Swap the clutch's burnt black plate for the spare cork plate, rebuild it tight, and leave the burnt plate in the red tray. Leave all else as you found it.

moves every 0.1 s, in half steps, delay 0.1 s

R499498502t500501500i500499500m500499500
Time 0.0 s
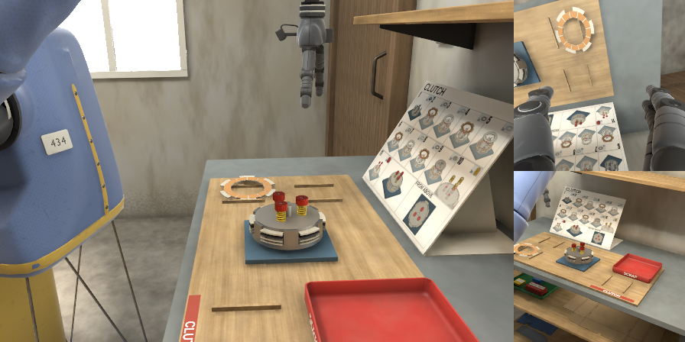C519 R532539513500600500522500598152t500408677i515590678m485590678e469438422

R496500492500506500500t500509500i500491500m500491500
R494502478500516500500t500512500i500488500m500488500e500500480
R494502468500520500500t500511500i500489500m500489500e488488476
R493500467500520500500t500509499i500490499m500490499e489488474
R491500468500518500500t500507500i500489500m500489500e499498469
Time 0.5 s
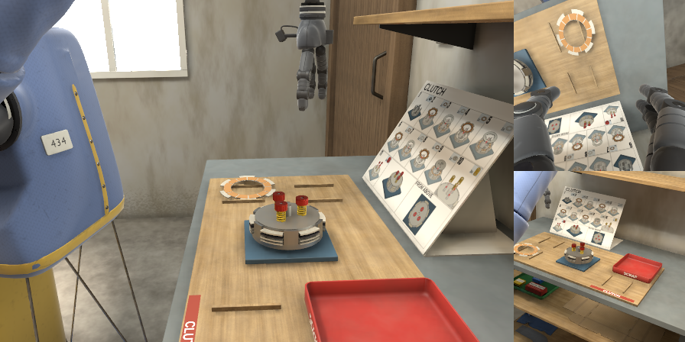C519 R531540508499600500533500594135t500421677i515578679m485578679e467436418

R494502468500516500500t500506500i500489500m500489500e503504467
R494504468500514500500t500506500i500489500m500489500
R494502468500514500500t500507500i500489500m500489500
R493502467498514499500t500507500i500489500m500489500
R494502468498514499500t500508500i500489500m500489500
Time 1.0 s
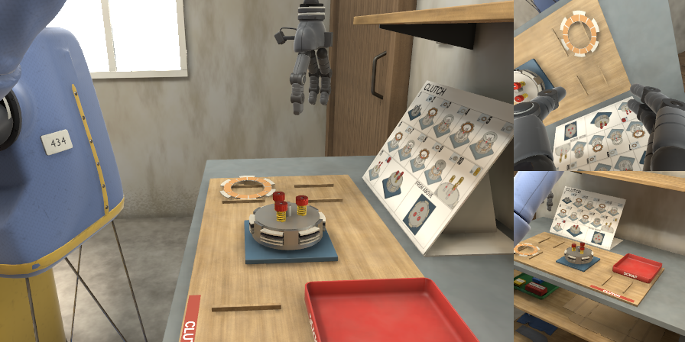C519 R530541499500600501547500588108t500431677i515561678m485561678e467436408

R493502470500514500500t500508500i500488500m500488500
R493504470499512502500t500509500i500488500m500488500
R494504468499512502500t500509500i500488500m500488500
R493504470500512500500t500509500i500488500m500488500e497504470
R494502468500512500500t500509500i500488500m500488500
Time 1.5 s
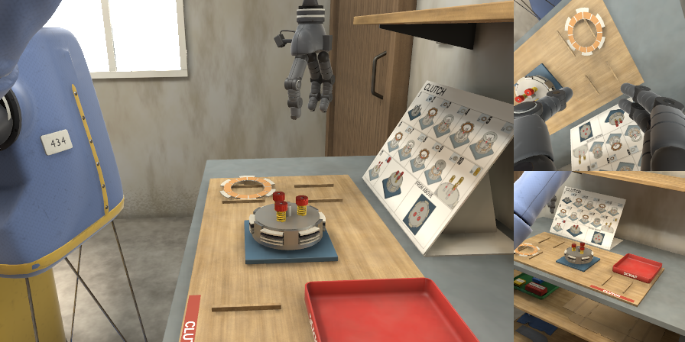C519 R528543489500600500557500582078t500443677i515544678m485544678e467438399

R493502467500512500500t500510500i500488500m500488500
R493504470500512500500t500511500i500487500m500487500
R493504470500512500500t500512500i500487500m500487500
R493504470497512500500t500512500i500494500m500494500
R494502468497512500500t500513500i500494500m500494500e488494479
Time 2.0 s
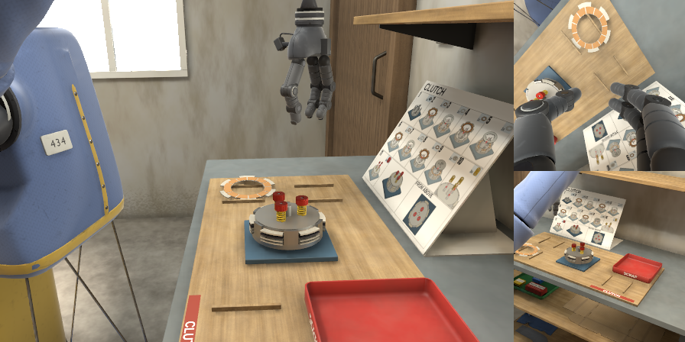C519 R527544480500600501567500575045t500459677i515526678m485526678e466439389

R494504468500512500500t500513500e478482483
R493504470500512500500t500506499i500498499m500498499e478484479
R494502468500512500500t500503499i500496499m500496499e487496475
R494504468500512500500t500505500i500499500m500499500
R494506468500512500500t500504499i500498499m500498499
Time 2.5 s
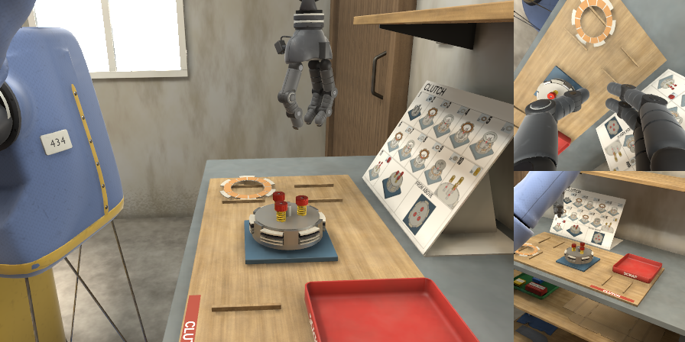C519 R525546471500600501575500566028t500471676i515522678m485522678e461436383

R494504468500512500500t500507498i500496499m500496499
R493504470498512499500t500501500i500501500m500501500
R493504470498512499500t500501501
R493504470500512500500
R493504470499512502500e494506475
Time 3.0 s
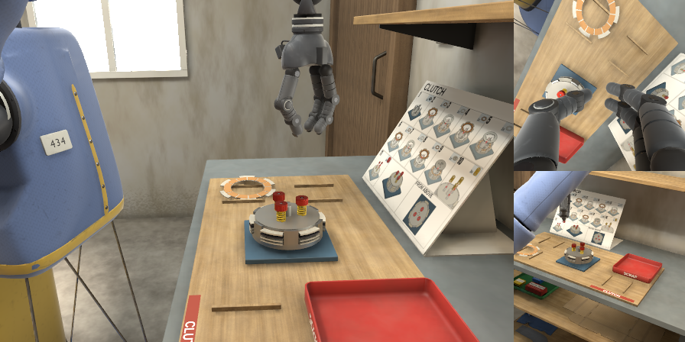C519 R524548461500600501582499557022t500476676i515521678m485521678e459438374

R493504470499512502500e492504477
R495504471500512500500e492506474
R496506469500512500500
R494506468498512499500
R493506470498512499500
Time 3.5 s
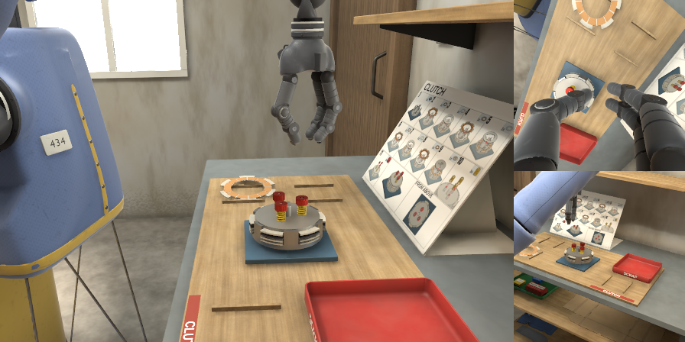C519 R523550452500600501588500547023t500477677i515522678m485522678e456440366

R493504470500512500500
R493506470500512500500
R493508470499512502500
R495508471499512502500
R495508471498514499500e491506476
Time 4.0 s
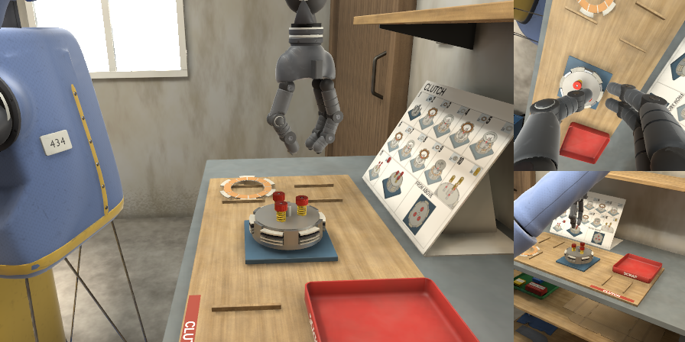C519 R521552443500600500593500537023t500477677i515522678m485522678e454442358

R493508470498514499500
R493508470500514500500
R495510471500514500500
R495512471500514500500
R494514475500516500500
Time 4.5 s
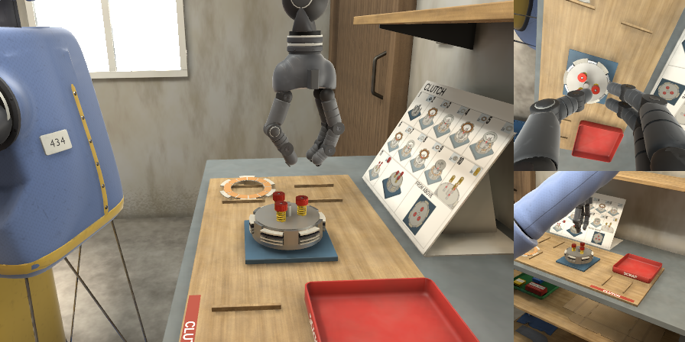C519 R520555434500600500597500524023t500477677i515522678m485522678e452445351

R494518475500518500500
R496522482500512500500e499514484
R497526490
R497520498
hold
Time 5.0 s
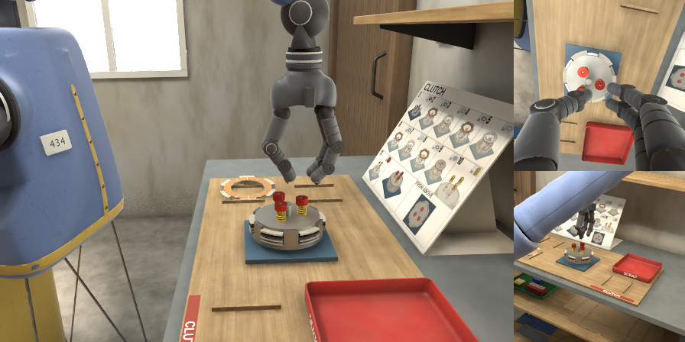C519 R519562428500600501599500514023t500477677i515522678m485522678e451449346

hold
hold
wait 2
R499496504
hold
hold
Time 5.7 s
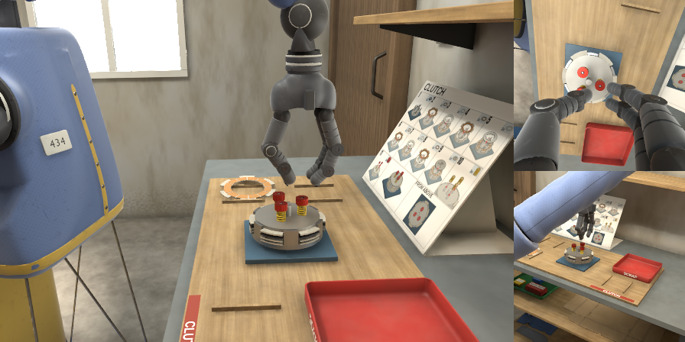C519 R519562429500600501599500514023t500477677i515522678m485522678e451449345

R498500503t500501500
R496514505t500502499i500499500m500499500
R497530508497502500500t500505498i500497499m500497499
R498536506t500502500i500499500m500499500
R498532503t500504499i500497499m500497499
R496524502t500506498i500495499m500495499
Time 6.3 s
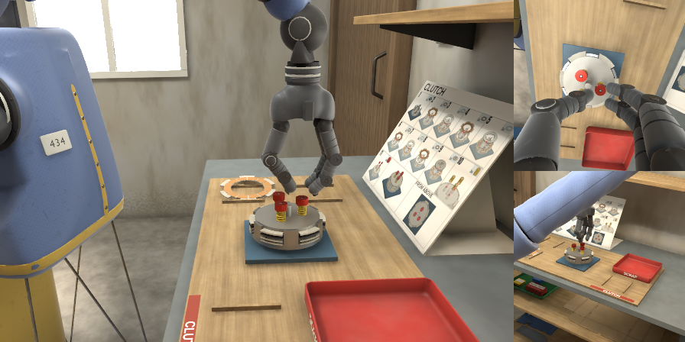C519 R519568429500600499599500513018t500480675i515520677m485520677e455452346

R498516503t500500501i500500501m500500501
R498508503t500496501e502504497
Rt500495502
Rt500496501
Rt500499501
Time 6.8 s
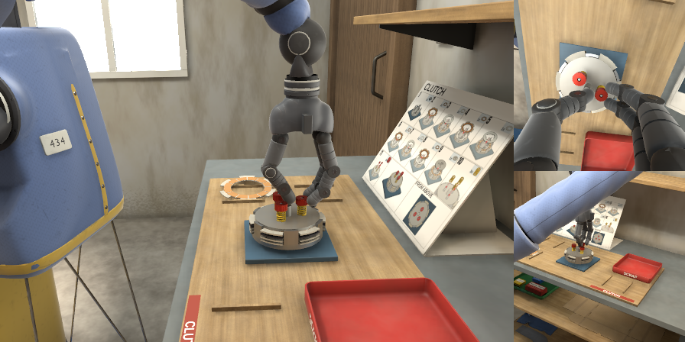C519 R518572429500600500599500513018t500479676i515520678m485520678e456454345

Rt500504500i500495500m500495500
R499498502500498500500t500505500
Rt500506500i500494500m500494500
Rt500501500i500499500m500499500
Rt500505498i500496498m500496498
Rt500510495i500492496m500492496
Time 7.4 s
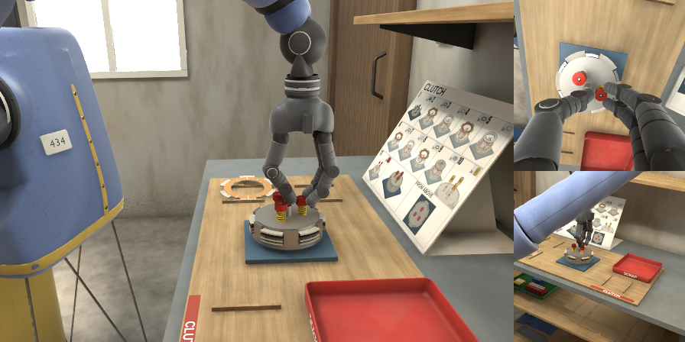C519 R518572429500600500599500514013t500481677i515517679m485517679e456454345

Rt500514494i500490496m500489496
Rm500491496
R500496503500494500500i500490497m500491497
R500496503500462500500
R499496502500426500500e492488504
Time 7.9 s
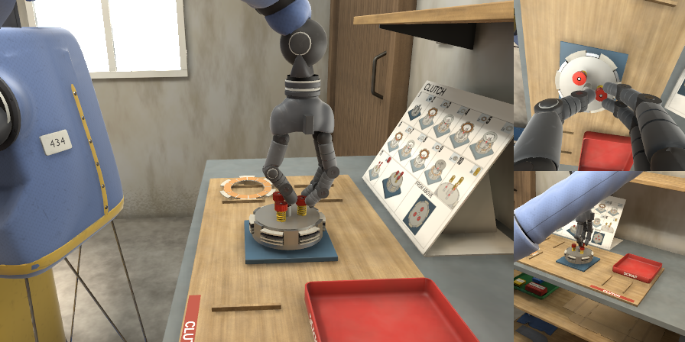C519 R518573429499600500598501520010t500482676i515515678m485515678e456454345

R500496500500408500500
R500496500500404500500e491482508
R500496503500404500500
R500496503498404499500e492482511
R500496503500406500500
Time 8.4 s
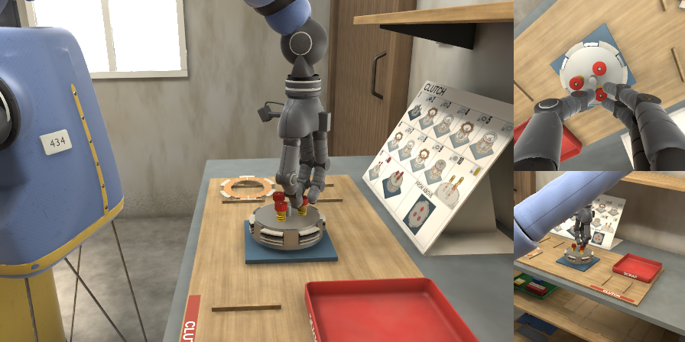C519 R519572429500600500548500588010t500482676i515515678m485515678e454449348

R500496503500406500500e492482511
R500498503500404500500
R499496504498404499500e492480517
R499496504500406500500
R499496504500406500500e492480517
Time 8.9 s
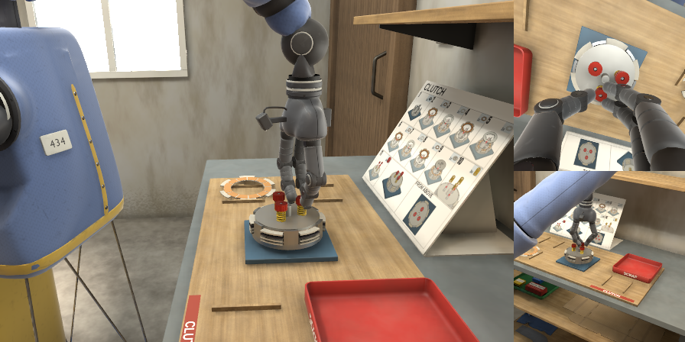C519 R519572429500600500461500592010t500482676i515515678m485514678e451444352

R499498504500406500500
R499496504498404499500e493480520
R499496504500404500500
R498498503500406500500e493482520
R498498503500406500500
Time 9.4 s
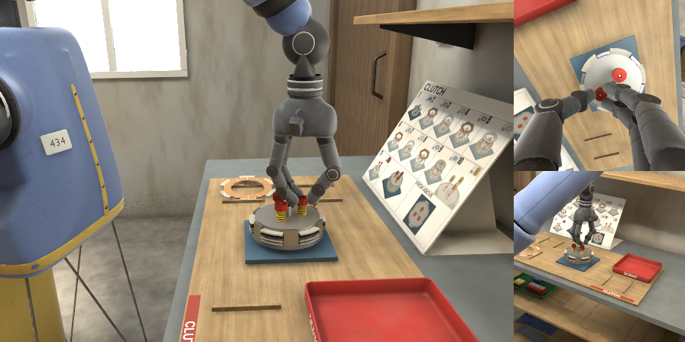C519 R520572429500600500403500526010t500482676i515515678m485514678e449438357

R496496505498404499500e492480524
R496498505500402500500
R496496505500400500500e492480524
R496498502500400500500
R495498504498400499500e489480527
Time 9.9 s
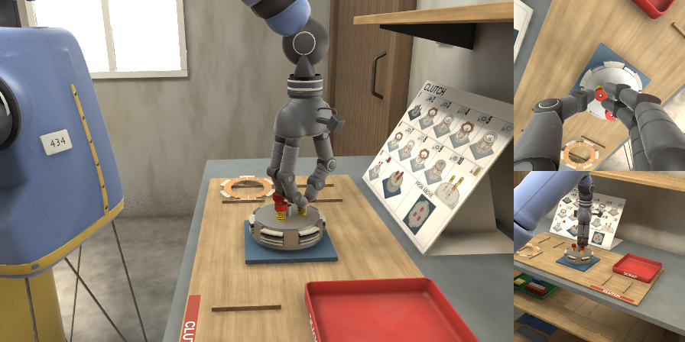C519 R520572430500600500422500438010t500482676i515515678m485514678e446432364

R496498502500402500500
R496498502499402502500e491480526
R494498501499402502500
R496498502500402500500e491480528
R496498499500400500500
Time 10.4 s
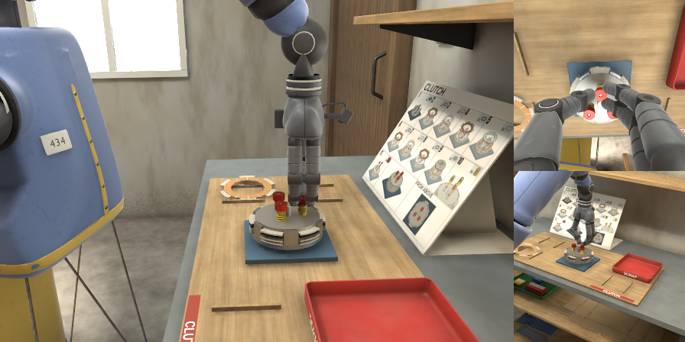C519 R519572430500600500504500400010t500482676i515515678m485514678e443425372

R496498499500400500500
R496498499500402500500e490484530
R496498499500402500500
R497498500500420500500
R497498500500460500500
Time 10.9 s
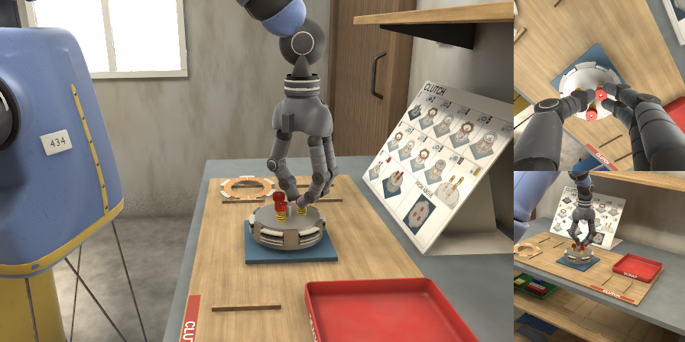C519 R519572430500600500583500444010t500482676i515515678m485514678e439419380

hold
hold
R499498502499500502500t500510496i500492497m500494498
R499496502499504502500t500504499i500497499m500498499e512516477
R500492503500540500500t500499500i500501500m500501500e530550417
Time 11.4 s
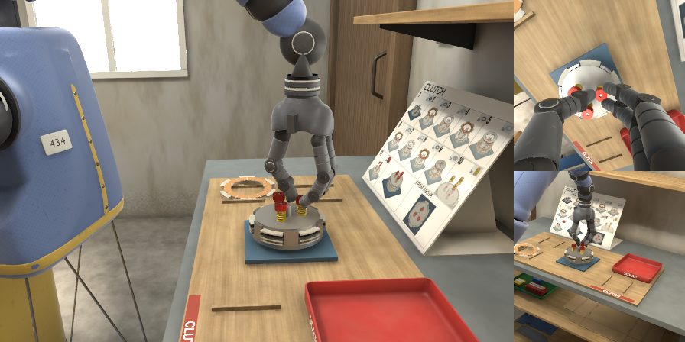C519 R518572430500600500588500453010t500482676i515515678m485515678e438419382

R500486503501578498500t500498500i500502500m500502500e545586374
R500486500500594500500t500497500i500503500m500502500e542584394
R498492503500596500500e531554446
R500494507498596499500i500502500m500502500
R500496507497594500500i500502500m500502500
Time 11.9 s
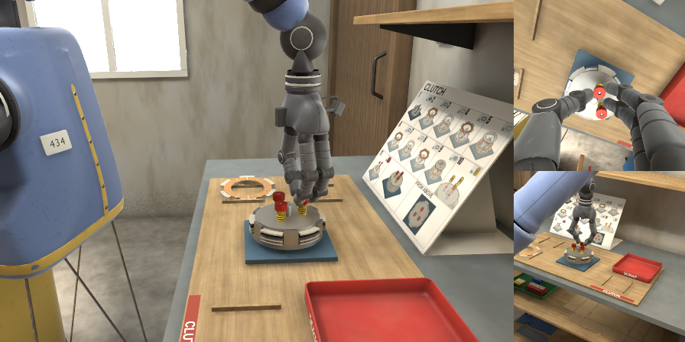C519 R519570430500600501532500405017t500479677i515518679m485518678e446435359

R500498503500596500500
R502500501500596500500e513526480
R500498500500594500500
R500498503500594500500e512522484
R500498503500594500500
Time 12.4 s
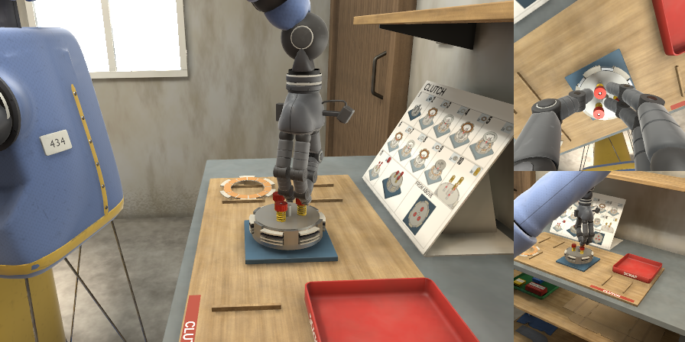C519 R519570430500600500445500416019t500479677i515520679m485519678e450441354

R499498502500594500500
R500498500500596500500e510524483
R500498500498596499500
R498498503498594499500
R496498502500594500500e509522484
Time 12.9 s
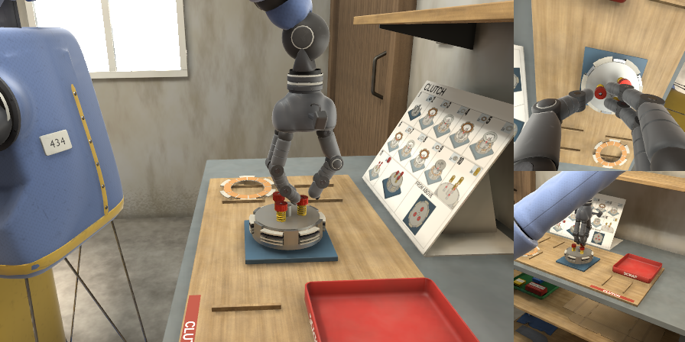C519 R519570429500600500400500492019t500479677i515520679m485520678e452447350

R497498500500594500500
R497498500500590500500e504512491
R499498502500588500500e501504496
R499496502500590500500
R499498502500592500500e508520486
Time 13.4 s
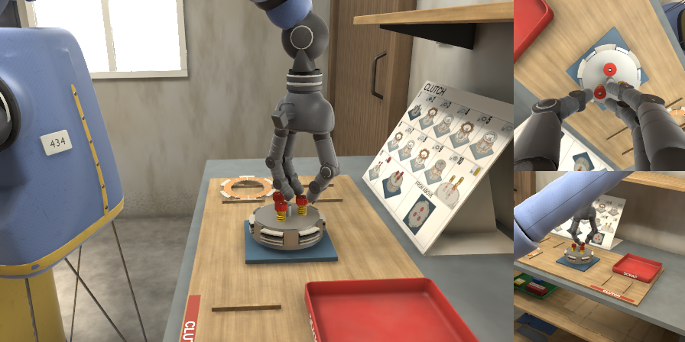C519 R519570429500600500430500571019t500479677i515520679m485520678e454450347

R497498500500594500500
R496498502500594500500e507520488
R496498502500594500500
R498496503500594500500e508520489
R498498503500596500500
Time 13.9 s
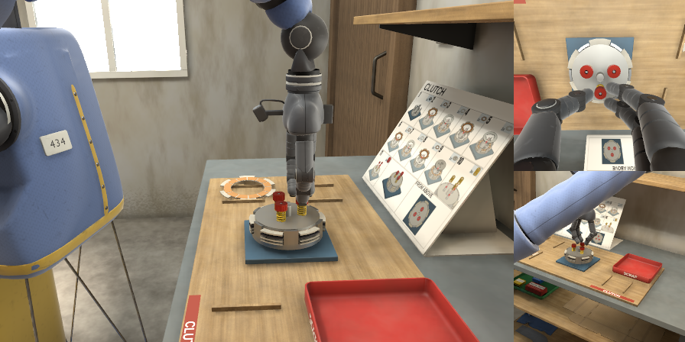C519 R519570429500600500512500599019t500479677i515520679m485520678e456455344

R498498503500596500500e508520489
R498498503500594500500
R498498503498594499500
R498504503498594499500e510522490
R498510503501594498500
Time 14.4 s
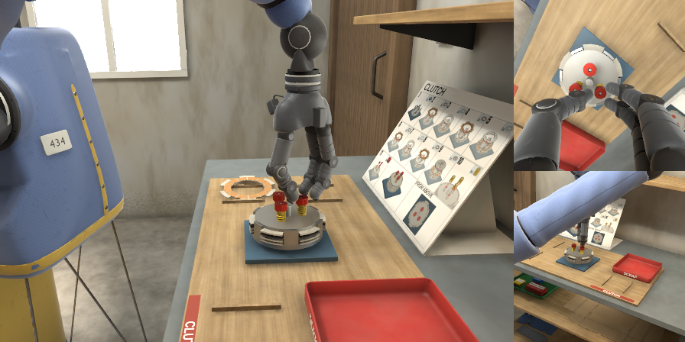C519 R519570429500600500586500552019t500479677i515520679m485520678e458460342

R498508503501570498500e509520492
R498504503500532500500
hold
hold
Rt500501500i500498500m500499500
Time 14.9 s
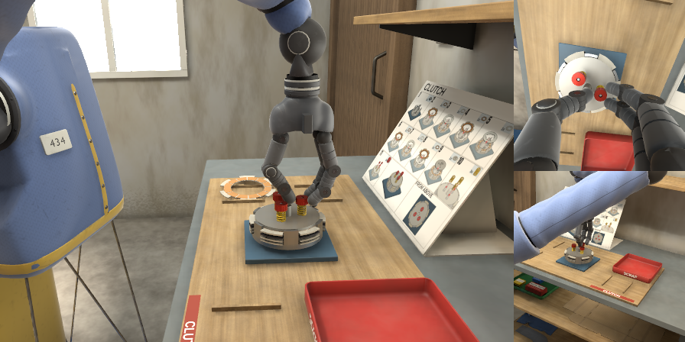C519 R518572429500600500599500513019t500479677i515520679m485520678e460463341

R499498502500498500500t500505500i500494500m500495500e496494502
Re492484507
Rt500501500i500494500m500494500e491482508
Rt500502499i500498499m500499499e492484507
Rt500506498i500496498m500496498
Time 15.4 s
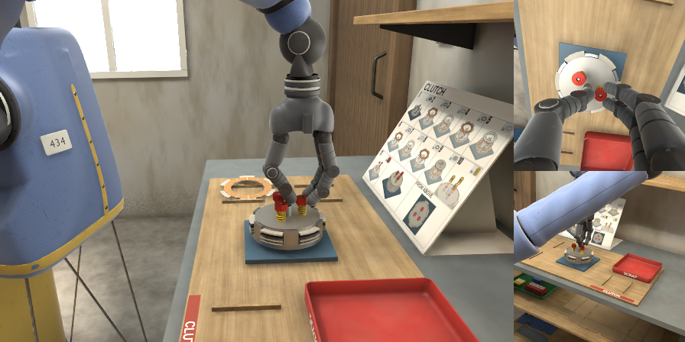C519 R518572429500600500599500514013t500480677i515516679m485516679e458460342

R499498502500498500500t500510496i500494497m500494497
R499498502500500500500t500512496i500492497m500492497
R499496502500496500500t500511496
R499496502500462500500
R499496502500424500500e494488505
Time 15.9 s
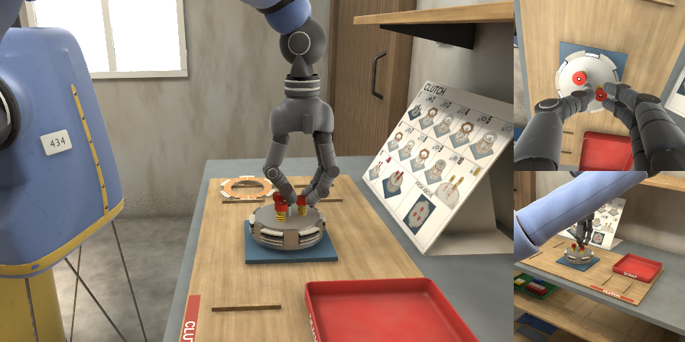C519 R518572429500600500598500519011t500482677i515515678m485516678e458459343

R500496500500408500500
R500496500498404499500e493482510
R502498501498404499500
R500496503500406500500e493484510
R500496503500406500500
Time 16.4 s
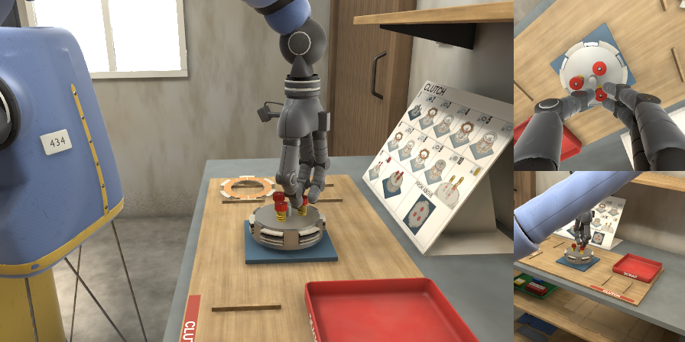C519 R519572429500600500548500588010t500482677i515514678m485516678e456454345

R500496503500408500500
R500496503499410502500e503500502
R500498503498410499500
R499498504498408499500e496488509
R499496504500406500500
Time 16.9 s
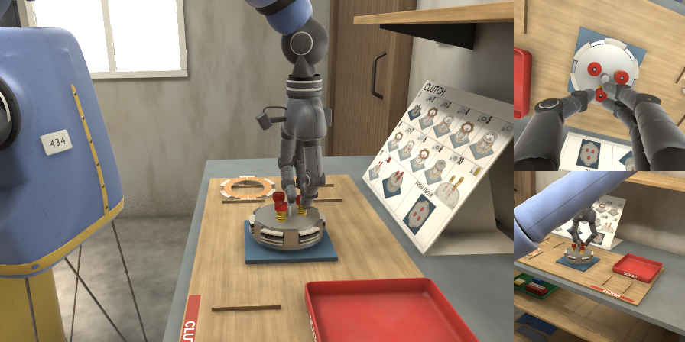C519 R519572429500600500463500593010t500482677i515514678m485516678e455451347

R499496504500406500500e493482512
R499498504500406500500
R499496504498406499500e492480517
R499496504498404499500
R496498505500404500500e494482515
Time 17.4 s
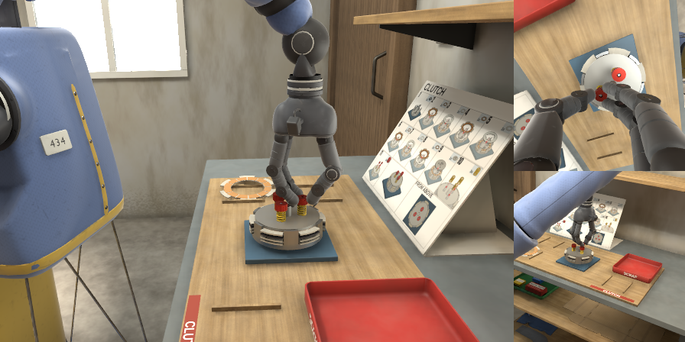C519 R520572429500600500404500529010t500482677i515514678m485515678e452446351

R498498503500406500500
R496496505500406500500
R496498505499406502500e491482518
R498498503499406502500
R495496504500404500500e490478520
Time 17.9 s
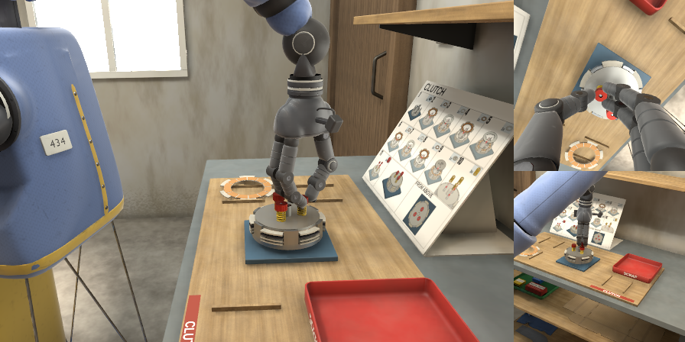C519 R520572430500600500418500443010t500482677i515514678m485515678e450440356

R496498502500402500500
R496498502500402500500
R496498502500404500500e490482517
R496498502500404500500
R496496502500404500500
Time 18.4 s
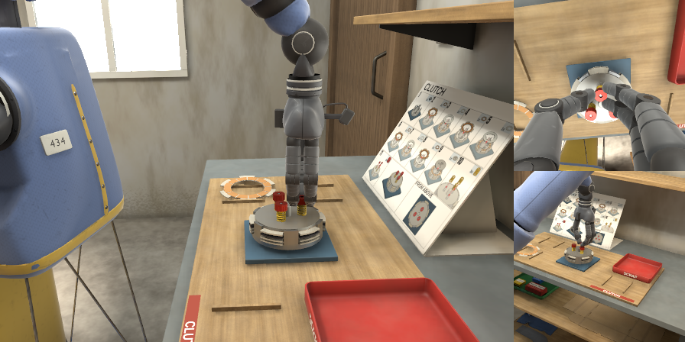C519 R519572430500600500496500400010t500482677i515514678m485515678e447433362

R496498499500402500500e490480523
R496498499500402500500
R497498500498402499500
R497498500500406500500e489482527
R497498500500438500500
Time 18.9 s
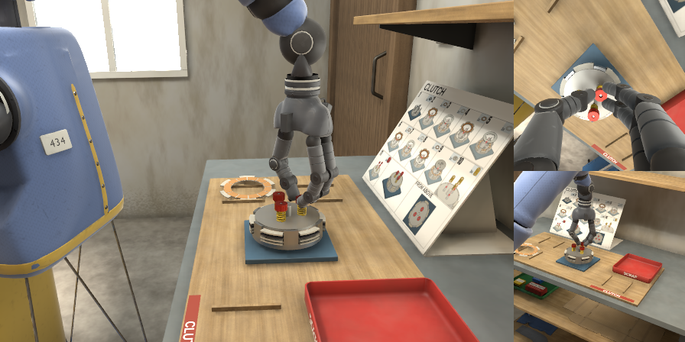C519 R519572430500600500578500437010t500482677i515514678m485515678e443427368

hold
hold
R499498502500500500500
hold
Rt500508497i500495498m500494498
Rt500503499i500498499m500498499e509508492
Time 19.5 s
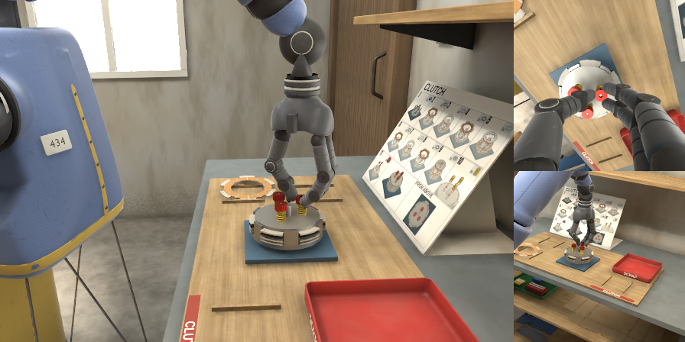C519 R519572430500600500588500453010t500482677i515514678m485515678e442425371

R499496502500502500500t500499500i500501500m500501500e510516483
R499492502500534500500t500498500i500502500m500502500e511520476
R499486502500574500500t500497500i500503500m500503500e509520474
R499486504500594500500i500503500m500503500e511520476
R499492504500598500500t500498500m500502500e515524476
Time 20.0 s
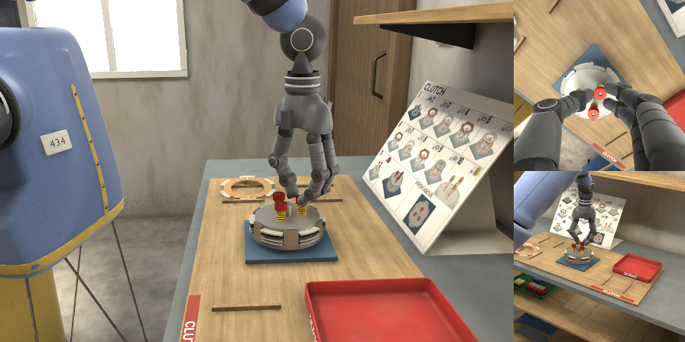C519 R519570430500600500565500424016t500479677i515517678m485518678e443428366

R500496503500598500500t500500499i500503500e517526478
R500498503500598500500
R500498503500596500500m500501500
R500498503498596499500e516524479
R502498501498598499500
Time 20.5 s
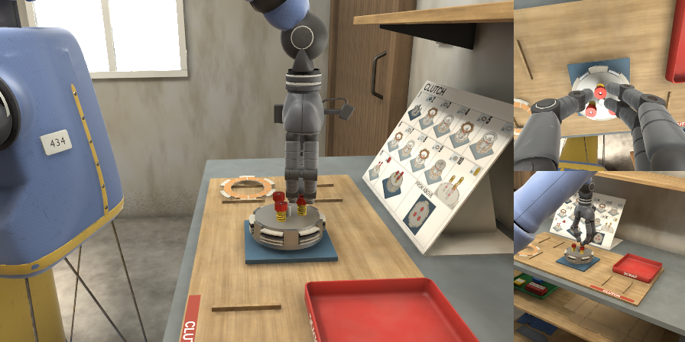C519 R519570430500600500478500402019t500479676i515520678m485520678e446435359

R500496503500598500500e514524481
R499498502500596500500
R499498502500594500500e512524481
R499498502500594500500
R500498500500596500500e510522483
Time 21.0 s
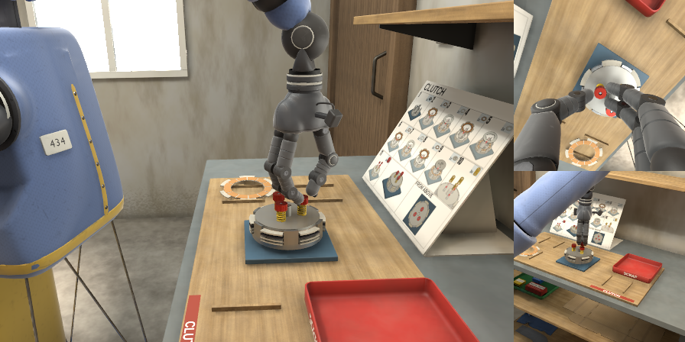C519 R519570430500600500409500458019t500479676i515520678m485520678e450441354

R499498502500594500500
R497498500500594500500
R499498502498594499500e510524483
R497498500498596499500
R496498502500596500500e511522486
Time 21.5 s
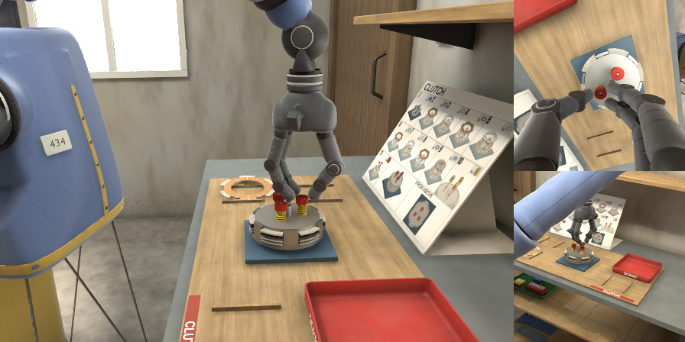C519 R519570429500600500411500546019t500479676i515520678m485520678e452447350

R499498502500594500500
R499496502500594500500e510520487
R496498502500594500500
R496498502501594498500e508522486
R498498503501594498500
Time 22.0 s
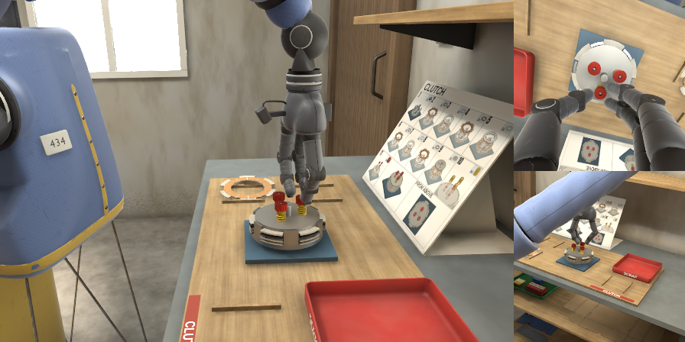C519 R519570429500600500481500598019t500479676i515520678m485520678e454452346

R498498503500594500500
R498498503500594500500e510520490
R498498503500596500500
R496496502500596500500e507520490
R498500503500594500500
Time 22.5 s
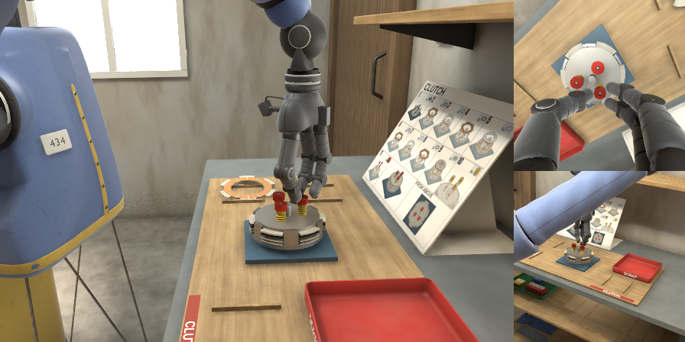C519 R519570429500600500566500575019t500479676i515520678m485520678e457457343

R498506503500594500500e510524490
R499512504501590498500
R498508503500558500500
R498500503500522500500
hold
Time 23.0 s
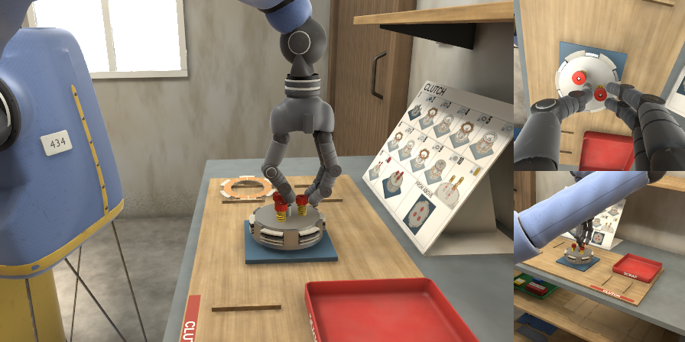C519 R519572429500600500599500514019t500479676i515520678m485520678e459463341

hold
R499498502500498500500t500502501i500496500m500496500e495488504
Rt500504501i500494500m500495500e491480508
Rm500495500e491480508
Rt500499500i500494500m500495500e494486505
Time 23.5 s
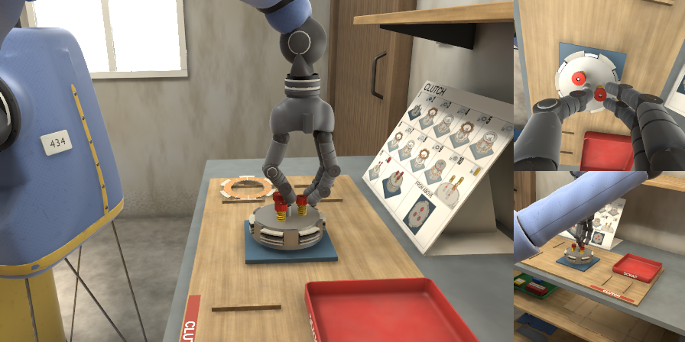C519 R518572429500600500599500514015t500480677i515517679m485517678e458460342

Rt500502499i500499499m500499499
Rt500506497i500497498m500496498
Rt500511496i500495497m500495497
R499496502500494500500t500513495i500493497m500492497
R499496502500460500500t500512496e496494502
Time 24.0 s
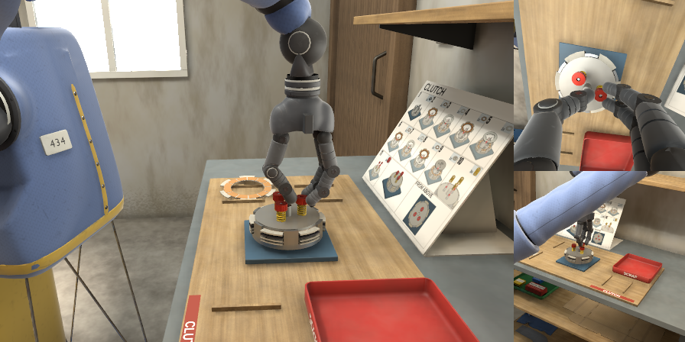C519 R518572429500600500599500515011t500481677i515515678m485516678e457458343

R500496500498424499500t500511496
R500496500498408499500e492484507
R500496500500404500500
R502496501500406500500e493482510
R502496501500410500500
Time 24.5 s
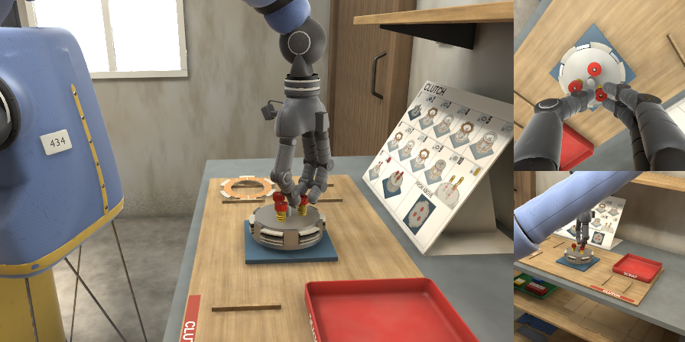C519 R519572429500600500563500578011t500482676i515514678m485516678e455454345

R500496503497412500500
R500496503497410500500e502500504
R500496503500408500500
R500496503500406500500e494490505
R500496503500404500500
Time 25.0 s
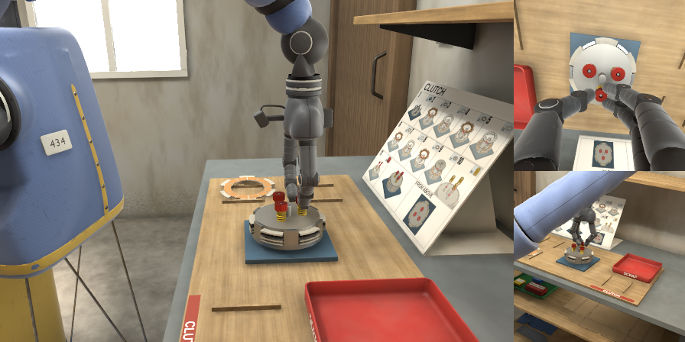C519 R519572429500600500481500598011t500482676i515515678m485516678e454451347

R499496504500404500500e494480515
R499498504500406500500
R499496504498406499500
R499496504498404499500e492482517
R498498506500404500500
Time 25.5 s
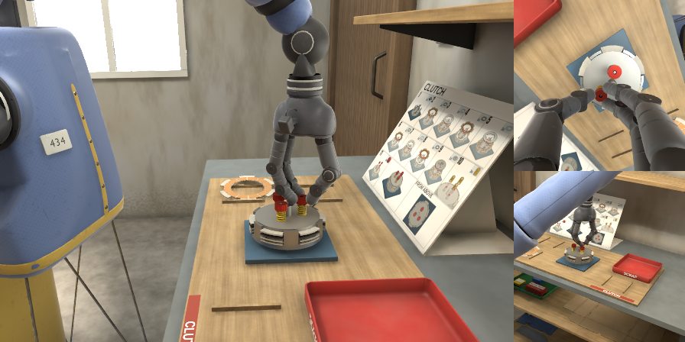C519 R520572429500600500411500546011t500482677i515514677m485515678e452446350

R498496506500406500500e492480517
R498496503500406500500
R496498505500406500500e493480520
R496498505500406500500
R495496504498404499500
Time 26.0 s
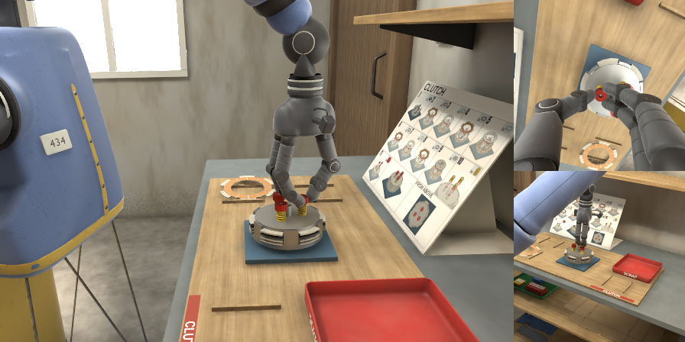C519 R520572430500600500409500459011t500482677i515514677m485515678e449439356

R495496504498404499500e490482520
R496498502499404502500
R496498502499402502500e492480521
R496498502500400500500
R496496502500400500500e490480520
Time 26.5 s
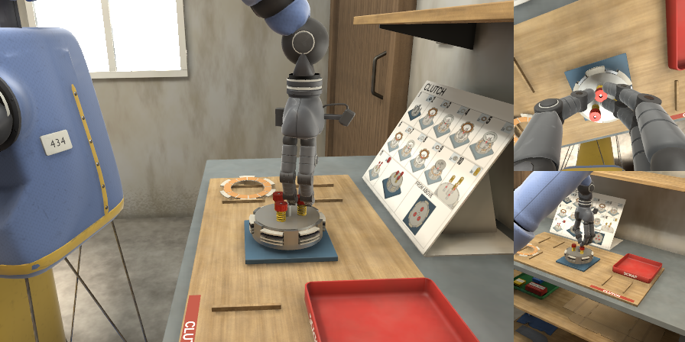C519 R519572430500600500479500402011t500482677i515514677m485515678e447433362

R496498499500402500500
R494498501500402500500e489480524
R496498499499402502500
R497498500499402502500
R497498500500408500500e489482524
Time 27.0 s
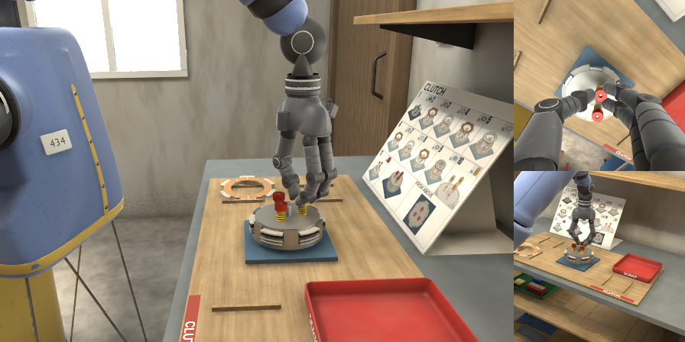C519 R519572430500600500566500425011t500482677i515514677m485515678e443427369

R498498499500442500500
R497496500500480500500
hold
hold
R499498502498500499500t500508497i500495499m500494498e508510489
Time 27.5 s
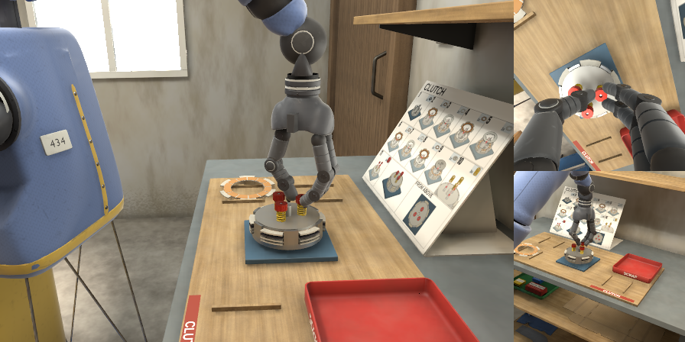C519 R519572430500600500588500453011t500482677i515515678m485515678e441424373

R499496502498506499500t500503499i500498499m500498499e513522472
R499490502500540500500t500499500i500501500m500501500e523542447
R499486502500578500500t500498500i500502500m500502500
R499486502500596500500t500497500i500503500m500502500
R499492504500598500500
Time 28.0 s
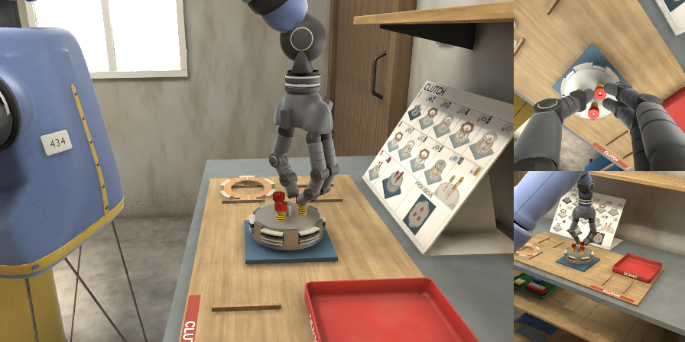C519 R519570429500600500564500423014t500480677i515516678m485517678e444430364

R501496506500598500500t500499500i500502500m500502500e517526478
R502498504500596500500i500502500
R500498503500594500500i500502500
R500498503500594500500m500501500e514524481
R500498500498596499500
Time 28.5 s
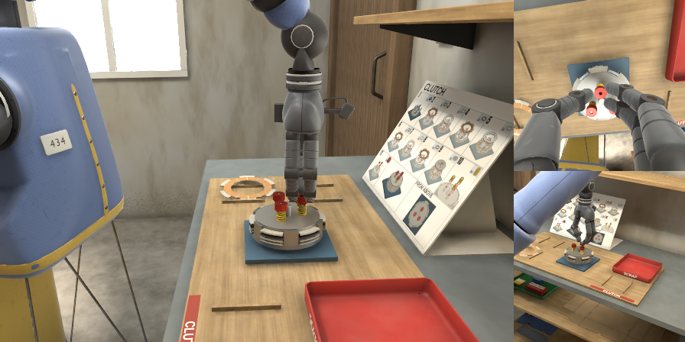C519 R519570430500600500477500403018t500478677i515519678m485519678e448437357

R499498502498596499500e513522482
R499498502500594500500
R500498500500594500500e512524481
R502498501500594500500
R499498502500596500500e512524484
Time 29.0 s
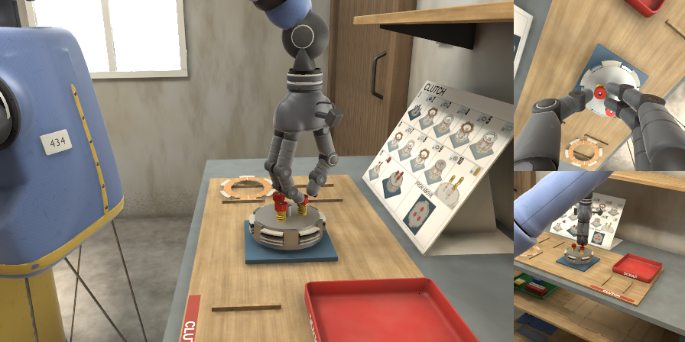C519 R519570429500600500409500458019t500478677i515520678m485520678e450442353

R499498502500594500500
R497496500498594499500
R497498500498594499500e511522486
R499498502500594500500
R498498503500596500500e508522486
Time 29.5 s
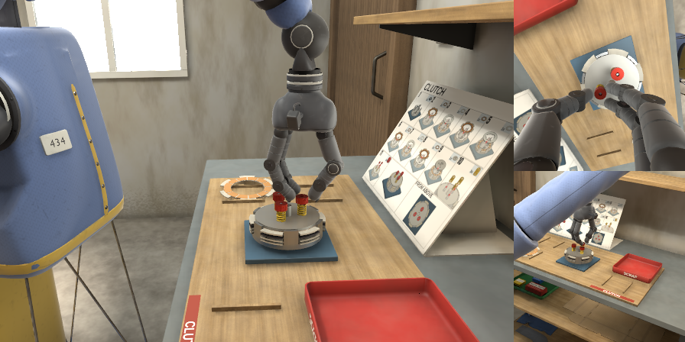C519 R519570429500600500411500546019t500478677i515520678m485520678e453448348

R496498502500596500500
R497498500500594500500e508520486
R499498502501594498500
R498498503500594500500e510522487
R496498502500594500500
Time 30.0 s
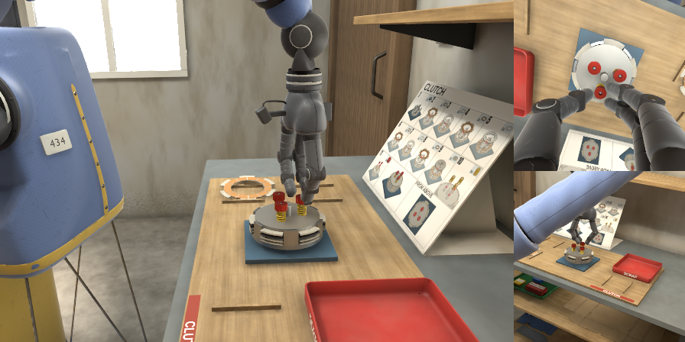C519 R519570429500600500481500598019t500478677i515520678m485520678e455454345

R498496503500594500500e508520489
R496498502500596500500
R498498503500596500500e509520492
R498498503500594500500
R496500505500594500500e509520492
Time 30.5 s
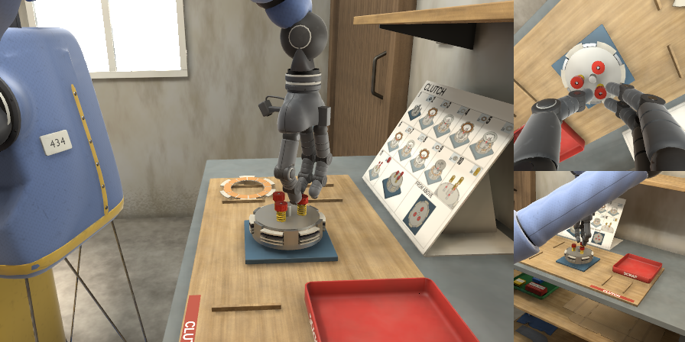C519 R519570429500600500566500575019t500478677i515520678m485520678e457459342

R498506503500594500500
R499510504500590500500e512524491
R499508504500558500500
R498502503500522500500
hold
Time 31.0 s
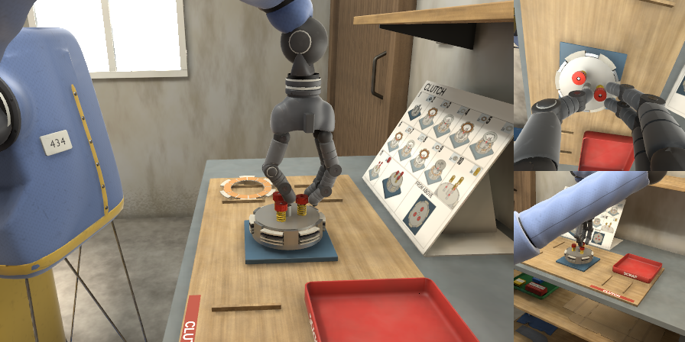C519 R519572429499600500599501514019t500478677i515520678m485520678e460463341

hold
R499498502498498499500t500504500i500497500m500497500e497494500
R499498502498496499500t500506500i500495500m500495500e494484505
R498496503500498500500e491480506
R498496503500502500500t500500499i500495500m500495500e491484506
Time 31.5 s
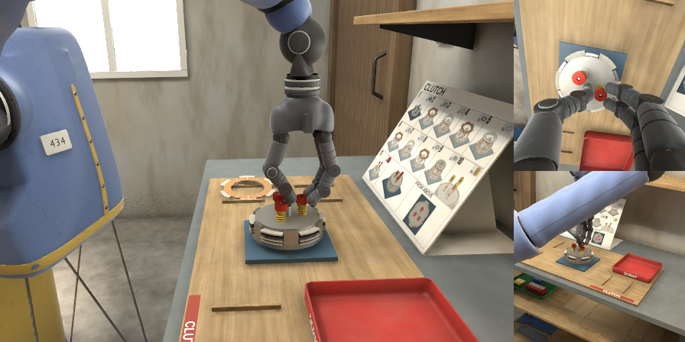C519 R518572429500600500599500515014t500481677i515517678m485517678e459461342

Rt500504498i500499499m500499499e496492502
R499498502500498500500t500508497i500497498m500496498
R499498502t500512496i500494497m500494497
R499498502500494500500t500512496m500493498
R500496503500462500500i500493498m500493498
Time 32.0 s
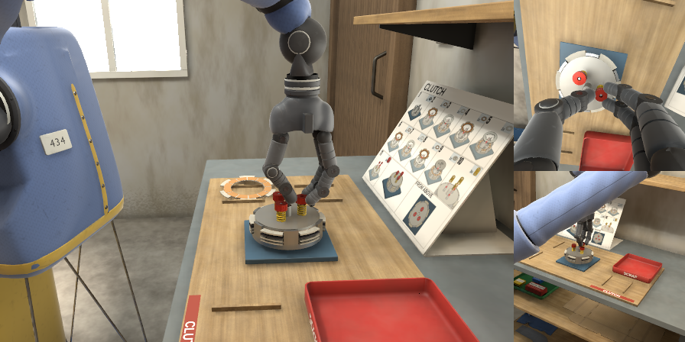C519 R518572429500600500599500515011t500482677i515516678m485516678e458459343

R500496503500426500500e492488504
R502496501500408500500
R502496501498404499500e492484507
R500498503500404500500
R500496503500404500500e491482508
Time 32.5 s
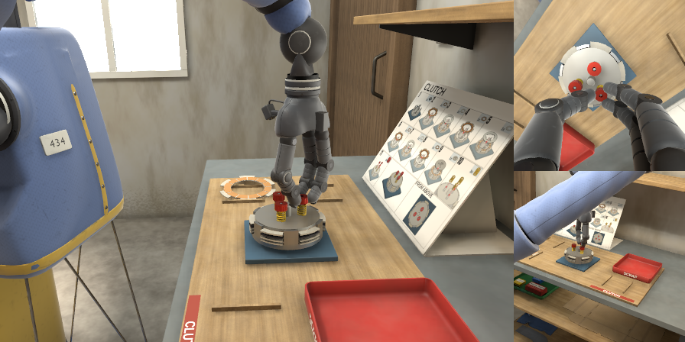C519 R519572429500600500563500577011t500482677i515516678m485515678e456455344

R500496503500404500500
R500496503498408499500
R500496503498412499500
R499498504500414500500
R499498504500410500500
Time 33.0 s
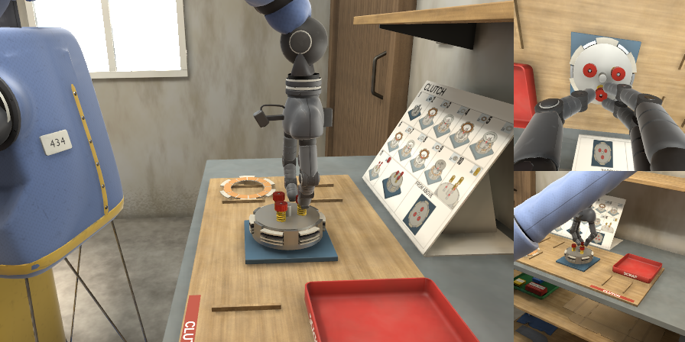C519 R519572429500600500481500598011t500482677i515516678m485515678e454451347

R499496504500406500500
R499496504497406500500e495484514
R499498504497406500500
R498496506500406500500e492482514
R498496503500404500500
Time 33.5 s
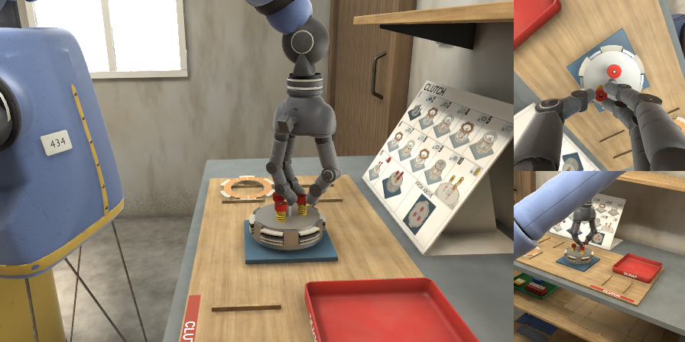C519 R520572429500600500412500547011t500482677i515515678m485515678e453447350

R498498503500404500500e494480515
R496498505500406500500
R496498505498406499500
R496498505498404499500e491482518
R496496502499404502500
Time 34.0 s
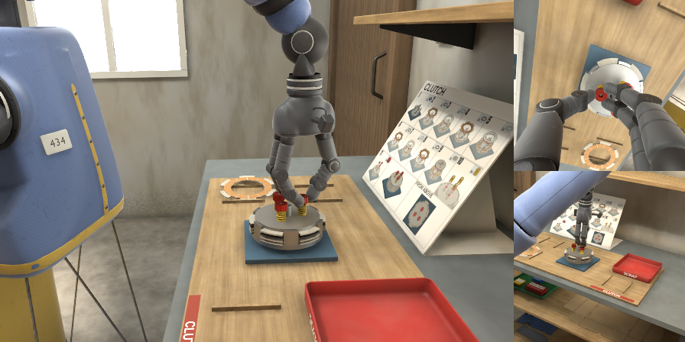C519 R520572430501600500409500460010t500482677i515516678m485515678e450441354

R496496502499406502500e491480518
R496498502500404500500
R496498502500402500500e490480517
R496498502500402500500
R496498502500400500500
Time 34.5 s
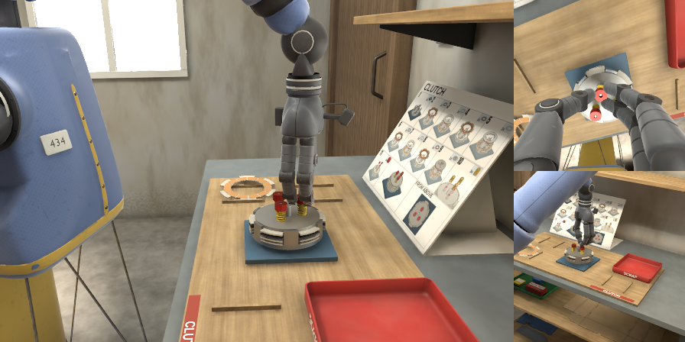C519 R519572430500600500477500403010t500482677i515516678m485515678e447435360

R496498499499400502500e489478524
R497498500497402500500
R497498500498402499500
R498498499500404500500e490480520
R498498499500408500500
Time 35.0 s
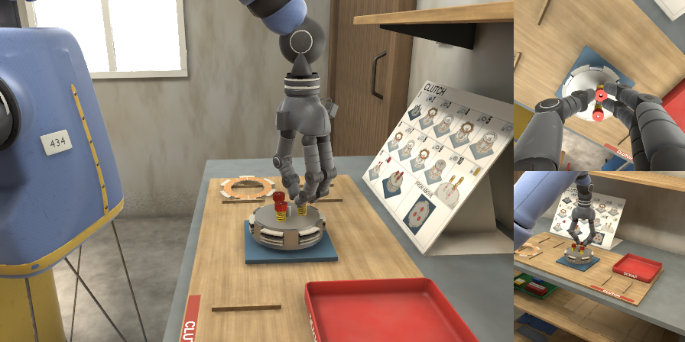C519 R519572430500600500565500424010t500482677i515516678m485515678e444429366

R497498500500438500500
R499498502500474500500
hold
hold
Rt500509497i500494498m500495498
R499496502500506500500t500504499i500498499m500498499e508514486
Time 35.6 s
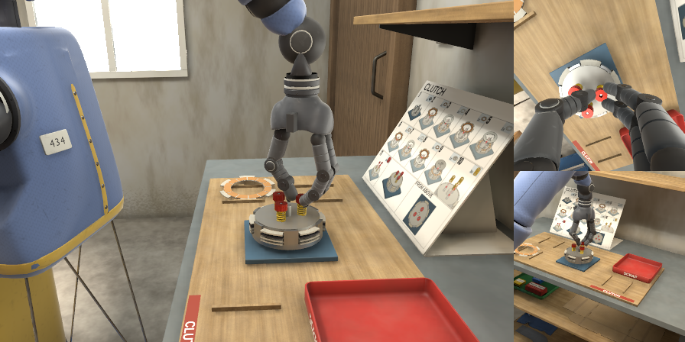C519 R518572430500600500589500454010t500482677i515516678m485515678e442426369

R499492502500540500500t500499500i500501500m500501500e511520476
R500486503500578500500t500498500i500502500m500502500
R500484503500596500500t500497500i500503500m500503500
R499490504500598500500t500498499i500503500m500503500
R500498503500598500500m500503500e516524479
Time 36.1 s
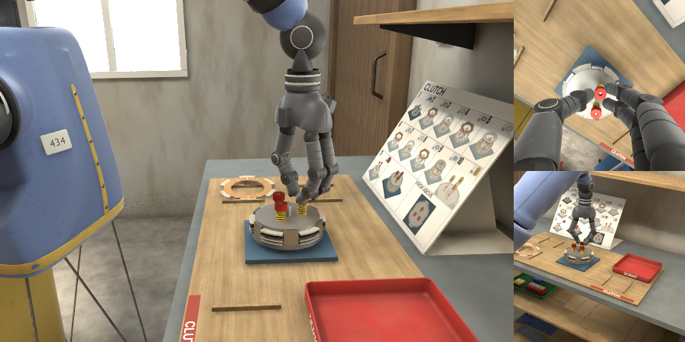C519 R519570430500600500556500417015t500480677i515518678m485517678e444430364

R500498503498598499500
R500498503498598499500
R500498503500598500500e514526478
R500498503501596498500
R499498502501594498500
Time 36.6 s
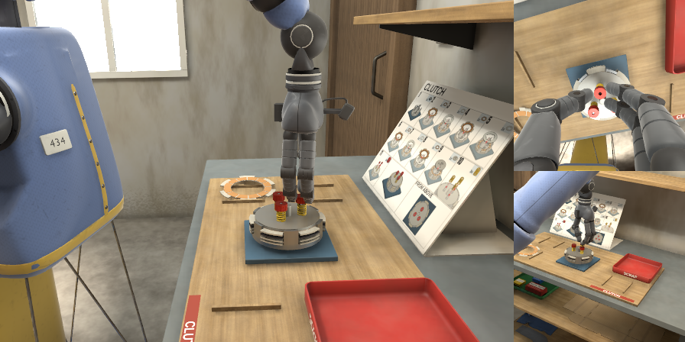C519 R519570430500600500466500406019t500478677i515520678m485520678e447436358

R499498502500594500500e513524482
R502498501500594500500
R500498503500594500500e514522485
R499498502500596500500
R497496500500596500500
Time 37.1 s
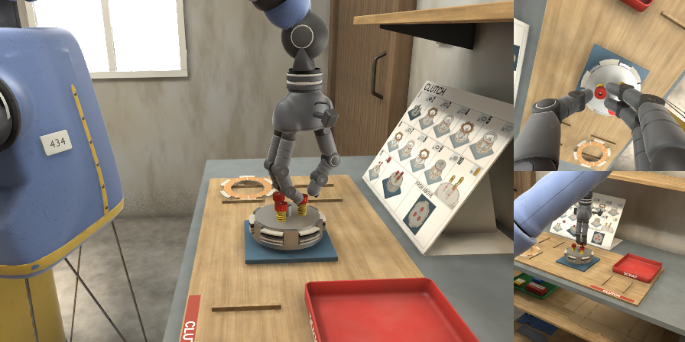C519 R519570430500600500405500468019t500478677i515520678m485520678e450442353

R498498499500594500500e510524483
R500498500500594500500
R498498503500594500500e511520486
R496498502500594500500
R497496500500594500500e508522486
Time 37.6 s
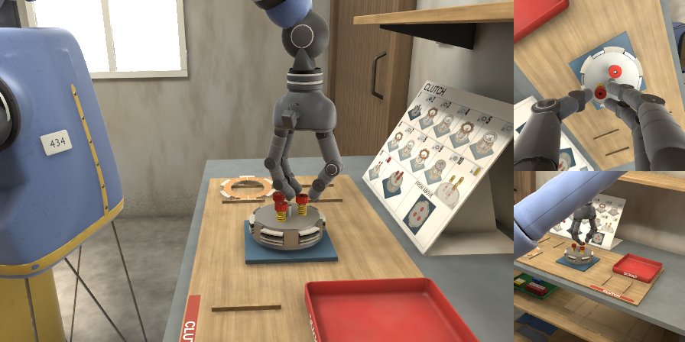C519 R519570429500600500416500555019t500478677i515520678m485520678e453448348

R497498500500594500500
R498498503500596500500e510522487
R498498503500596500500
R498498503500594500500e510520487
R496498502500594500500
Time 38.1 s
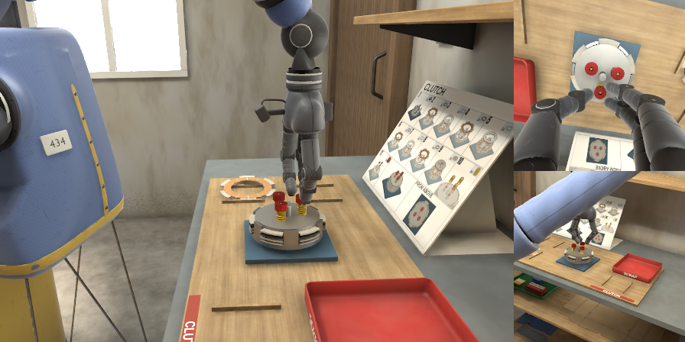C519 R519570429500600500492500600019t500478677i515520678m485520678e455453345

R496496502500594500500e508520489
R496498502500594500500
R498498503500596500500e507520490
R498502503500596500500
R499506504501594498500
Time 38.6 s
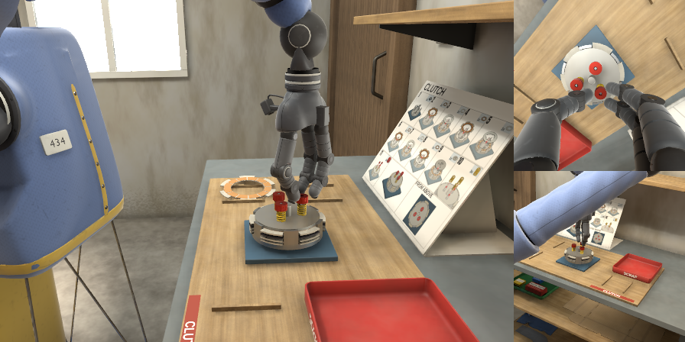C519 R519570429500600500574500568019t500478677i515520678m485520678e457458343

R499510504501588498500e512524491
R498506503500554500500
hold
R498498503500502500500
hold
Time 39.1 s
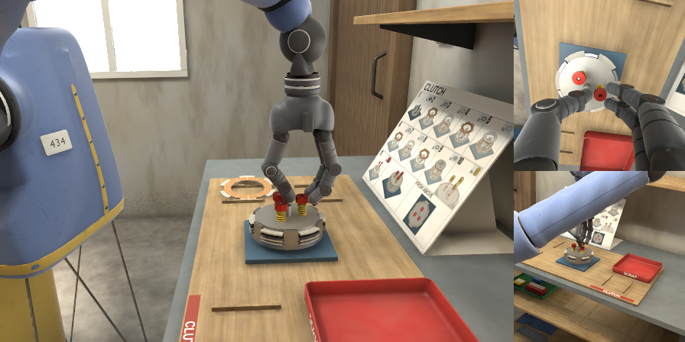C519 R519572429500600500599500514019t500478677i515520678m485520678e459462341

hold
Rt500504500i500496500m500496500e498494503
R498498503498498499500t500505500i500495500m500495500e494484508
R498496503t500505500i500495500e493480510
R499496502500500500500t500499500i500495500m500499500e492484507
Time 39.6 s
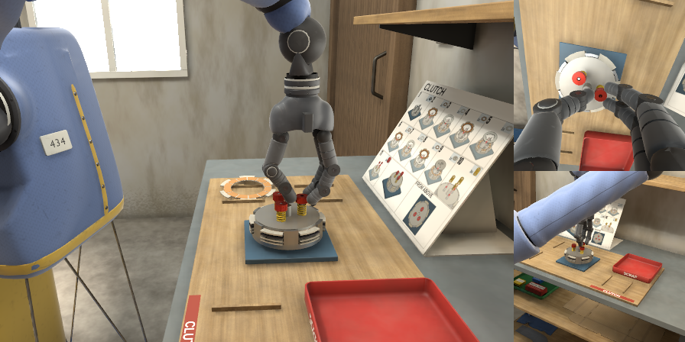C519 R518572429501600500599500515014t500480677i515517678m485517678e458460342

Rt500502499i500499499m500498499e496492502
Rt500506497i500497498m500496498
Rt500509497i500496498m500495498
R499498502500494500500
R499496502500462500500t500507498
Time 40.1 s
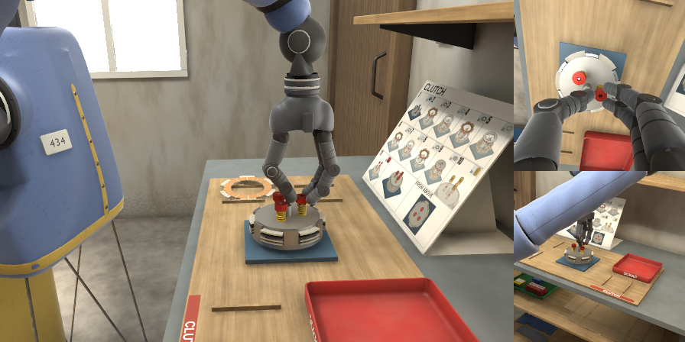C519 R518572429500600500599500515012t500481676i515515678m485516678e457457343

R499496502500426500500m500495499e494490505
R500498500497408500500t500508497i500495498m500494498
R500496500497404500500i500494498e493484510
R502496501500406500500t500509497m500493498e492484507
R500498503500410500500
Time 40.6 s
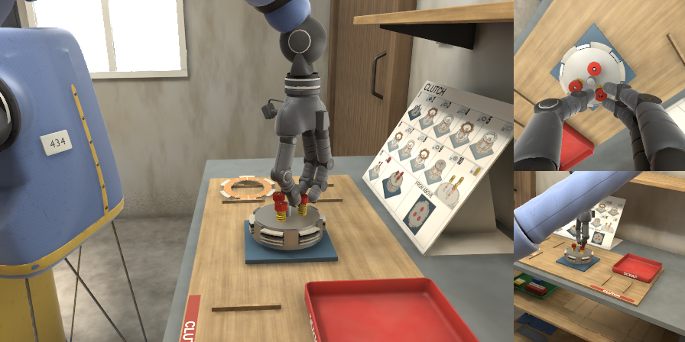C519 R519572429500600500563500578011t500482677i515515678m485516678e455454345

R500498503500414500500m500494498
R500496503499414502500
R500496503499410502500
R500498503500406500500
R500498503500406500500
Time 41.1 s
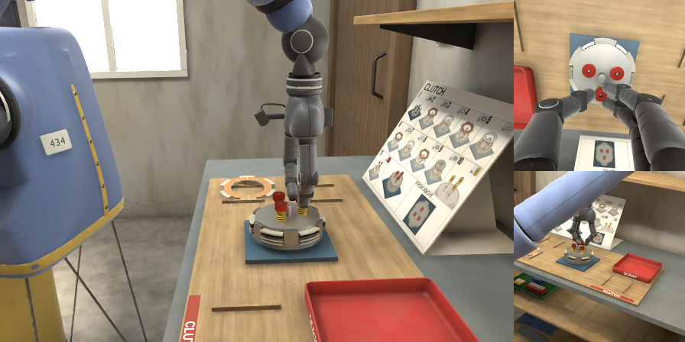C519 R519572429500600500483500599011t500482677i515515678m485515678e454450347

R500496503498404499500e493484512
R499498504498404499500
R499498504500406500500e492480514
R499498504500406500500
R499498504500404500500
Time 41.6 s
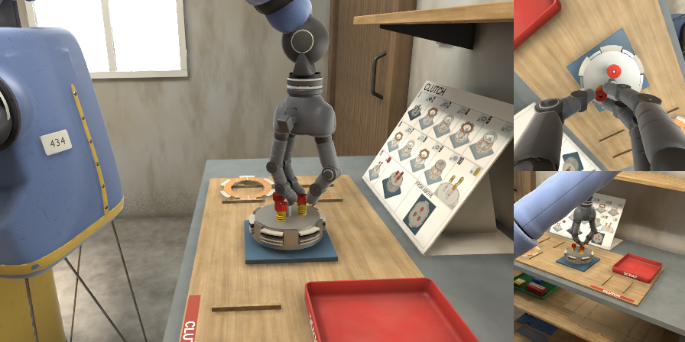C519 R520572429500600500412500548011t500482677i515515678m485516678e452446351

R499496504499404502500e492482517
R496496505499406502500
R496498505500406500500e490480517
R498498503500404500500
R496496505500402500500
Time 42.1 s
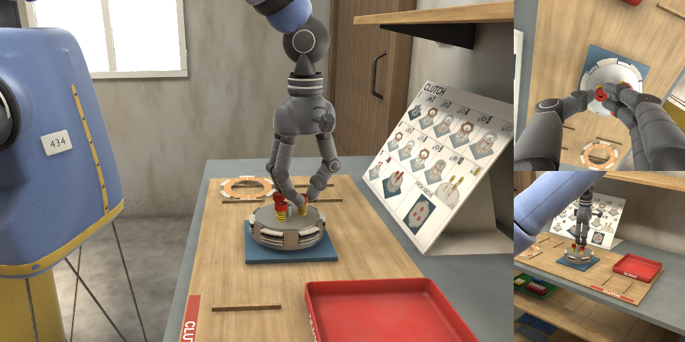C519 R520572430500600500409500460011t500482677i515515678m485516678e450440356

R496498502500402500500e491480518
R496498502500404500500
R496498502500406500500
R496498502500404500500e490480520
R496498502500402500500
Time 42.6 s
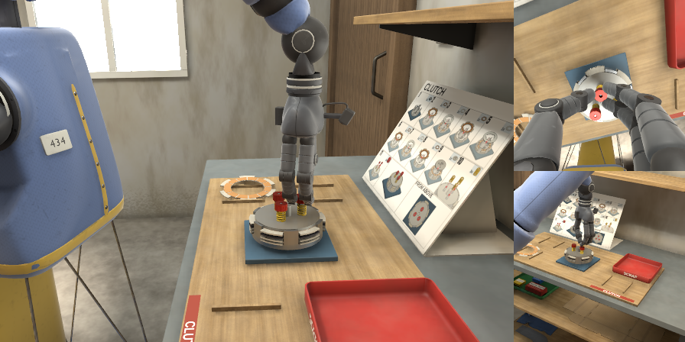C519 R519572430500600500477500403011t500482677i515514678m485516678e447434361

R496498502500402500500
R497498500500402500500e489480524
R497498500500400500500
R497496500500400500500
R497496500500406500500
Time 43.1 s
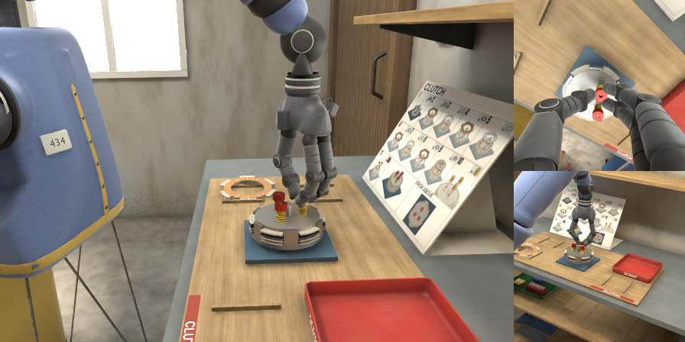C519 R519572430500600500566500425011t500482677i515514678m485516678e443427368

R497496500498440499500
R497492500498478499500e502504497
R499486502e504512481
R499482502t500508497i500497499e504514478
R499480502t500506497i500498499m500495498e503512480
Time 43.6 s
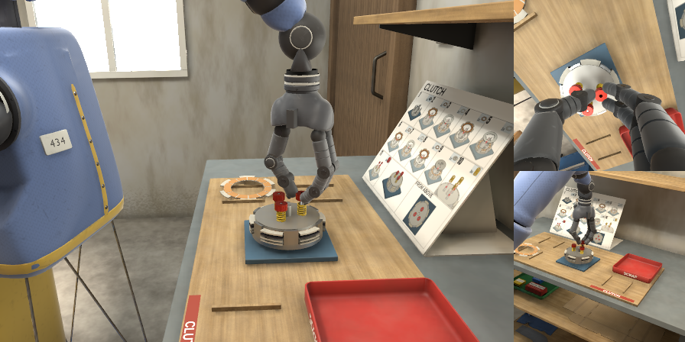C519 R519570430500600500588500453011t500482677i515514678m485516678e441426369

R498478503e502510484
R498484503i500497499e503506490
R499492504t500506498
hold
hold
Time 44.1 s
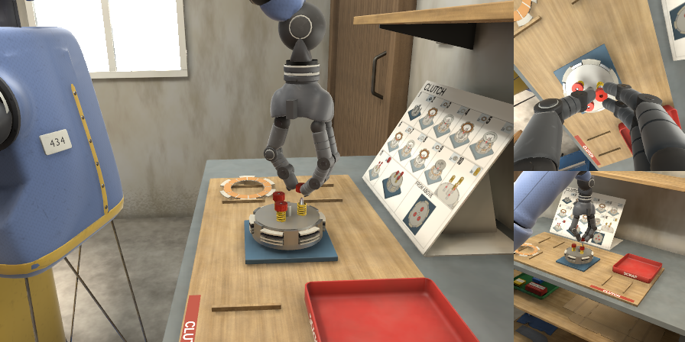C519 R518566430500600500588499453011t500482676i515515678m485516678e441427366

R503490512500532500500
R508486526500564500500
R513490540500582500500
R515498549500588500500t500507497i500495498m500493497e539524515
R518506556500590500500t500508497i500494498m500492497e546528519
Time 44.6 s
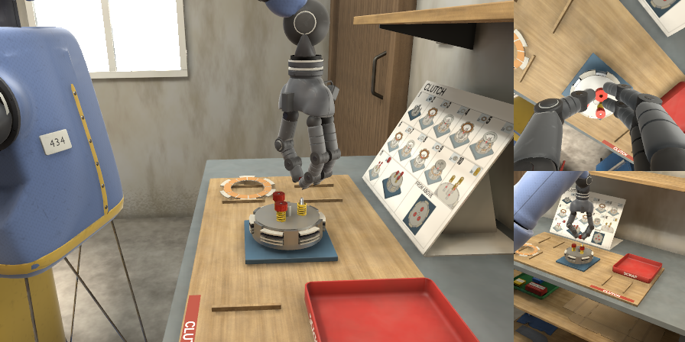C519 R521565436500600500556500417011t500482676i515515678m485516678e445429366

R520510560501590498500e552534521
R521516561501590498500
R521518561501592498500
R521524561500592500500
R521528561500590500500e557546531
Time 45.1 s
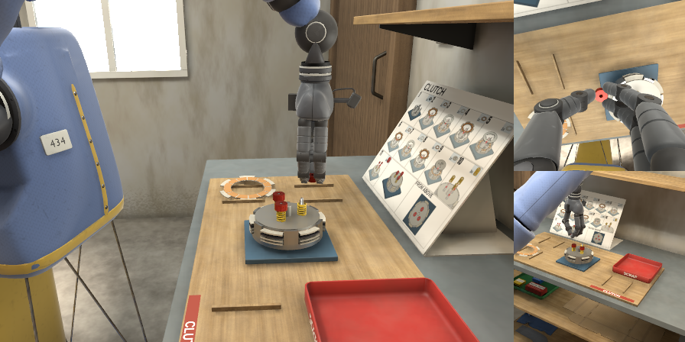C519 R527569452500600500473500404011t500482676i515515678m485516678e459438372

R520534560500590497500e556548532
R519538557500592497500e557554528
R517546550501590498500e558560523
R513556542501584498500e554564518
R509554532501564498500
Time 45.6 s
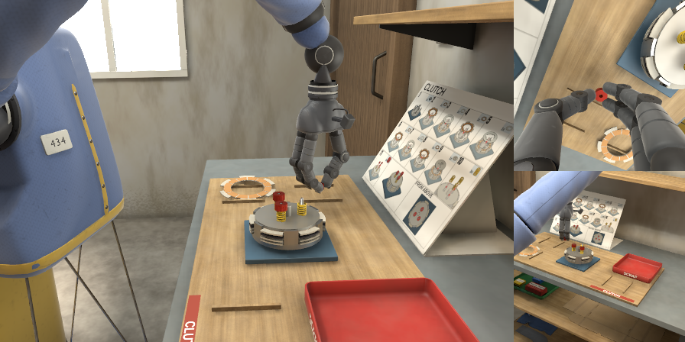C519 R533581466500600500409500458011t500482676i515515678m485516678e474452381

R504542515500530500500
R501528506
R498522503
R498514503
R499506502
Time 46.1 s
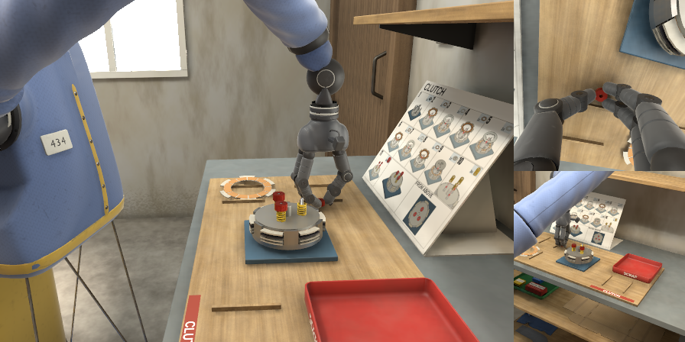C519 R534591469499600500403499478011t500482676i515515678m485516678e481461383

hold
hold
hold
Rt500504499i500497500m500496499
Rt500501500i500499500m500499500
Rt500498500i500501500m500502500
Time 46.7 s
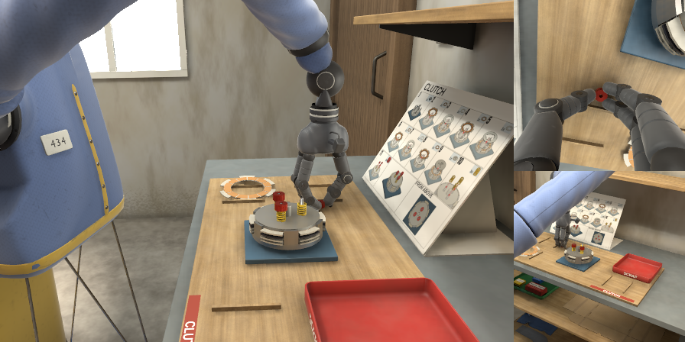C519 R534592469500600500403500477011t500482676i515515678m485516678e482462383

Rt500497500i500503500m500503500
Rt500496499i500504499m500504499
R499496502i500504500
R499486502t500498500i500504500m500503500
R497474500500506500500i500503500
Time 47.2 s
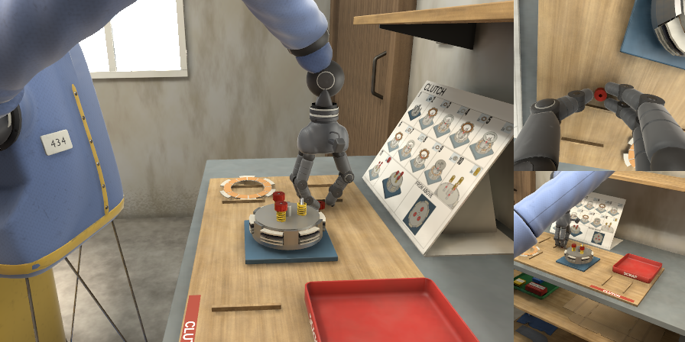C519 R534591469500600500403500477020t500478676i515519678m485520677e481462383

R494462495500530500500
R488452489500556500500t500499500i500502500e485490476
R480450480500578500500e484494465
R475452473498592499500e485502456
R474456465498596499500e485506451
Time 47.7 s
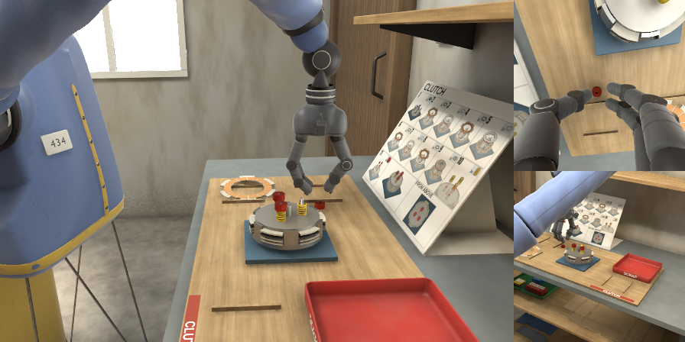C519 R531580465500600500403500525023t500476676i515522678m485522678e478459377

R471460463500598500500e481504448
R469462461500598500500e480506447
R467462460500598500500e479506449
R467466460500598503500e479508449
R466468459500598503500e477508450
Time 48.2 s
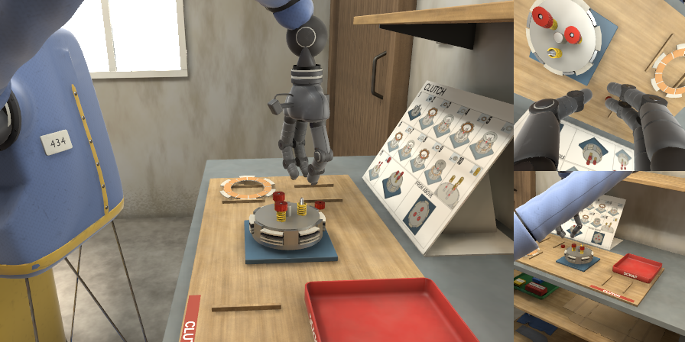C519 R523570454501600500463500593023t500476676i515522678m485522678e472460362

R467472460500596500500e475504453
R469476461500592500500e461478465
R471478463499590502500e461476468
R471482465499588502500e472498464
R473488467500588500500e468492466
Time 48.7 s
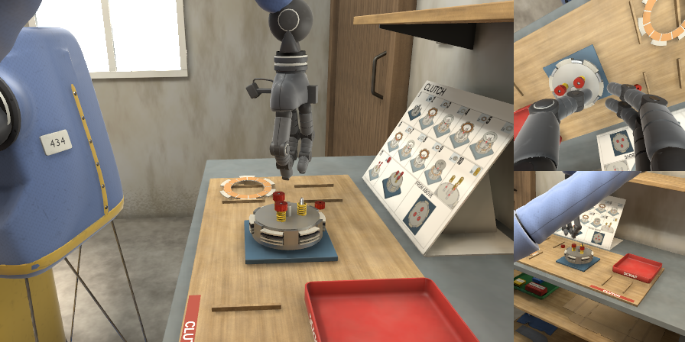C519 R514563443501600500549500587023t500476676i515522678m485522678e462457351

R476494469500590500500e465482473
R476498472500588500500e475496471
R480512480502570501500e486504479
R488528489502544501500e489496492
R495524496500522500500e494494501
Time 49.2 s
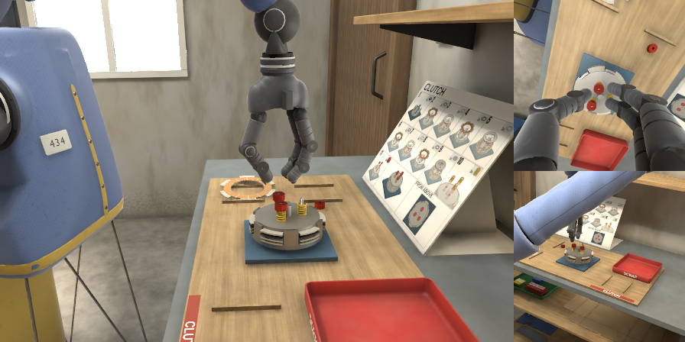C519 R508564435500600500595500531023t500476676i515522678m485522678e455455343

R497508500
hold
R497498500500500500500
Rt500501500i500499500m500499500
R499508502
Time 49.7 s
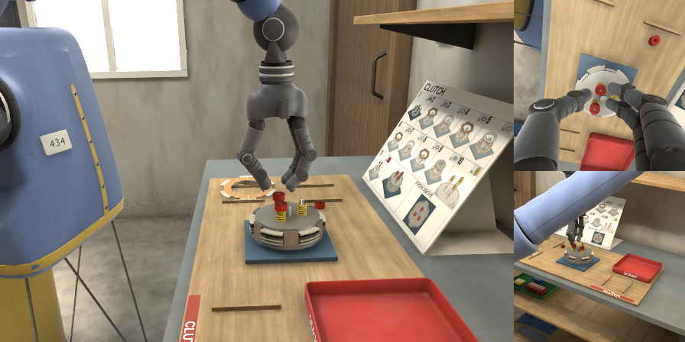C519 R508567434500600500597500525023t500476676i515522678m485522678e454454343

R500520503t500500501
R500524503t500501500i500499500m500499500
R499520502
R496512502t500503499i500499500m500498500
Rt500506498i500496499m500496499
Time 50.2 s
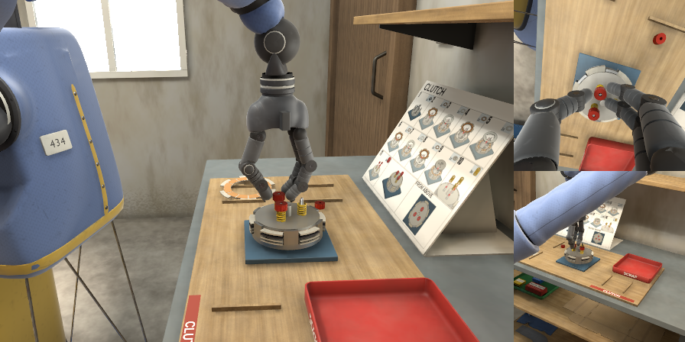C519 R508572434500600500597500525021t500477676i515521678m485520678e456457343

Rt500500501i500500501m500500501
R500496503t500499500i500500501m500501500
Rt500499501i500500501m500499500
R499498502t500504500i500495500m500495500
Ri500494499
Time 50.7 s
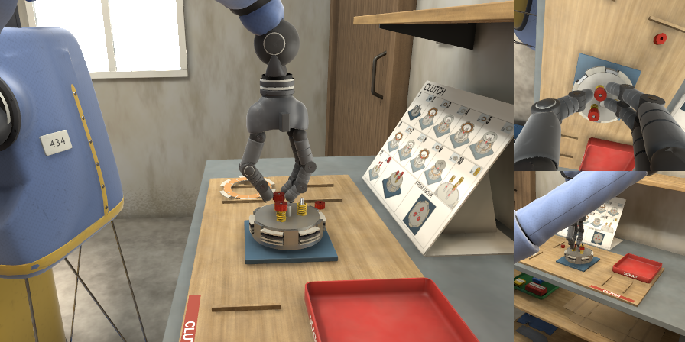C519 R508572435500600500597500525018t500479676i515520679m485519678e456457343

Rt500505500i500494499m500495500
Rt500501499i500499499m500498499
Rt500506497i500496498m500495497
Rt500511495i500492497m500491496
Rt500513495i500490497m500491497
Rt500509497i500493498m500495499
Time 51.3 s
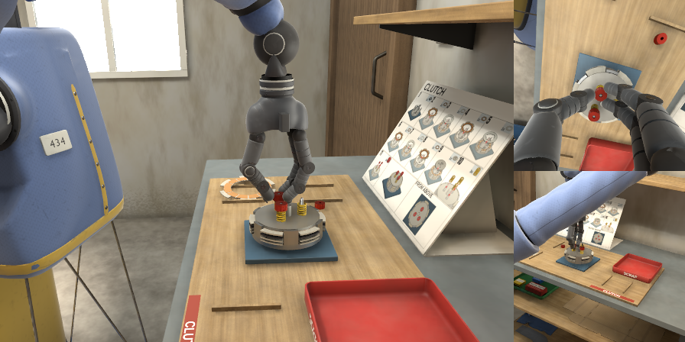C519 R508573434500600500597500525011t500482676i515516678m485515677e456457343

R500496503500472500500t500508497m500496499e498494503
R500496503499432502500
R499498502499412502500t500509496i500492497e495488506
R502498501500406500500
R500496500500404500500t500510496i500492497m500495498e491486506
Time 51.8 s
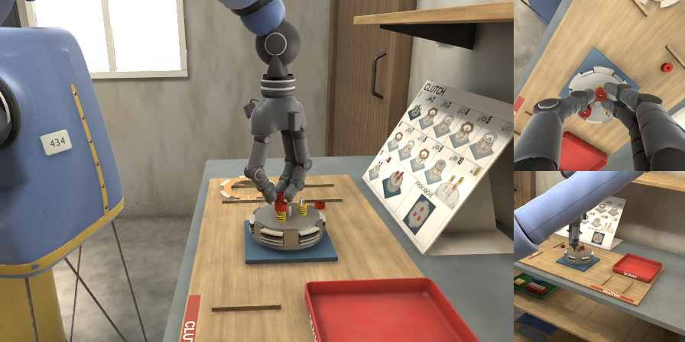C519 R508573434499600500572500569010t500482676i515516678m485514677e455455344

R499496502498404499500t500512496i500491497m500494498
R500496503498406499500i500490496e494486508
R500496503500406500500t500512495
R500498503500404500500m500493497e493484510
R500498503500404500500
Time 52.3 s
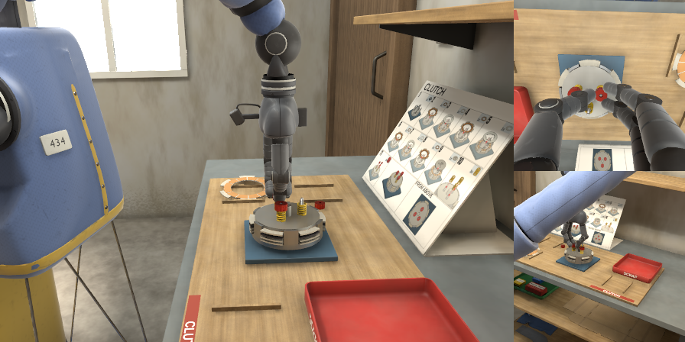C519 R509573434500600500490500600010t500483676i515516678m485514677e453451346

R499498504499406502500
R498496503499406502500e493484512
R498496503498404499500
R498498503498404499500e491484508
R498496503500406500500
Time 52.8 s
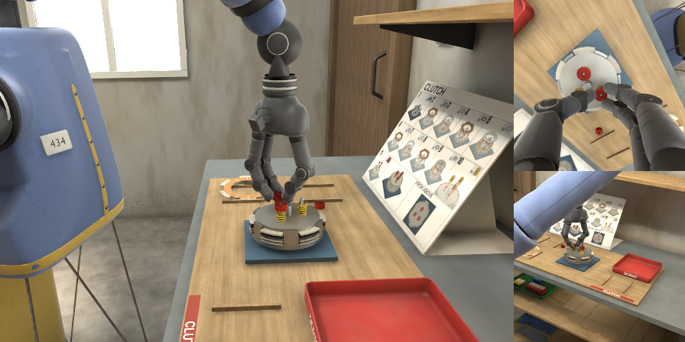C519 R509573434500600500415500553010t500482676i515515677m485514677e451445350

R498496503500406500500e492484511
R498498503500404500500
R498496503500404500500e492484514
R497496500500406500500
R496496502498406499500
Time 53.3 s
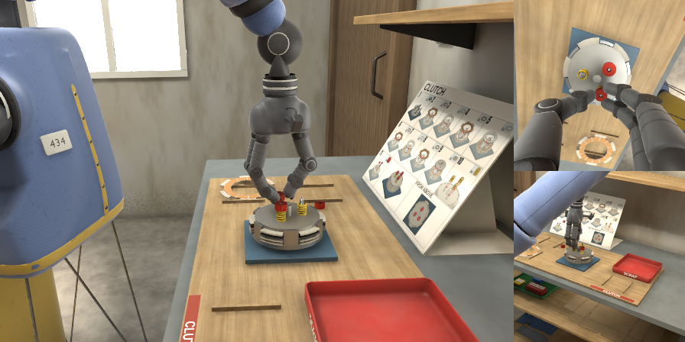C519 R509572435500600500406500466010t500482676i515515677m485514677e449440354

R497498500498406499500e492482517
R497498500499406502500
R497496500499404502500e491482516
R497498500500404500500
R497496500500406500500e489484514
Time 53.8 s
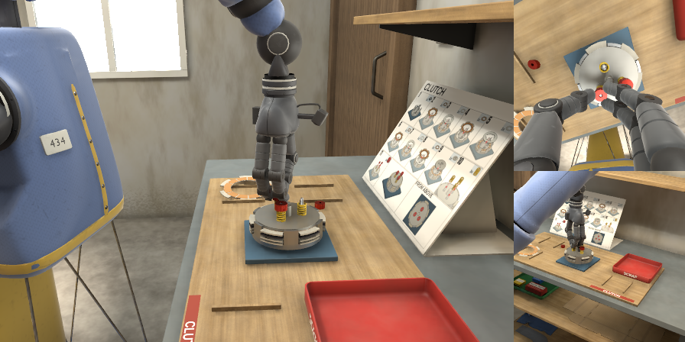C519 R509572435500600500469500405010t500482676i515515677m485514677e446435358

R497496500500406500500
R497498500500406500500m500495498e491482516
R498498499500406500500
R498496499498406499500
R498498499498404499500e488484519
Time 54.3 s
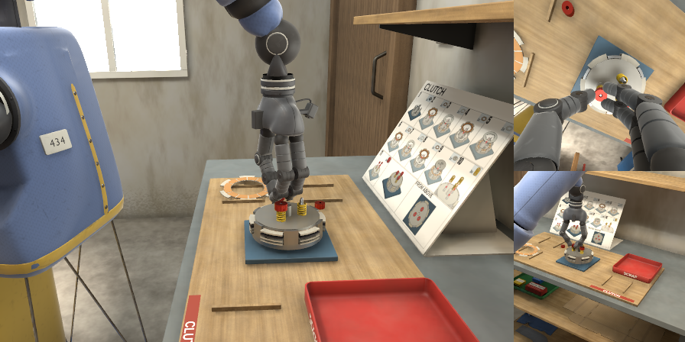C519 R508572435500600500555500417010t500482676i515515677m485514677e443430363

R498498499500404500500
R498496499500428500500
R500498500500466500500
hold
hold
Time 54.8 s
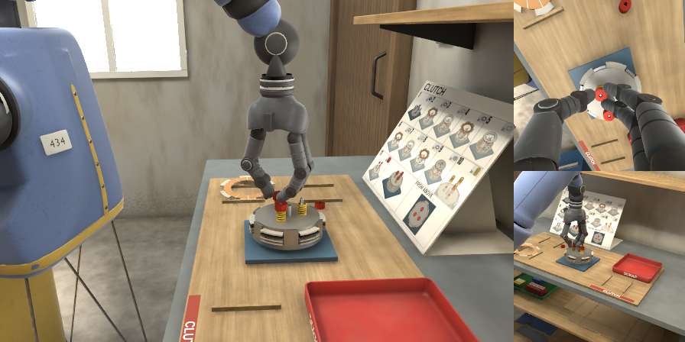C519 R508572435500600500593500464010t500482676i515515677m485514677e441427366

Rt500510496i500494498m500496499
R499496502500506500500t500503499i500498499m500499500
R500490503500540500500t500499500i500501500m500501500e526544452
R500484503500578500500t500498500i500502500m500502500e536566429
R502486501500596500500e526548452
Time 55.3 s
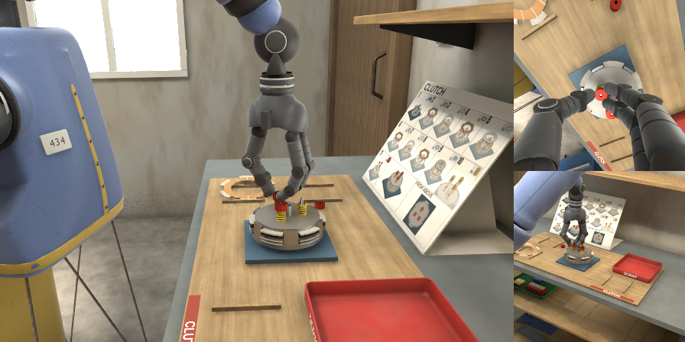C519 R508571435500600500584500445013t500481676i515516678m485516678e443430362

R499492504498598499500e517528478
R500496507498596499500e514522485
R499500504500594500500i500502500m500502500
R502498501500594500500t500499500m500503500
R500498500500594500500e511520486
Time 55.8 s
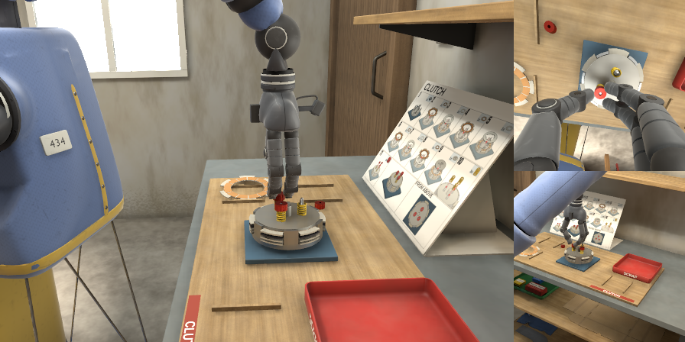C519 R509570435500600500507500400015t500480676i515518678m485517677e447439354

R499498502500594500500m500502501
R498498503500594500500e511518486
R500498503500594500500m500501501
R500498503500596500500i500501500
R500498500498596499500e510520487
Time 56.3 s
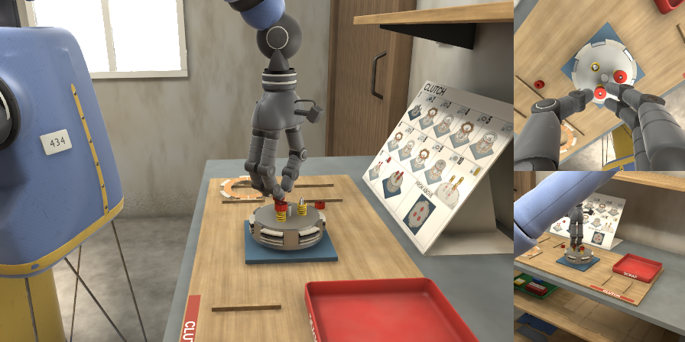C519 R509570435500600500426500432018t500479676i515519678m485520678e450444350

R500498500498594499500
R499498502500594500500e510518487
R499498502500594500500
R497498500500594500500e507518488
R497498500500592500500e499506494
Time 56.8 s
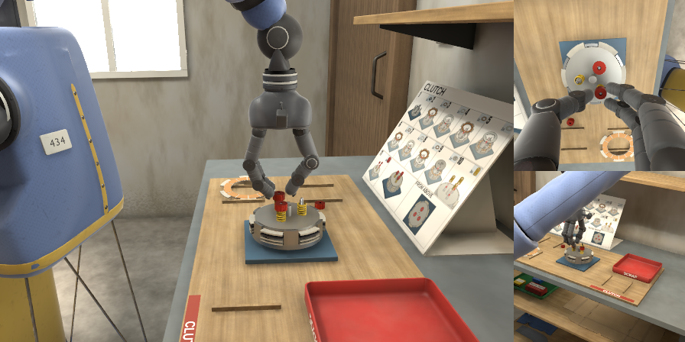C519 R509570435500600500401500516018t500479676i515520678m485520678e453449347

R499496502500588500500e500502497
R498496503498588499500
R497500500498592499500e507518488
R497500500501594498500
R497498500500596500500e507518488
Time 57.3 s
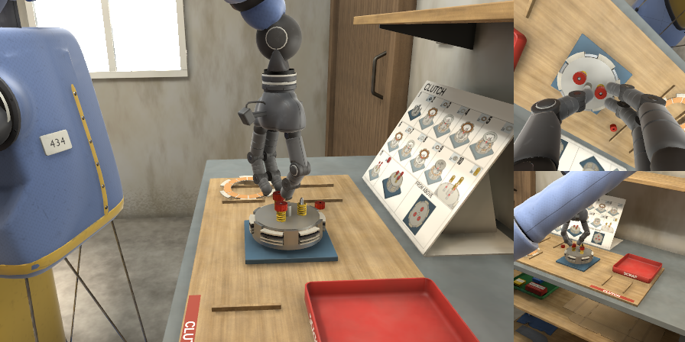C519 R509570434500600500449500586018t500479676i515520678m485520678e453451346

R496496502500596500500
R496498505500594500500e508518489
R498498503500594500500
R498496503500594500500e507518488
R496498502500594500500
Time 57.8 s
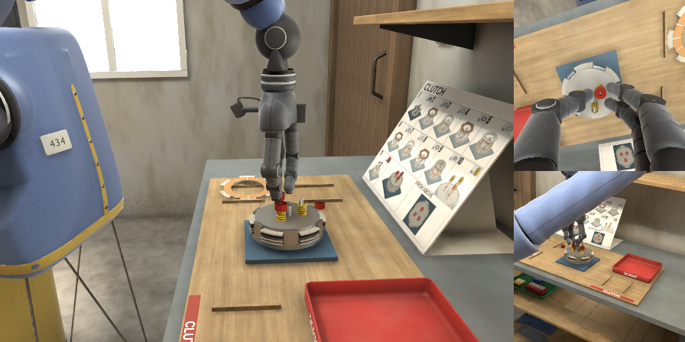C519 R509570434500600500536500593018t500479676i515520678m485520678e455455344

R498500503500594500500e507518490
R499504504501594498500
R498508503498592499500e512522491
R496510502500570500500e509516494
R498504503500534500500
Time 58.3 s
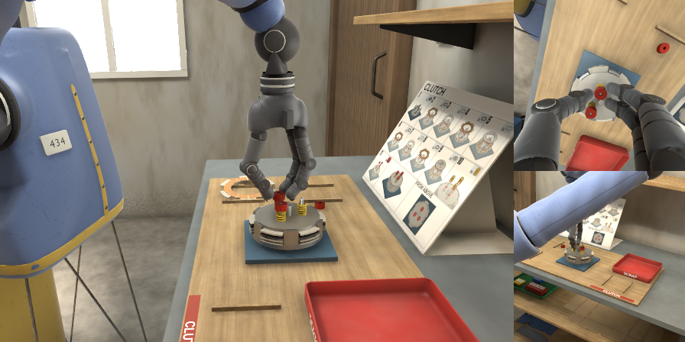C519 R508572434500600500595500532018t500479676i515520678m485520678e458460342

hold
hold
R499498504500498500500t500503501i500497501m500495500e496496499
Rt500504501i500496501e492486504
Ri500496500m500494499e490482507
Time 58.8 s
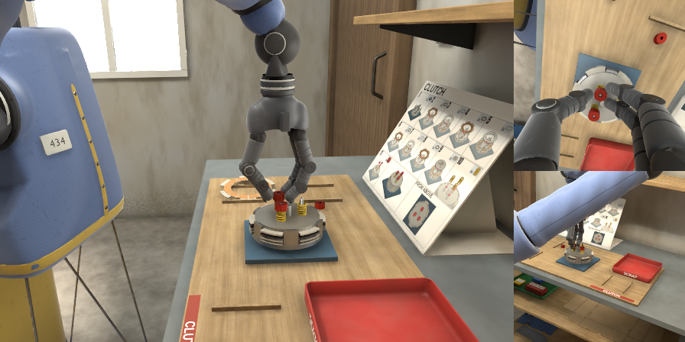C519 R508572435500600500597500525017t500480677i515519678m485518678e458460342

Rt500499500i500494500m500499500e490484503
Ri500494499
R499498502t500504499i500499500m500498500
Rt500508497i500498498m500496498
R497498500500494500500t500512496i500496497m500493497
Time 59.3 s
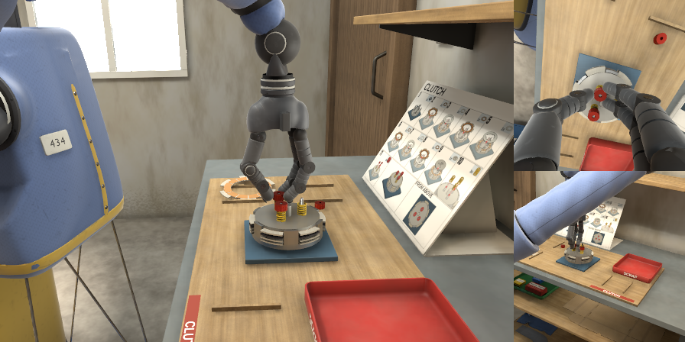C519 R508572435500600500597500525013t500480677i515515679m485516679e456456344

R499498502500460500500t500510496i500495497e496496499
R499496502500424500500t500509497i500494498m500494498
R502496501500408500500t500509497i500493498m500494498e492486504
R502496501500406500500t500510496m500492497
R500496503498404499500t500511496e492486507
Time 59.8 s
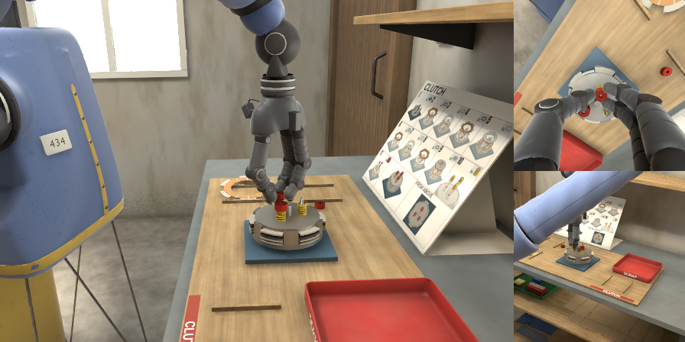C519 R508572434500600500568500573011t500482677i515515678m485515678e455454344

R502498501498404499500
R500496503500406500500e494488505
R500496503500408500500e500500500
R500496503500410500500
R500496503500412500500
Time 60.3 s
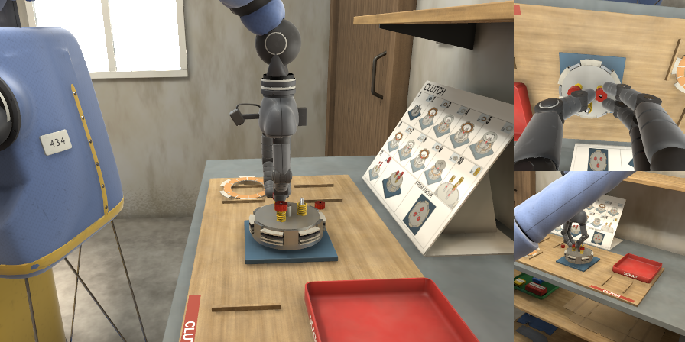C519 R509572434500600500486500599010t500482677i515515678m485515678e453451346

R499498504498408499500e496486509
R499498504498406499500
R499496504499406502500e493484512
R499496504499406502500
R498498503500404500500e493486510
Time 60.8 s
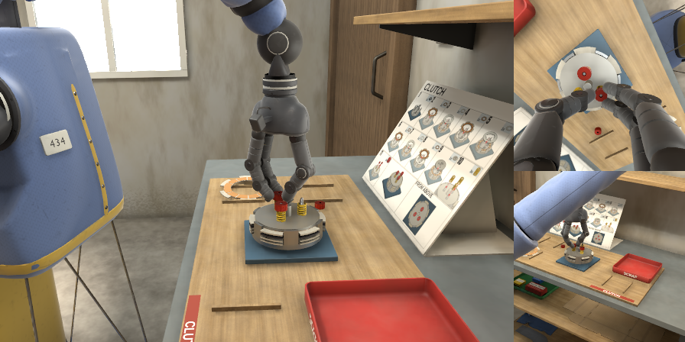C519 R509572434500600500415500552010t500482677i515515678m485515678e452447349

R498498503500404500500
R498496503500406500500e493484510
R498496503500406500500
R498498503500406500500e492484511
R496498502500406500500
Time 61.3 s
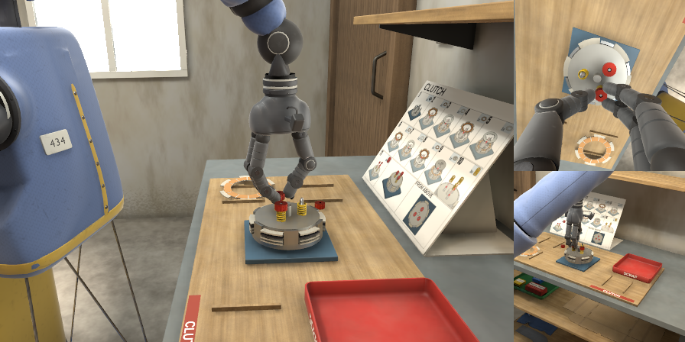C519 R509572435500600500406500465010t500482677i515515678m485515678e450442352

R496496502498404499500
R496498502500404500500e490484513
R496498502500406500500
R496496502500406500500
R497498500499404502500e492484514
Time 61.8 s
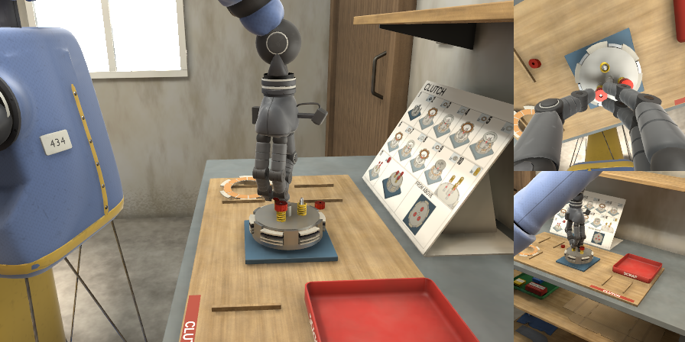C519 R509572435500600500470500405010t500482677i515515678m485515678e447437356

R497498500499404502500
R497496500500406500500e489482514
R497498500500406500500
R497498500500406500500
R498496499500406500500e488482516
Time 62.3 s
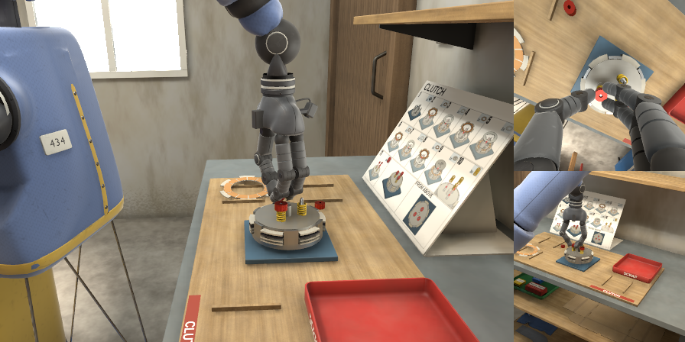C519 R508572435500600500557500418010t500482677i515515678m485515678e444432361

R498496499500406500500
R497498500498430499500
R500498500498468499500
hold
hold
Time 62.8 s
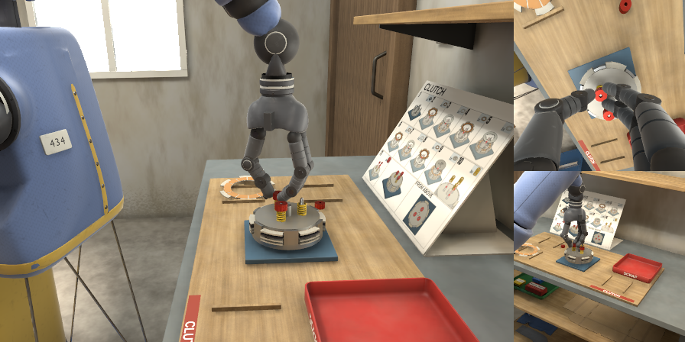C519 R508572435500600500593500464010t500482677i515515678m485515678e442428365

R499498502500500500500t500508497i500496498m500495498
R499496502500506500500t500502499i500499499m500499499
R499490502500542500500t500499500i500501500m500501500e518534463
R500484503500578500500t500498500i500502500m500502500
R502488501500594500500t500496500i500503500m500502500
R499492504500596500500t500498500
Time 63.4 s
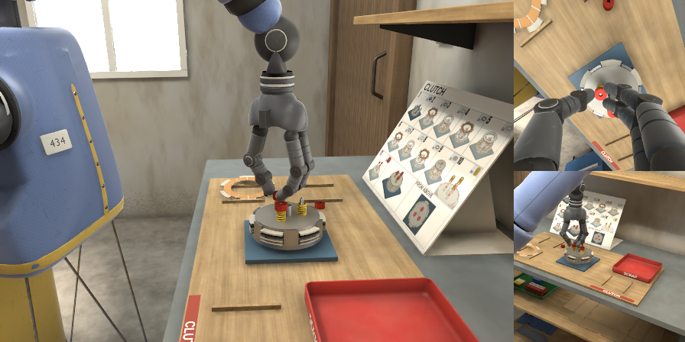C519 R508571435500600500578500438014t500480677i515516678m485517678e444433359

R499496504500596500500i500503500m500502500e512520484
R500498503498594499500
R500498503498594499500m500501500
R500498503501596498500m500501500e512524481
R500498503500596500500
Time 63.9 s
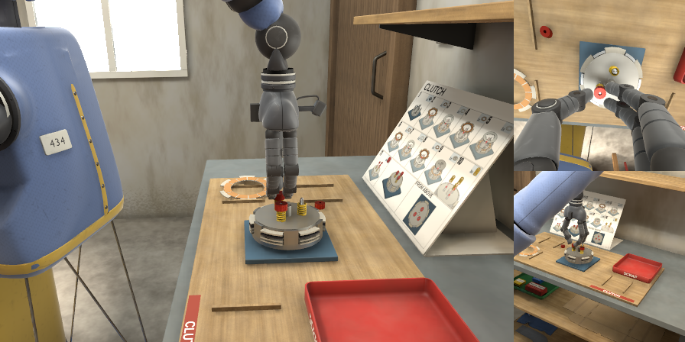C519 R509570435500600500499500400019t500478677i515519678m485519678e447438355

R499498502500594500500m500501500e512520487
R499498502500594500500
R499498502500594500500e509520484
R499498502500594500500
R499498502498594499500
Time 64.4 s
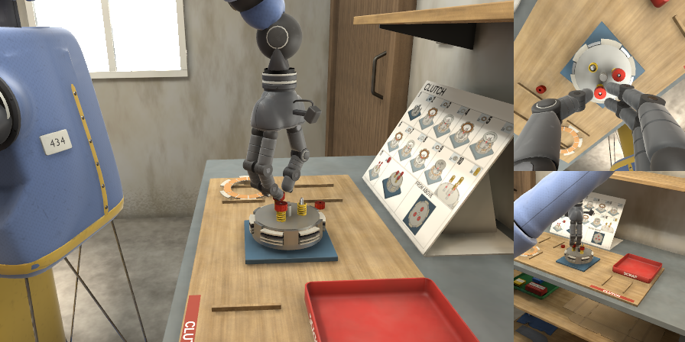C519 R509570435500600500421500439019t500478677i515520678m485520678e449443351

R500498500498596499500e510520487
R499498502500596500500
R499498502500594500500e508518486
R499498502500594500500
R497498500500594500500e507516488
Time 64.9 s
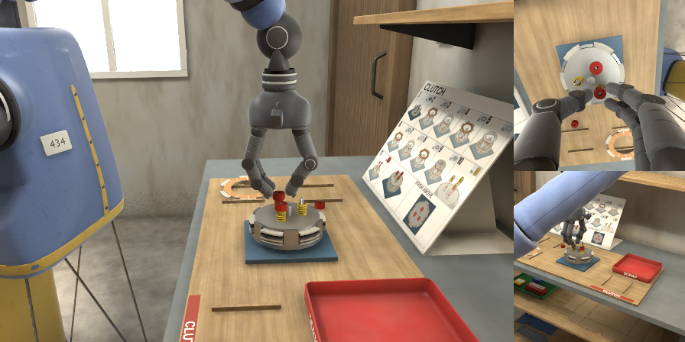C519 R509570435500600500403500525019t500478677i515520678m485520678e452448348

R497498500500592500500e500502497
R498498503500590500500
R498498503498588499500e506512492
R497498500498590499500
R497496500500594500500e507518488
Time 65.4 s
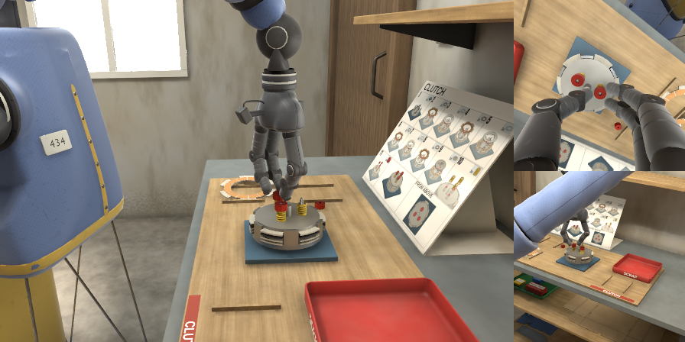C519 R509570434500600500457500590019t500478677i515520678m485520678e453450346

R496498502501596498500
R498498503501594498500e507518488
R496498502500594500500
R498498503500596500500e509518492
R498500503500596500500
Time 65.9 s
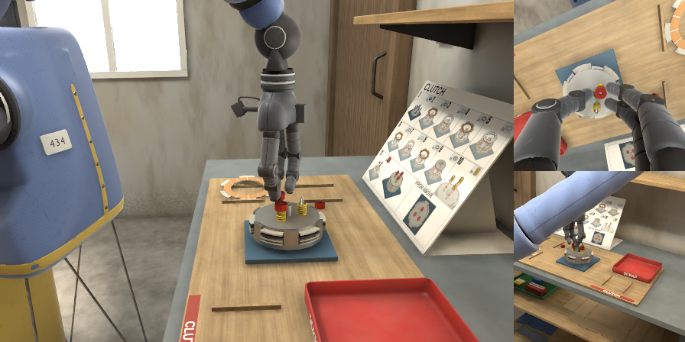C519 R508570434500600500544500590019t500478677i515520678m485520678e455454344

R498504503500594500500e510520490
R498510503500594500500
R499508504500570500500
R498502503500530500500
hold
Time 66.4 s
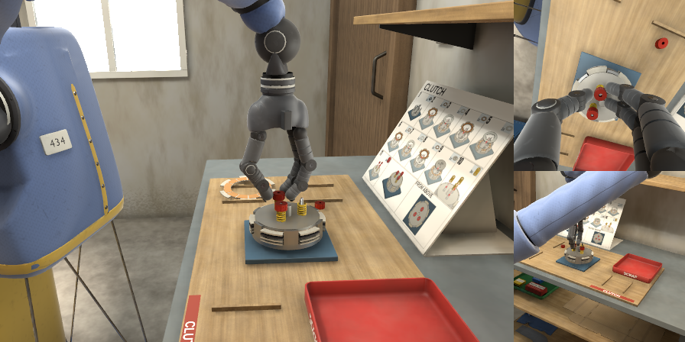C519 R508572435500600500596500527019t500478677i515520678m485520678e458459342

hold
Rt500502499m500499500e496496499
Rt500506499i500496500m500495500e493490502
Re492486504
Rt500502500i500496500m500495500e491482506
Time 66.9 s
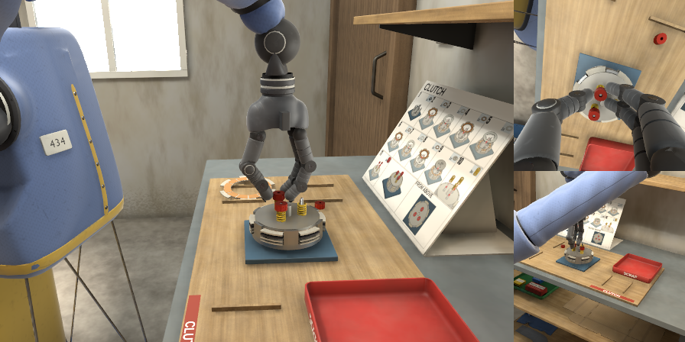C519 R508572434500600500597500525017t500480677i515519678m485519678e457458343

Rt500499500i500495500m500499500e491482506
Rt500504498i500498499m500498499
Rt500508497i500496498m500495498
Rt500512496i500495497m500493497
R499498502500494500500
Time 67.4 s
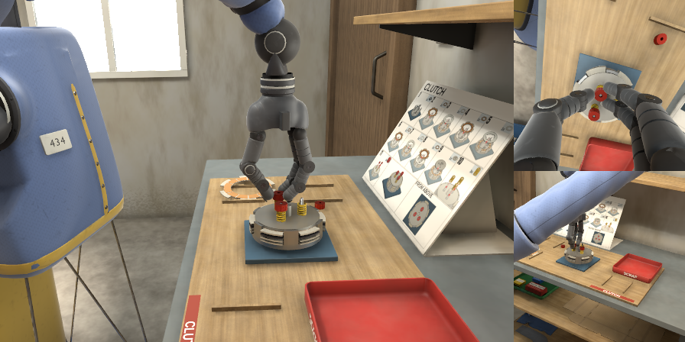C519 R508572435500600500597501525013t500481676i515516678m485516678e455454344

R500498503500462500500i500494498e496496499
R502498501500424500500
R502496501498408499500e491486506
R500496503500404500500
R500498503500404500500e491484506
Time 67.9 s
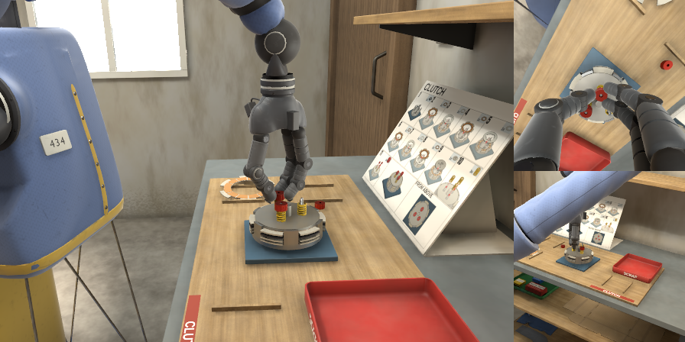C519 R508572434500600500575500566011t500482676i515516677m485515678e454452345

R502498501500408500500e498496499
R500496503498410499500
R500498503500410500500
R499498504500408500500
R499498504500406500500e493486510
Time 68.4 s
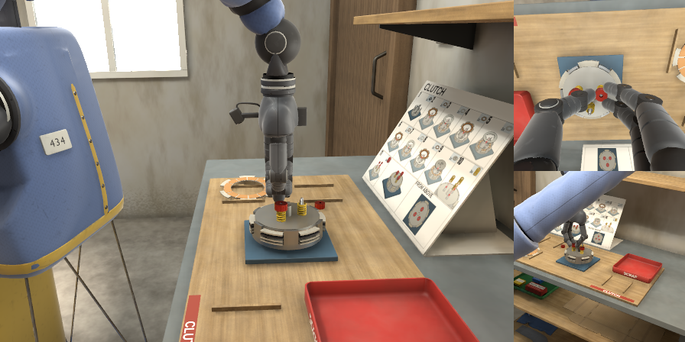C519 R509572434500600500497500600011t500482676i515516678m485515677e453450346

R499498504498404499500
R499496504498404499500
R499498504499406502500e494486511
R499498504499406502500
R496498505500404500500e492484511
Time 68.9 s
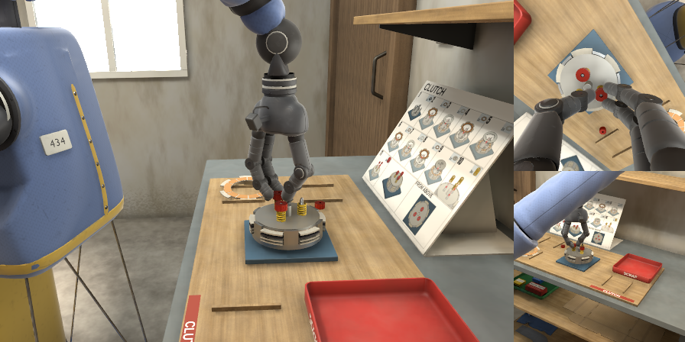C519 R509572434500600500420500559011t500482676i515516678m485515677e451445350

R498498503500404500500
R498498503500406500500
R496498505500406500500e493484512
R496498502498406499500
R496498502498406499500
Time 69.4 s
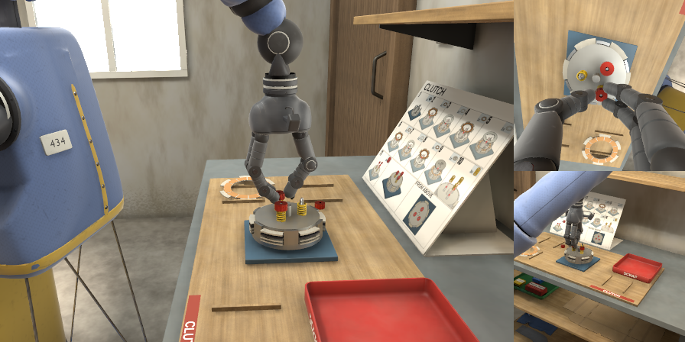C519 R509572435500600500404500473011t500482676i515516678m485515677e449440353

R496498502499404502500e492486511
R496498502499404502500
R496498502500406500500e489482514
R497498500500406500500
R497498500500406500500
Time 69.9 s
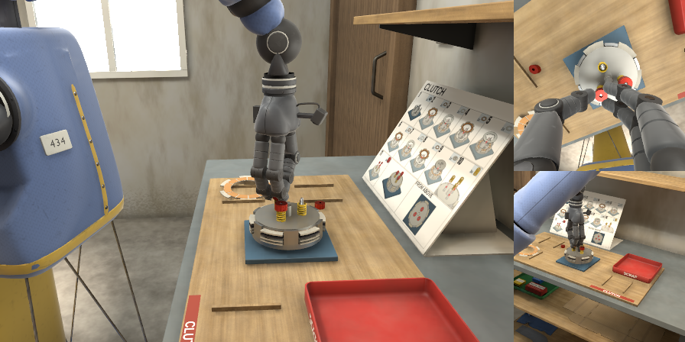C519 R509572435500600500462500408011t500482677i515516678m485515677e446435358

R497498500500406500500e489484514
R497498500498406499500
R497498500498404499500
R498498499499404502500e492484517
R498498499499406502500
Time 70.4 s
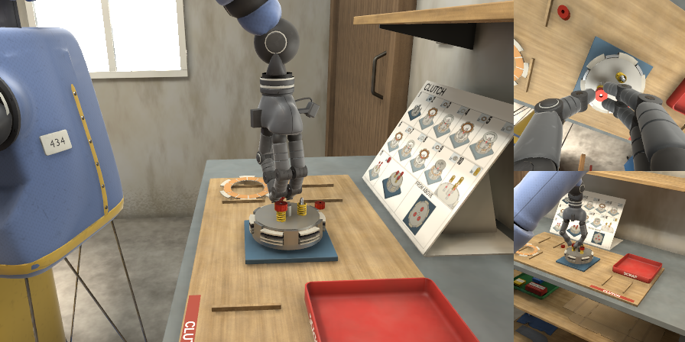C519 R508572435500600500549500413011t500482677i515516678m485515677e443430362

R498498499500406500500e488482519
R498498499500430500500
R500498500500470500500
R500498500500494500500
hold
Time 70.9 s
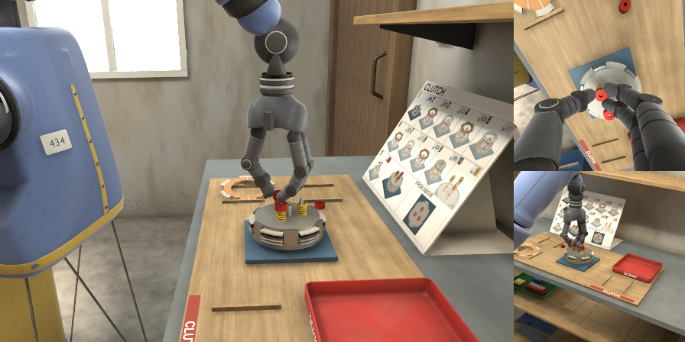C519 R508572435500600500593500463011t500482677i515516678m485515677e440426367

Rt500509496m500495499
R499498502498500499500t500504498i500497499m500498499
Rt500499500i500501500m500501500
R500494503500526500500t500498500i500502500m500502500e521534463
R500488503500566500500t500498500i500503500m500503500e537568425
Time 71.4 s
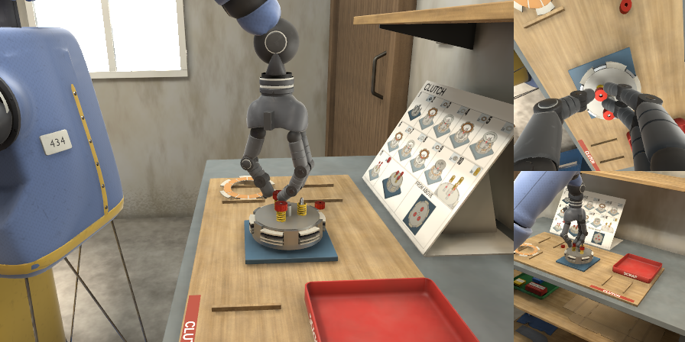C519 R508572435500600500592500462013t500481677i515516678m485516678e440426367

R500488500500590500500e531558439
R500490503500596500500t500499500e517532470
R500492507498594499500e514522485
R500498507498594499500e514522485
R500500503500594500500m500501500
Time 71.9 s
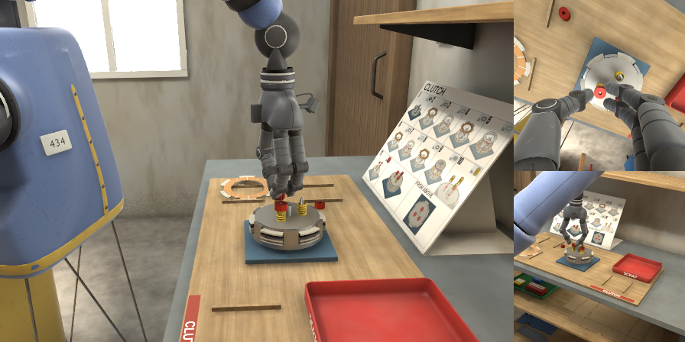C519 R508570435500600500533500405017t500479677i515519678m485518678e446437355

R502498501500594500500i500501500e512520484
R500498500500596500500m500502500
R499498502501596498500e511520486
R500498503501594498500
R499498504500594500500
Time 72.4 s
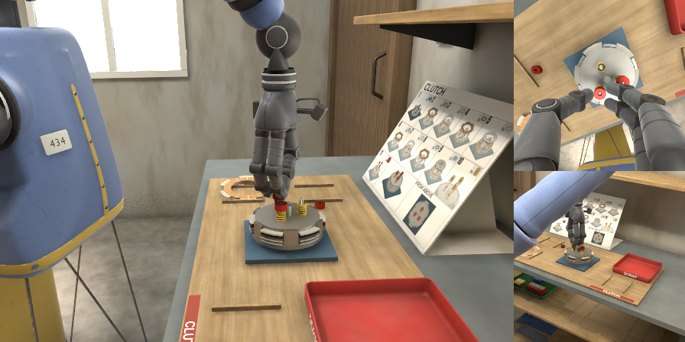C519 R509570435500600500445500416019t500479677i515520678m485520678e449442351

R499498502500594500500e510520490
R500498500500594500500
R497498500500594500500e510520487
R499498502500594500500
R499498502500594500500e508518489
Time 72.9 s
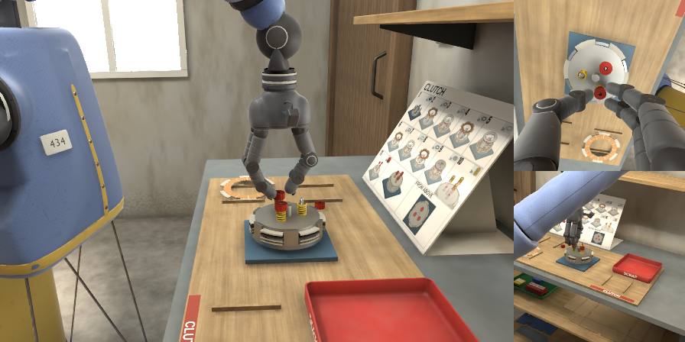C519 R509570435500600500400500491019t500479677i515520678m485520678e452447348

R498498499500592500500e501504498
R499496502500590500500e500500500
R498496503500590500500
R497498500500592500500e508518489
R497500500500592500500
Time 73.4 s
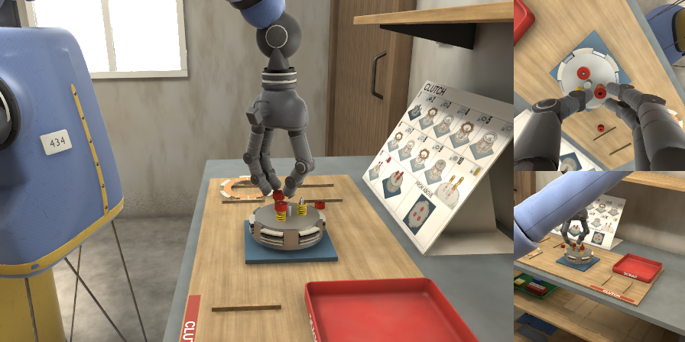C519 R509570435500600500429500571019t500479677i515520678m485520678e453450346

R496498502500594500500e508520489
R496498502500596500500
R498498503500594500500e507518490
R499498502500594500500
R498496503500594500500e507516490
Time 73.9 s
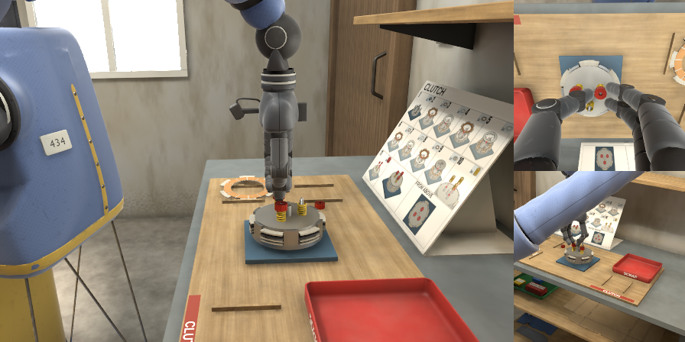C519 R509570434500600500511500599019t500479677i515520678m485520678e455454344

R496498502500596500500
R496498502500596500500e507518490
R498502503501594498500
R499508504498594499500e512522491
R498510503500582500500e511520496
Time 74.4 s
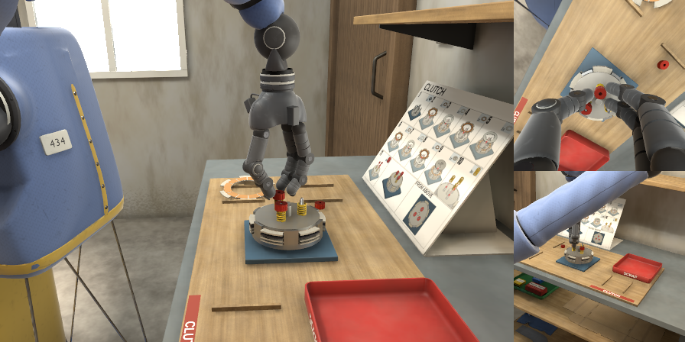C519 R508571434500600500585500552019t500479677i515520678m485520678e457458342

R498506506500546500500
R498500503500514500500
hold
hold
Rt500505500i500496500m500496500e496494499
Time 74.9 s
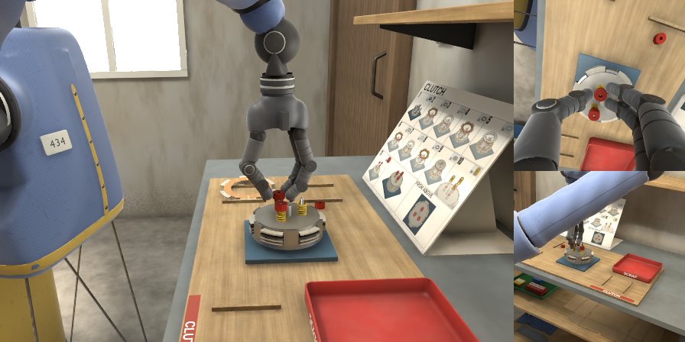C519 R508572435500600500597500525019t500479677i515520678m485520678e458461341

R499498502500498500500e491484506
R498496503t500501500i500496500e490480507
Rt500499499i500496500m500496500e491484506
Rt500502499i500499500m500501500
Rt500507498i500498499m500498499
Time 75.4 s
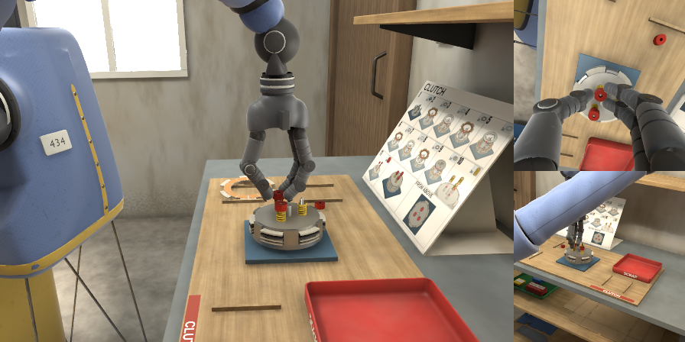C519 R508572435500600500597500526014t500479677i515516678m485516678e456456343

Rt500511497i500496498m500496498
R499498502500496500500i500495498m500495498
R499498502500462500500t500508497
R502498501498424499500t500509497e493488502
R502498501498408499500i500494497m500495498
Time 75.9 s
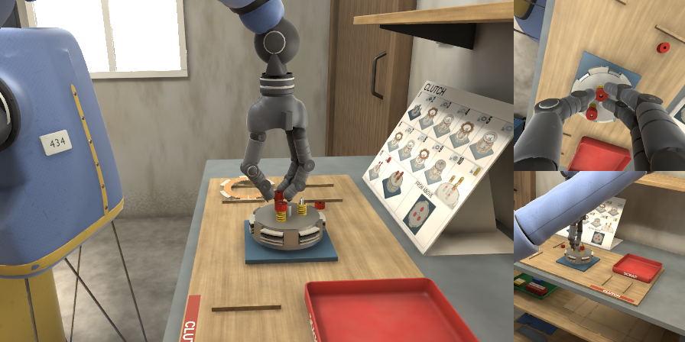C519 R508572434500600500590500544011t500482677i515516678m485516677e456456343

R500496503500404500500t500510496m500495498e491486506
R502498501500404500500i500494498
R500496503500406500500e492486507
R500496503498406499500
R500498503498406499500
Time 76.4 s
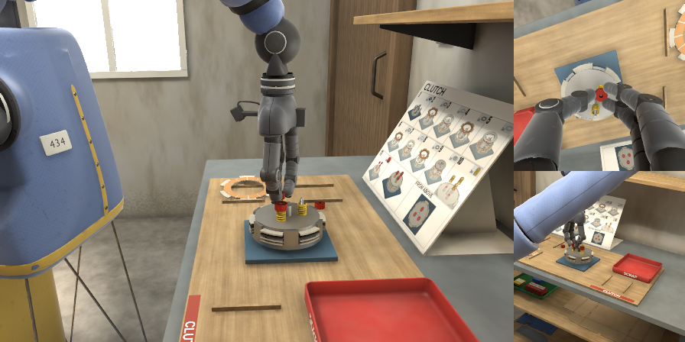C519 R508572434500600500521500598011t500482676i515516678m485516677e453451346

R500496503500410500500e503504500
R499496504499412502500
R499498504499408502500
R499498504500406500500e493486510
R499496504500406500500
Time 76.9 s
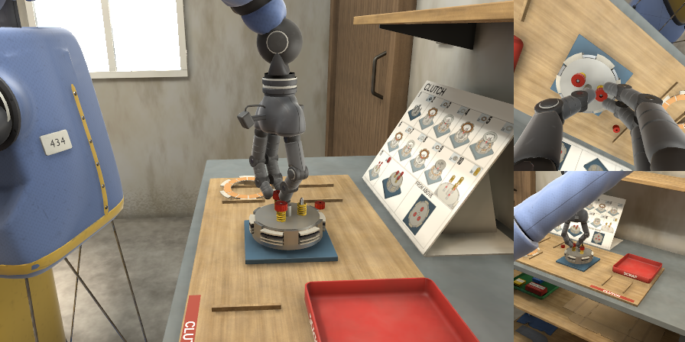C519 R509572434500600500438500579011t500482676i515516678m485516677e453449347

R498496506498404499500
R498498503498404499500e493486510
R496498505500406500500
R496496505500406500500e492484511
R498498503500406500500
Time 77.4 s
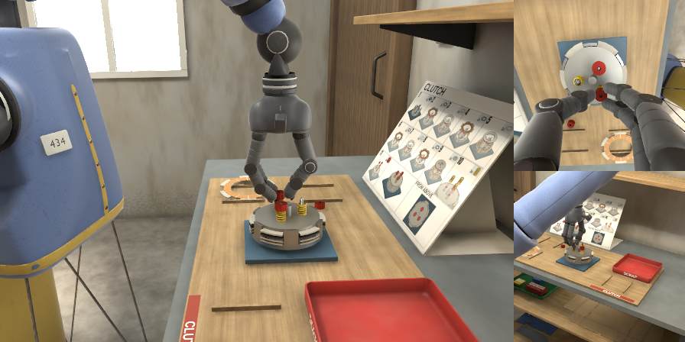C519 R509572435500600500400500500011t500482676i515516678m485515677e451445350

R496498505500406500500e493484512
R496498502499404502500
R496498502498404499500
R496498502500406500500e489484512
R494498501500406500500
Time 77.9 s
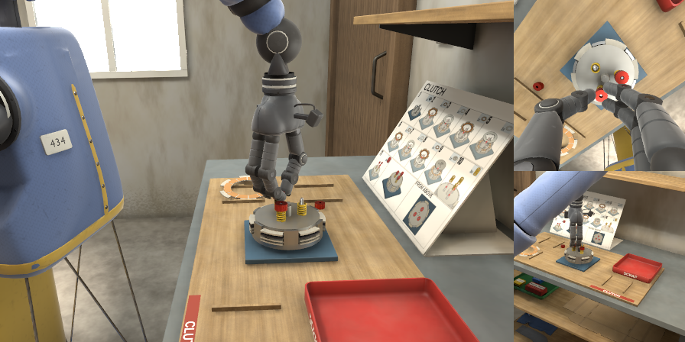C519 R509572435500600500439500421011t500482676i515516678m485515677e448439354

R496496502500406500500
R497498500499406502500e492484514
R496498499497406500500
R497496500498404499500
R497498500500404500500e490484513
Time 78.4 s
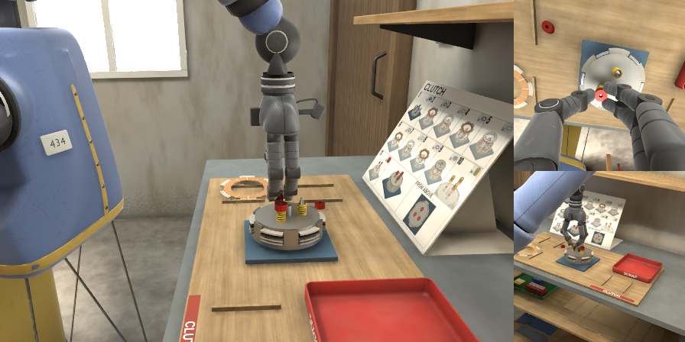C519 R508572435500600500524500403011t500482676i515516678m485515677e445434359

R497498498500406500500
R498498499500406500500e490482517
R498498499499406502500
R498498499497430500500
R500498500500470500500
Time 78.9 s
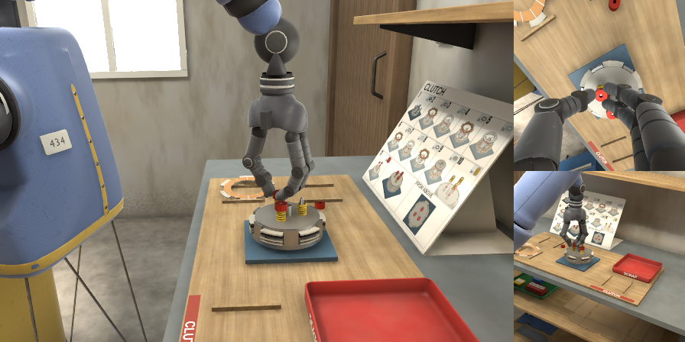C519 R508572435500600500590500457011t500482676i515516678m485515677e442429364

R500498500500494500500
hold
Rt500509497m500496499
Rt500504499i500497499m500498500
R499498502500500500500t500499500i500501500m500501500
R499494502500524500500t500498500i500502500m500502500e513526470
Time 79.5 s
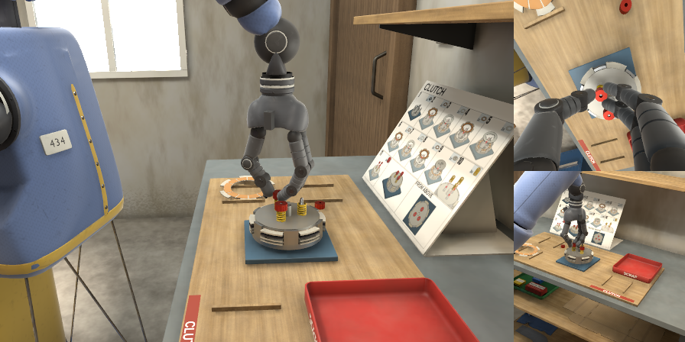C519 R508572435500600500593500464011t500482677i515516678m485515677e442428365

R500488503500566500500t500498500i500502500m500502500e519540454
R502486501500590500500e515530466
R499488504498596499500i500501500e512520481
R498494506498596499500t500500499e513520482
R499498504500594500500i500502500m500501500
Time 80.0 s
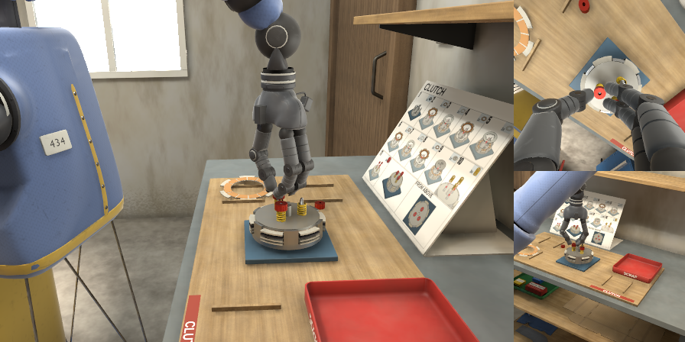C519 R508570435500600500557500418016t500479677i515518678m485517677e444434358

R502498501500594500500e513522482
R502500501500594500500t500499500m500502500
R500498503498594499500m500502500e512520484
R500498503500596497500m500502501e511518486
R499498502501596498500m500501501
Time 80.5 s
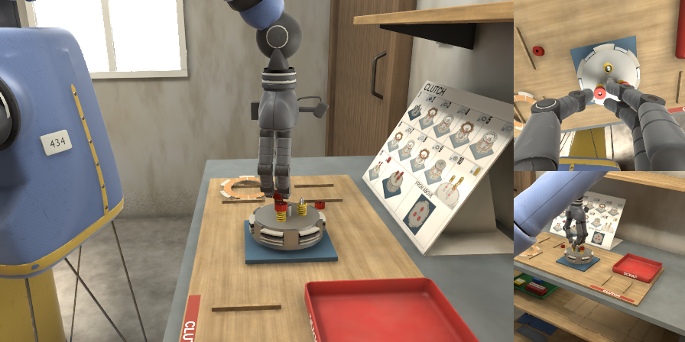C519 R509570435500600500471500404018t500479676i515520678m485519677e448440353

R499498502500594500500e511520486
R500498500500594500500
R499498502500594500500e510520487
R499498502500596500500
R499496502500594500500e510518487
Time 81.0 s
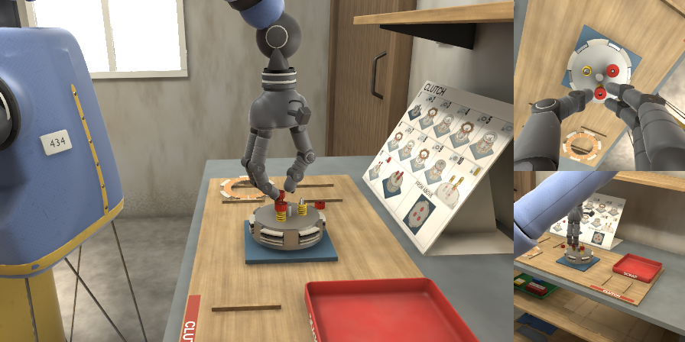C519 R509570435500600500407500464019t500479676i515520678m485520678e450445350

R499498502500594500500
R499498502500592500500e508520486
R497498500500590500500
R497496500500588500500e500502497
R499498502500590500500e498498499
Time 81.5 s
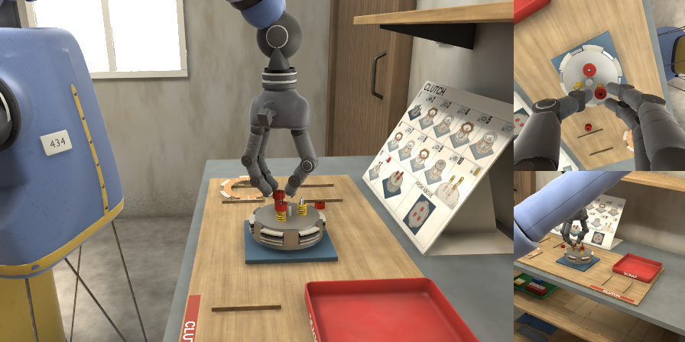C519 R509570434500600500414500550019t500479676i515520678m485520678e452449347

R498498503500594500500
R496498502500596500500e508520486
R497498500500594500500
R497498500500594500500e508518489
R498498503500594500500
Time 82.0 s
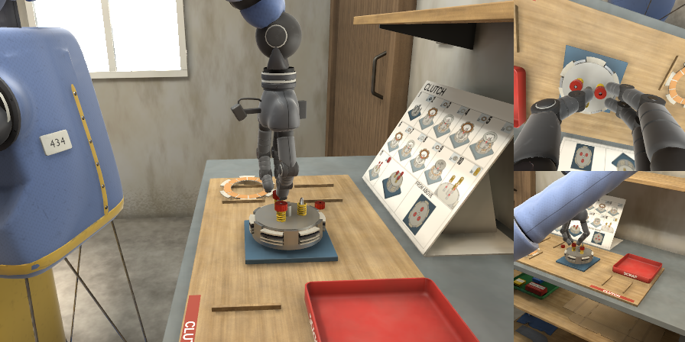C519 R509570434500600500484500599019t500478676i515520678m485520678e453451345

R496498505500594500500e507518490
R496498502500596500500
R498496503500596500500e507518490
R498502503500594500500
R498508503498594499500e512522491
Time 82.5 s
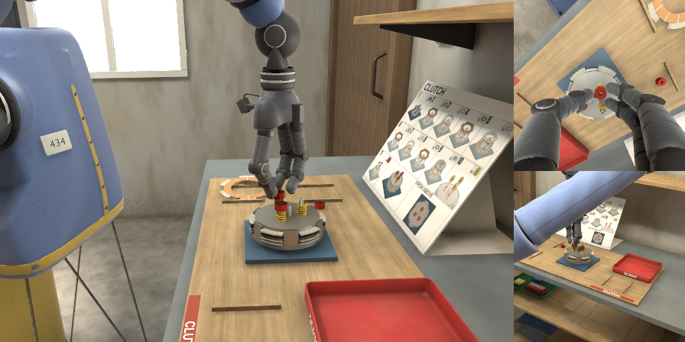C519 R508570434500600500568500573019t500478676i515520678m485520678e455456343

R498510503501584498500e510520493
R498504503500548500500e506512495
R498500503
hold
hold
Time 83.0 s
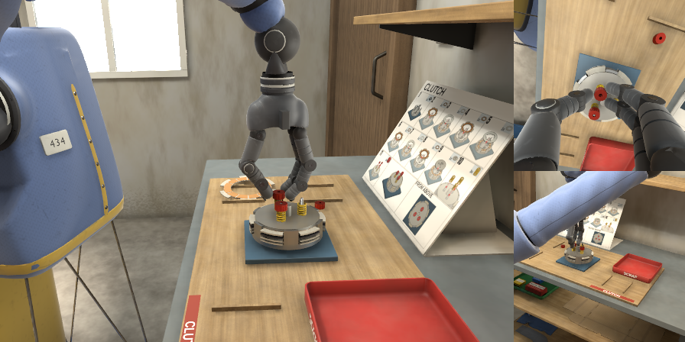C519 R508572435500600500597500524019t500478676i515520678m485520678e457459342

Rt500504500i500496500m500495500e496494499
R499498502500498500500e490486503
Rt500504500i500496500m500495500e489482504
Rt500499500i500495500m500494500e489482504
Rt500502499i500499499m500498499
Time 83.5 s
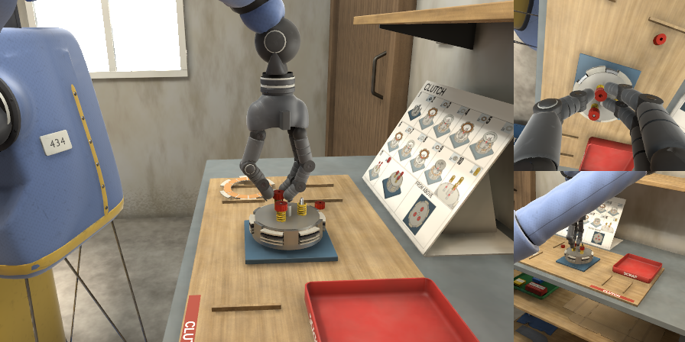C519 R508572435500600500597500525014t500481677i515517678m485517679e456456344

Rt500505498i500497499m500496498
Rt500509497i500496498m500495497
R499498502498494499500
R499496502498462499500m500495498
R499496502500424500500i500495498e492490501
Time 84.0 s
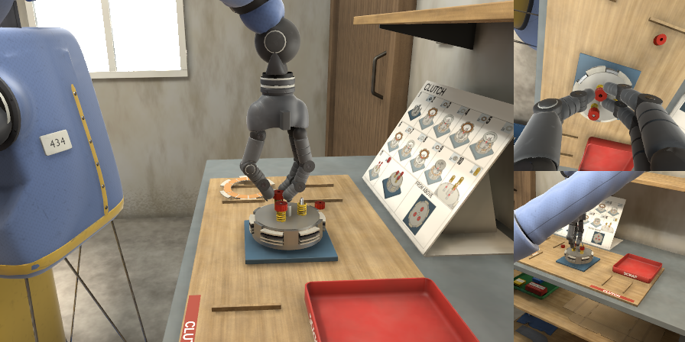C519 R508572435500600500596500527012t500481676i515516678m485515678e455454344

R500498500500408500500t500508497m500494498
R499496502500406500500e492486504
R500496503500406500500t500508497
R500498503500408500500
R500496503498412499500
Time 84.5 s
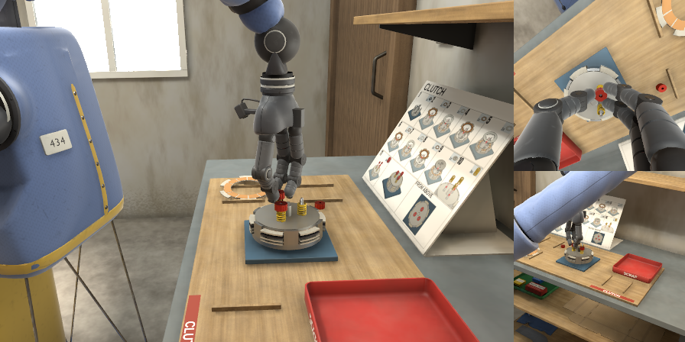C519 R508572434500600500546500589011t500482676i515515677m485515678e453450346

R500496503498410499500
R500498503499406502500
R500496503499406502500
R500496503500406500500e492486507
R499498504500406500500
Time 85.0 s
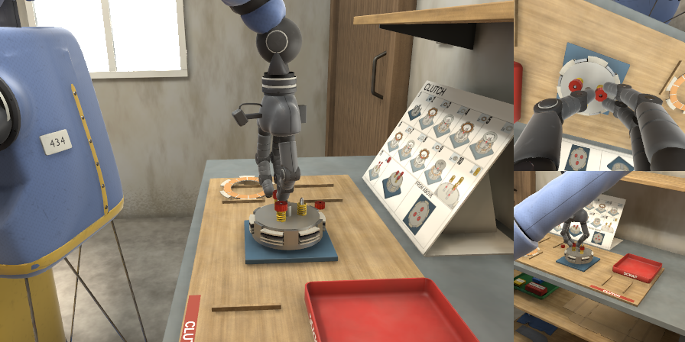C519 R509572434500600500461500592011t500482676i515515677m485515678e452448347

R498496503498406499500e492484511
R498498503498406499500
R498498503500404500500e493486510
R498496503500404500500
R498496503498406499500e492484514
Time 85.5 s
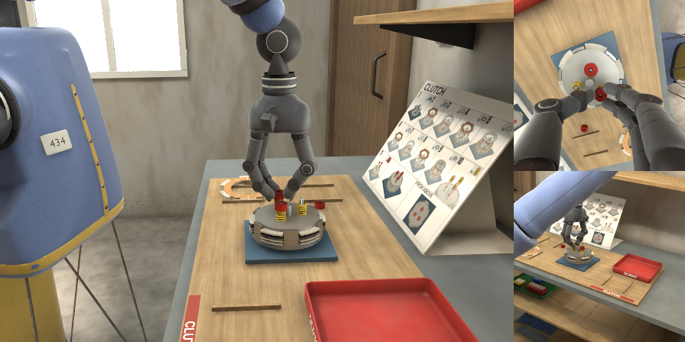C519 R509572435500600500404500527011t500482676i515515677m485515678e450443351

R498498503498406499500
R498498503500404500500e492484514
R498498503499406502500
R498496503499406502500
R498498503500406500500e490486513
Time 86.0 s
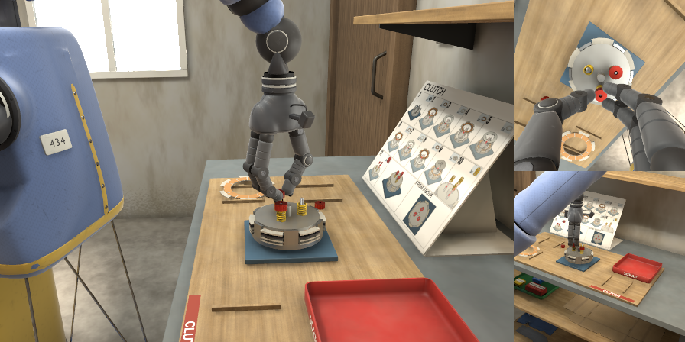C519 R509572435500600500420500441011t500482676i515515677m485515678e448438355

R496498502500404500500
R496496502498404499500
R496498502500406500500e490484513
R497498500500406500500
R497496500500406500500
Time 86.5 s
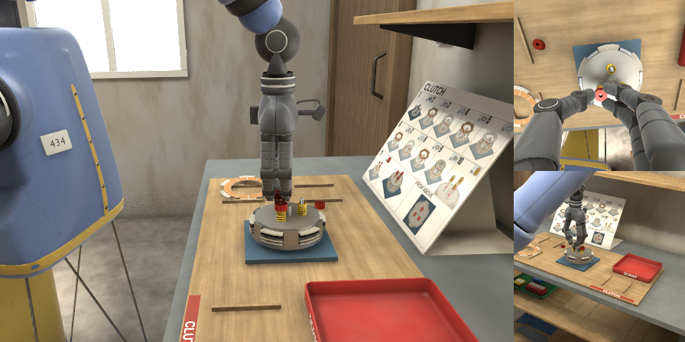C519 R509572435500600500497500400011t500482676i515515677m485515678e445433359

R497498500500406500500e490482517
R497498500500404500500
R497496500498404499500
R497498500498406499500
R499496502499430502500e492486517
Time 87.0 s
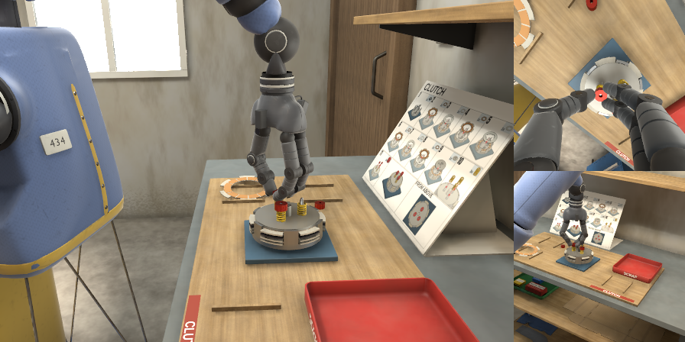C519 R508571435500600500577500436011t500482676i515515677m485515678e441428364

R499492502499470502500
R499488502
R499484502
R499480502
R498476503
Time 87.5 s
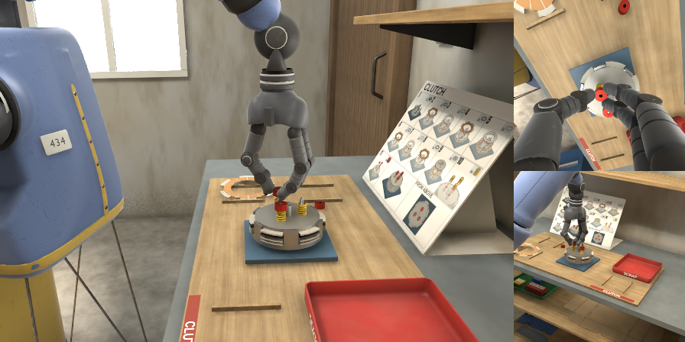C519 R508570435500600500593500463011t500482676i515515677m485515678e439425367

R498482503
hold
R500498503
hold
hold
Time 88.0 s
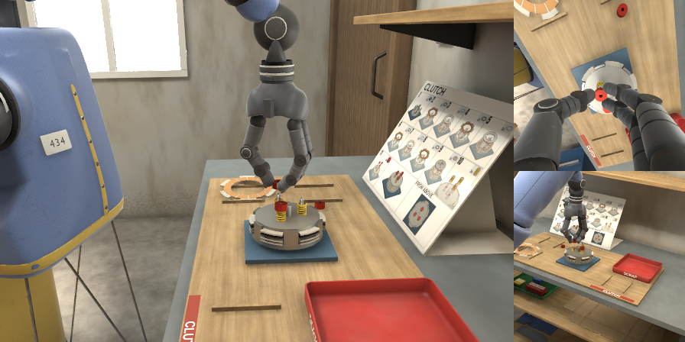C519 R508567435500600500593500463011t500482676i515515677m485515678e437424367

R499494512500522500500
R499488527500556500500
R503492542500578500500e527514508
R507502553501584498500e537518518
R505510559501586498500
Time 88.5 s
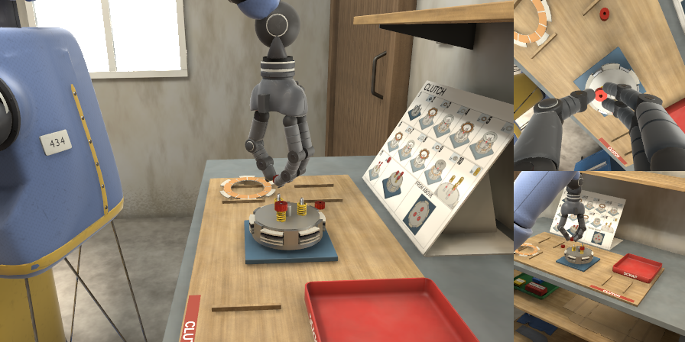C519 R509565440500600500574500432011t500482676i515515677m485515678e440426367

R506516562500586500500
R506520565500586500500
R507524568501586498500e554532531
R507526568501586498500e553534535
R507528568501586498500e557540533
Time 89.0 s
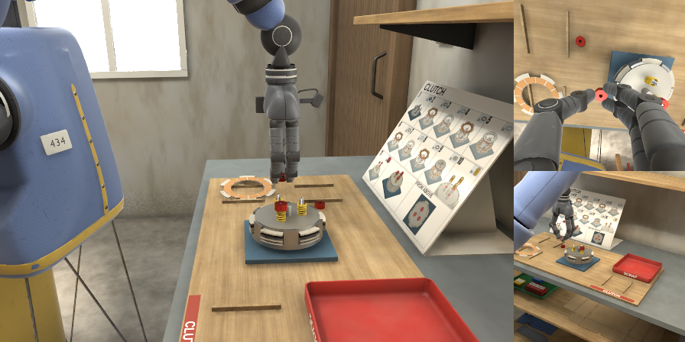C519 R511571457500600500501500400011t500482676i515515677m485515678e454433375

R508532566501586498500e559546532
R507534563501588498500e557548533
R505540559501588498500e557552531
R505544554501588498500e555554529
R503544540503568500500e547550521
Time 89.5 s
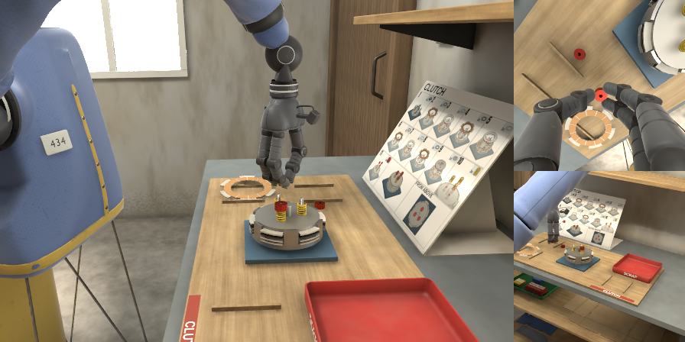C519 R514580474500600500427500432011t500482676i515515677m485515678e469445385

R500538523500538500500
R498530509500516500500
R499524504
R499514502
hold
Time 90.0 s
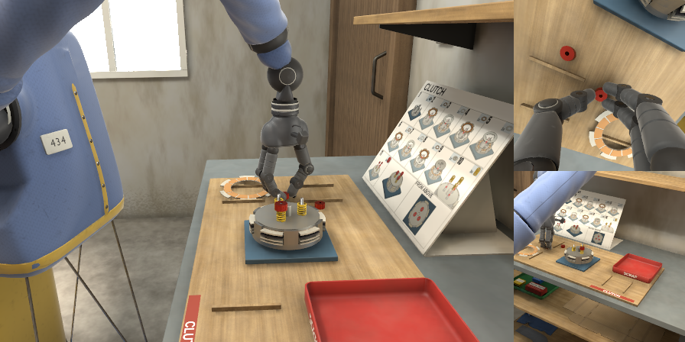C519 R514591479500600500408500461011t500482676i515515677m485515678e478453389

hold
Ri500497499
Rt500503499i500499500m500497499
Rt500499500i500501500m500501500
Rt500498500i500502500m500502500
Rt500497500i500503500m500503500
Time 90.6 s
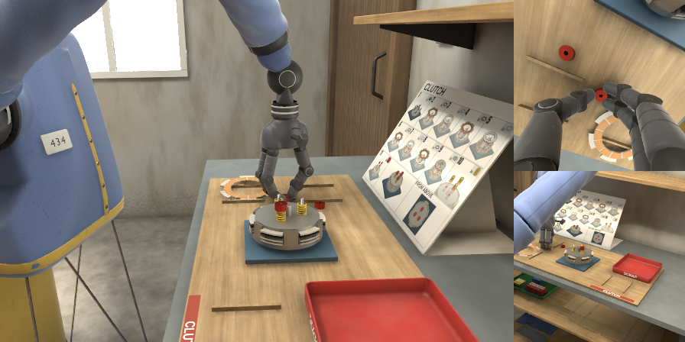C519 R514591479500600500408500461012t500481676i515516678m485516678e478454389

R498496503t500496500i500504500m500504500
R498488503
R499478502500504500500t500499500m500504500
R498464493500526500500i500502500
R498454483500552500500t500499500
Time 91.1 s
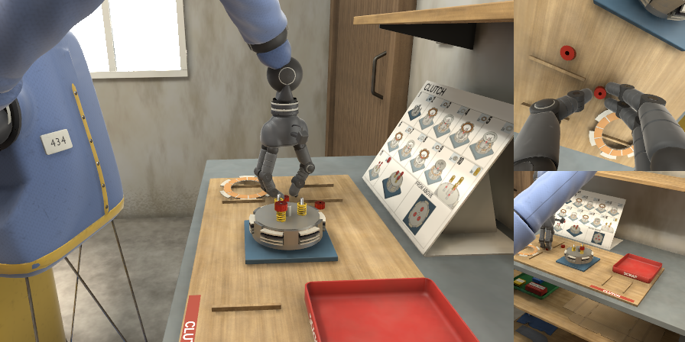C519 R514589480500600500407500462021t500477676i515520678m485521678e477453388

R496454469500576500500t500499500i500502500e481496458
R494456458500592500500e480498450
R494458448500598500500e480504440
R494460445500598500500e480508437
R492464441500600500500e477508438
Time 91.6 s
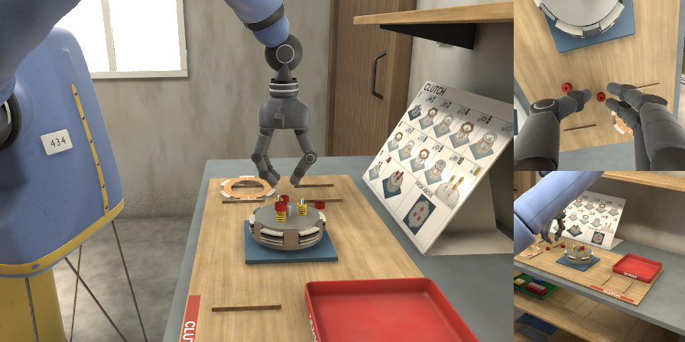C519 R513577470501600500406500533024t500476676i515522678m485522678e471451375

R493464440500600500500e475508436
R493464437499600502500e474510438
R492468434499600502500e471510438
R494472435500600500500e470512440
R493474437500598500500e470512440
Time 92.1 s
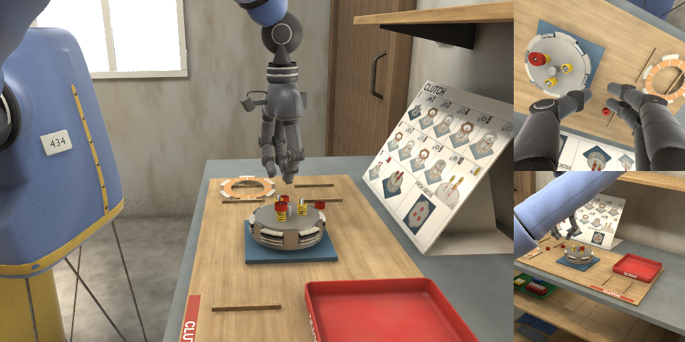C519 R511568452501600500473500596024t500476676i515522678m485522678e463453357

R493476437499600502500e471514443
R493478437499600502500e471514445
R493484440500600500500e471518448
R492488444500598500500e469510454
R495496451500596500500e465490471
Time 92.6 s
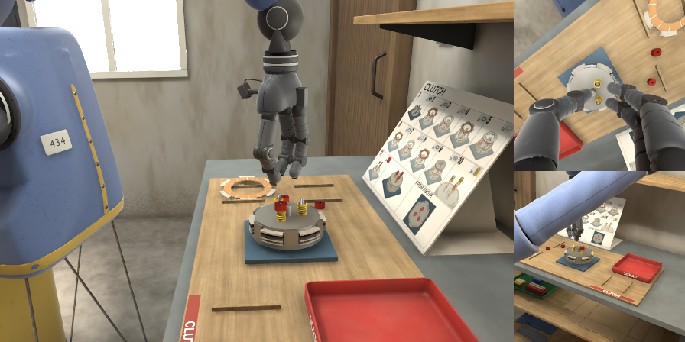C519 R510562433501600501563499578024t500476676i515522678m485522678e454457341

R496502459500592500500e470492477
R496516472499566502500e482498487
R498528483499536502500e490492497
R498520496498514499500e496492502
Re498498499
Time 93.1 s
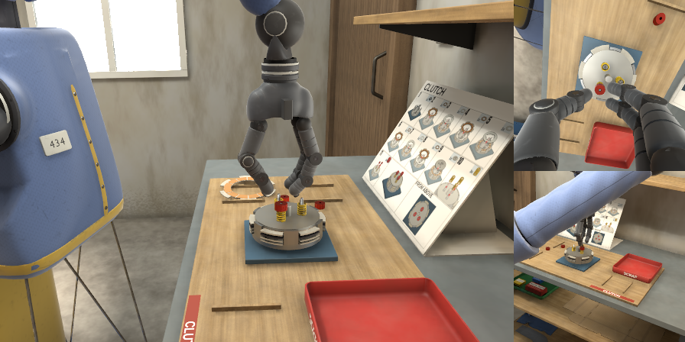C519 R509566423500600500598500520024t500476676i515522678m485522678e448454336

R498498503500500500500
hold
R499500502t500502500i500498500m500498500
R499510502i500499500m500498499
R498520503m500498500
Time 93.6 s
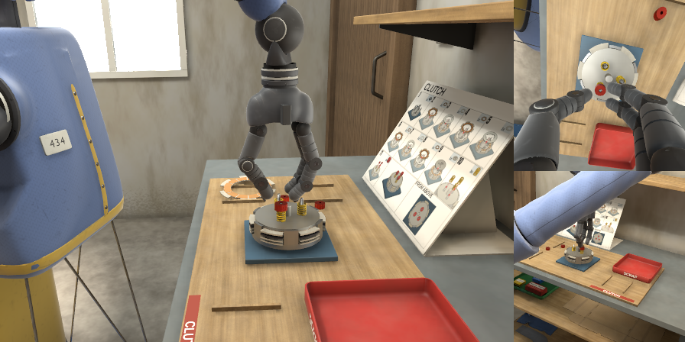C519 R509567423500600500598500518023t500476676i515522678m485522678e448454336

R498522503t500502499i500499500m500498499
R499520502t500501500m500499500
R499510502t500503500m500498500
Rt500506498i500496499m500496499
Rt500509497i500494498m500493498
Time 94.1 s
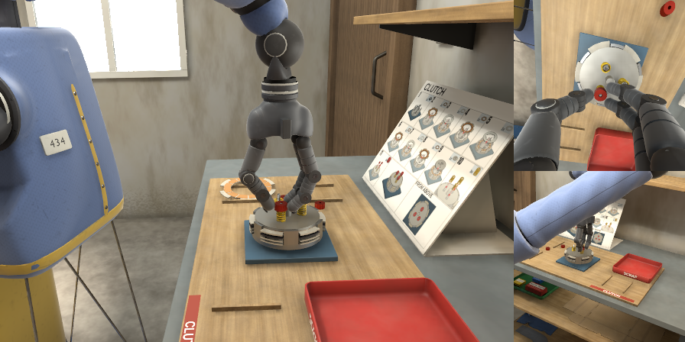C519 R509573423500600500598500518019t500479676i515520677m485520678e450457336

Rt500498501i500500501m500501501
Ri500500501m500502501
Rt500502499m500499500
R500498503500498500500t500509497i500494498m500494498
Rt500514495i500491497m500490497
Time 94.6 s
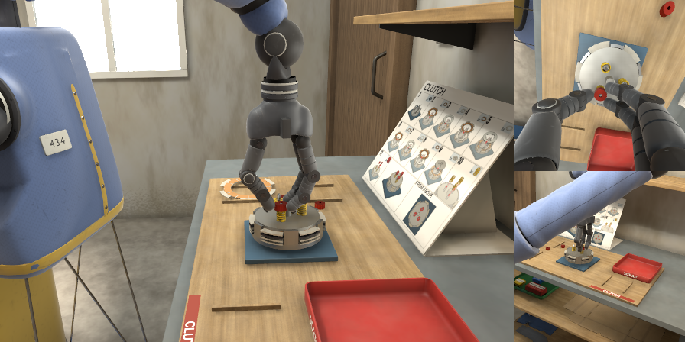C519 R509572423500600500598500518017t500479677i515519678m485518678e450457336

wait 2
Ri500493498
hold
R498496503500498500500
R499496502500466500500t500512495e494494501
R500498503498426499500
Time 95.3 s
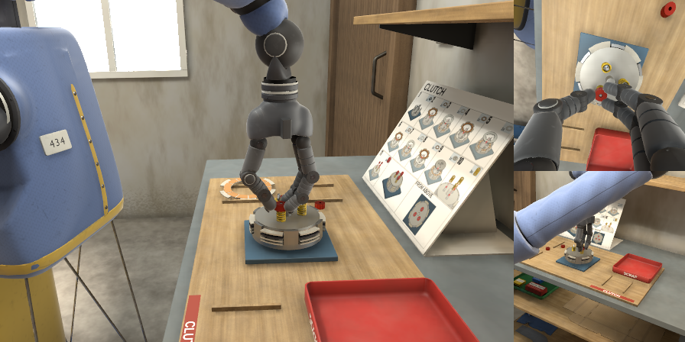C519 R508573423500600500598500519011t500482676i515516677m485515677e450457336

R500498503498408499500e493488502
R500498503500406500500
R500496503500404500500e492488504
R500496503500404500500
R500498503500404500500e494486508
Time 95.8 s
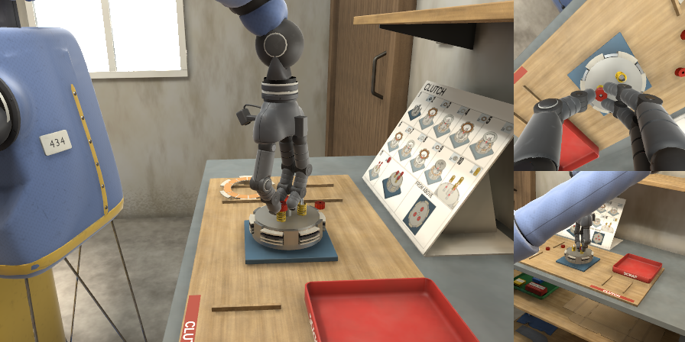C519 R509572422500600500554500584010t500482676i515516677m485514677e448453337

R500498503500404500500
R499496504498404499500e496486509
R499498504498404499500
R499498504498404499500e494486511
R499498504500404500500
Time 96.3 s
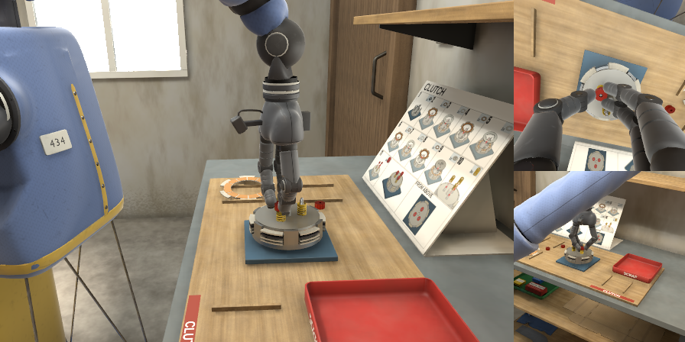C519 R509572422500600500467500594010t500482676i515516677m485514677e446449340

R499496504500404500500e494486511
R499498504500406500500
R496498505498406499500e495486514
R498498503498406499500
R498498503499406502500e495484514
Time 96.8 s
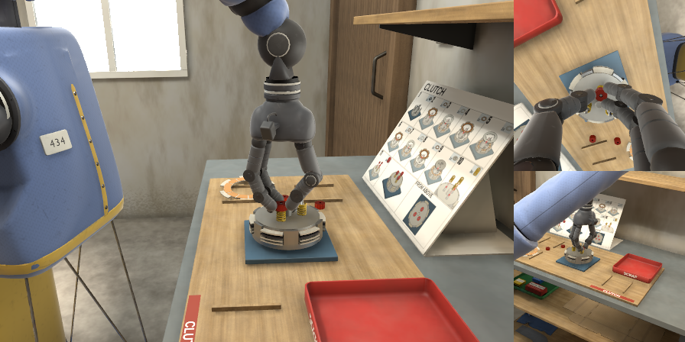C519 R510572423500600500405500532010t500482676i515516677m485514677e444444344

R498498503499404502500
R498498503498404499500
R496498502498406499500e492484511
R496498502500406500500
R496498502500404500500e493484512
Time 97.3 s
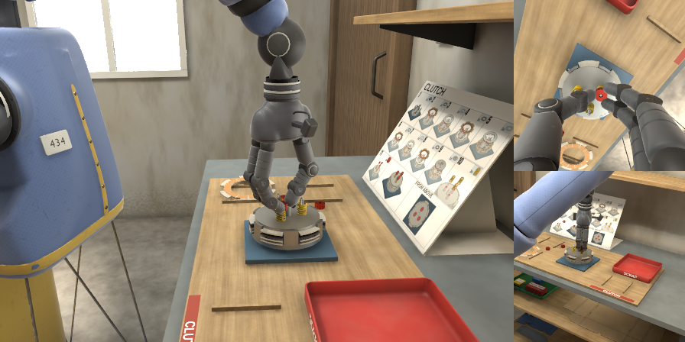C519 R510572424500600500417500445010t500482676i515516677m485514677e443439348

R496498502500404500500
R497498500498406499500e492484514
R497498500500406500500
R497498500500406500500e491484516
R497498500500406500500
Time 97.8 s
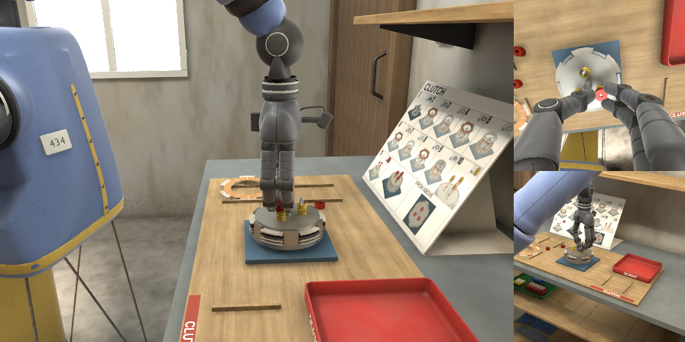C519 R509572424500600500492500400010t500483676i515516677m485514677e440434352

R497498500498406499500
R498498499498404499500e492484517
R498498499498404499500
R500498500500406500500
R500498500499434502500e496490515
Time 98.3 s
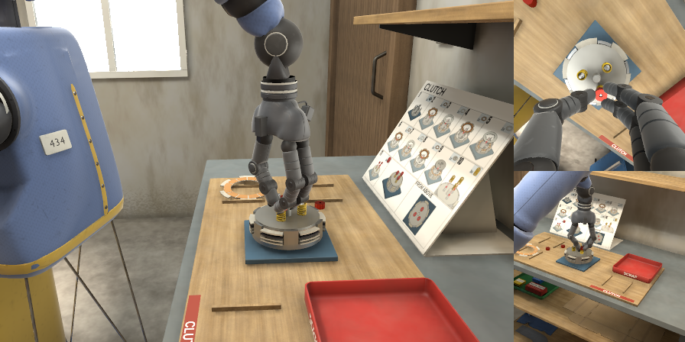C519 R509572424501600500574500432010t500482676i515516677m485514677e437429357

R499498502500474500500
hold
R500498500500500500500
hold
R500498503t500510496
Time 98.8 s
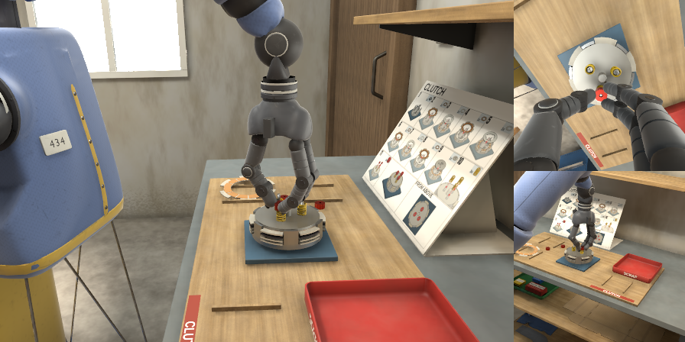C519 R509572423500600501590500457010t500482676i515516677m485514677e436428359

Rt500505498i500497499m500497499
Rt500499500i500501500m500501500e509514484
R500494503498528499500t500498500i500502500m500502500e521542453
R500488503500568500500i500502500
R500486503500592500500
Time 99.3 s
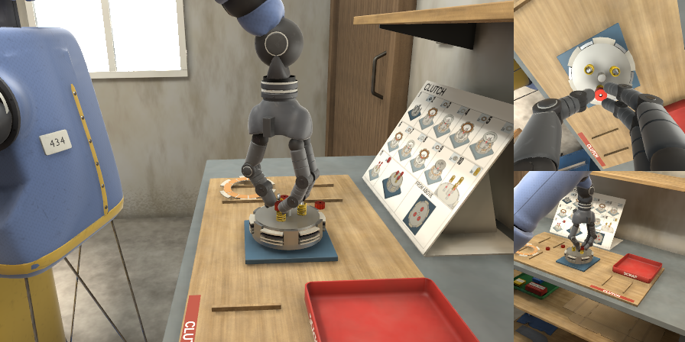C519 R509572423500600500587500450013t500480676i515517678m485516677e438431354

R499488504500596500500
R499494504500594500500i500501500m500502500
R500498503500594500500i500502500m500503500e513522482
R500500503500596500500t500499501m500503501
R500498503500596500500e511520486
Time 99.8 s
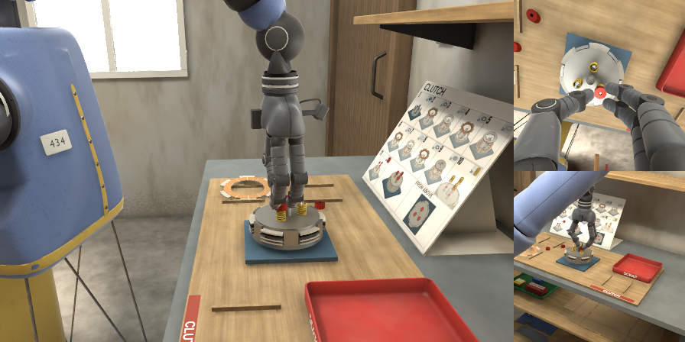C519 R509570423500600500516500401016t500480676i515518678m485517677e441438348

R500498503500594500500m500502501
R500496503500594500500
R499498502500594500500e509518484
R499498502500594500500
R499498502500596500500e508520486
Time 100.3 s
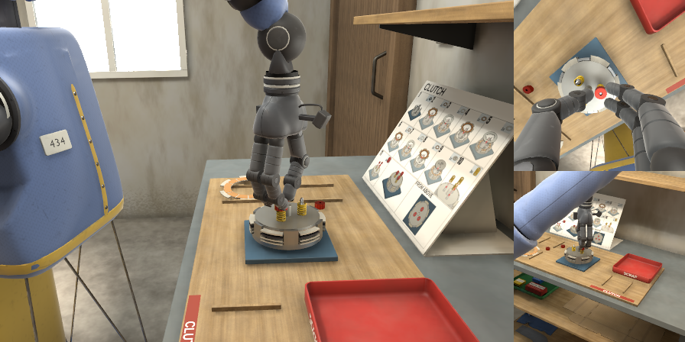C519 R510570423500600500432500427018t500479677i515520678m485520678e443443344

R500498500500596500500
R500498500500594500500e508518486
R499498502500594500500
R497498500500594500500
R497498500500594500500e507520488
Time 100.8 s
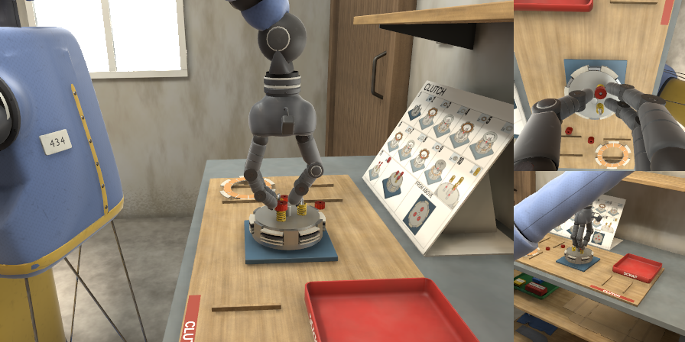C519 R510570423500600500400500509019t500479677i515520678m485520678e445447341

R497498500500594500500
R498498503500594500500e507516490
R498498503500594500500
R497496500500596500500e506518489
R497498500500596500500
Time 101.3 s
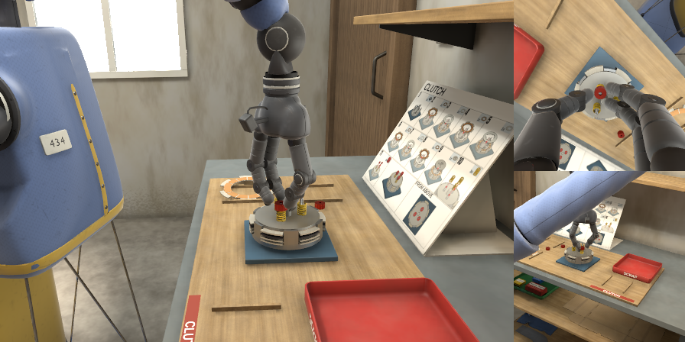C519 R509570423500600500445500584019t500479677i515520678m485520678e447452338

R496498502500594500500e507518488
R498498503500594500500
R498498503500594500500e506516489
R498498503500596500500
R498496503500596500500e506518489
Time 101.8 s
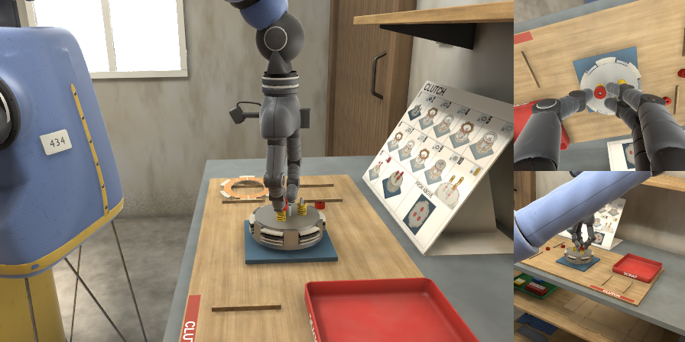C519 R509570423500600500532500595019t500479677i515520678m485520678e449456336

R498498503501594498500
R498504503501594498500e507518490
R496510505500594500500
R496510505502572501500
R499504502500534500500
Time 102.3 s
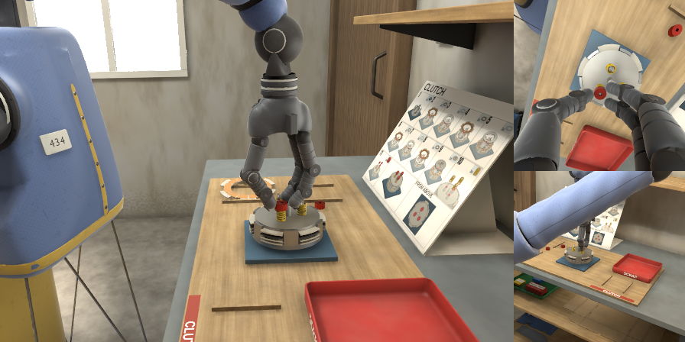C519 R509571423500600500594500533019t500479677i515520678m485520678e451460334

R499498502
R499496504500500500500
hold
R499498502t500505500i500496501m500495500e494494501
R499498502500498500500e489484504
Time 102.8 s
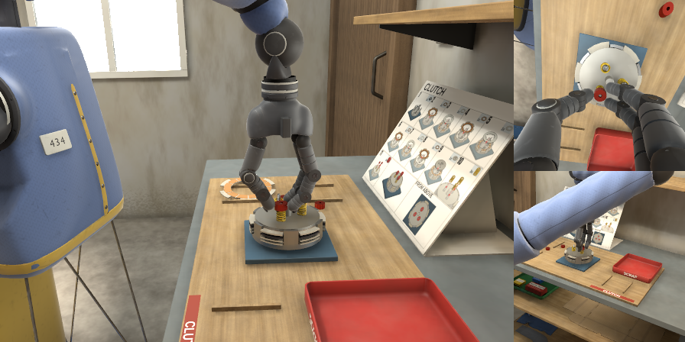C519 R509572423500600500598500518019t500479677i515520678m485520678e452462334

Rt500501500i500496500m500495500e491482506
Ri500494500m500495500e491484506
Ri500494499m500500499
Ri500498500
Rt500506498i500499499m500497499
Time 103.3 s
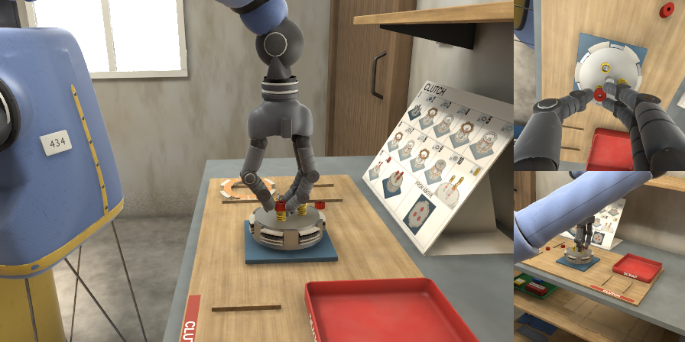C519 R509572423500600500598500519013t500479677i515514679m485516679e450457336

Rt500510497i500497498m500493498
R497498500500480500500t500508497m500494498e497494500
R499498502498442499500i500496498m500494498
R499498502498416499500t500508497i500494498m500494498e495490504
R500498500500406500500t500509497i500494498m500493498
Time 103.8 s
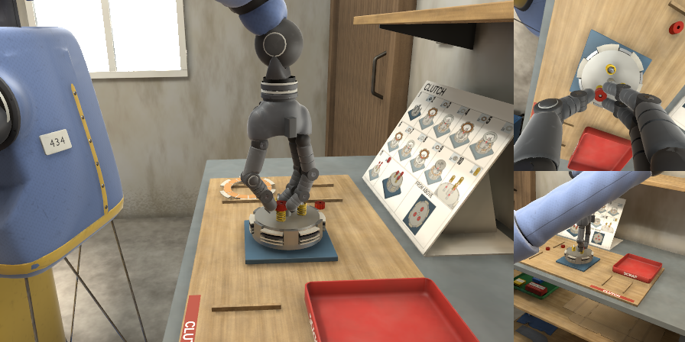C519 R509572423500600500589500546011t500481677i515514678m485515678e449455336

R500496500500404500500t500510496m500492497e492488504
R502496501500408500500i500494497
R500498503498412499500e496488509
R500498503498412499500e500500503
R500496503498408499500i500494498
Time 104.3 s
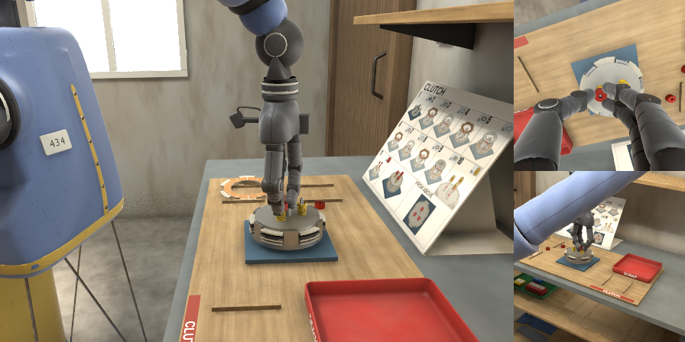C519 R509572423500600500521500598010t500481677i515514677m485515678e447452338

R502496501499406502500
R500496503499406502500e497490508
R500498503498404499500
R499496504498404499500e494486508
R499496504500406500500
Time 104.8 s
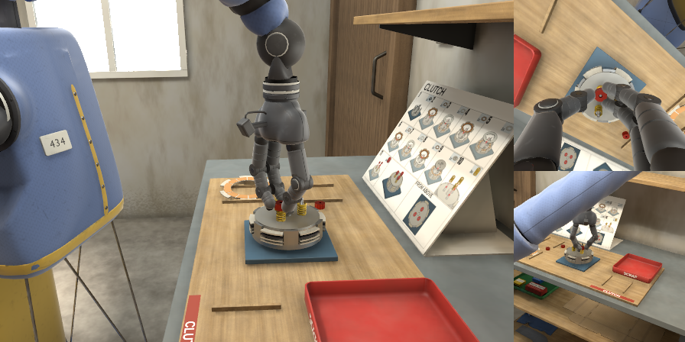C519 R509572423500600500436500577010t500481676i515514677m485515678e446450340

R499498504500406500500e496486509
R499496504498404499500
R499496504498404499500e493484512
R499498504500406500500
R499496504500406500500e494486511
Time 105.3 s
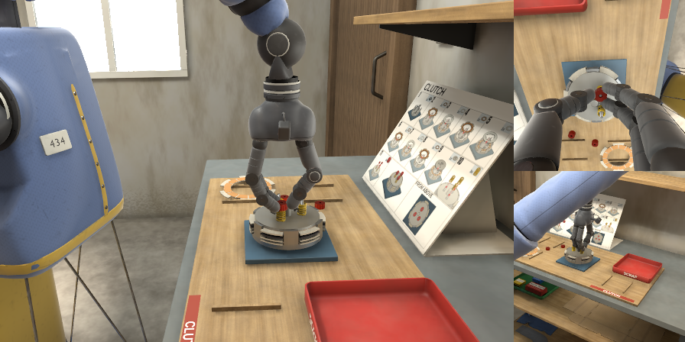C519 R510572423500600500400500498010t500481676i515514677m485515678e445445343

R498496503498406499500
R496498505498404499500e493484512
R496498505500404500500
R498496503500406500500e492486511
R498496503500406500500
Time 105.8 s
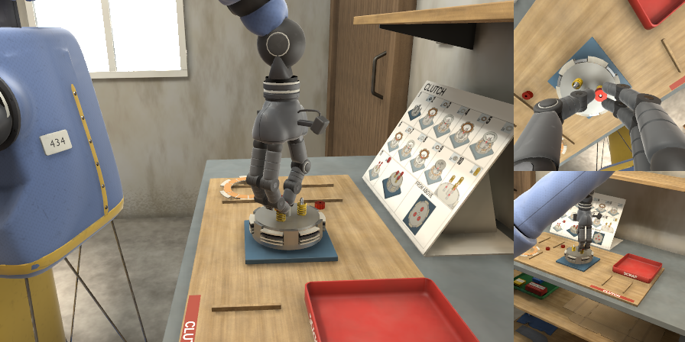C519 R510572423500600500440500420010t500481676i515514677m485515678e443440347

R495498504498406499500
R496498502498406499500e492484514
R496496502500406500500
R496496502499404502500e492484514
R497498500499404502500
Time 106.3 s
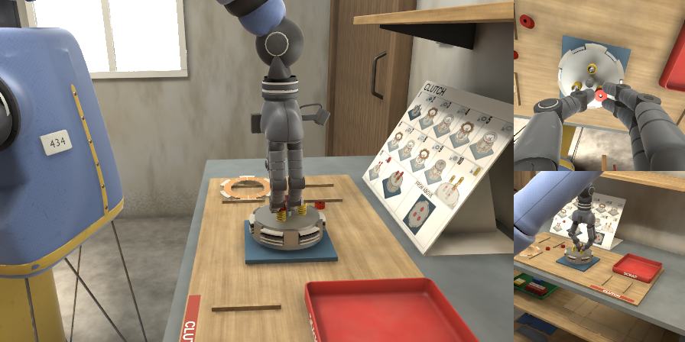C519 R509572424500600500526500403010t500482676i515514678m485515678e440435351

R497498500500406500500e492484514
R497496500500406500500
R497498500500414500500
R497498500500448500500
hold
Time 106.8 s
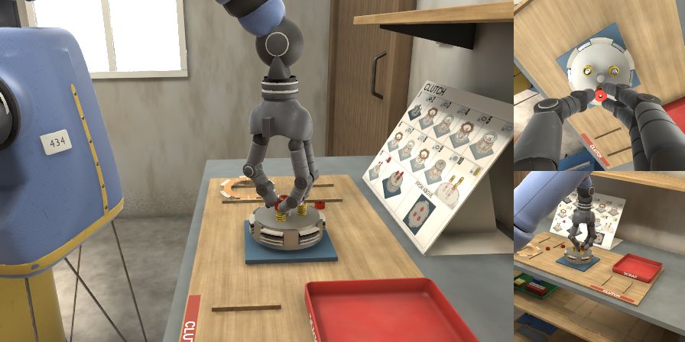C519 R509572423500600500589500455010t500482676i515514677m485515678e438431356

hold
Rt500509497
R499498502500500500500t500504499i500497499m500496499
R499496502500506500500t500499500i500501500m500501500e511520478
R498492503500540500500t500498500i500502500m500502500e526558442
R499486502500576500500t500497500i500503500m500503500e525560441
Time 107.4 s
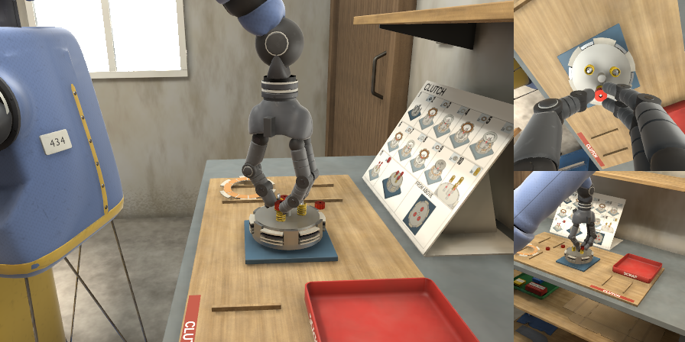C519 R509572424500600500588500452013t500480677i515515678m485517678e438432354

R499486502500594500500e514536468
R500490507500596500500e511520486
R500496507500594500500t500501500i500502500m500501500
R500498503500596500500i500502500m500501500
R502498501500596500500t500501500i500502500m500501500e510520487
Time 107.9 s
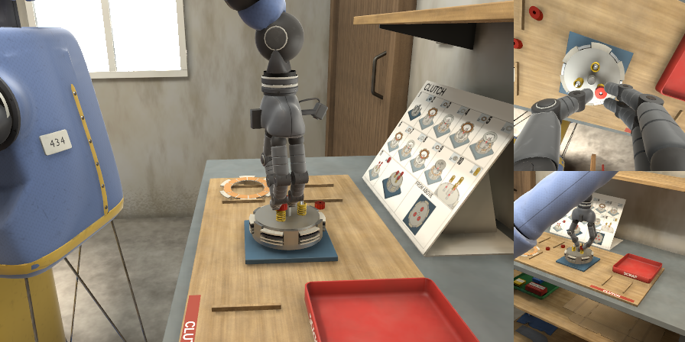C519 R509570424500600501519500402017t500478677i515518678m485519678e443442345

R502498501500594500500i500502500m500501500
R500498503500594500500
R499498502500594500500e510518487
R499498502500594500500
R499496502500596500500e508518489
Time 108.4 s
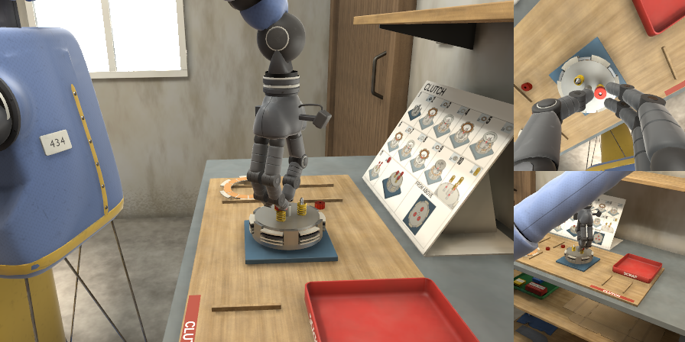C519 R509570423500600500434500425018t500479677i515520678m485520678e445446342

R500498500500596500500
R500498500500594500500e508518489
R499498502500592500500
R498498503500590500500e501504498
R499498502500588500500e497500500
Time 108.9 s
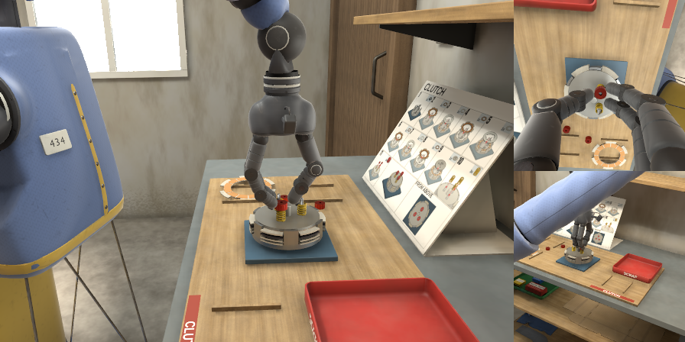C519 R510570423500600500400500504018t500479677i515520678m485520678e447451339

R497496500500590500500
R497498500500592500500e507518488
R497498500500594500500
R498498503500594500500e507518488
R497498500500594500500
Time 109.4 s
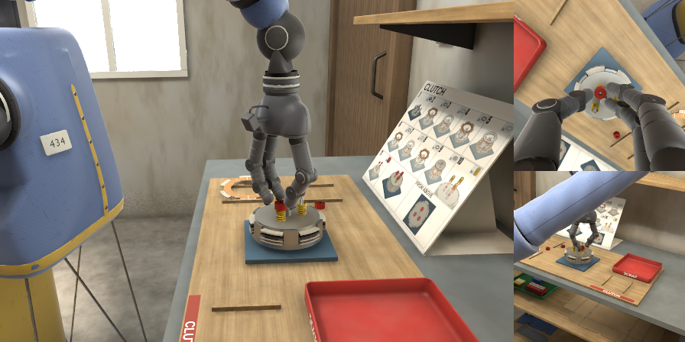C519 R509570423500600500439500580018t500479677i515520678m485520678e448453337

R497496500500596500500e506516489
R498498503500596500500
R498498503500594500500e506518489
R498498503501594498500
R496498502501594498500e504516491
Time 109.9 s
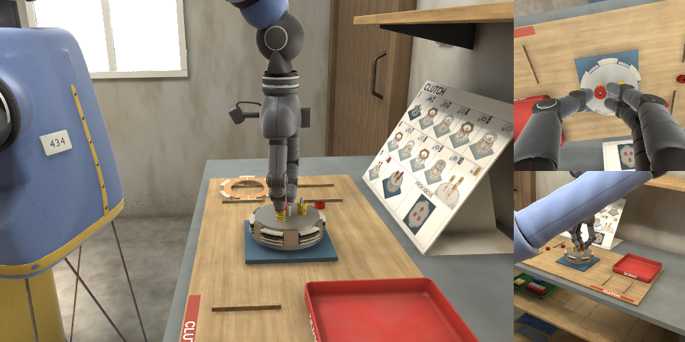C519 R509570423500600500525500597018t500479677i515520678m485520678e449457335

R496498502500594500500
R496498505502596501500e508516493
R498506506502596501500
R498510503500594500500e510522493
R499508502500568500500e508518493
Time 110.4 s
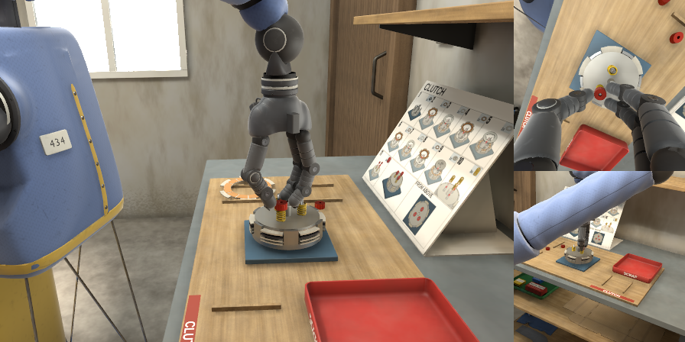C519 R509571423500600500592500539018t500479677i515520678m485520678e451461334

R498502503500530500500e502510494
hold
hold
Rt500501500m500499500
Rt500505500i500496500m500495500e496494499
R499498502500498500500e492484504
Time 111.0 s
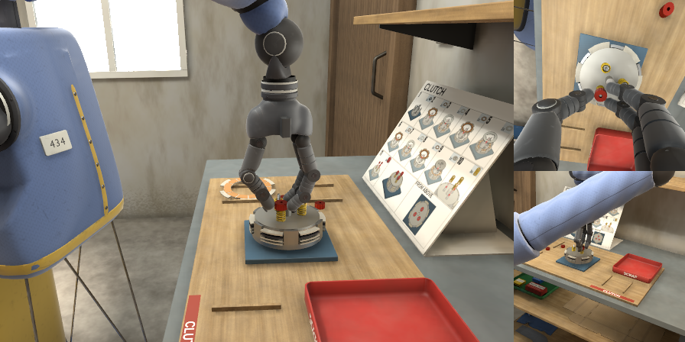C519 R509572423500600500598500518018t500479677i515520678m485520678e452463333

Rt500501500i500496500m500495500e491482506
Ri500496500m500499499e491484506
Rt500502499i500501500m500498499
Rt500507497i500498499m500496498
Rt500511496i500496498m500493498
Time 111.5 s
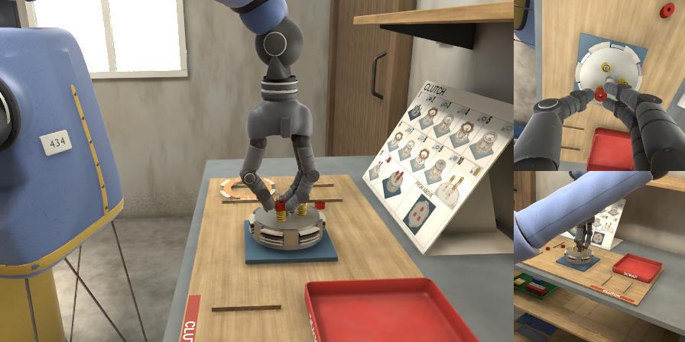C519 R509572423500600500598500519014t500480677i515516678m485517678e450458335

R499496502498496499500t500512495i500493497m500491497
R500496503498462499500t500511496
R502496501500424500500i500494498e494492501
R502496501500408500500
R500496503500406500500e492488504
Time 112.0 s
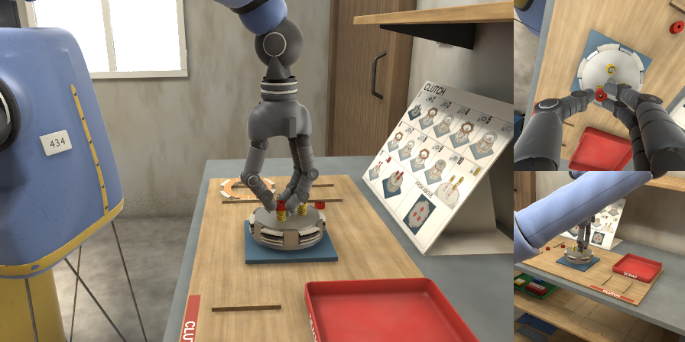C519 R509572423500600500589500546011t500482676i515515677m485515678e449457336

R502496501500404500500m500493498
R500496503498404499500e494488505
R500496503498404499500
R500496503500406500500e495486506
R500496503500410500500
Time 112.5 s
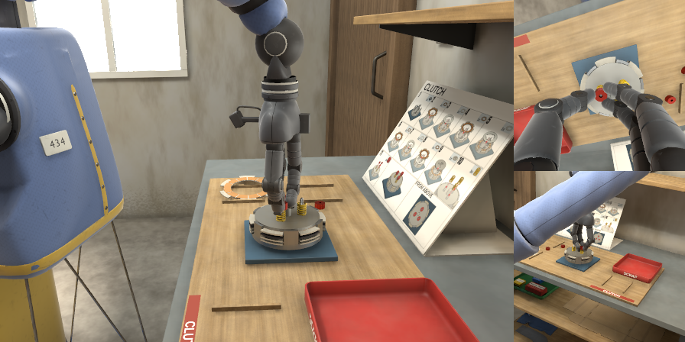C519 R509572422500600500519500598011t500482677i515515677m485515678e448453338

R500496503498410499500e501504498
R499496504498408499500
R499496504500406500500e498494506
R499496504499406502500
R499496504498406499500e496486509
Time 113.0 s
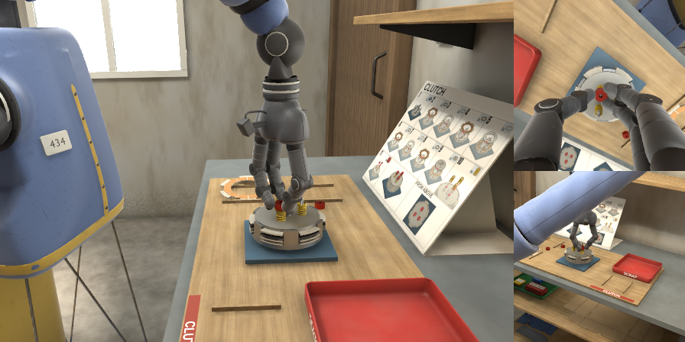C519 R510572423500600500437500577011t500482677i515515677m485515678e447451339

R499496504498406499500
R498496503500404500500e494486511
R499496504500404500500
R496496505498406499500
R498498503498406499500e493486512
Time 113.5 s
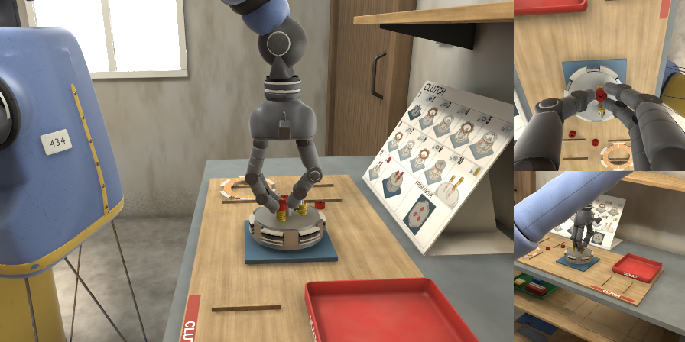C519 R510572423500600500400500498011t500482677i515516677m485515678e445446342

R498496503499404502500
R498496503500404500500e492484511
R496498502500406500500
R496496502498406499500
R496496502498406499500e492486511
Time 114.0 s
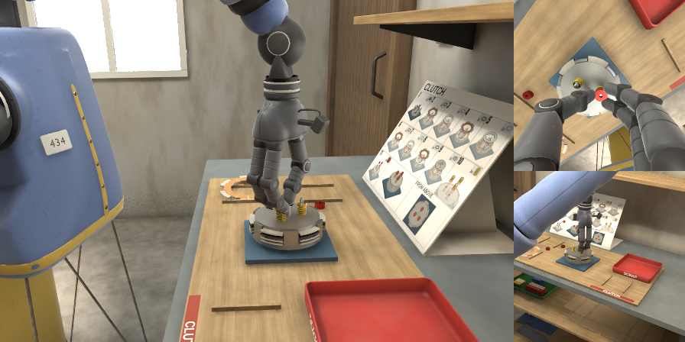C519 R509572424500600500440500420011t500482677i515516677m485515678e443441346

R496496502500406500500
R497498500500406500500e492484511
R497498500500404500500
R497496500498404499500
R497496500498406499500e492484514
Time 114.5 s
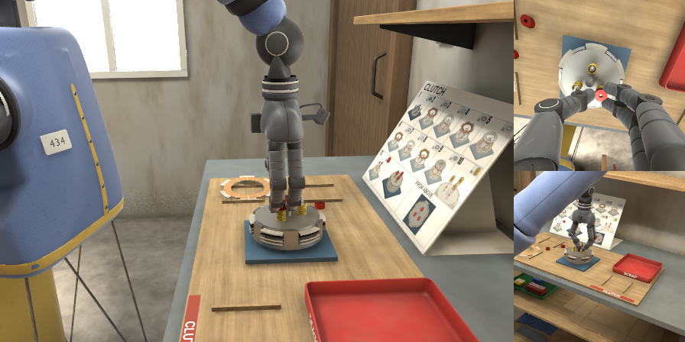C519 R509572424500600500526500403011t500482677i515516677m485515678e441436350

R497498500500406500500
R498498499499406502500e491484516
R500496500500430500500
R499496502500468500500
hold
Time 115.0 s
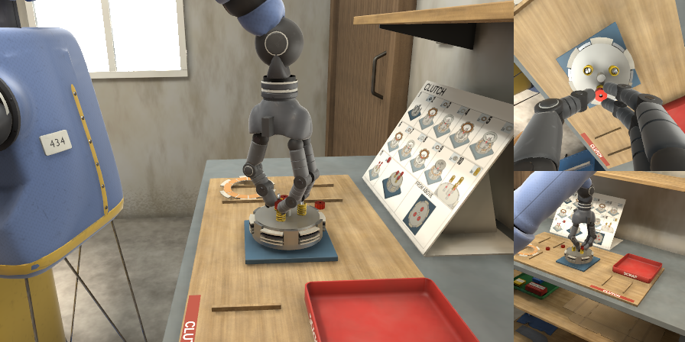C519 R509572423500600500589500454011t500482677i515515677m485514678e438432354

hold
R499498502498500499500t500508497i500496498m500495498
R500496503498506499500t500502499i500499499m500499499e506508492
R500490503500540500500t500499500i500501500m500501500e517534465
R500486503500578500500t500498500i500502500m500502500e516540459
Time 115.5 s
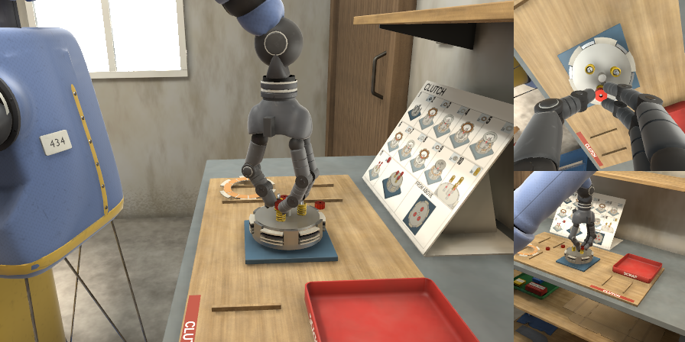C519 R509572423500600500590500456011t500481677i515516677m485515678e439432354

R500486503500594500500t500497500i500503500m500502500e511528473
R499492504500596500500i500503500e510520483
R499496504500596500500t500499500i500501500m500503500e511518486
R500498503500596500500i500501501m500503500
R500498503500594500500
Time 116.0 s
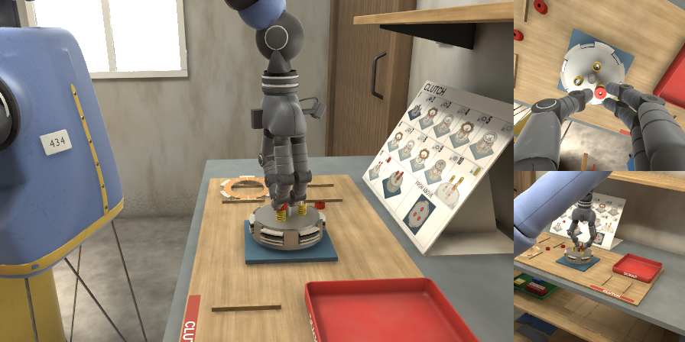C519 R509570424500600500528500404018t500478677i515519677m485518678e442439347

R500498503500594500500e509520484
R500498503500594500500i500501500
R499498502500594500500e508518486
R499498502500594500500
R499496502500596500500
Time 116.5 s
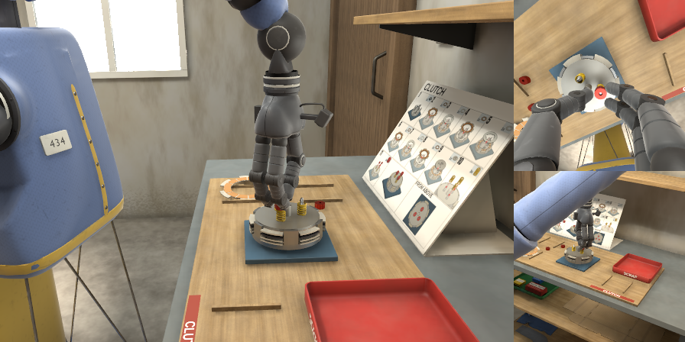C519 R509570423500600500442500419019t500478677i515520678m485520678e444444343

R500498500500596500500e508518486
R500498500500594500500
R499498502500594500500
R499498502500594500500e506518489
R499498502500594500500
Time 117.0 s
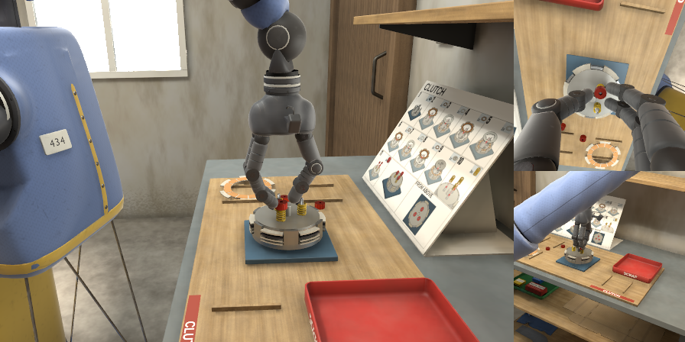C519 R510570423500600501400500496020t500478677i515520678m485520678e446449339

R497496500500592500500e500500500
R497498500500588500500
R496496502500588500500e503510492
R497500500500592500500
R499498502500596500500e506518489
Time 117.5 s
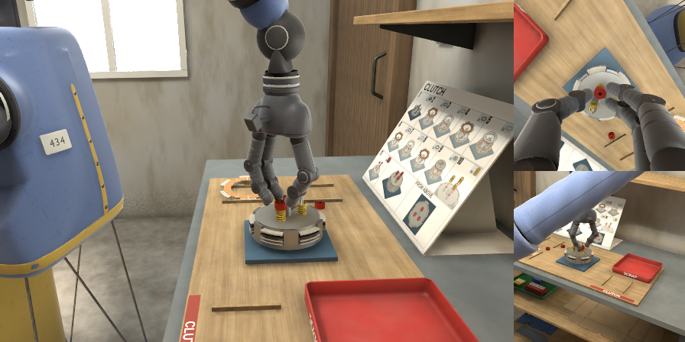C519 R509570423500600500433500574020t500478677i515520678m485520678e447451338

R498498503500596500500
R496498502500594500500e506518489
R496498502500594500500
R498496503500594500500e506516489
R498498503500594500500
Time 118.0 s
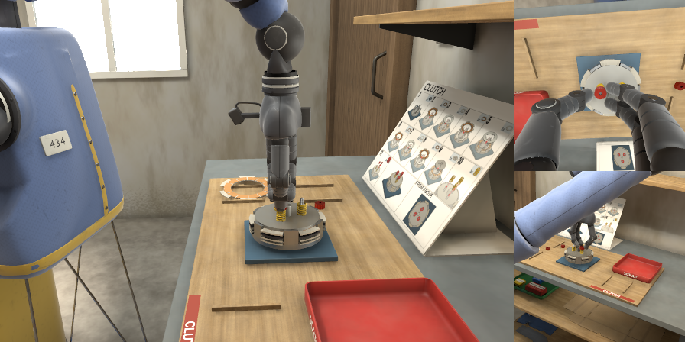C519 R509570423500600500517500599020t500478677i515520678m485520678e448455336

R498498503500594500500e507518488
R498500503501594498500
R498504503501594498500e507518490
R498510503500594500500
R498508503500570500500
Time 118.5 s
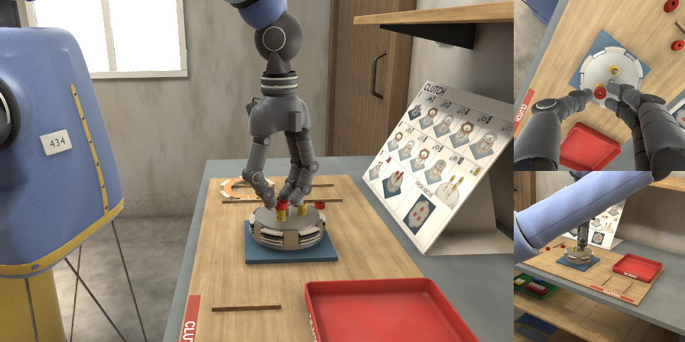C519 R509571423501600500588499548020t500478677i515520678m485520678e450459334

R499502504500532500500
hold
hold
Rt500502500i500499500m500498500e495498496
R499498502500498500500t500506500i500495500m500494500e492490501
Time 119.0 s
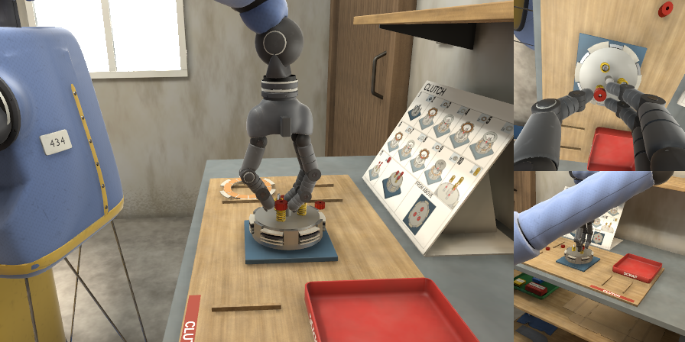C519 R509572423500600500598500518020t500478677i515520678m485520678e452461334

Re489484504
Rt500500499i500495500m500494500e491482506
Ri500495500m500498499e492484504
Rt500505498i500498499m500497498
Rt500511497i500497498m500495497
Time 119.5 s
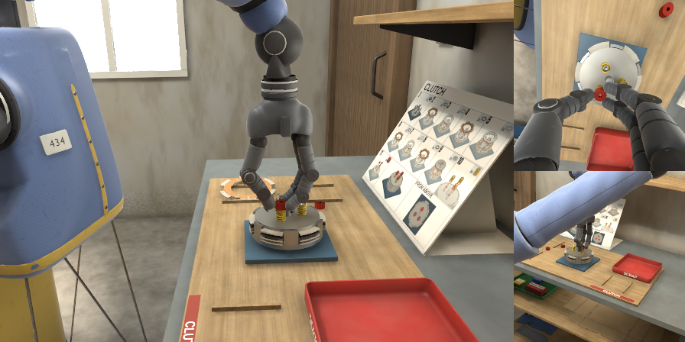C519 R509572423500600500598500519014t500479677i515516678m485515679e450457336

Rt500514496i500495497m500493497
R498496503500494500500i500494498m500493498
R499496502500462500500i500493498e496496499
R500496500500424500500
R500498503500408500500i500493497m500492497e492488504
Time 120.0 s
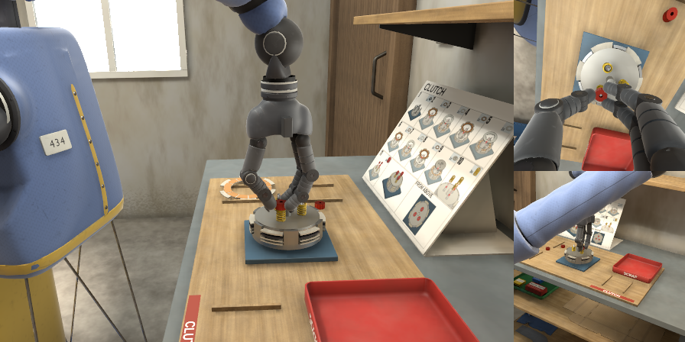C519 R508572423500600500595500530011t500482677i515516678m485515678e449456336

R500498503498406499500
R500496503498404499500e495488506
R500496503500404500500
R500496503500406500500e495490506
R500498503498408499500e500500500
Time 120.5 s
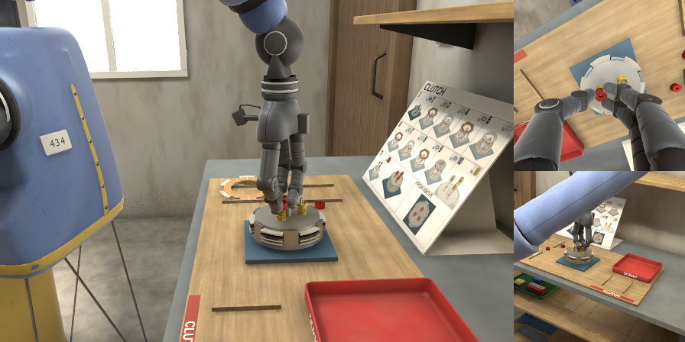C519 R509572423500600500536500593010t500482677i515515678m485514678e447452338

R500496503498410499500
R500496503500410500500
R499498504499408502500e497488508
R499498504497406500500
R499496504498406499500e494486511
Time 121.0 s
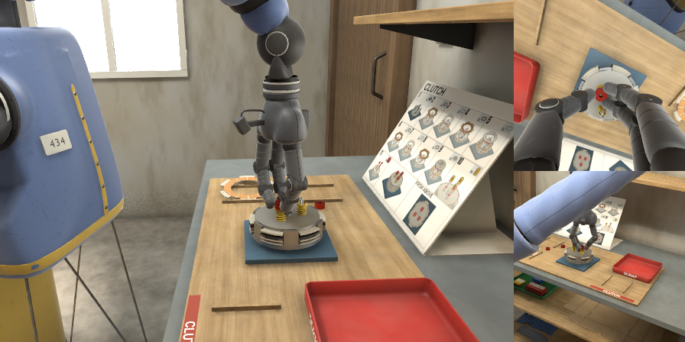C519 R509572423500600501451500587010t500482677i515515677m485514678e447450339

R499498504500406500500
R498498503500406500500e494486508
R498496503500404500500
R496498505498404499500e493486510
R498498503498406499500
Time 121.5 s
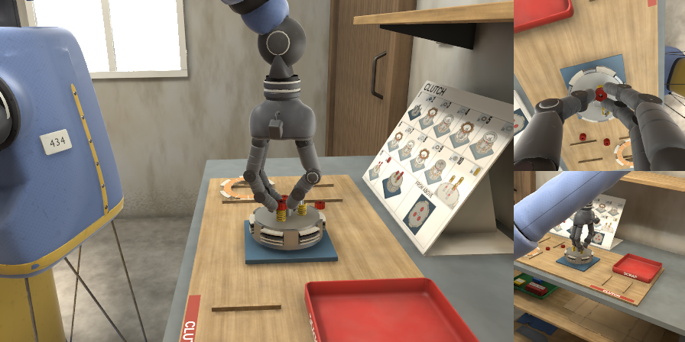C519 R510572423500600500401500516010t500482677i515515677m485514678e445445342

R498496503500406500500e493486512
R498498503499406502500
R498498503498406499500
R496496502500406500500e493486510
R496496502500404500500
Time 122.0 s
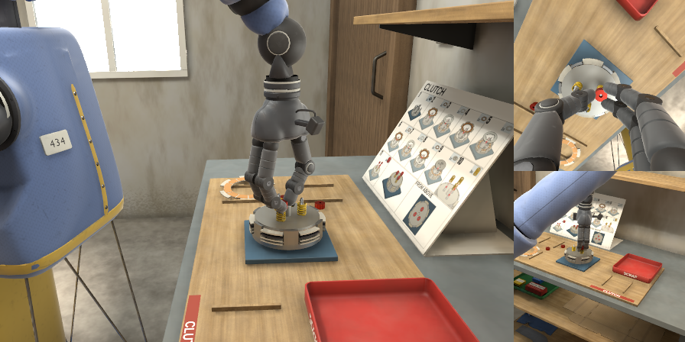C519 R510572424500600500426500432010t500482677i515515677m485514678e443441346

R496498502498404499500e492484514
R496498502498406499500
R496496502500406500500e492484514
R497498500499404502500
R497498500500404500500
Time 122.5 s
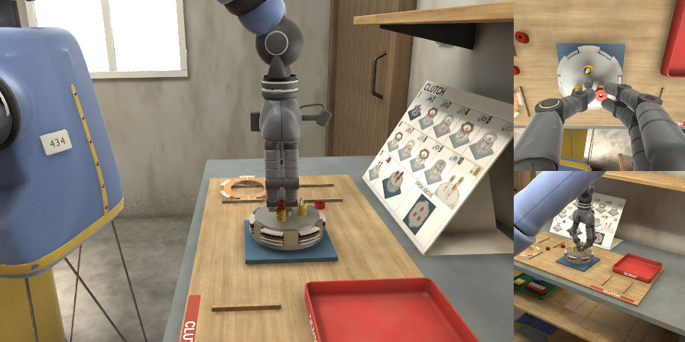C519 R509572424500600500508500400010t500482677i515515677m485514678e440435350

R497496500500406500500e490486513
R497498500498406499500
R497498500498406499500m500494498e493482520
R497498500500430500500
R499498502500468500500
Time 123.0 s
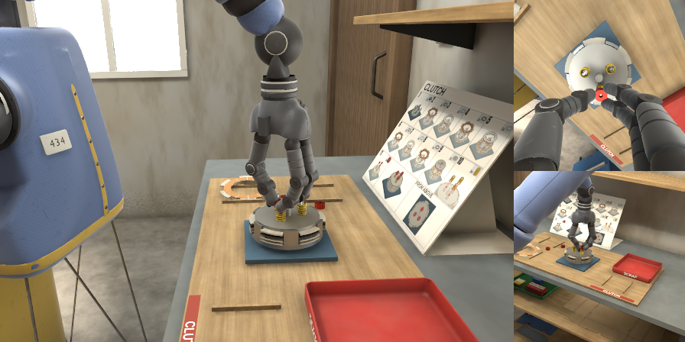C519 R509572423500600500583500445010t500482677i515516677m485514678e438430355

hold
hold
Rt500507497i500495498m500495498e504510491
R499496502500506500500t500502499i500498499m500499499e511524478
R500492503500540500500t500499500i500501500m500501500e527558445
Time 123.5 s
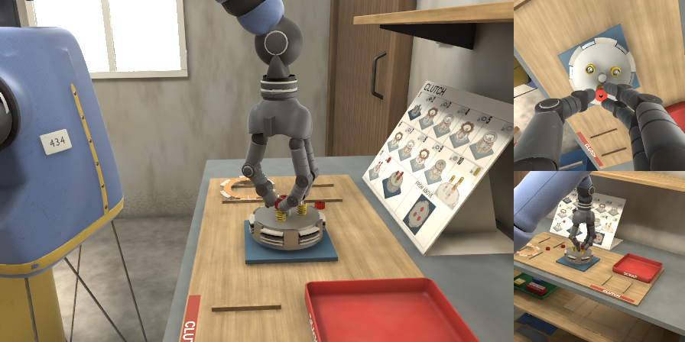C519 R509572423500600500590500457010t500482677i515516677m485515678e438430355

R500486503500576500500t500498500i500502500m500502500e526560442
R500486503500594500500t500497500i500503500m500502500e515536466
R499488504500596500500i500503500e511520486
R499496504500594500500i500501500m500503500e512520487
R500498503500594500500i500501500
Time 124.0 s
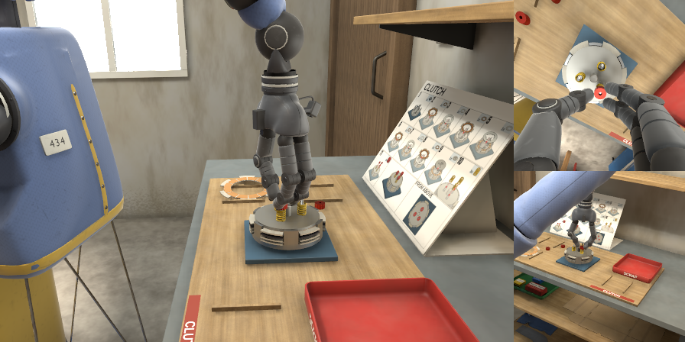C519 R509570423500600501545500411017t500479677i515519678m485517678e442440346

R500498503500596500500
R500498503500596500500m500501500e508520489
R500498503500594500500
R499496502500594500500
R499498502500594500500e510518487
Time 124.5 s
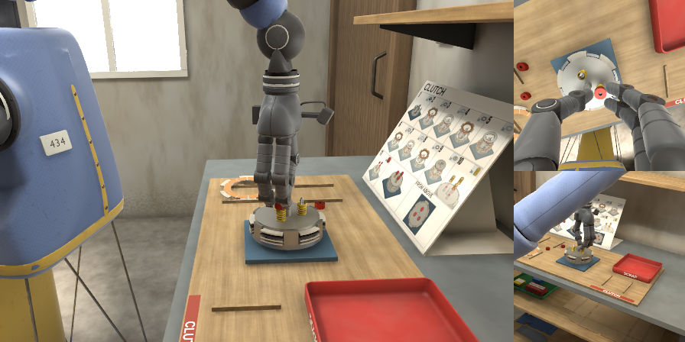C519 R509570424500600500457500410019t500478677i515519678m485520678e444445342

R500500500500594500500
R500498503500596500500e508518489
R499498502500596500500
R499496502500592500500e506512492
R497498500500588500500e498500499
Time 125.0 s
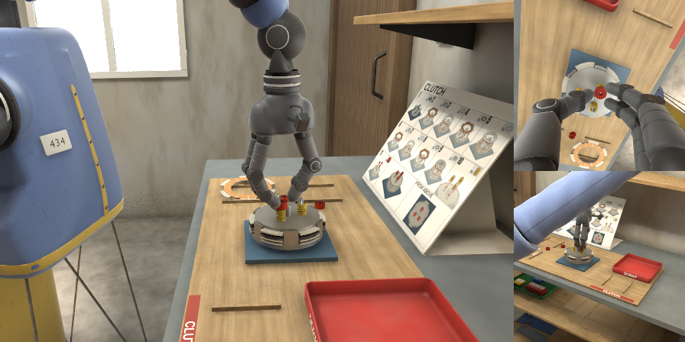C519 R510570423500600500402500478019t500478677i515519678m485520678e446450339

R497498500500588500500
R499498502500592500500e504514491
R500498500500594500500
R497496500500594500500e506516489
R496498502500594500500
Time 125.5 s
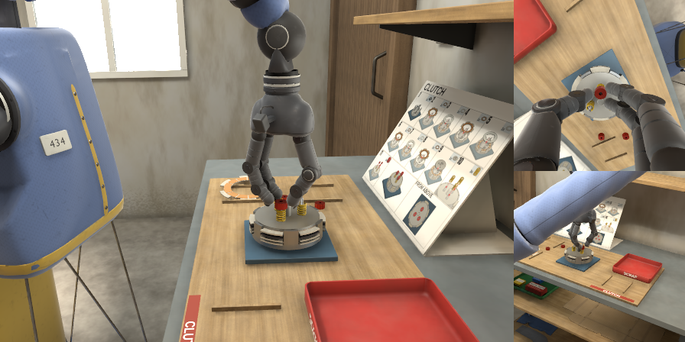C519 R510570423500600500420500561019t500478677i515519678m485520678e447452338

R496498502500594500500e507518488
R498498503500594500500
R498496503500594500500e506516489
R497498500500596500500
R496498502500596500500e504516488
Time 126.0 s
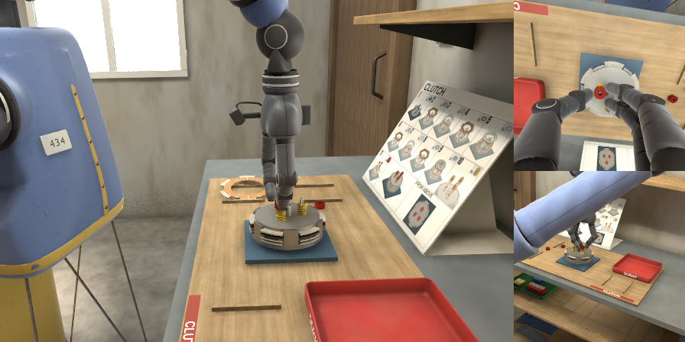C519 R509570423500600500498500600019t500478677i515519678m485520678e449456336

R498498503501594498500
R498496503500594500500e504516491
R498498503500594500500
R496504505500594500500e509518492
R498510503500592500500
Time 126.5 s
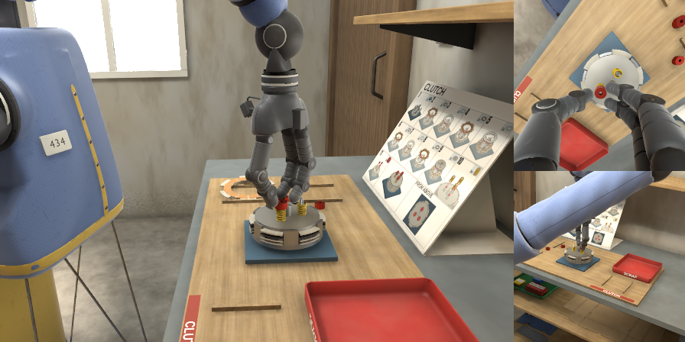C519 R509570423500600500578500563019t500478677i515519678m485520678e450460334

R498508503500570500500
R498504503501534498500e502510494
hold
hold
hold
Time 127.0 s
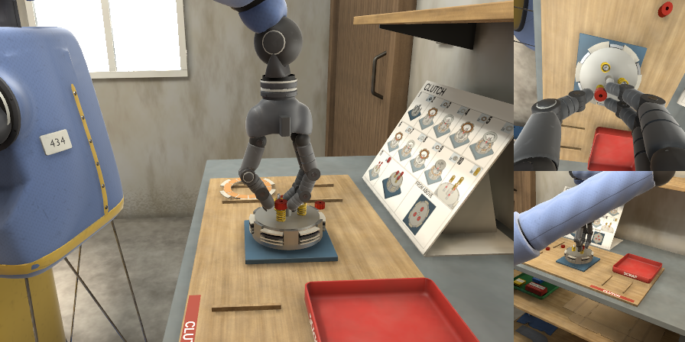C519 R508572423501600500598499518019t500478677i515519678m485520678e452462333

R500498503500498500500t500506500i500496501m500495500e496496502
Re492486504
Rt500506500i500496500m500495500e491482506
R499496502500500500500t500500499i500494500m500499500e491484506
Rt500503498i500498499m500498499e495492504
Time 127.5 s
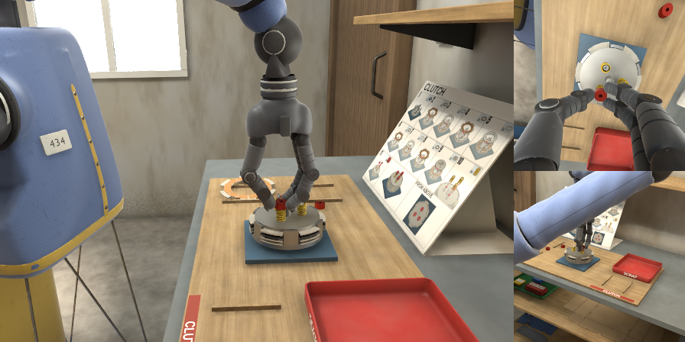C519 R509572423501600500598499519013t500481678i515517679m485517679e450459334

Rt500507497i500496498m500496498
Rt500510497i500495498m500494498
R499498502500494500500
R499496502500460500500i500495498
R500496500500424500500t500510497i500494498m500494498e495492504
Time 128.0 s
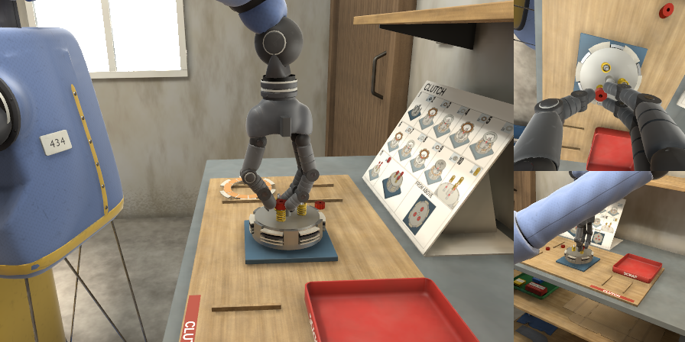C519 R509572423500600500598500520011t500482677i515515678m485516678e450458335

R500498500498408499500t500511496m500493497
R500496503498406499500i500493497e495488506
R502498501499404502500
R502498501499404502500e495488506
R500496503500406500500i500494498
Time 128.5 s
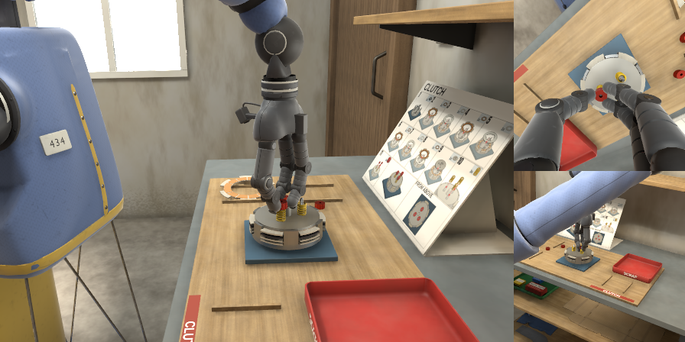C519 R509572423500600500552500586010t500482677i515515678m485516678e448454337

R500496503498408499500e492486507
R500498503498410499500
R499496504500410500500
R500496503500408500500
R499498504500406500500
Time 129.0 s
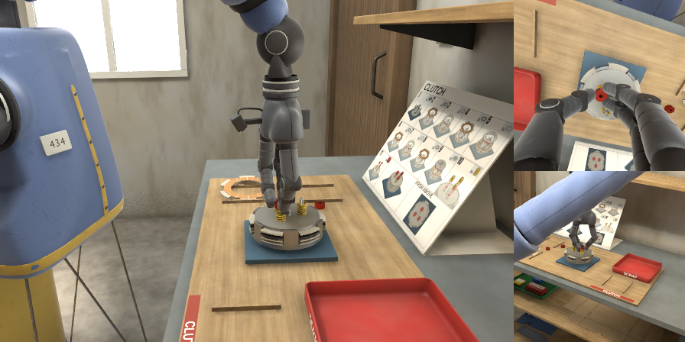C519 R509572422500600500467500594010t500482677i515515678m485516678e447451339

R499496504500406500500
R499496504500406500500
R498498506498406499500e497486510
R498498506498406499500
R496496505500404500500e494484511
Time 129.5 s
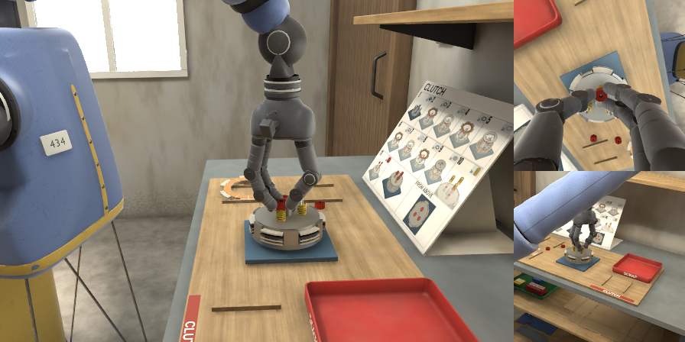C519 R510572423500600500406500533010t500482677i515515678m485516678e446448341

R498496503500404500500
R496498505500406500500e493486512
R498498503500406500500
R498496503498404499500
R496498502498404499500e493484512
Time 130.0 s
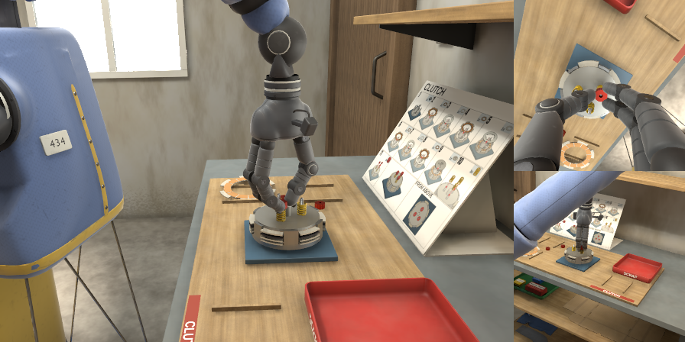C519 R510572423500600500416500446010t500482677i515515678m485516678e444443344

R496498502500406500500
R496498502500406500500e492484511
R496496502500406500500
R496496502499406502500
R497498500499406502500e494484515
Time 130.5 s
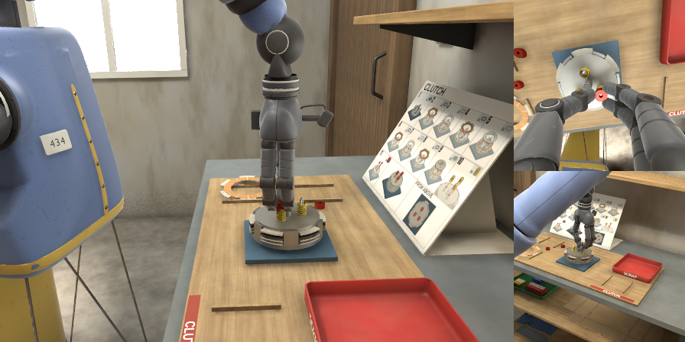C519 R509571424500600500490500400010t500482677i515515678m485516678e442438348

R497498500500406500500
R497496500498406499500
R497498500498404499500e492484514
R497498500500404500500
R497494500500430500500e493488510
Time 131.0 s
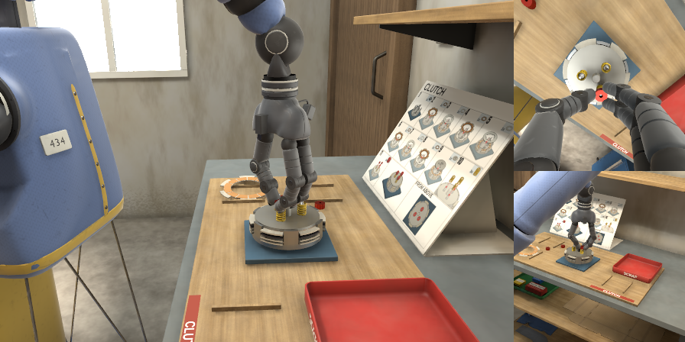C519 R509572424500600500572500431010t500482677i515515678m485516678e439433353

R500492500500470500500
R499488502
R499484502
R499480502
R499478502
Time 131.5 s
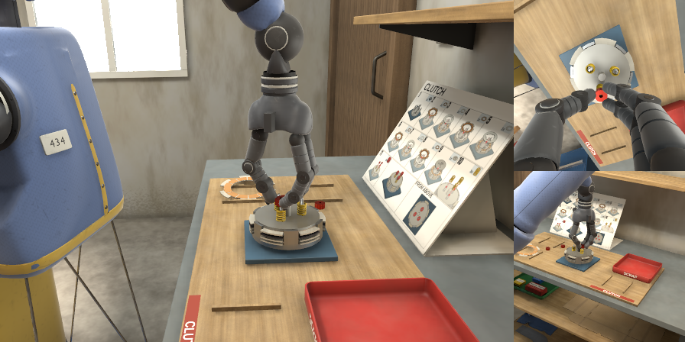C519 R509570423500600500590500457010t500483677i515515678m485516678e437431354

R498482503
R498490503
hold
hold
R502494514500538500500
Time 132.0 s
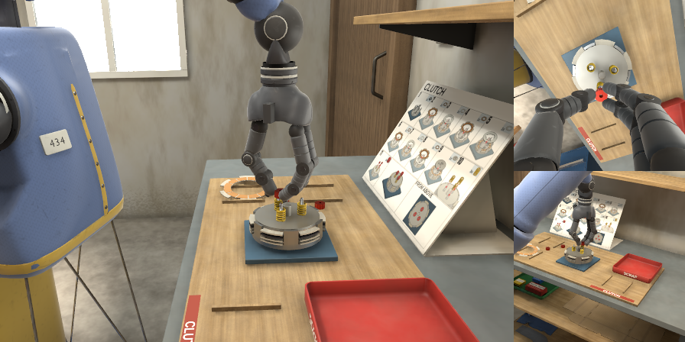C519 R509566423500600500590500457010t500483677i515515678m485516678e435430354

R503490525500578500500e517512500
R506490532500590500500e521512506
R505490536500590500500e524514505
R504490541500590500500e528516506
R506492542500588500500e530516510
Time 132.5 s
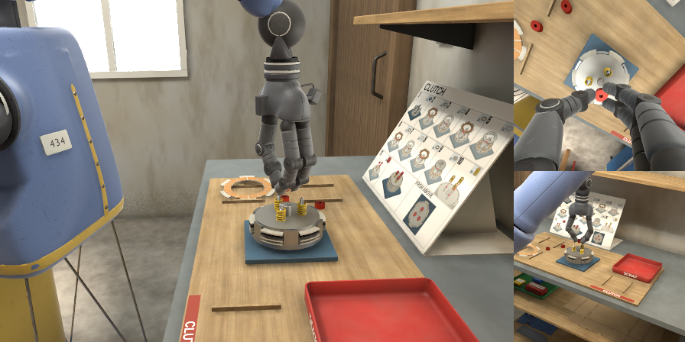C519 R510565429500600500547500412010t500483677i515515678m485516678e440432355

R506494542500588500500e532518511
R506498545501588498500e534520511
R506502545501588498500e536522512
R506506545500588500500e539526515
R506510545500588500500e541530516
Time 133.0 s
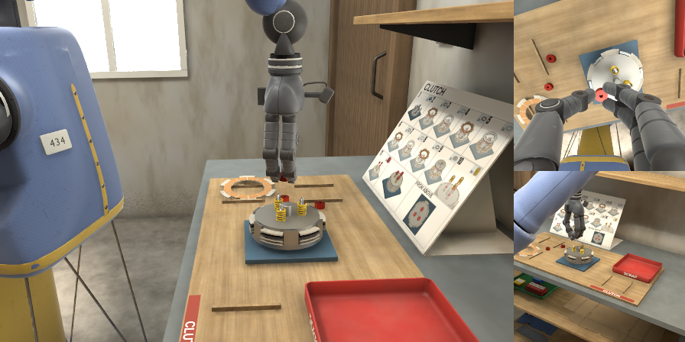C519 R512564441500600500465500406010t500483677i515515678m485516678e448436359

R508516546501590498500e544532515
R507524543501590498500e546534515
R505536539500588500500e550542513
R504546538500588500500e553550513
R504562531501580498500e553556510
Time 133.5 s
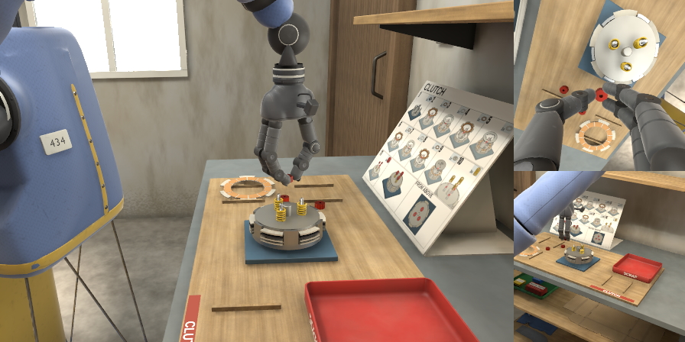C519 R514571452500600500407500464010t500483677i515515678m485516678e460444364

R505576524501564498500e552560507
R500568513500540500500e542552504
R498548506500516500500e527536501
R498530503e515522496
R499520502
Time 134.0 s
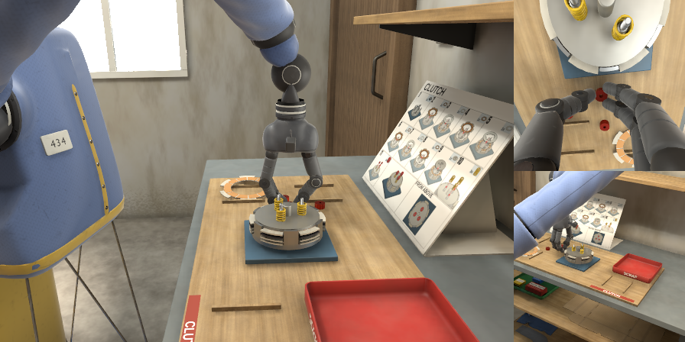C519 R515588457500600500401500513010t500483677i515515678m485516678e472457367

R499510502
hold
hold
R498498503t500509497i500495498m500494498
R498498503500498500500t500504498i500498499m500497499
R499498502t500499500i500501500m500501500
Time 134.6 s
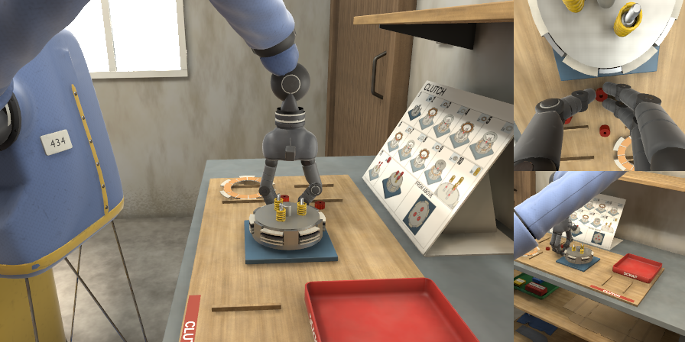C519 R515591457500600500401500512010t500483677i515515678m485516678e473459367

R499498502500502500500t500498500i500502500m500502500
R499498502500500500500t500497500i500503500m500503500
R499496502t500496500i500504500m500504500
R499488502t500495500i500506500m500505500
R499476502500502500500i500504500m500503500
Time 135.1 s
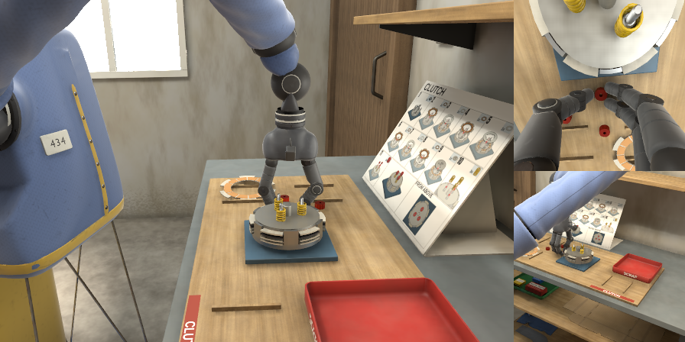C519 R515591457500600500401500512019t500478677i515519678m485520678e473459367

R498454499t500498500
R498436493e470466490
R494420478498498499500e456456479
R492414461498496499500e447458467
R489420444500496500500e441464453
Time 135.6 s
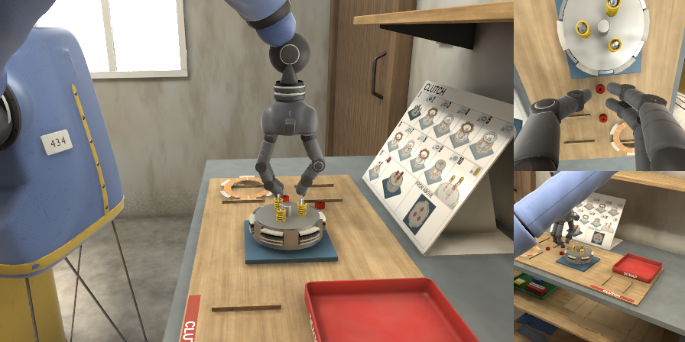C519 R515575453501600500401501511024t500476677i515522678m485522678e466451364

R487432430499494502500e438472446
R486448419499494502500e439480441
R487464415499494502500e441490438
R487484418499494502500e452502441
R489504429e466510449
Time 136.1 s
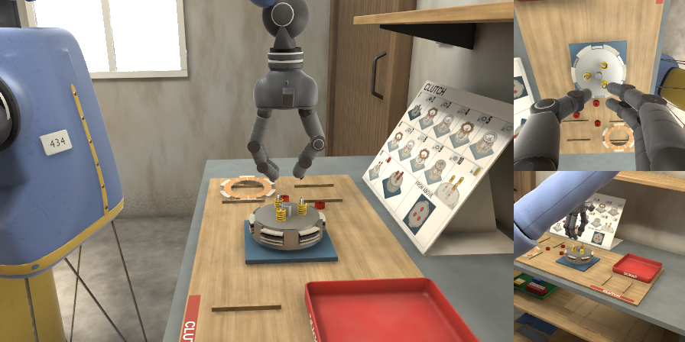C519 R512561432500600501400500506024t500476677i515522678m485522678e448444348

R493524457498496499500
R495536484
R497526498
R499506502
hold
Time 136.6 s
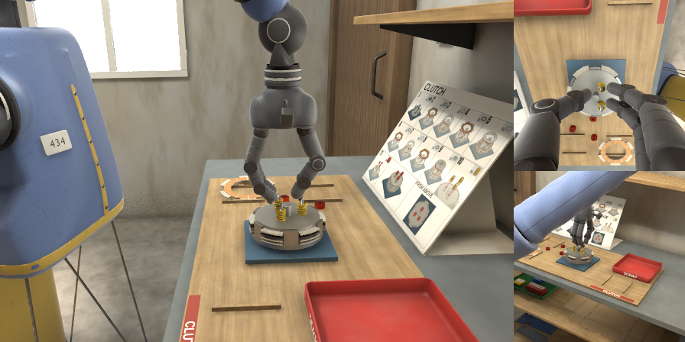C519 R510567423500600500400500504024t500476677i515522678m485522678e445448340

hold
R499508502499500502500t500503500i500498500m500497500
R500520503t500504498i500497499m500498499
R500528503t500503500i500498500m500497500
R499530502t500504499i500498500
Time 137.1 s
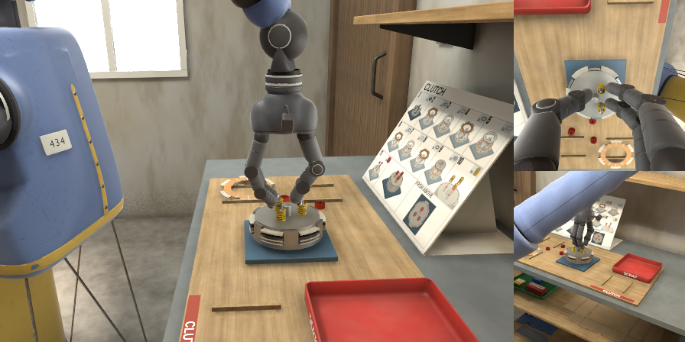C519 R510570423500600500400500504019t500479676i515520678m485521678e446449341

R499526502t500500501
R499518502
Rt500499500
hold
Ri500501500
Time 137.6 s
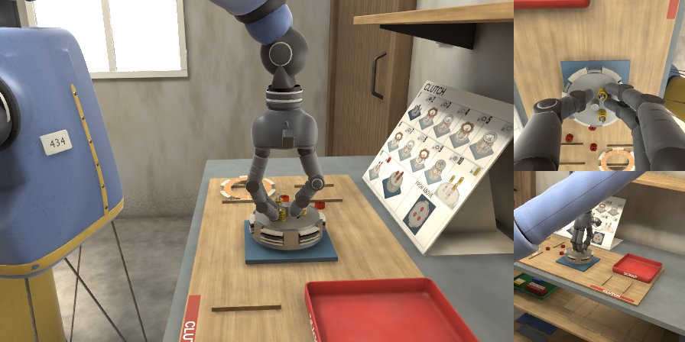C519 R510576423500600500400500504017t500479677i515519678m485519678e449452340

R498498503
Rt500504500i500496500m500496500
Rt500505500i500495500m500495500
Rm500495500
Rt500505500i500495500m500495500
Rt500505500i500495500m500495500
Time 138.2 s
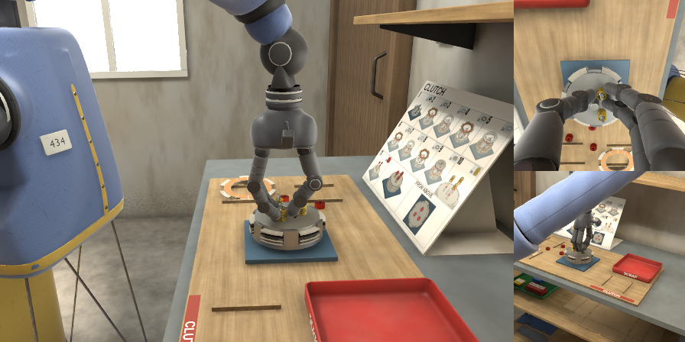C519 R510576423500600500400500504009t500484676i515515678m485515678e449452340

Rt500499500i500495500m500495500
Rt500499500i500494500m500494500
R499498502t500501499i500497499m500497499
Rt500506498i500497498m500497498
Rt500507498i500497498
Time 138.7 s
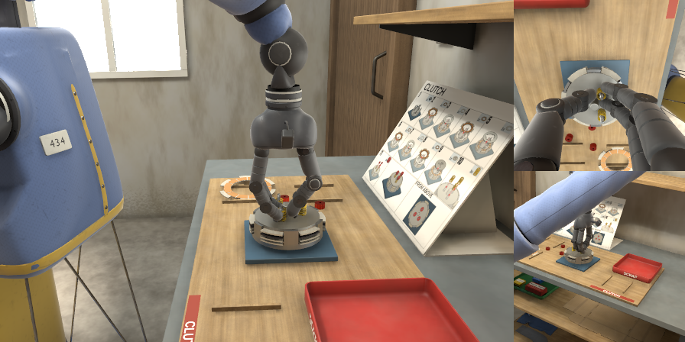C519 R510576423500600500400500504005t500484677i515512679m485511679e449452340

hold
hold
R498494503
R498480503e490490500
R499466502e484482501
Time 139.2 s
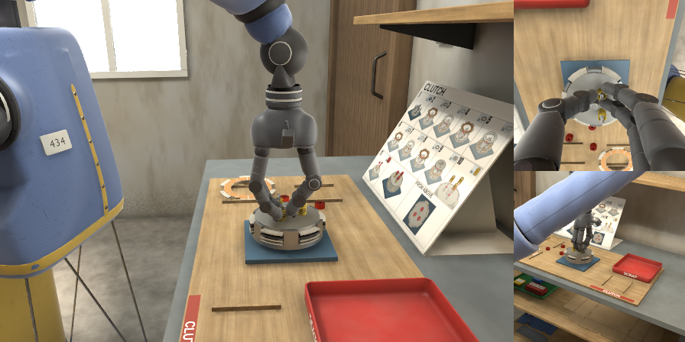C519 R510575423500600500400500504004t500486677i515512678m485512678e449452340

R499462502e486484499
R499468502e488490499
R499474502e490492500
R499478502
R499484504
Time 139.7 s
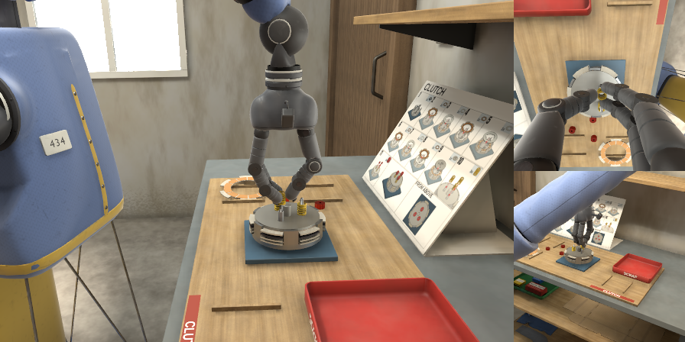C519 R510567423500600500400500504004t500486677i515512678m485512678e445448341

hold
hold
hold
R486494485
R474490465500498500500
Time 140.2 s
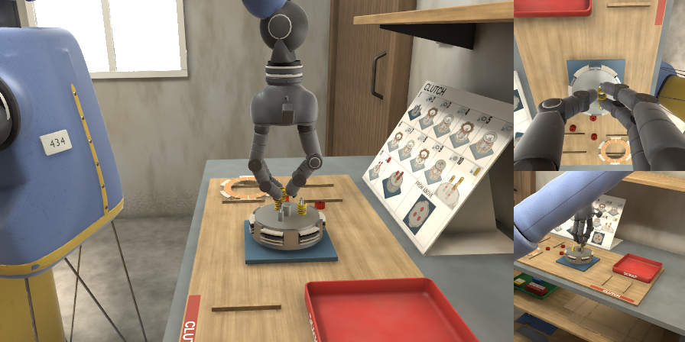C519 R510566423500600500400500504004t500486677i515512678m485512678e445447341

R458500443500496500500
R449516429500494500500e445520433
R446528422e440526430
R446534422500496500500e442532431
R447540425499496502500
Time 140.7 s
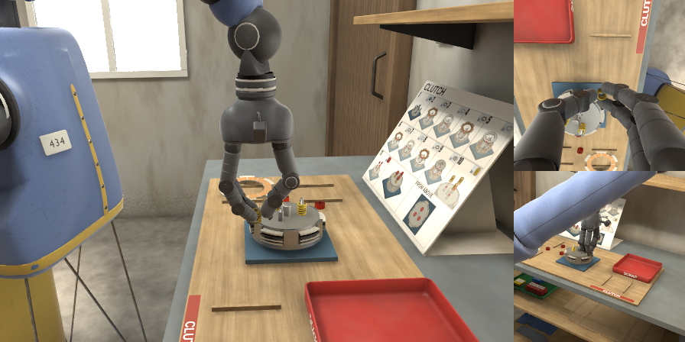C519 R498570404500600501400500500004t500486677i515512678m485512678e431450326

R450544427497496500500
R455552436497494500500
R461554448e468544453
R477548468e485532471
R491536488e502522487
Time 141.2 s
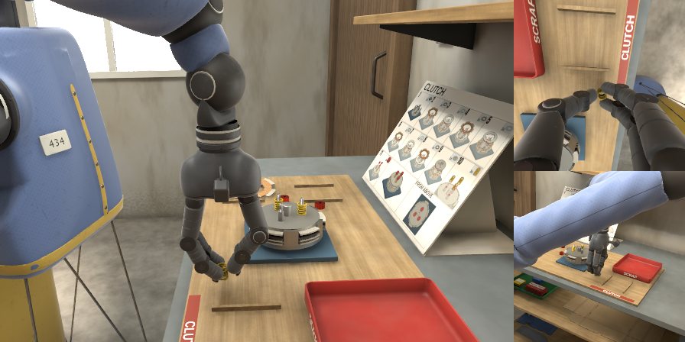C519 R486584387500600500400500496004t500486677i515512678m485512678e419462310

R497524500
R498518503
hold
R499500502
hold
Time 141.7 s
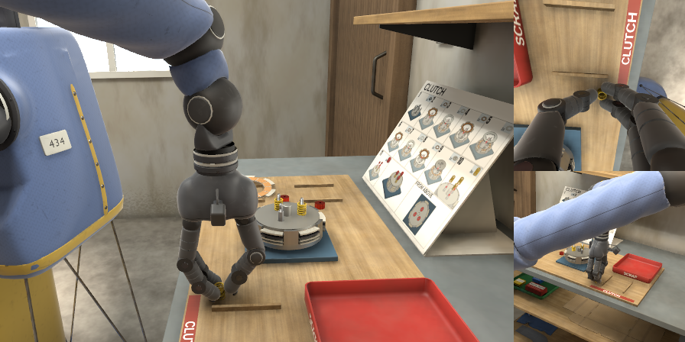C519 R485590386500600500400500496004t500486677i515512678m485512678e420465308

hold
Rt500498500i500499500m500502500
Ri500499500
Ri500499500
Rt500498500m500502500
hold
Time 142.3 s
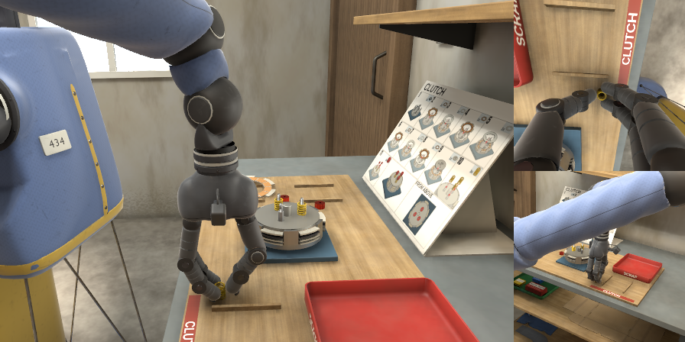C519 R485590386500600500400500496007t500484677i515512679m485513678e420465308

Rt500498500m500502500
hold
Rt500498500m500502500
hold
Rt500498500m500502500
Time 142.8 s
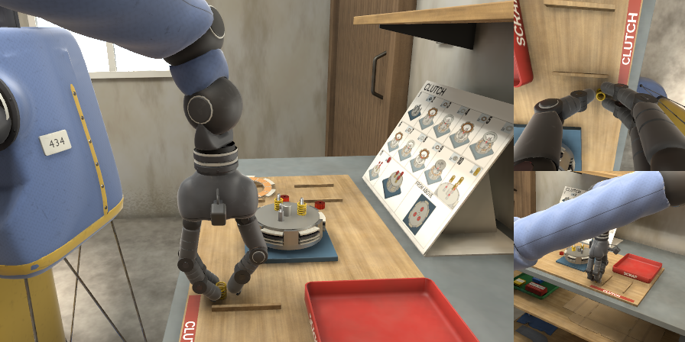C519 R485590386500600500400500496010t500481677i515511679m485516678e420465308

hold
Rt500498500m500502500
Ri500508500m500503500
R499488502t500497500i500511500m500505500
R499474504500498500500
R503458512
R509448524500498500500e495472514
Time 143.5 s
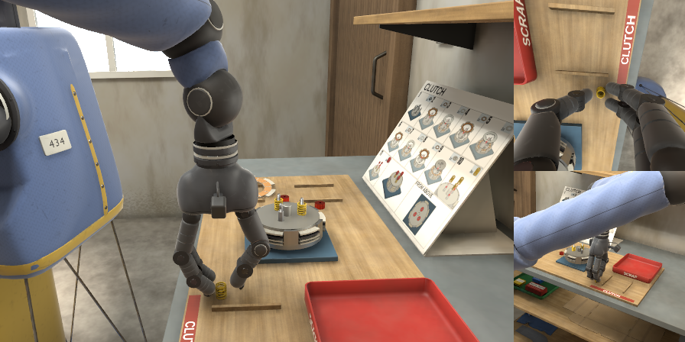C519 R485587386500600500400500495022t500477677i515521679m485522678e419464308

R521440546500498500500e515460534
R531438569500496500500e534456548
R537444581500496500500e545458559
R539450585500496500500e549464562
R539454587500496500500e553468563
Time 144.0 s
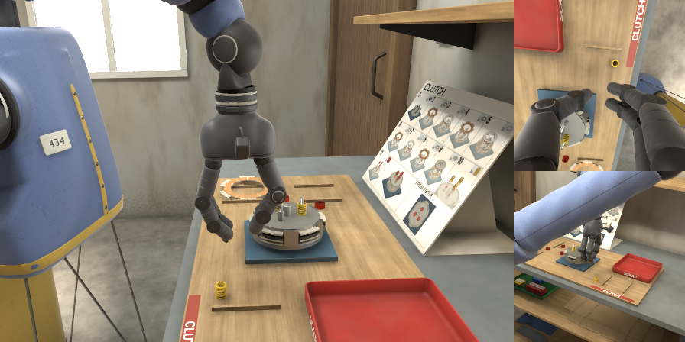C519 R493571402500600500400500492023t500476677i515522679m485522678e425453320

R541460589500496500500e553472565
R542466590e554476568
R541474591501496498500e555482567
R539484587501494498500e554490561
R533498575e552500554
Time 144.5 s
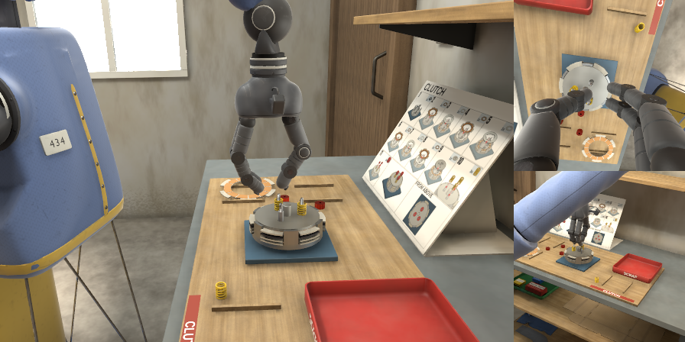C519 R505562426500600499401500488023t500476677i515522679m485522678e441444340

R521516548503498500500e539510532
R510528523
R502522507
hold
hold
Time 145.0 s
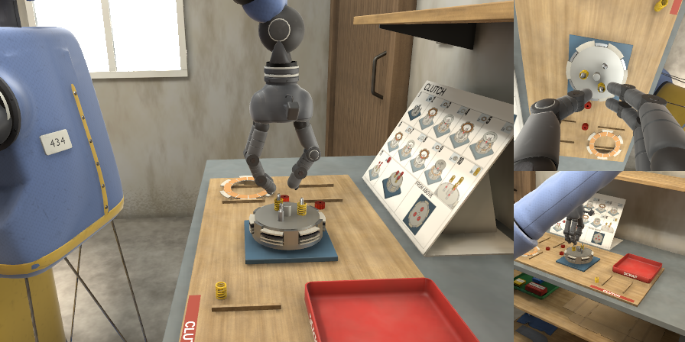C519 R510567435500600500401500487023t500476677i515522679m485522678e450445349

hold
R499508502t500501500i500499500m500499500
R499522502498498499500t500504499i500496499m500497499
R499530502t500503500i500497500m500497500
R499530502t500503499i500497499m500497499
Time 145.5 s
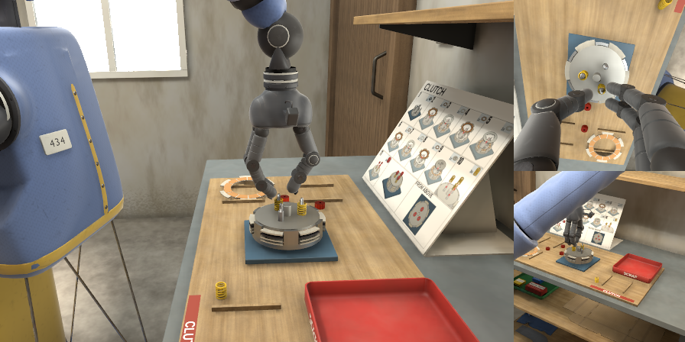C519 R510571435500600500401500486020t500478677i515521678m485521678e452446349

R498524503t500500501i500499500m500499500
R498516503t500499500
R499508502t500499500
hold
hold
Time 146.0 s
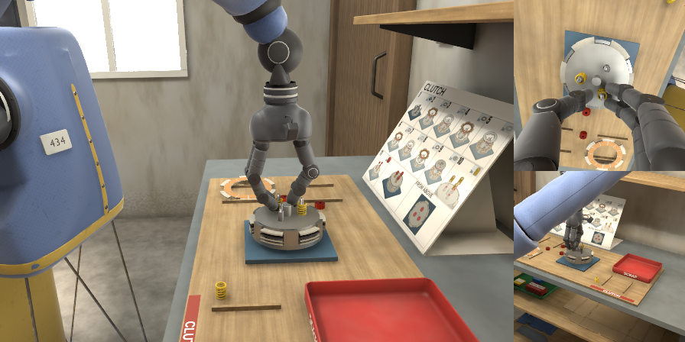C519 R510576435500600500401500486018t500479677i515519678m485519678e455450349

hold
Rt500505500i500495500m500496500
R498498503500498500500
R498498503500500500500i500495500m500496500
Rt500505500i500495500m500496500
Rt500505500i500495500m500496500
R499498502500498500500t500505500i500495500m500496500
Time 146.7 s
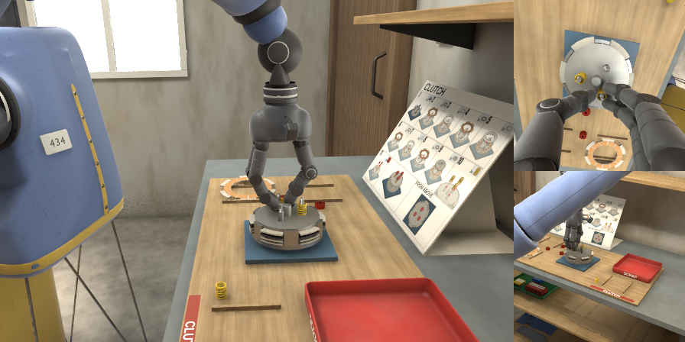C519 R510576435500600500401500486008t500484676i515514678m485515678e455450349

R499498502500500500500t500501499i500498499m500499499
Rt500503498i500497498m500497499
hold
Rm500498499
hold
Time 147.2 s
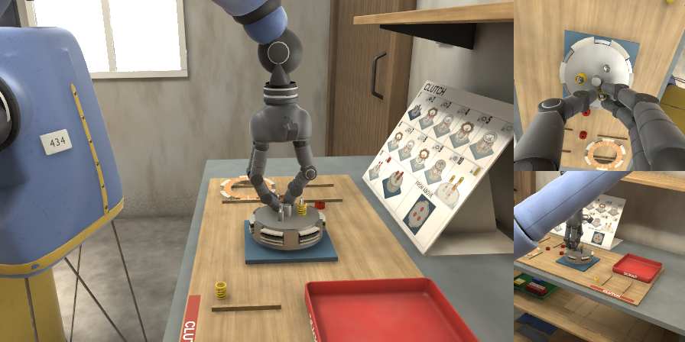C519 R510576435500600500401500486005t500486676i515512678m485514678e455450348

R499494502
R499480502
R498466503e483482502
R498462503
R498466503
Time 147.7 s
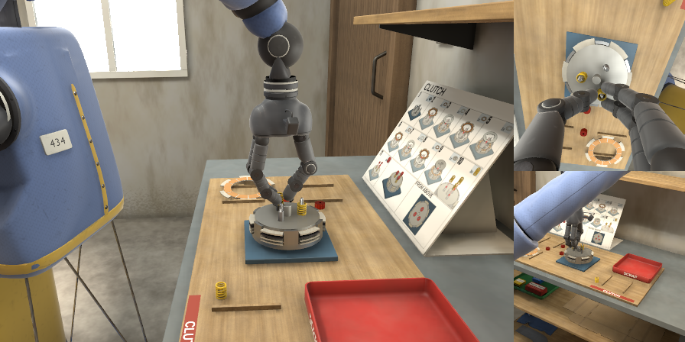C519 R510572435500600500401500486005t500486676i515512678m485514678e453448349

R499474502
R499480502
R499486502
hold
hold
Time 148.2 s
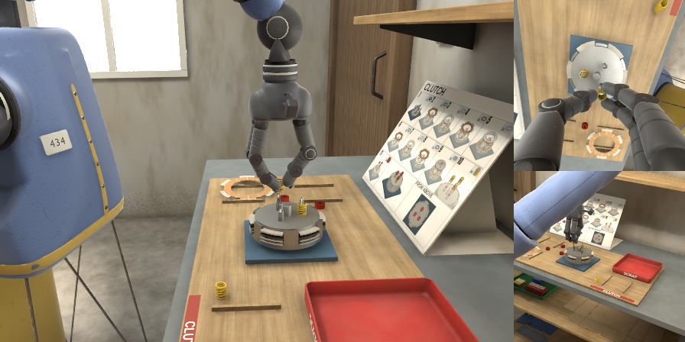C519 R510566435500600500401500486005t500486676i515512678m485514678e450445349

hold
R487490490500508500500
R472486474500518500500
R455494453500524500500
R442510441500526500500e454514438
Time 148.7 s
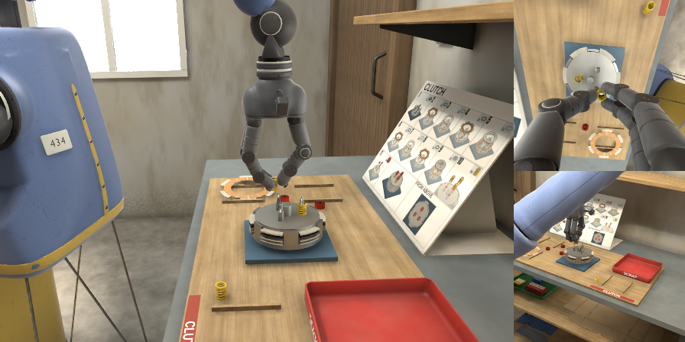C519 R506565431500600500400500495005t500486676i515512678m485514678e447445345

R438524436499528502500e452520434
R440532437499526502500e457530435
R442544441499524502500e464538435
R445552446499524502500e470540440
R459560459500522500500e485544451
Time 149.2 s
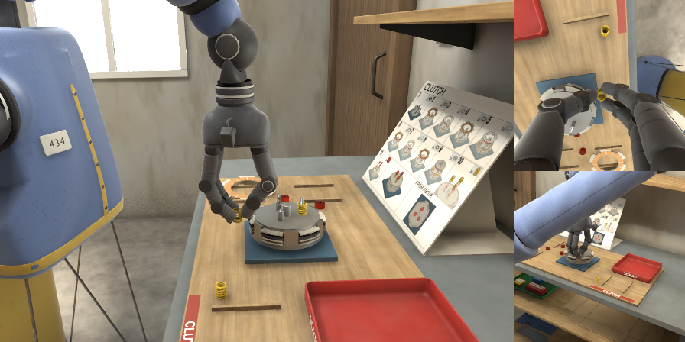C519 R489574413500600500402500520005t500486676i515512678m485514678e434451328

R472564471500516500500e499544464
R484552485499508502500
R494534495
R497524500
R498516503
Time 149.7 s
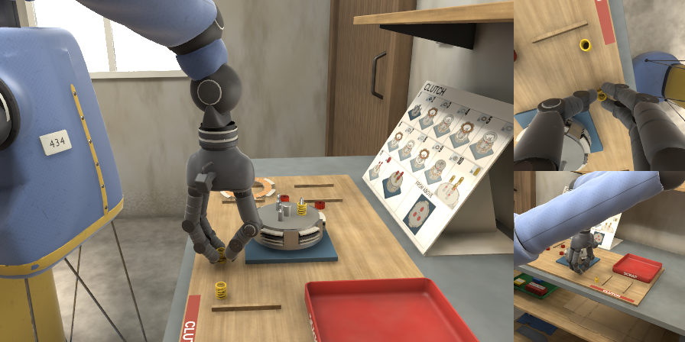C519 R484588407499600500404499530005t500486676i515512678m485514678e434460320

R498508503
hold
hold
hold
Rt500498500i500499500m500502500
Ri500499500
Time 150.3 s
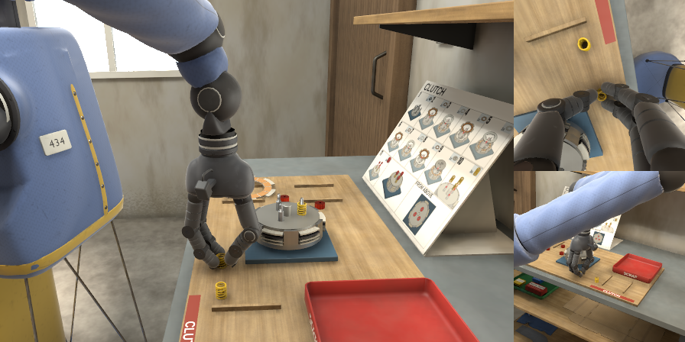C519 R484590407500600500404500529005t500486676i515512678m485514678e436462320

Ri500499500
Rt500498500i500500499m500502500
hold
Rt500498500i500501500
Rt500498500i500500501m500502500
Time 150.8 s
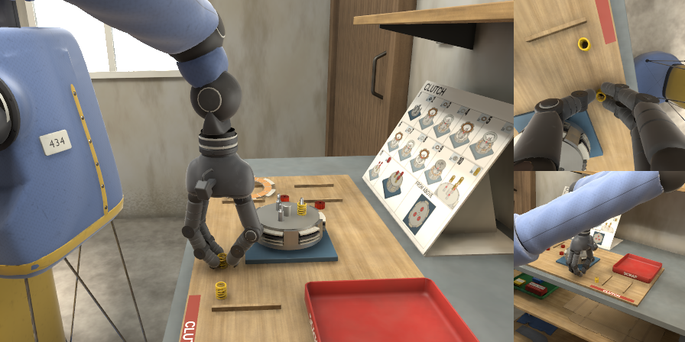C519 R484590407500600500404500529009t500482676i515512677m485517678e436462320

hold
Rt500498500
Rt500498500m500502500
Rt500497500
Rt500497500
R499496502i500510500m500502500
R499488502t500498500m500503500
R500474503500504500500
R505452506500516500500e480478503
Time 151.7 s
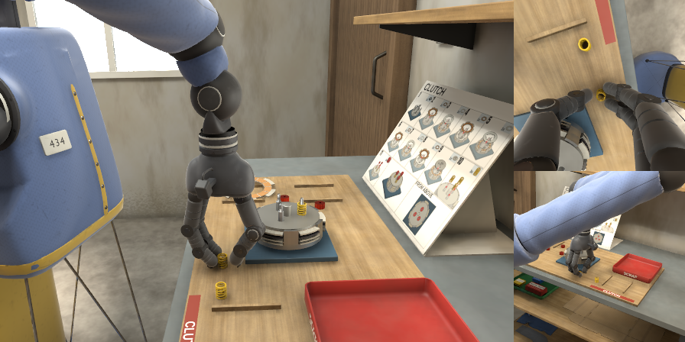C519 R484589407500600500404500529020t500477677i515518678m485521678e435461320

R513432512498532499500i500502500e480468510
R532422524498558499500e495466524
R552424537500578500500e513468535
R566434545500588500500e531474546
R573444550500592500500e543482550
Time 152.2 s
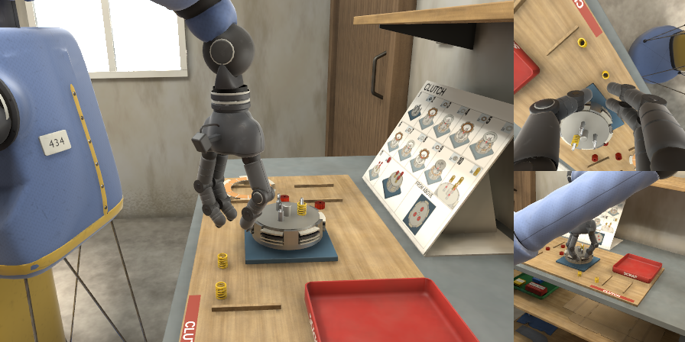C519 R491572412500600500425500566024t500476677i515522678m485523678e433453325

R577456551500596500500e551490551
R579466552501598498500e556496552
R573482550501598498500e557508548
R562498544500592497500e555518539
R541520529500564497500e545526524
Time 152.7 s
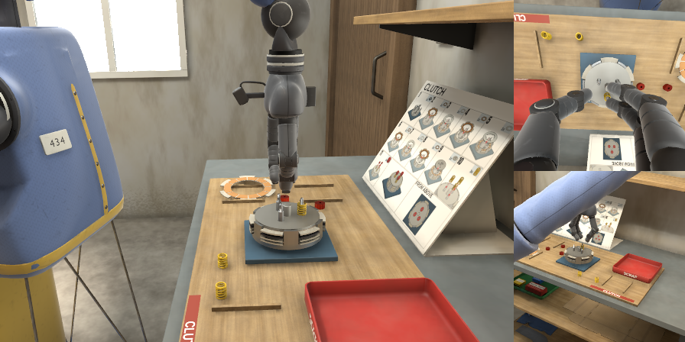C519 R513562425499600500507500600024t500476677i515522678m485523678e447449341

R519532514501532498500
R504522505501512498500
R499506502
hold
hold
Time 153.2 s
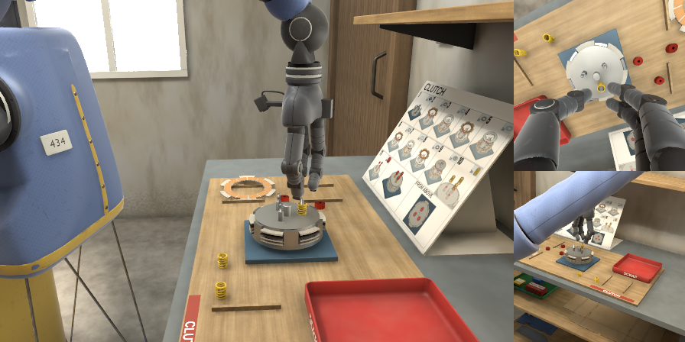C519 R519567428500600500538500592024t500476677i515522678m485523678e454454344

R499510502t500501500i500498500
R499522502t500504499i500496499m500498500
R497528500t500501500i500499500m500499500
R497528500t500503499i500497499m500497499
R499526502t500500501i500499500m500498500
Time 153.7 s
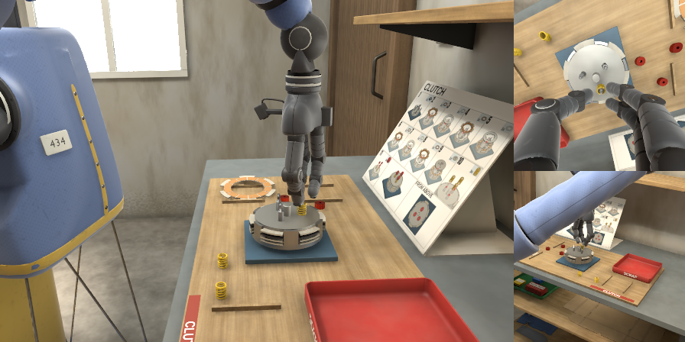C519 R519571428500600500538500593020t500479676i515520678m485522678e456456343

R498518503t500502500i500498500m500499500
R498508503t500503499i500498499m500498500
Rt500500501i500501500m500499500e499498502
Rt500499500i500501500
hold
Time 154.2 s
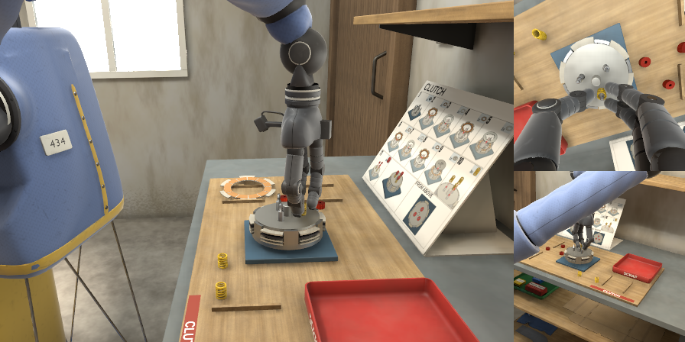C519 R519576428500600500538500593015t500481676i515518677m485519678e458458343

Rt500504500i500497501m500497501
Ri500496500m500496500
R499496502500498500500i500495500m500496500
Rt500505500i500495500m500495500
R499498502498502499500t500505500i500495500m500495500
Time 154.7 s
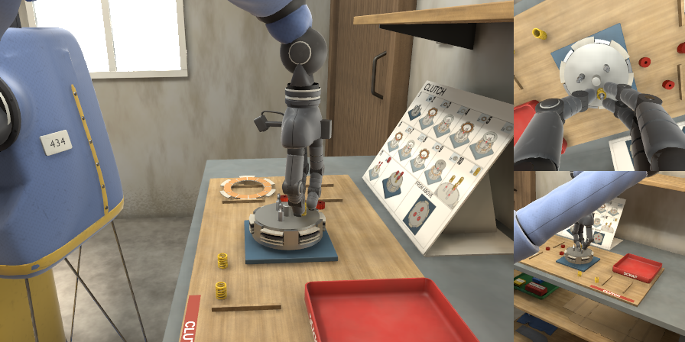C519 R519576428500600500537500593010t500483677i515515678m485516678e457458343

R499498502498502499500t500505500i500495500m500495500
R498498503500498500500t500499500i500494500m500494500
Ri500494499
R499498502500502500500t500502499i500497499m500496499
R499498502500502500500t500507498i500497498m500497498
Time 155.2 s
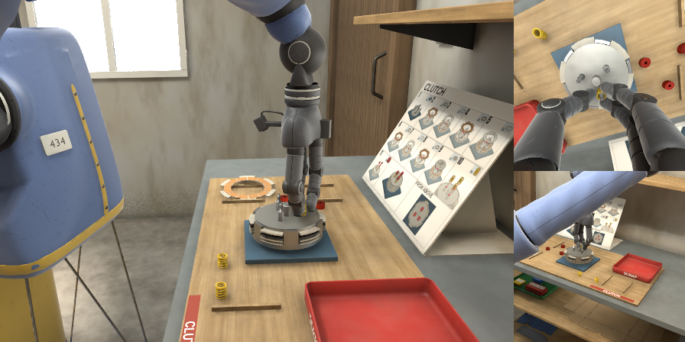C519 R519576428500600500537500593005t500484677i515510679m485512679e457458343

R499498502500498500500t500508498m500497498
hold
R499494502500502500500
R499480502
R498466503
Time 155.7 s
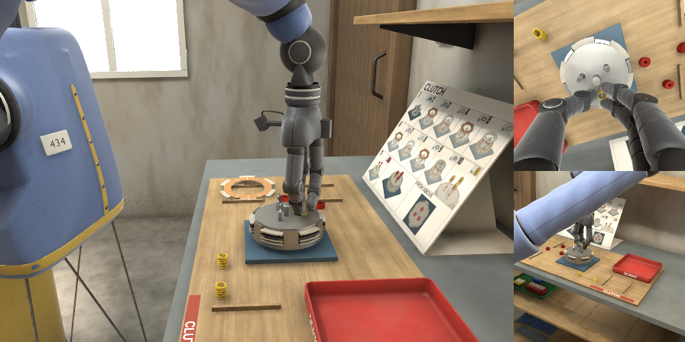C519 R519575428500600500538500593003t500486677i515511678m485513679e457458343

R498464503
R498468503
R500474503
R500478503
R498486503
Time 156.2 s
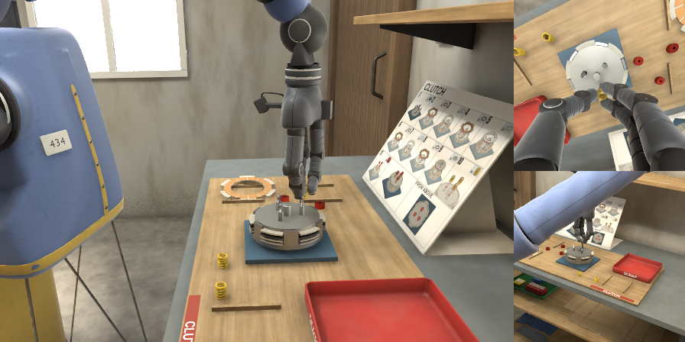C519 R519567428500600500538500593003t500486677i515511678m485513679e455455343

hold
hold
hold
R489492484498516499500e476472499
R479486464498534499500e456466485
R465488443500546500500e451494455
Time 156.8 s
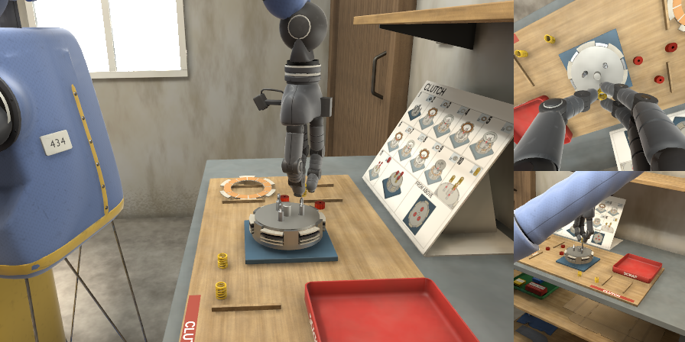C519 R518566427500600500542500591003t500486677i515511678m485513679e452451344

R458502426502552501500e451520433
R458516420500552500500e451530425
R458528423500550500500e456536429
R461544433499546502500e465542436
R466558442499542502500e477548445
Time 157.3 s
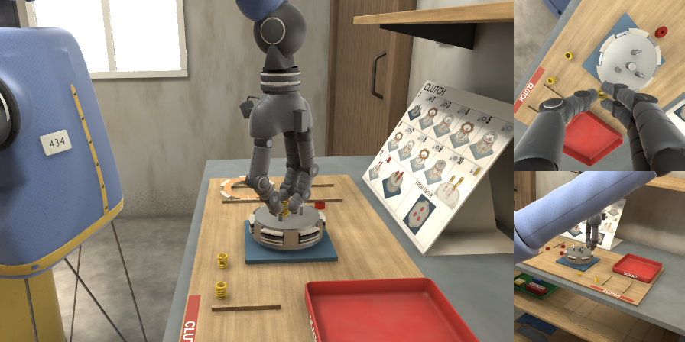C519 R508568407501600500579499562003t500486677i515511678m485513679e438455327

R477566460498532499500e491548458
R485568476498522499500e505544471
R492554491500512500500
R498534499
R499522502
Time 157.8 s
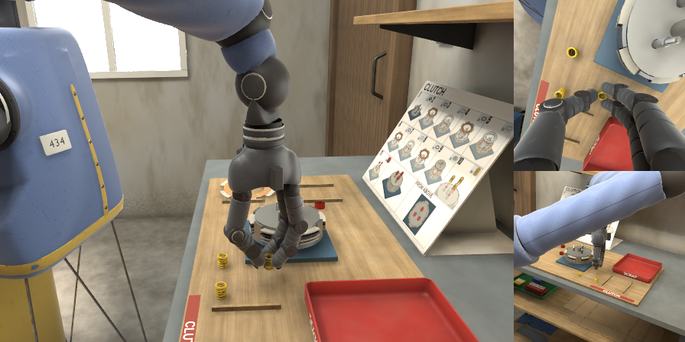C519 R502586397500600500592500538003t500486677i515511678m485513679e436466317

R498516503
R498508503
R499502502
hold
hold
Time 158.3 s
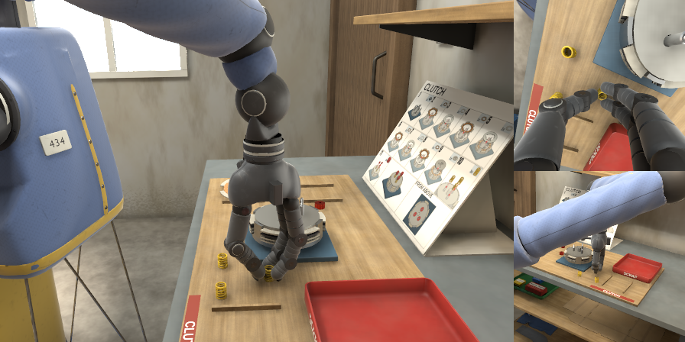C519 R502590397500600500592500538003t500486677i515511678m485513679e438469317

Rt500498500i500499500m500502500
Ri500499500
Ri500499500
Rt500498500i500500499m500502500
hold
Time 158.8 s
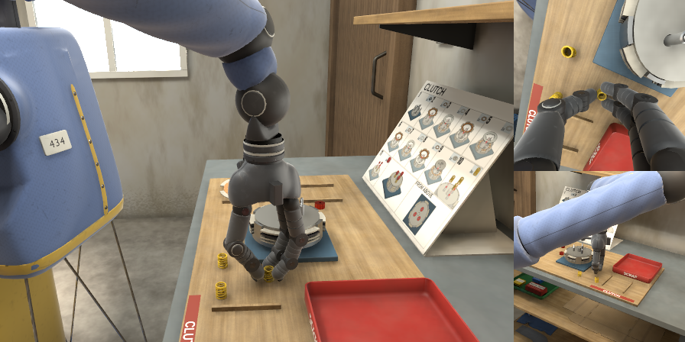C519 R502590397500600500592500538006t500484677i515511678m485515679e438469317

Rm500502500
Rt500498500i500501501
hold
Rm500502500
Rt500498499
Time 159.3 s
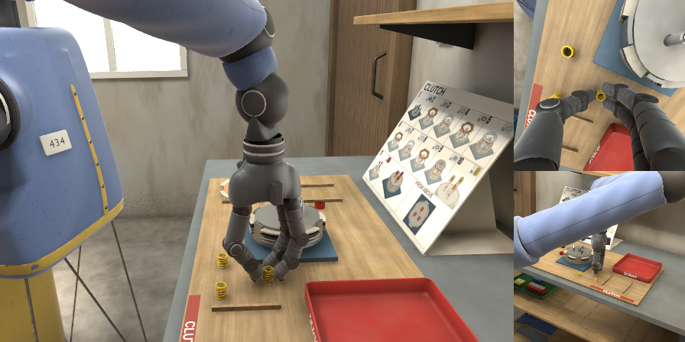C519 R502590397500600500592500538010t500482677i515512678m485517679e438469317

hold
Rm500502499
R499496502t500499500i500507499
R499486502t500496500i500510499m500504499
R498474503
R498464503i500506500e489482504
R498460503
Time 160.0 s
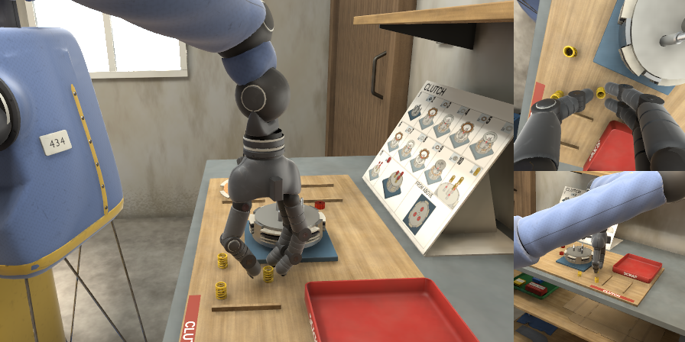C519 R502588397500600500592500538020t500477677i515520678m485521678e437468317

R500464503
R499474502
R499484502
hold
hold
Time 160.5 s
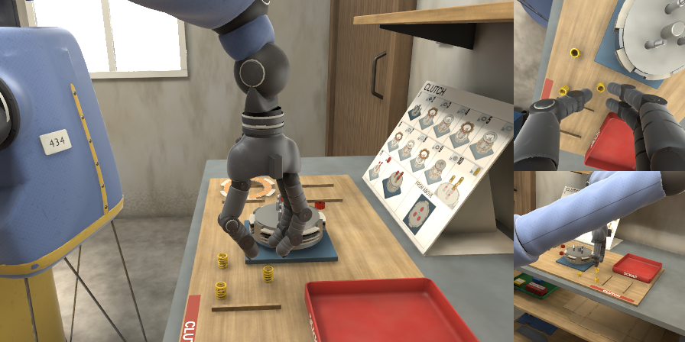C519 R502580397500600500592500538023t500476677i515522678m485522678e434464317

hold
Rt500497502i500504502m500503502
Rt500480506i500520505m500520505
Rt500457506i500538505m500538505
Rt500446501i500557500m500557500
Rt500453495i500552495m500552495
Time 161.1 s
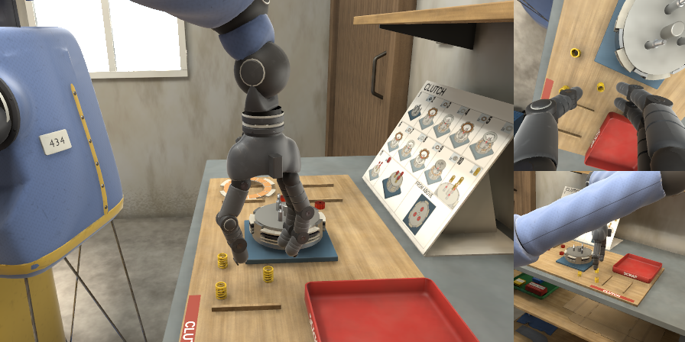C519 R502580397500600500592500538076t500449683i515547684m485547683e434463317

Ri500534494m500534494
Rt500483495
hold
hold
Rt500499500
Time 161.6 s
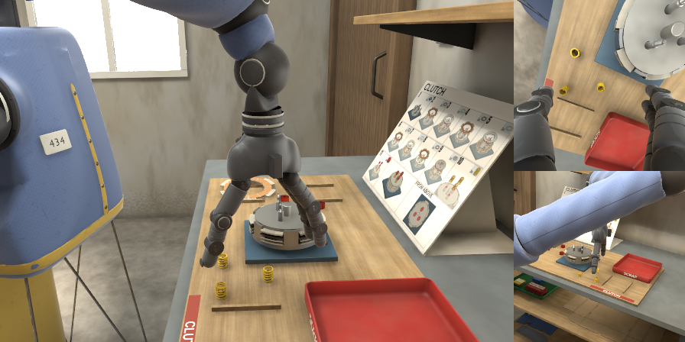C519 R502580397500600500592500538152t500407677i515590678m485590678e434463317

R499488502t500509500i500492500m500491500
R499474504t500513500i500488500m500488500
R498460509498496499500i500489500m500488500
R498450513497486500500t500509499i500489499m500489499e488472513
R498446519499478502500t500507500i500489500m500489500e490468517
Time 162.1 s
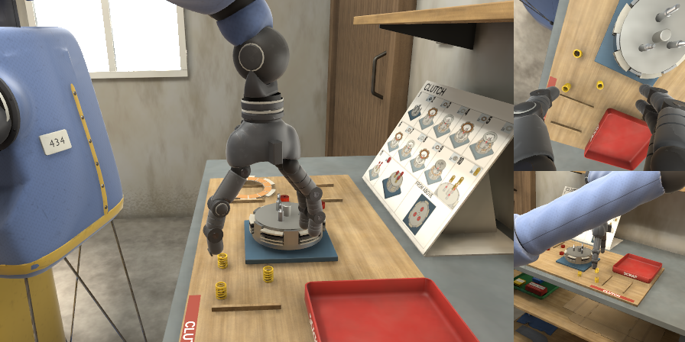C519 R502574398501600500591499541136t500419677i515578678m485577678e433461318

R499448527500472500500t500507500i500489500m500488500e494470518
R499454534498468499500t500507500i500488500m500488500
R500460540498466499500t500507500i500488500m500488500
R499466544498466499500t500508500i500489500m500488500
R500472550498464499500t500508500i500488500m500488500
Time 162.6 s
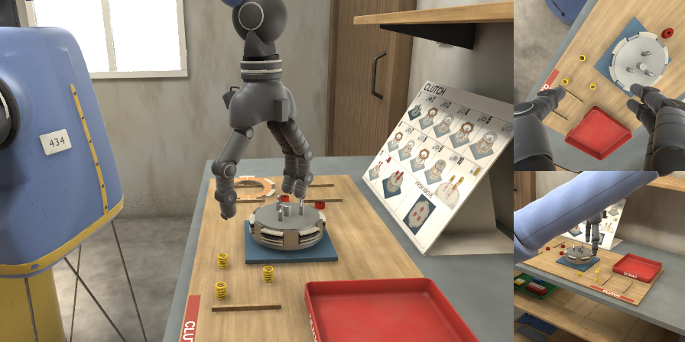C519 R502562406501600499576500565107t500430677i515560678m485560678e432452325

R499478554500464500500t500509500i500488500m500488499e514480531
R499484554500464500500t500509500i500488496m500488494e514482531
R499488557501464498500t500510500i500488490m500488488e518486529
R499492557501466498500t500510500i500488485m500487484
R499496557501466498500t500509500i500488486m500489488
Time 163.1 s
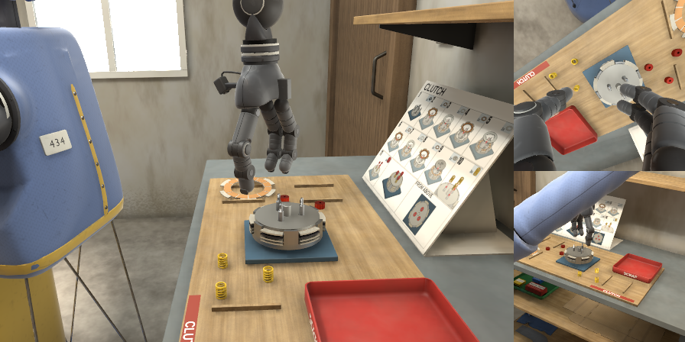C519 R502557421503600499549499587075t500444677i515541672m485540670e436446334

R499500557501466498500t500511493i500489491m500491493
R499502557501466498500t500512489i500497496m500497498
R499502557501468498500t500512485i500498499m500497499e523492532
R501506556500468497500t500513487i500498499
R499508554500468497500t500510492
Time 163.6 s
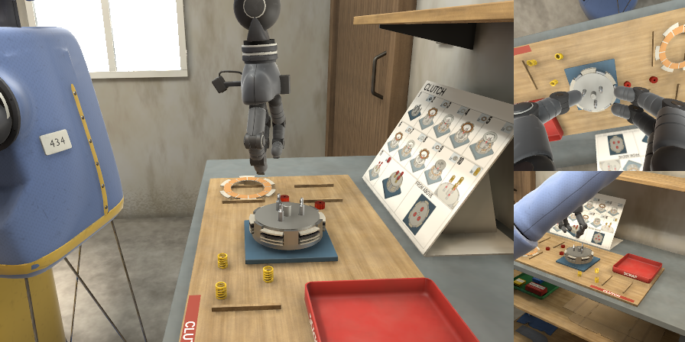C519 R503558436504600501519498598046t500462664i515531660m485530660e443443344

R499510554501468498500t500502502i500497499m500497499
R499510554503468500500t500494504i500499500m500499500
R499512554503468500500t500499499e526502532
R501514556501470498500t500502496
R499514554501470498500
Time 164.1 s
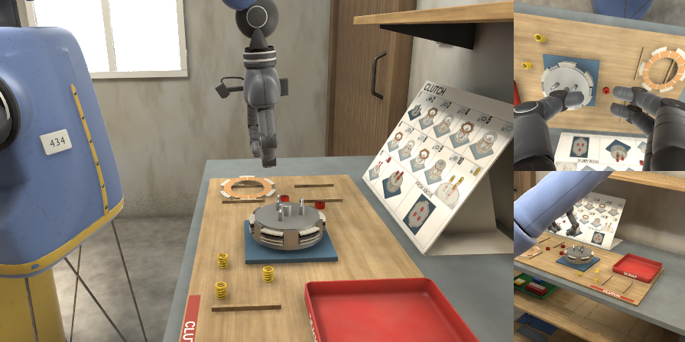C519 R503562451505600503488498599041t500465661i515529660m485528660e451442354

R499516554501470498500t500503499
R500518553501470498500t500503500
R499520554500468500500e528506536
R499520552503468500500e525506537
R499520552503470500500e526510532
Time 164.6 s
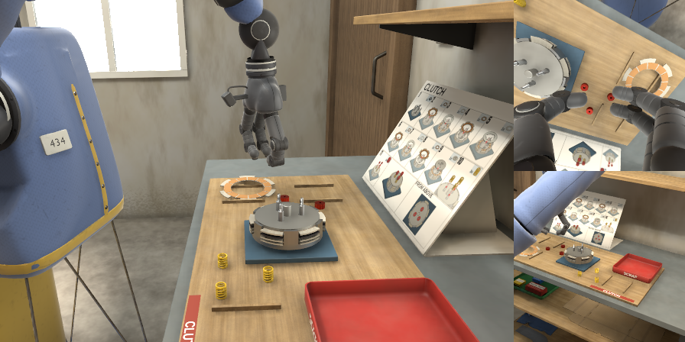C519 R503567465504600505459498591036t500470659i515529660m485528660e459443365

R500522550501470498500
R500524550501468498500
R500524550503468500500
R498526549503468500500
R499530547501466498500
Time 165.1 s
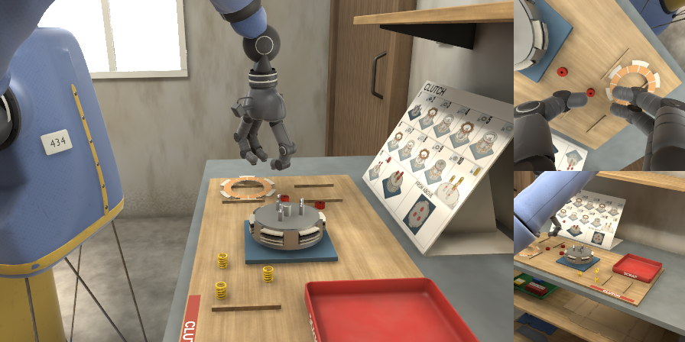C519 R504574479503600507434496575036t500470659i515529660m485528660e467445376

R501532546501466498500e525514539
R500534543503466500500e523516535
R499536537503464500500e526520532
R500542530503470500500
R500546520
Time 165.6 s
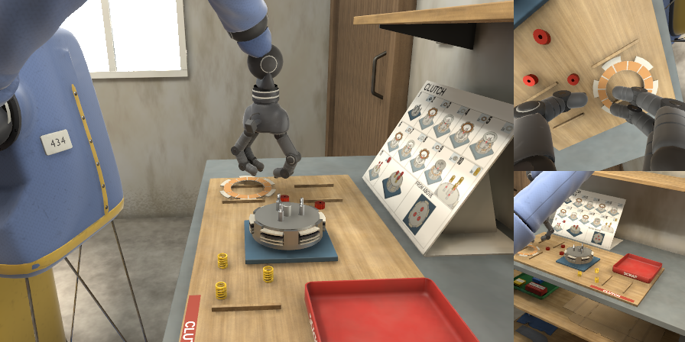C519 R504584490500600509413496549036t500470659i515529660m485528660e474449387

R500536510500496500500
R498514503
R496500502
hold
hold
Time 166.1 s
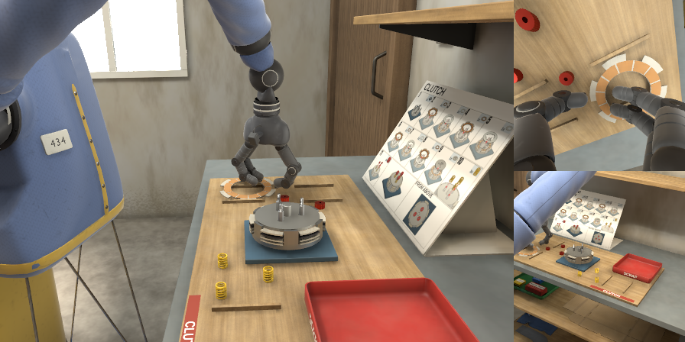C519 R504590491500600509411495545036t500470659i515529660m485528660e478453389

R503512510501484498500
R505526514500468497500e512510521
R504526511498476499500e510508520
R501516506
hold
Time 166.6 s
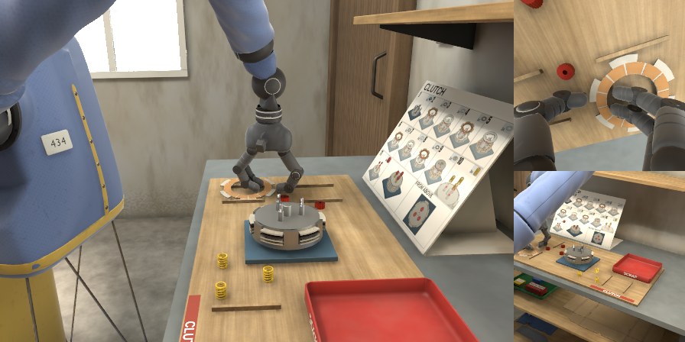C519 R505595493499600509405496531036t500470659i515529660m485528660e480455393

hold
hold
hold
Rt500508500i500492500m500492500
Rt500511500i500488500m500488500
Rt500511500i500488500m500488500
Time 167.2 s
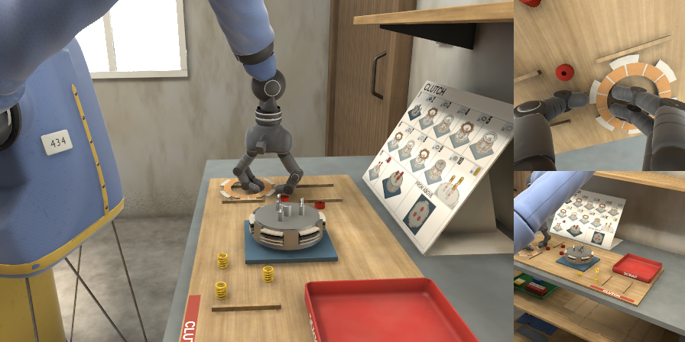C519 R505596493499600509405496531029t500474659i515526660m485525660e480455393

Rt500498500i500497500m500497500
Rt500498497i500500498m500500498
R499502502t500500497
Rt500501498i500501499
Rt500504499i500498500m500498500
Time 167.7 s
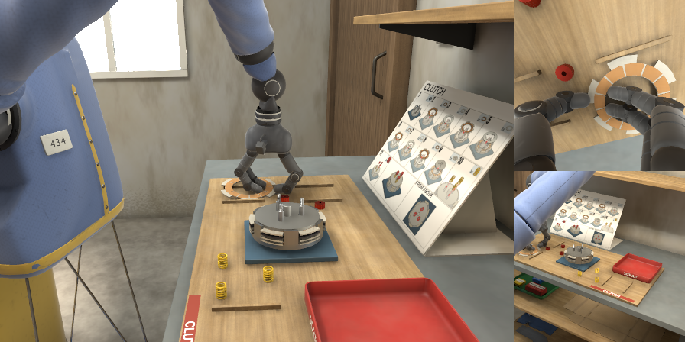C519 R505596493499600509405496531024t500475658i515522659m485521659e480455393

Ri500497500m500497500
hold
hold
R499490502t500503499
R499480502
R498480503
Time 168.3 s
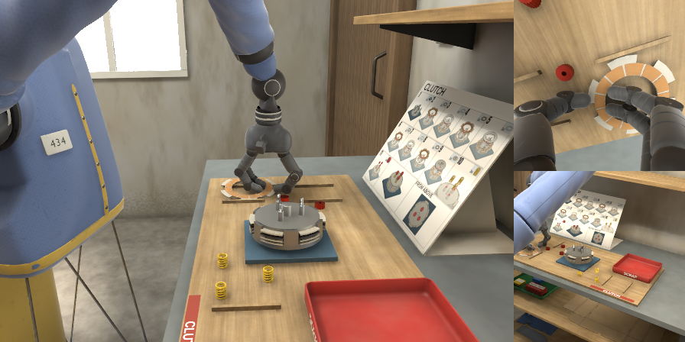C519 R505595493499600509405496531023t500476658i515521660m485521660e480455393

R498484503
R500490503
R500494503
hold
hold
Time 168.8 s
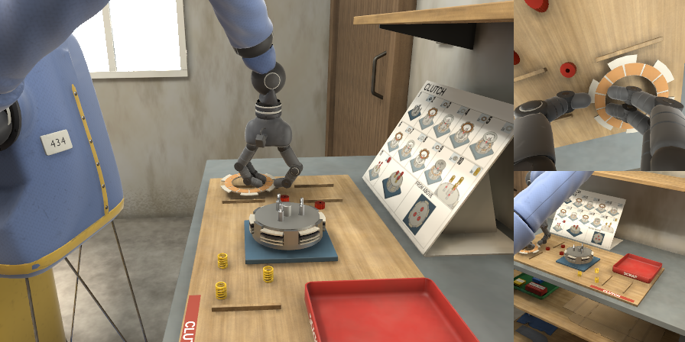C519 R505592493499600509405496531023t500476658i515521660m485521660e478453392

R513490480498512499500
R531482456496526499500
R547478435494532501500e486494462
R556478422494534501500e483492457
R561478416494534501500e484496455
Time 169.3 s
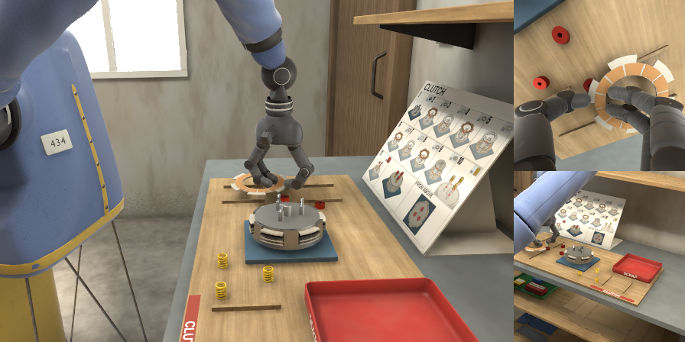C519 R513589482501600506413497549023t500476658i515521660m485521660e476452387

R561482416493534502500e487502460
R556496422493534502500e496510469
R549510432493530500500
R533522457494520501500
R513528482497510500500
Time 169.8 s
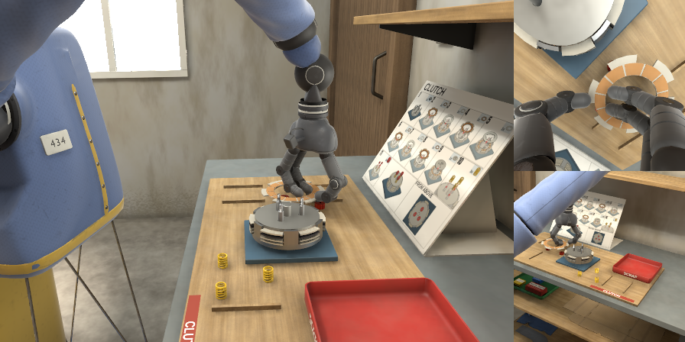C519 R528588460500600501431499573023t500476658i515521660m485521660e473453376

R502526497498504499500
R499516502
R498506503
hold
hold
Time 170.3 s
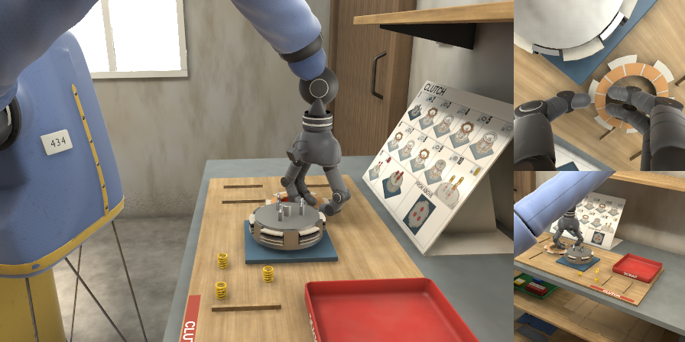C519 R529594459500600501434500575023t500476658i515521660m485521660e476457375

hold
Rt500501500i500498499m500499499
R499498502500498500500t500499500i500499500m500499500
Rt500498500i500502500m500502500
R499498502500502500500t500497500i500503500m500503500
R498498503500500500500t500496500i500505500m500505500
Rt500496500i500506500m500507500
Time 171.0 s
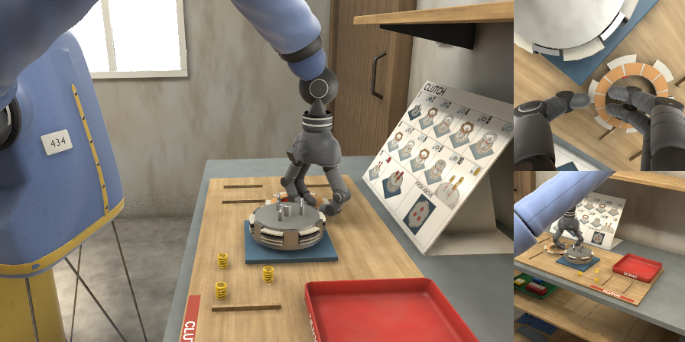C519 R529594459500600501434500575026t500474658i515522660m485522660e476457375

hold
R499498502500502500500
hold
R499496502498498499500
R499484502498498499500
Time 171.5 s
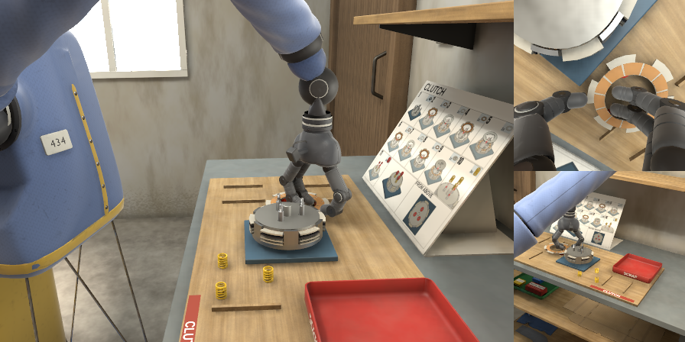C519 R529594459500600501434499575036t500470658i515528660m485529660e476457375

R498472503500502500500e492486501
R498468503e489484502
R499470502
R499482502
hold
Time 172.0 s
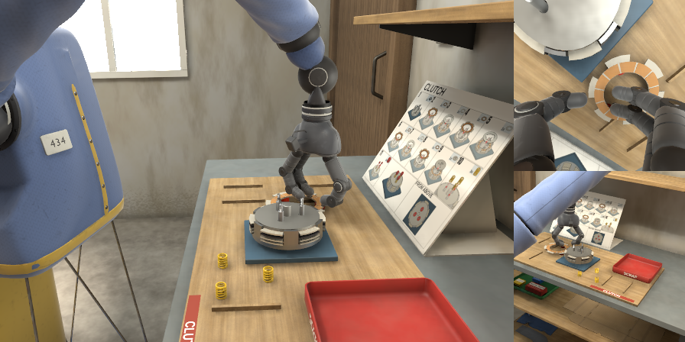C519 R529588459500600500434500575036t500470658i515528660m485529660e473453375

hold
R489480484500504500500t500497501i500503500m500503500
R479458464500506500500t500492505i500512508m500511508
R468440446500508500500t500487514i500520518m500519518
R461434435499510502500t500477517i500521515m500521515e441466443
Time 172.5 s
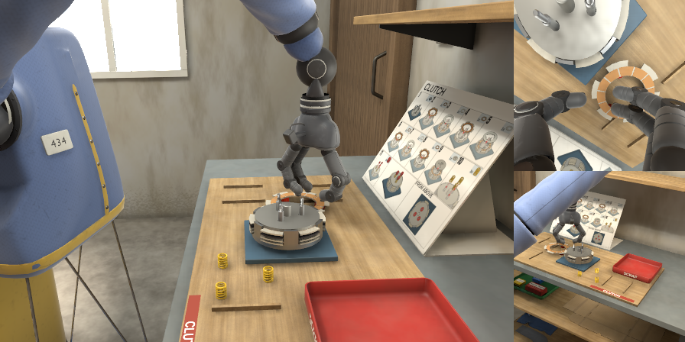C519 R527583455500600501436500576042t500467660i515532662m485532662e469451371

R457430430499510502500t500474512i500524509m500524509e431462438
R457434427499510502500t500472506i500527503m500527503e430468437
R459446429499510502500t500470501i500525501m500525501
R461464435499510502500t500476500i500523500m500523500
R474496458499508502500
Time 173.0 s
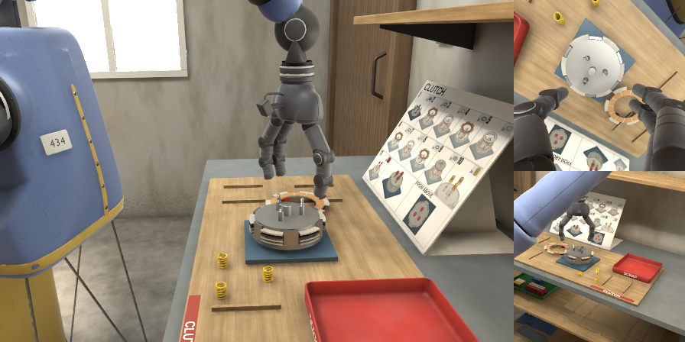C519 R516566435500600501443499582118t500430677i515570679m485570679e450442353

R487522480
R496520495t500498500i500502500
R499506502497500500500
Rt500501500
Rt500501500
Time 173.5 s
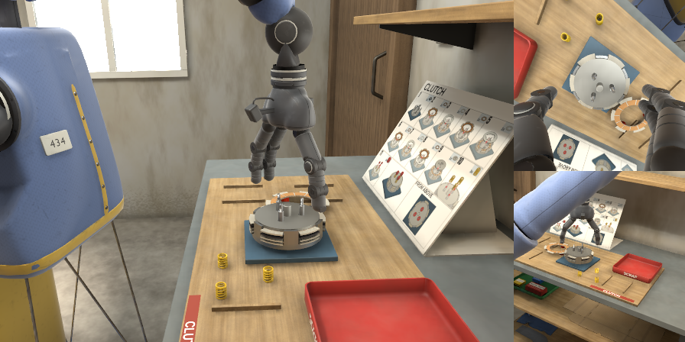C519 R513568429500600500446500584147t500414677i515584678m485584678e447444348

R497502500
R499522502
R498544503e521522498
R498554503e525526497
R499552502e525530494
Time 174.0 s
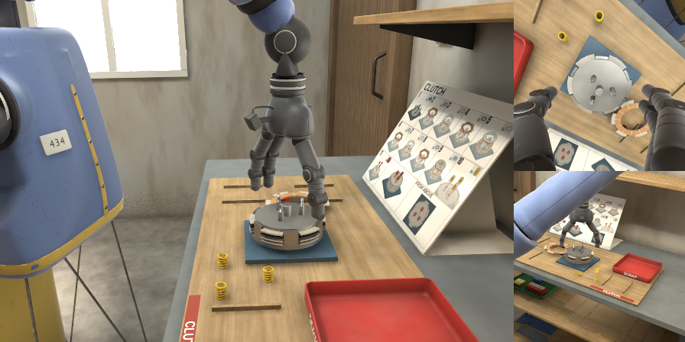C519 R512573429499600500446500584146t500415677i515584678m485584678e450446348

R499540502e519526494
R499524502e512518494
R499508502e506510495
Re504506495
R498498503
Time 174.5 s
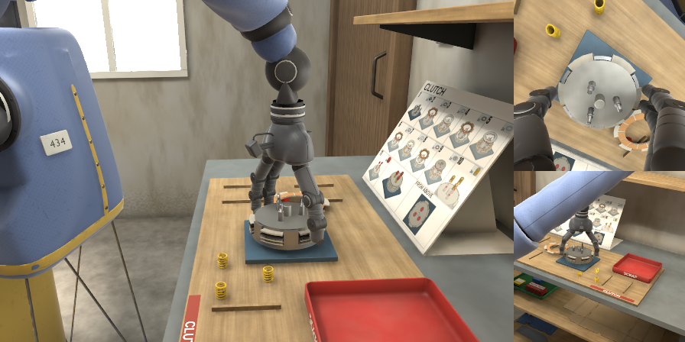C519 R512583429500600500446500584146t500415677i515584678m485584678e454451347

hold
Rt500504500i500496500m500496500
Rt500512500i500488500m500488500
Rm500488500
Rt500509500i500489500m500489500
Rt500498501i500500501m500500501
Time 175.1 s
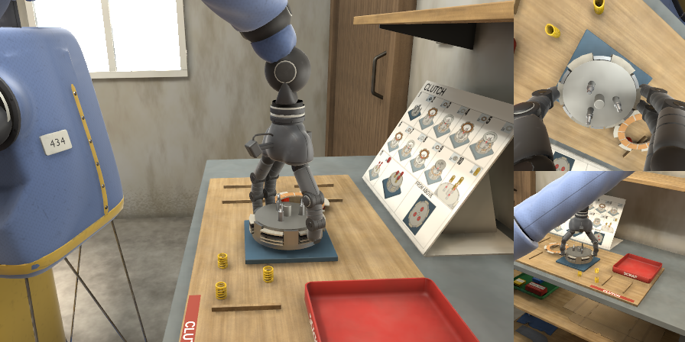C519 R512583429500600500446500584132t500422676i515576678m485576678e455451347

Rt500504503i500497502m500497502
Rt500510503i500494502m500494502
Rt500512503i500492502m500492502
Rt500513502i500490501m500490501
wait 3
R499498502502498501500
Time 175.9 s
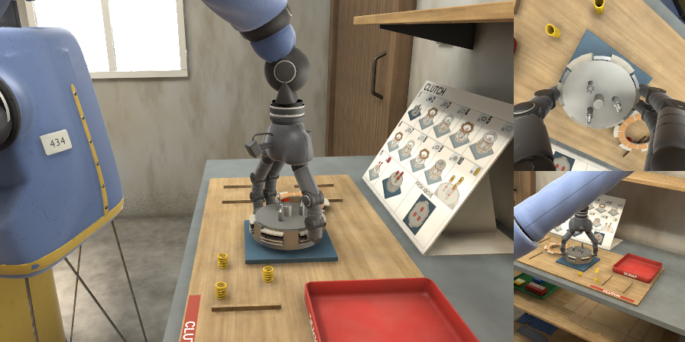C519 R512583429500600500446500584130t500422678i515575679m485575678e455451348

hold
R499498502500502500500
R499498502500500500500
hold
hold
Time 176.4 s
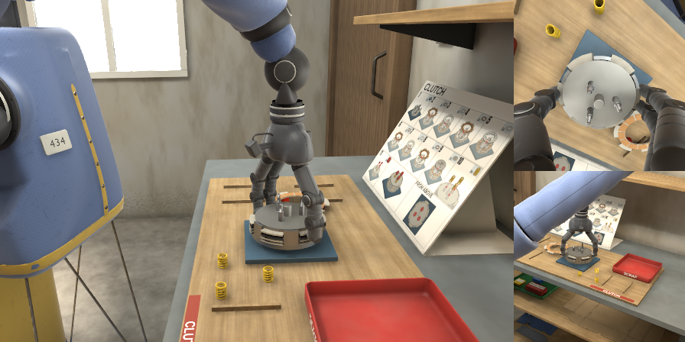C519 R512583429500600500446500584130t500422678i515575678m485575678e455451348

R499498502502502501500
hold
hold
R499492502
R499486502
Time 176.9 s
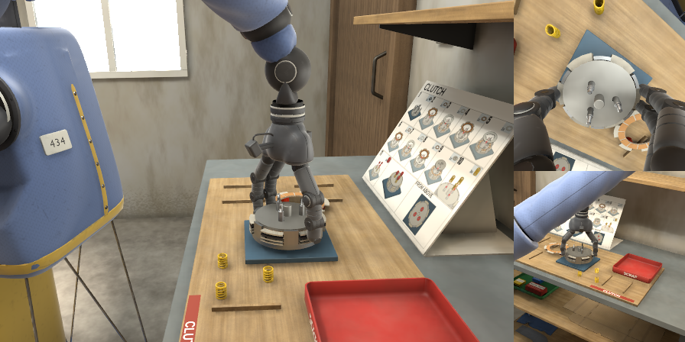C519 R512583429500600500446500584130t500422678i515575678m485575678e455451347

R499482502
R500478503
R499472504
R498466503e485482504
R499464502
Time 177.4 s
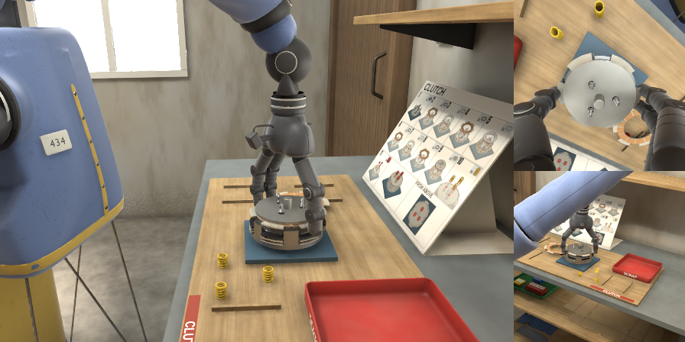C519 R512579429499600500446499584130t500422678i515575678m485575678e453449347

R499464502
R499468502
R499474502
R498484503
hold
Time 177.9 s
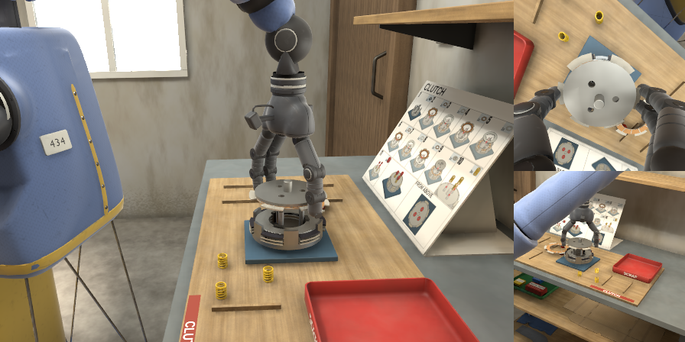C519 R512571429499600501446499584130t500422678i515575678m485575678e448445347

hold
hold
R490488490498496499500
R479482474498492499500
R467482457500488500500e457494460
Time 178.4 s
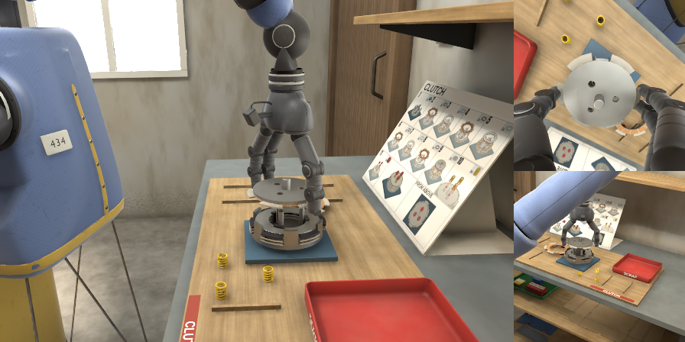C519 R511569427500600500444500583130t500422678i515575678m485575678e447444347

R458486443500486500500e446498449
R449494429498484499500e437506437
R442506421498484499500e435514431
R444520425497486500500e442520434
R454532435497486500500e455526443
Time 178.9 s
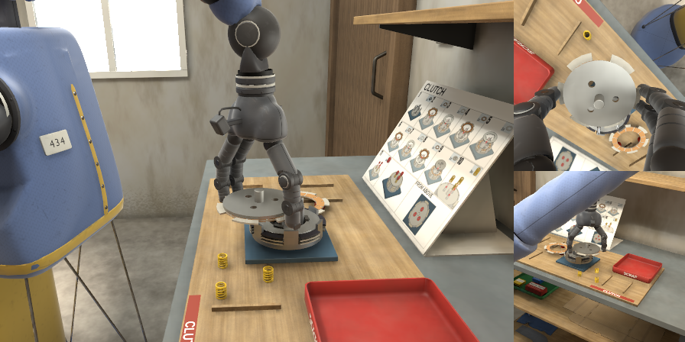C519 R498569409501600500433501575130t500422678i515575678m485575678e431444332

R465542451499488502500e477542448
R474548465499490502500e499564444
R481554478497494500500e514562455
R490550490498498499500e515542476
R496536499e513522490
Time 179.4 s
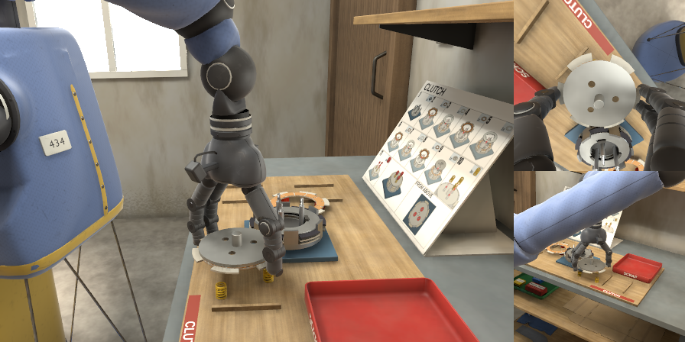C519 R490583397501600499427501568130t500422678i515575678m485575678e427457318

R496522502
R499514502
R499512502
R499506502
hold
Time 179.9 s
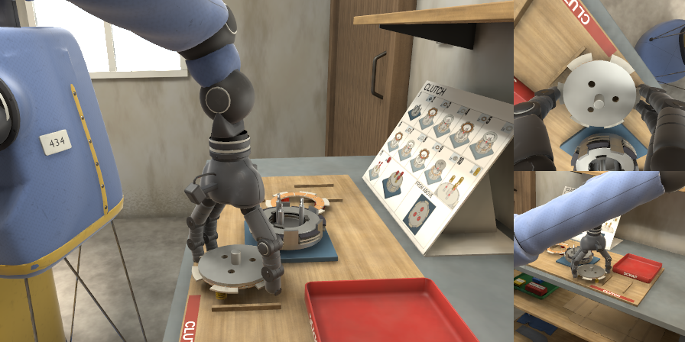C519 R490589397501600499427501568130t500422678i515575678m485575678e430461317

hold
R499498502500498500500t500509501i500493501m500493501
R499498502t500503500i500498500m500498500
Rt500499500i500501500m500501500
Rt500498500i500502500m500502500
Rt500497500i500503500m500503500
Rt500496500i500504500m500504500
Rt500495500i500506500m500506500
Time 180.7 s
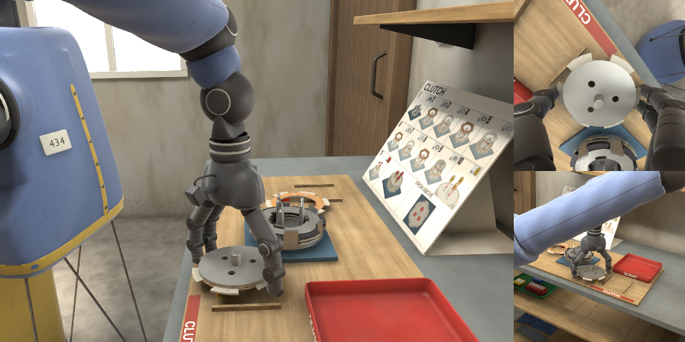C519 R490589397501600499426501567138t500418677i515578678m485578678e430461317

R499496502t500497500
R499488502m500503500
R499476504500502500500i500501500
R500458507
R506444512500504500500e483472512
R519434532500508500500
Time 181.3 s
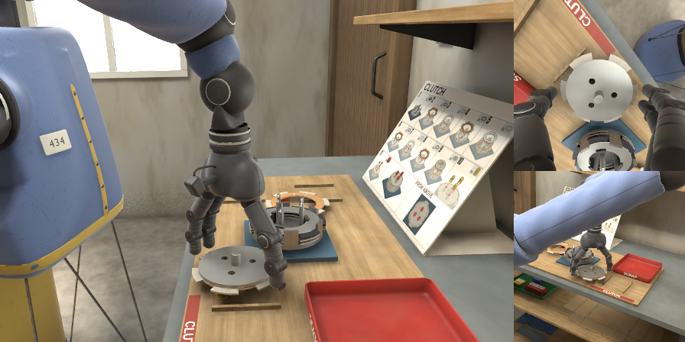C519 R490585397501600500427501568146t500415677i515583678m485583678e428459317

R531432551499512502500
R542438564499514502500
R547446573500514500500e541468559
R549454577502514501500e546472562
R551462579502516501500e550480563
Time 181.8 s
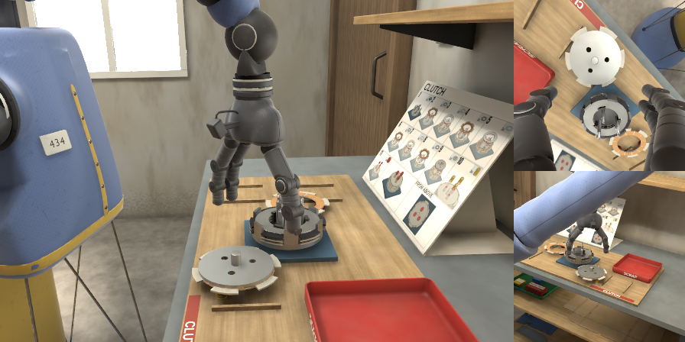C519 R500568411500600499435501576146t500415677i515583678m485583678e434448330

R549478575500516500500e554492558
R543496565501514498500e551502549
R527516543501510498500
R510530520
R501522506
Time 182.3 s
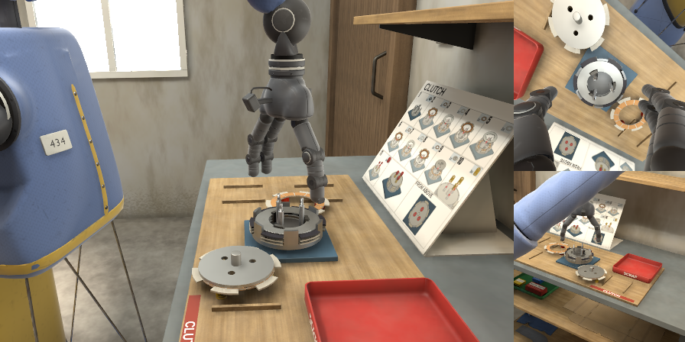C519 R512565428499600499446500584146t500415677i515583678m485583678e447445346

hold
hold
R498516503
R498536503500502500500
R499548502
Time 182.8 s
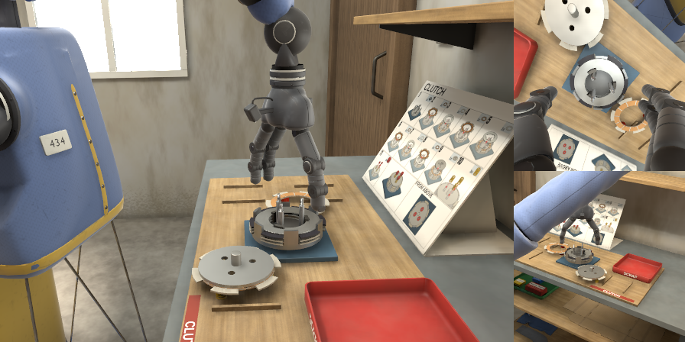C519 R512569429500600500446500584146t500415677i515583678m485583678e450448345

R500548503e520526493
R500542503e518522496
R498532503e514520495
R498524503e510518493
R499516502e509514494
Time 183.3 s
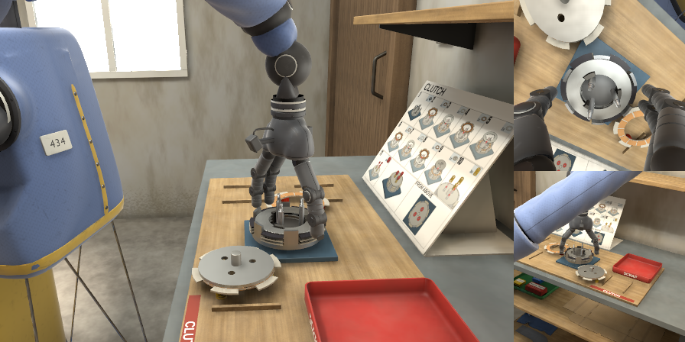C519 R512582429500600500447500585146t500415677i515583678m485583678e455454345

R499508502e505508494
Re502506494
hold
hold
Rt500509500i500491500m500491500
Rt500512500i500488500m500488500
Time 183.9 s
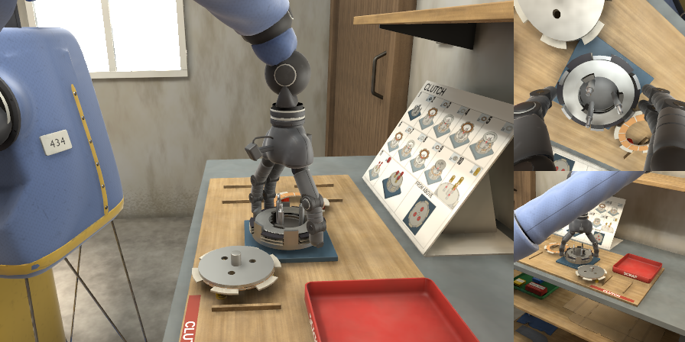C519 R512584429500600500447500585146t500415677i515583678m485583678e457456345

Rt500511500i500488500m500488500
Rt500497500i500501500m500500501
Rt500501502i500498501m500498501
Rt500507503i500494502m500494502
Rt500512503i500490502m500490502
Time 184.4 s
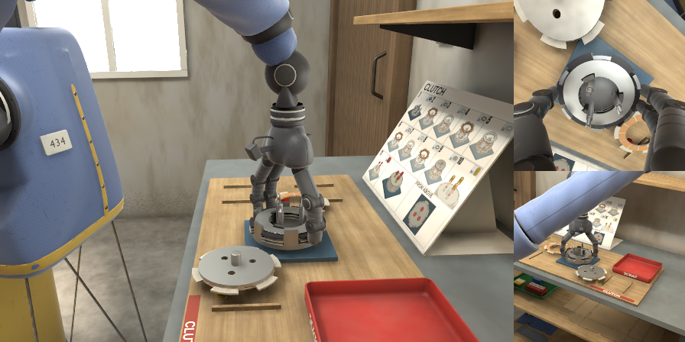C519 R512584429500600500447500584134t500420677i515576678m485576678e457455345

hold
Rt500513501i500489501m500489501
Ri500490501
hold
Rt500512502
hold
R499494502
R499488502
R499480502
R499476502
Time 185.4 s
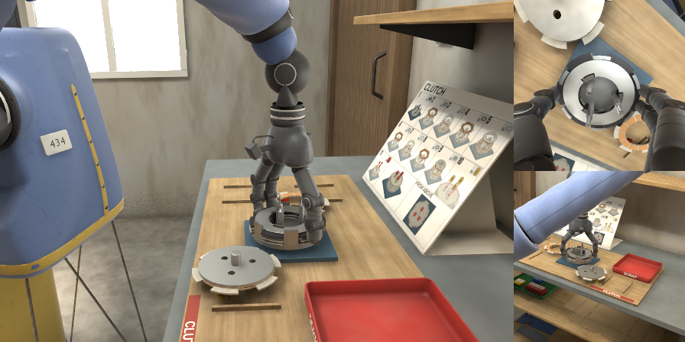C519 R512584429500600500446500584130t500421677i515574678m485574678e456455345

R499472502
R499468502
R498464503e484482501
R498460503e483480500
R499462504e486486499
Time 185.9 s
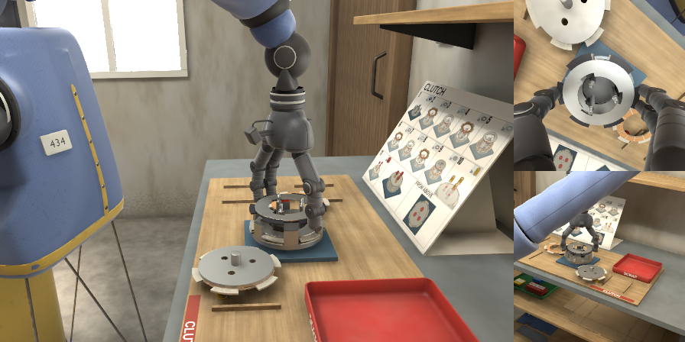C519 R512577429500600500446500584130t500421677i515574678m485574678e453451345

R500470503e488490499
R499480502e494494498
R499488502e497498498
Re500502497
hold
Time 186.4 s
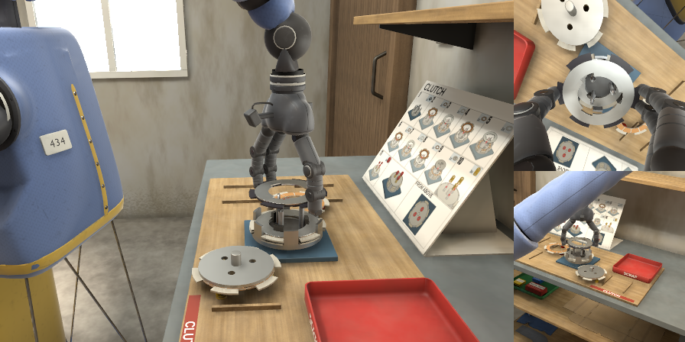C519 R512570429500600500447500584130t500421677i515574678m485574678e450448345

hold
R494484511500502500500
R490472523500504500500
R483470542500506500500
R475478563500508500500e515486534
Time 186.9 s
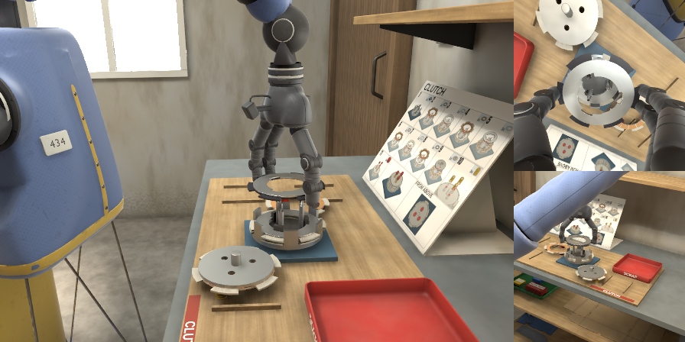C519 R511567432500600500448500586130t500421677i515574678m485574678e450447346

R469486584500510500500e524486548
R465492596500512500500e532490557
R461502601500512500500e539498562
R460508603500510500500e542502564
R460516603502510501500e547510568
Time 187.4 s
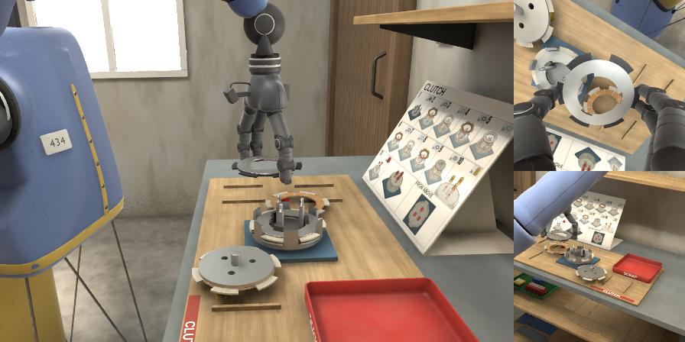C519 R502565456500600499457501590130t500421677i515574678m485574678e456443361

R463522602502510501500e547512571
R464534598500510500500e549518575
R464542593500510500500e552524574
R468550581502510501500e551532566
R474558568502508501500e548538556
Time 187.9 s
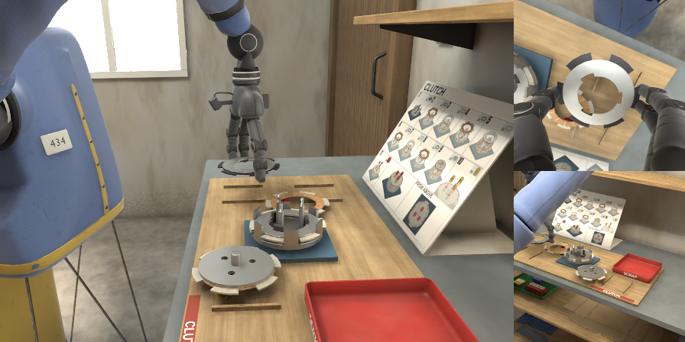C519 R493574483500600499467501594130t500421677i515574678m485574678e470446383

R482558544503506500500e540540540
R489552524e532538524
R494538511e523530510
R498528503500500500500e515522504
R499518502e512516501
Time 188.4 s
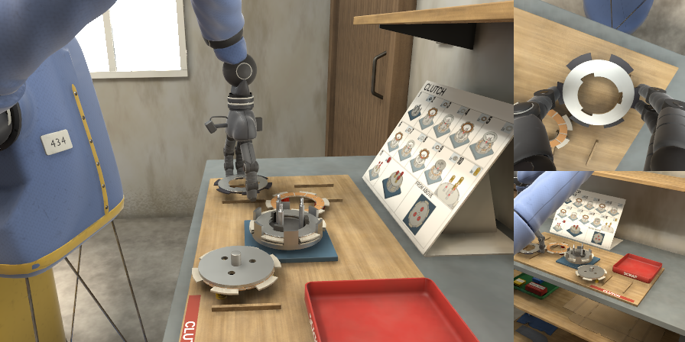C519 R489589491499600499470500596130t500421677i515574678m485574678e479454394

R499514502e510514500
R499506502e507508498
Re502504497
hold
hold
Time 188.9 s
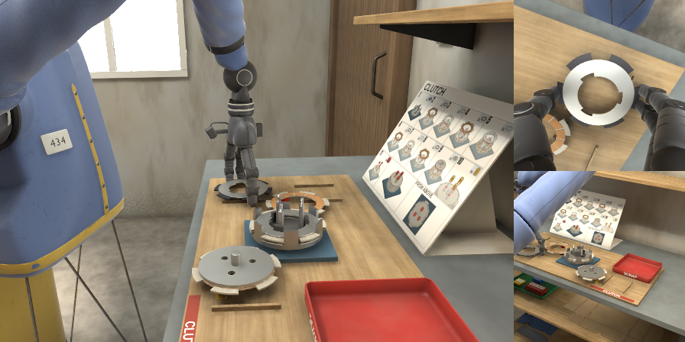C519 R489592491499600500470500596130t500421677i515574678m485574678e481457394

R499500502t500509502i500493501m500492501
Rt500503501i500498501m500497501
Rt500499500i500501500m500501500
Rt500498500i500502500m500502500
Rt500497500i500503500m500504500
Rt500496500i500505500m500505500
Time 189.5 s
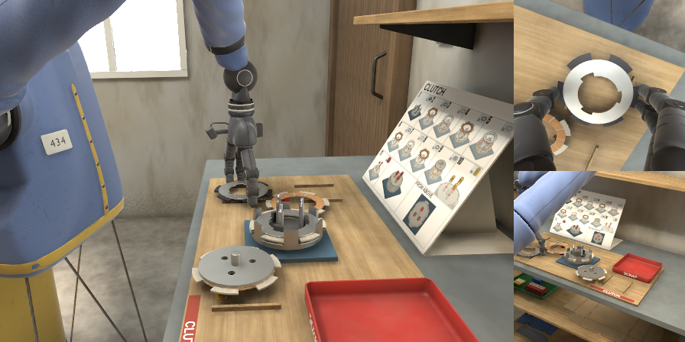C519 R489592491499600500470500596134t500419677i515575678m485575678e481457394

Rt500495500i500509500m500509500
R498498503t500498500i500509500
R498488503i500505500m500503500
R499478502i500499500
R499472502i500498500
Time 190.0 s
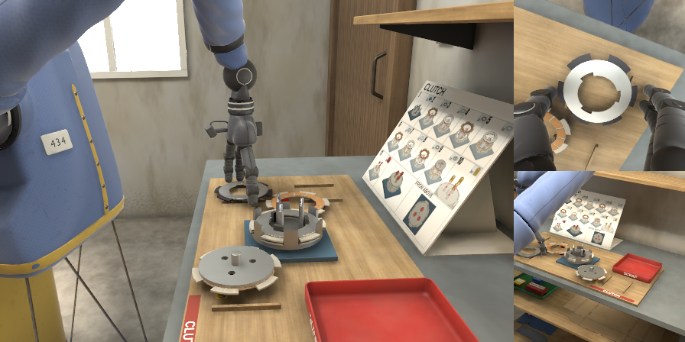C519 R489590491499600499470501596148t500415677i515586678m485584678e481456394

R499474502
hold
hold
R499498504
hold
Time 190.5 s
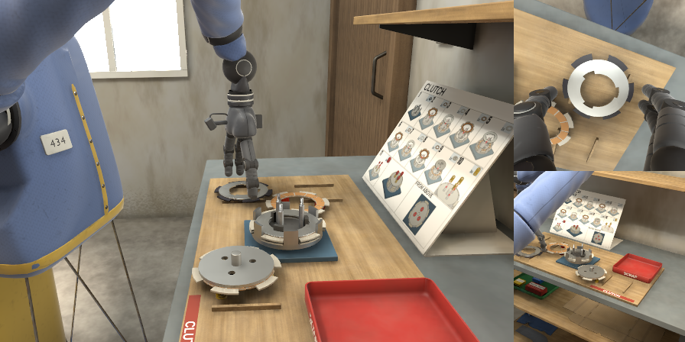C519 R489586491499600499470501596146t500415677i515584678m485583678e479454393

R499498502t500504500i500496500m500496500
R500498497t500512500i500488500m500488500
R501496496m500488500
R501496496t500509500i500489500m500489500
R501496496498500499500t500505500i500489500m500489500e496494499
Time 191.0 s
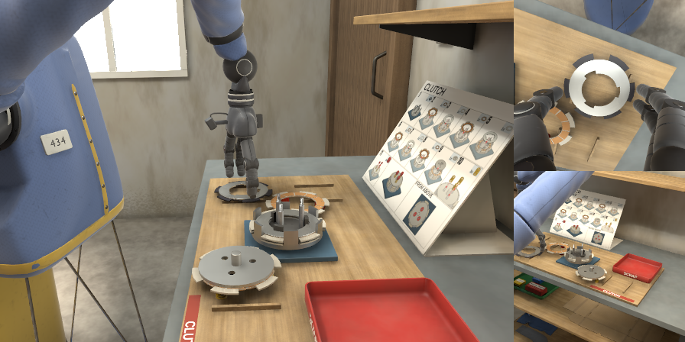C519 R490586491499600499470501596124t500426677i515573678m485572678e479454393

R501496496t500504500i500489500m500488500e494492501
R500496497t500505500i500489500m500488500
R501496496t500507500i500489500m500488500
R502496494498500499500t500508500i500488500m500488500
R501496496t500509500i500488500m500488499
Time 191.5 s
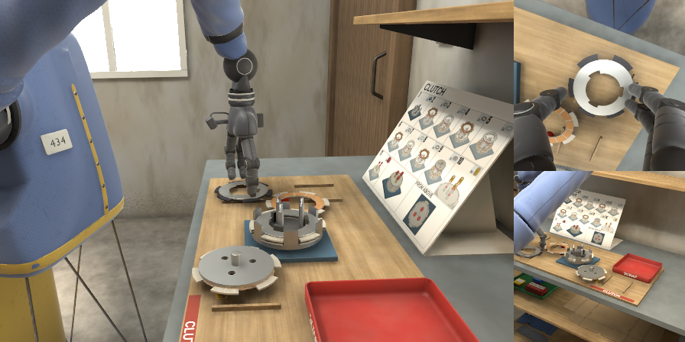C519 R490585489500600499470501596100t500434677i515557678m485556678e478452392

R500496497t500509499i500488495m500488493
R501496496t500509500i500488490m500488488
R501498496t500509500i500487484m500487484
R499498494497500500500t500510499i500489486m500489488
R499496494t500511493i500490491m500491493
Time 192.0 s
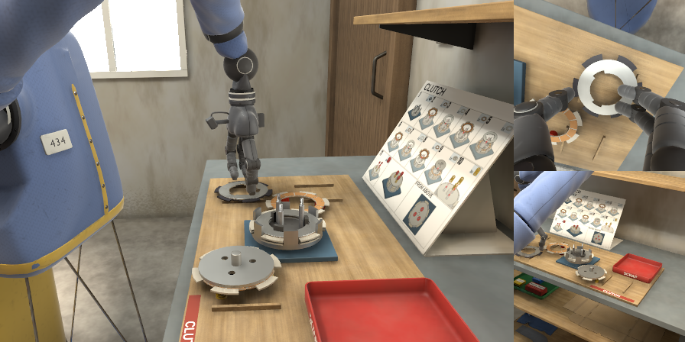C519 R491585487500600498470502596067t500447677i515537666m485535664e477452391

R501496496t500512488i500497497m500498498
R501496496t500513483i500496499m500497499
R501498496t500512488
R501498496498500499500t500509494i500499500m500499500
R501496496t500498504i500497499m500497499
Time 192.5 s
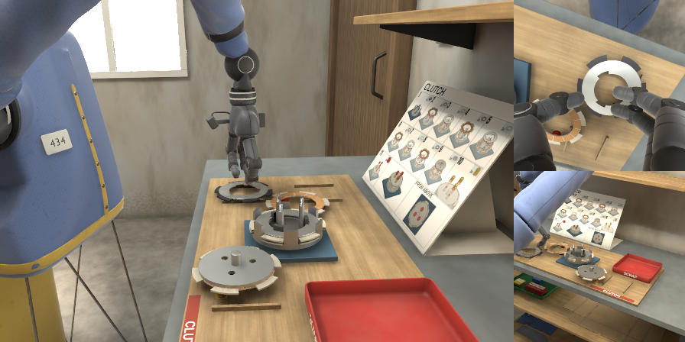C519 R491585485500600497470503595040t500466659i515529660m485529660e476451390

R501496496t500494504i500499500m500499500
R501498496t500499498
R501498496498500499500t500503496
R501498496t500505496
R501498496
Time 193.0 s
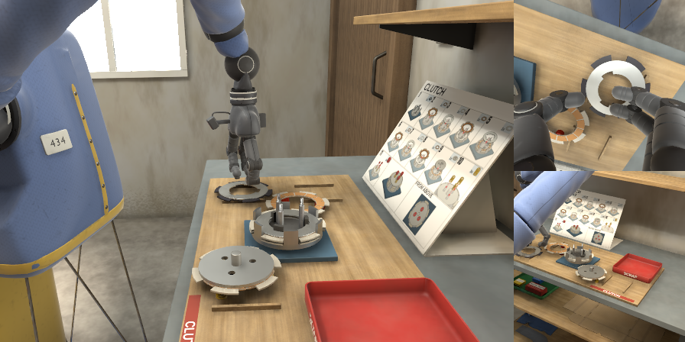C519 R492584483501600496470504595039t500466659i515528660m485528660e476451389

R501498496t500503500
R502498494498500499500t500502500
R502498494
R501500496
R500502497
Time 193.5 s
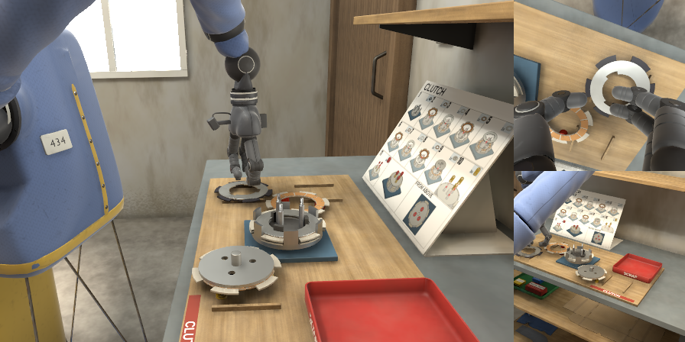C519 R493584481501600495470505595036t500470659i515528660m485528660e475450388

R500502497
R498502499497500500500
R500504500
R500506503
R499506502
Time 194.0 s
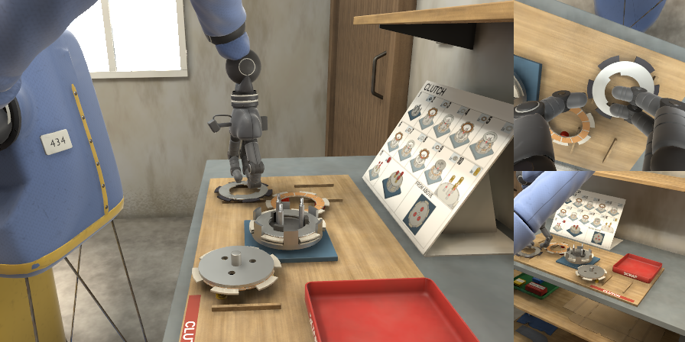C519 R493586480501600494470506595036t500470659i515528660m485528660e476451388

R498506503
R498504503
R498502503
hold
hold
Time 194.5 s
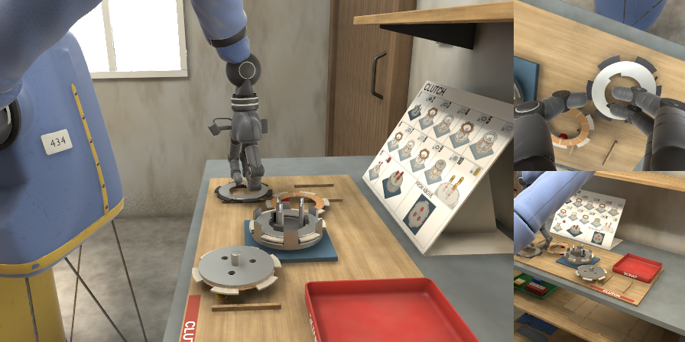C519 R493587480501600494470506595036t500470659i515528660m485528660e477452389

R499498502
R499502502
R499516502
R500528500e512516504
R500528500
R499518502
R499508502
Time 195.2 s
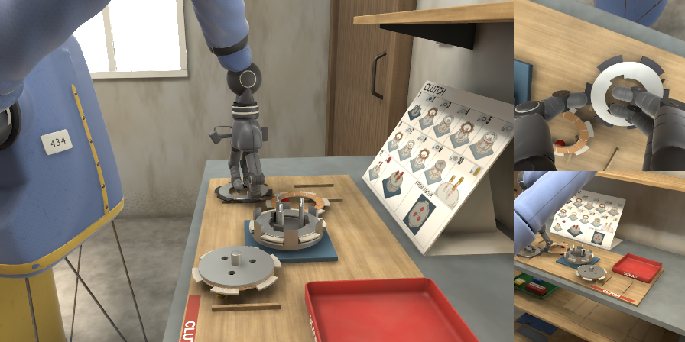C519 R493593480501600494470506595036t500470659i515528660m485528660e479455390

hold
hold
Rt500504500i500496500m500496500
Rt500512500i500488500m500488500
Ri500488500
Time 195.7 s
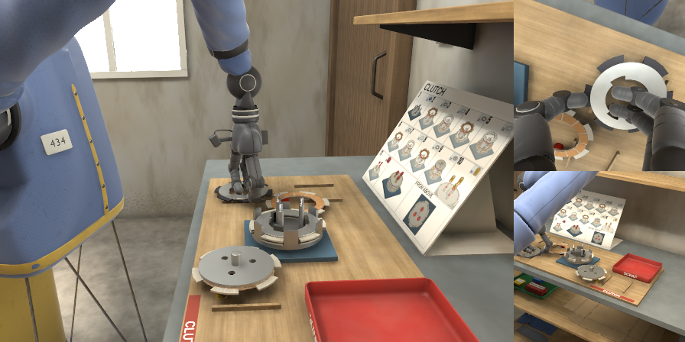C519 R493594480501600494470506595033t500471659i515527660m485526660e479456390

Rt500510500i500489500m500489500
Rt500497499i500500499m500500499
Rt500499497i500499498m500499498
hold
Rt500503498i500498500m500498500
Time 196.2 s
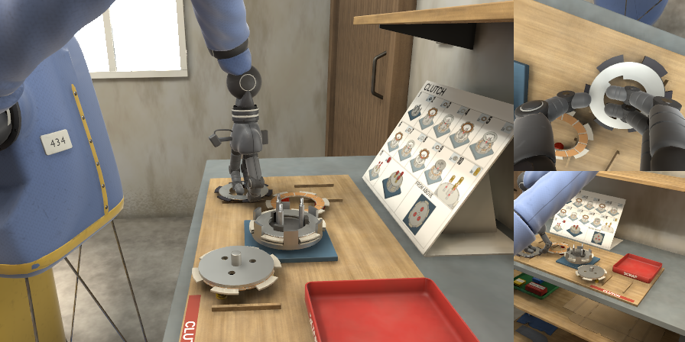C519 R493594480501600494470506595021t500476659i515519659m485519659e479456390

hold
hold
hold
R499490502
R499480502
R498478503
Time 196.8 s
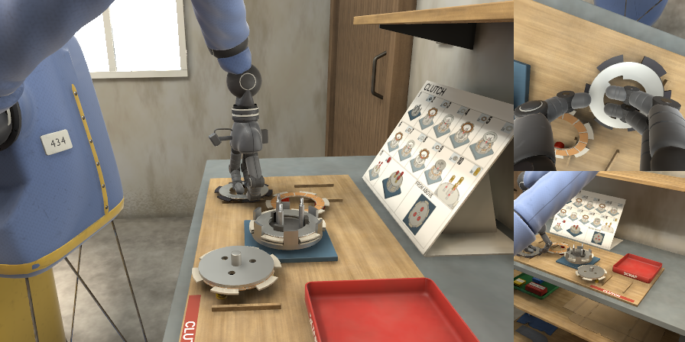C519 R493592480501600495470506595020t500476659i515518660m485518660e479455389

R498482503t500504499i500497499m500497499
R499490502
hold
R499498502
hold
R502496501501494498500
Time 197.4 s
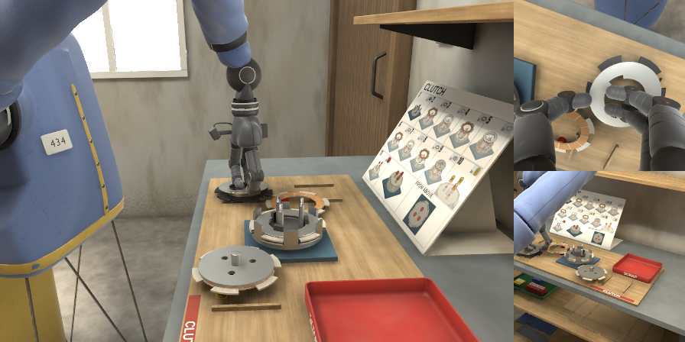C519 R493590480501600494470506595020t500477659i515519661m485519661e478453389

R522488497501468498500e490490493
R546480489500442500500e484482491
R563476483500430500500e482482487
R574476481500428500500e484484485
R580476478500428500500e478474496
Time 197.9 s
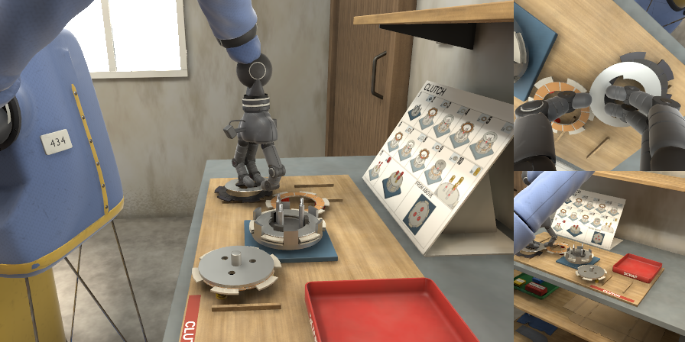C519 R502587477503600496438506578020t500477659i515519661m485519661e475450387

R581478479500428500500e478472503
R581484479500426497500e486482502
R580496478500422497500e496496502
R566510482501434498500e505506504
R540526490501454498500
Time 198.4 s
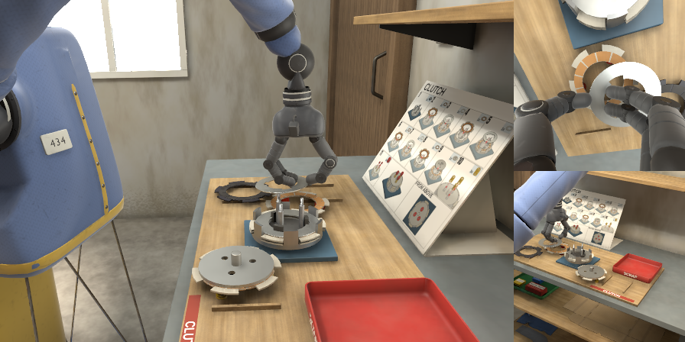C519 R525583471505600499402505518020t500477659i515519661m485519661e470444388

R518526496500474497500
R504510501500490497500
hold
hold
R499500502
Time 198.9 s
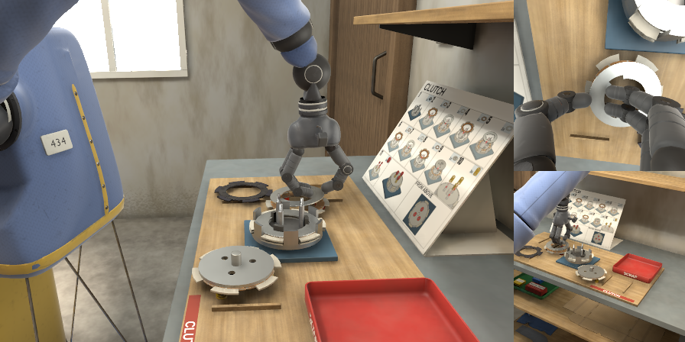C519 R531588469506600501400506495020t500477659i515519661m485519661e472446388

R499512502500498500500
R499520502
R499520502
R499514502
R499508502
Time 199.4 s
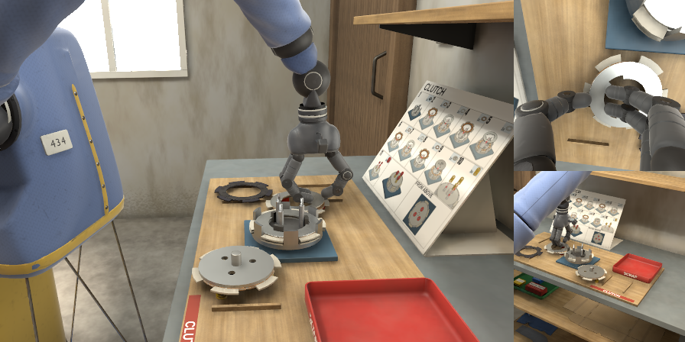C519 R531592469506600501400506495020t500476659i515518660m485519660e474449388

hold
R498500503
hold
Rt500503499i500498500
R498500503500498500500t500501500i500499500m500499500
Rt500499500i500501500m500501500
Rt500498500i500502500m500503500
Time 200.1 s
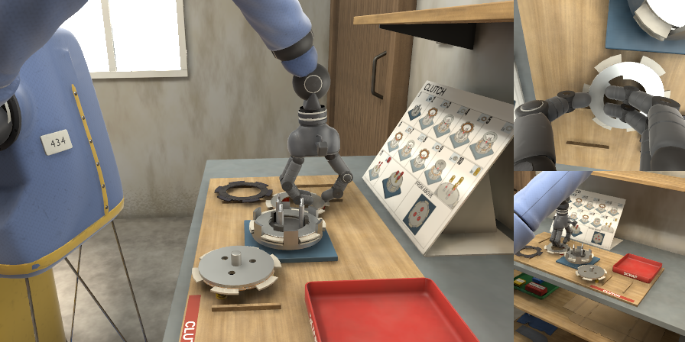C519 R531593469506600501400506494019t500476660i515518660m485518660e474449388

Rt500496500i500504500m500504500
R499500502t500495500i500505500m500505500
Rt500491500i500509500m500508500
Rt500494500m500507500
hold
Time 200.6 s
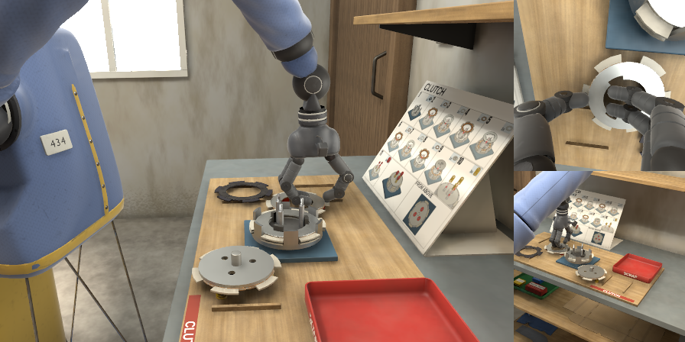C519 R531593469506600501400506494029t500471659i515523660m485523660e474449388

Rt500501500
R498496503
R498486503t500502500
R499476502
R499472502498502499500
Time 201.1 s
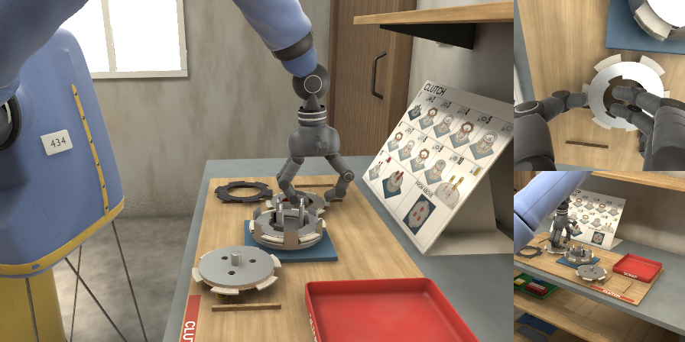C519 R531592469506600501400506494037t500469659i515528660m485528660e474449388

R499476502
R499486502
hold
hold
R480494510499458502500e490484507
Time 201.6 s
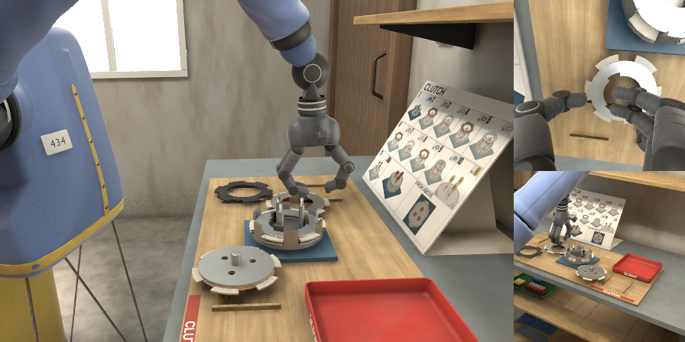C519 R531587469507600500400507495036t500470659i515528660m485528660e472446388

R461490518499416502500e479470514
R445486526499400502500e474464518
R434486531498398503500e474466521
R427488533498396503500e472464527
R423488535498396503500e470462530
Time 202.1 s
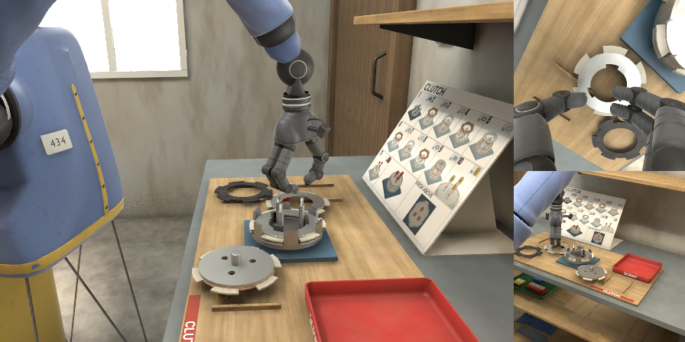C519 R520585474504600503428505431036t500470659i515528660m485528660e466438392

R421488535498396503500e469462534
R419490537499396502500e468464539
R418492538499396502500e469466541
R419492537498396503500e469468547
R422496536497396500500e470470550
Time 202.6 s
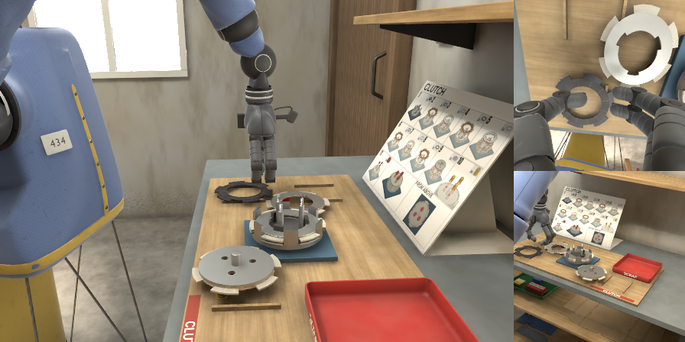C519 R498583484500600503519502402036t500470659i515528660m485528660e456427404

R426502534497396500500e473474549
R431508531499396502500e477480550
R441516528499400502500e482486547
R460526520500430500500e501500536
R479534512500464500500e516512525
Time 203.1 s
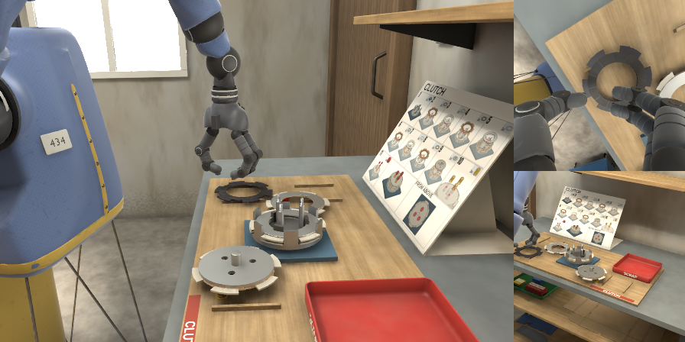C519 R479584492500600500592500462036t500470659i515528660m485528660e448419419

R492522504502486501500e516512509
Re508506499
R497498500500500500500
hold
R498500503
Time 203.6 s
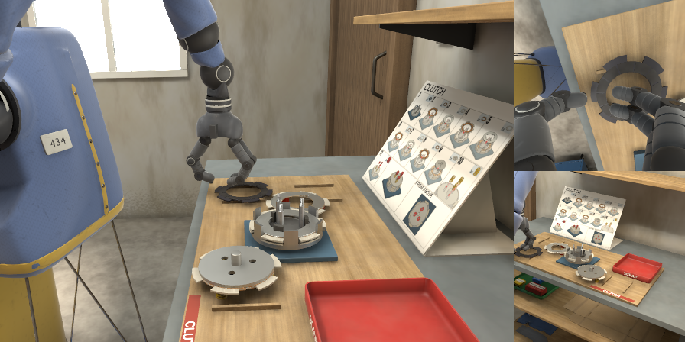C519 R476589493500600500598500478036t500470659i515528660m485528660e450420422

R499512504
R500524503
R500524503503500500500
R500516503
R497506500500500500500
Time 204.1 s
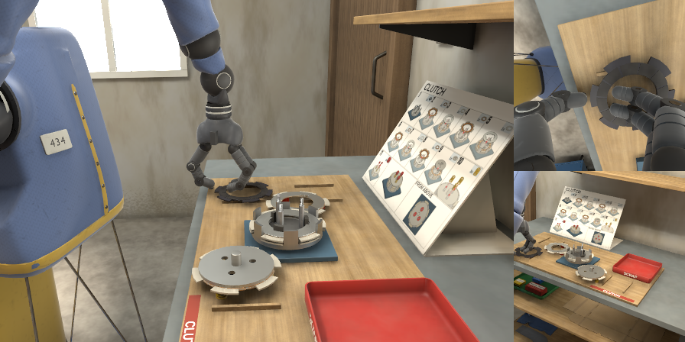C519 R476594494500600501598501478036t500470659i515528660m485528660e453423423

hold
hold
hold
Rt500504500i500496500m500496500
Rt500512500i500488500m500488500
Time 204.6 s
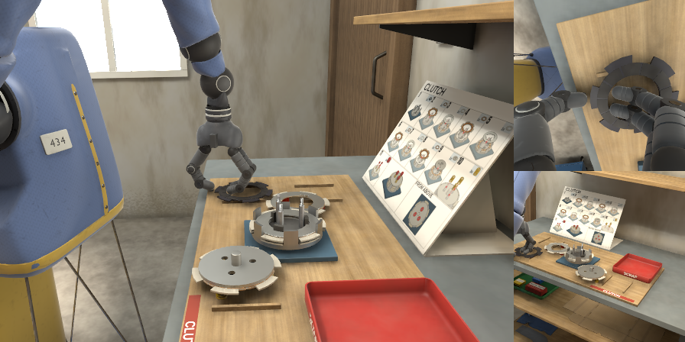C519 R476595494500600501598501478036t500470659i515528660m485528660e454424424

hold
Rt500510500i500489500m500489500
Rt500497498i500501499m500501499
Rt500499496i500500498m500500498
hold
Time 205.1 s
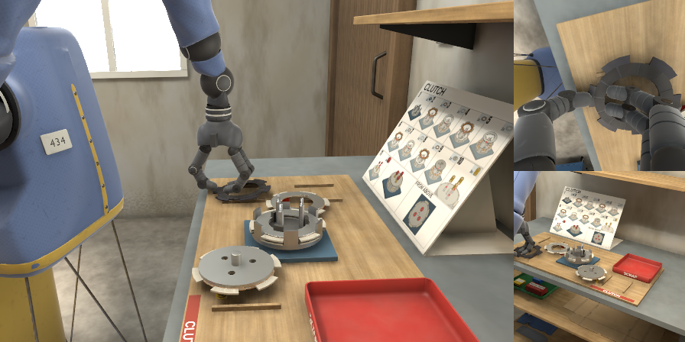C519 R476594494500600501598501478022t500476660i515521661m485520661e454424423

Rt500504498i500497499m500497499
Rt500504500
hold
Rt500503500
hold
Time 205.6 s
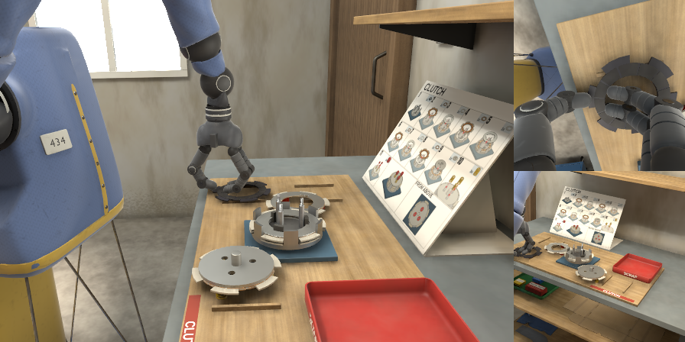C519 R476594494500600501598501478022t500476658i515521660m485520660e454424424

R500490503
R500482503
R499480502
R496484502
R498490503
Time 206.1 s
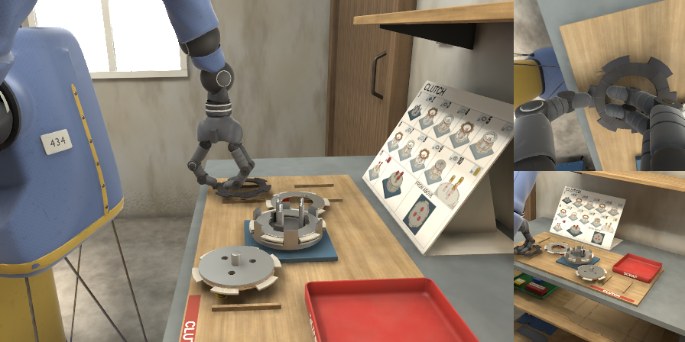C519 R476591494499600501598501478022t500476659i515521660m485520660e452422422

hold
hold
R499498502
R499494502
R500480497498504499500
R502464494498512499500e476482482
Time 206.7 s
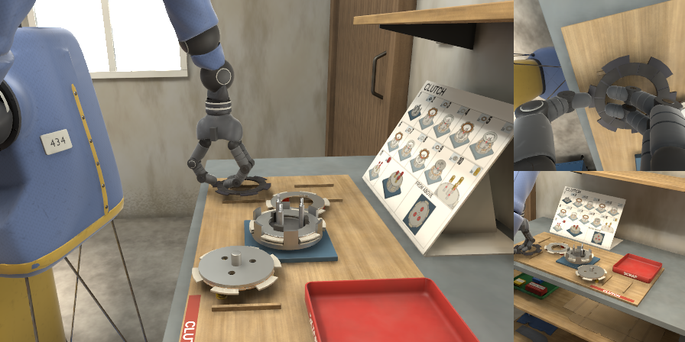C519 R476590494499600501598501478022t500476659i515521660m485520660e451422422

R506452482500538500500e475482461
R514448468500564500500e477486440
R519454454500576500500e482490434
R521460448500580500500e483494432
R522466444500580500500e486498432
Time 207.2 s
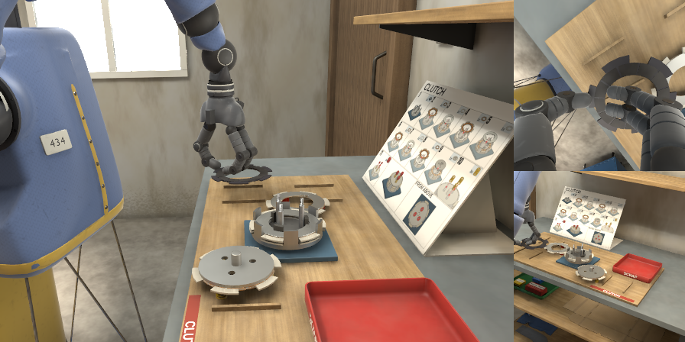C519 R479579487500600501580501439022t500476659i515521660m485520660e445417409

R525470441498578499500e486502432
R528474436498578499500e488504433
R529476432498578499500e488506433
R530480427498578499500e487508435
R530482427500578500500e500526417
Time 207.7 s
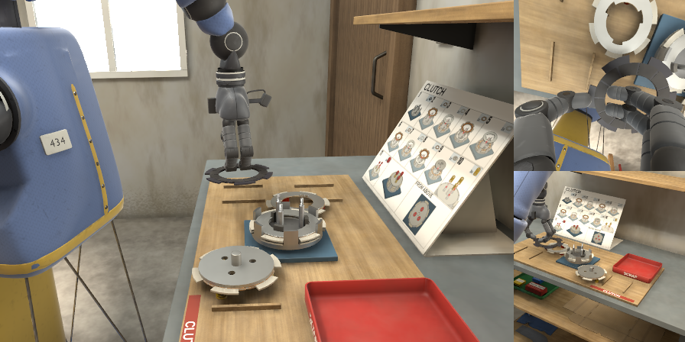C519 R487571469500600501516501401022t500476659i515521660m485520660e440418390

R531484426500578500500e511540406
R535488421498578499500e502534418
R535490421498578499500e490522437
R534490423498578499500e490524437
R532490421498578499500e503546420
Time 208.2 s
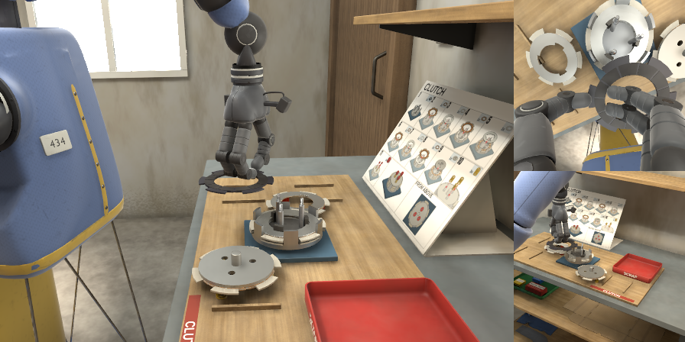C519 R496568446501600502444502417022t500476659i515521660m485520660e439425367

R534494418498578499500e502548421
R536498417498578499500e496536439
R536496419497578500500e492526451
R536498419497578500500e501548438
R536500419498578499500e503558432
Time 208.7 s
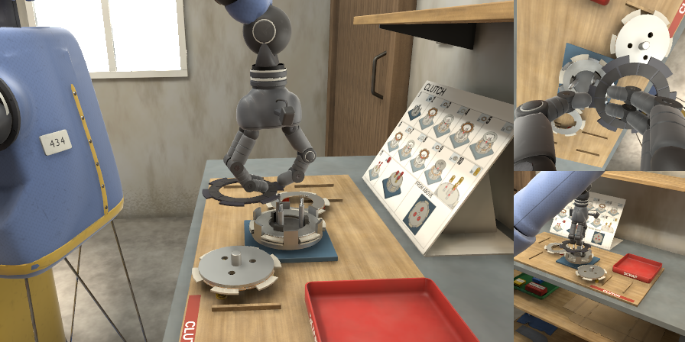C519 R506567423501600501402501478022t500476659i515521660m485520660e437435347

R536502417498578499500
R534502418497578498500
R535504421497578498500e495528466
R535504421498578499500e496526469
R534504423498578499500e497528470
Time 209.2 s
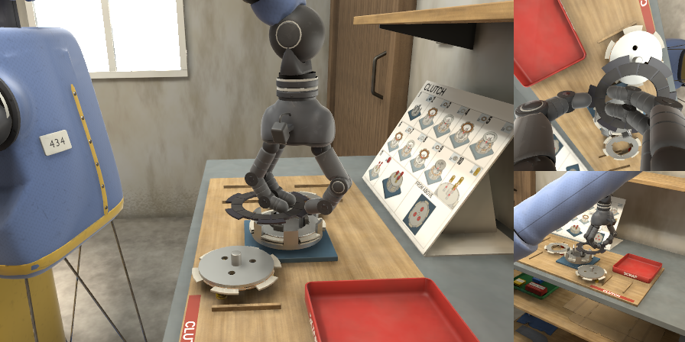C519 R516569399501600499414502551022t500476659i515521660m485520660e435447332

R534508423498578499500e501532473
R534510425498578499500e504534475
R531510426498578499500e505532476
R529512429498578499500e507532478
R528514433498578499500e510534480
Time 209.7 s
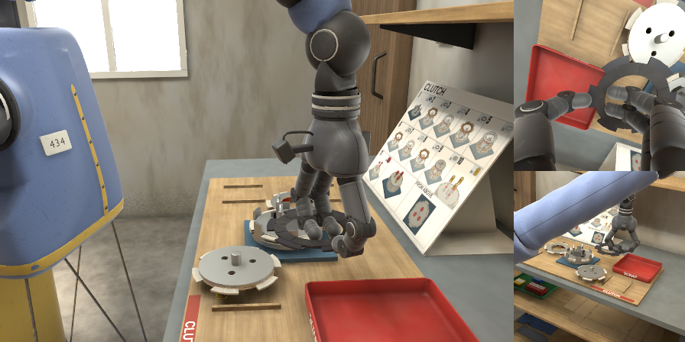C519 R525572377500600498472502596022t500476659i515521660m485520660e434455324

R528516436498578499500e512536481
R526518439498578499500e512536481
R523520447498578499500e513538482
R518522456498574499500e513538482
R514530468498550499500e514536485
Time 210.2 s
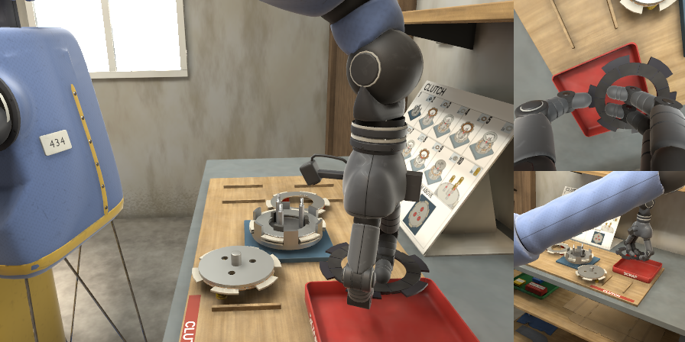C519 R533578359498600498546503589022t500476659i515521660m485520660e436463319

R508534479498526499500e513530490
R504522491e509518494
R500504500
R498496503500500500500
hold
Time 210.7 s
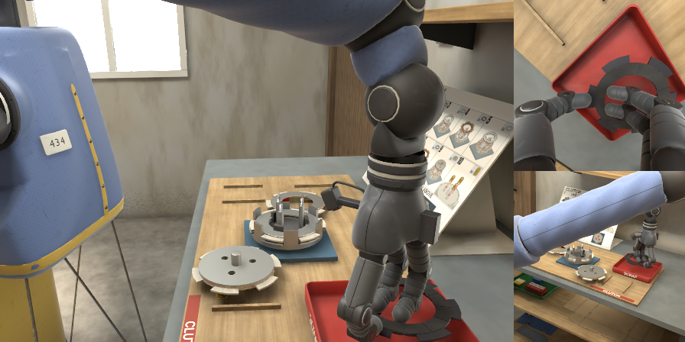C519 R535585354498600498567503574022t500476659i515521660m485520660e438469317

R498500503
R495514504
R490530503
R493536502
R497532500
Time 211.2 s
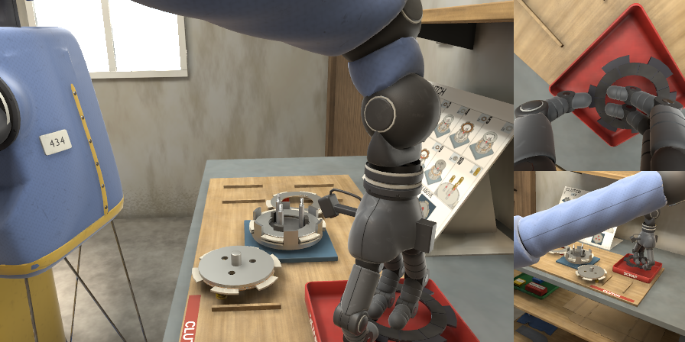C519 R534589354497600498567504574022t500476659i515521660m485520660e439471316

R499524502
R498514503
R498504503
hold
hold
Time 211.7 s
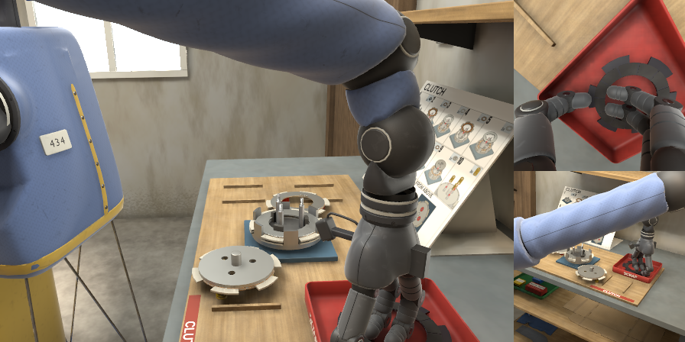C519 R534595354497600498567504574022t500476659i515521660m485520660e440474315

R499498502500498500500t500502499m500498499
Rt500501500i500499500m500499500
Rt500499500i500501500m500501500
Rt500498500i500502500m500502500
Rt500496500i500504500m500504500
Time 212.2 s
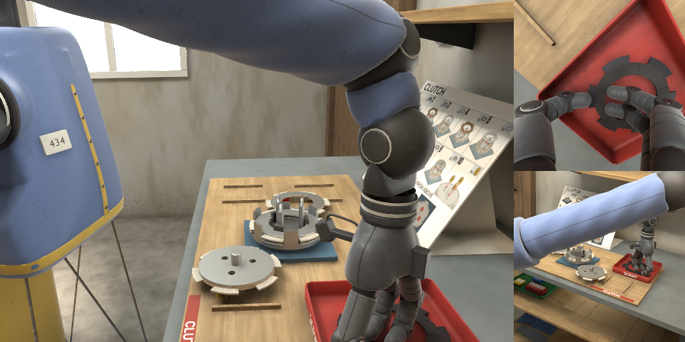C519 R534595354497600498566504575022t500476659i515521660m485521660e440475315

Rt500495500i500505500m500505500
Rt500495500i500507500m500507500
Ri500505500
hold
R499494502e502498504
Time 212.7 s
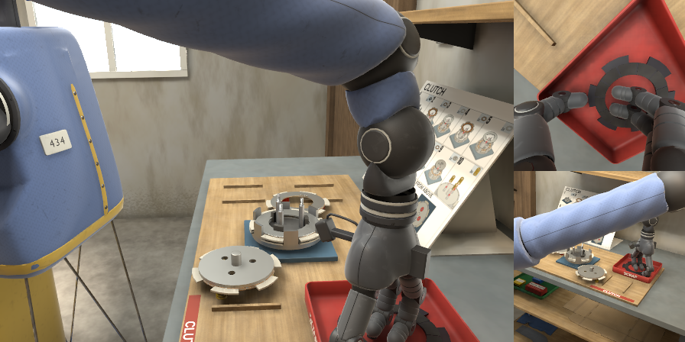C519 R534595354497600498566503575036t500470659i515528660m485528660e440475315

R499486502
R499474502500502500500
R499462502t500501500
R499458504
R499464504
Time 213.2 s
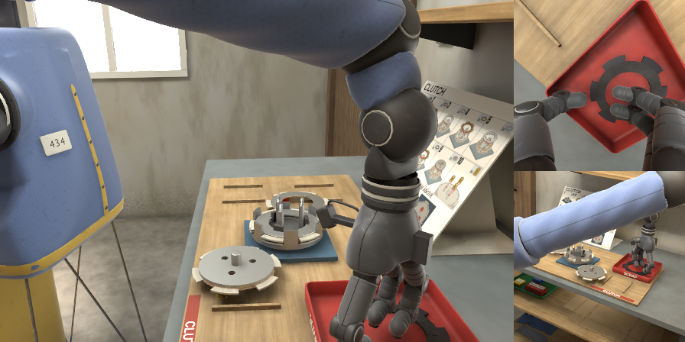C519 R534589354497600498567503574037t500470659i515529660m485529660e439472315

R499472502
R499484502
hold
hold
R498478509500492500500t500496500i500504500m500504500e500486507
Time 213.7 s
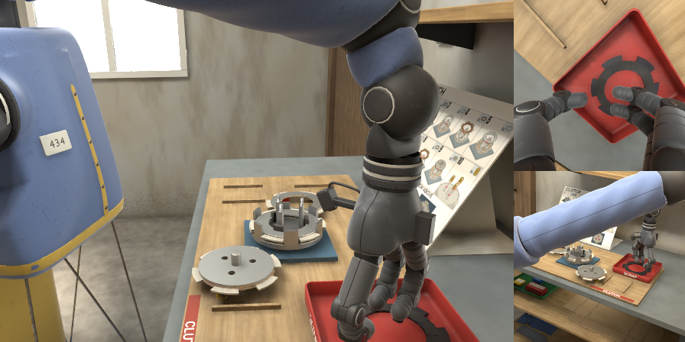C519 R534585354497600498567503574036t500470659i515529660m485529660e438470316

R496456519500482500500t500491505i500512510m500512510
R492442547500462500500t500485514i500516516m500516516
R489440574500442500500t500474517i500525516m500524516
R486448592500436500500t500471512i500527509m500527509e508458539
R487458600500436500500t500470505i500527503m500527503e513460542
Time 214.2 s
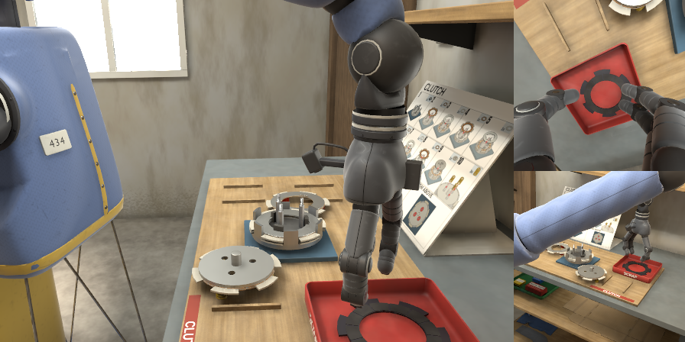C519 R532573366498600498538503592078t500449674i515551677m485550677e437462321

R486468605500440500500t500473501i500527500m500528500e517468540
R486476605502442501500t500480500i500520500m500520500e520472540
R485482606502444501500e524476541
R486484608502444501500e526478545
R485488609502446501500i500501500m500501500e528480546
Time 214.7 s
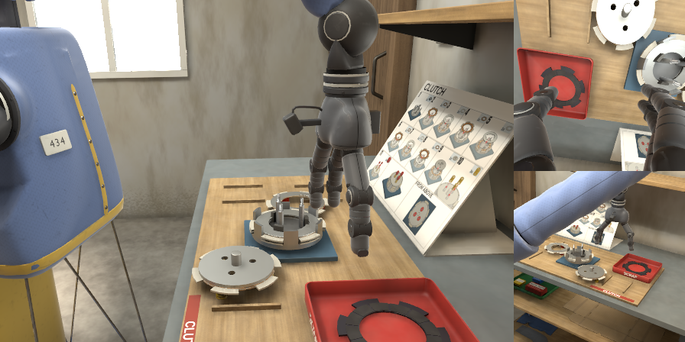C519 R529566394500600497482503598145t500416677i515583678m485583678e442451333

R485490609503446500500e528484546
R486494608503446500500e529484547
R485498609502446501500e533488553
R485502609502446501500e535490557
R485506609502446501500e535490559
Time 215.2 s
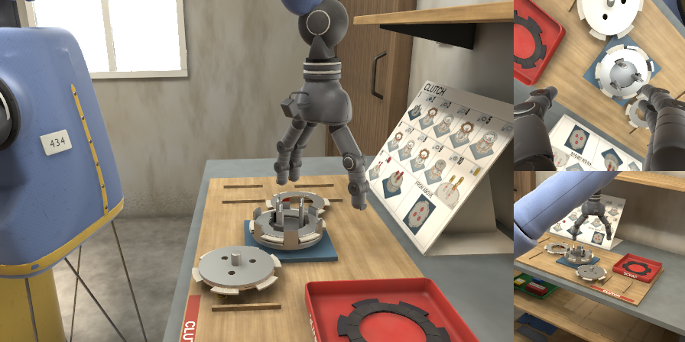C519 R526565424501600498435502576146t500415677i515584678m485583678e450445349

R485510606502444501500e537492561
R485514606502444501500e537496563
R488520606502442501500e538500566
R487528603502438501500e539506567
R486542595503436502500e542512564
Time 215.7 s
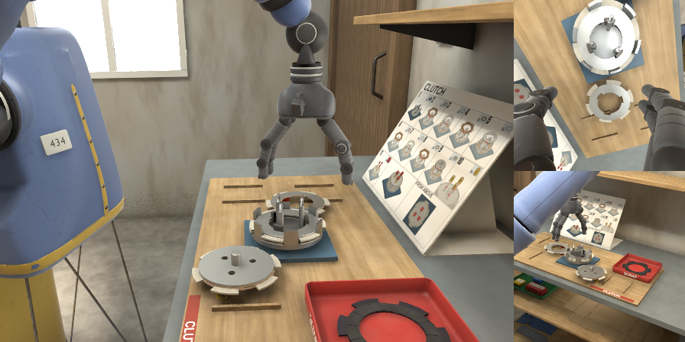C519 R522570453500600499405501530146t500415677i515584678m485583678e460442369

R488554582502440501500e542518557
R494556551503462500500e537526538
R496552525503486500500
R497530508
R499508502
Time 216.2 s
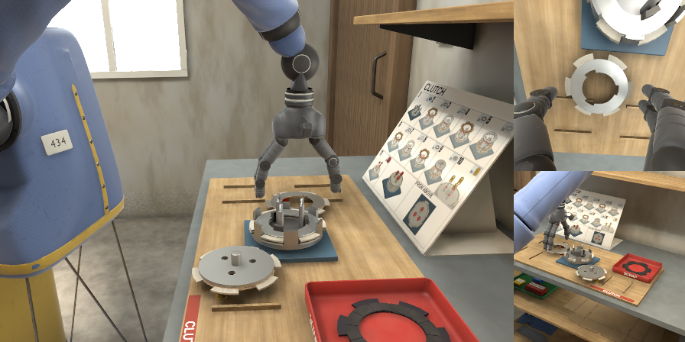C519 R520584469499600500400499494146t500415677i515584678m485583678e470446383

R497498500
hold
R499500502
R502510501
R502520501
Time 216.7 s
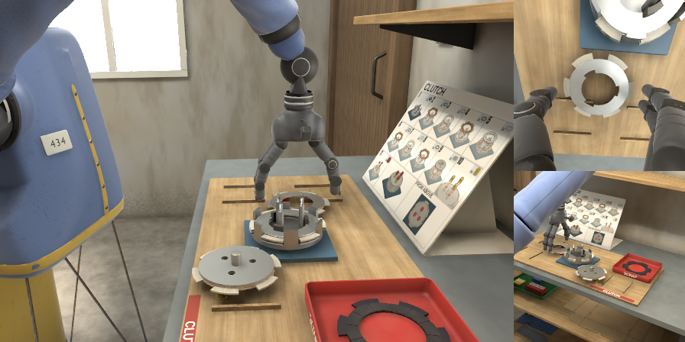C519 R520585468500600501400500494146t500415677i515584678m485583678e471447383

R499524502498498499500
R499522502
R499516502500500500500
R499512502
R499508502
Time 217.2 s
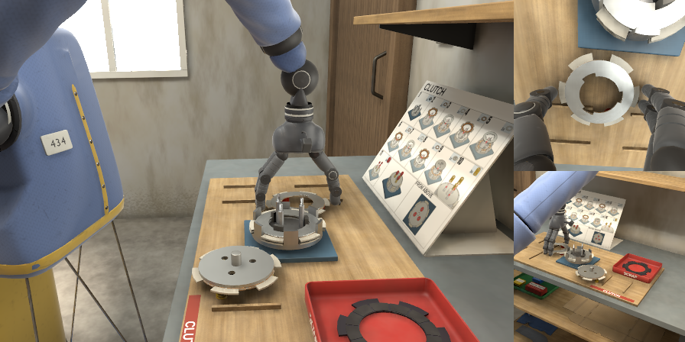C519 R521591468499600500400499494146t500415677i515584678m485583678e474451383

hold
hold
hold
Rt500509500i500493500m500492500
Rt500512500i500489500m500489500
Rt500511500i500489500m500489500
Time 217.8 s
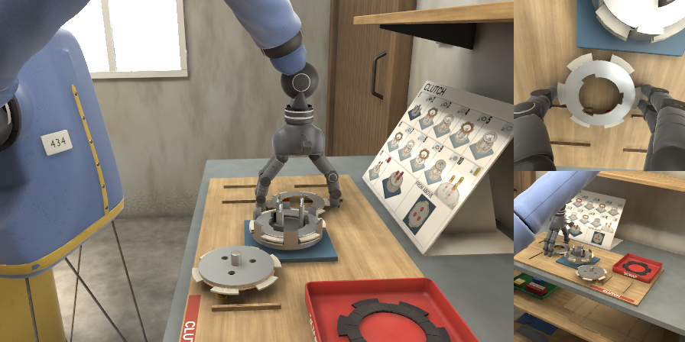C519 R521592468500600500400500494138t500420677i515580679m485579679e474452383

Rt500500501i500495500m500500499
Rt500500502i500499501m500498501
Rt500506503i500496502m500495502
Rt500512502i500493502m500491502
Rm500492502
Rt500512501i500490501m500490501
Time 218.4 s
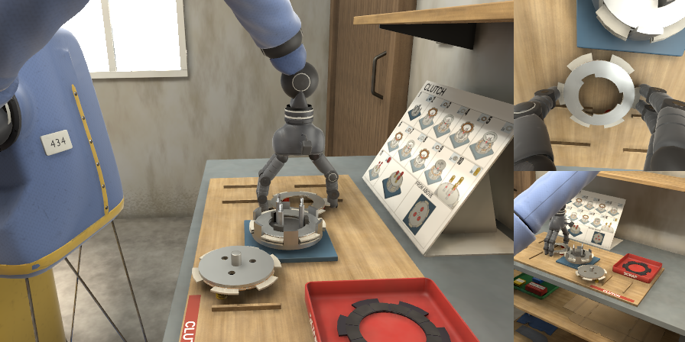C519 R521592468500600500400500494131t500423678i515576679m485576679e474451383

hold
Rm500489501
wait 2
R500492503
R500486503
R499484502
R497484500
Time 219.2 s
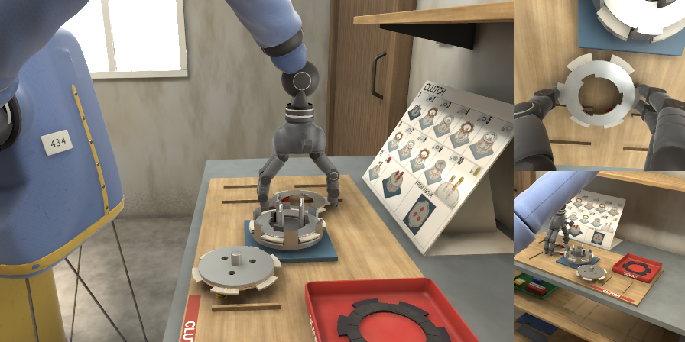C519 R521591468499600500400499494130t500422677i515575678m485575678e474451383

R497482500
R498480503
hold
R499494502
Re499496504
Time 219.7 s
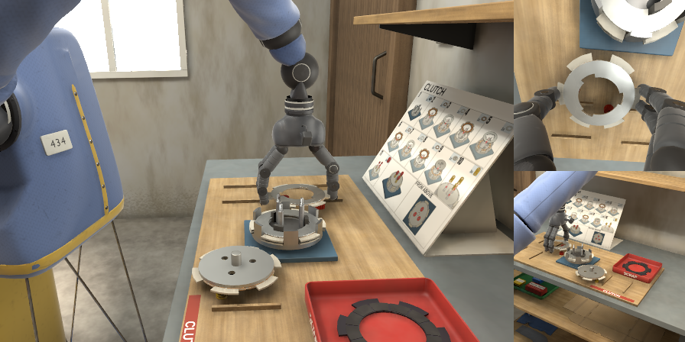C519 R521587468500600500400500494130t500422677i515575678m485575678e472449383

hold
hold
R499480502500502500500
R497460498500506500500
R495442486500518500500
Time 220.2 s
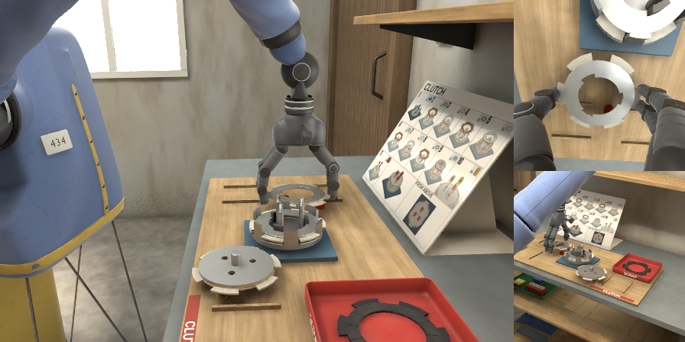C519 R521586468499600500400499494130t500422677i515575678m485575678e471448383

R492434474498530499500
R488432456498542499500e459476454
R484436438500550500500e455480441
R482446424500556500500e453490427
R480460414500560500500e455500421
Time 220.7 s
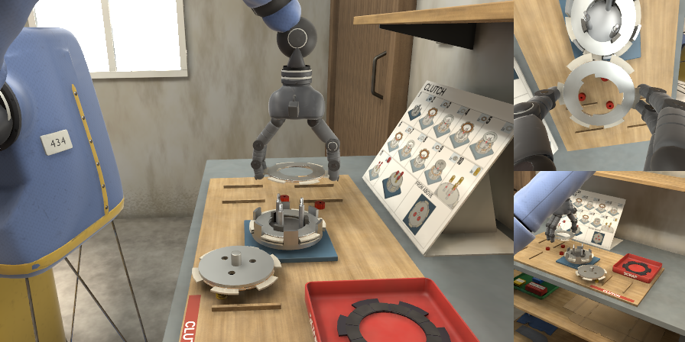C519 R518569458500600500403500526130t500422677i515575678m485575678e461441371

R479476412500562500500e459508421
R480490414499562502500e464514428
R483506427499558502500e476520439
R487518445499548502500
R491526466497532500500
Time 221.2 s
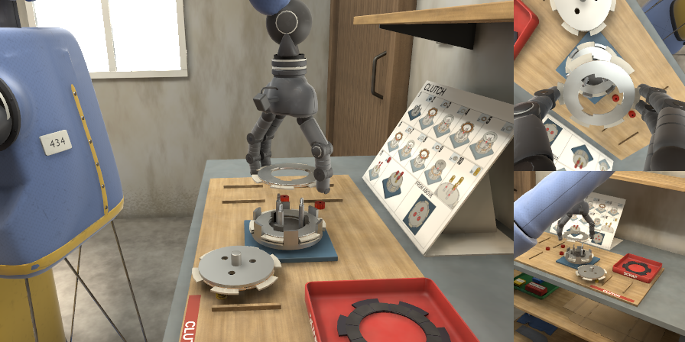C519 R513565434500600501434500575130t500422677i515575678m485575678e449443350

R495528484497516500500
R497514498
hold
R498496503
hold
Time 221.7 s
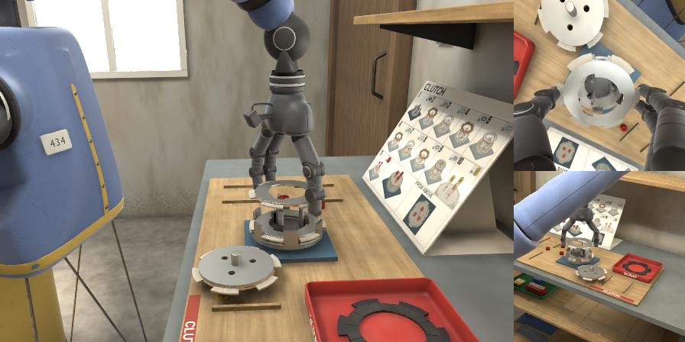C519 R512570429500600500446500584130t500422677i515575678m485575678e450447346

R499500502
R500510503
R498520503500502500500
R498526503
R499526502
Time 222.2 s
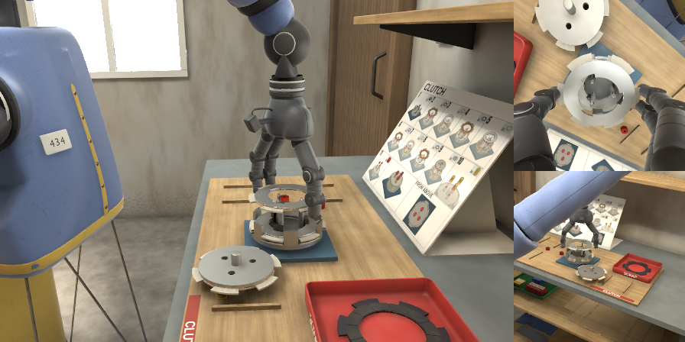C519 R512573429500600500447500585130t500422677i515575678m485575678e451449346

R499522502e508514496
R498514503e505510496
R498504503e504506495
Re501504496
hold
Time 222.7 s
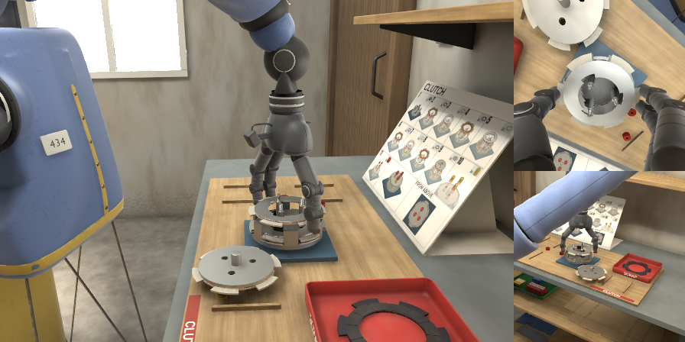C519 R512579429500600500447500585130t500422677i515575678m485575678e454451346

hold
R499502502
R500508503501498498500
R500510503
R499508502500500500500
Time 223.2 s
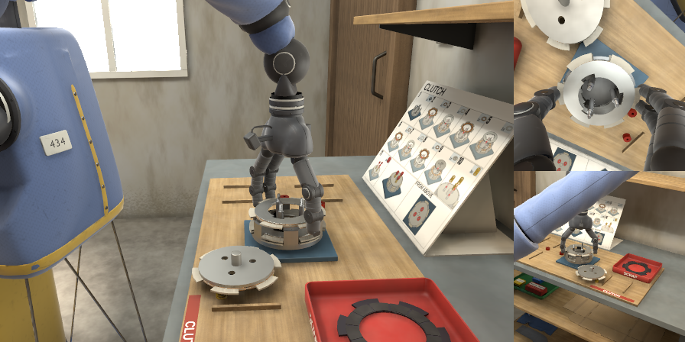C519 R512580429500600500446500584130t500422677i515575678m485575678e454452345

R498508503
R498510503
R499510502
R499508502
hold
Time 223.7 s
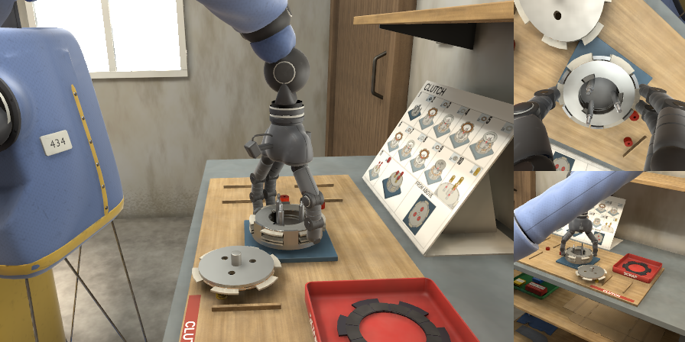C519 R512584429500600500446500584130t500422677i515575678m485575678e456454345

hold
R498498503
hold
Rt500509501i500494501m500493501
R499498502t500503501i500498501m500498501
R499498502500498500500t500499500i500501500m500501500
R499498502t500498500i500502500m500502500
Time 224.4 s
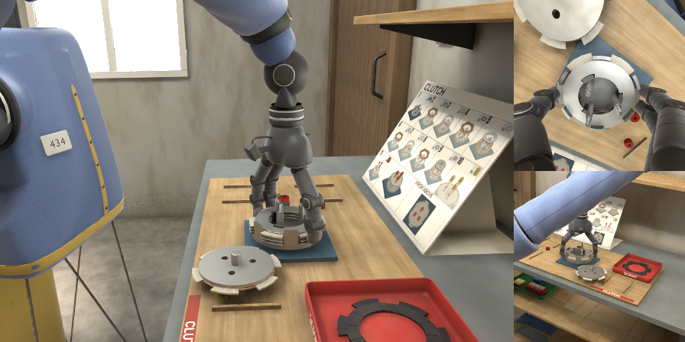C519 R512584429500600500446500584132t500421677i515575678m485575678e456455345

R499498502500502500500t500497500i500503500m500503500
R499498502500502500500t500496500i500504500m500504500e500498500
R499498502500498500500t500495500i500506500m500507500
Rt500497500m500505500
R498496503500502500500
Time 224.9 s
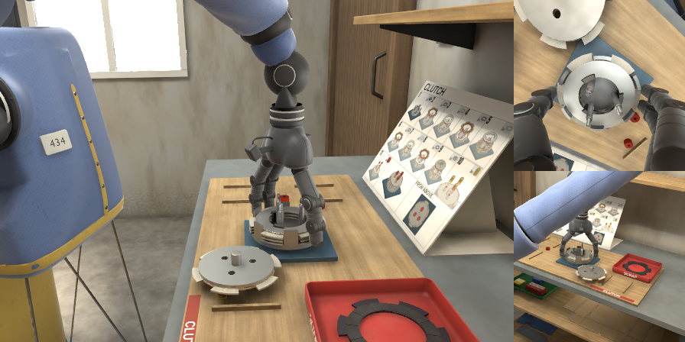C519 R512585429500600500446500584144t500415677i515582678m485582678e456454345

R499488502i500501500
R499478502
R498460503
R498444503
R496436499e470470500
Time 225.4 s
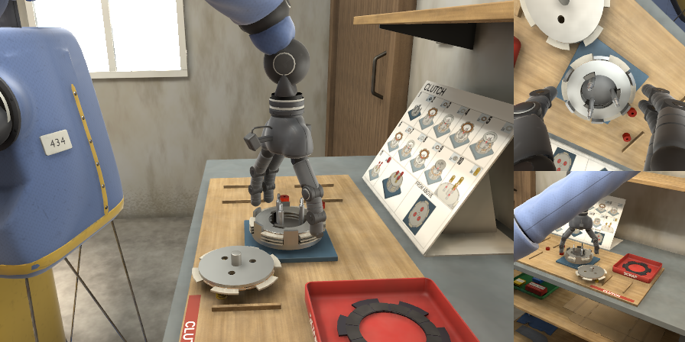C519 R512578429500600501447500584146t500415677i515583678m485584678e454452345

R492438494500496500500e465468496
R479450474500492500500
R466468452499488502500
R455488433499484502500
R448504426500482500500e438510436
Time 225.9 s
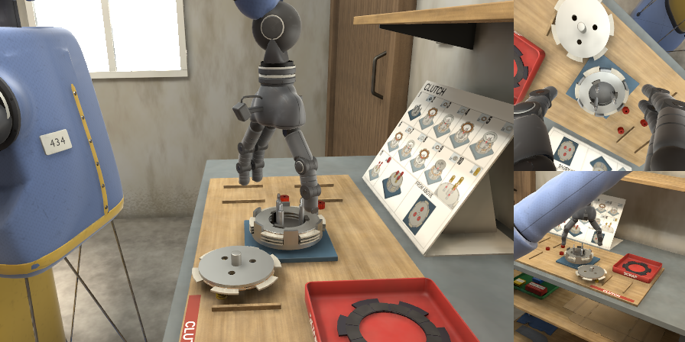C519 R506566421500600501440500580146t500415677i515583678m485584678e443445340

R445516423500484500500
R446526426497486500500
R453538432497486500500
R461546443499486502500e465534451
R473548462499490502500e486528469
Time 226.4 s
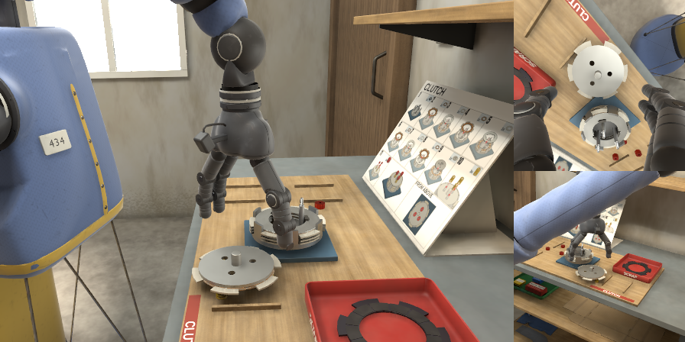C519 R493574401500600501429500570146t500415677i515583678m485584678e427451322

R486542485497494500500
R496524499
R498508503
hold
hold
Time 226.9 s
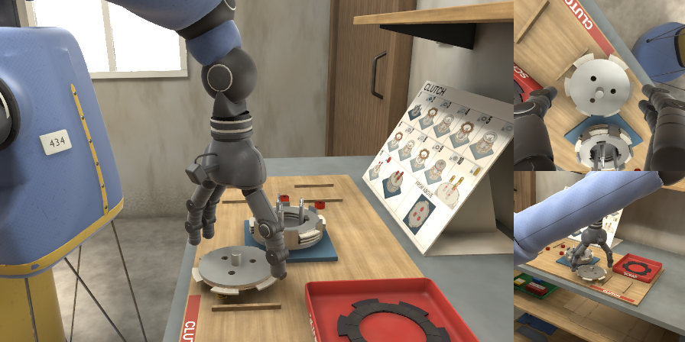C519 R490582397500600500426500567146t500415677i515583678m485584678e426456318

R500508500
R500520500
R499526502
R499524502
R499520502
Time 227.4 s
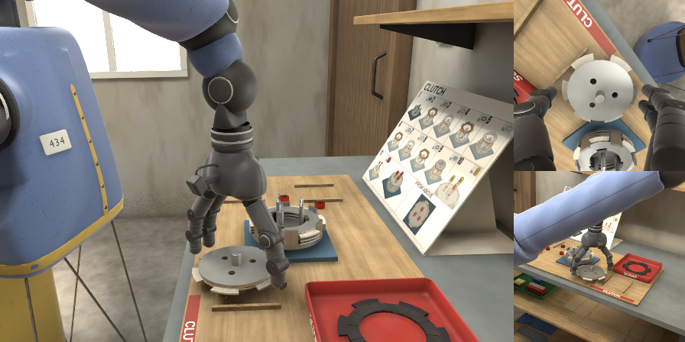C519 R490586397500600500426500568146t500415677i515583678m485584678e428458317

R499514502
R498506503
R498500503
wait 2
Rt500509500i500492500m500492500
Rt500513500i500488500m500488500
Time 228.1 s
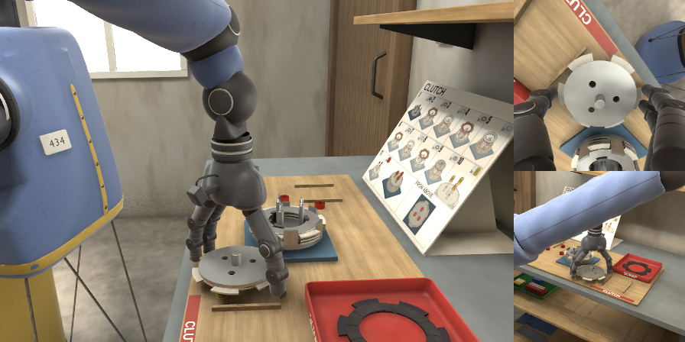C519 R490589397500600500426500568146t500415677i515583678m485584678e430460317

Ri500489500m500488500
Rt500502500i500501500m500499500
Rt500501502i500499501m500498501
Rt500506503i500495502m500495502
Rt500510503i500490502m500490502
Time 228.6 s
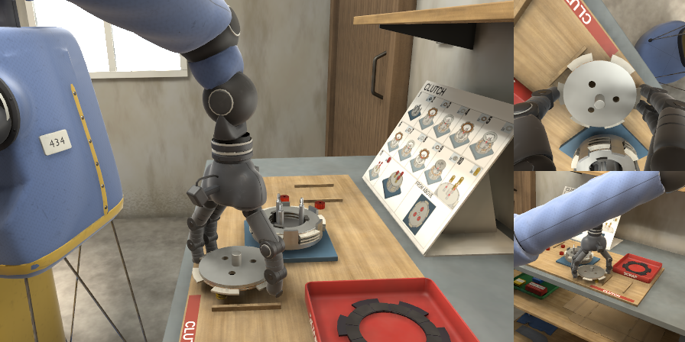C519 R490589397500600500426500568133t500421676i515577678m485577678e430460317

R499498502502500501500m500491502
Rt500513501i500490501m500490501e495502496
Rt500513502m500490501
hold
hold
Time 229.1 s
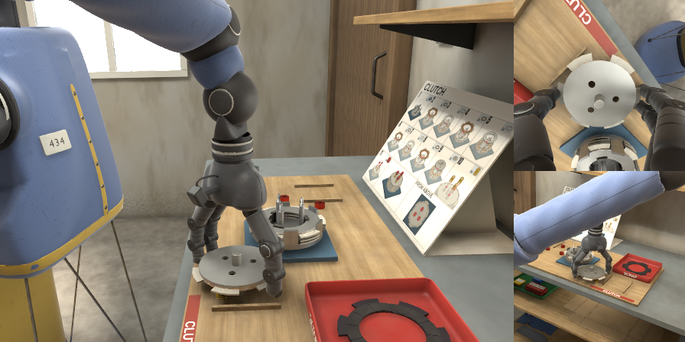C519 R490589397500600500426499568130t500422677i515575679m485575678e429460317

hold
R499490502
R499482502
R499476504
R499476504
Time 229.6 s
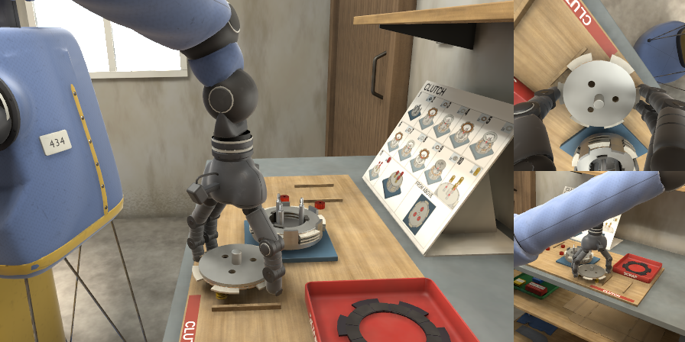C519 R490588397499600500426499568130t500422677i515574678m485574678e429459317

R498482503
hold
hold
hold
R500480503
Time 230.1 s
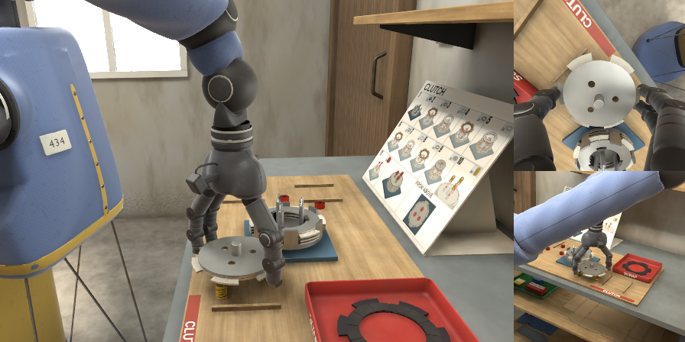C519 R490585397499600501426499568130t500422677i515574678m485574678e427458317

R501462506498502499500
R506444515498504499500e486474512
R513434525500508500500e492466521
R523434540500510500500e506466532
R533440553498512499500e522466544
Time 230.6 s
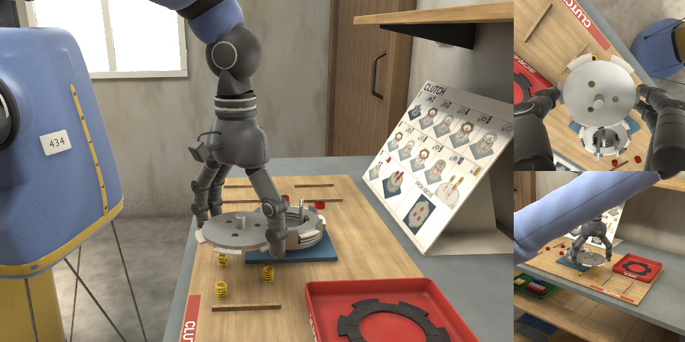C519 R493573400500600500429500571130t500422677i515574678m485574678e425452320

R542450567498514499500e541470556
R549460577500516500500e553474563
R551478581500516500500e562484567
R550494580498516499500e565496564
R542510567500514497500e560506550
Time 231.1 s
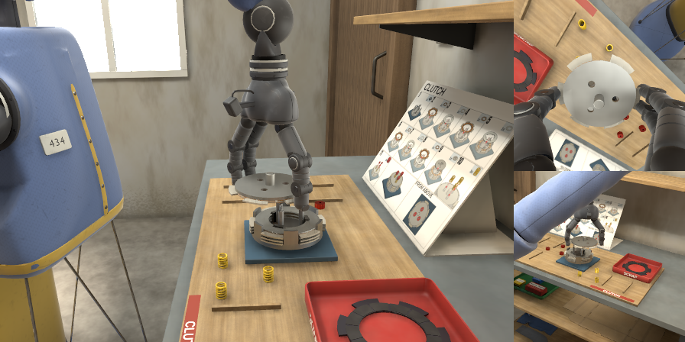C519 R506563419500600499440501580130t500422677i515574678m485574678e437444337

R531520551501512498500e549512535
R517526530501508498500
R506526515
R501516506
hold
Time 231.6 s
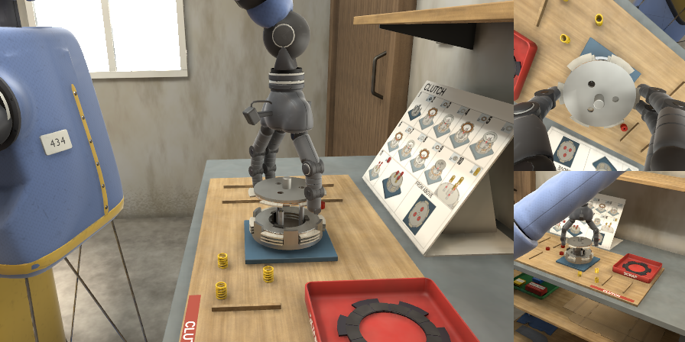C519 R512570429500600499447501585130t500422677i515574678m485574678e449446347

hold
hold
R499506502
R499516502
R499518502
R499512502
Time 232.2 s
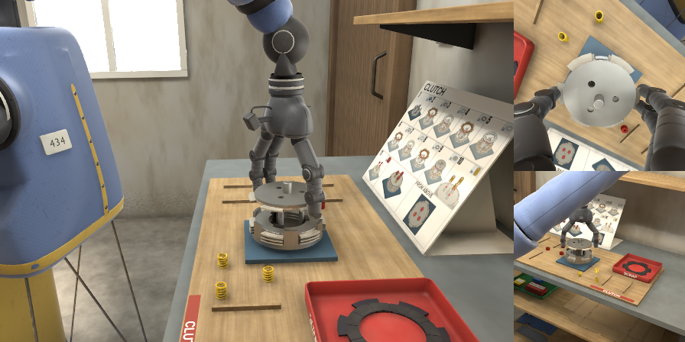C519 R512572429501600499446501584130t500422677i515574678m485574678e451448346

hold
hold
hold
R498504503
R498510503
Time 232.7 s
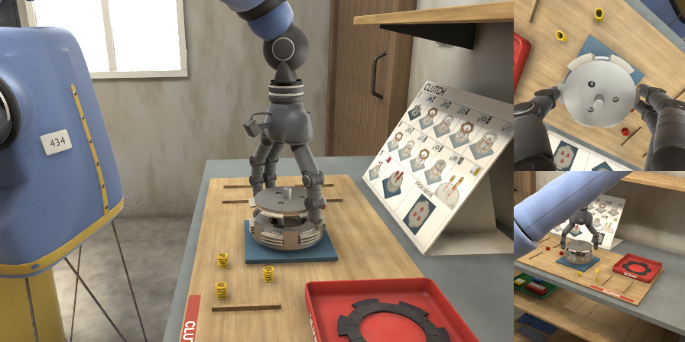C519 R512574429501600499446501584130t500422677i515574678m485574678e452449346

R499512502
R499512502
R498512503
R498510503e504506501
R498510503e504504501
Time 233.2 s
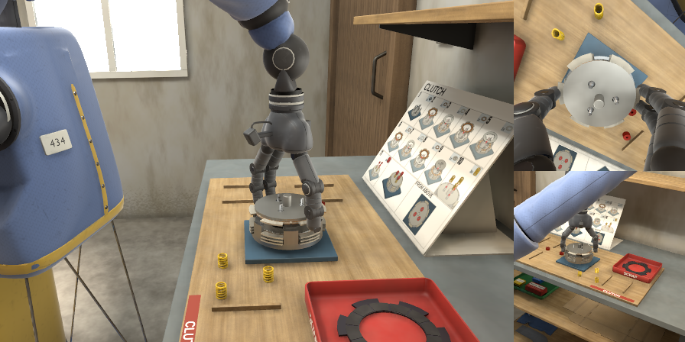C519 R512579429500600499447501584130t500422677i515574678m485574678e454451346

R498510503
R499510502
R499510502
hold
R498500503
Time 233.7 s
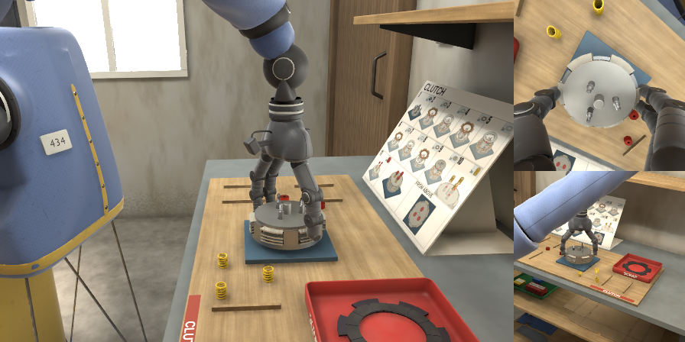C519 R512582429500600499446501584130t500422677i515575678m485574678e455452346

hold
hold
R500498503t500511502m500490502
Rt500507502i500495502m500494502
R499498502t500499502i500500502m500502502
Rt500491501i500511501m500506502
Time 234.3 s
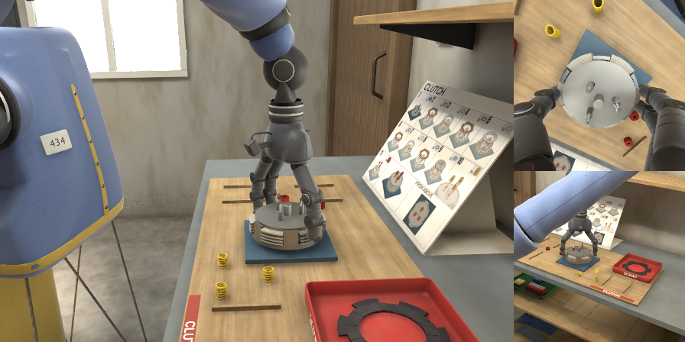C519 R512583429501600499446501584130t500422677i515575678m485574678e456453347

Rt500487499i500509500m500510500
Rt500490498i500508499
Rt500494498i500508498m500509498
Rm500507499
Ri500505499
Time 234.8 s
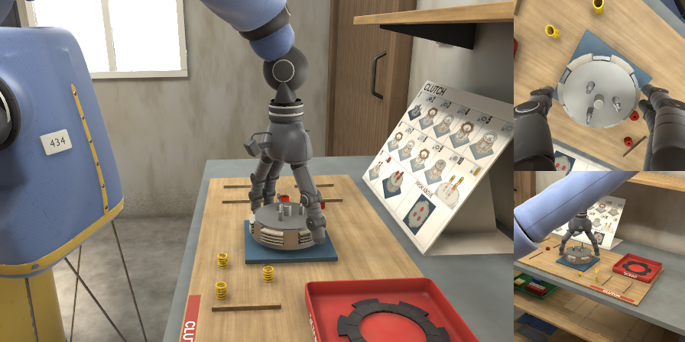C519 R512583429501600499446501584152t500409677i515586679m485585679e456453346

R498496503t500505500i500496500m500496500
R498488503t500513500i500487500m500488500
R499480502t500513500
R499476502t500511500i500489500m500490500
R499474502t500507500i500489500m500489500
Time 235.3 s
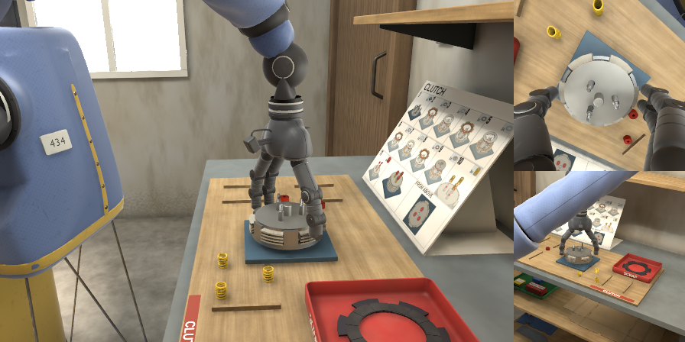C519 R512581429501600499446501584138t500419677i515579678m485580679e455452346

R499474502t500506500i500488500m500489500
R499476502t500505500i500489500m500490500
R498476503t500506500i500489500m500489500e490488503
R498476503t500507500i500488500m500489500
R499476502t500508500i500488500m500489500
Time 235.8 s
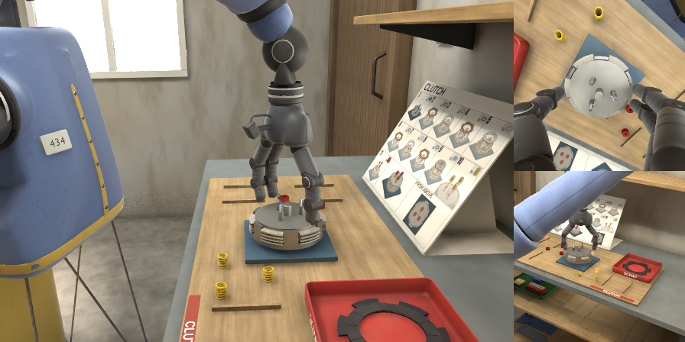C519 R512575429501600499446501584113t500429677i515564678m485565679e452449346

R499476502t500509500i500488500m500489500
R499476502t500509500i500488500m500489500
R499476504t500509500i500488500m500489500
R499476502t500509500i500488500m500488500
R498476499t500509500i500488500m500488500
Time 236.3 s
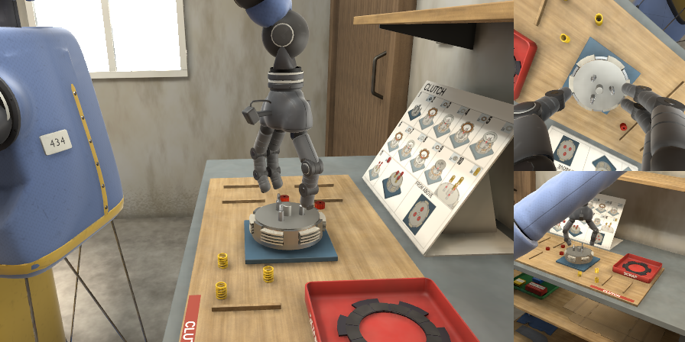C519 R512569429501600499446501584083t500441677i515546678m485549678e449446347

R496480492500502500500t500509500i500488500m500488500
R494484488500504500500t500511500i500488500m500487500
R492488484500504500500t500512500i500487500m500487500e484496488
R493490482500504500500t500512500i500489500m500487500
R493494482t500512500i500494500m500494500
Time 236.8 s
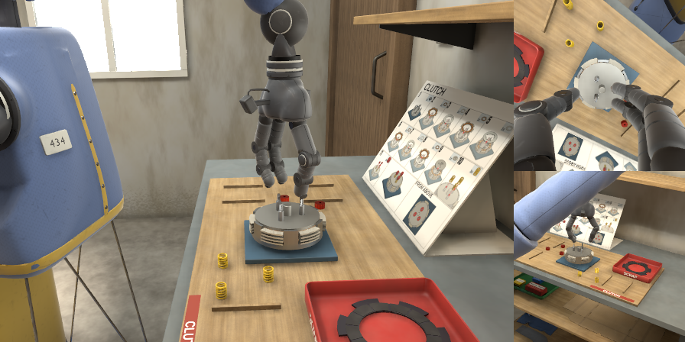C519 R511564426501600499448501586051t500456677i515528678m485531679e445444344

R494498481500504500500t500513500i500496500m500494500
R494498481t500513500
R494500481t500501499i500498499m500497499
R493500482498502499500t500503499i500496499m500495499
R493502482498504499500i500499500m500498500
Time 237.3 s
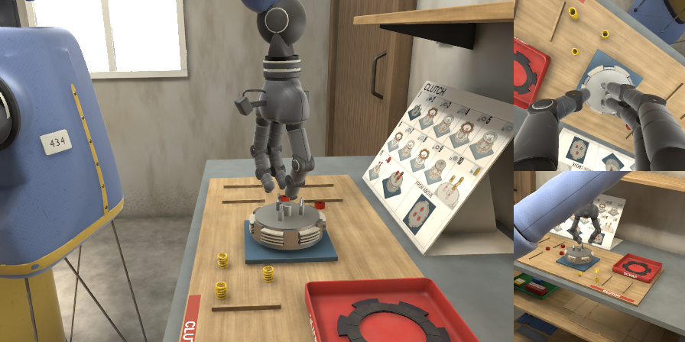C519 R510564420501600500451501587026t500473677i515521678m485522679e442445340

R493502482499504502500t500506499i500498499m500497499
R492504481t500506499i500498499
R493506482500502500500
R493506482t500501501i500502501m500502501e488506483
R493504482500502500500t500499501i500501501m500501501
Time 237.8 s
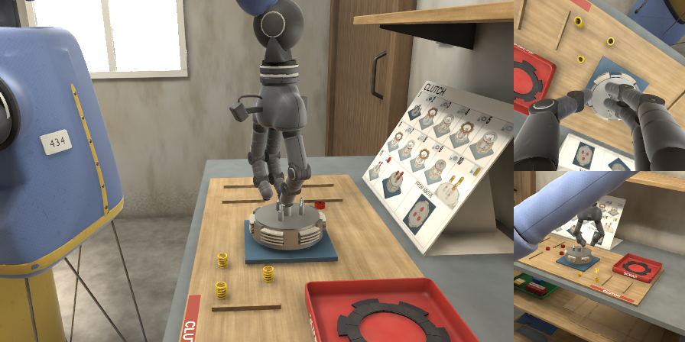C519 R508566415500600499453501588018t500478675i515518677m485518677e439447335

R493504482500504500500t500501500i500499500m500499500
R493506482t500501500i500502500m500501500
R495508484500502500500
R495508484500502500500
R494508485500502500500
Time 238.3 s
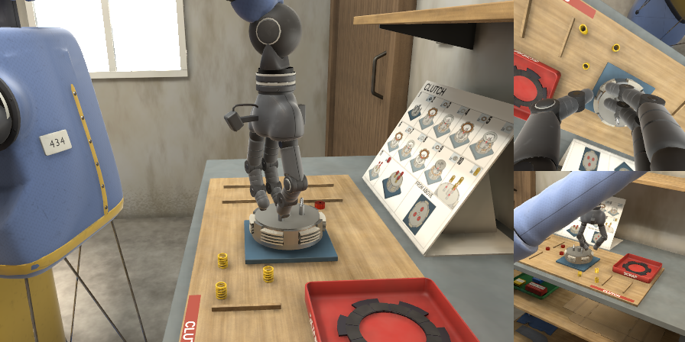C519 R507568409500600500455500589019t500478676i515520678m485519678e436449331

R492506484500504500500m500501500
R492508484
R494510485
R495510484500502500500
R495510484e493506490
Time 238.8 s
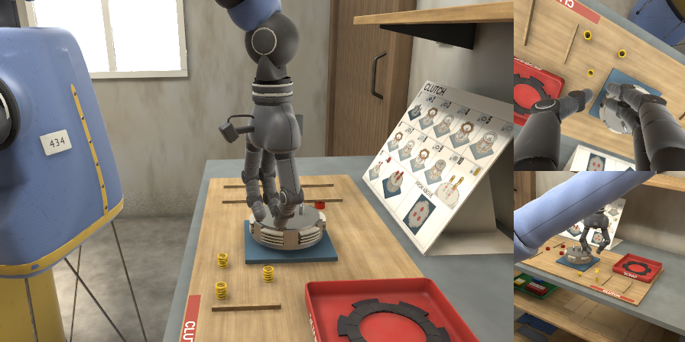C519 R505571404500600500457500590020t500478676i515521678m485520678e434451327

R494510485498502499500e494506491
R494510488498504499500e497512488
R494512488e496516485
R495514486500502500500e495514486
R497514488500502500500
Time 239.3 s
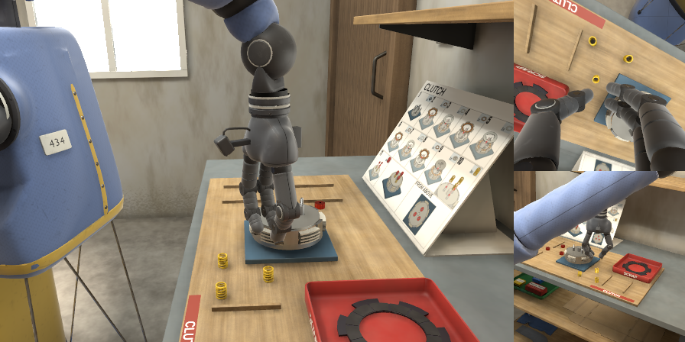C519 R504575400500600500460500591020t500478676i515521678m485521678e433453324

R497514490500502500500
R496516492500502500500
R495518494500502500500
R497518498
R498518499
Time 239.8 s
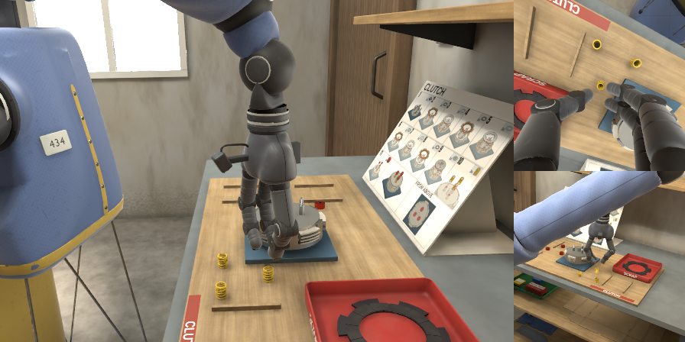C519 R503580396500600500461500592020t500478676i515521678m485521678e432457321

R499516502
R498510503
hold
hold
hold
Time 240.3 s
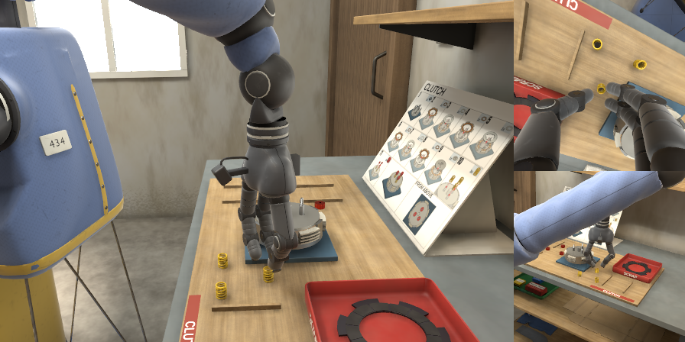C519 R503584396500600500461500592020t500478676i515521678m485521678e434459321

R499512502
R497528500
R498528499e511514498
R499520502
R498508503
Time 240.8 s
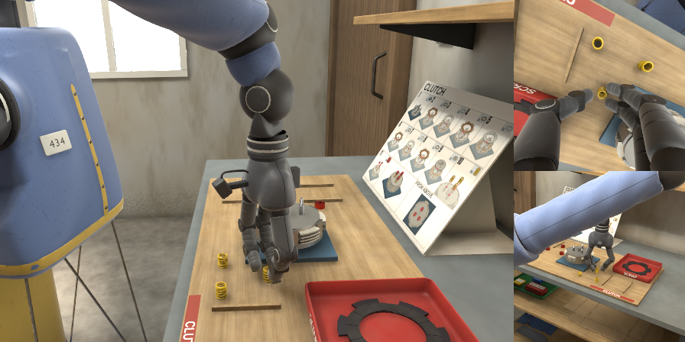C519 R503589396500600500461500592020t500478676i515521678m485521678e436461320

hold
hold
Rt500504500i500496500m500495500
hold
hold
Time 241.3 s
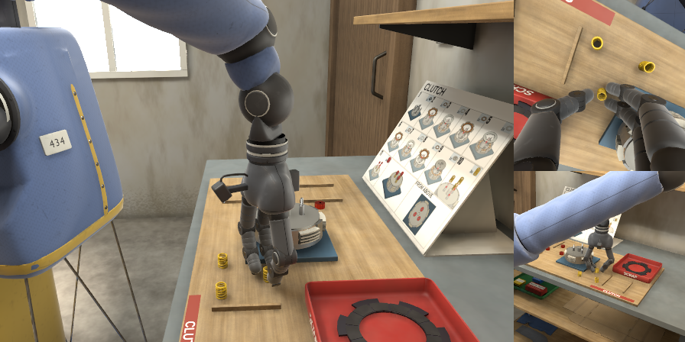C519 R503590396500600500461500592017t500480676i515520678m485519678e436461320

Rt500504500i500496500m500495500
R499498502t500504500i500496500m500495500
Ri500496500m500495500
Rt500504500i500496500m500495500
Rt500501500i500499500m500499500
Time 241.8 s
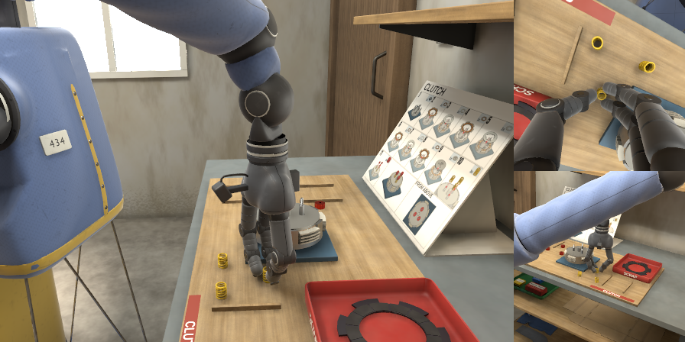C519 R503590396500600500461500592007t500485676i515515678m485513678e436462320

Rt500503499i500498499m500498499
hold
Rt500505498i500496498m500496498
Ri500496499
hold
Rm500497499
hold
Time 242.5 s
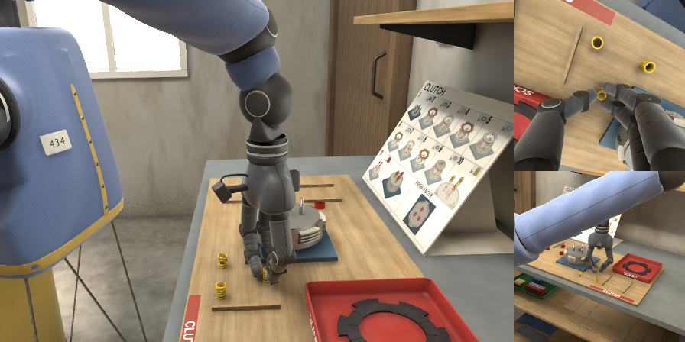C519 R503590396500600500461500592005t500486676i515514678m485512678e436462320

R499492502
R499484502
R499480502
R498484503
R498488503
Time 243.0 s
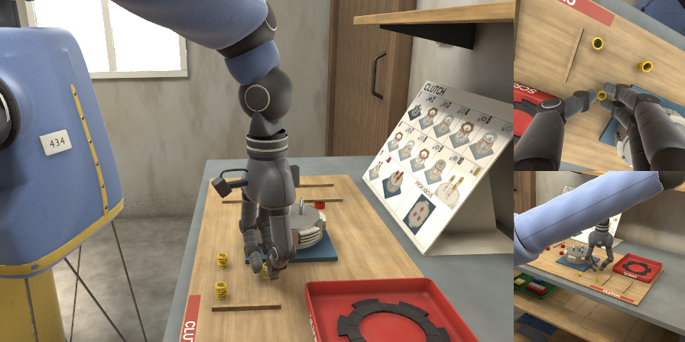C519 R503588396500600500461500592005t500486676i515514678m485512678e435461320

hold
hold
hold
R502480507500508500500
R505458516500516500500
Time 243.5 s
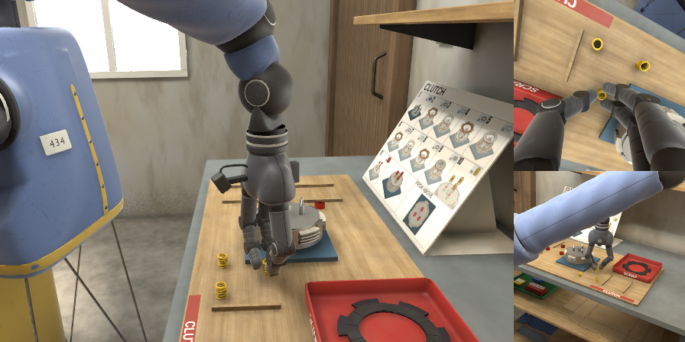C519 R503586396500600500462500593005t500486676i515514678m485512678e435460320

R513442532500526500500e505472526
R521436551499534502500
R527436563499540502500
R531440569500542500500
R533446573501544498500e534478551
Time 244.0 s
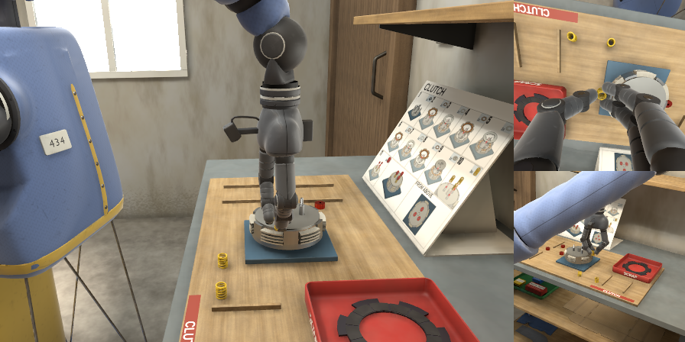C519 R509571408500600500492500600005t500486676i515514678m485512678e438452329

R533454575500544500500e538480556
R533468575500546500500e543490555
R531484569501544498500e543500545
R521506546501532498500
R509522524500520500500
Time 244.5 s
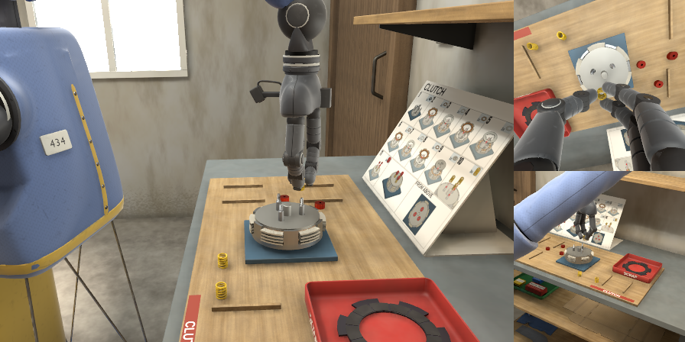C519 R518562426500600500533500595005t500486676i515514678m485512678e449447344

R503518510
R499504504501502498500
hold
hold
R498510503
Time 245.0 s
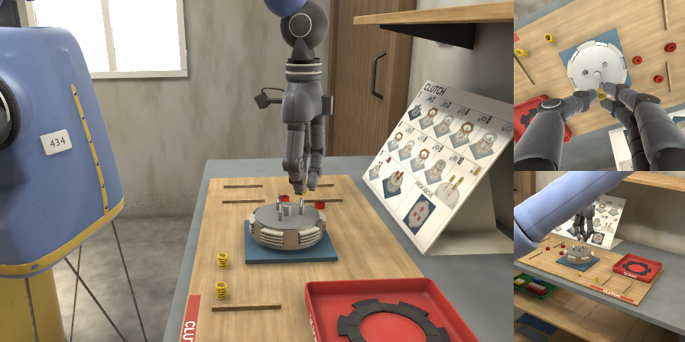C519 R519566428500600500539500592005t500486676i515514678m485512678e452450346

R498520503
R499522502
R499518502
R498514503
R498514503
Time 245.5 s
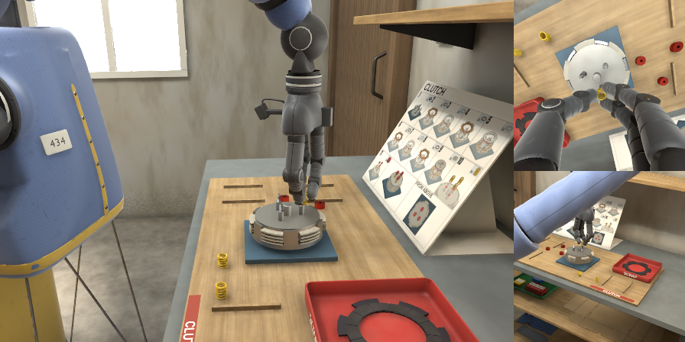C519 R519571428500600500538500592005t500486676i515514678m485512678e454452345

R499514502
R499512502
R499512502
R499510502e504506501
R499506502
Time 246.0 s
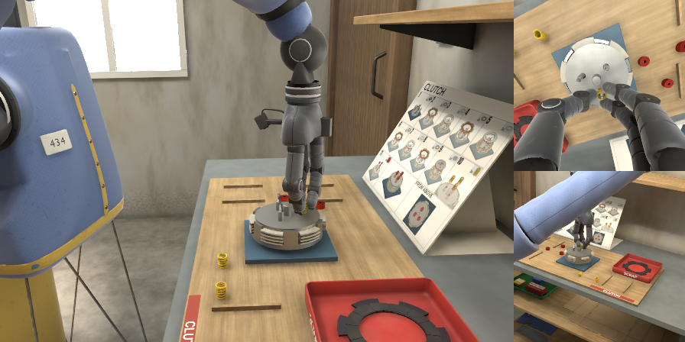C519 R519575428500600500538500592005t500486676i515514678m485512678e456455345

hold
hold
R498498503500498500500t500503499i500497499m500498499
Rt500501500i500499500m500499500
Rt500499500i500501500m500501500
R499498502500502500500t500498500i500502500m500502500
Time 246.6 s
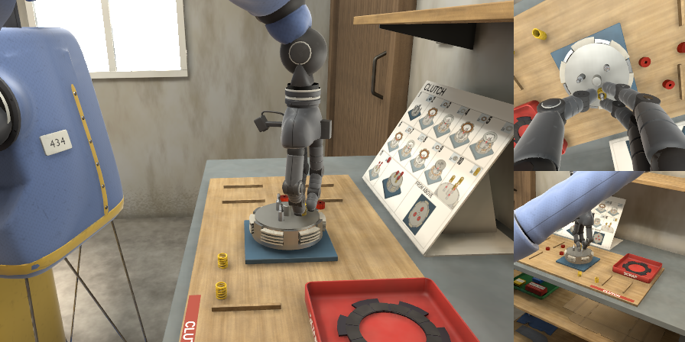C519 R519576428500600500538500593005t500485676i515514678m485512678e456455345

R499498502500500500500t500496500i500504500m500504500
R499496502t500495500i500505500m500505500
R499488502t500495500i500506500m500508500
R498478503500502500500i500504500m500506500
R498462503i500502500
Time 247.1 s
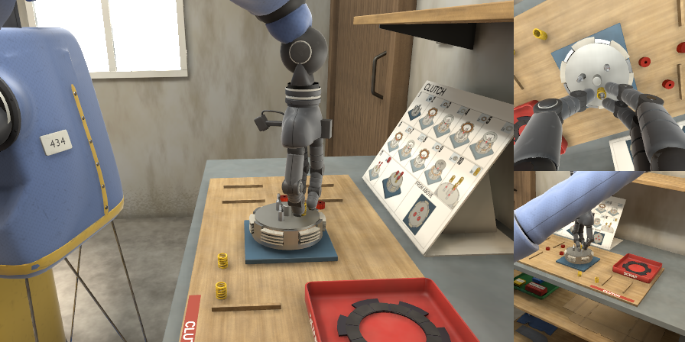C519 R519575428500600500538500593015t500480677i515519678m485517678e456455345

R497450500m500501500
R486450495e474474498
R472458487498502499500
R449472471498504499500
R429488458499506502500
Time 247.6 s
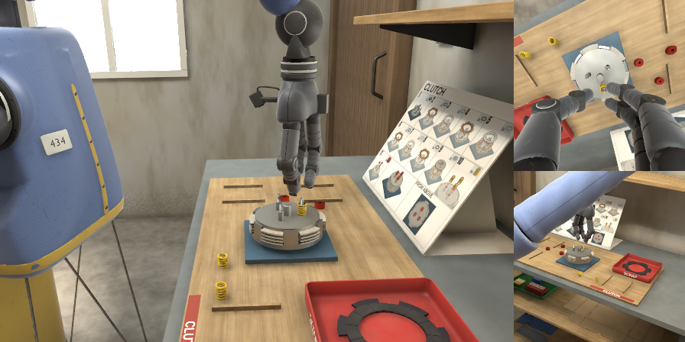C519 R516564427500600500539500592020t500478677i515521678m485521678e449449343

R419504451500506503500
R418518453500504500500e445518436
R421530455500504500500e449520441
R426538459499506502500
R435552463
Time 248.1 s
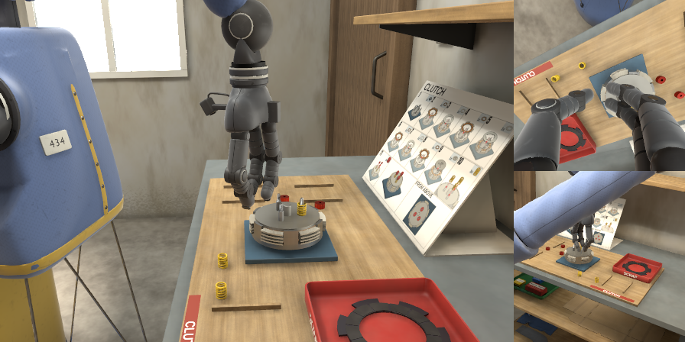C519 R495567414501600500543499590020t500478677i515521678m485521678e434451327

R446564469500504503500
R466562482e500540470
R485552494e511528488
R494528501
R498506503
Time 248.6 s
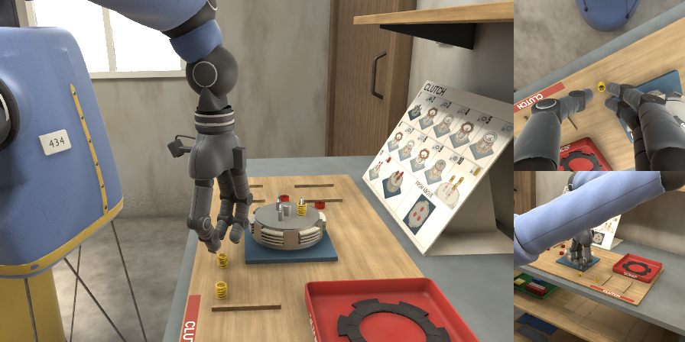C519 R483583407500600500546500589020t500478677i515521678m485521678e432461318

hold
hold
R499514504498500499500
R499528504
R499528504
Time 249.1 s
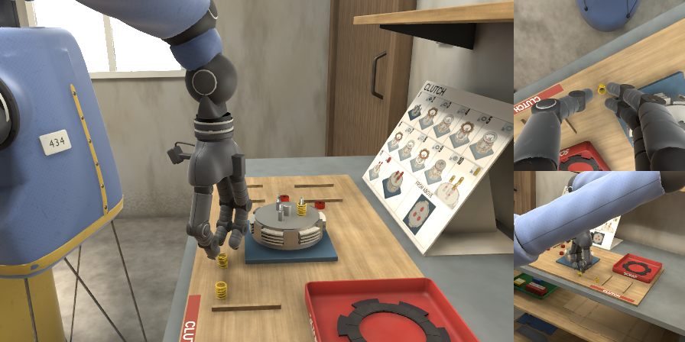C519 R483585407500600500546500589020t500478677i515521678m485521678e433462318

R500520503
R499510502
hold
hold
Rt500504500i500496500m500496500
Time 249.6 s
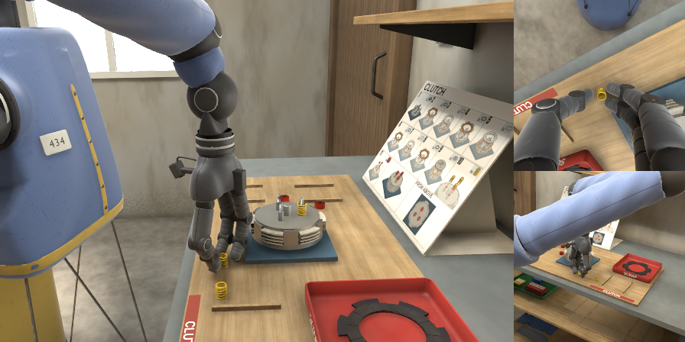C519 R483590407500600500546500589020t500478677i515521678m485521678e436465318

Rt500505500i500495500m500495500
Ri500495500m500495500
Rt500505500i500495500m500495500
Rt500505500i500495500m500495500
Rt500505500i500495500m500495500
Rt500499500i500498500m500499500
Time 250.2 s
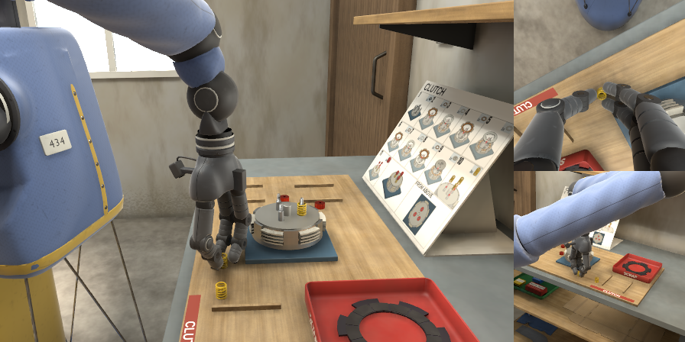C519 R483590407500600500546500589007t500485677i515514678m485514678e436465318

Rt500503499i500498499m500498499
Rt500504498i500497498m500497498
Rt500506498
Ri500497499m500497499
hold
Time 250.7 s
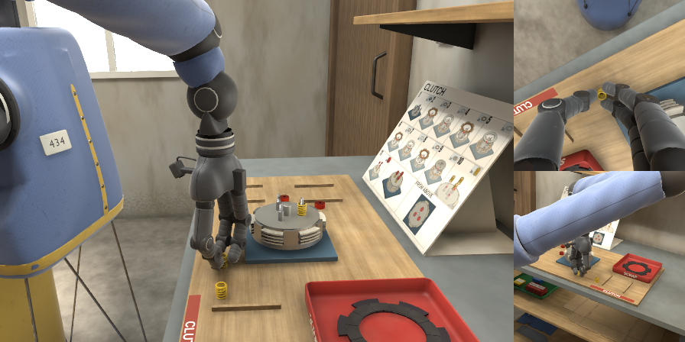C519 R483590407500600500546500589005t500486677i515513678m485513678e436465318

Ri500496499
R498496503
R498490503
R499482502
R499480502
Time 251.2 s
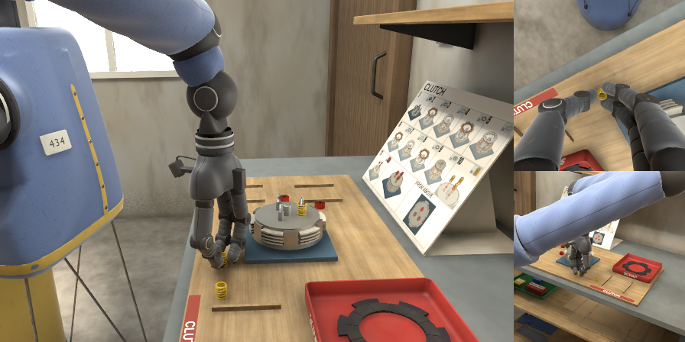C519 R483589407500600500546500589004t500487677i515513678m485513678e436464318

R498484503
hold
hold
hold
R502478507e492488501
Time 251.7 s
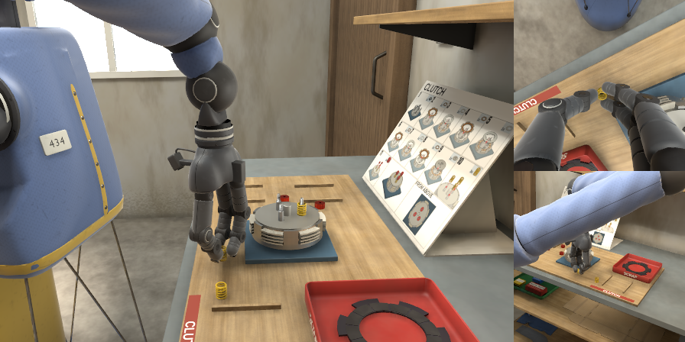C519 R483587407500600500546500589004t500487677i515513678m485513678e434463318

R509458514500502500500e488476509
R524442528500504500500t500503499e499470522
R534436541500504500500i500497499e512468534
R544436551500504500500e522464544
R549442557500504500500e530468553
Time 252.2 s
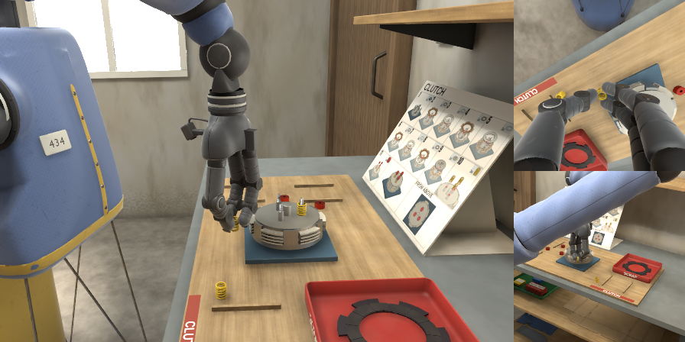C519 R489574414500600500548500588004t500486677i515513678m485513678e434456324

R553448560500506500500e535472557
R554454561500506500500e538476556
R554466561500504500500e542484554
R548484556501504498500e543494550
R534506538500504497500e534506531
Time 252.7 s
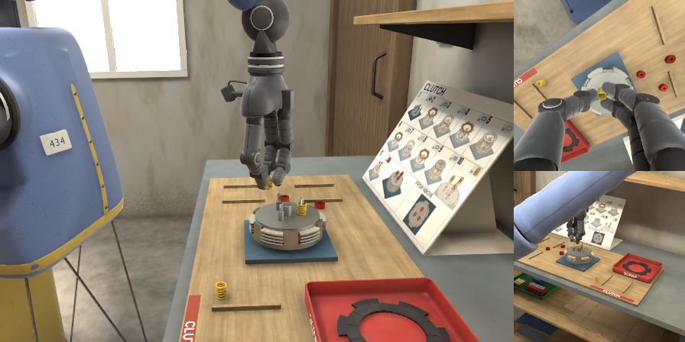C519 R504563430499600500552501585004t500486677i515513678m485513678e445447340

R517522520e526516512
R504518508i500496498
hold
hold
Ri500497499
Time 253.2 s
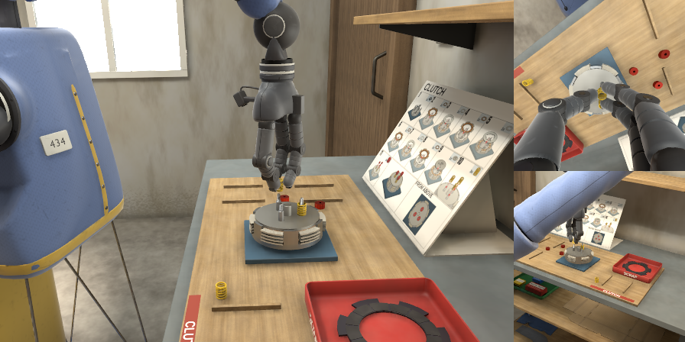C519 R508566433500600500553500585004t500486677i515513678m485513678e451449345

Rm500498499
R499504504
R499514504
R499520504
R500520503
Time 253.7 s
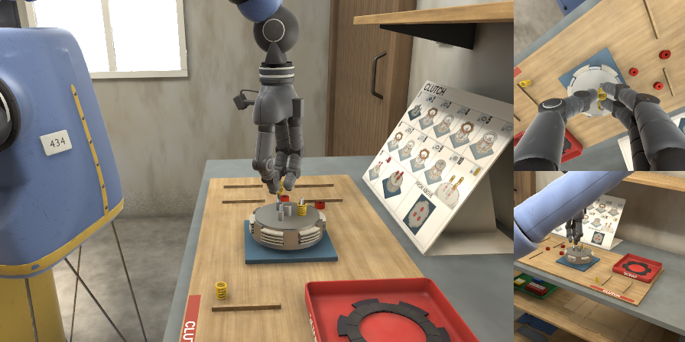C519 R508568434500600500553500585004t500486677i515513678m485513678e451449345

R499518502
R498514503
R499512502
R499512502
R499514502
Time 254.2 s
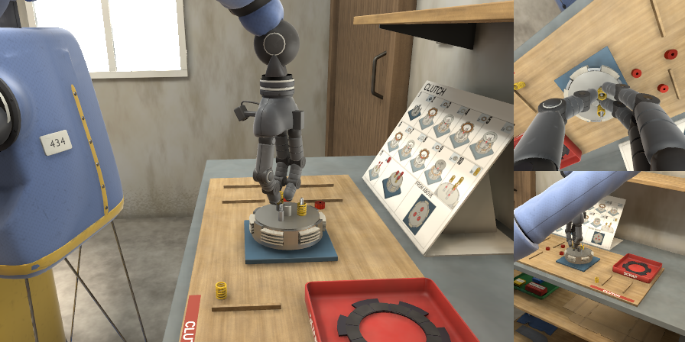C519 R508573434500600500553500585004t500486677i515513678m485513678e454452345

R499514502
R499510502e504506498
Re501500498
hold
hold
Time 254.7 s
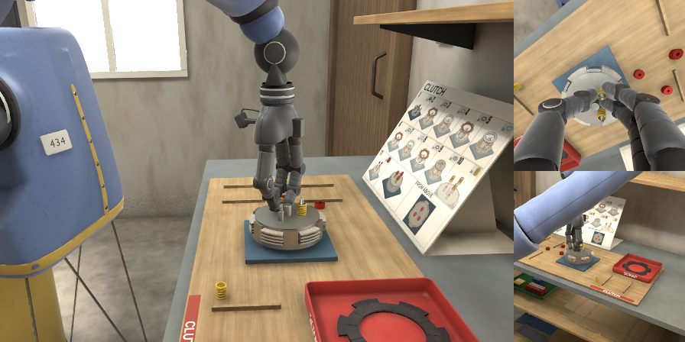C519 R508576434500600500553500585004t500486677i515513678m485513678e455454345

hold
Rt500502500i500498500m500499500
R498498503500498500500t500501500i500499500m500499500
R498498503500500500500t500498500i500502500m500502500
Rt500497500i500503500m500503500
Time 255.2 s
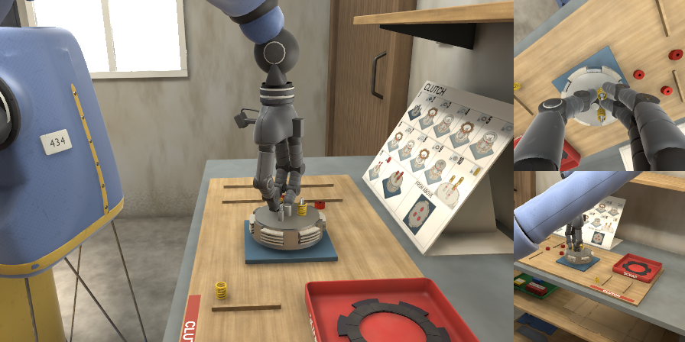C519 R508576434500600500553500585005t500486677i515514679m485513678e455454345

Rt500496500i500504500m500504500
R499496502500498500500t500493500i500507500m500507500
R499486502500500500500i500505500m500505500
R499474502
R498456503i500501500
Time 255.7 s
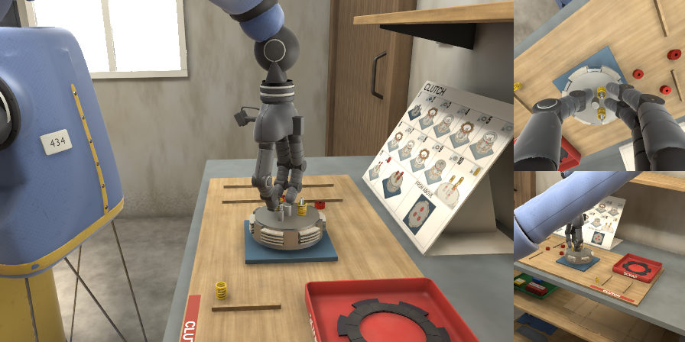C519 R508574434500600500553500585019t500478677i515520678m485520678e455453345

R496446499500496500500e474474498
R488452479500466500500e459474484
R477466455499434502500e450482467
R467486435499420502500e443492452
R464500425498416499500e441500443
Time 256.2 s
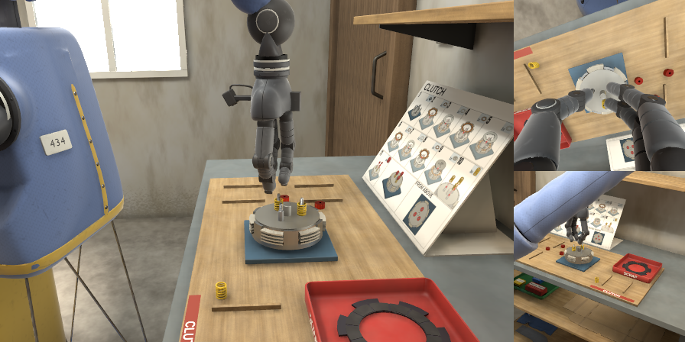C519 R505564427500600500523500597021t500478677i515521678m485521678e445447341

R460508420498416499500e439508439
R457514417499416502500e437516437
R458522416499418502500e439522439
R460528417497420500500e443526439
R461532423497422500500e448530443
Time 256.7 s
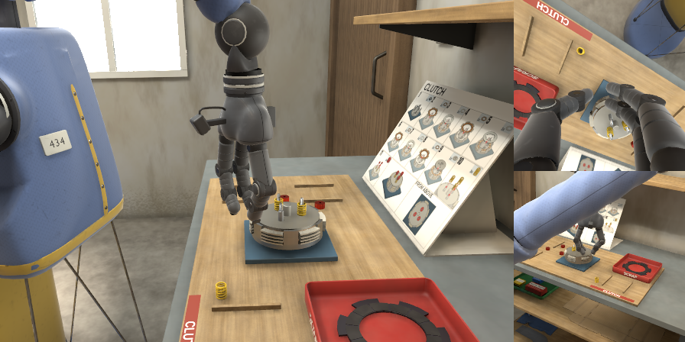C519 R494568403500600501446499584021t500478677i515521678m485521678e428450324

R464540428497420500500e453534447
R468544433497420500500e457536450
R476546452497440500500e476536462
R485548476497464500500e500532477
R493532492498482499500e504520491
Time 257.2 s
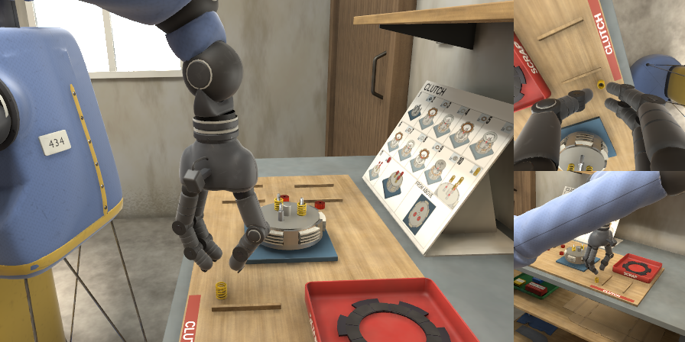C519 R486581386500600500406500534021t500478677i515521678m485521678e415458311

hold
hold
hold
R502514504
R504528505
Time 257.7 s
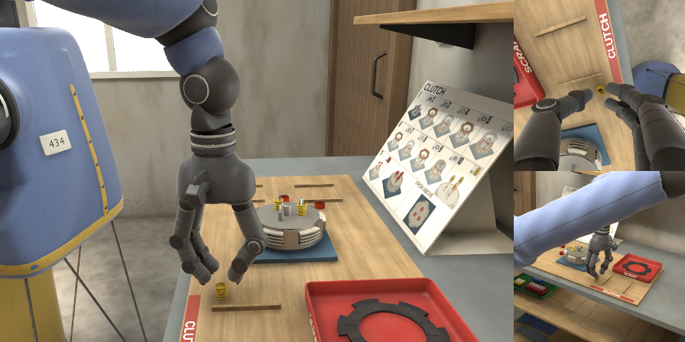C519 R485584385501600500404501530021t500478677i515521678m485521678e416460310

R502528504
R500520503e512530487
R498510503500500500500e506528485
hold
R499496502
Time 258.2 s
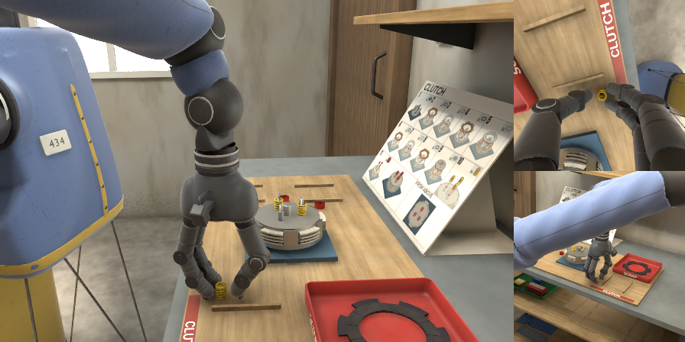C519 R486590386500600500405500530021t500478677i515521678m485521678e420466308

hold
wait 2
Rt500506500i500494500m500495500
hold
Rt500506500i500494500m500495500
Rt500506500i500494500m500494500
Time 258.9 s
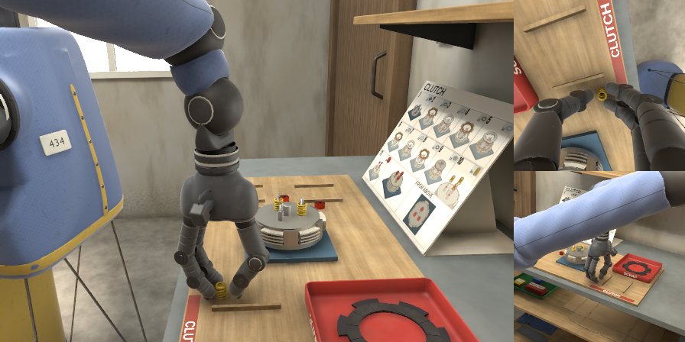C519 R486590386500600500405500530013t500481677i515517679m485518678e420466308

Rt500506500i500494500m500495500
Rt500506500i500494500m500494500
Rt500503499i500498499m500498499
Rt500505497i500497498m500496498
hold
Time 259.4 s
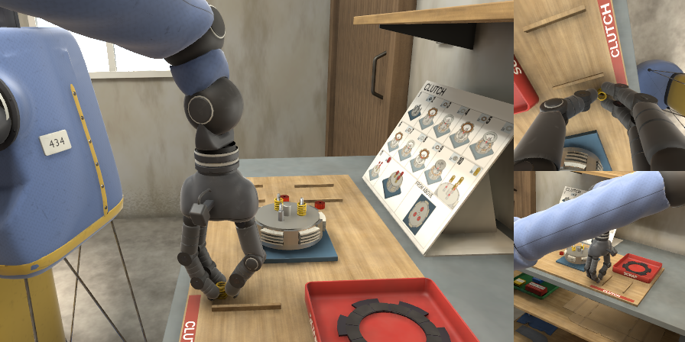C519 R486590386500600500405500530004t500486678i515512679m485513679e420466308

hold
Rt500504498
hold
hold
R499490502
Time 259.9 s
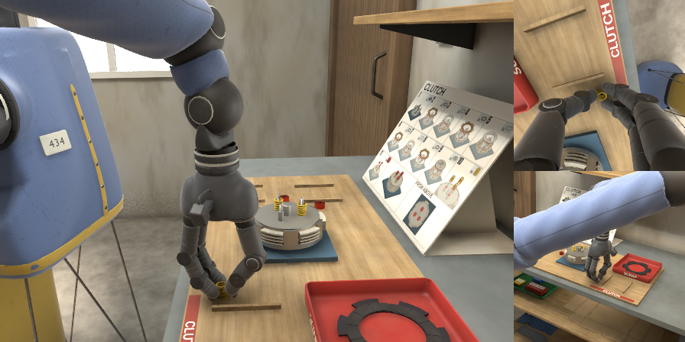C519 R486590386500600500405500530004t500486677i515512678m485513678e420466308

R499482502
R498480503
R498484503
hold
hold
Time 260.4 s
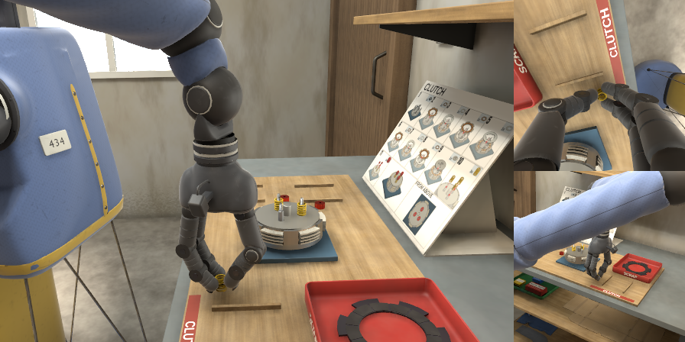C519 R486587386500600500405500530004t500486677i515512678m485513678e419464308

R500496503
hold
hold
hold
R508484519500496500500
R521468538500492500500
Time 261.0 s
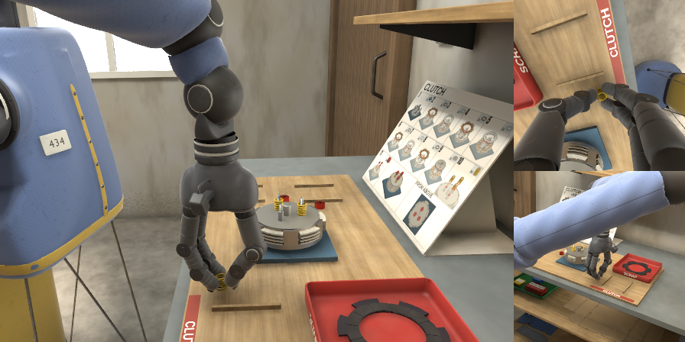C519 R486587386500600500405500530004t500486677i515512678m485513678e419464308

R533454555499488502500e535462544
R541446566499486502500e542456554
R543442573500486500500e541458556
R543444573500488500500e541462556
R544446574501488498500e541466559
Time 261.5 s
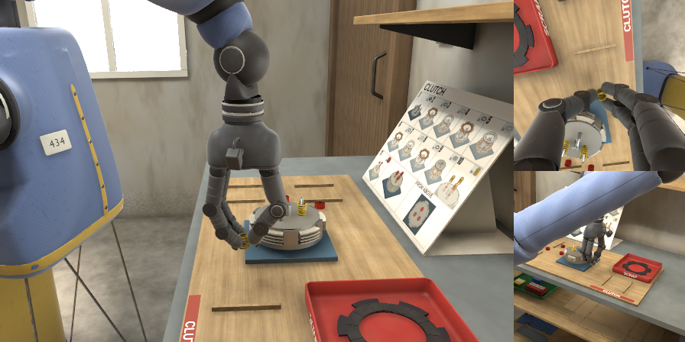C519 R495575400500600500402500519004t500486677i515512678m485513678e429454321

R546450575501488498500e541470559
R546460572500486500500e544478558
R542472567500486500500e542486554
R528496549501490498500e533498535
R512516527501494498500
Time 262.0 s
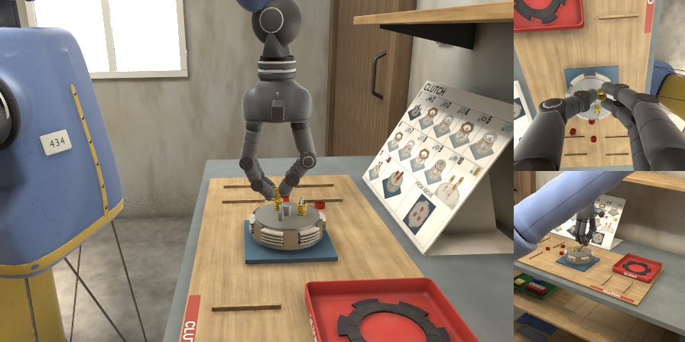C519 R508563420500600499400500507004t500486677i515512678m485513678e441445339

R504514511
R500504503
hold
hold
R499508502
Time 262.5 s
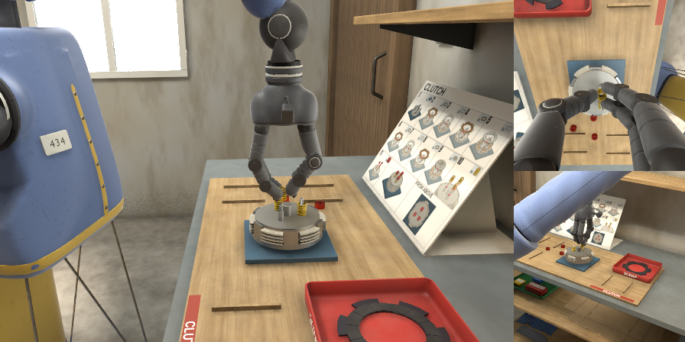C519 R510566423500600500400500504004t500486677i515512678m485513678e444446342

R499518502
R499522502
R499518502
R499516502
R498514503
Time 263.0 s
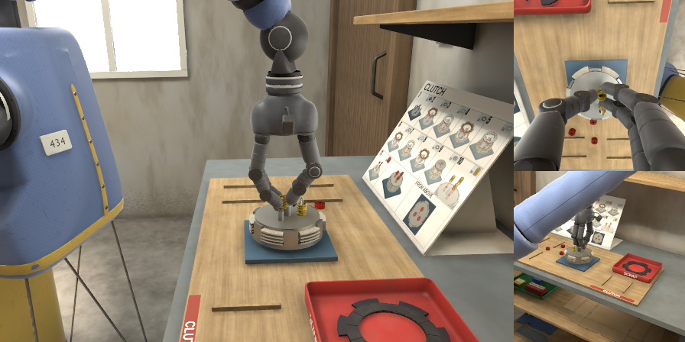C519 R511571423500600500400500504004t500486677i515512678m485513678e446448341

R498512503
R499512502
R499514502
R499512502
R499506502
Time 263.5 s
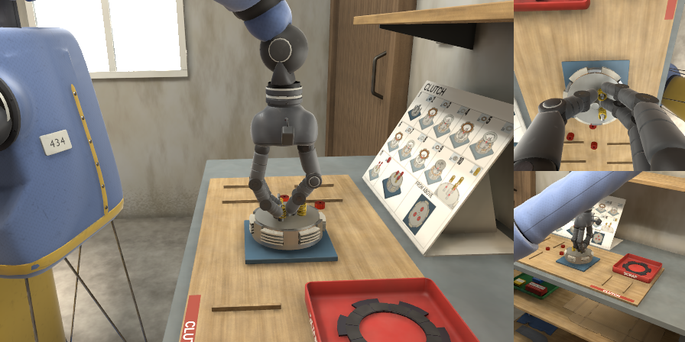C519 R510575423500600500400500504004t500486677i515512678m485513678e448451340

hold
hold
Rt500502499i500498499
R498498503500498500500t500501500i500499500m500499500
Rt500499500i500501500m500501500
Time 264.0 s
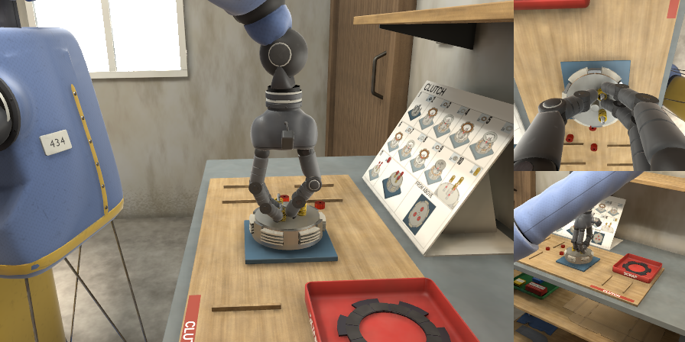C519 R510576423500600500400500504004t500486677i515512678m485513678e449451340

R499498502500502500500t500498500i500503500m500503500
R499498502500502500500t500497500i500504500m500504500
R499496502500498500500t500496500i500505500m500505500
R498486503t500493500i500508500m500507500e495490504
R498474503498502499500i500506500m500505500
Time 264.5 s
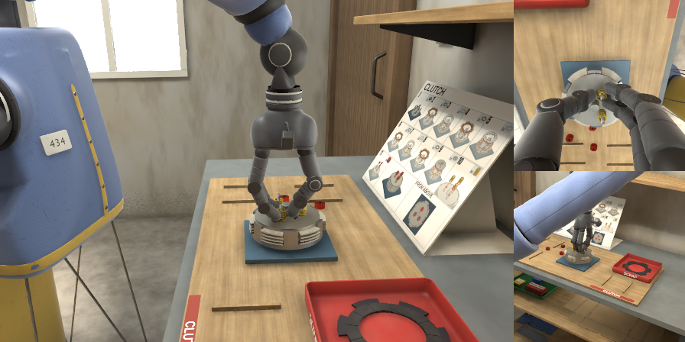C519 R510576423500600500400500503011t500483677i515516678m485517678e449451340

R499456504
R500444507
R502444527500502500500
R507454550500504500500
R511478578499506502500e534486558
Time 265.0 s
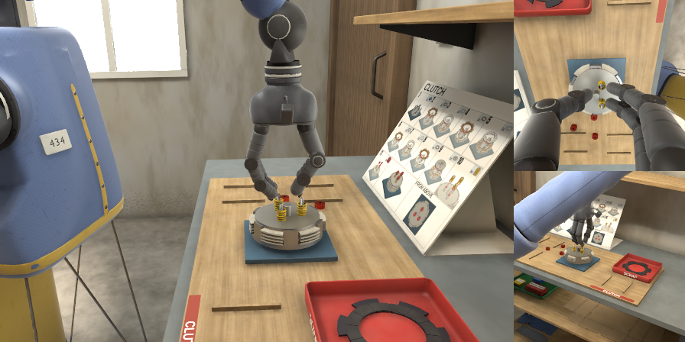C519 R511565425501600500400501505022t500477677i515522678m485522678e445445343

R514502598499508502500e551494571
R513526602500506500500e563510570
R511548591500506500500e567526561
R509570574e567540548
R508582556501504498500e563550535
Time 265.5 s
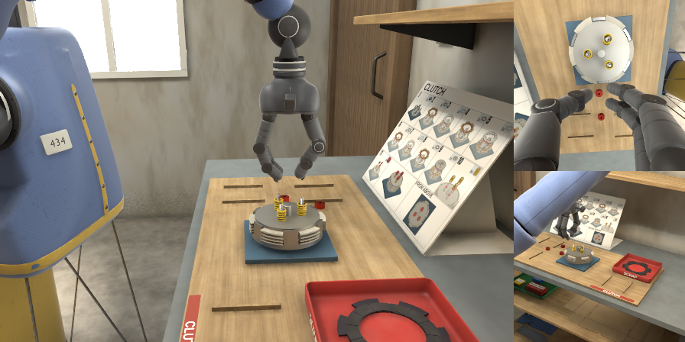C519 R514568449500600499401500511022t500477677i515522678m485522678e459445362

R503580532e550548517
R499566514e535542504
R498536503e519526494
R499510502e506510492
hold
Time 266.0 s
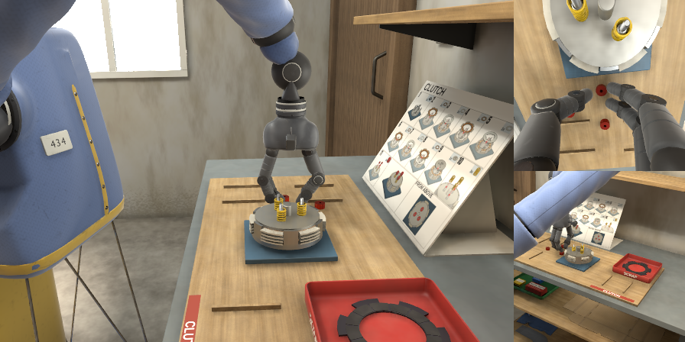C519 R516586457500600499401500513022t500477677i515522678m485522678e471455368

hold
R500510503
R499520504
R499522504
R499516502
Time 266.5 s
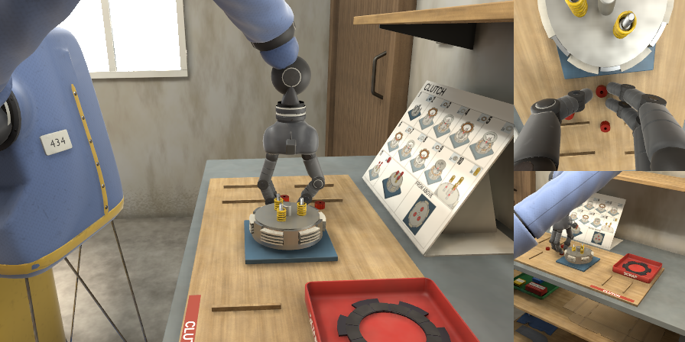C519 R516589457500600500401500513022t500477677i515522678m485522678e472457368

R497508500
hold
hold
hold
Rt500506500i500494500m500494500
hold
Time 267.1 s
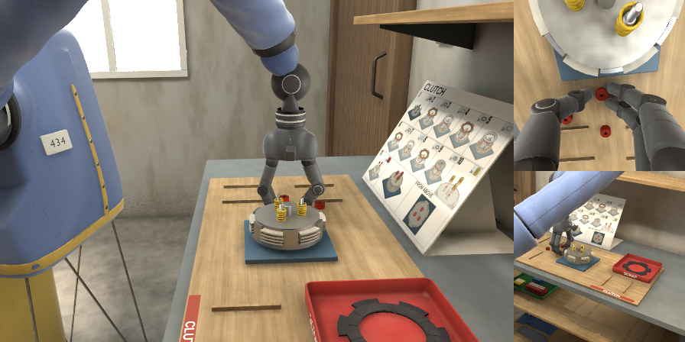C519 R516591457500600500401500513022t500477677i515522678m485522678e473458368

Rt500506500i500494500
Rt500501500i500494500
Rt500503499i500498499m500497499
Rt500505498i500497498m500496498
Rt500505498i500499499m500497499
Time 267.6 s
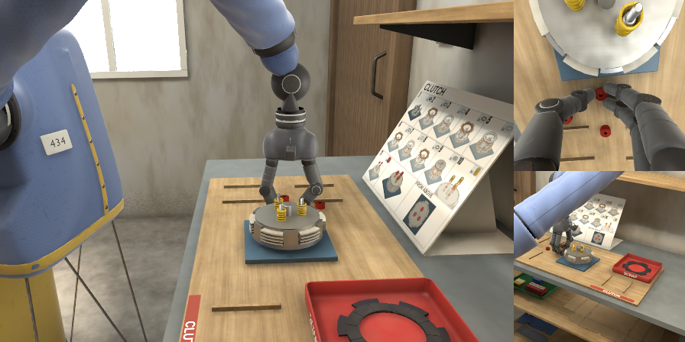C519 R516591457500600500401500513013t500481677i515516679m485517679e473458368

hold
hold
R499490502i500498499
R499482502
R498480503
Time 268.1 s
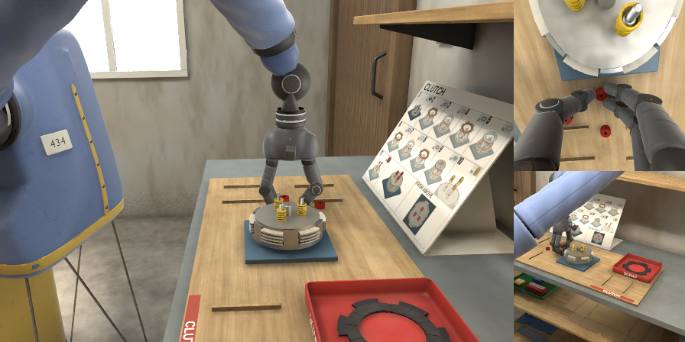C519 R516591457500600500401500513012t500482677i515517678m485517679e473458368

R498484503
hold
hold
hold
R500476500502492501500e488486496
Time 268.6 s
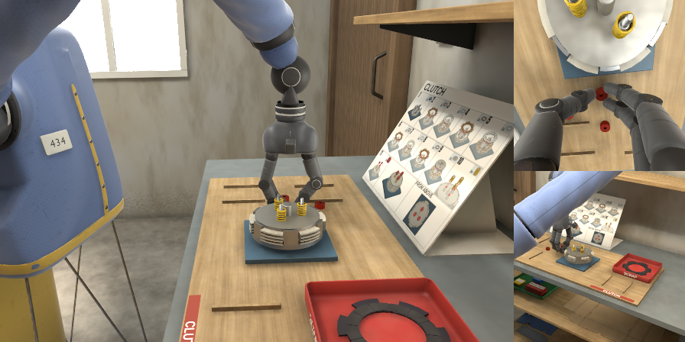C519 R516588457500600500401500513012t500482677i515516678m485517679e472456368

R500452497500478500500
R498436489500450500500
R500432483500424500500m500496498
R501438476500412500500e453452492
R502450471499410502500e455454496
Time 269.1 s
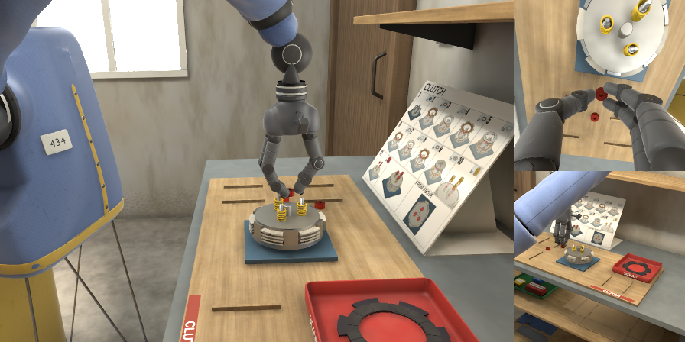C519 R516576455500600500403500477012t500482677i515516678m485517678e464448366

R503456470499412502500m500497499e459462494
R503464470500412500500e460466493
R501468468498412499500
R501474466498412499500
R501478466499412502500
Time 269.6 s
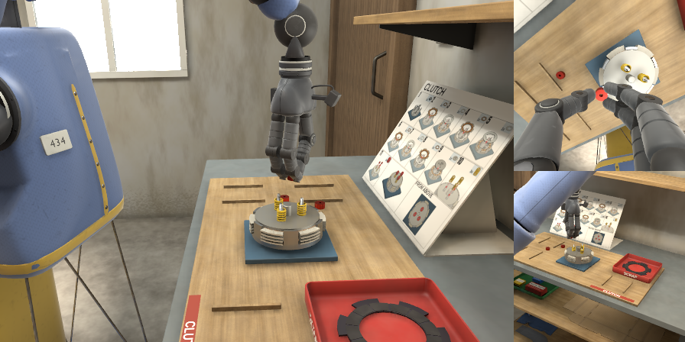C519 R517565446500600500453500412012t500482677i515516678m485517678e452436365

R503482467499412502500e470476497
R504488468500412500500e472476501
R501494468500412500500e474480501
R500500470498410499500
R502506471498410499500
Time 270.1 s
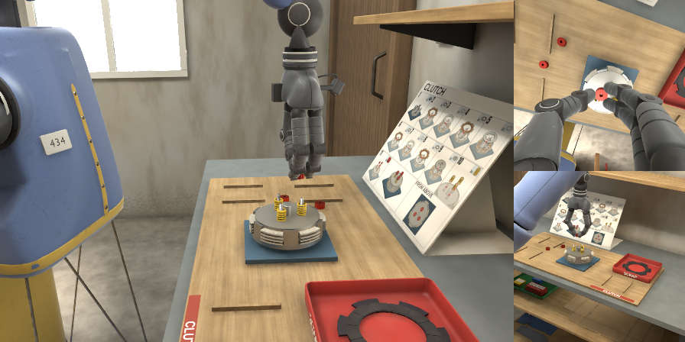C519 R518561436500600500535501406012t500482677i515516678m485517678e443429364

R501518478500422500500
R502530484500440500500e506502505
R500524493498464499500
R499508502
R499498502500498500500
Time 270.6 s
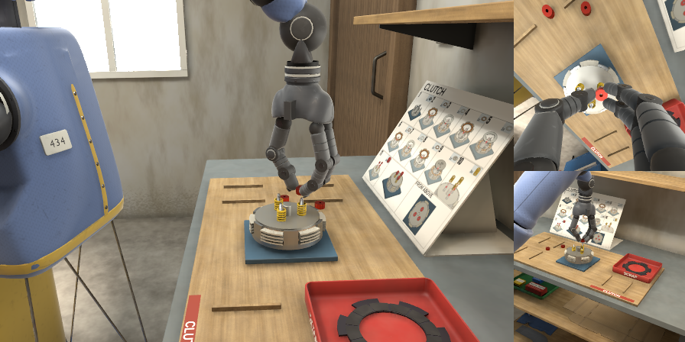C519 R518567430500600500584500445012t500482677i515516678m485517678e442428365

hold
hold
R498504503
R496510505
R498512503
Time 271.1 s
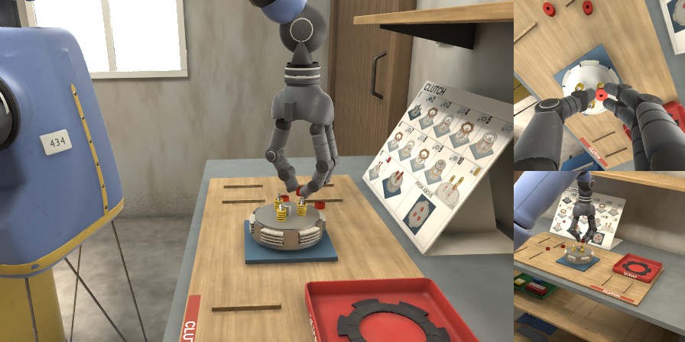C519 R518568430500600500584500446012t500482677i515516678m485517678e442428365

R499510502
hold
R498500503
hold
hold
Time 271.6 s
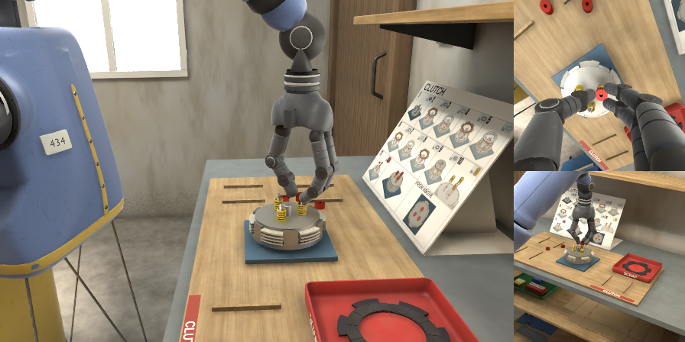C519 R518570430500600500584500446012t500482677i515516678m485517678e443429365

R499500502t500505498i500497499m500496499
R499502502t500506498i500496499m500495499
hold
R499500504500506500500t500506498m500495498
R499500504500540500500e517526475
R502500504500578500500m500494498
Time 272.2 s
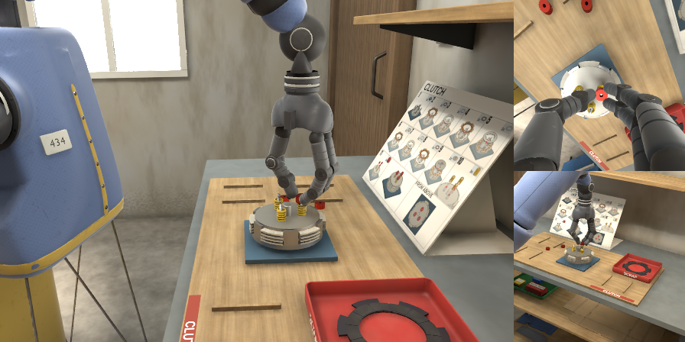C519 R518571430500600500583500444011t500483677i515516678m485517678e444430365

R503498502500596500500
R502498504500600500500
R502498504498600499500e514526481
R503498502498598499500
R503498502500598500500e514524481
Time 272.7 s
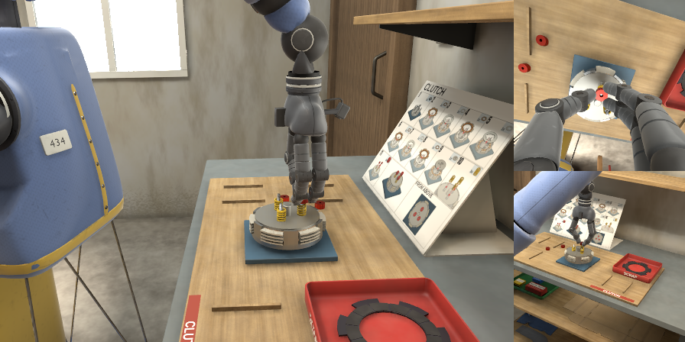C519 R519571430500600500513500401011t500483677i515516678m485517678e448437358

R502500501501598498500
R502498501500598500500
R503498500500598500500e513526482
R502500501500598500500
R500498500500598500500e510524483
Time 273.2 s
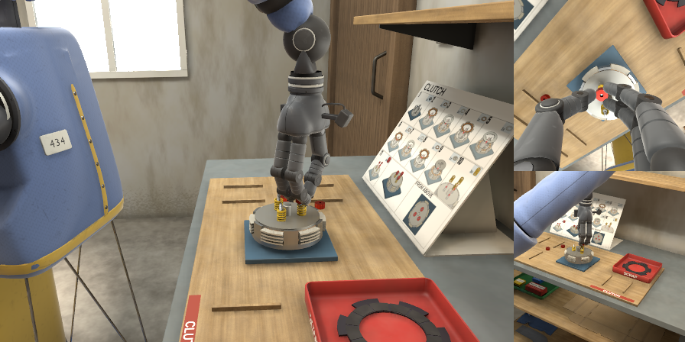C519 R520571430500600500428500431011t500483677i515516678m485518678e452444352

R500498500500596500500
R498498499498598499500
R498498499498598499500e509522484
R497500500500596500500
R497498500500596500500e509522484
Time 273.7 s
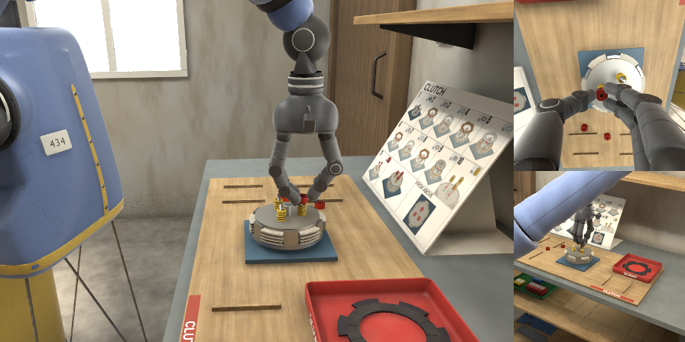C519 R520571429500600500401500517011t500483677i515516678m485518678e454450348

R497498500500594500500
R496498502500592500500e508522486
R496500502500594500500
R496498502500594500500e507520488
R496498502500594500500
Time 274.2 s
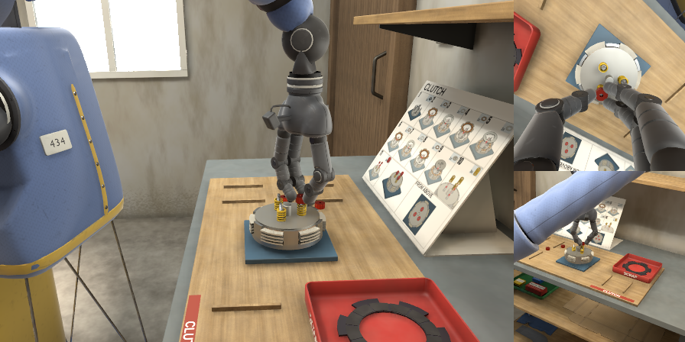C519 R519571428500600500452500588011t500483677i515516678m485517678e456455344

R496498502500594500500e508520489
R498498503500592500500
R496498505500592500500e507520490
R496498505500594500500
R496498505500594500500e507520490
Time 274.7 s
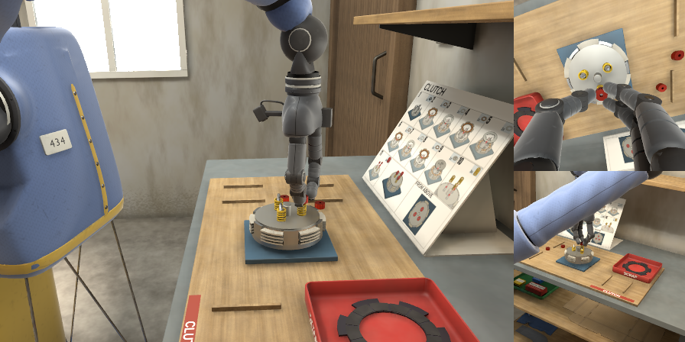C519 R519571429500600500538500593011t500483677i515516678m485517678e458460342

R498498506500594500500
R498498506500594500500e509518492
R498500506501594498500
R498498506501594498500e508520493
R499498504500572500500
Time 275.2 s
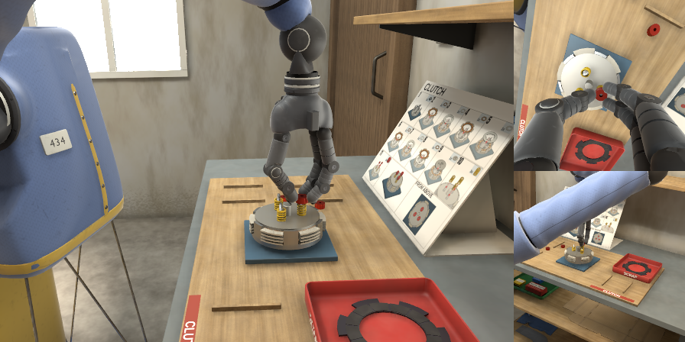C519 R518571429500600500596500528011t500483677i515515678m485517678e460465340

R499498504500534500500
hold
hold
Rt500505498i500498499m500496498e496492502
R499498504500492500500t500502500i500499500m500499500e490476510
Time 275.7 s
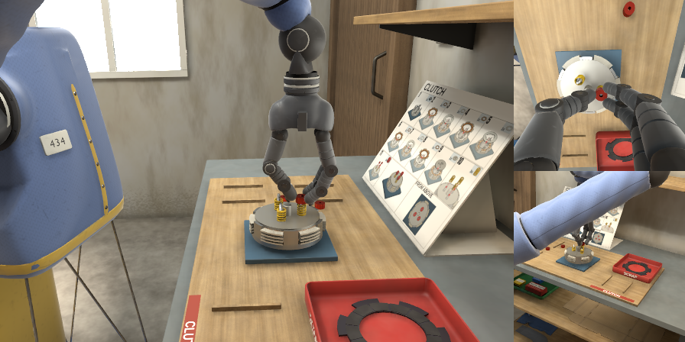C519 R518571430500600500600500495011t500483677i515515678m485517678e461466340

R500492503500464500500t500499500i500501500m500501500e485464514
R502486501500434500500t500498500i500502500m500502500e484468511
R501486498498418499500t500497499i500504500m500504500e488478506
R501494498498412499500m500503500e490486503
R500496500500408500500t500498500i500503500
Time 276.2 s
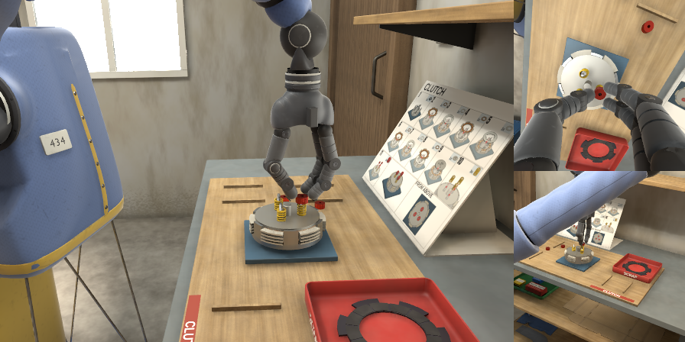C519 R519570429500600500593500537015t500480677i515517678m485519678e457458343

R500498500500406500500e491486506
R500498500500406500500
R499496502500408500500m500499500e494484508
R499498502500408500500
R500498503498408499500
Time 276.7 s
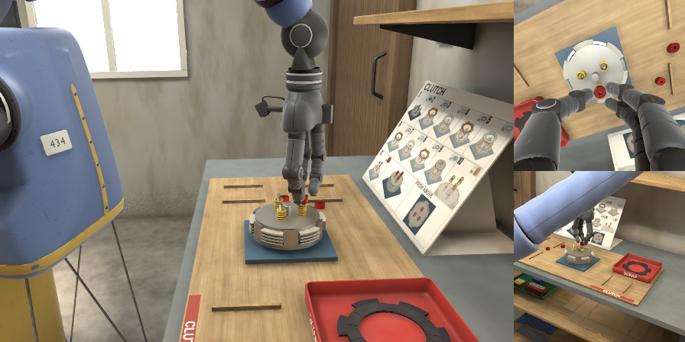C519 R519569429500600501530500595019t500478677i515520678m485521678e455453345

R500498503498410499500e495484514
R500498503500412500500e497494508
R499496504500410500500
R499498502500406500500
R500498503498404499500
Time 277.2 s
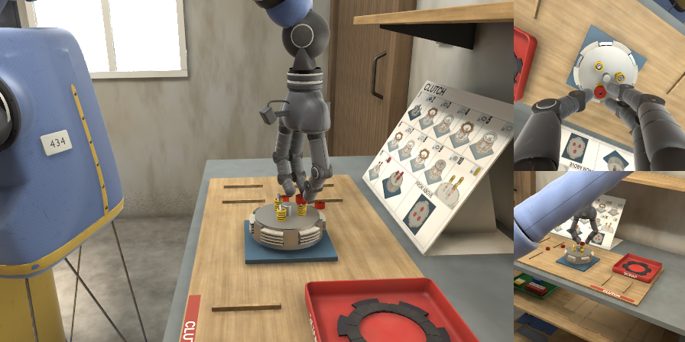C519 R519570429500600501447499585019t500478677i515520678m485520678e453450347

R499498504498406499500e495484514
R499496504500406500500
R498496503500404500500e492480514
R498500503500402500500
R499498504498402499500
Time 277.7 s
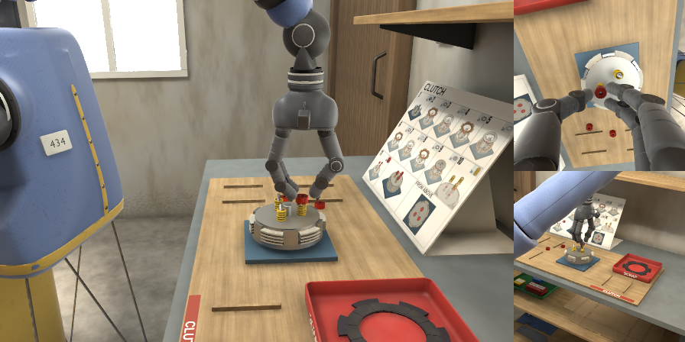C519 R520570429500600500400500509019t500478677i515520678m485520678e451445351

R499498504498402499500e492480517
R498498503500402500500
R498496503500402500500e490480517
R496498502500402500500
R495498504500402500500e490480517
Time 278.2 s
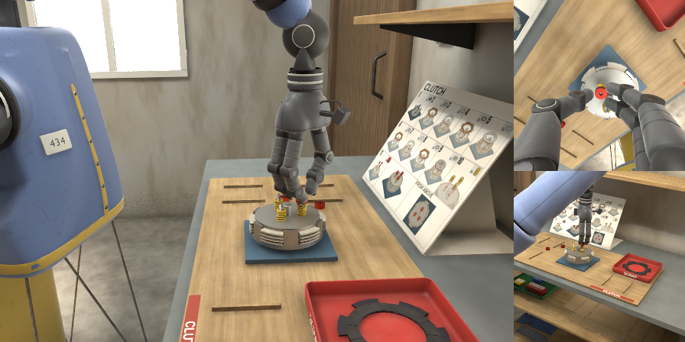C519 R520570430500600500434500425019t500478677i515520678m485520678e449439356

R496498502500402500500
R498496503500402500500
R499498502500404500500e489480522
R499498502500404500500
R496500502500402500500
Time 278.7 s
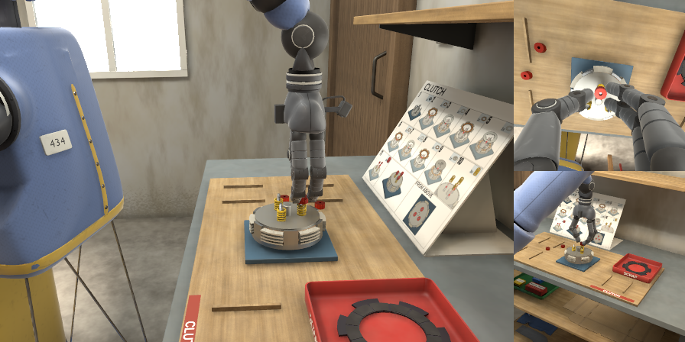C519 R519570430500600500521500402019t500478677i515520678m485520678e445432362

R497506500500402500500e494484521
R497510500500412500500
R497506500500448500500
R499500502
hold
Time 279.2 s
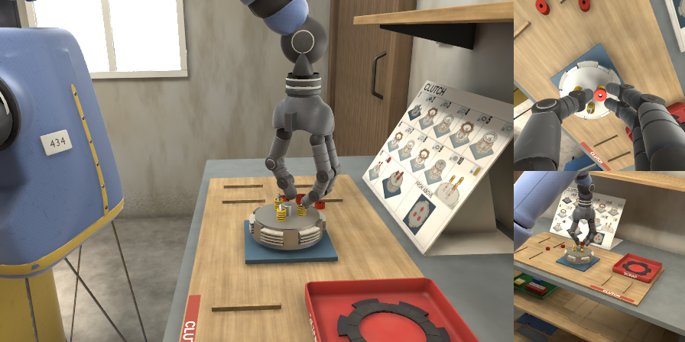C519 R519572430499600500584501445019t500478677i515520678m485520678e443428367

R498498503498500499500
hold
R498498503500500500500
R499498502t500505500i500495500m500494500
Re506510489
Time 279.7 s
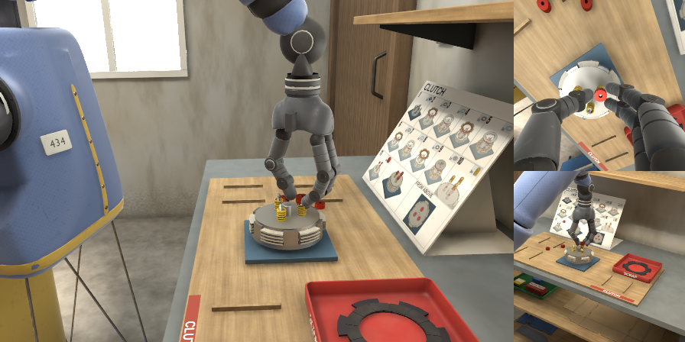C519 R519572430500600500584500446019t500478677i515520678m485520678e443428367

R499496502500498500500t500506500i500495500m500494500e509514484
Rt500500499i500495500m500499499
R499498502500502500500t500504498i500498499m500497498
Rt500508496i500496498m500494497
R498498503500498500500t500512496i500495497m500492497
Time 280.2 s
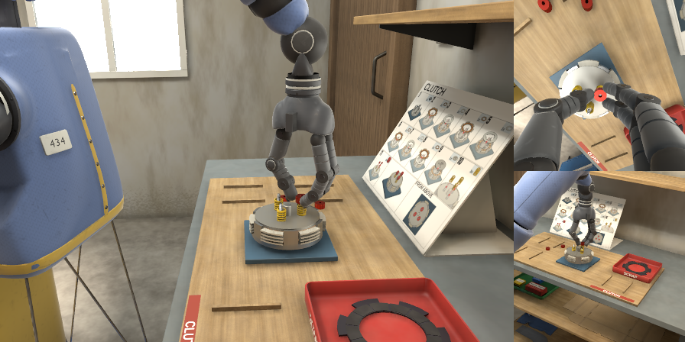C519 R519572430500600500584500446013t500480677i515515679m485516678e444430365

R498498503500498500500t500509497i500496498m500494498
R499496502498510499500
R500496503498548499500
R500496503500582500500
R500496503500596500500t500509497i500495498m500493498e515526474
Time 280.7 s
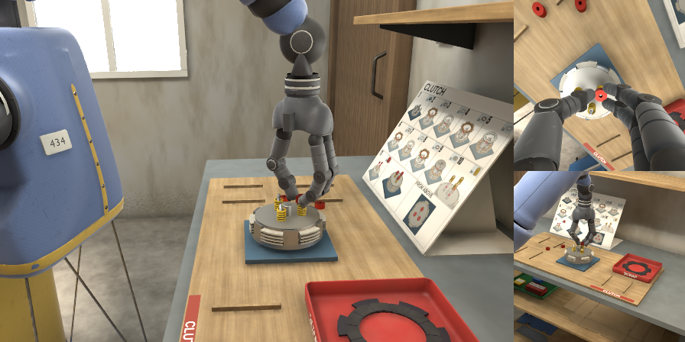C519 R519572430500600500575500434011t500482677i515515678m485516678e445431364

R500498503500598500500t500510496i500494498m500492497
R500496503500598500500t500511496e512524477
R502496501500598500500
R500496503498598499500
R502496501498598499500e513524480
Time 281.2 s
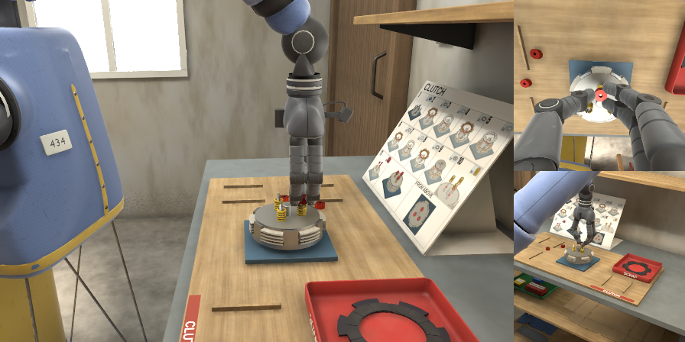C519 R519572430499600500493500400011t500482677i515515678m485515678e448437358

R502496501500598500500
R499496502500598500500e510522480
R500498500500598500500
R499496502498598499500e512524481
R499496502498598499500e510522483
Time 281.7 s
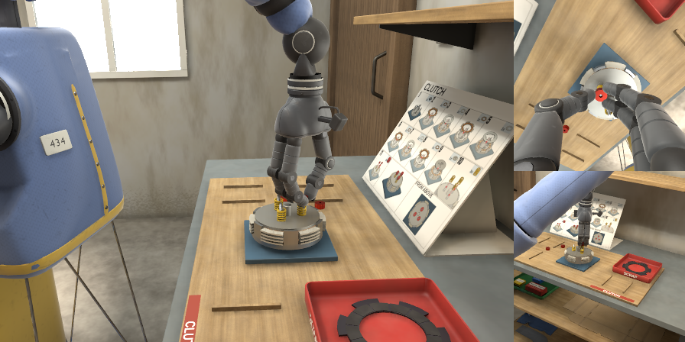C519 R520572430500600500415500447010t500482677i515515678m485516678e452444353

R499496502500596500500
R499496502500598500500e509524482
R497496500500598500500
R496496502500598500500e509522484
R498498503500596500500
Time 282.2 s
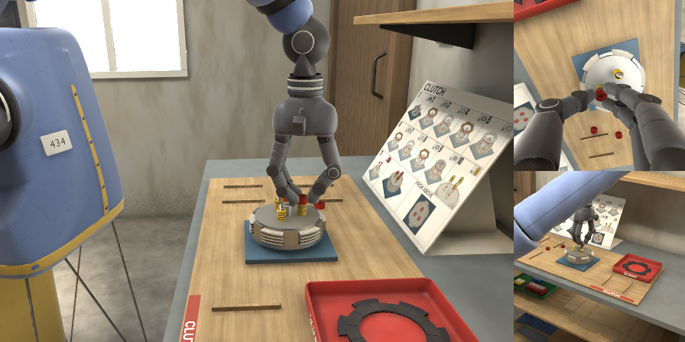C519 R520572429500600500407500537010t500482677i515515678m485516678e454450348

R498496503500594500500e510520487
R498496503500594500500
R498496503500594500500e508522489
R498496503500594500500
R498496503500594500500e508520489
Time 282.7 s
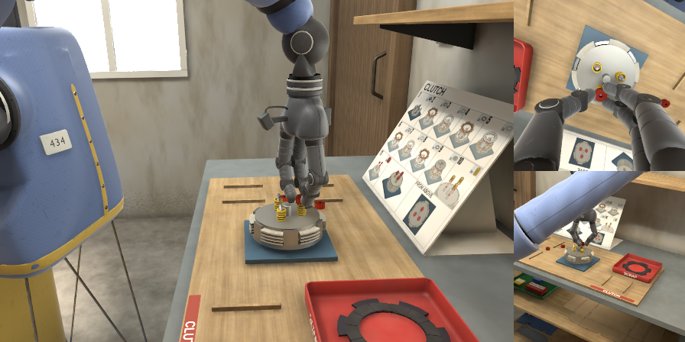C519 R519572429500600500472500596010t500482677i515515678m485515678e456455345

R498496503500594500500
R498496506500592500500e507520490
R498496506500592500500
R499496504500594500500e507520490
R499496504500594500500
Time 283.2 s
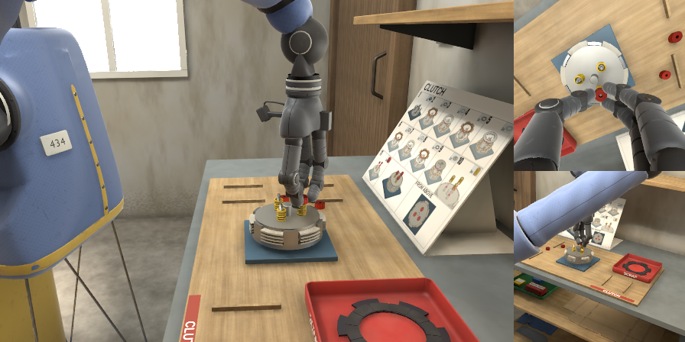C519 R519572429500600500557500582010t500482677i515515678m485515678e458460342

R499496504500594500500e509518492
R499496504500594500500
R501496506498592499500e508516493
R501496506500566497500
R499496504501528498500
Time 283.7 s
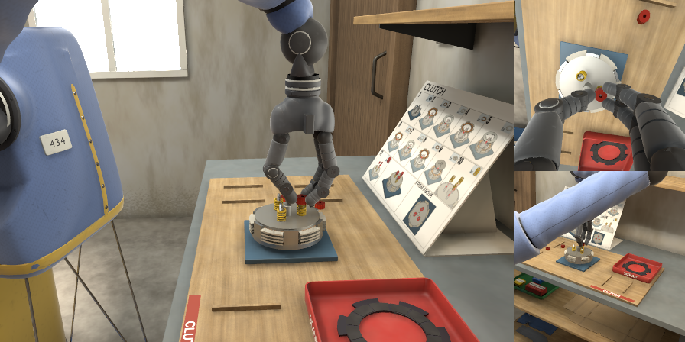C519 R518572429499600500600501508010t500482677i515514678m485515678e460464341

hold
R500496503
Rt500510496m500494498
Rt500504498i500498499m500497499e499492504
R500496503498496499500t500499500i500501500m500501500e494482508
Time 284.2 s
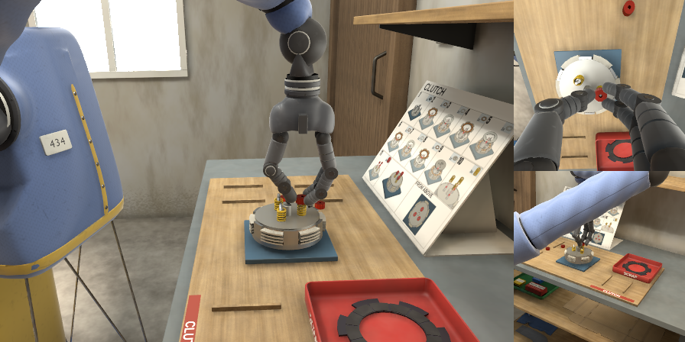C519 R518572429500600501600500495010t500482677i515514678m485515678e460465340

R500492503498472499500t500498500i500502500m500502500e484460518
R499486502500440500500t500498500i500503500m500503500e482462514
R499484502500422500500t500498500i500503500m500503500e485474506
R498490499500414500500e491484506
R500496500500410500500t500500499i500503500m500502500e492486507
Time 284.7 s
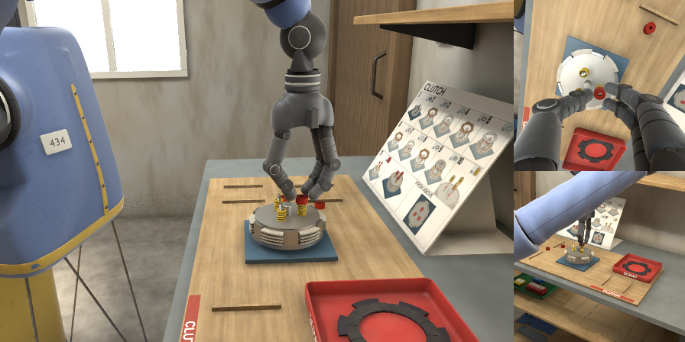C519 R519570429500600500591500540017t500478677i515517678m485518678e457457343

R500498500500408500500
R499498502500406500500m500501500e494486508
R499498502498406499500
R500496503498406499500e494484511
R499498502499408502500
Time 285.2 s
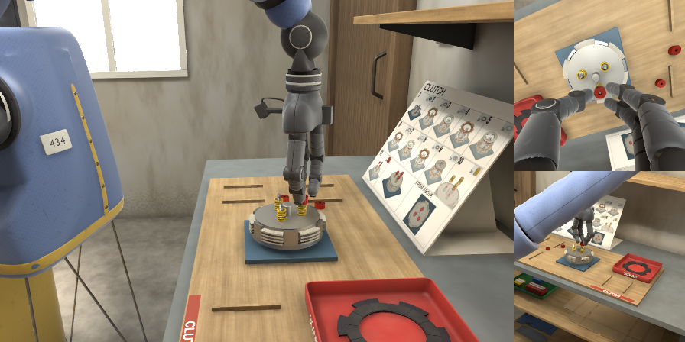C519 R519570429500600500526500596019t500478676i515520678m485520678e454452345

R500496503500410500500e500500503
R500498503500412500500
R499498502500410500500
R500496503498406499500e494484511
R500498503498404499500
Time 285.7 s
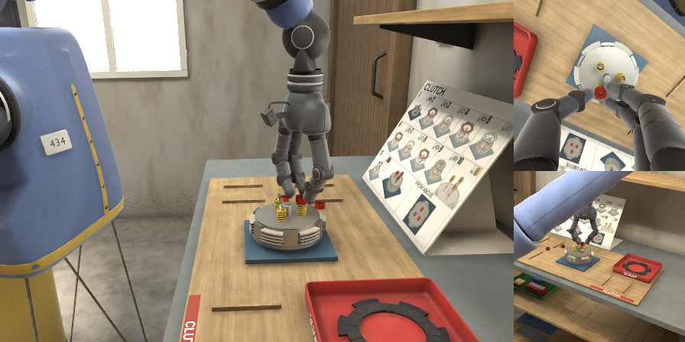C519 R519570429500600500443499582019t500478676i515520678m485520678e453449347

R499498504500402500500e492480514
R499498504500402500500
R499496504500402500500
R498498503500402500500e491482516
R498496503500402500500
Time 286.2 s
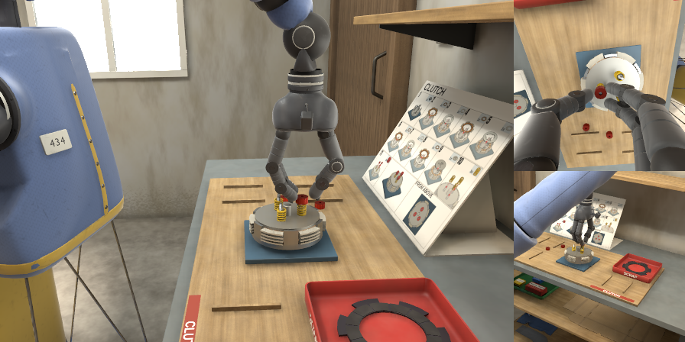C519 R520570429499600500400499503019t500478676i515520678m485520678e451444352

R498496503498404499500
R498498503498404499500e491480518
R498498503500402500500
R496496505500402500500e490480517
R498496503500402500500
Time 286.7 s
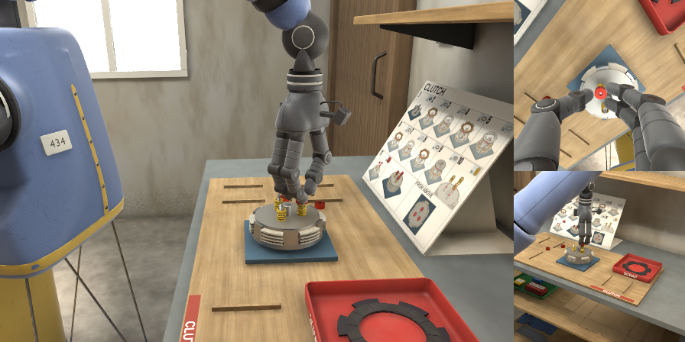C519 R519570430500600500438500422019t500478676i515520678m485520678e448437357

R498498503500402500500e490478520
R499498502500402500500
R496496502500402500500
R496498502500402500500e489482522
R497500500500402500500
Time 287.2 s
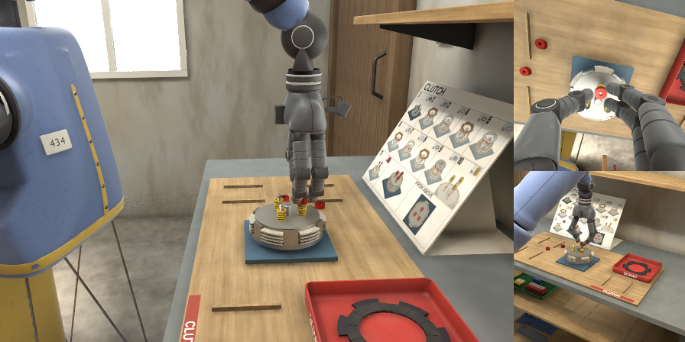C519 R519570430500600500526500404019t500478676i515520678m485520678e445431363

R496504502500404500500
R497510500500408500500e498486523
R499508502500440500500
R499500502500478500500
hold
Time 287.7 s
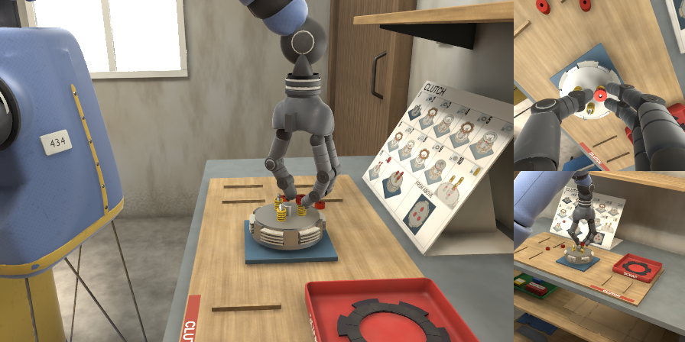C519 R519572430500600500584500446019t500478676i515520678m485520678e443426370

R499498502
hold
hold
Rt500504500i500496500m500495500e507508490
R499498502500498500500e509516482
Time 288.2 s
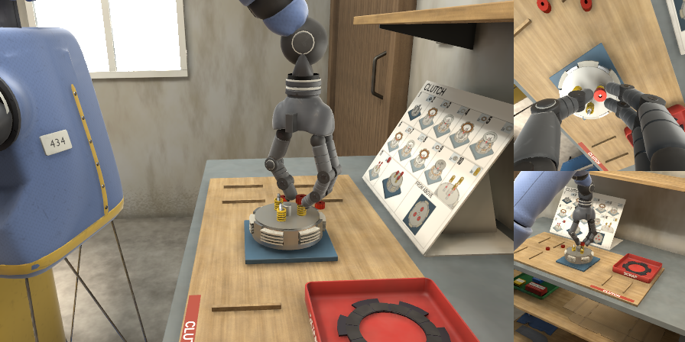C519 R519572430500600500584500446019t500478676i515520678m485520678e443426370

R499498502i500496500m500495500e511520478
R499498502498500499500t500499500i500496500m500499500e510518480
Ri500496500e508512489
R498498503t500499500i500499500
Rt500505499m500496499e501496506
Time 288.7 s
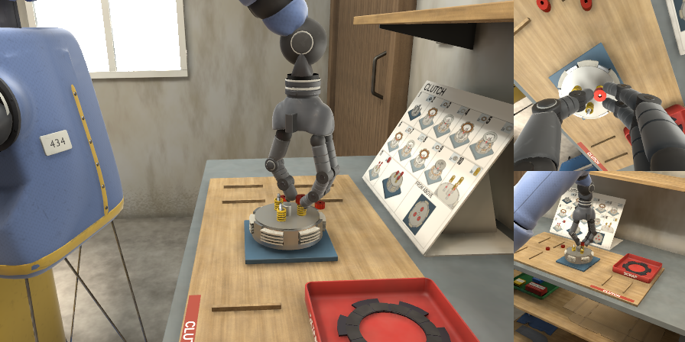C519 R519572430500600500585500447014t500479677i515515678m485516678e444430365

R498498503500508500500t500508498i500496498m500494498e498492509
R498496503500542500500i500496498e504504498
R500496503500578500500i500495498m500494498
R500498503500596500500t500507497m500493497e515524474
R500498503500598500500t500508497i500494498m500492497
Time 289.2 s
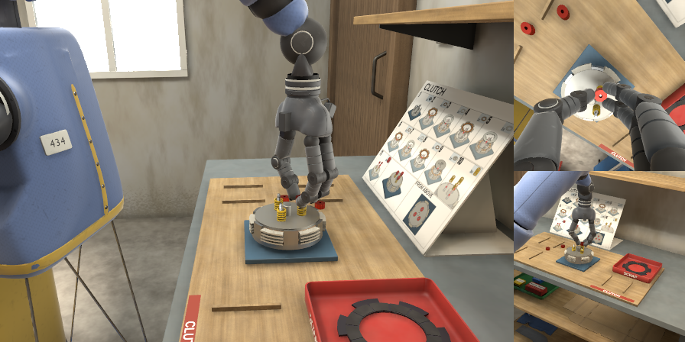C519 R519572430500600500557500418012t500481677i515515678m485516678e445430365

R500496503500598500500t500509496m500492497
R500496503500598500500e512524477
R500496503500598497500
R500496503498598499500
R500496503500598500500e514526478
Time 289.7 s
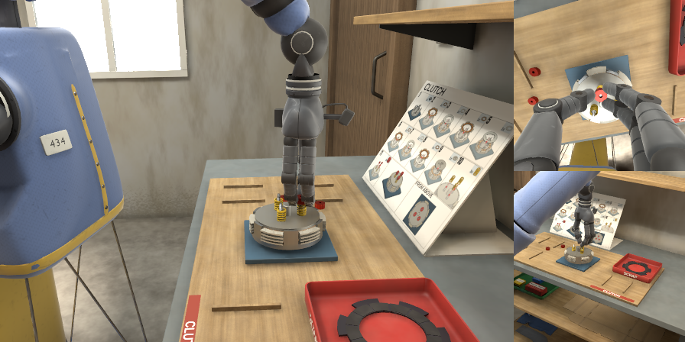C519 R519572430500600500467500406011t500482676i515515678m485515678e448436359

R500496503500598500500
R499496502500598500500e511524478
R499496502501598498500
R499496502500598500500e512524481
R499496502500596500500
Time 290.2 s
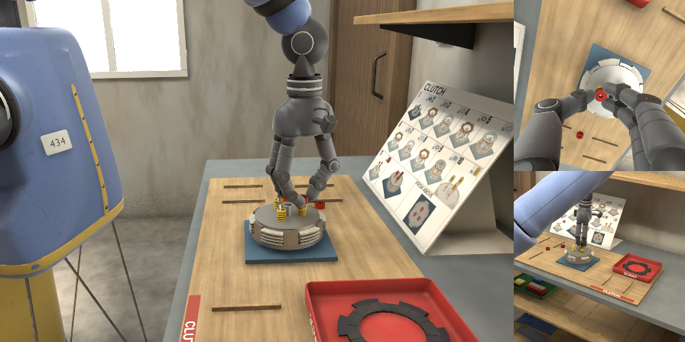C519 R519572430500600500404500471011t500482676i515515678m485515678e451443353

R499496502500598500500e509522484
R499496502500596500500
R499496502500594500500i500493497
R499496502500594500500e509522484
R498496503500594500500
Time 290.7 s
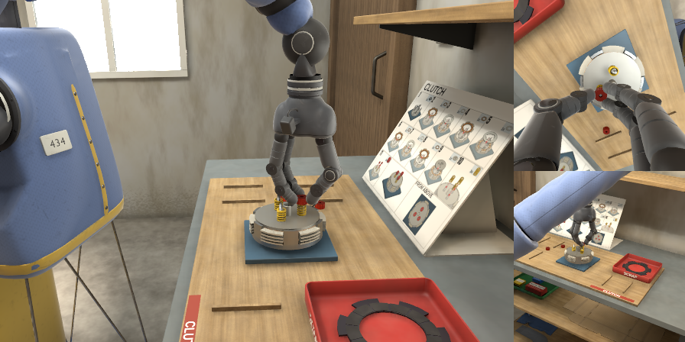C519 R519572429500600500418500558010t500482676i515515678m485515678e454449348

R498496503498594499500e510520487
R499496502500594500500
R498496503500594500500e508520486
R498496503500594500500
R498496503500594500500e507518490
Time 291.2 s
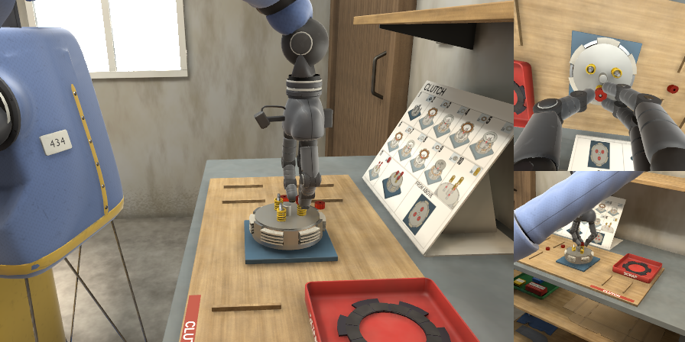C519 R519572429500600500494500600010t500481676i515514677m485514678e456454345

R498496503500594500500
R498496503500592500500
R498496503500592500500e507518490
R498496503500594500500
R498496506498594499500e507518490
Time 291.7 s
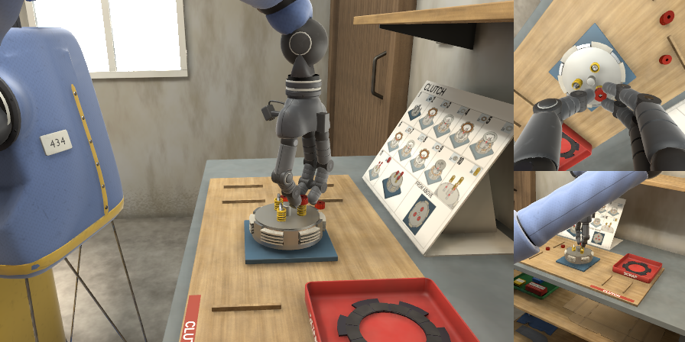C519 R519572429500600500574500567010t500481676i515514677m485514678e458459343

R499496504500594500500
R499496504500594500500e506516492
R499496504500572500500
R498496503500534500500
hold
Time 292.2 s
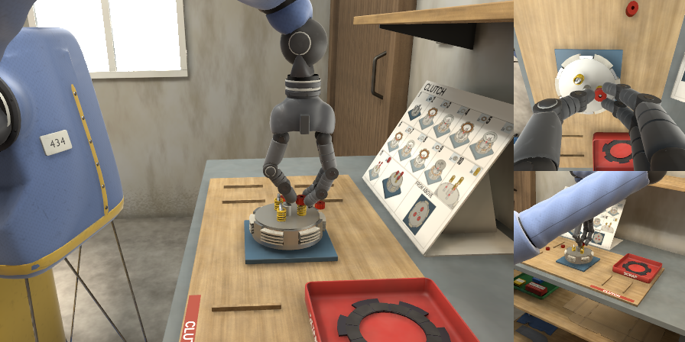C519 R519572429500600500600500496010t500481676i515514677m485514678e460463341

Rt500508497i500496498m500495498
hold
Rt500504499i500498499m500497499
R499496504498498499500t500499500i500499500m500499500e495488504
R499492504498480499500t500498500i500501500m500501500e485464514
R499488502500448500500t500498500i500502500m500502500e479460514
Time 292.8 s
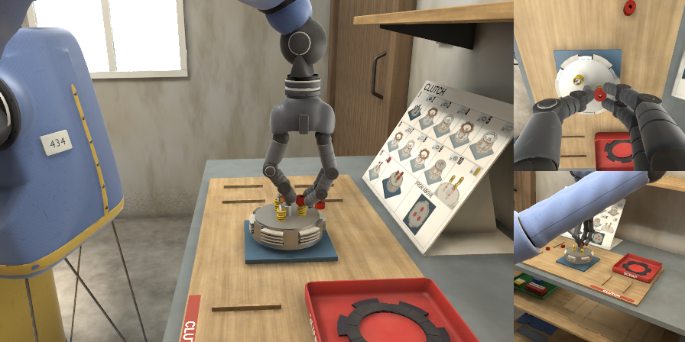C519 R519572429500600500600500498013t500480677i515515677m485515678e459462342

R497484500500426500500e482472507
R498488499500414500500e489482504
R500494500500410500500t500501500i500503500m500503500e494486505
R500498500500408500500
R499498502500406500500i500503501m500503500e493486510
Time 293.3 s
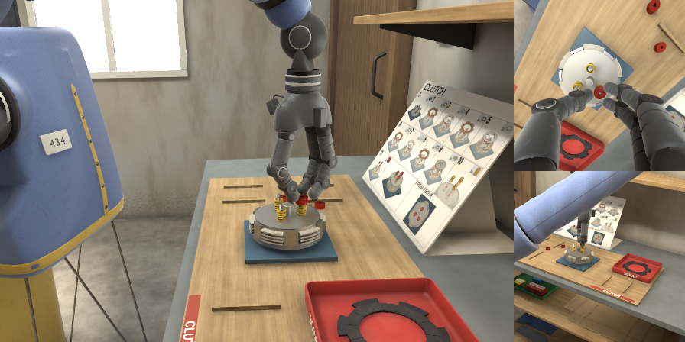C519 R519570429500600500574500567016t500479676i515517677m485518678e455454345

R499498502500408500500t500499500
R500496503498410499500t500499500
R500496503498412499500
R500498503500412500500
R499498502499410502500
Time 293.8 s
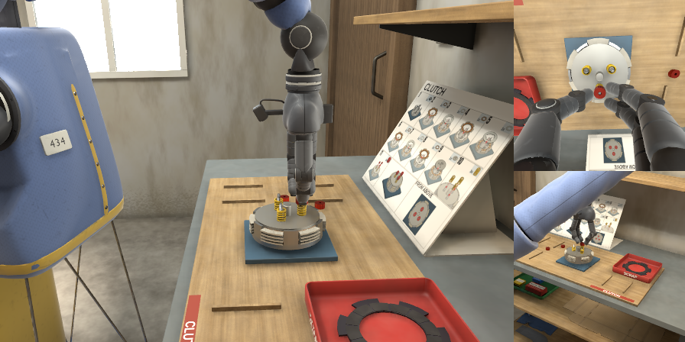C519 R519570429500600500497500600019t500478676i515520678m485520678e453450347

R500498500498408499500
R500498503498406499500e494486511
R500498503500406500500
R499496504500404500500e492480517
R499498504500402500500
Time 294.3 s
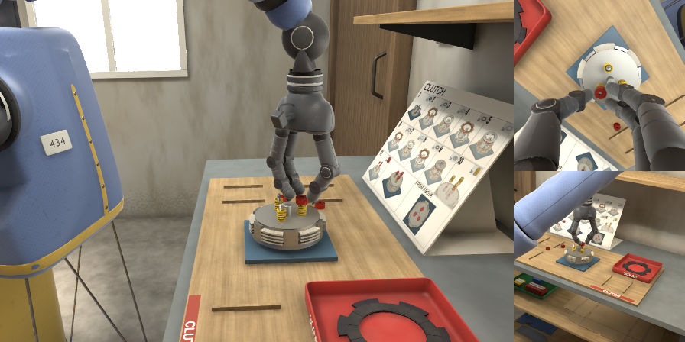C519 R520570429500600500421500561019t500478676i515520678m485520678e452446350

R499496504498402499500
R499498504498402499500e492480517
R498498503500402500500
R498496503500404500500e491480518
R498498503500404500500
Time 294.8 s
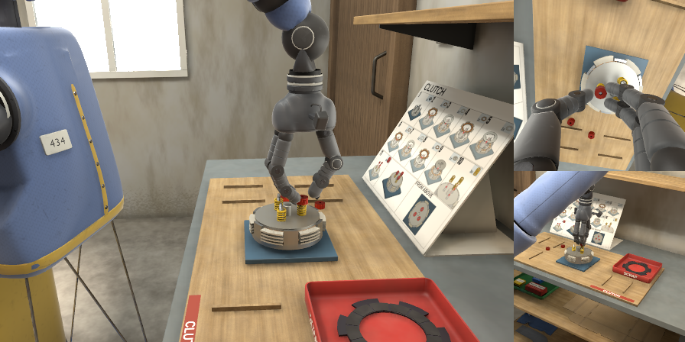C519 R520570430500600500404500472019t500478676i515520678m485520678e449440355

R498496503500402500500
R498496503500402500500e489478522
R498498503498402499500
R498498503498402499500
R496496502500402500500e490482520
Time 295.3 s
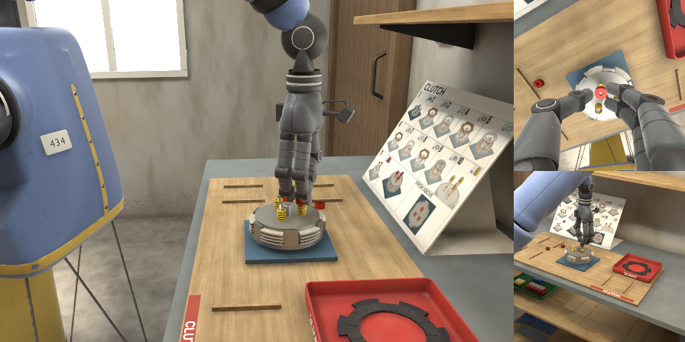C519 R519570430500600500466500406019t500478676i515520678m485520678e446433361

R496498502500402500500
R497498500500404500500
R497498500500404500500e491480526
R497502500500402500500
R496508502498402499500
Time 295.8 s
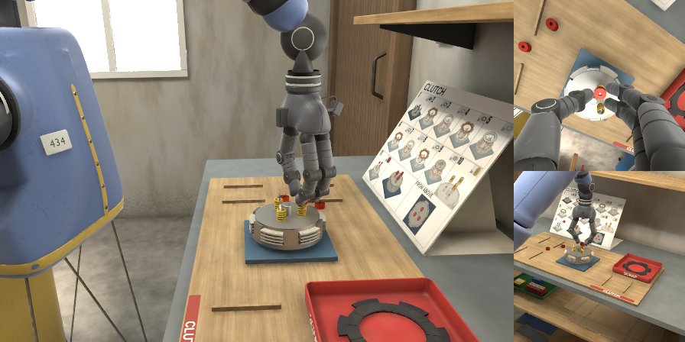C519 R519570430500600500555500416019t500478676i515520678m485520678e443427367

R498510503500428500500
R499504502500468500500
hold
hold
Ri500499500m500499500
R499496502500500500500t500505500i500495500m500495500
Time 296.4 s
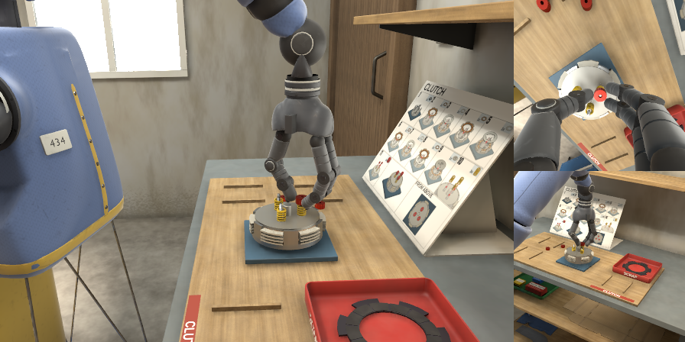C519 R519572430500600500584500446019t500478676i515520678m485520678e442425371

R499496502500498500500e507512490
Ri500494500m500495500e508512489
R499498502500502500500t500501500i500499500m500499500
Rt500505498i500497499m500497499
R499500502499498502500t500508497i500495498m500495498
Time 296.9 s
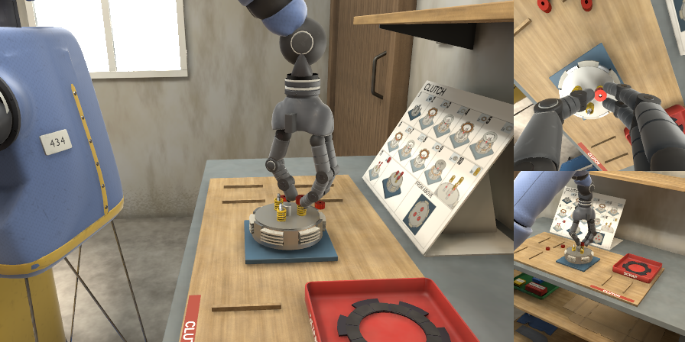C519 R519572430500600500584500446013t500480677i515516679m485517679e442426369

hold
R499498502498508499500t500508497i500494498m500494498
R499498502498544499500
R500498503500580500500t500509497
R500498503500596500500i500494498m500494498e515526471
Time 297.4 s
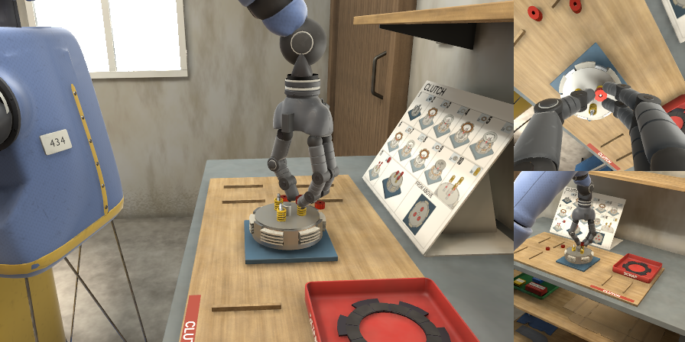C519 R519572430500600500571500429011t500481677i515515678m485515678e443427369

R500498503500598500500t500510496i500493497
R500496503501598498500t500511496m500494498e515526474
R500496503501598498500
R500498503498598499500
R500498503500598500500e514524481
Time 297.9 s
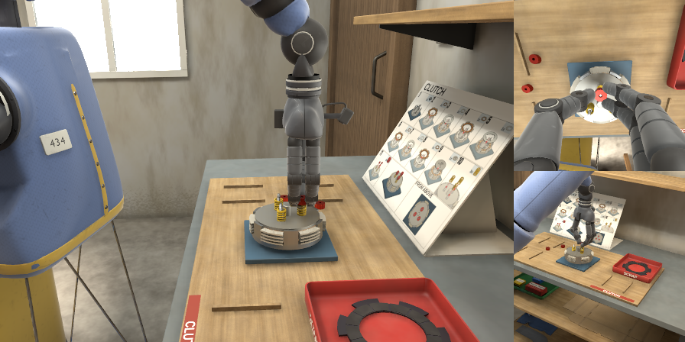C519 R519572430500600500485500401010t500482677i515515678m485515678e447434361

R500496503500598500500
R499496502500598500500
R500498500500598500500e513526480
R499498502500598500500
R499496502498598499500
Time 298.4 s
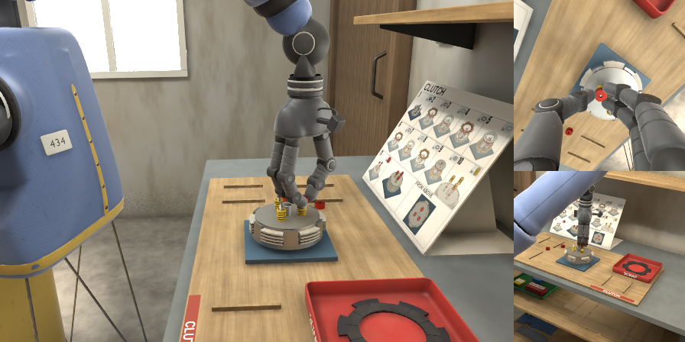C519 R520572430500600500412500453010t500482677i515515678m485515678e450440355

R499496502498596499500e512524481
R499498502500598500500e510522483
R497496500500598500500
R497496500500594500500e510522483
R498498503500592500500
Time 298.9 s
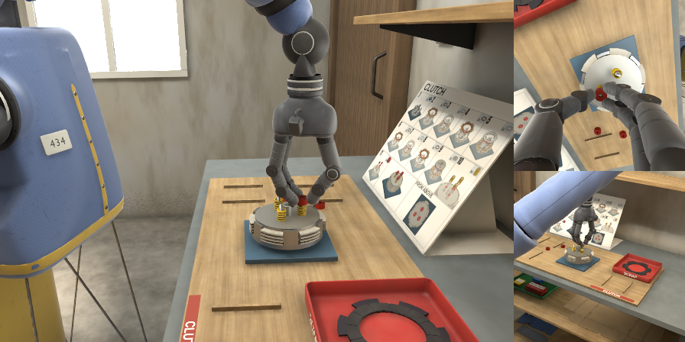C519 R520572429500600500410500543010t500482677i515515678m485515678e453446350

R498496503500594500500e509522484
R498496503500594500500
R498498503500594500500e508522486
R498496503500594500500
R498496503500592500500
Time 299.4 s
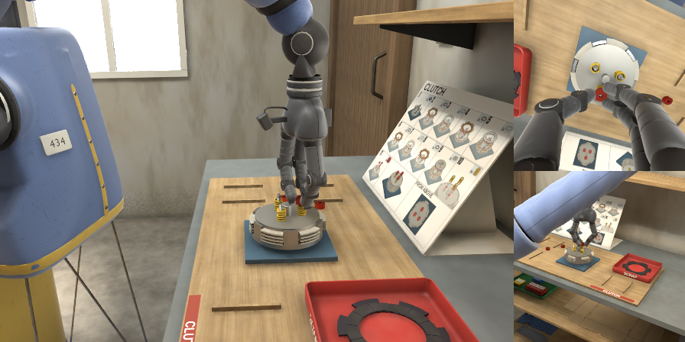C519 R519572429500600500477500597010t500482677i515515678m485515678e455452347

R498498503500592500500e508520489
R496496505500594500500
R496496505498594499500
R499498504500594500500e510520490
R499496504501594498500
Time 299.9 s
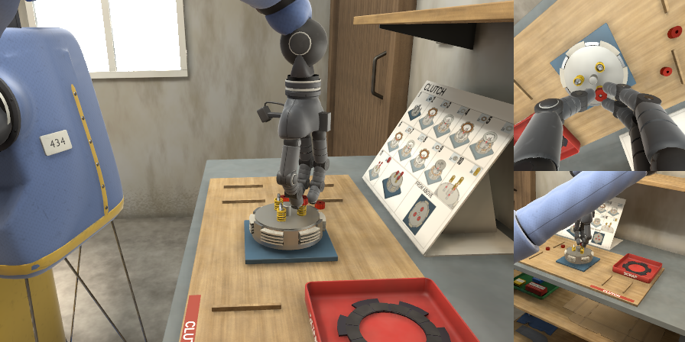C519 R519573429500600500561500579010t500482677i515515678m485515678e457457344

R499496504501594498500e507520490
R499498504500594500500
R498498506500594500500e509520494
R499498504500572500500
R499498504500534500500
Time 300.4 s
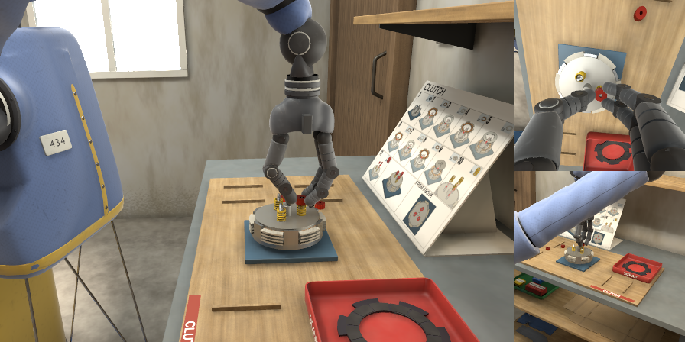C519 R518572429500600500600500504010t500482677i515515678m485515678e459461342

hold
hold
hold
hold
hold
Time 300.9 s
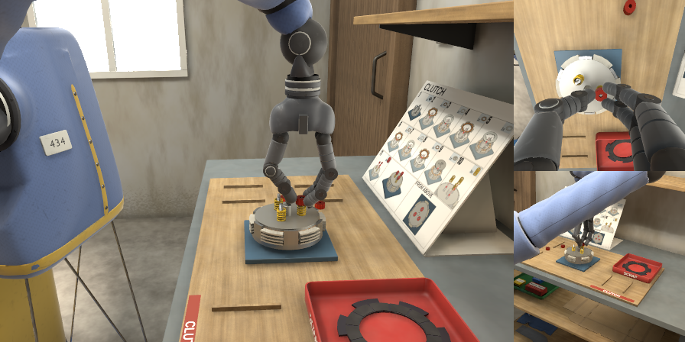C519 R518572429499600500600501495010t500482677i515515678m485515678e460462342

Rt500508497i500494498m500495498e494492501
R500496503501492498500t500503499i500498499m500498499e488476509
R500492503501462498500t500499500i500501500m500501500e482464514
R499486502498432499500t500498500i500502500m500502500e483468512
R499484502498418499500t500497500i500503500m500504500e486474509
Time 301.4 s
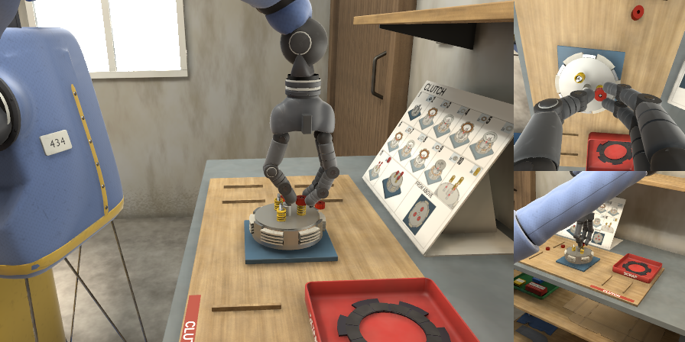C519 R519572429500600500599500514013t500480677i515516678m485516678e457457344

R499490502500412500500i500503500e491482506
R500496500500408500500t500499500i500503500m500503500e491484506
R500498500500406500500m500502500
R499498502500406500500
R499496502500410500500i500501500
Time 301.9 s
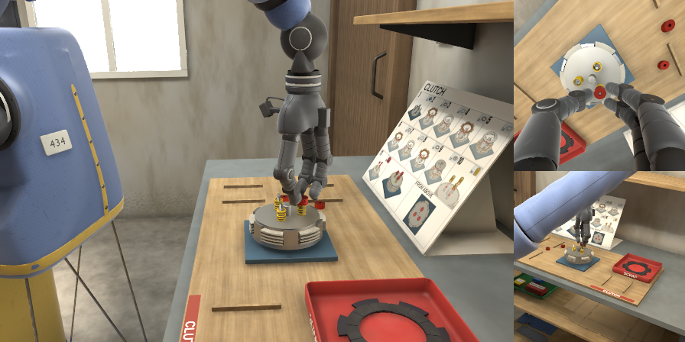C519 R519570429500600500554500584019t500478677i515519678m485519678e454451346

R499498502498412499500
R502498501498412499500
R500498503499410502500
R500496503499408502500e496486512
R500496503500408500500
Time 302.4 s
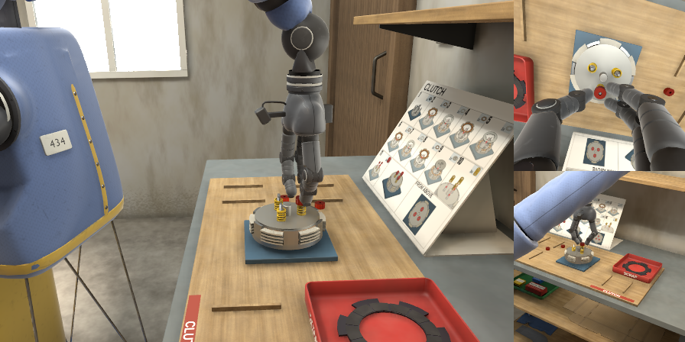C519 R519571429499600500471500596019t500478677i515520678m485520678e453448348

R499496502500406500500e490480513
R498498503498404499500
R499498504498404499500e494480515
R499498504500404500500
R500498503500402500500e491482516
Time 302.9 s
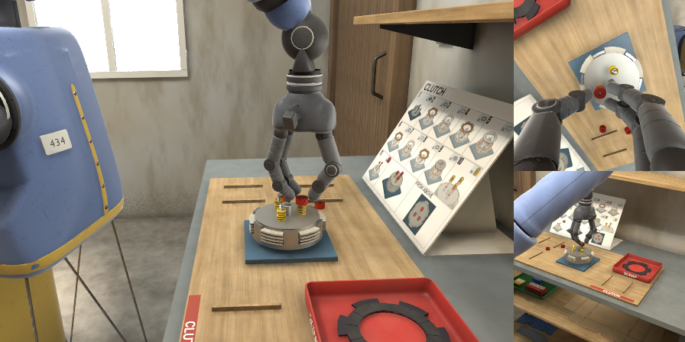C519 R519570429500600500407500536019t500478677i515520678m485520678e451442353

R500498503500402500500
R498496503500402500500e491480518
R496498505500402500500
R498498503500404500500e490480520
R498498503500404500500
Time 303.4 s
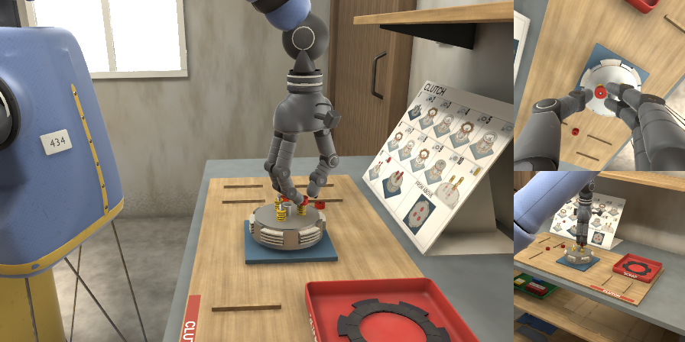C519 R519570430500600500416500446019t500478677i515520678m485520678e448436358

R498496503500402500500
R498496503500402500500e490478523
R498498503500402500500
R496498502498402499500
R496496502500402500500e488480523
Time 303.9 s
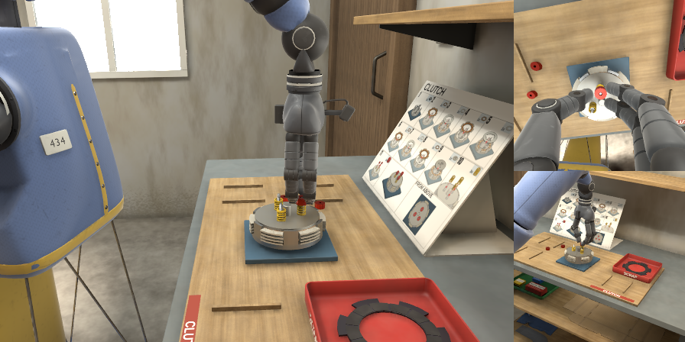C519 R519570430500600500493500400019t500478677i515520678m485520678e445430365

R497496500500402500500
R497500500500402500500
R497508500500404500500e498486526
R499510502500412500500e499486527
R498504503500448500500
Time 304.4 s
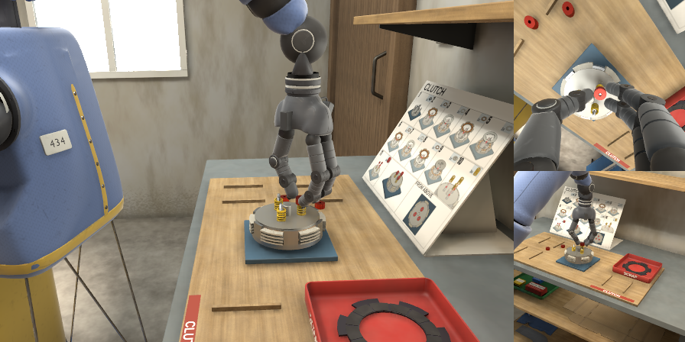C519 R519572430500600500575500434019t500478677i515520678m485520678e441424372

R496500502500484500500
hold
R499498502
R500498503500500500500t500506500i500495500m500495500
R500498503500498500500e507510490
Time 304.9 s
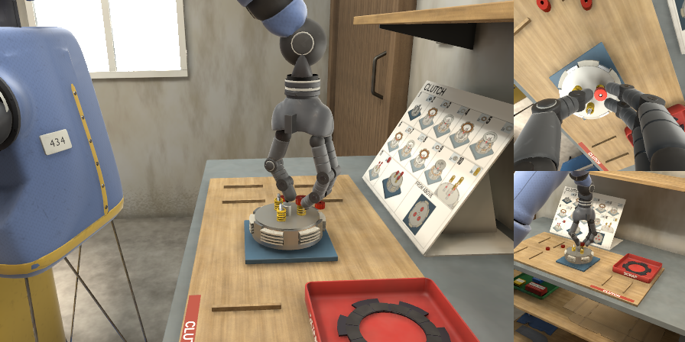C519 R519572430500600500584500446019t500478677i515520678m485520678e441423374

Rt500506500i500495500m500495500e509516482
R499498502t500500499i500495500m500499500e511518478
Rt500505498i500498499m500498499e511518478
Rt500509496i500495498m500495498e511518478
Rt500510496e511520478
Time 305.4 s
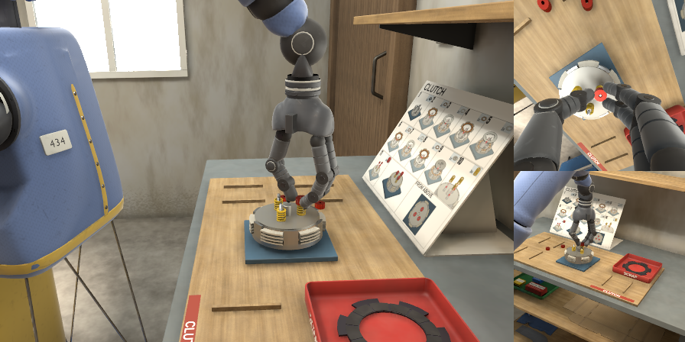C519 R519572430500600500585500447013t500480677i515516679m485516678e443426370

Re513520480
R500498503498510499500t500510496m500495498e517526470
R500498503498546499500t500511496i500494497e522536461
R500498503500580500500i500493497m500494498
R500498503500594500500
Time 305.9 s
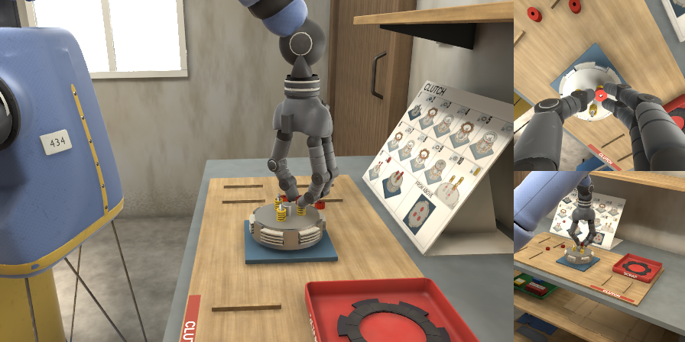C519 R519573430500600500570500429011t500482677i515515678m485515678e446432362

R500496503500596500500e513524480
R500496503500596500500
R502498501500596500500
R502496501500596500500e512522481
R502496501500596500500
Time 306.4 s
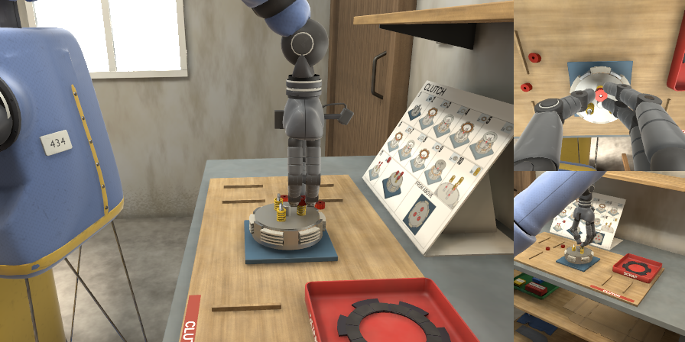C519 R519573430500600500487500401011t500482677i515515678m485515678e450440356

R500498500498596499500
R500498500498594499500e510522483
R499498502500594500500
R500496500500596500500e510522483
R500498500500596500500t500508497i500496498m500496498
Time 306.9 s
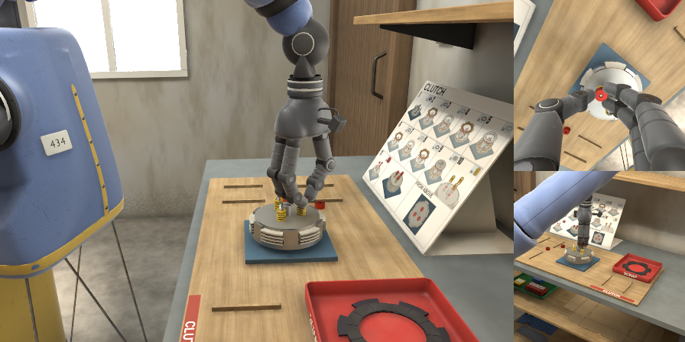C519 R520573430500600500414500449011t500482677i515515678m485516678e452445352

R496498502498594499500t500508497i500497499m500493497
R496498502498594499500i500498499e510522487
R498498503500596500500t500509497m500492497
R498496503500596500500t500510496i500497499m500491497e509522484
R498496503500596500500i500496499
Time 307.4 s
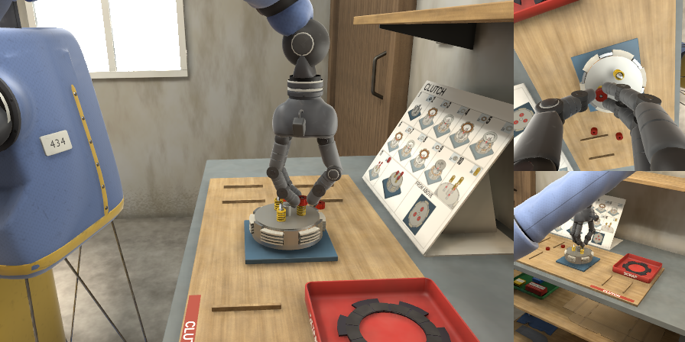C519 R520573429500600500407500537010t500482677i515514677m485517678e455451347

R496498505500596500500t500510496e510520487
R496498505500594500500
R496496505500594500500e508522486
R499496504501596498500
R499498504501596498500e507520490
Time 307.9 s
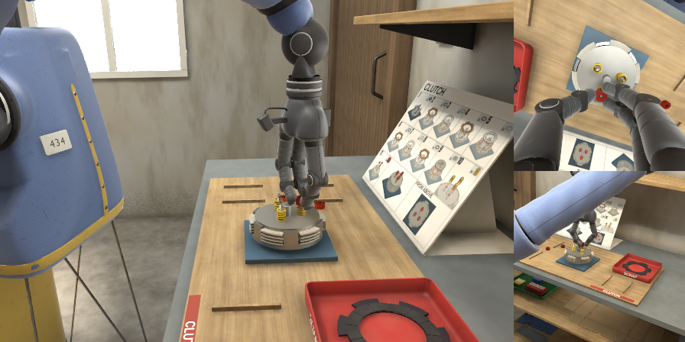C519 R519573428500600500471500596010t500482677i515512677m485517678e457456344

R501498506500596500500
R501496506500596500500
R501498506501596498500e507520490
R499498504501596498500
R502496504500574500500e504510495
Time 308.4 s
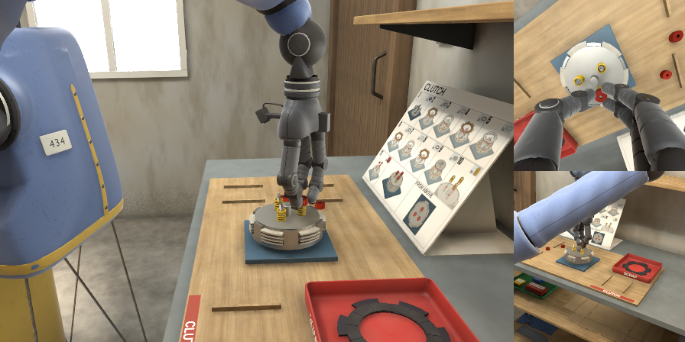C519 R518573429500600500558500582010t500482677i515512677m485517678e459461342

R503494502500536500500e498492503
R500492503
R500492503
hold
hold
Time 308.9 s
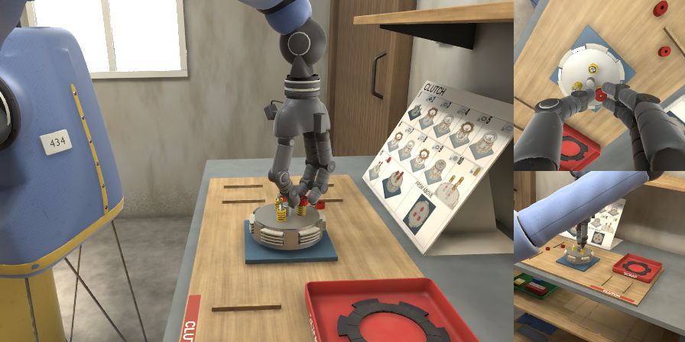C519 R518572429500600500576500565010t500482677i515513677m485516678e459461342

Rt500506498i500499499m500496498e494486505
R500494503500498500500t500499500i500499500m500499500e490476510
Rt500498500i500501500m500502500e490478510
R502492501t500497500i500503500m500503500e491482508
R502484501t500497500i500504500m500504500e491486506
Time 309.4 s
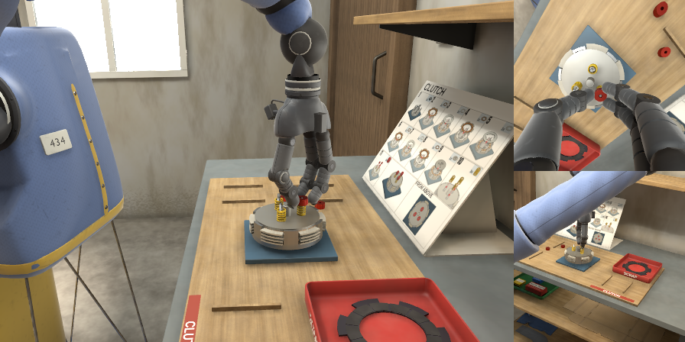C519 R518572429499600500576500565014t500480677i515514678m485518678e457457344

R500474503498496499500t500497500i500504500
R500466510498476499500i500505500
R504462521500450500500
R511474536500424500500t500500499e503474535
R515488546500406500500e511472548
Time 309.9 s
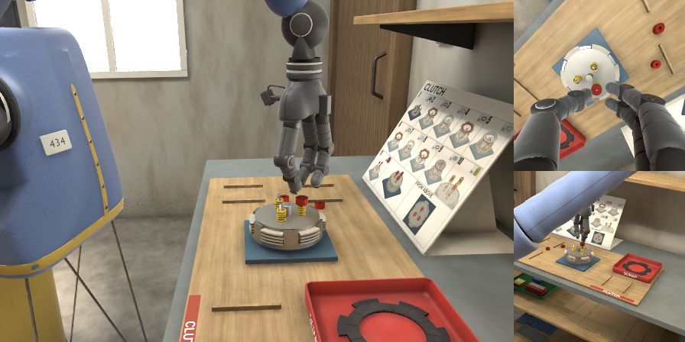C519 R520565432500600500556500583022t500476677i515520678m485521678e455451347

R517500553500400500500e519480554
R519508557500400500500i500501500e529492555
R521514558500404500500e535504549
R521516558500406500500
R520520560500404500500
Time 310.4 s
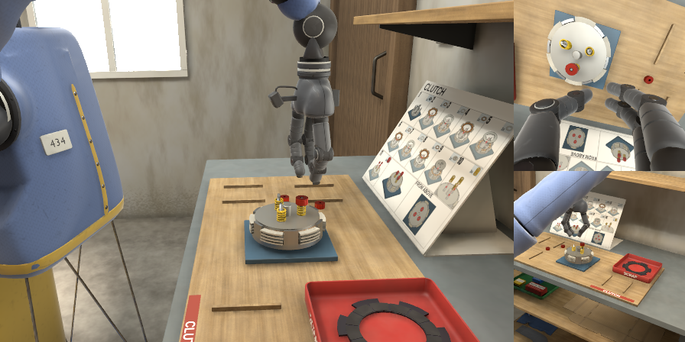C519 R526567447499600500467500594022t500477676i515521678m485521678e460446362

R520524563501402498500e527494563
R521530561501400498500e525494567
R520534560500398497500e525498567
R519538554501398498500e525502564
R517542548500400500500e523502560
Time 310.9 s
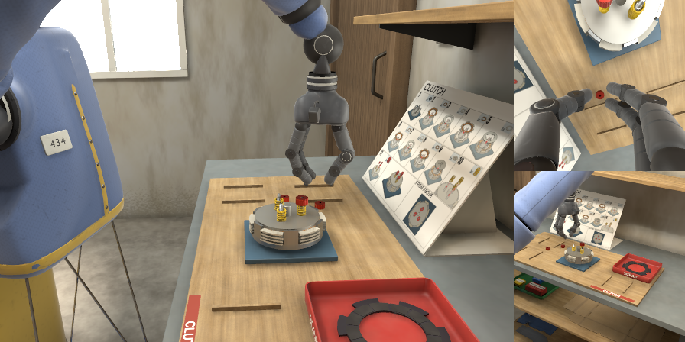C519 R532576463500600500404500528022t500477676i515521678m485521678e468445381

R512546534501424498500e523510545
R506548522501456498500
R501532508501480498500
hold
hold
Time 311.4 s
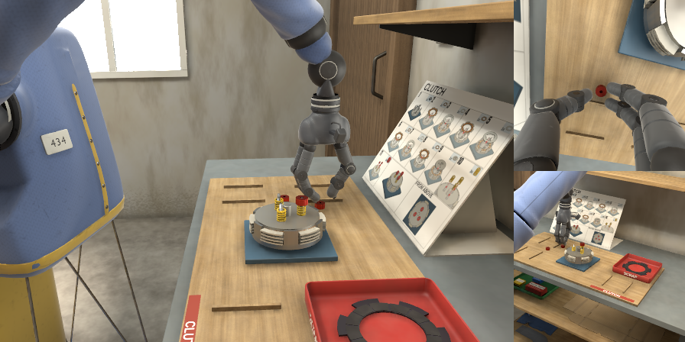C519 R534587469500600500402500478022t500477676i515521678m485521678e473447392

hold
R499510504
R500522507
R498524506
R498516503
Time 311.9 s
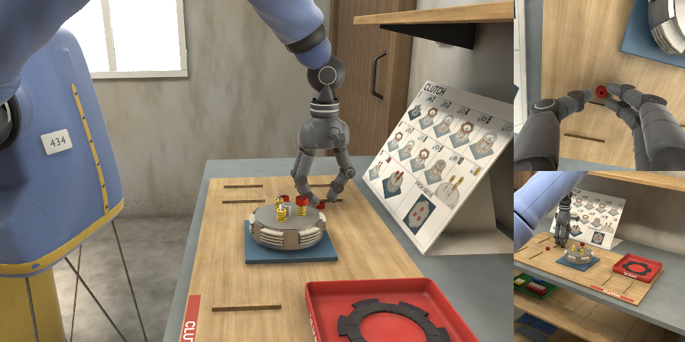C519 R534590470500600500402500478022t500477676i515521678m485521678e475448392

R499506502
hold
hold
Rt500503500i500497500m500495499
Rt500504500i500496500
Rt500504500i500496500m500495500
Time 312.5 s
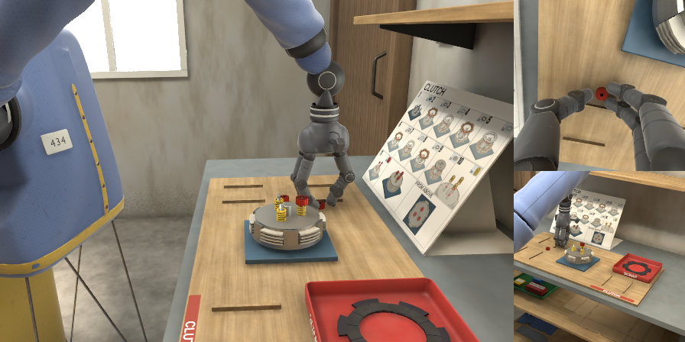C519 R534591470500600500402500478019t500478676i515520678m485519678e476450392

Rt500504500i500496500m500496500
Rt500504500i500496500m500496500
Rt500499500i500495500m500501500
Rt500502499i500499499m500498499
Rt500503499i500499499m500497499
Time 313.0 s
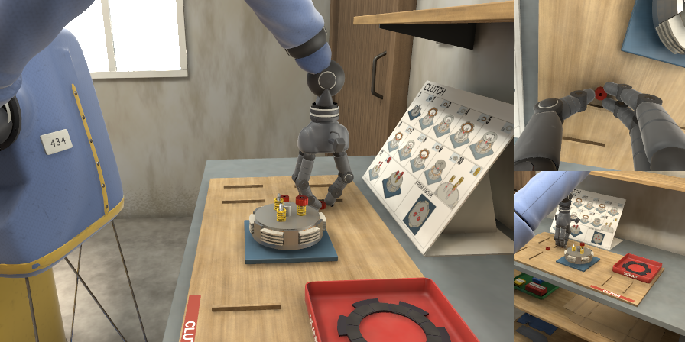C519 R534591470500600500402500478014t500480677i515516678m485516678e476450392

hold
hold
hold
R499490502
R499482502
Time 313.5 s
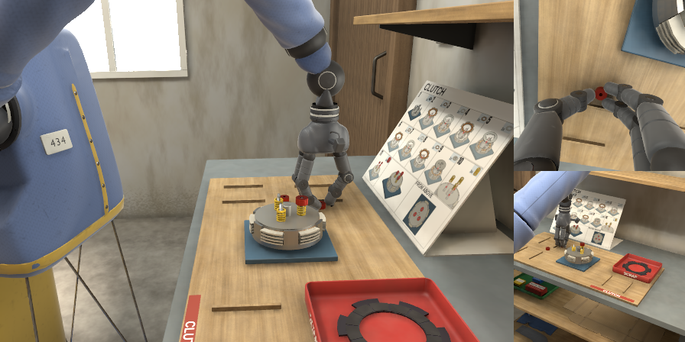C519 R534591470500600500402500478013t500481677i515517678m485516678e476450392

R499482502
R498486503
R498490503
hold
R499498502
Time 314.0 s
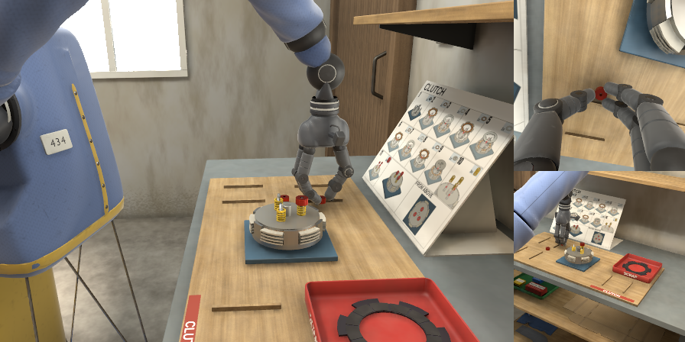C519 R534588470500600500402500479013t500481677i515517678m485516678e474448391

hold
R497496500500494500500
R490482490500462500500e482478504
R480466477498428499500e462456501
R471456465498410499500e449446494
R464454458499404502500e444444488
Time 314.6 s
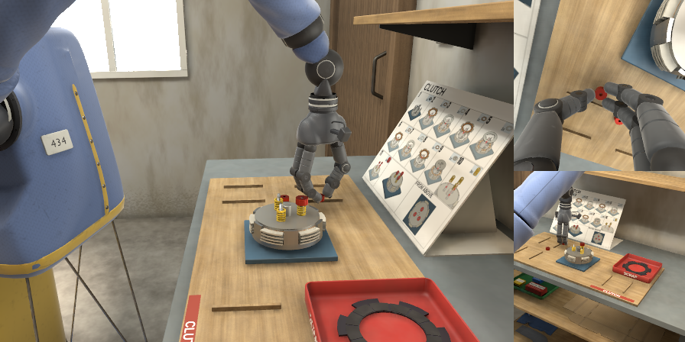C519 R532585467500600500412500452013t500481677i515517678m485516678e470442391

R462454451499404502500t500504498i500498499e439444484
R462456451499406502500e436446482
R460456450499406502500e435450483
R459458449499406502500t500503499e434452485
R459460449499406502500e434454485
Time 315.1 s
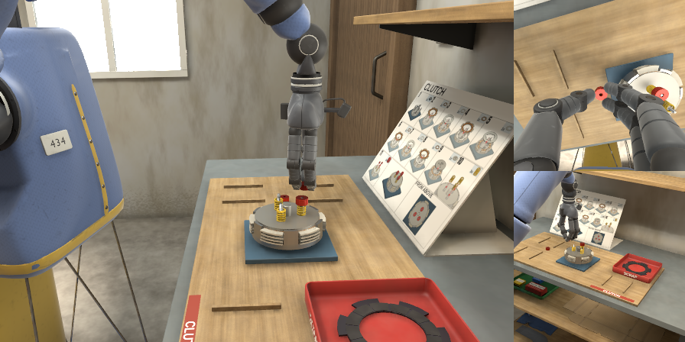C519 R522573454501600500484500401012t500482676i515517678m485516678e451426387

R460464450499406502500e435460486
R462470454499406502500e440464490
R465478456499408502500e448470493
R469486461499412502500e460478493
R476506472499428502500e492504471
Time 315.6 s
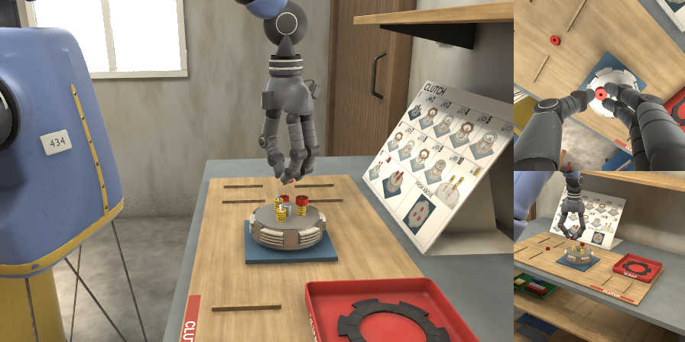C519 R512564440501600500567500426012t500482676i515517678m485516678e433415384

R483520482499448502500e519526452
R494516491499472502500e519524464
R498504499
hold
hold
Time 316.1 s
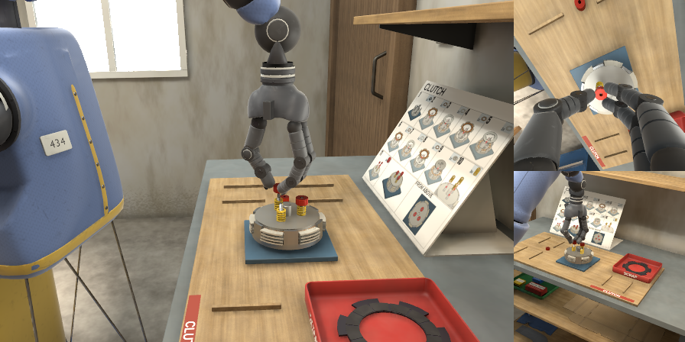C519 R508567435500600500591500459012t500482676i515517678m485516678e433417377

R498504503e511510488
R498510503e520518477
R498512503e522522474
R498510503e520520477
R498506503
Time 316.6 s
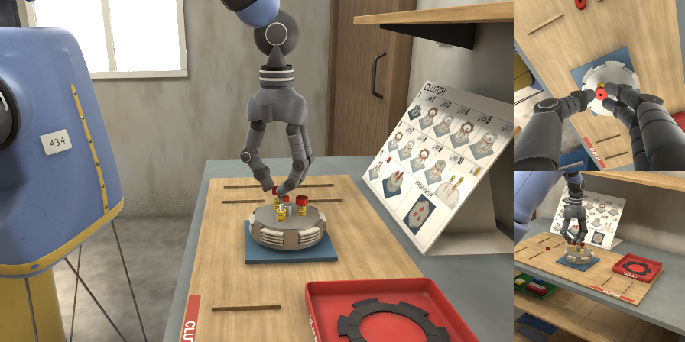C519 R508569435500600500591500458012t500482676i515517678m485516678e436420373

hold
hold
Ri500498500m500497499
Rt500503499m500496498
R498500503t500504499i500496499m500495498e508512486
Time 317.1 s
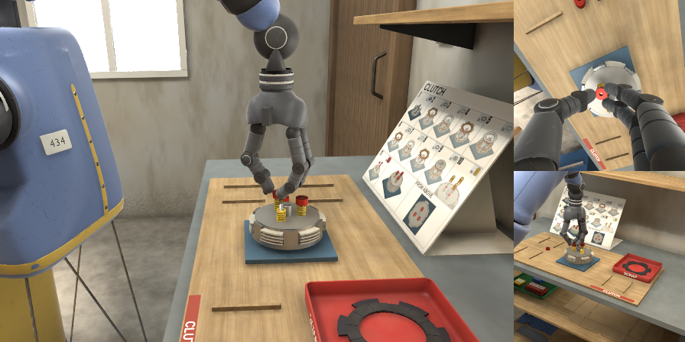C519 R508570435500600500591500458011t500482676i515517678m485516678e437421372

R499502502e514518478
R499502502e515520476
R499502504500506500500e520526470
R499502504500540500500e538560436
R499502504501576498500e545576424
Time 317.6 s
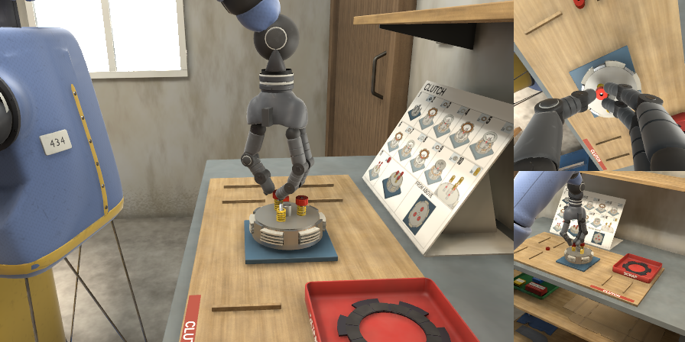C519 R508570435500600500590500457010t500483676i515517678m485515678e440425367

R502502504501592498500
R501502506500596500500
R501502506500598500500
R501502506498598499500
R502502504498596499500e514520491
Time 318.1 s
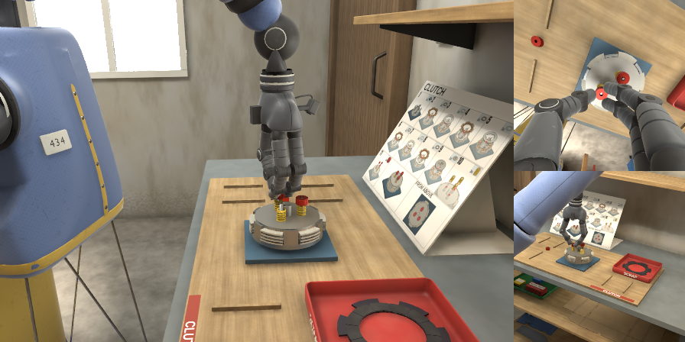C519 R508570436500600500530500405010t500483676i515516678m485515678e447438355

R502502504500594500500
R500502503500594500500e514522485
R500502503500598500500
R500502503500600500500e514522485
R500502503500598500500
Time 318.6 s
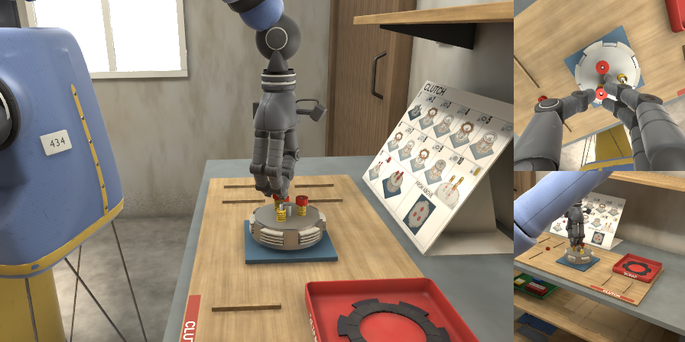C519 R509570436500600500443500418010t500483676i515516678m485515678e450443352

R499500502500598500500e511522486
R499502502501598498500
R499502502501596498500e511522486
R499502502500596500500
R499502502500594500500
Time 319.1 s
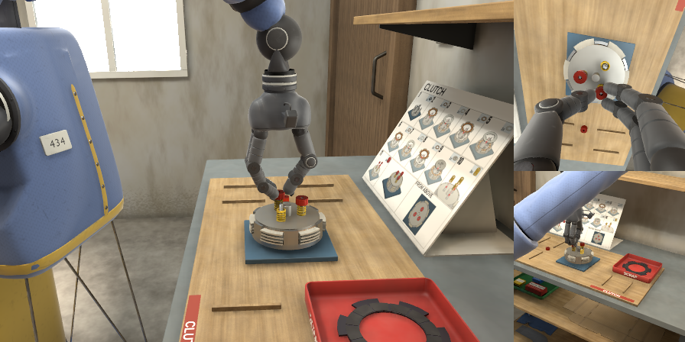C519 R509571435500600500400500495010t500483676i515516677m485515677e452448348

R499502502500592500500e502506497
R499502502500592500500
R496500502500594500500e505512494
R497502500500594500500
R496502502500594500500e508520489
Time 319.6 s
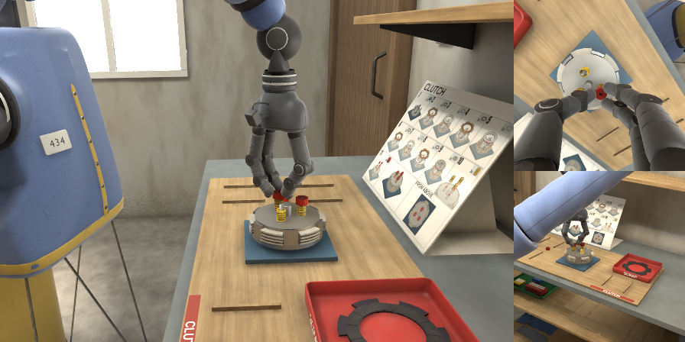C519 R509571434500600500433500574010t500483676i515515677m485514677e453450347

R496502502501596498500
R498502503501596498500e508520486
R496502502500594500500
R496502505500594500500e510520490
R496502505500594500500
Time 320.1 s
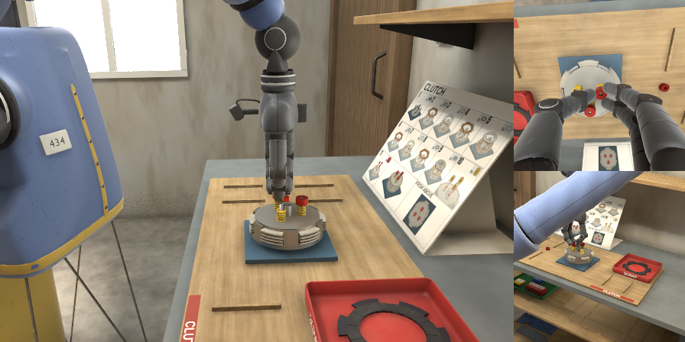C519 R509571434500600499516500599010t500482676i515515677m485514677e455454344

R495502504500594500500e507520488
R496502505501596498500
R496500505501596498500e507520488
R496502505500594500500
R498502506500588500500e509516494
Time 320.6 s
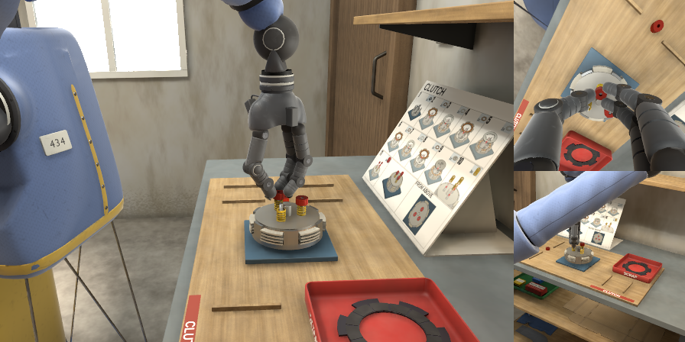C519 R508571434500600500587500550010t500482676i515515677m485514677e457459342

R498502506500556500500
hold
hold
hold
Rt500503499i500499500m500498500e495496496
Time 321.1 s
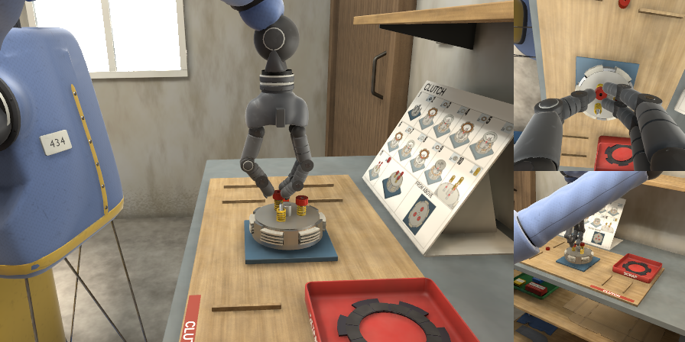C519 R508571435500600499600500510009t500482676i515515677m485514677e458460342

R498500503501492498500t500499500i500499500m500499500e488480503
R499496504500464500500t500498500i500502500m500502500e480464510
R499490504500434500500t500497500i500503500m500503500e482470511
R500488503500420500500e486480505
R500492500500412500500e490486503
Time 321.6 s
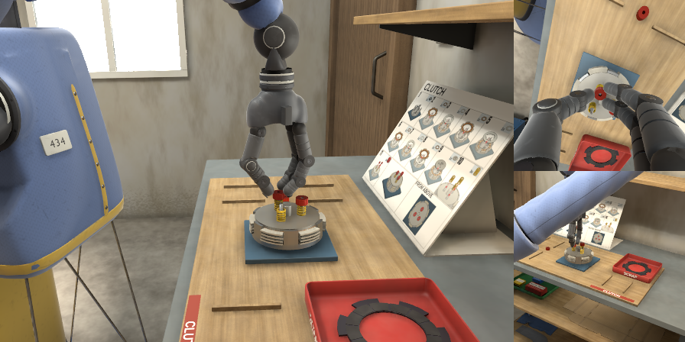C519 R508570435500600500590500543014t500480676i515517677m485516678e455454345

R500496500499408502500i500502500m500502500e492488504
R499498502499406502500m500502500
R500496503500406500500m500502500e492486507
R500498503500410500500
R499498502500412500500i500501500m500501500
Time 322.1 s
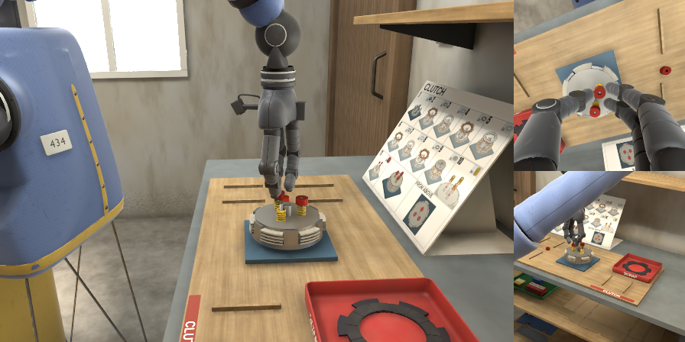C519 R509569435500600500525500597017t500479676i515519677m485519678e452449347

R502498501500412500500t500499500e501504498
R502498501498410499500
R500498503498408499500
R499498504500406500500e494486508
R498498503499408502500
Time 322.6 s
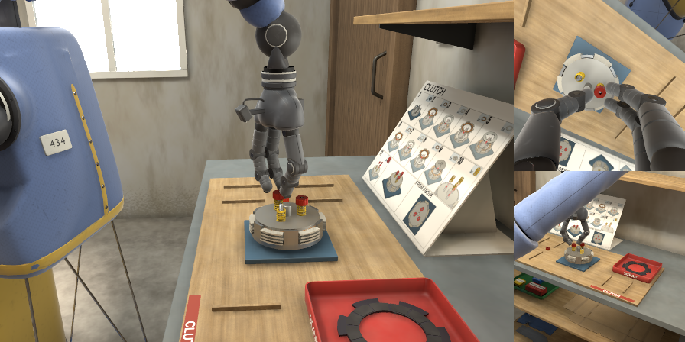C519 R509569435500600500443500582019t500478676i515520677m485520678e452448348

R498498503498408499500
R500498503500406500500e491488508
R500498503500406500500
R499496504500406500500e492484514
R496498505499406502500
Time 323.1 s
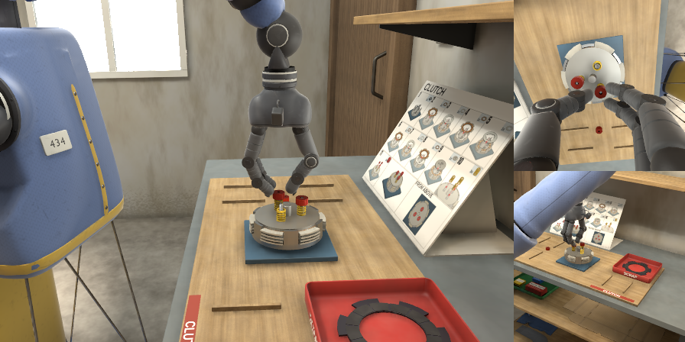C519 R509569435500600500400500507019t500478676i515520677m485520678e449443351

R498498503498406499500
R498498503500404500500e490484510
R498498503500402500500
R498498503500402500500e491482516
R498498503500402500500
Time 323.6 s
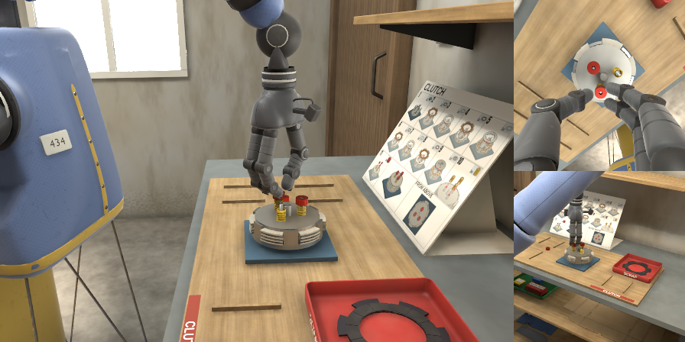C519 R509569436500600500434500425019t500478676i515520677m485520678e447438355

R498496503500402500500
R496498502500402500500e491484516
R496498502500402500500
R496496502498402499500
R497498500500402500500e490484517
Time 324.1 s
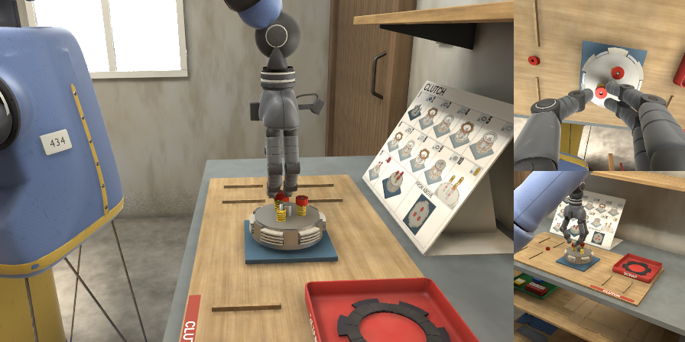C519 R508569436500600500522500402019t500478676i515520677m485520678e444432360

R499500502499404502500
R499506502500404500500
R499510502500406500500e496490515
R497508500500440500500
R498500503500478500500
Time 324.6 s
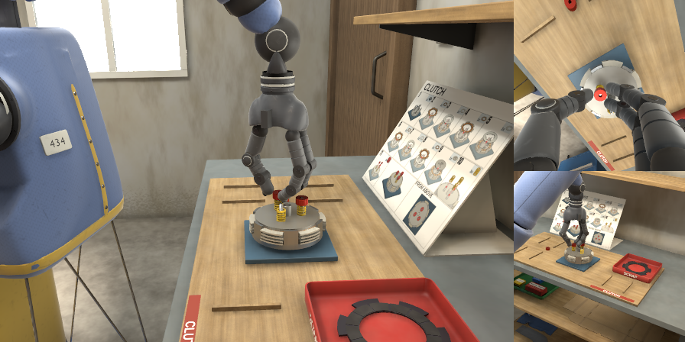C519 R508571435500600500589500455019t500478676i515520677m485520678e441428365

hold
hold
Rt500503500i500498500m500498500
R499498502498498499500t500504500i500496500m500496500
R499498502498500499500t500504500
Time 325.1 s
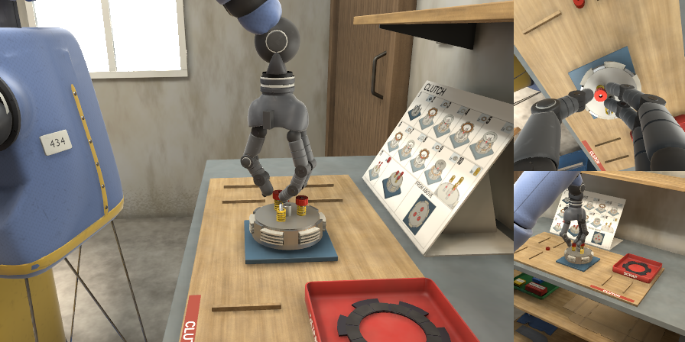C519 R508572435500600500591500459017t500479676i515519677m485519678e441427366

R498498503500502500500t500499500i500496500m500496500
Ri500496501m500501500
R499498502500498500500
Rt500503499i500500499m500498499
R498498503500508500500t500507498i500498498m500495498e507510490
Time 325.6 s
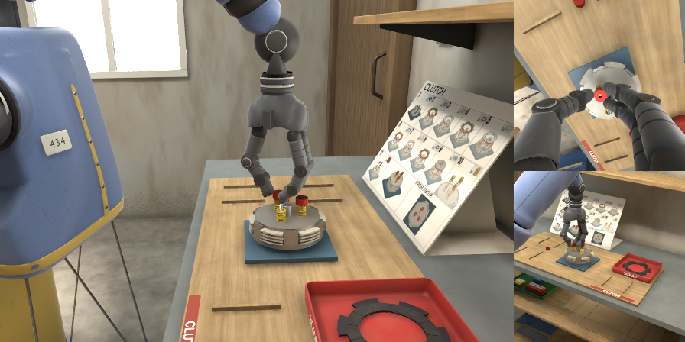C519 R508571435500600500591500459015t500479676i515515679m485518678e441427366

R498498503500542500500t500506499i500499499m500496499e523536462
R500498503500576500500t500505499i500497499m500495499
R500498503500592500500i500496499m500494499
R499496504498594499500t500506497m500494498
R500498503500592500500t500507497i500496498m500494498
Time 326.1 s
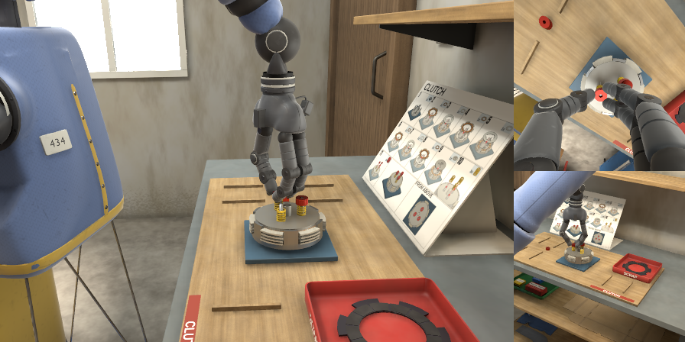C519 R508572436500600500554500416012t500482676i515515678m485517678e445434359

R500498503501594498500t500508497i500495498m500493497e512522481
R499498502501594498500i500494497m500492497
R499496502500594500500i500495498
R499498502500594500500e511518488
R499498502500594500500
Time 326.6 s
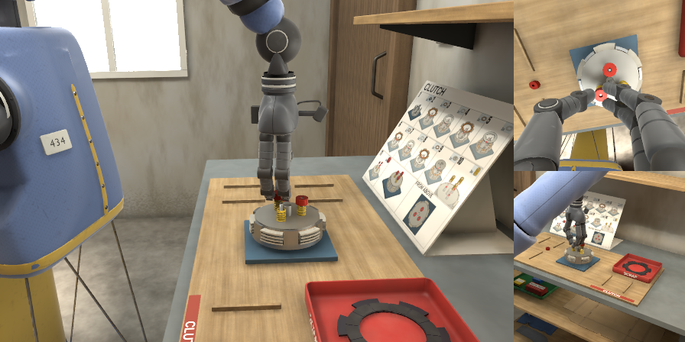C519 R509572435500600500469500405011t500482676i515514677m485516678e448440354

R498496503500596500500
R499498502500596500500e512522487
R499498502500596500500
R498496503498594499500e510520490
R498498503500594500500
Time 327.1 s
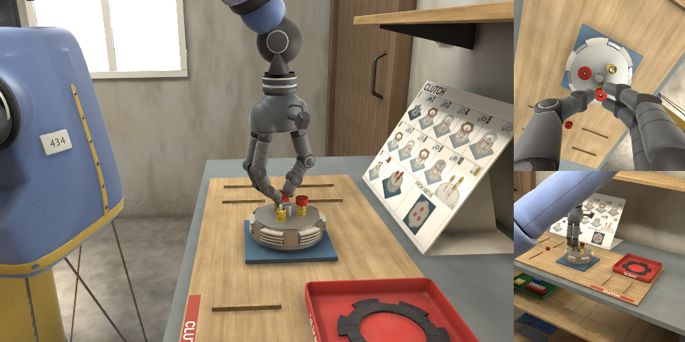C519 R509572435500600500406500467011t500482676i515514677m485516678e451444350

R498498503500594500500e510518487
R498498503500592500500
R498496503500592500500e508518489
R498496503500592500500
R498498503500588500500e505512494
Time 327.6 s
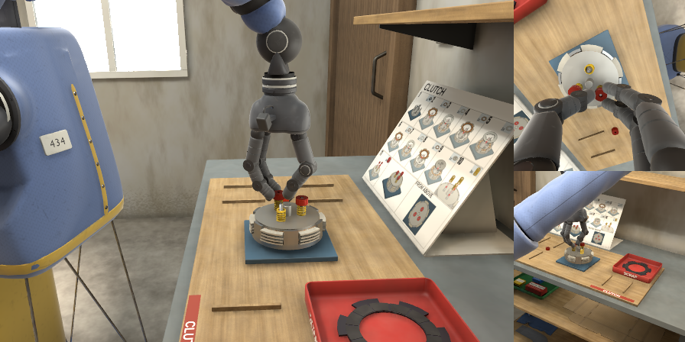C519 R509572434500600500415500552011t500482676i515514677m485515678e453449348

R498498503500588500500e500500497
R496496505501590498500
R498498503501592498500e506516489
R498498503500594500500t500510496i500497499m500494498
R496496505500594500500e509518492
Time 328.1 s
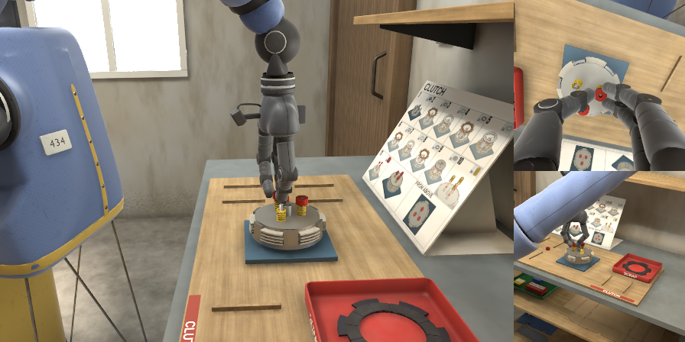C519 R509572434500600500484500599011t500481676i515514677m485515677e454451346

R499498504500592500500
R499498504501592498500e508520489
R499498504501594498500
R498496506500594500500e507518490
R499498504500594500500
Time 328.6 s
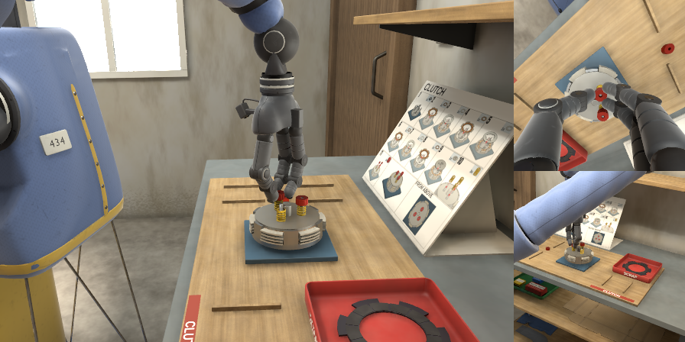C519 R508572435500600500567500574011t500482676i515514677m485515678e456456344

R499498504501594498500e507518490
R499496504501592498500
R499496504500564500500
R499498504500528500500
Re497500498
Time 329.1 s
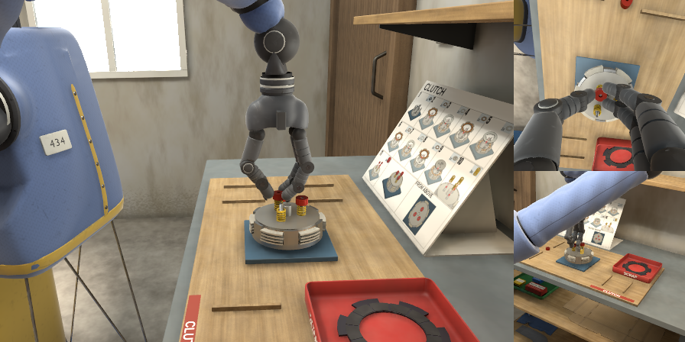C519 R508572435500600500599500510011t500482676i515514677m485515678e458459342

hold
hold
Rt500508497i500497499e497494500
R500496503500490500500t500504499i500499500m500497499e488476509
R500492503500462500500t500499500i500501500m500501500e480464513
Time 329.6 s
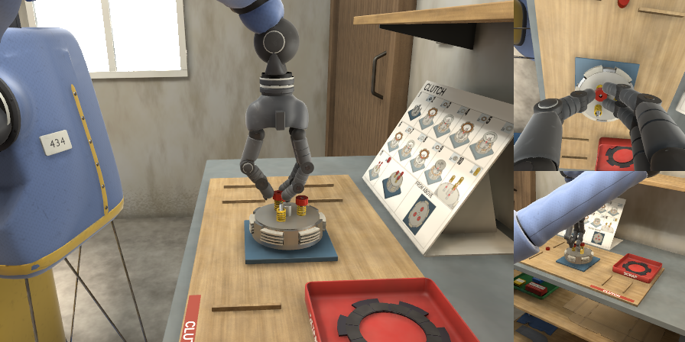C519 R508572435500600500600500509011t500482676i515514677m485516678e457458343

R499486502500434500500t500498500i500502500m500502500e480468510
R499484502500418500500t500498500i500502500m500503500e484478505
R500490500500410500500i500502500m500502500e489486504
R500496500500408500500i500503500m500502500e492488504
R499498502500410500500i500503500m500502500
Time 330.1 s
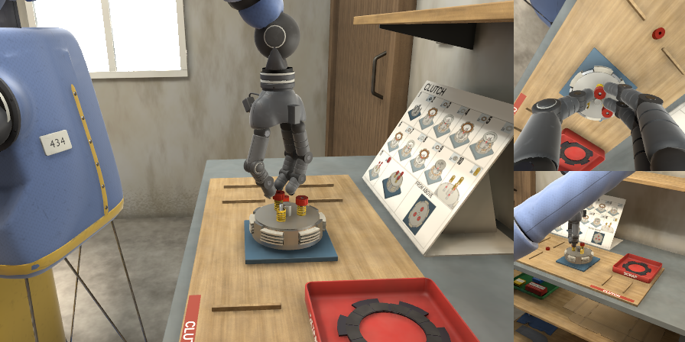C519 R508570435500600500571500571016t500479676i515517678m485518678e453450346

R499498502500412500500
R500498503498412499500
R500498503498410499500
R500498503497408500500i500501500
R500496503499406502500
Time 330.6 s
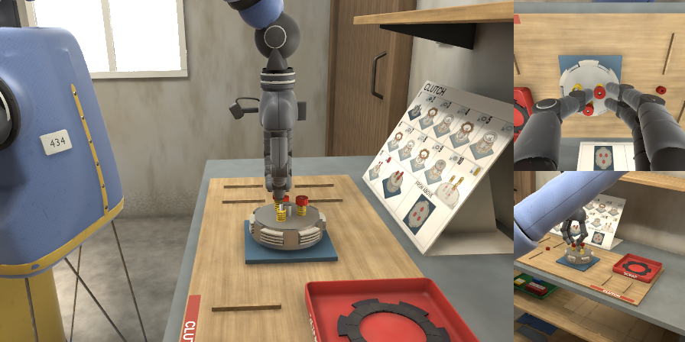C519 R509570435500600500493500600018t500479677i515519678m485520678e452448347

R500496503500406500500e492488507
R499498502500408500500
R499498502500406500500e493486510
R500498503500406500500
R499496504498406499500e493484512
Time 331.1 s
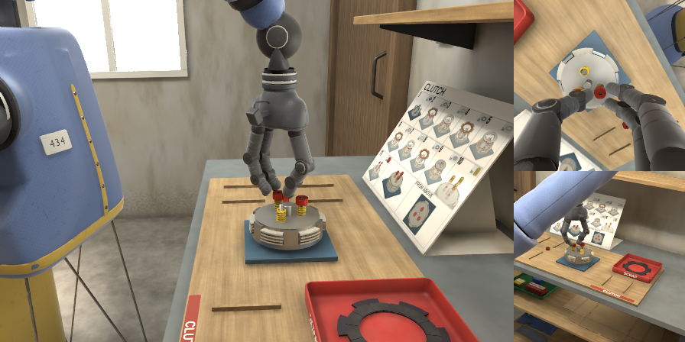C519 R509570435500600500418500557018t500479677i515520678m485520678e450444350

R498498503498406499500
R498498503499408502500e492484514
R499498504499408502500
R499498504500404500500e490484513
R498498503500402500500
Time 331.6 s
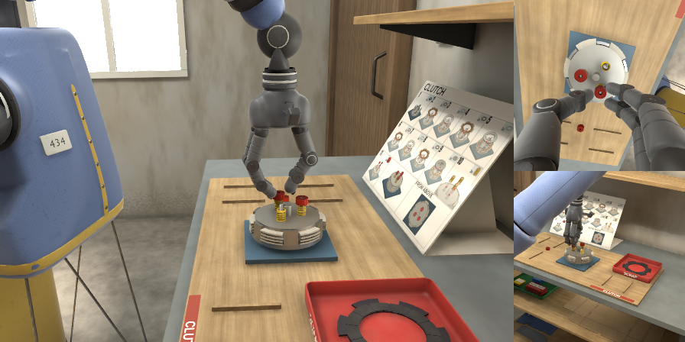C519 R509570435500600500404500471018t500479677i515520678m485520678e448439355

R498496503500402500500e490482513
R498496503500402500500
R498498503500402500500e490484513
R498498503500404500500
R496496502500402500500e490482517
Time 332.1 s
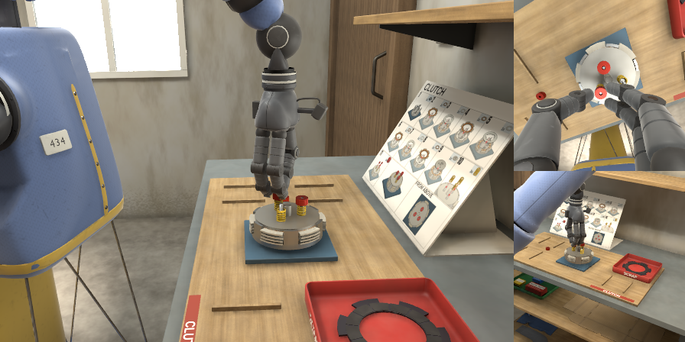C519 R509570436500600500466500406018t500479677i515520678m485520678e445433359

R496498502500402500500
R496498502500402500500
R497498500500402500500e490484517
R499498502500402500500
R498504503498402499500
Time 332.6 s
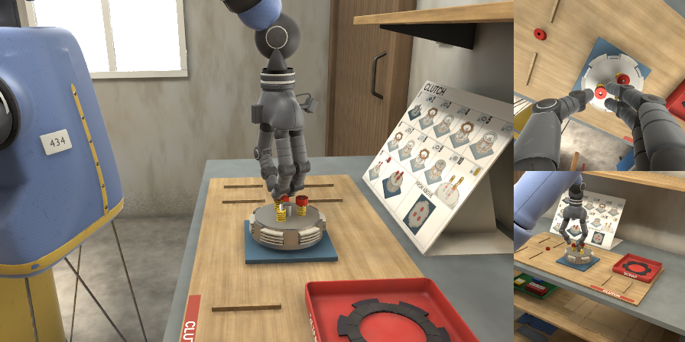C519 R508570435500600500556500417018t500479677i515520678m485520678e441428364

R497512500498408499500e497490520
R498508499499440502500
hold
hold
hold
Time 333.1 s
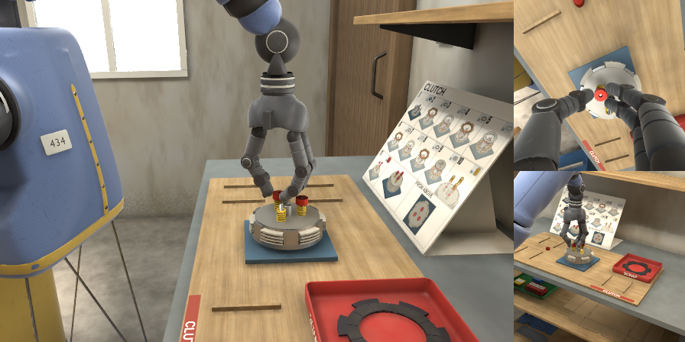C519 R508572435500600500591500458018t500479677i515520678m485520678e440425368

R498498503501500498500t500505500i500496500m500495500e507510488
R498498503500498500500e510516480
Rt500505500m500495500e514520478
R500498503500500500500t500499500i500499501m500499500e513520480
Rt500504498i500498499m500497498e508514486
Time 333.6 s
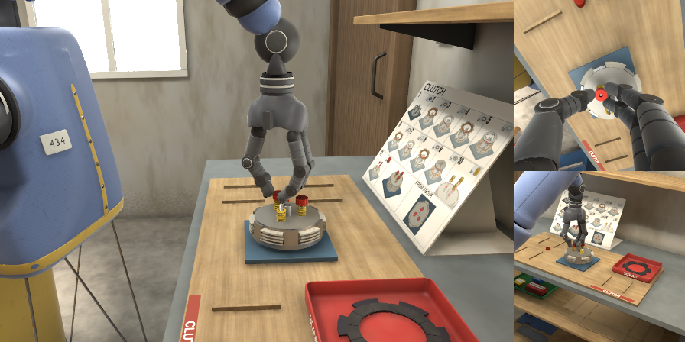C519 R508572435500600500591500459013t500481677i515517678m485517678e442428365

Rt500509496i500496498m500495497
Rt500512495i500494497m500493497
R498498503500508500500t500511496e507510490
R499498504500540500500e522536464
R500498503501576498500
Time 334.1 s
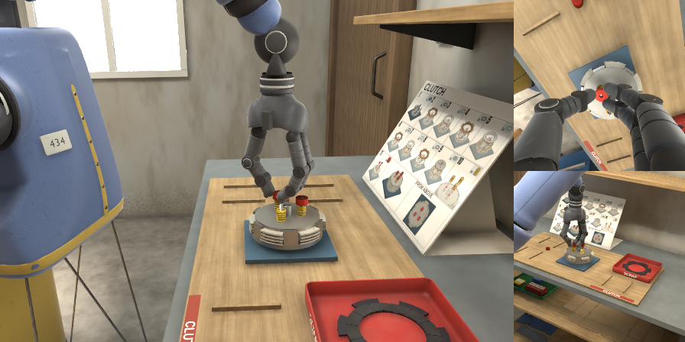C519 R508572435500600500588500453011t500483676i515516677m485516677e443430363

R502498501501592498500
R500496503498594499500
R502496504500594500500
R500498503500594500500e514522485
R500496503500594500500
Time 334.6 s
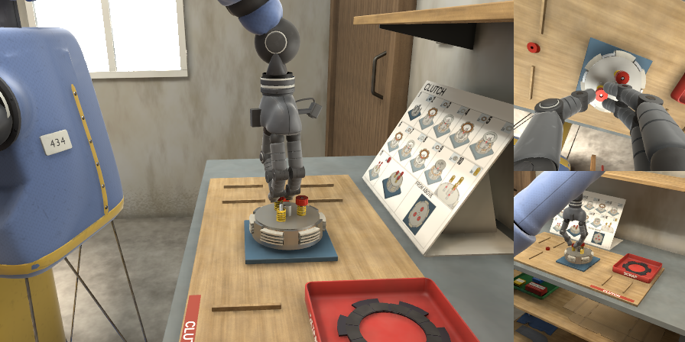C519 R509572436500600500522500402011t500483676i515516677m485516677e447438355

R500498503500594500500e512518487
R500498500500594500500
R500496500500596500500
R499498502500596500500e508520486
R497498500498596499500
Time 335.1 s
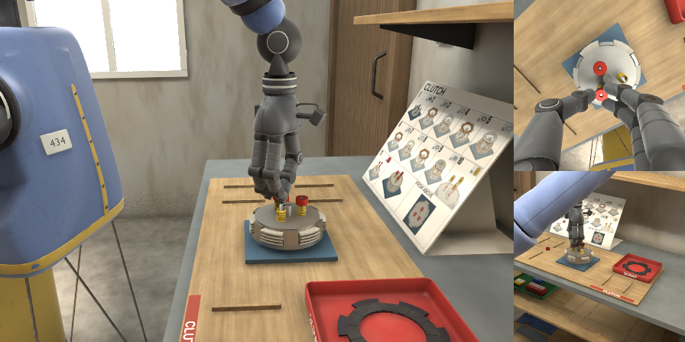C519 R509572435500600500437500423011t500483676i515516677m485516677e450443351

R497496500498596499500
R499498502500594500500e509520484
R497498500500592500500
R496496502500592500500
R496498502500594500500e508520486
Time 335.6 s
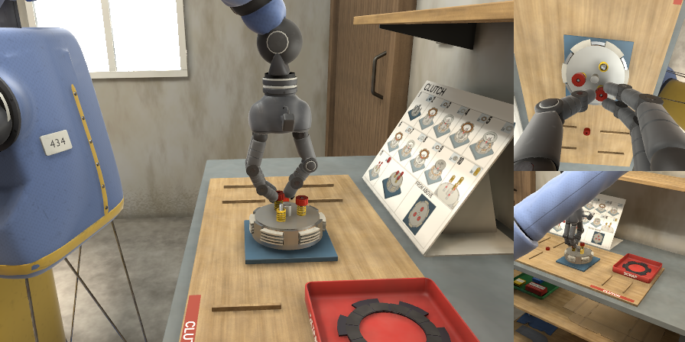C519 R509572435500600500400500501011t500483676i515516677m485516677e452448349

R496498502500594500500
R495496504500592500500e500502497
R495498504500588500500
R495496504500586500500e505510494
R496498505501590498500
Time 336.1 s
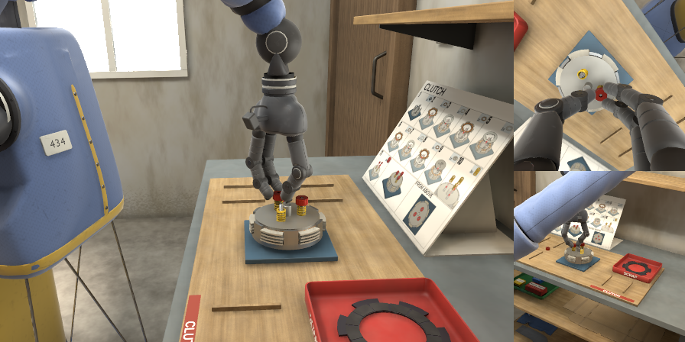C519 R509572434500600500437500577011t500482677i515515677m485515677e454451347

R496498505501592498500e507516490
R496496505500592500500
R496496505500594500500
R496498505500594500500e507520488
R496498505501592498500
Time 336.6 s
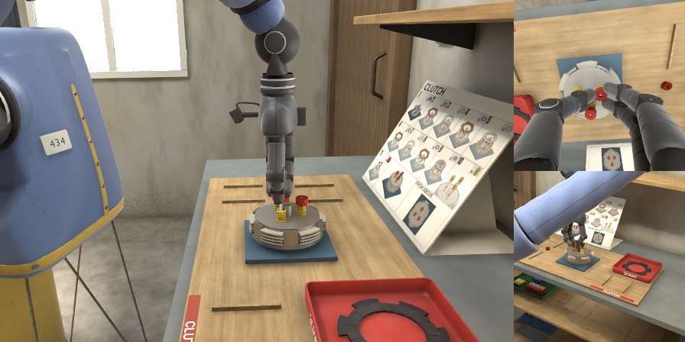C519 R508572434500600499520500598011t500482677i515516677m485515677e455455344

R498496506501592498500e507518490
R498498506502594501500
R498498506502594501500e509518492
R498496506501594498500t500511496i500496500m500495499
R498496506501592498500e506516492
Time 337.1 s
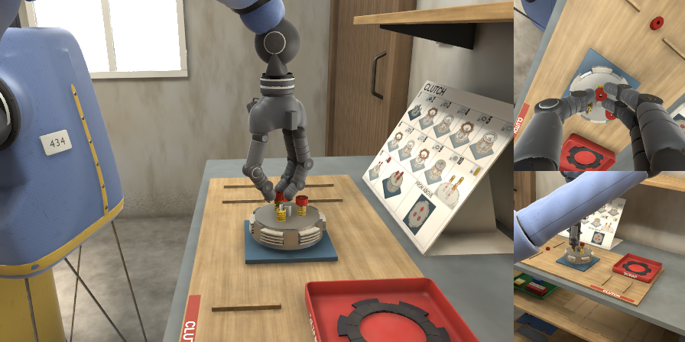C519 R508572435500600500589500546011t500482677i515516677m485515677e457459342

R501498506500566500500
R501498506500528500500
hold
hold
R499498504500496500500t500507498i500497499m500496499e496492502
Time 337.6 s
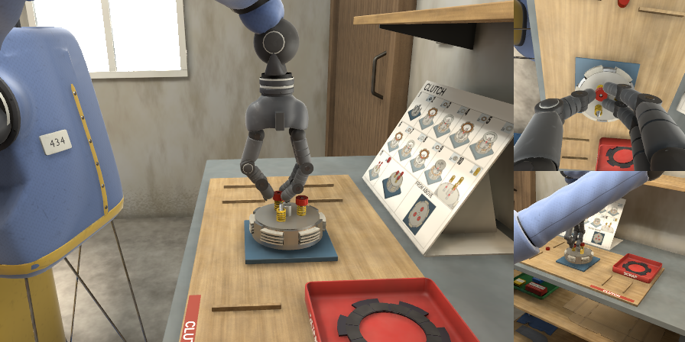C519 R508572435500600500600500508011t500482677i515516678m485515678e458461342

R499496504500490500500t500502500i500499500m500499500e487476510
R500492503500462500500t500499500i500501500m500501500e479464514
R500486503500434500500t500498500i500503500m500503500e480468510
R500486503500418500500t500497499i500503500m500503500e486478505
R499492502498410499500i500503500e490484503
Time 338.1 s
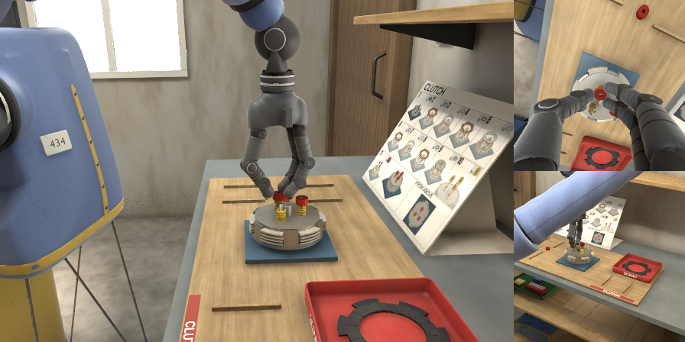C519 R508570435500600500591500542015t500480677i515517678m485517678e455454345

R500498500498406499500m500502500e492488504
R500498500500406500500
R499496502499408502500e494488505
R499496502499410502500m500501500
R500498503500412500500e501502498
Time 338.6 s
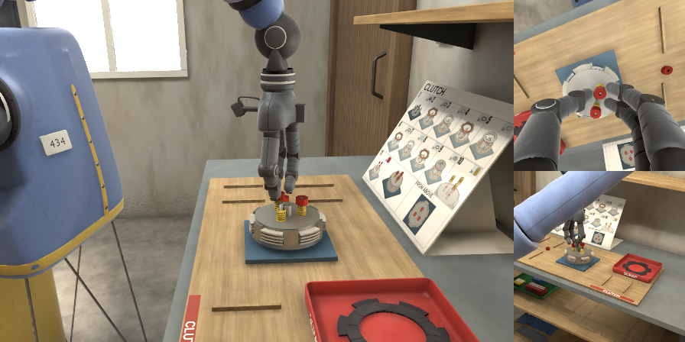C519 R508570434500600500525500597019t500478676i515520678m485519678e452449346

R500498503500412500500
R500498503498410499500
R500498503498408499500e494488508
R500498503500406500500
R499496504500406500500e491484508
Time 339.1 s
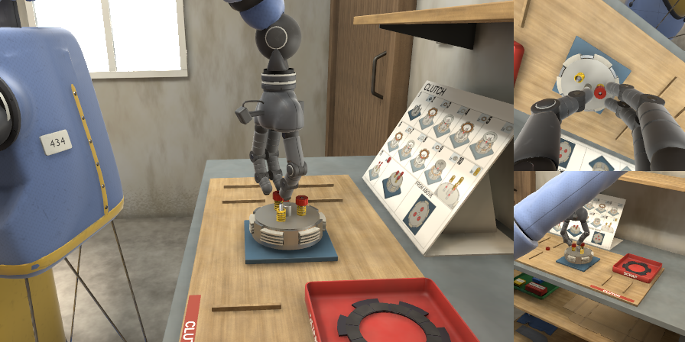C519 R509570435500600500443500582019t500478676i515520678m485520678e452447348

R500496503498408499500
R498498503498408499500e493484512
R498498503499406502500
R499496504499406502500e493486510
R499498504500406500500
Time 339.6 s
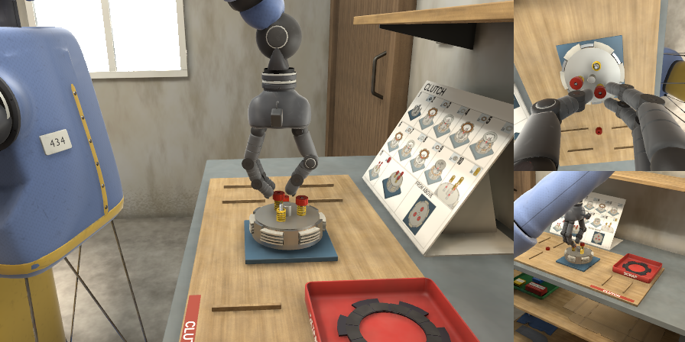C519 R509570435500600500400500507019t500478676i515520678m485520678e449442351

R498498503500406500500e490484510
R498498503500406500500
R498498503500406500500e490484513
R498498503500404500500
R498496503498402499500
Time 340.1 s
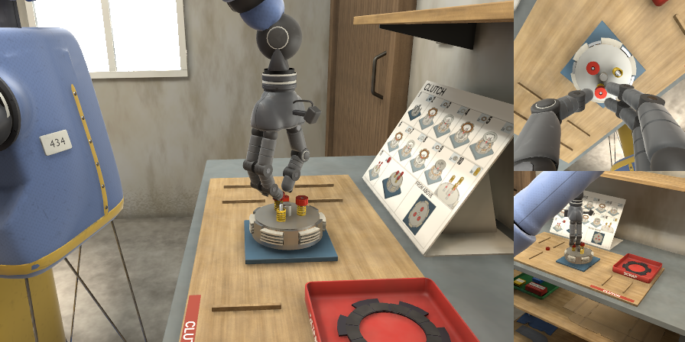C519 R509570435500600500433500426019t500478676i515520678m485520678e447437355

R498496503498402499500e491482516
R496498502500402500500
R496498502500402500500e489482514
R497498500500404500500
R498496503500404500500
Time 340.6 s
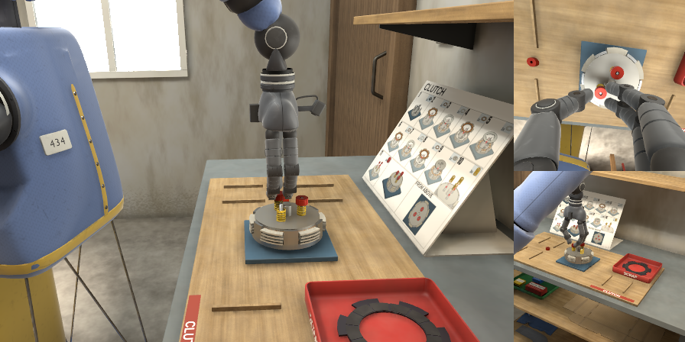C519 R508570435500600500520500402019t500478676i515520678m485520678e444432360

R497498500499402502500e490484520
R497506500499402502500
R498510503500404500500e497488518
R499508502500436500500
R499500502500476500500
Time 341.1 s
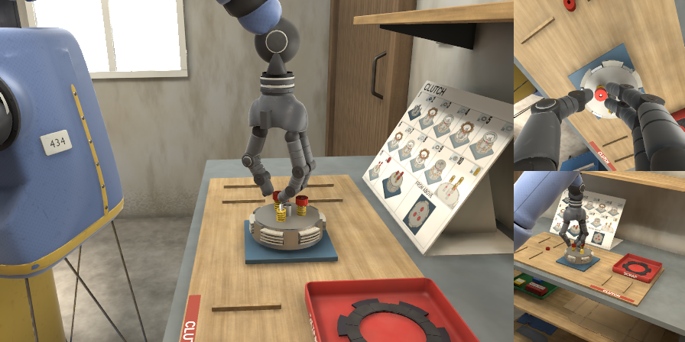C519 R508572435500600500589500454019t500478676i515520678m485520678e441427365

hold
hold
R498498503498498499500t500502500i500497500m500497500
Rt500505500i500495500m500495500
R499498502500500500500i500495500m500495500
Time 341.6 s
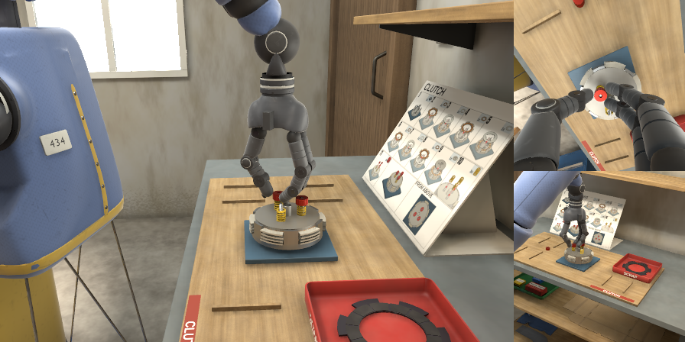C519 R508572435500600500591500459017t500479676i515519678m485519678e441427366

Rt500501500i500494500m500499500
Rt500501500i500499500m500498500
Rt500505498i500497498m500496498
Rt500509497i500495498m500494498
R498498503500508500500t500507497i500496498m500495498e507510490
R498498503500542500500t500508497i500495498e515524474
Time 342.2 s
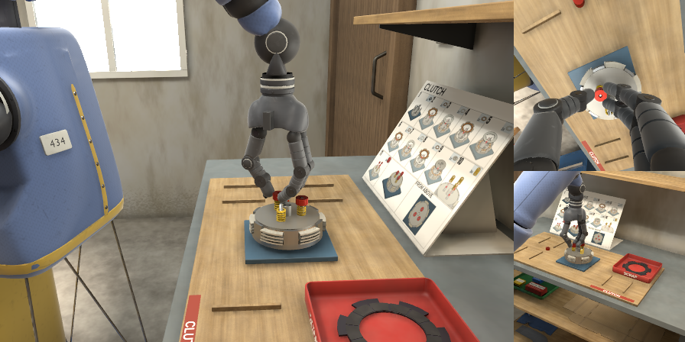C519 R508572435500600500591500459012t500481677i515515678m485516678e441427366

R500498503500578500500m500495498
R500498503500594497500t500508497i500494498m500494498
R500498503500596497500t500509497i500494498m500493498e513522480
R500498503500594500500i500493498
R500498503500594500500e513520482
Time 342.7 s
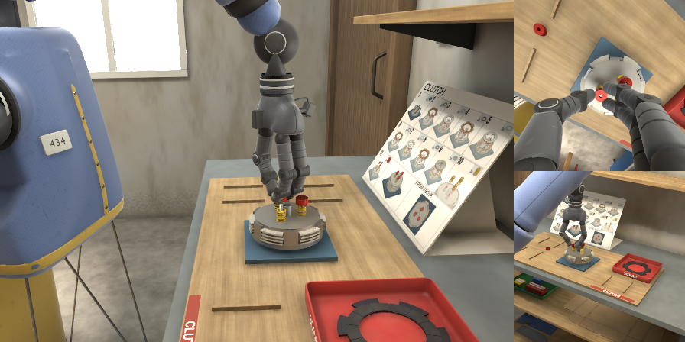C519 R508572436501600500545500411011t500482676i515515678m485516678e445433360

R500498503500594500500t500510496i500493497
R499498502500596500500e512520481
R499498502501596498500
R499498502501596498500e510522483
R499498502500594500500
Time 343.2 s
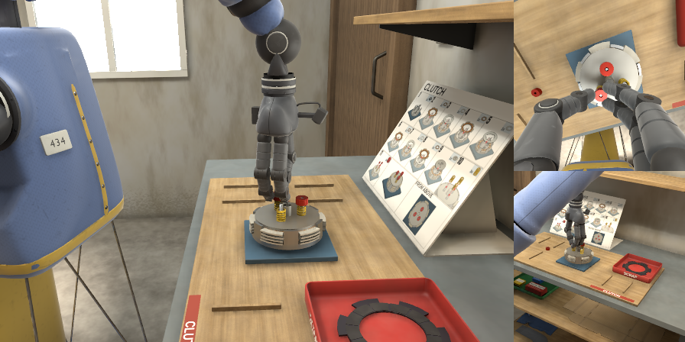C519 R509572435500600500458500409011t500482676i515515678m485515678e448438355

R499498502500594500500
R499498502500594500500e512520484
R499496502500594500500
R498498503500596500500e509520484
R496498502501596498500
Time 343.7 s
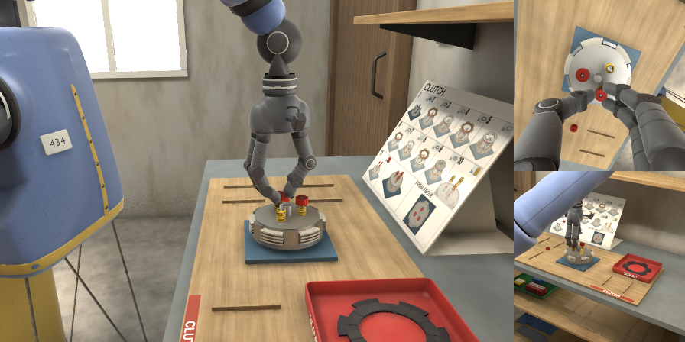C519 R509572435500600500403500477011t500482676i515515678m485515678e450443352

R496496502501596498500e508520486
R498498503500594500500
R498498503500594500500e511520488
R498496503500594500500
R498496503500594500500e508520486
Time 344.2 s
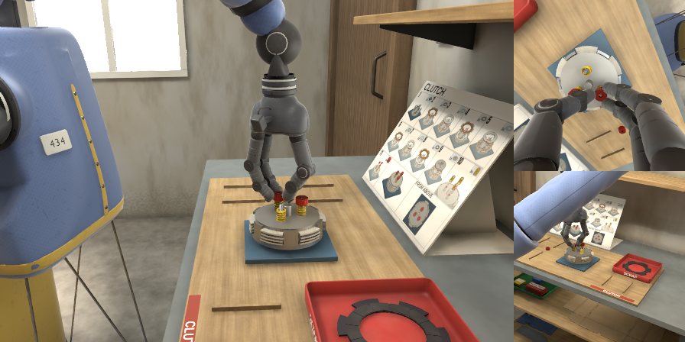C519 R509572434500600500422500563011t500482676i515515678m485515678e452448348

R498498503501592498500
R496498505501592498500e507518488
R496496505500594500500
R496496505500594500500e509518492
R498498506500594500500
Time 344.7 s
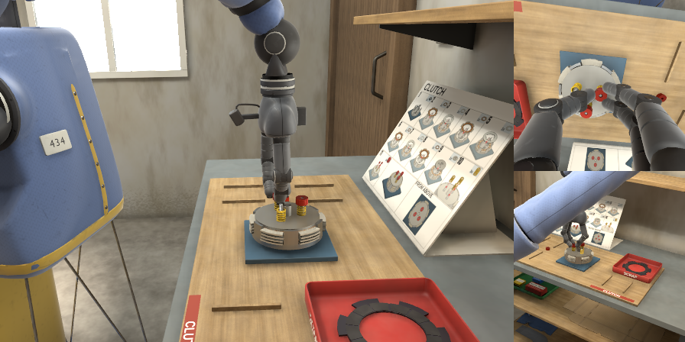C519 R509572434500600500500500600011t500482676i515514677m485515678e454453345

R498496506501592498500e507518490
R498496506501592498500
R498498506501594498500e507516490
R499498504503594500500
R499496504500594500500e507518490
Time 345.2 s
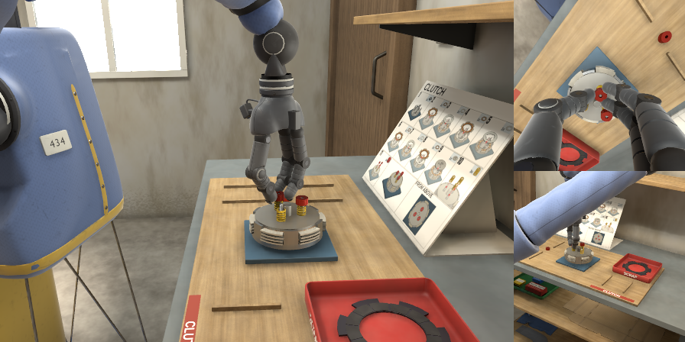C519 R508572435501600500578500563011t500481676i515514677m485515678e457457343

R499496504500584500500
R499498504500550500500
hold
R499496504
hold
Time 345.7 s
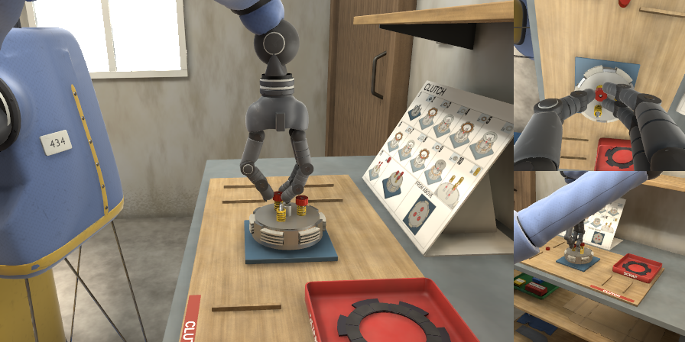C519 R508572435500600500600500509011t500482676i515514677m485515678e458460342

Rt500506498i500497500m500497499e497496498
Rt500502500i500499500m500499500e492488501
R499496504500490500500t500499500i500501500m500501500e486474509
R499492502500460500500t500498500i500502500m500502500e480464513
R499486502500432500500t500498499i500503499m500503499e481468508
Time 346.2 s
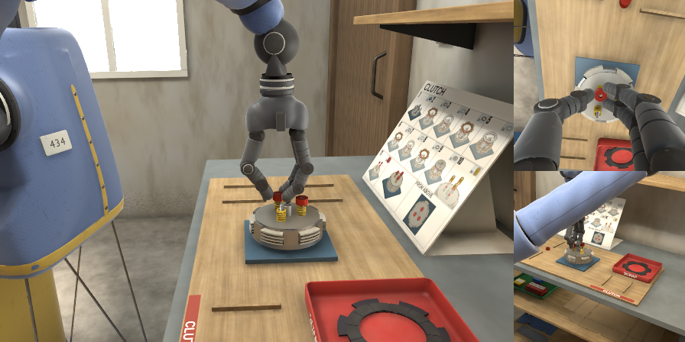C519 R508572435500600500599500512012t500480677i515515678m485516678e456456344

R499486502500418500500e485480504
R500492500500412500500i500502500m500502500e489486504
R500496500498410499500i500502500m500502500e492488504
R499498502498410499500i500502501
R499498502499412502500m500501500
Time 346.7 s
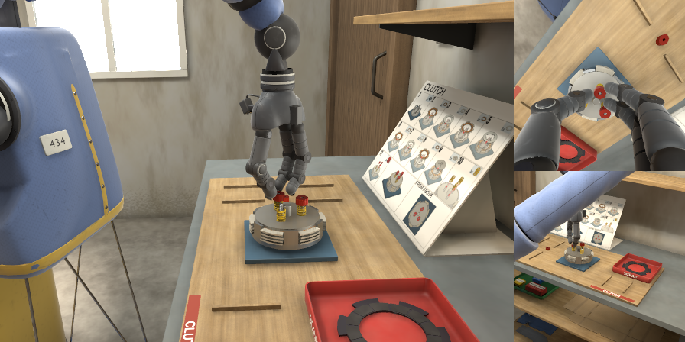C519 R508570435501600500563500577017t500478676i515518677m485519678e452449346

R500498503499412502500
R500498503500408500500i500501500
R499496502500406500500
R499496502498408499500
R500498503498408499500e494486511
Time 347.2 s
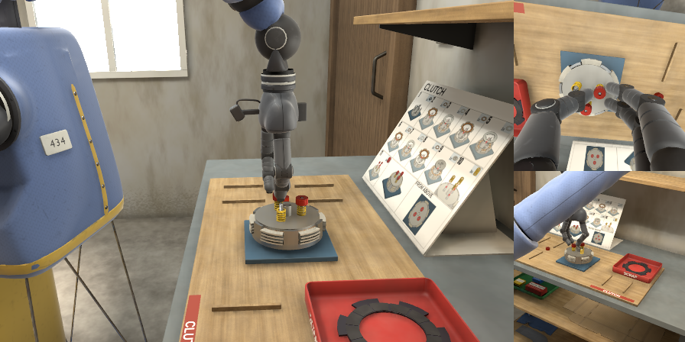C519 R509570435500600500482500598019t500478676i515520678m485520678e452448347

R500498503499406502500
R500496503499406502500e492484511
R500498503500406500500
R499498504498406499500e492484511
R498498503498406499500
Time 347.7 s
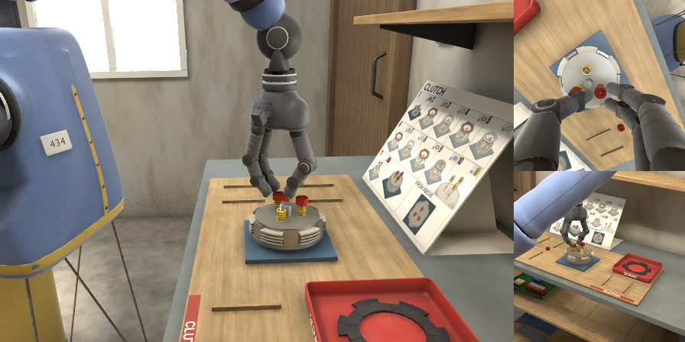C519 R509570435500600500412500547019t500478676i515520678m485520678e449443351

R499498504500404500500e493484512
R499498504500404500500
R498496503500404500500e492484514
R498498503499402502500
R498496503498402499500e491484516
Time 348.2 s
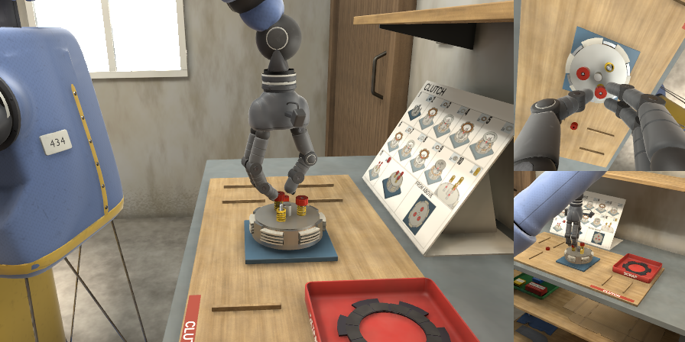C519 R509570435500600500409500459019t500478676i515520678m485520678e447438355

R496498505500402500500
R496498502500402500500e490484513
R499498502500402500500
R498496503500402500500e490482517
R496498502500402500500
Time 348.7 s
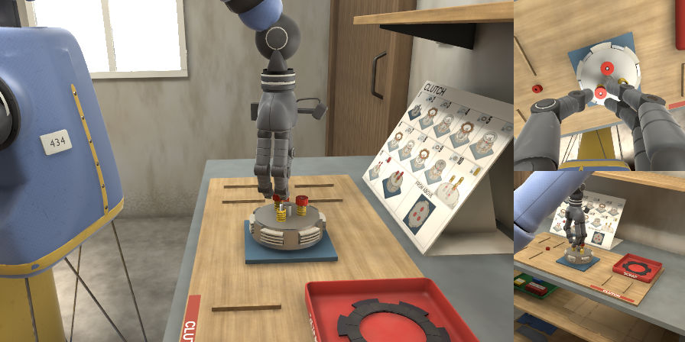C519 R509570435500600500479500402019t500478676i515520678m485520678e444433360

R496496502498404499500
R497498500498404499500e491484518
R497500500499402502500
R497506500499402502500e496488519
R499510502500410500500
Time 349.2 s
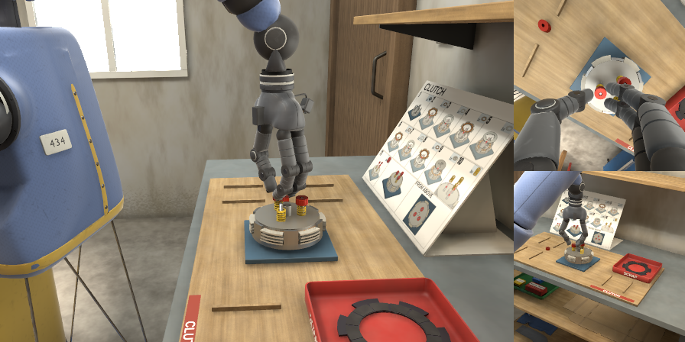C519 R508570435500600500566500425019t500478676i515520678m485520678e441427365

R499506502500448500500
R498500503500484500500
hold
hold
R499498502500500500500t500504500i500495500m500496500
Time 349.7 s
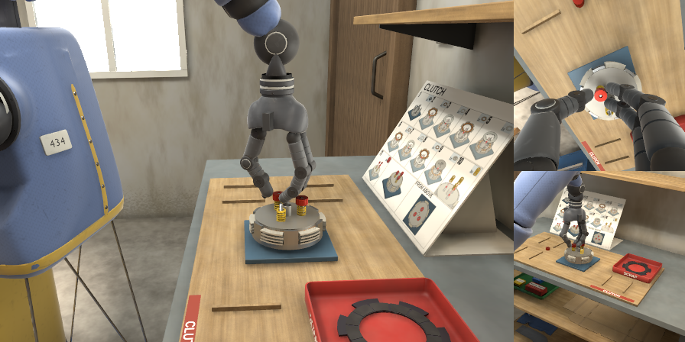C519 R508572435500600500591500459019t500478676i515520678m485520678e441426367

R499498502500498500500
Rm500495500
R499498502500502500500t500498500i500495500m500499500
Rt500501500i500499500
R499498502500498500500t500505498i500497498m500496498
R498498503498498499500t500510497i500495498m500494498
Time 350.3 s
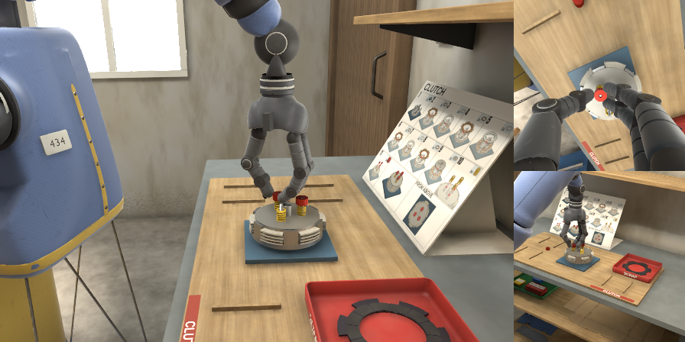C519 R508572435500600500591500458014t500479677i515515678m485517678e441426367

R498498503498508499500t500508497i500496498m500495498
R499498504500542500500e529546452
R500496503502576501500t500506498e542574424
R502498501502592501500i500495498m500492497
R500498503498594499500t500507497i500495498
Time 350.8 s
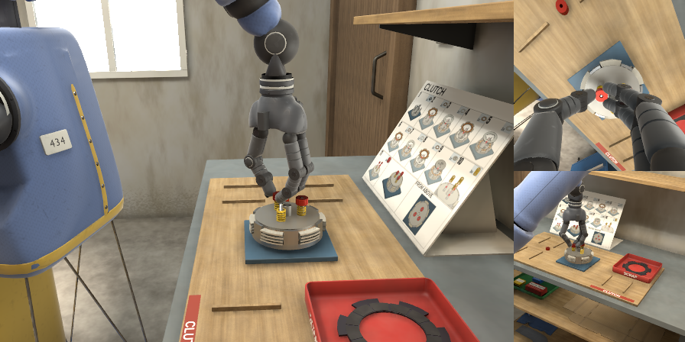C519 R508572435500600500575500434011t500482676i515515677m485517678e445434359

R499498504498594499500t500509497
R499498502500594500500e513522482
R499498502500594500500
R499498502500596500500t500508497e511520486
R499498502500598500500
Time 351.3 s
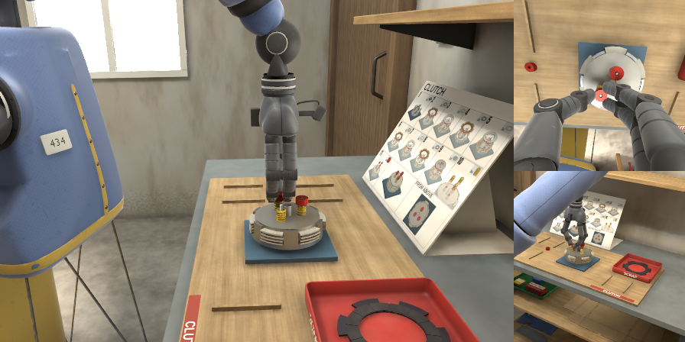C519 R509572436500600500495500400011t500482676i515514677m485516678e449440354

R499498502500596500500
R499498502500594500500e511520486
R499498502498594499500
R498498503498594499500e510518487
R496498502500594500500
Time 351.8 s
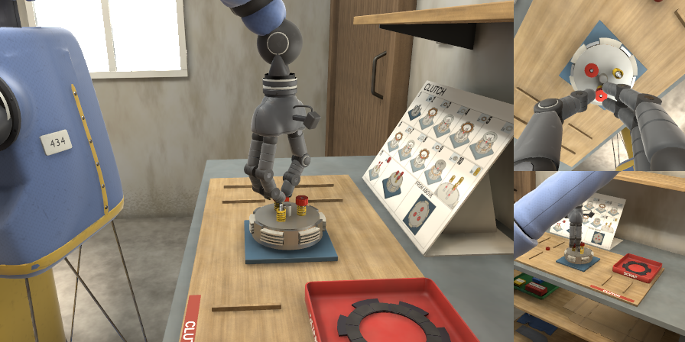C519 R509572435500600500418500443011t500482676i515514677m485516678e452445350

R496498502500594500500e508520486
R498498503500594500500
R498498503500592500500e508518486
R498498503500592500500
R498498503500592500500e501502496
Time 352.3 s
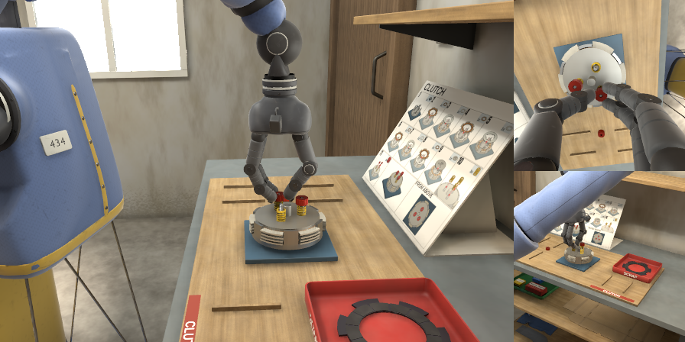C519 R509572435500600500404500528010t500482676i515514677m485516677e454450347

R498498503501588498500
R496496505501586498500e503510492
R498498503500590500500
R496498505500594500500e507518490
R498498506500594500500
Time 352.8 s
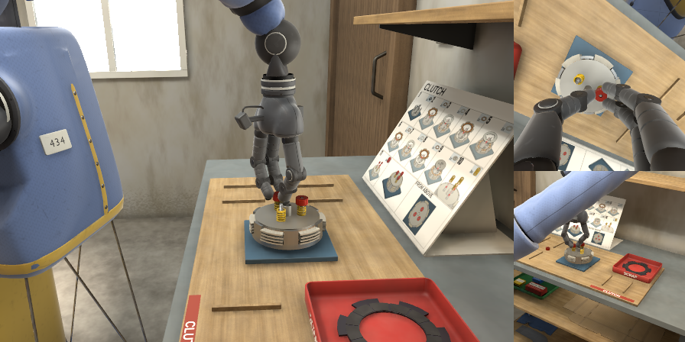C519 R509572434500600500458500591010t500482676i515513677m485516677e455452346

R499496504501594498500e508520489
R499498504501594498500i500498500m500493498
R499498504501594498500e506518489
R499498504502594501500
R499498504502594501500e507518490
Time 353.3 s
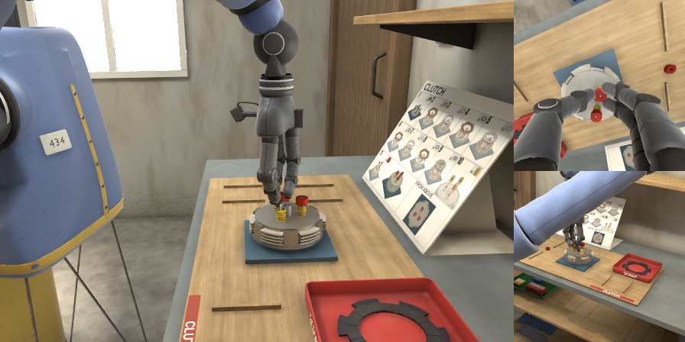C519 R508572434501600500545500590010t500482676i515513677m485516678e456456343

R500498503500596500500
R500498503501596498500e506516492
R499498504501592498500
R500498503500566500500
R502498501500528500500t500509497m500489496
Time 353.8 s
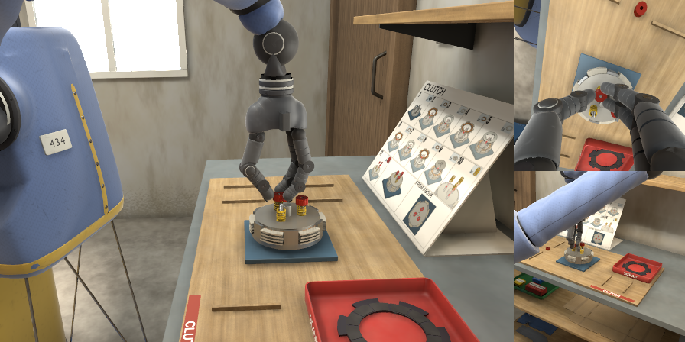C519 R508572435500600500598500522010t500482676i515511677m485517678e458460342

hold
hold
Rt500506498m500493498e495490504
R500498500498492499500t500501500i500499500m500498500e487474510
R500492500498464499500t500499500i500501500m500501500e482464514
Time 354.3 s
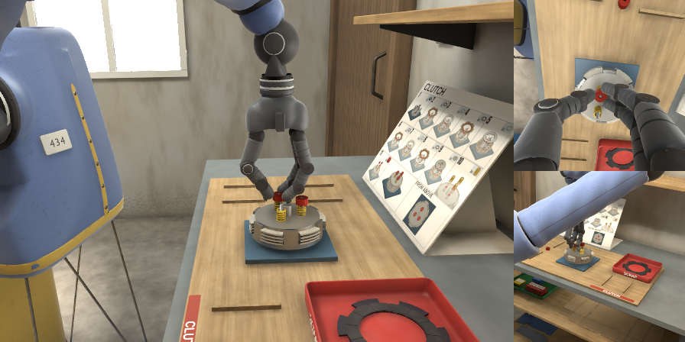C519 R508572435500600500600500509010t500482676i515512677m485517678e458460342

R500488500500436500500t500498500i500503500m500503500e482470511
R498486499500422500500t500498500e484478505
R498490499500412500500e489484504
R500496500500408500500i500504500e492488504
R500498503498406499500i500505501
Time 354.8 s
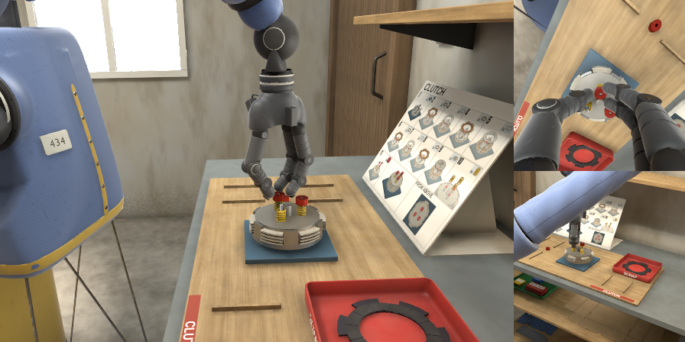C519 R508570435500600500578500563015t500479677i515514677m485519678e454452345

R500498503498406499500e494488508
R500496503499408502500
R499498502499412502500e503504500
R499498502498414499500i500501500
R500498503498410499500
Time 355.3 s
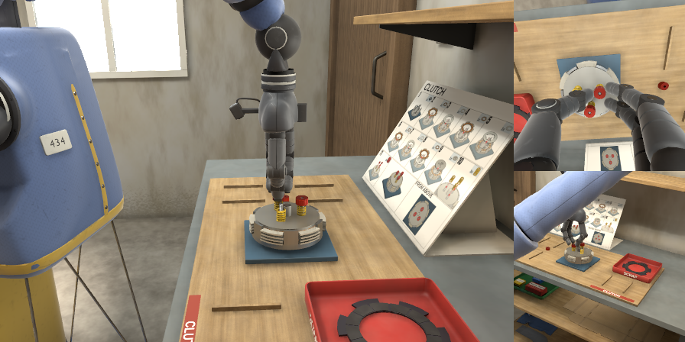C519 R509570435500600500502500600018t500479677i515519678m485520678e453449347

R500496503500408500500e494488508
R500498503499408502500
R500498503500406500500e493484510
R499498504500406500500
R498496503498406499500
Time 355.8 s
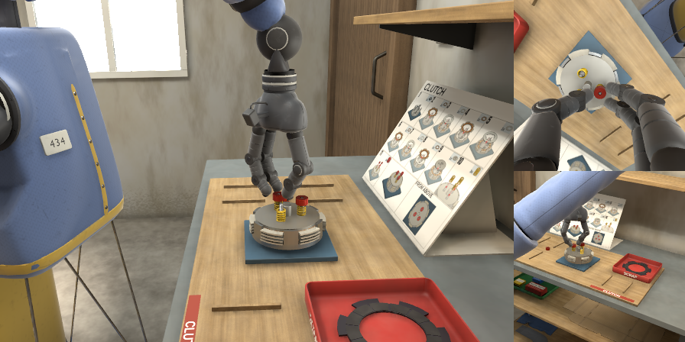C519 R509571435500600500424500565019t500479677i515520678m485520678e451446349

R499498504498406499500e492486511
R499498504500408500500
R498498503500408500500e492484511
R499498502500406500500
R498496503500406500500
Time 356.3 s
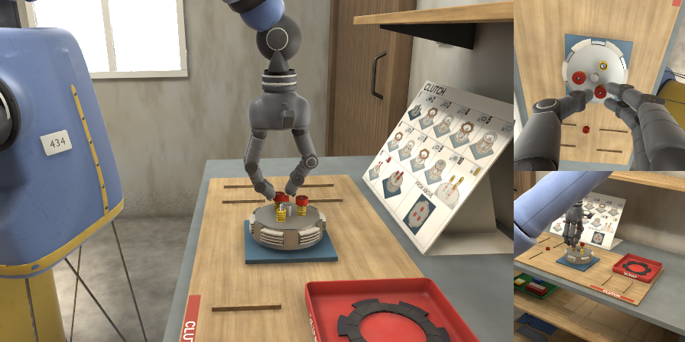C519 R509571435500600500402500482019t500479677i515520678m485520678e449441353

R498498503498406499500e492484514
R498498503498404499500
R496496505499402502500e491482516
R498496503499402502500
R499498502500402500500e489484514
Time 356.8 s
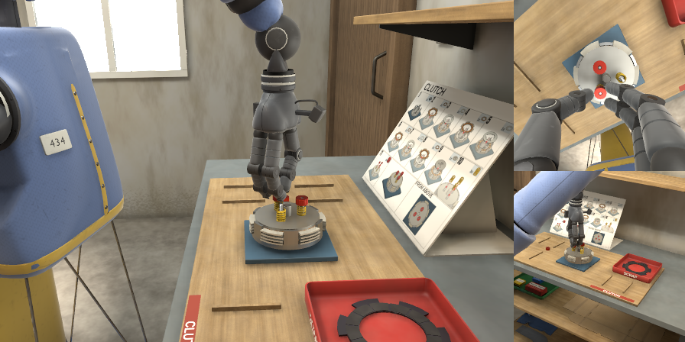C519 R509571436500600500454500411019t500479677i515520678m485520678e446436357

R496498502500402500500
R496496502500402500500
R498498503500402500500e491482516
R497498500500402500500
R497504500500402500500
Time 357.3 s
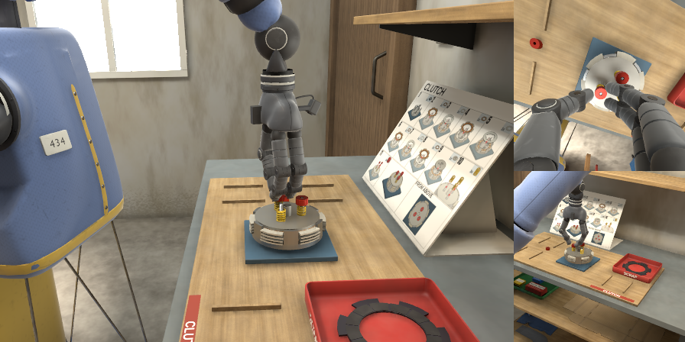C519 R508571436500600500545500410019t500479677i515520678m485520678e443430362

R497510500500404500500e497490518
R499508502500434500500
R498502503498472499500
hold
hold
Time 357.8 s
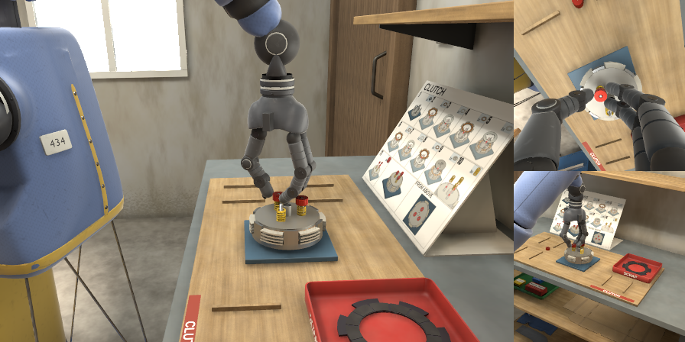C519 R508572435500600500591500459018t500479677i515520678m485519678e441427366

Rt500502500i500498500m500498500
R499498502500500500500t500505500i500495500m500495500
Rt500505500m500495500
Rt500501500i500495500m500495500
Rt500502499i500499499m500498499
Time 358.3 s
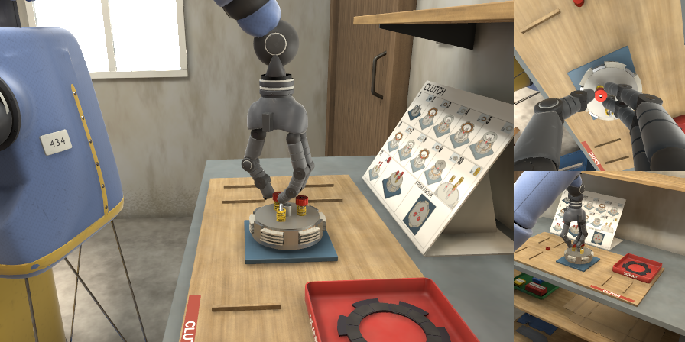C519 R508572435500600500591500459013t500481677i515516679m485516679e441427366

Rt500506497i500496498m500496498
Rt500511496i500494497m500493497
R498498503500508500500t500511496i500493498m500492497e508512489
R499496504500542500500i500494498e530552447
R502496504500576500500e542574429
R502498501502592501500m500491497
R500496503500596500500
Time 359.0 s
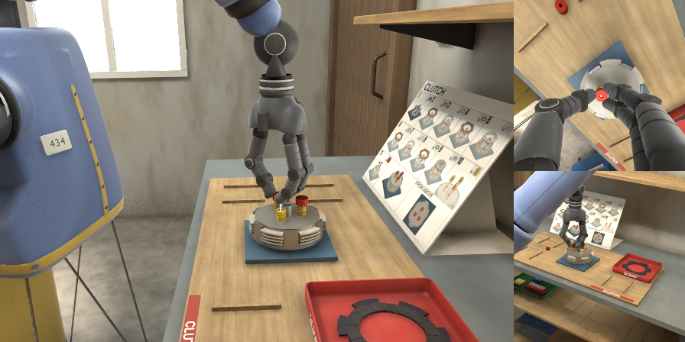C519 R508573435500600500575500434010t500482676i515515678m485516678e446436357

R500496503498596499500e514520485
R500498503500598500500
R499498502500598500500e512520484
R497498500500596500500
R499498502500596500500i500498499m500490496e510520487
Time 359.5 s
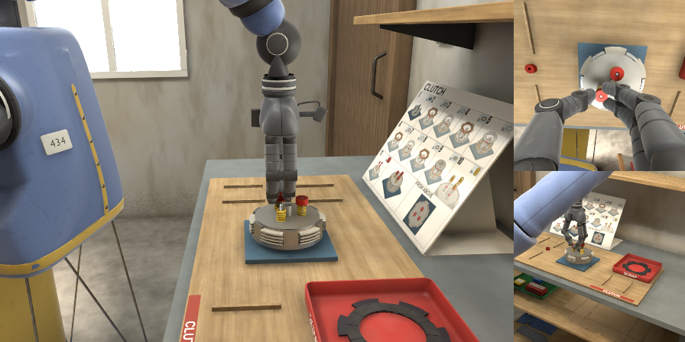C519 R509573436500600500494500400010t500482676i515513677m485517679e450442352

R497498500500596500500
R495496504500596500500i500501500m500489496
R498498503500596500500e511520488
R496498502500598500500
R496498502500598500500i500497499m500491496
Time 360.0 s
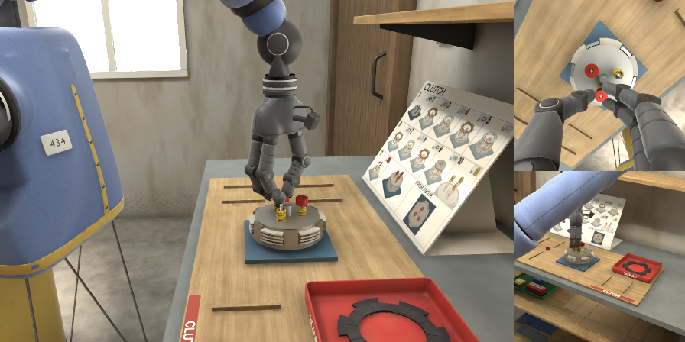C519 R509573435500600500418500443010t500482677i515514677m485516678e452447349

R497498500500596500500e508520489
R497498500500596500500i500494498m500494498
R496498502500592500500e502504497
R498498503500588500500i500497499e502498501
R496498505500590500500
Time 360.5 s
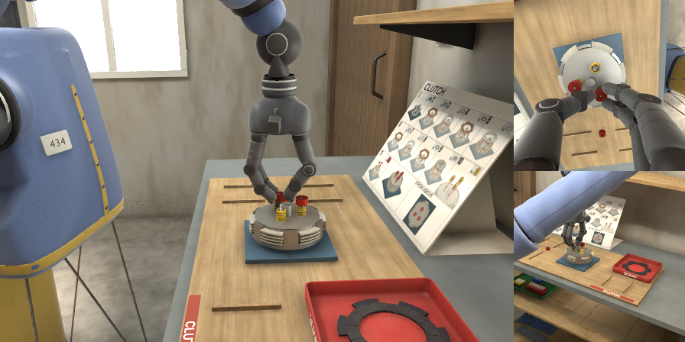C519 R509573434500600500404500529010t500482677i515513677m485516678e454451346

R498500503500594500500e507518490
R498500503500594500500
R496500505500594500500
R498500506500596500500e508520489
R499500504500596500500
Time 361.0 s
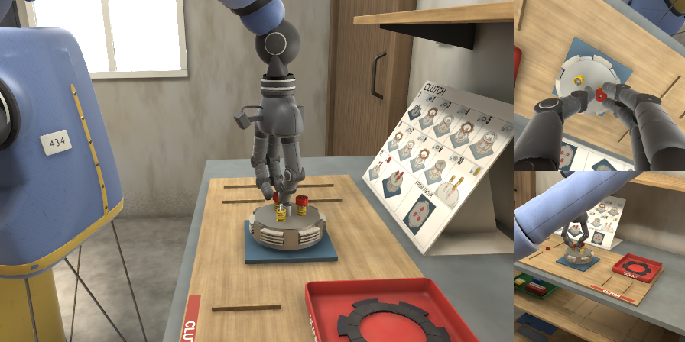C519 R509572434500600500461500592010t500482677i515514677m485516678e455454344

R498500506500596500500m500491496e510520487
R498498506503596500500
R499498504503596500500e506518489
R499498504500584500500
R499494504500548500500i500499500m500492497e499498502
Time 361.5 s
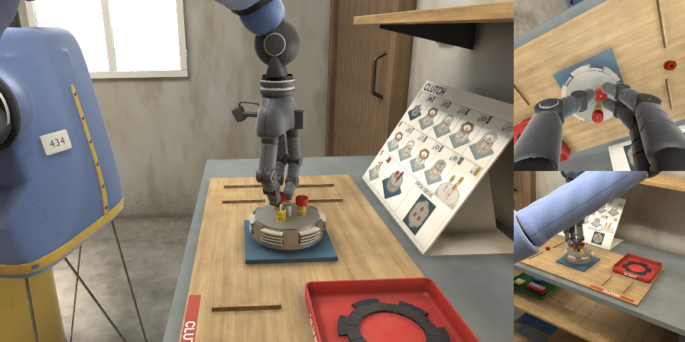C519 R508573434500600500549500587010t500482677i515513677m485515677e457459342

R499494504e491484506
R499494504
hold
hold
Rt500507497m500495498
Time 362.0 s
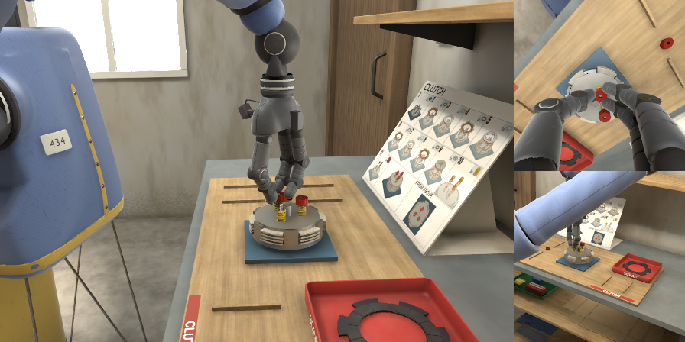C519 R508572434500600500566500575011t500482677i515514677m485516678e456457343

R500494503498492499500t500502500i500499500m500499500
R500488503498458499500t500499500i500501500m500501500
R500482503500424500500t500498500i500503500m500502500e488484503
R500484503500408500500t500498500m500503500e486482505
R500492503500406500500t500498500i500503500e491486506
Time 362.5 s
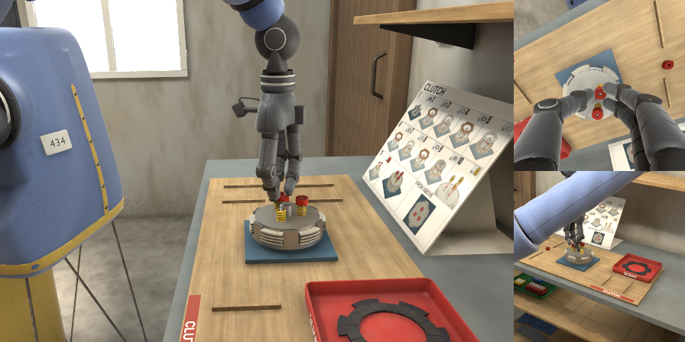C519 R508570435500600500533500594014t500480677i515516678m485517678e455454344

R502498501500406500500i500503500m500502500e494488505
R502500501500406500500
R500498503498404499500m500501500e494486508
R499498504498404499500i500501500
R498498506500406500500e493486510
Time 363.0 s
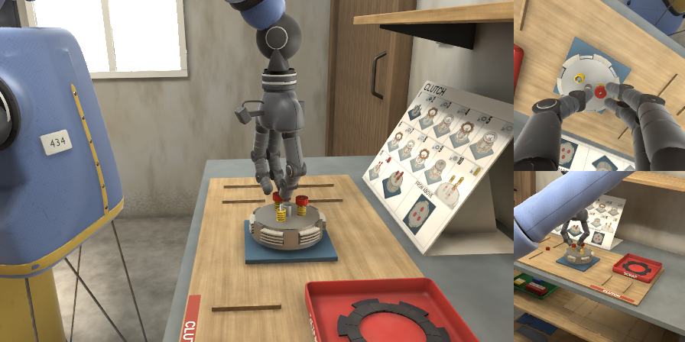C519 R509570434500600500446500584018t500478677i515519678m485519678e453450346

R499498504499406502500
R499496502498404499500
R500498503500404500500e492486507
R499498502500406500500
R499498504500406500500e492484511
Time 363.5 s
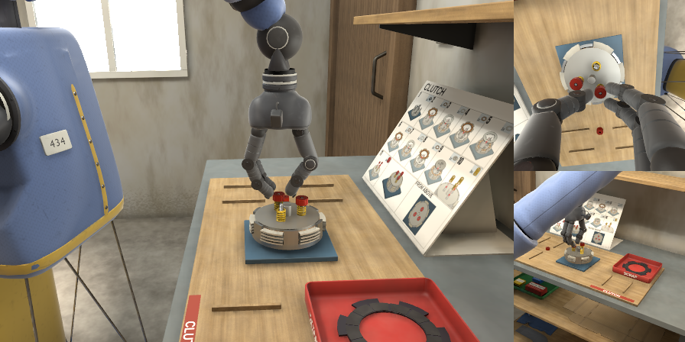C519 R509570435500600500400500509019t500478677i515519678m485520678e451445350

R496498505498406499500
R496498505498406499500
R498498503500404500500e493484510
R499498502500404500500
R498498503500406500500e490484513
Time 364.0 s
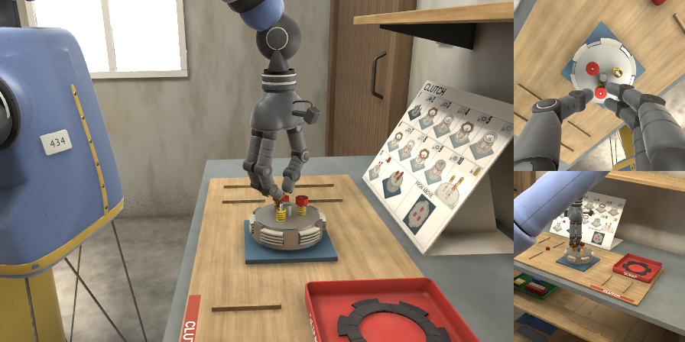C519 R509570435500600500432500427019t500478677i515519678m485520678e448440353

R498498503500406500500
R498496503500406500500
R496498502500406500500e492484514
R496498502498404499500
R496498502498404499500
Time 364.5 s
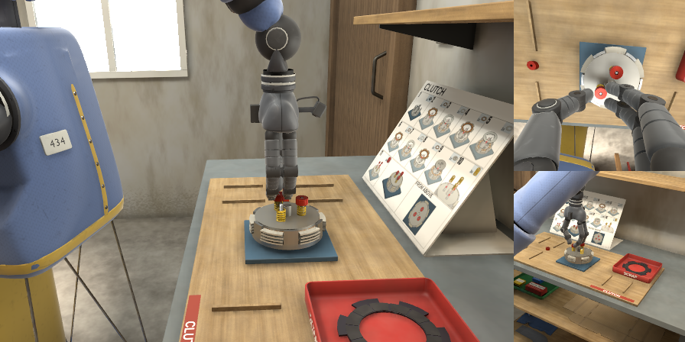C519 R508571435500600500515500401019t500478677i515519678m485520678e446435357

R499498502500406500500e491486516
R500504500499406502500e490480523
R497508500500406500500e489476532
R496508502500424500500e493482522
R497504500500462500500e498494509
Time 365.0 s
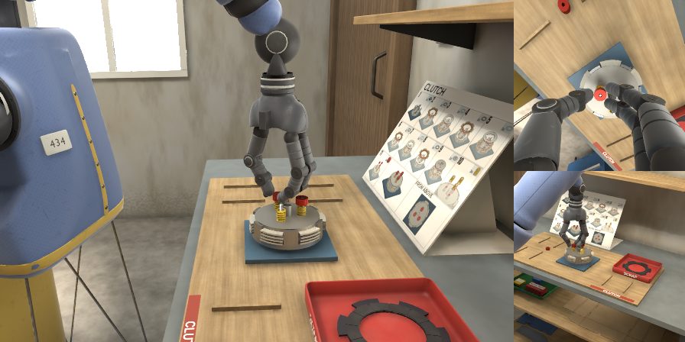C519 R508572435500600500586500449019t500478677i515519678m485520678e442429364

R499500502500490500500
hold
hold
hold
R499498502500498500500t500506499i500496500m500496500
hold
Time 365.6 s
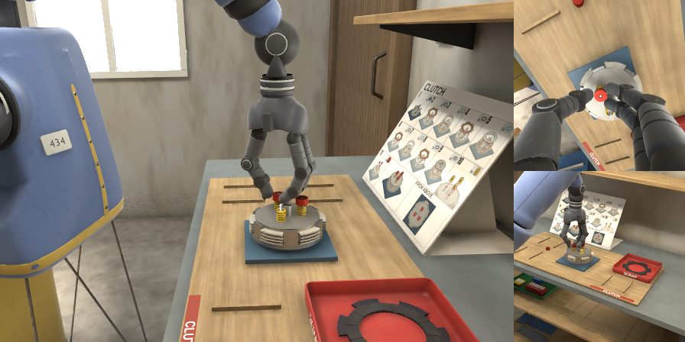C519 R508573435500600500591500458018t500478677i515519678m485519678e442428365

Rm500496500
R499498502500502500500t500500499i500496500m500501500
Rt500503499i500499500m500498500
R499498502498498499500t500507497i500497498m500496498
R498498503498500499500t500510497i500496498m500493498
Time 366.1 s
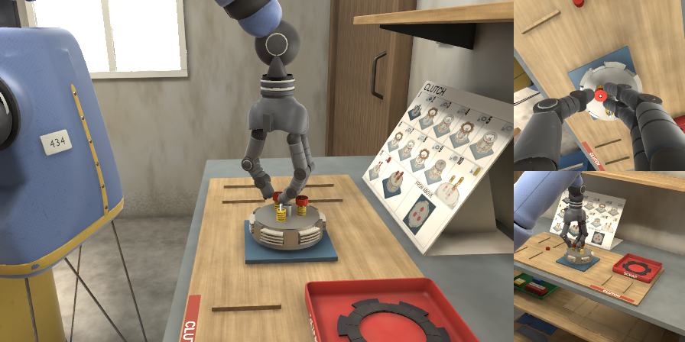C519 R508573435500600500591500459014t500480677i515516678m485517678e442428365

R498496503500508500500t500508497m500495498e508512486
R500496503500542500500e531552446
R502498504500576500500e542574431
R502498501500592500500t500507497m500494498
R500496503500596500500t500509497i500497499
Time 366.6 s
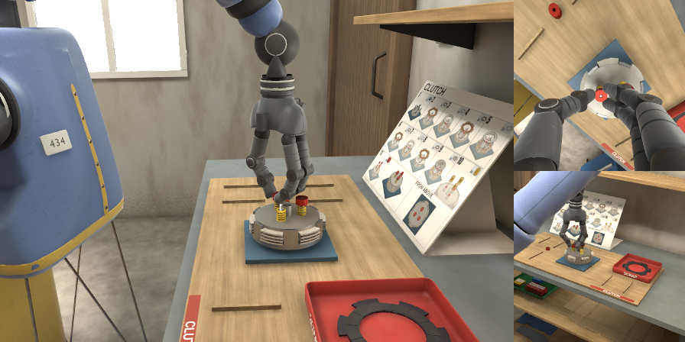C519 R508573435500600500569500427011t500482676i515514677m485516678e447436357

R501496506500596500500t500511496i500497499m500494498
R500498503500596500500t500509497i500497499m500495498e514520485
R499498502498596499500t500509497m500493498
R499498502498596499500t500507497
R497498500500596500500t500509496m500491497e509522484
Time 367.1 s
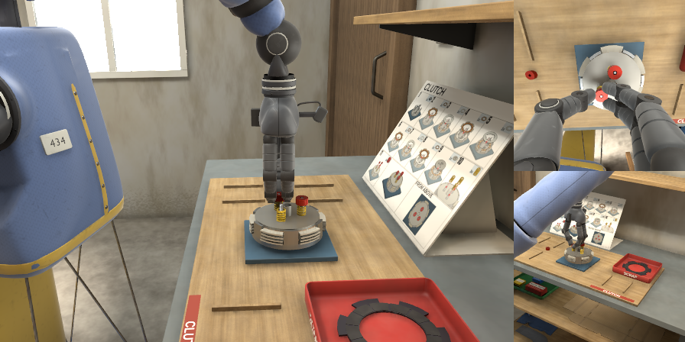C519 R509573436500600500485500401010t500483676i515514677m485517678e450442352

R497498500500596500500i500497499
R499498502500594500500e510520487
R496498502500594500500m500492497
R496498502500596500500e510520487
R496498502500596500500
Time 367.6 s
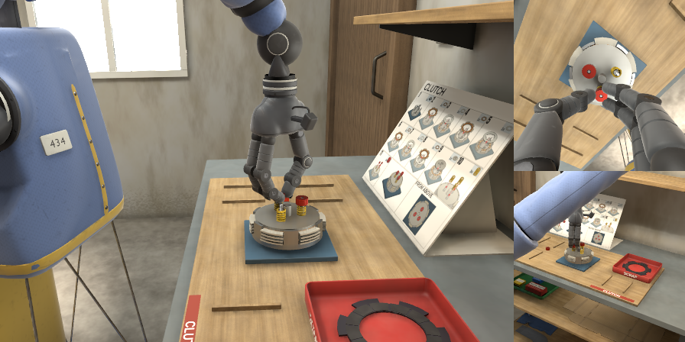C519 R509573435500600500413500451010t500482676i515513677m485516678e453448349

R496498505500592500500
R498498503500588500500e504510495
R498498503500590500500e497498500
R495498506500594500500t500509497i500499500m500491497
R496498505500594500500e507516490
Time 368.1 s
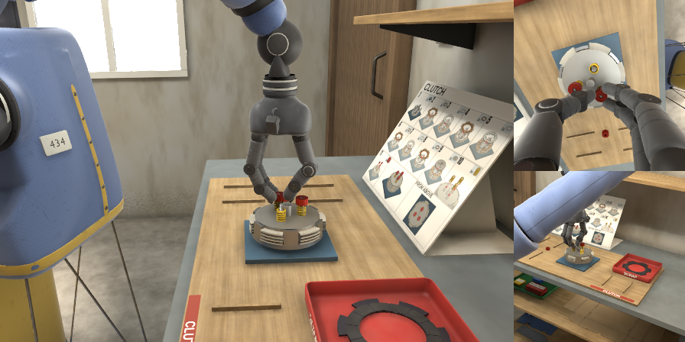C519 R509573434500600500407500536010t500482676i515513677m485517678e454450347

R498498503500594500500
R496500505500596500500e510520487
R496500505500596500500
R496500505500596500500e508520489
R495500504500596500500i500496498m500496498
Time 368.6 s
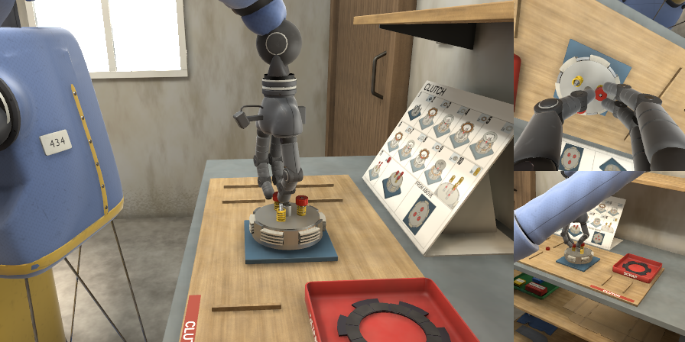C519 R509572434500600500470500596010t500482677i515515678m485514677e456455345

R495500504500596500500e507520488
R496500505501596498500
R498498506501594498500e507518490
R499498504500582500500t500510496m500493497
R499494504500548500500i500499500e499498502
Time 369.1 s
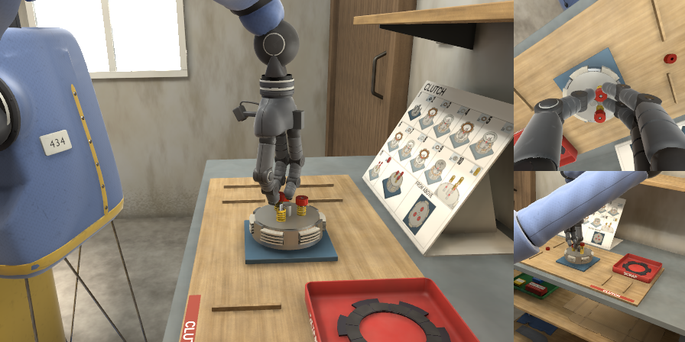C519 R508573434500600500556500583010t500482677i515513676m485516677e457459342

R502492504e491484506
Re493488502
hold
hold
R500494503500498500500t500509496m500494498
Rt500504499i500499500m500497500
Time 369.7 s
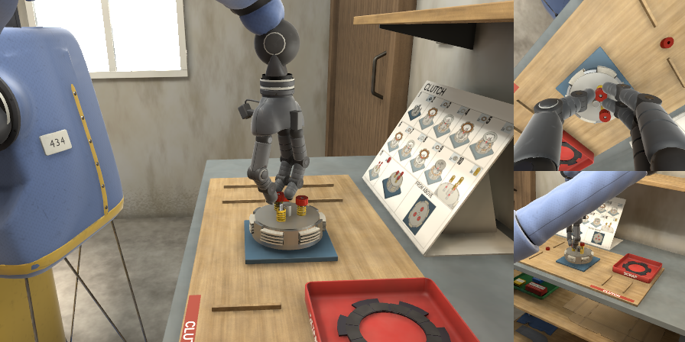C519 R508572434500600500566500575011t500482677i515514677m485516677e457457343

Rt500499500i500501500m500501500
Rt500498500i500502500m500502500
R499484504t500497500i500503500m500503500e490488503
R499474504500496500500i500503500m500503500e480468510
R499466512500474500500i500503500m500502500e476452522
R500462523500448500500i500503500m500502500e482456527
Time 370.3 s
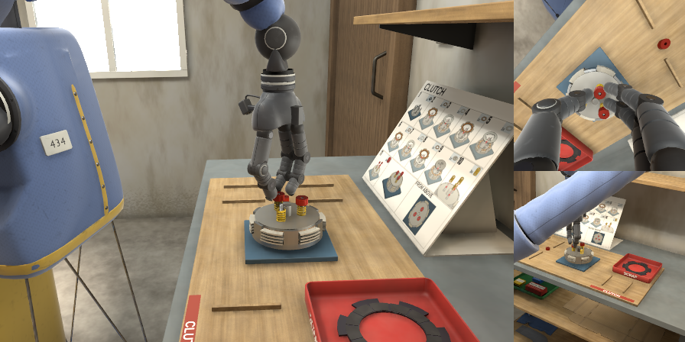C519 R508570435500600500565500576017t500478677i515517677m485518678e454453345

R504474538500424500500i500503500e498470536
R507490550500406500500m500502501e513480545
R508500559500400500500i500502501e529496545
R506506562500402500500
R508514566500400500500
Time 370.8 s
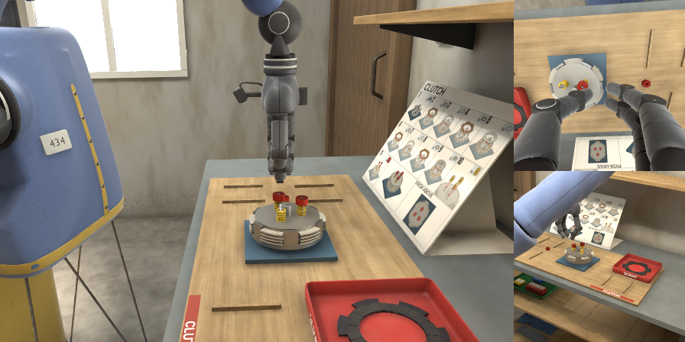C519 R510565445500600500498500600021t500478677i515521677m485521678e455445356

R507516570500398500500e529492565
R507522573500398500500e527490568
R508526572501398498500e527492568
R509530567501398498500e528496566
R509534564500398500500e527500568
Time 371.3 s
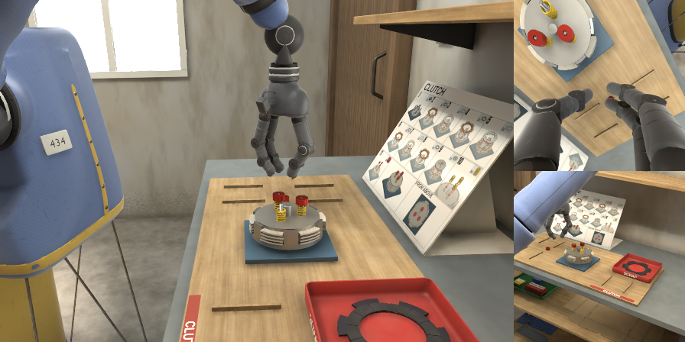C519 R513571464499600500416500555021t500478677i515522678m485521678e463442375

R507540560500398500500e525504567
R506544555501402498500e523504560
R504546538501426498500e523512542
R500544520501458498500e523520522
R498528509503482500500e515516506
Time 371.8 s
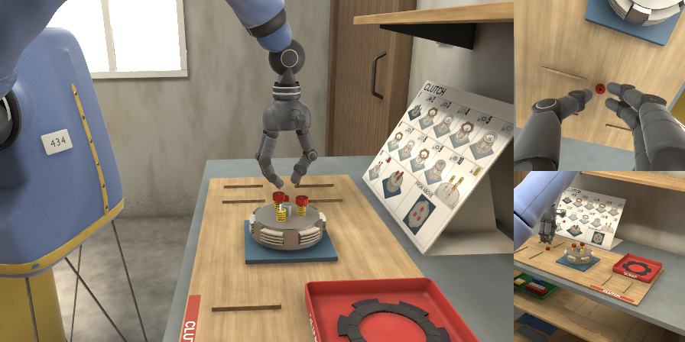C519 R515582479500600499405499469021t500478677i515522678m485521678e470442393

R498508503e507508500
R499500502500500500500e504506498
hold
hold
R498508503
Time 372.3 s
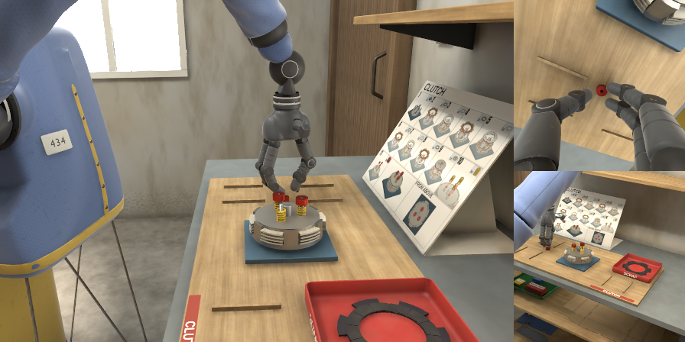C519 R515587480500600500408500462021t500478677i515522678m485521678e472444394

R496520502
R499522502
R499518502
R498510503
hold
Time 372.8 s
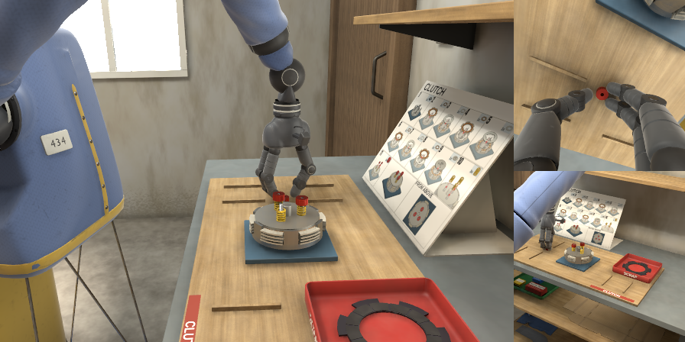C519 R515591480500600500408500462021t500478677i515522678m485521678e474447394

Rt500499500
hold
R499500502
hold
Rt500499500
Rt500503500i500496500m500496500
Rt500505500i500494500m500495500
Rm500494500
Rt500505500i500494500m500494500
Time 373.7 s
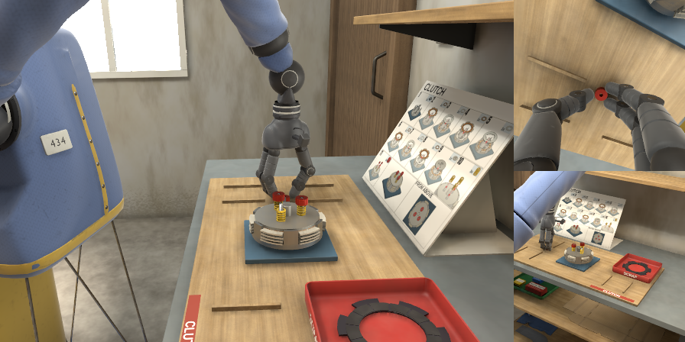C519 R515591480500600500408500462015t500480677i515518678m485518678e474447394

Rt500500499i500498500m500499500
Rt500503499i500498499m500497499
Rt500504498i500498498
Rt500505499i500498499
hold
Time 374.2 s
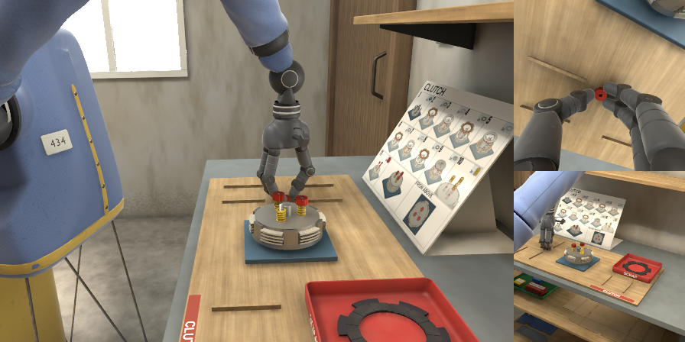C519 R515591480500600500408500462013t500481677i515516678m485516678e474447394

Rm500497499
hold
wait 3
R499498502
R499492502
R499484502
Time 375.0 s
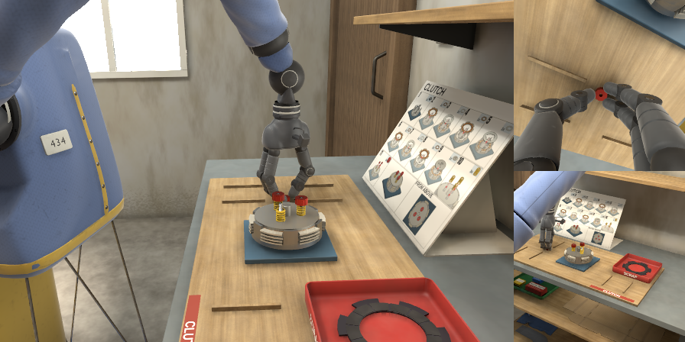C519 R515591480500600500408500462012t500482677i515516678m485517678e474447394

R498482503
R498484503
R499490502
hold
hold
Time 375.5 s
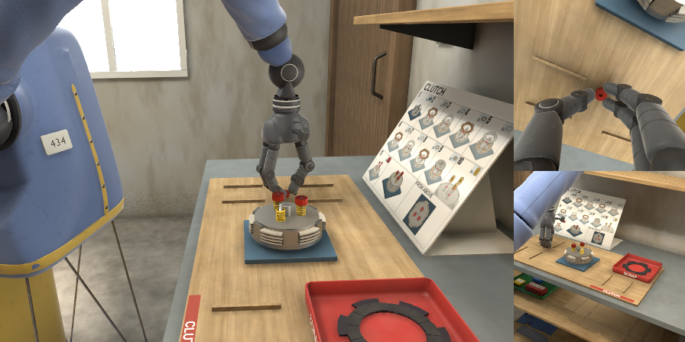C519 R515588480500600500408500462012t500482677i515516678m485517678e473445394

hold
R497478490498478499500
R495458476498454499500e464462488
R493446457500434500500e449450474
R491446438499420502500e442450464
R492450428499414502500e439452459
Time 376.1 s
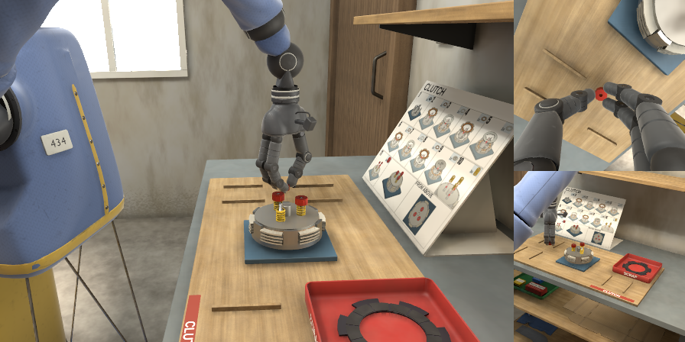C519 R514581474500600500424500436012t500482677i515516678m485517678e465438391

R491454423499414502500e435456456
R492458421499416502500e436460459
R489462422499418502500e439464461
R489464422499420502500e441466463
R491470423499420502500e443470467
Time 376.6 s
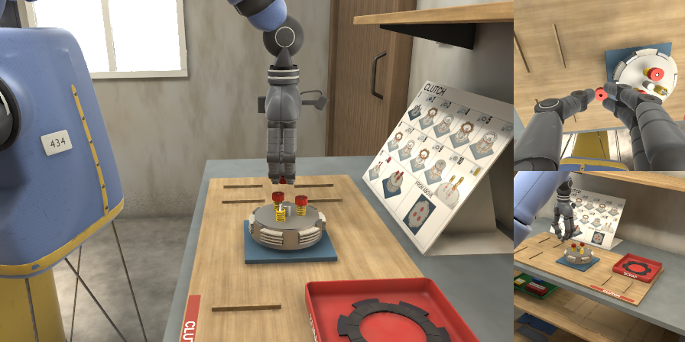C519 R512569453500600500494500400012t500482677i515516678m485517678e447426379

R491476423499420502500e445476471
R491480426500418500500e449478474
R492486431498418499500e456482479
R491496438497422500500
R492512454497438500500e493508472
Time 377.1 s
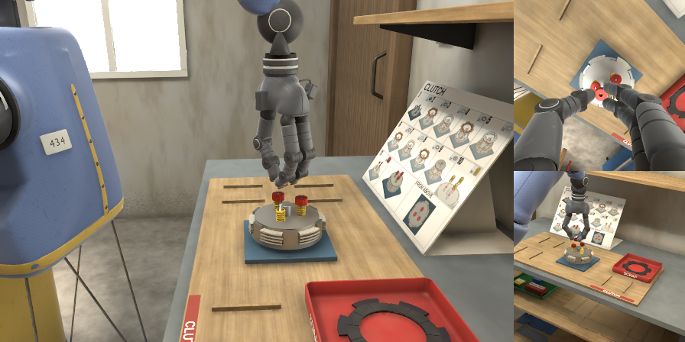C519 R509563431500600501565500424012t500482677i515516678m485517678e431418371

R496522472500458500500e515524461
R500518487500478500500e518522473
Re510510493
hold
R496494505497500500500
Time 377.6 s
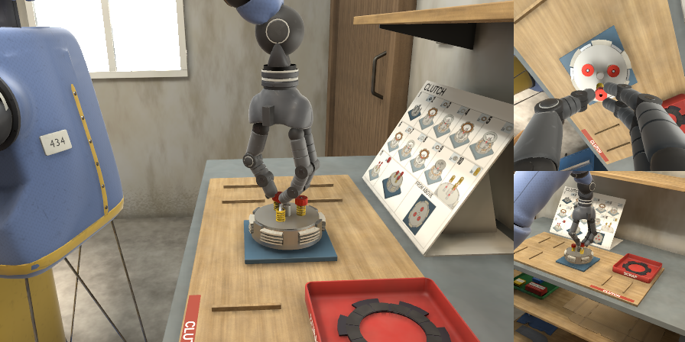C519 R509567424500600501587500451012t500482677i515516678m485517678e431421365

hold
hold
R500506500e512516481
R497510500e516524472
R499512502e518524473
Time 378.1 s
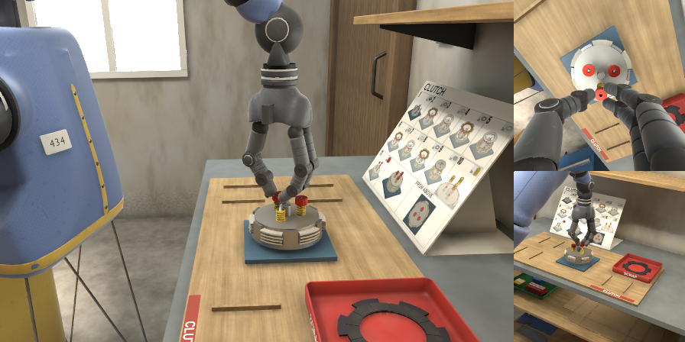C519 R509568424500600500587500451012t500482677i515516678m485517678e432422364

R498510503e517522478
R498506503500500500500
hold
hold
Rt500505498i500497499m500496498e507510488
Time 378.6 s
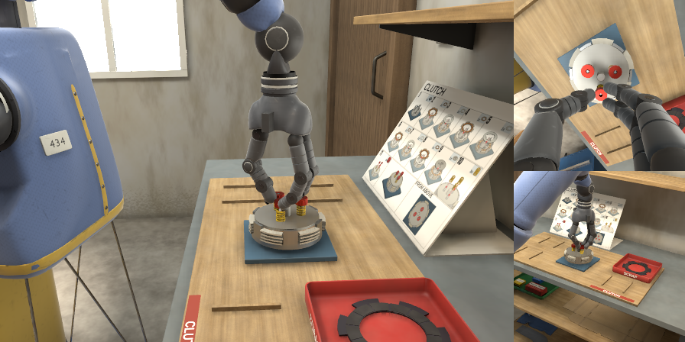C519 R508570424500600500587500451012t500482677i515516678m485517678e435426360

R499502502t500507497i500496499m500495498e511518478
R499504502e514522478
R498502503500506500500e516528472
R499498504500540500500e519536464
R499498504500576500500m500494498
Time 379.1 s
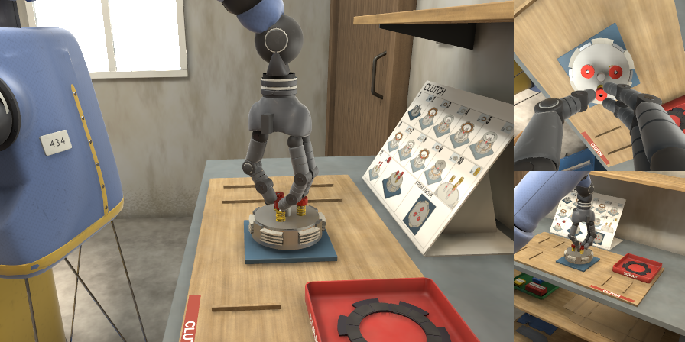C519 R508571424500600500586500449011t500482676i515516678m485517678e437430356

R502498504500592500500
R502498504498596499500e513520482
R502498504498596499500
R500498503500596500500e512520484
R500498503501594498500
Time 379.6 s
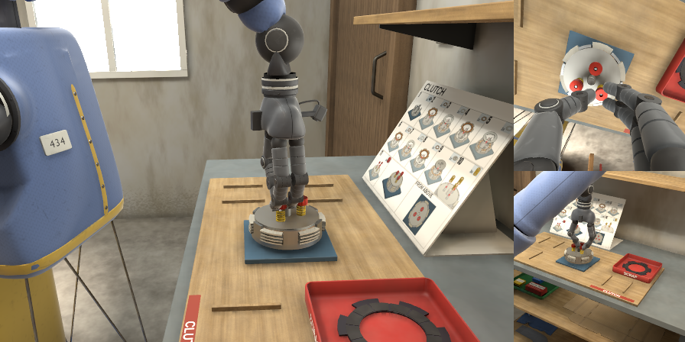C519 R509571424500600500521500402011t500483676i515516678m485517678e441437350

R502498501500596497500e510520483
R502498501500598500500
R500498503500598500500e511522486
R502498501500598500500
R500498500500598500500e509520484
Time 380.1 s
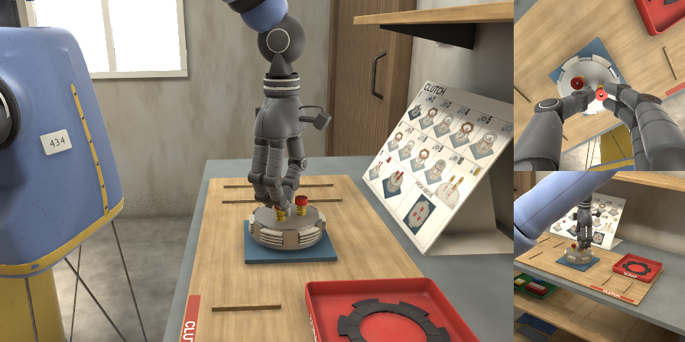C519 R510571424500600500435500424011t500483676i515516678m485517678e444442346

R499498502500598500500
R499498502498596499500e508518486
R499498502500594500500
R497498500501594498500e506520485
R497498500501594498500
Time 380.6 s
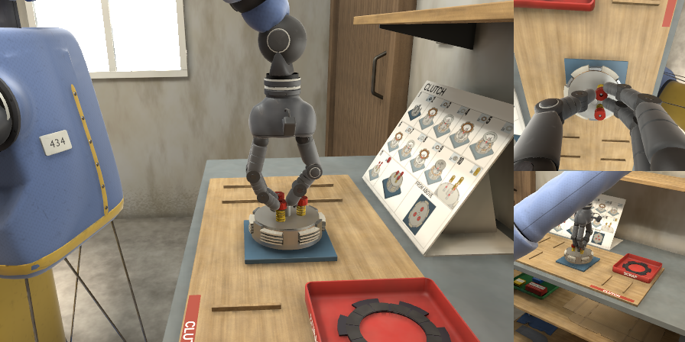C519 R510571423500600500400500506011t500483676i515516678m485516678e446447342

R497498500500594500500e507518488
R497500500500594500500
R498498503500592500500
R498498503500592500500e508518489
R496498502500594500500
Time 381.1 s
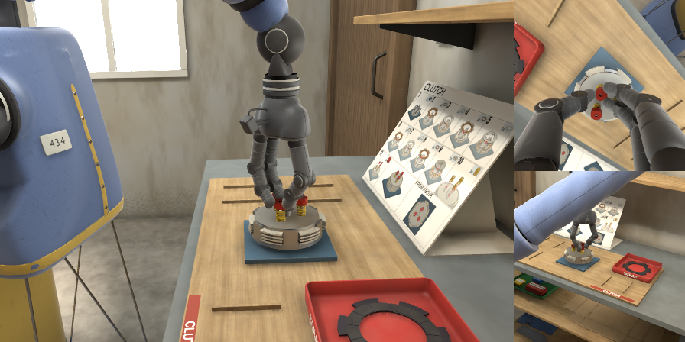C519 R509571423500600500442500582011t500482676i515515678m485516678e447452338

R496498505500594500500e506516489
R498498503500594500500
R498498503500594500500e506518489
R498498503501594498500
R496498505501594498500e506518489
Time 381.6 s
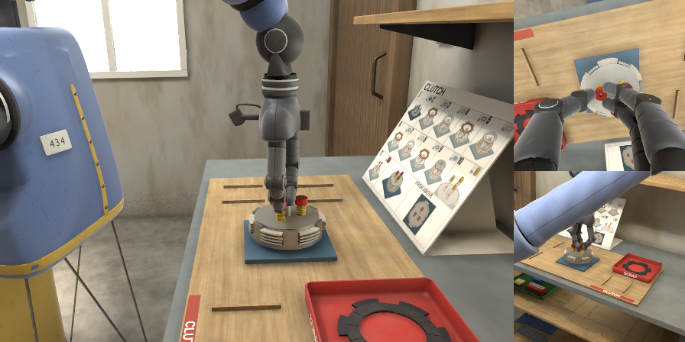C519 R509571423500600500528500596011t500482676i515515678m485516678e449455337

R496498505500594500500
R498498506500592500500e508516493
R498498506500592500500
R498498506500594500500e506516492
R498498506501582498500
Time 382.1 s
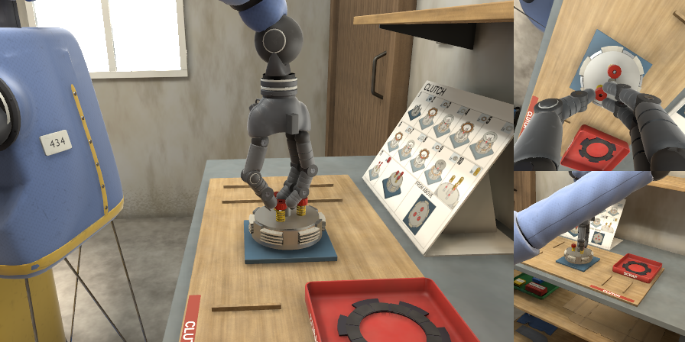C519 R508571423500600500592500539011t500482676i515515678m485516678e451459335

R498498503501546498500
R498498503500514500500
hold
hold
Rt500504499i500498499m500497499e496492502
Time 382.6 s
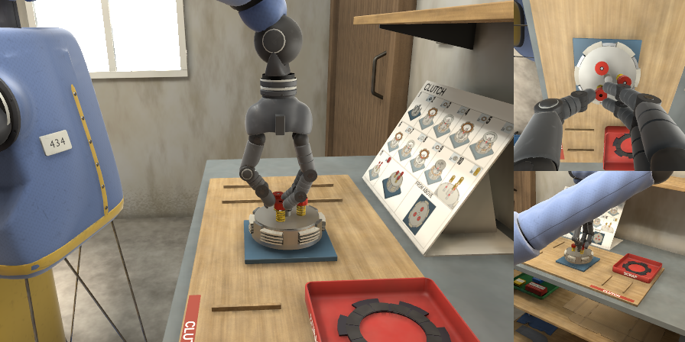C519 R508571423500600500600500501011t500482676i515515678m485516678e451461334

R499498504500492500500t500501500i500499500m500499500e488474509
R500492503500462500500t500499500i500501500m500501500e482464514
R500486503500434500500t500498500i500503500m500503500e483472510
R500486500500420500500t500497500i500503500e486482505
R501492498500412500500t500498500i500503500e490488503
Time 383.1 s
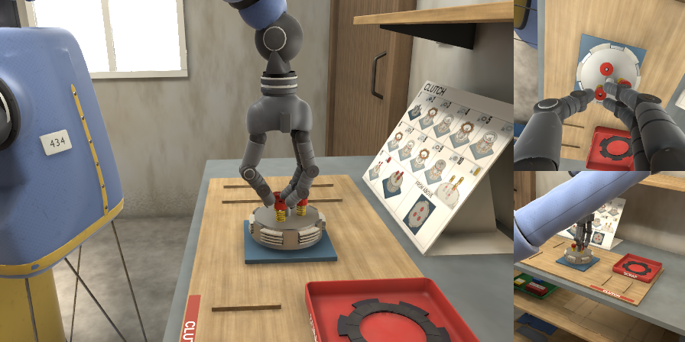C519 R508570424500600500596500527013t500481677i515516678m485517678e448454337

R500496500500408500500i500503500m500502500e494490505
R499500502498406499500
R499498502498406499500e495488506
R499496502499408502500
R500496503499412502500e502504497
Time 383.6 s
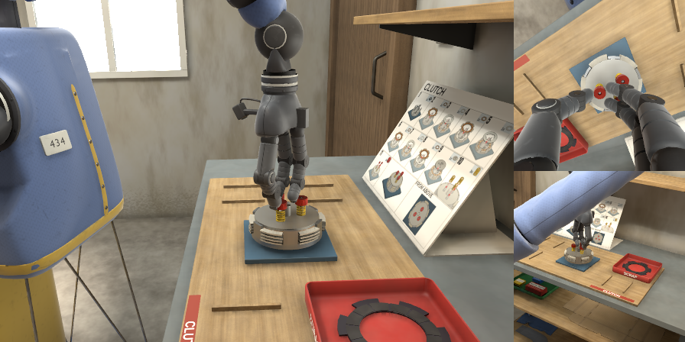C519 R509569423500600500541500591019t500479677i515520678m485520678e446450339

R502500501500414500500
R500500500500410500500e496496502
R499498502498408499500
R499496504498406499500e496486509
R499496504499406502500
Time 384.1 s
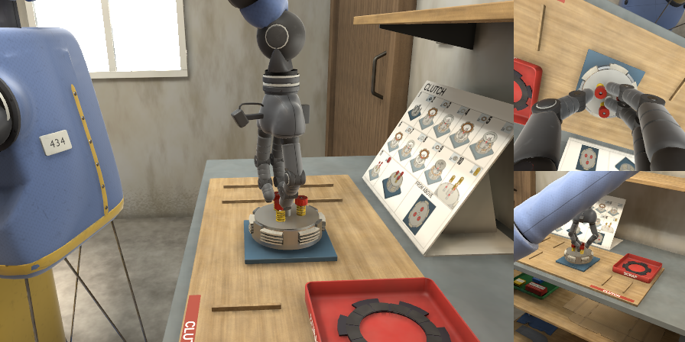C519 R509570423500600500458500591019t500479677i515520678m485520678e445448340

R500498503499408502500e494486511
R500500503500408500500
R499498504500406500500e493486510
R499496504500406500500
R499496504500406500500e493486510
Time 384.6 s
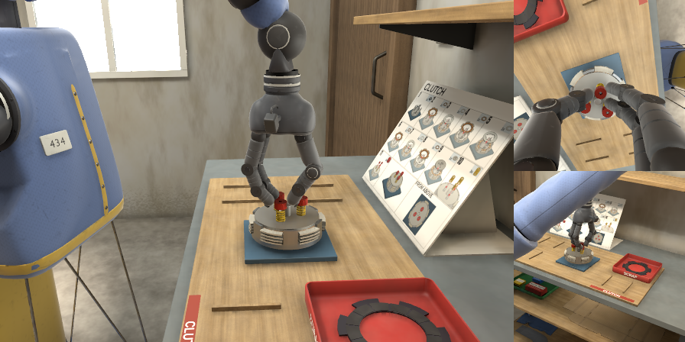C519 R510570423500600500403500524019t500479677i515520678m485520678e444444344

R498498503500404500500
R498498503500404500500e493484512
R498498503498402499500
R496498505498402499500
R496498505500404500500e493486512
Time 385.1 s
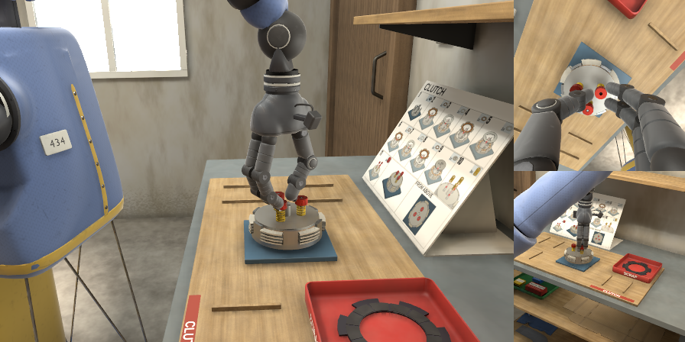C519 R509570424500600500422500437019t500479677i515520678m485520678e442438348

R498498503500406500500
R497496500500406500500e491484516
R497498500499404502500
R498498503500402500500
R498498503500402500500e492486514
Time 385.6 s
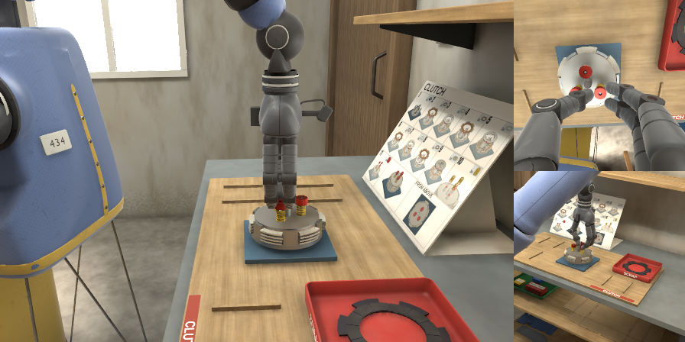C519 R509570424500600500502500400019t500479677i515520678m485520678e439433352

R497498500500404500500
R496504502500402500500
R497510500500404500500e500488517
R497508500499436502500e501490516
R498502503498476499500
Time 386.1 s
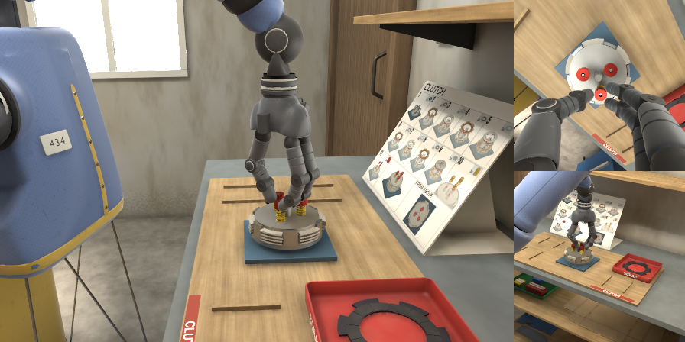C519 R509571424500600500581500442019t500479677i515520678m485520678e437429357

R499498502500496500500
R499496502500500500500
R499498502t500503500i500497500m500497500
Rt500505500i500495500m500495500e506508492
R498498503500498500500t500505500i500495500m500495500e508516483
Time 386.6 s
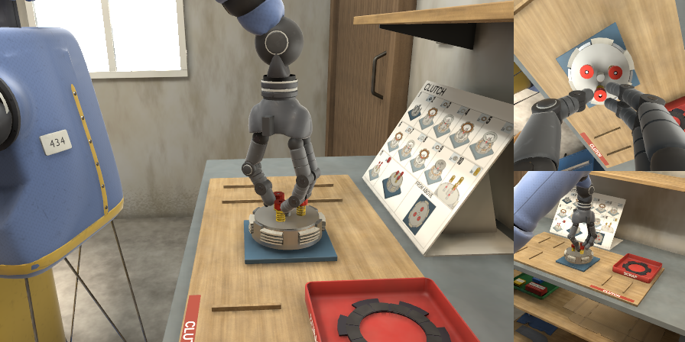C519 R509572424500600500587500451018t500479677i515520678m485520678e437429358

Rt500499500i500494500m500495500e511520478
R499498502500502500500i500498500m500499500e511522478
Rt500505498i500497498m500496498e508516486
R499498502500498500500t500511497i500496498m500495498
R498498503500498500500t500513496i500493497m500492497
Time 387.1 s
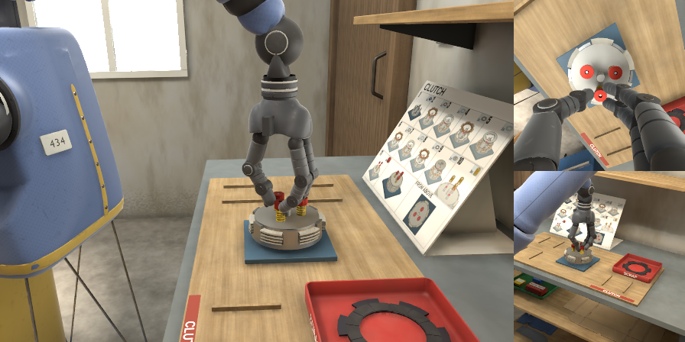C519 R509572424500600500587500451013t500480677i515515678m485517679e439432354

R498498503500504500500
R500498503500536500500t500510496m500491497e520536467
R500498503500574500500
R502498501500592500500
R500496503498594499500m500492497
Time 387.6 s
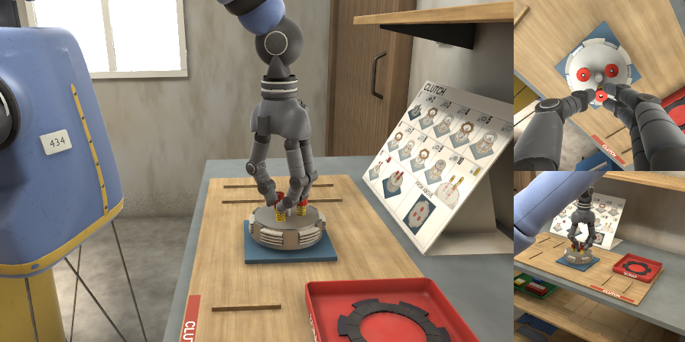C519 R509572424500600500571500430010t500482677i515514678m485516678e441438349

R500498503498594499500
R500498503500594500500e510522483
R499498502501594498500
R499498502501594498500e508520486
R499498502500594500500
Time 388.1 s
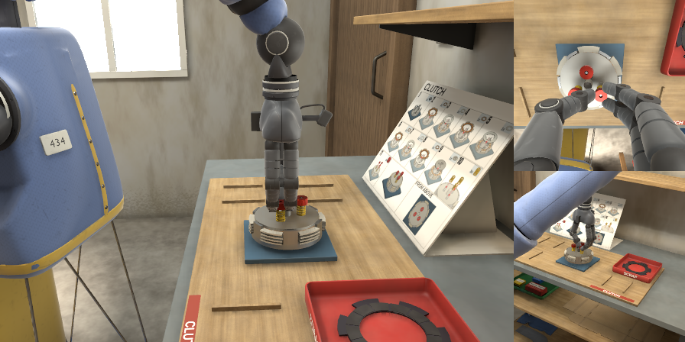C519 R509572424500600500489500401010t500482677i515514678m485516678e444443344

R499496502500596500500
R499496502500596500500e510520487
R499498502500596500500
R499498502500596500500e508518489
R499498502500594500500
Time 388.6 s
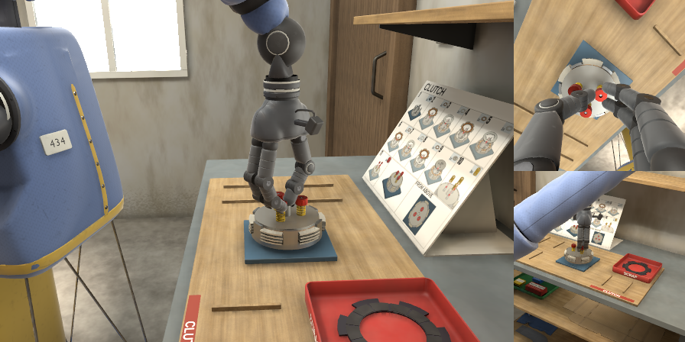C519 R510572423500600500415500448010t500482677i515514678m485516678e447448341

R498496503500594500500
R498496503500594500500e507518488
R498498503500592500500e498500499
R498498503500590500500e497498500
R498496503500590500500
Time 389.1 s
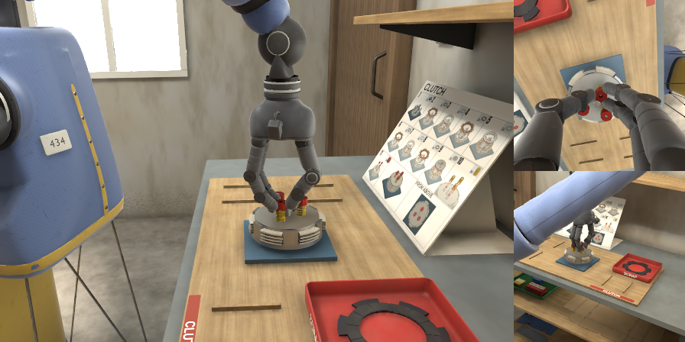C519 R509572423500600500406500534010t500482677i515514678m485516678e448451339

R498496503501592498500
R498498503500592500500e507518488
R498498503500592500500
R499496504498594499500e506514492
R499496504500594500500
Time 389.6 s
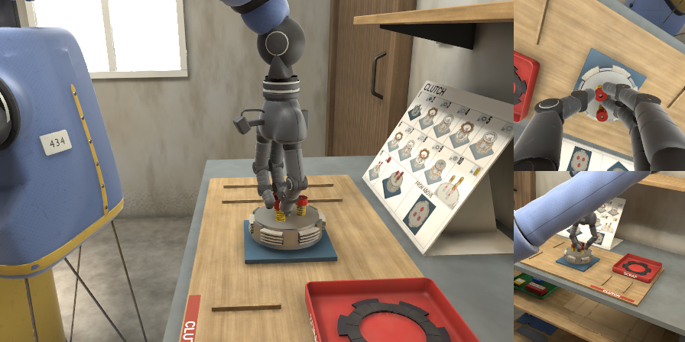C519 R509572423500600500466500594010t500482677i515514678m485516678e449455337

R499498504501594498500e506518489
R499498504501594498500
R499496504500594500500e506516492
R499496504500594500500
R499498504500594500500e506516492
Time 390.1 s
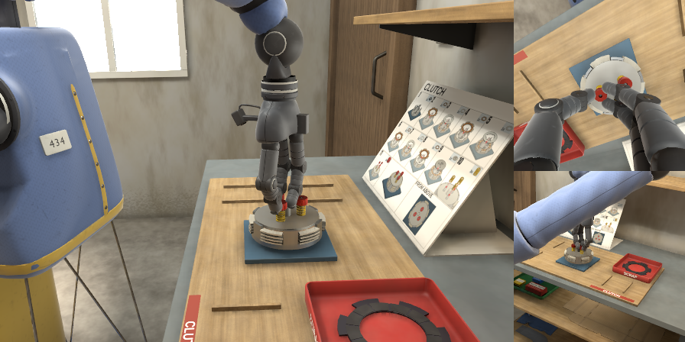C519 R509572423500600500552500585010t500482677i515514678m485515678e450458335

R499498504500592500500
R499496504501592498500e505514494
R499496504501592498500
R499496504500566500500t500512495i500496498
R500498503500528500500
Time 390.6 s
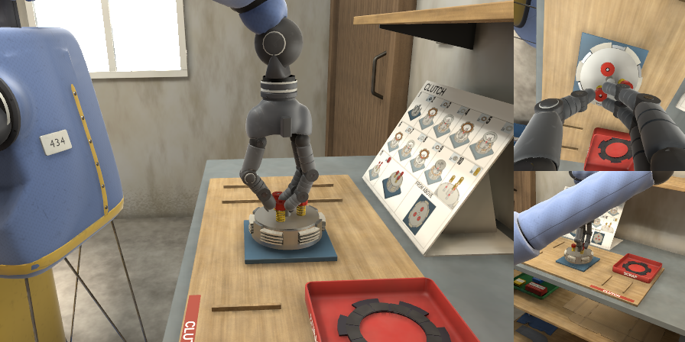C519 R508572423500600500599500514010t500482677i515514678m485515678e452462333

hold
hold
Rt500507497i500497499m500495498e495490504
R500496503498492499500t500502500i500499500m500499500e487472510
R500490503498462499500t500499500i500501500m500501500e482464514
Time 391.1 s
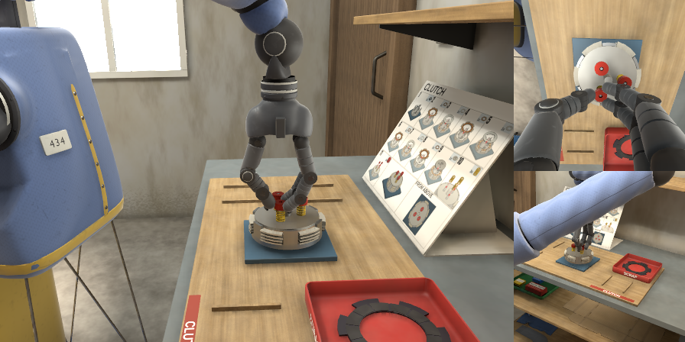C519 R508572423500600500600500501010t500482677i515514677m485515678e452462334

R499484502500432500500t500498500i500503500m500503500e483470510
R500486500500418500500t500498500i500503500m500503500e486480505
R500492500500412500500t500498500i500503500e490486503
R500496500500408500500t500499500i500503500m500502500e494490505
R499496502500406500500
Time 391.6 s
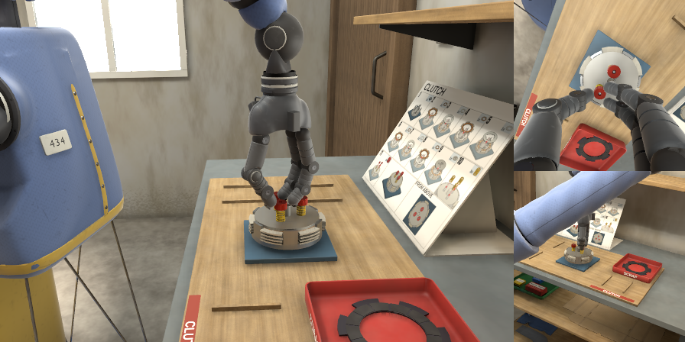C519 R509570423500600500582500557017t500479677i515517678m485519678e448454337

R499498502498406499500e494488505
R499498502498406499500i500502501
R499496502499408502500e494488508
R500496503499410502500e502500501
R500498503500410500500
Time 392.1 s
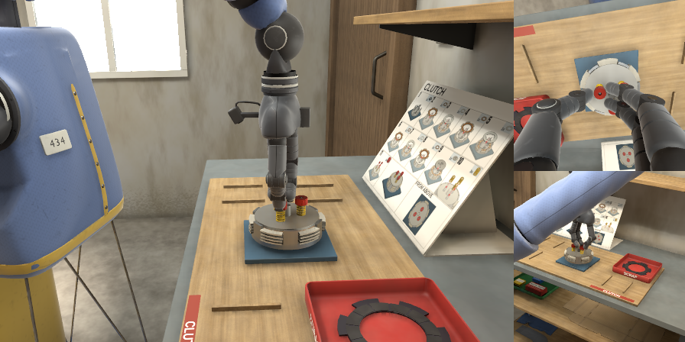C519 R509570423500600500507500600019t500478677i515520678m485520678e446450339

R500500503500412500500
R500498503498412499500e495490506
R499496504498408499500
R499496504500406500500e493486510
R499498502500406500500
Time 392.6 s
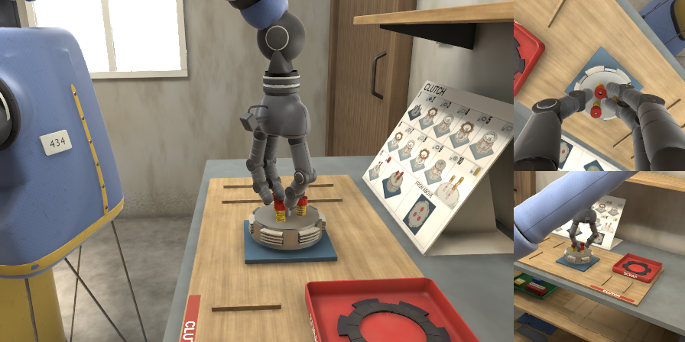C519 R509570423500600500429500570019t500478677i515520678m485520678e446448340

R499498502498408499500
R499498504498408499500e496486512
R499498504500406500500
R498496503500406500500e493486510
R498496503500406500500
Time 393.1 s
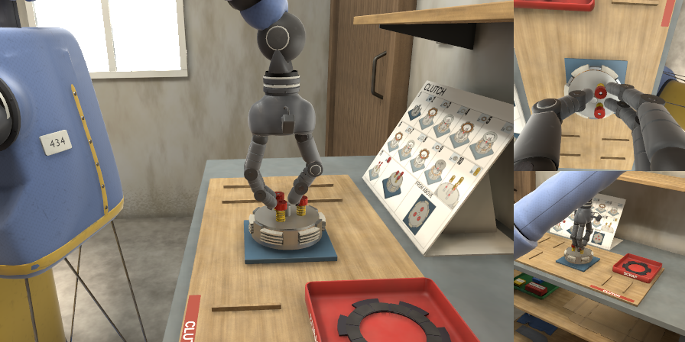C519 R510570423500600500401500488019t500478677i515520678m485520678e444444344

R496498505500404500500e495484514
R498498503498404499500
R498496503498404499500e492484514
R498498503499406502500
R498498503499406502500e493486512
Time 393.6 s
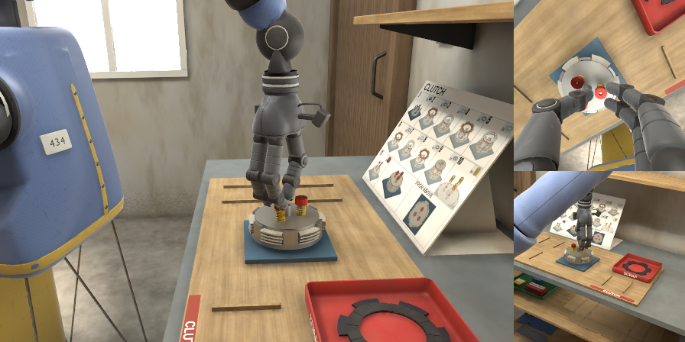C519 R509570424500600500448500414019t500478677i515520678m485520678e442438348

R499496502500406500500
R496496502500406500500e490484510
R496498502500406500500
R497498500500404500500e492484514
R499502502500402500500
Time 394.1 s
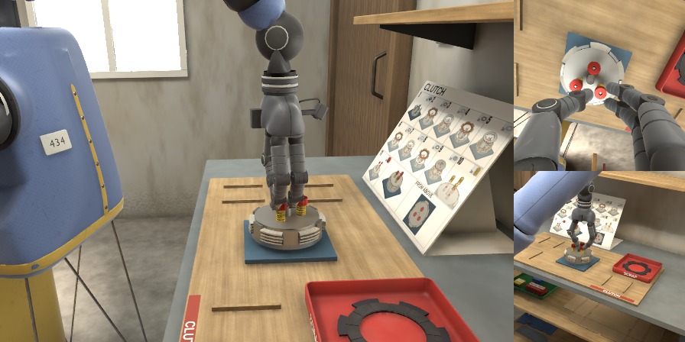C519 R509570424500600500535500406019t500478677i515520678m485520678e439434352

R497510500500402500500e498490516
R497510500500428500500
R499502502500468500500
hold
hold
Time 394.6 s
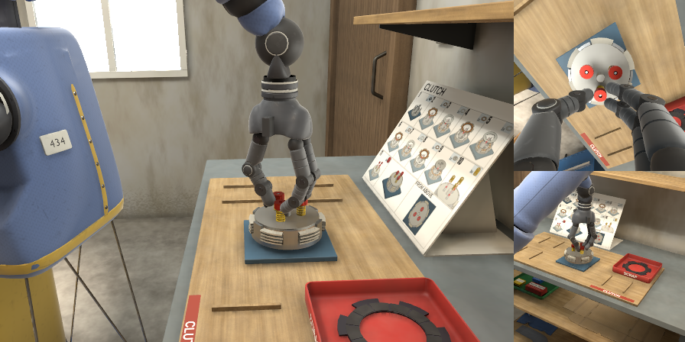C519 R509572424500600500587500451019t500478677i515520678m485520678e438431355

Rt500506500i500494500m500495500
R498498503500498500500
R498498503500500500500t500503500i500494500m500495500e506510489
Rt500500499m500499500e509516484
Rt500506497i500497498m500496498
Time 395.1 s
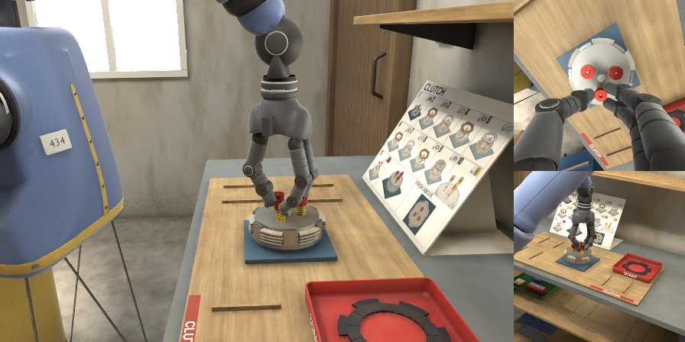C519 R509572424500600500587500451013t500481678i515516679m485517679e438431355

Rt500510496i500495497m500494497
Rt500513496i500493497m500492497
R499496502498508499500t500512496
R499496502498540499500
R500498503500574500500m500492497
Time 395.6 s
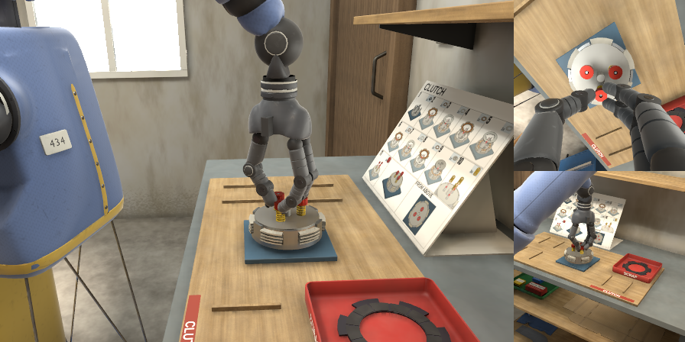C519 R508572424500600500584500446011t500482677i515514678m485516678e439432354

R500498503500592500500
R500496503500594500500e510520483
R500496503500594500500
R499496502498594499500e509520484
R499498502500594497500
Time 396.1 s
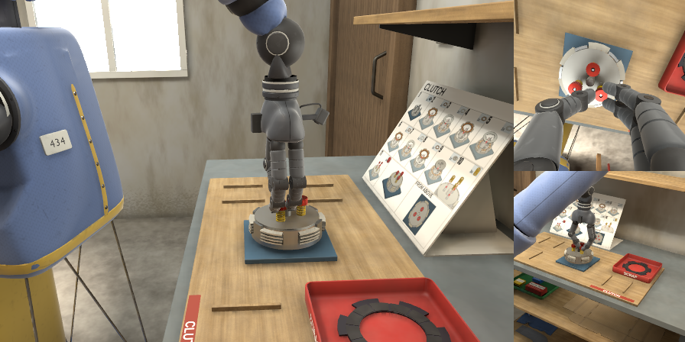C519 R509572424500600500513500401010t500482677i515514678m485516678e442437349

R499498502501596498500e509520484
R500496500500596500500
R499496502500596500500
R499498502500594500500e509520484
R499496502500594500500
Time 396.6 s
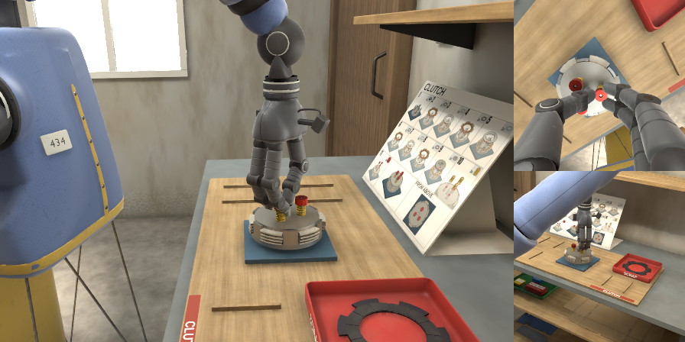C519 R509572424500600500430500429010t500482677i515514678m485516678e444442345

R499496502500594500500e510518487
R499498502500594500500
R496496502500594500500e507520488
R496496502500592500500
R496496502500592500500e507518488
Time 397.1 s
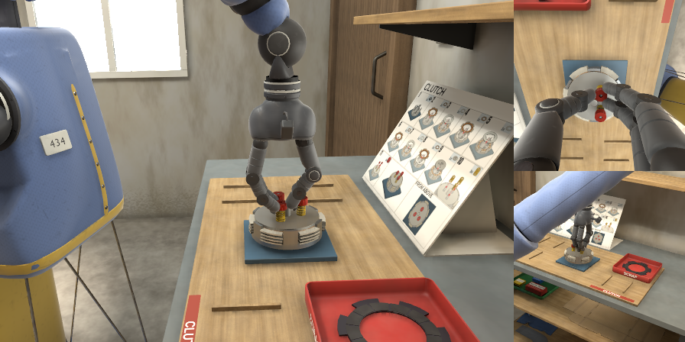C519 R510572423500600500401500510010t500482677i515514678m485516678e446447342

R498496503500594500500
R498498503500594500500e507518488
R498496503500594500500
R496496505498594499500
R498498503500594500500e507518488
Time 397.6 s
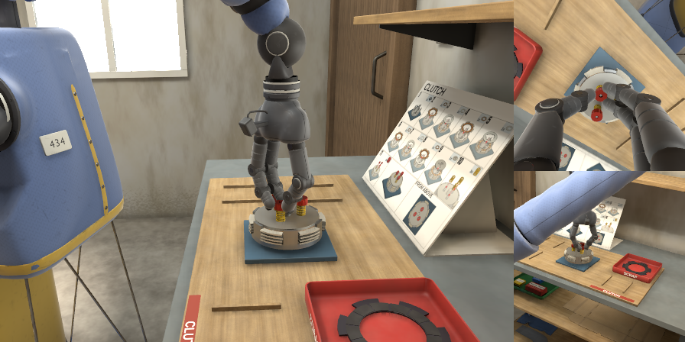C519 R509572423500600500446500584010t500482677i515514678m485516678e448451339

R498496503501592498500
R496496505501592498500e506516489
R498498503500594500500
R499496504500594500500e507518490
R498496506501594498500
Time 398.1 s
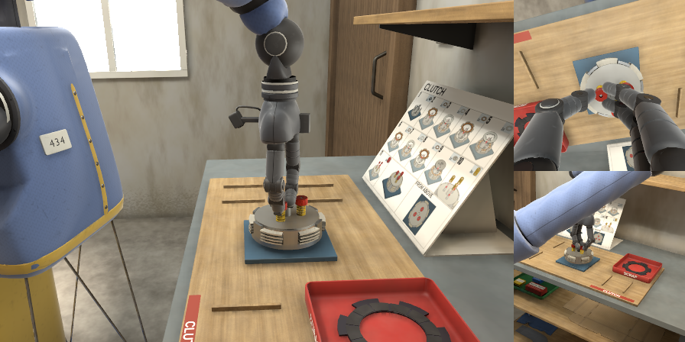C519 R509572423500600500531500595010t500482677i515514678m485516678e449455336

R498496506501594498500e504516491
R499496504500594500500
R499496504500594500500e508516493
R499498504501594498500
R499496504501588498500e505516494
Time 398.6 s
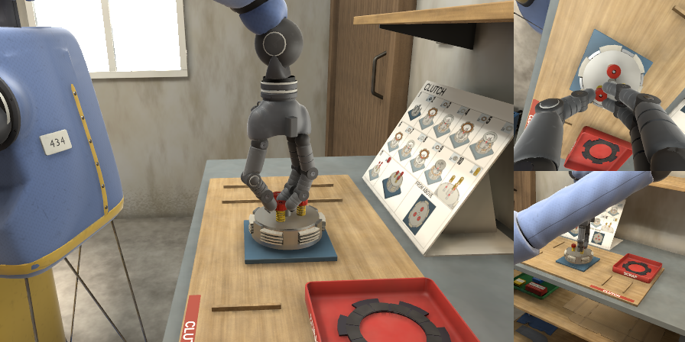C519 R508572423500600500594500535010t500482677i515514678m485516678e451459335

R500496503500558500500
hold
R500496503
hold
Rt500509496i500495498m500494498
Rt500503499i500498499m500498499e496494499
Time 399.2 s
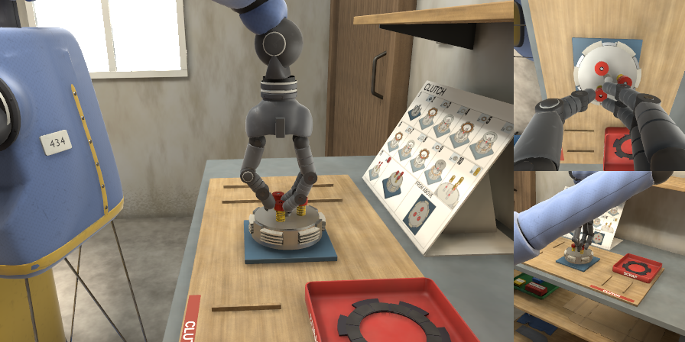C519 R508572423500600500600500501010t500482677i515514678m485516678e452461334

R500496503500494500500t500499500i500501500m500501500e490480507
R499492502500466500500t500498500i500502500m500502500e482464514
R499486502498436499500t500497500i500504500m500504500e482466511
R499484502498420499500e485478506
R500492500500412500500m500502500e490488503
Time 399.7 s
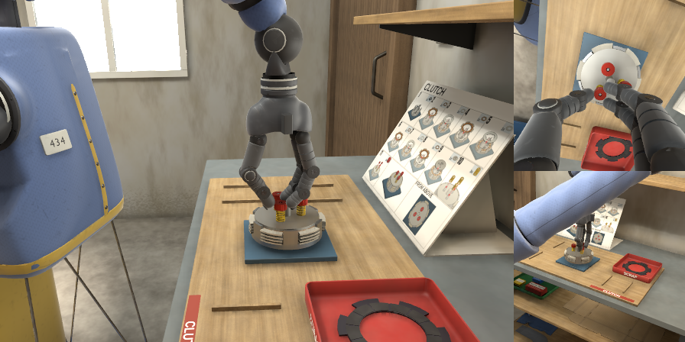C519 R508571423500600500594500533016t500479677i515517678m485518678e449454337

R500496500500408500500i500503500e493490502
R500498500500406500500t500500499i500502500
R499498502499406502500e495490506
R499496502499410502500
R500496503498412499500e501502498
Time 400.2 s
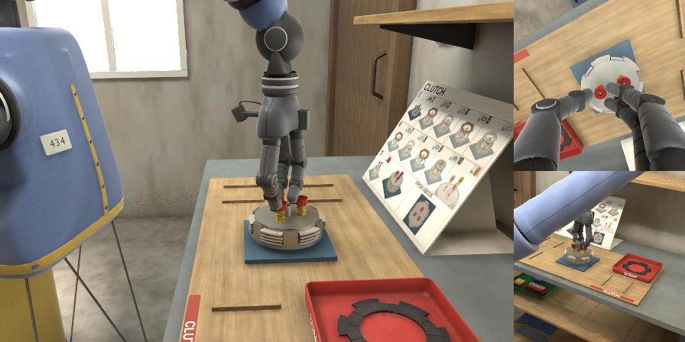C519 R509570423500600500535500594019t500478677i515520678m485520678e447451339

R500498503498412499500
R499500502500410500500e498496503
R500498503500408500500
R499496504500408500500e496488509
R499496504497408500500
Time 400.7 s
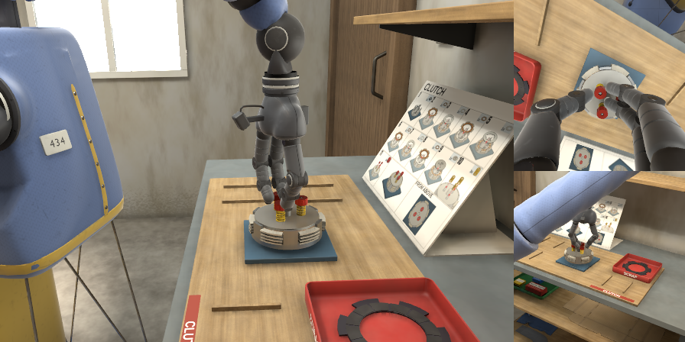C519 R509570423500600500451500587019t500478676i515520678m485520678e446449340

R500498503498406499500e494486511
R500498503500406500500
R499496502500406500500e494488508
R499498504500406500500
R499498504500406500500e493486512
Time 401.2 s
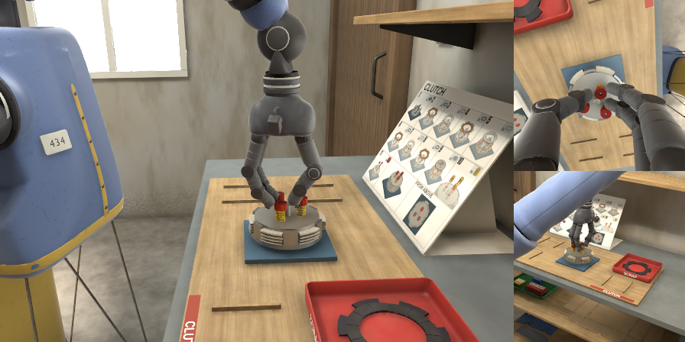C519 R510570423500600500401500517019t500478676i515520678m485520678e444444343

R498498503498408499500
R498496503498408499500
R498496503500404500500e493484512
R498498503499404502500
R496498505499404502500
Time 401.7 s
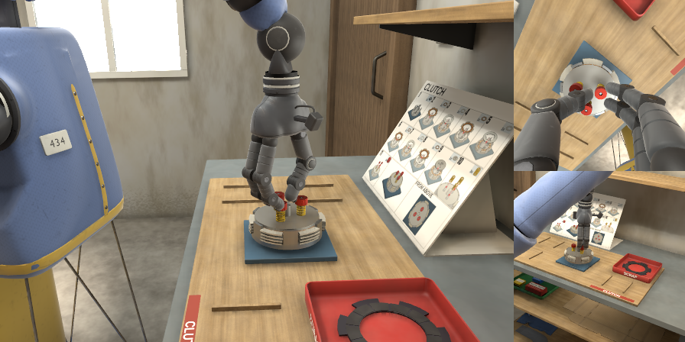C519 R509570423500600500426500433019t500478676i515520678m485520678e442439347

R498498503500404500500e492486511
R497496500500406500500
R496496502500408500500e490484513
R498498503500406500500
R498496503500406500500
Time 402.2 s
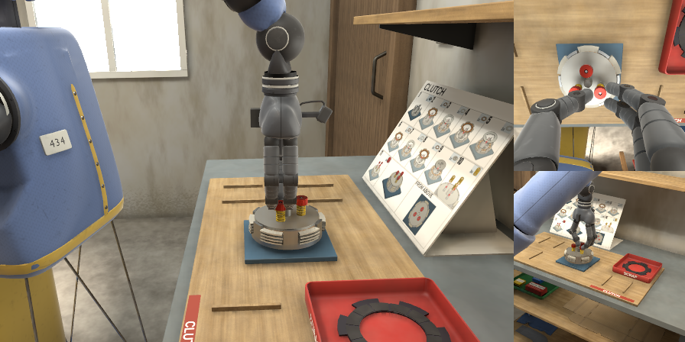C519 R509570424500600500506500400019t500478676i515520678m485520678e440434352

R497498500500406500500e491484516
R497502500500406500500
R496508502500404500500
R497510500500422500500
R499504502500460500500e501496508
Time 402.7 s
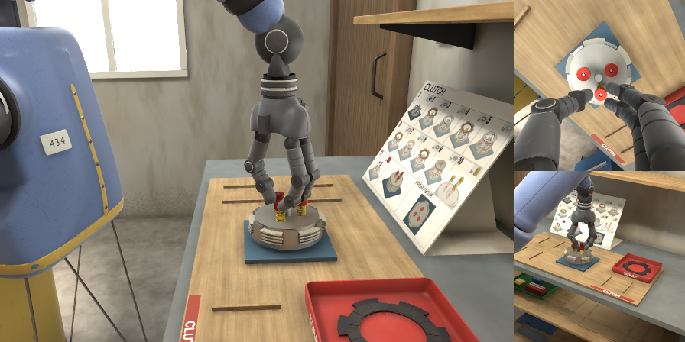C519 R508572424500600500582500442019t500478676i515520678m485520678e438430356

hold
R498498503
hold
hold
R499498502498500499500t500503500i500497500m500497500e506510492
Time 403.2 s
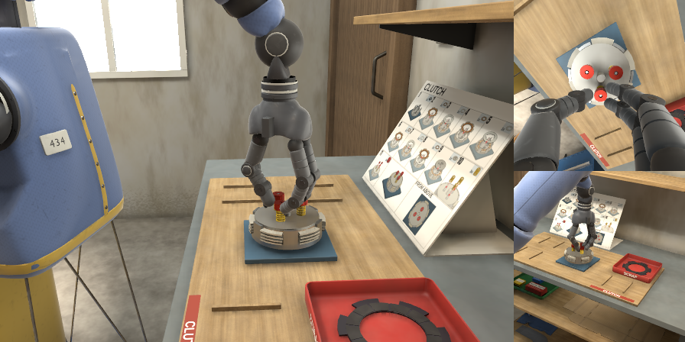C519 R509572424500600500587500451019t500478676i515520678m485520678e437429357

R499496502498498499500t500505500i500495500m500496500e510518483
Rm500496500e511520478
R499498502500502500500t500499500i500495500m500495500e510520480
Rt500499500i500500499m500495500e507514488
R499498502500498500500t500505498i500498499m500498499
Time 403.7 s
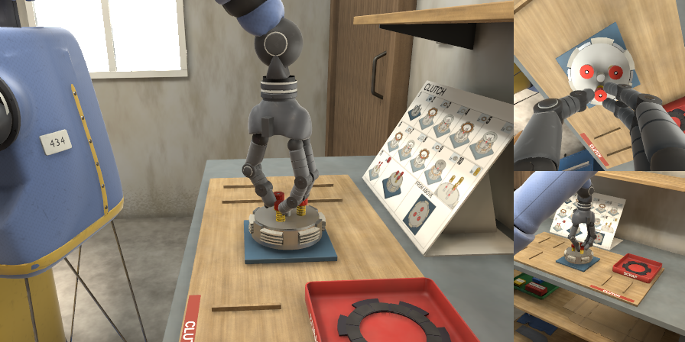C519 R509572423500600500587500451014t500480677i515516678m485516678e439432353

R498498503500498500500t500509497i500496498m500497498
R498498503500508500500t500511496i500494498m500496497e507512490
R499498504500542500500t500508497i500495498m500496498e521538466
R500496503500576500500t500507498
R500496503500590500500i500494498m500495498
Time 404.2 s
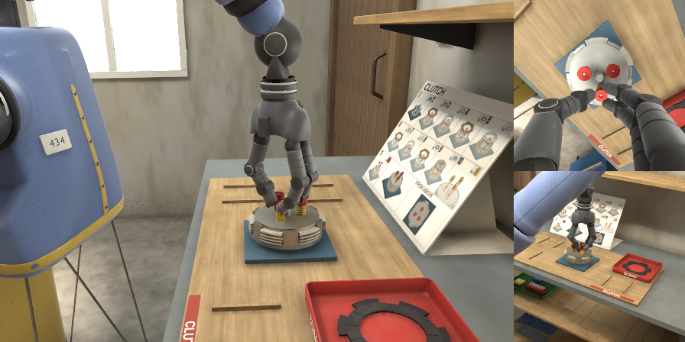C519 R508572424500600500575500434011t500482676i515516678m485516678e441436350

R502496504498594499500t500509497m500495498
R502498504498594499500t500510496i500493498m500494498
R500496503500594500500e508520486
R502498501501594498500
R502498501501596498500
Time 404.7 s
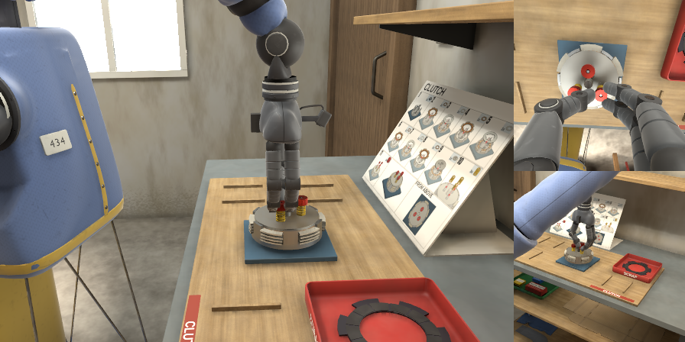C519 R509572424500600500496500400011t500482676i515515678m485515677e444443345

R502496501500596500500e510518487
R500496500500596500500
R499498502498596499500e508516489
R499498502500594500500
R499496502500592500500e507518488
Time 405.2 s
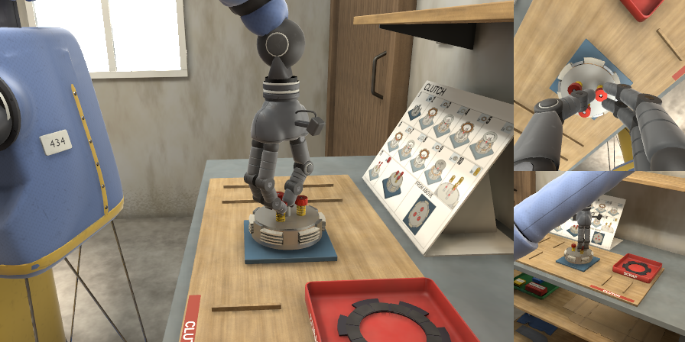C519 R509572424500600500418500442011t500482676i515515678m485515677e446447342

R499498502500594500500
R499496502500594500500e507518488
R497496500501594498500
R497498500500592497500e500502497
R497498500500590500500e499496504
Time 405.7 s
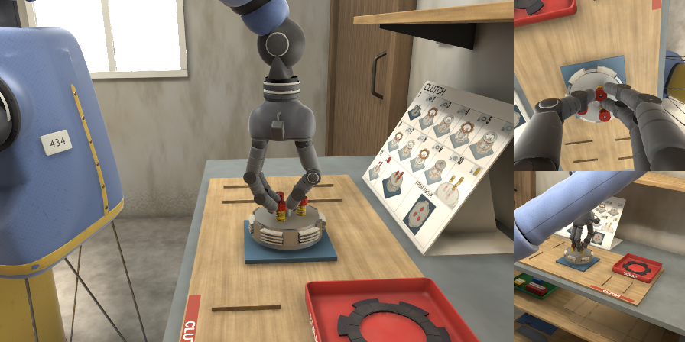C519 R510573423500600500404500528011t500482676i515515678m485515677e448452339

R498496503500590500500
R499496502500592500500
R496498502500594500500e507518488
R498498503501594498500
R498496503501594498500e506518489
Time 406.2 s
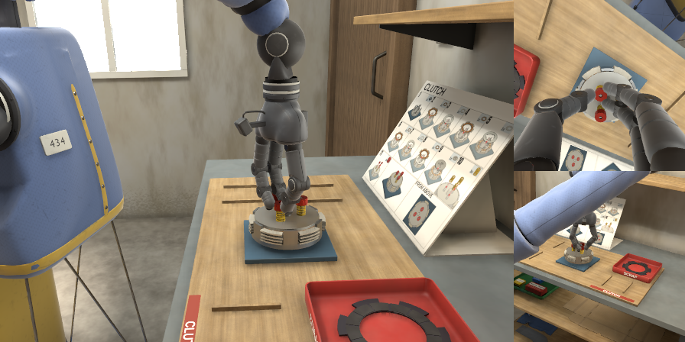C519 R509572423500600500460500592011t500482676i515515678m485515677e449454338

R498496503500594500500
R498498503500592500500e506518492
R498498503500592500500
R496496505500594500500e506516489
R498496506501594498500
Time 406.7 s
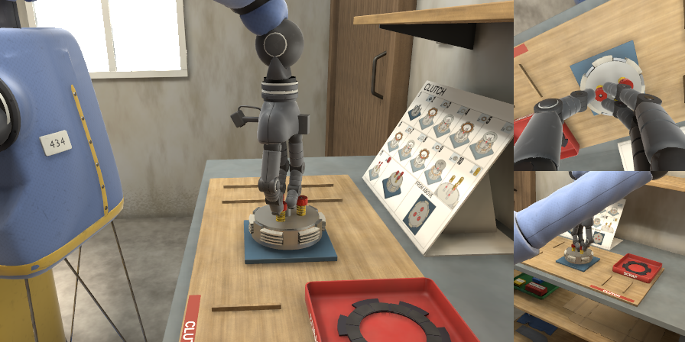C519 R509572423500600500546500589010t500482676i515515678m485514677e450458336

R498498506501594498500e506516492
R499496504500594500500
R499496504500594500500e508516493
R499498504501590498500
R499496504501560498500
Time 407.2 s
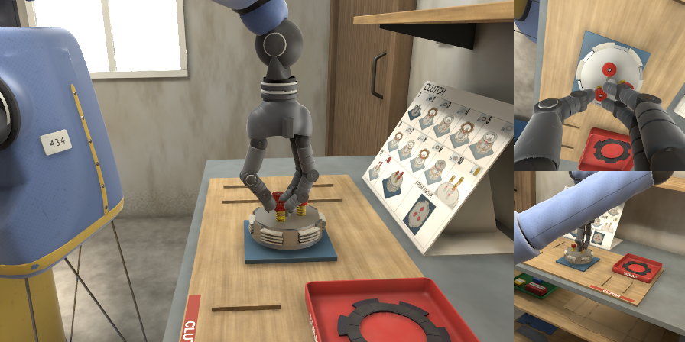C519 R508573423500600500598500520011t500482676i515515678m485514677e452461334

R499496504500524500500
hold
hold
Rt500508497i500495498m500496499e492488504
R500496503500492500500t500503499i500498499m500498499e487472510
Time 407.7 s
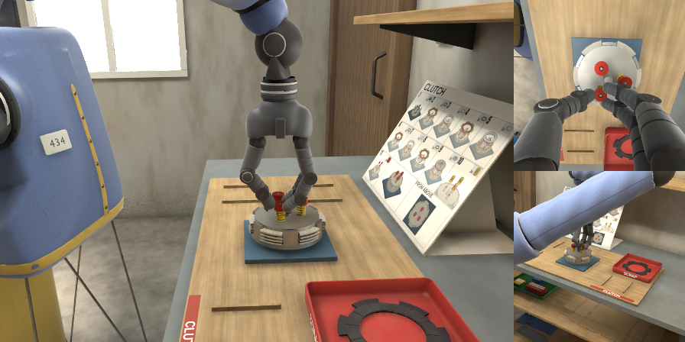C519 R508573423500600500600500501010t500482676i515515678m485514677e453463333

R500490503500462500500t500499500i500501500m500501500e482464514
R499486502500432500500t500498500i500502500m500502500e483470510
R499486502500418500500t500498500i500503500m500503500e486480505
R500490500498412499500e490486503
R500496500498408499500t500499500i500503500m500502500e493490502
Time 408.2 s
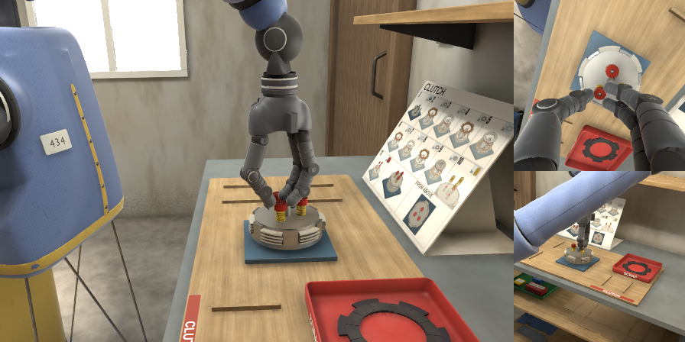C519 R509570423500600500587500550015t500479677i515517678m485517677e449455337

R500498500500406500500m500502500
R499498502499406502500e494490505
R499498502499406502500i500501500
R500496503500408500500m500501500e494486508
R500496503500410500500e500498500
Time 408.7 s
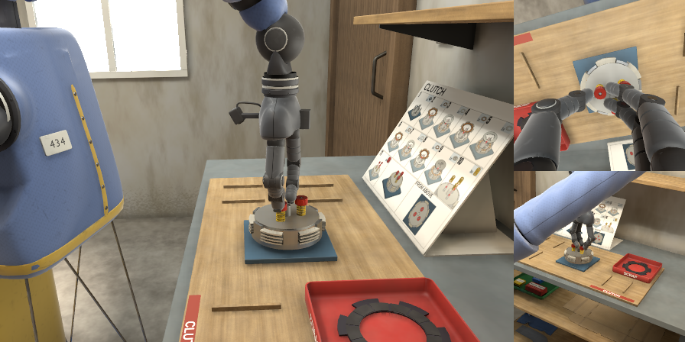C519 R509571423500600500515500599018t500479677i515520678m485519678e447451339

R499498502498412499500
R500500503498412499500
R500496503499410502500
R499496504499408502500e496486509
R499498504500408500500
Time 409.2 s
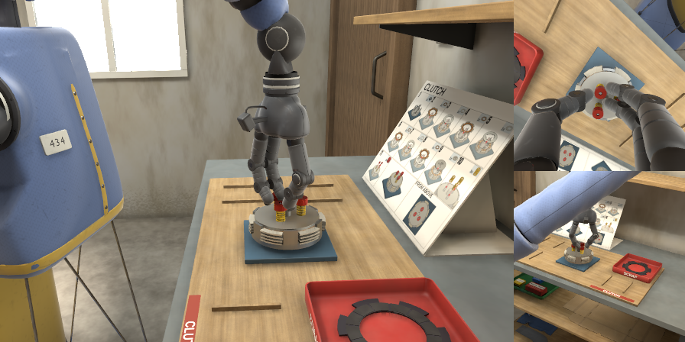C519 R509570423500600500435500576019t500479677i515520678m485520678e447450340

R499498504500406500500e493486510
R499498502500406500500
R499496502498406499500
R498498503498406499500e494484511
R499498504500406500500
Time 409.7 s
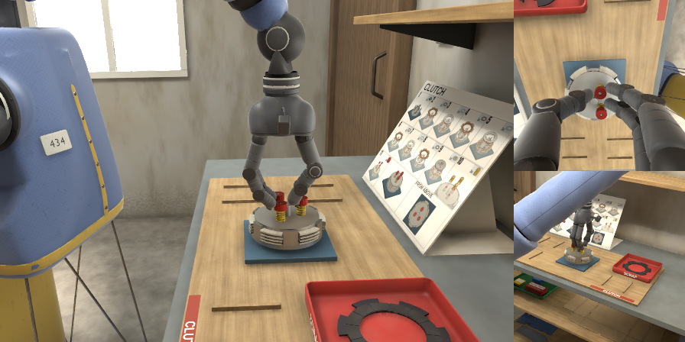C519 R509571423500600500400500497019t500479677i515520678m485520678e445445343

R499496504499408502500e494486511
R498498503499406502500
R496498505500404500500e490484513
R498496503500404500500
R496496502500404500500
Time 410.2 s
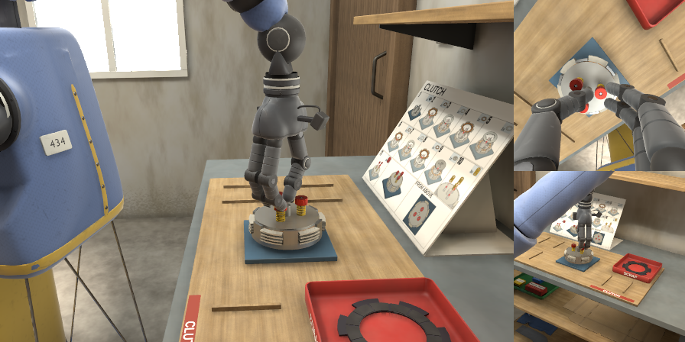C519 R509571424500600500441500420019t500479677i515520678m485520678e443440347

R498498503500406500500e493486512
R498498503500408500500
R498496503500406500500
R497498500500406500500e492484514
R497498500500408500500
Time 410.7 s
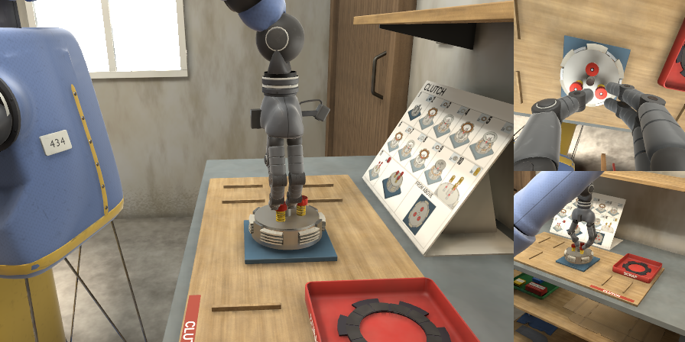C519 R509571424500600500526500404019t500479677i515520678m485520678e440435351

R496502502498406499500
R497510500498404499500e498490516
R499510502499424502500e500492513
R499502502499464502500e502498504
R499498502500492500500
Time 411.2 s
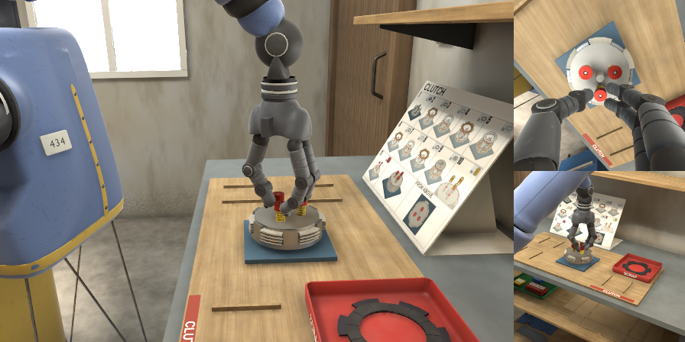C519 R509573424500600499587500450019t500478677i515520678m485520678e439431356

hold
hold
R498496503500500500500t500505500i500495500m500496500
R498498503500498500500
R499498502t500505500
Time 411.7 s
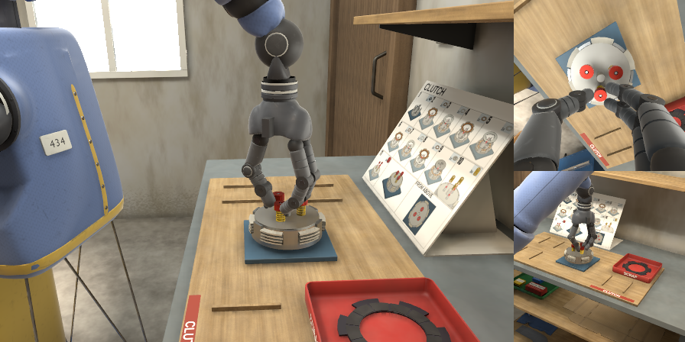C519 R508572424500600500587500451016t500480677i515518678m485518678e438431355

R499498502500502500500t500501499i500499500m500501500
Rt500505498i500498499m500498499
R499498502500498500500t500509496i500495498m500495498
R499498502498498499500t500511496i500493497m500493498
R500498503498508499500
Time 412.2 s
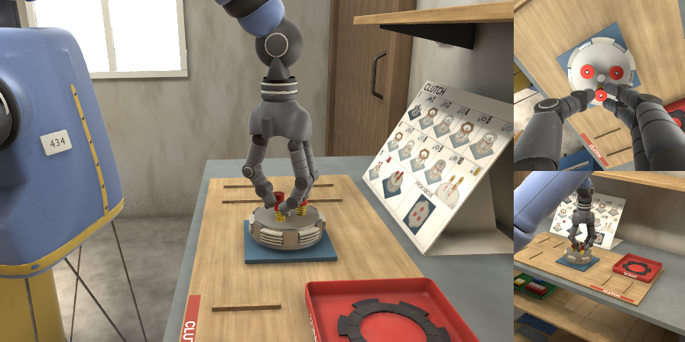C519 R508573424500600500588500452012t500482677i515516678m485516677e438431355

R500496503500542500500e526550452
R500496503501578498500e536578427
R502498501501594498500
R500498503500596500500
R500496503500596500500
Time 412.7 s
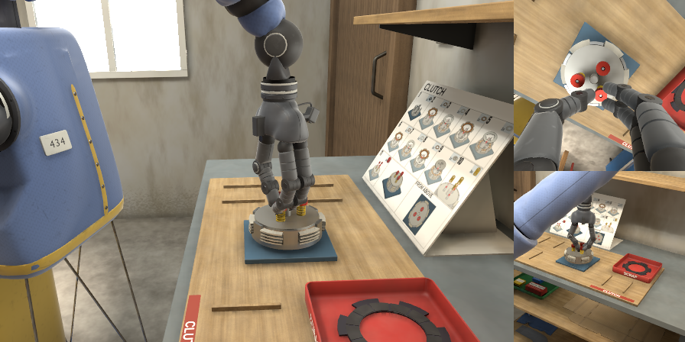C519 R509572424500600500547500412011t500482677i515515677m485515677e443441346

R500498503500596500500e509520484
R502498501500596500500
R502498501500596500500
R500498500500594500500e508518486
R500498500500594500500
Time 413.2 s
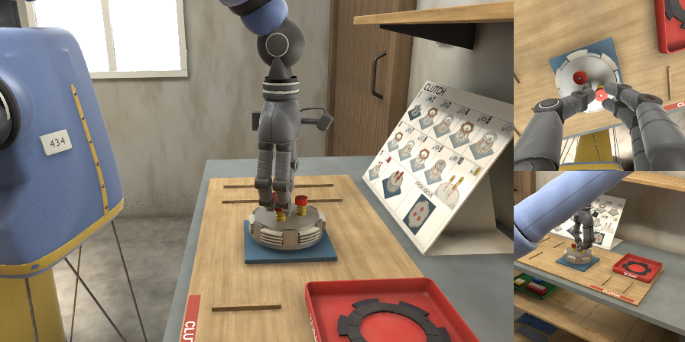C519 R509573424500600500459500409011t500482676i515516677m485515677e446447342

R499498502498596499500e508518489
R499498502498596499500
R499498502500594500500e507518490
R497498500500594500500
R497498500500592500500e501504496
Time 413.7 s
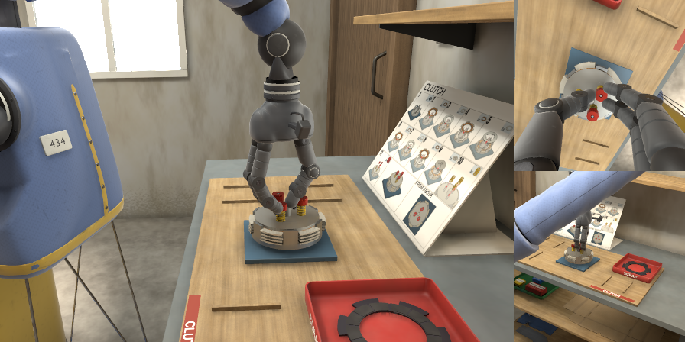C519 R510573423500600500403500476011t500482676i515516677m485515677e448451339

R497498500500588500500e498498499
R496496502500590500500
R496498502500594500500e506518489
R496498502500594500500
R498496503500594500500e507518490
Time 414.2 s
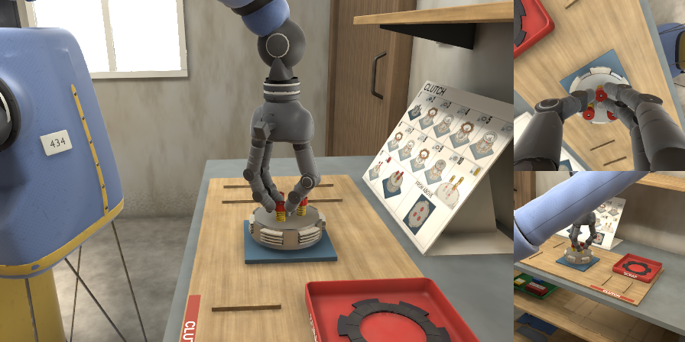C519 R509573423500600500419500559011t500482677i515515677m485515677e448453338

R498498503500594500500
R495498504500596500500e506516489
R496498505501596498500
R496496505500594500500
R498496503500594500500i500497499e507518490
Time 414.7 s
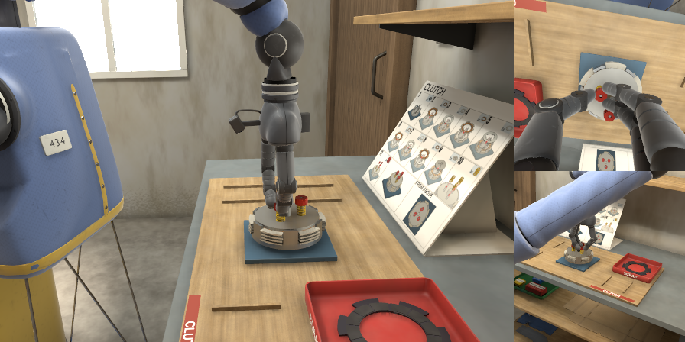C519 R509573423500600500497500600010t500482677i515513677m485516678e450457336

R499498504500596500500
R499498504501596498500m500493497e504516491
R501496506501584498500
R502494504500548500500e497496500
R503492502e491484506
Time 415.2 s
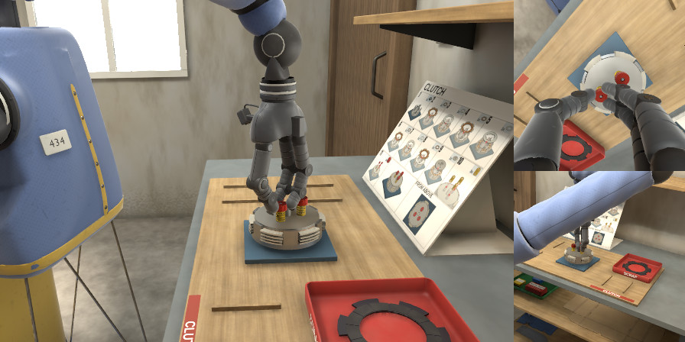C519 R508573423500600500571500571010t500482677i515513677m485517678e451461334

Re493490502
hold
hold
Rt500507498i500498500m500496499e494492501
R500492503500492500500t500502500i500499500m500499500e491482506
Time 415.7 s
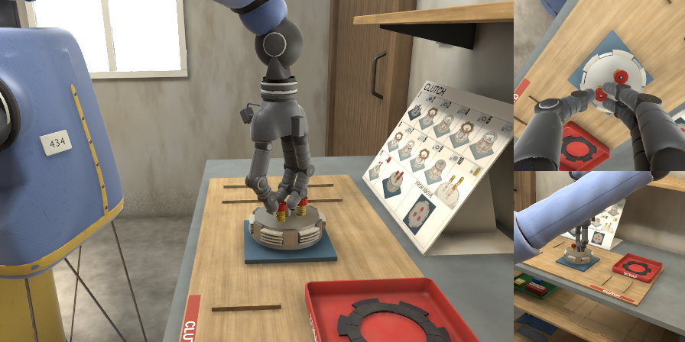C519 R508572423500600500572500569011t500482677i515514677m485516677e450459335

R500486503500458500500t500499500i500501500m500501500e488480506
R503482502500424500500t500498500i500502500m500502500e486480505
R502486501500408500500t500498499i500502499m500503499e489484504
R500494503498406499500i500503500m500502500e492486504
R499498502498406499500i500503500
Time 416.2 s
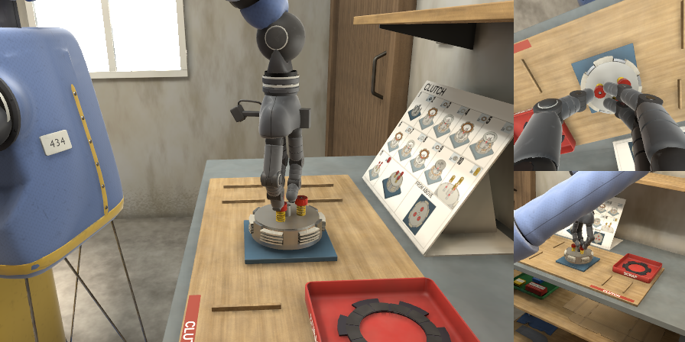C519 R509570423500600500523500597015t500480677i515516677m485518677e448453337

R499498502500404500500t500499500i500503501m500501501e494488508
R500498503500404500500
R499496504500406500500e496486509
R499498504499406502500
R500498503498404499500i500501500
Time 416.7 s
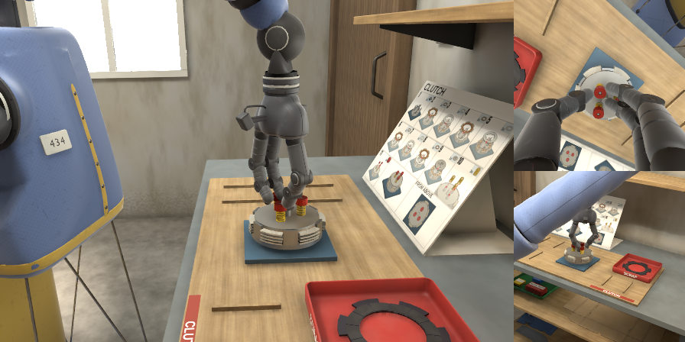C519 R509570423500600500438500579018t500479677i515519678m485520678e446449340

R500498503498404499500e492488507
R499498502500406500500e490482513
R499496504500406500500
R499498504500406500500
R498498503500404500500e494486511
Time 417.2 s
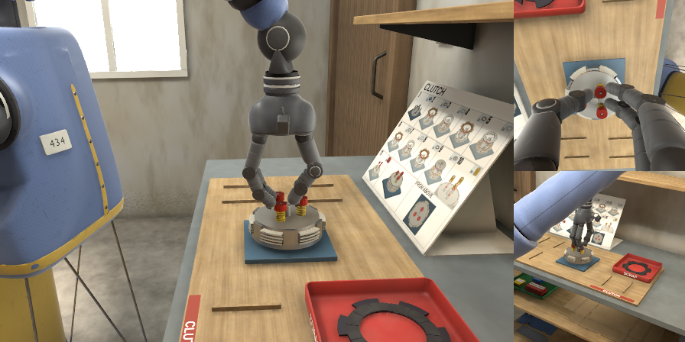C519 R510570423500600500400500499019t500479677i515520678m485520678e444444343

R498498503498404499500
R496498505498406499500e493484512
R496498505500406500500
R498496503500406500500e492486511
R499498502500406500500
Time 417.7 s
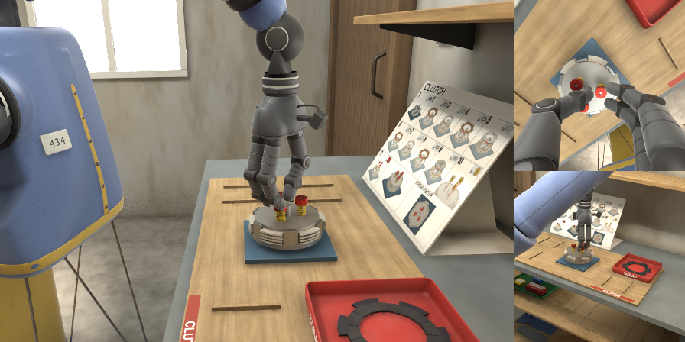C519 R509570424500600500439500421019t500479677i515520678m485520678e442440347

R498498503500404500500e494486515
R496498502499404502500
R498496503500406500500
R497498500500406500500e492486511
R497498500500406500500
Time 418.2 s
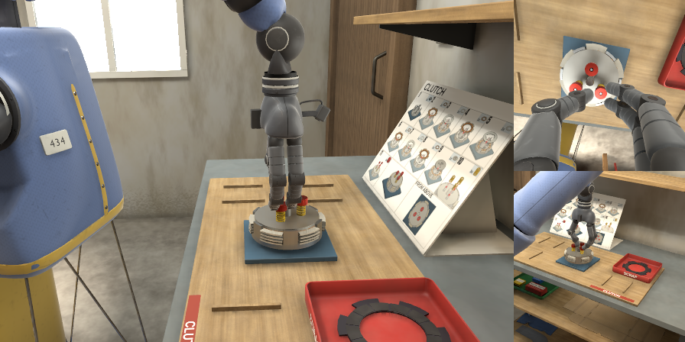C519 R509570424500600500525500403019t500479677i515520678m485520678e440435351

R496502502498406499500e495486516
R498510503500404500500
R499510502500422500500e500494513
R498504499500462500500
R497498500
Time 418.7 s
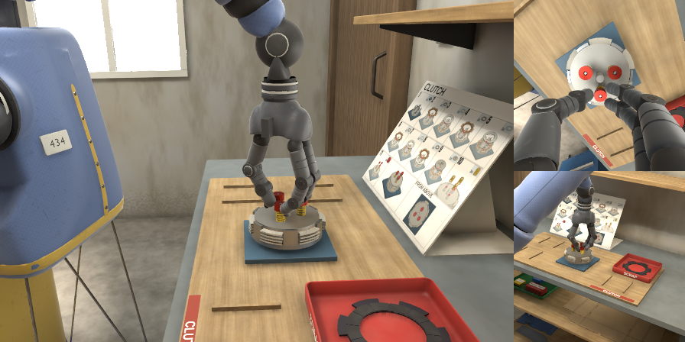C519 R509573424500600500587500450019t500479677i515520678m485520678e438431356

hold
R498498503500500500500
hold
Rt500505500i500496500m500495500
R500498503498498499500e508512489
Rt500505500i500496500m500495500e513520480
R499498502500502500500t500499500i500495500m500500499e512522477
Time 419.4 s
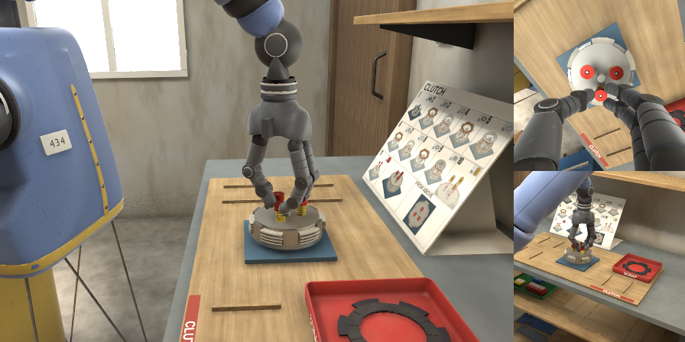C519 R509573424500600500588500452014t500481677i515517678m485517678e439431355

R499498502t500500499i500495500m500500499e509518482
R499498502500500500500t500504498i500499499m500498499e504512491
Rt500508497i500498498m500495499e502506497
Rt500508498i500499499
R499498504500518500500i500497499e514526478
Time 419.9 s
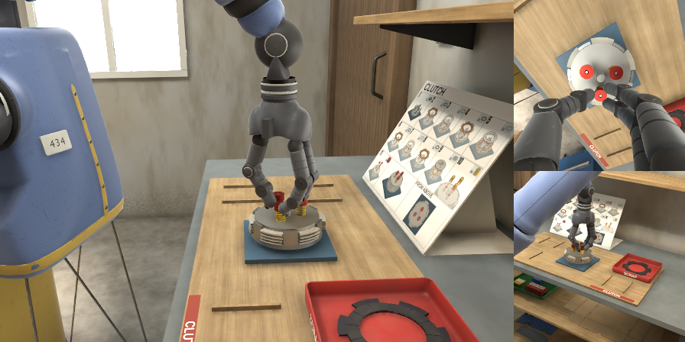C519 R508573424500600500587500451012t500481677i515516678m485516678e440434352

R499496504500556500500t500507498i500496499m500495499e523546462
R500498503500586500500t500508497i500495498m500494498
R502498504500596500500t500509497i500494498m500493498
R502496504500596500500t500511496m500493497e511520486
R500498503498596499500t500509497i500497499
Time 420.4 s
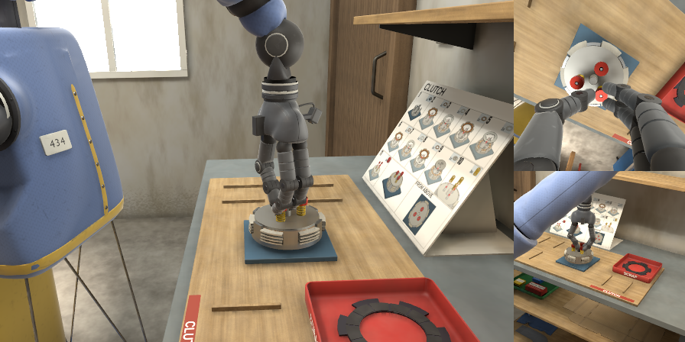C519 R509573424500600500541500409010t500482677i515514677m485516678e444442346

R499498502498596499500m500491496
R498498499501596498500t500509497i500497499m500488496e506520485
R500498500501596498500m500489496
R499498502500596500500
R497500500500596500500t500510496e511520488
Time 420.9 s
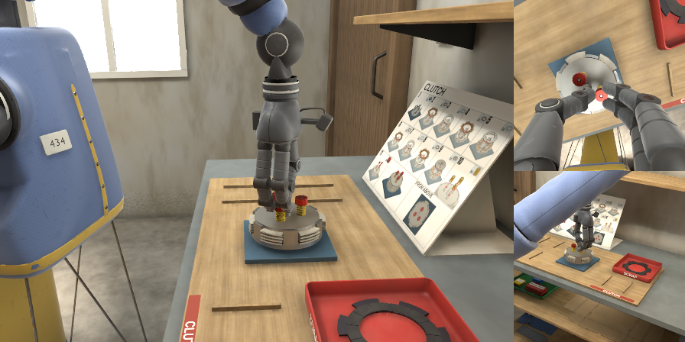C519 R510572424501600500453500412010t500483677i515513677m485517678e446446343

R497500500500596500500
R496500502500596500500
R498500503500596500500e507518490
R498498503500594500500
R496498505500590500500e505512494
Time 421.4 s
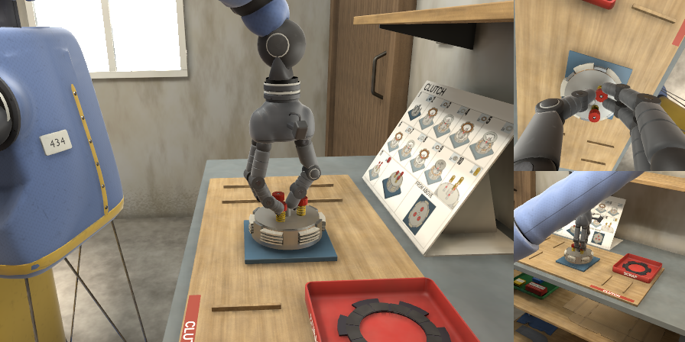C519 R510573423500600500402500483009t500483677i515512677m485517678e448451339

R496498505500590500500e501502498
R498498503500592500500
R498498503500594500500e504514491
R496498505501596498500
R498498506501596498500e507518488
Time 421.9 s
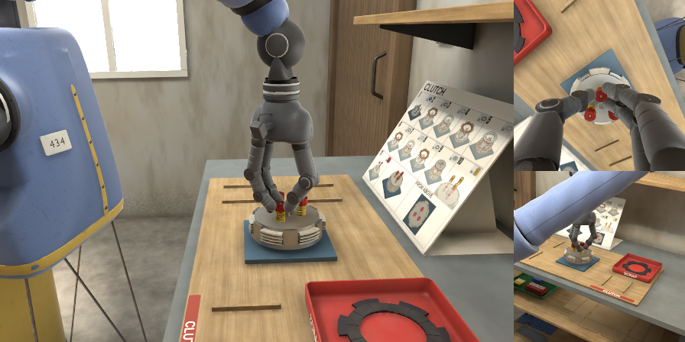C519 R509573423500600500423500564010t500482677i515513677m485516678e448453338

R499498504500594500500i500499499
R499498504500596500500e507518490
R499498504501596498500
R496498505501596498500e504518488
R496498505500596500500
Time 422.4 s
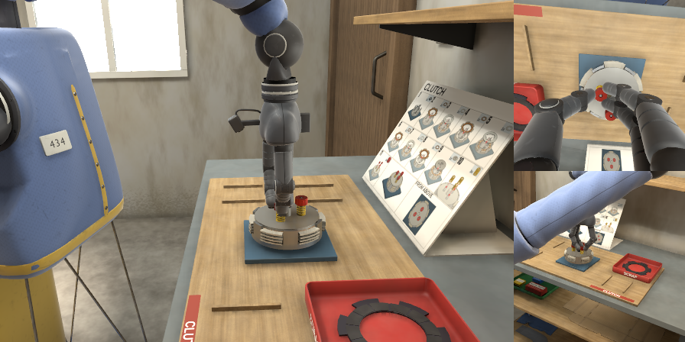C519 R509573423501600500503500600010t500482677i515515677m485514677e450457336

R498498506502596501500i500495499m500493497e507516490
R498498506503596500500
R499496504501570498500e501508496
R499492504500530500500e494490505
R499492504500508500500e494486505
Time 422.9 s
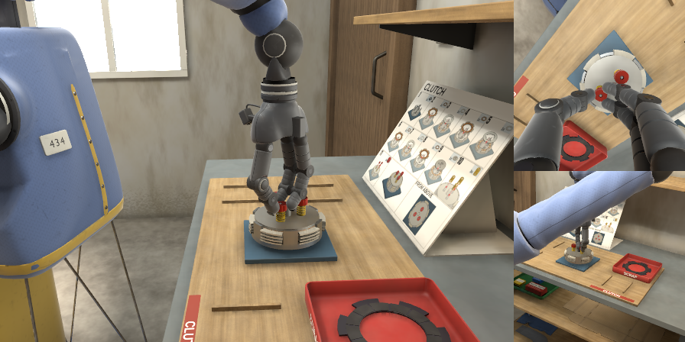C519 R508573423500600500571500570010t500482677i515514677m485515677e451460334

Re497496500
hold
hold
R499490504i500497499
R499468504t500505498i500499499m500496498e478462513
R498440503498500499500t500499500i500500499m500500499e462440521
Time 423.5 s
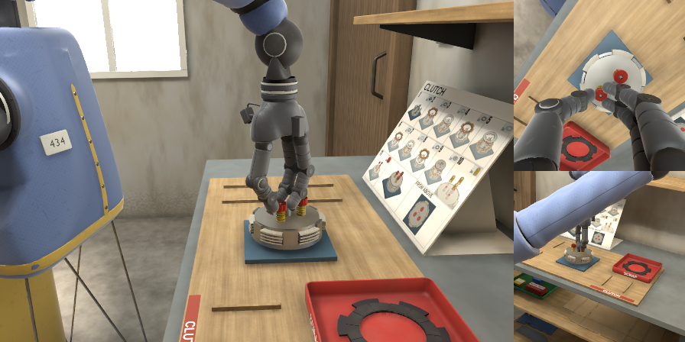C519 R508572423500600500573500569010t500482677i515514678m485515677e450458335

R488420503498510499500t500496501i500502500m500504501e457448510
R477420498500520500500t500487501i500512501m500513502e458466493
R463426492500530500500t500482500i500520501m500520501e452474481
R446436489500538500500t500476500i500526501m500526501e448482476
R434442491500542500500t500473500i500528501m500528501e445486471
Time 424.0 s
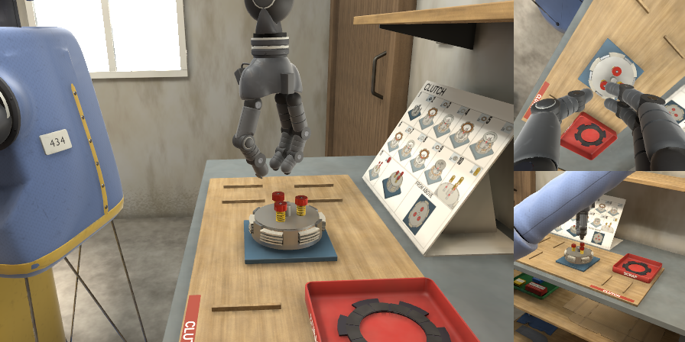C519 R504554422501600500582499557026t500474677i515522678m485523678e438445336

R431450488499544502500t500472500i500529500m500529500e445486471
R433462489500546503500t500472500i500529500m500529500e435472483
R442472491500544503500t500475499i500529499m500529499e436470489
R464482495499526502500t500475500i500528500m500527500
Rt500478500i500521500m500525499
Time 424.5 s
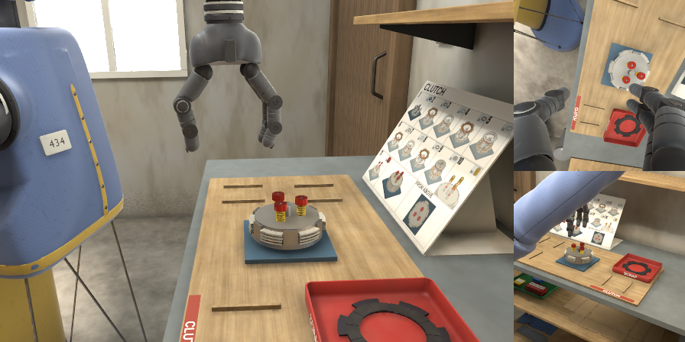C519 R487542418501600500598499519109t500433677i515565679m485565679e421438331

Rt500485501i500513500
Ri500509500
R498496503500500500500t500494499i500505499m500502500
Rt500496499
hold
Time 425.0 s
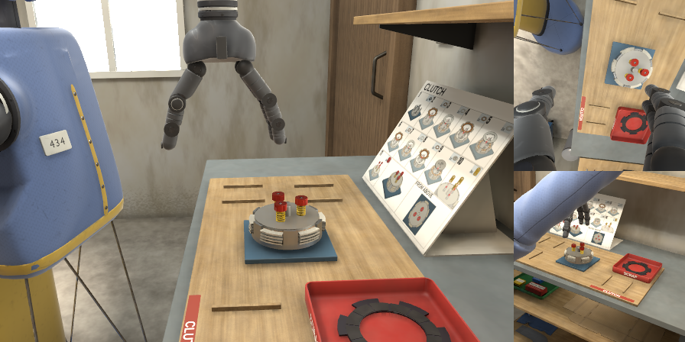C519 R485541418500600500599500516152t500411678i515590678m485591678e420438331

hold
hold
R498498503
hold
hold
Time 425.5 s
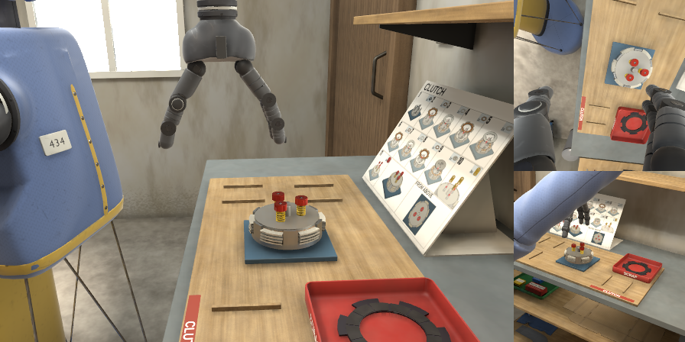C519 R485541418500600500599500516152t500407677i515590678m485591678e420438331

hold
hold
hold
hold
hold
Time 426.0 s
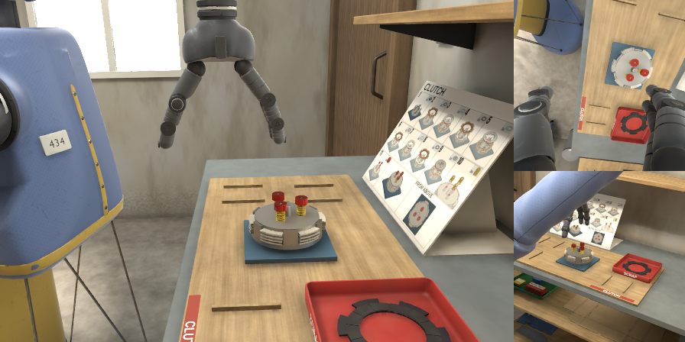C519 R485541418500600500599500516152t500407677i515590678m485591678e420438331

done
